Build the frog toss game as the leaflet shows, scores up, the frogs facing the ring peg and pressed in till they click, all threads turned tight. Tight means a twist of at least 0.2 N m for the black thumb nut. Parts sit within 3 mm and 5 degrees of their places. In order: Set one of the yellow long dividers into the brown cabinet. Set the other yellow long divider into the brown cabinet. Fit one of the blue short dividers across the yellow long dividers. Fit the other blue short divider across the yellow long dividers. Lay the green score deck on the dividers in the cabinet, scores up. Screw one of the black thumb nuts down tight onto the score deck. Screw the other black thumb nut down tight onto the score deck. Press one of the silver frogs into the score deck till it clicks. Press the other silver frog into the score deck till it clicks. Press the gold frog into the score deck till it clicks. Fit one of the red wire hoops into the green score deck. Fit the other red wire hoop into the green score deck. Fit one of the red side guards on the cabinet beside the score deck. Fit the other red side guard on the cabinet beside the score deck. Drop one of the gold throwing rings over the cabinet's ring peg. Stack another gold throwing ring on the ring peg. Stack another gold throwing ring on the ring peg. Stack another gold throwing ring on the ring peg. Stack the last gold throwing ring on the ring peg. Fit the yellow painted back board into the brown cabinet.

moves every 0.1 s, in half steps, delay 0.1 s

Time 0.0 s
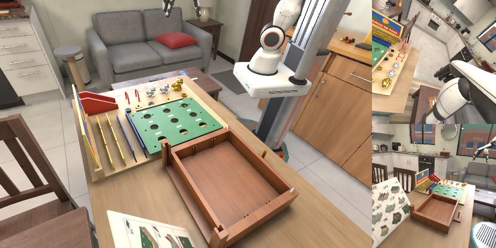C541 R492558528501600500402501481137t521485675i530648677m506649678r482650673l460647646e619486502

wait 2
Ri501500500m501500500r500485502l500497502
Ri503500500m502500500r501441491l502469509
Rm503500500r502417458l509424494
Ri502501500r503433425l510416454
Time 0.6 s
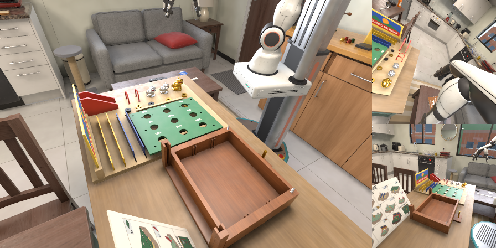C541 R492558528501600500402501481137t521485675i533648677m508649678r483585658l464605654e619486502

Rr502472437l506449436
Rr501496469l501488453
R500500500r501500493l500502480
Rr500500497l501500495
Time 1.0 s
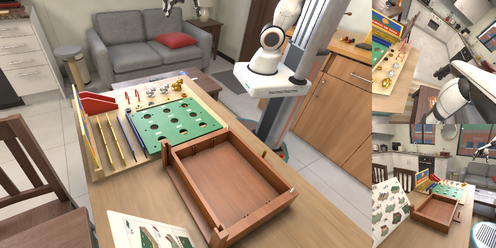C541 R492558528501600500402501481137t521484675i533648677m509649678r485557596l469554590e619486502

Rr500500498l501500497 B499503500
Rl501501498 B498511500
B496522500
B494533500
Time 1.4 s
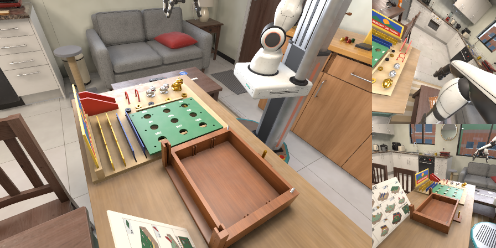C541 R493558524501600499402501481137t521484675i533648677m509649678r486557594l470555585e621486498

B492542500
B490550500
B489556500
B488560500
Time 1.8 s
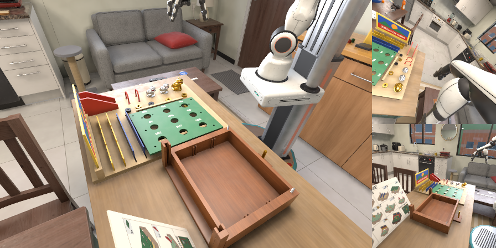C541 R501558503501600499402501481137t521484675i533648677m509649678r486557594l470555585e629486478

B488563500
B487566500
B488564500
B488560500
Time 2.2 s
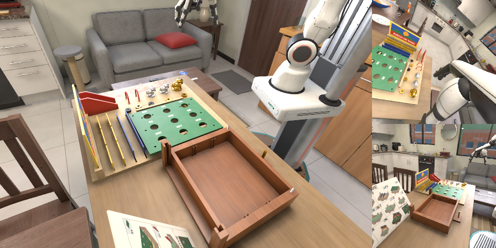C541 R512558476501600500402501481137t521484675i533648677m509649678r486557594l470555585e639486451

B490554500
B491548500
B492539501
B494529500
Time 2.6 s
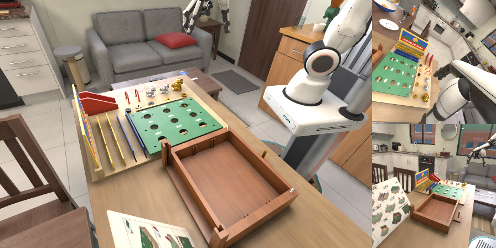C541 R520558456501600500402501481137t521484675i533648677m509649678r486557594l470555585e647486431

B496519500
hold
hold
hold
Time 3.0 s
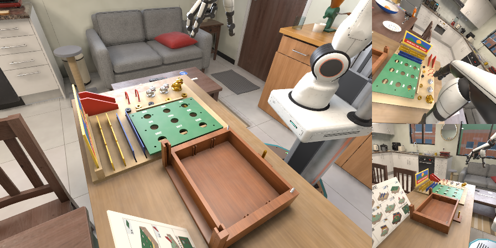C541 R522558452501600500402501481137t521484675i533648677m509649678r486557594l470555585e649486426

hold
hold
R500502500
R500510500e500512500
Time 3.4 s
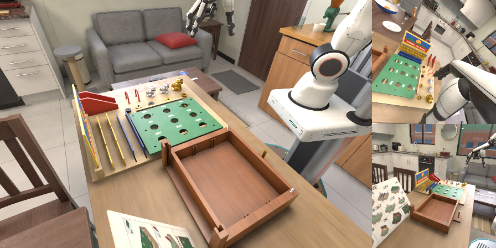C541 R522558452501600500402501481137t521484675i533648677m509649678r486557594l470555585e649486426

R502524501e500526500
R502536501e500538500
R500546500e500540500
R500552500e500540500
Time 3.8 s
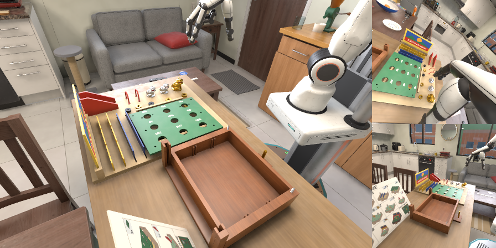C541 R522566452501600500402501481137t521484675i533648677m509649678r486557594l470555585e649493426

R500546500e500540500
R502540501e500540500
R503536499e503540499
R501536498e503540499
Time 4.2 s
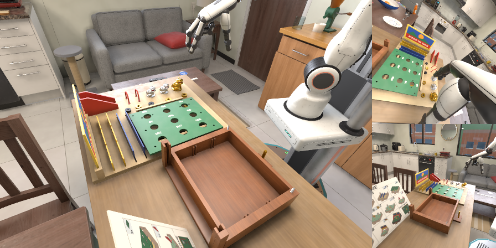C541 R522576452501600500402501481137t521484675i533648677m509649678r486557594l470555585e649502426

R500538500e500540500
R500538500e500540500
R500540500e500540500
R500540500e500540500
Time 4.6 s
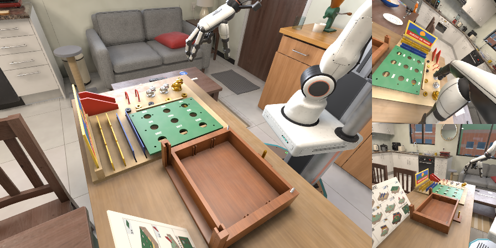C541 R522584452501600500402501481137t521484675i533648677m509649678r486557594l470555585e649511426

R502540501e500540500
R502538501e500540500
R500530500e500540500
R500520500e500536500
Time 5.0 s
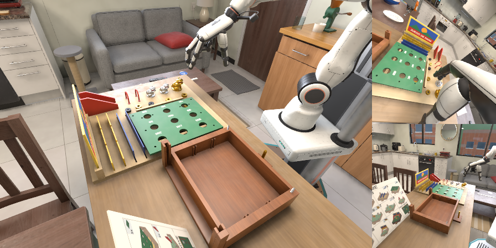C541 R522593452501600500402501481137t521484675i533648677m509649678r486557594l470555585e649520426

hold
hold
hold
hold
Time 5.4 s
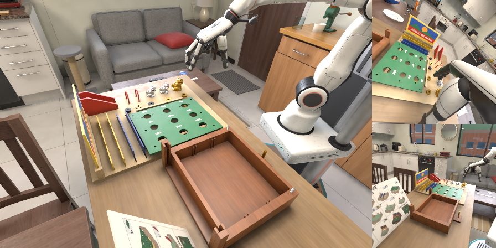C541 R522593452501600500402501481137t521484675i533648677m509649678r486557594l470555585e649522426

hold
R493502493t500503501i501496501m500497500
R484504485499498502500t500509502i501491501m500491500
R476506478501496503500t500512501i500490500m500488500
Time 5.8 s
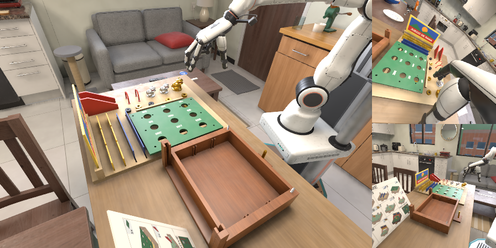C541 R520594450501600499402501481134t522488676i534641679m509645678r486557594l470555585e648522427

R471508474501496503500t500511500i500493499m500488500
R468508472498496503500t500510499i500492499m500488500
R466508471498496503500t500511500i500489500m500488500
R468506472500496504500t500513500i500489500m500488500
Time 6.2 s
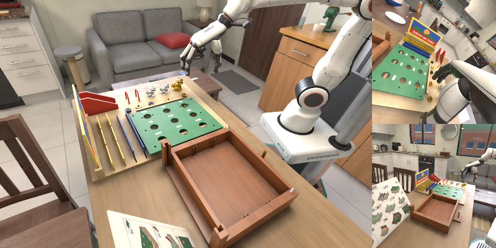C541 R513596444499600499403499477104t522504676i534629678m509628678r486557594l470555585e644521429

R469506471500496504500t500513500i500489500m500488500
R470506473498496506500t500511500i500489500m500488500
R470506473497496505500t500510500i500489500m500488500
R468506472498496503500t500510500i500488500m500488500
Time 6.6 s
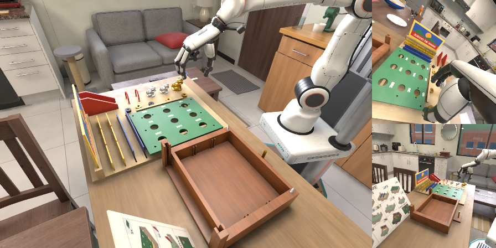C541 R506597438497600499403497474073t522519677i534614678m509612678r486557594l470555585e639521431

R469508471500496504500t500509500i500488500m500488500
R470508473500496504500t500509500i500487500m500488500
R469506471497496505500t500509500i500487500m500488500
R468506472t500510500i500487500m500488500
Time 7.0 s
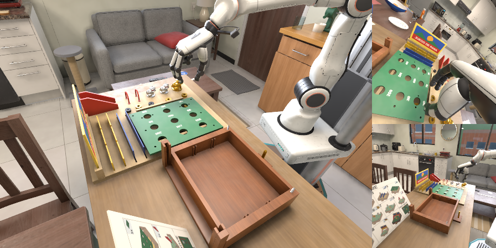C541 R498599432495600498404495471045t522531677i534597678m509596678r486557594l470555585e633521432

R469506471500496504500t500510500i500487500m500488500
R468506472500496504500t500510500m500489500
R471506472498496503500t500511500i500493500m500494500
R470506473497496505500t500511500m500497500
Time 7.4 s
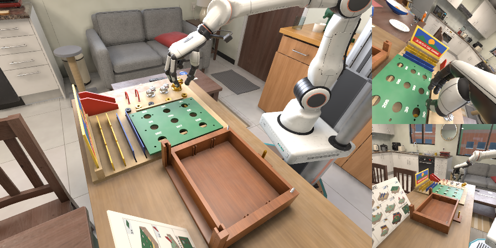C541 R491601425494600498405493468018t522544677i534584679m509583678r486557594l470555585e627521432

R470506473498496506500t500508498i499493498m500495498r500500499l500500498
R471508472t500501500i500499500m500499500r500501500l500500499
R468506472500496504500t500502499i500499499m500499499
R468506472497496505500t501514496i499495498m500495497r500501497l500500498
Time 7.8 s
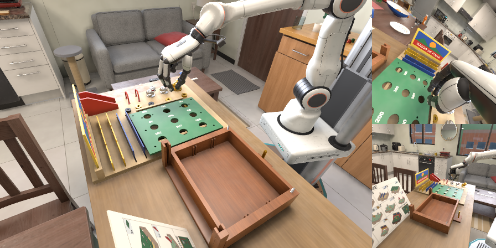C541 R484603419491600497407491466009t522550676i533580678m509580677r486557594l470555584e620522432

R470506473497496505500t500500501i500502500m500501500r500500501l500500501
R470506473498496503500t500501500i500501500m500500501r500499500l501500500
R469506471500496504500t499493502i501504501m500504502r500500502l501500501
R471506472500496504500
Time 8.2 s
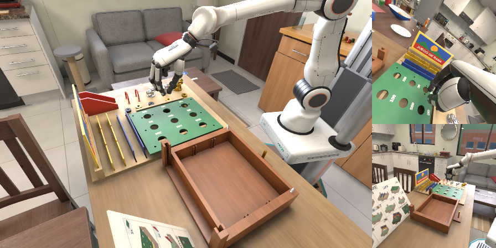C541 R476605413489599496408489463005t522554676i533580677m509580677r486557593l470555584e614524432

R470506473498496503500
R470506473497496505500
R468506472
R470506473498496503500
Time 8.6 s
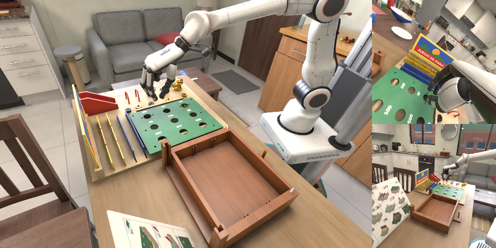C541 R469606406488599494409486461009t521551676i534581678m509581678r486557594l470555584e607526431

R470506473498496503500
R470506473497496505500
R470506473
R468508475500498504500
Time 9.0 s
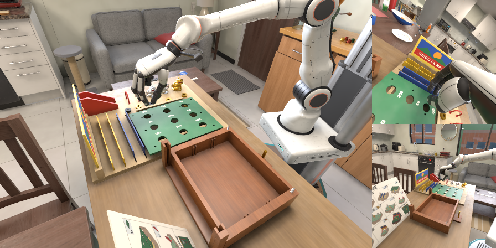C541 R462608400486599493411485458009t521551676i534581678m509581678r486557594l470555584e600529430

R468508475500496504500
R470508473498496503500
R470508473498498503500
R467510474498498503500
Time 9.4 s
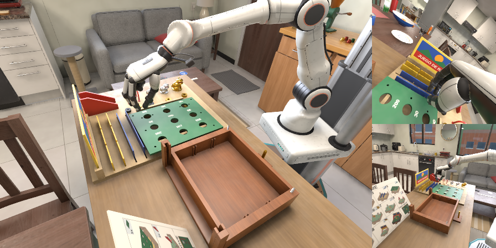C541 R454610394485599492412483456009t521551676i534581678m509581678r486557594l470555584e592532428

R468510475498498503500
R468508475498498503500
R468508475500498504500
R467510477500498504500
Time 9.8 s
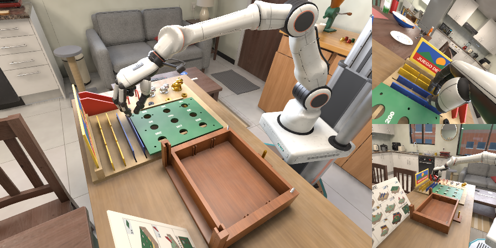C541 R447613389484598491413482454009t521551676i534581678m509581678r486557594l470555584e585537426

R469512478498498503500
R467512477498498503500
R467512477498498503500
R467512477
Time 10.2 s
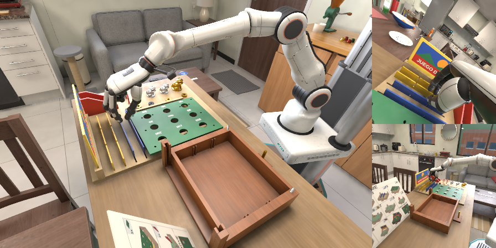C541 R439616383483598490414480453009t521551676i534581678m509581678r486557594l470555584e578543424

R468514480
R470514481
R472514484500498504500
R483514489
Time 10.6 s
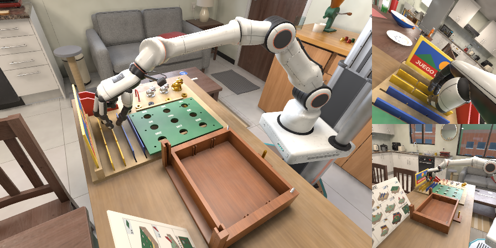C541 R432620379482598490415480452009t521551676i534581678m509581678r486557594l470555584e571550422

R495512497499500502500
R500506500
hold
hold
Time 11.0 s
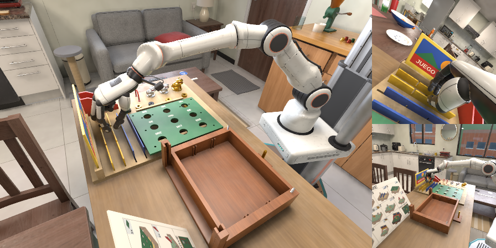C541 R431622378482598490415479452009t521551676i534581678m509581678r486557594l470555584e570551421

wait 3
R503498502
R503496502
R503496502
hold
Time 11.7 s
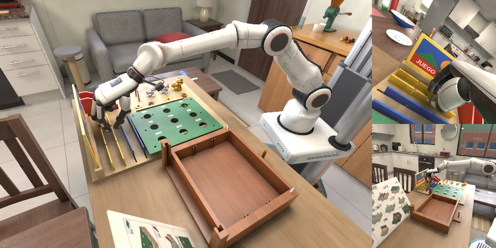C541 R431622378481598490415479452009t521551676i534581678m509581678r486557594l470555584e571551422

hold
hold
R507504497
R510512492
R510520492
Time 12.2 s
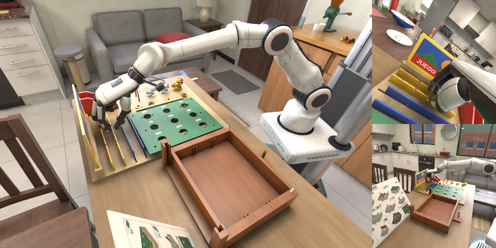C541 R432623378482598490415479452009t521551676i534581678m509581678r486557594l470555584e571550421

R505524496501498498500
R504522498
R502514501500500500500t500502500i500499500m500498500
R503506502t500504500i500497500m500495500
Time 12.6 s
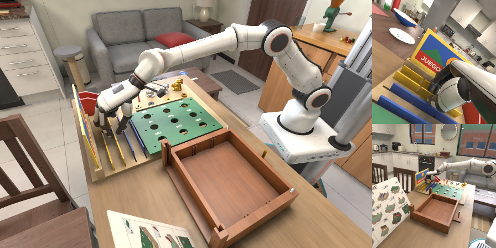C541 R433628377483598490415480452009t521551676i534581678m509581678r486557594l470555584e570551421

R502502501i500496500
R502500501t500504500i500496500m501500500
Rt500503500i500501500m500501499
Rt500501500i499500500m500498499
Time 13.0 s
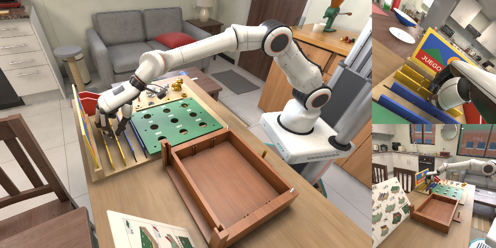C541 R433629377482598490415480452003t521556677i534579678m509579678r486557594l470555584e570551421

Rt500504498i499497499m499494498r500500498l500500498
Rt501508497i499493498m499492498r500500496l501500496
Rt501510496m499493497r500500496l501501496
R502496501t501510497r500500496l501501496
R503488502r500500496l501501496
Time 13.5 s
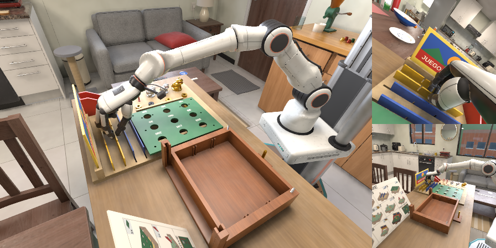C541 R433629377482598490415480452000t521556676i534577678m508577678r486557589l470556580e570551421

R503476502r500501496
R502462501r500501496l500501497
R502450501m500493497r500501496l500501497
R503454502m500497499r499501496l500501497
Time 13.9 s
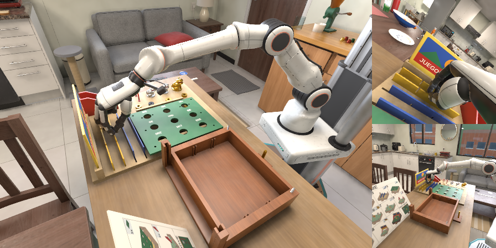C541 R433622377482598490415480452000t522561675i533575677m508574676r486558584l470558575e571550421

R503454502t501506498i499497499r499501497l500501497
R510452504m500497499r499501497
R521446504r500502498l500501499
R540438500
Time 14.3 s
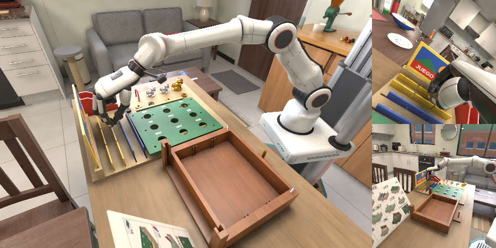C541 R435612377482598490415480452000t522561675i533575677m509573676r486559580l469559572e574547421

R559434493i499496499r500502499
R574440481501500498500t500499500i500499500m500500501r499502497l500501498
R586450469t500497501i500501500m500501501r499500500l501500501
R591462461502500497500t500498501r500499503l501498503
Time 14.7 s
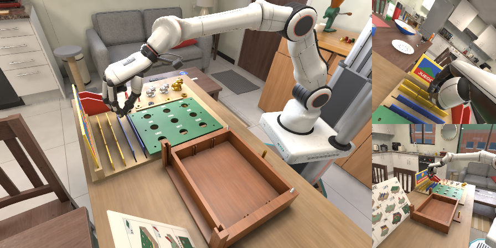C541 R448601374482598490415479452000t522560675i533575677m509574677r485561578l469560571e585538422

R594472458r500498505l501498505
R595480452502498494500t500504499i500498500m500498499r500499504
R593486450t501509497i499495499m500496498r500500501l501500501
R594490449t501509497m500496498r500501498l501501498
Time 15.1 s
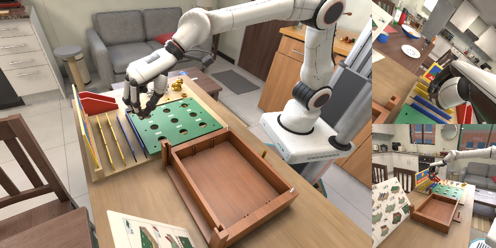C541 R470595363483598491414481452000t522560675i533575677m509573677r486559584l469558576e605527422

R594492449502500497500t500501500i500499500m500499500r500501496l500501497
R593494450503500495500t500499500i500501500m500500501r500501498
R587496453i501500500m500499500r500500501l500499501
R551496473i500499500m500499500r500499503l501499503
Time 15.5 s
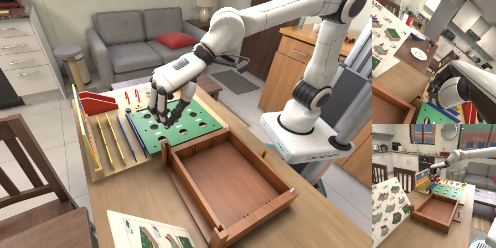C541 R490593353484598492414483452000t522559675i533575678m509573678r486560581l469559574e619523423

Rr500499503l501499503
Rt500505499i499498499m500498499r500499503l501499502
R501498503500500500500t500503499i500499499m500499499r500500499l501500500
R496500507t499500500i500501500m500502500r500500501l501500501
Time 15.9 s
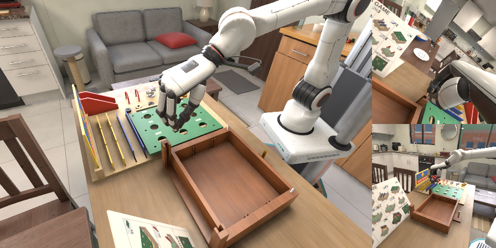C541 R492593352485599493414483452000t522559675i533575677m509573677r486559585l469557577e620523423

R486504510t499494501i500506501m500507501r500498504l500499502
R472512518t499490501i501509500m500510500r500498507l501497505
R459518524i500508500m500509500r500500505l501497505
R443524533i500504500r500500503
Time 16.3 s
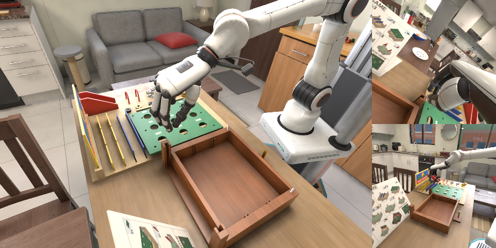C541 R486596355485599493414483452011t521551676i534583677m509583677r486557591l470554581e615524422

R431528541500500500500r500500503l500500502
R422534545501500498500
R419534545l500501501
R418534547l500501501
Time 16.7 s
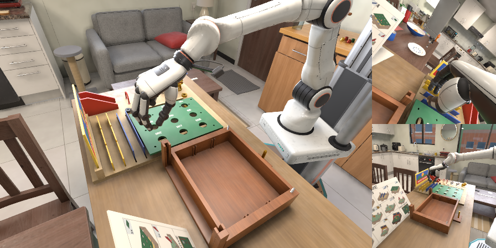C541 R469603364487599494414486451014t521549676i534584678m509584678r486557593l470554584e601529420

R417534549499500502500
R417536544
R416536542500502500500
R421536535
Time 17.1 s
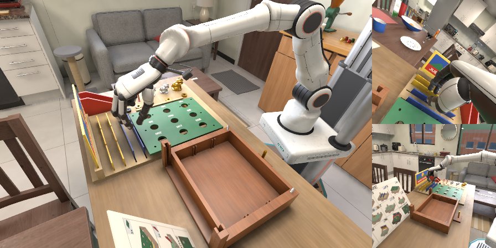C541 R451612373488599494414487451014t521549676i534584678m509584678r486557593l469555584e584538420

R428534527
R440530516
R449526510
R461522501
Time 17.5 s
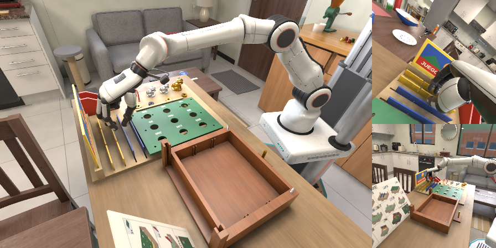C541 R436619377489599494414487451014t521549676i534584678m509584678r486557594l469555584e572550420

R472518496499500502500
R484514495
R496512500
R502504501
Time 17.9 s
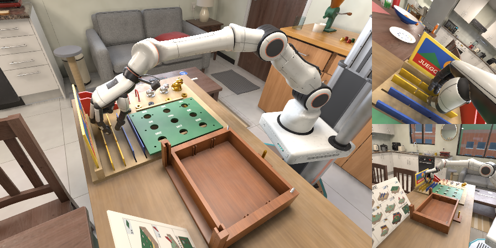C541 R432623377489599493414487451014t521549676i534584678m509584678r486557594l469555584e567555420

R502500501
hold
hold
hold
R503506499
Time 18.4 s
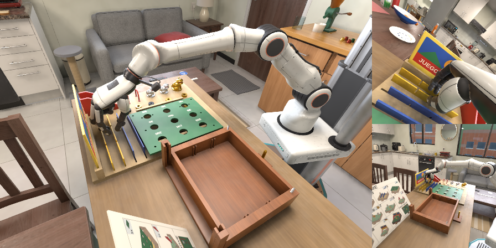C541 R432624377488599493414486451014t521549676i534584678m509584678r486557594l469555584e568554420

R506514499
R504522500
R502524501t500502500i500498500m500498500
R502522501t500504500i500496500m500495500
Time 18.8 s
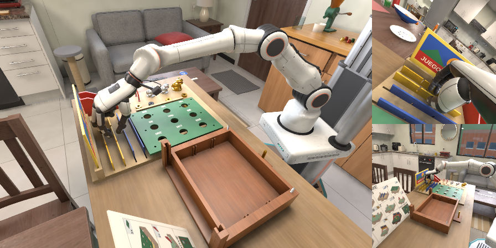C541 R433628377488599493414486451013t521550676i534584678m509584678r486557594l469555584e567555420

R502514501t500504500i500496500
R502506501t500504500i500496500m500495500
R502504501t500504500i500496500m500496500
Rt500504500i500495500m500496500
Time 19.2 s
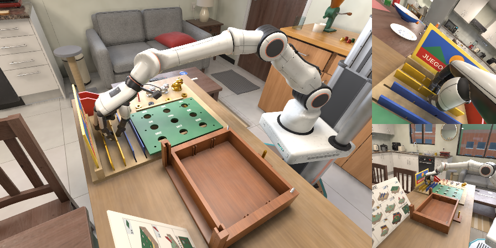C541 R433631376488599493414486451003t521554677i534578678m509578678r486557594l469555584e567555420

Rt500499500i500495500m500501500
Rt500503499i500499499m500499499
Rt501508497i499498498m500496498r500500497l501501498
Rt501513496i498496498m500494498r500500496l501501496
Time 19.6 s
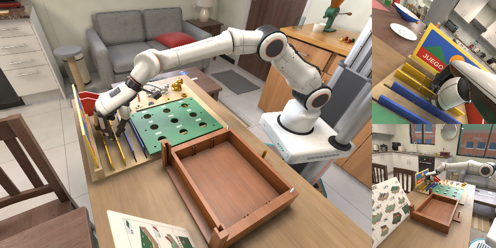C541 R433631376488599493414486451001t521555676i534577678m509577678r486557593l470555584e567555420

Rr500500496
Ri499495498r500500496l501501496
Rm499494497r500500496l501501497
R502496501r500501496l501501497
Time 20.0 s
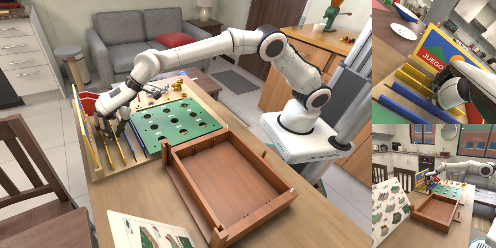C541 R433631376488599493414486451000t521556676i534577678m509577678r486557587l470557578e567555420

R502488501r500501496l500501497
R502476501
R503464502r499501496l500501497
R503458502
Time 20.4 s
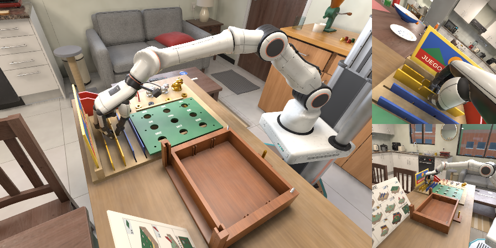C541 R433627376488599493414486451000t521556676i534577677m509576678r486558583l470558575e568554420

R502454501r499501497l500501498
R502454501
R511450502r500502498l500501499
R523446505
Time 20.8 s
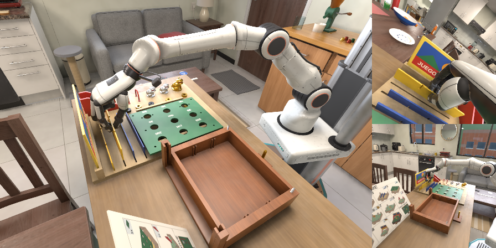C541 R433617377488599493414486451000t521556676i534577677m509576678r486560580l469559573e569552420

R540440500
R558434492
R574438481
R587448472
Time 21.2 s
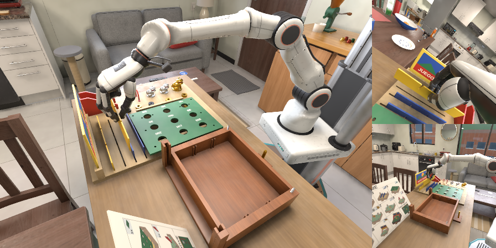C541 R445604375487599493414485452000t521556676i534577677m509576678r486561579l469560572e581541421

R591462461
R595472456
R597480453
R595484452
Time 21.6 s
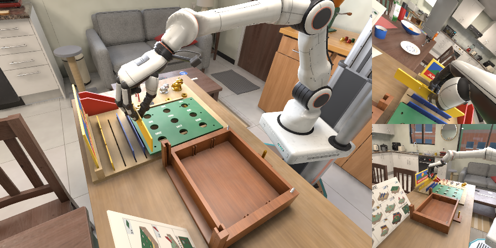C541 R465597366487599493414485452000t521556676i534577677m509576678r486561579l469560572e599530421

R593490450
R594494449
R594494449
R594494449
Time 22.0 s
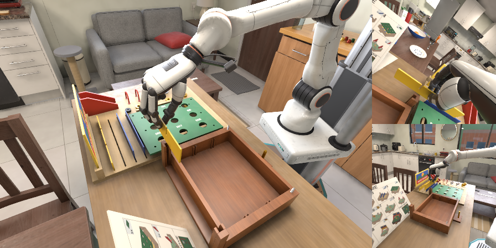C541 R485596355487599493414485452000t521556676i534577677m509576678r486561579l469560572e614524422

R594496449
R596498447
R594502449
R592508449
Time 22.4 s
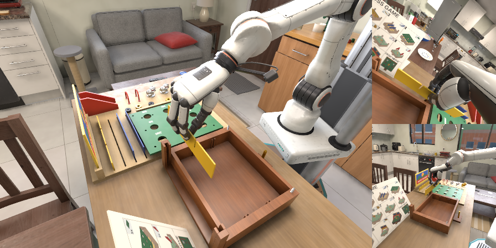C541 R505595344487599494414485452000t521556676i534577677m509576678r486561579l469560572e626522425

R588518452
R576526459
R561538468
R544546476
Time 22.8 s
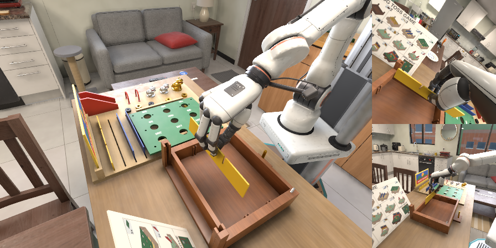C541 R522601334487599494414486452000t521556676i534577677m509576678r486561579l469560572e632521427

R525546487499498497500
R509542496
R502530501
R501518503
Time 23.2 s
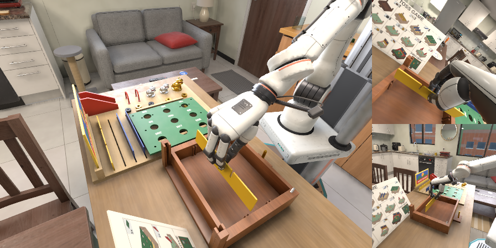C541 R525611332488599494414487451000t521556676i534577677m509576678r486561579l469560572e631521426

R501506503
R501502503
R501500503
hold
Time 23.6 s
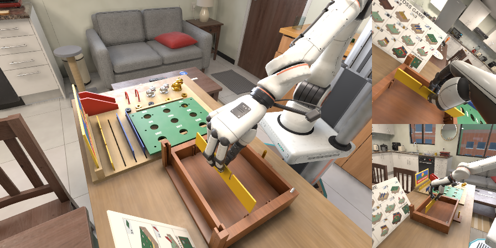C541 R525612332488599494414487451000t521556676i534577677m509576678r486561579l469560572e630521426

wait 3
R501498503
hold
hold
R493500500503500495500
R489500498506498490500
R492506497504498490500
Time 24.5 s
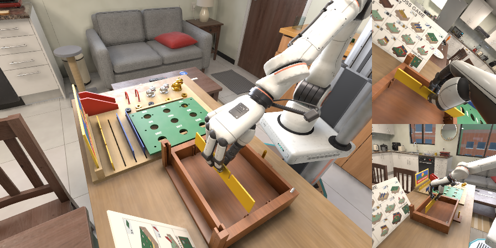C541 R524612332492600496414491450000t521556676i534577677m509576678r486561579l469560572e628522424

R498510499
R500514500
R502512501
R504508505
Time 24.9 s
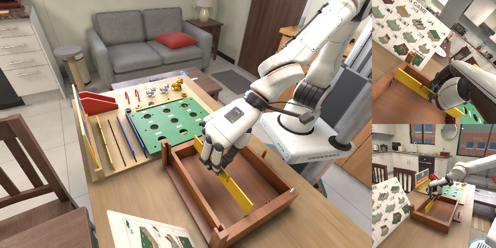C541 R524615332494600496414493450000t521556676i534577677m509576678r486561579l469560572e626522422

R507502507
R507498507
R508498505
R505500503
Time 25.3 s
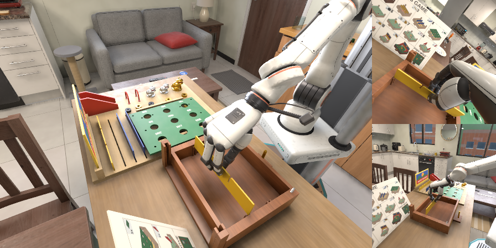C541 R525616333494600496414493450000t521556676i534577677m509576677r486561579l469560572e628522423

R501504503
R499504502
R497502501
R496500500
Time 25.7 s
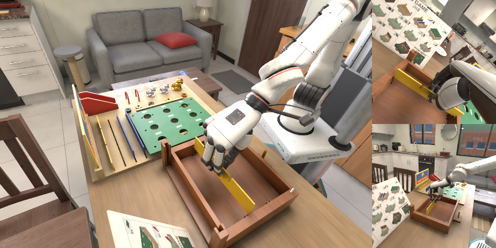C541 R525617333494600496414493450000t521556676i534577677m509576677r486561579l469560572e627522423

R494500498
R492498497
R492498497
R497500501
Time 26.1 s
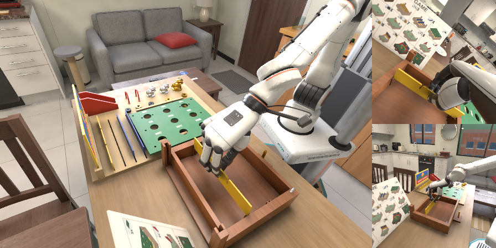C541 R523617332494600496414493450000t521556676i534577677m509576677r486561579l469560572e626522422

R504502505
R507502504
R505500503
R502500504
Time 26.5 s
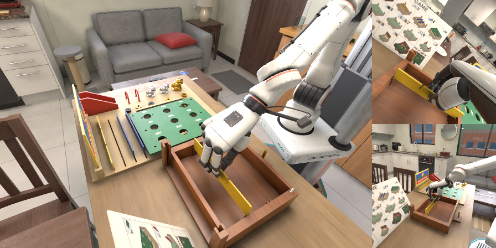C541 R524618332494600496414493450000t521556676i534577677m509576678r486561579l469560572e626522422

R502500504
hold
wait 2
R502504501
R502512501502500501500
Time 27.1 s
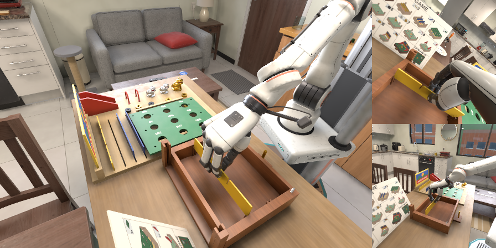C541 R524618332494600496414493450000t521556676i534577677m509576678r486561579l469560572e626522422

R502524501
R502530501501500503500
R502528501
R502524501
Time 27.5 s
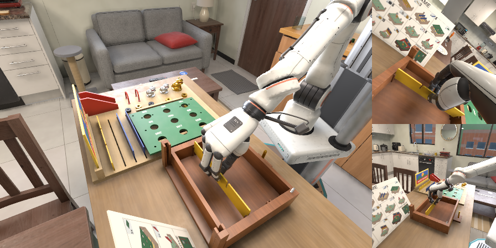C541 R524624332493600497414492450000t521556676i534577677m509576678r486561579l469560572e625522421

R501520503501500503500
R501514503t501509497i499497499m500496498
Rt500503499i500499499m500499499
Rt500499500i500501500m500501500
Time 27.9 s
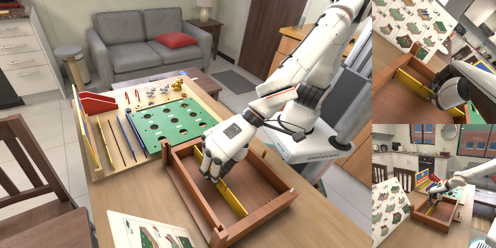C541 R524628332491600498414491450000t521556676i534577677m509577677r486561579l469560572e624523420

Rt500499500i500501500m500501500
Rt500498500i500502500m500502500
Rt500498500i500503500m500502500
Rt500495500i500505500m500505500r500499502l500499502
Rm500505500r500496504l500500504
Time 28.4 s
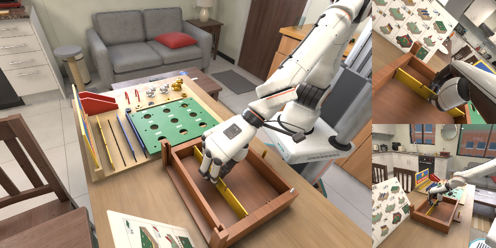C541 R524628332491600498414491450006t521553676i534580677m509580678r486560579l469560572e624523420

Rr500498508l500498505
Rr500499506l501497508
Rr500500504
Rr500500503l501498504
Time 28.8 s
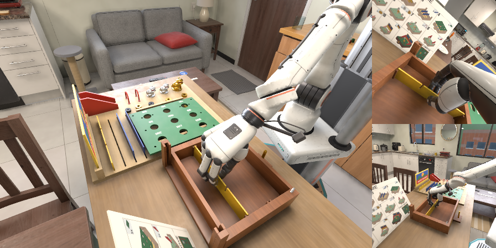C541 R524628332491600498414491450014t521549676i534583677m509584678r486558587l469557580e624523420

Rr500500503l501500502
Rr500500503l501500502
Rr500500503
Rr500500503
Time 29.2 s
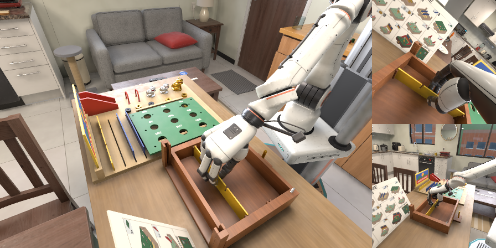C541 R524628332491600498414491450014t521549676i534583677m509584678r486557592l470556584e624523420

R502488501
R502478501
R499464502
R496456500
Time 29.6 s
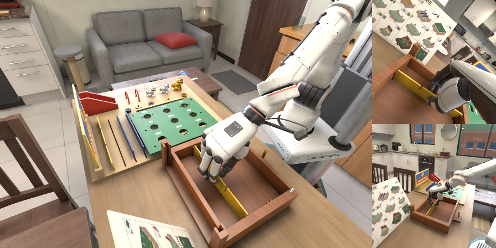C541 R524624332491600498414491450014t521549676i534583677m509584678r486557594l470556584e625522421

R480452494
R463456488
R442454487499500502500
R427450489498500503500t500501500m500499500
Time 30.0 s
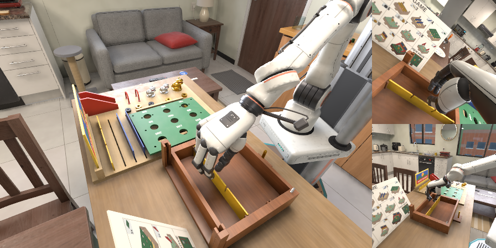C541 R516614329491600498414491450014t521549676i534583677m509584678r486557594l470556584e622523419

R415452500497500505500t501503499
R407458512495500508500t500501500
R406466525492500509500t500503499m500499499
R406476535491500511500t501506499i499498500m499497499r500500496l500500497
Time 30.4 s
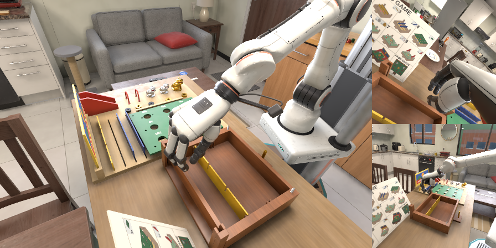C541 R496605330488599495415486450011t521551676i534584677m509583677r486557594l470556584e613526415

R404484546491502513500t501510497i499495499m499495498l501500496
R408492551491502513500r500500496l501501496
R410498556490502515500t499493502i501502501m501503502r500500503l500500503
R414502561492502516500r500500503l500500503
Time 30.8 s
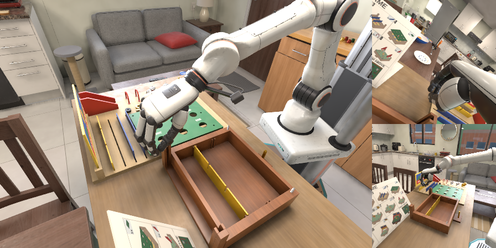C541 R475603340480597489416477451000t522558674i533580677m509580676r486557590l470556581e604529415

R413504565493502515500r500500503
R414506564491500513500m500501500r500500502l500499501
R414510564490500515500
R417510563490502515500
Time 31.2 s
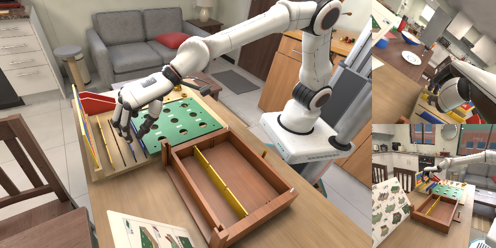C541 R455605353471594483419466453012t521550676i534583678m509583678r486557594l470555584e594533417

R418514562491502513500
R416518560493502515500
R420526558493502515500
R428530554491502513500
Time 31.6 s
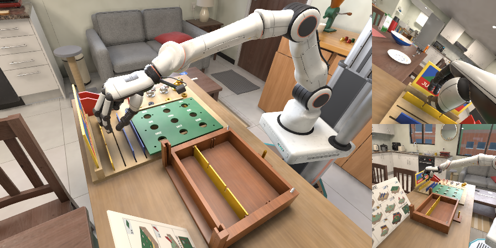C541 R437609365462590478422457455012t521550677i534583678m509583678r486557594l470555584e582540420

R441538543494502510500
R453542532495502508500
R471542519
R487538513498502503500
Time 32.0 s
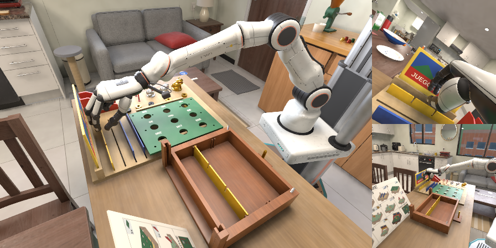C541 R426618372458587475424451457012t521550677i534583678m509583678r486557594l470555584e574547422

R498528503
R502518501
R502510501
R502504501
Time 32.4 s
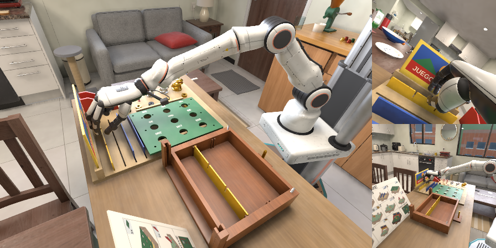C541 R425623373457587475424450458012t521550677i534583678m509583678r486557594l470555584e572549422

hold
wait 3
R503498499
hold
hold
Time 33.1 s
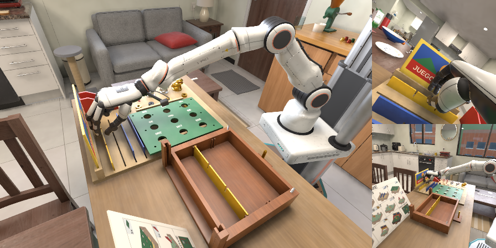C541 R425623373457587475424450458012t521550677i534583678m509583678r486557594l470555584e572549422

hold
R502508501499498502500
R499520502
R499530502
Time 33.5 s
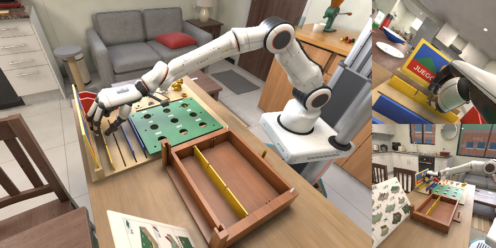C541 R425625373457587475425450457012t521550677i534583678m509583678r486557594l470555584e571550422

R500530500
R502524501
R502516501t500503500i500497500m500497500
R502508501t500505500i500495500m500495500
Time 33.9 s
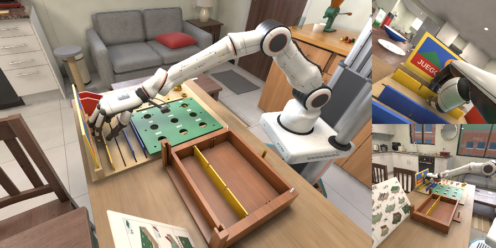C541 R425631372457586474425450457011t521550677i534582678m509583678r486557594l470555584e570552422

Rt500505500i500494500m500495500
Rt500505500i500494500m500495500
R502498501t500501499i499498499m500499499
Rt501506498i499497498m499498498r500500498l501501499
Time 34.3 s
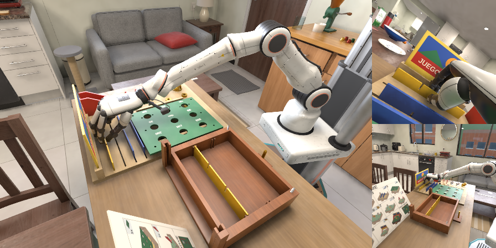C541 R425632372457586474425450457004t521554677i534578679m509578678r486557594l470555584e570552422

Rt501510496i498495497m499496497r500500496l501501496
Rt501512496i498494497m499494497r500500496
Ri499494498r500500496l501501496
Rr500500496l501501497
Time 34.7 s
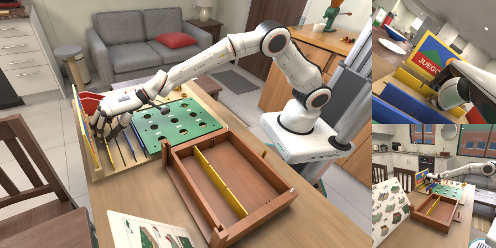C541 R425632372457587475425450457002t521555676i533578678m508578677r486557589l470556580e569552422

Rr499500496l501501497
Rr499501496l500501497
Rr500501496l500501497
hold
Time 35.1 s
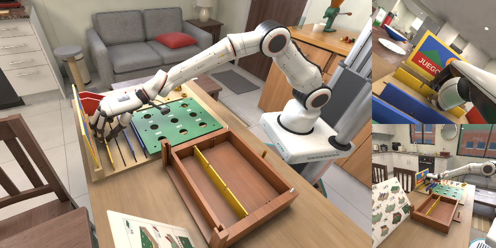C541 R425632372457587475425450457002t521555676i534578678m508578677r486558584l470558576e569552422

R501494503m500495498r500501496l500501497
hold
hold
R501486503i498494498r499502499l500501499
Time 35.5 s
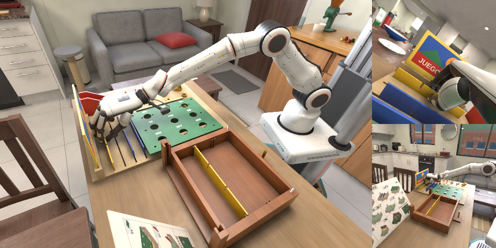C541 R425632372457587475425450457002t521555676i534578678m509578677r486558581l469559573e569552422

R501474503
R502460501
R503458499r500502499
R504454498
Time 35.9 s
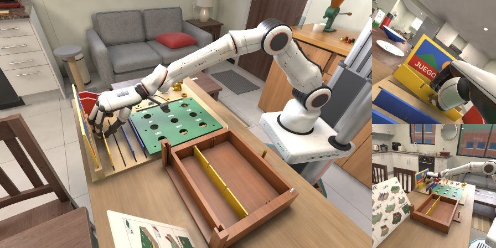C541 R425625373457586474425450458001t521555676i533578678m509578678r486560580l469560572e571550422

R504452500502500501500
R517452506
R536452514
R557446518501500498500
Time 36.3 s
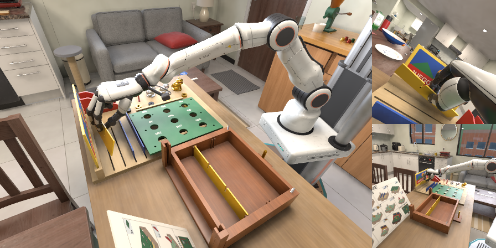C541 R428615374456586475425450457000t521556676i533577678m509577677r486561579l469560572e577544423

R574442514500500496500
R588446504503500492500
R598452496505498492500
R600462488505498492500
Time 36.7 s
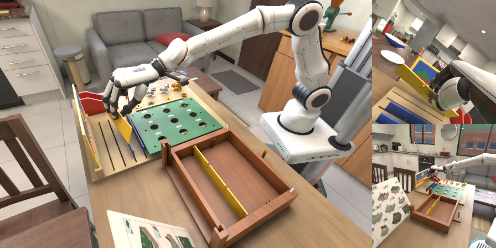C541 R446603375459588476423452457000t521556676i533577678m509577677r486561579l469560572e594532425

R603470480505500489500
R604478471506500487500
R603484469508498488500
R603490466508498488500
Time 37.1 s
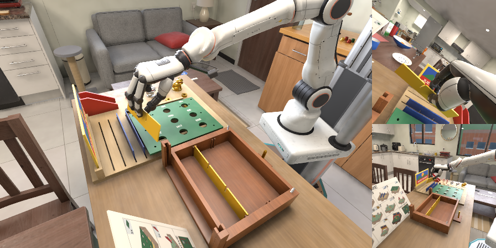C541 R469597370464591480421459455000t521556676i533577678m509577677r486561579l469560572e613524426

R604494464507500485500
R603496461507500485500
R603494461507498485500
R601494460506498487500
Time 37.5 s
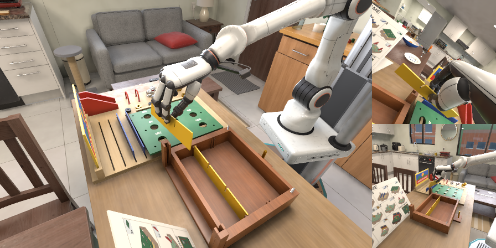C541 R491596362472595484417467454000t521556676i533577678m509577677r486561579l469560572e628521428

R601494460506498487500
R601496460506498487500
R601498460509500487500t500510497
R602502459509500487500
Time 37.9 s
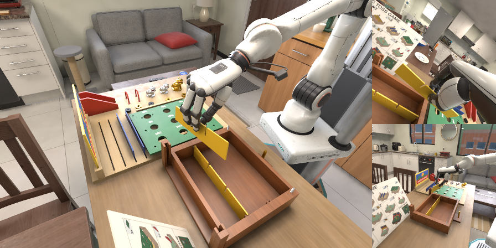C541 R513596353479597488415476453000t521556676i533577678m509577677r486561579l469560572e640521434

R601506460506498487500
R599516461506498487500
R589526464506500487500
R570538471504500490500
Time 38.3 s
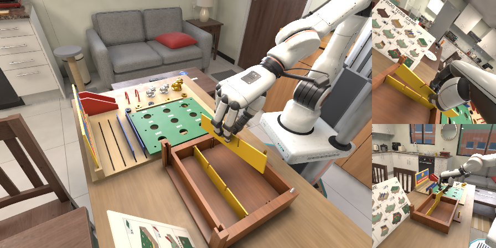C541 R534599345485599493414484452000t521556676i533577678m509577677r486561579l469560572e645522439

R551548480503498492500
R528550489502498494500
R512546496
R506534499
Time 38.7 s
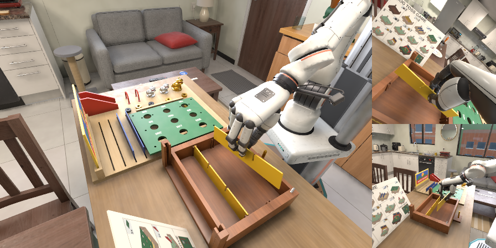C541 R542609343489599494414487451000t521556676i533577678m509577677r486561579l469560572e644522439

R503522499
R501510503
hold
hold
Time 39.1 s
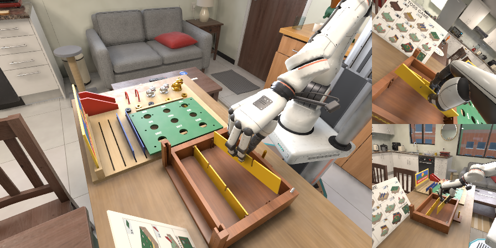C541 R542612342489599494414488451000t521556676i533577678m509577677r486561579l469560572e643521439

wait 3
R500500500
hold
R499500502
hold
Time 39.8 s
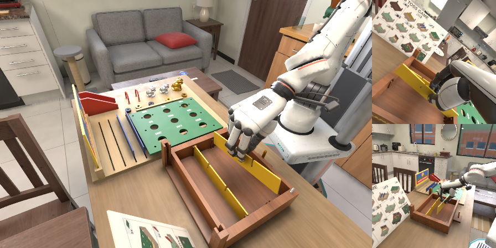C541 R542612342489599494414488451000t521556676i533577678m509577677r486561579l469560572e643521438

hold
hold
R502498501502500501500
R503498499505500503500
R501498498510500504500
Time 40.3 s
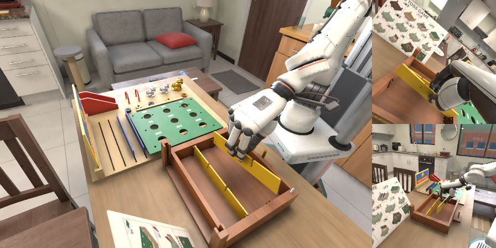C541 R542612342488599496414488451000t521556676i533577678m509577677r486561579l469560572e643521438

R501500498511500505500
R501500498511500505500
R504500498510500504500
R501498498508502505500
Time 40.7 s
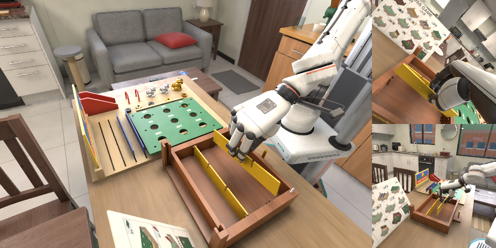C541 R542612342485599504414489450000t521556676i533577678m509577677r486561579l469560572e641521437

R501498498510500506500
R502500497511500505500
R503500499510500504500
R501498498507500504500
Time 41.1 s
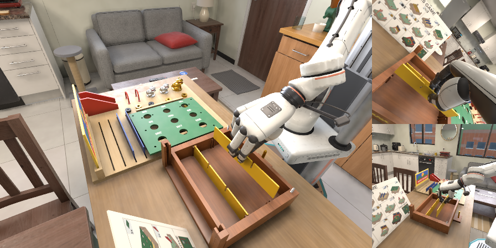C541 R542612342481597512414489449000t521556676i533577678m509577677r486561579l469560572e639521435

R500498500505500503500t499510497i500496499
hold
hold
hold
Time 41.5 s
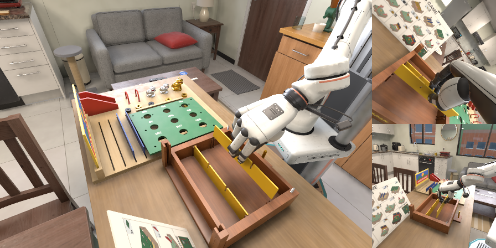C541 R542612341479597514415489449000t521556676i534577678m509577677r486561579l469560572e638521434

hold
R499500502497502498500
R499506502
R499512502
R499516502
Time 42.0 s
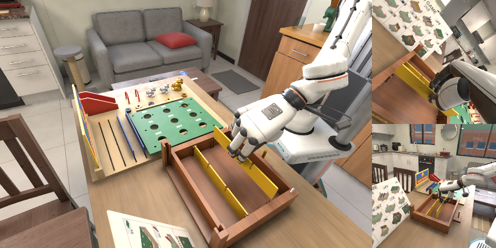C541 R542613341481597513414489450000t521556676i534577678m509577677r486561579l469560572e638521434

R499514502
R503508502
R507502504499500502500
R508498505
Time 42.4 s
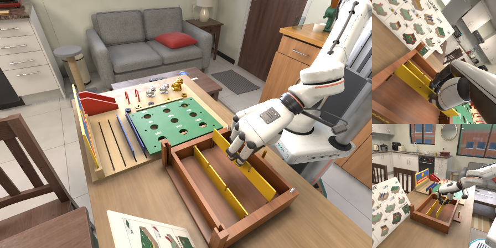C541 R542616341480597513414489450000t520556676i534577678m509577677r486561579l469560572e638521434

R507498507
R504502505
R501504503
R497504501
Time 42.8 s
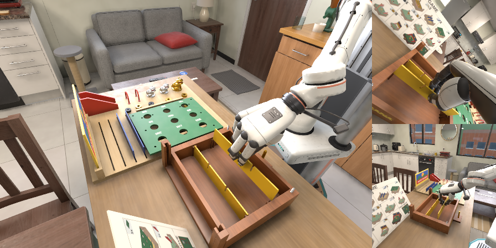C541 R543617342480597512414488450000t520556676i534576678m509577677r486561579l469560572e639521435

R497502501
R496500500
R494500498
R492500497
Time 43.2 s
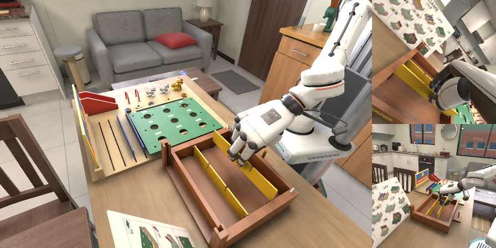C541 R542617342480597512414489450000t520556676i534576678m509577677r486561579l469560572e638521433

R492500497
R497500501
R502502504
R507502504t501510497i498495498
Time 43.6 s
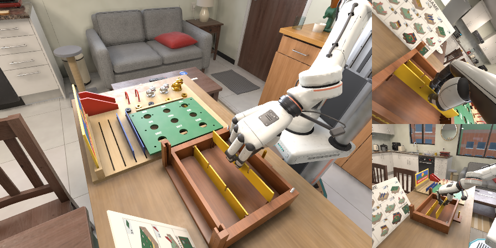C541 R541618341480597513414489450000t520556676i534577678m509578677r486561579l469560572e637521433

R505502503
hold
hold
R501498503
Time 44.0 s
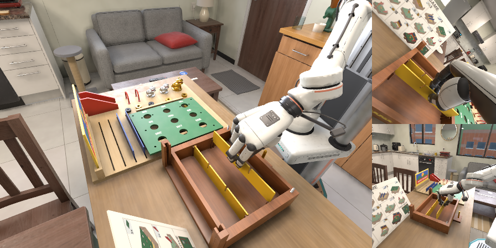C541 R542618342480597512414489450000t520556676i533577678m509578677r486561579l469560572e637521433

hold
hold
R502506501
R502514501
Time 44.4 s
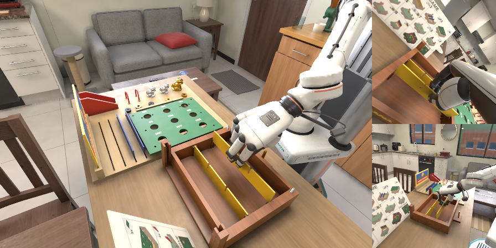C541 R542619342480597512414489450000t520556676i533577678m509578677r486561579l469560572e637521433

R502524501501500503500
R502528501
R502530501501500503500
R502528501501500503500
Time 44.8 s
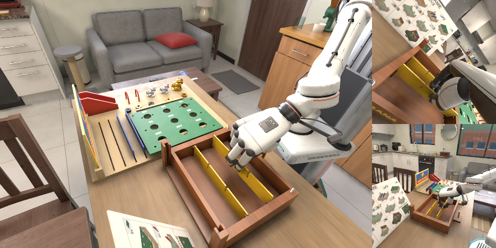C541 R542625342478597513414487450000t520556676i533577678m509577677r486561579l469560572e636521431

R502522501501500503500
R502512501501500503500t501507498i500496499m500497499
R501506503t500502499i500499499m500499499
Rt500499500i500501500m500501500
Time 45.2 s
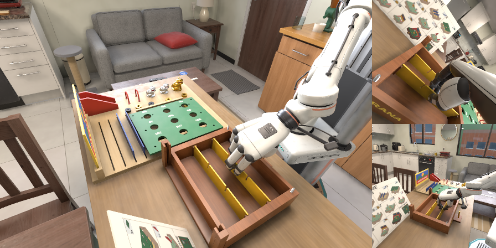C541 R542628341477596514414486450000t520556676i534577678m509578677r486561579l469560572e635521429

Rt500499500m500501500
Rt500498500i500502500m500502500
Rt500498500i500503500m500503500
Rt500496500i500504500m500504500
Ri500504500r500499502l500499502
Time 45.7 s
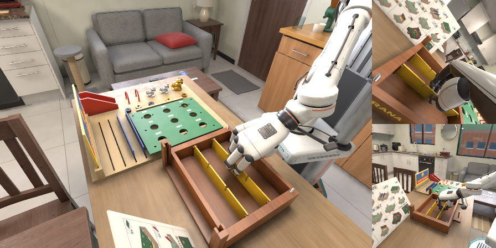C541 R542628342477596514414486450007t520553676i533580678m509581677r486561579l469560572e635521429

Rt501497500i500503500m500502500r500499506l501497507
Rr500498505l500498505
Rr500497508l501498507
Rr500499505l500500504
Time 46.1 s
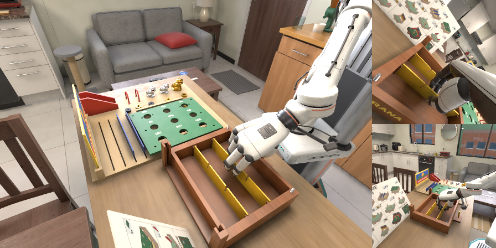C541 R542628342477596514414486450013t521550676i533584678m509584677r486559585l469557578e635521429

Rr500501505
Rr500500503l501500502
hold
R502496501r500499502
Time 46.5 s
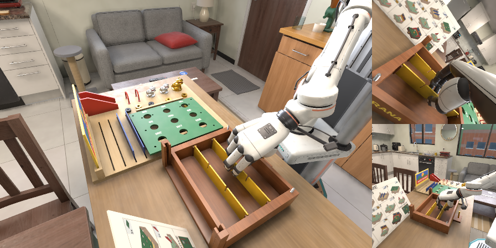C541 R542628342477596514414486450013t521550676i533584678m509584677r486558592l470557583e635521429

R502488501r500499502l500499501
R499478502l500499501
R499462502l500499501
R498450503
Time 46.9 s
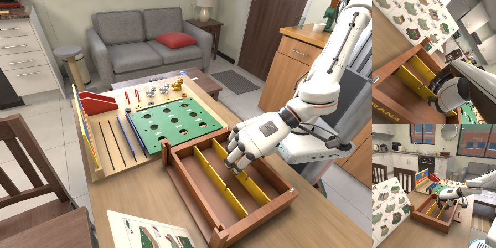C541 R542624341477596514414486450013t521550676i533584678m509584677r486557594l469555584e636521431

R485448512499500497500
R466454523499500494500t501501500i500498500m500498500
R444462540498500492500i500499500m500499500r500500499
R424470551498500489500t501505499i500497499m500498499r500501497l501501498
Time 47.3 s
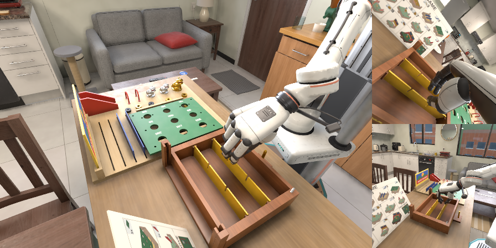C541 R536614346480597513414489450011t521550676i533582678m509582677r486557594l469555584e638521433

R412478560499500487500t500499500i500501500m500501500r499500500l501500500
R408486562499500487500t500502500i500499500m500499500r499500500l501500500
R409492565498500489500t500506498i499497499m500497499r500501496l500500497
R410494563496500491500t501510497i499495498m500495498r500500496l501500496
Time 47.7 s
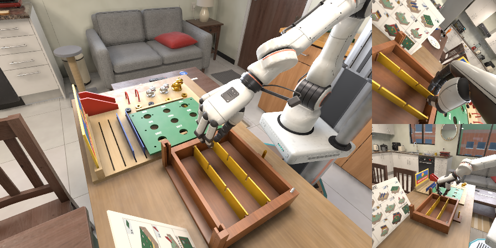C541 R516611359491599511413498450006t522554675i533581677m509581677r486557592l470556583e632521428

R411496564496500495500t500497501i500502501m500501501r500500502l500500502
R411498564494500498500t500498501i501501501m500501501r500500503l500500502
R413500565492500502500t500502500i500499500m500499500r500501498l500501498
R413500565491500506500t500498501i500501500m500500501r500500501l501500501
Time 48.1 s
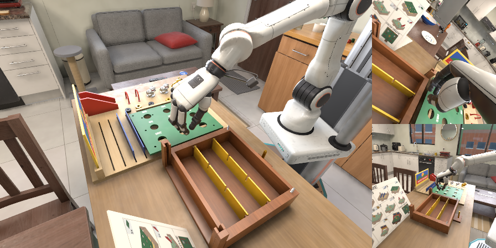C541 R497611372496600506414499450003t522556675i533580677m509580677r486558591l469556582e620523425

R413502565489502510500t499496502m500502501
R411506564487502513500i501502501l500500503
R411510554487500513500r500500501l500500501
R409514546488500511500t500499500
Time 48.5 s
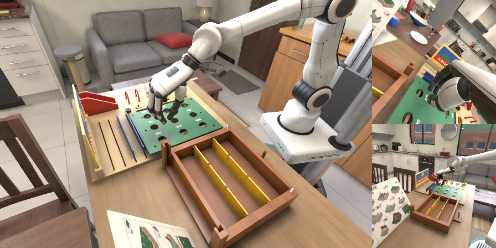C541 R476612384489599497414489450009t521552677i534582678m509582678r486557593l470556584e608526426

R410520533491502511500
R414524519492502509500
R425526502495500508500
R437524491496500507500
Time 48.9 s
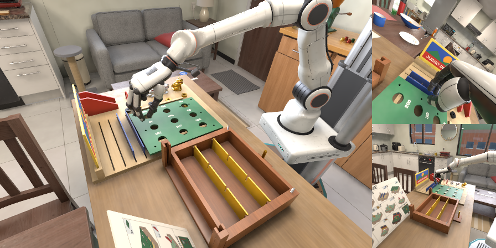C541 R457618389485598491414482451010t521551677i534582678m509582678r486557593l470556585e592533427

R453520484
R468518484
R485516486
R498514492
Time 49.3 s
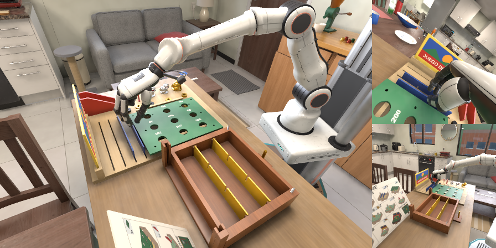C541 R448622386484598490414481452010t521551677i534582678m509582678r486557593l470556585e584538426

R502508497
hold
hold
hold
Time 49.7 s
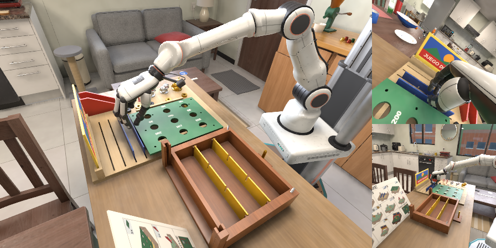C541 R448623386483598490415480452010t521551677i534582678m509582678r486557593l470556585e584538425

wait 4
R503498499
hold
hold
hold
R502506501
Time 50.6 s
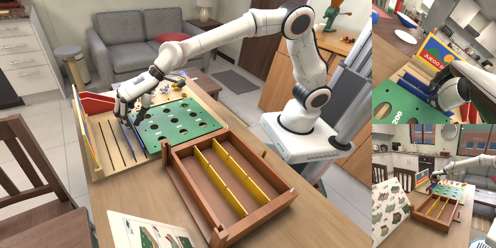C541 R449623386483598490415480452010t521551677i534582678m509582678r486557593l470556585e584538425

R502512501
R501520503
R501522503
R502518501
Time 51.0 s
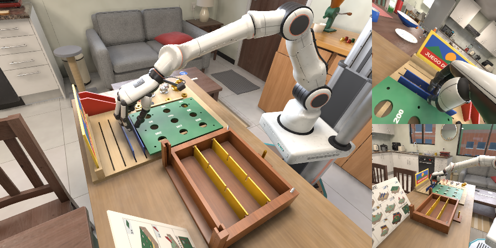C541 R449628386483598490415480452010t521551677i534582678m509582678r486557593l470556585e583539425

R503510499t500504500i500497500m500497500
R503504499t500506500i500495500m500495500
R502502501i500494500m500495500
Rt500501500i500494500m500495500
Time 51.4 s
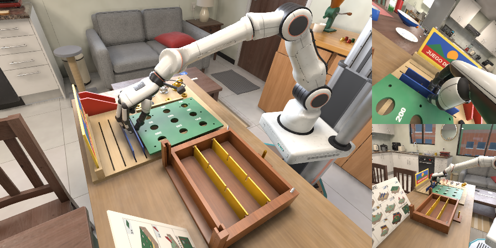C541 R449629386483598490415480452002t521555677i534578679m509578678r486557593l470556585e583539425

Rt500504499i499498499m500499499
Rt501509497i498497498m500497498r500500497l501500497
Rt501514495i498496497m499496497r500500496l501501496
R502500501m499495497r500500496
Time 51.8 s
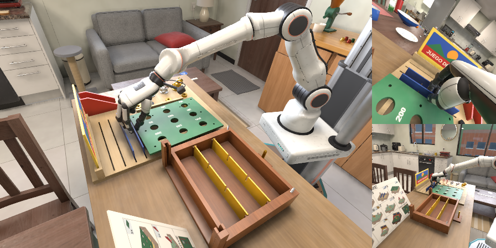C541 R449629386483598490415480452000t521556677i534577678m509578678r486557591l470556582e583539425

Ri499493498m499494497r500500496l501501496
R502496501r500500496
R500488500r500501496l500501497
R502476501r500501496l500501497
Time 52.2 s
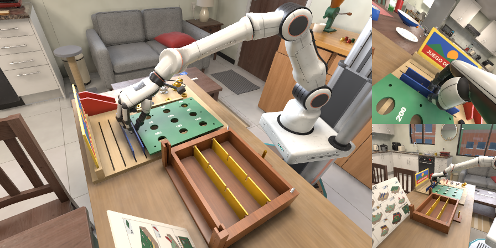C541 R449629386483598490415480452000t521556676i534577678m508577678r486558586l470557578e583539425

R502464501
R502456501r499501496l500501497
R502452501
R503452502r500501497l500501497
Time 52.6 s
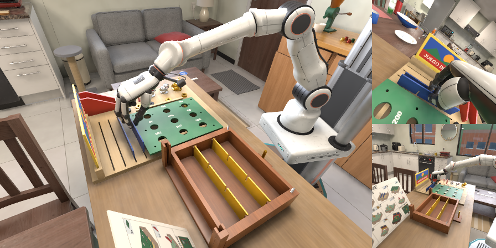C541 R449620386483598490415480452000t521556676i534576678m508577678r486559581l469559574e585537425

R519452507500498500500r500502498
R536448514500496500500
R555440514500492500500
R571436507501486498500
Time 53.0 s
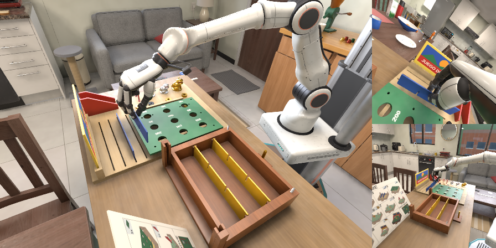C541 R456609388482598489416479449000t521556676i534576678m508577678r486560580l469559572e593532427

R584440492501478498500
R589448476502470497500
R586460462502464497500
R580470456500460496500
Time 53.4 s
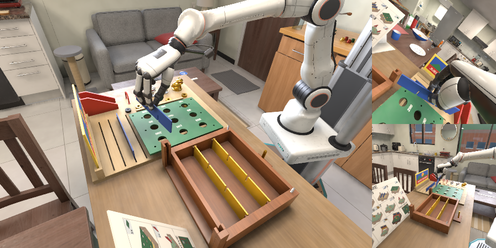C541 R474598383484598487428480433000t521556676i534576678m508577678r486560579l469559572e606526428

R572482451500460496500
R569490447500460496500
R566492445500460496500
R562494444500462496500
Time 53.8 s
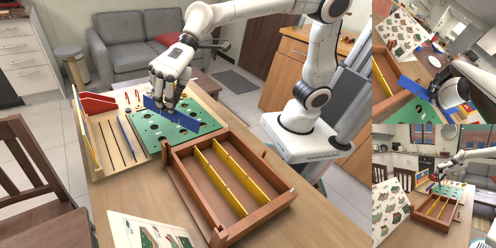C541 R489595372489598485451481415000t521556676i534576678m508577678r486560579l469559572e609525428

R562496444500462496500
R565496442500460496500
R564496444500460496500
R563496443500460496500
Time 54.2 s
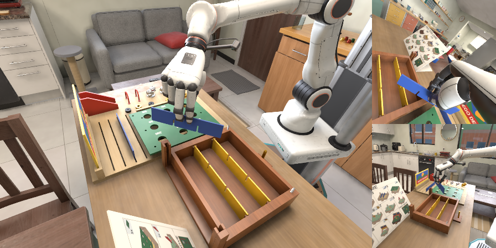C541 R503594359495599484477483404000t521556676i534576678m508577678r486560579l469559572e609525426

R562496444502462497500
R563496443501462498500
R563494443499462497500
R563496443499462497500
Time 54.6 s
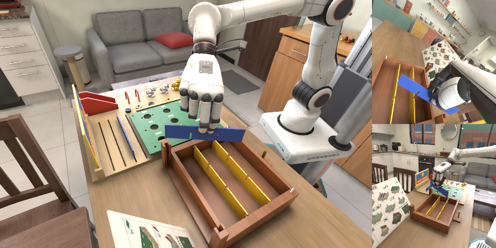C541 R516593347500599484505484401000t521556676i534576678m508577678r486560579l469559572e608526422

R563502443501460498500
R563506443501460498500
R562514444502462497500
R559524448502466497500
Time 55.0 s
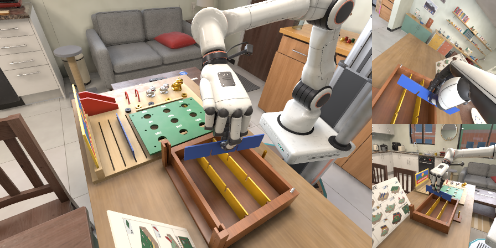C541 R530595335504599487533486406000t521556676i534576678m508577678r486560579l469559572e605528417

R549538457499470497500
R537550469499478497500
R521550482499488497500
R512544493
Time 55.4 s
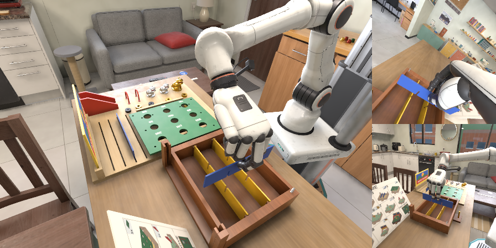C541 R538605327507599489548487413000t521556676i534576678m508577678r486560579l469559572e602530412

R503532502
R501518503
R501508503
R501504503
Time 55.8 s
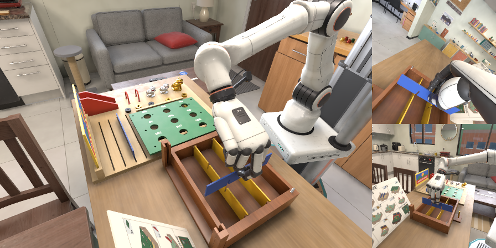C541 R538610327508599488548486413000t521556676i534576678m508577678r486560579l469559572e601531412

hold
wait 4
R502496504
hold
hold
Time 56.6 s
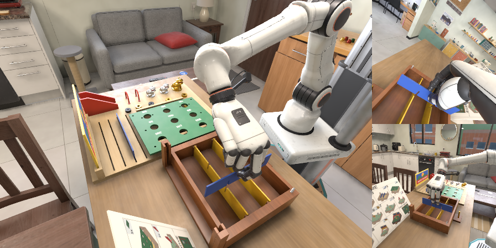C541 R538610327508599488548486413000t521556676i534576678m508577678r486560579l469559572e601531412

hold
R502498501498502499500
R503500502499502497500
R502508504499502497500
R503516502
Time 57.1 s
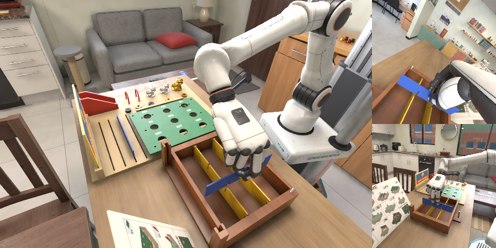C541 R538610327509599488547485413000t521556676i534576678m508577678r486560579l469559572e601531412

R503524502
R502526501
R501528503
R501526503
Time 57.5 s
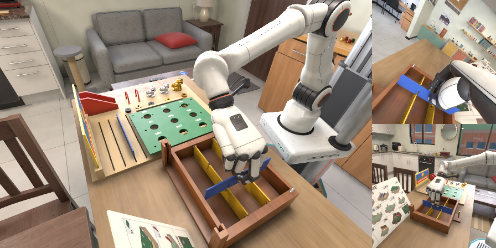C541 R539616327510599488546485413000t521556676i534576678m508577678r486560579l469559572e600531411

R501522503
R502514501i498493497m500495498r499501500
R502506501
R502502504
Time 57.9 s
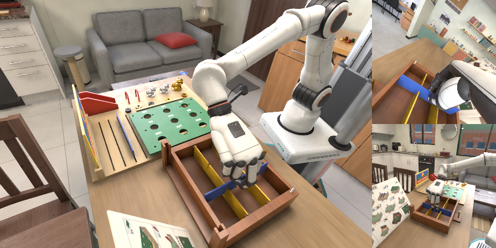C541 R539621327510599488546485413000t521556676i534576678m509577678r486561580l469559572e599532411

hold
hold
hold
R502502501501500503500
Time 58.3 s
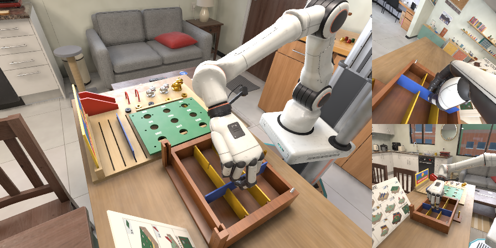C541 R539621327509599487546485413000t521556676i533576678m509577678r485561580l469559572e599532411

R502510501
R503516502501502503500
R503518502502504504500
R503514502
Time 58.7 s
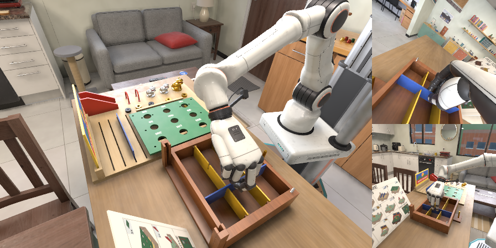C541 R539625327507599489545487412000t521556676i533576678m509577678r485561580l469559572e599532411

R502508501t501509497i499495498m500496498
R502504501t500503499i500498499m500499499
R502500501501500503500t500499500i500501500m500501500
Rt500499500m500501500
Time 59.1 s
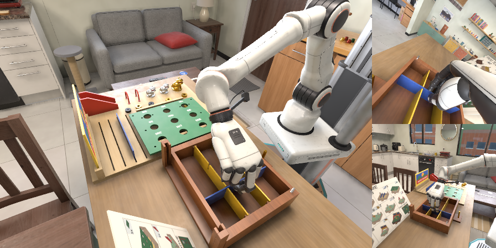C541 R539626327506599489545488412001t520555676i534577678m509578678r485561580l469559572e600532410

R501498503500500500500t500498500i500502500m500502500
R501498503t500498500i500503500m500503500
Rt500495500i500505500m500505500r500499502l500499502
Rt501496500i500505500r500498506
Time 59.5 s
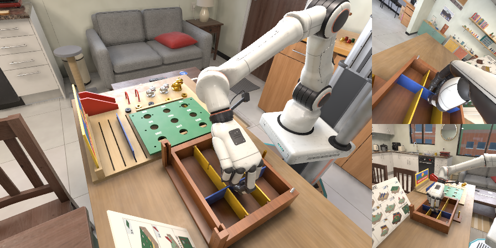C541 R539626327506599489545488412008t520552677i534580678m509582678r485560580l469559573e600532410

Rr500498505l501497507
Rr500498509l501499505
Rl502497505
Rr500499506l501498504
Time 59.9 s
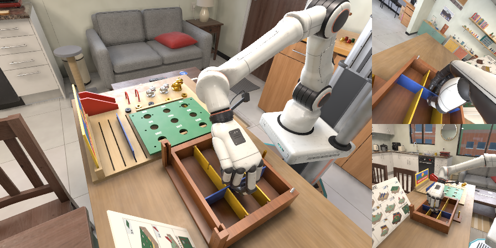C541 R539626327506599489545488412013t521549676i534584678m509584678r486557590l469556579e600532410

Rl501499504
Rr500500502
Rl501501502
R502496501r500500501l500501502
R502486501
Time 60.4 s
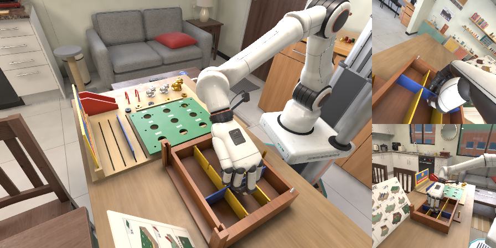C541 R539626327506599489545488412013t521549676i534584678m509584678r486557593l470555584e600532410

R502476504
R502460504
R500450504500502500500
R488440511500506500500
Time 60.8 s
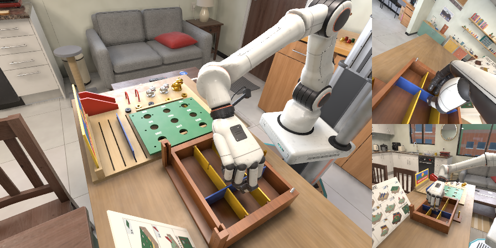C541 R539620327506599489545488411013t521549676i534584678m509584678r486557594l469556585e602530412

R474438519500512500500
R452446534500524500500
R435454546498532499500
R424466551498536499500
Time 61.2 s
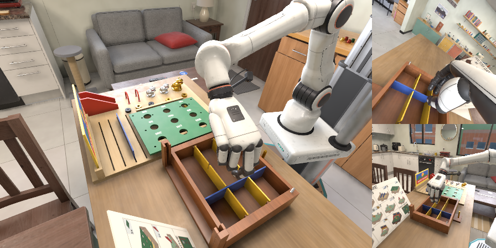C541 R531608332505599489532488406013t521549676i534584678m509584678r486557594l469556585e603529416

R422478552500538500500
R423488553499538502500
R423490553501538503500
R423492553501538503500
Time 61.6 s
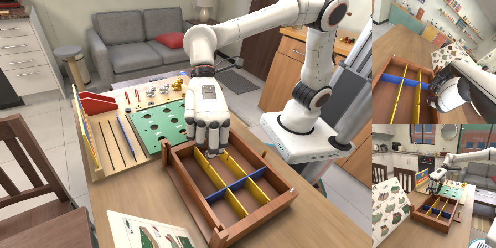C541 R513604343502599487505487401013t521549676i534584678m509584678r486557594l469556585e601529420

R422494552499538502500
R424496551499538502500
R424496551501540503500
R424496551501538503500
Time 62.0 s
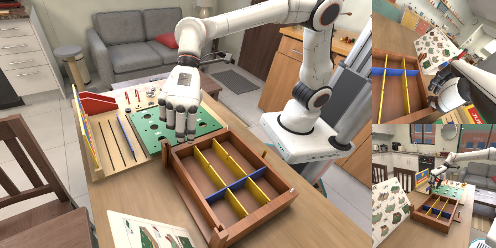C541 R496603354499599487476487404013t521549676i534584678m509584678r486557594l469556585e598530422

R423496550501538503500
R423496550501538506500
R423496550501538506500
R422496552500540504500
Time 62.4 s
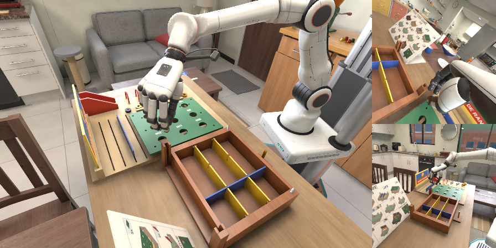C541 R478603365495599488450487414013t521549676i534584678m509584678r486557594l469556585e594532424

R421502549501538503500
R420510546501538503500
R417518544501538506500
R416530539501536506500
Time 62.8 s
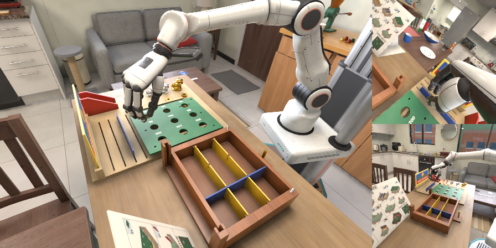C541 R460604376492599490427487432013t521549676i534584678m509584678r486557594l469556585e587536424

R420542532501532503500
R435554520501524503500
R451556509501516506500
R468550501501508506500
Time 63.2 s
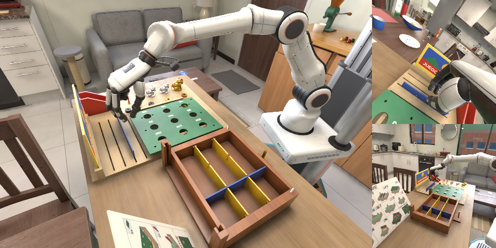C541 R444614382491599492415488449013t521549676i534584678m509584678r486557594l469556585e577544423

R481542497502504504500
R490530496
R499520497
R503508499
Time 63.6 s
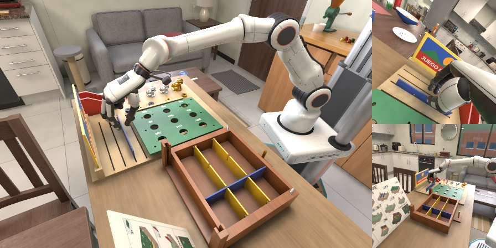C541 R440623382489599493413487452013t521549676i534584678m509584678r486557594l469556585e575546422

R503504499
hold
hold
hold
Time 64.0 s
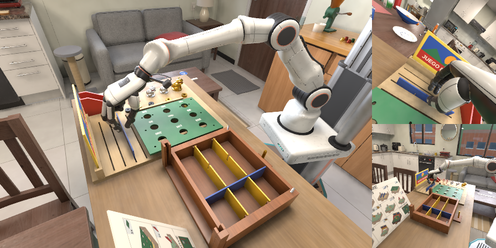C541 R440624382488599493414487451013t521549676i534584678m509584678r486557594l469556585e575546422

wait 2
R502506501
R502516501
R502526501
R500528500t500502500i500498500m500498500
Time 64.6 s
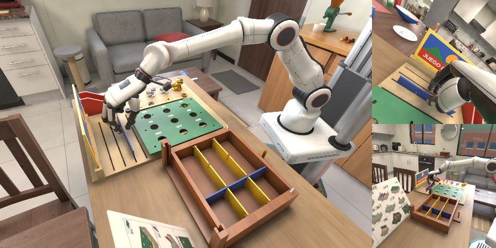C541 R440627381489599493414487451013t521549676i534584678m509584678r486557594l469556585e574547422

R502524501t500504500i500496500m500495500
R502516501t500504500
R502506501t500504500i500496500m500495500
R502502501t500504500i500496500m500495500
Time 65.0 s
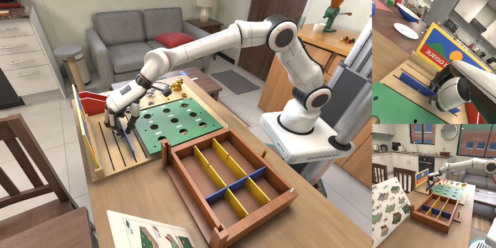C541 R440631381489599493414487451004t521554677i534579678m509579678r486557594l469556585e573548422

Rt500504500i500496500m500495500
Rt500499500i500495500m500501500
Rt500503499i499499500m500498499
Rt501509497i499498499m500496498r500500497l501500498
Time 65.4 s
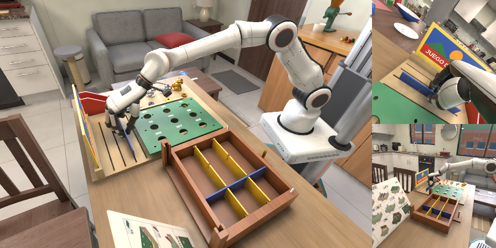C541 R440631381488599493414487451002t521553677i534576678m509577678r486557594l469556585e573547422

Rt501514496i499497498m499494497r500500496l501501496
Ri499495498m499494497r500500496
Rm499493497r500500496l501501496
Rr500500496l501501497
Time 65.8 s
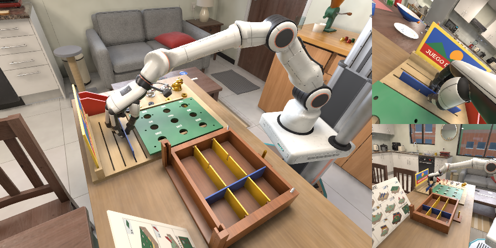C541 R440632381488599493414487451000t521556677i534577678m509577678r486557589l470557580e573548422

R502496501r500501496l501501497
R502486501r500501496l500501497
R502476501
R502464501r500501496l500501497
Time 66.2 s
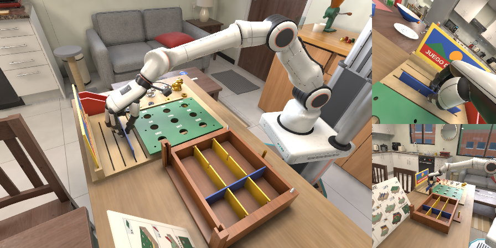C541 R440629381488599493414486451000t521556677i534577678m509576678r486558584l470558576e574547422

R502458501
R502452501i499494498m500494497r500501497l500501497
R505454503r499502498
R521462511
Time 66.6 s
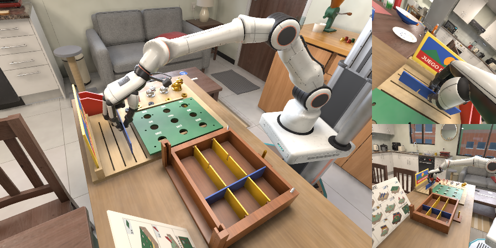C541 R440620382488599493414486451000t521556677i534576678m509576678r486559581l469560573e576545422

R541470521498498499500
R563468528498496499500r500502499
R577464532501492498500
R590462529501486498500
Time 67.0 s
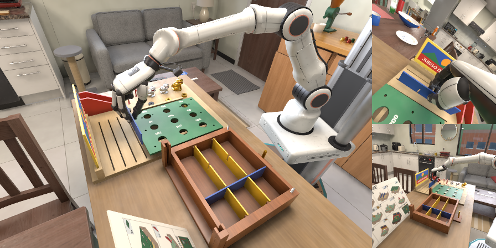C541 R453613387488599493415486449000t521556677i534576678m509576678r486561580l469560572e587536426

R600462521501480498500
R601466510501474498500
R598470496500468496500
R588478485500464496500
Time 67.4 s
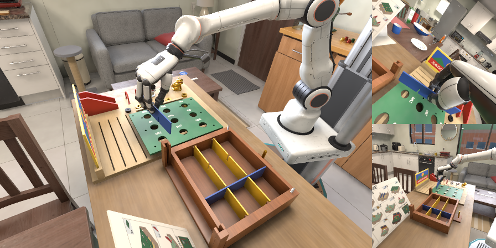C541 R474606389489599491426485434000t521556677i534576678m509576678r486561580l469560572e604527429

R579482477500460496500
R569488470500460496500
R560490465499462494500
R557492463499462494500
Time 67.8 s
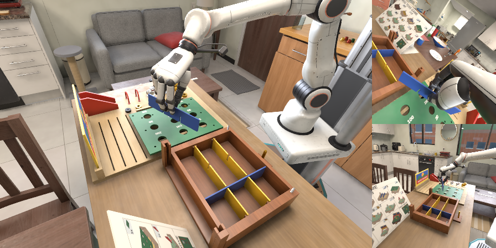C541 R489603382492599489448486416000t521556677i534576678m509576678r486561580l469560572e609525429

R554494463499462497500
R555494462499460497500
R554494461499460497500
R553494462498462496500
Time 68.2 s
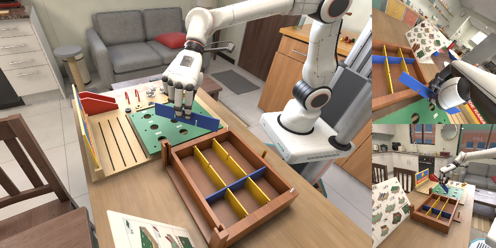C541 R501601374495599487474486404000t521556677i534576678m509576678r486561580l469560572e609525428

R555494462499462494500
R555494462500462496500
R554494461499460497500
R555494459499460497500
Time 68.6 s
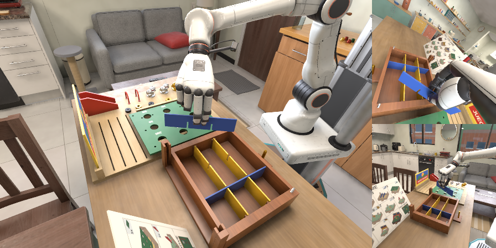C541 R513600366500599486502486401000t521556677i534576678m509576678r486561580l469560572e608526426

R552496460499462497500
R550500459499462497500
R546504458499464497500
R540508459499466497500
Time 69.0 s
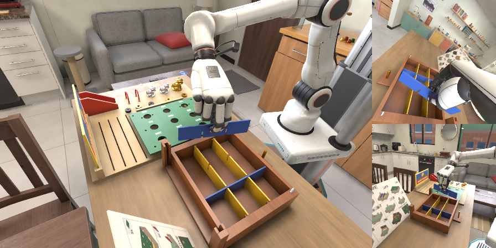C541 R524600357504599487530486405000t521556677i534576678m509576678r486561580l469560572e605527423

R529514462499470497500
R516524463499474497500
R503530469499480497500
R496532481
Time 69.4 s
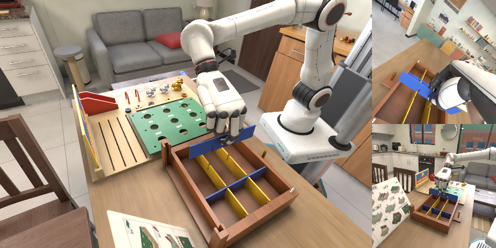C541 R528605349507599488547486413000t521556677i534576678m509576678r486561580l469560572e599530418

R494532491
R498526499500500500500
R502516501
R502506501
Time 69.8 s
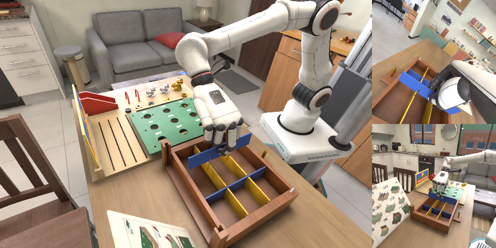C541 R527611347508599489548486413000t521556677i534576678m509576678r486561580l469560572e596532417

R501502503
hold
hold
hold
R503498499502496504500
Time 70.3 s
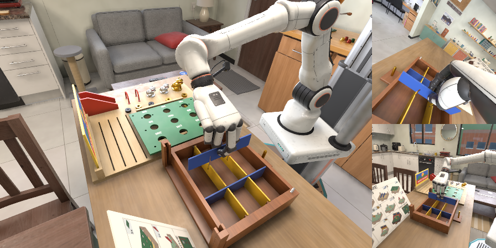C541 R527612347508599488548486413000t521556677i534576678m509576678r486561580l469560572e596532417

R504500498505494508500
R504506498506496506500
R503516502
R502524501
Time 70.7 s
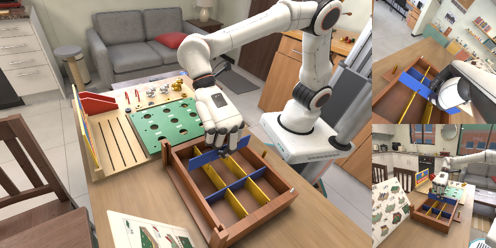C541 R527613347505600492551491414000t521556677i534576678m509576678r486561580l469560572e597532416

R502528501
R503528502
R503526502
R501520503
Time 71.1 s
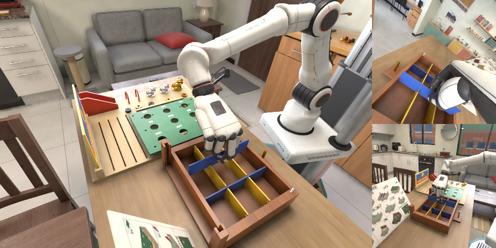C541 R527620347505600492551491414000t521556677i534576678m509576678r486561580l469560572e595532415

R501516503
hold
R502502501
hold
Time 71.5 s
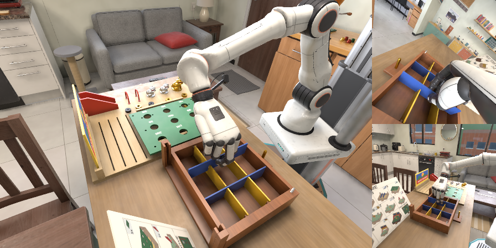C541 R527623347505600492551490414000t521556677i534576678m509576678r486561580l469560572e595533415

hold
hold
R501504503
R501510503
R503516502
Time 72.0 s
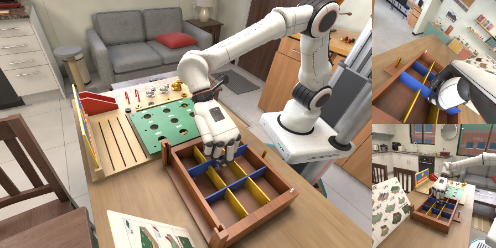C541 R527624347505600492551491414000t521556677i534576678m509576678r486561580l469560572e594533415

R503516502
R502514501
R502510501t501509497i499496498m499496498
Rt500503499i500499499m500499499
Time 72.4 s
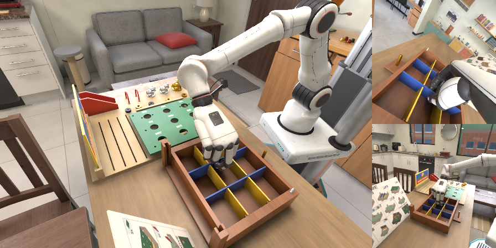C541 R527628347505600492551491414000t521556677i534576678m509576678r486561580l469560572e594534415

Rt500499500i500501500m500501500
R501498503t500499500i500501500m500501500
Rt500498500i500502500m500502500
Rt500498500i500502500m500502500
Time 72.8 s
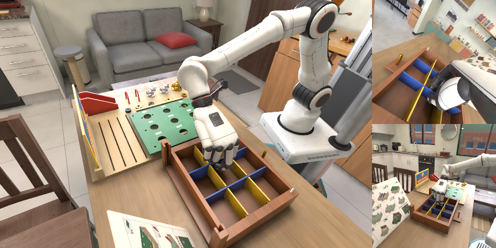C541 R527628347505600492551491414003t521554677i534578678m509578678r486561580l469560572e594534415

Rt500495500i500506500m500506500r500499502l500499502
Rr500500505l500500504
Rr500499506l501497507
Rr500499504l502496506
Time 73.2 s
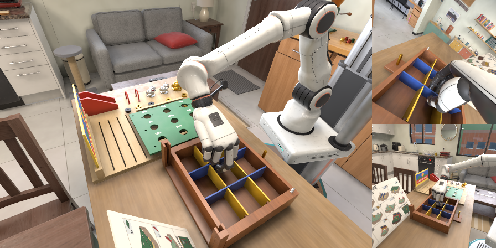C541 R527628347505600492551491414014t521549677i534584678m509584678r486561585l469558577e594534415

Rr500496506l501498506
Rr500497505l501499504
Rr500498505
Rr500500503l500500502
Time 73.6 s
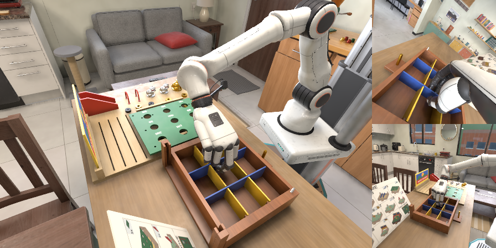C541 R527628347505600492551491414014t521549677i534584678m509584678r486557591l470555583e594534415

Rr500500503
R502496501
R502486501
R503476502
R502464504
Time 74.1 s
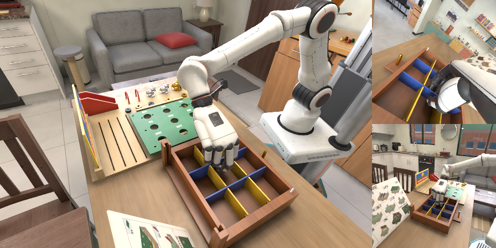C541 R527626347505600492551491414014t521549677i534584678m509584678r486557594l469556584e594533415

R500458504
R491460513
R484472525t500497500i500503500m500503500
R480484532t500492500i500508500m500508500
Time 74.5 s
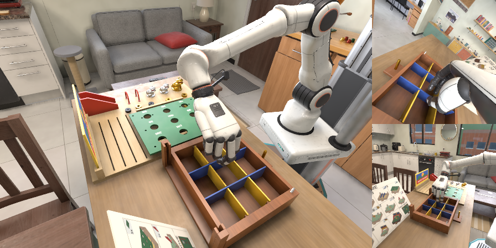C541 R526618349504600492551491414015t521549677i534584678m509584678r486557594l469556584e595532416

R476490534t500487500i500513500m500513500
R474494538502500501500t500484500i500516500m500516500
R474498538t500483500i500517500m500517500
R476500537t500483500i500517500m500517500
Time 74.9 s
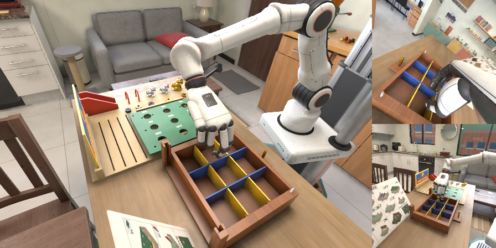C541 R520617356504600492551491414047t521533677i534601678m509601678r486557594l469556584e592534418

R476498537503500499500t500483500i500517500m500517500
R476498537t500483500i500516500m500517500
R475502536502502501500t500482500i500516500m500517500
R474502538t500482500i500516500m500516500
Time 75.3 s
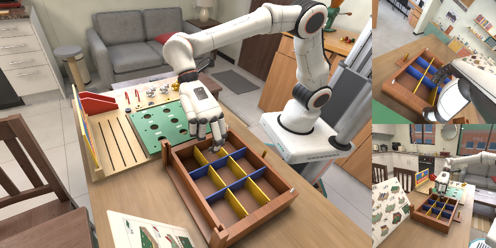C541 R514617364505600493551491414092t521510677i534623678m509624678r486557594l469556584e588536420

R475500536502500501500i499512500m500512500
R476502537
R475504536i500502500
R475504536502502501500
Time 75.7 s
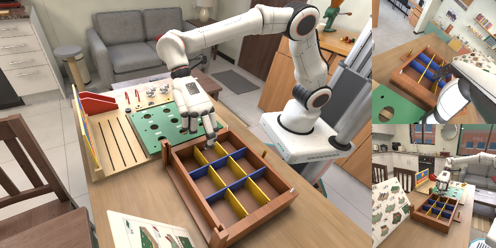C541 R508618372504600493550492414122t521495677i533638678m509638678r486557594l469556584e584538422

R475504536
R476504537503500499500
R476508537
R476510534502500501500
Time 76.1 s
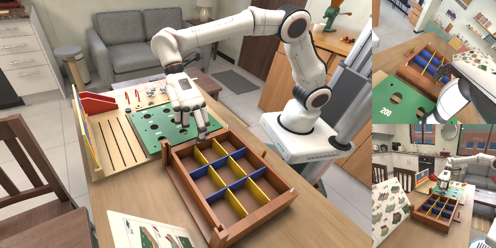C541 R503619380504600494550493414122t521495677i534638678m509638678r486557594l469556584e579542424

R476512534
R479516529502502501500
R484524525
R493522515502500501500
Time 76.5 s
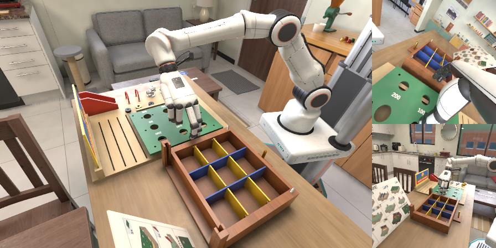C541 R497623386504600495549493413122t521495677i534638678m509638678r486557594l469556584e575545426

R500516504
R502508501
R502502501
hold
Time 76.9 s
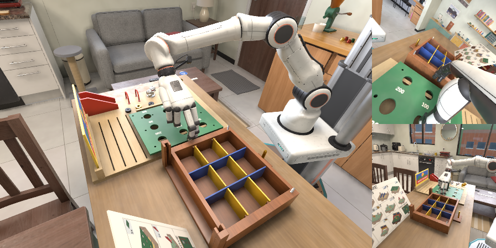C541 R497626388504600495549494413122t521495677i534638678m509638678r486557594l469556584e575546426

hold
hold
hold
R503500499
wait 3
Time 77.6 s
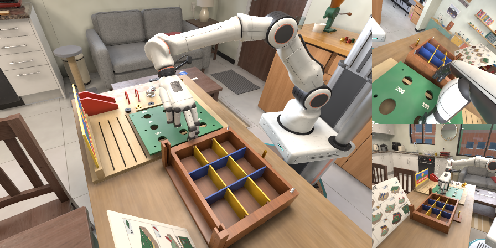C541 R497626388504600495549494413122t521495677i534638678m509638678r486557594l469556584e575546426

R500504500
R500512500502500501500
R503520499
R503528499t500501500i500497500m499498500
R502532501t500507500i500491500m499493500
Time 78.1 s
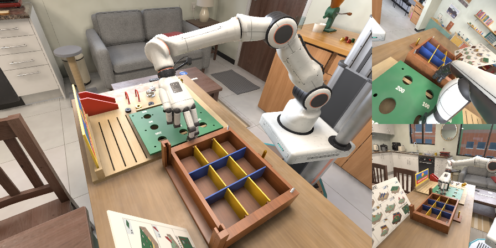C541 R497627387504600493549492413121t521495677i534638678m509637678r486557594l469556584e574546427

R503532499t500510500i500488500m499487500
R503530499t500510500i500488500
R502530501t500497500i500495500m499488501
Ri500496500
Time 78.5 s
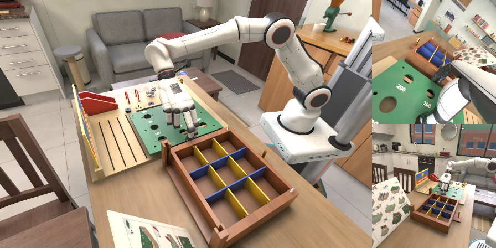C541 R497631387505600492549491413104t521501677i534625678m509627677r486557594l469556584e573547427

Rt501507500m500498500r500500499
Rt501522501i499491501m500493500r500501496l501500497
Rt501532499i499486500m500487499r500500496l501501496
Rt501532499i499486500m500486499r500500496
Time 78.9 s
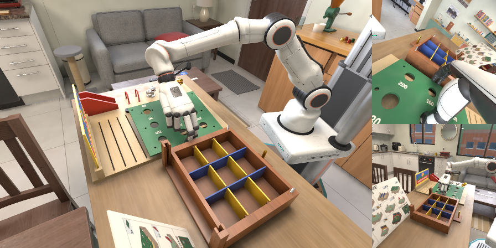C541 R496632387504600494549493413097t521505677i534621678m509625678r486557591l470556583e574547426

Rt502531498i499485499m500482498r500500496l501501496
Rt502530498i499484499m500481497r500500496
Ri499483499m500480497r500501496l501501497
Rt501516500i499489500m500487498r500501496l500501497
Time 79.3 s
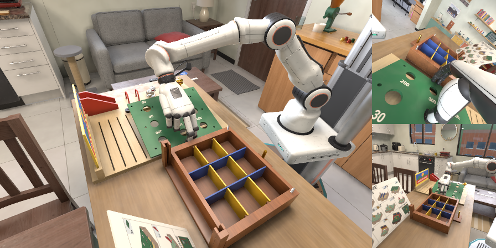C541 R497633387504600495549494413083t522516676i534619678m509623678r486557586l470557578e574547426

Rt500506501i499493500m500491499r499501496l500501497
Rt500501501i500496500m500494499r499501496l500501497
Rt500499501i500498500m500496499l500501497
Rt500498500i500500499m500497499r500502498l500501498
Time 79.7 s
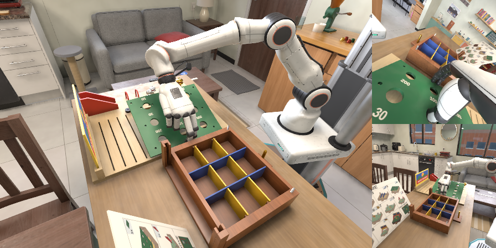C541 R497633387504600495549494413087t521512677i533619678m509623678r486558581l469559574e574547426

R502494501t500498500m500498499r500502499
Rt500505500i500497500m500494499r500502500l500500501
Rt500515500i500493500m500491499l501499501
Rt501526499i499489500m500486498
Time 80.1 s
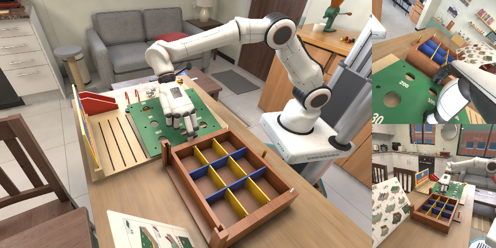C541 R497632387504600495549494413095t521506677i534620678m509624678r486560580l469559573e574547426

Rt501530498i499486499m500483497
Rt501514500i499493500m500491499
Rt500498500i500499500m500499500l500501500
Rt500496500i500501500m500501500
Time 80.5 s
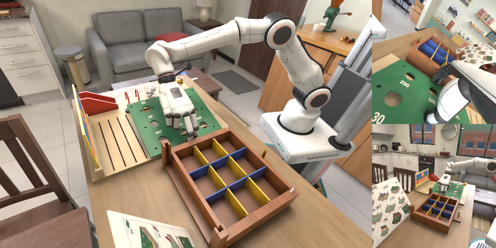C541 R497632387504600495549494413092t521510677i534621678m509624678r486560581l469559574e574547426

Rt500496500i500502500m500502500
Rt500497500i500502500m500502500
Rt500498500i500503500m500503500
R502504501t500492500i500514500m500510500r500499502l501497503
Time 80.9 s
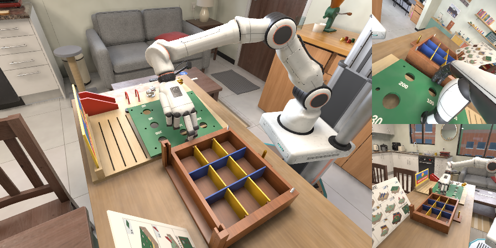C541 R497631387503600495549494413100t521503677i534622678m509626678r486561581l469560573e574547426

Rt501487500i500517500m500516500r500500505l500498504
Rt501491500i500517499m500517500r500498508l501496505
Rt500499500i500505500m500516500r500499506l501497505
R505500496t500501500i500498500m500515499l501498504
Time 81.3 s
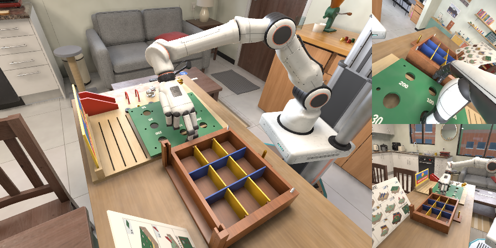C541 R496632388503600495549494413123t521493677i534642678m509633678r486559588l469555579e574547427

R505492496t500499499i500498500m500503499r500499505l500501505
R506482494t500503501i500498501m500498499r500499503l500501503
R505474496t500504501m500497499r500499499l501501499
R504478498t500501500i500498500m500508500r500499501l501500501
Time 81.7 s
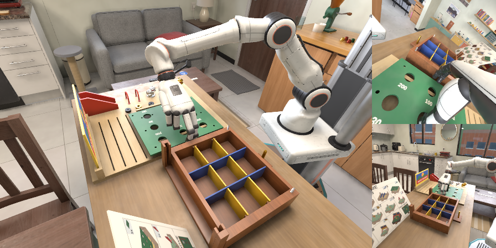C541 R496629388503600495549494413119t521496677i534640678m509631678r486558592l469555584e575546426

R503482499t500498499m500511500
R501488498m500510499
hold
R502498501
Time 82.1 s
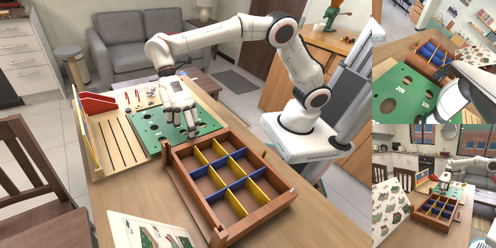C541 R496626387503600496549495413123t521495677i534638678m509639678r486557593l470555585e575546426

Rm500502500
hold
R503498499m500501500
Rm500500501
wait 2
R502502501m500500499
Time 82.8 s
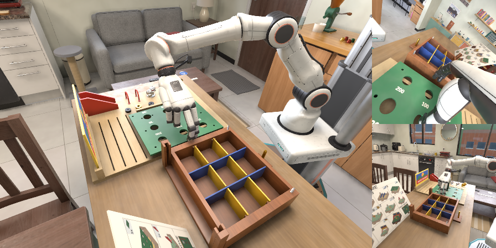C541 R496626387503600496549495413123t521495677i534638678m509639678r486557593l470555585e575546426

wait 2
R503498499m500500501
hold
R503500499
R503506499
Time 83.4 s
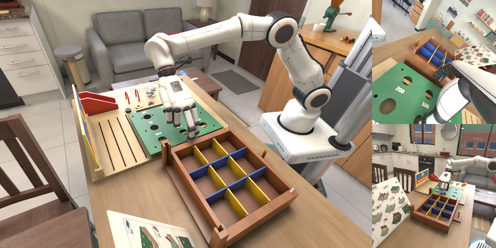C541 R497626387503600496549495413122t521495677i534638678m509638678r486557593l470555585e575546426

R503514499500498500500m500501499
R503522499
R504528498t500503500i500498500m500499500
R504532498t500508500i500492500m500493500
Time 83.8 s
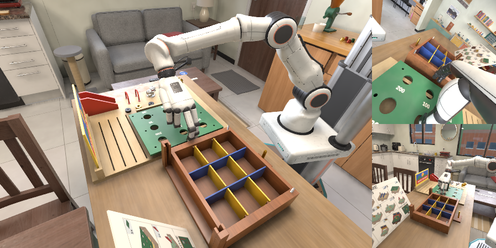C541 R497628387504600493550492414121t521495677i534638678m509635677r486557593l470555585e574546427

R504532498t500512500i500488500m500488501
R503532499t500511500i500489500m500488501
Rt500502500i500502500m500497501
Rt500502501i500504500m500498501r500501498l500501498
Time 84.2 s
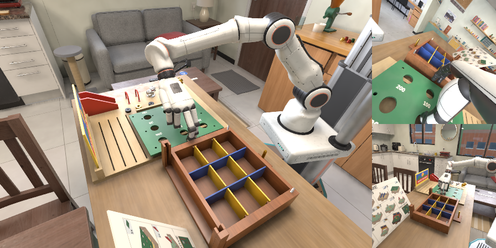C541 R497629387505599490550489414099t521506677i534625678m509627677r486557593l470555585e573548427

Rt500508500i500497500m500497500r500501497l500501497
R504504498t500509500m500496500r500501497l500501497
Rt500508500i500495500r499500497l500500497
Rt500509500i500495500m500494500r499500497
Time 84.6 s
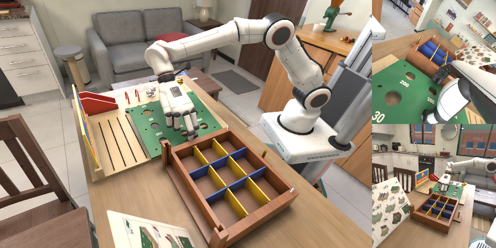C541 R497632387504600493550492414094t521509677i534624678m509624677r486558590l470556581e573547426

Rt500511500i500495500l501500498
Rt500512500i500495500m499493500r500501498
Rt500512500i500495500m500492500r500501498l501501498
Rt500512499i500494500m500491500r500501497l500501497
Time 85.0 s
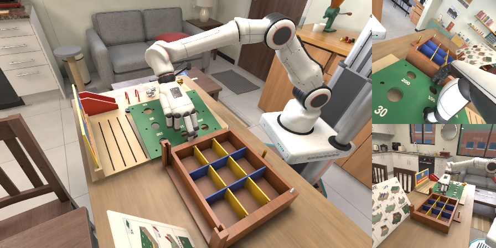C541 R497632387504600494550493414082t521516677i534618678m509620677r486558587l470557579e574547426

Ri500494500m500492500r500501496l500501497
Rt500507499i500496500
Rt500499500i500503500m500501500r500500501l501499501
Rt500485501i500515501m500513501r500499503l501498505
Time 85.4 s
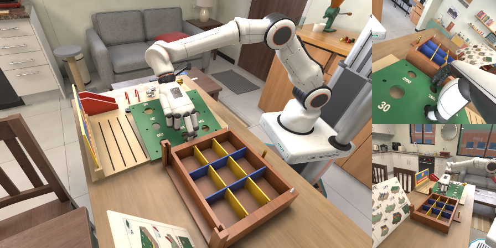C541 R497632387504600494550493414074t522520677i534615678m509616677r486559583l469558576e574547426

Rt500476500i500519500m500521501r500499509l500499505
Rt500475499i500518499m500520500l500500505
Rt500477498m500522500r500500506l500500502
Rt500482497m500522499l501500502
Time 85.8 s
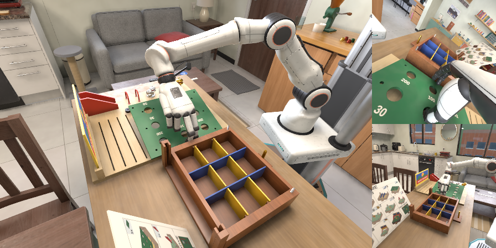C541 R497632387504600494550493414108t521502678i534636678m509626678r486557592l469556582e574547426

Rt500486497m499523499l501500502
R506500494t500494498m499520497l501499502
R507492493t500501500m500517497
R506482490t500503501m500516497
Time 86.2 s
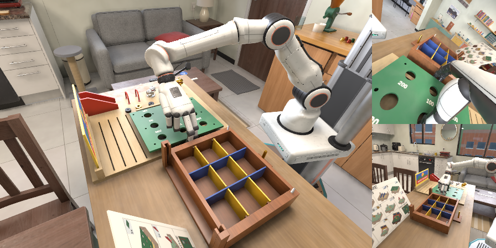C541 R496633388504600494550493414128t521488675i534638678m508636679r486557594l470556584e573547427

R506472490t500504501
R505464492t499503500
R505468492t499502500m501515496
R505476492t499501500
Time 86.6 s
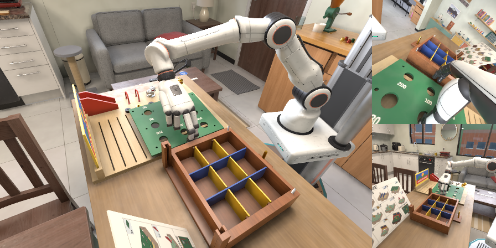C541 R496629388504600495550494413124t522494676i534638678m508639678r486557594l470555585e574546426

hold
R503496495502498501500t500501500m500508499
Rm500507499
Rm500506500
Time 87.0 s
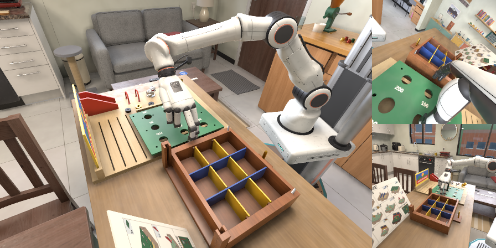C541 R497626387503600496550494414125t521495676i534638678m509644676r486557594l470555585e575546426

Rm500505500
Rm500504500
R504500498m500503500
R507504500m500502501
R509512501m500502501
R507522500502498501500m501501501
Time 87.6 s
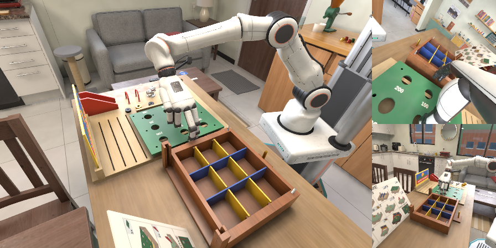C541 R497627387503600495550494414124t521495676i534638678m509641678r486557594l470555585e575546426

R506528499t500504500i500497500m501500500
R506530499t500510500i500491500m500493500
R506532499t500513500i500488500m500488500
Rt500511500i500488500m500487501
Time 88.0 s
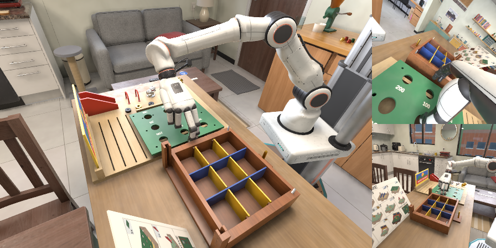C541 R497628387504599490550489414109t522503676i534629678m509637677r486557594l470555585e574546427

R504528500t500499500i500495500m500486501
R504516498t500504500i500499500m500501500
Rt500510501i500498500m500501500r500500497l500500498
Rt500513500i500495500m500499500r500500496l500501497
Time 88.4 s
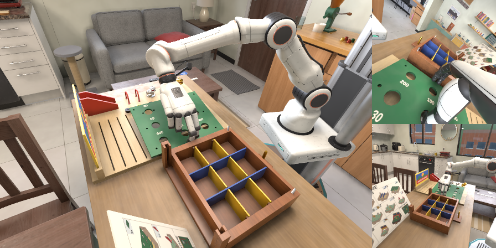C541 R498632387504600494551493414098t521507676i534625678m508628678r486557593l470555584e574546426

Rt500512500i500494500r500500496l500501497
Rt500512500i500493500m500496500r500501496l501501497
Rt501512500i500492500m500495500l501501497
Rt501513500i500491500r500501497
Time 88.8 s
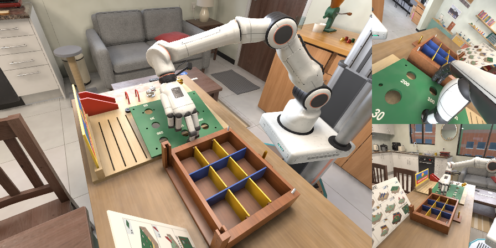C541 R498632387503600495551494414096t521510676i534625678m508628678r486558589l470557580e574546426

Rt501514500m500494500l500500498
Rt501515500i499490500r499501498
hold
Rt501512500i500492500r500500499
Rt500504500i500497500m500498500
Rt500499500i500501500m500501500r501500501
Rt500499500i500502500m500502500r500500501
Rt500498500i500502500m500503500
Rt500498500i500503500m500503500
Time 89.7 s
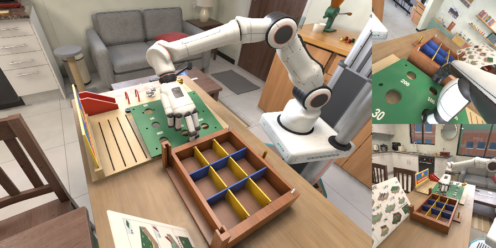C541 R498632387503600495551494414099t521508676i534626678m508629678r486559586l470557578e574546426

Rt500493500i500507500m500507500r500500501l500500501
Rt500488500i500513500m500515500r500500503l500500502
Ri500513500m501518500l500499505
Ri500506500m501518500r499500503l501498504
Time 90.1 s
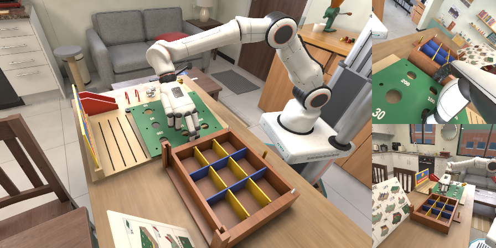C541 R497632388503600495551494414116t521500677i534640678m508632678r486558589l469556580e574546426

Rt501494500i500499500m501519499r499500503l501499503
Rt501493499i500496500m501518497r500500503l501500502
R506498494m501516497r500499502
R507490493t500499500m501508498r500499502l500500501
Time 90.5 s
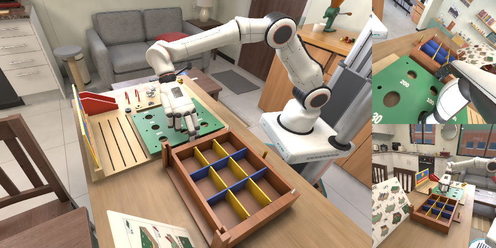C541 R497633388503600495550494414124t522494677i534639678m509640679r486558592l470555584e574546426

R507482493t500504501i500497501m500502499
R507472493t500511502i500494501m500498499r500500497l500501498
R504468493t499500500i500501500m500501499r500500501l501500500
R503474495m500504499r500500501
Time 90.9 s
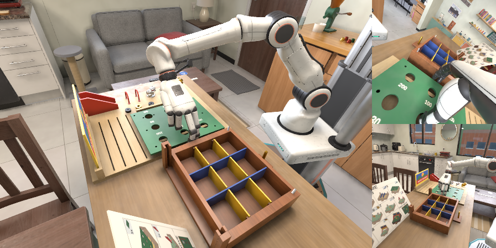C541 R498628388503600496551495414113t522500678i534635679m509634679r486557592l470556583e576545426

R502484497m500506499
R503492499t500498499m500505499
R502496501m500502500
Rm500501500
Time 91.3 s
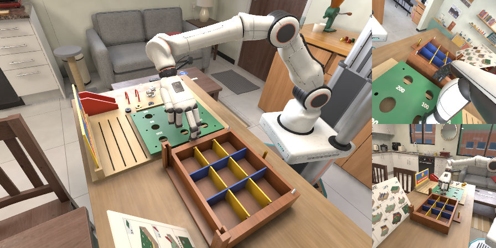C541 R498626387503600496551495414123t521495676i534638678m509639678r486557593l470555584e576545426

hold
R502498501
Rm500499500
hold
R502504501500502500500
R500510500500504500500
R500518500498504499500
R503526499500504500500t500504500i500497500m500497500
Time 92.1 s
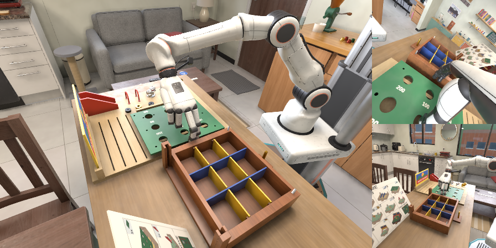C541 R498627387503600495549494413123t521495676i534638678m510638678r486557593l470555584e575545426

R503530499t500510500i500491500m499491500
R503530499t500513500i500488500m499486501
R502530501t500511500i500488500m498486501
Rt500503501i500501500m499500501
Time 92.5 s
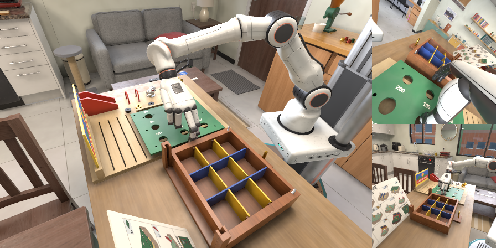C541 R498631387505600492548491413105t521502676i534628678m509629677r486557593l470555584e575546427

Rt500508501i500500501m500502500r500500498l500500498
Rt500512500i500496500m500498500r500500497l500501497
R503502499t501512500i500493500m500496500r500500496l500501497
Rt501511500r500501497l500501497
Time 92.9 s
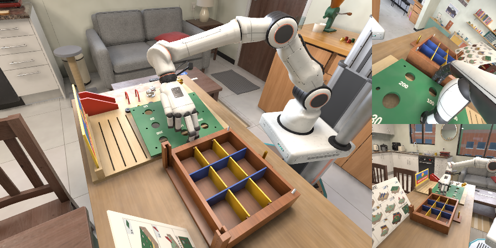C541 R498632387504600494548493413100t521507676i534627678m509629677r486557591l470556582e575546426

Rt501511500i499494500m500493500r500501497
Rt500512500l501500498
Rt500513500i499494500m500492500r500500498
Rt501514500i500493500m500491499l501500499
Rt501515500r500501498l500501499
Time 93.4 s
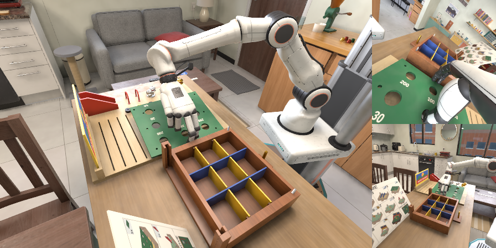C541 R498632387504600494548493413096t521510676i534625678m509628678r486559586l470557578e575546426

Rt501516500i500492500m500490499l500501498
Rt501513500i500494500m500492500l500500499
Rt500504500i500498500m500497500r500499500l500499500
Rt500499500i500501500m500501500r500499501l500499501
Rt500499500i500502500m500502500
Rt500498500i500502500m500503500l501500501
Rt500498500i500503500m500503500
Rt500493500i500507500m500507500r500500501l501500501
Rt500488500i500513500m500515500r500500503l500500502
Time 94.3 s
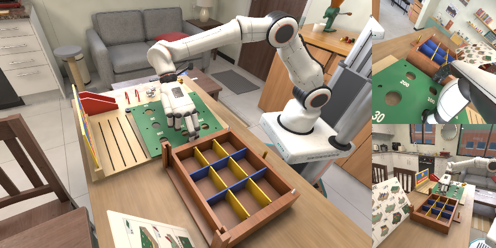C541 R498632387504600495548494412103t521505676i534629678m509629678r486558587l470556579e575545426

Ri500513500m500517500l500499503
Ri500506500m500518499r499500503l501499503
Rt501493500i500499500m500519499r499500503l500500502
Rt501492499i500497500m500520498r500500503l500500503
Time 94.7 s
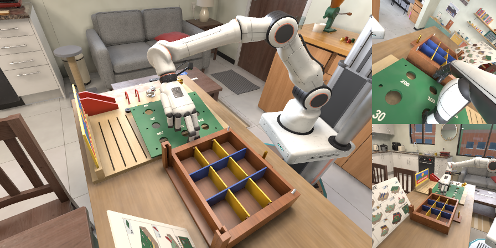C541 R497632388503600495548494412116t521500678i534640678m509635679r486558591l470556582e575545426

Rt501491499i500498500m499520497
R504490493t500497500m500509498r500499502
R504482493t500509502i499495501m500498499r500500499l501500498
R505472492t500520502i499491502m500492499r500500496l501501496
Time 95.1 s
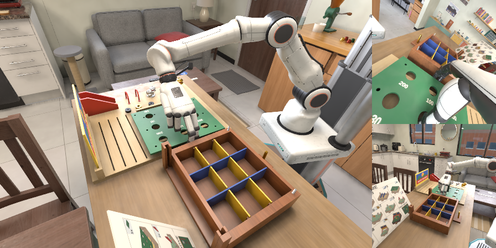C541 R497631388503600496548494412122t521495678i534637678m509638679r486557593l470555584e575545426

R506468494t501529501i499487502m500488499
R504474498t500492498i500504499m500505499r500500503l500500502
R503484499t500481497i501509498r500500503l500500503
R500492500t499481498m500508500r500500503
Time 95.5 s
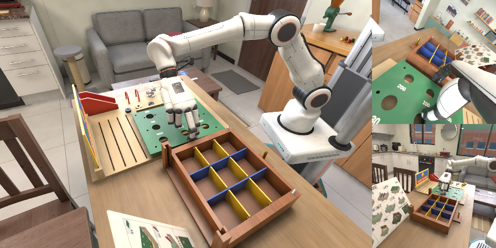C541 R498627387503600496548495413115t522500677i533635678m509637678r486557593l470556584e576544426

Rl500500501
hold
Rt500501500
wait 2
R501498503497500498500
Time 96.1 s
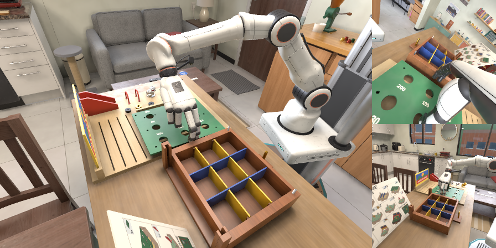C541 R498626387503600496548495413122t521495677i534638678m509639678r486557594l469556584e576544426

R501498503495502497500
R500498504493504496500
R501498506492502495500
R498502506490502496500
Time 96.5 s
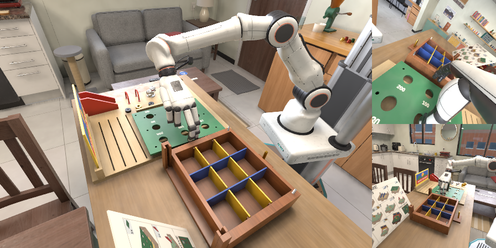C541 R498626387506599491547489412122t521495677i534638678m509639678r486557594l469556584e575546427

R500506504490502496500
R501512503493502496500
R501518503
R497512508498500499500
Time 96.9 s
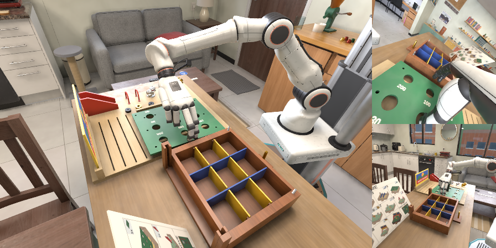C541 R497629388509599486545483412122t521495677i534638678m509639678r486557594l469556584e573548429

R497504512
R495498516
R493498515
R494498513t500498500
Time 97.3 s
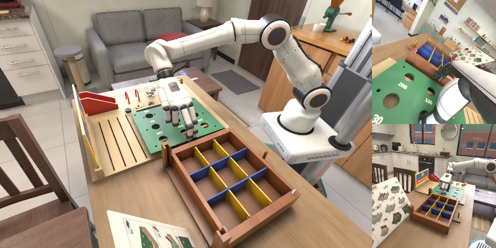C541 R496629390509598485545483412121t521496677i534638678m509639678r486557594l469556584e571549430

R496500510
hold
R501498503t500498499
Rt500498499
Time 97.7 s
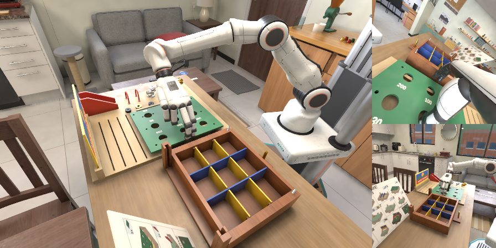C541 R495630391509598485545483412122t521496677i534638678m509639678r486557594l469556584e571550430

Rt500497499
hold
hold
R504500498502498501500
R508500495503496502500t501498500
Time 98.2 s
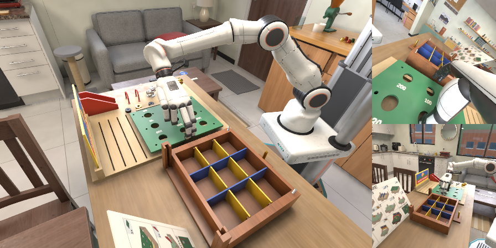C541 R495629391509598485545483412123t521495676i534638678m509639678r486557594l469556584e571550430

R510502492503494502500
R510502492505494503500t500501500
R508504495507496504500
R505504496507498504500t500502500
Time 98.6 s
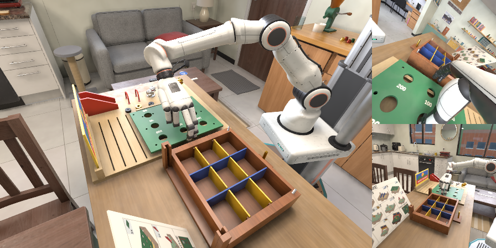C541 R497630390507599489549487414124t522494676i534638678m509639678r486557594l469556584e572548428

R504506498507498504500
R503506499507500504500t500504500i500496500m500497500
R503502499505500503500t500510500i500491500m500492500
R503500499503500502500t500514500i500487500m500488500
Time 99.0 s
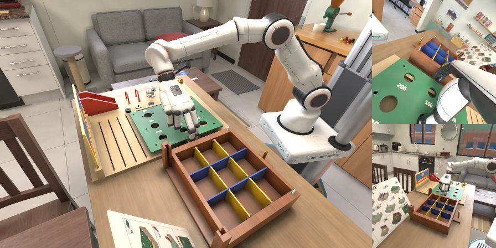C541 R497632390504600494550493414117t522497676i534635678m509637678r486557594l469556584e574547427

Rt500502500i500489500m500488500
R502500501501500503500t500508501i500497501m500499500
Rt501522501i499493501m500496500r500500497l501500497
Rt501536500i499488501m500491499r500500496l501501496
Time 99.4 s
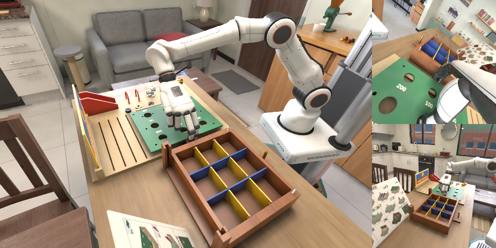C541 R497632390503600496550495414109t522500676i534630678m509630678r486557593l469556584e574546427

Rt501537499i499484501m500486499r500500496
Ri499482501m500484499r500500496l501501496
Rr500500496
Rr500501496l500501497
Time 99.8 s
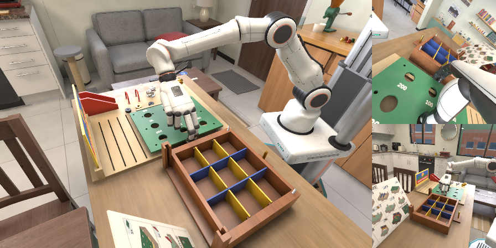C541 R497632390503600496550495414107t522502676i534630678m509631678r486557588l470557579e574546427

Rr499501496l500501497
hold
Rr500501496l500501497
hold
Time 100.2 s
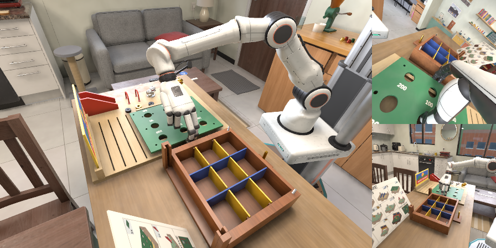C541 R497632390503600496550495414107t521502677i534630678m509631678r486558583l469558575e574546427

R502498501t502536498r500501497l500501497
R502490501r499502498
R503478499
R503460499500500500500
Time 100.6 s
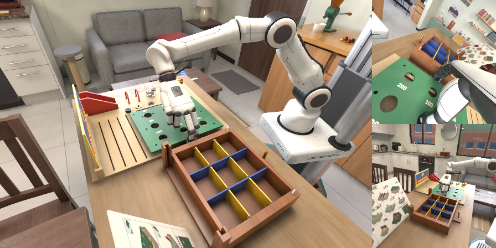C541 R497631390503600495550494414107t522503676i534631678m509631678r486560580l469560572e575546427

R501446498500502500500
R504430490502508501500
R509422482502514501500
R514424466502524501500
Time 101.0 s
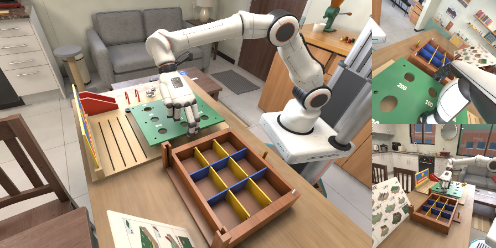C541 R497619388503600495546494412107t522503677i534631678m509631678r486560580l469560572e579542427

R519438455503532499500
R522454447502536501500
R521468449501538503500
R521480449502538501500
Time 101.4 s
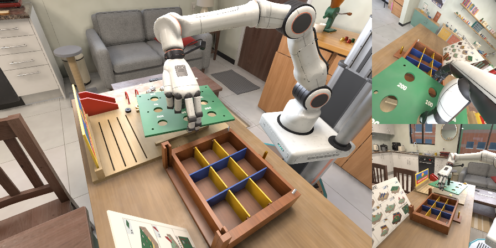C541 R501608378503600496523495403107t522503676i534631678m509631678r486560580l469560572e590534425

R521486449502538501500
R521490449501538503500
R522490447501538503500
R522492447502538504500
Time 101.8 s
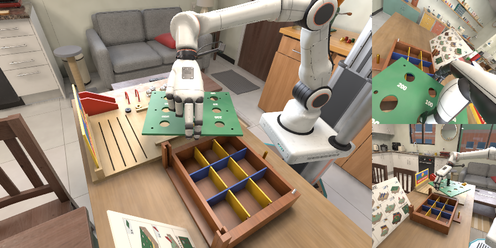C541 R505606367502600497494497400107t522503676i534631678m509631678r486560580l469560572e602528424

R521492449502538504500
R521490449501536503500
R522492447501536503500
R522492447501538503500
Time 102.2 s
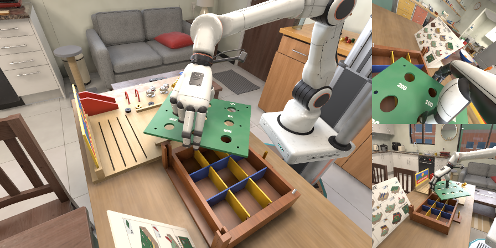C541 R509604355501600498467498406107t522503676i534631678m509631678r486560580l469560572e613525423

R522492447501538503500
R521492449502538501500
R521494449502538501500
R521496449502536501500
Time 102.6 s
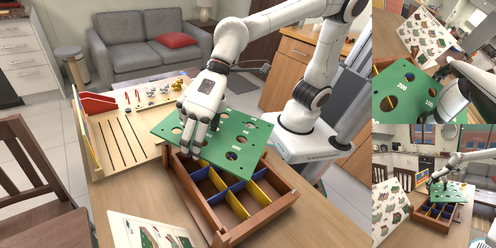C541 R513604344501600499440499420107t522503677i534631678m509631678r486560580l469560572e620523422

R521500449502536501500
R518504452502534501500
R518508457502530501500
R515516462502526501500
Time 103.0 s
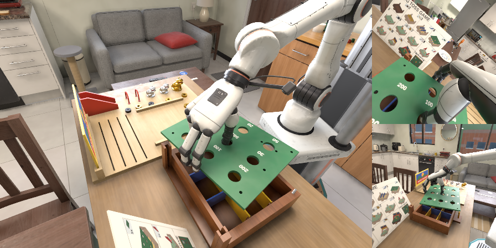C541 R517605333500600499421500439107t522503677i534631678m509631678r486560580l469560572e621523420

R512524470502520501500
R508534484502512501500
R506536494
R503528499501502498500
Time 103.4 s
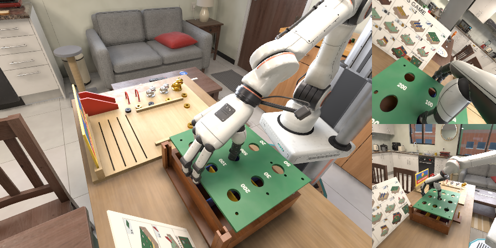C541 R519612328499600500414499450107t522503677i534631678m509631678r486560580l469560572e620524417

R501516503
R501506503
R502500504
hold
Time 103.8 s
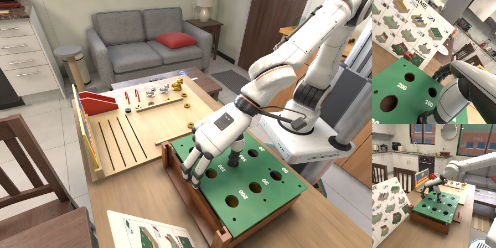C541 R519616327499600500413499450107t522503677i534631678m509631678r486560580l469560572e620524416

hold
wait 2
R502496501499500497500
R498498499
R494500498
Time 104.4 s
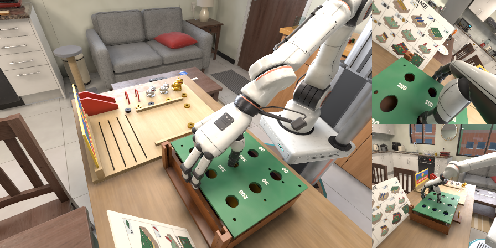C541 R519616327500600500413500450107t522503677i534631678m509631678r486560580l469560572e619524416

R493502500
R496504502
R499506502
R501504503
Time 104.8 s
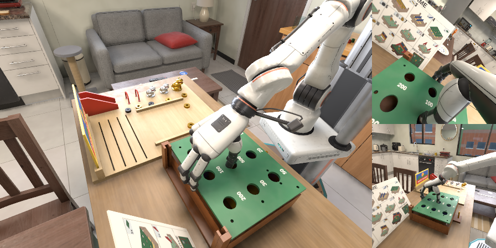C541 R518617327500600500413500450107t522503677i534631678m509631678r486560580l469560572e618524415

hold
R502496501
R501496498
R503498499
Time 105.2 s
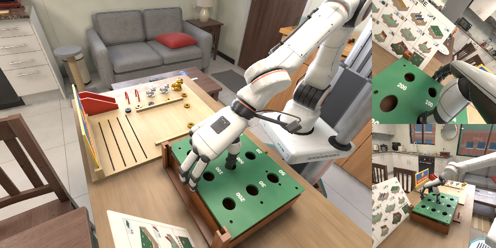C541 R517618327500600500413500450107t522503677i534631678m509631678r486560580l469560572e618524415

R504498500
R505498503t503535499i498481500m499484499r500501500
R504498505
R500496507498500499500
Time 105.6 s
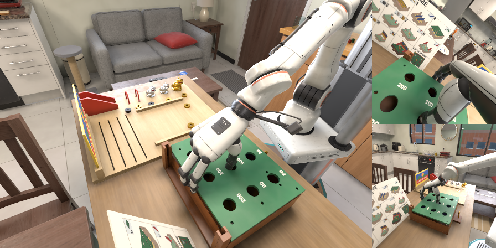C541 R518618327500600500413500450107t522503677i534631678m509631678r486561580l469560572e618524415

R498496506
R498498503
R500500500501500498500
R503500499
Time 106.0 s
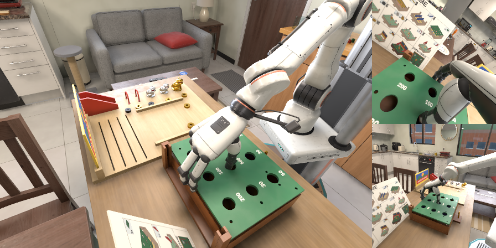C541 R517619327500600499414499450107t523502677i533630678m509631678r486561580l469560572e618524415

hold
R502498501
hold
Rt501536499
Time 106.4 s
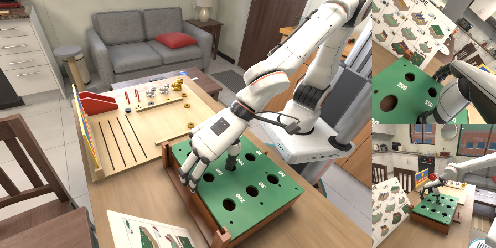C541 R518619327500600499414500450107t523502677i533630678m508631678r486561580l469560572e617525415

hold
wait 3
R502494504
R501494506
hold
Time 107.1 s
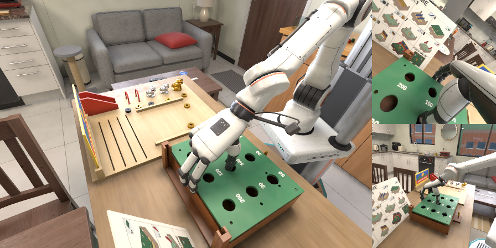C541 R518619327500600499414500450107t522502677i533630678m508631678r486561580l469560572e618524415

hold
hold
R502504501
R502510501
R502512501504498498500
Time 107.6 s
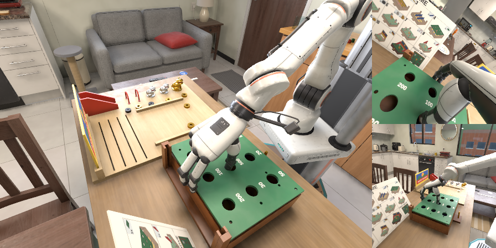C541 R517620327500600499414500450107t522502677i533630678m508631678r486561580l469560572e617525415

R502510501503498499500t500527500i500486501m500488500
Rt500509501i500495501m500496500
Rt500499500i500501500m500501500
Rt500499500i500501500m500501500
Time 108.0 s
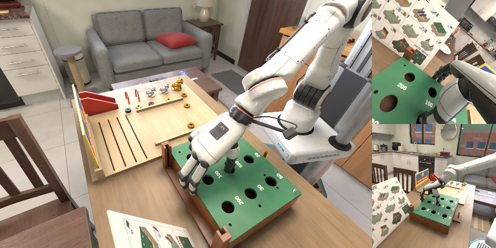C541 R517622327500600500414500449109t522501677i534631678m508631678r486561580l469560572e617525414

Rt500499500i500502500m500502500
Rt500498500i500502500m500502500
Rt500495500i500505500m500505500r500499502l500499502
Rm500505500r500498506
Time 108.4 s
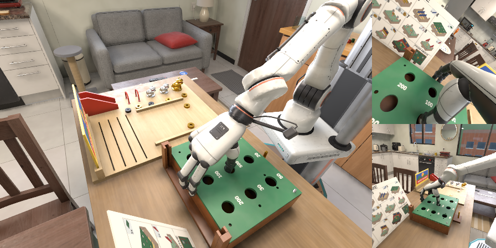C541 R518622327500600501414500449117t522497677i534635678m509635678r486560580l469559573e617525414

Rt499497500r500498505l501497507
Rr500498509l501499504
Rl501498507
Rr500499506l501499506
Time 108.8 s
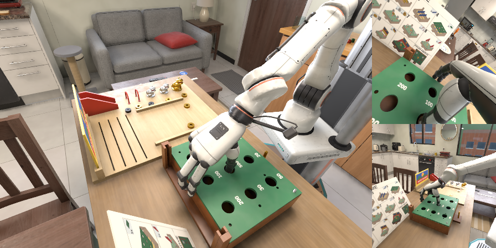C541 R518622327500600501414501449123t521494677i534638678m509638678r486557590l469557579e616525414

Rl501498504
Rr500500502l500500502
Rl500500501
R501496503
R501488503
R501478503
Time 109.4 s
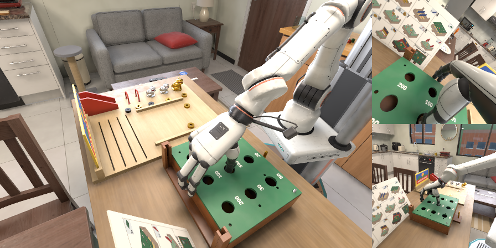C541 R518622327500600501414501449123t521494677i534638678m509638678r486557593l469555584e617525414

R497472501
R488470500
R469474504500504500500
R450478511500508500500t500502500i500497500m500498500
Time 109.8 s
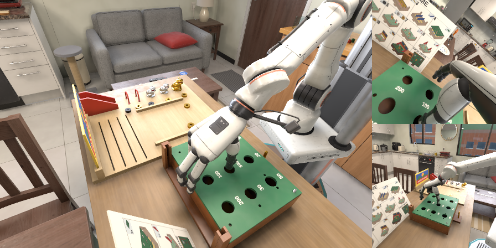C541 R515617327500600501414500449123t521494677i534638678m509638678r486557594l469555584e616525414

R438486527500514500500t500508500i500492500m500492500
R433490542499518502500t500511500i500488500m500488500
R432492554499520502500t500511500i500488500m500488500
R435494558500520500500t500510500i500488500m500488500
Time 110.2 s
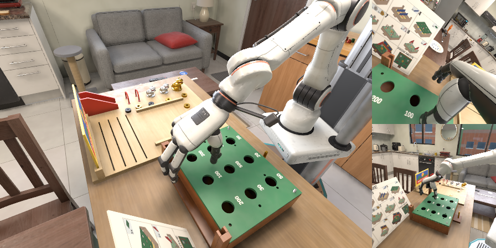C541 R501614333501600500409501459102t522504677i534627678m509628678r486557594l469555584e610527412

R438496560500520500500t500510500i500488500m500488500
R439498566501522503500t500510500i500488500m500488500
R444498566501522503500t500509500i500488500m500488500
R442500568501522503500t500510500i500488500m500488500
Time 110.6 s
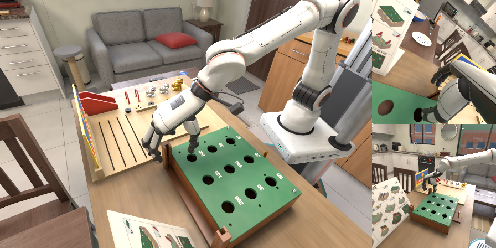C541 R487614346501600500403501475074t522517677i534611678m508613678r486557594l469555584e604529413

R444500566502520501500t500510500i500488500m500488500
R442502568502520501500t500510500i500488500m500487500
R444500566501522503500t500510500i500495500m500494500
R444502569501522503500t500511500i500495500m500494500
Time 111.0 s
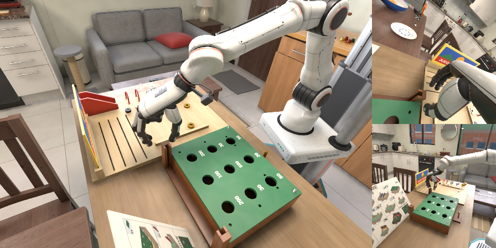C541 R474614361501600500401501490046t522529677i534596678m508596678r486557594l469555584e597532414

R445502567502522501500t500500499i500498500m500498500
R445502567502522501500t500506498i499493499m500493498r500500499l501500499
R444500566502520501500t500502500i500499500m501499500r500500501l501500501
R444500566502520501500t500503501
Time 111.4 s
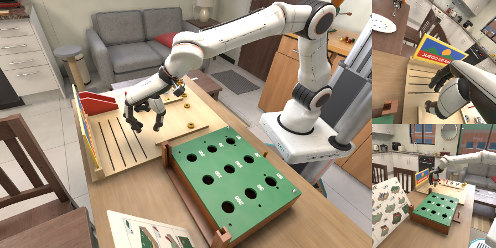C541 R462615375502600500400502507033t522537676i533590678m508591677r486557593l470555584e589536415

R444502566501522503500t500502501r500500501l500500501
R444502569501522503500t500506499i500498499m500497499r500500499l500500499
R445502567502520501500t500503500i500501500m499500500r500500499l500500499
R445502567502520501500i500501500m500501500l501500500
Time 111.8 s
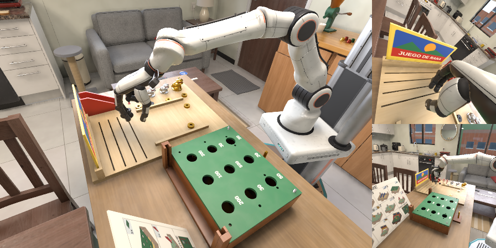C541 R449616390502600500403502523028t522541676i534591678m509590678r486557594l470555584e580543416

R448506566501522503500l500500501
R449508572501522503500
R454512572502522501500
R461516572502520501500
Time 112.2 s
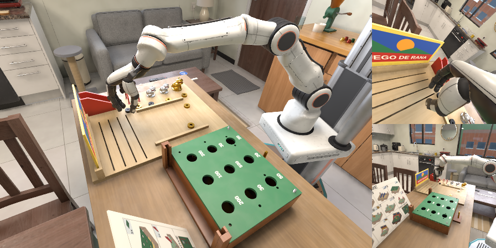C541 R437618405502600500408502538030t522541677i534592678m509592678r486557594l470555585e569553419

R472522570502518501500
R486524562502514501500
R503526544501510503500
R514526530
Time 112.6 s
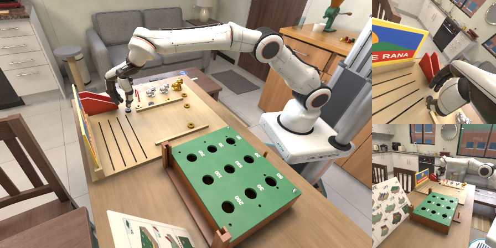C541 R432623419502600500413502550030t522541677i534592678m509592678r486557594l470555585e566556422

R512520515502502501500
R507514504
R503508499
R503502499
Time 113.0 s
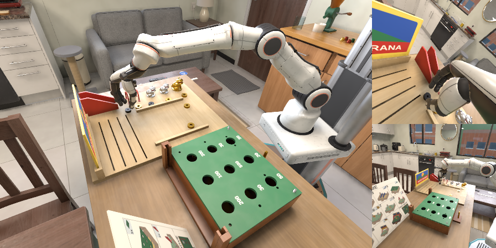C541 R434628422501600500414501551030t522541677i534592678m509592678r486557594l470555585e567555423

hold
hold
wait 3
R501498498
hold
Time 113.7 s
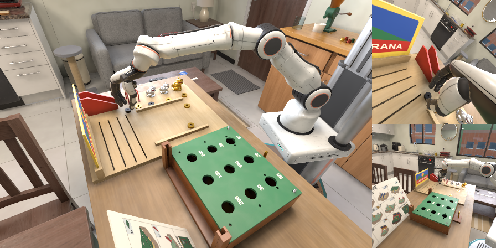C541 R434628422501600500414501551030t522541677i534592678m509592678r486557594l470555585e567555423

hold
hold
R503506502
R503514502
R502520501
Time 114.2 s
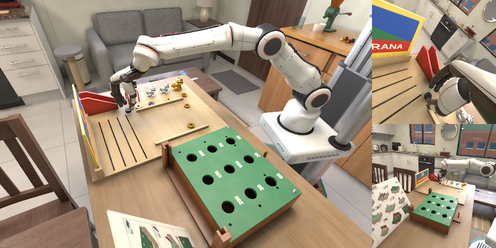C541 R434629421501600500414501551030t522541677i534592678m509592678r486557594l470555585e567555423

R502522501t500504500i500498500m500497500
R502518501t500506500i500496500m500495500
R502512501i500496500m500495500
Rt500505500i500495500m500495500
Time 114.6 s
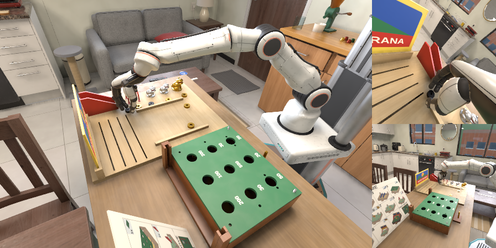C541 R434633421501600500414501551023t522545677i534589678m509589678r486557594l470555585e567555423

R502502501t500499500i500495500m500499500
Rt500502499i500499500m500499499
Rt500508498i499499499m499496498r500500499l501500498
Rt501514496i499497498m499494498r500500496l501501496
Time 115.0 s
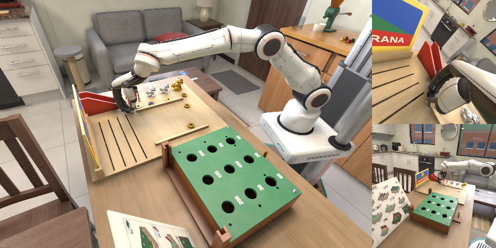C541 R434634422501600500414501551021t522545677i534587678m509587678r486557594l470555585e566555423

Rt501516495i499494498m499493497r500500496
Rr500500496l501501496
Ri499493498m500493497r500500496l501501496
Rr500500496
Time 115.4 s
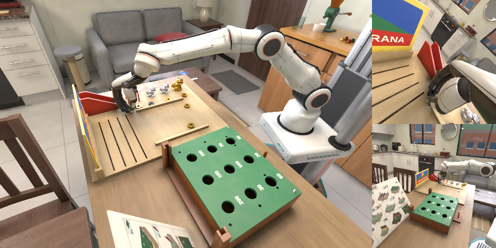C541 R434634422501600500414501551018t522548676i534587678m508587678r486557588l470557580e566555423

Rr500501496l500501497
Rr500501496l500500497
R502488501r499501496l500501497
R504478500
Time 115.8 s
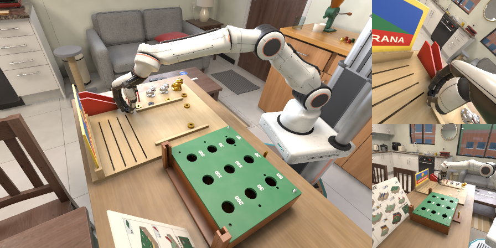C541 R434634422501600500414501551018t522548676i534587678m509587678r486558583l470558575e567555423

R512468503499498502500r499501497l500501498
R521464504500494500500
R539458499500486500500r500502498l500501498
R554460490500478500500
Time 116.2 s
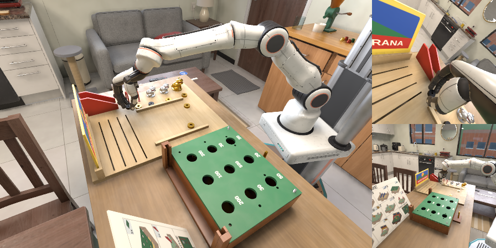C541 R437628422501600500412501548018t522548676i534587678m509587678r486559580l469559573e572549424

R562464480500470500500
R563470472498466499500
R560478465498464499500
R557482463498462499500
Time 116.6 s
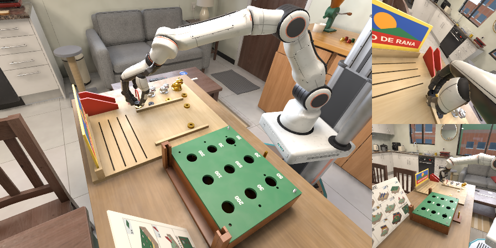C541 R450621417500600501404500526018t522548676i534587678m509587678r486560579l469560572e586536426

R555488462498462499500
R554488461498462499500
R552490460499462497500t500513497r499501500
R552490460498462496500
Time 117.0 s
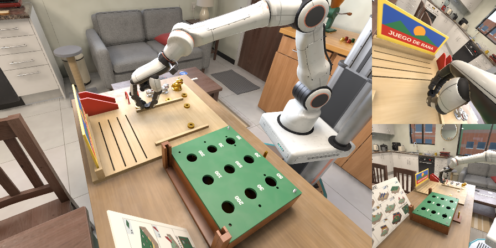C541 R462618408500600501400500498018t522548676i534587678m509587678r486560579l469560572e596530427

R552490460497462498500
R551488461498462499500
R552490460498462499500
R552490460497462498500
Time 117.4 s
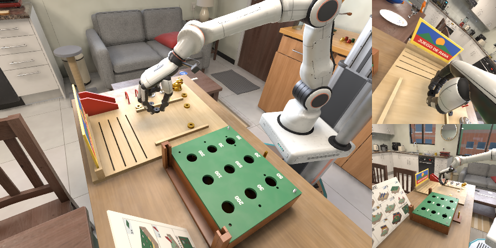C541 R473616399500600502405500469018t522548677i534587678m509586678r485560579l469560572e604527427

R551490461497462498500
R552490460498462496500
R552490460498462496500
R552490460497462498500
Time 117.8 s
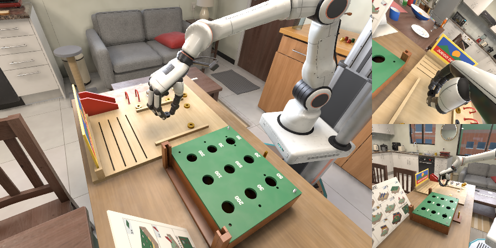C541 R484615390500600501417501444018t522548677i534587678m509586678r485560579l469560572e609525428

R552490460497462498500
R552490460499462497500
R552490460499462497500
R551490461498462496500
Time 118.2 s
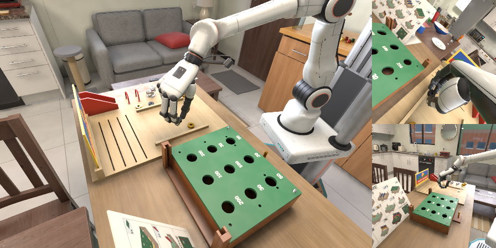C541 R495613382500600501437501422018t522548677i534587678m509586678r485560579l469560572e612524427

R551490461498462496500
R552488460498460499500
R552490460498462499500
R552490460498462496500
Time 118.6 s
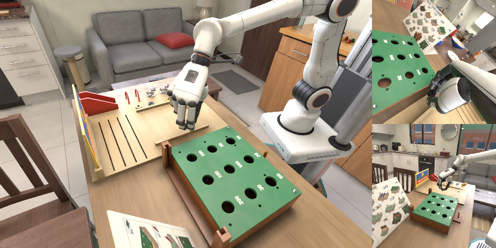C541 R507611373499600501462500407018t522548677i534587678m509586678r485560579l469560572e614524427

R552490460498462496500
R552490460499462497500
R552490460499462497500
R552490460499462497500
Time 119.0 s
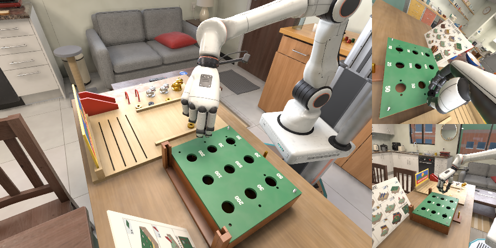C541 R518609364499600501490500401018t522548677i534587678m509586678r485560579l469560572e614524425

R552490460499462497500
R552490460499460497500
R551490461499462497500
R552490460499462497500
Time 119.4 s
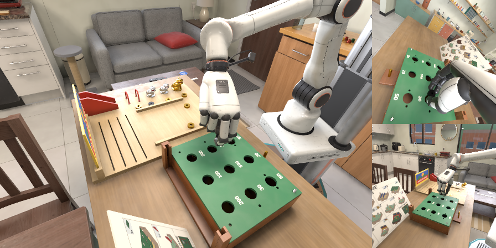C541 R529607355499600500519501402018t522548677i534587678m509586678r485560579l469560572e613524423

R552490460499462497500
R552490460500462496500
R552490460500462496500
R550490459499462497500
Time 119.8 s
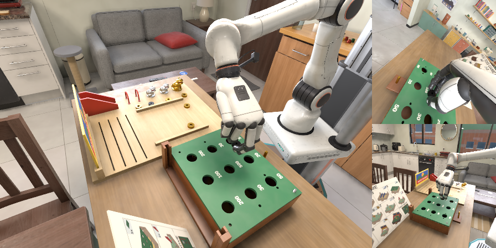C541 R540605346500600501546501411018t522548677i534587678m509586678r485560579l469560572e612525419

R552490460499462497500
R551490461501462498500t500514496i499493498m500494498
R552490460501462498500
R552492460499462497500
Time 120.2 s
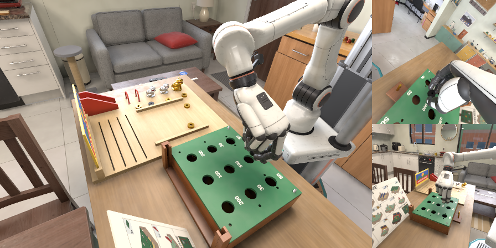C541 R551604338499600501569501428018t521548677i534587678m509587678r485561579l469560572e610527414

R552492460499462497500
R551492461501462498500
R551494461501462498500
R551498461499464497500
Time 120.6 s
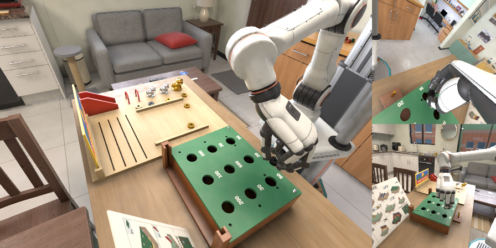C541 R562602328500600501587501451018t521548677i534587678m509587678r485561579l469560572e609529407

R548502466499466497500
R544508469501468498500
R536516473501474498500
R530526479499480497500
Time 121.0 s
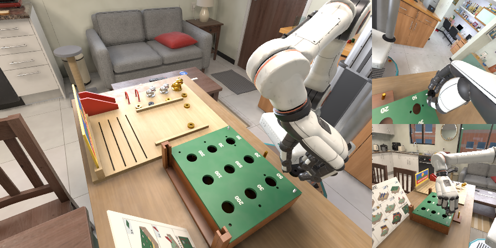C541 R572604321500600501597500475018t521548677i534587678m509587678r485561579l469560572e608532400

R519534489498488499500
R508536495
R503528499500498500500
R502516501
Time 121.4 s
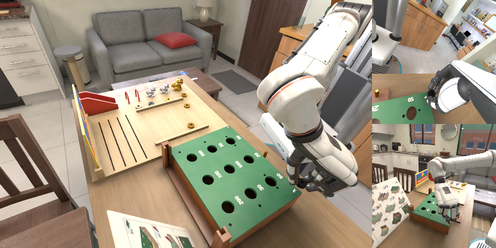C541 R576610318500600501598500483018t521548677i534587678m509587678r485561579l469560572e608533397

R501508503
hold
hold
hold
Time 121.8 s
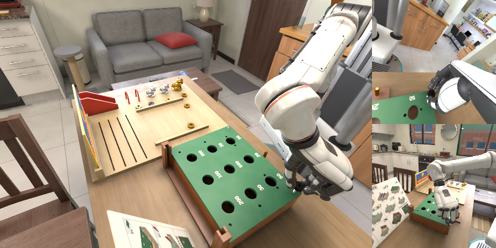C541 R576613318500600501599500483018t521548677i534587678m509587678r485561579l469560572e607533397

hold
hold
hold
R501498503
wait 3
R501500503t502514496m500493497
R501502503500502500500
R501508503
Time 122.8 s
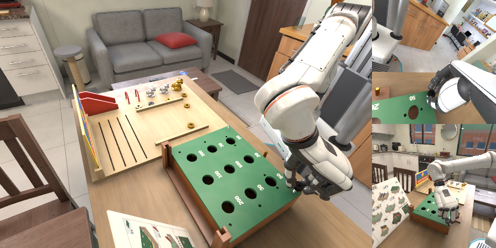C541 R575614318501600501598500483018t521548677i534587678m509587678r485561579l469560572e607533397

R501512503
R501516503
R501514503498502499500
R501508503498520499500
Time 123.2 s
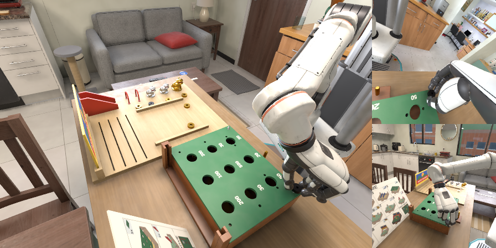C541 R575617318501600501598499482018t522548677i534587678m509587678r485561579l469560572e607533397

R501500503500542500500
R502500504499564502500
R502500504499584502500
R501500506497592501500
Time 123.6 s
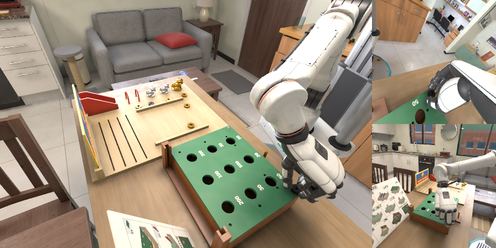C541 R575617319501600502580501440018t521548677i534586678m509587678r485561579l469560572e613527407

R501500506497590501500
R502500504498584503500
R502500504498580503500
R502500504496574502500
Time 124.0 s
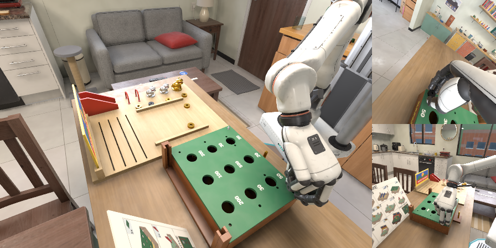C541 R576617319502600502534502406018t521548677i534586678m509587677r485561579l469560572e623523418

R502500504498564503500
R503500502500556504500
R503500502498552503500
R502500504498548503500
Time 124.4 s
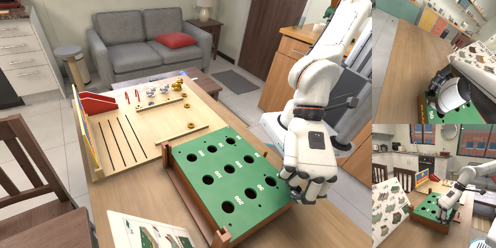C541 R576617319502600501483502402018t521548677i534586678m509587678r485561579l469560572e635521430

R502500504501542503500
R502500501501538503500
R502500501499538502500
R502500501499536502500
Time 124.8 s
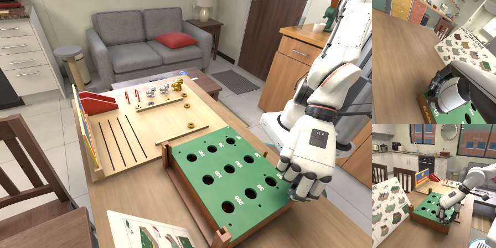C541 R576617319501600501454501411018t521548677i534586678m509587678r485561579l469560572e638521434

R502500501501536503500
R502500501501540503500
R502500501502542501500
R502500501502546501500t503514496i498493498
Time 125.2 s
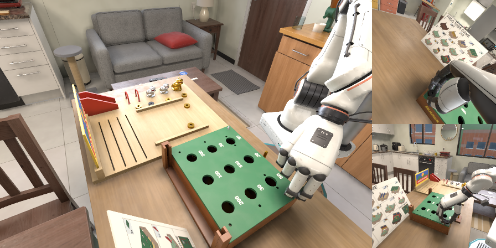C541 R576617319501600501430501429018t521548677i534586678m509587678r485561579l469560572e638521435

R502500501502554501500
R502500501502568501500
R502500501502580501500
R500500500502590501500
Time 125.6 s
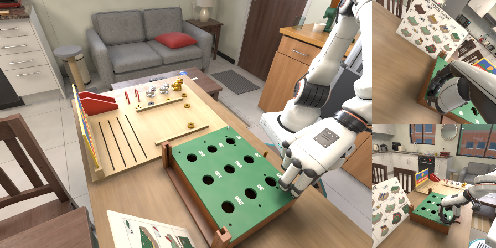C541 R577617319501600500404501471018t522548677i533587678m509587678r485561579l469560572e635521428

R500500500502596501500
R500500500502598501500
R498500499503600499500
R498500499504602498500
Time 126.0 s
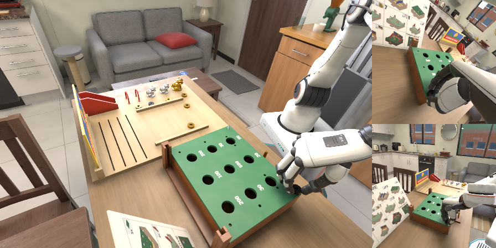C541 R576617318500600499410500544018t522548677i533587678m509587678r485561579l469560572e631525407

R498500499504604498500
R498500499503592499500
R499502502503574499500
R499500502501548498500
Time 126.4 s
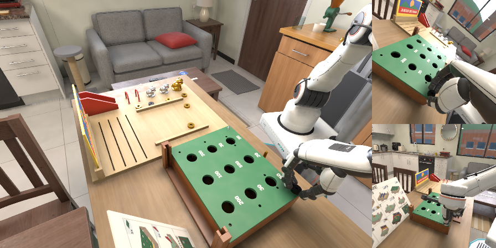C541 R576617318499600501458499591018t522548677i533587678m509586678r485561579l469560572e624533388

hold
R501500503501504498500
hold
Rt501514496i499493498m499494499
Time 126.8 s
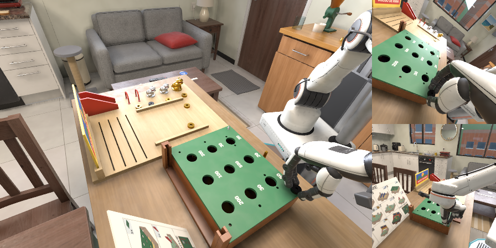C541 R576617318500600501466499594018t522548677i533587678m509586678r485561579l469560572e622535386

Rt500507498i500497499m500497499
R501500503500498500500t500499500i500501500m500500499
Rm500501499
Rt500499500i500502500m500502500
R501498503500486500500t500498500i500502500m500503500
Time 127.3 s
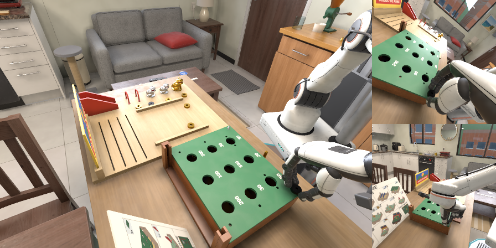C541 R576617318500600501465499594022t522545677i533588678m509588677r485561579l469560572e622535386

R501498503500462500500t500498500i500503500m500503500
R502496504498434499500t500498500i500501500
R503496502498412499500t500498500r500499501l500499501
R502496504499400502500r501500505l500498505
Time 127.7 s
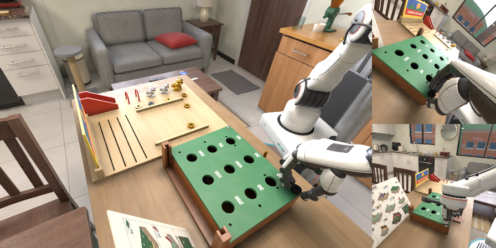C541 R576618318501600502427500568027t522543677i533590678m509591677r485560580l468559572e627529396

R502496504499396502500r501498505l500498504
R502494504497400501500r501498509l501498507
R502494504497400501500i500501500r500498507l501500505
R501496506497406501500r499499506l500501504
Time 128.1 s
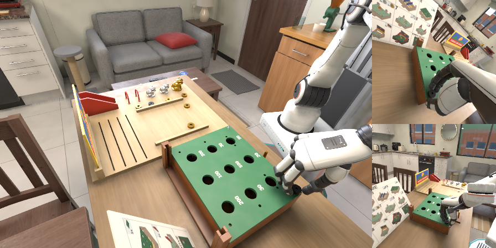C541 R576618319501600503400501498027t522542677i533590678m509591677r487558589l469557580e633522419

R500496504494412501500l501500502
R500496504496422500500r500500503l501500502
R500494504496434500500l501499502
R498494503496442500500
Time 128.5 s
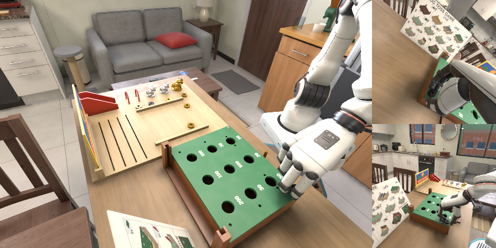C541 R577618319501600503419502442028t522542677i533591678m509591677r486557593l470557583e637521433

R498496503496450500500l500499501
R498496503497458501500l500499501
R498496503497462501500
R498496503497464498500
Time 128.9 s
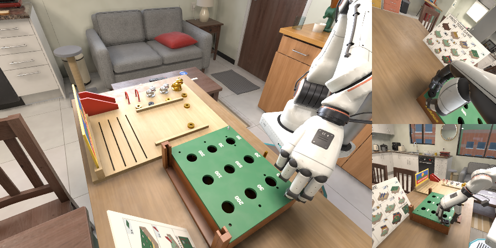C541 R577618319500600502444502417028t522542677i533591678m509591677r486557594l469556584e638521435

R496498502497464498500
R496498502498464499500
R498496503498464499500
R499498502498462499500
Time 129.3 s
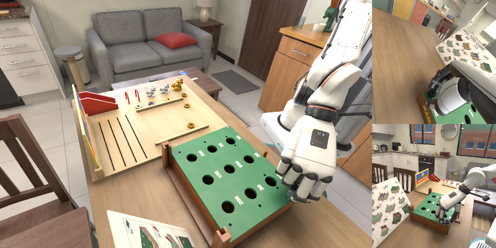C541 R576618319500600502469501405028t522542677i533591678m509591677r486557594l469555584e637521433

R499498502499456497500
R497498501499452497500
R497498501498446499500
R499498502499442497500
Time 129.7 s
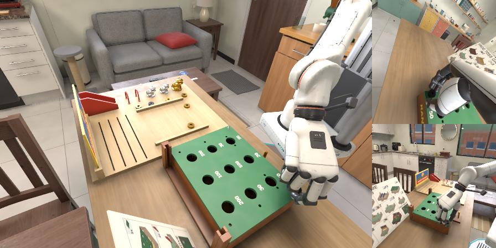C541 R576618319499600501505501400028t522542677i533591678m509591677r486557594l469555584e633521427

R499498502499434497500
R497498501499424497500
R497498501502418497500
R497500501502414497500
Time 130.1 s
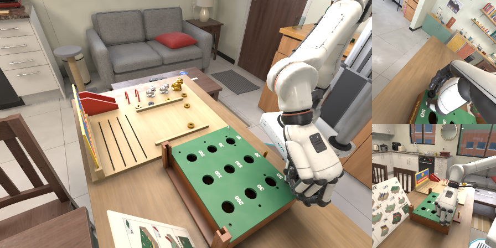C541 R576617319499600500558500419028t522542677i533591678m509591677r486557594l469555584e621524415

R499500502502410497500
R500500500502412497500t499503499i500499500m500499500
R498500499504426498500t499506499i500496500m500496500
R500500500504448498500t500505500
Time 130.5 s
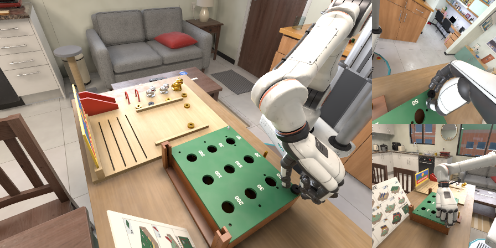C541 R575617319500600499595500469024t521545676i533590678m509589677r486557594l469555584e609531401

R502500501504488498500i500496500m500496500
R501500503504528498500t500501500i500499500m499500500l501500500
R500498504503562499500t501508497i499497499m500498499r500500497l501500498
R501498506503584499500t502514495i499494497m500495497r500500496l501501496
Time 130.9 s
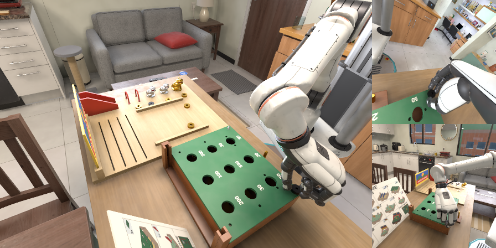C541 R575618319501600501590500456020t521547676i534588678m509588678r486557593l470556584e610530403

R504496505500592500500t502515495i499493497m500493497r500500496
R504494505497592501500i499492498m499492497r500500496l501501496
R504494505496586502500r500500496l501501497
R504494505498582503500t503515496m500493498r500500496l501501497
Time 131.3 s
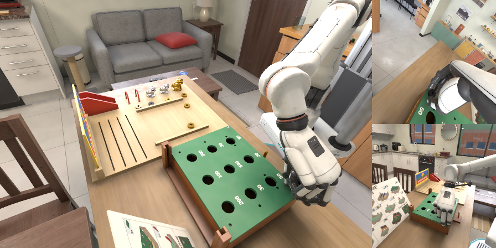C541 R576618319502600502542501409018t520548676i534587678m508586677r486557588l470557578e623523418

R505494503498572503500r500501496l500501497
R503494502498566503500
R503496502498560503500r499501496l500501497
R503496502498552503500
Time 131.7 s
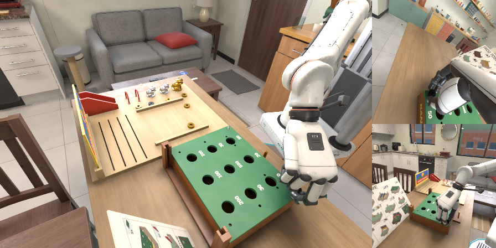C541 R576618319502600502492502400018t521548676i534587678m509586677r486558583l470558575e634521428

R503496502498546503500r499501497l500501497
R503496502499542502500
R503496502501540503500r500502498
R503496502501538503500
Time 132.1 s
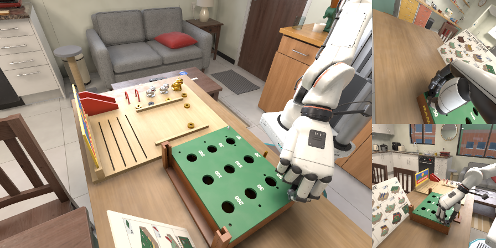C541 R576618319501600501460502408017t521548676i534587678m509587677r486559580l469559572e638521434

R502496501499536502500
R503496499499536502500
R503496499502538501500
R503496499502540501500
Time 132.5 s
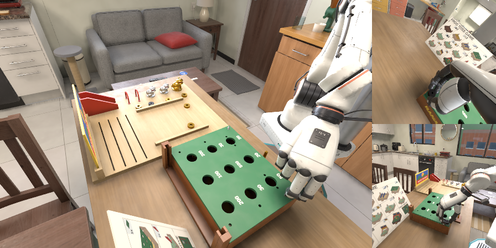C541 R576618319501600501436501423018t521548676i534587678m509587677r486560580l469559572e638521435

R502496501502546501500
R502496501501552503500
R503496499501566503500
R501496498502578501500
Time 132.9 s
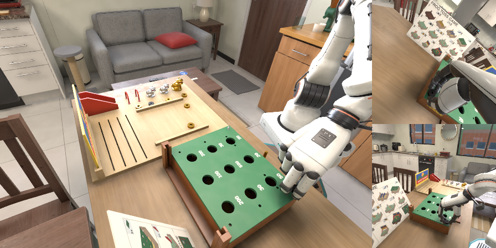C541 R576618319501600501411501455017t521549676i534588678m509587678r486560580l469559572e636521431

R501496498502588501500
R499496497502596501500
R499496497502598501500
R499496497503600499500
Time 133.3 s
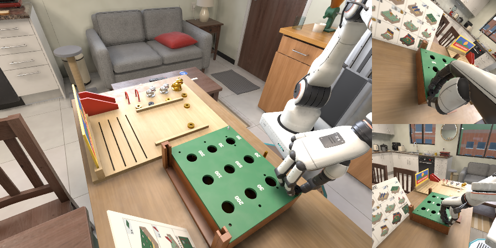C541 R577618319500600500403500524018t521548676i534587678m509586677r486560580l469559572e632523413

R498496499503602499500
R497496498503602499500
R497496498503596499500
R497496501501578498500
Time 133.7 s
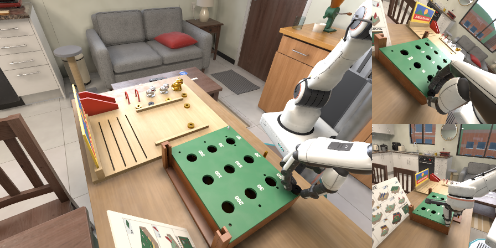C541 R576618318500600500445499584018t521548676i534587678m509586677r486560580l469559572e625531391

R497498501501550498500
R499496502501522498500
R499496502
Rt502512496i499493498m500495498r499501499
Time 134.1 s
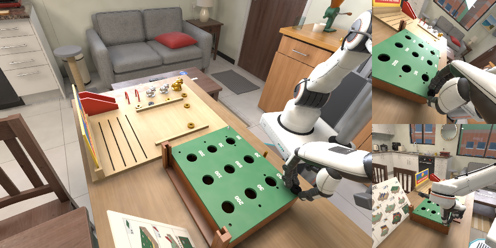C541 R576618318501600501466499594017t521548676i534587678m509586677r486560580l469559572e622535386

Rt502510497i499495498m500496498
Rt501505499i499497499m500498499r500501500
R499496502500498500500t500501500i499500500m500499500r501500500
R501496503500486500500t500499500i500501500m500501500
R501496503499464502500t500499500i500502500m500502500
R501496503499438502500t500499500i500502500m500502500
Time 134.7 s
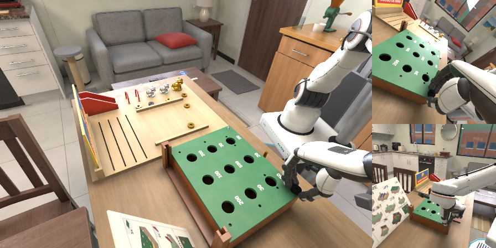C541 R576618318501600501458499591021t521546677i533588678m509587678r486560579l469559572e624533388

R502496504500414500500t500499500i500502500m500502500
R504498505500400500500
R504498505499396502500
R502496504497400501500
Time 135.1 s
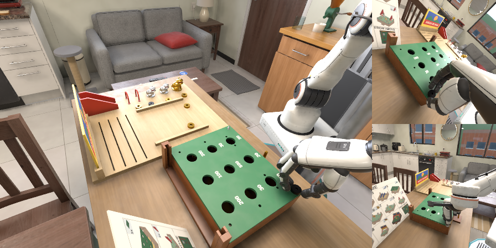C541 R576618318501600502411500545025t521544677i533591678m509589678r487560579l469559572e631524407

R502496504497400501500
R501496506497406501500t500499500m500501500r499498505l500498505
R501496506497414501500t500498500l500498504
R501496506496420500500r500498510l501498508
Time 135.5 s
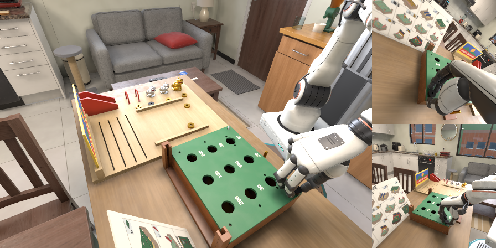C541 R576618319501600503403502474025t521544677i534591678m509590678r486559583l469558575e635521427

R500496504496430500500r500499507l501499505
R498496503496444500500r500499506l500500504
R498498503496452500500t501500500r500500503l500500502
R498498506496456500500r500500503l500500502
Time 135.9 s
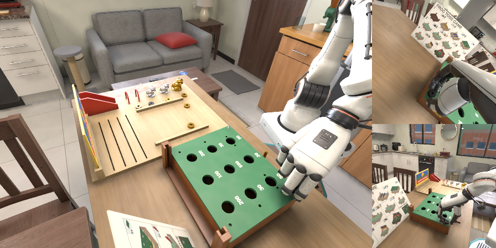C541 R577618319501600502428502431027t521542677i534591678m509591678r486557591l469557581e638521434

R500498504497460501500l501500502
R498496503498464499500l501500502
R498498503498466499500l501499501
R496498502498464499500l500499501
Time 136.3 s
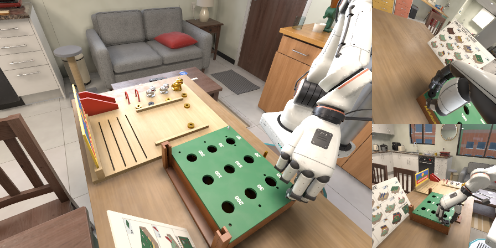C541 R576618319500600502452502412027t521542677i534591678m509591678r486557594l470556584e638521435

R499498502498462499500
R499498502499460497500
R499500502499456497500
R499498502499454497500
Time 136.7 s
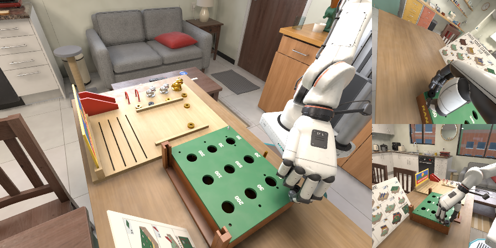C541 R576618319500600502480501402027t521542677i534591678m509591678r486557594l469555584e636521431

R499498502499448497500
R499498502499442497500
R497500501499434497500
R497500501499426497500
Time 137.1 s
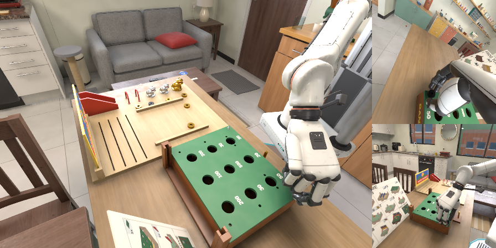C541 R576617319499600501522501402027t521542677i534591678m509591678r486557594l469555584e628522423

R499500502500418496500
R499500502502414497500
R499500502502410497500
R500500500504410498500t500502500i500499500m500499500
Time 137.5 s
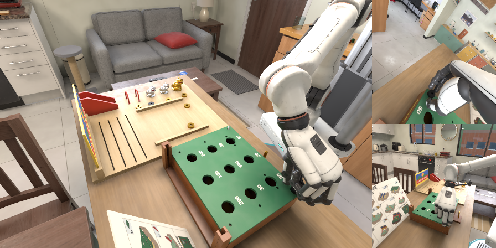C541 R575617319499600499575500434027t521542677i534591678m509591678r486557594l469555584e614527408

R500500500504424498500t500505500i500495500m500495500
R501502498505444496500
R502500501505484496500t500501500i500499500m500499500
R501500503504524498500t500503499i500499499m500500499r500500499
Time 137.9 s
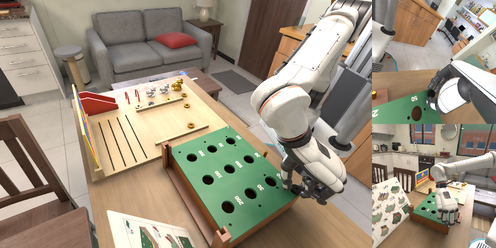C541 R576617318500600499598499478020t522546677i534588678m509586678r486557594l469555584e608532399

R501498506503560499500t501510497i499496498m500497498r500500496l501501497
R502498504503582499500t501516495i499492497m499493497l501501496
R502498504500590500500r500500496
R504496505497590501500t502515496i499492498r500500496l501501497
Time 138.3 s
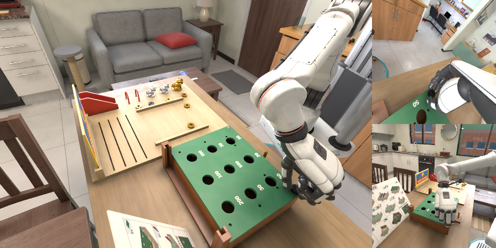C541 R575618319501600502577501436017t521548676i534587677m509586677r486557590l470556581e616526410

R504496505496586502500m500494498r500500496l501501497
R504496505498584503500t503514496r500501496l501501497
R505496503498574503500i498492498r500501496l500501497
R503498502496568502500
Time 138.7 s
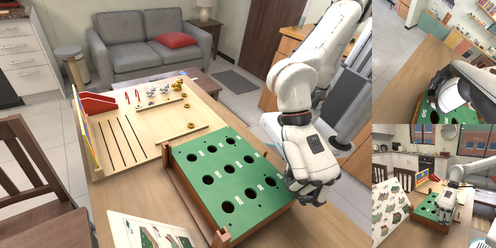C541 R576618319502600502523502403017t521548676i534587678m509586677r486558585l470558577e629522424

R503498502498560503500r499501496l500501497
R503498502500552504500
R503498502499546502500r499501497l500501497
R503498502499542502500
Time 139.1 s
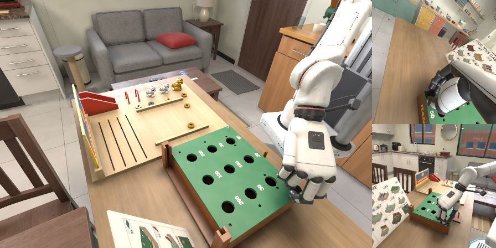C541 R576618319501600501480502402017t521548676i534587678m509586677r486559581l469559574e636521431

R503498502499540502500r500502499
R503498502501538503500
R503498502501536503500
R502498501502536501500
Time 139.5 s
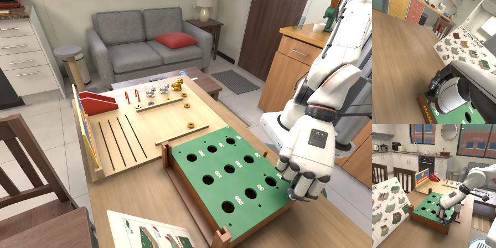C541 R576618319501600501452501413017t521548676i534588678m509586677r486560580l469560572e638521435

R502498501502538501500
R503498499501540503500
R503498499499546502500
R502498501500552500500
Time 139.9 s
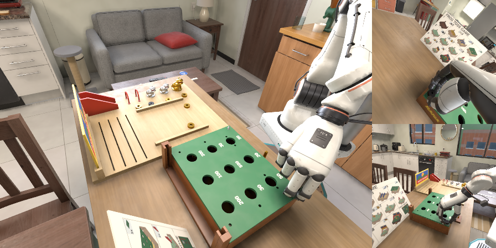C541 R576618319501600501428501431017t521548676i534587678m509586677r486560580l469560572e638521435

R503498499502564501500
R503498499502578501500
R501498498502588501500
R501498498502596501500
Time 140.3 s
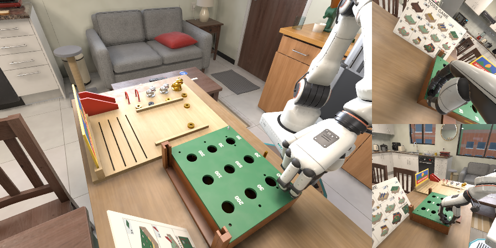C541 R576618319501600500403501476017t521548676i534588678m509586677r486560580l469560572e634521425

R499498497504598500500
R499498497504600500500
R498498499503602499500
R498498499503604499500
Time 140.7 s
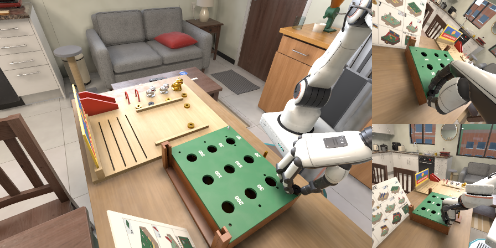C541 R577618318500600500413500549017t521548676i534587678m509586677r486560580l469560572e629526402

R498498499503596499500
R498498499501578498500
R497498501501552498500
R499498502501524498500
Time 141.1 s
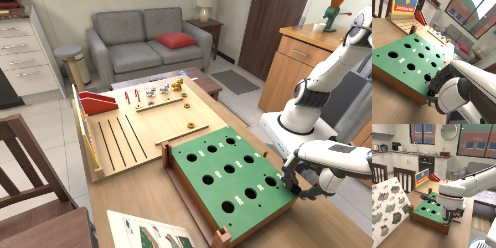C541 R576618318500600500460499592017t521548676i534587678m509585677r486560580l469560572e623534387

hold
Rt501512496m500496498r499501499
Rt501509497i499494498m500498499
Rt500505499i499497499
Rt500501500i500499500m500499500r501500500
R501498503500488500500t500499500i500501500m500501500
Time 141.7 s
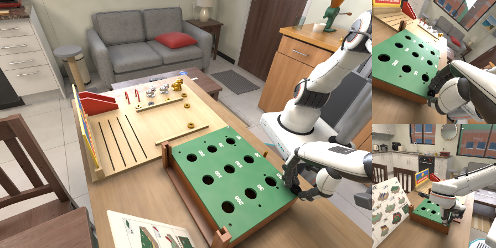C541 R576618318500600501465499594018t521547676i533588678m509586677r485561579l469560572e622535386

R501498503500466500500i500502500m500502500
R501498503500440500500t500499500i500502500m500502500
R502496504500416500500t500499500i500502500m500502500
R502496504499402502500t500498500i500501500
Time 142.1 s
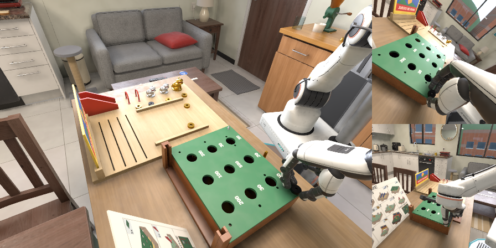C541 R576618318501600502436499577022t521546676i534590678m509588677r487561579l469560572e627529395

R504496505497398501500
R504496505497398501500
R502496504497402501500t500499500m500501500r500498503l501498503
R501496506497404501500r499498505l500498504
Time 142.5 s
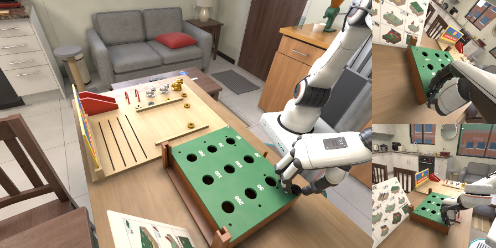C541 R577618319501600502401501511025t521544676i534591678m509589677r487560580l469559572e633522418

R500496504497412501500
R500496504496418500500t500499500r500496505l501498507
R500496504496430500500m500501501r500499508
R498496506496442500500r500500506l500500504
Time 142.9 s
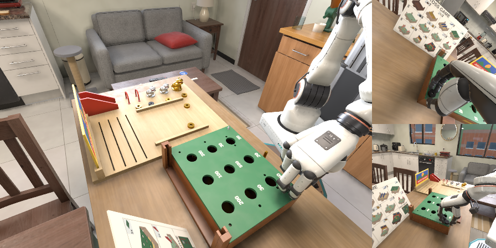C541 R577618319501600503415502448026t521543676i534591678m509590677r486556587l470556579e637521432

R498496503497452501500r500501505l500500503
R498496503497456501500
R498498503496460500500
R498498503497464498500l501500501
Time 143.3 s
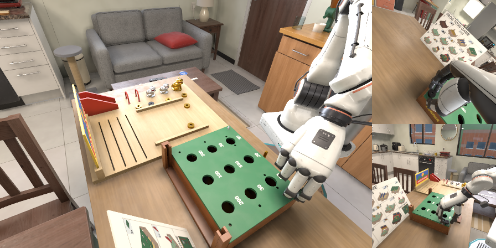C541 R577618319500600502440502420027t521543676i534591678m509591678r486557593l469556583e638521435

R498498503498464499500
R498498503498464499500
R498498503498464499500l500500501
R499498502498460499500
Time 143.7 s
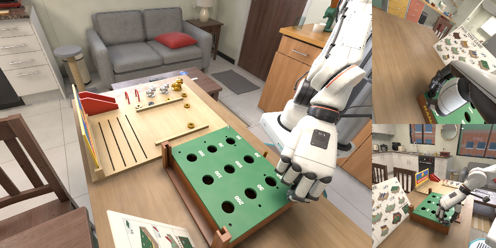C541 R576618319500600502464501407027t521543676i534591678m509591678r486557593l470556584e637521433

R499498502499456497500
R497498501499452497500
R497498501499448497500
R499498502499444497500
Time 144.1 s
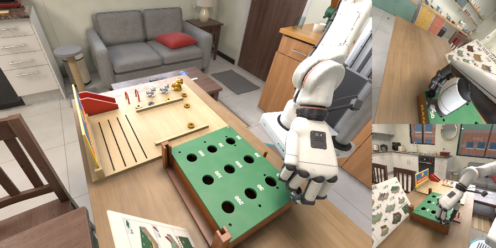C541 R576618319499600501498501400027t521543676i534591678m509591678r486557593l470556585e633521427

R499500502499436497500
R499500502499428497500
R497500501499418497500
R497500501502412497500
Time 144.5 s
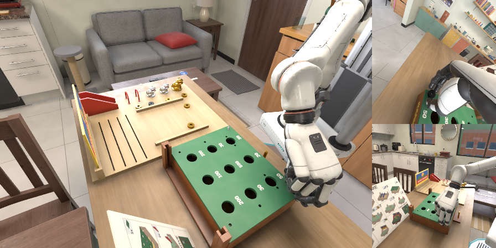C541 R576617319499600500548500412027t521543676i534591678m509591678r486557593l470556585e622523416

R499500502502410497500
R499500502502410497500i500499500m500498500
R500500500504422498500t501504500i500495500m500495500
R501500498507442497500m500495500
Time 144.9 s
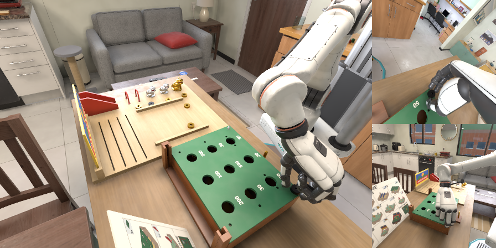C541 R575617319500600498592500461026t521543676i534590678m509590678r486557593l470556585e610530402

R502500501504480498500i500499500
R501500503504522498500t500499500i500498499m500499499
R500498504503556499500t500506498i499495498m500497498r500500498l500500498
R501498506503580499500t501512497i499492498m500494497r500500496l501500496
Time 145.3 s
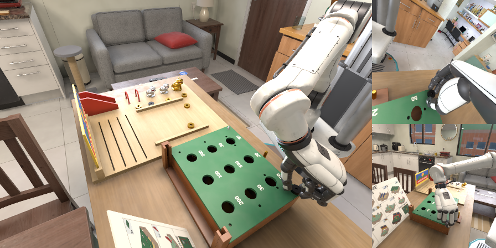C541 R576618318501600500594499465020t521545676i534587678m509586678r486557593l470556585e610530402

R501498506500590500500t502515496i498491498m500492497r500500496l501501496
R501496506497592501500r500500496l501501496
R501496506496588502500t502514496i498491497m500492497r500500496l501501496
R504498505498584503500r500501496
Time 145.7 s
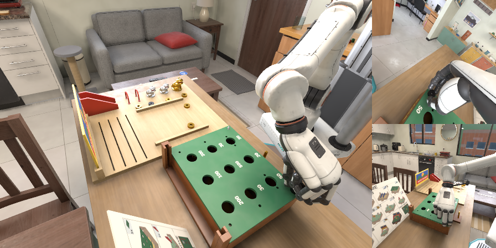C541 R576618319502600502553501415017t521548676i534586678m509585677r486557588l470557579e622523417

R504498505498576503500r500501496l500501497
R502496504498568503500r499501496l500501497
R502496504498560503500
R502498504498554503500r499501497l500501497
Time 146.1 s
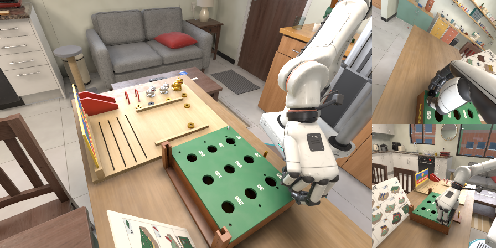C541 R576618319502600502500502400017t521548676i534586678m509585677r486558583l470558575e633521428

R502498504499548502500
R502498504501544503500
R502498504501538503500r500502499l500501499
R503498502501536503500
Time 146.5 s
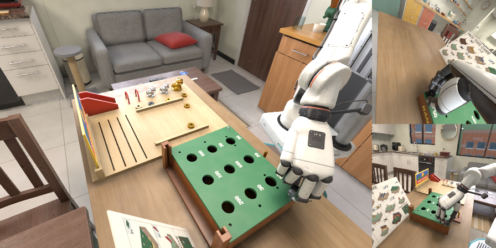C541 R576618319501600501465501406017t521548676i534587678m509585677r486558580l469559573e638521433

R503498502501536503500
R503498502502536501500r500502499
R503498502502538501500
R503498502502540501500
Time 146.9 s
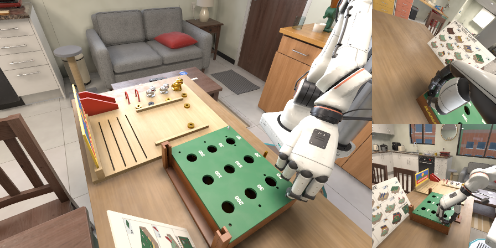C541 R576618319501600501441502420017t521548676i534587678m509585677r486561579l469560572e638521435

R503498502500546500500
R503498502499552502500
R503498502502562501500
R502498501502576501500
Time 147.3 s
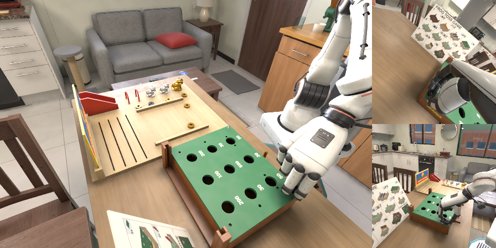C541 R576618319501600500416501446017t521548676i534587678m509585678r486561579l469560572e636521432

R503498499503588502500
R503498499503594502500
R501498498503600499500
R501498498503600499500
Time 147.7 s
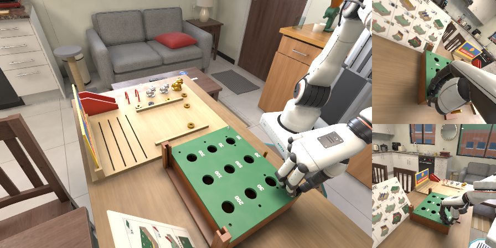C541 R576618319500600500400500501017t522548676i534587678m509585677r486561579l469560572e633522420

R501498498503602499500
R498498499503604499500
R498498499503598499500
R500498500501580498500
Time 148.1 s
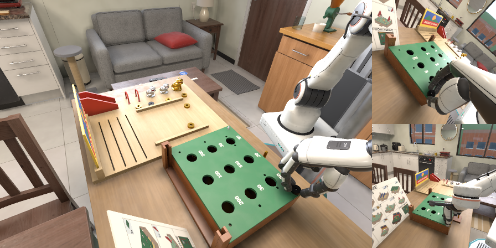C541 R576618318500600500436500577017t522548676i534587678m509585677r486561579l469560572e626531392

R500498500501556498500
R500498500501526498500
hold
hold
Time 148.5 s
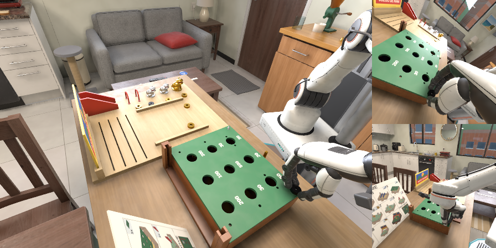C541 R576618318500600501466499594017t521548676i534587678m509585677r486561579l469560572e622535386

Rt501512497i499492498m499494498
R501498503500494500500t501505499i500497499m500497499
R501498503500476500500t500499500i500501500m501500500
R501496503500452500500t500499500m500501500
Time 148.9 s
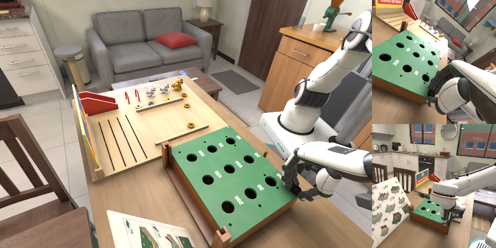C541 R576618318500600501458499591018t522547676i534587678m509585678r486561579l469560572e623534387

R501496503500424500500t499498500i499502500m500502500
R502496504500404500500t500498500i500502500m500503500
R502496504497400501500i500502500
R502496504497400501500
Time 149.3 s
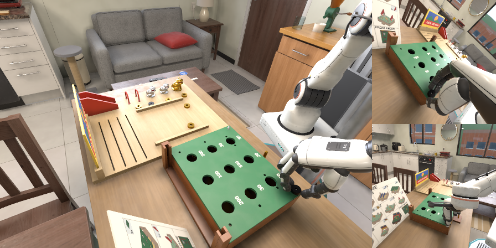C541 R576618318501600502411500545024t522544676i534590678m509589678r486561579l469560572e630525404

R502496504497400501500t500499500m500502500r500498503l501498503
R501496506497400501500r500498505l500498504
R501496506496410502500
R501496506496416502500t500499500r500499503l500499502
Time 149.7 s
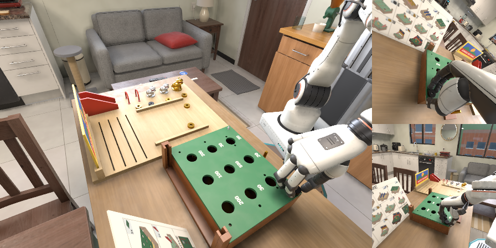C541 R577618319501600503404501473026t522544676i534590678m509590678r486559584l469558576e635521426

R500496504496426500500r500499503l501500502
R497496505496438500500l501500502
R497498505496448500500r500500503l501500502
R498498503498454499500r500500503l500500502
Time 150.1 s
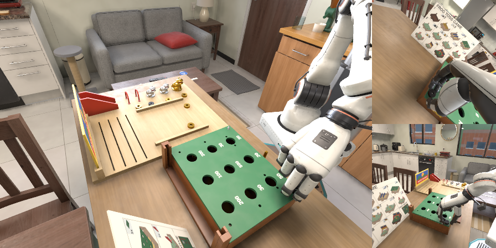C541 R577618319500600502428502430027t521543676i534590678m509591678r486558587l469558578e638521434

R498496503498460499500r500500503l500500502
R498496503497464498500r500499502l500499502
R498498503497464498500r500499502
R496498502498464499500r500500503l501500502
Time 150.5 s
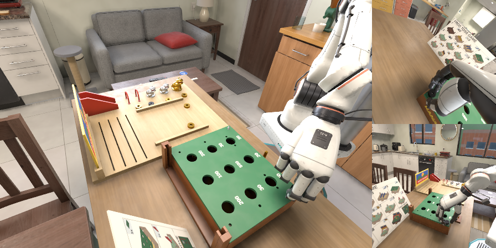C541 R577618319500600502452502412026t521543676i534590678m509591678r486557590l469557581e638521434

R496498502498464499500r500500503l501500502
R498498503498462499500
R499498502498458499500l500499502
R499498502499456497500
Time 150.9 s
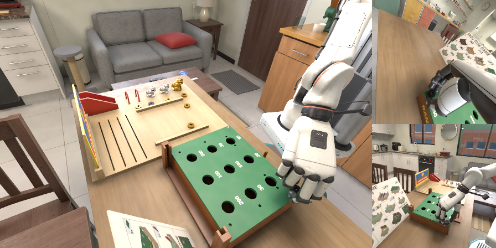C541 R576618319499600501480501402026t521543676i534590678m509591678r486557593l470556583e636521432

R499498502499450497500
R499500502499444497500
R497500501499438497500
R497500501499430497500
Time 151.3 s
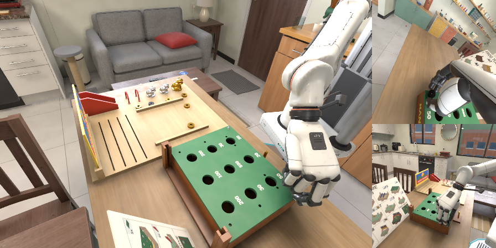C541 R576618319499600501522501403026t521543676i534590678m509591678r486557593l469556584e629521424

R499498502500424496500
R498498503502416497500
R497500501502412497500
R498500499502408497500
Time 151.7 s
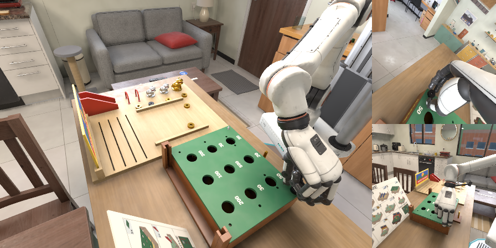C541 R576617319499600499575500434027t521543676i534590678m509591678r486557593l469556584e616526410

R500500500504416498500t500503500i500496500m500495500
R502500501505434496500t500504500i500495500
R502500501505462496500m500495500
R499500502506504499500t500499501i500499500m500499500
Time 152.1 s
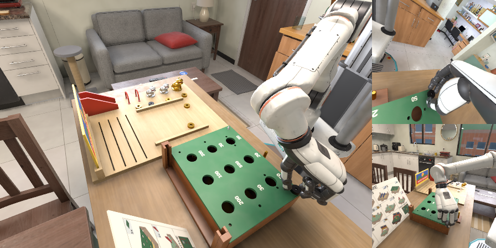C541 R576617318501600499598499478020t522546676i534587678m509586678r486557593l469556584e608532399

R500500504503544499500t500504499i499497499m500498499r500500499l501500499
R501500506501572498500t501511497i499494498m499495497r500500496l501501496
R501498506500588500500t501516495i498491497m499492496
R501498506499592502500r500500496l501501496
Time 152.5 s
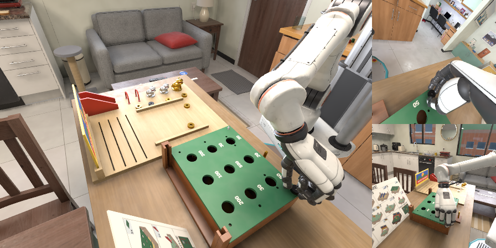C541 R576618319501600502577500436017t521548676i534586678m509585677r486557590l470557581e614527408

R501496506499590502500i498491497m500492497r499500496l501501497
R502496504497586501500t502514496r499500496l500501497
R502496504496578502500r500501496l500501497
R502496504498570503500r500501496l500501497
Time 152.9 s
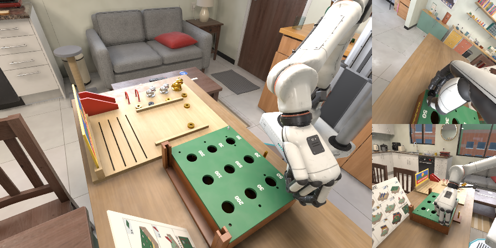C541 R576618319502600502523501403017t521548676i534586678m509585677r486558585l470558577e628522422

R502496504498564503500
R502496504498556503500r500501496l500501497
R502496504500550504500
R502498504501544503500
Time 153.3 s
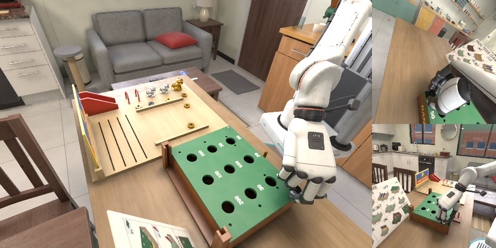C541 R576618319501600501479502402016t522548676i534586678m509585677r486559581l469559573e636521431

R502498504499540502500t501514495r499502499l500500499
R502498504499538502500
R502498504501538503500
R502496504502538501500
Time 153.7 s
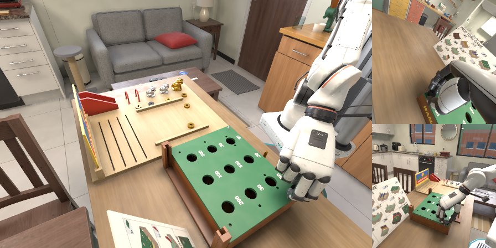C541 R576618319501600501452501412016t522548675i534586678m509585677r486560580l469559572e638521435

R501496503502538501500
R502498501500540500500
R503498502500542500500
R503496502502548501500
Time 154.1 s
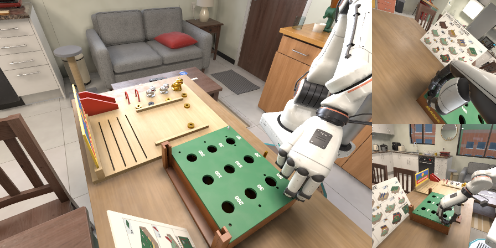C541 R576618319501600500428501431016t522548675i534586678m509585677r486560580l469559572e638521435

R502498501502556501500t500514496r500501499
R502498501502572501500
R502496501502584501500
R502496501502592501500
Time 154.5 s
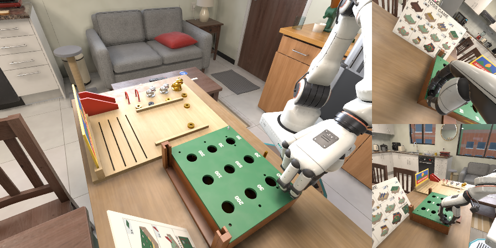C541 R576618319501600500403501476016t522548676i534586678m509585677r486561579l469559572e635521427

R500496500503596499500
R500498500503600499500
R500496500503600499500
R500496500503606499500
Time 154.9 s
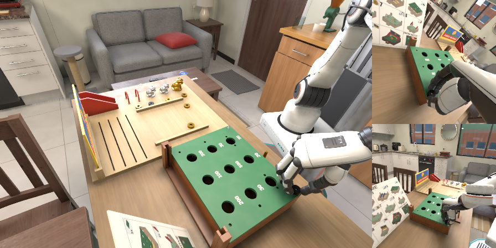C541 R576618318500600499412500548017t522548676i534586678m509585677r486561579l469559572e630525405

R500498500504604498500
R500498500504588498500
R500496500501566498500
R502496501501538498500
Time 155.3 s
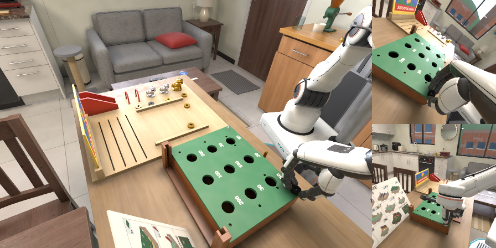C541 R576618318500600501460499592017t521548676i534586678m509585677r486561579l469559572e623534387

R502498501501514498500
Rt500512497i499492498m500494498
Rt500513496i499491497m500493497
Rt500511497i499492498m500494498
R502496501500498500500t500504499i499497499m500498499
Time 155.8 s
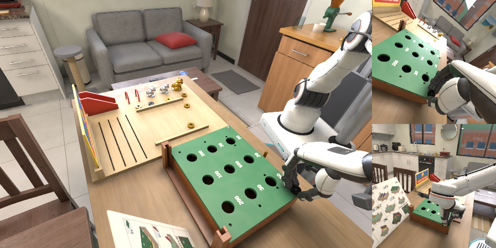C541 R576618318500600501466499594016t521548676i534586678m509585678r486561579l469559572e622535386

R501496503500494500500t500499500i499501500m499500500
R501496503500478500500t500499500i499501500m500501500
R502496504500454500500t500498500i500502500m500502500
R502496504499428502500t500498500i500502500m500503500
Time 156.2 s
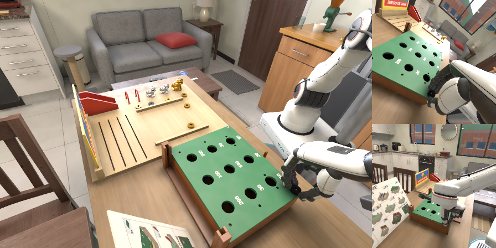C541 R576618318501600502449499586021t521546676i534588678m509587678r486561579l469559572e624532389

R502498504499406502500
R502496504497398501500
R502496504497400501500m500501500r500499501l500499501
R502496504497400501500i500501500m500501500r500499502l500499502
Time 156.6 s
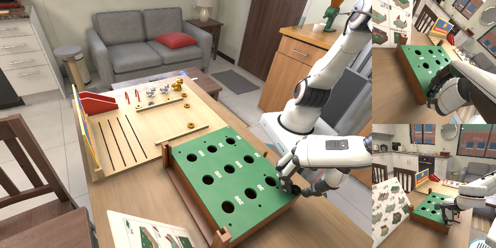C541 R576618318501600502404500529024t521544676i534589678m509589678r486561579l468559572e631524410

R501498506497402501500t500499500m500501500r500497509l501497507
R501496506497408501500m500501500
R501496506497416501500r500499506l501500504
R500498504497424501500t500499500r500500503l501500502
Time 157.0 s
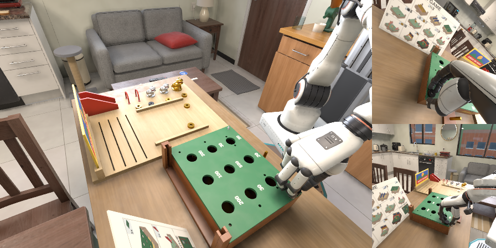C541 R577618319501600503408502461026t521543676i534590678m509590678r486558588l469556579e635521429

R497498505496436500500l501500502
R497498505496446500500r500500502
R498496503496454500500l500499502
R498498503497460501500
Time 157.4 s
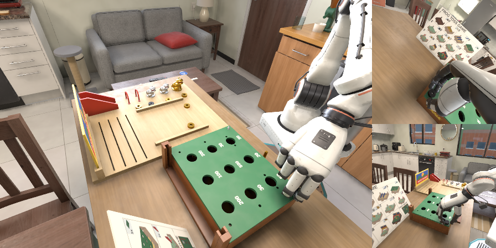C541 R577618319500600502434502425027t521543676i534590678m509590678r486558591l469556581e638521435

R498498503498462499500
R498498503498464499500r500499502l501500502
R496498502498464499500
R498498503498464499500r500500502
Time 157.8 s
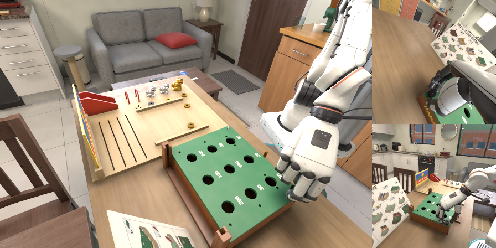C541 R576618319500600502458502409027t521543676i534590678m509590678r486557593l470555584e638521434

R498498503498462499500
R498498503499460497500l500500501
R499498502499456497500
R497498501498450496500
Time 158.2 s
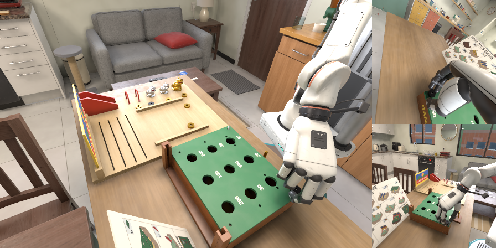C541 R576618319499600502488501401027t521543676i534590678m509590678r486557593l470555585e635521430

R497500501499444497500
R497500501499440497500
R499500502499432497500
R498500503499422497500
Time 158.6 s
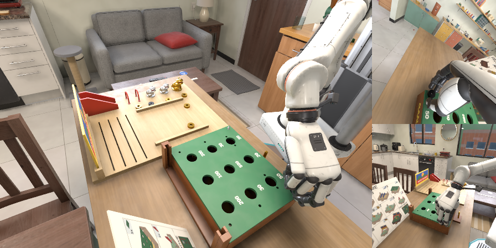C541 R576618319499600500534500406027t521543676i534590678m509590678r486557594l470555585e627522421

R497500501502416497500
R497500501502414497500
R497500501502410497500
R500500500504414498500t500503501i500496500m500496500
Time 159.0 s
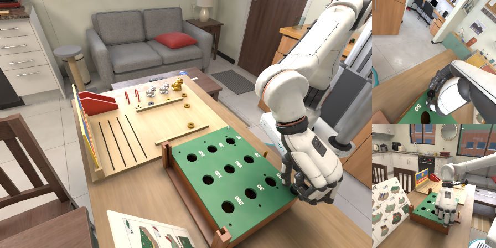C541 R575617319499600498585500447027t521543676i534590678m509590678r486557594l470555585e613528407

R501500498505432496500i500495500m500495500
R500500500505458496500t500504500i500495500m500495500
R501500503504500498500t500502499i500499499m500500499
R500500504503540499500t501508497i499497498m500498498r500500497l501500497
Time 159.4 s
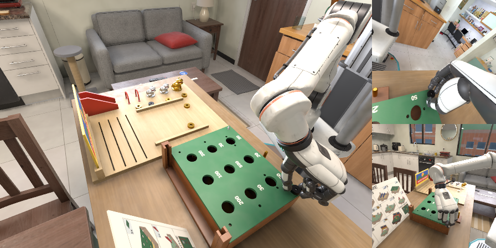C541 R576618318501600500597499475019t521546677i534586678m509586678r486557594l470555585e608532399

R501498506503570499500t501513496i499494498m500495498r500500496l501501496
R502498504500586500500t502514496i498492498m500493497r500500496
R502498504499592502500m500493497r500500496l501501496
R501496506497592501500t502514496i499492498r500500496
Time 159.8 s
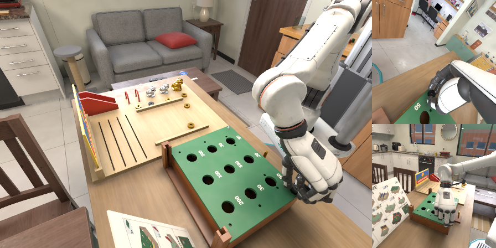C541 R576618319501600502566501425016t521548676i533586678m509585677r486557589l470557580e617525412

R502496504496586502500r500501496l501501497
R502498504498578503500m500493498r500501496l500501497
R502496504498572503500
R502496504498564503500r499501496l500501497
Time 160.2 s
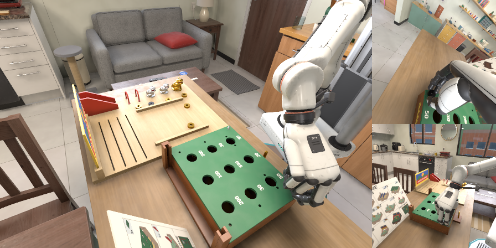C541 R576618319502600502512502401016t521548676i534585678m509585677r486558584l470558576e630521425

R502498504498558503500
R502498504498550503500r499501497l500501497
R502498504499544502500
R502498504499542502500i498492497r500502498
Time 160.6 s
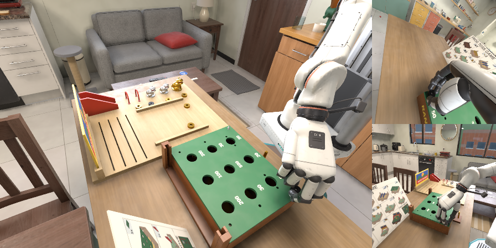C541 R576618319501600501473501404016t521549676i534585678m509586678r486559580l469559573e637521432

R503498502501540503500
R503498502502536501500
R501498503500536500500
R501498503499538502500
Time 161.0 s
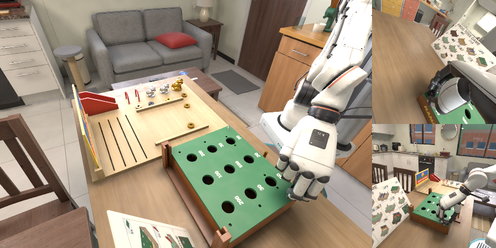C541 R576618319501600501446501416016t521549676i534586678m509586678r486560579l469559572e638521435

R502498501501538503500
R502498501502542501500
R502498501502548501500
R502498501502556501500
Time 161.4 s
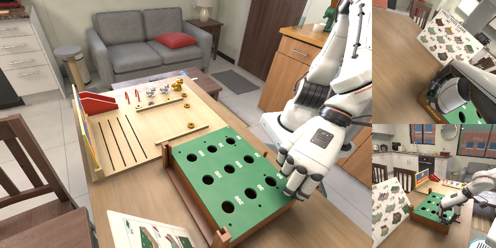C541 R576618319501600501422501437016t521549676i534586678m509586678r486560579l469559572e637521434

R502498501502570501500
R502498501502582501500
R500498500502592501500
R500498500502598501500
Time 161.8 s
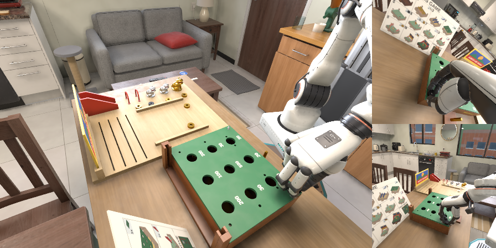C541 R576618319500600500400500491016t522549676i534586678m509585677r486560579l469559572e634521423

R500498500503602499500
R498498499503602499500
R498498499503602499500
R498498499503604499500
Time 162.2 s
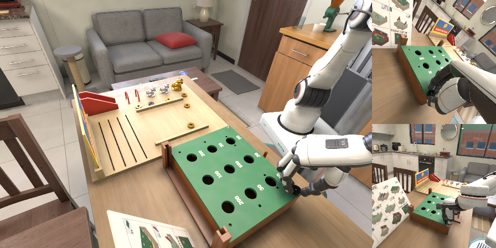C541 R576618318500600500422500563016t522548676i534586678m509585677r486560579l469559572e629527399

R500498500503590499500
R499498502501570498500
R499498502501542498500
hold
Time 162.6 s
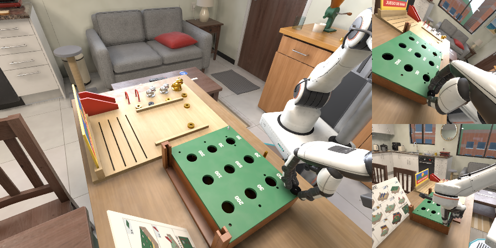C541 R576618318500600501465499594016t522548676i534585678m509585677r486560579l469559572e622535386

hold
hold
Rt501508498i499495499m500496498
R501498503500494500500t500501500i500499500m500499500
R501498503500474500500t500499500i500501500m500501500
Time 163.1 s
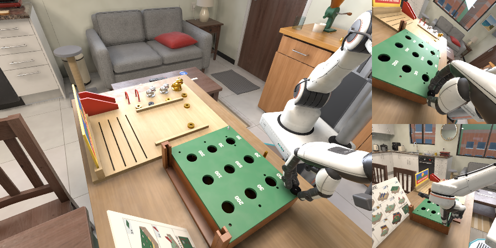C541 R576618318500600501465499594017t522548676i534586678m509585677r486560579l469559572e622535386

R502496504500452500500t500499500i500502500m500502500
R502496504500426500500t500499500i500502500m500503500
R501496503499406502500t500498500i500502500m500503500
R502496504497398501500
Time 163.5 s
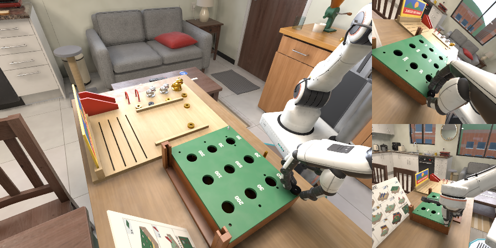C541 R576618318501600502428499570022t522545677i534588678m509588678r486560579l469559572e628528398

R502496504497396501500t500499499
R502496504497398501500i500501500m500501500r500498503l500499502
R501496506497404501500t499499500i499501500r500497509l501497508
R501496506497408501500t499499501m500501500r500500507l500499506
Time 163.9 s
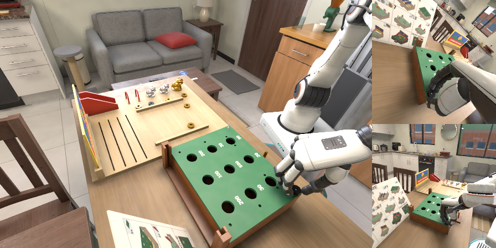C541 R576618319501600502400501499025t522544676i534589678m509590678r486559581l469558574e633522421

R501496506497416501500r500499504l500499503
R500496504496426500500t500499500i500501500r500500503l500500502
R500498504496438500500
R498498503496446500500r500500503l501500502
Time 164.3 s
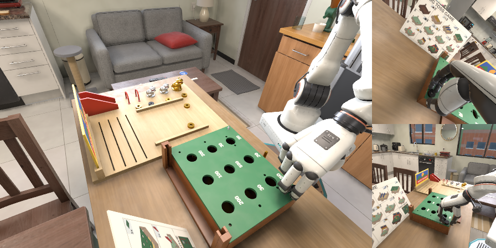C541 R577618319501600503419502442027t521543676i534591678m509591678r486558589l469557580e637521433

R498496503496454500500r500500503l501500502
R497496505497460501500l501500502
R498496503498464499500r500499502l500500502
R498498503498464499500r500499502l500499502
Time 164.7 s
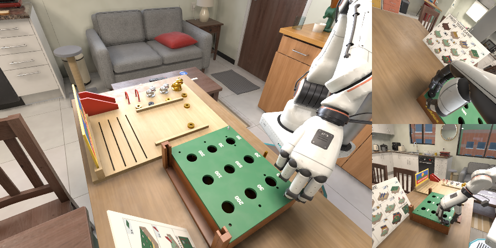C541 R577618319500600502443502418028t521542676i534591678m509591678r486558592l470557582e638521435

R498498503498464499500
R498498503497464498500l501499501
R497498501497462498500
R497498501499458497500
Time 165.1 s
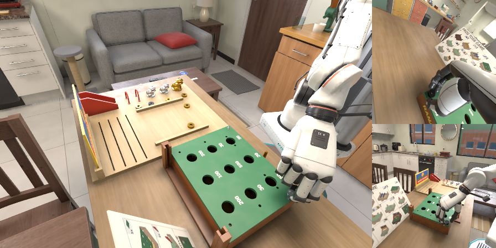C541 R576618319500600501468501405028t521542676i534591678m509591678r486557594l470555584e637521433

R499498502499456497500
R499498502498450499500
R499498502499446497500
R497500501499438497500
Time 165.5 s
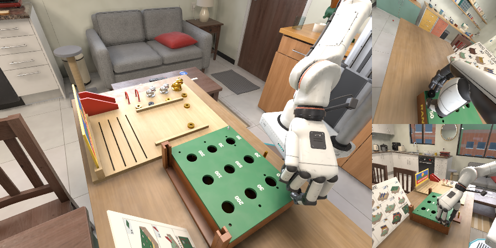C541 R576618319499600501504501400028t521542676i534591678m509591678r486557594l470555584e632521426

R497500501499430497500
R499500502502424497500
R499500502502416497500
R497500501502412497500
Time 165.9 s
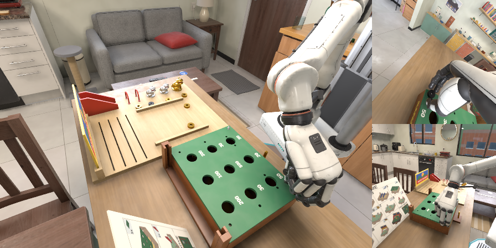C541 R576618319499600500556501417028t521542676i534591678m509591678r486557594l470555584e620524414

R497500501502408497500
R500500500502414497500t500503500i500496500m500496500
R501500498504432498500t500504500i500495500m500495500
R500500500506456499500i500495500m500495500
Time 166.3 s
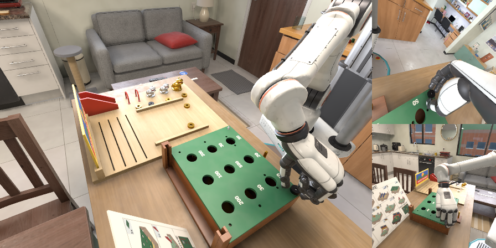C541 R575618319500600498595500468024t521544676i534589678m509589678r486557594l470555584e609531400

Rt500503500i500499500m500501500
R501500503504508498500t500503501i500501500m500501500
R500500504502536497500t500502499i499497499m500497499
R501498506501560498500t501513495i498490497m500490496r500501497l500501498
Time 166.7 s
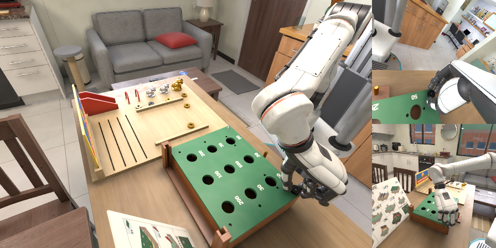C541 R575618318501600500597499475020t521546677i534588678m509588678r486557594l470555584e608532400

R502498504500576500500t503525491i498485495m499485494r500500496l501500496
R502496504499582502500t504529489i497484494m499484493r500500496l501501496
R501496506498584503500t504529489r500500496l501501496
R502496504496586502500t504529489i497485495r500500496l501501496
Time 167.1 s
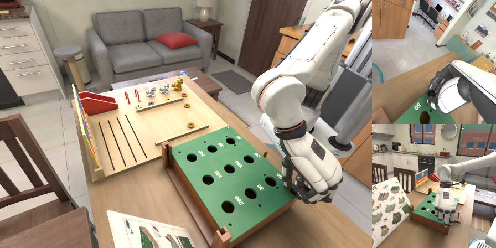C541 R576618319502600502568501427015t521549675i534585677m508585677r486557589l470556580e618525413

R502496504496582502500r500501496l500501497
R502496504498578503500r500501496l500501497
R502496504498570503500r499501496l500501497
R502496504498562503500
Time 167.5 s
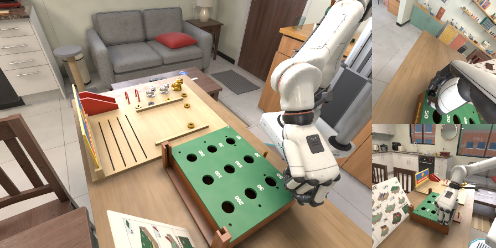C541 R576618319502600502514502401015t521549675i534585678m509585677r486558584l470558576e631521425

R502496504500556504500r499501497l500501497
R502496504500550504500
R502496504499544502500
R501496503499542502500i497484494r500502499l500501499
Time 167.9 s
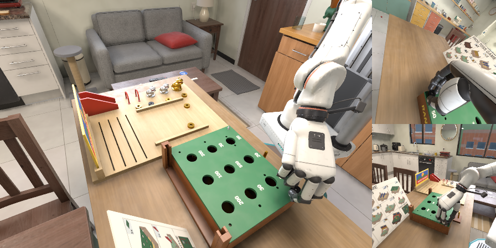C541 R576618319501600501473501404014t521549675i534585678m509585677r486558581l469559573e637521432

R501496503501540503500
R503496502501538503500
R502496501501536503500
R501496503502538501500
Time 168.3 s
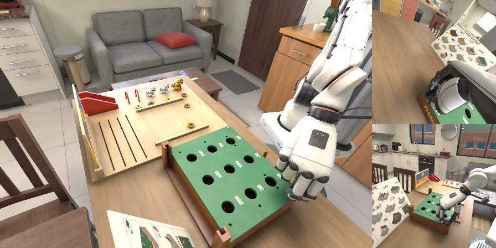C541 R576618319501600501446501416014t521549675i534585678m509585677r486560580l469560572e638521435

R501496503502542501500
R502498501502546501500
R502498501502552501500
R501496503502560501500t505527490r499501499
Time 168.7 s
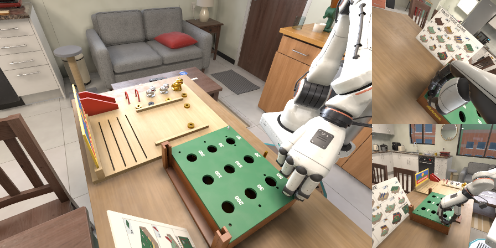C541 R576618319501600501422501438014t520549675i534584678m509585677r486560580l469560572e637521433

R501496503501566503500
R502496501502566501500
R501496503502542501500
Rt507524491i497486495m499486494
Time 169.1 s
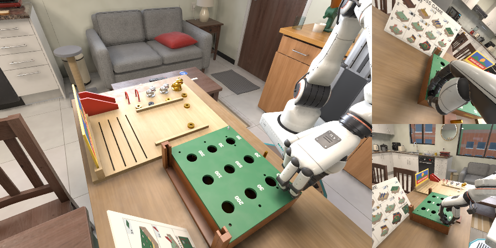C541 R577618319500600500402500480014t518549675i534584677m509585677r485561579l469560572e634521425

R500496504503502499500t507519494i497490496m500489495r500501499
Rt508521493i497488496m500487495
Rt508525491i496486495m500486494r500501500
R501496503500504500500t508526490m499485493
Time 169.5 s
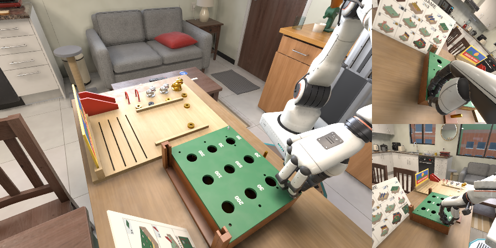C541 R576618319500600501402500482015t519549675i535584678m509586678r485561579l469560572e634521424

R501498503500528500500t508526491
R501496503500554500500
R501496503501566498500
R501498503501566498500
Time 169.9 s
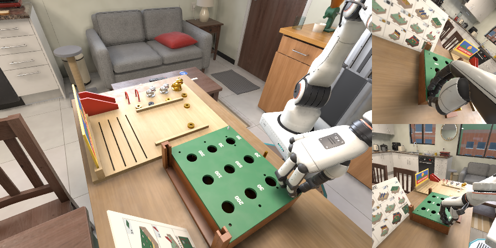C541 R576618318500600500400500509015t519549675i534584678m509586678r485561579l469560572e632523415

R501498503503544499500
R502498504503518499500t512526491m499485494
hold
hold
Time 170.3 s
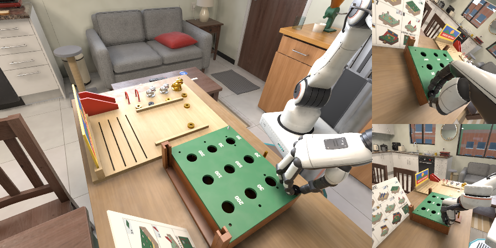C541 R576618318500600501406499534015t516549675i534584678m509585678r485561579l469560572e631524409

R502498501500528500500t513525491m499487494
R501498498500558500500
R499498494501568498500t512524491m500494497
R498500496501564498500t513524492m501495498
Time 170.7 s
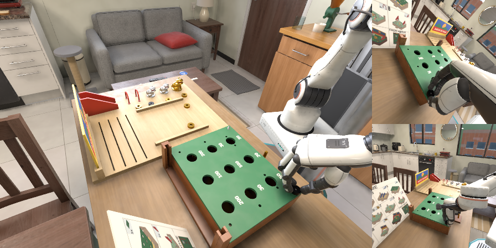C541 R577618319499600501419499559013t517549675i534586678m508581676r485561579l469560572e628527399

R498500499501540498500m501492497
Rt507524492i496483494m500488495
R501508503501502498500t506519493i497485494
Rt499515494i499492497
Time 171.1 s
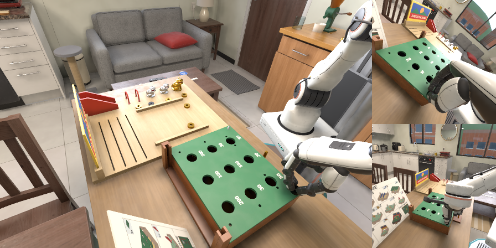C541 R576616318500600501436499577003t525558673i533580676m509584678r485561579l469560572e627530394

Rt499514495i499493498m500489495
Rt498507497i499497499m500494496r500499502l501498503
Rt497493501i500506501m500502499r500498506l502496505
Rt496484503i501512502m500508500r501495510l501498508
Rt496482504i501513502m500509501r500497510l501498509
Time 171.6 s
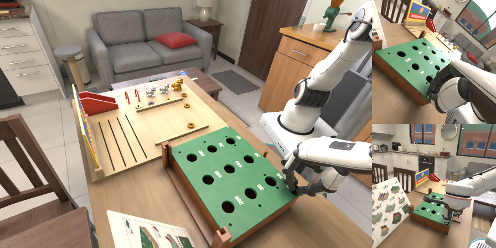C541 R576616318499600501436499577007t524557672i533584676m509586677r486558586l470556577e626530394

Rt496479505i501511502
Rt496477505i500503500m500502500r500500503
Rt495474505i500499500r500500502l500500502
Rt495473505
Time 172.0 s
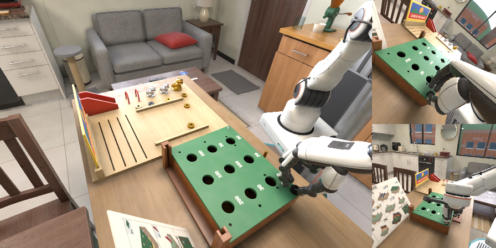C541 R576617318500600501436499577032t521540676i534593678m509593678r486557593l470556584e626530394

Rt499493501
Rt501507499
Rt502511499
hold
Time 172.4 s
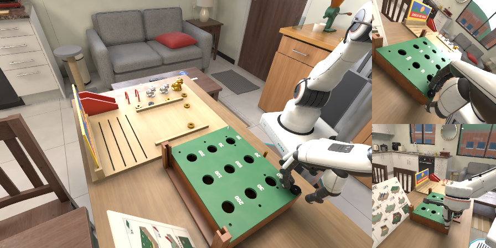C541 R577618318500600501436499577034t521537677i534592678m509593678r486557594l470556585e626530393

hold
hold
R499498502
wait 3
R501490503
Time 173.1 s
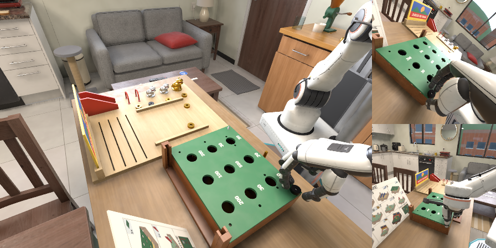C541 R576618318500600501436499577031t521541677i534592678m509593678r486557594l470556585e626530393

R501480503
R499468502
R499462502
R499470502
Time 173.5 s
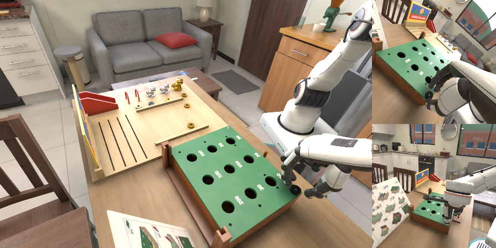C541 R576612318500600501436499577031t521541677i534592678m509593678r486557594l470556585e627529395

R502482501
R500490500
hold
hold
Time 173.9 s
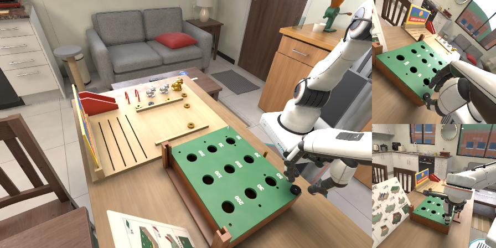C541 R576609318500600501436499577031t521541677i534592678m509593678r486557594l470556585e627529395

hold
R501498503
Rt506503500i500506501m500501501
Rt539520495i502527502m501519506r500499507l500499502
Rt565546478i504574488m500554506r498513549l499501523
Rt562568456i503591468m499594486r492574576l490531557
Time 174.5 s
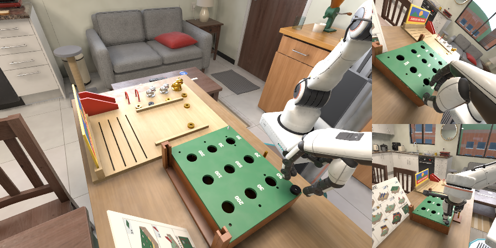C541 R576609318500600501436499577041t564561671i536629679m510618685r485555612l469554592e627529395

Rt525577441i501567467m497591468r490636540l476593549
Rt491562449i500531477r492621496l472611508
Rt484532473i500512489m498519485r497562474l484578477
Rt491508495i498501500m499502499r500514489l497528481
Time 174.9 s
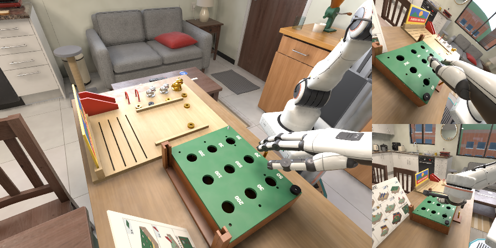C541 R576609318500600501436499577038t586644606i538698644m506708654r475695650l442666629e627529395

Rt499488510i490469524m499475515r501489507l500503497
Rt492469519i486422539m499401520r503438523l503469520
Rt476451516i489397529m502364471r507380495l514417518
Rt458441501i498406506m503399438r509385442l523393473
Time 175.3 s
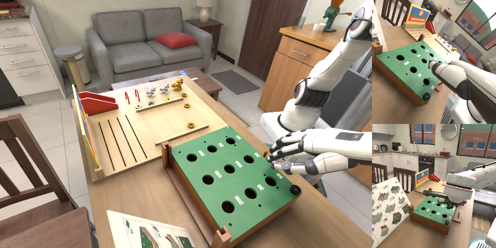C541 R576609318501600501436500577000t572614625i523622682m505601668r479620669l449629647e627529395

Rt459449490i502447495m504460438r507436432l519426440
Rt475473491i502480496r503485460l513474452
Rt490490495i501494498
Rt496497497i500498499m500500498r500500492l501500493
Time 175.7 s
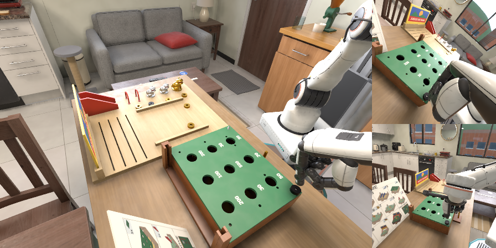C541 R576609318500600501436499577000t533565617i524571678m509562606r486556601l468554590e627529395

R496500507i500497499r500501493
R489500514500498500500t498499498
R477498525500494500500t499500498
R463496536500492500500
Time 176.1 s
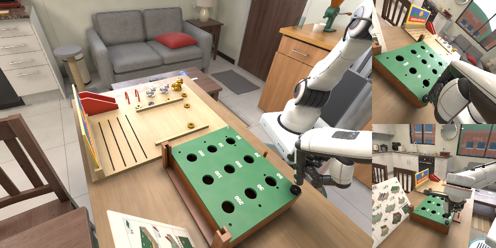C541 R574609321500600502434499575000t530562615i525567676m509562606r486557594l469555585e627528397

R449496550500490500500
R435498565499488502500
R425498573499486502500
R421498575500484500500
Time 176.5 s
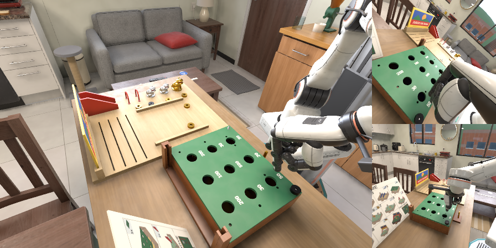C541 R560609334501600501427500569000t530562614i525567676m509562606r486557594l469555585e626525408

R420498577500484500500
R418496580501484503500
R421496580501484503500
R422496578501484503500
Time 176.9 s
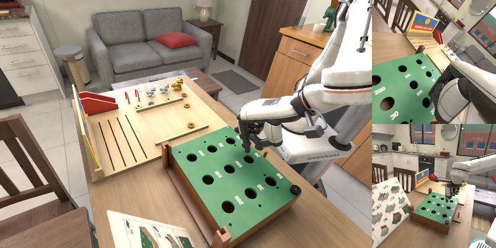C541 R542609350502600501419501559000t530562614i525567676m509562606r486557594l469555585e627522418

R419498579501486503500
R419498579500486504500
R420498577500484504500
R419496579502484504500
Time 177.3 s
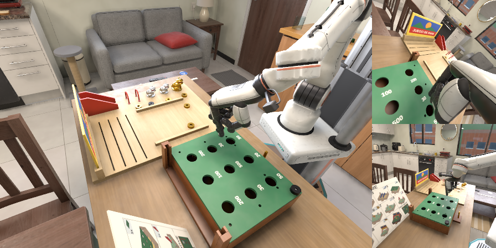C541 R524610366502600500413502549000t530562614i525567676m509562606r486557594l469555585e628522424

R418496580502484504500
R419498579500484504500
R418498580500484504500
R419498579500486504500
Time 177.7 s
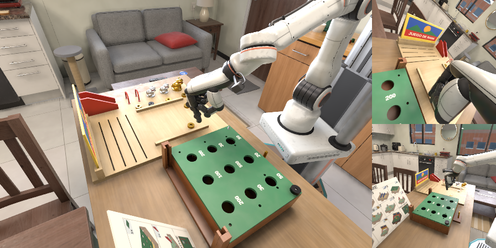C541 R506610383502600501407502537000t530562614i525567676m509562606r486557594l469555584e626522425

R419496579500486504500
R419496579501484503500
R421498580501484503500
R419498579500484504500
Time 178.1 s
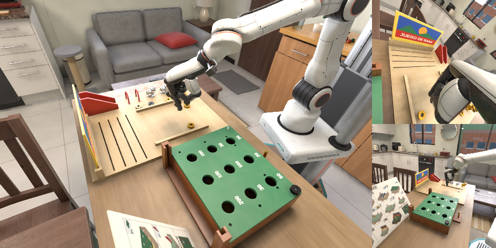C541 R489610400503600500403503525000t530562614i525567676m509562606r486557594l469555584e618523426

R419498579500484504500
R419500579501486503500
R419502579500486504500
R419506579500484504500
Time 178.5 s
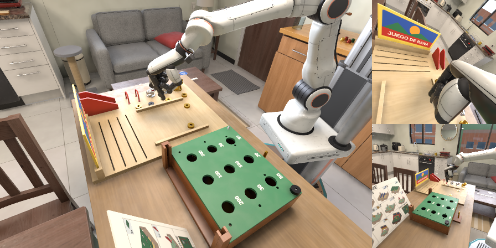C541 R471610416503600500401503514000t530562614i525567676m509562606r486557594l469555584e604527428

R425510573500484504500
R432516566501488503500
R444524554501490503500
R458532540500492504500
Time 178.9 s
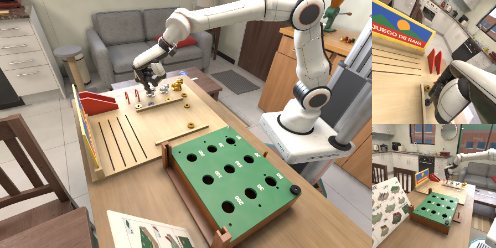C541 R456614430503600500400503503000t530562614i525567676m509562606r486557594l469555584e590534433

R474538526500496504500
R491540511501498503500
R499536502
R501526498
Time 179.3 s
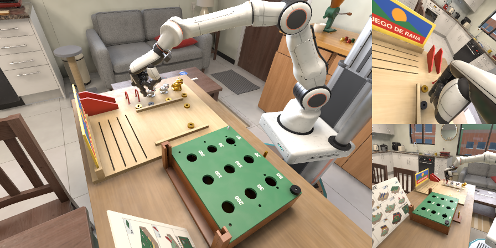C541 R452623434502600500400502501000t530562614i525567676m509562606r486557594l469555584e586536434

R501514498
R502504501
R502500501
hold
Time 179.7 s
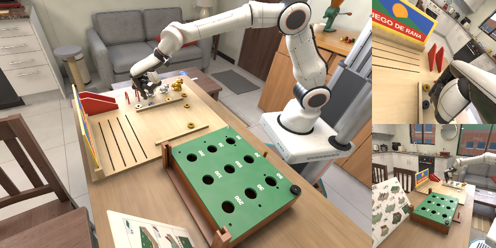C541 R452625434501600500400501501000t530562614i525567676m509562606r486557594l469555584e586537434

hold
R503498499
R503500499
R503506499
R504514500
R504522500
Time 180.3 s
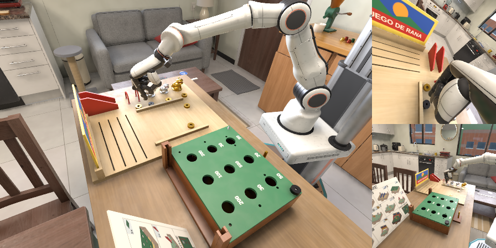C541 R453627434501600500400501501000t530562614i525567676m509562606r486557594l469555584e586537434

R502524501
R502522501
R502516504499500502500
R505508508
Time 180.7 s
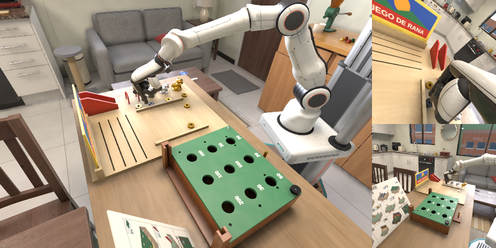C541 R453632434501600500400501501000t530562614i525567676m509562606r486557594l469555584e585537434

R506502513
R508498521
R509498527
R509498530
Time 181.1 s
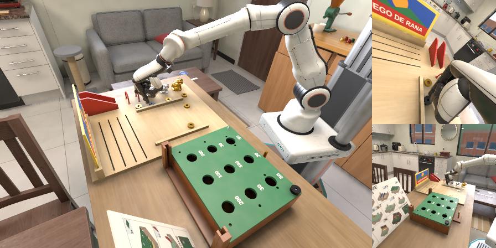C541 R454632438501600500400501501000t530562614i525567676m509562606r486557594l469555584e586537436

R509498530
R508498524
R506498516
R502494504
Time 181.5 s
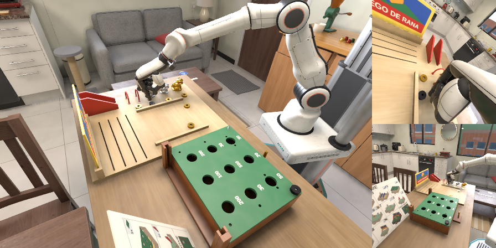C541 R455632443500600500400500501000t530562614i525567676m509562606r486557594l469555584e587536437

R500486496
R502478494
R501472498
R502474501
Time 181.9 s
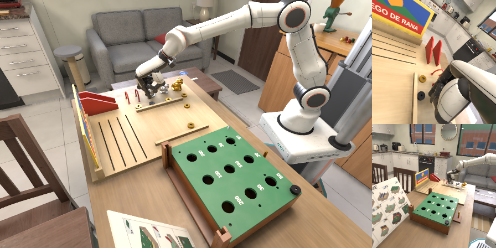C541 R455628443501600500400501501000t530562614i525567676m509562606r486557594l469555584e587536437

R502482501
R502490501
hold
hold
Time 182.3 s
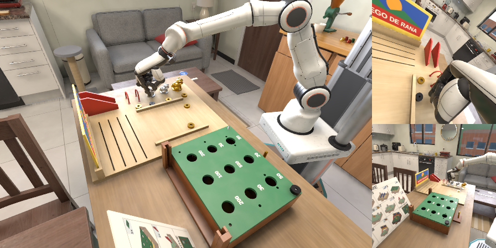C541 R455626443501600500400501501000t530562614i525567676m509562606r486557594l469555584e588535437

hold
hold
R503498499
R504498498
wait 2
R503498499
hold
R503496499
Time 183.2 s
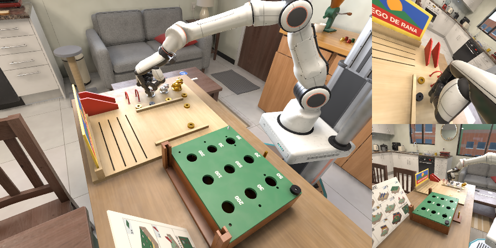C541 R456626442501600500400501501000t530562614i525567676m509562606r486557594l469555584e588535437

R502488501
R502476501
R502462501
R500456500
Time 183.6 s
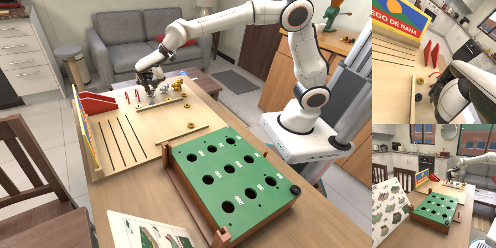C541 R455621443500600500400500501000t530562614i525567676m509562606r486557594l469555584e589535437

R501464498
R503478499
R502488501
R502494501
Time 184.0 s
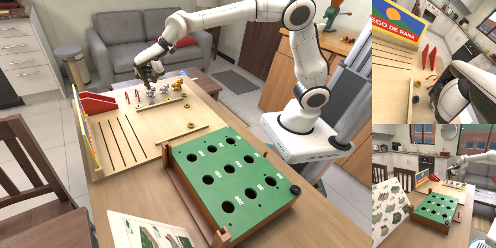C541 R455616442501600500400501501000t530562614i525567676m509562606r486557594l469555584e590534437

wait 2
Rt500501503i499506502
Rt499499522i497525506
Rt495477552i496553505
Rt493437556i498565499l501501500
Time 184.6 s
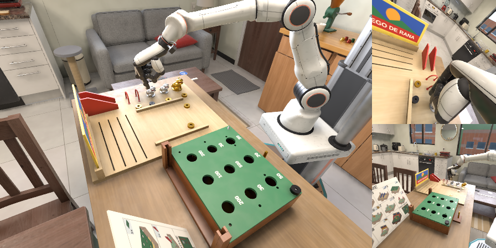C541 R455616442501600500400501501000t529562630i523583681m509562606r486557594l469555584e590534437

Rt494430534
Rt497450507i501534493
Rt498479497l501500500
Rt499492498
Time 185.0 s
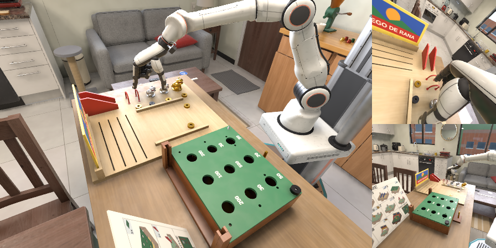C541 R455616442501600500400501501090t522489676i522639679m509562606r486557594l469556585e590534437

hold
Rt500510502i499498500
R503500499497496501500t500516502i499493500
R504502498497494501500t500516501i499492499
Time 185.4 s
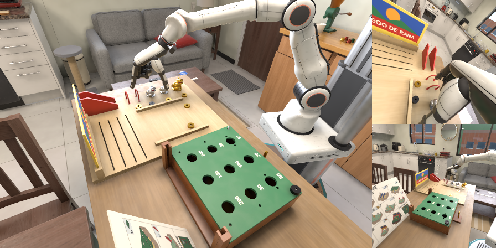C541 R455616442501600499400501500088t521491676i522638679m509562606r486557594l470555585e590534437

R504506498494490501500t500511500i500493499
R503508495493488503500t500510499i500492499
R505510496493488503500t500512500i500488500
R506508494492486502500t500512500i500489500
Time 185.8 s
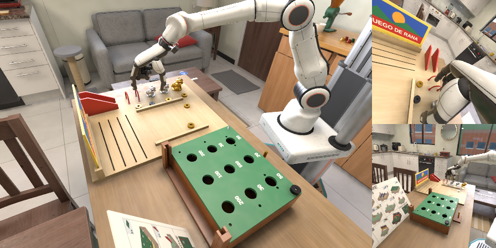C541 R456618441500600496400499492066t521508676i521628678m509562606r486557594l470555584e590534438

R505508496492486502500t500510499i500488500
R504508498492488502500t500509494i500488493
R505510496492488502500t500509488i500488487
R505508496493488503500t500507487i502489480
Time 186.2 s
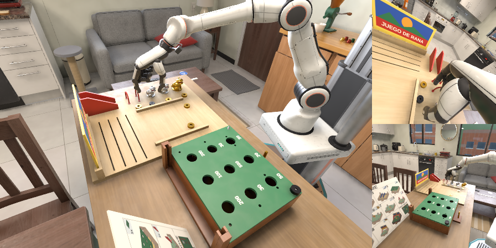C541 R457620440499600490402497482042t522523673i521609673m509562606r486557594l470555584e589535440

R505508496493488503500t500503492i502490486
R503508495492486502500t502506490i502490493
R503510495492486502500t502511492i500497499
R504510498493488500500t501508496i500499500
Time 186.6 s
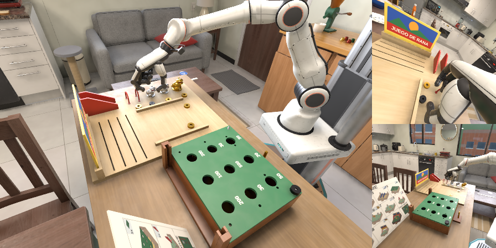C541 R457622439499599485404495473027t523531658i524596657m509562606r486557594l470555584e587537442

R504508498491488499500t500503500i501495498m500500498r500500498l500500499
R503508495490488501500t500496499i500497500m500499500r499500500l501500500
R503510495493488500500t500499498m500500501
R505510496493486500500t501503499m500500501r500500501l500500501
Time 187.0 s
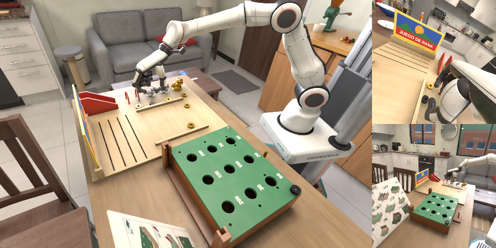C541 R458625437500598479407492464021t524535655i524593656m509561605r486557593l470555584e584539444

R505510496493486500500t501508498i501495498m500501499r500500499l500500499
R505514496493488500500t500502500i500500499m500500499r500500499l500500499
R503512495490488501500t500501500i500501500m500500501r500500501l501500500
R502514497493490500500m500500501r500500501
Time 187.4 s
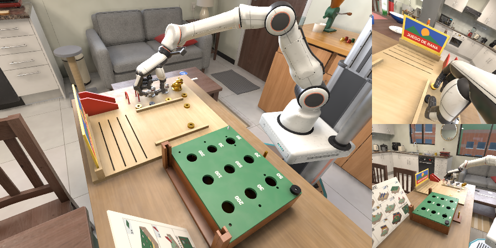C541 R458627436502597474411490455016t524540654i525592655m509562604r486557593l469555584e580543447

R501520498496494500500
R501522498497496501500
R503518499
R503512499
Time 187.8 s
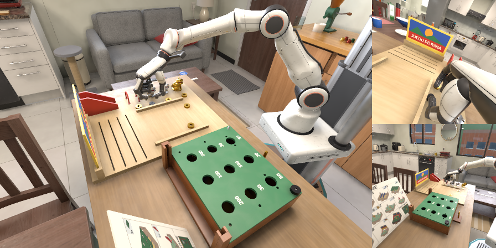C541 R458632435503596472414488451017t524540654i524593656m509562605r486557594l470555584e578545448

R503508499
hold
hold
R502506501
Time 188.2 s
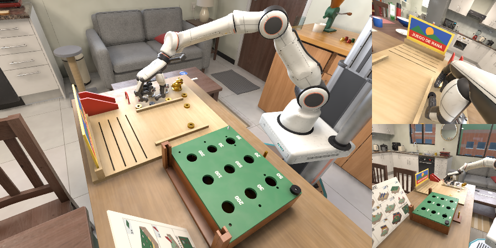C541 R458633435503596472414488451017t524540654i524593656m509562605r486557594l470555584e578545448

R500514500498500499500
R500522500
R502520501500500500500
R503516499
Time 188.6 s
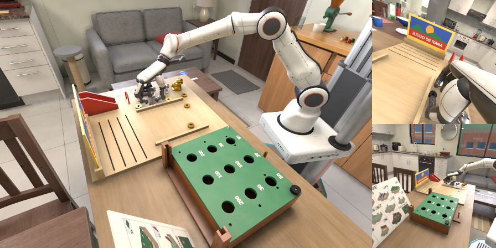C541 R458637435504596471413489451017t524540654i524593656m509562605r486557594l470555584e576547449

R503512499
R501508498
hold
Rt500499501
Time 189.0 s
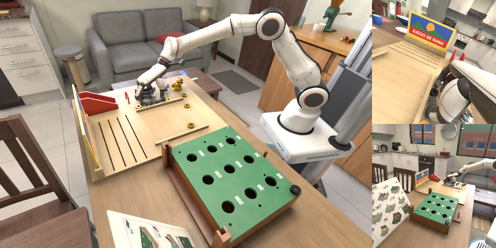C541 R458639436504596471413489451017t525540654i524593656m509562605r486557594l470555584e576547449

Rt500503501i500498500
Rt500505501i501492500
Ri500495501
Ri500495500
R503502499t499498500i500499499
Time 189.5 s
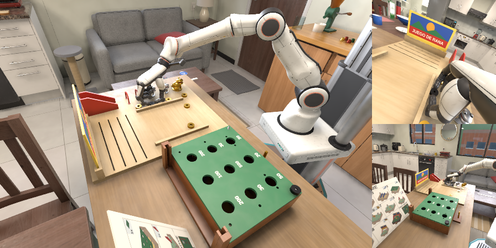C541 R458639436504596471413489451010t525544654i525588657m509562605r486557594l470555584e576547449

Rt500501499i501496498m500500498r500500498l500500498
Rt500503499i501494497m500499495r500500496l501500496
Rt500504499i501493497r500500496
Rt500506499i501493498m500500495r500500496l501501496
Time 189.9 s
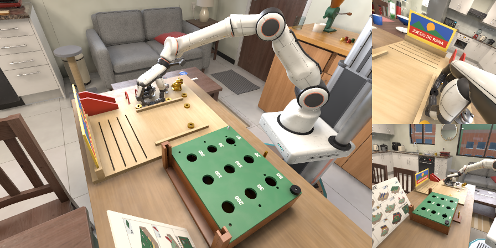C541 R458639435504596471413489451008t525544653i525586656m509561601r486557590l470555581e576547449

Rm500500495r500500496l501501496
Rm500500496r500501496
Rt500507498i501493497m500500496r500501496l500501497
Rm500500496r500501496l500501497
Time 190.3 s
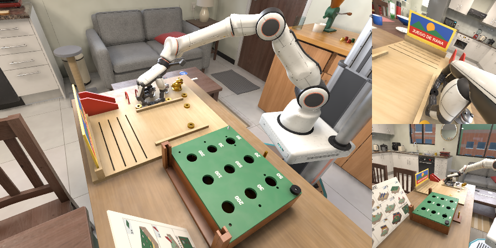C541 R458639435504596471413489451008t525544653i525586656m509561595r486557585l470557577e576547449

Rm500500496r500501496l500501497
Rm500501497r500501497l500501497
Rm500501497r499501497l500501498
R500494500
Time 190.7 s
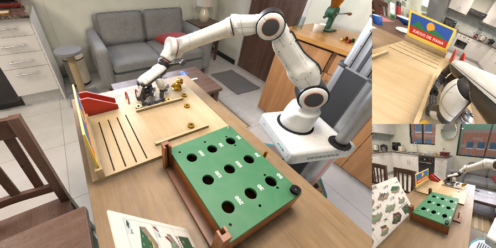C541 R458639435504596471413489451008t525545653i525586656m509562591r486558581l469558573e576547449

R501488498m500502498r499502499l500501499
R506482490t501506499i501494498r500502499
R512480481t501503500i501496499r500502499
R519484467m500500501r500501500l501500501
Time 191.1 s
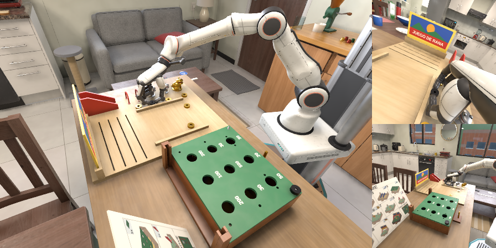C541 R459637434504596471413489451009t524544654i525586656m509564589r486560580l469559572e577546448

R526492452
R530496446t506505498i500497498
R527498451t507506498i501496498
R519504462t507506498
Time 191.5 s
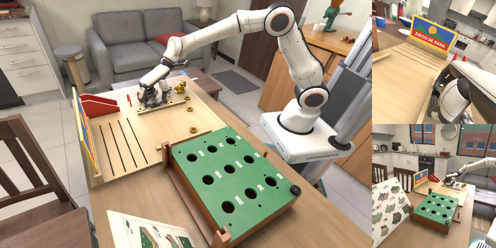C541 R464636427503596472413488451007t517546654i526583655m509564590r486561580l469559573e582541444

R515512469t508507498i501494498m500500499l500500499
R513518473t509507499r500501499
R511518476
R508516479t508500502i499503501m500499504r500499502l501499502
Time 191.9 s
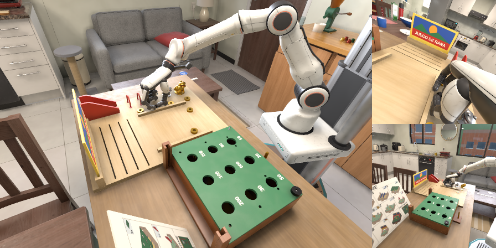C541 R465638425503596471414488451000t516550651i527577653m509564589r486561579l469559572e582540444

Rt506493503i498512503m500498511r500497509l501497507
Rt505488505i497518504m500500510r500497507l502496509
Rt506488505i497517504m500497507r500498510l501498509
Rt509487506i498514504m500498505r500499507
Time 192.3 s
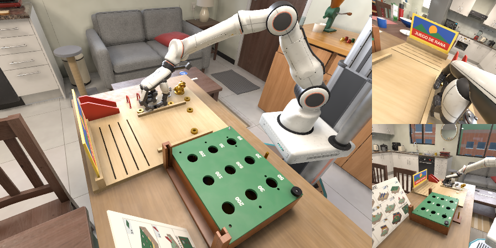C541 R464638424503596471414488451008t514546650i525590654m509562600r486558589l470555581e582541443

Rt511487506i498511504m500499505r500499504l500500503
Rt513487506i498509504m499502504r500500502
Rt515487506i499507504
Rt517487505i499506503m500501501
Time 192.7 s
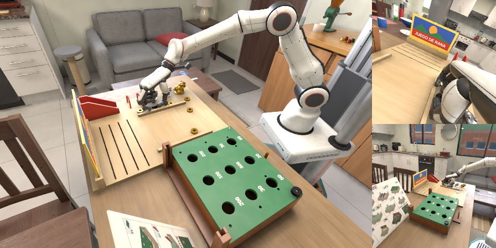C541 R464637424503596471414488451017t515541652i524597656m509562605r486557594l470555584e582541443

R515516484t519487505i499505503
R515512484t516492504i499503501
R515504481t510500502i500497500m500500498r500500498l500500499
R515492481t508505500i501493498m500499495r500500496l501501496
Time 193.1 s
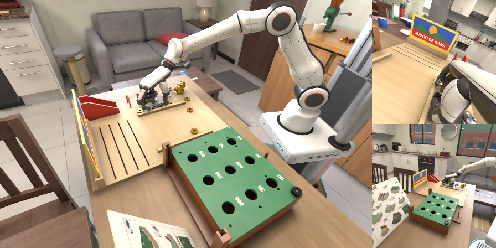C541 R464637425503596472414488450020t516539653i524599656m509562605r486557594l470555584e581541444

R515482481t508506500i501492498r500500496
R511478483i501495498m500500495r500500496l501501496
R510478485t508497501i499503502m500501504r500500503l500500503
Rt505494501m500501506r500500503l500499502
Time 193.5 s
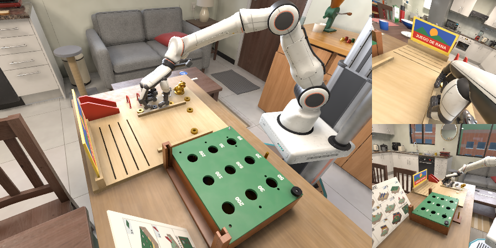C541 R466634422504596471414488451013t523543653i525592655m509561600r486557590l470556581e584539442

R501496503t501495501m500500503l500500503
Ri500501500m500500502r500500502l500500502
R500498500m500500501
hold
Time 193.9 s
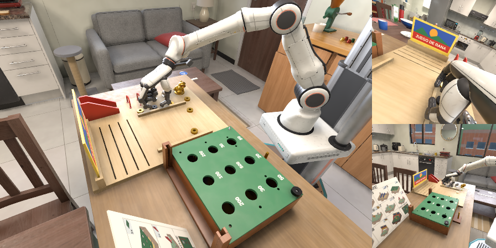C541 R465634422504596471413489451020t524538654i524596656m509562605r486557594l470556584e584539442

hold
R503486499
R503474499
R502462501
R502458501
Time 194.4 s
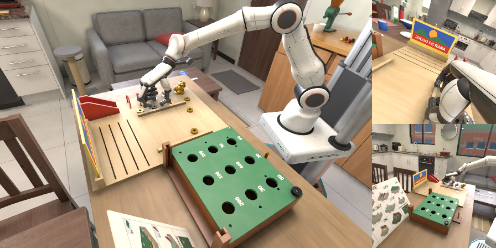C541 R465630422504596471413488451020t524538654i524596656m509562605r486557594l470556585e585538442

R502464501
R503476499
R500488500
R500494500
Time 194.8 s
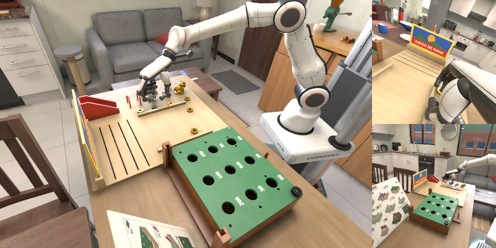C541 R465624422503596471413488451020t524538654i524596656m509562605r486557594l470556585e586537442

hold
R503498499
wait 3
Rt500496505i499506508m499501505
Rt501486517i499521519m498507532
Rt499464522i502540519m498539561
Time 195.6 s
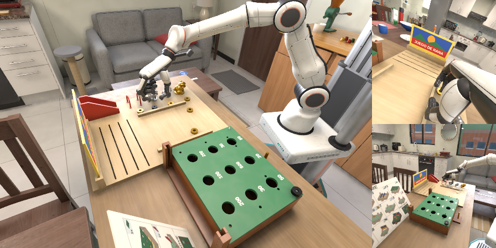C541 R465623422504596471413489451025t524535658i523601663m508562610r486557594l470556585e586537442

Rt501458514i509540510m499571560
Rt499465502i506524501m502568534
Rt498482498i507509499m502544509
Ri504503499m502522500
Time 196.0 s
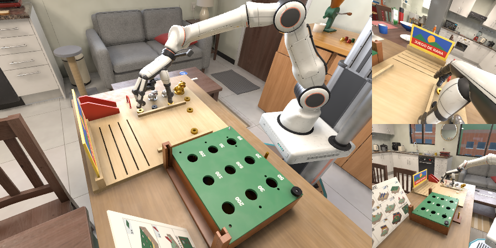C541 R465623422504596471413489451130t524489676i530645678m508634678r486557594l470556585e586537442

hold
Rt499505502i501500500m500499500
R502498501502502501500t500511501i500494500m500490500
R501498503504504500500t500513501i500490500m500488500
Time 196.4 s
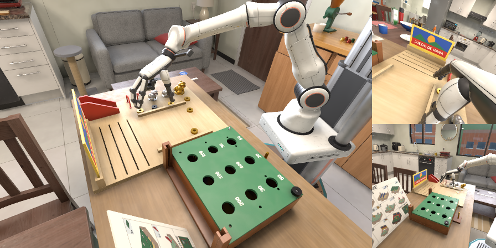C541 R465623422504596471413489451137t521488676i534645678m509646678r486557594l470556585e587537442

R501498506509506501500t500512500i500491499m500488500
R499498509512506500500t499511500i500490499m500488500
R497498508513508501500t500512500i500488500m500488500
R497498508513510501500t500512500i500487500m500488500
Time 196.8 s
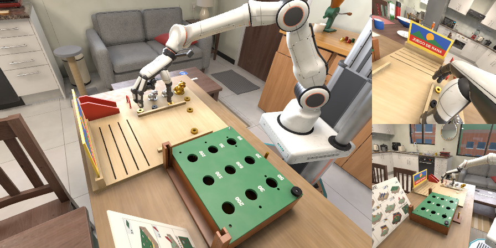C541 R465624424502597477411492455104t521504677i533630678m509629678r486557594l470556585e589535440

R499498509513508501500t500511500i500487500m500488500
R499498509513508499500t500510500i500488500m500488500
R497498508513508499500t500509500i500488500m500488500
R497498508513508501500t500509500i500488500m500488500
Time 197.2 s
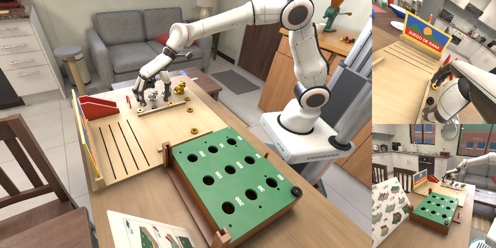C541 R464624427502599487408496460073t521519677i533613678m509613678r486557594l470556585e590534438

R499500509513508501500t500509500i500488500m500488500
R497502508514508500500t500509500i500488500m500488500
R497506508512508500500t500510500i500489500m500489500
R498508506509506501500t500510500i500495500m500495500
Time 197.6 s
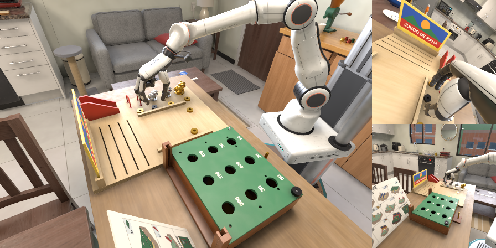C541 R463625429501600496406500466046t521530677i534597678m509597678r486557594l470556585e591533437

R500510504507504500500t500501500i500499500
R502514501t500504499i500497499m500496499r500500498l501500499
R503512499t500503500i500498500m500498500r499500500l501500500
Rt500503500i500499500m500499500
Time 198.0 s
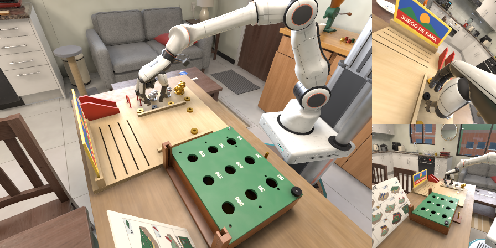C541 R463628430501600500405501469034t521537676i534592677m509592678r486557593l470556584e591533436

Rt500499500i500501500r500500501l500500501
R502498501t500501500
Rt500506499i500498500m500498499r500500498l500500499
Rt501512497i499495499m500495498r500500496l501500496
Rt499500500i500501500m500501500r500500501l501500500
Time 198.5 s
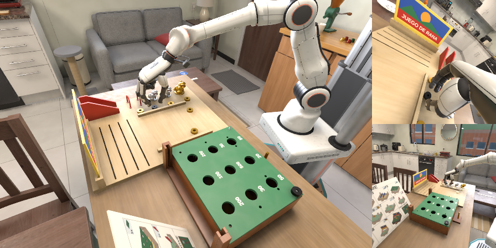C541 R463628430501600500405501468028t522542676i533591678m509591677r486557593l470556584e591533436

R502504501t499497501i500502501r500500502l500500502
R502510501
R502518501499500502500
R502522501t500501501i500498500
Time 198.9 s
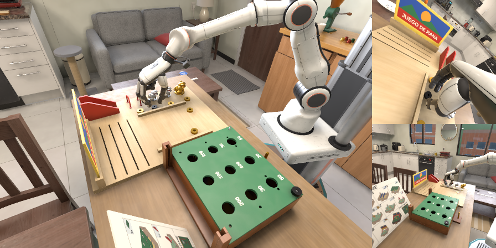C541 R463630430501600500405501468030t521541676i533592678m509592677r486557594l470556585e590534436

R502520501t500505500i500494499m500496500
R502514501i500494500
R503506499t500506500i500495500m500496500
R503504499t501500500i500501500m500496500
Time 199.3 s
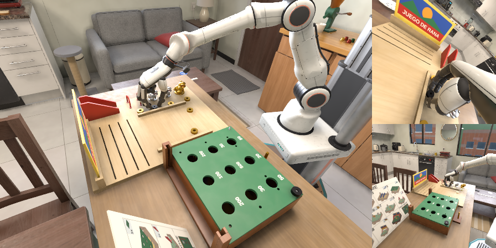C541 R463634430501600500405500468022t521545677i534588678m509589678r486557594l470556585e590534436

Rt500499500m500496501
Rm500496500
Rm500499500
Rt501506499i500497499m500499499r500500499l501500499
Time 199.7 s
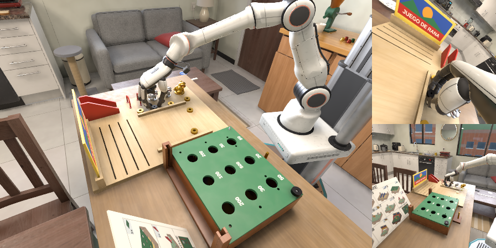C541 R463634430500600500405500468020t521545677i534589678m509584678r486557594l470556585e589534436

Rt501511497i499494498m500496498r500500496l501500496
Rt502516496i499492498m500494497
Rr500500496l501501496
Rr500500496l501501496
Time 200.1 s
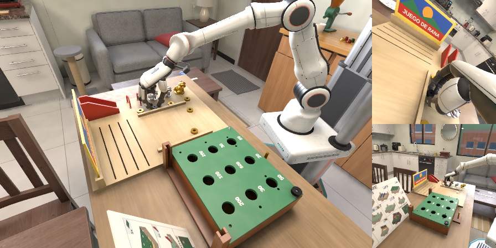C541 R463634430501600500405501468016t521548676i534588678m509583677r486557590l470556581e589534436

Ri499491497r500500496
R500494500r500501496l500501497
R500484500r500501496l500501497
R503470499
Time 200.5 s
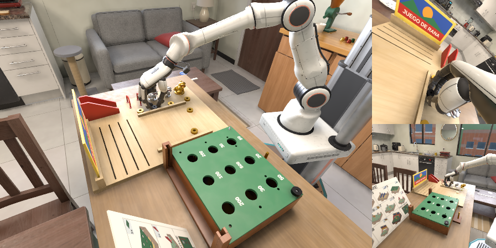C541 R463634430501600500405501468015t521549676i535588678m509582676r486557585l470558577e590534436

R504462500i498491498r499501496l500501497
R516460501
R533462500
R553462491498504499500t502513496i498489497m500496499r500502499l500501499
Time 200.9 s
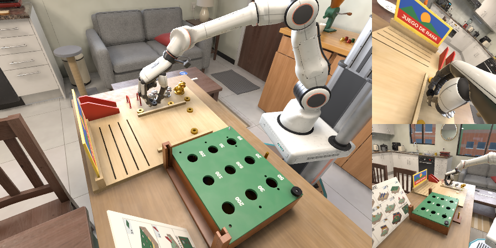C541 R465626430500600500405500468015t521549676i535588678m509582676r486558581l469559573e595531436

R569460478498508499500
R579462462501508498500
R586466451501508498500r499502499
R587472446501510498500
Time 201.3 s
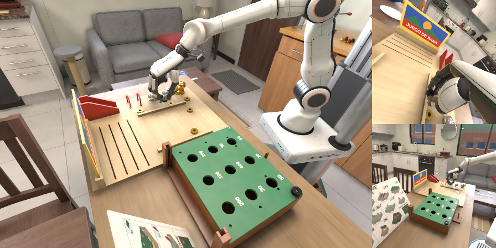C541 R480618424500600499404500474014t521549676i535588678m509581677r486560580l469560573e613524433

R588474444502510497500
R587476442500510496500
R585478438499510497500
R585480438499510497500
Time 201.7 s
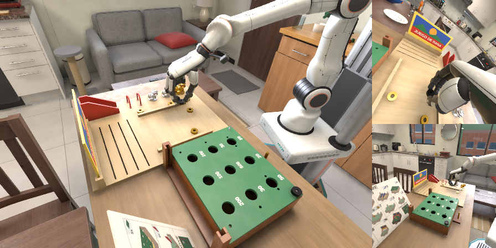C541 R499613412500600500402500482014t521549676i535588678m509581677r485561580l469560573e633521431

R585482438500510496500m500498499
R586482436500510496500
R583482437499510497500
R582484438499510497500
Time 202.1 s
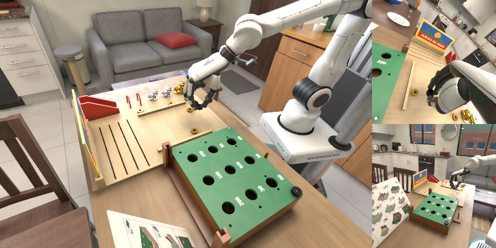C541 R517609398500600500400500490014t521549676i535588678m509581677r485561580l469560573e649522435

R580488442499510497500
R571492448499510497500
R561496453500508496500
R549502460500506496500
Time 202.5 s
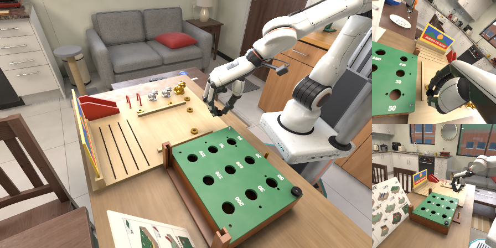C541 R533607386499600501400499498014t521549676i535588678m509581677r485561580l469560573e656524443

R538508470499504497500
R527516479
R513524491499500497500i497488496
R504526498
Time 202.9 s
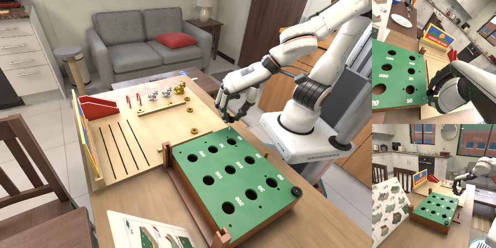C541 R541609381500600501400500501014t521549676i535588678m509581677r485561580l469560573e655524446

R500520500
R500510500
R500504500
R501502503
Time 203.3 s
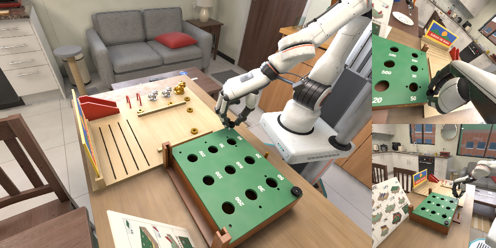C541 R541613380501600501400501501014t521549676i534588678m509581677r485561580l469560573e654524445

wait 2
R500498500
hold
Rt503513496m500498500
R499500502
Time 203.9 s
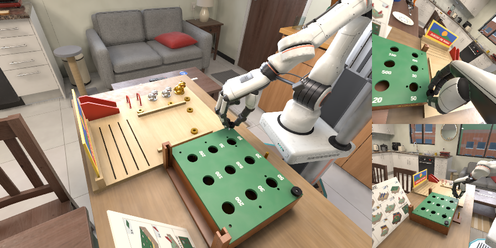C541 R541613380501600501400501501014t521549676i534588678m509581677r485561580l469560573e654524445

hold
hold
R501498506
R501502510
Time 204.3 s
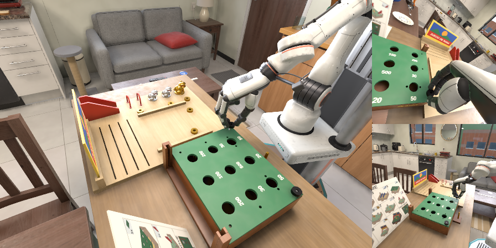C541 R541613381501600501400501501014t521549676i534588678m509581677r485561580l469560573e655524445

R502508508
R501514503
R499516502
R499516502500504500500
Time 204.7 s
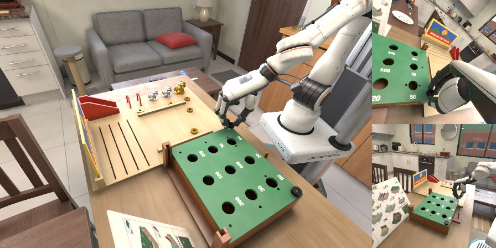C541 R541615382501600501400501501014t521549676i534587678m509581677r485561580l469560573e655524445

R502514501500520500500
R503508499500538500500
R504500498500562500500
R504500498500582500500
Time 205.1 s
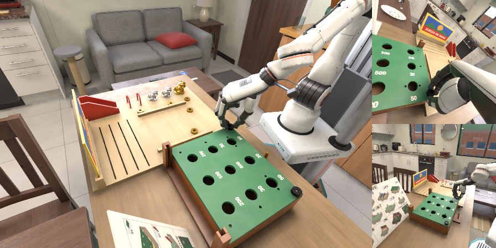C541 R541617382500600500402500522014t520549676i534588678m509581677r485561580l469560573e649522442

R503500495501594498500
R503500495502604497500
R502502494502608497500
R500502493502612497500
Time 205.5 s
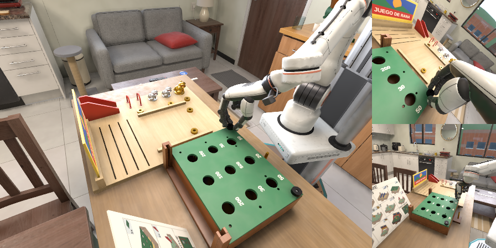C541 R542617381500600500443500582014t521549676i534588678m509581677r485561580l469560573e631521426

R500502493502612497500
R499502494499612497500
R499502494499598497500
R498500496499578497500
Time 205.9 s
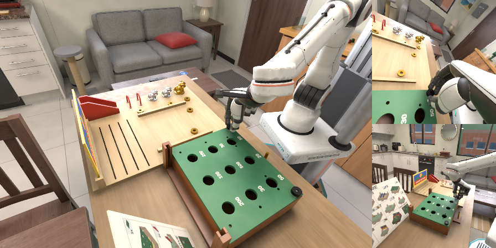C541 R542617380499600501523500597014t521549676i534588678m509581677r485561580l469560573e613526411

R499500497499550497500
hold
R500500500498504499500
hold
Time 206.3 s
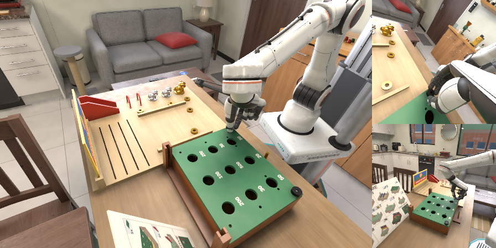C541 R541617379500600502551499586014t521549676i534588678m509581677r485561580l469560573e608529409

Rt504512497m500499500
R499498502498498499500t502506499i499494499
R495498504t500499500i500501500m500500499
Rm500501500
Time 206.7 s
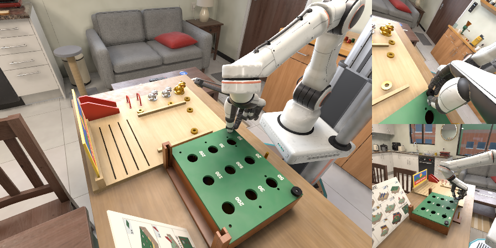C541 R541617380501600501551498586015t520549676i534588679m509581678r485561580l469560573e608529409

Rt500499500i500502500m500502500
R497498505499482502500t501498500i500502500m500503500
R498498503499458502500t501497500i500503500m500504500
R500496504499430502500
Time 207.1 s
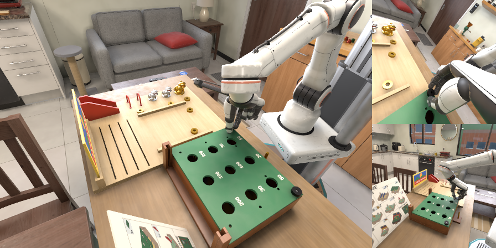C541 R541617380501600501542499591020t520546676i534591679m509584677r485561580l469560573e610527410

R501496503500406500500i500499500
R503496502500392500500
R503496502499388502500r501500500l499500500
R502496504499388502500m501500500
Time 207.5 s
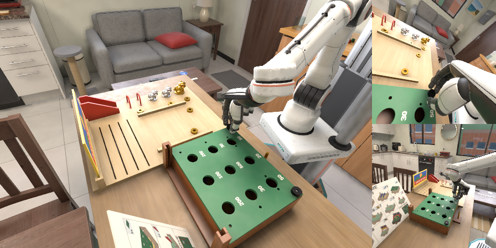C541 R541617380502600501472500596023t521545676i534591679m509587678r485561580l469560573e627522422

R503496502498392503500m501499500
R503498502498394503500r499500500l501500500
R502498504498398503500
R502496504498410503500t500503501i499494500m499500500r500496514l502496512
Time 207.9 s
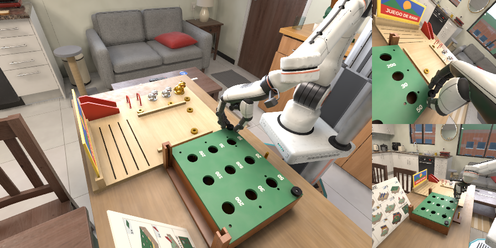C541 R541618381502600501415501553023t521545676i534591678m510587678r486561580l468560573e641521436

R502496504498434503500i499493500
R501496503498464503500t500504500
R502498501496504502500t501504498i499497498m500496499r500500502l501500501
R502498501497542501500t502511496i499494497m500493498r500501497l501501497
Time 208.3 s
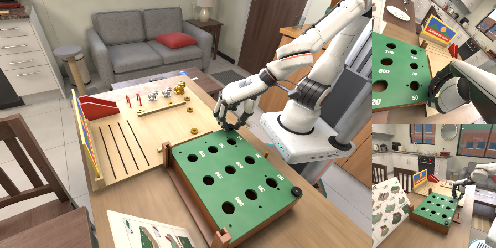C541 R541618381501600501400501506020t521546677i534587679m509587678r486557593l469556584e652523444

R500500500500572500500t502515495i499491497m500492497r500500496
R499500497500592500500m499492497r500500496l501501496
R499500497500602500500t501515496i498490497m499492497r500500496l501501497
R499500497501606498500i498491497r500500496l501501497
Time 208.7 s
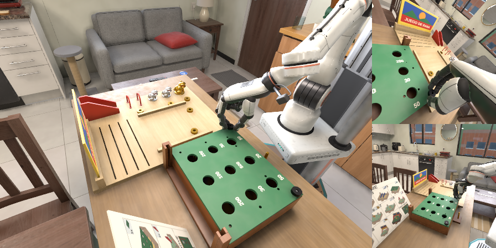C541 R541617381500600499420500560016t522549676i534586678m509585678r486557589l470557580e638521433

R498500499502608497500r500501496l500501497
R498502499502614497500r500501496l500500497
R498502499502614497500r500501496l500500497
R498502499500608496500t500515495r499501496l500501497
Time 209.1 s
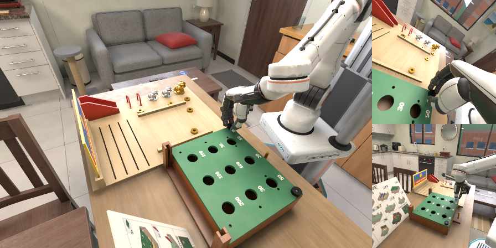C541 R541617380499600500491500600016t522549676i534586678m508585678r486558584l470558576e619524415

R498502499500590496500
R500502500499568497500t500511497i499494498m500494498
R502502501499536497500t500503499i499498499m500498499r500500501l500499501
R502500501498506499500t500499500i499500500m500501500r501500502
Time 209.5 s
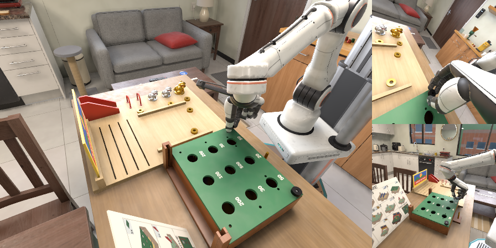C541 R540617380500600501549499587016t522549676i534586678m508585678r486558581l469559573e608529409

R502498501498476499500t500498500i500501500
R504496500498448499500t500498500i500501500m500502500
R503498502500420500500t500497500i500501500m500502500
R503496502499398502500t500498500m500502500
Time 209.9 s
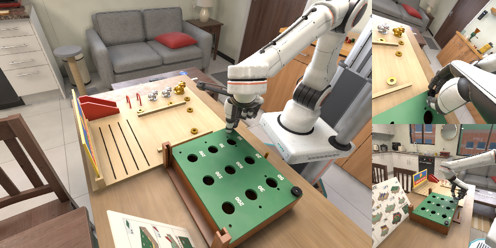C541 R541617380501600500525499597021t522546676i534589678m508587678r487558583l469558575e615526412

R503496502499390502500m500502500
R502496504499386502500i500500499m500501500
R502496504499388502500
R502496504499392502500l501500501
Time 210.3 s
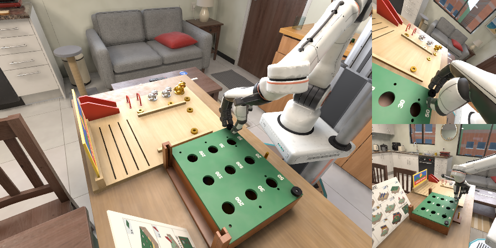C541 R541618380502600501444501583024t522545676i534589678m508590678r487558583l469558575e633521428

R502496504498398503500r499499503l501500502
R502496504498402503500t499499501m501499500r499498510l501498509
R502496504498418503500t499503501i499496501m501495500r499499510l501498509
R502496504497444505500m500498500
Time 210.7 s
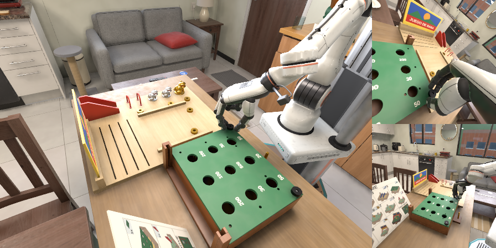C541 R541618381502600502402502522024t522544677i534590678m509589678r486556590l470556581e650523442

R501496503495482504500t500504500i500495500m500500499
R501498503496520502500t500505498i500498498m500497498
R500500500500554500500t501511496i499495497m500493497r500501496l500500497
R500498500500582500500t502517495i498492497m499490497r500500496
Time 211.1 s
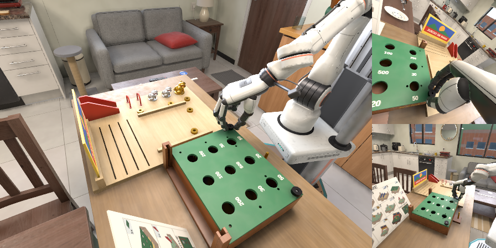C541 R541618381501600500402501518019t521547677i534587678m509588678r486557593l470556584e649523442

R498498499500598500500t502516495r500500496l501501496
R498498499501604498500r500500496l501501496
R498498499502606497500m500492497r500501496
R498498499502610497500r500501496l500501497
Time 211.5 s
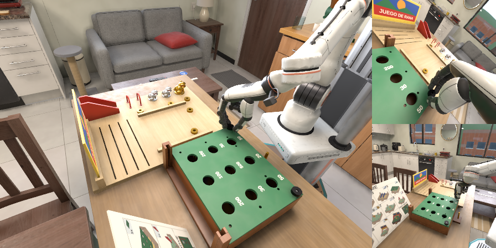C541 R541617380500600499439500580017t521548676i534587678m508586678r486557587l470557579e631521426

R498500499502614497500r500501496l500501497
R497500501502614497500
R497498501499604497500r500501496l500501497
R499498502499584497500
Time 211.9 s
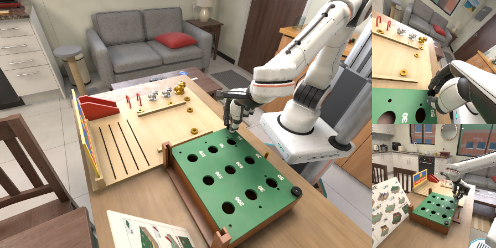C541 R541617380499600501519499598016t521549676i534587678m508586678r486558583l470558575e613526411

R502498501499554497500r500501497l500501497
R502498501499526497500r499502498
hold
hold
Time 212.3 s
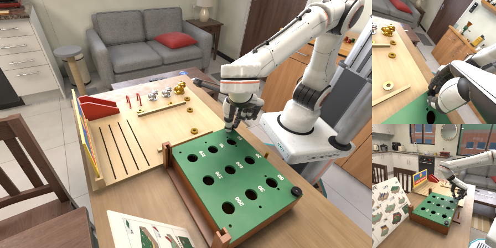C541 R540617380501600501551498586016t521549676i534587678m508586678r486560579l469559572e607529409

Rt502512497i498493498m500494498
R503498502497494501500t501504499i499497499m500498499
R503498502497472501500t500499500i500501500m500501500
R504498500500448500500
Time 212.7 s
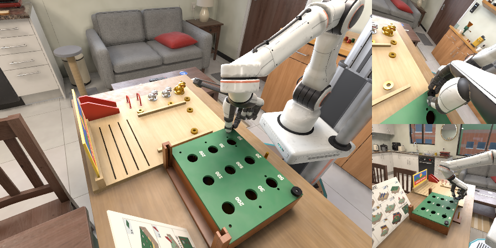C541 R540617380501600500543499590019t521547676i534588678m508586678r485560579l469559572e609528410

R503498502500420500500t499499500i500502500m500502500
R502498504500398500500t500499500m500502500
R503496502499388502500
R503496502499386502500m500501500
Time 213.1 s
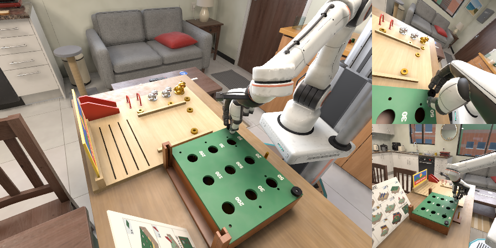C541 R541618380502600500474500596022t521546676i534590678m508589678r485560579l469559572e624523419

R502496504499390502500t500499500i500499500r500499501l500499501
R502496504498394503500
R502496504498398503500t500499500r501500501
R502496504498402503500t500500501m501499500r501498507l501498507
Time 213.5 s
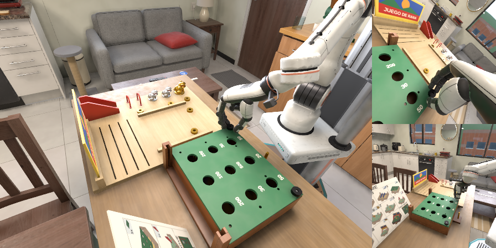C541 R541618380502600501411501547023t521545676i534589678m508589678r486559580l468558573e642521437

R502496504498420503500t500504500i500495500m501500500r500498514l501497512
R500496504498442503500l501498510
R499498502498480503500t500502500i499499500m500499500r499500506
R501498503496520502500t501507498i499498499m500496499r500500499l501500499
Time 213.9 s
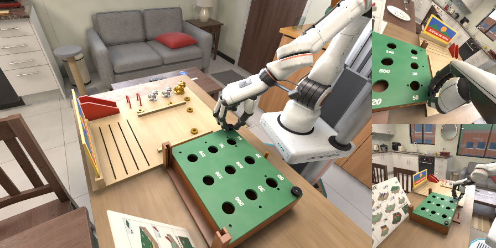C541 R541618381501600501400501506020t521547677i534587679m509589678r486557594l469556585e652523444

R502500501497556501500t502514496i498495498m499493498r500500496l501501496
R500500500500582500500t502517495i498492497m499492497r500500496
R498500499501598498500t501515495i498491497r500500496l501501496
R498498499501604498500t501516495i499490497m500492497r500500496l501501497
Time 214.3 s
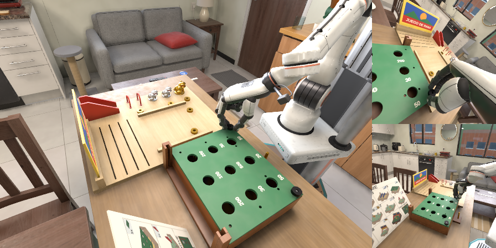C541 R541618380500600499418501558017t522550676i534588678m508587677r486557589l470557580e641521436

R498498499501608498500r500501496l501501497
R497498501502608497500t500515495r500501496l500501497
R499500502502612497500r500501496l500501497
R499500502502614497500
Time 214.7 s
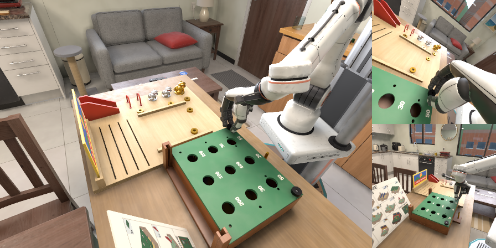C541 R541617380499600500488500599016t522549676i534587678m509586677r486558584l470558576e622523417

R500500500500604496500t500516495r499501496l500501497
R502500501498582496500
R502498501499556497500t500509498i499495499m500496499r500500499l500500499
Rt500501500i500499500m500499500r501500502l500499502
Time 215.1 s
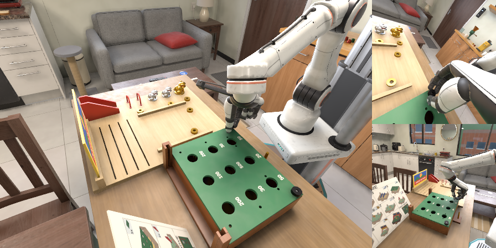C541 R540617380500600501549499587016t522549676i535587678m509586678r486559581l469559573e608528410

R504500500498492499500t500499500i500501500m500501500
R504498500498462499500t500499500i500501500m500502500
R503498502498434499500t500498500i500502500m500502500
R503498502500408500500i499502500m500503500
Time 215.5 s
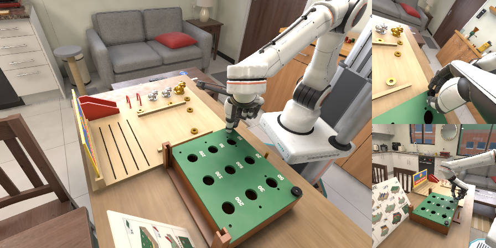C541 R541617380501600500527499596021t522547677i535589678m509589678r487559583l469558575e612527411

R505498503500392500500t500498499
R502496504499386502500i500500499
R502496504499386502500m500499500
R503496502499386502500t500499501i500499500r500499502l501500502
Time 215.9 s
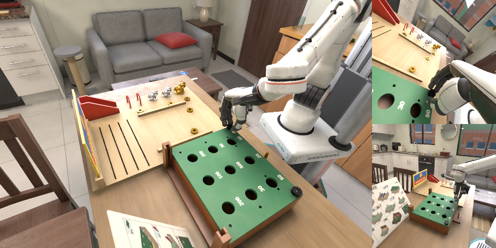C541 R541618380502600501448501585024t522545676i535590678m509590678r487559583l469558575e630521425

R503498502498392503500t499498501r500497504l501498505
R502498504498396503500r500497505l501498505
R502496504498404503500t500503500i499497500m500497500r499500509l501498507
R501496503498424503500t500505500i499494500m500495500
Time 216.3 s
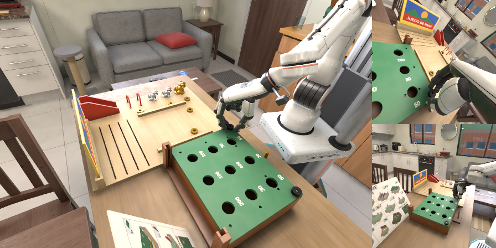C541 R541618381503600501403502525023t521544677i534589678m509589678r487556590l470556582e648522441

R501496503497454505500t500502500i499499500m500500499l500500503
R502498501498496503500t500505498i499498498m500499498r500501499l500500499
R503498499501532503500t501512496i499495498m500496498r500500496l500500496
R501500498501564503500t501516495i499492498m500493498r500500496l501501496
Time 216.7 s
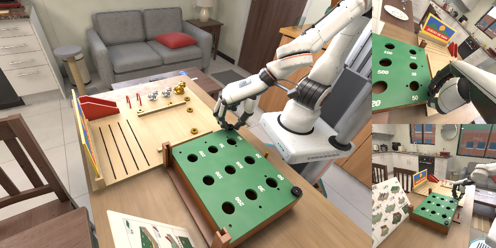C541 R541618381501600501402501518019t522548676i533588678m509588677r486557592l470556583e650523443

R499498497500586500500t501513496i499492498m500492498r500500496l501501496
R499498497500602500500t502514496i498491497m500492497r500500496l501501496
R498500499501604498500r500501496
R498500499502608497500r500501496l500501497
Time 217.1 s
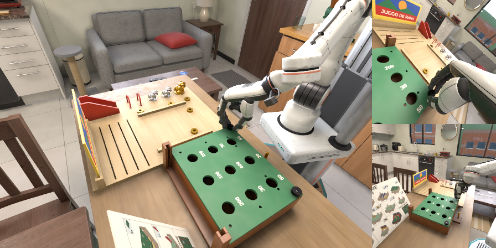C541 R541617380499600499439500579016t521549676i534587678m509586677r486557586l470557578e634521429

R498500499502610497500r500501496l500501497
R498500499502612497500
R498500499500608496500r499501497l500501497
R500500500499594497500
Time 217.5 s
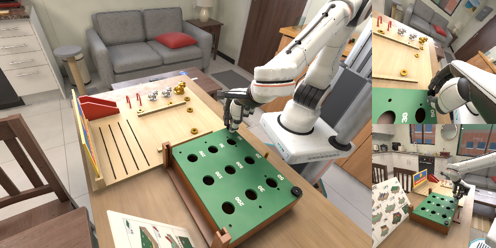C541 R541617380499600500518500598016t521549676i534587678m509586677r486558582l470558574e615526413

R500500500499574497500r499502498l500501498
R502498501499540497500
R502498501499512497500
Rr500502499
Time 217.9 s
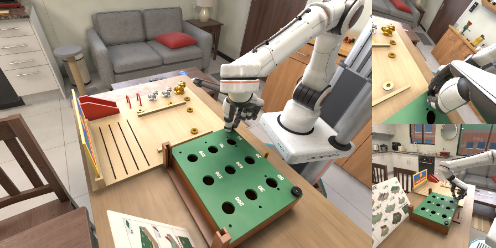C541 R540617380501600501552499586016t522549676i534587678m509586677r485560580l469559572e607529409

hold
Rt501512497i499492498m500494498r500501499
Rt500505499i499497499m500498499
R503498502500496500500t500499500i500501500m500501500r500499500
R503498502500476500500m500501500
R503498502498452499500t500499500i500502500m500502500
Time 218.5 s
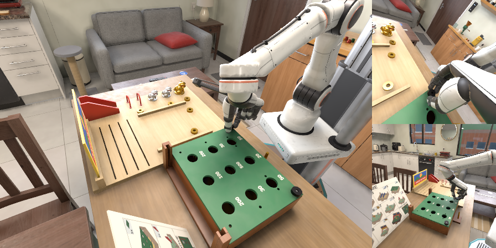C541 R540617380501600501549499587019t522548676i534588678m509587677r486560580l469559572e608528410

R503498502499424502500t500499500
R503498502499400502500
R505496503499388502500
R502496504499386502500m500499500
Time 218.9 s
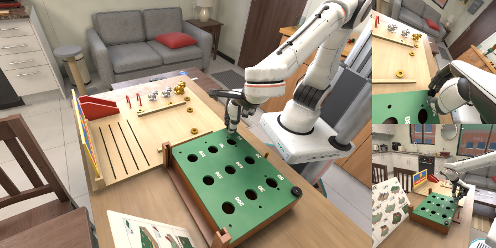C541 R541618380502600500488500599022t522546676i534591678m509589677r486560580l469559572e623523418

R502496504501390503500
R502496504501392503500i500499500
R502496504499396502500l499500500
R502498504496402502500
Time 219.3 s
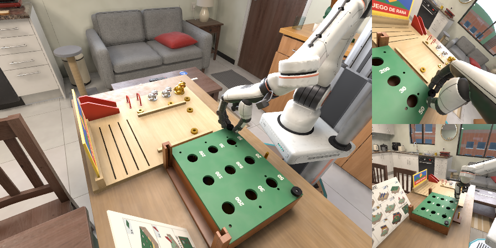C541 R541618380502600502419501558022t522546676i534590678m509589677r486560580l469559572e641521436

R501498503496414502500t499503500i500495500m500501500r501497514l501496513
R501496503497436505500
Rt500501500i499499500m500499500r500499510l502498509
R501498503498512503500t501508498i499497499m500496499r499501500l501501500
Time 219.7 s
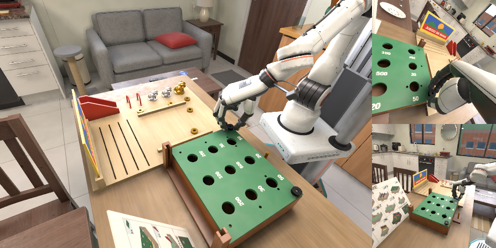C541 R541618381501600501400501506020t521547677i534587679m509589678r487557593l469555584e652523444

R502498501499548502500t502513496i498494498m500493498r499500496l501501496
R500498500500578500500t501511496m500495498
R498498499500596500500t501512496i498492497m499494498r500500496l501501496
R498498499501604498500t501513496i499491497r500500496l501501496
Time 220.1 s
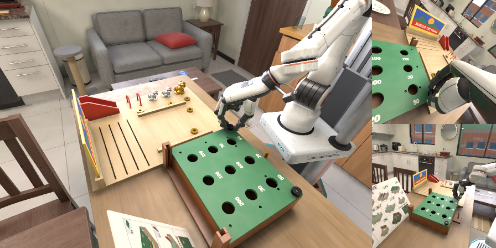C541 R541618381500600500412500547018t522549676i534588679m509587677r486557589l470556581e642521437

R498498499502606497500t501514496r500501496
R498498499502610497500t501515496i499491497m500494498r500501496l500501497
R500498500502612497500i498491497m500494498r500501496l500501497
R499500502500612496500
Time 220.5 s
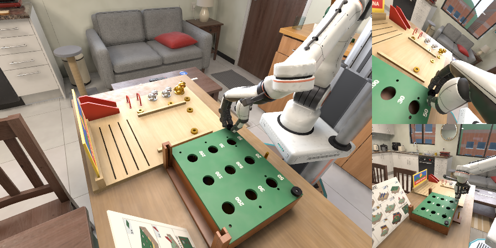C541 R541617380499600500474500597016t522549676i534587678m508586677r486558584l470558576e622523418

R500500500499604497500t500515495r499501497l500501497
R500498500499586497500
R502498501499560497500t500510497i499494498m500496498r500501499l500500499
R503498502499530497500t500502500i500498500m500499500r500500501l500499501
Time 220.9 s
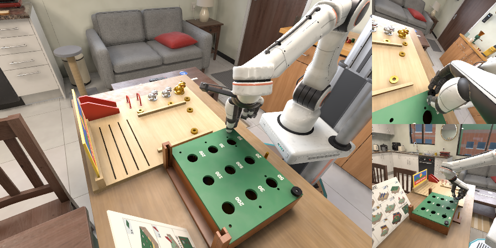C541 R540618380500600501544499590016t523550676i534587678m508586677r486559581l469559573e608528410

R503498502499498497500t500499500i500501500m500501500l501499502
R504498500498468499500t500499500m500502500r500499501
R504498500500440500500t500498500i499502500m500502500
R503498502500412500500m500502500
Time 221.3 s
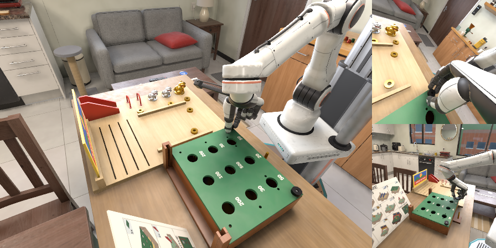C541 R541618380501600500537499593020t523547676i535590678m508588677r486558582l469558575e612527411

R502498504499392502500i500501500m500501500
R502496504499386502500
R503496502499386502500
R503496502499386502500t499498500i500499500r500500503l500499502
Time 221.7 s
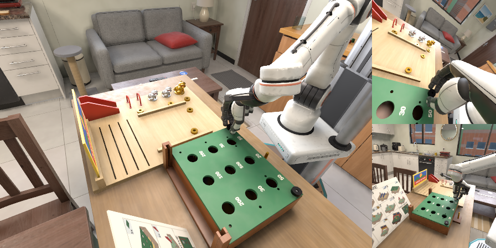C541 R541618380502600500461500592023t523546677i534591678m508589677r486558582l469558575e629521424

R504496505499392502500r500499503
R502498504500396504500l500500502
R502498504498400503500t499502500i499496499m501499500r500500509l501499508
R502496504498420503500t499505500i499494500m501496501
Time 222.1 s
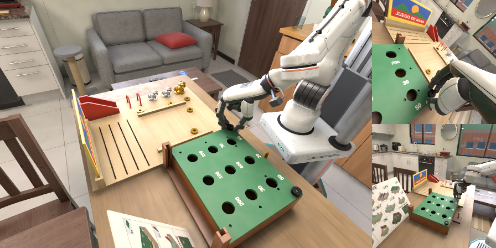C541 R541618381502600501407502536024t522544677i534590678m508589677r486557586l469557577e647522441

R501496503497446505500t499500500i500499500m500501500
R500498500498486503500t500504499i500498499m500499499r500500501
R503500499498526503500t501511497i499495498m500496498r500500496l500500497
R501500498499560502500t502517495i498492497m500493497l501500496
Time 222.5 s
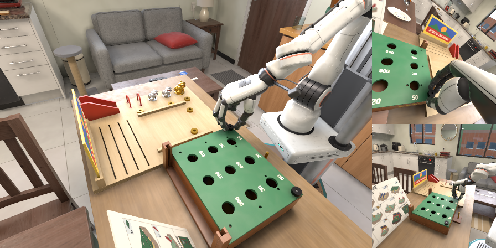C541 R541618381502600501401502511020t521547677i534587678m509588677r486557593l470556584e651523443

R501500498500584500500t502514495r500500496l501501496
R499500497503598499500t502515496i499491498m499491497r500500496l501501496
R498498499503602499500t502514496r500500496
R498498499502608497500r499501496l500501497
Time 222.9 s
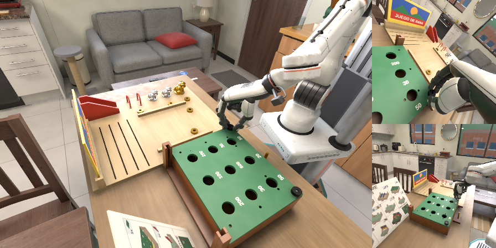C541 R541618380500600500428500569017t521549676i534586678m509587677r486557587l470557579e635521430

R498500499502610497500r499501496l500501497
R498500499502612497500
R500500500499612497500i498491497m500494498r500501496l500501497
R500500500499598497500
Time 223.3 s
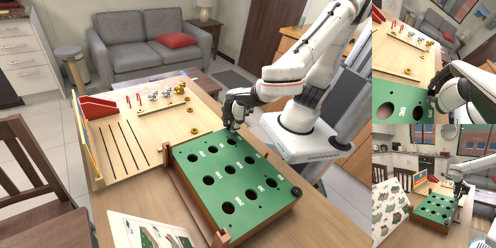C541 R541617380499600501504499600016t521549676i535586678m508586677r486558583l470558575e616525413

R500500500500578496500
R502500501499548497500i497491497r500502499l500501499
R502500501498518499500
hold
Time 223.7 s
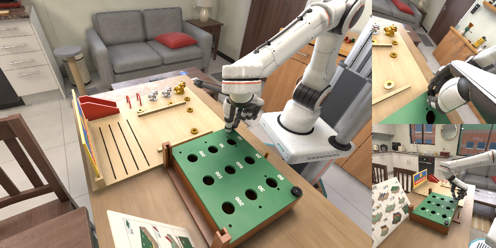C541 R540618380500600501551499586016t521549676i534586678m508586677r486560580l469559573e607529409

hold
R503498502498496499500t502510497i499493498m500496498
R503498502498492499500t500503499i500498499m500499499
R504498500498472499500t500499500i500501500m500501500
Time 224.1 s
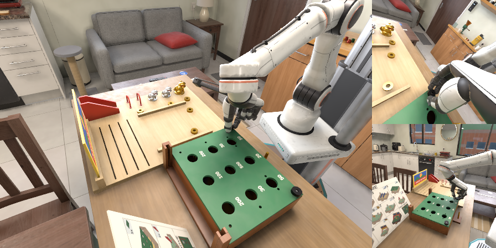C541 R540617380501600501551499586016t522549676i535586678m508585677r486560580l469560573e607529410

R504498500500446500500t500499500i499502500m500502500
R503498502500418500500t499498500i499502500m500502500
R502498504499396502500t500498500i500501500m500503500
R502496504499386502500
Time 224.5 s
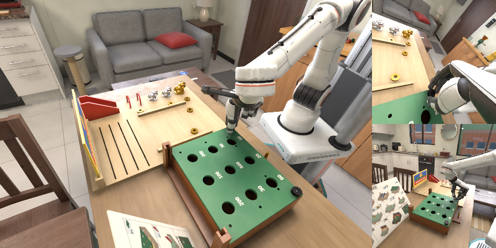C541 R541618380502600500507499600022t521546676i534590679m508588677r486560580l469560573e619524415

R503496502499386502500t500499500m500501500
R503496502501388503500t500499500r500498503l500499502
R504498505501390503500t500499500r500498506l501497507
R504498505498392503500t500498500i499500499r500499504l500498504
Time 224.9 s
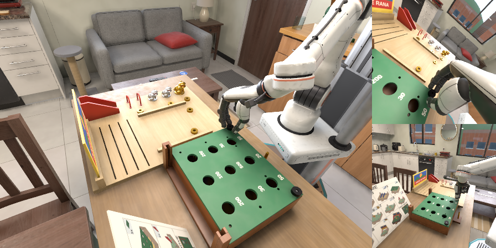C541 R541618380502600501430501572024t521545676i535590679m508590677r486559582l469559574e637521433

R502498504496398502500t500500501i499497500m501501501r500499511l501497509
R503498502498418503500t500504500i499494500m501497501
R501496503498442503500i500495500l501499505
R502498501498478503500t500504500i500499499m500495500
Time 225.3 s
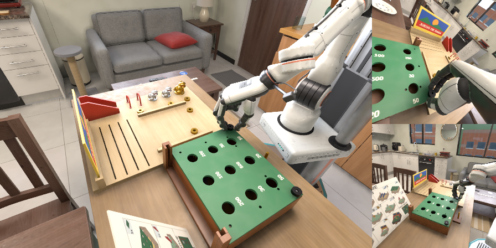C541 R541618381502600501401502512021t521546677i534588679m509589678r486557593l469555584e652523443

R502498501498518503500t500504499i499495499m500499499r500500499
R503500499499554502500t501511497i499492498m499496498r500500496l501501497
R501500498500580500500t502516495i498489497m499493496l501501496
R501500498502594501500t502516495i498489496m499492497r500500496l501501496
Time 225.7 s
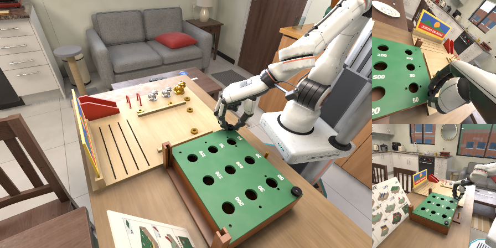C541 R541618381501600500406501533018t521548676i534587679m509587678r486557591l470556583e645522440

R498500499503604499500t502516495i498487496m500492497r500500496l501501496
R498500499502608497500r500500496
R498500499502610497500r499501496l500501497
R500500500502610497500r499501496l500501497
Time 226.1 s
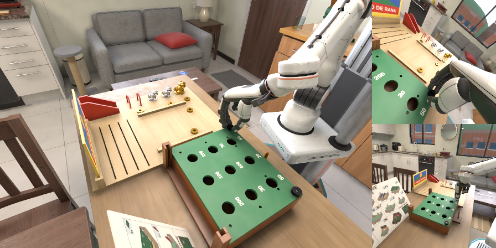C541 R541618380499600500458500591016t521549676i535586679m509586677r486557586l470557578e626522421

R500500500500614496500
R500500500499604497500t502516495i497489497m500494498r500501496l500501497
R500500500499582497500
R500500500499552497500t501509498i498494498m500497499r500500499l500500499
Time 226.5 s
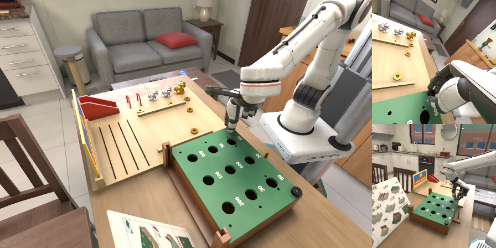C541 R540618380499600501536499593016t522549676i535587679m509586677r486559582l469559574e610528410

R502500501t500501500i500499500m500499500r500499502l500499502
R503500502498492499500t500499500i501500500m500501500
R504498500498464499500t500499500i500501500
R503498502498434499500t500498499i500502499m500502499
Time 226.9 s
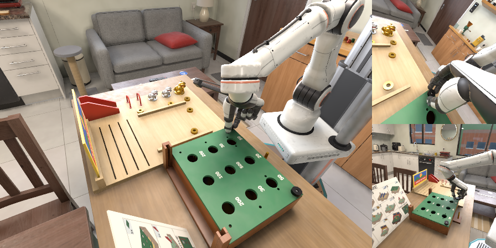C541 R540618380500600501548499588019t522547677i535588679m509587678r486558583l469558575e608528410

R503498502500408500500t500497500i500502499m500503500
R503498502499392502500m500503500
R502496504499386502500i500501500
R502496504501388503500i499501500r500500501l501500501
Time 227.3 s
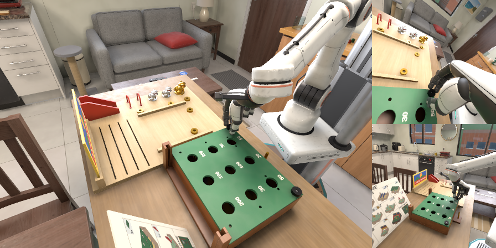C541 R541618380502600500477500597025t521544676i536591678m509590678r486558583l469558575e625522421

R503496502501388503500t500499500m500499500r500500504l501500502
R502496504499392502500i499500500r500499506l500500504
R502496504498398503500r500500506l500500504
R502498504498404503500t500503500i499495499m500498500r500500507l501498507
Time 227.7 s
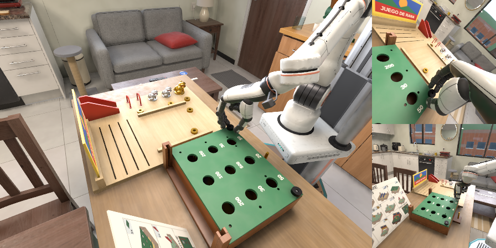C541 R541618381502600501413501549026t521543677i534591678m509589677r486557588l469558579e644522439

R502498504498428503500t500505500i499494499m500496500
R501498503498456503500i500494500m500501500
R502498501498496503500t500501500i499500500m500500499
R503498499498532503500t500507498i499498499m500497499r500500497l500500497
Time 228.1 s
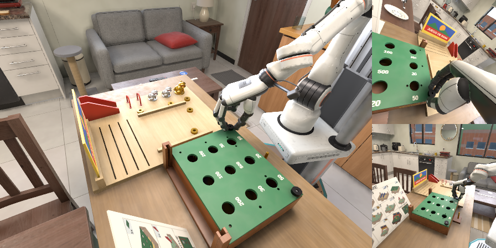C541 R541618381501600501400501506020t522546677i534587678m509589678r486557594l470556585e652523444

R501500498499566502500t501514495i499494497m499493497r500500496
R500500500500588500500t501514495i499492497m499492497r500500496l501501496
R498500499501600498500t502514495i499491497m500492497r500500496l501501496
R498498499501604498500i498491498m500493498r500500496
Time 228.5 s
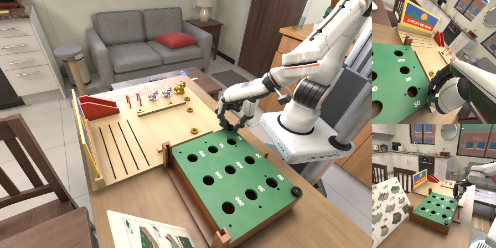C541 R541618380500600500417500556016t521550675i534587677m508587677r486557590l470556581e639521434

R498498499502608497500t502514496r500500496l500501497
R498498499502610497500r500501496l500501497
R498500499502612497500
R499500502499612497500t501514496r499501496l500501497
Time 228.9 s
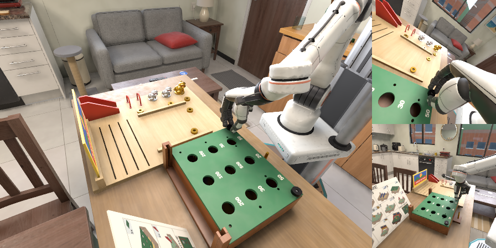C541 R541618380499600500487500599016t522550676i534587678m508586677r486558585l470558576e619524415

R499500502499592497500
R502500501499572497500r499501497l500501497
R502500501499542497500
Rr500502498
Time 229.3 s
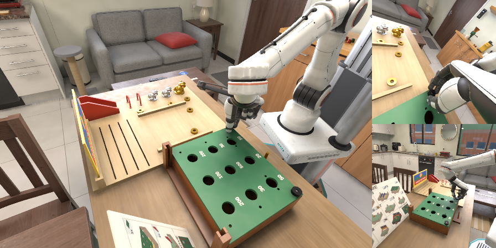C541 R540618380500600501549499587016t522549676i534587678m508586677r486558581l469559573e608529409

R504498500498502499500
hold
R504498500498498499500t501512496i498492497m500495498r500501499
Rt500505498i499497499m500498499
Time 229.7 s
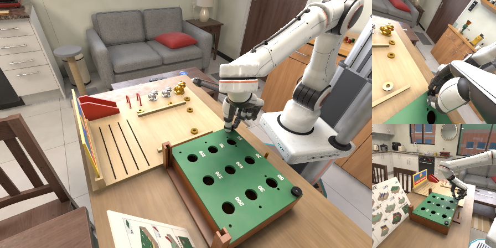C541 R540618380500600501552499585016t522549676i534587678m508586677r486560580l469559572e607529409

R504498500498494499500t500499500i500501500m500501500r500499500
R504498500500476500500i500501500r500499500
R504498500500452500500t500499500i500502500m500502500
R503498502500424500500t499498500m500502500
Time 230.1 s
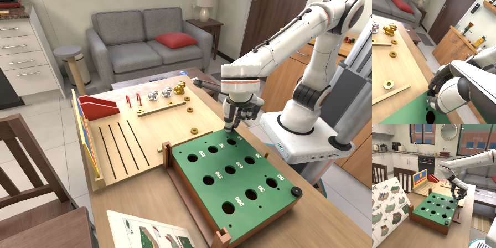C541 R541618380501600501541499591019t522547676i534589678m508587677r486559580l469559572e610527410

R502498504499398502500m500502500
R502496504499388502500m500501500
R502496504499388502500m500499500
R503496502499388502500m500499500r500500501l500500501
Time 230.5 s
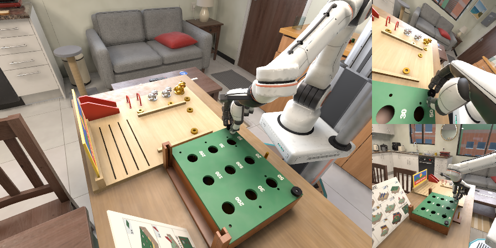C541 R541618380502600500469500595023t522546676i534590678m508589677r486559580l469559572e627522422

R503496502499390502500t500499500r500500502l500499502
R502496504500394504500
R502498504498398503500
R503498502498414503500t500503501i500494500m501501501r500498512l501497511
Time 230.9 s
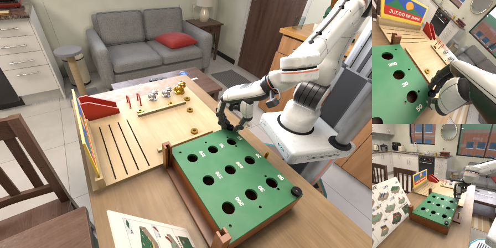C541 R541618381502600501409502542023t522545676i534590678m508588677r486559582l469558574e646522440

R502498501498436503500i500495500
R501498503498470503500t500504501i499499500
R501498503498510503500t500505498i499497499m500497499r500500501l501501501
R502498501499546502500t501511496i498494498m499494498r500500496l501501496
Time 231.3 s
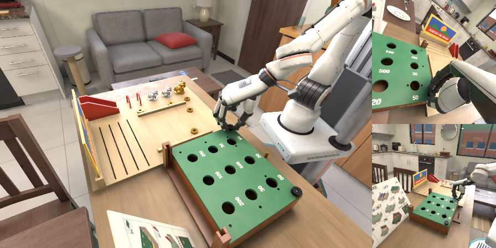C541 R541618381502600501400501508021t522547678i534588679m509589678r486557593l469555585e652523443

R500500500500576500500t501514495i498491497m499493497
R499500497500596500500t502514495i498490497m499493497r500500496l501501496
R499498497503604499500t502516495i499489496m500492497r500500496l501501496
R498498499504606498500i499489497r500500496
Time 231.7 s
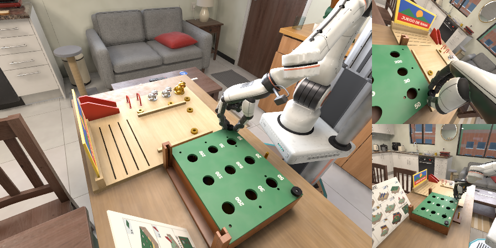C541 R541618380500600499422500563018t521548676i534587678m508587677r486557588l470557580e637521432

R498498499502608497500i498489497r499501496l500501497
R498498499499610497500m500493498r499501496l500501497
R498500499499612497500
R500500500500604496500r500501497l500501497
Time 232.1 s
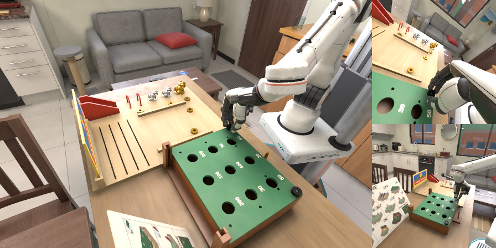C541 R541618380499600500496500600017t521548676i534587678m509587678r486558583l470558575e618525414

R500500500500584496500
R500500500499560497500t501511497i499493498m500496498
R502498501498530499500t500502500i500498500m500499500r500500501l500499501
R502498501498500499500t500499500i500501500m500501500r500499502
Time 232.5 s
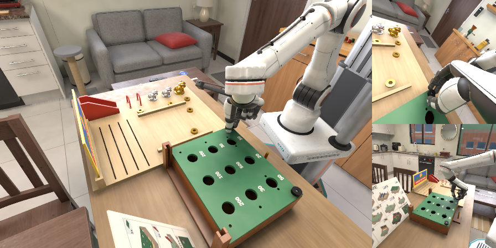C541 R540618380500600501550499587018t521548676i535587679m509587678r486558581l469559573e608529409

R504498500498468499500t500499500i499502500m500501500
R503498502498440499500t500498500m500502500l501500501
R503498502500414500500t500498500i500501500m500502500
R503498502500394500500m500501500
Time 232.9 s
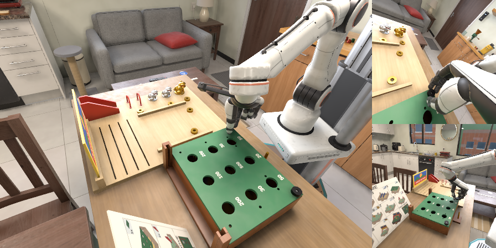C541 R541618380501600500522499598023t521546676i534590679m509589678r486557583l469558575e615525413

R503496502499386502500
R502496504499386502500
R502496504499390502500i500501500r500500501l500500501
R502498504499392502500i500501499r500500502l500499502
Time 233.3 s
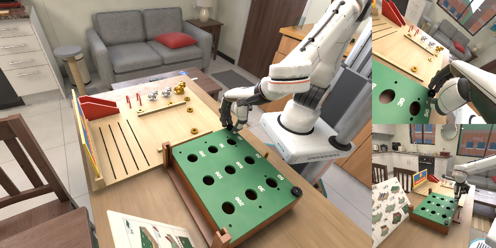C541 R541618380502600501442501582024t522545676i535590679m509590678r486557583l469558575e634521429

R502498504498394503500t500499500r500499503
R503496502498402503500t500501500i499495499m500498500r500500510l501498509
R503496499497422505500t499504500i499494498m500495500
R502496494495446504500i500493498
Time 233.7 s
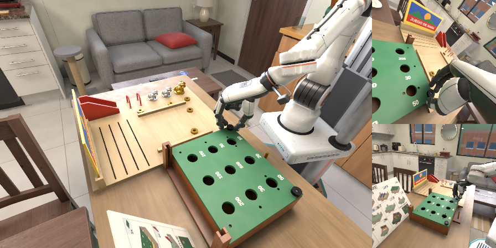C541 R541618382502600502402502522028t522545676i533600680m509588678r486557591l470556582e650523443

R502496489495484504500t500502500i501490498m499500500l500500501
R501496487496520502500t501507497i502486497m499499498r500500497l500500497
R503496488496554502500t502514495i501484496m499495497r500500496l501500496
R503496488497582501500t503516495i500483496m500494497r500500496l501501496
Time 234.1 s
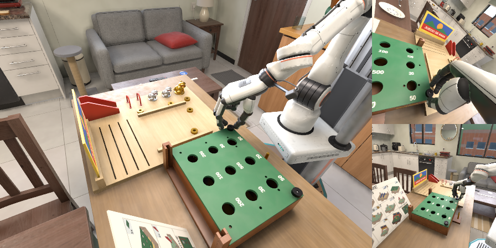C541 R541618382502600501402501522025t519546676i533599679m508585677r486557592l470556583e648522442

R499498490500596500500m500496499r500500496l501501496
R494500494501600498500m500497499r500500496
R493500496501606498500t506512497r499501496l501501497
R493500496501610498500t506513497m500496499r499501496l500501497
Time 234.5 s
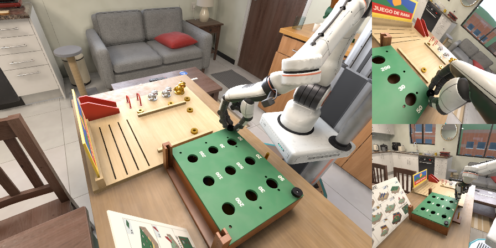C541 R542618381500600499443501582014t517550675i533588677m508582676r486557587l470557578e630521425

R492500497501612498500r500501496l500501497
R491500499501612498500t507513496r500501496l500501497
R492502502502598497500
R493502503501576498500m500496498r499502498l500501498
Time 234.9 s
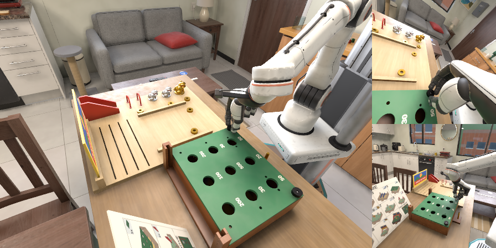C541 R542617379500600500524500597014t517551675i533589677m508582676r486559582l470558574e612527411

R492500505500548500500
R494500506498520499500
Ri499493498r500502498
R496500507500498500500
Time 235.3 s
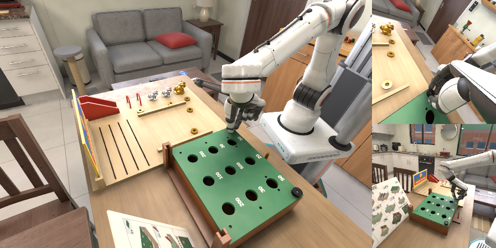C541 R541618379501600500552499585013t518551675i533589677m508582676r485560580l469559573e608529410

Rr500501499
R497500505t503506498i500497499m500498499
R498500503t500501500i500501500m500501500r500499501
R498500503500482500500t500499500
R498498503500458500500t500499500i500502500m500502500
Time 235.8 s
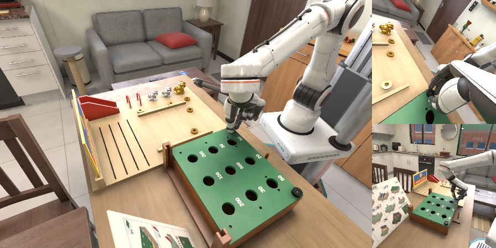C541 R541618379501600500550499586015t517550675i533590677m508582676r486561580l469559573e608528410

R500498504499428502500t501499500
R500498504501402503500
R501498503501392503500
R501496503499388502500i500498500
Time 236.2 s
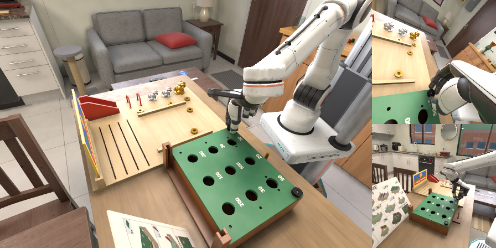C541 R541618380501600501493500600019t517548675i533591677m508584676r486560580l469559573e622523417

R501496503499390502500i500497500
R499498502499394502500i500497500
R499498502498396503500
R499498502498396503500i499498499
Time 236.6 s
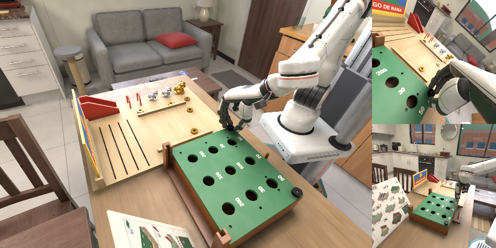C541 R542618380503600501421501562018t517547675i534589678m508585676r486560580l469559573e640521436

R500498500498408503500t505503500i500499500m501502501r500497513l501497511
R500498500496434502500t505509498i500497499m501499500r500497509l501497508
R500496500495470504500t505515496i499494499m500495499r500500502l501500502
R500498500496510502500t502514496m500494498r500500496l501501497
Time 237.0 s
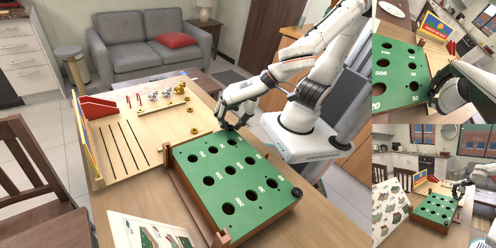C541 R542618381502600502400502506018t520548676i534588677m509586677r486557590l470556581e652523444

R499498497499546502500t501514496m500493498r500501496l501501497
R499500497500576500500i499494498r500501496l500501497
R499498497500596500500m500492497r500501496l500501497
R498498496500604500500r499501496l500501497
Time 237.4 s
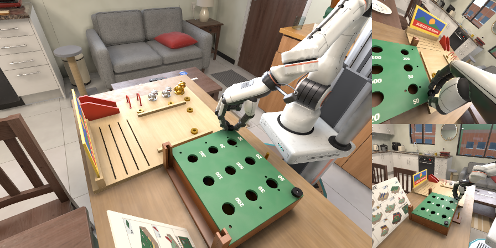C541 R542618380501600500410500544016t519550675i534588678m509586677r486559584l470558576e642521437

R497500498501608498500
R498498499501610498500t501513496r499502498l500501498
R498498499502614497500
R498500499502616497500
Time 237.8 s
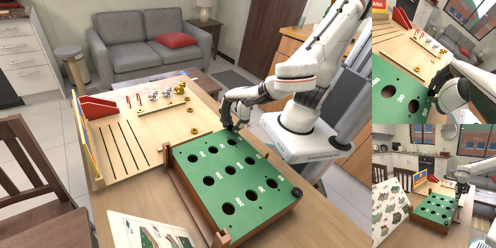C541 R541618380499600500471500596016t519549675i534588677m509586677r485560581l469559573e623523418

R497500501501610498500
R499500502499590497500
R502500501499566497500t500509498i499496499m500495498r500501499
R502498501501534498500t500503500i500499500m500498500r500500499
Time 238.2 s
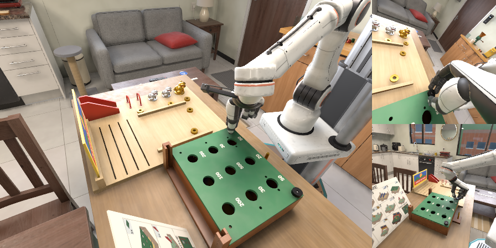C541 R541618379500600500543500590016t519549675i534588677m509586677r485561580l469559573e608528410

R502498501500504500500t500499500i500501500m500501500r500499500
R504498500498474499500i500502500m500502500r500500501
R503498502498446499500t500499500
R502498504500416500500
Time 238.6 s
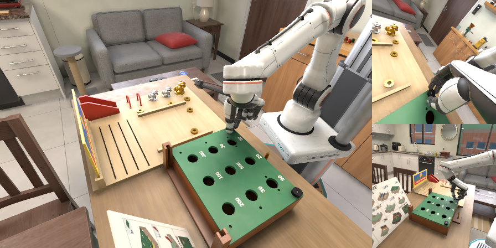C541 R541618379501600500538499592020t519547676i534590678m509587677r486560580l469559573e611527411

R503498502501396503500t500500499
R503496502501390503500i500499500
R503496502499388502500r500500499
R502496504499392502500
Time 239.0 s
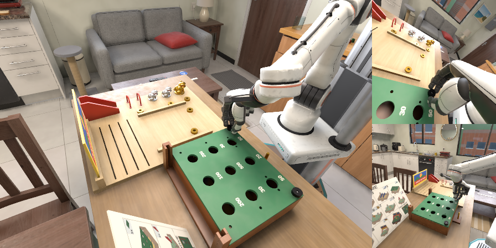C541 R541618380502600501462500593021t519547675i534590678m509588677r486561581l469559573e629522424

R502496504498394503500
R502496504498394503500
R502496504498400503500t502498501i500499500m500501500r500497514l501496512
R501496503498420503500t502497501i500496500
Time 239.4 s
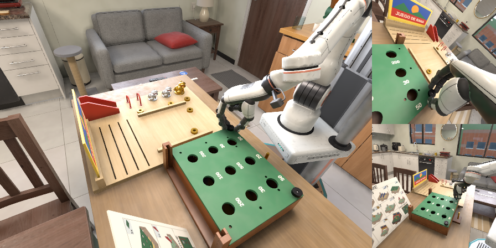C541 R542618380502600502407501536021t519547675i534589678m509589677r486560581l469559573e647522441

R501496503496450502500t502496501
R501498503496488502500t501500500i499500500r500500502
R499498502498528503500t501508499i499498499m500497499r500500498l501501498
R500500500499562502500t501515497i499494498m500494498r500500496l501501496
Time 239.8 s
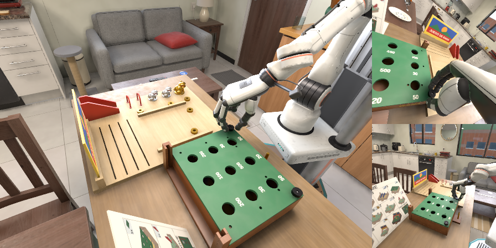C541 R542618380501600501401501510024t521544676i534589678m509590677r486557594l470555584e651523443

R500500500500586500500t501515496i499492498m500493498r500500496
R498500499501600498500t501514496i499492498m499491498r500500496l501501496
R498500499501606498500i498492498m499491497r500500496l501501497
R498500499501608498500t502514496r500501496l501501497
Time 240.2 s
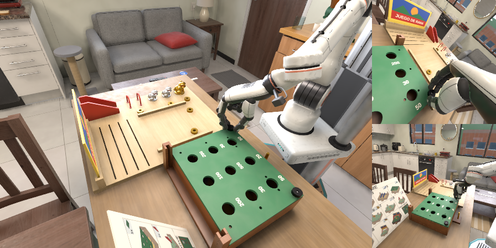C541 R541618380500600500428500569018t521549676i534587678m509588678r486557588l470557579e635521430

R498500499502612497500r500501496l500501497
R500500500502614497500
R500500500500612496500i499492497r500501496l500501497
R500500500499598497500
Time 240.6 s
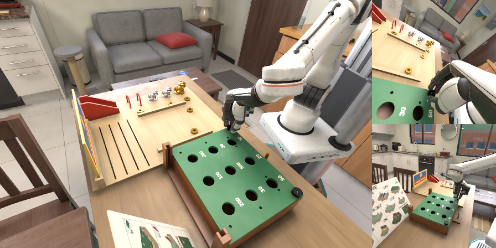C541 R541617379499600500503500600017t522549676i534587678m508587677r486558584l470558575e616525413

R500500500499578497500r499501497l500501497
R502500501499548497500
R503500502499520497500r499502498
hold
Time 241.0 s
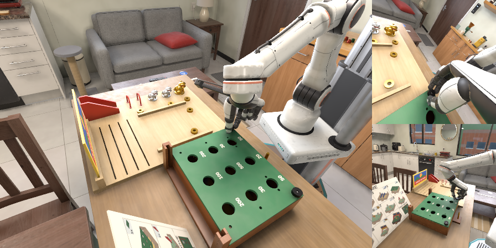C541 R541618379500600501552499586017t522549676i534587678m508587677r486559580l469559572e607529409

hold
Rt500510497i498494498m500496498
R504498500500492500500t500503499i500498499m500499499
R504498500500472500500t500499500i500501500m500501500r500499500
R504498500500448500500t500499500i500501500m500501500
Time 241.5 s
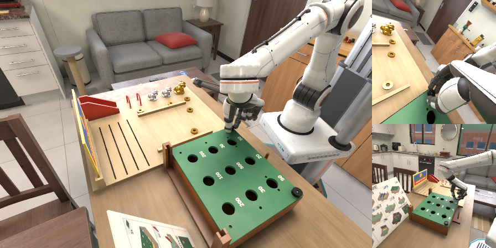C541 R541618379501600501548499588018t523548676i535588678m508587677r485560580l469559572e609528410

R503498502500420500500t499499500i500501500m500502500
R502498504499396502500
R502496504499388502500t500499500m500501500
R503496502499388502500t500498500i499499500m500499500r500500501l500499501
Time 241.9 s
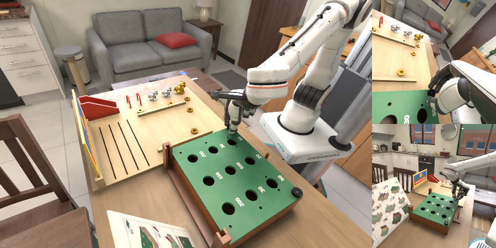C541 R541618379501600500486500599021t522547676i535590678m508589677r486559580l469559572e623523419

R503496502499388502500
R502496504499390502500l500500501
R502496504498392503500i500499500
R502498504498394503500t499500501i500499500m501502501r501498511l501497510
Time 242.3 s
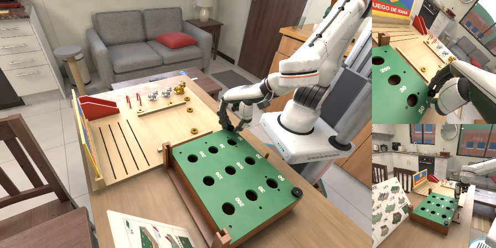C541 R541618380503600501417502556023t522545676i534589678m508589677r486559581l468559573e642521437

R503498502498416503500t499503501i500495500r501498513l501497512
R502498501497442505500t500504500i499500500l501498509
R502498501497470505500t500502499i499499500m500499500r499500503
R501498503498492503500t501512496i499495498m499493498r499500498l501500498
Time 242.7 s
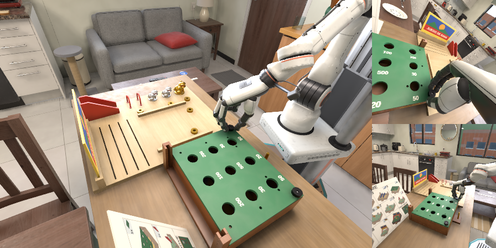C541 R542618380502600501400502505021t521547677i534588678m509590678r487557594l469555585e653523444

R500498500499518502500t502523492i498488496m499488495r499500496l501501496
R500498500500542500500t503530488i498484494m499485493r500500496
R500498500500560500500m500487494r500500496l501501496
R498498499502572501500i497484495m500487495r500500496l501501497
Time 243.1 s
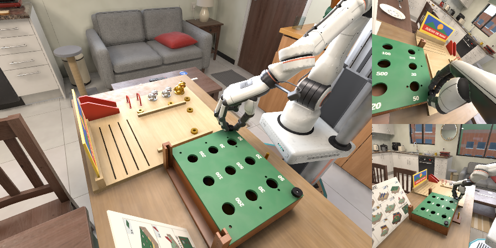C541 R542618380501600500403501524015t521551675i534586677m508587677r486557589l470556581e647522441

R498498499502578501500r500501496l501501497
R498498499501578498500r500501496l500501497
R498498499501572498500r500501496l500501497
R500498500502566497500
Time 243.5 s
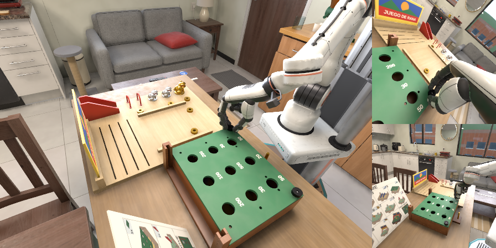C541 R541618380500600500433500574015t522551675i534586678m509587677r486558584l470558576e634521429

R500498500502542497500i497484494r500501497l500501497
hold
Rm499486494r499502498l500501498
R502498504500500500500
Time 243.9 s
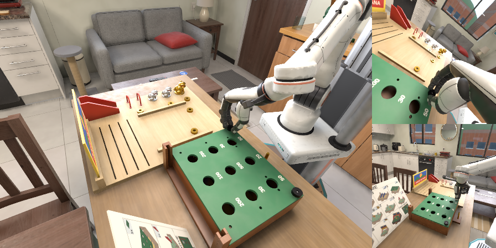C541 R541618379501600501453499588015t522551675i534586678m509587677r486559581l469559573e629522424

hold
Rt502528489m500487494r500501499
R503498502498502499500
R502498501498524499500
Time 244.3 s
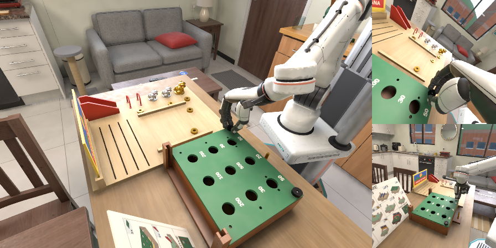C541 R541618379500600501453499588014t522551675i534586678m508586677r486560580l469560572e629522424

R502498501500548500500
R502498501501540498500
R502498501501518498500
hold
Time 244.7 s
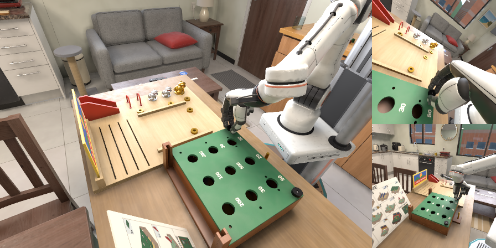C541 R541618379501600501477499597014t522551675i534586678m508586677r486561580l469560572e623523418

hold
R503498502498528499500t501527489
R503498502498552499500
R502498501500538500500
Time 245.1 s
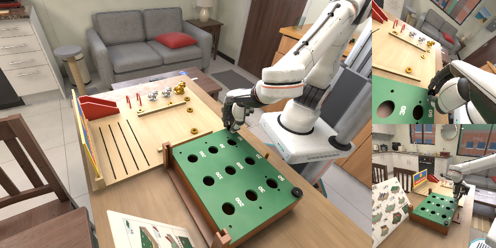C541 R541618379500600501492499600014t522551675i534586678m508586677r486561580l469560572e619524415

hold
R503496502498502499500
hold
R503498502500504500500
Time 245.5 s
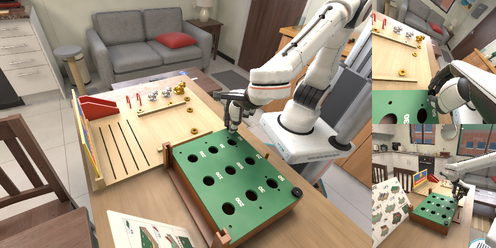C541 R541618379501600501504499600015t521551675i534586678m508586677r486561580l469560572e617525414

R503498502500528500500
R503496502498550499500
R503498502498538499500
R504498500
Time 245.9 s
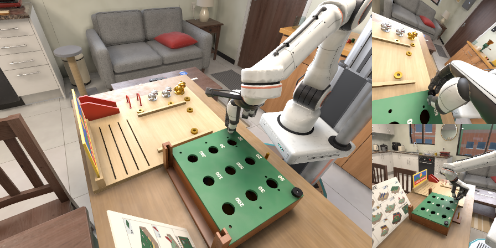C541 R541618379500600501527499596015t521551675i534586678m508586677r486561580l469560572e612527411

hold
hold
R504496500500526500500
R504496500500550500500
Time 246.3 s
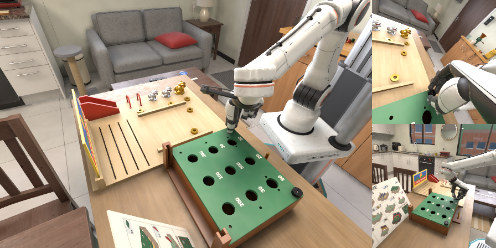C541 R541618379500600501532499595015t522551675i534586678m508586677r486561580l469560572e610528410

R502498501498536499500t500527490
R503498502498512499500
R504496500
hold
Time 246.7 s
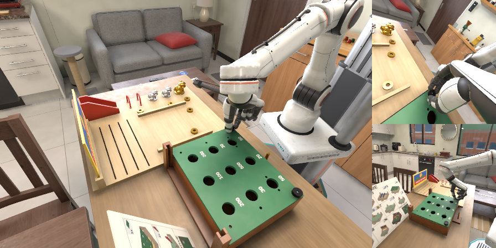C541 R541618379501600501552499585015t521550675i534586677m508586677r486561580l469560572e607529409

Rt501521493i498488496m500490496
R504496500498498499500t500507498i499496499m500497499
Rt500499500i500501500m500501500
Rt500499500i500501500m500501500
R503498499500494500500t499499500i500502500m500502500
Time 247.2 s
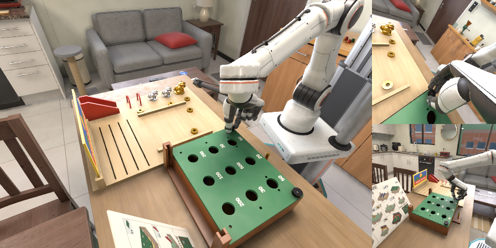C541 R541618379501600501551499586019t521548676i534588678m509588677r486561580l469560572e607529409

R503498499500472500500t500499500
R503496502499448502500
R504496505499420502500i499500499m500501499
R502496504500396500500i499499499
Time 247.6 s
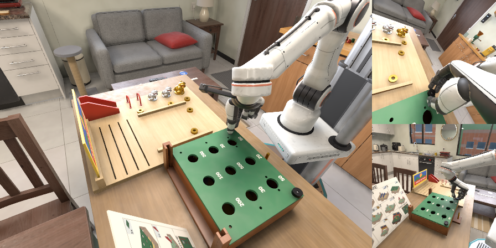C541 R541618379501600500517500599022t521547676i534589678m509590677r486561580l469560572e615526412

R503496502500388500500
R503496502499388502500t499500499m500499500
R502498504498390503500m500498500
R502498504498392503500i500499500
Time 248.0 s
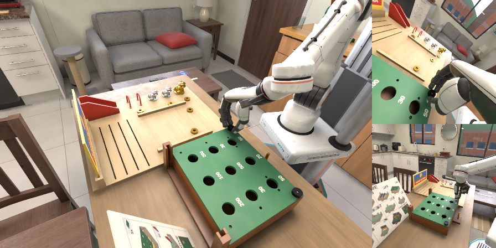C541 R541618380502600501438501578022t521546675i534589677m509589677r486561580l469560572e633521428

R502496504499394502500t500497501i500502501m500502501r500497510l501496509
R502496504498398503500t501504500i500499500m501500500r500497513l501496511
R502496504497418505500t502515496i499494498m500495498r500499507l501498506
R502496504497442505500t503527491i498487496m499488495r500501497l501501498
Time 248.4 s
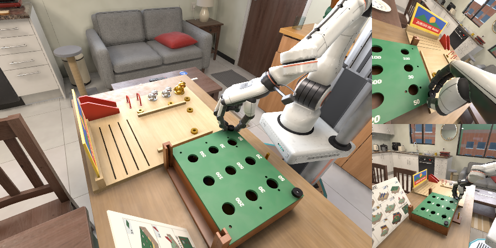C541 R542618380502600501401502516019t522548676i533587677m509589677r486558591l470556582e650523443

R498496503498468503500t502529489i498487496m499487495r500500496
R498496503499492502500m499487495r500501496l501501497
R499498502499516502500t502528489m500487495r500501496l501501497
R499498502499536502500l500501497
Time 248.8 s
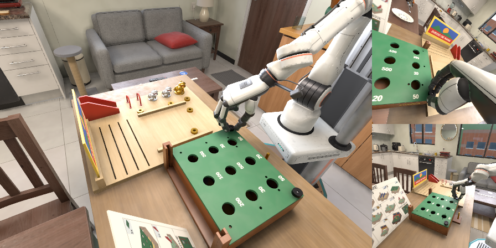C541 R542618380501600501400501507016t522550675i533586677m508588677r486559585l470557577e652523444

R499498502499550502500r499501496l500501497
R497498501500558500500
R497498501501564498500r500501497l500501498
R497498501501564498500
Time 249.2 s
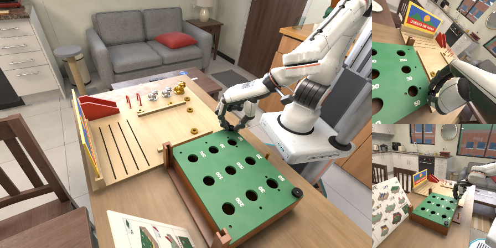C541 R542618380501600500412501548016t522550675i533586677m509588677r486560581l469559574e643521438

R499498502503560499500r500502498l500501498
R499498502503554499500
R499498502501534498500
hold
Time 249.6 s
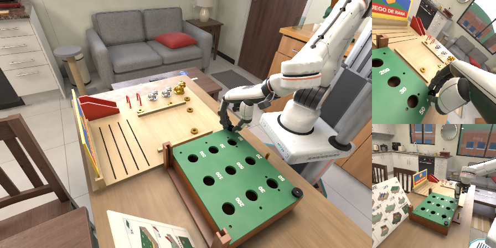C541 R541618379500600500436500577016t522550675i533586677m509588677r486561579l469560572e634521429

R501498503
Rt501527490m499486494
R501498503500502500500
R501498503500524500500
R501498503500550500500
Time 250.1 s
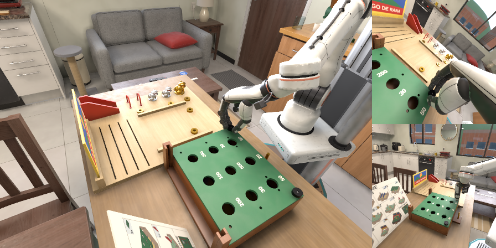C541 R541618380500600501439500579016t522550675i533586677m509588677r486561579l469560572e632521427

R501498503501542498500
R502498501501518498500
hold
hold
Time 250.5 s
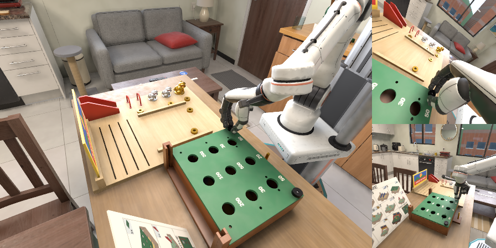C541 R541618379501600501460499592016t522550675i533586677m509588677r486561579l469560572e627522422

R502498504498528499500
R501498503500552500500
R502498501500538500500
hold
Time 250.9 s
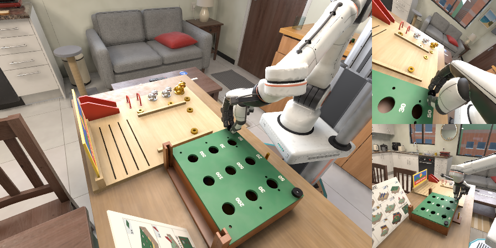C541 R541618379500600501482499598016t522550675i533586677m509588677r486561579l469560572e622523417

hold
R503498502501524498500
R503498502500548500500
R502498501498562499500
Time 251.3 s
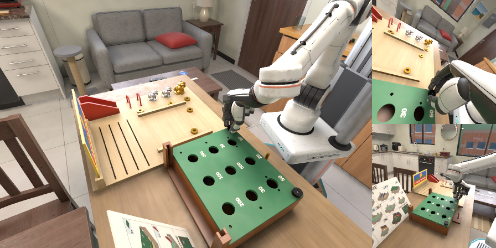C541 R541618379500600501497499600016t522550675i534586677m509588677r486561579l469560572e618525414

R502498501498566499500
R502498501499564497500
R503498502499556497500
R504498500498532499500
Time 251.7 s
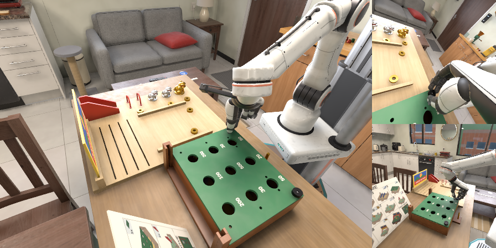C541 R541618379501600501543499590016t522550675i534586677m509588677r486561579l469560572e608528409

R504498500
hold
R504498500500500500500
hold
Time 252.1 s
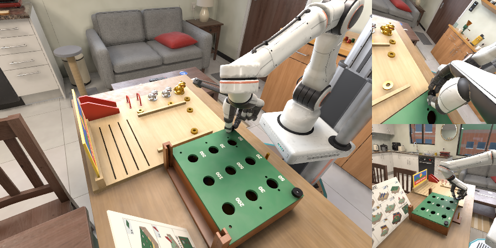C541 R540618380501600501551499586016t522550675i534586677m509588677r486561579l469560572e607529409

hold
R504498500498498499500t500520493i498491497m500489495
R504496500t500507498i499497499m500496499
Rt500499500i500501500m500501500
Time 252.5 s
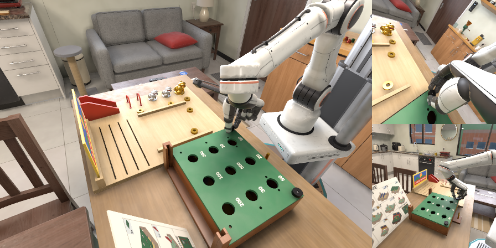C541 R541618380501600501551499586017t522549675i534586677m509588677r486561579l469560572e607529409

R506498499500494500500t500499500i500501500m500501500
R504498500500474500500i500501500
R504498500500448500500
R503498502499418502500
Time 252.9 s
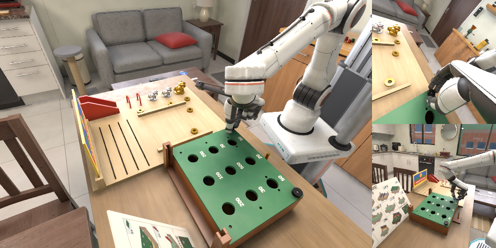C541 R541618379501600501534499594021t522547676i534589677m509589677r486561579l469560572e611527410

R503496502499396502500i500498499
R503496502500388500500m500498500
R503496502500388500500t500502499
R502496504499386502500i499498500
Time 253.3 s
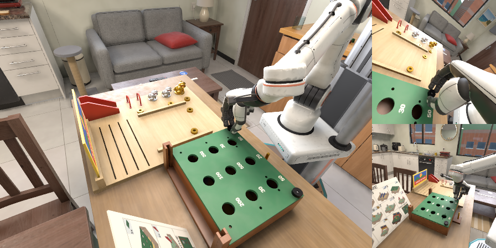C541 R541618380502600501456500590020t522547676i534588677m509589677r486561579l469560572e628522423

R502496504498390503500
R502498504498392503500t499503499
R502498504498396503500t499499500i500501500r500496511l501497509
R502498504498414503500t500511497i499497499m500494498r500496512l501496510
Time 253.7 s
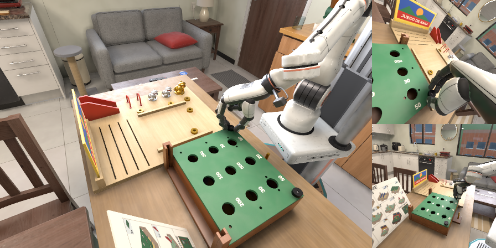C541 R542618380502600501405502530020t522547675i533587677m509588677r486560582l469558574e646522441

R501496503498440503500t501523492i499491497m499489495r500499506l501498505
R499496502498470503500t502529489i498487496m499486494r500501496l501501497
Rt502528490r500500496
R498498499498514503500i498488496r500501496l501501497
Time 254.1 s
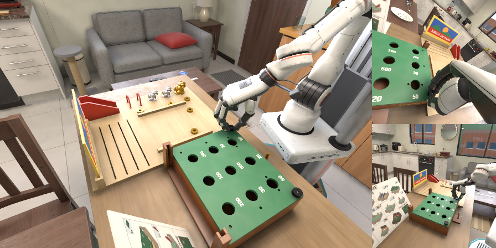C541 R542618380502600501400502503016t523549675i533586677m508586677r486558586l470557577e653523444

R498498499499534502500r500501496l500501497
R498498499499548502500l500501497
R498498499502558501500r499501496l500501497
R498498499502564501500
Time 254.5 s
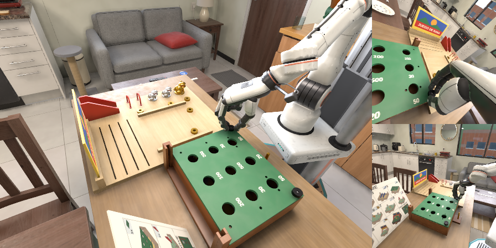C541 R542618380501600500407501537015t521550675i533586677m508586677r486559581l469558573e646522440

R498498499500564500500
R497498501501558498500t504527490i498488496r500502499l500501499
R497498501501554498500
R500498500503534499500
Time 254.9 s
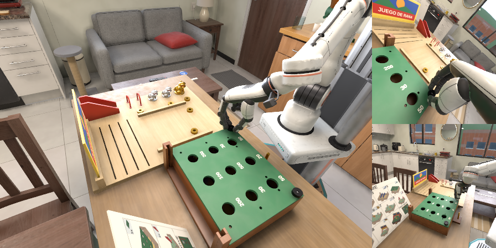C541 R542618380500600500433500574015t521550675i534586677m508586677r486561580l469560572e635521430

R499498502503512499500
R499498502t504525491
Rt504518493i498491497m500491496r499501499
R499498502500502500500t504523491i497489496m500489495
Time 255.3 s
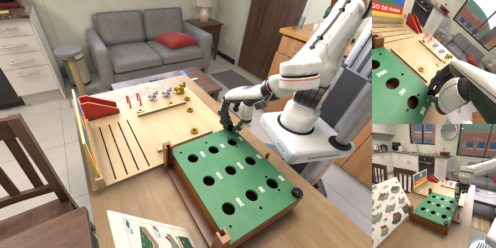C541 R542618380501600501437500578015t521550675i534586677m508586677r486561579l469560572e633521428

R499498502500524500500t504518493i498491497m500491496
R499498502500550500500t504519494
R499498502500564500500t504522493i498489497m500490496
R499498502500566500500t504525491i497488496m500488495
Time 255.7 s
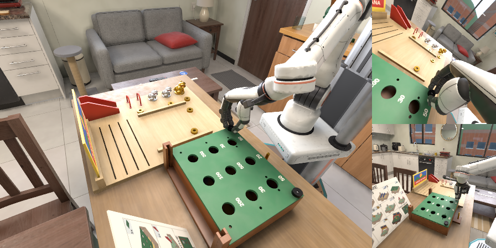C541 R541618379500600500465500594015t522550675i534586677m508586677r485562579l469560572e626522421

R499498502501546498500t504527490i497487495
Ri497486495m500487495
hold
Rt505525491i498487496m500488495
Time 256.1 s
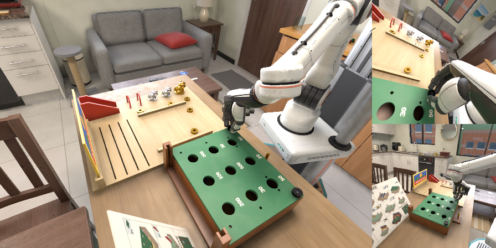C541 R541618379501600501484499599015t521550675i533586677m508586677r485562579l469560572e621523417

R501498503500502500500t504518494i498491497m500492496
R501498503500520500500t504517494
R501498503500542500500t503517494
R499498502500558500500t503519493i498490496
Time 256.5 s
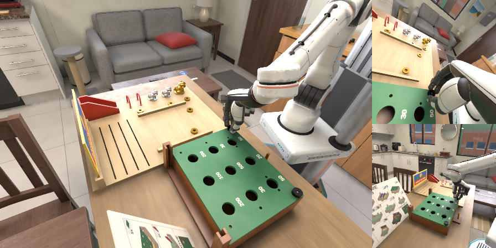C541 R541618379501600501500499600015t523550675i533587677m508586677r485562579l469560572e618524414

R499498502500566500500t503522492i498488496m500490496
R501498503498566499500t503525490i498486495m500488495
R501498503498558499500t504526490i497486495
R502498501500536500500
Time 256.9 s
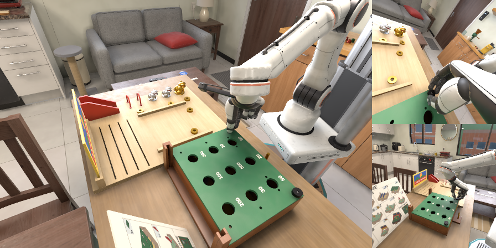C541 R541618379500600500546499589015t523551675i534587677m508586677r485562579l469560572e609528410

hold
R503498502498502499500
hold
Rt502522492i498487496m500490496
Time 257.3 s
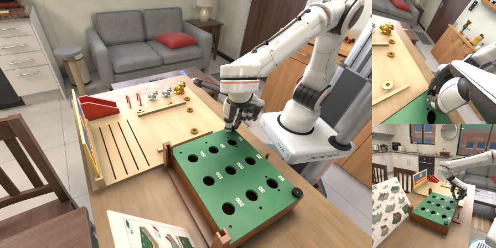C541 R541618379501600500552499585015t523551675i533587677m508586677r485562579l469560572e607529409

R502498501500498500500t501509497i499495498m500496498
R502498501500496500500t500499500i500501500m500501500
Rt500499500m500501500
R503498502500498500500t500499500i500501500
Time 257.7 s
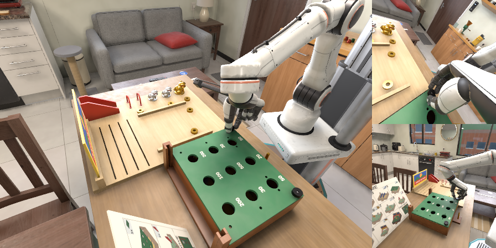C541 R541618379501600500551499586018t523549675i534589677m508587677r485562579l469560572e608529409

R503498502500480500500
R502498501500454500500
R503498502500426500500i499499500
R502496504500402500500
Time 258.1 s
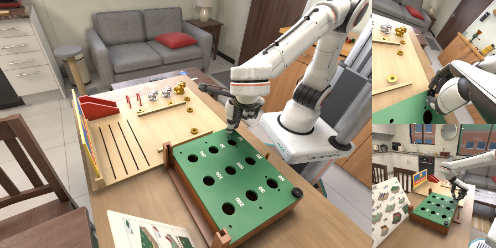C541 R541618379501600500520499598020t523548675i534590677m508587677r485562579l469560572e614526412

R502496504499390502500t500501500r501500500l499500500
R502496504499388502500t499502499i500498499
R502496504499390502500
R502496504498392503500t499502499
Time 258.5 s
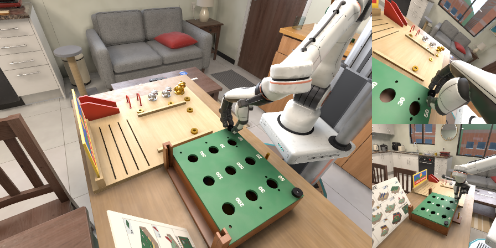C541 R541618380503600501440501580019t523547675i533588677m508588677r486562579l467560572e632521427

R502496504498396503500i500501500r499500500l501500500
R502496504498396503500t498498500i500504501m501501500r499498503l501499503
R502498504498414503500t498495501i500499501r500495515l503496513
R501496506498440503500i500498501m501501501
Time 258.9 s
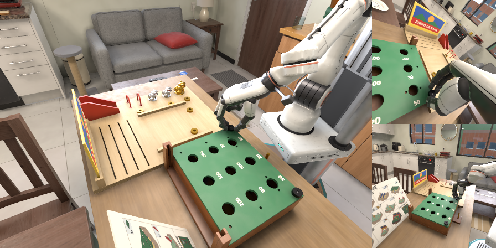C541 R542618380502600502402502518023t522545675i533590678m508589677r486558585l469557577e649523442

R500496504496466502500i500496500
R499498502t500498501i500496500m500501500
R499500502498512503500t500500501i500499500m500499500
R501500503499532502500t501511498i499496499m500495498r500501498l500500498
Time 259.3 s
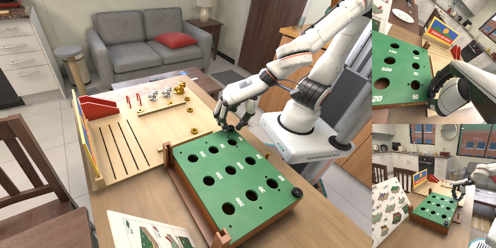C541 R542618380501600501400501506025t521542677i534586678m509590678r486557594l470556585e652523444

R502500501500548500500t502523493i498491497m500489496r500500496l500500496
R500500500500558500500t503530489i498486495m499486494r500500496l501500496
R500500500501564498500i498485494m499487494r500500496l501501496
R498500499501564498500t503527490i497484494m499486494r500500496l501501496
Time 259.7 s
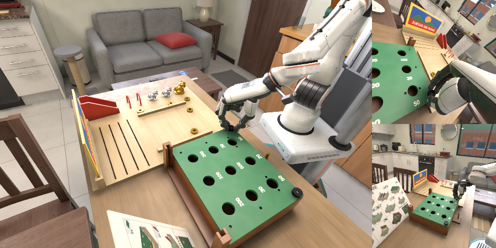C541 R542618380500600500411500546015t522550675i534585678m508586677r486557589l470556580e644522439

R498500499501560498500r500501496
R500498500501556498500r500501496l500501497
R500500500501540498500r500501496l500501497
hold
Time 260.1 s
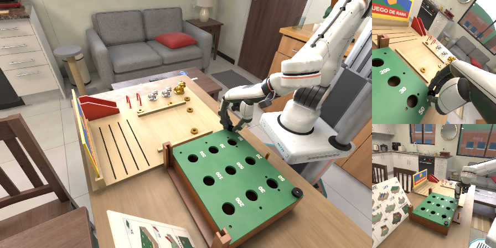C541 R541618380500600500436500577014t522550675i533585677m508585677r486558584l470558576e634521429

R502498501501502498500t502527490r499501497l500501497
Rt502523491i498486495m500488495r499501497
Rt501520493i498487496m500490496r499502498l500501498
R502500501500518500500t502523491i498486495m500488495r500502498l500501499
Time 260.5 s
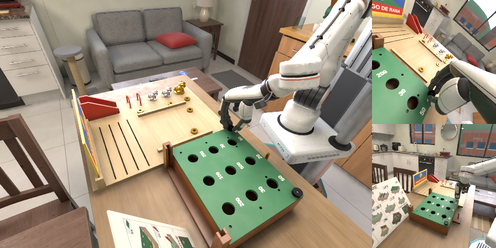C541 R541618380500600501437500578014t522550675i534585678m508585677r486559580l469559573e634521429

R500500500500546500500t501517495i498489497m500491497r500502499
R500500500501564498500i498488496r500502499
R500500500501568498500t501520493i497487495m500489495
R500500500501550498500t502523491i497485494m500487494
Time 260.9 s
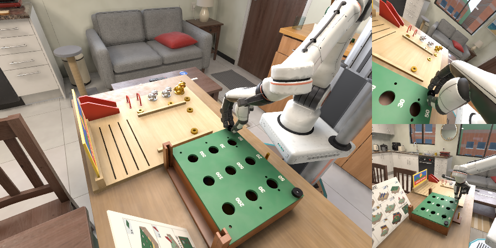C541 R541618380500600501475499597015t522550675i534585678m508586677r486561579l469560572e624523419

R502500501499522497500t502526490i496484494m500485494
Rm500486494
R502500501500500500500
hold
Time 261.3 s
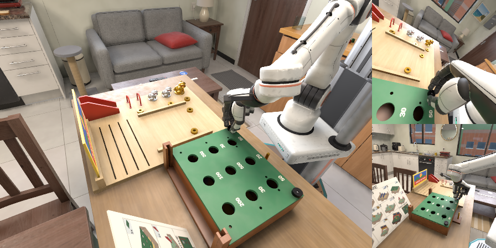C541 R541618380501600501485499599014t522550675i534585678m509586677r486561579l469560572e621523417

hold
R502500501500514500500
R502500501500538500500
R502500501498556499500
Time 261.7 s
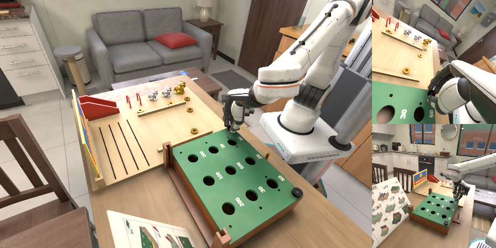C541 R541618380500600501498499600014t522550675i534585678m509586677r486561579l469560572e619524415

R500500500498566499500
R500500500500564500500
R502500501501560498500
R502500501499542497500
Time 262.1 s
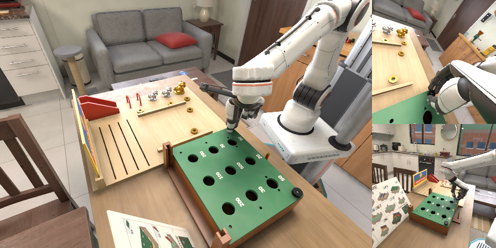C541 R541618380500600501544499590014t522550675i534585678m509585677r486561579l469560572e609528410

R503500499498518499500
hold
hold
R503498499t501521492i498486495m499489495
R503498499498498499500t500508497i499495498m500496498
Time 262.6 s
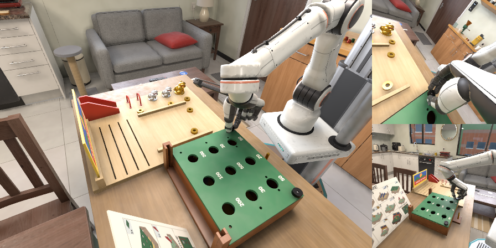C541 R541618380501600501552499586014t522550675i534585678m509585677r486561579l469560572e607529409

Rt500499500i500501500m500501500
R503498499500494500500t500499500i499501500
R503498499500474500500t500498500i499501500m500501500
R503498502500448500500i499501500m500501500
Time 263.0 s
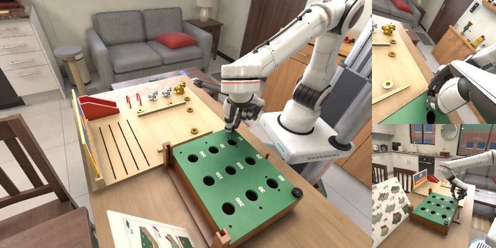C541 R541618379501600501544499590019t523548675i534589678m509587677r486561579l469560572e609528410

R503498502499420502500
R503498502499396502500m500501500
R502496504500388500500i500499499
R502496504499386502500
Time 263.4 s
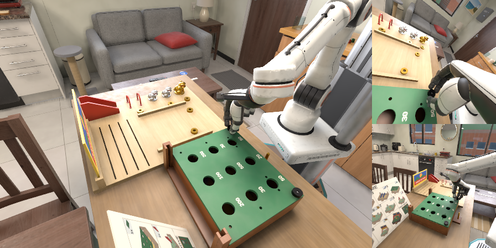C541 R541618380502600501475500597021t523547675i533589678m509589678r486561579l469560572e623523419

R502496504499388502500
R503496502499392502500
R502496504498394503500t499501500
R502496504498398503500t498496501i500502500m500499500r500497510l501496509
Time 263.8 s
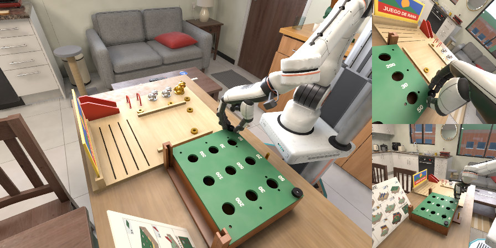C541 R541618380503600501412502547021t523546675i533589677m509589678r486561579l469560572e642521437

R502496504498418503500t499505499i500498500m500496499r500496513l501496512
R501496503497444505500t501517495i499492498m500491496r500498507l501498506
R499496502497470505500t503529490i498486496m499486494r500501497l501501498
R499496502498492503500t503528490r500500496
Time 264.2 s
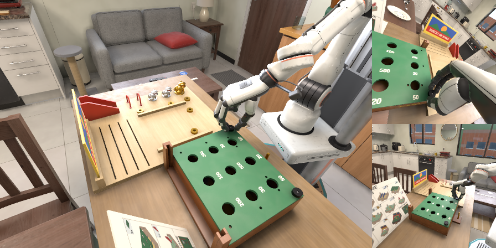C541 R542618380501600501400501503017t522548675i533587677m508586677r486558588l470556580e653523444

R499496502499514502500t502528490i498487496m500486495r500501496l501501497
R499498502499534502500r500501496l501501497
R499498502499550502500m500486494l500501497
R498498499500560500500r499501496l500501497
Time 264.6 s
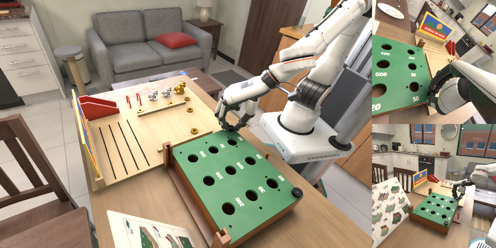C541 R542618380500600500403500525017t522549675i534586677m509587678r486559583l470558576e649522442

R498498499501564498500
R500498500501564498500m499485493r499501497l500501498
R500498500501560498500
R499498502503554499500r500502498l500501499
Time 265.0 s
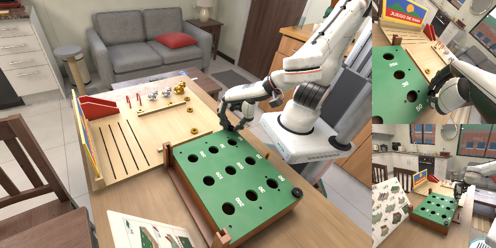C541 R542618380500600500426500567016t522549675i534586677m509587678r485560580l469559573e638521433

R500498500503534499500
R502498501501514498500
R501498503t503526490i498488496m499485493l500500499
Rt502519493i498491497m499488495
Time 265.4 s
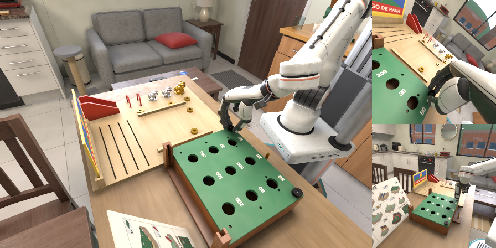C541 R541618380501600501437500578016t522549675i534586677m509587678r486561579l468560572e633521428

R501498503500500500500t502524491i498489496m499486494
R501498503500522500500t503528489i498487495m499485493l501500500
R502498501500552500500
R502498501500566500500t503529489i497486495m500483493
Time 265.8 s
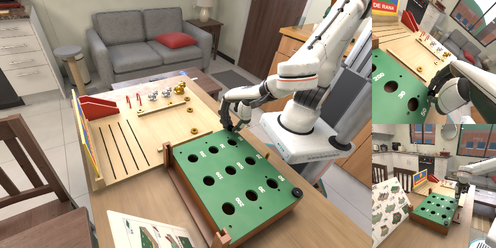C541 R541618380501600500453500588016t521549675i534586677m508587677r486561579l468560572e629521424

R502498501501568498500m500483493
R502500501501546498500
hold
R502508501t503517494i498490497m499486494
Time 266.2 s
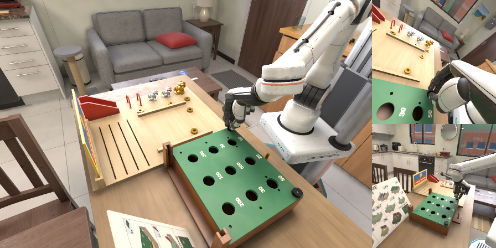C541 R541617380500600500485500599003t521559672i533582676m509585678r486561579l468560572e622523417

Rt503518493i498490497m499486493
hold
Rt503512495i499494498m500490495r500499502l501499502
Rt502497500i500502500m500499498r500496505l502496504
Rt501484504i501509502m500506500r500497511l501497510
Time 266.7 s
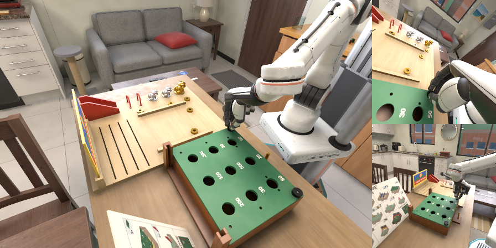C541 R541617380500600501485499599004t521559672i533582676m509585677r486559581l469558574e622523417

Rt500481504i501510502m500508501r500498507l501498506
Rt500478505i501510502m501508502r500500504l500499504
Rt500476506i500504501m501503501r500500503l500500502
Rt500481504i500501500l501500503
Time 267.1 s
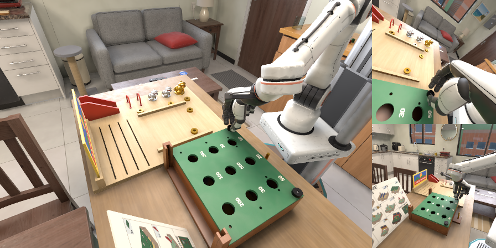C541 R541618379501600501484500599033t521539677i534593678m509593678r486557590l469555581e622523417

R499500502500500500500t500499500i500499500m500499500r500500503
R501498503t500504500r500500503l501500502
Rt500506499
Rl500500501
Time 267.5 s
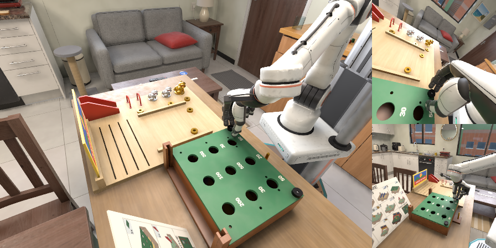C541 R541618379501600501485500599033t521539677i534592678m509592678r486557594l470555584e622523417

hold
Rt500501500
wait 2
R502498504
hold
R501500503
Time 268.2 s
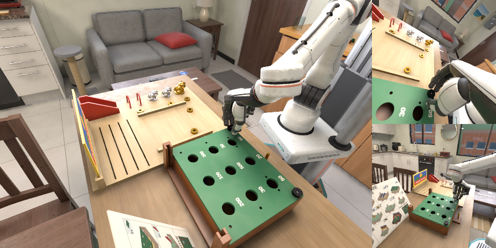C541 R542618380501600501484500599030t522541677i534592678m509592678r486557594l470555585e622523417

hold
hold
R501488503
R501478503
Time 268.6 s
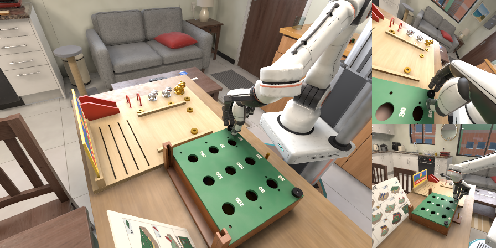C541 R541617380501600501484499599030t522541677i534592678m509592678r486557594l470555585e622523417

R494472506
R487474513500498500500t500498500i500502500m500502500
R471476527499496502500t500495500i500505500m500505500
R457482541500494504500
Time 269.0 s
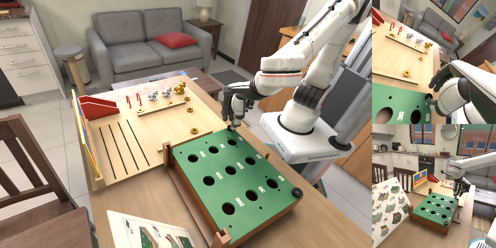C541 R538612382500600500483500599035t521539677i534595678m509594678r486557594l470555585e623523419

R441488555500492504500
R431490563498492506500
R424492568498490506500
R421494571500490507500
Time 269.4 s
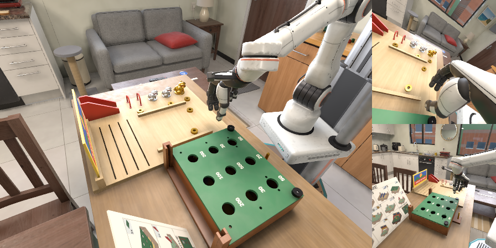C541 R523610395498600499476501597040t521536677i534597678m509597678r486557594l470555585e621523421

R421498571499490509500
R421498571499490509500
R423498569499490509500
R421500571499490509500
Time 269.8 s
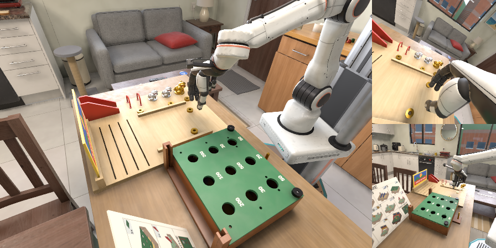C541 R505610410494600497469501595040t521536677i534597678m509597678r486557594l470555585e617523423

R421500571499492509500
R421500571499492509500
R423500569498490511500
R423500569498490511500
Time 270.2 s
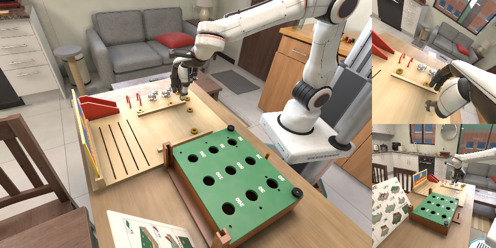C541 R488610425491599494462502592040t521536677i534597678m509597678r486557594l470555585e610525425

R421502571499490509500
R423504569499490509500
R426508567499492509500
R431512563499492509500
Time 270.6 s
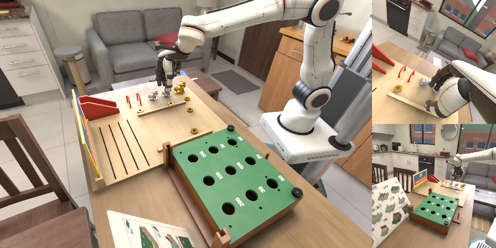C541 R470611440487599492455502589040t521536677i534597678m509597678r486557594l470555585e600529428

R439520554499494509500
R451522543499494509500
R466528531
R481530519500498504500
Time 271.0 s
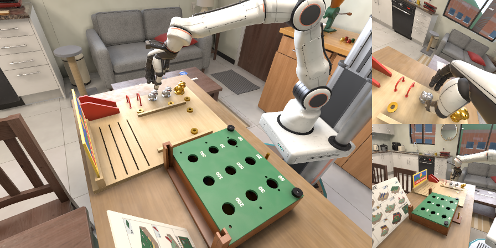C541 R459617449485598490451501587040t521536677i534597678m509597678r486557594l470555585e592533431

R492526509
R499516502
R501508498
R501502498
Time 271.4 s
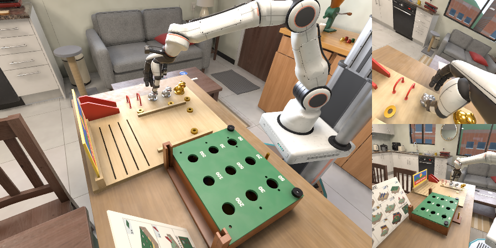C541 R458621450484598489450501587040t521536677i534597678m509597678r486557594l470555585e590534431

hold
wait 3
R503498499
R504498498
hold
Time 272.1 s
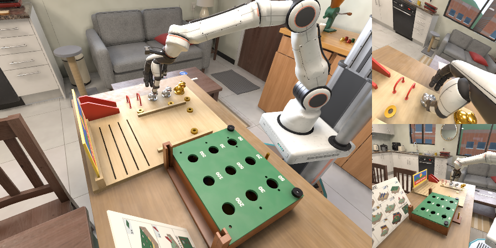C541 R458621450483598490450501587040t521536677i534597678m509597678r486557594l470555585e590534431

hold
hold
R502506501
R504514500501502503500
R504522500
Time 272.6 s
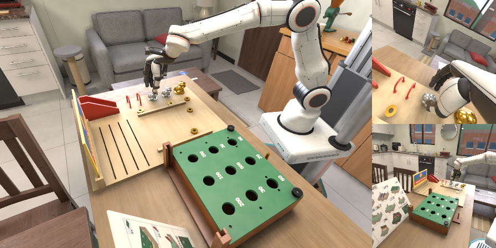C541 R458622450483598490450501587040t521536677i534597678m509597678r486557594l470555585e590534431

R503526499
R502528501
R502526501t500505500i500496500m500496500
R502518501t500507500i500494500m500494500
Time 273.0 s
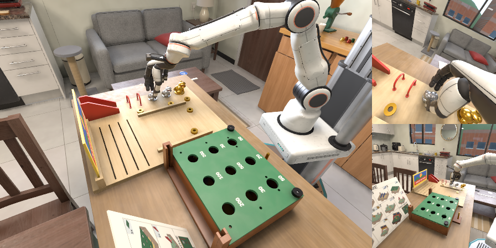C541 R458628450482598490451500587040t521536677i534597678m509597678r486557594l470555585e589534431

R502512501i500494500m500494500
R502506501t500505500i500494500m500494500
R503502499t500504500i500494500m500494500
Rt500499500i500494500m500494500
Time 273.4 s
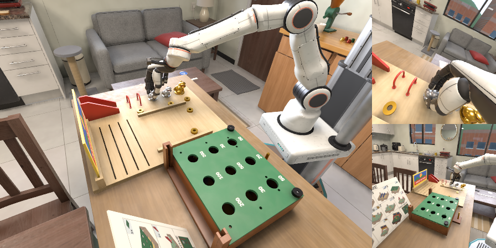C541 R458631450482598490451500587025t522543677i534589678m509589678r486557594l470555585e589535431

Rt500506498i499497499m499496498
Rt501518495i498493497m499492496r500500496l500501497
Rt502530490i498488495m499488494l501500496
R502500501t503532489i498485495m499486494r500500496l501501496
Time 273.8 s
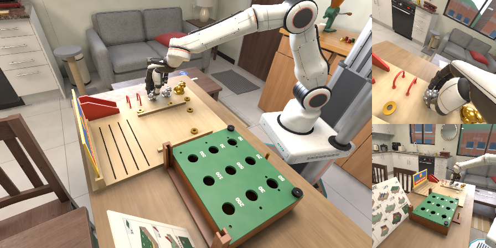C541 R458631450482598490451500587022t522544677i534587678m509587678r486558592l470556583e589535431

Rr500500496l501501496
Rm500485493r500500496
Rr500501496l501501497
Rr500501496l500501497
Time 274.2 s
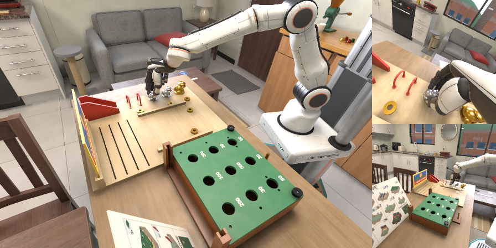C541 R458631450482598490451500587021t522545676i534586678m509587678r486557587l470557578e589535431

hold
Rt502531489m498486494r499501496l500501497
hold
R502498501m499486494r500501497l500501497
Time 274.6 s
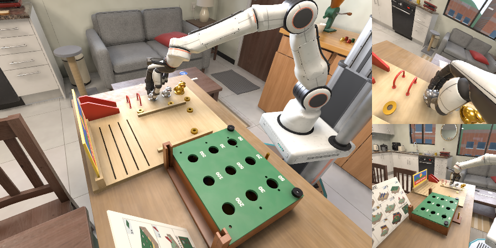C541 R458631450482598490451500587020t522545676i534586678m509587678r486559582l470558574e589535431

R502490501r500502498
R502480501
R503464499
R503454495
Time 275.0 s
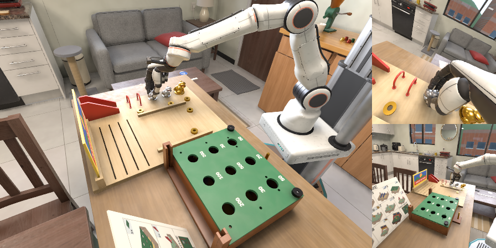C541 R458629450482598490451500587020t522545676i534586678m509587678r486560580l469559572e590534431

R510450480
R520454461
R533460438
R539464420501498498500
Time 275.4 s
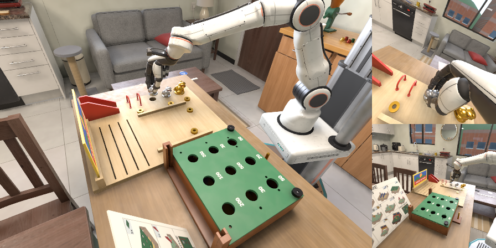C541 R461619444482598490451500587020t522545676i534586678m509587678r486560580l469559572e595531429

R545470408
R546478406
R547482404498498499500
R547484404
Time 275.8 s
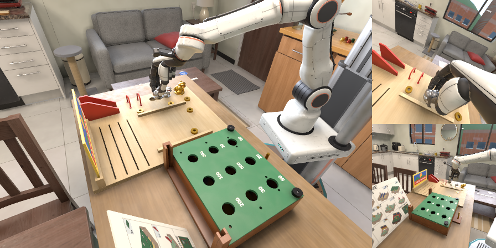C541 R471613424482598491451499587020t522545676i534586678m509587678r486560580l469559572e603528424

R547484404
R548486403499498497500
R549486405
R549488405498496499500
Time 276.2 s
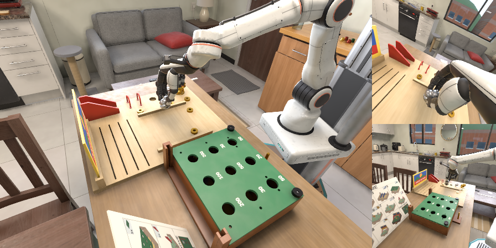C541 R481610403482598491450498586020t522545676i534586678m509587678r486560580l469559572e608526420

R547488404
R548488403
R548486403498498496500
R547486404
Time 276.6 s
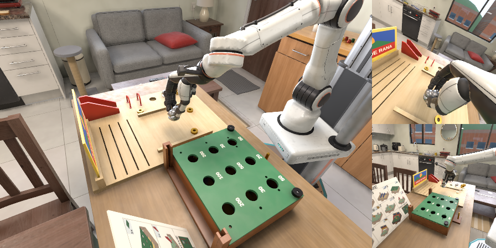C541 R491607382482598491449498586020t522545676i534586678m509587678r486560580l469559572e611526415

R547488404
R549488405498498499500
R549486405
R547486404
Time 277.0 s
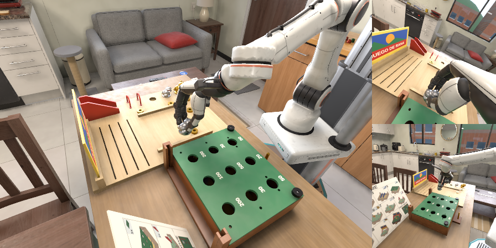C541 R502604361482598491448498585020t522545676i534586678m509587678r486560580l469559572e611528409

R547488404
R546488406498498499500
R547488404
R547490404
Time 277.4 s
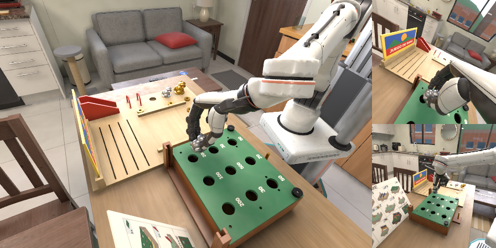C541 R512602340482598491448498585020t522545676i534586678m509587678r486560580l469559572e610531399

R547492404497496498500
R546496406
R543500414498498499500
R539506420
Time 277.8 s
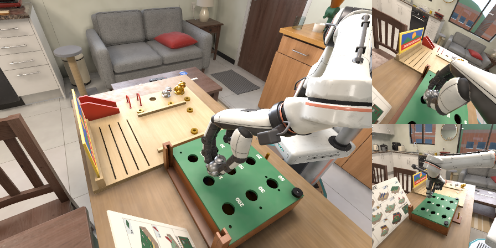C541 R522601319483598490447499585020t522545676i534586678m509587678r486560580l469559572e609538387

R532514435
R525524450
R516532472
R505534492
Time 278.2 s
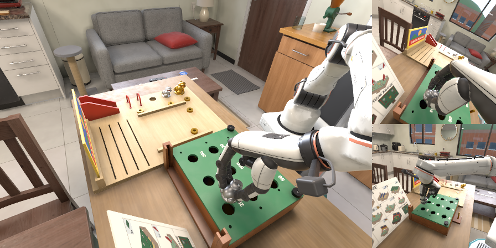C541 R528605306483598491446499584020t522545676i534586678m509587678r486560580l469559572e609543379

R503528499
R502516501
R502506504
R501500503
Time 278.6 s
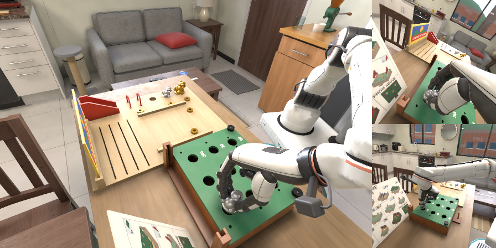C541 R529611305483598490446499584020t522545676i534586678m509587678r486560580l469559572e609543379

hold
hold
R501498503
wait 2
R500498504
hold
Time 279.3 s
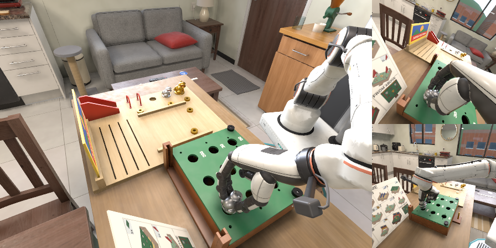C541 R528611305483598490446499584020t522545676i534586678m509587678r486560580l469559572e609543379

hold
hold
R502498504499502502500
R504500505496504502500
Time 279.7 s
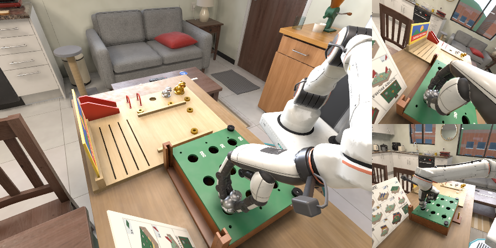C541 R528611306482598490447499585020t522545676i534586678m509587678r486560580l469559572e609543379

R505506503
R503512502499500502500
R501514503
R501512503
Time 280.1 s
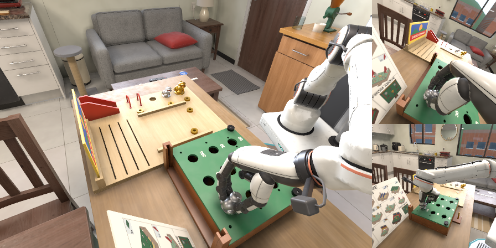C541 R529614306481598489447500585020t522545676i534586678m509587678r486560580l469559572e609543380

hold
R501502503
hold
hold
R501502503
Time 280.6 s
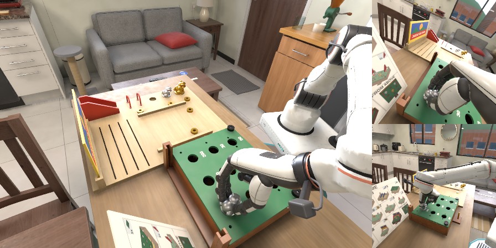C541 R528615306481598488447500585020t522545676i534586678m509587678r486560580l469559572e609543380

R501506503
R502512504
R501518503
R501520503
R501524503
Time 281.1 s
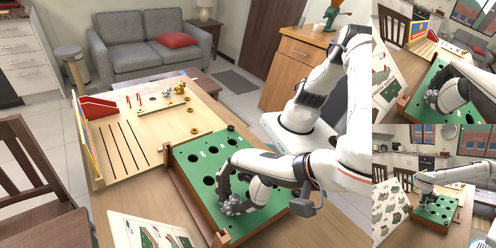C541 R528615306481597488447500585020t522545676i534586678m509587677r486560580l469559572e609542380

hold
hold
R501514503
R501506503
R501498503
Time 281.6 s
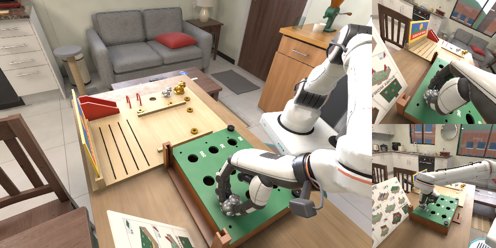C541 R528615306481597488447500585020t522545676i534586678m509587677r486560580l469559572e609543380

R501494503
R502492504
hold
R502492504
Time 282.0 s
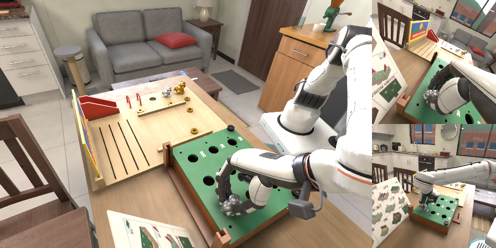C541 R528615306481598489447500585020t522545676i534586678m509587678r486560580l469559572e609543380

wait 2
R501496503
R501498503t502523492i498489496m499489495
R502500504t501508498i499496499m500496499
Rt500499500i500501500m500501500
Rt500499500i500502500
Rt500499500i500502500m500502500
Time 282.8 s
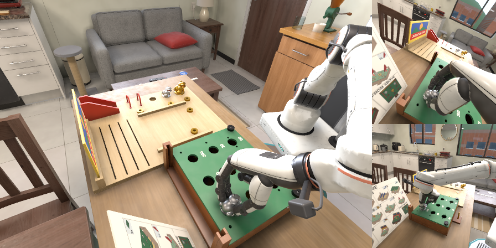C541 R528615306481598488447500585023t522543677i534587678m509588678r486560580l469559572e609543380

Rt500499500i500502500m500502500
Rt500495500i500506500m500506500r500499502l500499502
Rt499492500i500508500m500508500r500496504
Ri499506500r500498508l501497507
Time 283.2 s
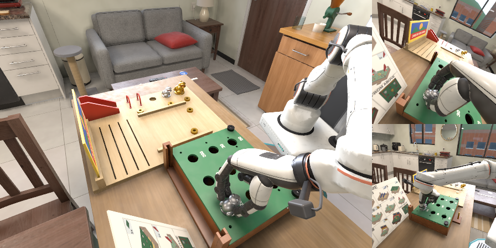C541 R529615306481598489447500585035t522538677i534594678m509594678r486558582l469558574e609543380

Rt500497500r500499506l501498505
Rr500500504l501497505
Rt500501500r500500503l501498504
Rr500500503
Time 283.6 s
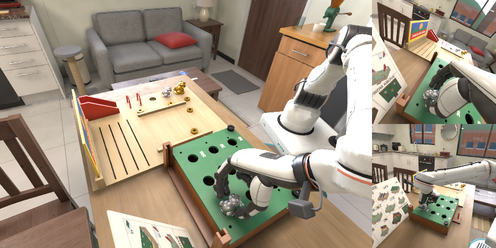C541 R529615306481598489447500585041t521535677i534596678m509597678r486557589l470554581e609543380

Rr500500503l501500502
Rr500500503l500501502
R501496503r500500503
R501486503l500501502
R502476501
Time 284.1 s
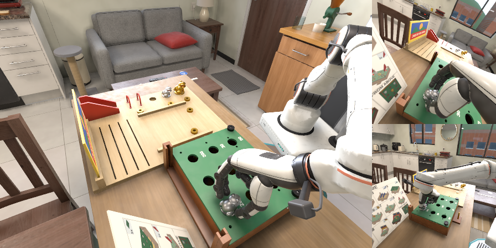C541 R529615306481598489447500585040t521536677i533596678m509597678r486557593l470555584e609543380

R502464501
R501456503
R497458512
R493468526
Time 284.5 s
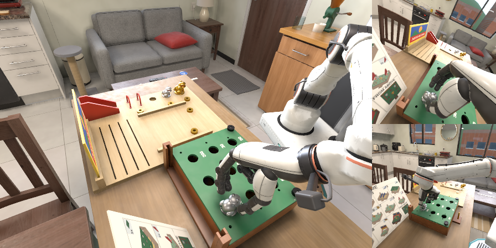C541 R528607306481598488447500585040t521536677i533596678m509597678r486557594l470555585e610542381

R485480545501500498500
R477486566502502497500
R471490583502502497500
R467494596502500497500
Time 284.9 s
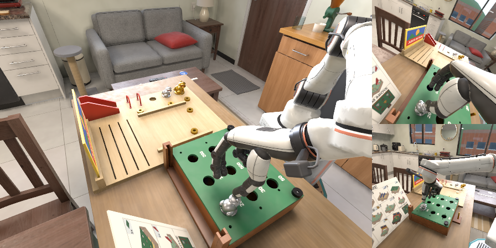C541 R524603317483598489448500585040t521536677i533596678m509597678r486557594l470555585e610536389

R466498602502500497500
R465500603504502498500
R464502605505502496500
R465502603
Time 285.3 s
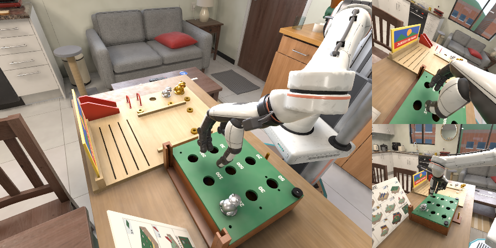C541 R516604339486599491448500585040t521536677i533597678m509597678r486557594l470555585e612530402

R465502603504502498500
R467504604505502496500
R465504603505502496500
R464502605504502498500
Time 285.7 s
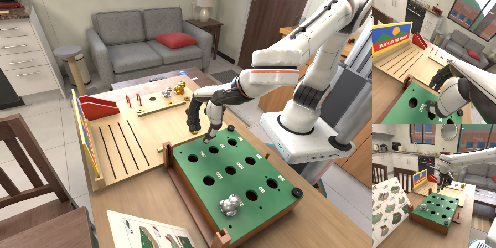C541 R509605362489599493448501586040t521536677i533597678m509597678r486557594l470555585e613526411

R465502603504502498500
R464504605504502498500
R465504603504500498500
R465504603504500498500
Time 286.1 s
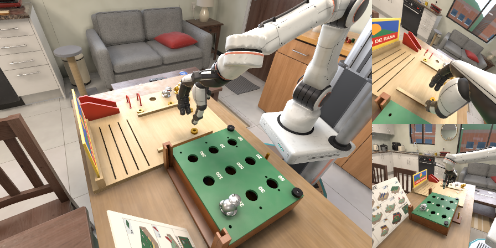C541 R501606384492599494449501586040t521536677i533597678m509597678r486557594l470555585e614525418

R464502605504502498500
R466504602504502498500
R465504603504502498500
R463504602506502499500
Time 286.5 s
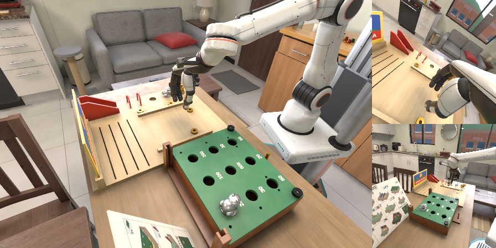C541 R493607407495600495449502586040t521536677i533597678m509597678r486557594l470555585e611525422

R463504602506502499500
R465504603504502498500
R464506605504500498500
R463508602504500498500
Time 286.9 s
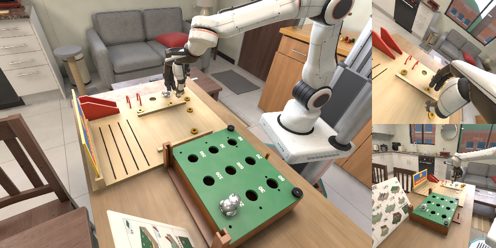C541 R484609429498600497450502586040t521536677i533597678m509597678r486557594l470555585e606526426

R466514597
R468516591504502500500
R472520582504502500500
R476526568
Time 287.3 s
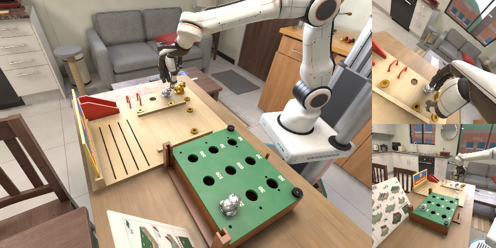C541 R477612450501600499450502587040t521536677i533597678m509597678r486557594l470555585e599529430

R484530547503500499500
R491532525
R496526510
R501518503
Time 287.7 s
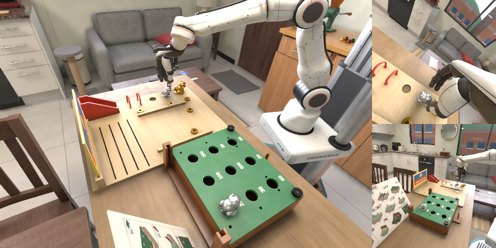C541 R474619459502600499450502586040t521536677i533597678m509597678r486557594l470555585e595531432

R502508501
hold
hold
R501498498
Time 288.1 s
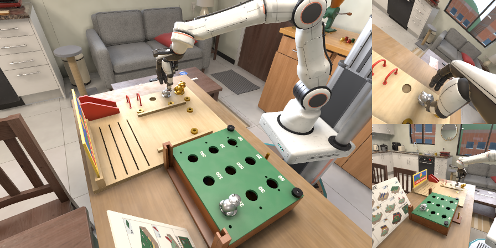C541 R474621459501600500450501587040t521536677i533597678m509597678r486557594l470555585e595531432

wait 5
R503498499
hold
hold
hold
R504504498502502501500
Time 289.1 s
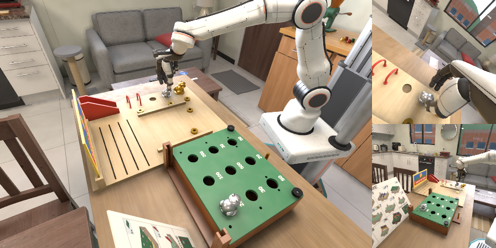C541 R474621459501600500450501587040t521536677i533597678m509597678r486557594l470555585e595531432

R506512499
R506522499501502503500
R503528499
R501528498
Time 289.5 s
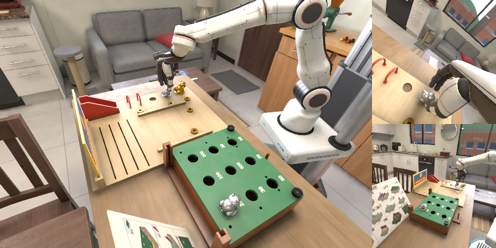C541 R475625459500600501451500587040t521536677i533597678m509597678r486557594l470555585e594531432

R503526499t500503500i500498500m500497500
R502518501t500505500i500496500m500494500
R502512501t500505500i500496500
R502506501t500505500i500496500m500494500
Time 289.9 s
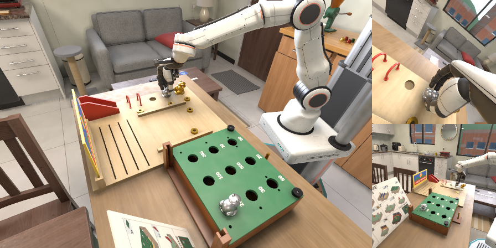C541 R474630459500600501451500587033t522539677i533594678m509593678r486557594l470555585e593532432

Rt500504500i500496500m500494500
Rt500504500i500496500m500494500
R503500499t500501500i500501500m500498499
Rt501512497i499496499m500494497r500500498l500500498
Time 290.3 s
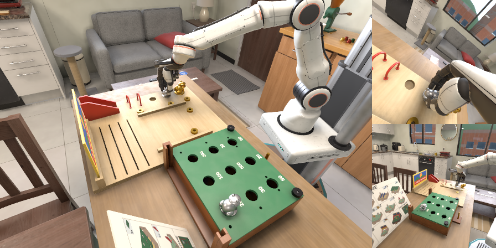C541 R474631459500600501451499587026t522542677i534590678m509588679r486557594l470555585e593532432

Rt502523493i499490497m499489495r500500496l501500496
Rt503530489i498485495m499485493r500500496l501501496
Rm499485493r500500496l501501496
Rt502530490i498486496m499484493r500500496l501501496
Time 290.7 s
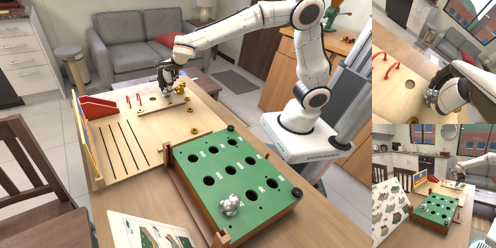C541 R475631459500600500451500587022t522545676i533589677m509588678r486557589l470556580e593532432

Rt502529490r500500496
Rr500501496l500501497
Rr499501496l500501497
hold
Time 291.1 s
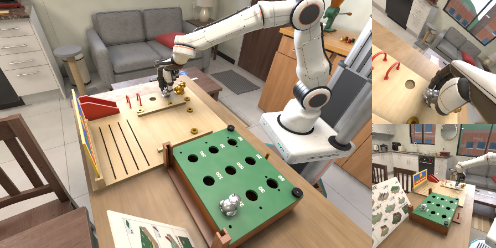C541 R474631459500600500451500587022t522545676i534589678m508588678r486558584l470558576e593532432

Rr499501497l500501497
R502498501
R502488501r500502498l500501498
R502476501
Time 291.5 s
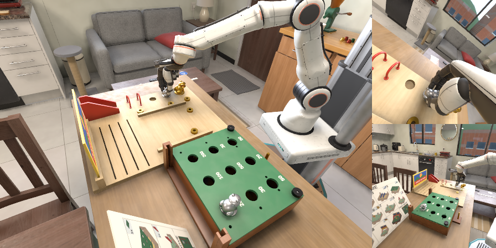C541 R474630459500600500451500587021t522546676i534588678m508587678r486559581l469559573e593532432

R503462499r500502498
R503454495
R507450474t501519494i498491497m500489496r499502498
R514452452t500516494i498492497m500491496
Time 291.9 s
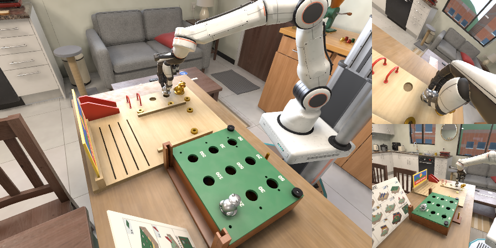C541 R475622456500600500451500587016t522549676i533587677m508586677r486561579l469559572e596530431

R521456430501498498500t501519494i498490497m500489496r500501500
R525460412t501522492i499489496m500488495
R529466400t501525491i499488496m500486494
R531472396498498499500i498488496
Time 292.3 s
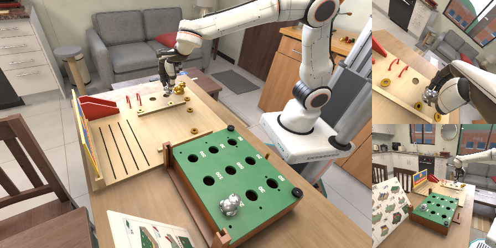C541 R480613438500600501451499587016t522549675i534586677m509586678r486562579l469559572e602528426

R530478398
R530480393
R530482393499498497500
R531482396
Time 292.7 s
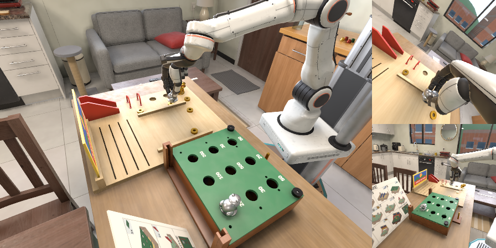C541 R485609418500600502450498586016t522549676i533586677m509586678r486562579l469559572e604527422

R530482398497496498500
R531482396
R530482393
R530482393498498499500
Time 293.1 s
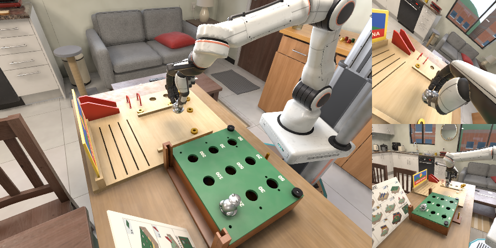C541 R493605393500600501448499586015t522549675i533584676m509586678r486562579l469559572e605528415

R529484395
R530484398i499494498m499485493
R532486395498498496500
R531490396
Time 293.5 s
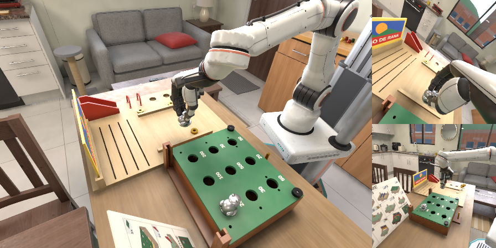C541 R499602369500600501448499585014t522549675i532583676m509586678r486562579l469559572e603531406

R526496403498496499500
R524502414
R522512429
R517520444
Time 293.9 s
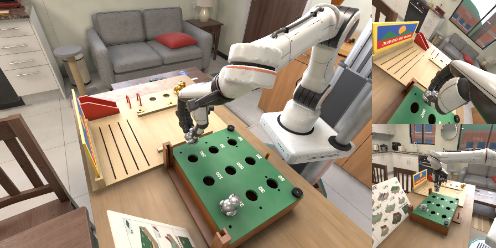C541 R505602350500600502446499584014t522549675i532583676m509586678r486562579l469559572e600536397

R510530469
R506534487
R501528498
R500518500
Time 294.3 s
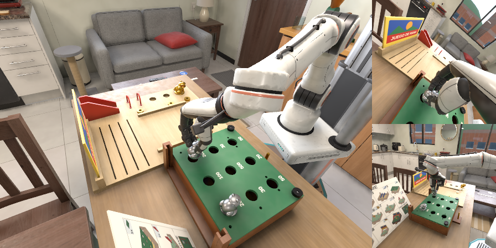C541 R506609345501600501446499584014t522549675i532583676m509586678r486562579l469559572e600538394

R502508504
R502502504
Rt500525491i500494498
hold
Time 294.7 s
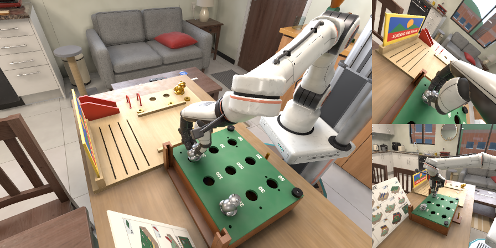C541 R506611345501600501446500584014t522549675i533583676m509586678r486562579l469559572e600538394

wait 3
R501498503
hold
Rt499524491i499495499m499484492
R502496504
hold
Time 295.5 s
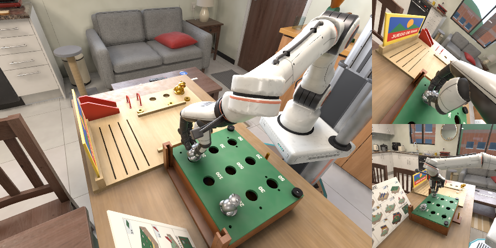C541 R506611345501600501446500584013t522550675i533582676m509586678r486562579l469559572e600538394

hold
R502498501501498503500
R503496502498498506500
R505494503499498509500
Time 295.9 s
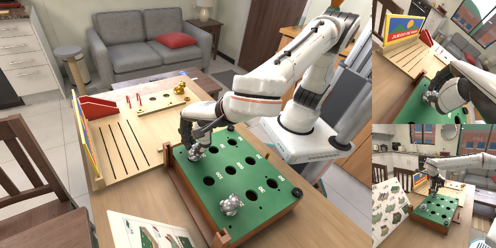C541 R506611345499600501445499584013t522550675i533582676m509586678r486562579l469559572e601537395

R505494503501496510500
R504496500501496510500
R506494502498496511500
R505494503498496511500
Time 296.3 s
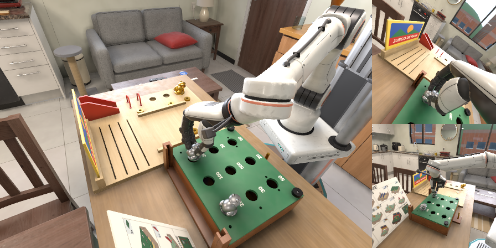C541 R506610345491600500443495582013t522550675i533582676m509586678r486562579l469559572e604534397

R505494503500496512500
R503494502500496512500
R505494503501496510500
R505496503500498507500
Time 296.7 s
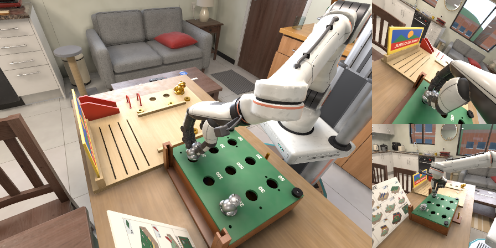C541 R506609346483599500441490580013t522550675i533582676m509586678r486562579l469559572e608532399

R503496502500498504500
R502498501501500503500
R502496501501500503500
hold
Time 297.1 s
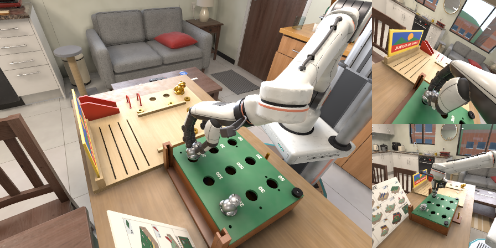C541 R506610345480598500441488580013t522550675i533582676m509586678r486562579l469559572e609531400

hold
R502498504498500503500
R502500504497500505500i499496499m499483492
R503502502
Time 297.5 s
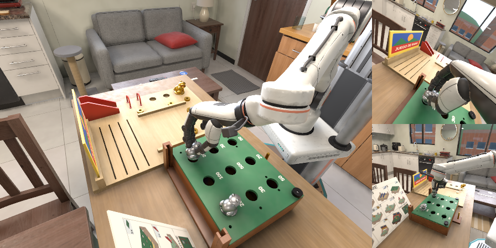C541 R506610346478598499441488580013t522550675i533582676m509586678r486562579l469559572e610531401

R502506501
R501510503
R501512503
R501510503
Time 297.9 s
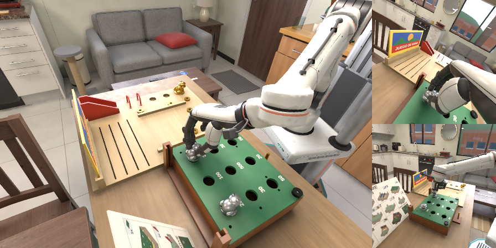C541 R506612345478598499441488580013t522550675i533582676m509586678r486562579l469559572e610531400

R502508501
hold
R502500504
hold
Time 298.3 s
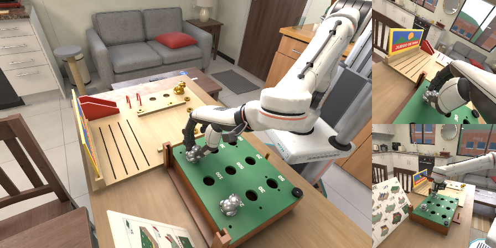C541 R506613345478597499441487580013t522550675i533582676m509586678r486562579l469559572e609531400

hold
R501504503
R501510503
R501514503
R501518503
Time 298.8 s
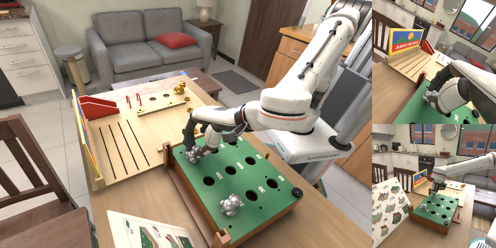C541 R506613345477597499441487580013t522550675i533582676m509586678r486562579l469559572e609531400

R501522503
R502524504
Rt503525490i499493497m499487494
hold
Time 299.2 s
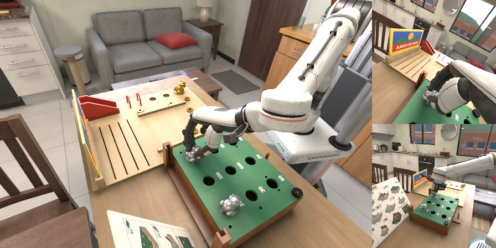C541 R506614345476597499441487580013t522550675i533582676m509586677r486562579l469559572e610531400

R500516504
R500506504
R500500504
R500494504
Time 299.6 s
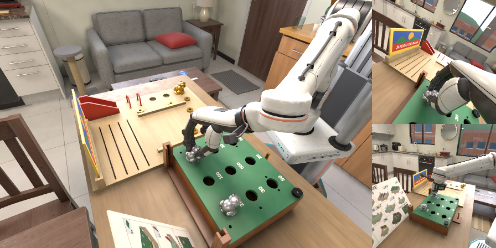C541 R506614345477597499441487580013t522550675i533582676m509586677r486562579l469559572e609531400

R500492504
hold
R502492504
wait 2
R501496503
R500498504t501519494i499495499m499489496
Rt500507499i500498500m500496499
R502500504t500499500i500501500m500501500
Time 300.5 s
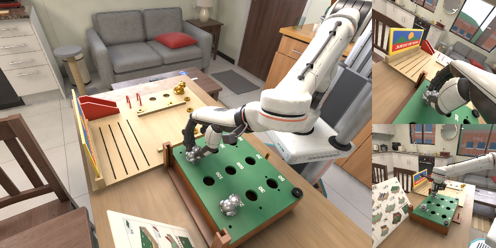C541 R506613345478597499441487580014t522549675i533582676m509586677r486562579l469559572e609531400

R501500503i500502500m500502500
Rt500499499i500503499m500502499
Rt500499499i500503500m500502499
Rt500494500i500507501m500506500r500499502l500499502
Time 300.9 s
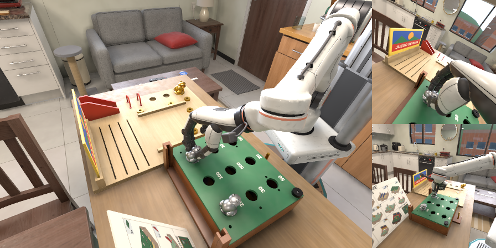C541 R506614345478597499441487580019t523546675i533584675m509588677r486562579l469559572e609531400

Rt499489501i500513502m500508501r500500505
Rt499490501r500499506l501497507
Rt499495501i501505501r500495507l501498504
Rr500496506l502497505
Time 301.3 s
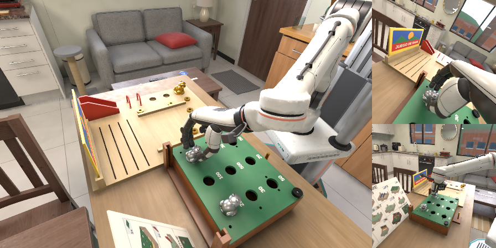C541 R506614345478598499441488580039t521536676i533597677m510596678r486560585l469556577e609531400

Ri500500501m499501500r500498506l501498504
Rr500501504
Rr500500503l500500502
Rl500501502
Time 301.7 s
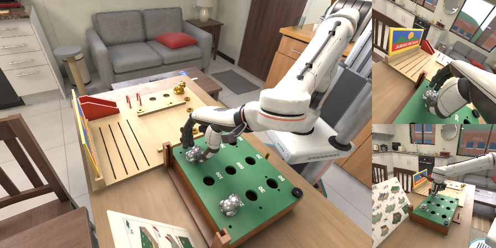C541 R506614345478598499441488580041t521535676i533597678m509597678r486557593l470554582e609531400

hold
R502488504l500501502
R502476504
R502462501
R501458503
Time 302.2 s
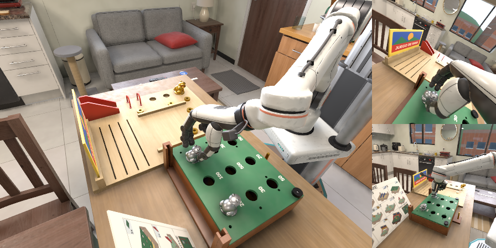C541 R506611346478597499441488580041t521535676i533597678m509597678r486557593l469555584e610531400

R500460512
R498470525t500497500i500503500m500503500
R494478546
R493486567498502499500t500498500
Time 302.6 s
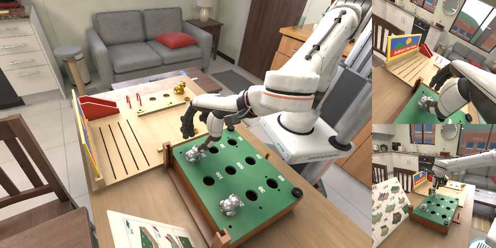C541 R506603349478597499441488580044t521534677i533599678m509599678r486557593l469556585e612529404

R492490587
R490494601498504499500
R489498607497504498500
R488500608
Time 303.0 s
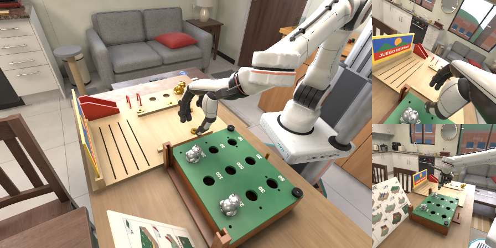C541 R503602368479598497442490581046t521533677i533600678m509600678r486557593l469556585e617524416

R488502608498504499500
R488504608
R488504608500504500500
R489502607498504499500
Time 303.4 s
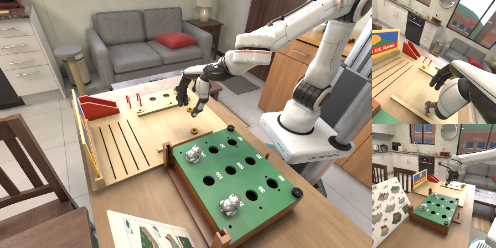C541 R500603392481598495443493582046t521533677i533600678m509600678r486557593l469556585e623522424

R489504607498504499500
R488504608500504500500
R488504608500504500500
R487506610500504500500
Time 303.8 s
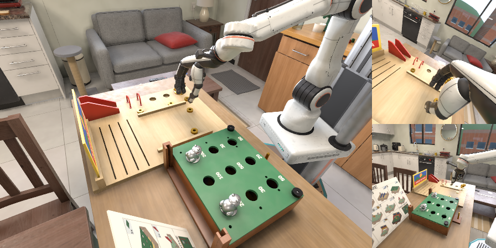C541 R498604415482598493445496584046t521533677i533600678m509600678r486557593l469556585e628521429

R487504606499504502500
R488506608500504500500
R488508608500504500500
R488510608500504500500
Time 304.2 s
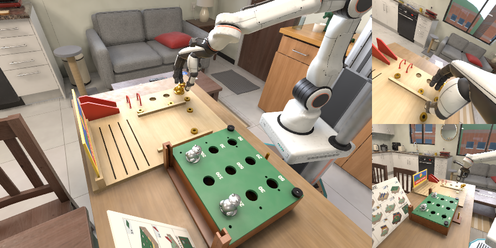C541 R495606438483598491447498585046t521533677i533600678m509600678r486557593l469556585e628521431

R489514602500504500500
R489516595500504500500
R490522582
R492526568502502501500
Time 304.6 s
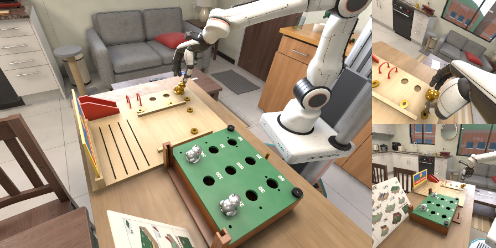C541 R492609460483598490448500586046t521533676i533600678m509600678r486557593l469556585e624522433

R494530546502502501500
R496532528
R499528513502502501500
R501518503
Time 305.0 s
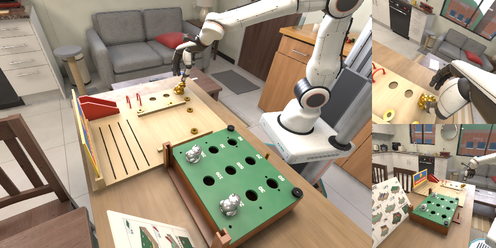C541 R491616469483598489449501586046t521533677i533600678m509600678r486557593l469556585e620522434

R501508498
hold
hold
hold
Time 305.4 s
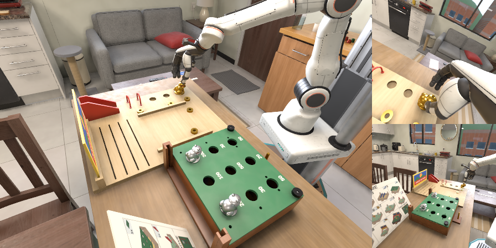C541 R491618469483598490449500586046t521533677i533600678m509600678r486557593l469556585e620522434

hold
hold
R501500498
hold
R501500498
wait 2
R503508499500498500500
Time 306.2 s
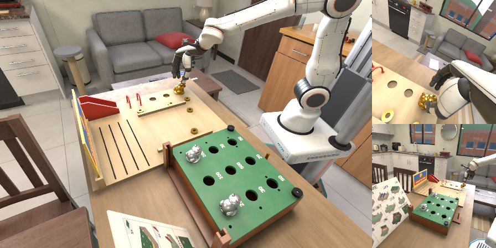C541 R491618469483598490450500586046t521533677i533600678m509600678r486557593l469556585e620522434

R504518498
R504526498500498500500
R503528499
R502530501
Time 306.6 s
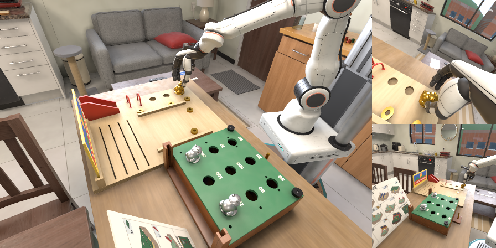C541 R491624468483598490448500586046t521533677i533600678m509600678r486557593l469556585e619523434

R502530501t500503500i500496500m500497500
R501524498t500505500i500494500m500495500
R501514498t500505500i500494500m500495500
R503508499t500504500i500494500m500495500
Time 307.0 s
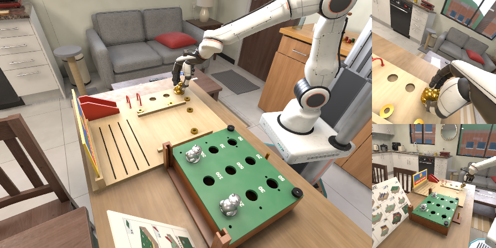C541 R491629468483598490448500586037t521537676i533594678m509596678r486557593l469556585e616523435

R502502501t500504500i500494500m500495500
Rt500504500i500499500m500495500
Rt500501500i500498499m500499500
Rt501511497i499492498m500496498r500501498l501500498
Rt502523493i498487496m500490495r500500496l501501496
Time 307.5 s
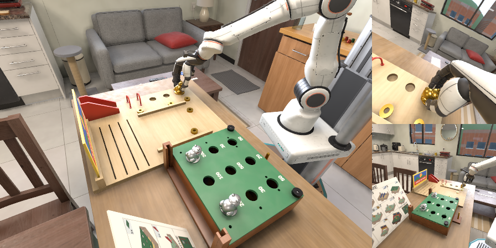C541 R491629468483598490448500586032t521539677i534592678m509592678r486557593l469556585e616523435

Rt503530490i498483495m500486494r500500496
Rr500500496l501501496
Rt503529491i498483495m499486495r500500496l501501497
Ri497483495r500501496l501501497
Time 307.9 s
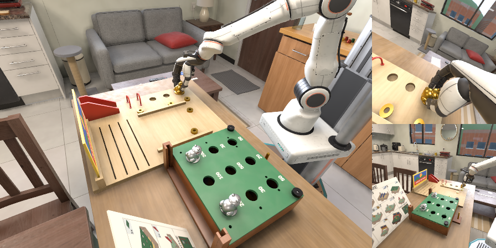C541 R491630468483598490448500586028t522542676i534591678m509591677r486557588l470557579e616523435

Rr500501496l500501497
hold
Rt503530490r499501496l500501497
R501490498
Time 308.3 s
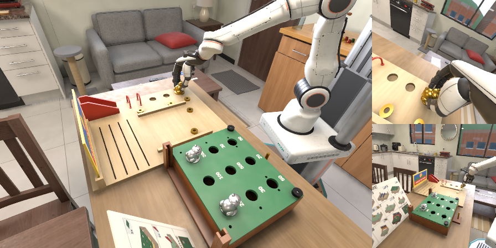C541 R491629468483598490448500586028t521541676i534590678m509590677r486558584l470558576e616523435

R501478498r499501497l500501497
R503464499
R504456498t503527491r500502498
R507450478
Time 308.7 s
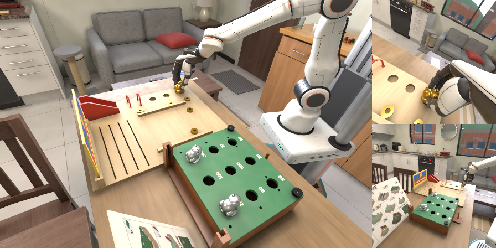C541 R491625468483598490448500586025t521544676i534589678m509590678r486559580l469559573e619523434

R515450455
R525456431
R532464413498498499500
R532472402
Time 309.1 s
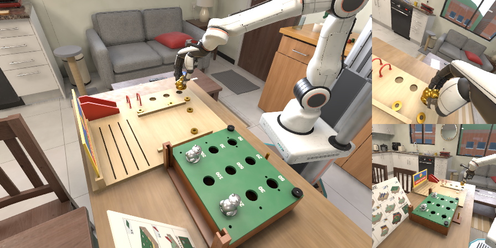C541 R495615457483598490448499586025t521544676i534589678m509590678r486560579l469559572e628521432

R532474397
R534480398
R534482398
R534484398
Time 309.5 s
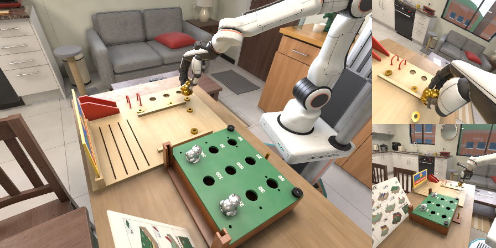C541 R502610435482598491448499586025t521544676i534589678m509590678r486560579l469559572e634521431

R535486397
R535486397
R533486396
R533486396497496498500
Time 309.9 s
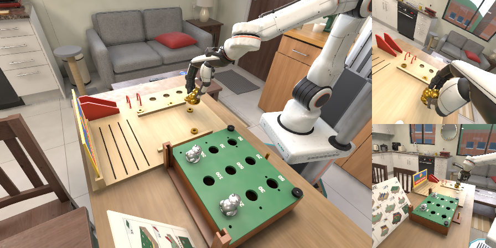C541 R510606412482598491448498586025t521544676i534589678m509590678r486560579l469559572e636521431

R533486396
R534484398
R535484397
R535486397
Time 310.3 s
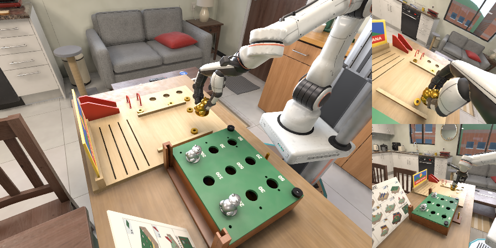C541 R517603390482598491447499585025t521544676i534589678m509590678r486560579l469559572e633521429

R532486397
R532488397
R533488396
R535490397498498499500
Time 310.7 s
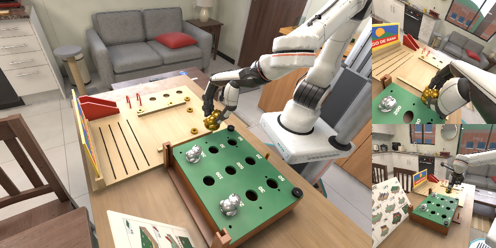C541 R524601367482598491447499585025t521544676i534589678m509590678r486560579l469559572e627522421

R534492398
R533498404
R528504416497498498500
R524512430
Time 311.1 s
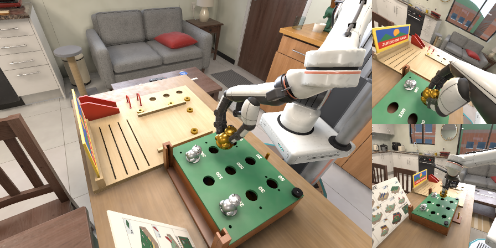C541 R532600346482598491447498585025t521544676i534589678m509590677r486560579l469559572e622525410

R518522445
R512532467
R504534486
R501528498
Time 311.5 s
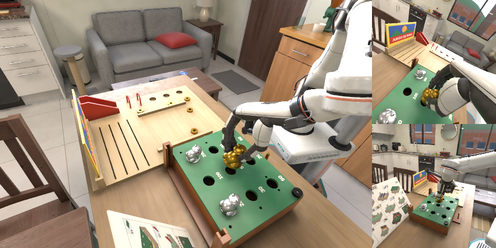C541 R535606335483598490447499584025t521544676i534589678m509590677r486560579l469559572e620527404

R502516501
R501508503
hold
hold
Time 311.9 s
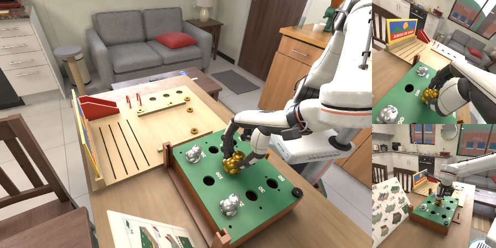C541 R535609335483598490446500584025t521544676i534589678m509590677r486560579l469559572e620527404

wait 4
R500496504
hold
hold
R503498502
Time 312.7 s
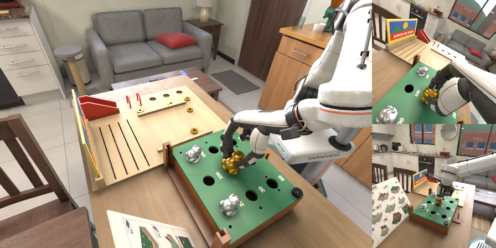C541 R535609335483598490446500584025t521544676i534589678m509590677r486560579l469559572e620527404

hold
R501498503499500502500
R500496504496500502500
R503496507492500502500
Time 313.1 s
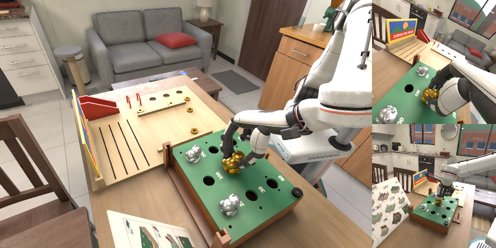C541 R535609335482598489446500584025t521544676i534589678m509590677r486560579l469559572e620526405

R503494507491500504500
R503496507491500504500
R503496507491500504500
R503496507493500503500
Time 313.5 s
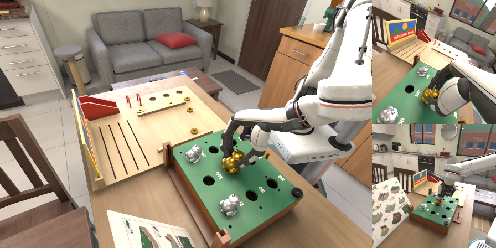C541 R535609336480596482446504584025t521544676i534589678m509590677r486560579l469559572e623525409

R502494504496500502500
R501496503
hold
hold
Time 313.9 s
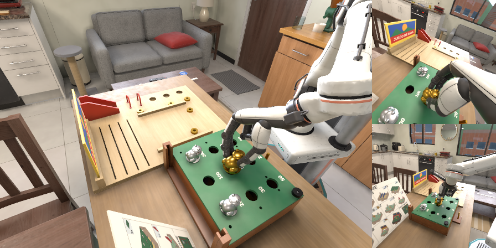C541 R535609336479596480446506584025t521544676i534589678m509590677r486560579l469559572e623524410

hold
R502500501
R500506500
R502512501
R501514503
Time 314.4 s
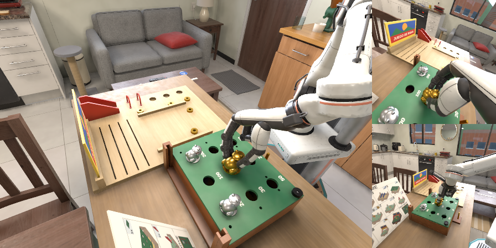C541 R535611336479596480446506584025t521544676i534589678m509590677r486560579l469559572e623525410

R501512503
hold
R501500503
hold
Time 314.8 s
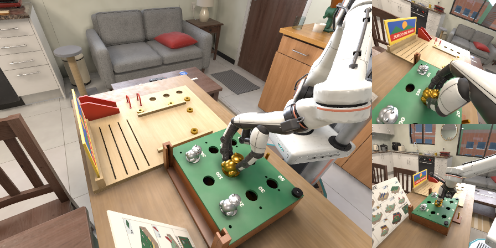C541 R535612336479596480446506584025t521543676i534589678m509589677r486560579l469559572e623525410

hold
R501502503
R501506503
R501512503
R501518503
R501520503
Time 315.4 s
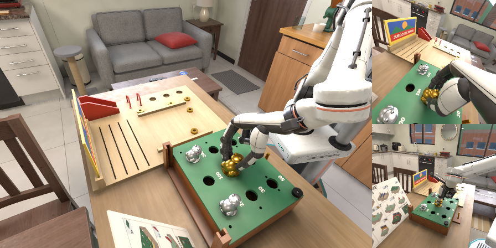C541 R535613336478595479446506584025t522543676i534589678m509589677r486560579l469559572e623525410

R502524501
R501524503501502498500
R501520503
R501514503
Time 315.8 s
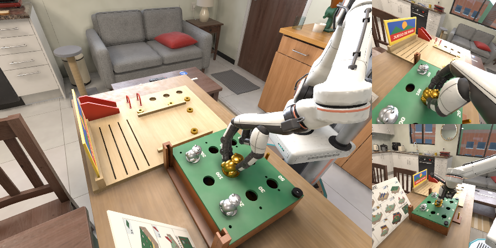C541 R535613336478595479446506584025t522543676i534589678m509589677r486560579l469559572e623525410

R501506503
R501498503
R501494503
R501492503
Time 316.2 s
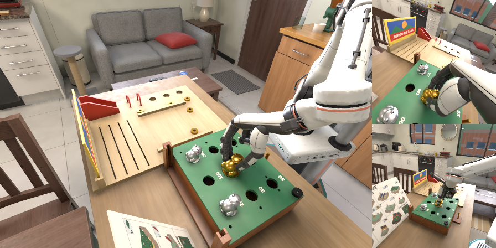C541 R535613336479596480446506584025t521543676i534589678m509589678r486560579l469559572e623525410

R501492503
R501492503
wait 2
R501496503
R501498503t503521494i498489497m500490496r500501500
R501500503t501507498i499496499m500497499
Rt500499500i500501500m500501500r500499500
Rt500499500i500501500m500501500r500499500
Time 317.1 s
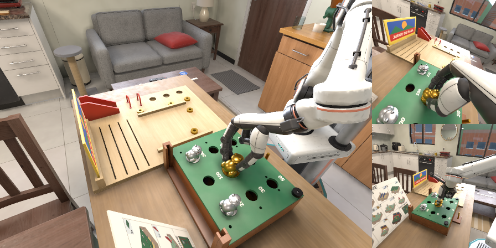C541 R535613336479596480446506584028t521541676i533590678m509591678r486560580l469559572e623525410

Rt500499500i500502500m500502500
Rt500499500i500502500m500502500
Rt500495500i500507500m500506500r500500502l500499502
Rt500491500i500509500m500508500r500497504
Rr500498508l501497507
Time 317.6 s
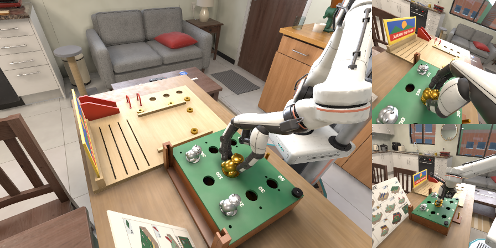C541 R535613336479596480447506584040t521536676i533597678m509597678r486558582l469558574e623525409

Rt501497501l501499504
Rr500500504l501497505
Rr500500503l501498504
Rr500500503l501498504
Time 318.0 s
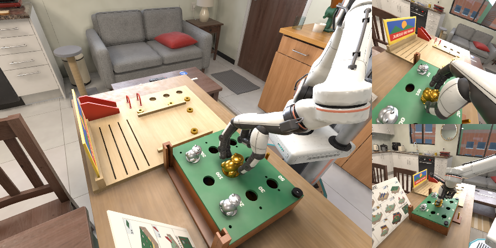C541 R535613336479596480447506584047t521533677i533600678m509600678r486557589l470555581e623525409

Rr499500503
Rr499500503l500501502
R501496503r500500503
R501486503r500500502l500501501
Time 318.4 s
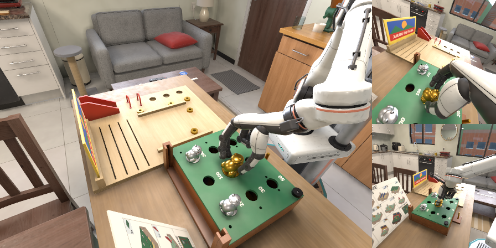C541 R535613336479596480447506584046t522533677i533600678m509600678r486557593l470555584e623525409

R502476501
R502464501
R502458501
R501466503
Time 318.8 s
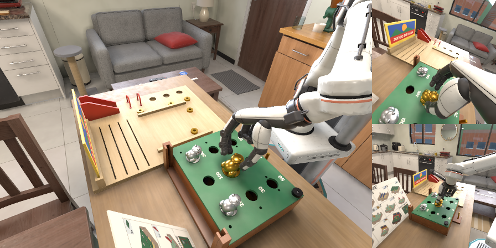C541 R535606336479596480447506584046t522533677i533600678m509600678r486557594l470555584e624524411

R499478502
R499488502
hold
hold
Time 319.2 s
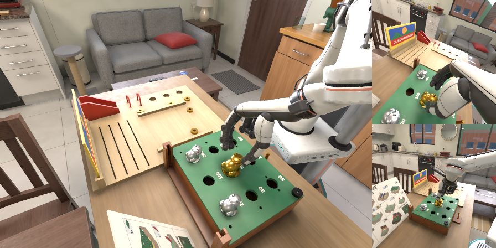C541 R535603336479596480447506584046t522533677i533600678m509600678r486557594l470555584e624524411

hold
Rt499495501i499507502m500495497
Rt499480502i496523503m498476481
Rt500466501i495537500m499463454
Rt501462498i493535497m500473447
Rt501472496i492523495m502490459
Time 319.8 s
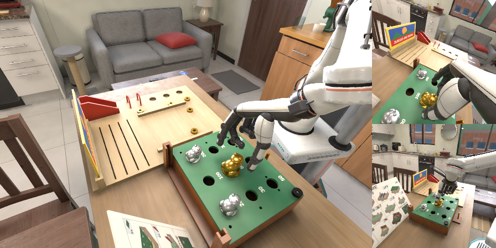C541 R535603336479596480447506584082t521498678i528639679m508563631r486557594l470555584e624524411

Rm501499475
Rm501499488
Rm500499494
R501496503t500502501i499499500
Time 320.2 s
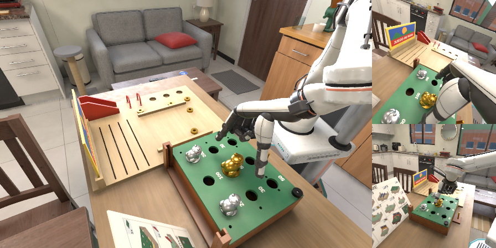C541 R535603336479596480447506584097t522484675i522643678m509562606r486557594l470555584e624524411

R497490508500498500500t500508501i499493500m500500499
R490486515500494500500t500512501i500491500
R477486528502488501500t500513501i500492499
R464488541504484500500i500491499
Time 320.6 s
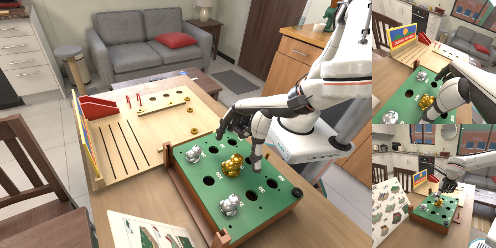C541 R532601339480596480442505582079t522497678i522632678m509562606r486557594l470555584e625523414

R455492552506480502500i500489499
R452496557506478502500t500503498i500488500
R452500557506478502500t500509499i500487498
R451502559506478502500t500511500i500487491
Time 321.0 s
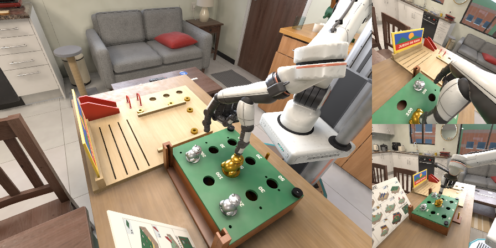C541 R522601350484597481430502571063t522505677i521617677m509562606r486557594l470555584e626522420

R451502559508478503500t500512500i501487484
R450504560507478504500t500512499i502488482
R452504557505480503500t500511496i502490489
R451504559505478503500t500510491i502490496
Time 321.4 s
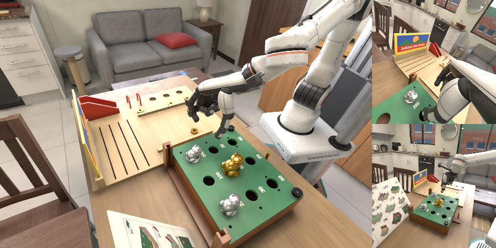C541 R511602363486598483419499558039t522520675i524599657m509562606r486557594l470555584e628522424

R451506559508478503500t500510483i501490499
R451506559508478503500t501510483i500495500
R451506559507478504500t501509488i500495500
R451504559507480504500t502509495i501496500
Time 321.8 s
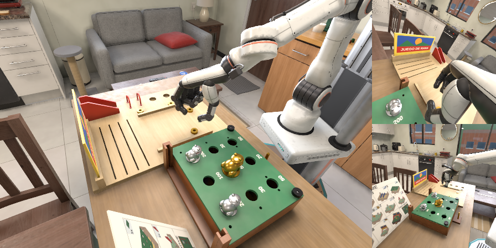C541 R500603375489598485409496542021t523534656i524590657m509561605r486557594l470555584e627522426

R452506557505480503500t501508499
R452506557505478503500
R451506559507478504500t500503500
R451504559506478506500t500502500
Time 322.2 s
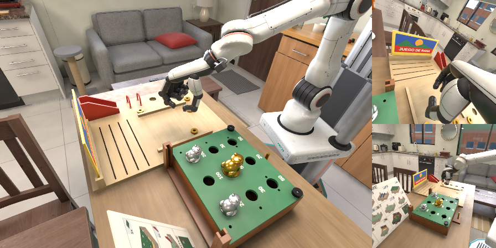C541 R489605388490599488404494526011t524542655i525587657m509561605r486557594l470555584e624522427

R453506555504478505500t500503500
R453508555503478507500t500501500
R451506559503478507500t501503498i500496498m500500499r500500499l500500499
R452506560503478507500t500502500i499500500m500501500r500501500l501500500
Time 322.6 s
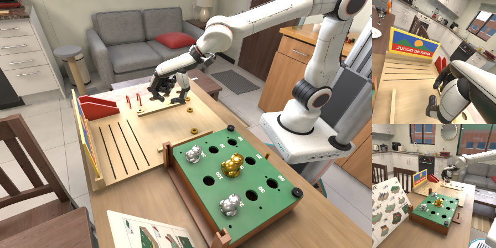C541 R478607400490599489401491509008t524545654i525586656m509561605r486557594l469555584e617523428

R451506559505480508500t500503499i500497499m500500499r500500499
R451506559504480509500t501506498i501494498m500500496r500500496l501501497
R451506559502478508500t500501500i500501500m500500501r500500501l500500501
R452508560503478507500r500500502
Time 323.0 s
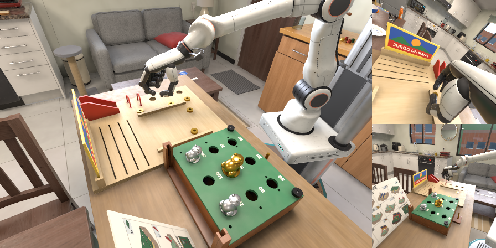C541 R467608412487599490401486492002t525549653i526583655m509561602r486557592l470556583e608525431

R452508557503478507500
R452510557503478507500
R452510557503478507500
R453512555503478507500
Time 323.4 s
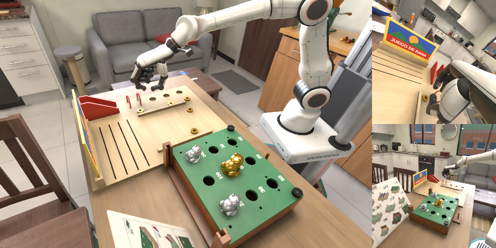C541 R456611424485598490405483474006t524547654i525586656m509562606r486557594l470555585e597530435

R454514556503478507500
R454518556503478507500
R457524553503480507500
R461528546501482506500
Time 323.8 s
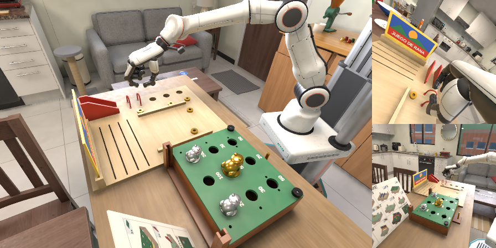C541 R446615436483598490411481458006t524547654i525586656m509562606r486557594l470555585e584539442

R471532534500488504500
R483534523500492504500
R493526507
R499516502
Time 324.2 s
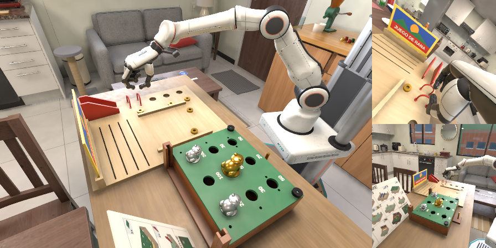C541 R441622442482598489415479451006t524547654i525586656m509562606r486557594l470555585e577545446

hold
R503502499
hold
hold
hold
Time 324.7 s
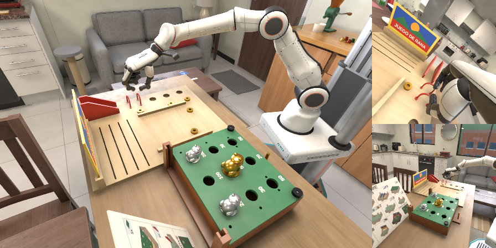C541 R441623442481598489415479452006t524547654i525586656m509562606r486557594l470555585e577545446

hold
hold
R504498498
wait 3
R502506501
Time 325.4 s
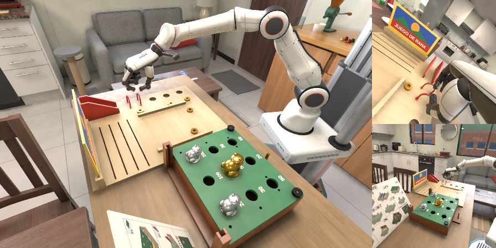C541 R441623441481598489415479452006t524547654i525586656m509562606r486557594l470555585e577545446

R502514501
R502522501502502501500
R501522498t500503500i500498500
R501518498t500505500i500496500
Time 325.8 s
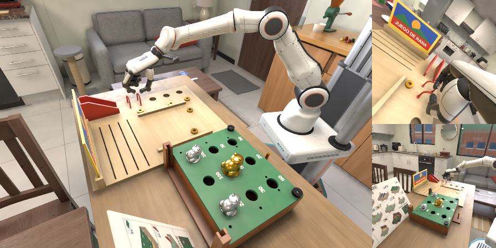C541 R441628441481598490415479452005t524548654i525586656m509562606r486557594l470555585e577545446

R503512499i500496500
R502504501t500503500i500496500
R502500501t500502500i501495500
Rt500502500
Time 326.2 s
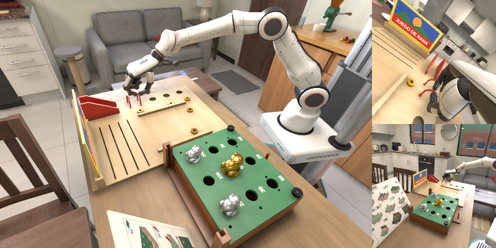C541 R441630441481598490415479452000t524553654i526581657m509562605r486557594l470555585e576546446

Rt500503500i501495500
Rt500503500i500495500
Rt500499500i500499500
Rt500502499i500498498m500500498r500500498l500500498
Rt501504497i501496496m500499495r500500496l501500496
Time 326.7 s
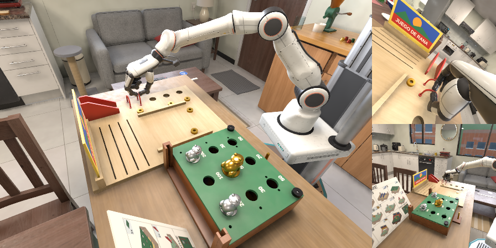C541 R441630441481598490415479452000t524553655i526578657m509562605r486557594l470555585e576546446

Rt501505497r500500496l501501496
Rt501506498i501495498m500500495r500500496l501501496
Rm500500495r500500496l501501496
Rm500500496r500500496
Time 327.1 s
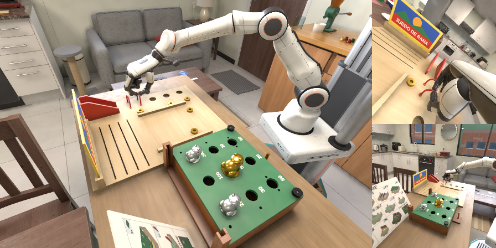C541 R441630442481598490415479452000t525555654i527577656m509561599r486557589l470556580e576546446

R501496498m500500496r500501496l500501497
R501486498m500500496r500501496l500501497
R503476499m500500496r500501496l500501497
R508464503m500501496r499501496l500501497
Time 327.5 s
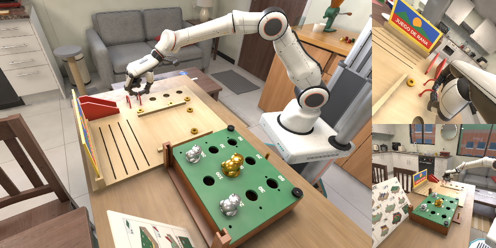C541 R441628441481598490415478452000t525555654i527577656m509561593r486558584l470558575e577545446

R515456502
R532446494m500502498r499502498l500501498
R549444484
R568446465
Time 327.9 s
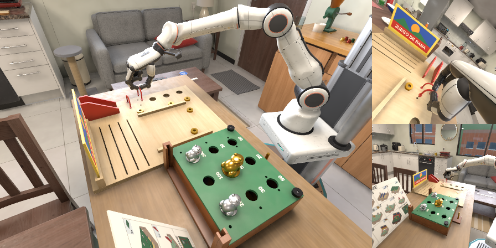C541 R446619441481598490415478452000t524555654i527577656m509563590r486559580l469559572e584539444

R577454447m500501499r500502499
R581464433
R581474429499500497500
R583480422
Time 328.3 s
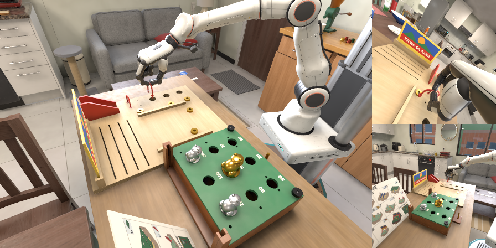C541 R462610429480597490415478453000t524555654i527577656m509564589r486561579l469559572e602528437

R581484419
R579488417
R578490419
R578490419499500497500
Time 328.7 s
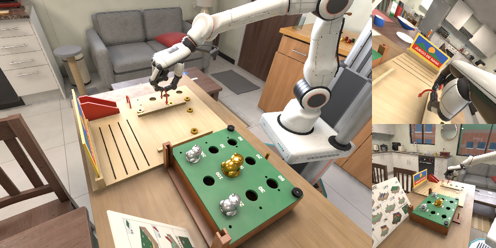C541 R479607412480597490414478453000t524555654i527577656m509564589r486561579l469559572e620522432

R578488419
R577488421
R578488419
R577490421499500497500
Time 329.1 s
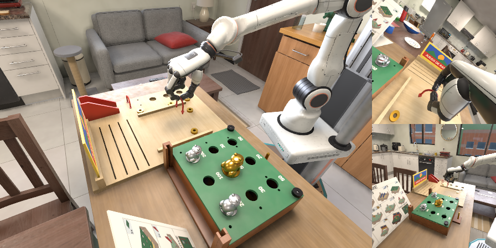C541 R496604394480598491414478454000t524555654i527577656m509564589r486561579l469559572e636521431

R577490421
R578490419
R577488421
R576488418
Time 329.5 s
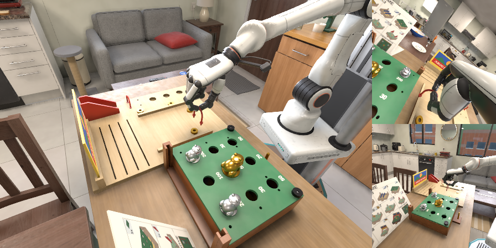C541 R513602377480598491414479454000t524555654i527577656m509564589r486561579l469559572e648522436

R575490420499500497500
R576490418
R577490421498500496500
R576492423
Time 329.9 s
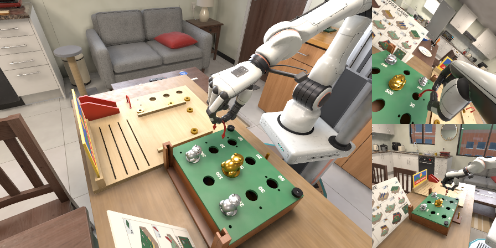C541 R529600359480598492414479454000t524555654i527577656m509564589r486561579l469559572e651523443

R575492420
R575494420499500497500
R576498418
R572504425
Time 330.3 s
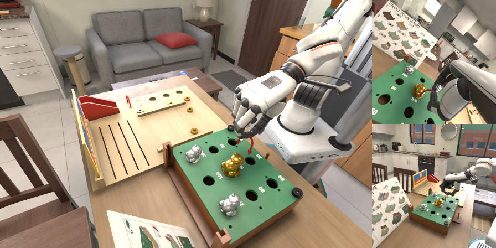C541 R546598341480598492413479455000t524555654i527577656m509564589r486561579l469559572e647523446

R565510432
R553518443
R542526456
R525534476499500497500
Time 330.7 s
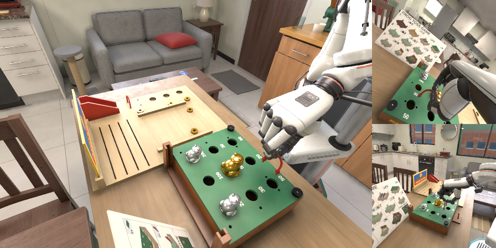C541 R559601327480598492413479455000t524555654i527577656m509564589r486561579l469559572e641522442

R511538490
R503532499
R501520503
R500510504
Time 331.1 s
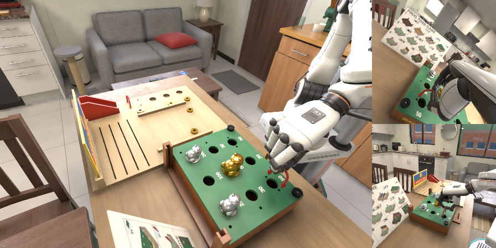C541 R562608325481598492413480455000t524555654i527577656m509564589r486561579l469559572e640521440

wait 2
R499498502
hold
R499500502
R498500503
hold
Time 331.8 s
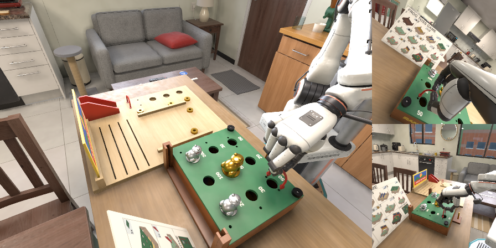C541 R561610325481598492413480455000t524555654i527577656m509564589r486561579l469559572e640521440

hold
hold
R501498503500502496500
R501500503500502493500
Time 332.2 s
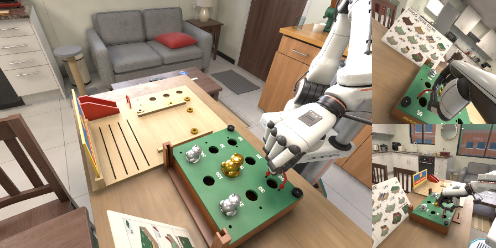C541 R561610325483598492413481455000t524555654i527577656m509564589r486561579l469559572e640521440

R500504504
R500508504
R501510503
R500508500
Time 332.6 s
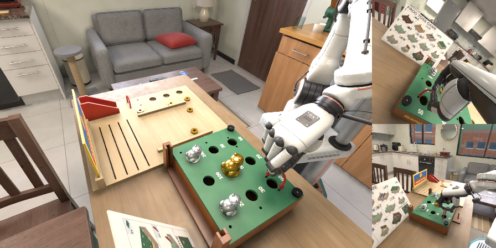C541 R561611325484598492412483456000t524555654i527577656m509564589r486561579l469559572e640521439

R500504500
hold
hold
hold
R501502503
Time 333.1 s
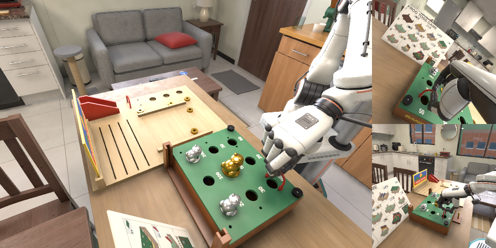C541 R561612325484598492412482456000t524555654i527577656m509564589r486561579l469559572e640521439

R501506503
R499508502
R499508502t500504498i500497498
Rt500501499i500499499
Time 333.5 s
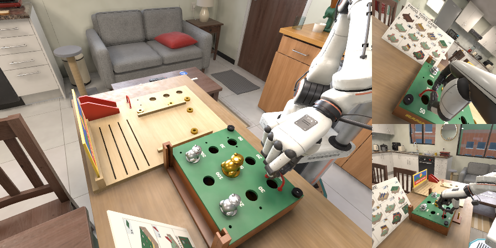C541 R561614325484598492412483456000t524555654i526577656m509564589r486561579l469559572e639521438

Rt500499500i500501500
Rt500499500i500501500
R501498503t500498500i500502500
Rt500497500i500502500
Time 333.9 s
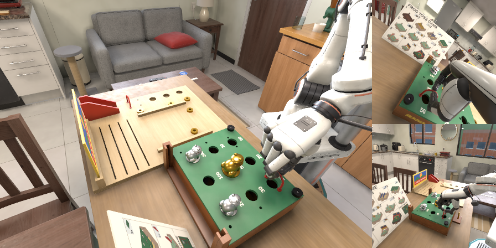C541 R561614325484598492412482456000t524553654i526579657m509564589r486561579l469559572e639521438

Rt500494500i499506500m500499503r500499502l500499502
Ri499506500m500499508
Rm500499508r500497508l500499506
Rm499500509r500498505l502496506
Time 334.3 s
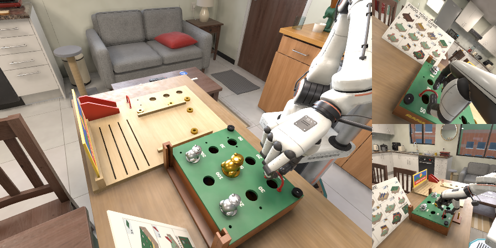C541 R561614325484598492412482456006t524547654i525586657m509563596r486559583l468558575e639521438

Rm500500504r500496506l501498507
Rm500500503r500497505l501499506
Rm500500503
Rr500500503
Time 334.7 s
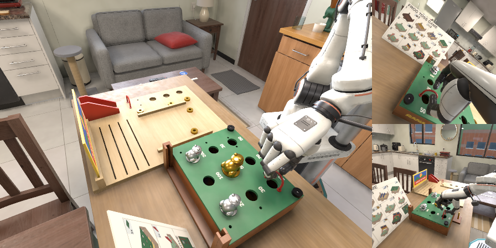C541 R561614325484598492412482456007t524547654i525586657m509563602r486555591l470556583e639521438

Rm500500503r500501502l501500501
hold
R501490503m500500502r500501502
R501478503m500499502
R499466502r500501501
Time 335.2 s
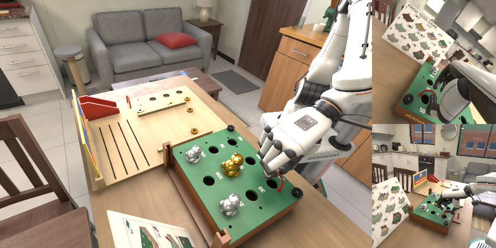C541 R562612325484598492412482456006t524547654i525586657m509562605r486556594l470556584e640521439

R500464500
R499470502
R501480503
R499488502
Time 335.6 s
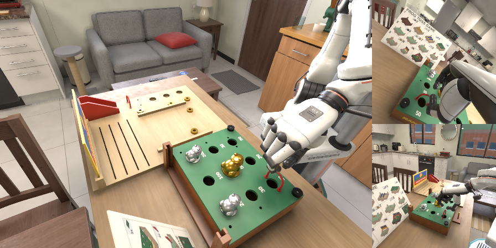C541 R561606325484598492412482456006t524547654i525586657m509561606r486557594l470556584e641521441

hold
hold
R501498503
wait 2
B500499500
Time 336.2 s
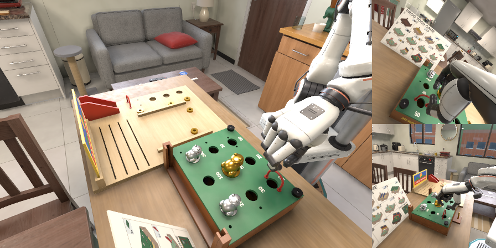C541 R561605325484598492412482456006t524547654i525586657m509561606r486557594l470556584e641522441

B503491500
B508477500
B513463500
B516454500
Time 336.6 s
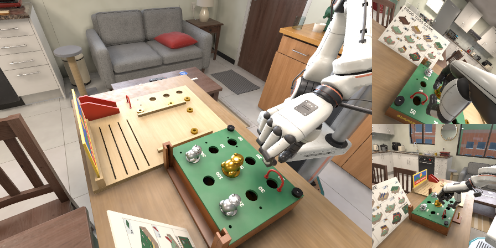C541 R557605333484598492412482456006t524547654i525586657m509561606r486557594l470556584e636522449

R499500502 B516452500
B514458500
B511469500
B506484500
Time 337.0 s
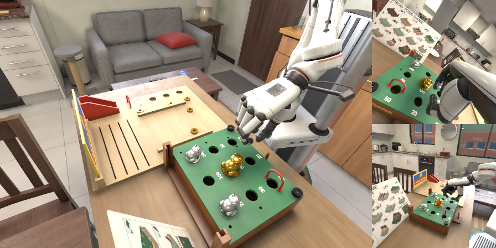C541 R547605350485598492412482456006t524547654i525586657m509561606r486557594l470556584e626522466

hold
hold
hold
hold
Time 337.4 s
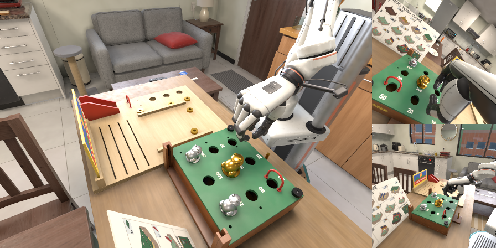C541 R547605351484598492412482456006t524547654i525586657m509561606r486557594l470556584e626521466

R492498509
R482500517
R468502527
R455502537
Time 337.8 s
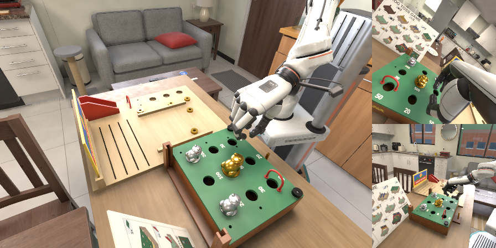C541 R543606354485598492412483455006t524547654i525586657m509561606r486557594l470556584e627522467

R442502551
R429502559499498502500
R422502566
R418502569
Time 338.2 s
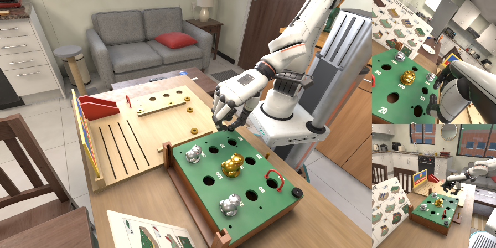C541 R528607366485599491413483454006t524547654i525586657m509561606r486557594l470556584e630522467

R418502569
R417504570
R417504570501500503500
R414504571
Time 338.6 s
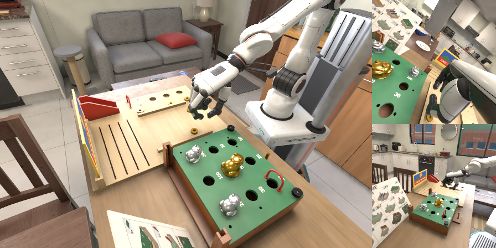C541 R512608378486599491413483454006t524547654i525586657m509561606r486557594l470556584e629521463

R414502571
R416504572501500503500
R420504570
R417504570
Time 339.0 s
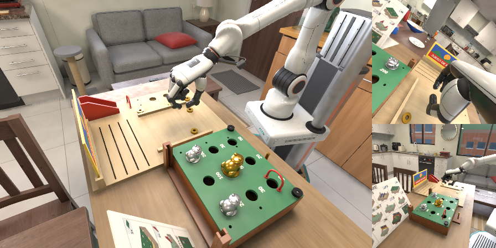C541 R492609395485598490413482453006t524547654i525586657m509561606r486557594l470556584e620521457

R415504569501500503500
R417506570
R418506569500500504500
R419504567
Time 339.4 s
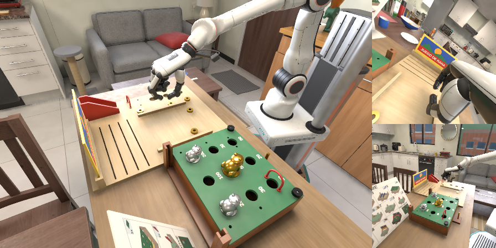C541 R473610410485598490414482453006t524547654i525586657m509561606r486557594l470556584e606522454

R418504569501500503500
R417506566
R416508565
R416512560501500503500
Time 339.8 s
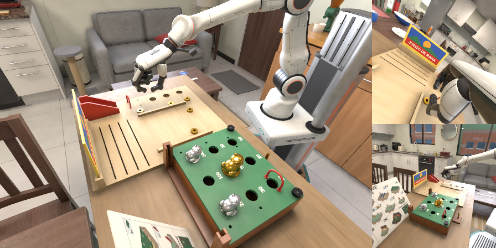C541 R454612424485598490414482452006t524547654i525586657m509561606r486557594l470556584e590527456

R418514554
R423518546
R432522535500500504500
R442526524
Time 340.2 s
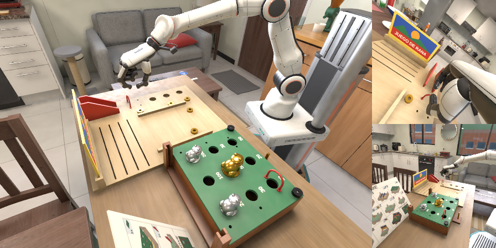C541 R437616435484598490415481452006t524547654i525586657m509561606r486557594l470556584e574535459

R457526508
R469524499
R484520495
R498514496
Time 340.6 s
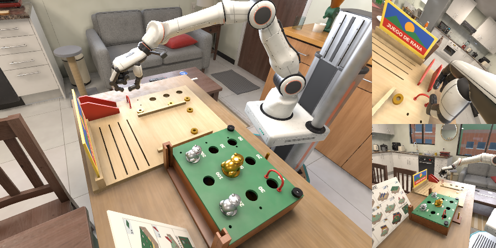C541 R429622436484598490415481452006t524547654i525586657m509561606r486557594l470556584e566540460

R504506498
R503500499
hold
hold
hold
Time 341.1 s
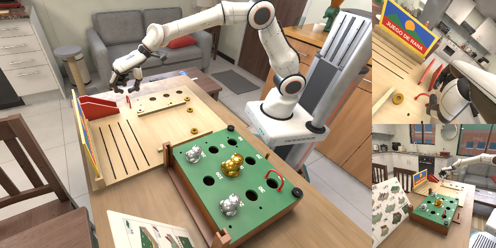C541 R429623436483598490415480452006t524547654i525586657m509561606r486557594l470556584e566540460

hold
R504498498
hold
R504498498
hold
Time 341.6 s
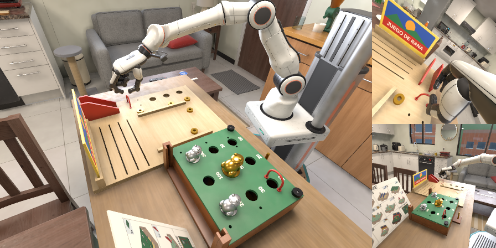C541 R430623435483598490415480452006t524547654i525586657m509561606r486557594l470556584e567540459

hold
R503504502499500502500
R503512502
R503522502499500502500
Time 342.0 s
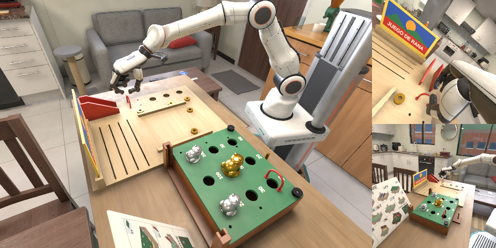C541 R430625435482598489415479452006t524547654i525586657m509561606r486557594l470556584e567540459

R504526500t500503500i500497500
R503520499499500502500t500505500i500495500
R502508501
R502504501t501503500i501495500
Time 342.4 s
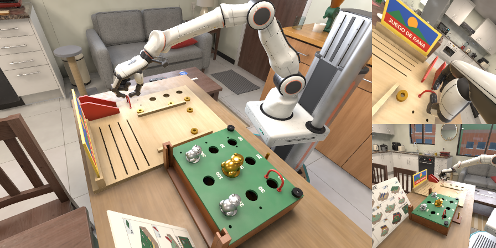C541 R430629435481598489415478452000t524551654i525583657m509561605r486557594l470556584e566540460

R502502501t500502500i500495500
Rt500503500i501495500
Rt500503500i501495500
Rt500499500i500499499
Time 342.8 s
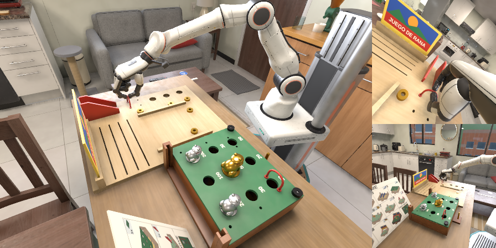C541 R430630435481598489415478452000t524554655i526578658m509561605r486557594l470556584e566540460

Rt500501499i500497498m500500499r500500499l500500499
Rt501504498i501496497m500500496r500500496l500500497
Rt501506497i501495497m500499495r500500496l501500496
Rm500500495r500500496l501501496
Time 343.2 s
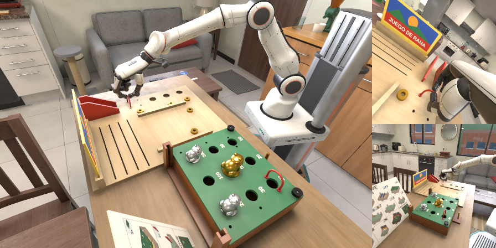C541 R430630435481598489415478452000t525554654i527577656m509561602r486557591l470556581e566540460

Ri501495498m500500495r500500496l501501496
Rm500500495r500500496l501501497
Rm500500496r500501496l500501497
R503496499m500500496r499501496l500501497
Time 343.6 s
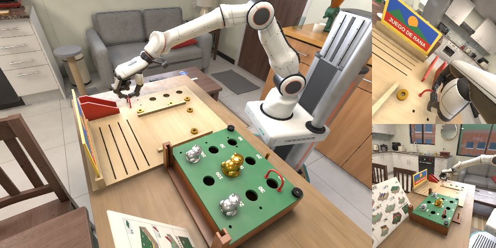C541 R430630435481598489415478452000t525554654i527577656m509561596r487557586l470557577e566540460

R503488499m500500496r499501496l500501497
R502476501
R505466503m500501497r500501497l500501498
R512462503
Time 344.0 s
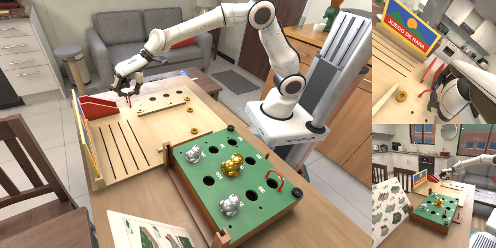C541 R431626436481598489415478452000t525554654i527576656m510562591r486558581l469558574e568539460

R532460499t501505498m500502498r500502498l500501498
R551460490
R570460476
R583462463r499502499
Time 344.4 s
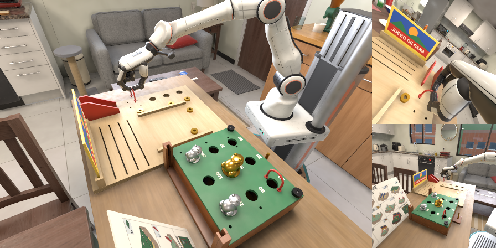C541 R441617433480597489415477452000t525554654i527576657m509564589r486559580l469559572e578532459

R591466451501500498500
R594472446
R593476441
R592478438500500496500
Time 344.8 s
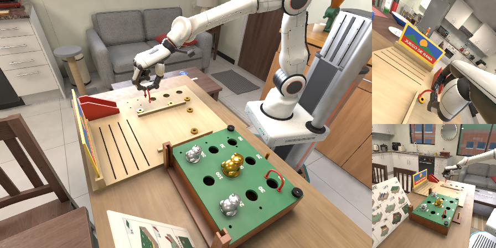C541 R458612424480597489415477453000t525554654i527576657m509564589r485561579l469559572e593526456

R591480435
R591482435
R590484437499500497500
R590482437
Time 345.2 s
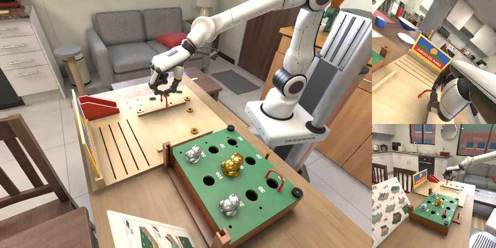C541 R480607408481598490414478453000t525554654i527576657m509564589r485561579l469559572e615521456

R589482436
R590482434502500497500
R590482434
R589482436499500497500
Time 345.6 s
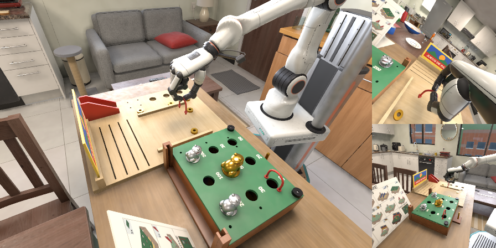C541 R499604394481598491414479454000t525554654i527576657m509564589r485561579l469559572e629521461

R590484437
R589484436499500497500
R590486434
R590490434
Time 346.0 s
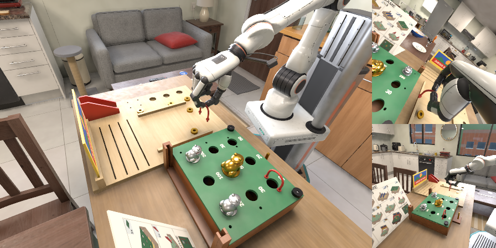C541 R518600380481598491414479455000t525554654i527576657m509564589r485561579l469559572e636523469

R585496438499500497500
R576504444
R563514453
R550522463
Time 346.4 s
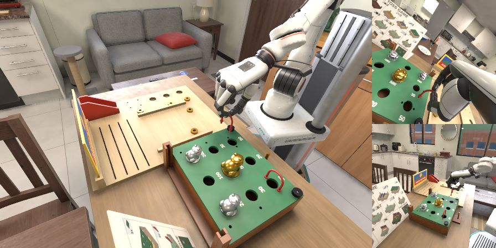C541 R535601368480598491413479455000t525554654i527576657m509564589r485561579l469559572e635524475

R530532479
R515538491
R504530498499500497500
R502520501
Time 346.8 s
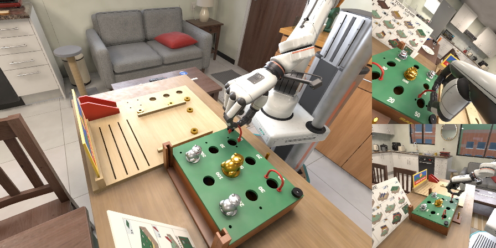C541 R539608365481598492413480455000t525554654i527576657m509564589r485561579l469559572e632523473

R501510503
R499504502
hold
hold
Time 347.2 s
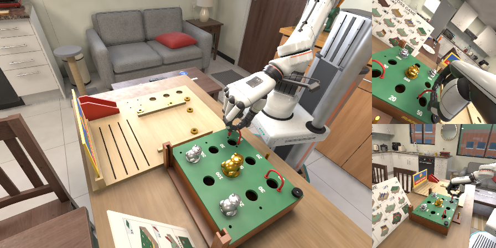C541 R539609365482598491413480455000t525554654i527576657m509564589r485561579l469559572e632523473

hold
hold
hold
R498498503
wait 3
R502500501499500502500
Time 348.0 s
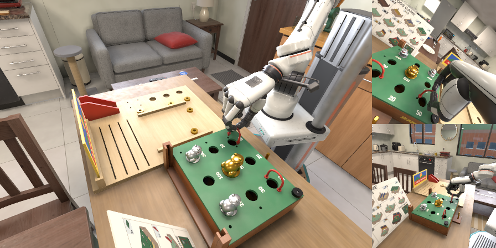C541 R539609365482598491413480455000t525554654i527576657m509564589r485561579l469559572e632523473

R502502501
R499506502499500502500
R499510502
R499512502
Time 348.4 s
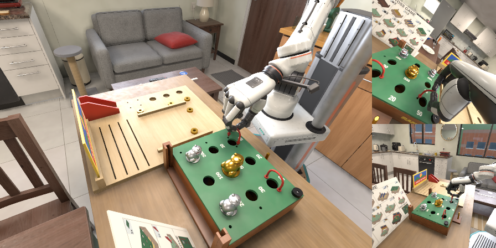C541 R539610365481598491413479455000t525554654i527576657m509564589r485561579l469559572e632523473

R502510501
hold
R499500502
hold
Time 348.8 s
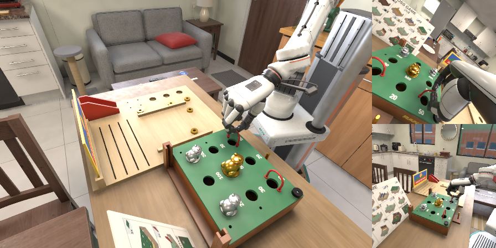C541 R539612365481598491413479455000t525554654i527576657m509564589r485561579l469559572e632523472

hold
hold
R501504503
R501508503t502506498
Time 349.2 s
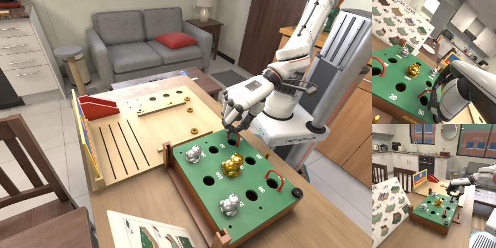C541 R539613365481598491413479455000t525554654i527577657m509564589r485561579l469559572e632523472

R502508501
R500506500t501504498i500496498
R499504502t500501499i500499499
Rt499499500i500501500
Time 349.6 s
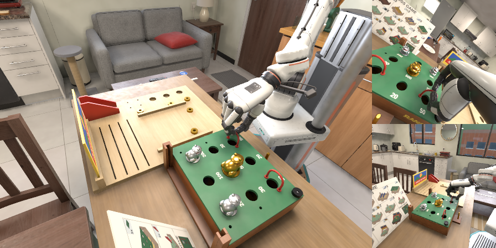C541 R539614365481598491413479455000t525554654i526577657m510564589r485561579l469559572e631523472

Rt500499500
Rt500498500i500502500
Rt500497500i500502500
Rt500494500i499507500m500499502r500499502l500499502
Ri499507500m500499508
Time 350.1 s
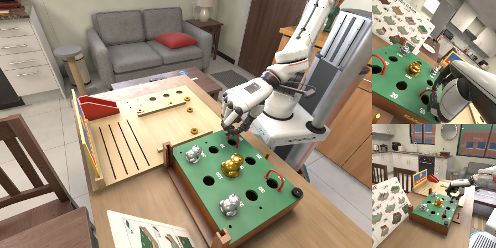C541 R539614365481598491413479455002t525550654i526581657m510563590r486560580l469559572e631523472

Rm500499508r500497509l501497507
Rm499500509r500498506l501498504
Rm499500508l501498507
Rm500500503r500500503l501499506
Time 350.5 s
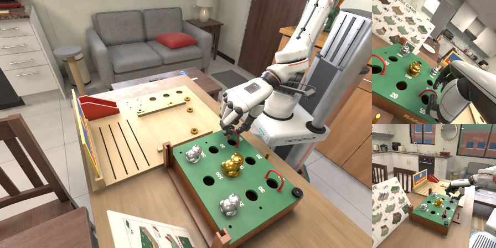C541 R539614365481598491413479455007t525546654i526586657m509562601r486558587l469556579e631523472

Rm500500503l501499506
Rm500500503r500500503l501500503
Rr500500503
Rr500500503
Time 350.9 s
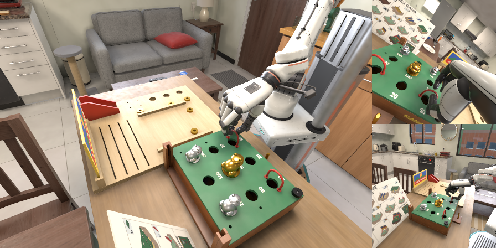C541 R539614365481598491413479455007t525546654i526586657m509562605r486558592l470555585e631523472

R502492501
R502484501r500500502
R499476502
R499474502
R499478502
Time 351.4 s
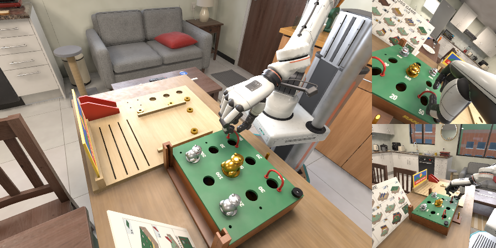C541 R539611365481598491413478455007t525546654i526586657m509562605r486557594l470555585e632523473

R501486503
R499492502
hold
hold
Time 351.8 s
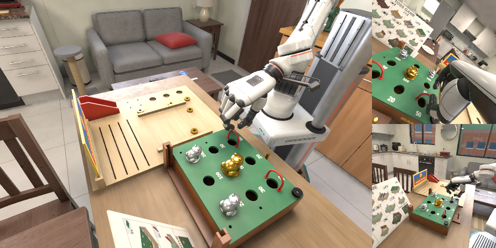C541 R539608365481598491413479455007t525546654i526586657m509562605r486557594l470555585e633523473

hold
Rt500500501i499500500
Rt500496506i499507508m500500506
Rt499480518i497525519m498507532
Rt500457522i504546520m498539561
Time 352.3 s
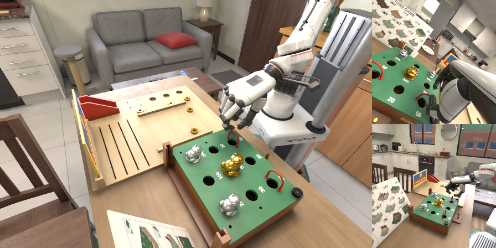C541 R539608365481598491413479455020t524539663i524598668m508562618r486557594l470555585e632523473

Rt499452513i507548509m499572560
Rt498462502i506530500m502574534
Ri506512498m502542507
Rt498492498i504504499m502520500
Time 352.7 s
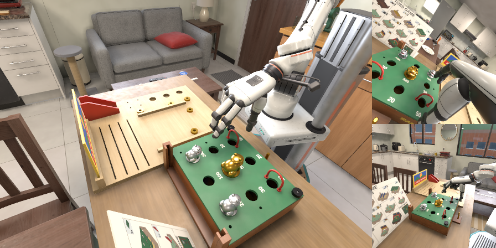C541 R539608365481598491413479455136t522487676i532647677m509641678r486557594l470555585e632523473

Rm500508500
Rt499504501i500501500m500497500
R497494505500502500500t500510501i500494500m500488500
R490486508497504501500t500515501i500489500m500488500
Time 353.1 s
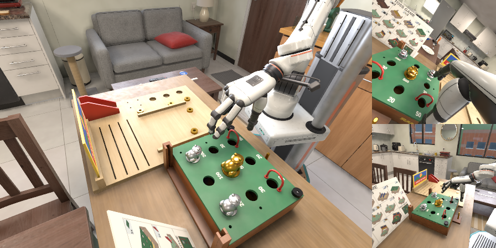C541 R538608366481598491413479456131t521490676i533643678m509641678r486557594l470555585e633523473

R473482513496508500500t500513500i500489499m500488500
R455482521494512498500t500511500i500490500m500488500
R441486529492518497500t500512500i500488500m500488500
R434488533489520498500t500513500i500487500m500488500
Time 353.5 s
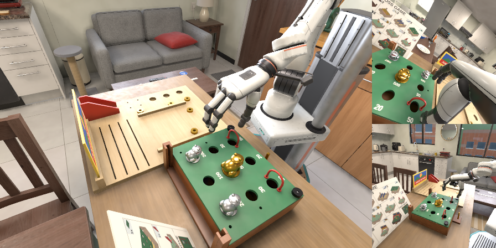C541 R529605369481598488409478465098t522507677i533628678m509625678r486557594l470555585e633523471

R431492534489520498500t500511500i500489500m500488500
R428492535488522500500t500510500i500488500m500488500
R431494534488522500500t500510500i500488500m500488500
R431494534488522500500t500509500i500488500m500488500
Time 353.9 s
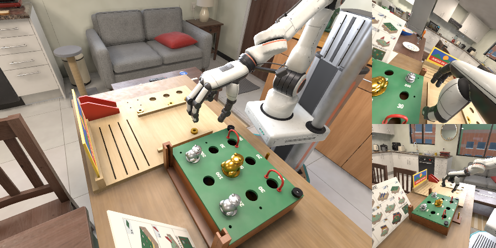C541 R514603376482597482404478481068t521521677i533611678m509609678r486557594l470555585e631522466

R431496534491522499500t500509500i500488500m500488500
R428498535491522499500t500509500i500488500m500488500
R430498536488522500500t500510500i500488500m500488500
R430496536488524500500t500510500i500488500m500488500
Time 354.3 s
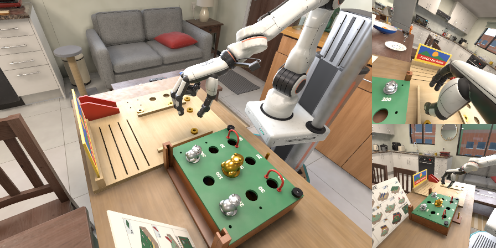C541 R499603383481596477402480499040t521533677i533595678m509594678r486557594l470555585e625521460

R431496534490522501500t500511500i500493500m500495500
R431498534491522499500t500511500i500494500m500496500
R431498534491522499500t500502499i500497499m500497499r500500499
R431498534488522500500t499500500i500499500m500499500r500499500
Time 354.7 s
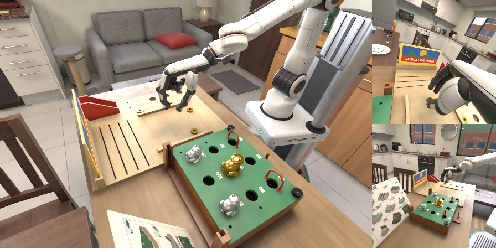C541 R483603390479594473403483516020t522545677i533586678m509586678r486557594l470555585e617521455

R436498533490522501500t499500500
R440496531492520502500t500505500i500499500m500499500r500500499l500500499
R440496528491520504500t500501500i500499500m500499500r500501500l501500500
R438498529492520505500t500501500l501500500
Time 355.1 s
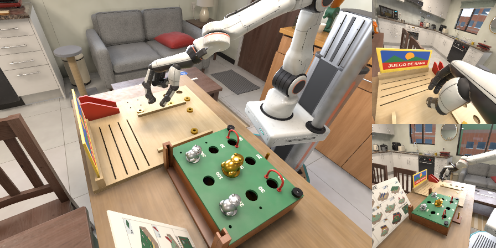C541 R469603396475592470406485532018t521547676i534586678m509585678r486557593l470555584e608522451

R437498531491520506500t500504499i500498499m500498499r500500499l500500499
R434498533490522508500t500501500i500499500m500501500r500499500l500500501
R434498533490522508500t500503500i500498500m500499500r500500499l500500499
R435498532490522508500t501505498i500497499m500497499r500501497l500501497
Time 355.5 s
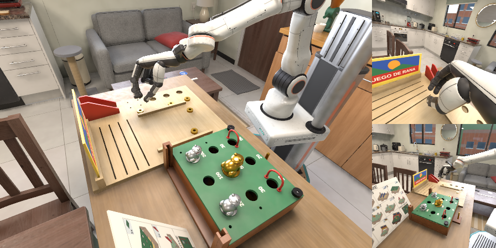C541 R454603403467589468413485547015t521548676i534584678m509585678r486557593l470555584e599524448

R433496531490522508500t500500501i500501500m500501500r500500501l500500501
R433496531492524509500t500498501m500502501l501500502
R432498532492524509500
R433500531490522508500t500499500
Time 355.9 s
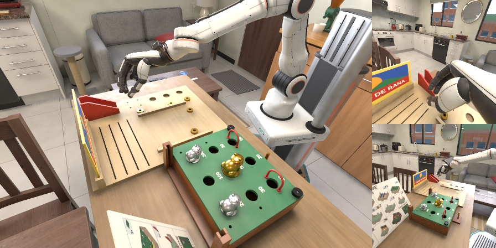C541 R438603409458585468423485562016t521548677i534585678m509585678r486557594l470556585e588528446

R433500531490522508500
R434500529491522506500
R432502528491522506500
R432504525492520509500
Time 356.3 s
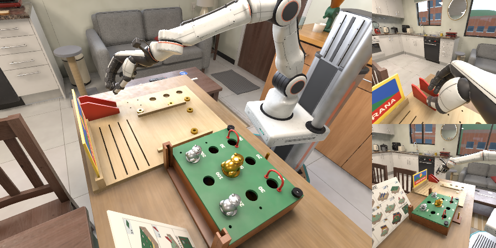C541 R423603416450581469434488574016t521548677i534585678m509585678r486557594l470556585e576534444

R433506523492520509500
R431510522491522506500
R433516516493518507500
R437520510493516507500
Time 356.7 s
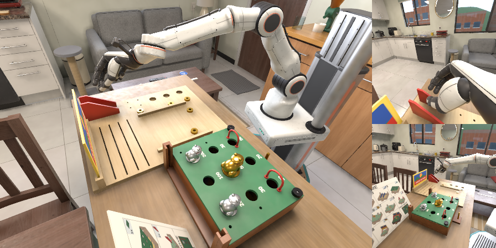C541 R407606421443577472445490583016t521548677i534585678m509585678r486557594l470556585e564544441

R446522503496512507500
R459524497498508503500
R479522496
R493516496
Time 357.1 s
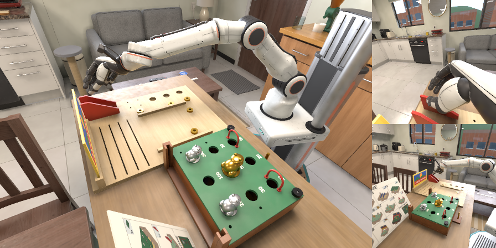C541 R398611421440576473451492587016t521548677i534585678m509585678r486557594l470556585e555554439

R501508498
R503502499
R502500501
R502498501499500502500
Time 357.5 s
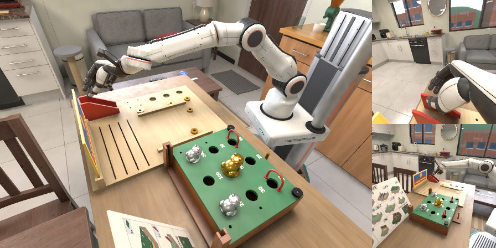C541 R398613421440575474451491587016t521548677i534585678m509585678r486557594l470556585e555554439

R502498501
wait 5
R504498500
hold
hold
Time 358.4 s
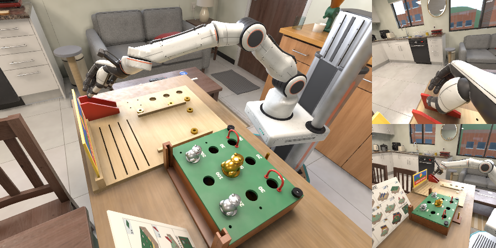C541 R398613420439575473451491587016t521548677i534585678m509585678r486557594l470556585e555554439

hold
R501508503
R501518503501502498500
R501526503
R502526501500500500500t500503500i500498500m500496500
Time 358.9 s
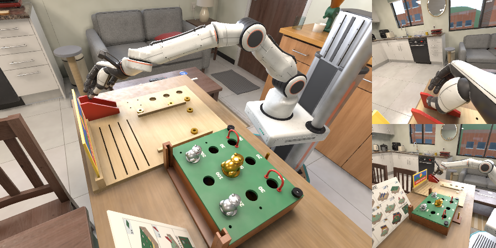C541 R398616421440575474452491587016t521548677i534585678m509585678r486557594l470556585e554555438

R503524502t500505500i500496500m500494500
R502516501t500505500i500495500m500494500
R502508501t500505500i500495500m500494500
Rt500505500i500495500m500494500
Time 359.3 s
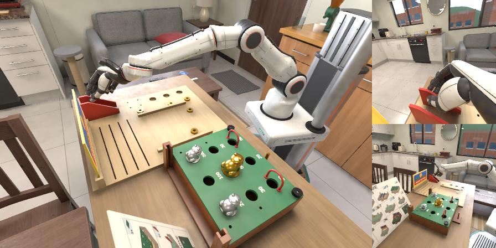C541 R398621421439575474451491587007t522552677i534581678m509579679r486557594l470556585e554556438

Rt500502499i500499500m500498499
Rt500507497i499498498m500497497r500500498l500500498
R502500501t501513495i499496498m499495496r500500496l500500496
Rt501516494i499494497m499493496r500500496l501500496
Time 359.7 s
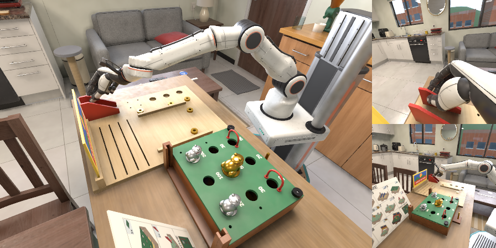C541 R398621421440575474451491587005t522553677i534580678m509578678r486557593l470556584e554556438

Rt501514496i499493498r500500496l501501496
Rm500492497r500500496l501501496
Rr500500496
Rr500501496l500501497
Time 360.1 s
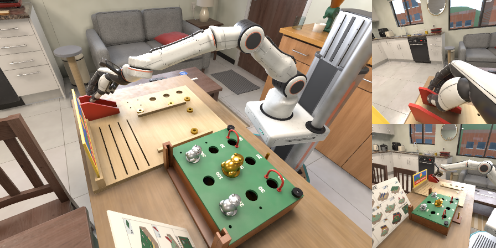C541 R398621421440575474452491587003t522554676i534579678m509578678r486557587l470557578e554556438

Rt501514495r500501496l500501497
hold
R502496501r499501497l500501497
R502488501
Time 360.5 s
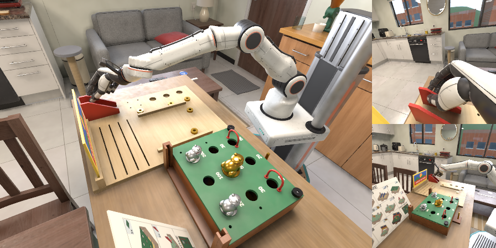C541 R398621421440575474452491587003t522554676i534579678m510578678r487557583l470558575e554556438

R503476502r499502498l500501498
R508462505
R516456508
R532448509r500502499
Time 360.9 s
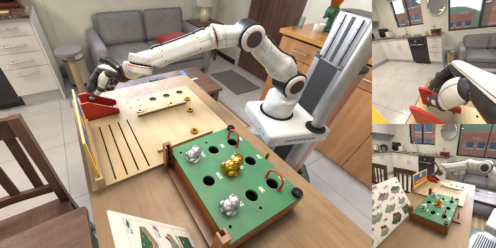C541 R399617421439575474452491587003t522554676i534579678m510578678r486559580l469559573e555554439

R550442508
R568436498
R582438483
R586446465
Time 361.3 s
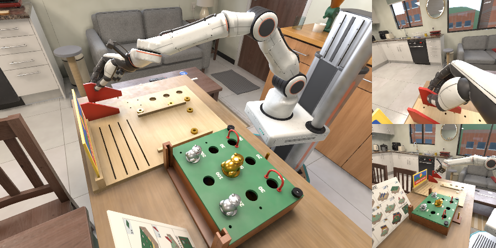C541 R411603422439575474452491587003t522554676i534579678m510578678r486561580l469559572e569540441

R588456452
R586466439499500497500
R584474432
R580482427498500499500
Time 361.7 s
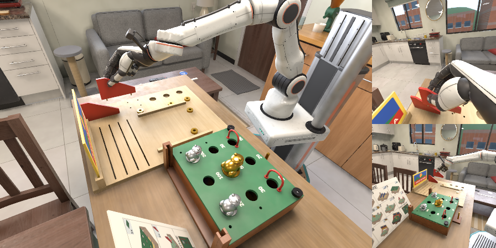C541 R429594410439575474452491587003t522554676i534579678m510578678r486561580l469559572e583532440

R578486422
R578488419499500497500
R575490420
R574492417
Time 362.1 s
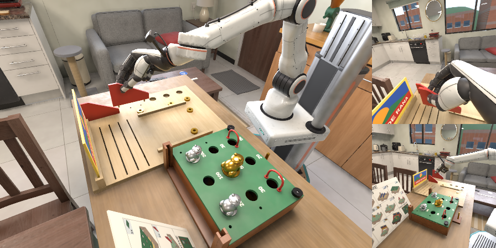C541 R446591394439574474453491588003t522554676i534579678m510578678r486561580l469559572e591529437

R573492419498500499500
R577492416
R577490416
R575490420
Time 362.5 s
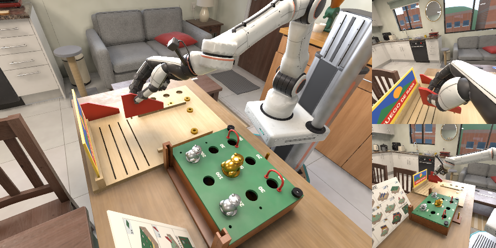C541 R462589376438574474453491588003t522554676i534579678m510578678r486561580l469559572e597528433

R575490420497500498500
R575490420
R575492420
R573492419
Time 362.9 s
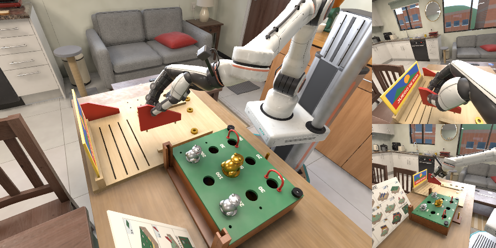C541 R477588360438574474454492588003t522554676i534579678m510578678r486561580l469559572e599528430

R573490419
R576490418
R576492418
R575492420498500499500
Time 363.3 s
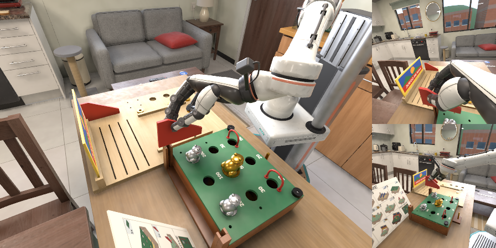C541 R495586340438574474454492588003t522554676i534579678m510578678r486561580l469559572e602532419

R573492419
R574492417
R576494418
R576498418
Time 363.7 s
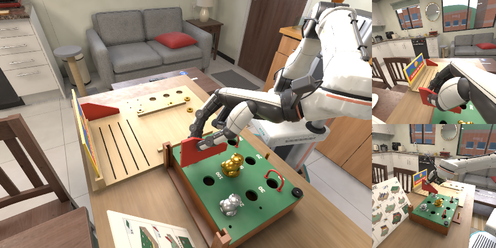C541 R511584323438574474454493589003t522554676i534579678m510578678r486561580l469559572e605538408

R575504420
R571514422498500499500
R565522428
R553536443
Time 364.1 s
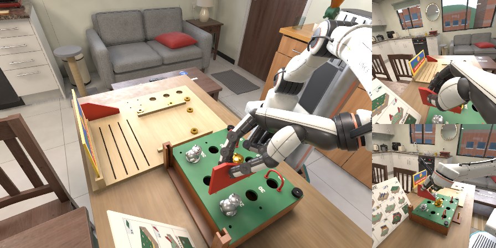C541 R527586305439575475455493589003t522554676i534579678m510578678r486561580l469559572e608549394

R539546458
R521548478497498501500
R510542492
R503530499
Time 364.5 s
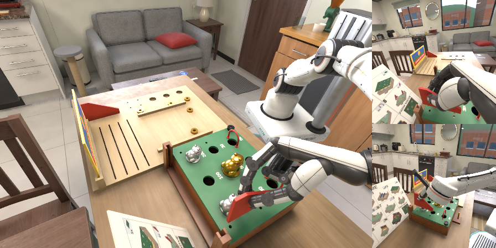C541 R534596298438574474455493589003t522554676i534579678m510578678r486561580l469559572e610554389

R502518501
R501510503
hold
hold
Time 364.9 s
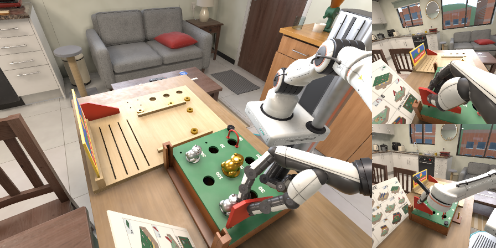C541 R534600297438574473454494589003t522554676i534579678m510578678r486561580l469559572e610553389

hold
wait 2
R500498504
hold
hold
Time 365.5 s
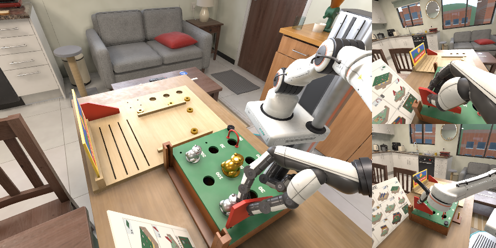C541 R534600298439574473454494589003t522554676i534579678m510578678r486561580l469559572e610553390

hold
R500498500504500500500
R498500499509498501500
R500508500509498501500
R499510502
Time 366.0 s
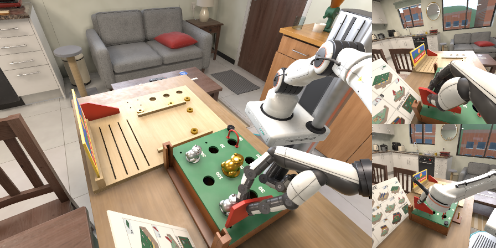C541 R534600297439575476453490588003t522554676i534579678m510578678r486561580l469559572e609555388

R501514503
R501512503
hold
R501500503
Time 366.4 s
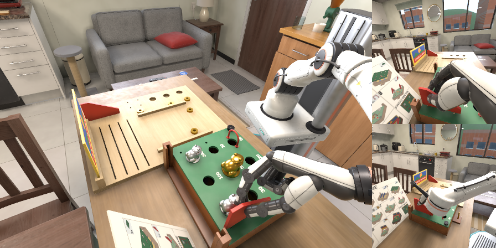C541 R534603297438575477453489588003t522554676i534579678m510578678r486561580l469559572e609556388

hold
hold
hold
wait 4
R502502501
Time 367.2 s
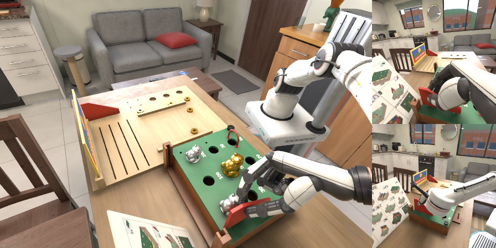C541 R534603298438575477453489588003t522554676i534579678m510578678r486561580l469559572e609556388

R502506501
R501508503
R501506503t501510497i499495498m499494497
R501502503t500503499i500498499m500498499
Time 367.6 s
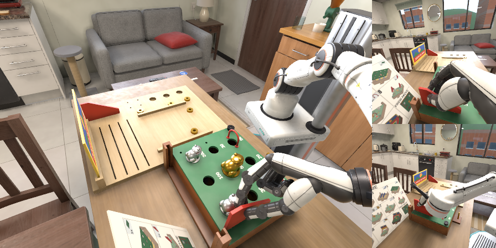C541 R534605297438575477453489588003t522554676i534579678m510578678r486561580l469559572e609556388

Rt500499500i500501500m500501500
Rt500499500i500502500m500501500
Rt500499500i500502500m500502500
Rt500498500i500502500m500502500
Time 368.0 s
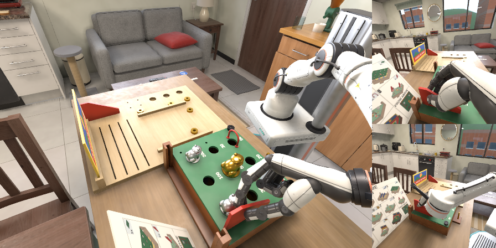C541 R534605297438575477453489588007t522552677i534581678m510580679r486561580l469559572e609556388

Rt500495500i500504500m500506500r500499502l500499502
Rt500496500r500498506
Rr500498505l501497507
Rr500498509l501498505
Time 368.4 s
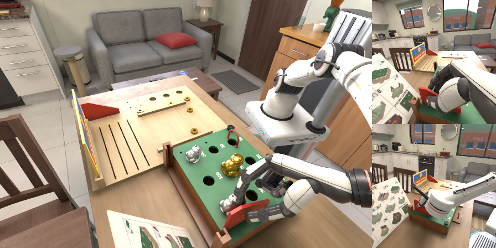C541 R534605297438575477453489588016t522548677i534585678m510585679r486559585l469557576e609556388

Rm499500499
Rr500499506l500500502
Rl500500502
Rr500500502l500500502
Rl501500502
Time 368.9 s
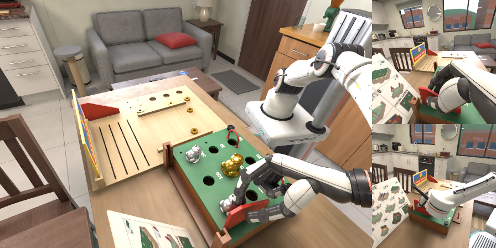C541 R534605297438575477453489588016t522548677i534585678m509585678r486557593l469556581e609556388

R501496503l501500502
R504488505l500500502
R509478508l500500502
R513468509l500499502
R510464511
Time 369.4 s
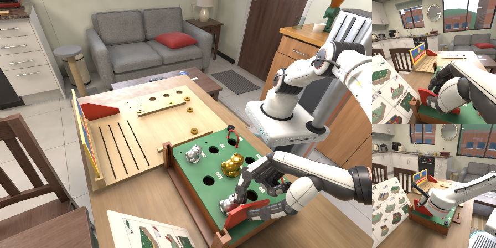C541 R535602298439575477453489588017t522548677i534585678m509585678r486557594l469556584e610554389

R494468517
R473476528
R451484543l501500500
R436488556
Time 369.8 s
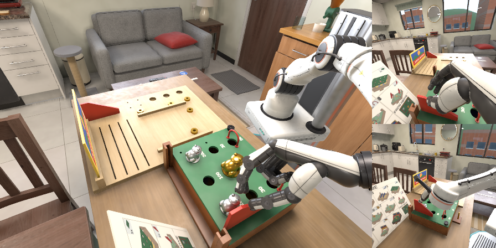C541 R532596302438575477453489588017t522548677i534585678m509585678r486557594l469555585e608549394

R425492566
R420496573
R415498577
R415500577500500500500
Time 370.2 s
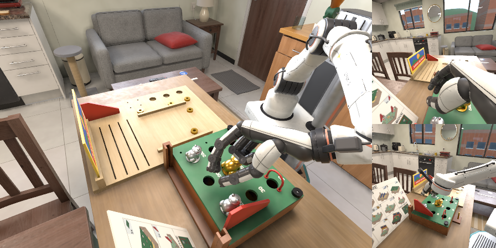C541 R515596317439575476453489588017t522548677i534585678m509585678r486557594l470555585e603540405

R418500573
R415502574
R415502574500500500500
R415502577
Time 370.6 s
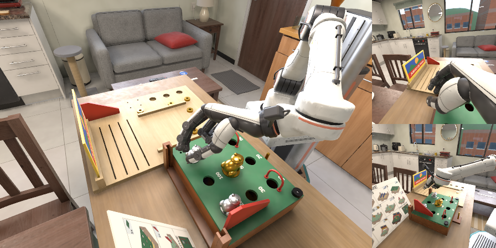C541 R496597332439576476452490587017t522548677i534585678m509585678r486557594l470555585e599536414

R418502573
R417502575
R417502575
R417502575499500502500
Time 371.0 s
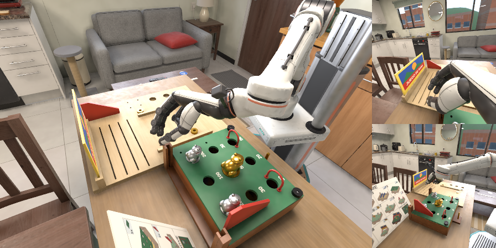C541 R477598348439576475452490587017t522548677i534585678m509585678r486557594l470555585e594534420

R418500573
R418500573
R416502572
R414502575
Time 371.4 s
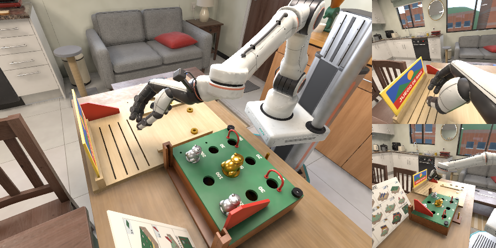C541 R458599364440576475452491587017t522548677i534585678m509585678r486557594l470555585e587534425

R417502575
R417502575
R415502574
R416502572499500502500
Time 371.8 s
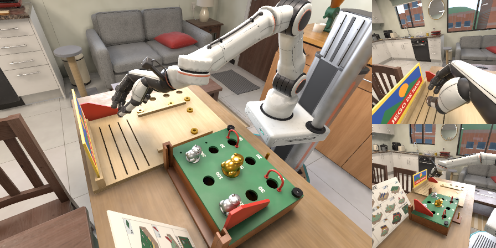C541 R439600379440576475452491587017t522548677i534585678m509585678r486557594l470555585e579537428

R418504573
R417506575501500503500
R419510571
R421516568
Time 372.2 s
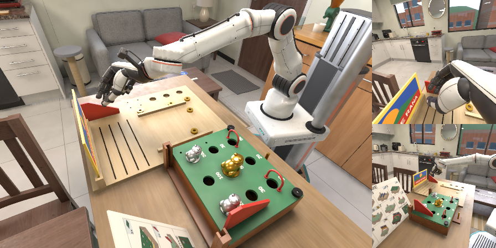C541 R421602395440576474451491587017t522548677i534585678m509585678r486557594l470555585e569543432

R431520560
R443524552
R461528535
R476532523
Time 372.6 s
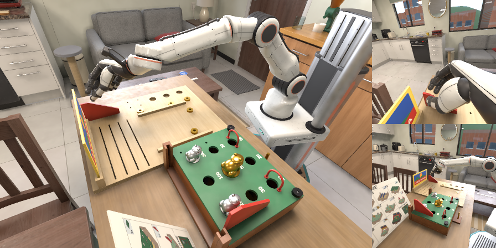C541 R407607407440576474451491587017t522548677i534585678m509585678r486557594l470555585e560550434

R489526510
R497516505499500502500
R502508501
R502504501
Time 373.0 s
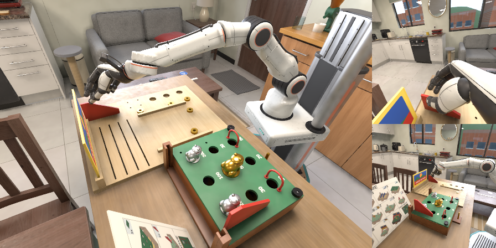C541 R404612409440575473451491587017t522548677i534585678m509585678r486557594l470555585e559551434

hold
hold
hold
hold
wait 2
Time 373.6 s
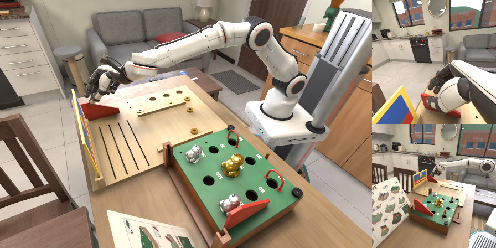C541 R404613409439575474451491587017t522548677i534585678m509585678r486557594l470555585e558552434

R504496500
hold
hold
hold
R502508501
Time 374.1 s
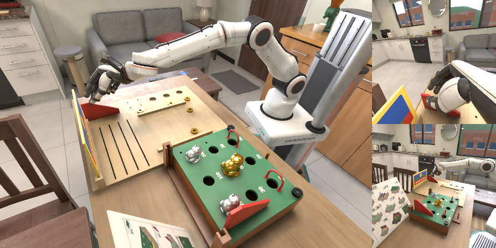C541 R405613408439575474451491587017t522548677i534585678m509585678r486557594l470555585e559551434

R503518502
R503528502
R502528504501502503500t499502500i499498500m500498500
R501522503t499505500i499496500m500496500
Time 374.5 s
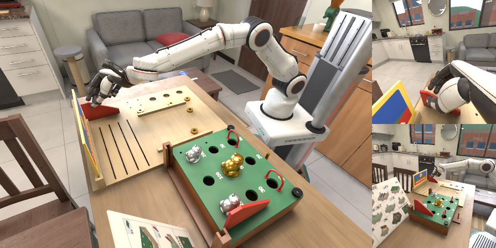C541 R405618409439575474452491587016t522548677i534585678m509585678r486557594l470555585e558552434

R502514501500500500500i500496500m500496500
R502506501t500505500i500496500m500496500
Rt500504500i500496500m500496500
R502500501t500499500i499500500m500496500
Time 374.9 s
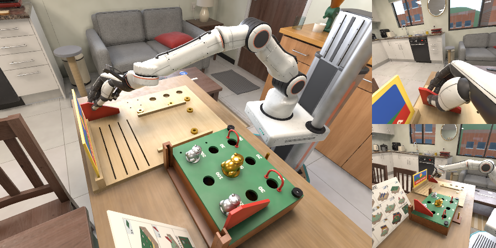C541 R405621409439575474452491587006t521553677i534581678m509580678r486557594l470555585e558553434

Rt500501500i500499500m501500500
Rt501507498i500497499m500499499r500500499l500500499
Rt501514496i499494498m500496498r500500496l500500496
Rt501516495i498492497m499494497l501501496
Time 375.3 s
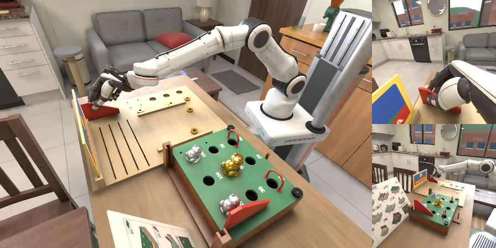C541 R405621409439575474452491587004t521554677i534580678m509579678r486557592l470555583e557553434

Rm499494497r500500496l501501496
Rm499493497r500500496l501501496
Rr500500496
Rm500494497r500501496l500501497
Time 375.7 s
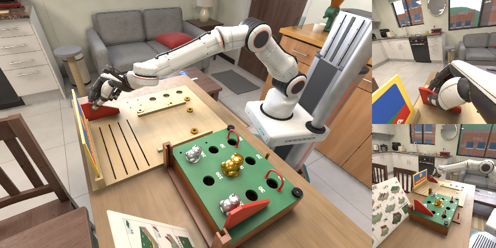C541 R405621408439575474452491587003t521555677i533580678m508579677r486557586l470557578e557553434

Rt502515495r499501496l500501497
R502496504
R502488504r499501497l500501497
R503478502
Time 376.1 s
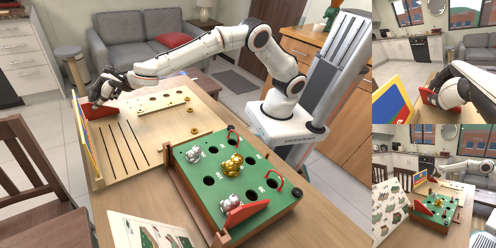C541 R405620409439575474452491587003t521555676i533580678m509579677r486558582l469558574e558553434

R505466503r500502498l500501498
R511462502
R528460501
R547460497t502514495r499502499
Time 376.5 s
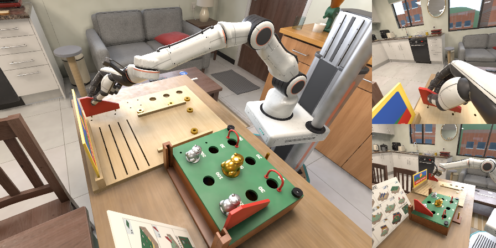C541 R408613409439575474452491587003t521555676i533580678m509579677r486559580l469559573e561549435

R566458485
R580460471
R588466459498500499500
R590470456
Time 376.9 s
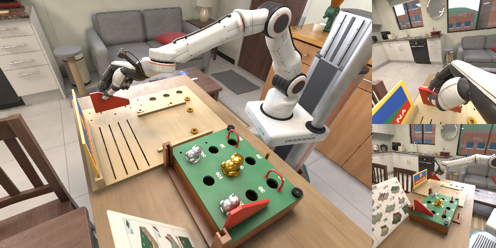C541 R424605403438574474452491587003t521555676i533580678m509579677r485561580l469559572e574538436

R591474451499502497500
R591476447
R590478444
R589480446499500497500
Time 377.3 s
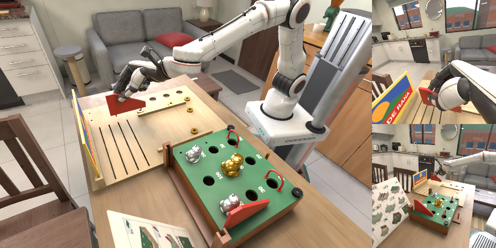C541 R444599392438574474453491588003t521555676i533580678m509579677r485561580l469559572e587531435

R589480443498500496500
R589480443
R589480443
R592482442498500499500
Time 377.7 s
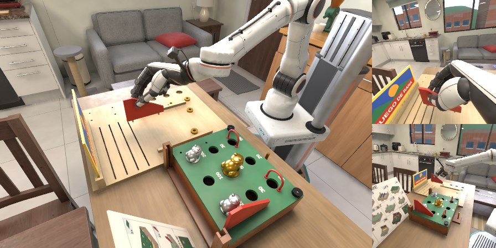C541 R463595379438574474453492588003t521555676i533580678m509579677r485561580l469559572e597527435

R590482444
R589482443499500497500
R589484443498500496500
R588490444
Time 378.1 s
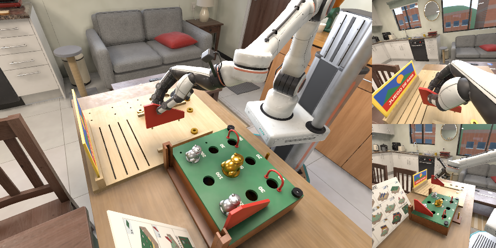C541 R482591367438574474454493588003t521555676i533580678m509579677r485561580l469559572e604526435

R583494448
R575500453
R563510462498500499500
R548522469
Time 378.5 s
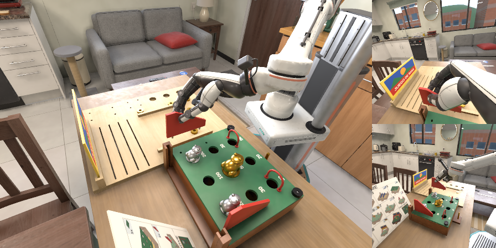C541 R498591357438574474454493589003t521555676i533580678m509579677r485561580l469559572e608525433

R528532482
R512536493
R503528499
R502516501
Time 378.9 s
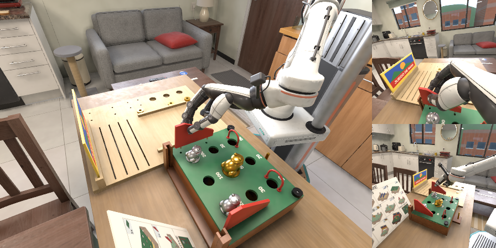C541 R502598354438574474454493589003t521555676i533580678m509579677r485561580l469559572e607526431

R501508503
hold
hold
hold
R502498501501500498500
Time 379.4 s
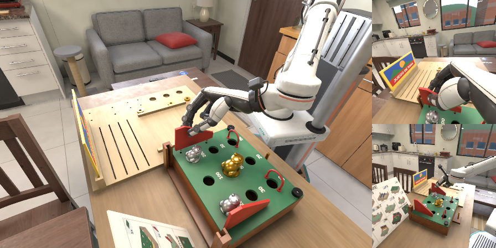C541 R502600354438574473454494589003t521555676i533580678m509579677r485561580l469559572e607526431

R503500499504498498500
R502506501
R502510501
R501510503
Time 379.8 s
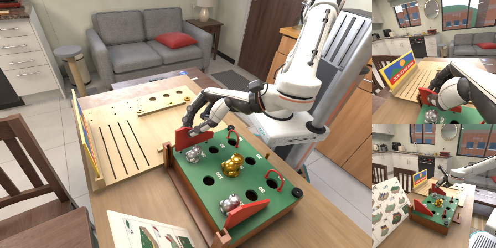C541 R502601354439575474453492588003t521555676i533580678m509579677r485561580l469559572e607526430

R501510503
hold
hold
R502498501
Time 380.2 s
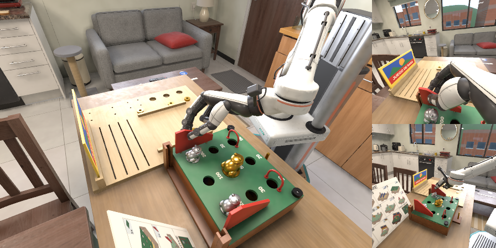C541 R502603354439575474453492588003t521555676i533579678m509579677r485561580l469559572e607527430

hold
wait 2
R501502503
R501506503
R501508503
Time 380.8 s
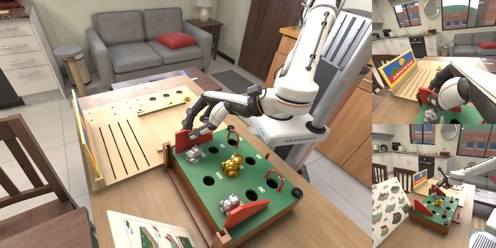C541 R502604354439575474453492588003t521555676i533579678m509579677r485561580l469559572e606527430

R501506503t501511497i499494498m500495498
Rt500504499i500498499m500498499
Rt500499500i500501500m500501500
R500498500t500499500i500502500
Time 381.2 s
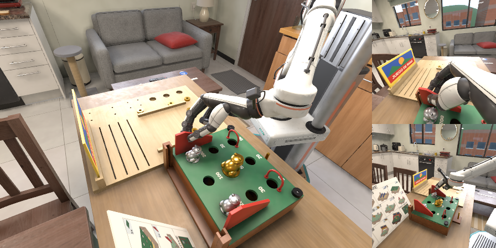C541 R502605354439575474453492588005t521554677i534580678m509580678r485561580l469559572e606527429

Rt500499500i500502500m500502500
Rt500498500i500502500m500502500
Rt500496500i500504500m500504500
Ri500502500r500499502l500499502
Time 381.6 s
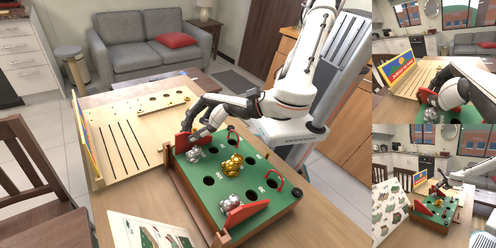C541 R502605354439575474453492588011t521551677i533583678m509583678r485561580l469559572e606527429

Rl501498505
Rt501499500r500497508l501499504
Ri500501500r500499505l501498507
Rt500499500r500499503
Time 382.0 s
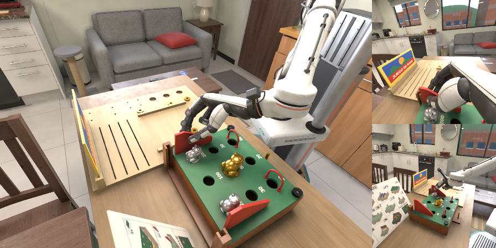C541 R502605354439575474453492588015t521549677i533584678m509585678r486558587l469557578e606527429

Rt500499500r500500503l501499506
Rl501500503
Rr500500503l501500502
R502496504r500500503l501500501
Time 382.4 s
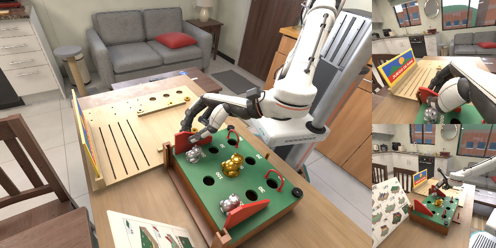C541 R502605354439575474453492588016t521548677i533585678m509585678r486558590l470556584e606527429

R504492505r500500503
R507484504
R510476506r500499502
R512474508
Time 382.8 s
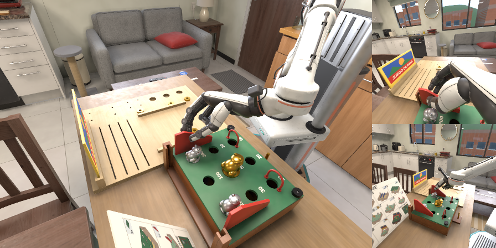C541 R503602354439575474453493588016t521548677i533585678m509585678r486558593l470556584e607526431

R509478508
R506486506
R503492502
R502496501
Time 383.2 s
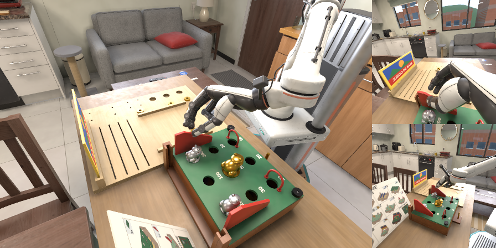C541 R505599355440575474453493588016t521548677i533585678m509585678r486557594l470556584e609525433

hold
R501498503
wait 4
Rt500493502i500509503m499496497
Rt499474504i497530505m498481479
Rt500455502i497547502m499476454
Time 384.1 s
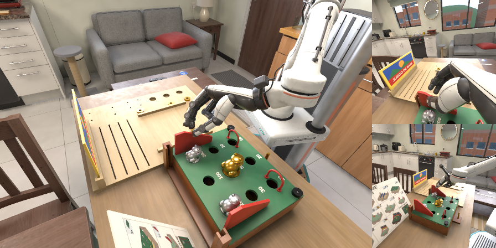C541 R505599355439575474453492588022t521543678i533592680m508581675r486557594l470556584e609525433

Rt501452498i493547496m501486443
Rt501463494i492531493m502499456
Ri492514495m501502477
Rm500500492
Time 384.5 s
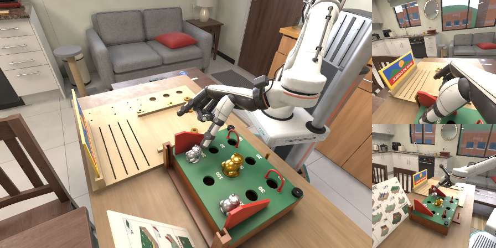C541 R505599355439575474453492588094t522488676i525644678m509562610r486557594l470556584e609525433

hold
Rt499504501i499501500
R500494507t500512502i500495500
R500488514501500498500t500517501i500490500
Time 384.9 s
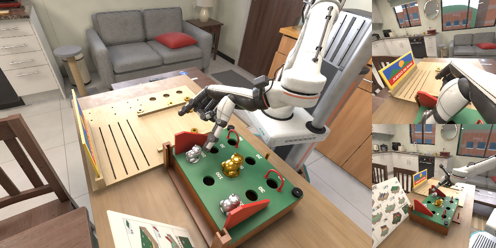C541 R505599355439575474453492588094t521487676i521643678m509562606r486557594l470556584e609525433

R498490532502500494500t500514501i500488500
R498496548501500491500t500511500i500489500
R497502560502500489500t500512500i500488500
R498506563502500489500t500511500i500488500
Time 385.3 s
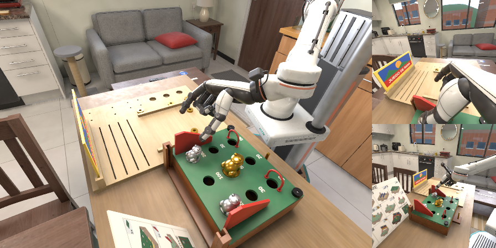C541 R504598363443578475453494588068t521506677i522627678m509562606r486557594l470556584e611523439

R497510564502500489500t500511500i500489500
R497510564503500488500t500509498i500488493
R498512563503500488500t500509493i500488486
R498512563502500489500t500509486i501488480
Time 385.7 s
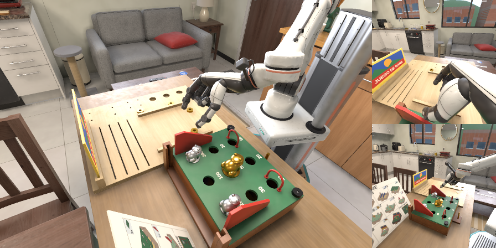C541 R504600377450583476452497587044t522520676i522609674m509562606r486557594l470556584e614522447

R497514564502500489500t501507485i502490486
R495514563503500488500t500503492i501497493
R495516563503500488500t501506492i500498499
R496514562502500489500t501505494i500497500
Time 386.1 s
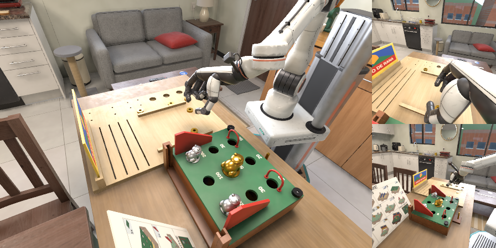C541 R503604390458588476451500587030t522529661i524599656m509562606r486557594l470556584e618521453

R498514563504500490500
R498514563504500490500t501502499i500498500
R496518562503500488500
R495516563503500488500t500502500
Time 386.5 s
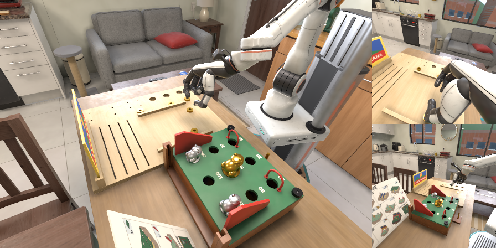C541 R503608404466591477450503587023t524534655i524596657m509562606r486557594l470556584e621521457

R495516563504500490500t500503500
R496516562504500490500
R498518563502502489500
R496516562502502489500
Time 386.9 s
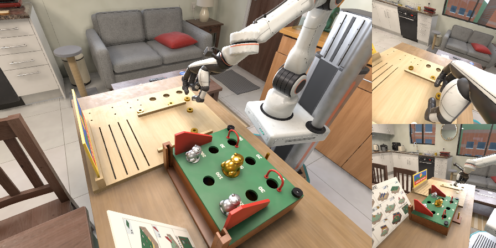C541 R502612417474594479450506586021t524537655i524596657m509562606r486557594l470556584e623521458

R497516560504500490500
R497520560505500489500
R496522562505500489500
R496522559504500490500
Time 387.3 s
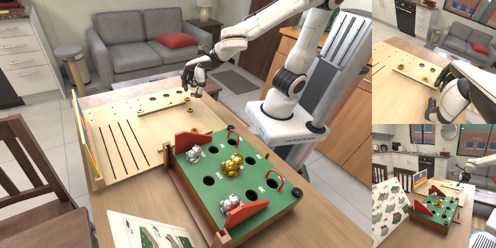C541 R502617430482596480451509586020t524537655i524596657m509562606r486557594l470556584e623521458

R497524560504500490500
R497526557504500490500
R496530554503500492500
R497534553503500492500
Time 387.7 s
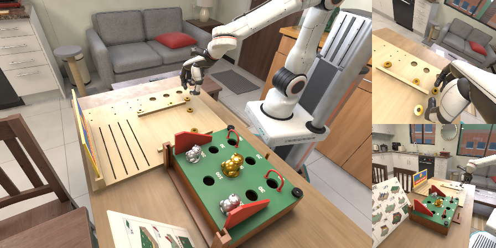C541 R501623443490598481451512586020t524537655i524596657m509562606r486557594l470556584e621521457

R497536541503500495500
R500536526502500497500
R501530513
R501520506503502499500
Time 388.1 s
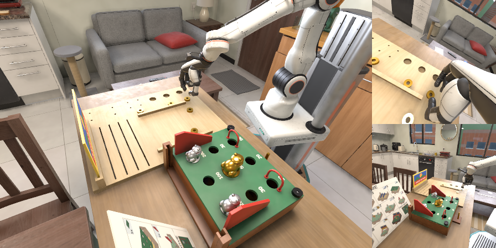C541 R501631451495598482451513586020t524537655i524596657m509562606r486557594l470556584e617521456

R502510501
R500504500
hold
hold
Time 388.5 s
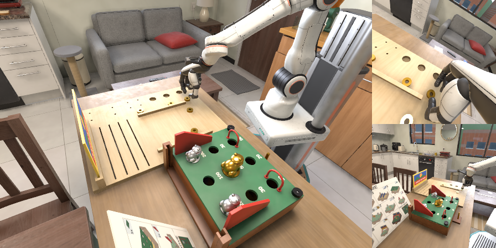C541 R501633451495598483451512587020t524537655i524596657m509562606r486557594l470556584e616521456

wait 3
R500500500
hold
hold
R503506499501500503500
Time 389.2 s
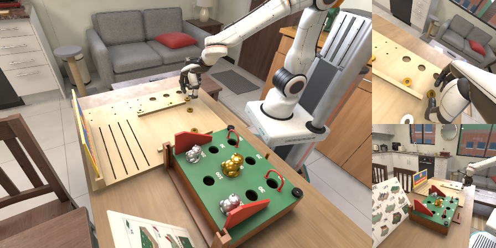C541 R501633451495598483451512587020t524537655i524596657m509562606r486557594l470556584e616521456

R504512498
R503520499501498503500
R502522501t500502500i500497500
R502518501t501507500i501491500
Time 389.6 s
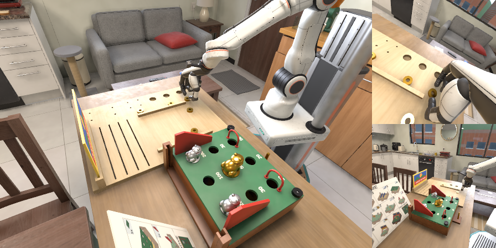C541 R502637451493598484450511586020t524538655i524595657m509562606r486557594l470556584e615521456

R502510501t501511500i502488500
R502506501i501495500
Rt500497499i500499499m500500499r500500499
R500504500t500499498i500497497m500500497r500501497l500500498
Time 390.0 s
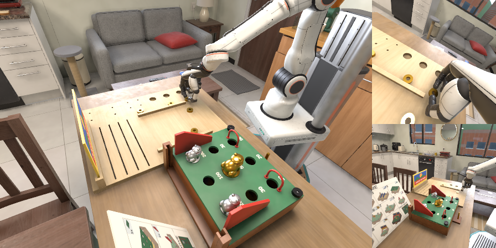C541 R502639451493598484450511586010t525544655i525589657m509562605r486557594l470556584e615521456

Rm500500496r500500496l500500496
Rt500503499i500496499m500500495r500500496
Rm500500496r500501496l501501497
Rm500500496l501501497
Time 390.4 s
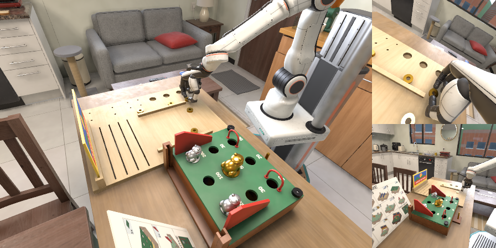C541 R502639451493598484450511586011t524543654i525587656m509562599r486557589l470556580e614521456

Rt500504499r500501497
Rt501505499i501495499m500501498l500501498
Rm500501497r500501497l500501498
Rt500506498i501494498m500501497l500501498
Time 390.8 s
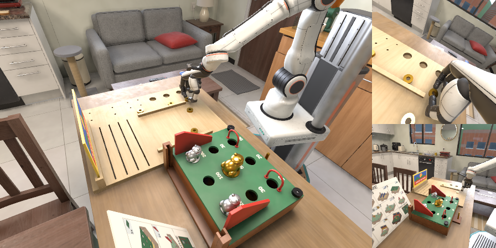C541 R502639451493598484450511586011t525543654i525587657m509563596r486558585l469558577e614521456

Rt500507498i501493497m500501497r500501497l500501498
R502500501t500508498i501492497m500501497r499501497l500501498
R502492501
R502480501t500508497m500500497r500501497l501501498
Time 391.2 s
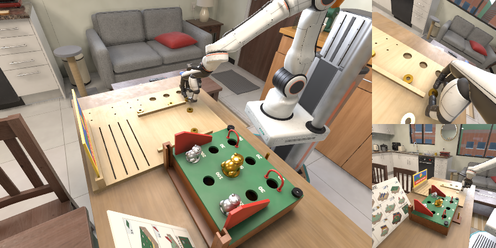C541 R502638451493598484450511586011t525543655i525586657m509564592r485559582l469559575e615521456

R501462498
R504452493
R516446479
R529442462498500499500m500500499r499501499l500500499
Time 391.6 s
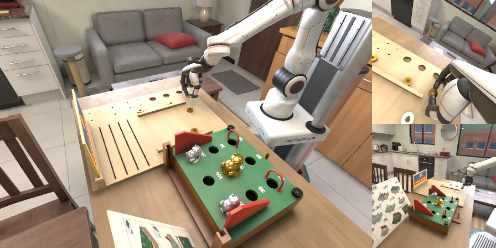C541 R503629449493598484451511586010t525543655i525586657m509564590r486560580l469560573e620521457

R543448440
R554458423498500499500
R561470416
R562478414498500496500
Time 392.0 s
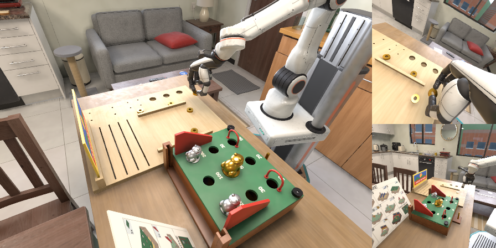C541 R514619433492598484451510587010t525543655i525586657m509564589r485561579l469560572e628521461

R562486414496500495500
R563490409
R562490411496498495500
R563490412494498494500
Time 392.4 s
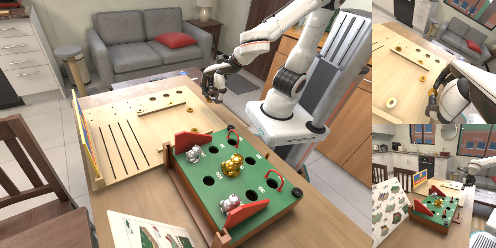C541 R528616414492598483452511587010t525543655i525586657m509564589r485561579l469560572e629521463

R563492412
R563492412496500495500
R563492412
R563492412495498497500
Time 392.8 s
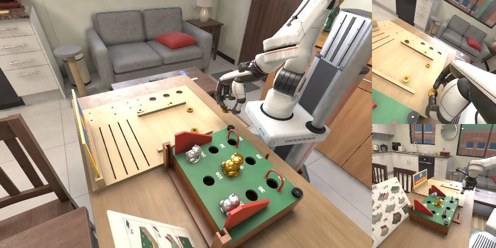C541 R542614395493598482452513587010t525543655i525586657m509564589r485561579l469560572e624521461

R562492411495498497500
R564492411
R564496411496500495500
R563500412
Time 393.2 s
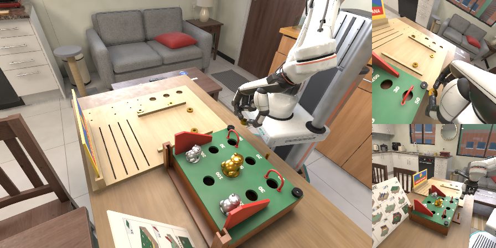C541 R555613375494598481452514587010t525543655i525586657m509564589r485561579l469560572e620521453

R559504419495500497500
R555508426
R544516438
R534526451497498498500
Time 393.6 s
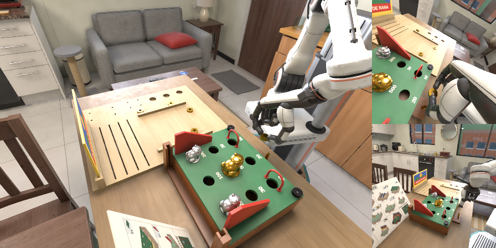C541 R567615359494598480453515587010t525543655i525586657m509564589r485561579l469560572e617522442

R520534472
R509538489
R501530498
R500518500
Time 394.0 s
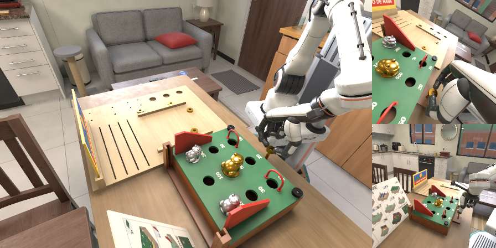C541 R570622354495598479452516587010t525543655i525586657m509564589r485561579l469560572e617523438

R501508503
hold
R499500502498500499500
hold
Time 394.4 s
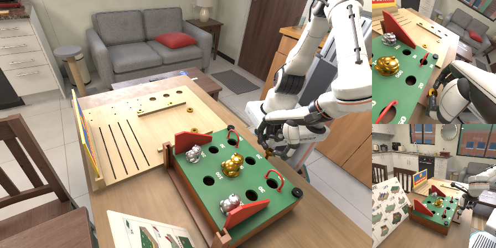C541 R570623354495598478452517586010t525543655i525586657m509564589r485561579l469560572e617523438

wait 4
R500498504
hold
hold
hold
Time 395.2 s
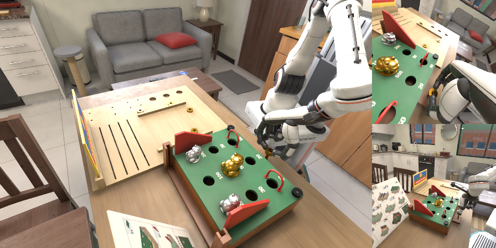C541 R570623355495597478452517586010t525543655i525586657m509564589r485561579l469560572e617523438

R500500500505500503500
R501502503510500504500
R501508503
R501514503t499507497i502492495
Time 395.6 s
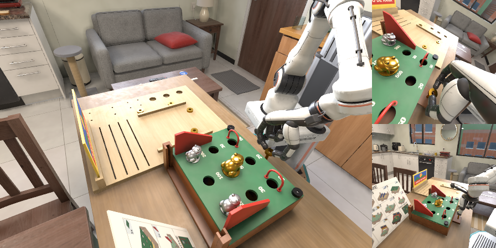C541 R570624355494598482452513587010t525543655i525586657m509564589r485561579l469560572e616524435

R501520503
R499524502
R499532502
R500538500
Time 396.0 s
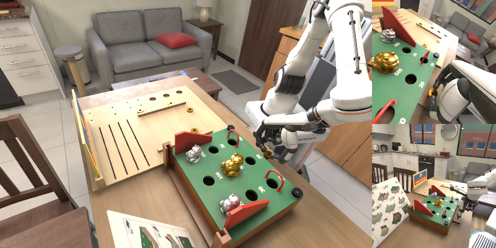C541 R570629355494598483452512587011t524543655i526586656m509564589r485561579l469560572e616524433

R502538501
R501534503
R499526502500500500500
R499516502t501506498i501494498
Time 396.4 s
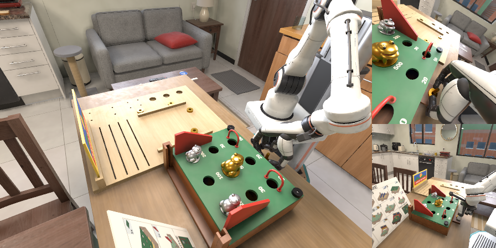C541 R570638355494598483452512587011t524543655i526586656m509564589r485561579l469560572e615525430

Rt500502499i500498499
Rt500499500i500501500
Rt500498500
Rt500497500i500502500
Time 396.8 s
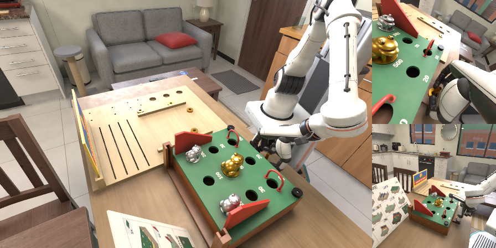C541 R570639355494598483452512587011t524543655i526587656m509564589r485561579l469560572e615525430

R502500501t500497500i500503500
Rt500496500i499506500m500499505r500499502l501498503
Rt500498500i499506500m500498510r500499505l500498505
R499498502m500498510r501496507l501497508
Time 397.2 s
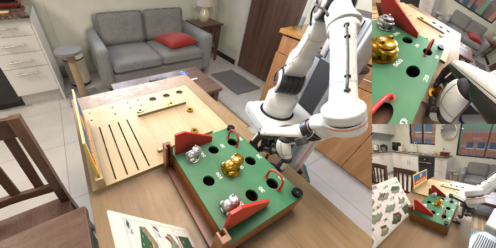C541 R570639355494598483452512587017t524539655i525592656m509563592r486560581l469558574e615525430

Rm500500509r500498508
Rm500500506r500500505l500501504
Rm500501504r500501505l500500502
Rr500500503l500500502
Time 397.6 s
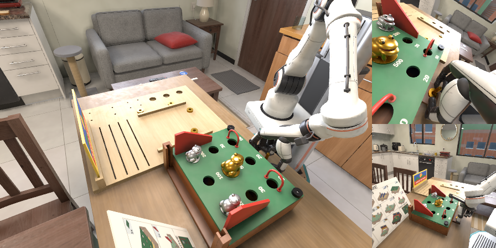C541 R570639355494598483452512587018t524538655i525594656m509561604r486558590l469557581e615525430

Rm500500501r500500503
Rr500499502l501500502
Rl501499501
R501490503l501499501
R501478503
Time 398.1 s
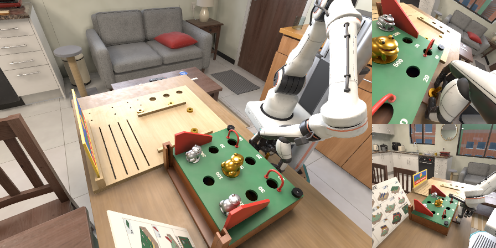C541 R570639355494598483452512587019t524538655i525594656m509562605r486557594l470556584e615525430

R507468507
R514464516
R513456535500504500500
R509452553500506500500t500499500i499501500
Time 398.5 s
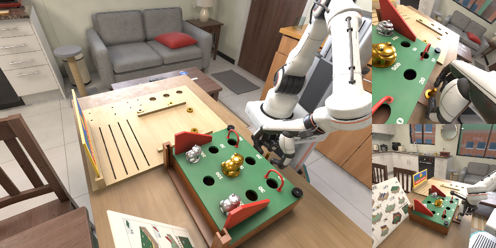C541 R572632358493598482452512587019t524538655i525594656m509562605r486557594l470555584e617523437

R488454571500510500500
R467460581503514499500
R451470588503516499500
R442480587503518499500
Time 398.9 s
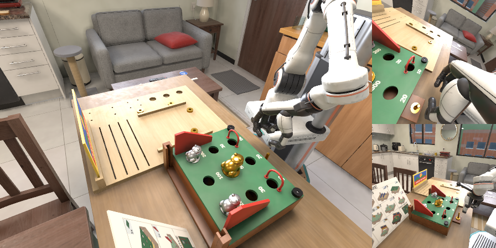C541 R568622373492598483460513591020t524538655i524595656m509562605r486557594l470555584e620521451

R436486585503518499500
R432490585502516501500
R429494581503516502500
R429494581503518502500
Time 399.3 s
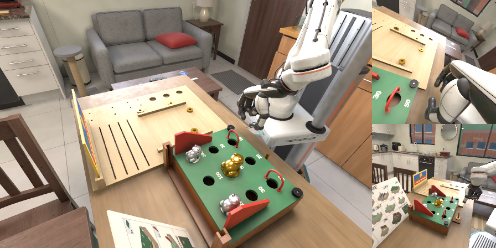C541 R554620391491598483471514595020t524538655i524595656m509562605r486557594l470555584e622521458

R428494580503518502500
R427496581503518502500
R425498580503516502500
R425500576503516502500
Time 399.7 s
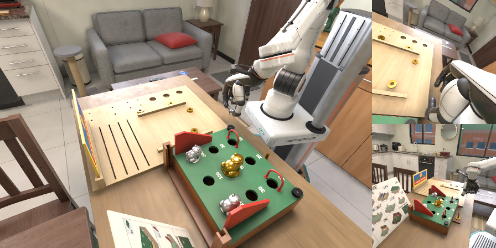C541 R538619408490598485483513598020t524538655i524595656m509562605r486557594l470555584e623521458

R422504574503516502500
R421512568503516502500
R420520558503514502500
R422526548503514502500
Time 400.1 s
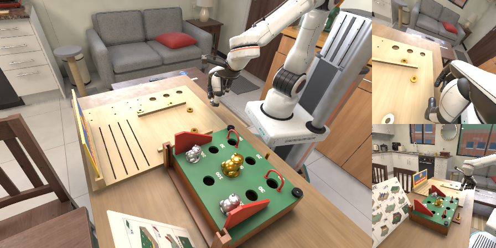C541 R522621423489598487494513599020t524538655i524595656m509562605r486557594l470555584e616521453

R430532531502510504500
R443536516502506504500
R455536504501504503500
R467532496501502503500
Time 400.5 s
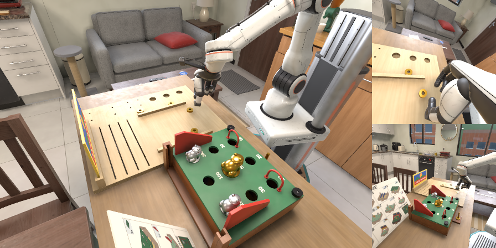C541 R509627428488599488500512599020t524538655i524595656m509562605r486557594l470555584e606523449

R483524496
R496516500
R501508503
hold
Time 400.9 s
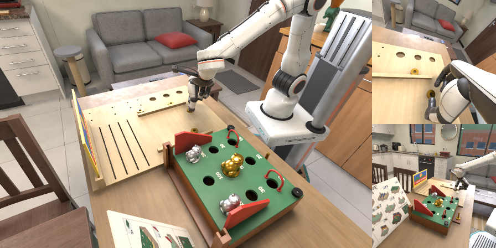C541 R504633428487599489501511599020t524538655i524595656m509562605r486557594l470555584e601524446

hold
hold
R500506500
R501514498502502501500
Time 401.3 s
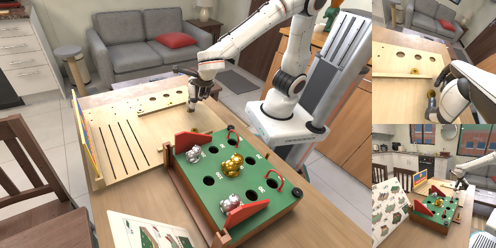C541 R504634428487598489501512599020t524538655i524595656m509562605r486557594l470555584e601524446

R503520499
R502522501502500501500t500504500i500498500
R502516501t501509500i501492500
R502510501t500505500i500495500
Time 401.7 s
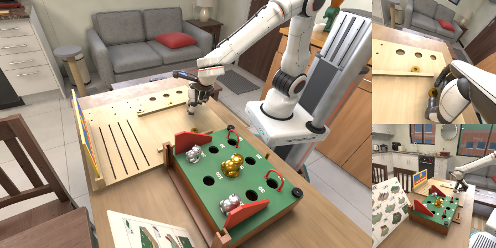C541 R504638428486599490501510599014t524542655i524593656m509562605r486557594l470555584e599525445

R502504501t500501499i500499499m500500499r500500499l500500499
R502502501t500503498i500497498m500500496r500500496l500501497
Rt501506498i501495498m500500495r500500496l501501496
Ri501495498m500500495r500500496l501501496
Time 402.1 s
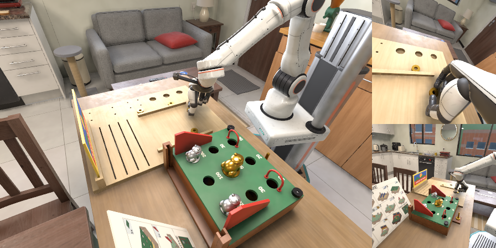C541 R504639428486599490501510599009t524545654i525589655m509562601r486557591l470556581e599525445

Rt501505498i501494498m500500495r500500496l501501497
R499500502t501506498m500500496r500500496l501501497
Rt500506498m500500496r500501496l500501497
Rm500500496r500501496l500501497
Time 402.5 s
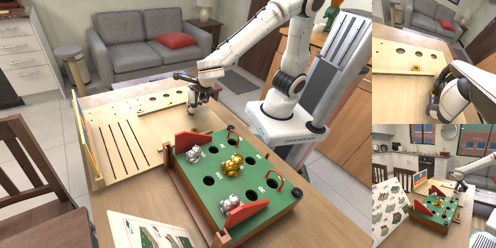C541 R504639428486599490501510599009t525546654i525589655m509562595r486557586l470558577e598525445

R502500501m500500496r500501496l500501497
Rm500501496r499501496l500501497
hold
Rm500502498r499502498l500501498
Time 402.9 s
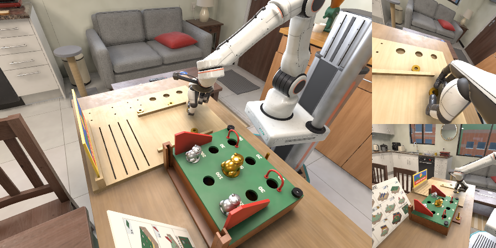C541 R504639428486599490501510599009t525546654i525589655m509563590r486558581l469559573e599525445

hold
R502490501
R502480501r500502499
R505466503
R512458503
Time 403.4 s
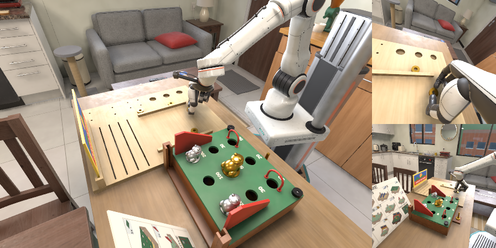C541 R505636428486599490502510599010t525546654i525589656m509564589r486560580l469560572e600524446

R527450496500498500500
R544446483500494500500
R560448465500490500500
R568454449498488499500
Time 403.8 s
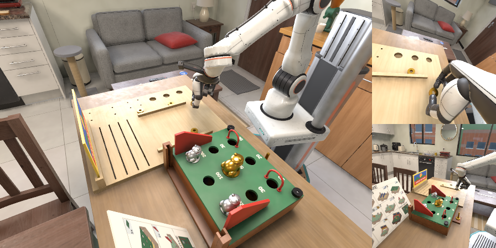C541 R512625425486598489498510599010t525546654i525589656m509564589r486561579l469560572e610522450

R568464434498486499500
R567474429497484498500
R567480424497484498500
R566482423497484498500
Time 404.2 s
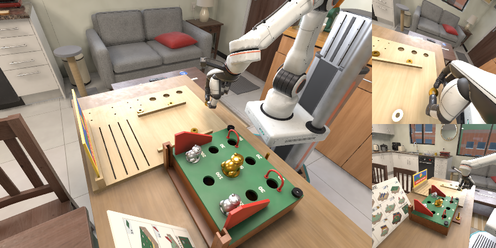C541 R526618410487598487487511599010t525546654i525589655m509564589r486561579l469560572e618521454

R565488421497484498500
R563490419495484497500
R563490419495484497500
R562488418495482497500
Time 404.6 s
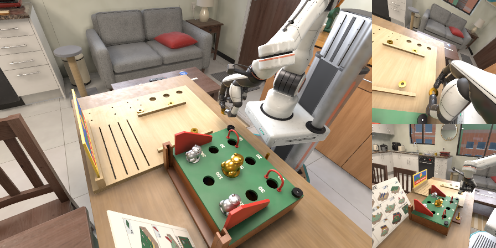C541 R541615393488598484476512596010t525546654i525589655m509564589r486561579l469560572e619521453

R562490418495482497500
R564492418495484497500
R563496419495484497500
R561498420497484498500
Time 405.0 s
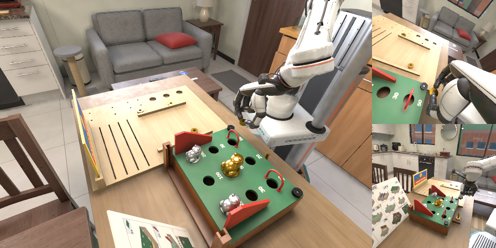C541 R555613375491598482465514592010t524546654i525589655m509564589r486561579l469560572e618521448

R556504427497484498500
R552510434495486497500
R541516448495488497500
R530524460497490498500
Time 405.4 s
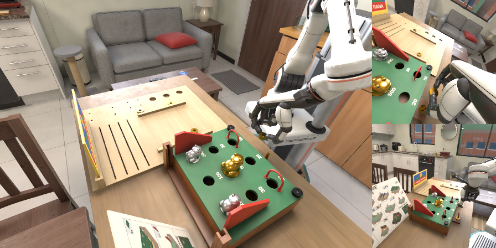C541 R566615359494598480455515588010t524546654i525589655m509564589r486561579l469560572e617522441

R520532477
R508536491
R500528500
R499518502
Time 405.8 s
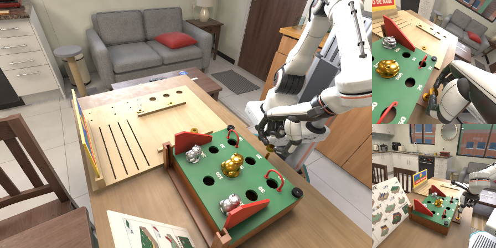C541 R570622355495598479452516587010t524546654i525589655m509564589r486561579l469560572e617523438

R499508502
hold
R501500503
hold
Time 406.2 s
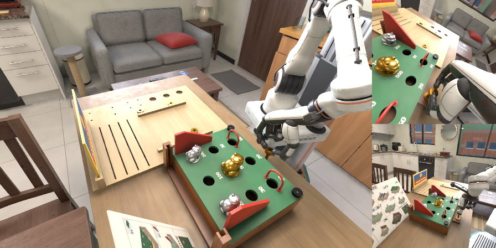C541 R570624355495598479452517586010t524546654i525589655m509564589r486561579l469560572e617523438

hold
hold
R501500498503500507500
R502504497505500510500
R501510498505500508500
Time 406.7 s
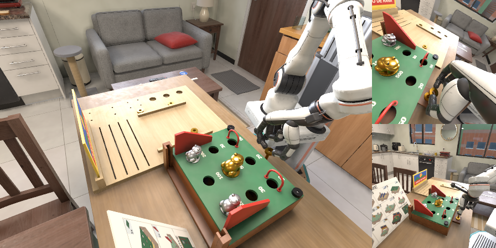C541 R570624354491598481452513587010t524546654i525589655m509564589r486561579l469560572e617524436

R499516502
R501524503
R501530503
R499536502
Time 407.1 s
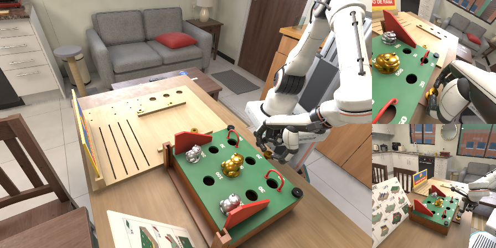C541 R570629354490598482452511587010t524546654i525589655m509564589r486561579l469560572e617524434

R499540502
R501534503
R501520503t501505498i501495499
R499508502t500502499i500498499
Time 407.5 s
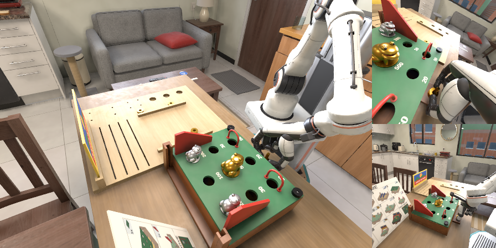C541 R570637354490598482452511587010t524546654i525589656m509564589r486561579l469560572e616525431

Rt500499500i500501500
Rt500498500i500502500
Rt500498500i500503500
Rt500496500i500503500m500500501r500500501l500500501
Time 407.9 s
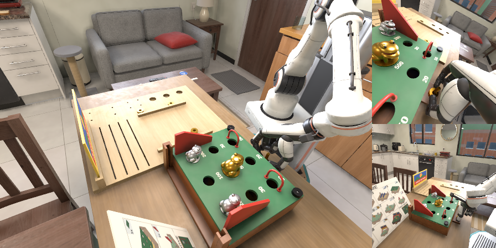C541 R570637354490598481452512587012t524544654i525591656m509564589r486561579l469560572e616525431

Rt499495500i499503500m500499507r500499502l500499502
Rm500497510r500497509l501497507
Rm500498511r500498506l502495507
Ri500501501m500500508l501498507
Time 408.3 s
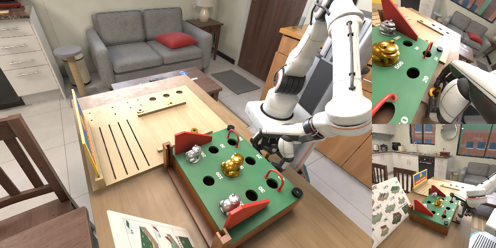C541 R570637354490598481452512587017t524539654i524594656m509561600r486558587l470556578e616525431

Rm500501505r500498505
Rl500501504
Rr500499504
Rm500500501r500500502l501500502
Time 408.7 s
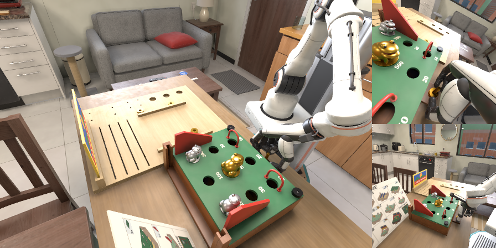C541 R570637354490598481452512587019t524539654i524594657m509562605r486556592l469556584e616525431

Rr500501502l501499501
R502498501
R502490501
R499478502
R498460503500498500500
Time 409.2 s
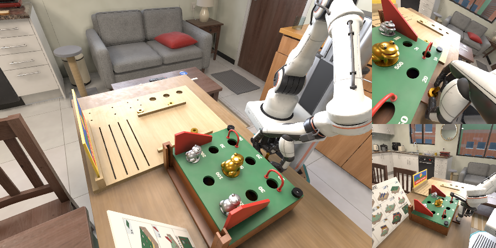C541 R570635354490598481452512587018t524539654i524594657m509562605r486557594l470555585e616525432

R496444507500496500500t500499501i499501500
R486430515501490498500
R475428524501482498500t500499500i500501500
R466438535500474500500
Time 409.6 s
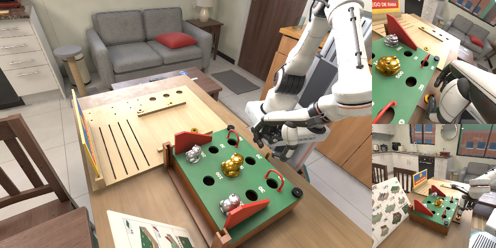C541 R567621357493598481445512583020t524538655i524595657m509562605r486557594l470555585e617523441

R459452545502466501500
R455468547502464501500
R454478546502464501500
R455488547502466501500
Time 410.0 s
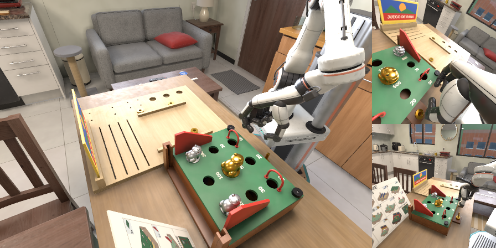C541 R558613366499598480425512565020t523538654i524596657m509562605r486557594l470555585e621521456

R455492547502466501500
R454496546502464501500
R453496548502464501500
R455496547499466502500
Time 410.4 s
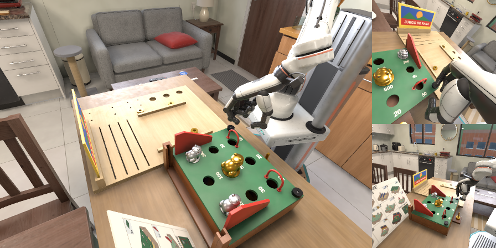C541 R548612376505598482410513542020t523538654i524596657m509562605r486557594l470555585e627522466

R455496547499466502500
R455498547501464503500
R455500545501466503500
R450504544502466501500
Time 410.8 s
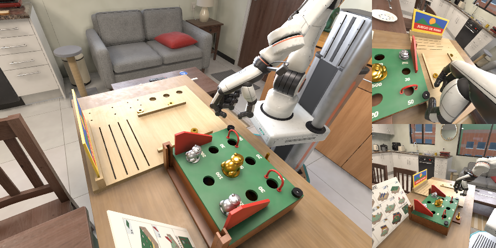C541 R539612386511598484402514516020t523538654i524596657m509562605r486557594l470555585e634523470

R445508541502466501500
R439516537501464503500
R433526531500466504500
R427540522501472503500
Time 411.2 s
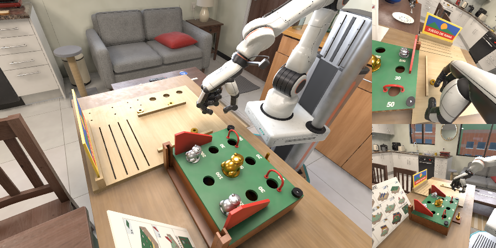C541 R526616394515598488402514489020t523538654i524596657m509562605r486557594l470555585e633522464

R427550510499478502500
R436554500499484502500
R452550493498492503500
R464542489
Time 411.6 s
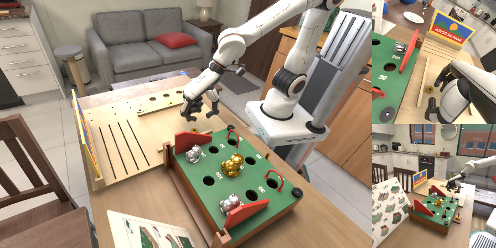C541 R513627394517598490404515475020t523538654i524596657m509562605r486557594l470555585e619521456

R473534490500500504500
R485526493
R497518498
R500510500
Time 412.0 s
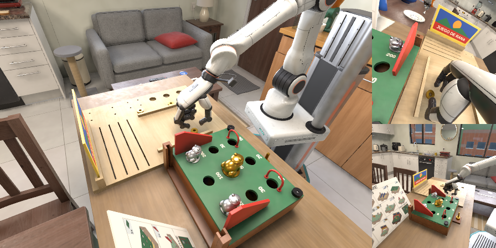C541 R509633393516598491404513475020t523538654i524596657m509562605r486557594l470555585e613521453

hold
hold
hold
hold
R502506501498500499500
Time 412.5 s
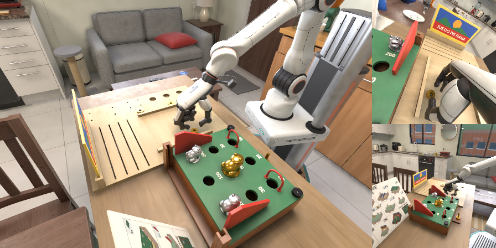C541 R509633393516598490404513475020t523538654i524596657m509562605r486557594l470555585e613521453

R502514501
R502522501
R502522501t501503500i500497500
R502518501t501509500i501491500
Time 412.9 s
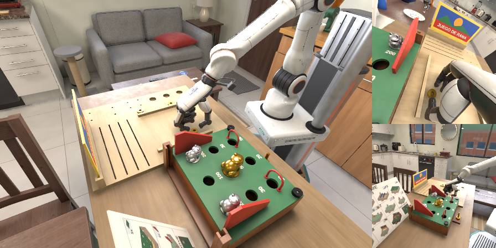C541 R509637393516598490404513475020t524538654i524596657m509562605r486557594l470555585e611522452

R501512503t500502500i500498500
R501506503t500502499i500498498m500500499r500500499l500500499
Rt500502499i500498499m500500496r500500496l500501497
R502502501m500499495r500500496l501500496
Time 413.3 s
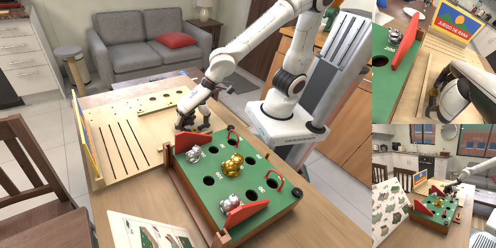C541 R509639393516598489404513475013t524543654i525590655m509562605r486557593l470555584e611522452

Ri500498500m500500495r500500496l501501496
Rt500503499i500498499m500500496r500501497l500501497
Rr499501497
Rm500500498r499501498l500500498
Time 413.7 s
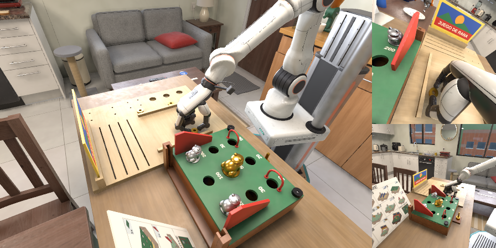C541 R509639393516598489404513475011t524544654i525589655m509562598r486558587l470557579e611522452

hold
hold
R502490501
R503478502
R507466504i500497500
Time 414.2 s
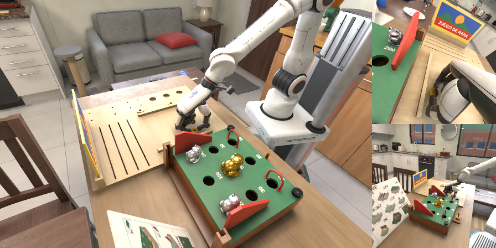C541 R509638393516598489404513475011t524544654i525589655m509562597r486558586l469557578e612522453

R516458508t501504499m500500499r500501499l501501499
R534448514500504500500i501496499m500501497r500501497l500501498
R552440515501508498500m500500496r500501496l501501497
R568436505501516498500t500503499i500497499m500501496r500501497l500501497
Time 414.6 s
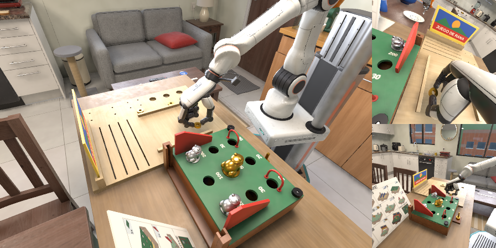C541 R514629395515598489403513478011t525544654i525589656m509563595r486559584l469558576e623521458

R579438496499524497500t500504499i500496499m500501497r500501497
R578450481500532496500t500505498m500501498r500502498l500501498
R572466470502536494500t500506498i501495498m500501498r499502498
R561480463502536497500t500507497i501494497
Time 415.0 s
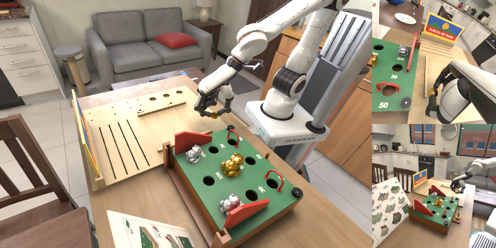C541 R530617392513598485401513498011t524544655i525589656m509564591r486560581l469559573e635523468

R555488459502536497500
R551492454500536496500m500500499
R547496452500536496500
R549500453500536496500r500500499
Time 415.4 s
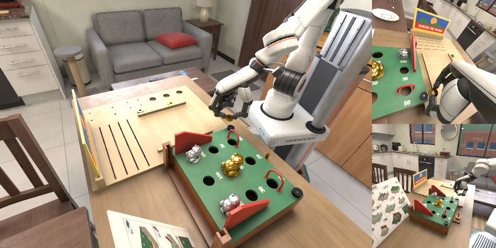C541 R542614383509598483404513526011t524544655i525588656m509564589r485561580l469559573e631522469

R547502452499536494500
R547502452499538494500
R547500452498538496500
R548502455498536496500
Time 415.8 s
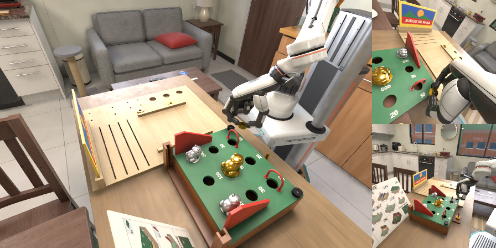C541 R552614373504598480416514552011t524544655i525588656m509564589r485561580l469559573e624521462

R548502455498536496500
R546504454499534497500
R545506455499534497500
R540508459498530496500
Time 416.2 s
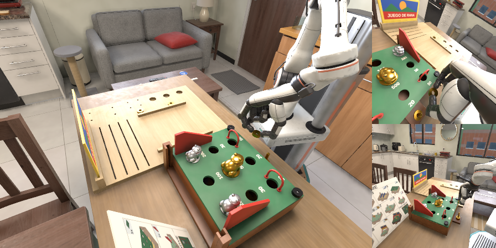C541 R562614363498598479434515573011t524544655i525588656m509564589r485561580l469559573e619521449

R533510467498526496500
R529512473498522496500
R523516479498518496500
R513524487499510497500
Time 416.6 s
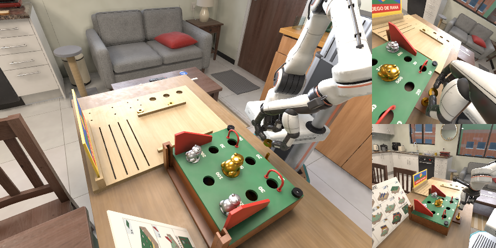C541 R569617356495598478449516585011t524544655i525588656m509564589r485561580l469559573e617523441

R504530493
R503526499498500499500
R501516503
R499508502
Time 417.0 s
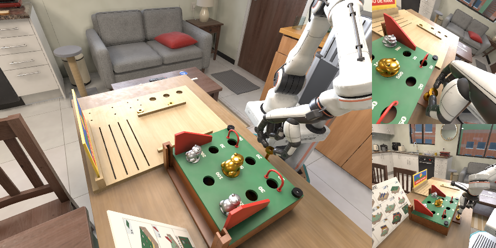C541 R570623354495598478452516586011t524544655i525588656m509564589r485561580l469559573e617523438

Rt501506498i501495498
R501500503t501504499i501497499r500501499
Rt500503499i500498499m500500501r500500501
Rm500499502l501500501
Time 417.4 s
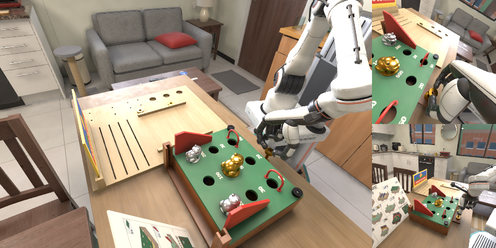C541 R570623355495597478452517586011t525544655i525588656m509564589r486561580l469559573e617523438

Rm500499503r500499502l501499502
Rt500504498i500497499
R501500503499500497500
R501502503
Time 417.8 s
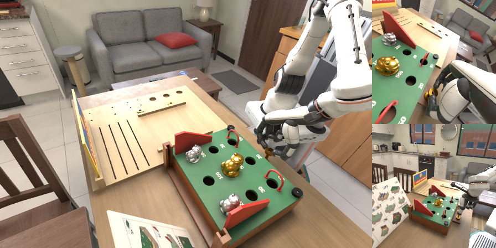C541 R570624355495597478452517586011t524544655i525589656m509563592r486560582l469558574e617523438

R501508503499502497500
R502514501
R499520502
R499524502
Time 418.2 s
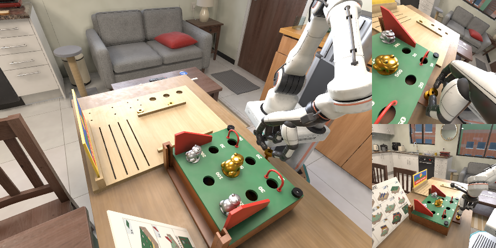C541 R570626355497598478453518587011t524544655i525589656m509563592r486560582l469558574e616523437

R499528502
R501532503
R501526503
R501516503t501503499
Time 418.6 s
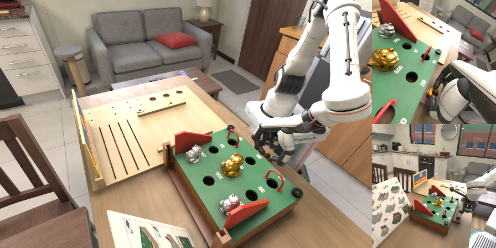C541 R570633355497598478453518587011t524544655i525589656m509563592r486560582l469558574e616524435

R501506503t500501500i500499500
Rt500499500i500501500
Rt500499500i500502500
Rt500498500i500502500
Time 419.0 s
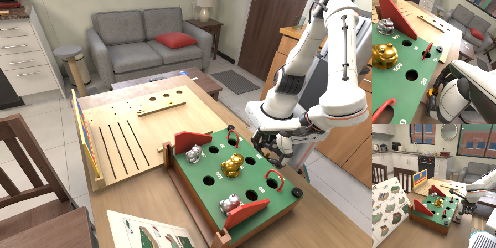C541 R570635355497597478453518587012t524543655i525589656m509563592r486560582l469558574e616524434

Rt500496500i500503500m500500501r500500501l500500501
R500500500i499504500m500499507r500497504l501497504
Rt500497500m500499510r500496505l501497505
Rr500496505l501497504
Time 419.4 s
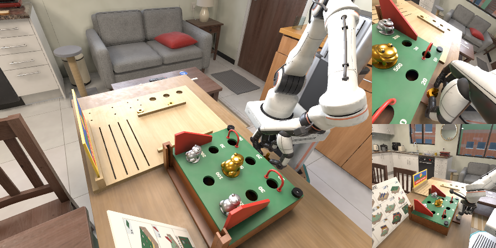C541 R570635355497598478453518587017t524540655i524594656m509562599r486557586l469555578e616524434

R501498503m499500506r500500503l501500502
Rr500500503l501500502
Rr500500503l501500503
Rm500500501r500500503
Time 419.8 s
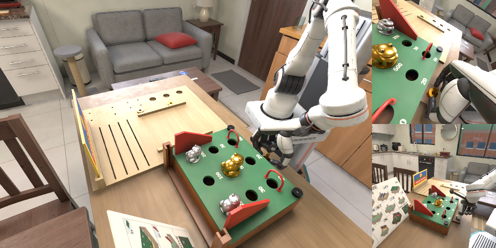C541 R570635355497597478453518586019t524539655i524595656m508562604r486556590l470555582e616524434

Rr500501502l500500502
Rr500501502l500501502
R499498502r500501502
R499488502
R499476502
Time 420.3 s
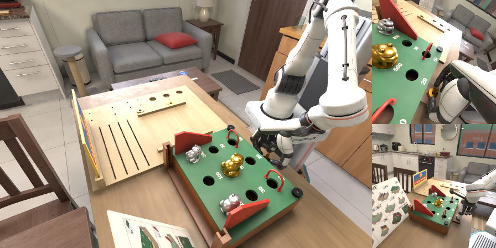C541 R570634355497598478453518587019t524539655i524595656m509562605r486557593l470555584e616524435

R498460503499498502500
R493446507499496502500
R480436520500490500500
R463436536502482501500t500499500i500501500
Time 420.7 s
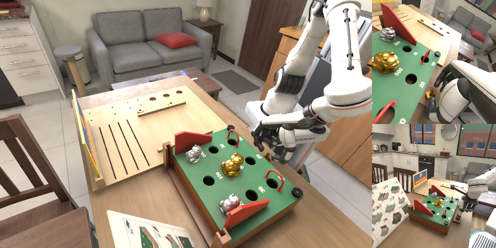C541 R569625356497597477451518585019t524539655i524595656m509562605r486557594l470555585e617523441

R448448552502474501500
R436462563502468501500
R427478570502464501500
R426488571502464504500
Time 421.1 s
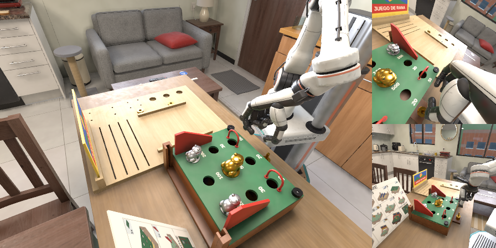C541 R557615367502597478434518573020t524538655i524596656m509562605r486557594l470555585e621521455

R427498570502466504500
R427504570502466504500
R426508571502464504500
R428508572502464504500
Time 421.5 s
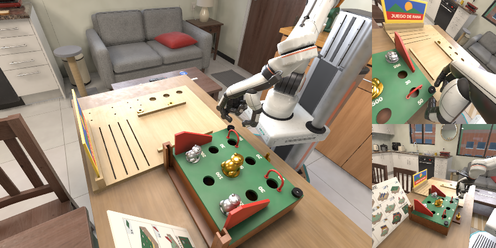C541 R541615382508598480416518551020t524538655i524596656m509562605r486557594l470555585e627521464

R429508571501466506500
R427508570501466506500
R428508568501466506500
R427508570500466504500
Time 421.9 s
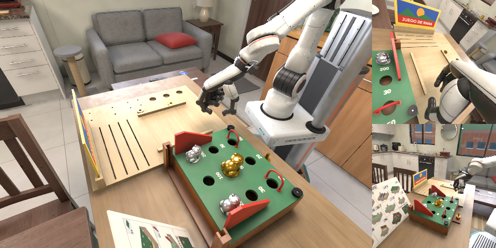C541 R526617397513598483405517526020t524538655i524596656m509562605r486557594l470555585e630522463

R430508569500466504500
R430508569498466506500
R432510566498468506500
R433510564500470504500
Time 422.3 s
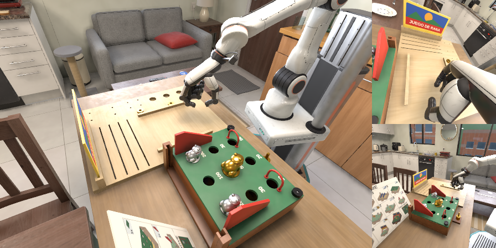C541 R510619412517598486401517499020t524538655i524596656m509562605r486557594l470555585e625521458

R433510564500468504500
R432512566500468504500
R432516566500468504500
R433520564500468504500
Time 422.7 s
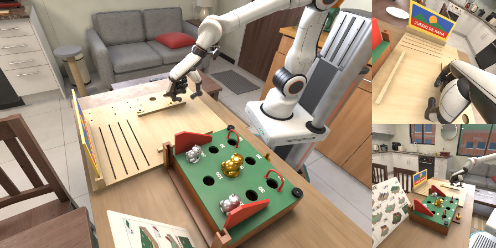C541 R496621425518598490405515474020t524538655i524596656m509562605r486557594l470555585e610522456

R440524557501472503500
R449528550499476502500
R465532537499482502500
R478534524501488503500
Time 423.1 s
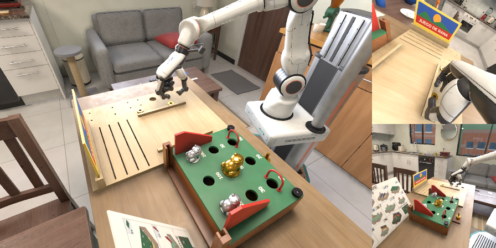C541 R483627437519598493412514455020t524538655i524596656m509562605r486557594l470555585e594525459

R491530511501494503500
R497520505
R501512503
R503504499
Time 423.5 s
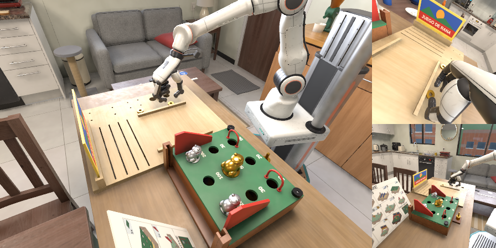C541 R481633440519598494414513451020t524538655i524596656m509562605r486557594l470555585e591527459

R503500499
hold
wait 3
R503498499
hold
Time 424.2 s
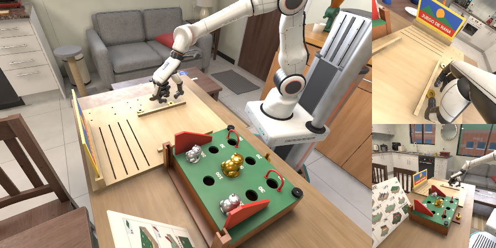C541 R481633439518598494414513451020t524538655i524596656m509562605r486557594l470555585e591526459

R503498499
hold
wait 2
R502504501
R502512501
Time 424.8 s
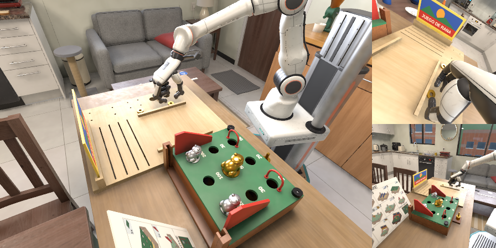C541 R481634439518598494414513451020t524538655i524596656m509562605r486557594l470555585e591526459

R502522501
R503524502499500502500t500503500i500497500
R504518500t500509500i501492500
R502510501t500505500i501495500
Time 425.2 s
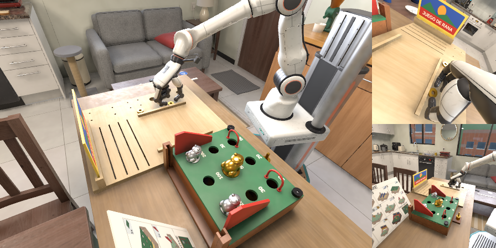C541 R481638439518598494414513451015t524541655i524593657m509562605r486557594l470555585e589527459

R500506500t500501499i500499499m500500499r500500499l500500499
Rt500501498i500499498m500500496r500500496l500501497
R503502499t500502499m500500495l501500496
Ri500498500m500500496r500500496l501501496
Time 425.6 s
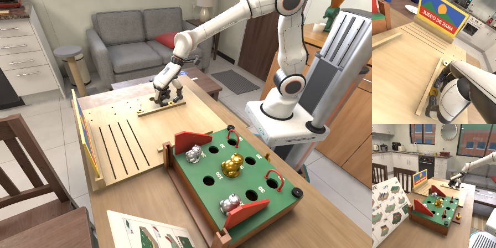C541 R481639439518598494414512451011t524544653i525590655m509562601r486557590l470556582e589527459

Rm500500497r500501497l500501497
Rt500502500i500498500m500500497r500501497
Ri500498500l500500499
Ri500497500
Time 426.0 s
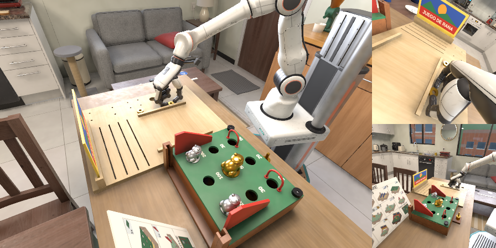C541 R481639439518598493414512451010t524544654i525589656m509562597r486558587l469557579e589527459

hold
Rt501503499
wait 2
R502500504
R501498506
R501488506
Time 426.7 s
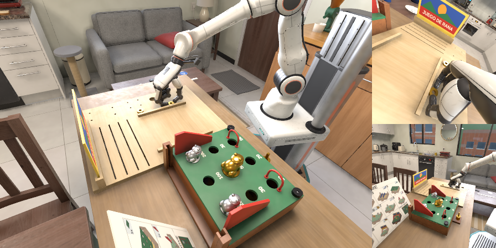C541 R481639440518598494414512451010t525545654i525589656m509562597r486558587l470557578e589527459

R501476503t500504499i501496498m500501498r499501498l501501498
R503462499m500501497r499501497l500501497
R506452494500502500500t500503499i500497499m500501497r500501497
R522442481498510499500m500500498r500501498
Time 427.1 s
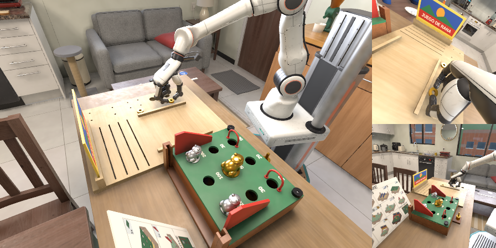C541 R482632439518598493413512452010t524545654i525588655m509563594r486559584l469558576e592526459

R538440467499518497500r500501498l501500499
R556446450501528498500t501504499m500500498r500501498l501501498
R567458436501534498500t501505499i501496499m500501497r500501498
R572470432501534498500t501506498r499501498l500501498
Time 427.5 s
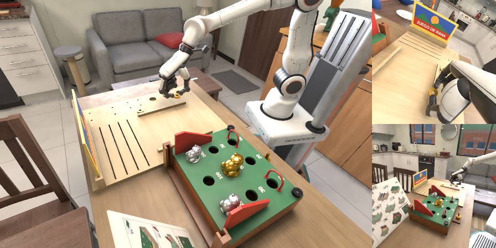C541 R493621429517598490406513470010t524545655i525588656m509563591r486560582l470559574e610522457

R570478435501534498500t501507497i501494498m500501498r499501498
R569484437499534497500
R566486438499532497500t501508497i501493497r500501499
R566490438500532496500
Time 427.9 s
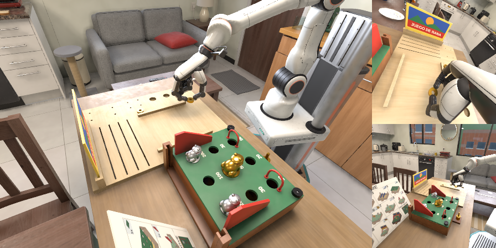C541 R507617415514598486401513496010t524545655i525588656m509564590r485561580l469559573e626521459

R567492436500532496500
R570492435500534496500
R571492434499534497500
R573492430499536497500
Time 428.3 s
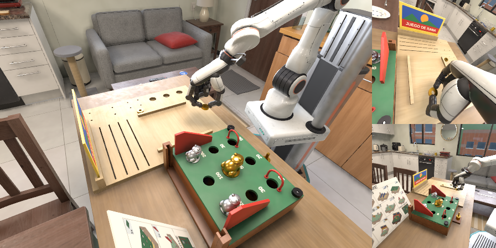C541 R522616401510598483403514521010t524545655i525588656m509564590r486561580l469559573e633522464

R577492428499536494500
R576492430499536494500
R576492430499536494500
R575494427499536494500
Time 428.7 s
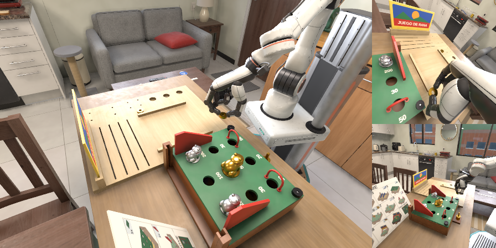C541 R538613385504598480413514548010t524545655i525588656m509564590r486561580l469559573e628522466

R575496427497536493500
R578496426497538493500
R576498430499536494500
R575504431499534494500
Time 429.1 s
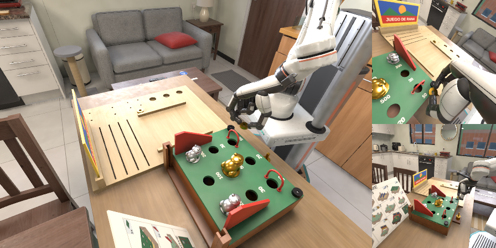C541 R554612369498598479431514571010t524545655i525588656m509564590r486561580l469559573e621521456

R570510435497532493500
R560514443497530493500
R551522454499524494500
R538530467499518494500
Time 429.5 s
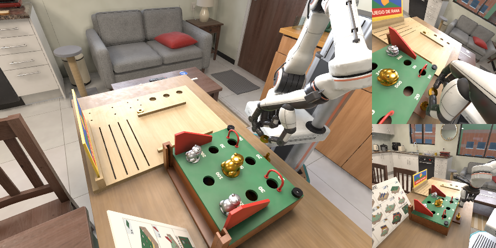C541 R567615357494598479448515584010t524545655i525588656m509564590r486561580l469559573e618522443

R520536484
R506536494499502494500
R503528499
R502516501
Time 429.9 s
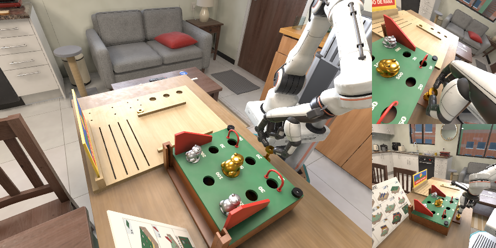C541 R570622354495598479452516586010t524545655i525588656m509564590r486561580l469559573e617523438

R499508502
Ri501495498m500500499
Rt501505497i500497499l500500499
R501498503t501504498i500498499m500500501l501500500
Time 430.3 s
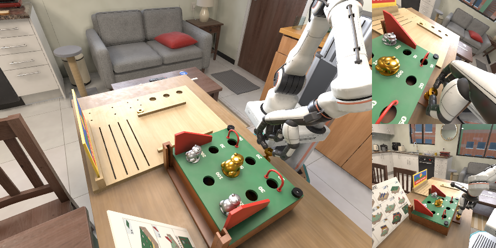C541 R570623354495598479452517586010t524545655i525588656m509564589r486561580l469559572e617523438

Rm500499502r500500501l501499501
Rm500499503r500499502l501499502
hold
hold
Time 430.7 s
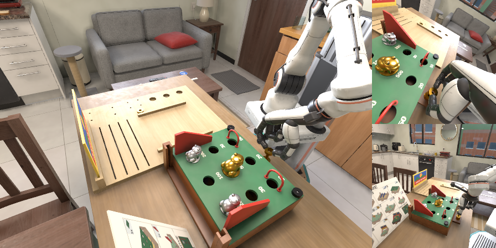C541 R570623354496598479452517586009t524545655i525589656m509563592r486560582l469558574e617523438

hold
R498500503
hold
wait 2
R504500500500500504500
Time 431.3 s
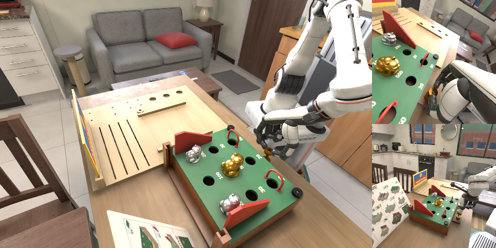C541 R570623355496598479452517586009t524545655i525589656m509563592r486560582l469558574e617523438

R506502499500502507500
R504506500
R502510501
R501516503
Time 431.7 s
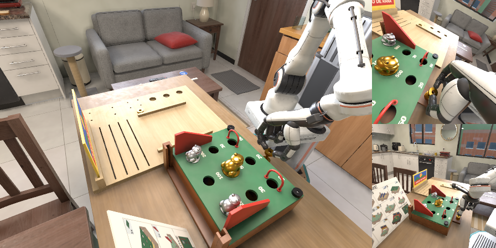C541 R570625354492597479452515587009t524545655i525589656m509563592r486560582l469558574e617523437

R499520502
R499522502
R499524502
R501520503
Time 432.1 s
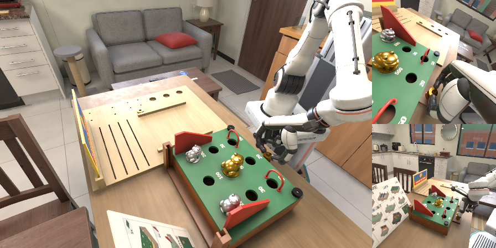C541 R570630354492597479452515587009t524545655i525589656m509563592r486560582l469558574e617524436

R501514503t500503499i500498500
R501506503t500501500i500499500
Rt500499500i500501500
Rt500498500
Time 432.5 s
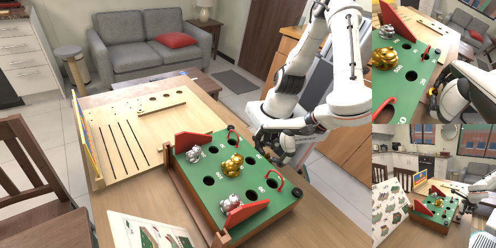C541 R570632355492597479452515587011t524544655i525590656m509563592r486560582l469558574e616524435

Rt500498500i500502500
Rt500497500i499503500
Rt500495500i499504500m500500502r500499502l500499502
Rm500499507r500500504
Rm500500508r500499505l501497505
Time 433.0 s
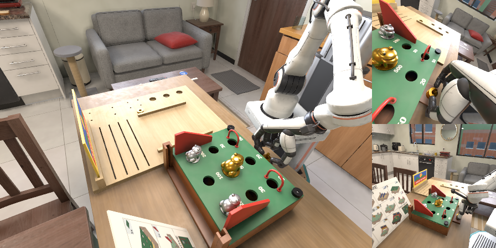C541 R570632355492597479452515587017t524540655i524594656m509563595r486559584l469557576e616524435

Rm500500508r500500505l502497505
Rm500500506r500500505
Rm500500503r500500503l501500503
Rm500500502r500500503l500500502
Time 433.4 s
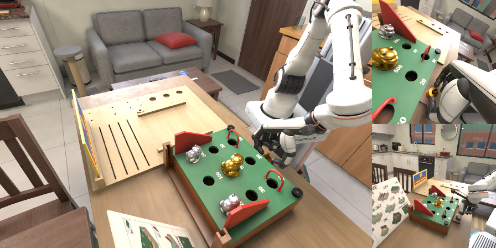C541 R570632355492597479452515587019t524539655i524594656m509562604r486559590l470554581e616524435

Rm500500502l500500502
Rr500499502l500500502
R500496500l500501502
R500488500r500499501
R499476502r500499501
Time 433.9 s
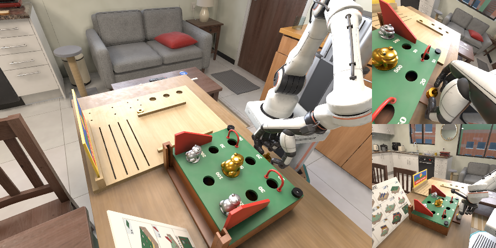C541 R570632354492597479452515587019t524539655i524594656m509562605r486558593l470555584e616524435

R497458505500498500500r500499501
R490444508500496500500t500499500i500502500
R473434521500492500500
R454432535500484500500i500501500
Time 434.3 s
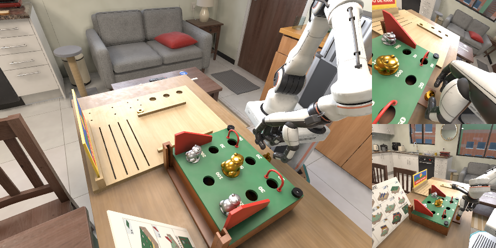C541 R569622356493597478450515585019t524538655i524595656m509562605r486557594l469555585e617523441

R435442549502478501500
R422458559502474501500
R412474563502470501500
R411482564502470501500
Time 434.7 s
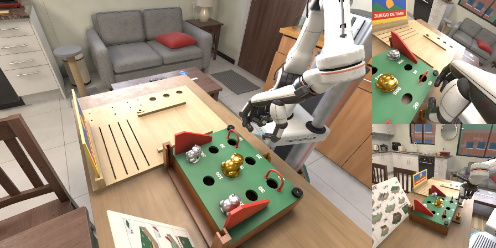C541 R554611366498597478436516575020t524538655i524596656m509562605r486557594l469555585e620521454

R410490566503470502500
R410496566502470504500
R410500566502470504500
R409502568502472504500
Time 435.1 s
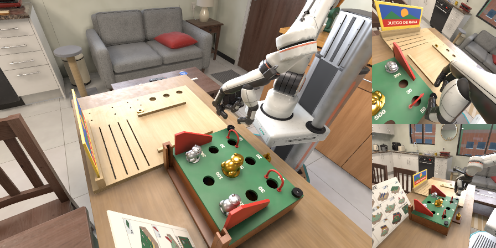C541 R535609380504598479420516557020t524538655i524596656m509562605r486557594l469555585e624521460

R410502566501472503500
R411502564500470504500
R410502566501470506500
R410502566501470506500
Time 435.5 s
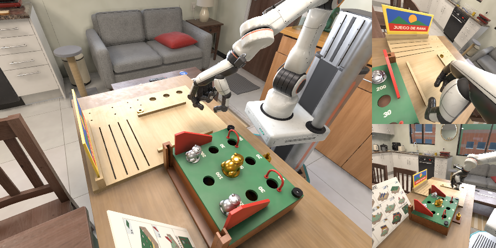C541 R515610394510598481408516537020t524538655i524596656m509562605r486557594l469555585e623521458

R411502564501472506500
R410502566501472506500
R409502565500470504500
R408504562500472504500
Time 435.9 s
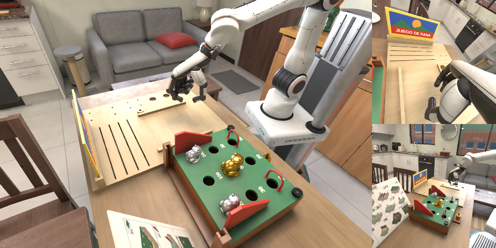C541 R496611408513598484402515514020t524538655i524596656m509562605r486557594l469555585e614521455

R405510560500472504500
R405518556500472504500
R402526549500474504500
R406532540501478503500
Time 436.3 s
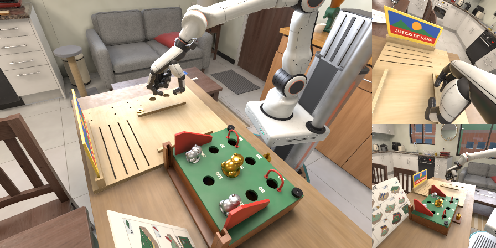C541 R475613420516598487401515492020t524538655i524596656m509562605r486557594l469555585e595525453

R409542527501480503500
R415550514500484504500
R429552504500490504500
R442548494498494503500
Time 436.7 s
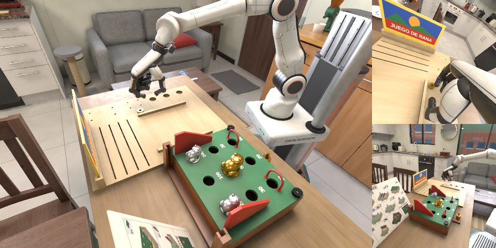C541 R456623425517598490404515477020t524538655i524596656m509562605r486557594l469555585e575534453

R457542489
R470538488
R485528490
R496518495
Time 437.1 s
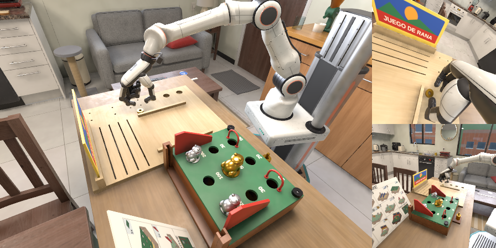C541 R448631424517598490404514475020t524538655i524596656m509562605r486557594l469555585e567540453

R501510498501500503500
hold
hold
hold
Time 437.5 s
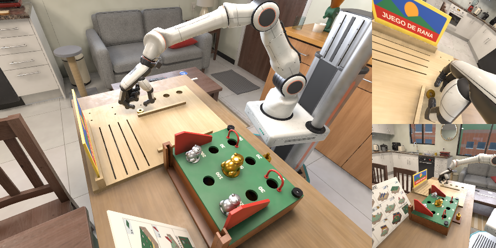C541 R447633423516598490404513475020t524538655i524596656m509562605r486557594l469555585e567540453

R502500501
hold
R502506501
R502512501497500501500
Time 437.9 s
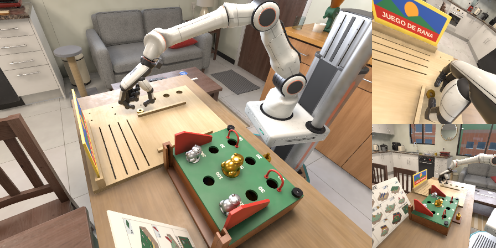C541 R447634423516598490404513475020t524538655i524596656m509562605r486557594l469555585e567540452

R503522499
R502524501t500503500i500497500
R502518501t501509500i501492500
R502510501t500505500i500495500
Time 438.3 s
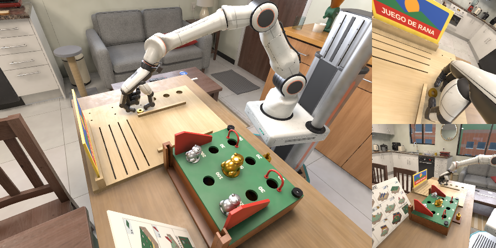C541 R447639423516598489404513475015t524541655i524593657m509562605r486557594l469555585e566540453

R502504501t500501499i500499499m500500499r500500499l501500499
Rt500501499i500499499m500500496r500500496l501501497
R502502501m500499495r500500496l501500496
Rt500503499i500498500m500500495r500500496l501500496
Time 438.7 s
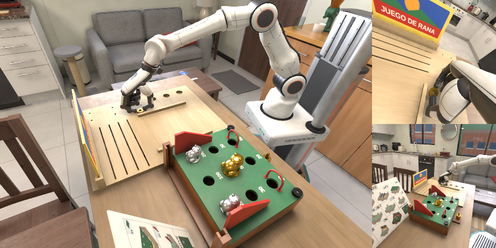C541 R447640423516598489404513475011t524544654i525590655m509562602r486557590l470556582e566541453

Ri500498500m500500496r500501496l500501497
Rm500501497
Ri500498500m500500498l500501498
Rr499501499
Rt500502500i500497500
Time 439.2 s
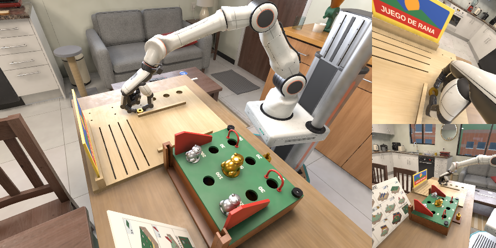C541 R447640423516598489404513475010t524545654i525589656m509562597r486558586l469557578e566541453

hold
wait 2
R504492500
R504480500
R508464503t501504500i501497499
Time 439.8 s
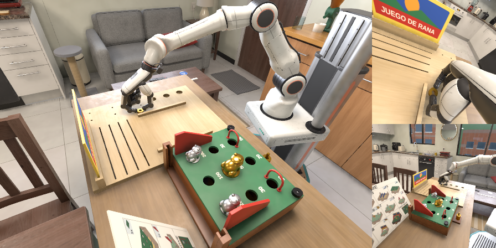C541 R448638423516598489404513475009t524545654i525588656m509562597r486558586l469557578e567540453

R517452504500502500500t501505499i501496499m500500499r500501499
R536446499500506500500t500504499m500501497r500501497l500501498
R555444492500510500500m500501496l500501497
R575444479501516498500t500504498i500496498m500501496r500501497
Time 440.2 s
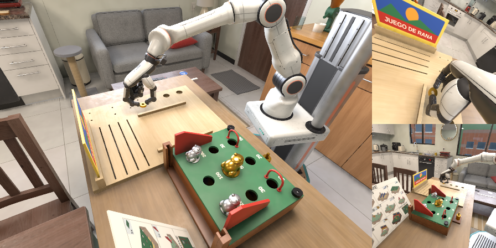C541 R455627423515598488403512480009t525545655i525588657m509563594r486559584l469558576e576534453

R588450466502522497500t500505498i500495498m500501497r500501497l501501498
R595458456502526497500t501506497i501494497m500501497r500501497l500501498
R595466452500528496500r500501498l500501498
R596472447500528496500t500507497i501493497
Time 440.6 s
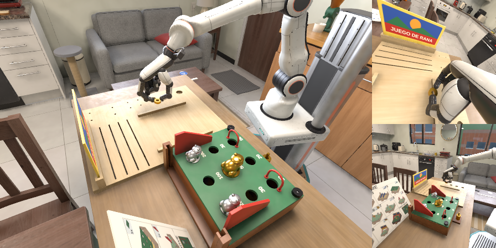C541 R474618414513598485401513499010t525545655i525588656m509564590r486560580l469559573e597525452

R595476444500528496500m500500499r499501499
R596478443500528496500t500508497
R596480443500528496500
R596482443500530496500
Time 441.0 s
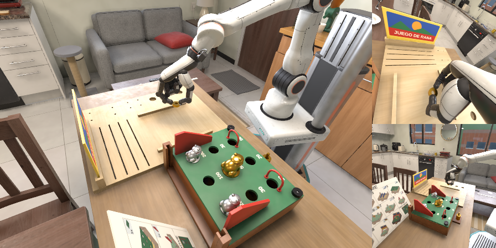C541 R495613401510598482403514521010t525545655i525588656m509564589r485561580l469559573e613521453

R596482443500530496500
R594482442500528496500
R594482442500528496500
R597484441500528496500
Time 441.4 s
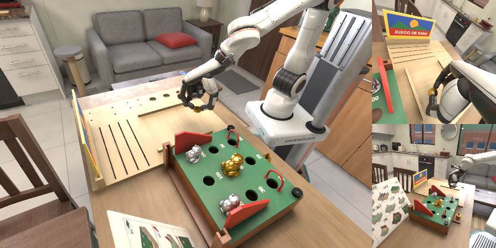C541 R515609389506598481411514543010t525545655i525588656m509564589r485561580l468559573e621521457

R597482441499528494500
R594484442499530494500
R593484441499530494500
R595486440499528494500
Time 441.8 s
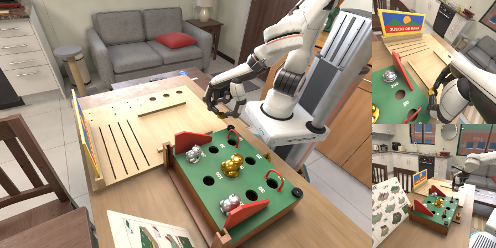C541 R535605376501598479423514562010t525545655i525588656m509564589r485561580l468559573e621521457

R597490441499528494500
R597496441499530494500
R594506442499528494500
R590522444497526493500
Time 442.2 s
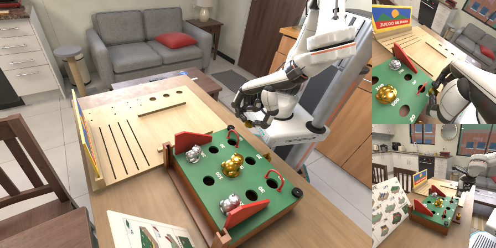C541 R556604363496598479439515578010t525545655i525588656m509564589r485561580l468559573e619521450

R579536451499524494500
R559552464498518496500
R537560479498512496500
R520558491
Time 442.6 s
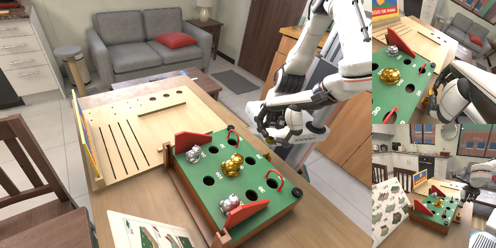C541 R569615355494598479452516586010t525545655i525588656m509564589r485561580l468559572e617523440

R507550497
R502534501
R502520501
R499508502
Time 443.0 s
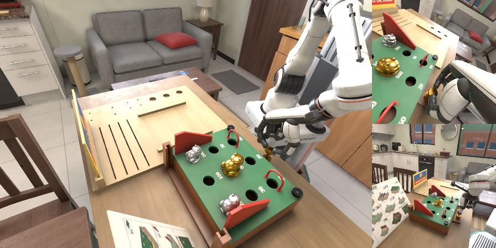C541 R570623354495598479452516586010t525545655i525588656m509564589r485561580l468559572e617523438

Rt500507497
R499500502t500504498i501496498
Rm500500501
Rm500499502r500500501l501499501
Rm500499503r500499502l501499502
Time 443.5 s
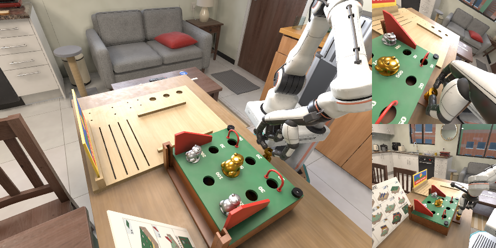C541 R570624354495598478452517586010t524545655i525588656m509564590r485561580l469559573e617523438

hold
R503500502498500499500
R505502503
R502506504498502499500
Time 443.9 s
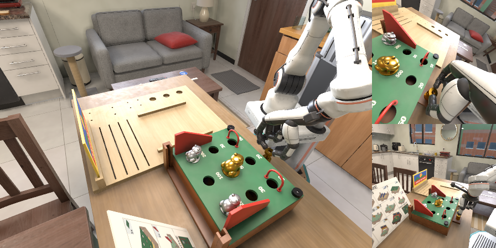C541 R570624355496597478452517586009t524545655i525588656m509563592r485560582l469558574e617523438

R501512503
R499520502500500500500
R499522502
R499518502
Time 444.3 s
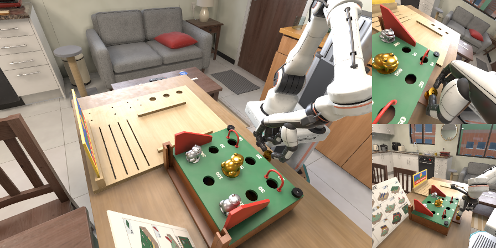C541 R570628355496597478453518586009t524545655i525588656m509563592r485560582l469558574e616523437

R501514503t500503499i500497499
R501508503t500501500i500499500
Rt500499500i500501500
Rt500498500i500502500
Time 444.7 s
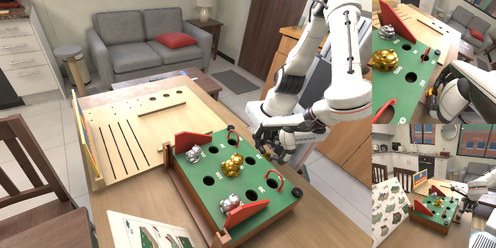C541 R570630355496597478453518586010t524545655i525589656m509563592r485560582l469558574e616524436

Rt500497500i500503500
Rt500496500i500503500m500500501r500500501l500500501
Rt500495500i500504500m500499507r500497504l501497504
Ri499503500m500500508r501496505l500499504
Rm500500508r501497505
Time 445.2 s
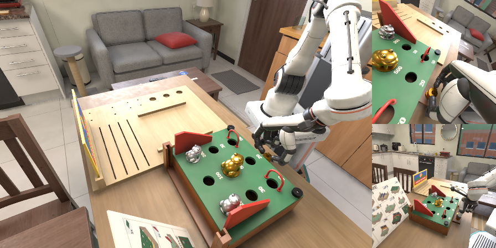C541 R570630355496597478453518586017t524540655i525593656m509562597r486558585l469556577e616524436

Rm500499506r500500503l501500502
Rm500499504r500500503l501500504
Rm500500503r500500503l500500502
Rr500500503l500500502
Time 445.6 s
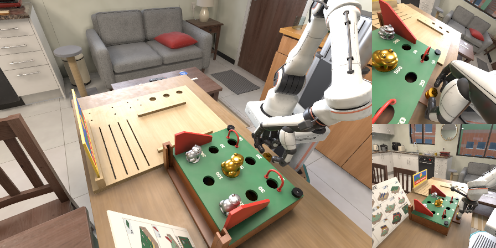C541 R570630355496597478453518586019t524538655i524594656m509562604r486556590l469557581e616524436

Rl500500502
Rr500501502
Rr500501502l501499502
R502492501
R503482502
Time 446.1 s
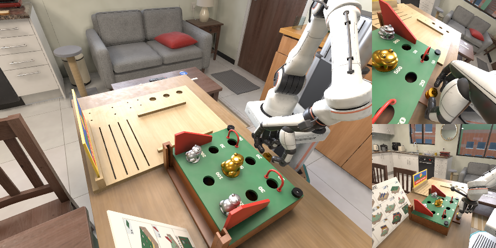C541 R570630355496597478453518586019t524538655i524595656m509562605r486557593l470556584e616524436

R512472508
R519468512
R524472515
R522478514
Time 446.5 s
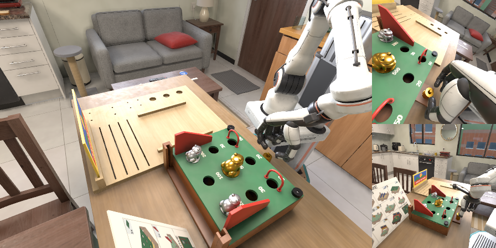C541 R573624356495597477453518586019t524538655i524595656m509562605r486557594l470556584e618522441

R517484511
R511492509
R506496506
hold
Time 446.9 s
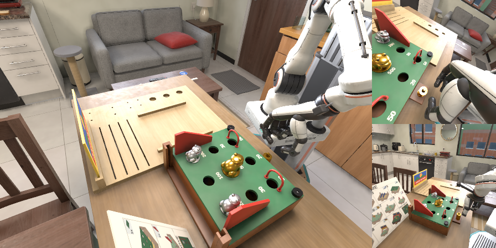C541 R577622358495597477453518586019t524538655i524595656m509562605r486557594l470556584e619522443

R502498501
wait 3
Rt500500501i500502503m500500501
Rt500491511i499513514m499501513
Rt499473521i500530521m497520549
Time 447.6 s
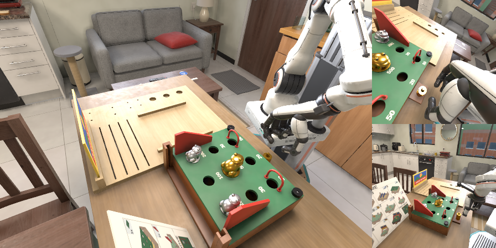C541 R577621358496597478453518586020t524538656i524597659m509562607r486557594l470556584e619522443

Rt499458518i504544515m498551565
Rt498460507i509535504m501581550
Rt498476500i508514500m502556520
Ri506507499m502532502
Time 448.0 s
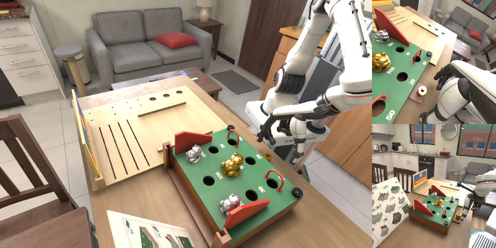C541 R577621358496597478453518586124t522491677i530644678m508629678r486557594l470556584e619522443

Rt499496499m501513499
Rm501508500
R499498502
R499492502e500494500
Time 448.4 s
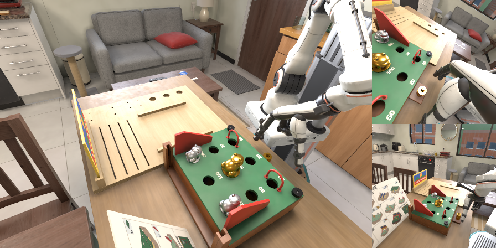C541 R577621358496597478453518586137t521485675i534649677m509649678r486557594l470556584e619522443

R499484502e500484500
R501474503e499474497
R501466503e499464497
R499456502e500458500
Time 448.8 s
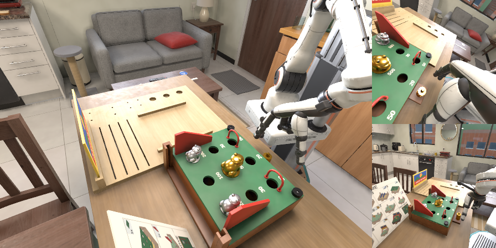C541 R577617358496597478453518586137t521484675i534649677m509649678r486557594l470556584e619517443

R499450502e500458500
R499448502e500460500
R502454501e500460500
R502458501e501460498
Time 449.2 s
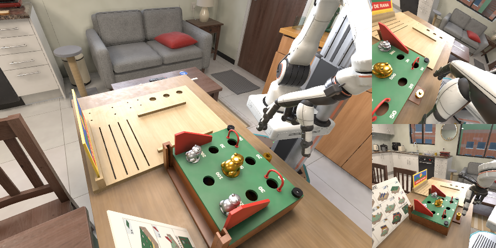C541 R577606358496597478453518586137t521484675i534649677m509649678r486557594l470556584e619508444

R499458502e501460498
R499458502e500460500
R499460502e501460498
R501458503e500460500
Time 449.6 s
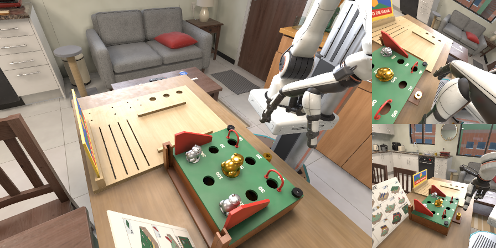C541 R577597358496597478453518586137t521484675i534649677m509649678r486557594l470556584e619499444

R501460503e500460500
R499458502e501460498
R499460502e499460497
R499460502e499460497
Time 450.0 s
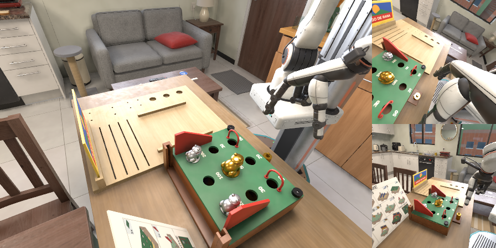C541 R577588358496597478453518586137t521484675i534649677m509649678r486557594l470556584e619490444

R501460503e499460497
R501458503e500460500
R499460502e499460497
R499458502e499460497
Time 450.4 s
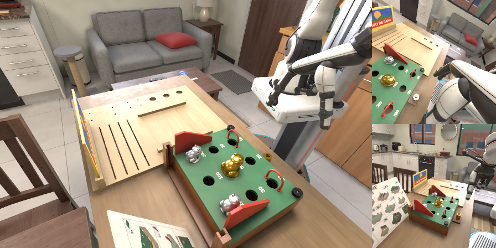C541 R577580358496597478453518586137t521484675i534649677m509649678r486557594l470556584e619481444

R499458502e499460497
R501460503e501460498
R501460503e501460498
R501458503e500460500
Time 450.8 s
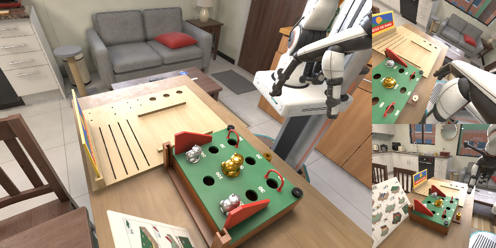C541 R577571358496597478453518586137t521484675i534649677m509649678r486557594l470556584e619472444

R499458502e501460498
R499464502e499460497
R499474502e499462494
R501482503e500474496
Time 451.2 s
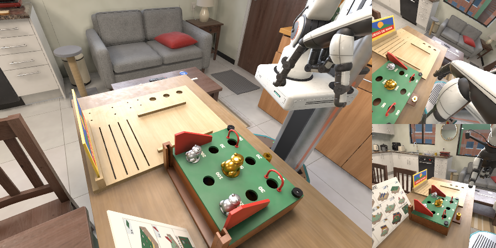C541 R577563358496597478453518586137t521484675i534649677m509649678r486557594l470556584e619463443

hold
hold
hold
hold
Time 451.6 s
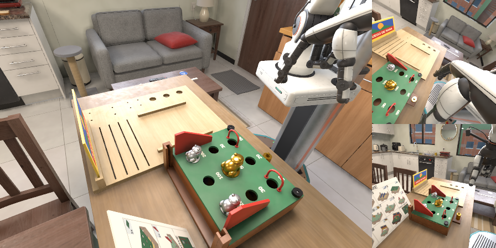C541 R577562358496597478453518586137t521484675i534649677m509649678r486557594l470556584e619462443

hold
R489498502500496500500t500506501i500496501m500499500
R476500504502492501500t500511501i500491501m500493500
R459502505503488502500t500515501i500487501m500488500
R444504507503484502500t500513500i500488500m500488500
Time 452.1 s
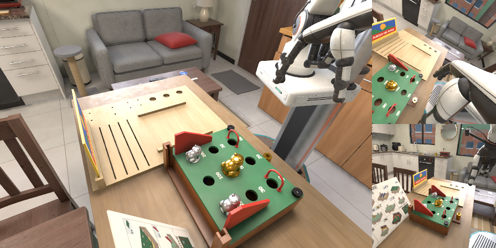C541 R574562359496598478449517584128t521493676i534641678m509644678r486557594l470556584e618462443

R429504507505478503500t500513500i500489500m500488500
R419504508505476503500t500513500i500490500m500488500
R415506507505474503500t500515500i500489500m500488500
R412506508506472506500t500513500i500489500m500488500
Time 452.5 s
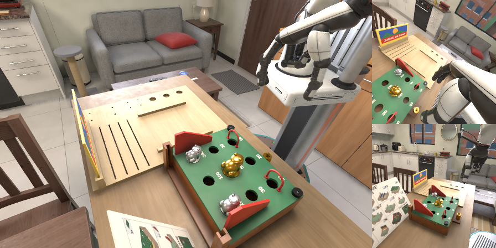C541 R558563360499598482435513575094t521511677i534625678m509627678r486557594l470556584e616462442

R414504509505474508500t500510500i500489500m500488500
R415504507506474506500t500509500i500489500m500488500
R415504507506474506500t500508500i500488500m500488500
R415506507505474508500t500508500i500488500m500488500
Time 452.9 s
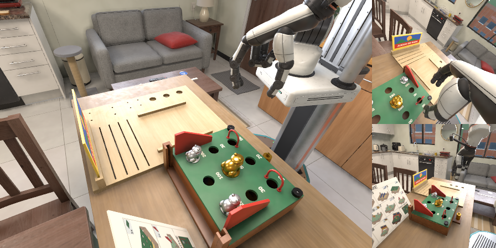C541 R539565361501599486421509561065t521525677i534610678m509611678r486557594l470556584e612463440

R416506508503474507500t500508500i500487500m500488500
R416504508503474507500t500509500i500487500m500488500
R414504509505474508500t500509500i500486500m500488500
R415504507506474506500t500510500i500493500m500488500
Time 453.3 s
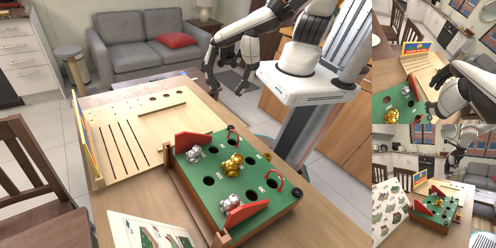C541 R520567362501599490410505543038t521536677i534593679m509595678r486557594l470556584e607464438

R416504506505474508500t500510500i500494499m500495500
R416504508502474508500t500499500
R418504509502474508500t500502499i500495499m500498499r500500499l500500499
R415504510501474510500t500502500i500499500m500497500r499500500l500499500
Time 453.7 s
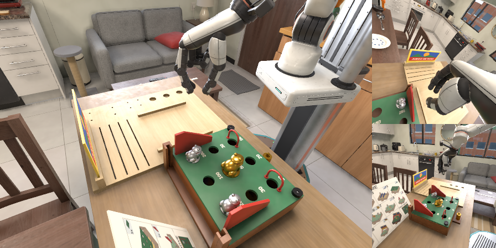C541 R502569364500600494403501524023t521543677i534585678m509588678r486557594l470556584e600466435

R416506508501474510500t500503500m500499500
R416504508499474509500t501506499i499498500m500498499r500501498l501500498
R416504508499474509500t499500500i500501500m499500500r500501500l501500500
R415504510498474511500t500504499i500499499m500498499r500500499
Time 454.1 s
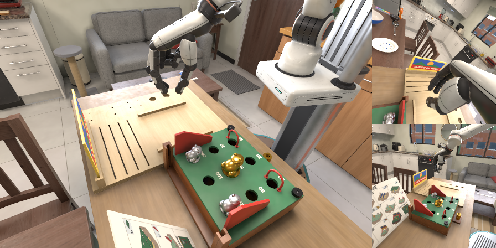C541 R483571365497600495400497504015t522548676i533583678m509585677r486557592l470555583e592470433

R416504508498474511500t500500501i500502501m500500501r500500501
R416504508498474511500t500502500i500499500m500499500
R417504507499474509500t501506498i500497499m500498499r500500497l500501497
R416506506499476509500t500499500i500501500m500501500r500500501l500500501
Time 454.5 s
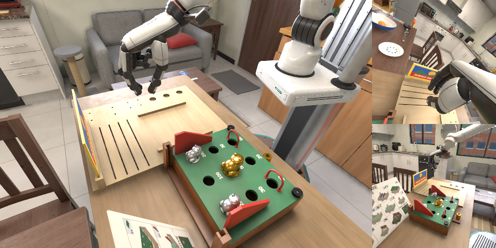C541 R464573366493600494402492483014t521549676i533584678m509584678r486557593l470555584e581475432

R417506504499478509500l500500501
R418508502499478509500r500500502
R415510500499478509500
R416514498497480508500
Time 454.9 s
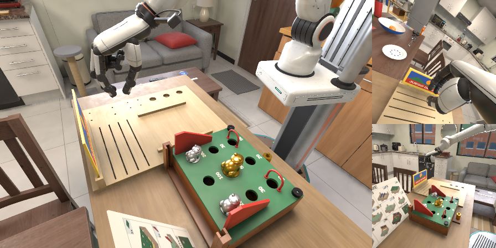C541 R446576366490599494407489466016t521548676i533585678m509585678r486557594l470555584e567485431

R419518493497482508500
R421518490497486508500
R431520485498490506500
R440520483497492505500
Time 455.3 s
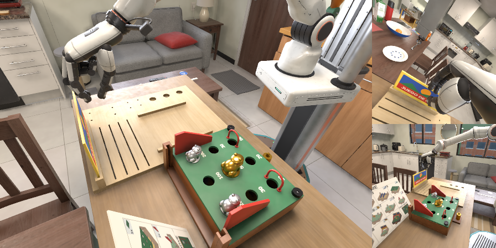C541 R428580364488599493412486454016t521548676i533585678m509585678r486557594l470555584e554500429

R452518482497494505500
R463516484
R480512490
R495512497
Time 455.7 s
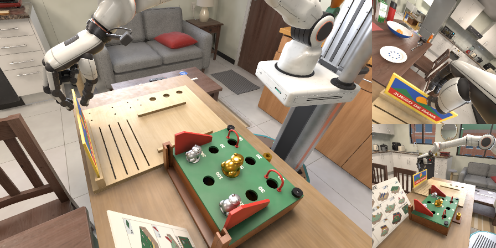C541 R418585361487599493414485451016t521548676i533585678m509586678r486557594l470555584e547512426

R500504500
R502502501
hold
hold
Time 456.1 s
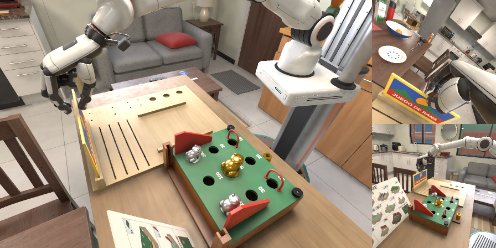C541 R418587360486599492414484451016t521548676i533585678m509586678r486557594l470555584e547513426

hold
R503498502
R503500502
R502506504
R502516504
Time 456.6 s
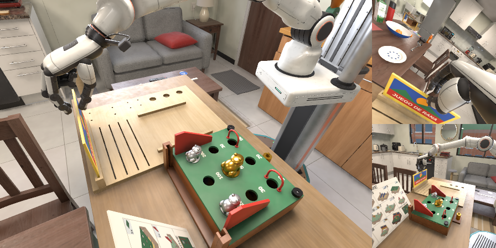C541 R418587360486599492414483451016t521548676i533585678m509586678r486557594l470555584e547512426

R502526504
R501528503t500502500i500497500m500498500
R501522503t500505500i500495500m500496500
R501514503i500495500m500495500
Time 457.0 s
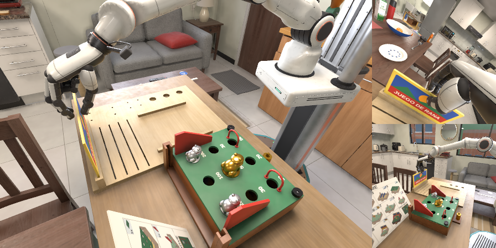C541 R418593360486599492414484451014t521549676i533584678m509584678r486557594l470555584e546514426

R503506502t500504500i500495500m500495500
R503502502t500503500i500495500m500495500
Rt500503500i500495500m500495500
Rt500499500i500499500m500499500
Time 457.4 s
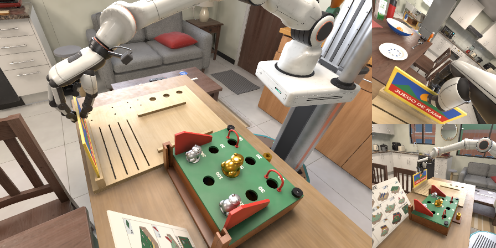C541 R418594360486599492414483451004t521553677i534578679m509578678r486557594l470555584e546514426

Rt500506498i499496498m500498498r500500499l500500499
Rt501514495i498494497m500495497r500500496l501500496
Rt502519493i498491496m499493496r500500496l501501496
Rt502518494r500500496l501501496
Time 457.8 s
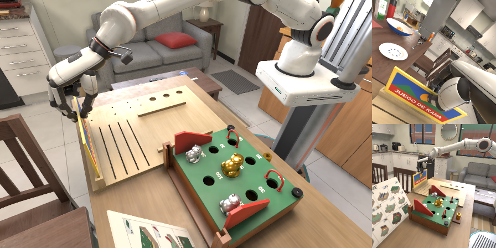C541 R418595360486599492414484451002t521554676i533577678m509577677r486557591l470556582e546514426

Rm499493497r500500496l501501496
R501496503r500500496
Rr500501496l500501497
Rr500501496l500501497
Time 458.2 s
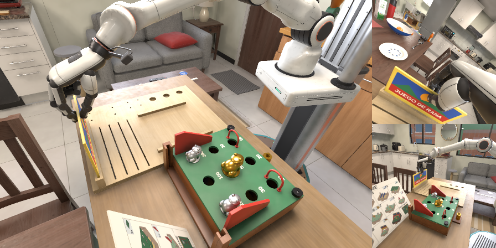C541 R418595360486599492414484451001t521555676i533577678m508577677r486557586l470557577e546515426

hold
Rr499501496l500501497
R502496504
R502494504
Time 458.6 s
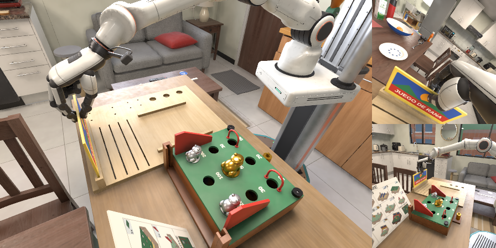C541 R418595360486599492414484451001t521555676i534577678m508577677r486558581l469558573e546514426

Rr500502499l500501499
hold
hold
R503486502r499502499
R503474502
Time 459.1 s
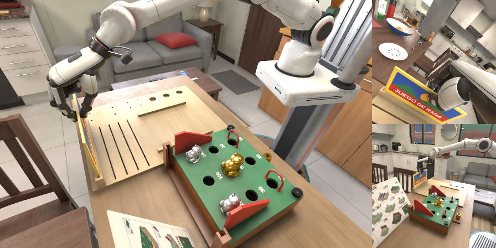C541 R418594360486599492414484451001t521555676i533577678m508577677r486560580l469560572e546514426

R503460502
R502452504
R501450503
R501452503
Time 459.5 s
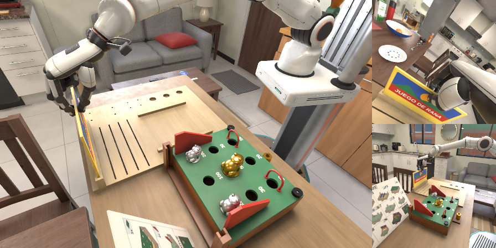C541 R418586361486599492414483451001t521555676i533577678m508577677r485561579l469560572e547511427

R503454502
R505454503
R518456505
R536460504
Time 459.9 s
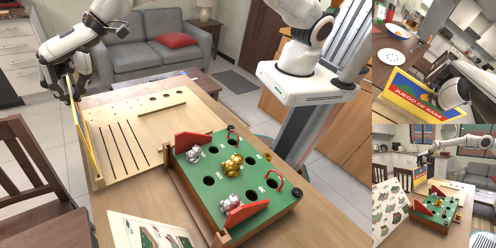C541 R418577361486599492414483452001t521555676i533577678m508577677r485561579l469560572e549508427

R558460494
R576458482501500498500
R588462471
R593466462502500497500
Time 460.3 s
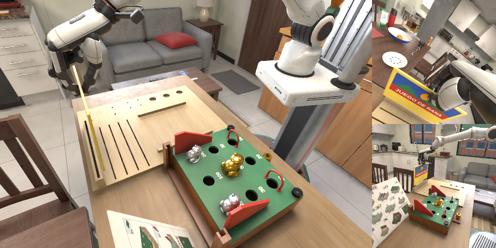C541 R431569358486599491414483452001t521555676i533577678m508577677r485561579l469560572e561492428

R596470454
R596472450502500497500
R597476448
R594478449502500497500
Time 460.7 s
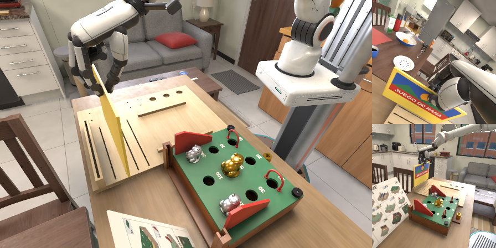C541 R452563348486599492414484452001t521555676i533577678m508577677r485561579l469560572e574481427

R596480447503500495500
R594480446
R594482446
R594482446502500497500
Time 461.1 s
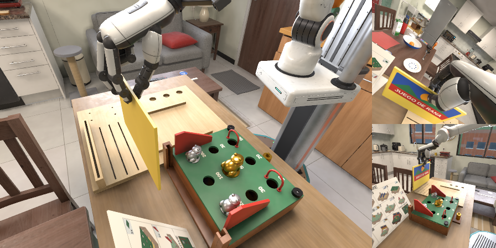C541 R472559336487599493413486452001t521555676i533577678m508577677r485561579l469560572e585475426

R593482448
R589486450
R580490456502498497500
R570494461
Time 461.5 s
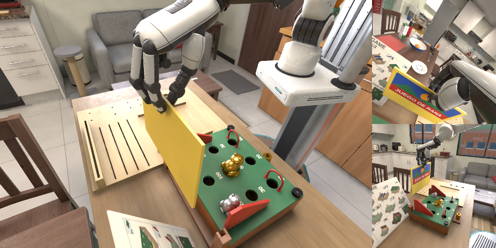C541 R492557324488599494413487452001t521555676i533577678m508577677r485561579l469560572e593472424

R554500471499500497500
R543506478499500497500
R527516487
R512524496
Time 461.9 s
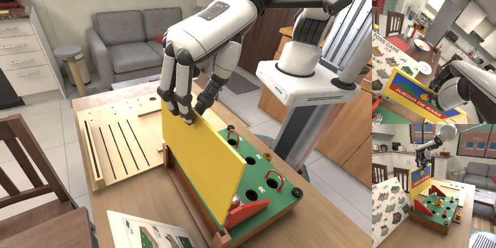C541 R502558318489599495413488452001t521555676i533577678m508577677r485561579l469560572e596472423

R504524500
R503514502
R502504504
R502500504
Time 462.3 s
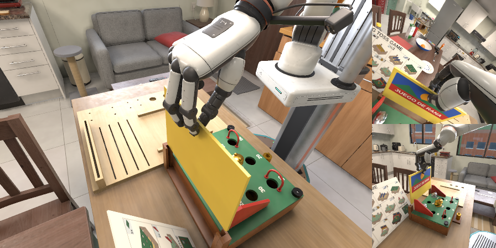C541 R503563318490599495413489452001t521555676i533577678m508577677r485561579l469560572e595473422

hold
hold
hold
R502498501502504501500
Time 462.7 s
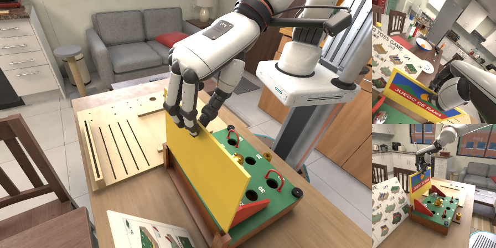C541 R503563318490599495413489452001t521555676i533577678m508577677r485561579l469560572e595473422

R500498500
R500502500502504501500
R501506503
R503512502500500500500
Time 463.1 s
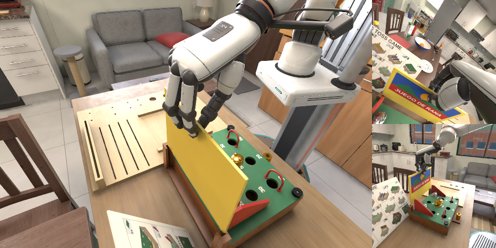C541 R503564317489599497412489454001t521555676i533577678m508577677r485561579l469560572e595473420

R503514502
R501512503
R501508503
R501504503
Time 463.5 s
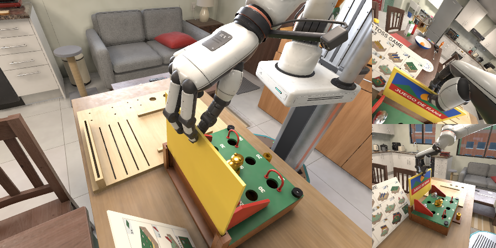C541 R503568317489599497412489454001t521555676i533577678m508577677r485561579l469560572e594474420

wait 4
R503496502
hold
hold
R502504504
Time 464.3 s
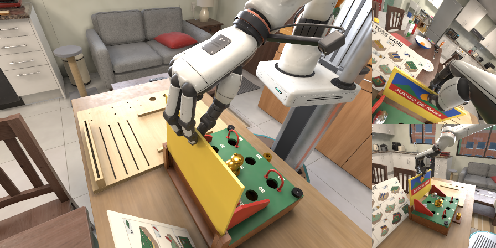C541 R503568317489599496412489454001t521555676i533577678m508577677r485561579l469560572e594474420

R501514503
R501528503
R501536503i498492497m500492496
R503542502
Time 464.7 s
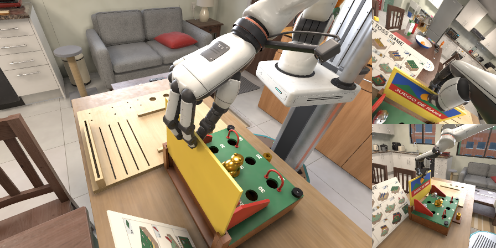C541 R503573317490599497412489454001t521555676i533577678m509577677r485561579l469560572e593475418

R503544502
R503544502
R501542503
R501536503
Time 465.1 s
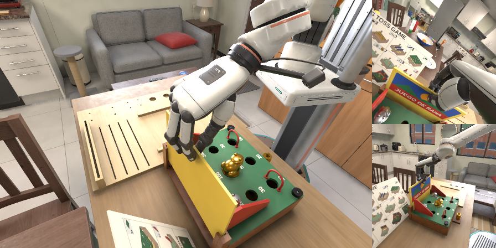C541 R503584317490599497412489454001t521555676i533577678m509577677r485561579l469560572e591478415

R502532504
R502524504
R502516501t502513496i499494498m499494497
Rt501504499i500498499m500498499
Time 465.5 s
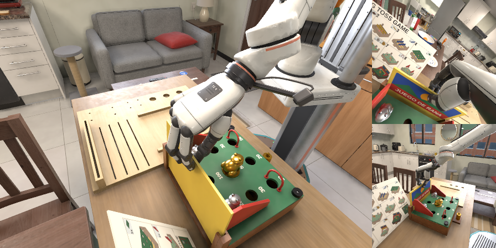C541 R503591318490599497412489454001t521555676i533577678m509577677r485561579l469560572e589480413

Rt500499500i500501500m500501500
R502498504t500499500i500501500m500501500
Rt500499500i500502500m500502500
Rt500498500i500502500m500502500
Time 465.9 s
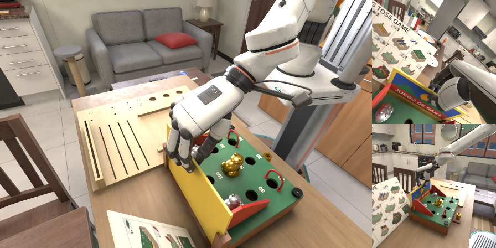C541 R503591317489599496412489454005t521552676i534578678m509579678r485561579l469560572e589480413

Rt500495500i500505500m500505500r500499502l500499502
Rt500496500i500505500m500505500
Ri500504500r500497508l501497507
Rr500498505l502496506
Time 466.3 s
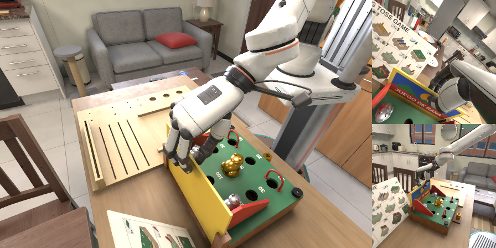C541 R503591318489599496412489454015t521548676i534584678m509585677r486559583l468558575e589480413

Rr501496506l501498507
Rr501498505l501500505
hold
Rr500500503l501500502
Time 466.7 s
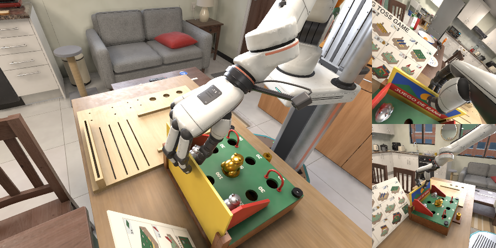C541 R503591318489599496412489454015t521548676i534584678m509585678r487556591l470556583e589480413

Rr499501502
R502494501r499501502l500500501
R502486501
R502476504t500496500i500504500m500504500
R502460504t500491500i500509500m500509500
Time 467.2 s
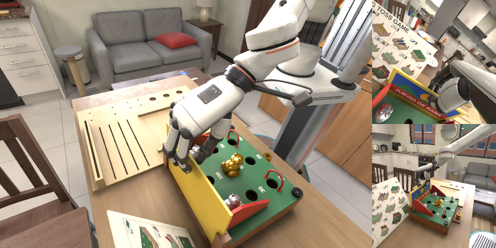C541 R503590317489599496412489454016t521548676i534585678m509585678r486557593l470556585e590479414

R504446505t500486500i500514500m500514500
R517436511t500487500i500513500m500513500
R535436520
R554440530
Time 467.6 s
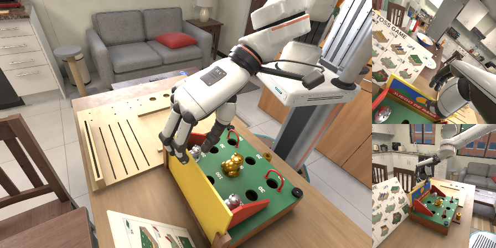C541 R505578319489599496412489454046t521533676i534600678m509601677r486557593l470556585e595474420

R567450540
R567460540
R562466537
R552474531
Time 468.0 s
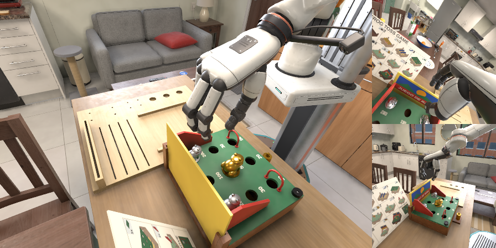C541 R519568326488599495412488454050t521531676i534602678m509602677r486557593l470556585e605467431

R542478524
R527486517
R516492512
R508496505
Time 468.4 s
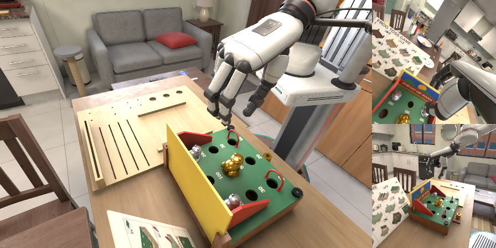C541 R526564331489599496412488454050t521531676i534602678m509602677r486557593l470556585e609464436

R505498503
hold
hold
hold
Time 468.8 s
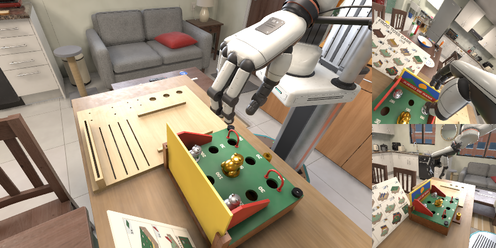C541 R527564331489599496412489454050t521531676i534602678m509602677r486557593l470556585e609464436

hold
hold
hold
hold
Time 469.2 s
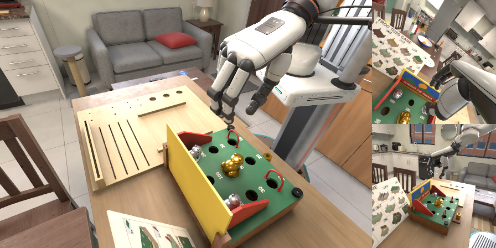C541 R527564331489599497412489454050t521531676i534602678m509602677r486557593l470556585e609464436

hold
hold
hold
hold
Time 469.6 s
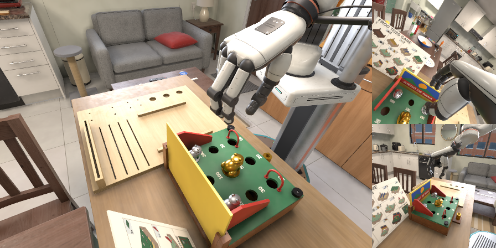C541 R527564331489599497412489454050t521531676i534602678m509602677r486557593l470556585e609464436

done
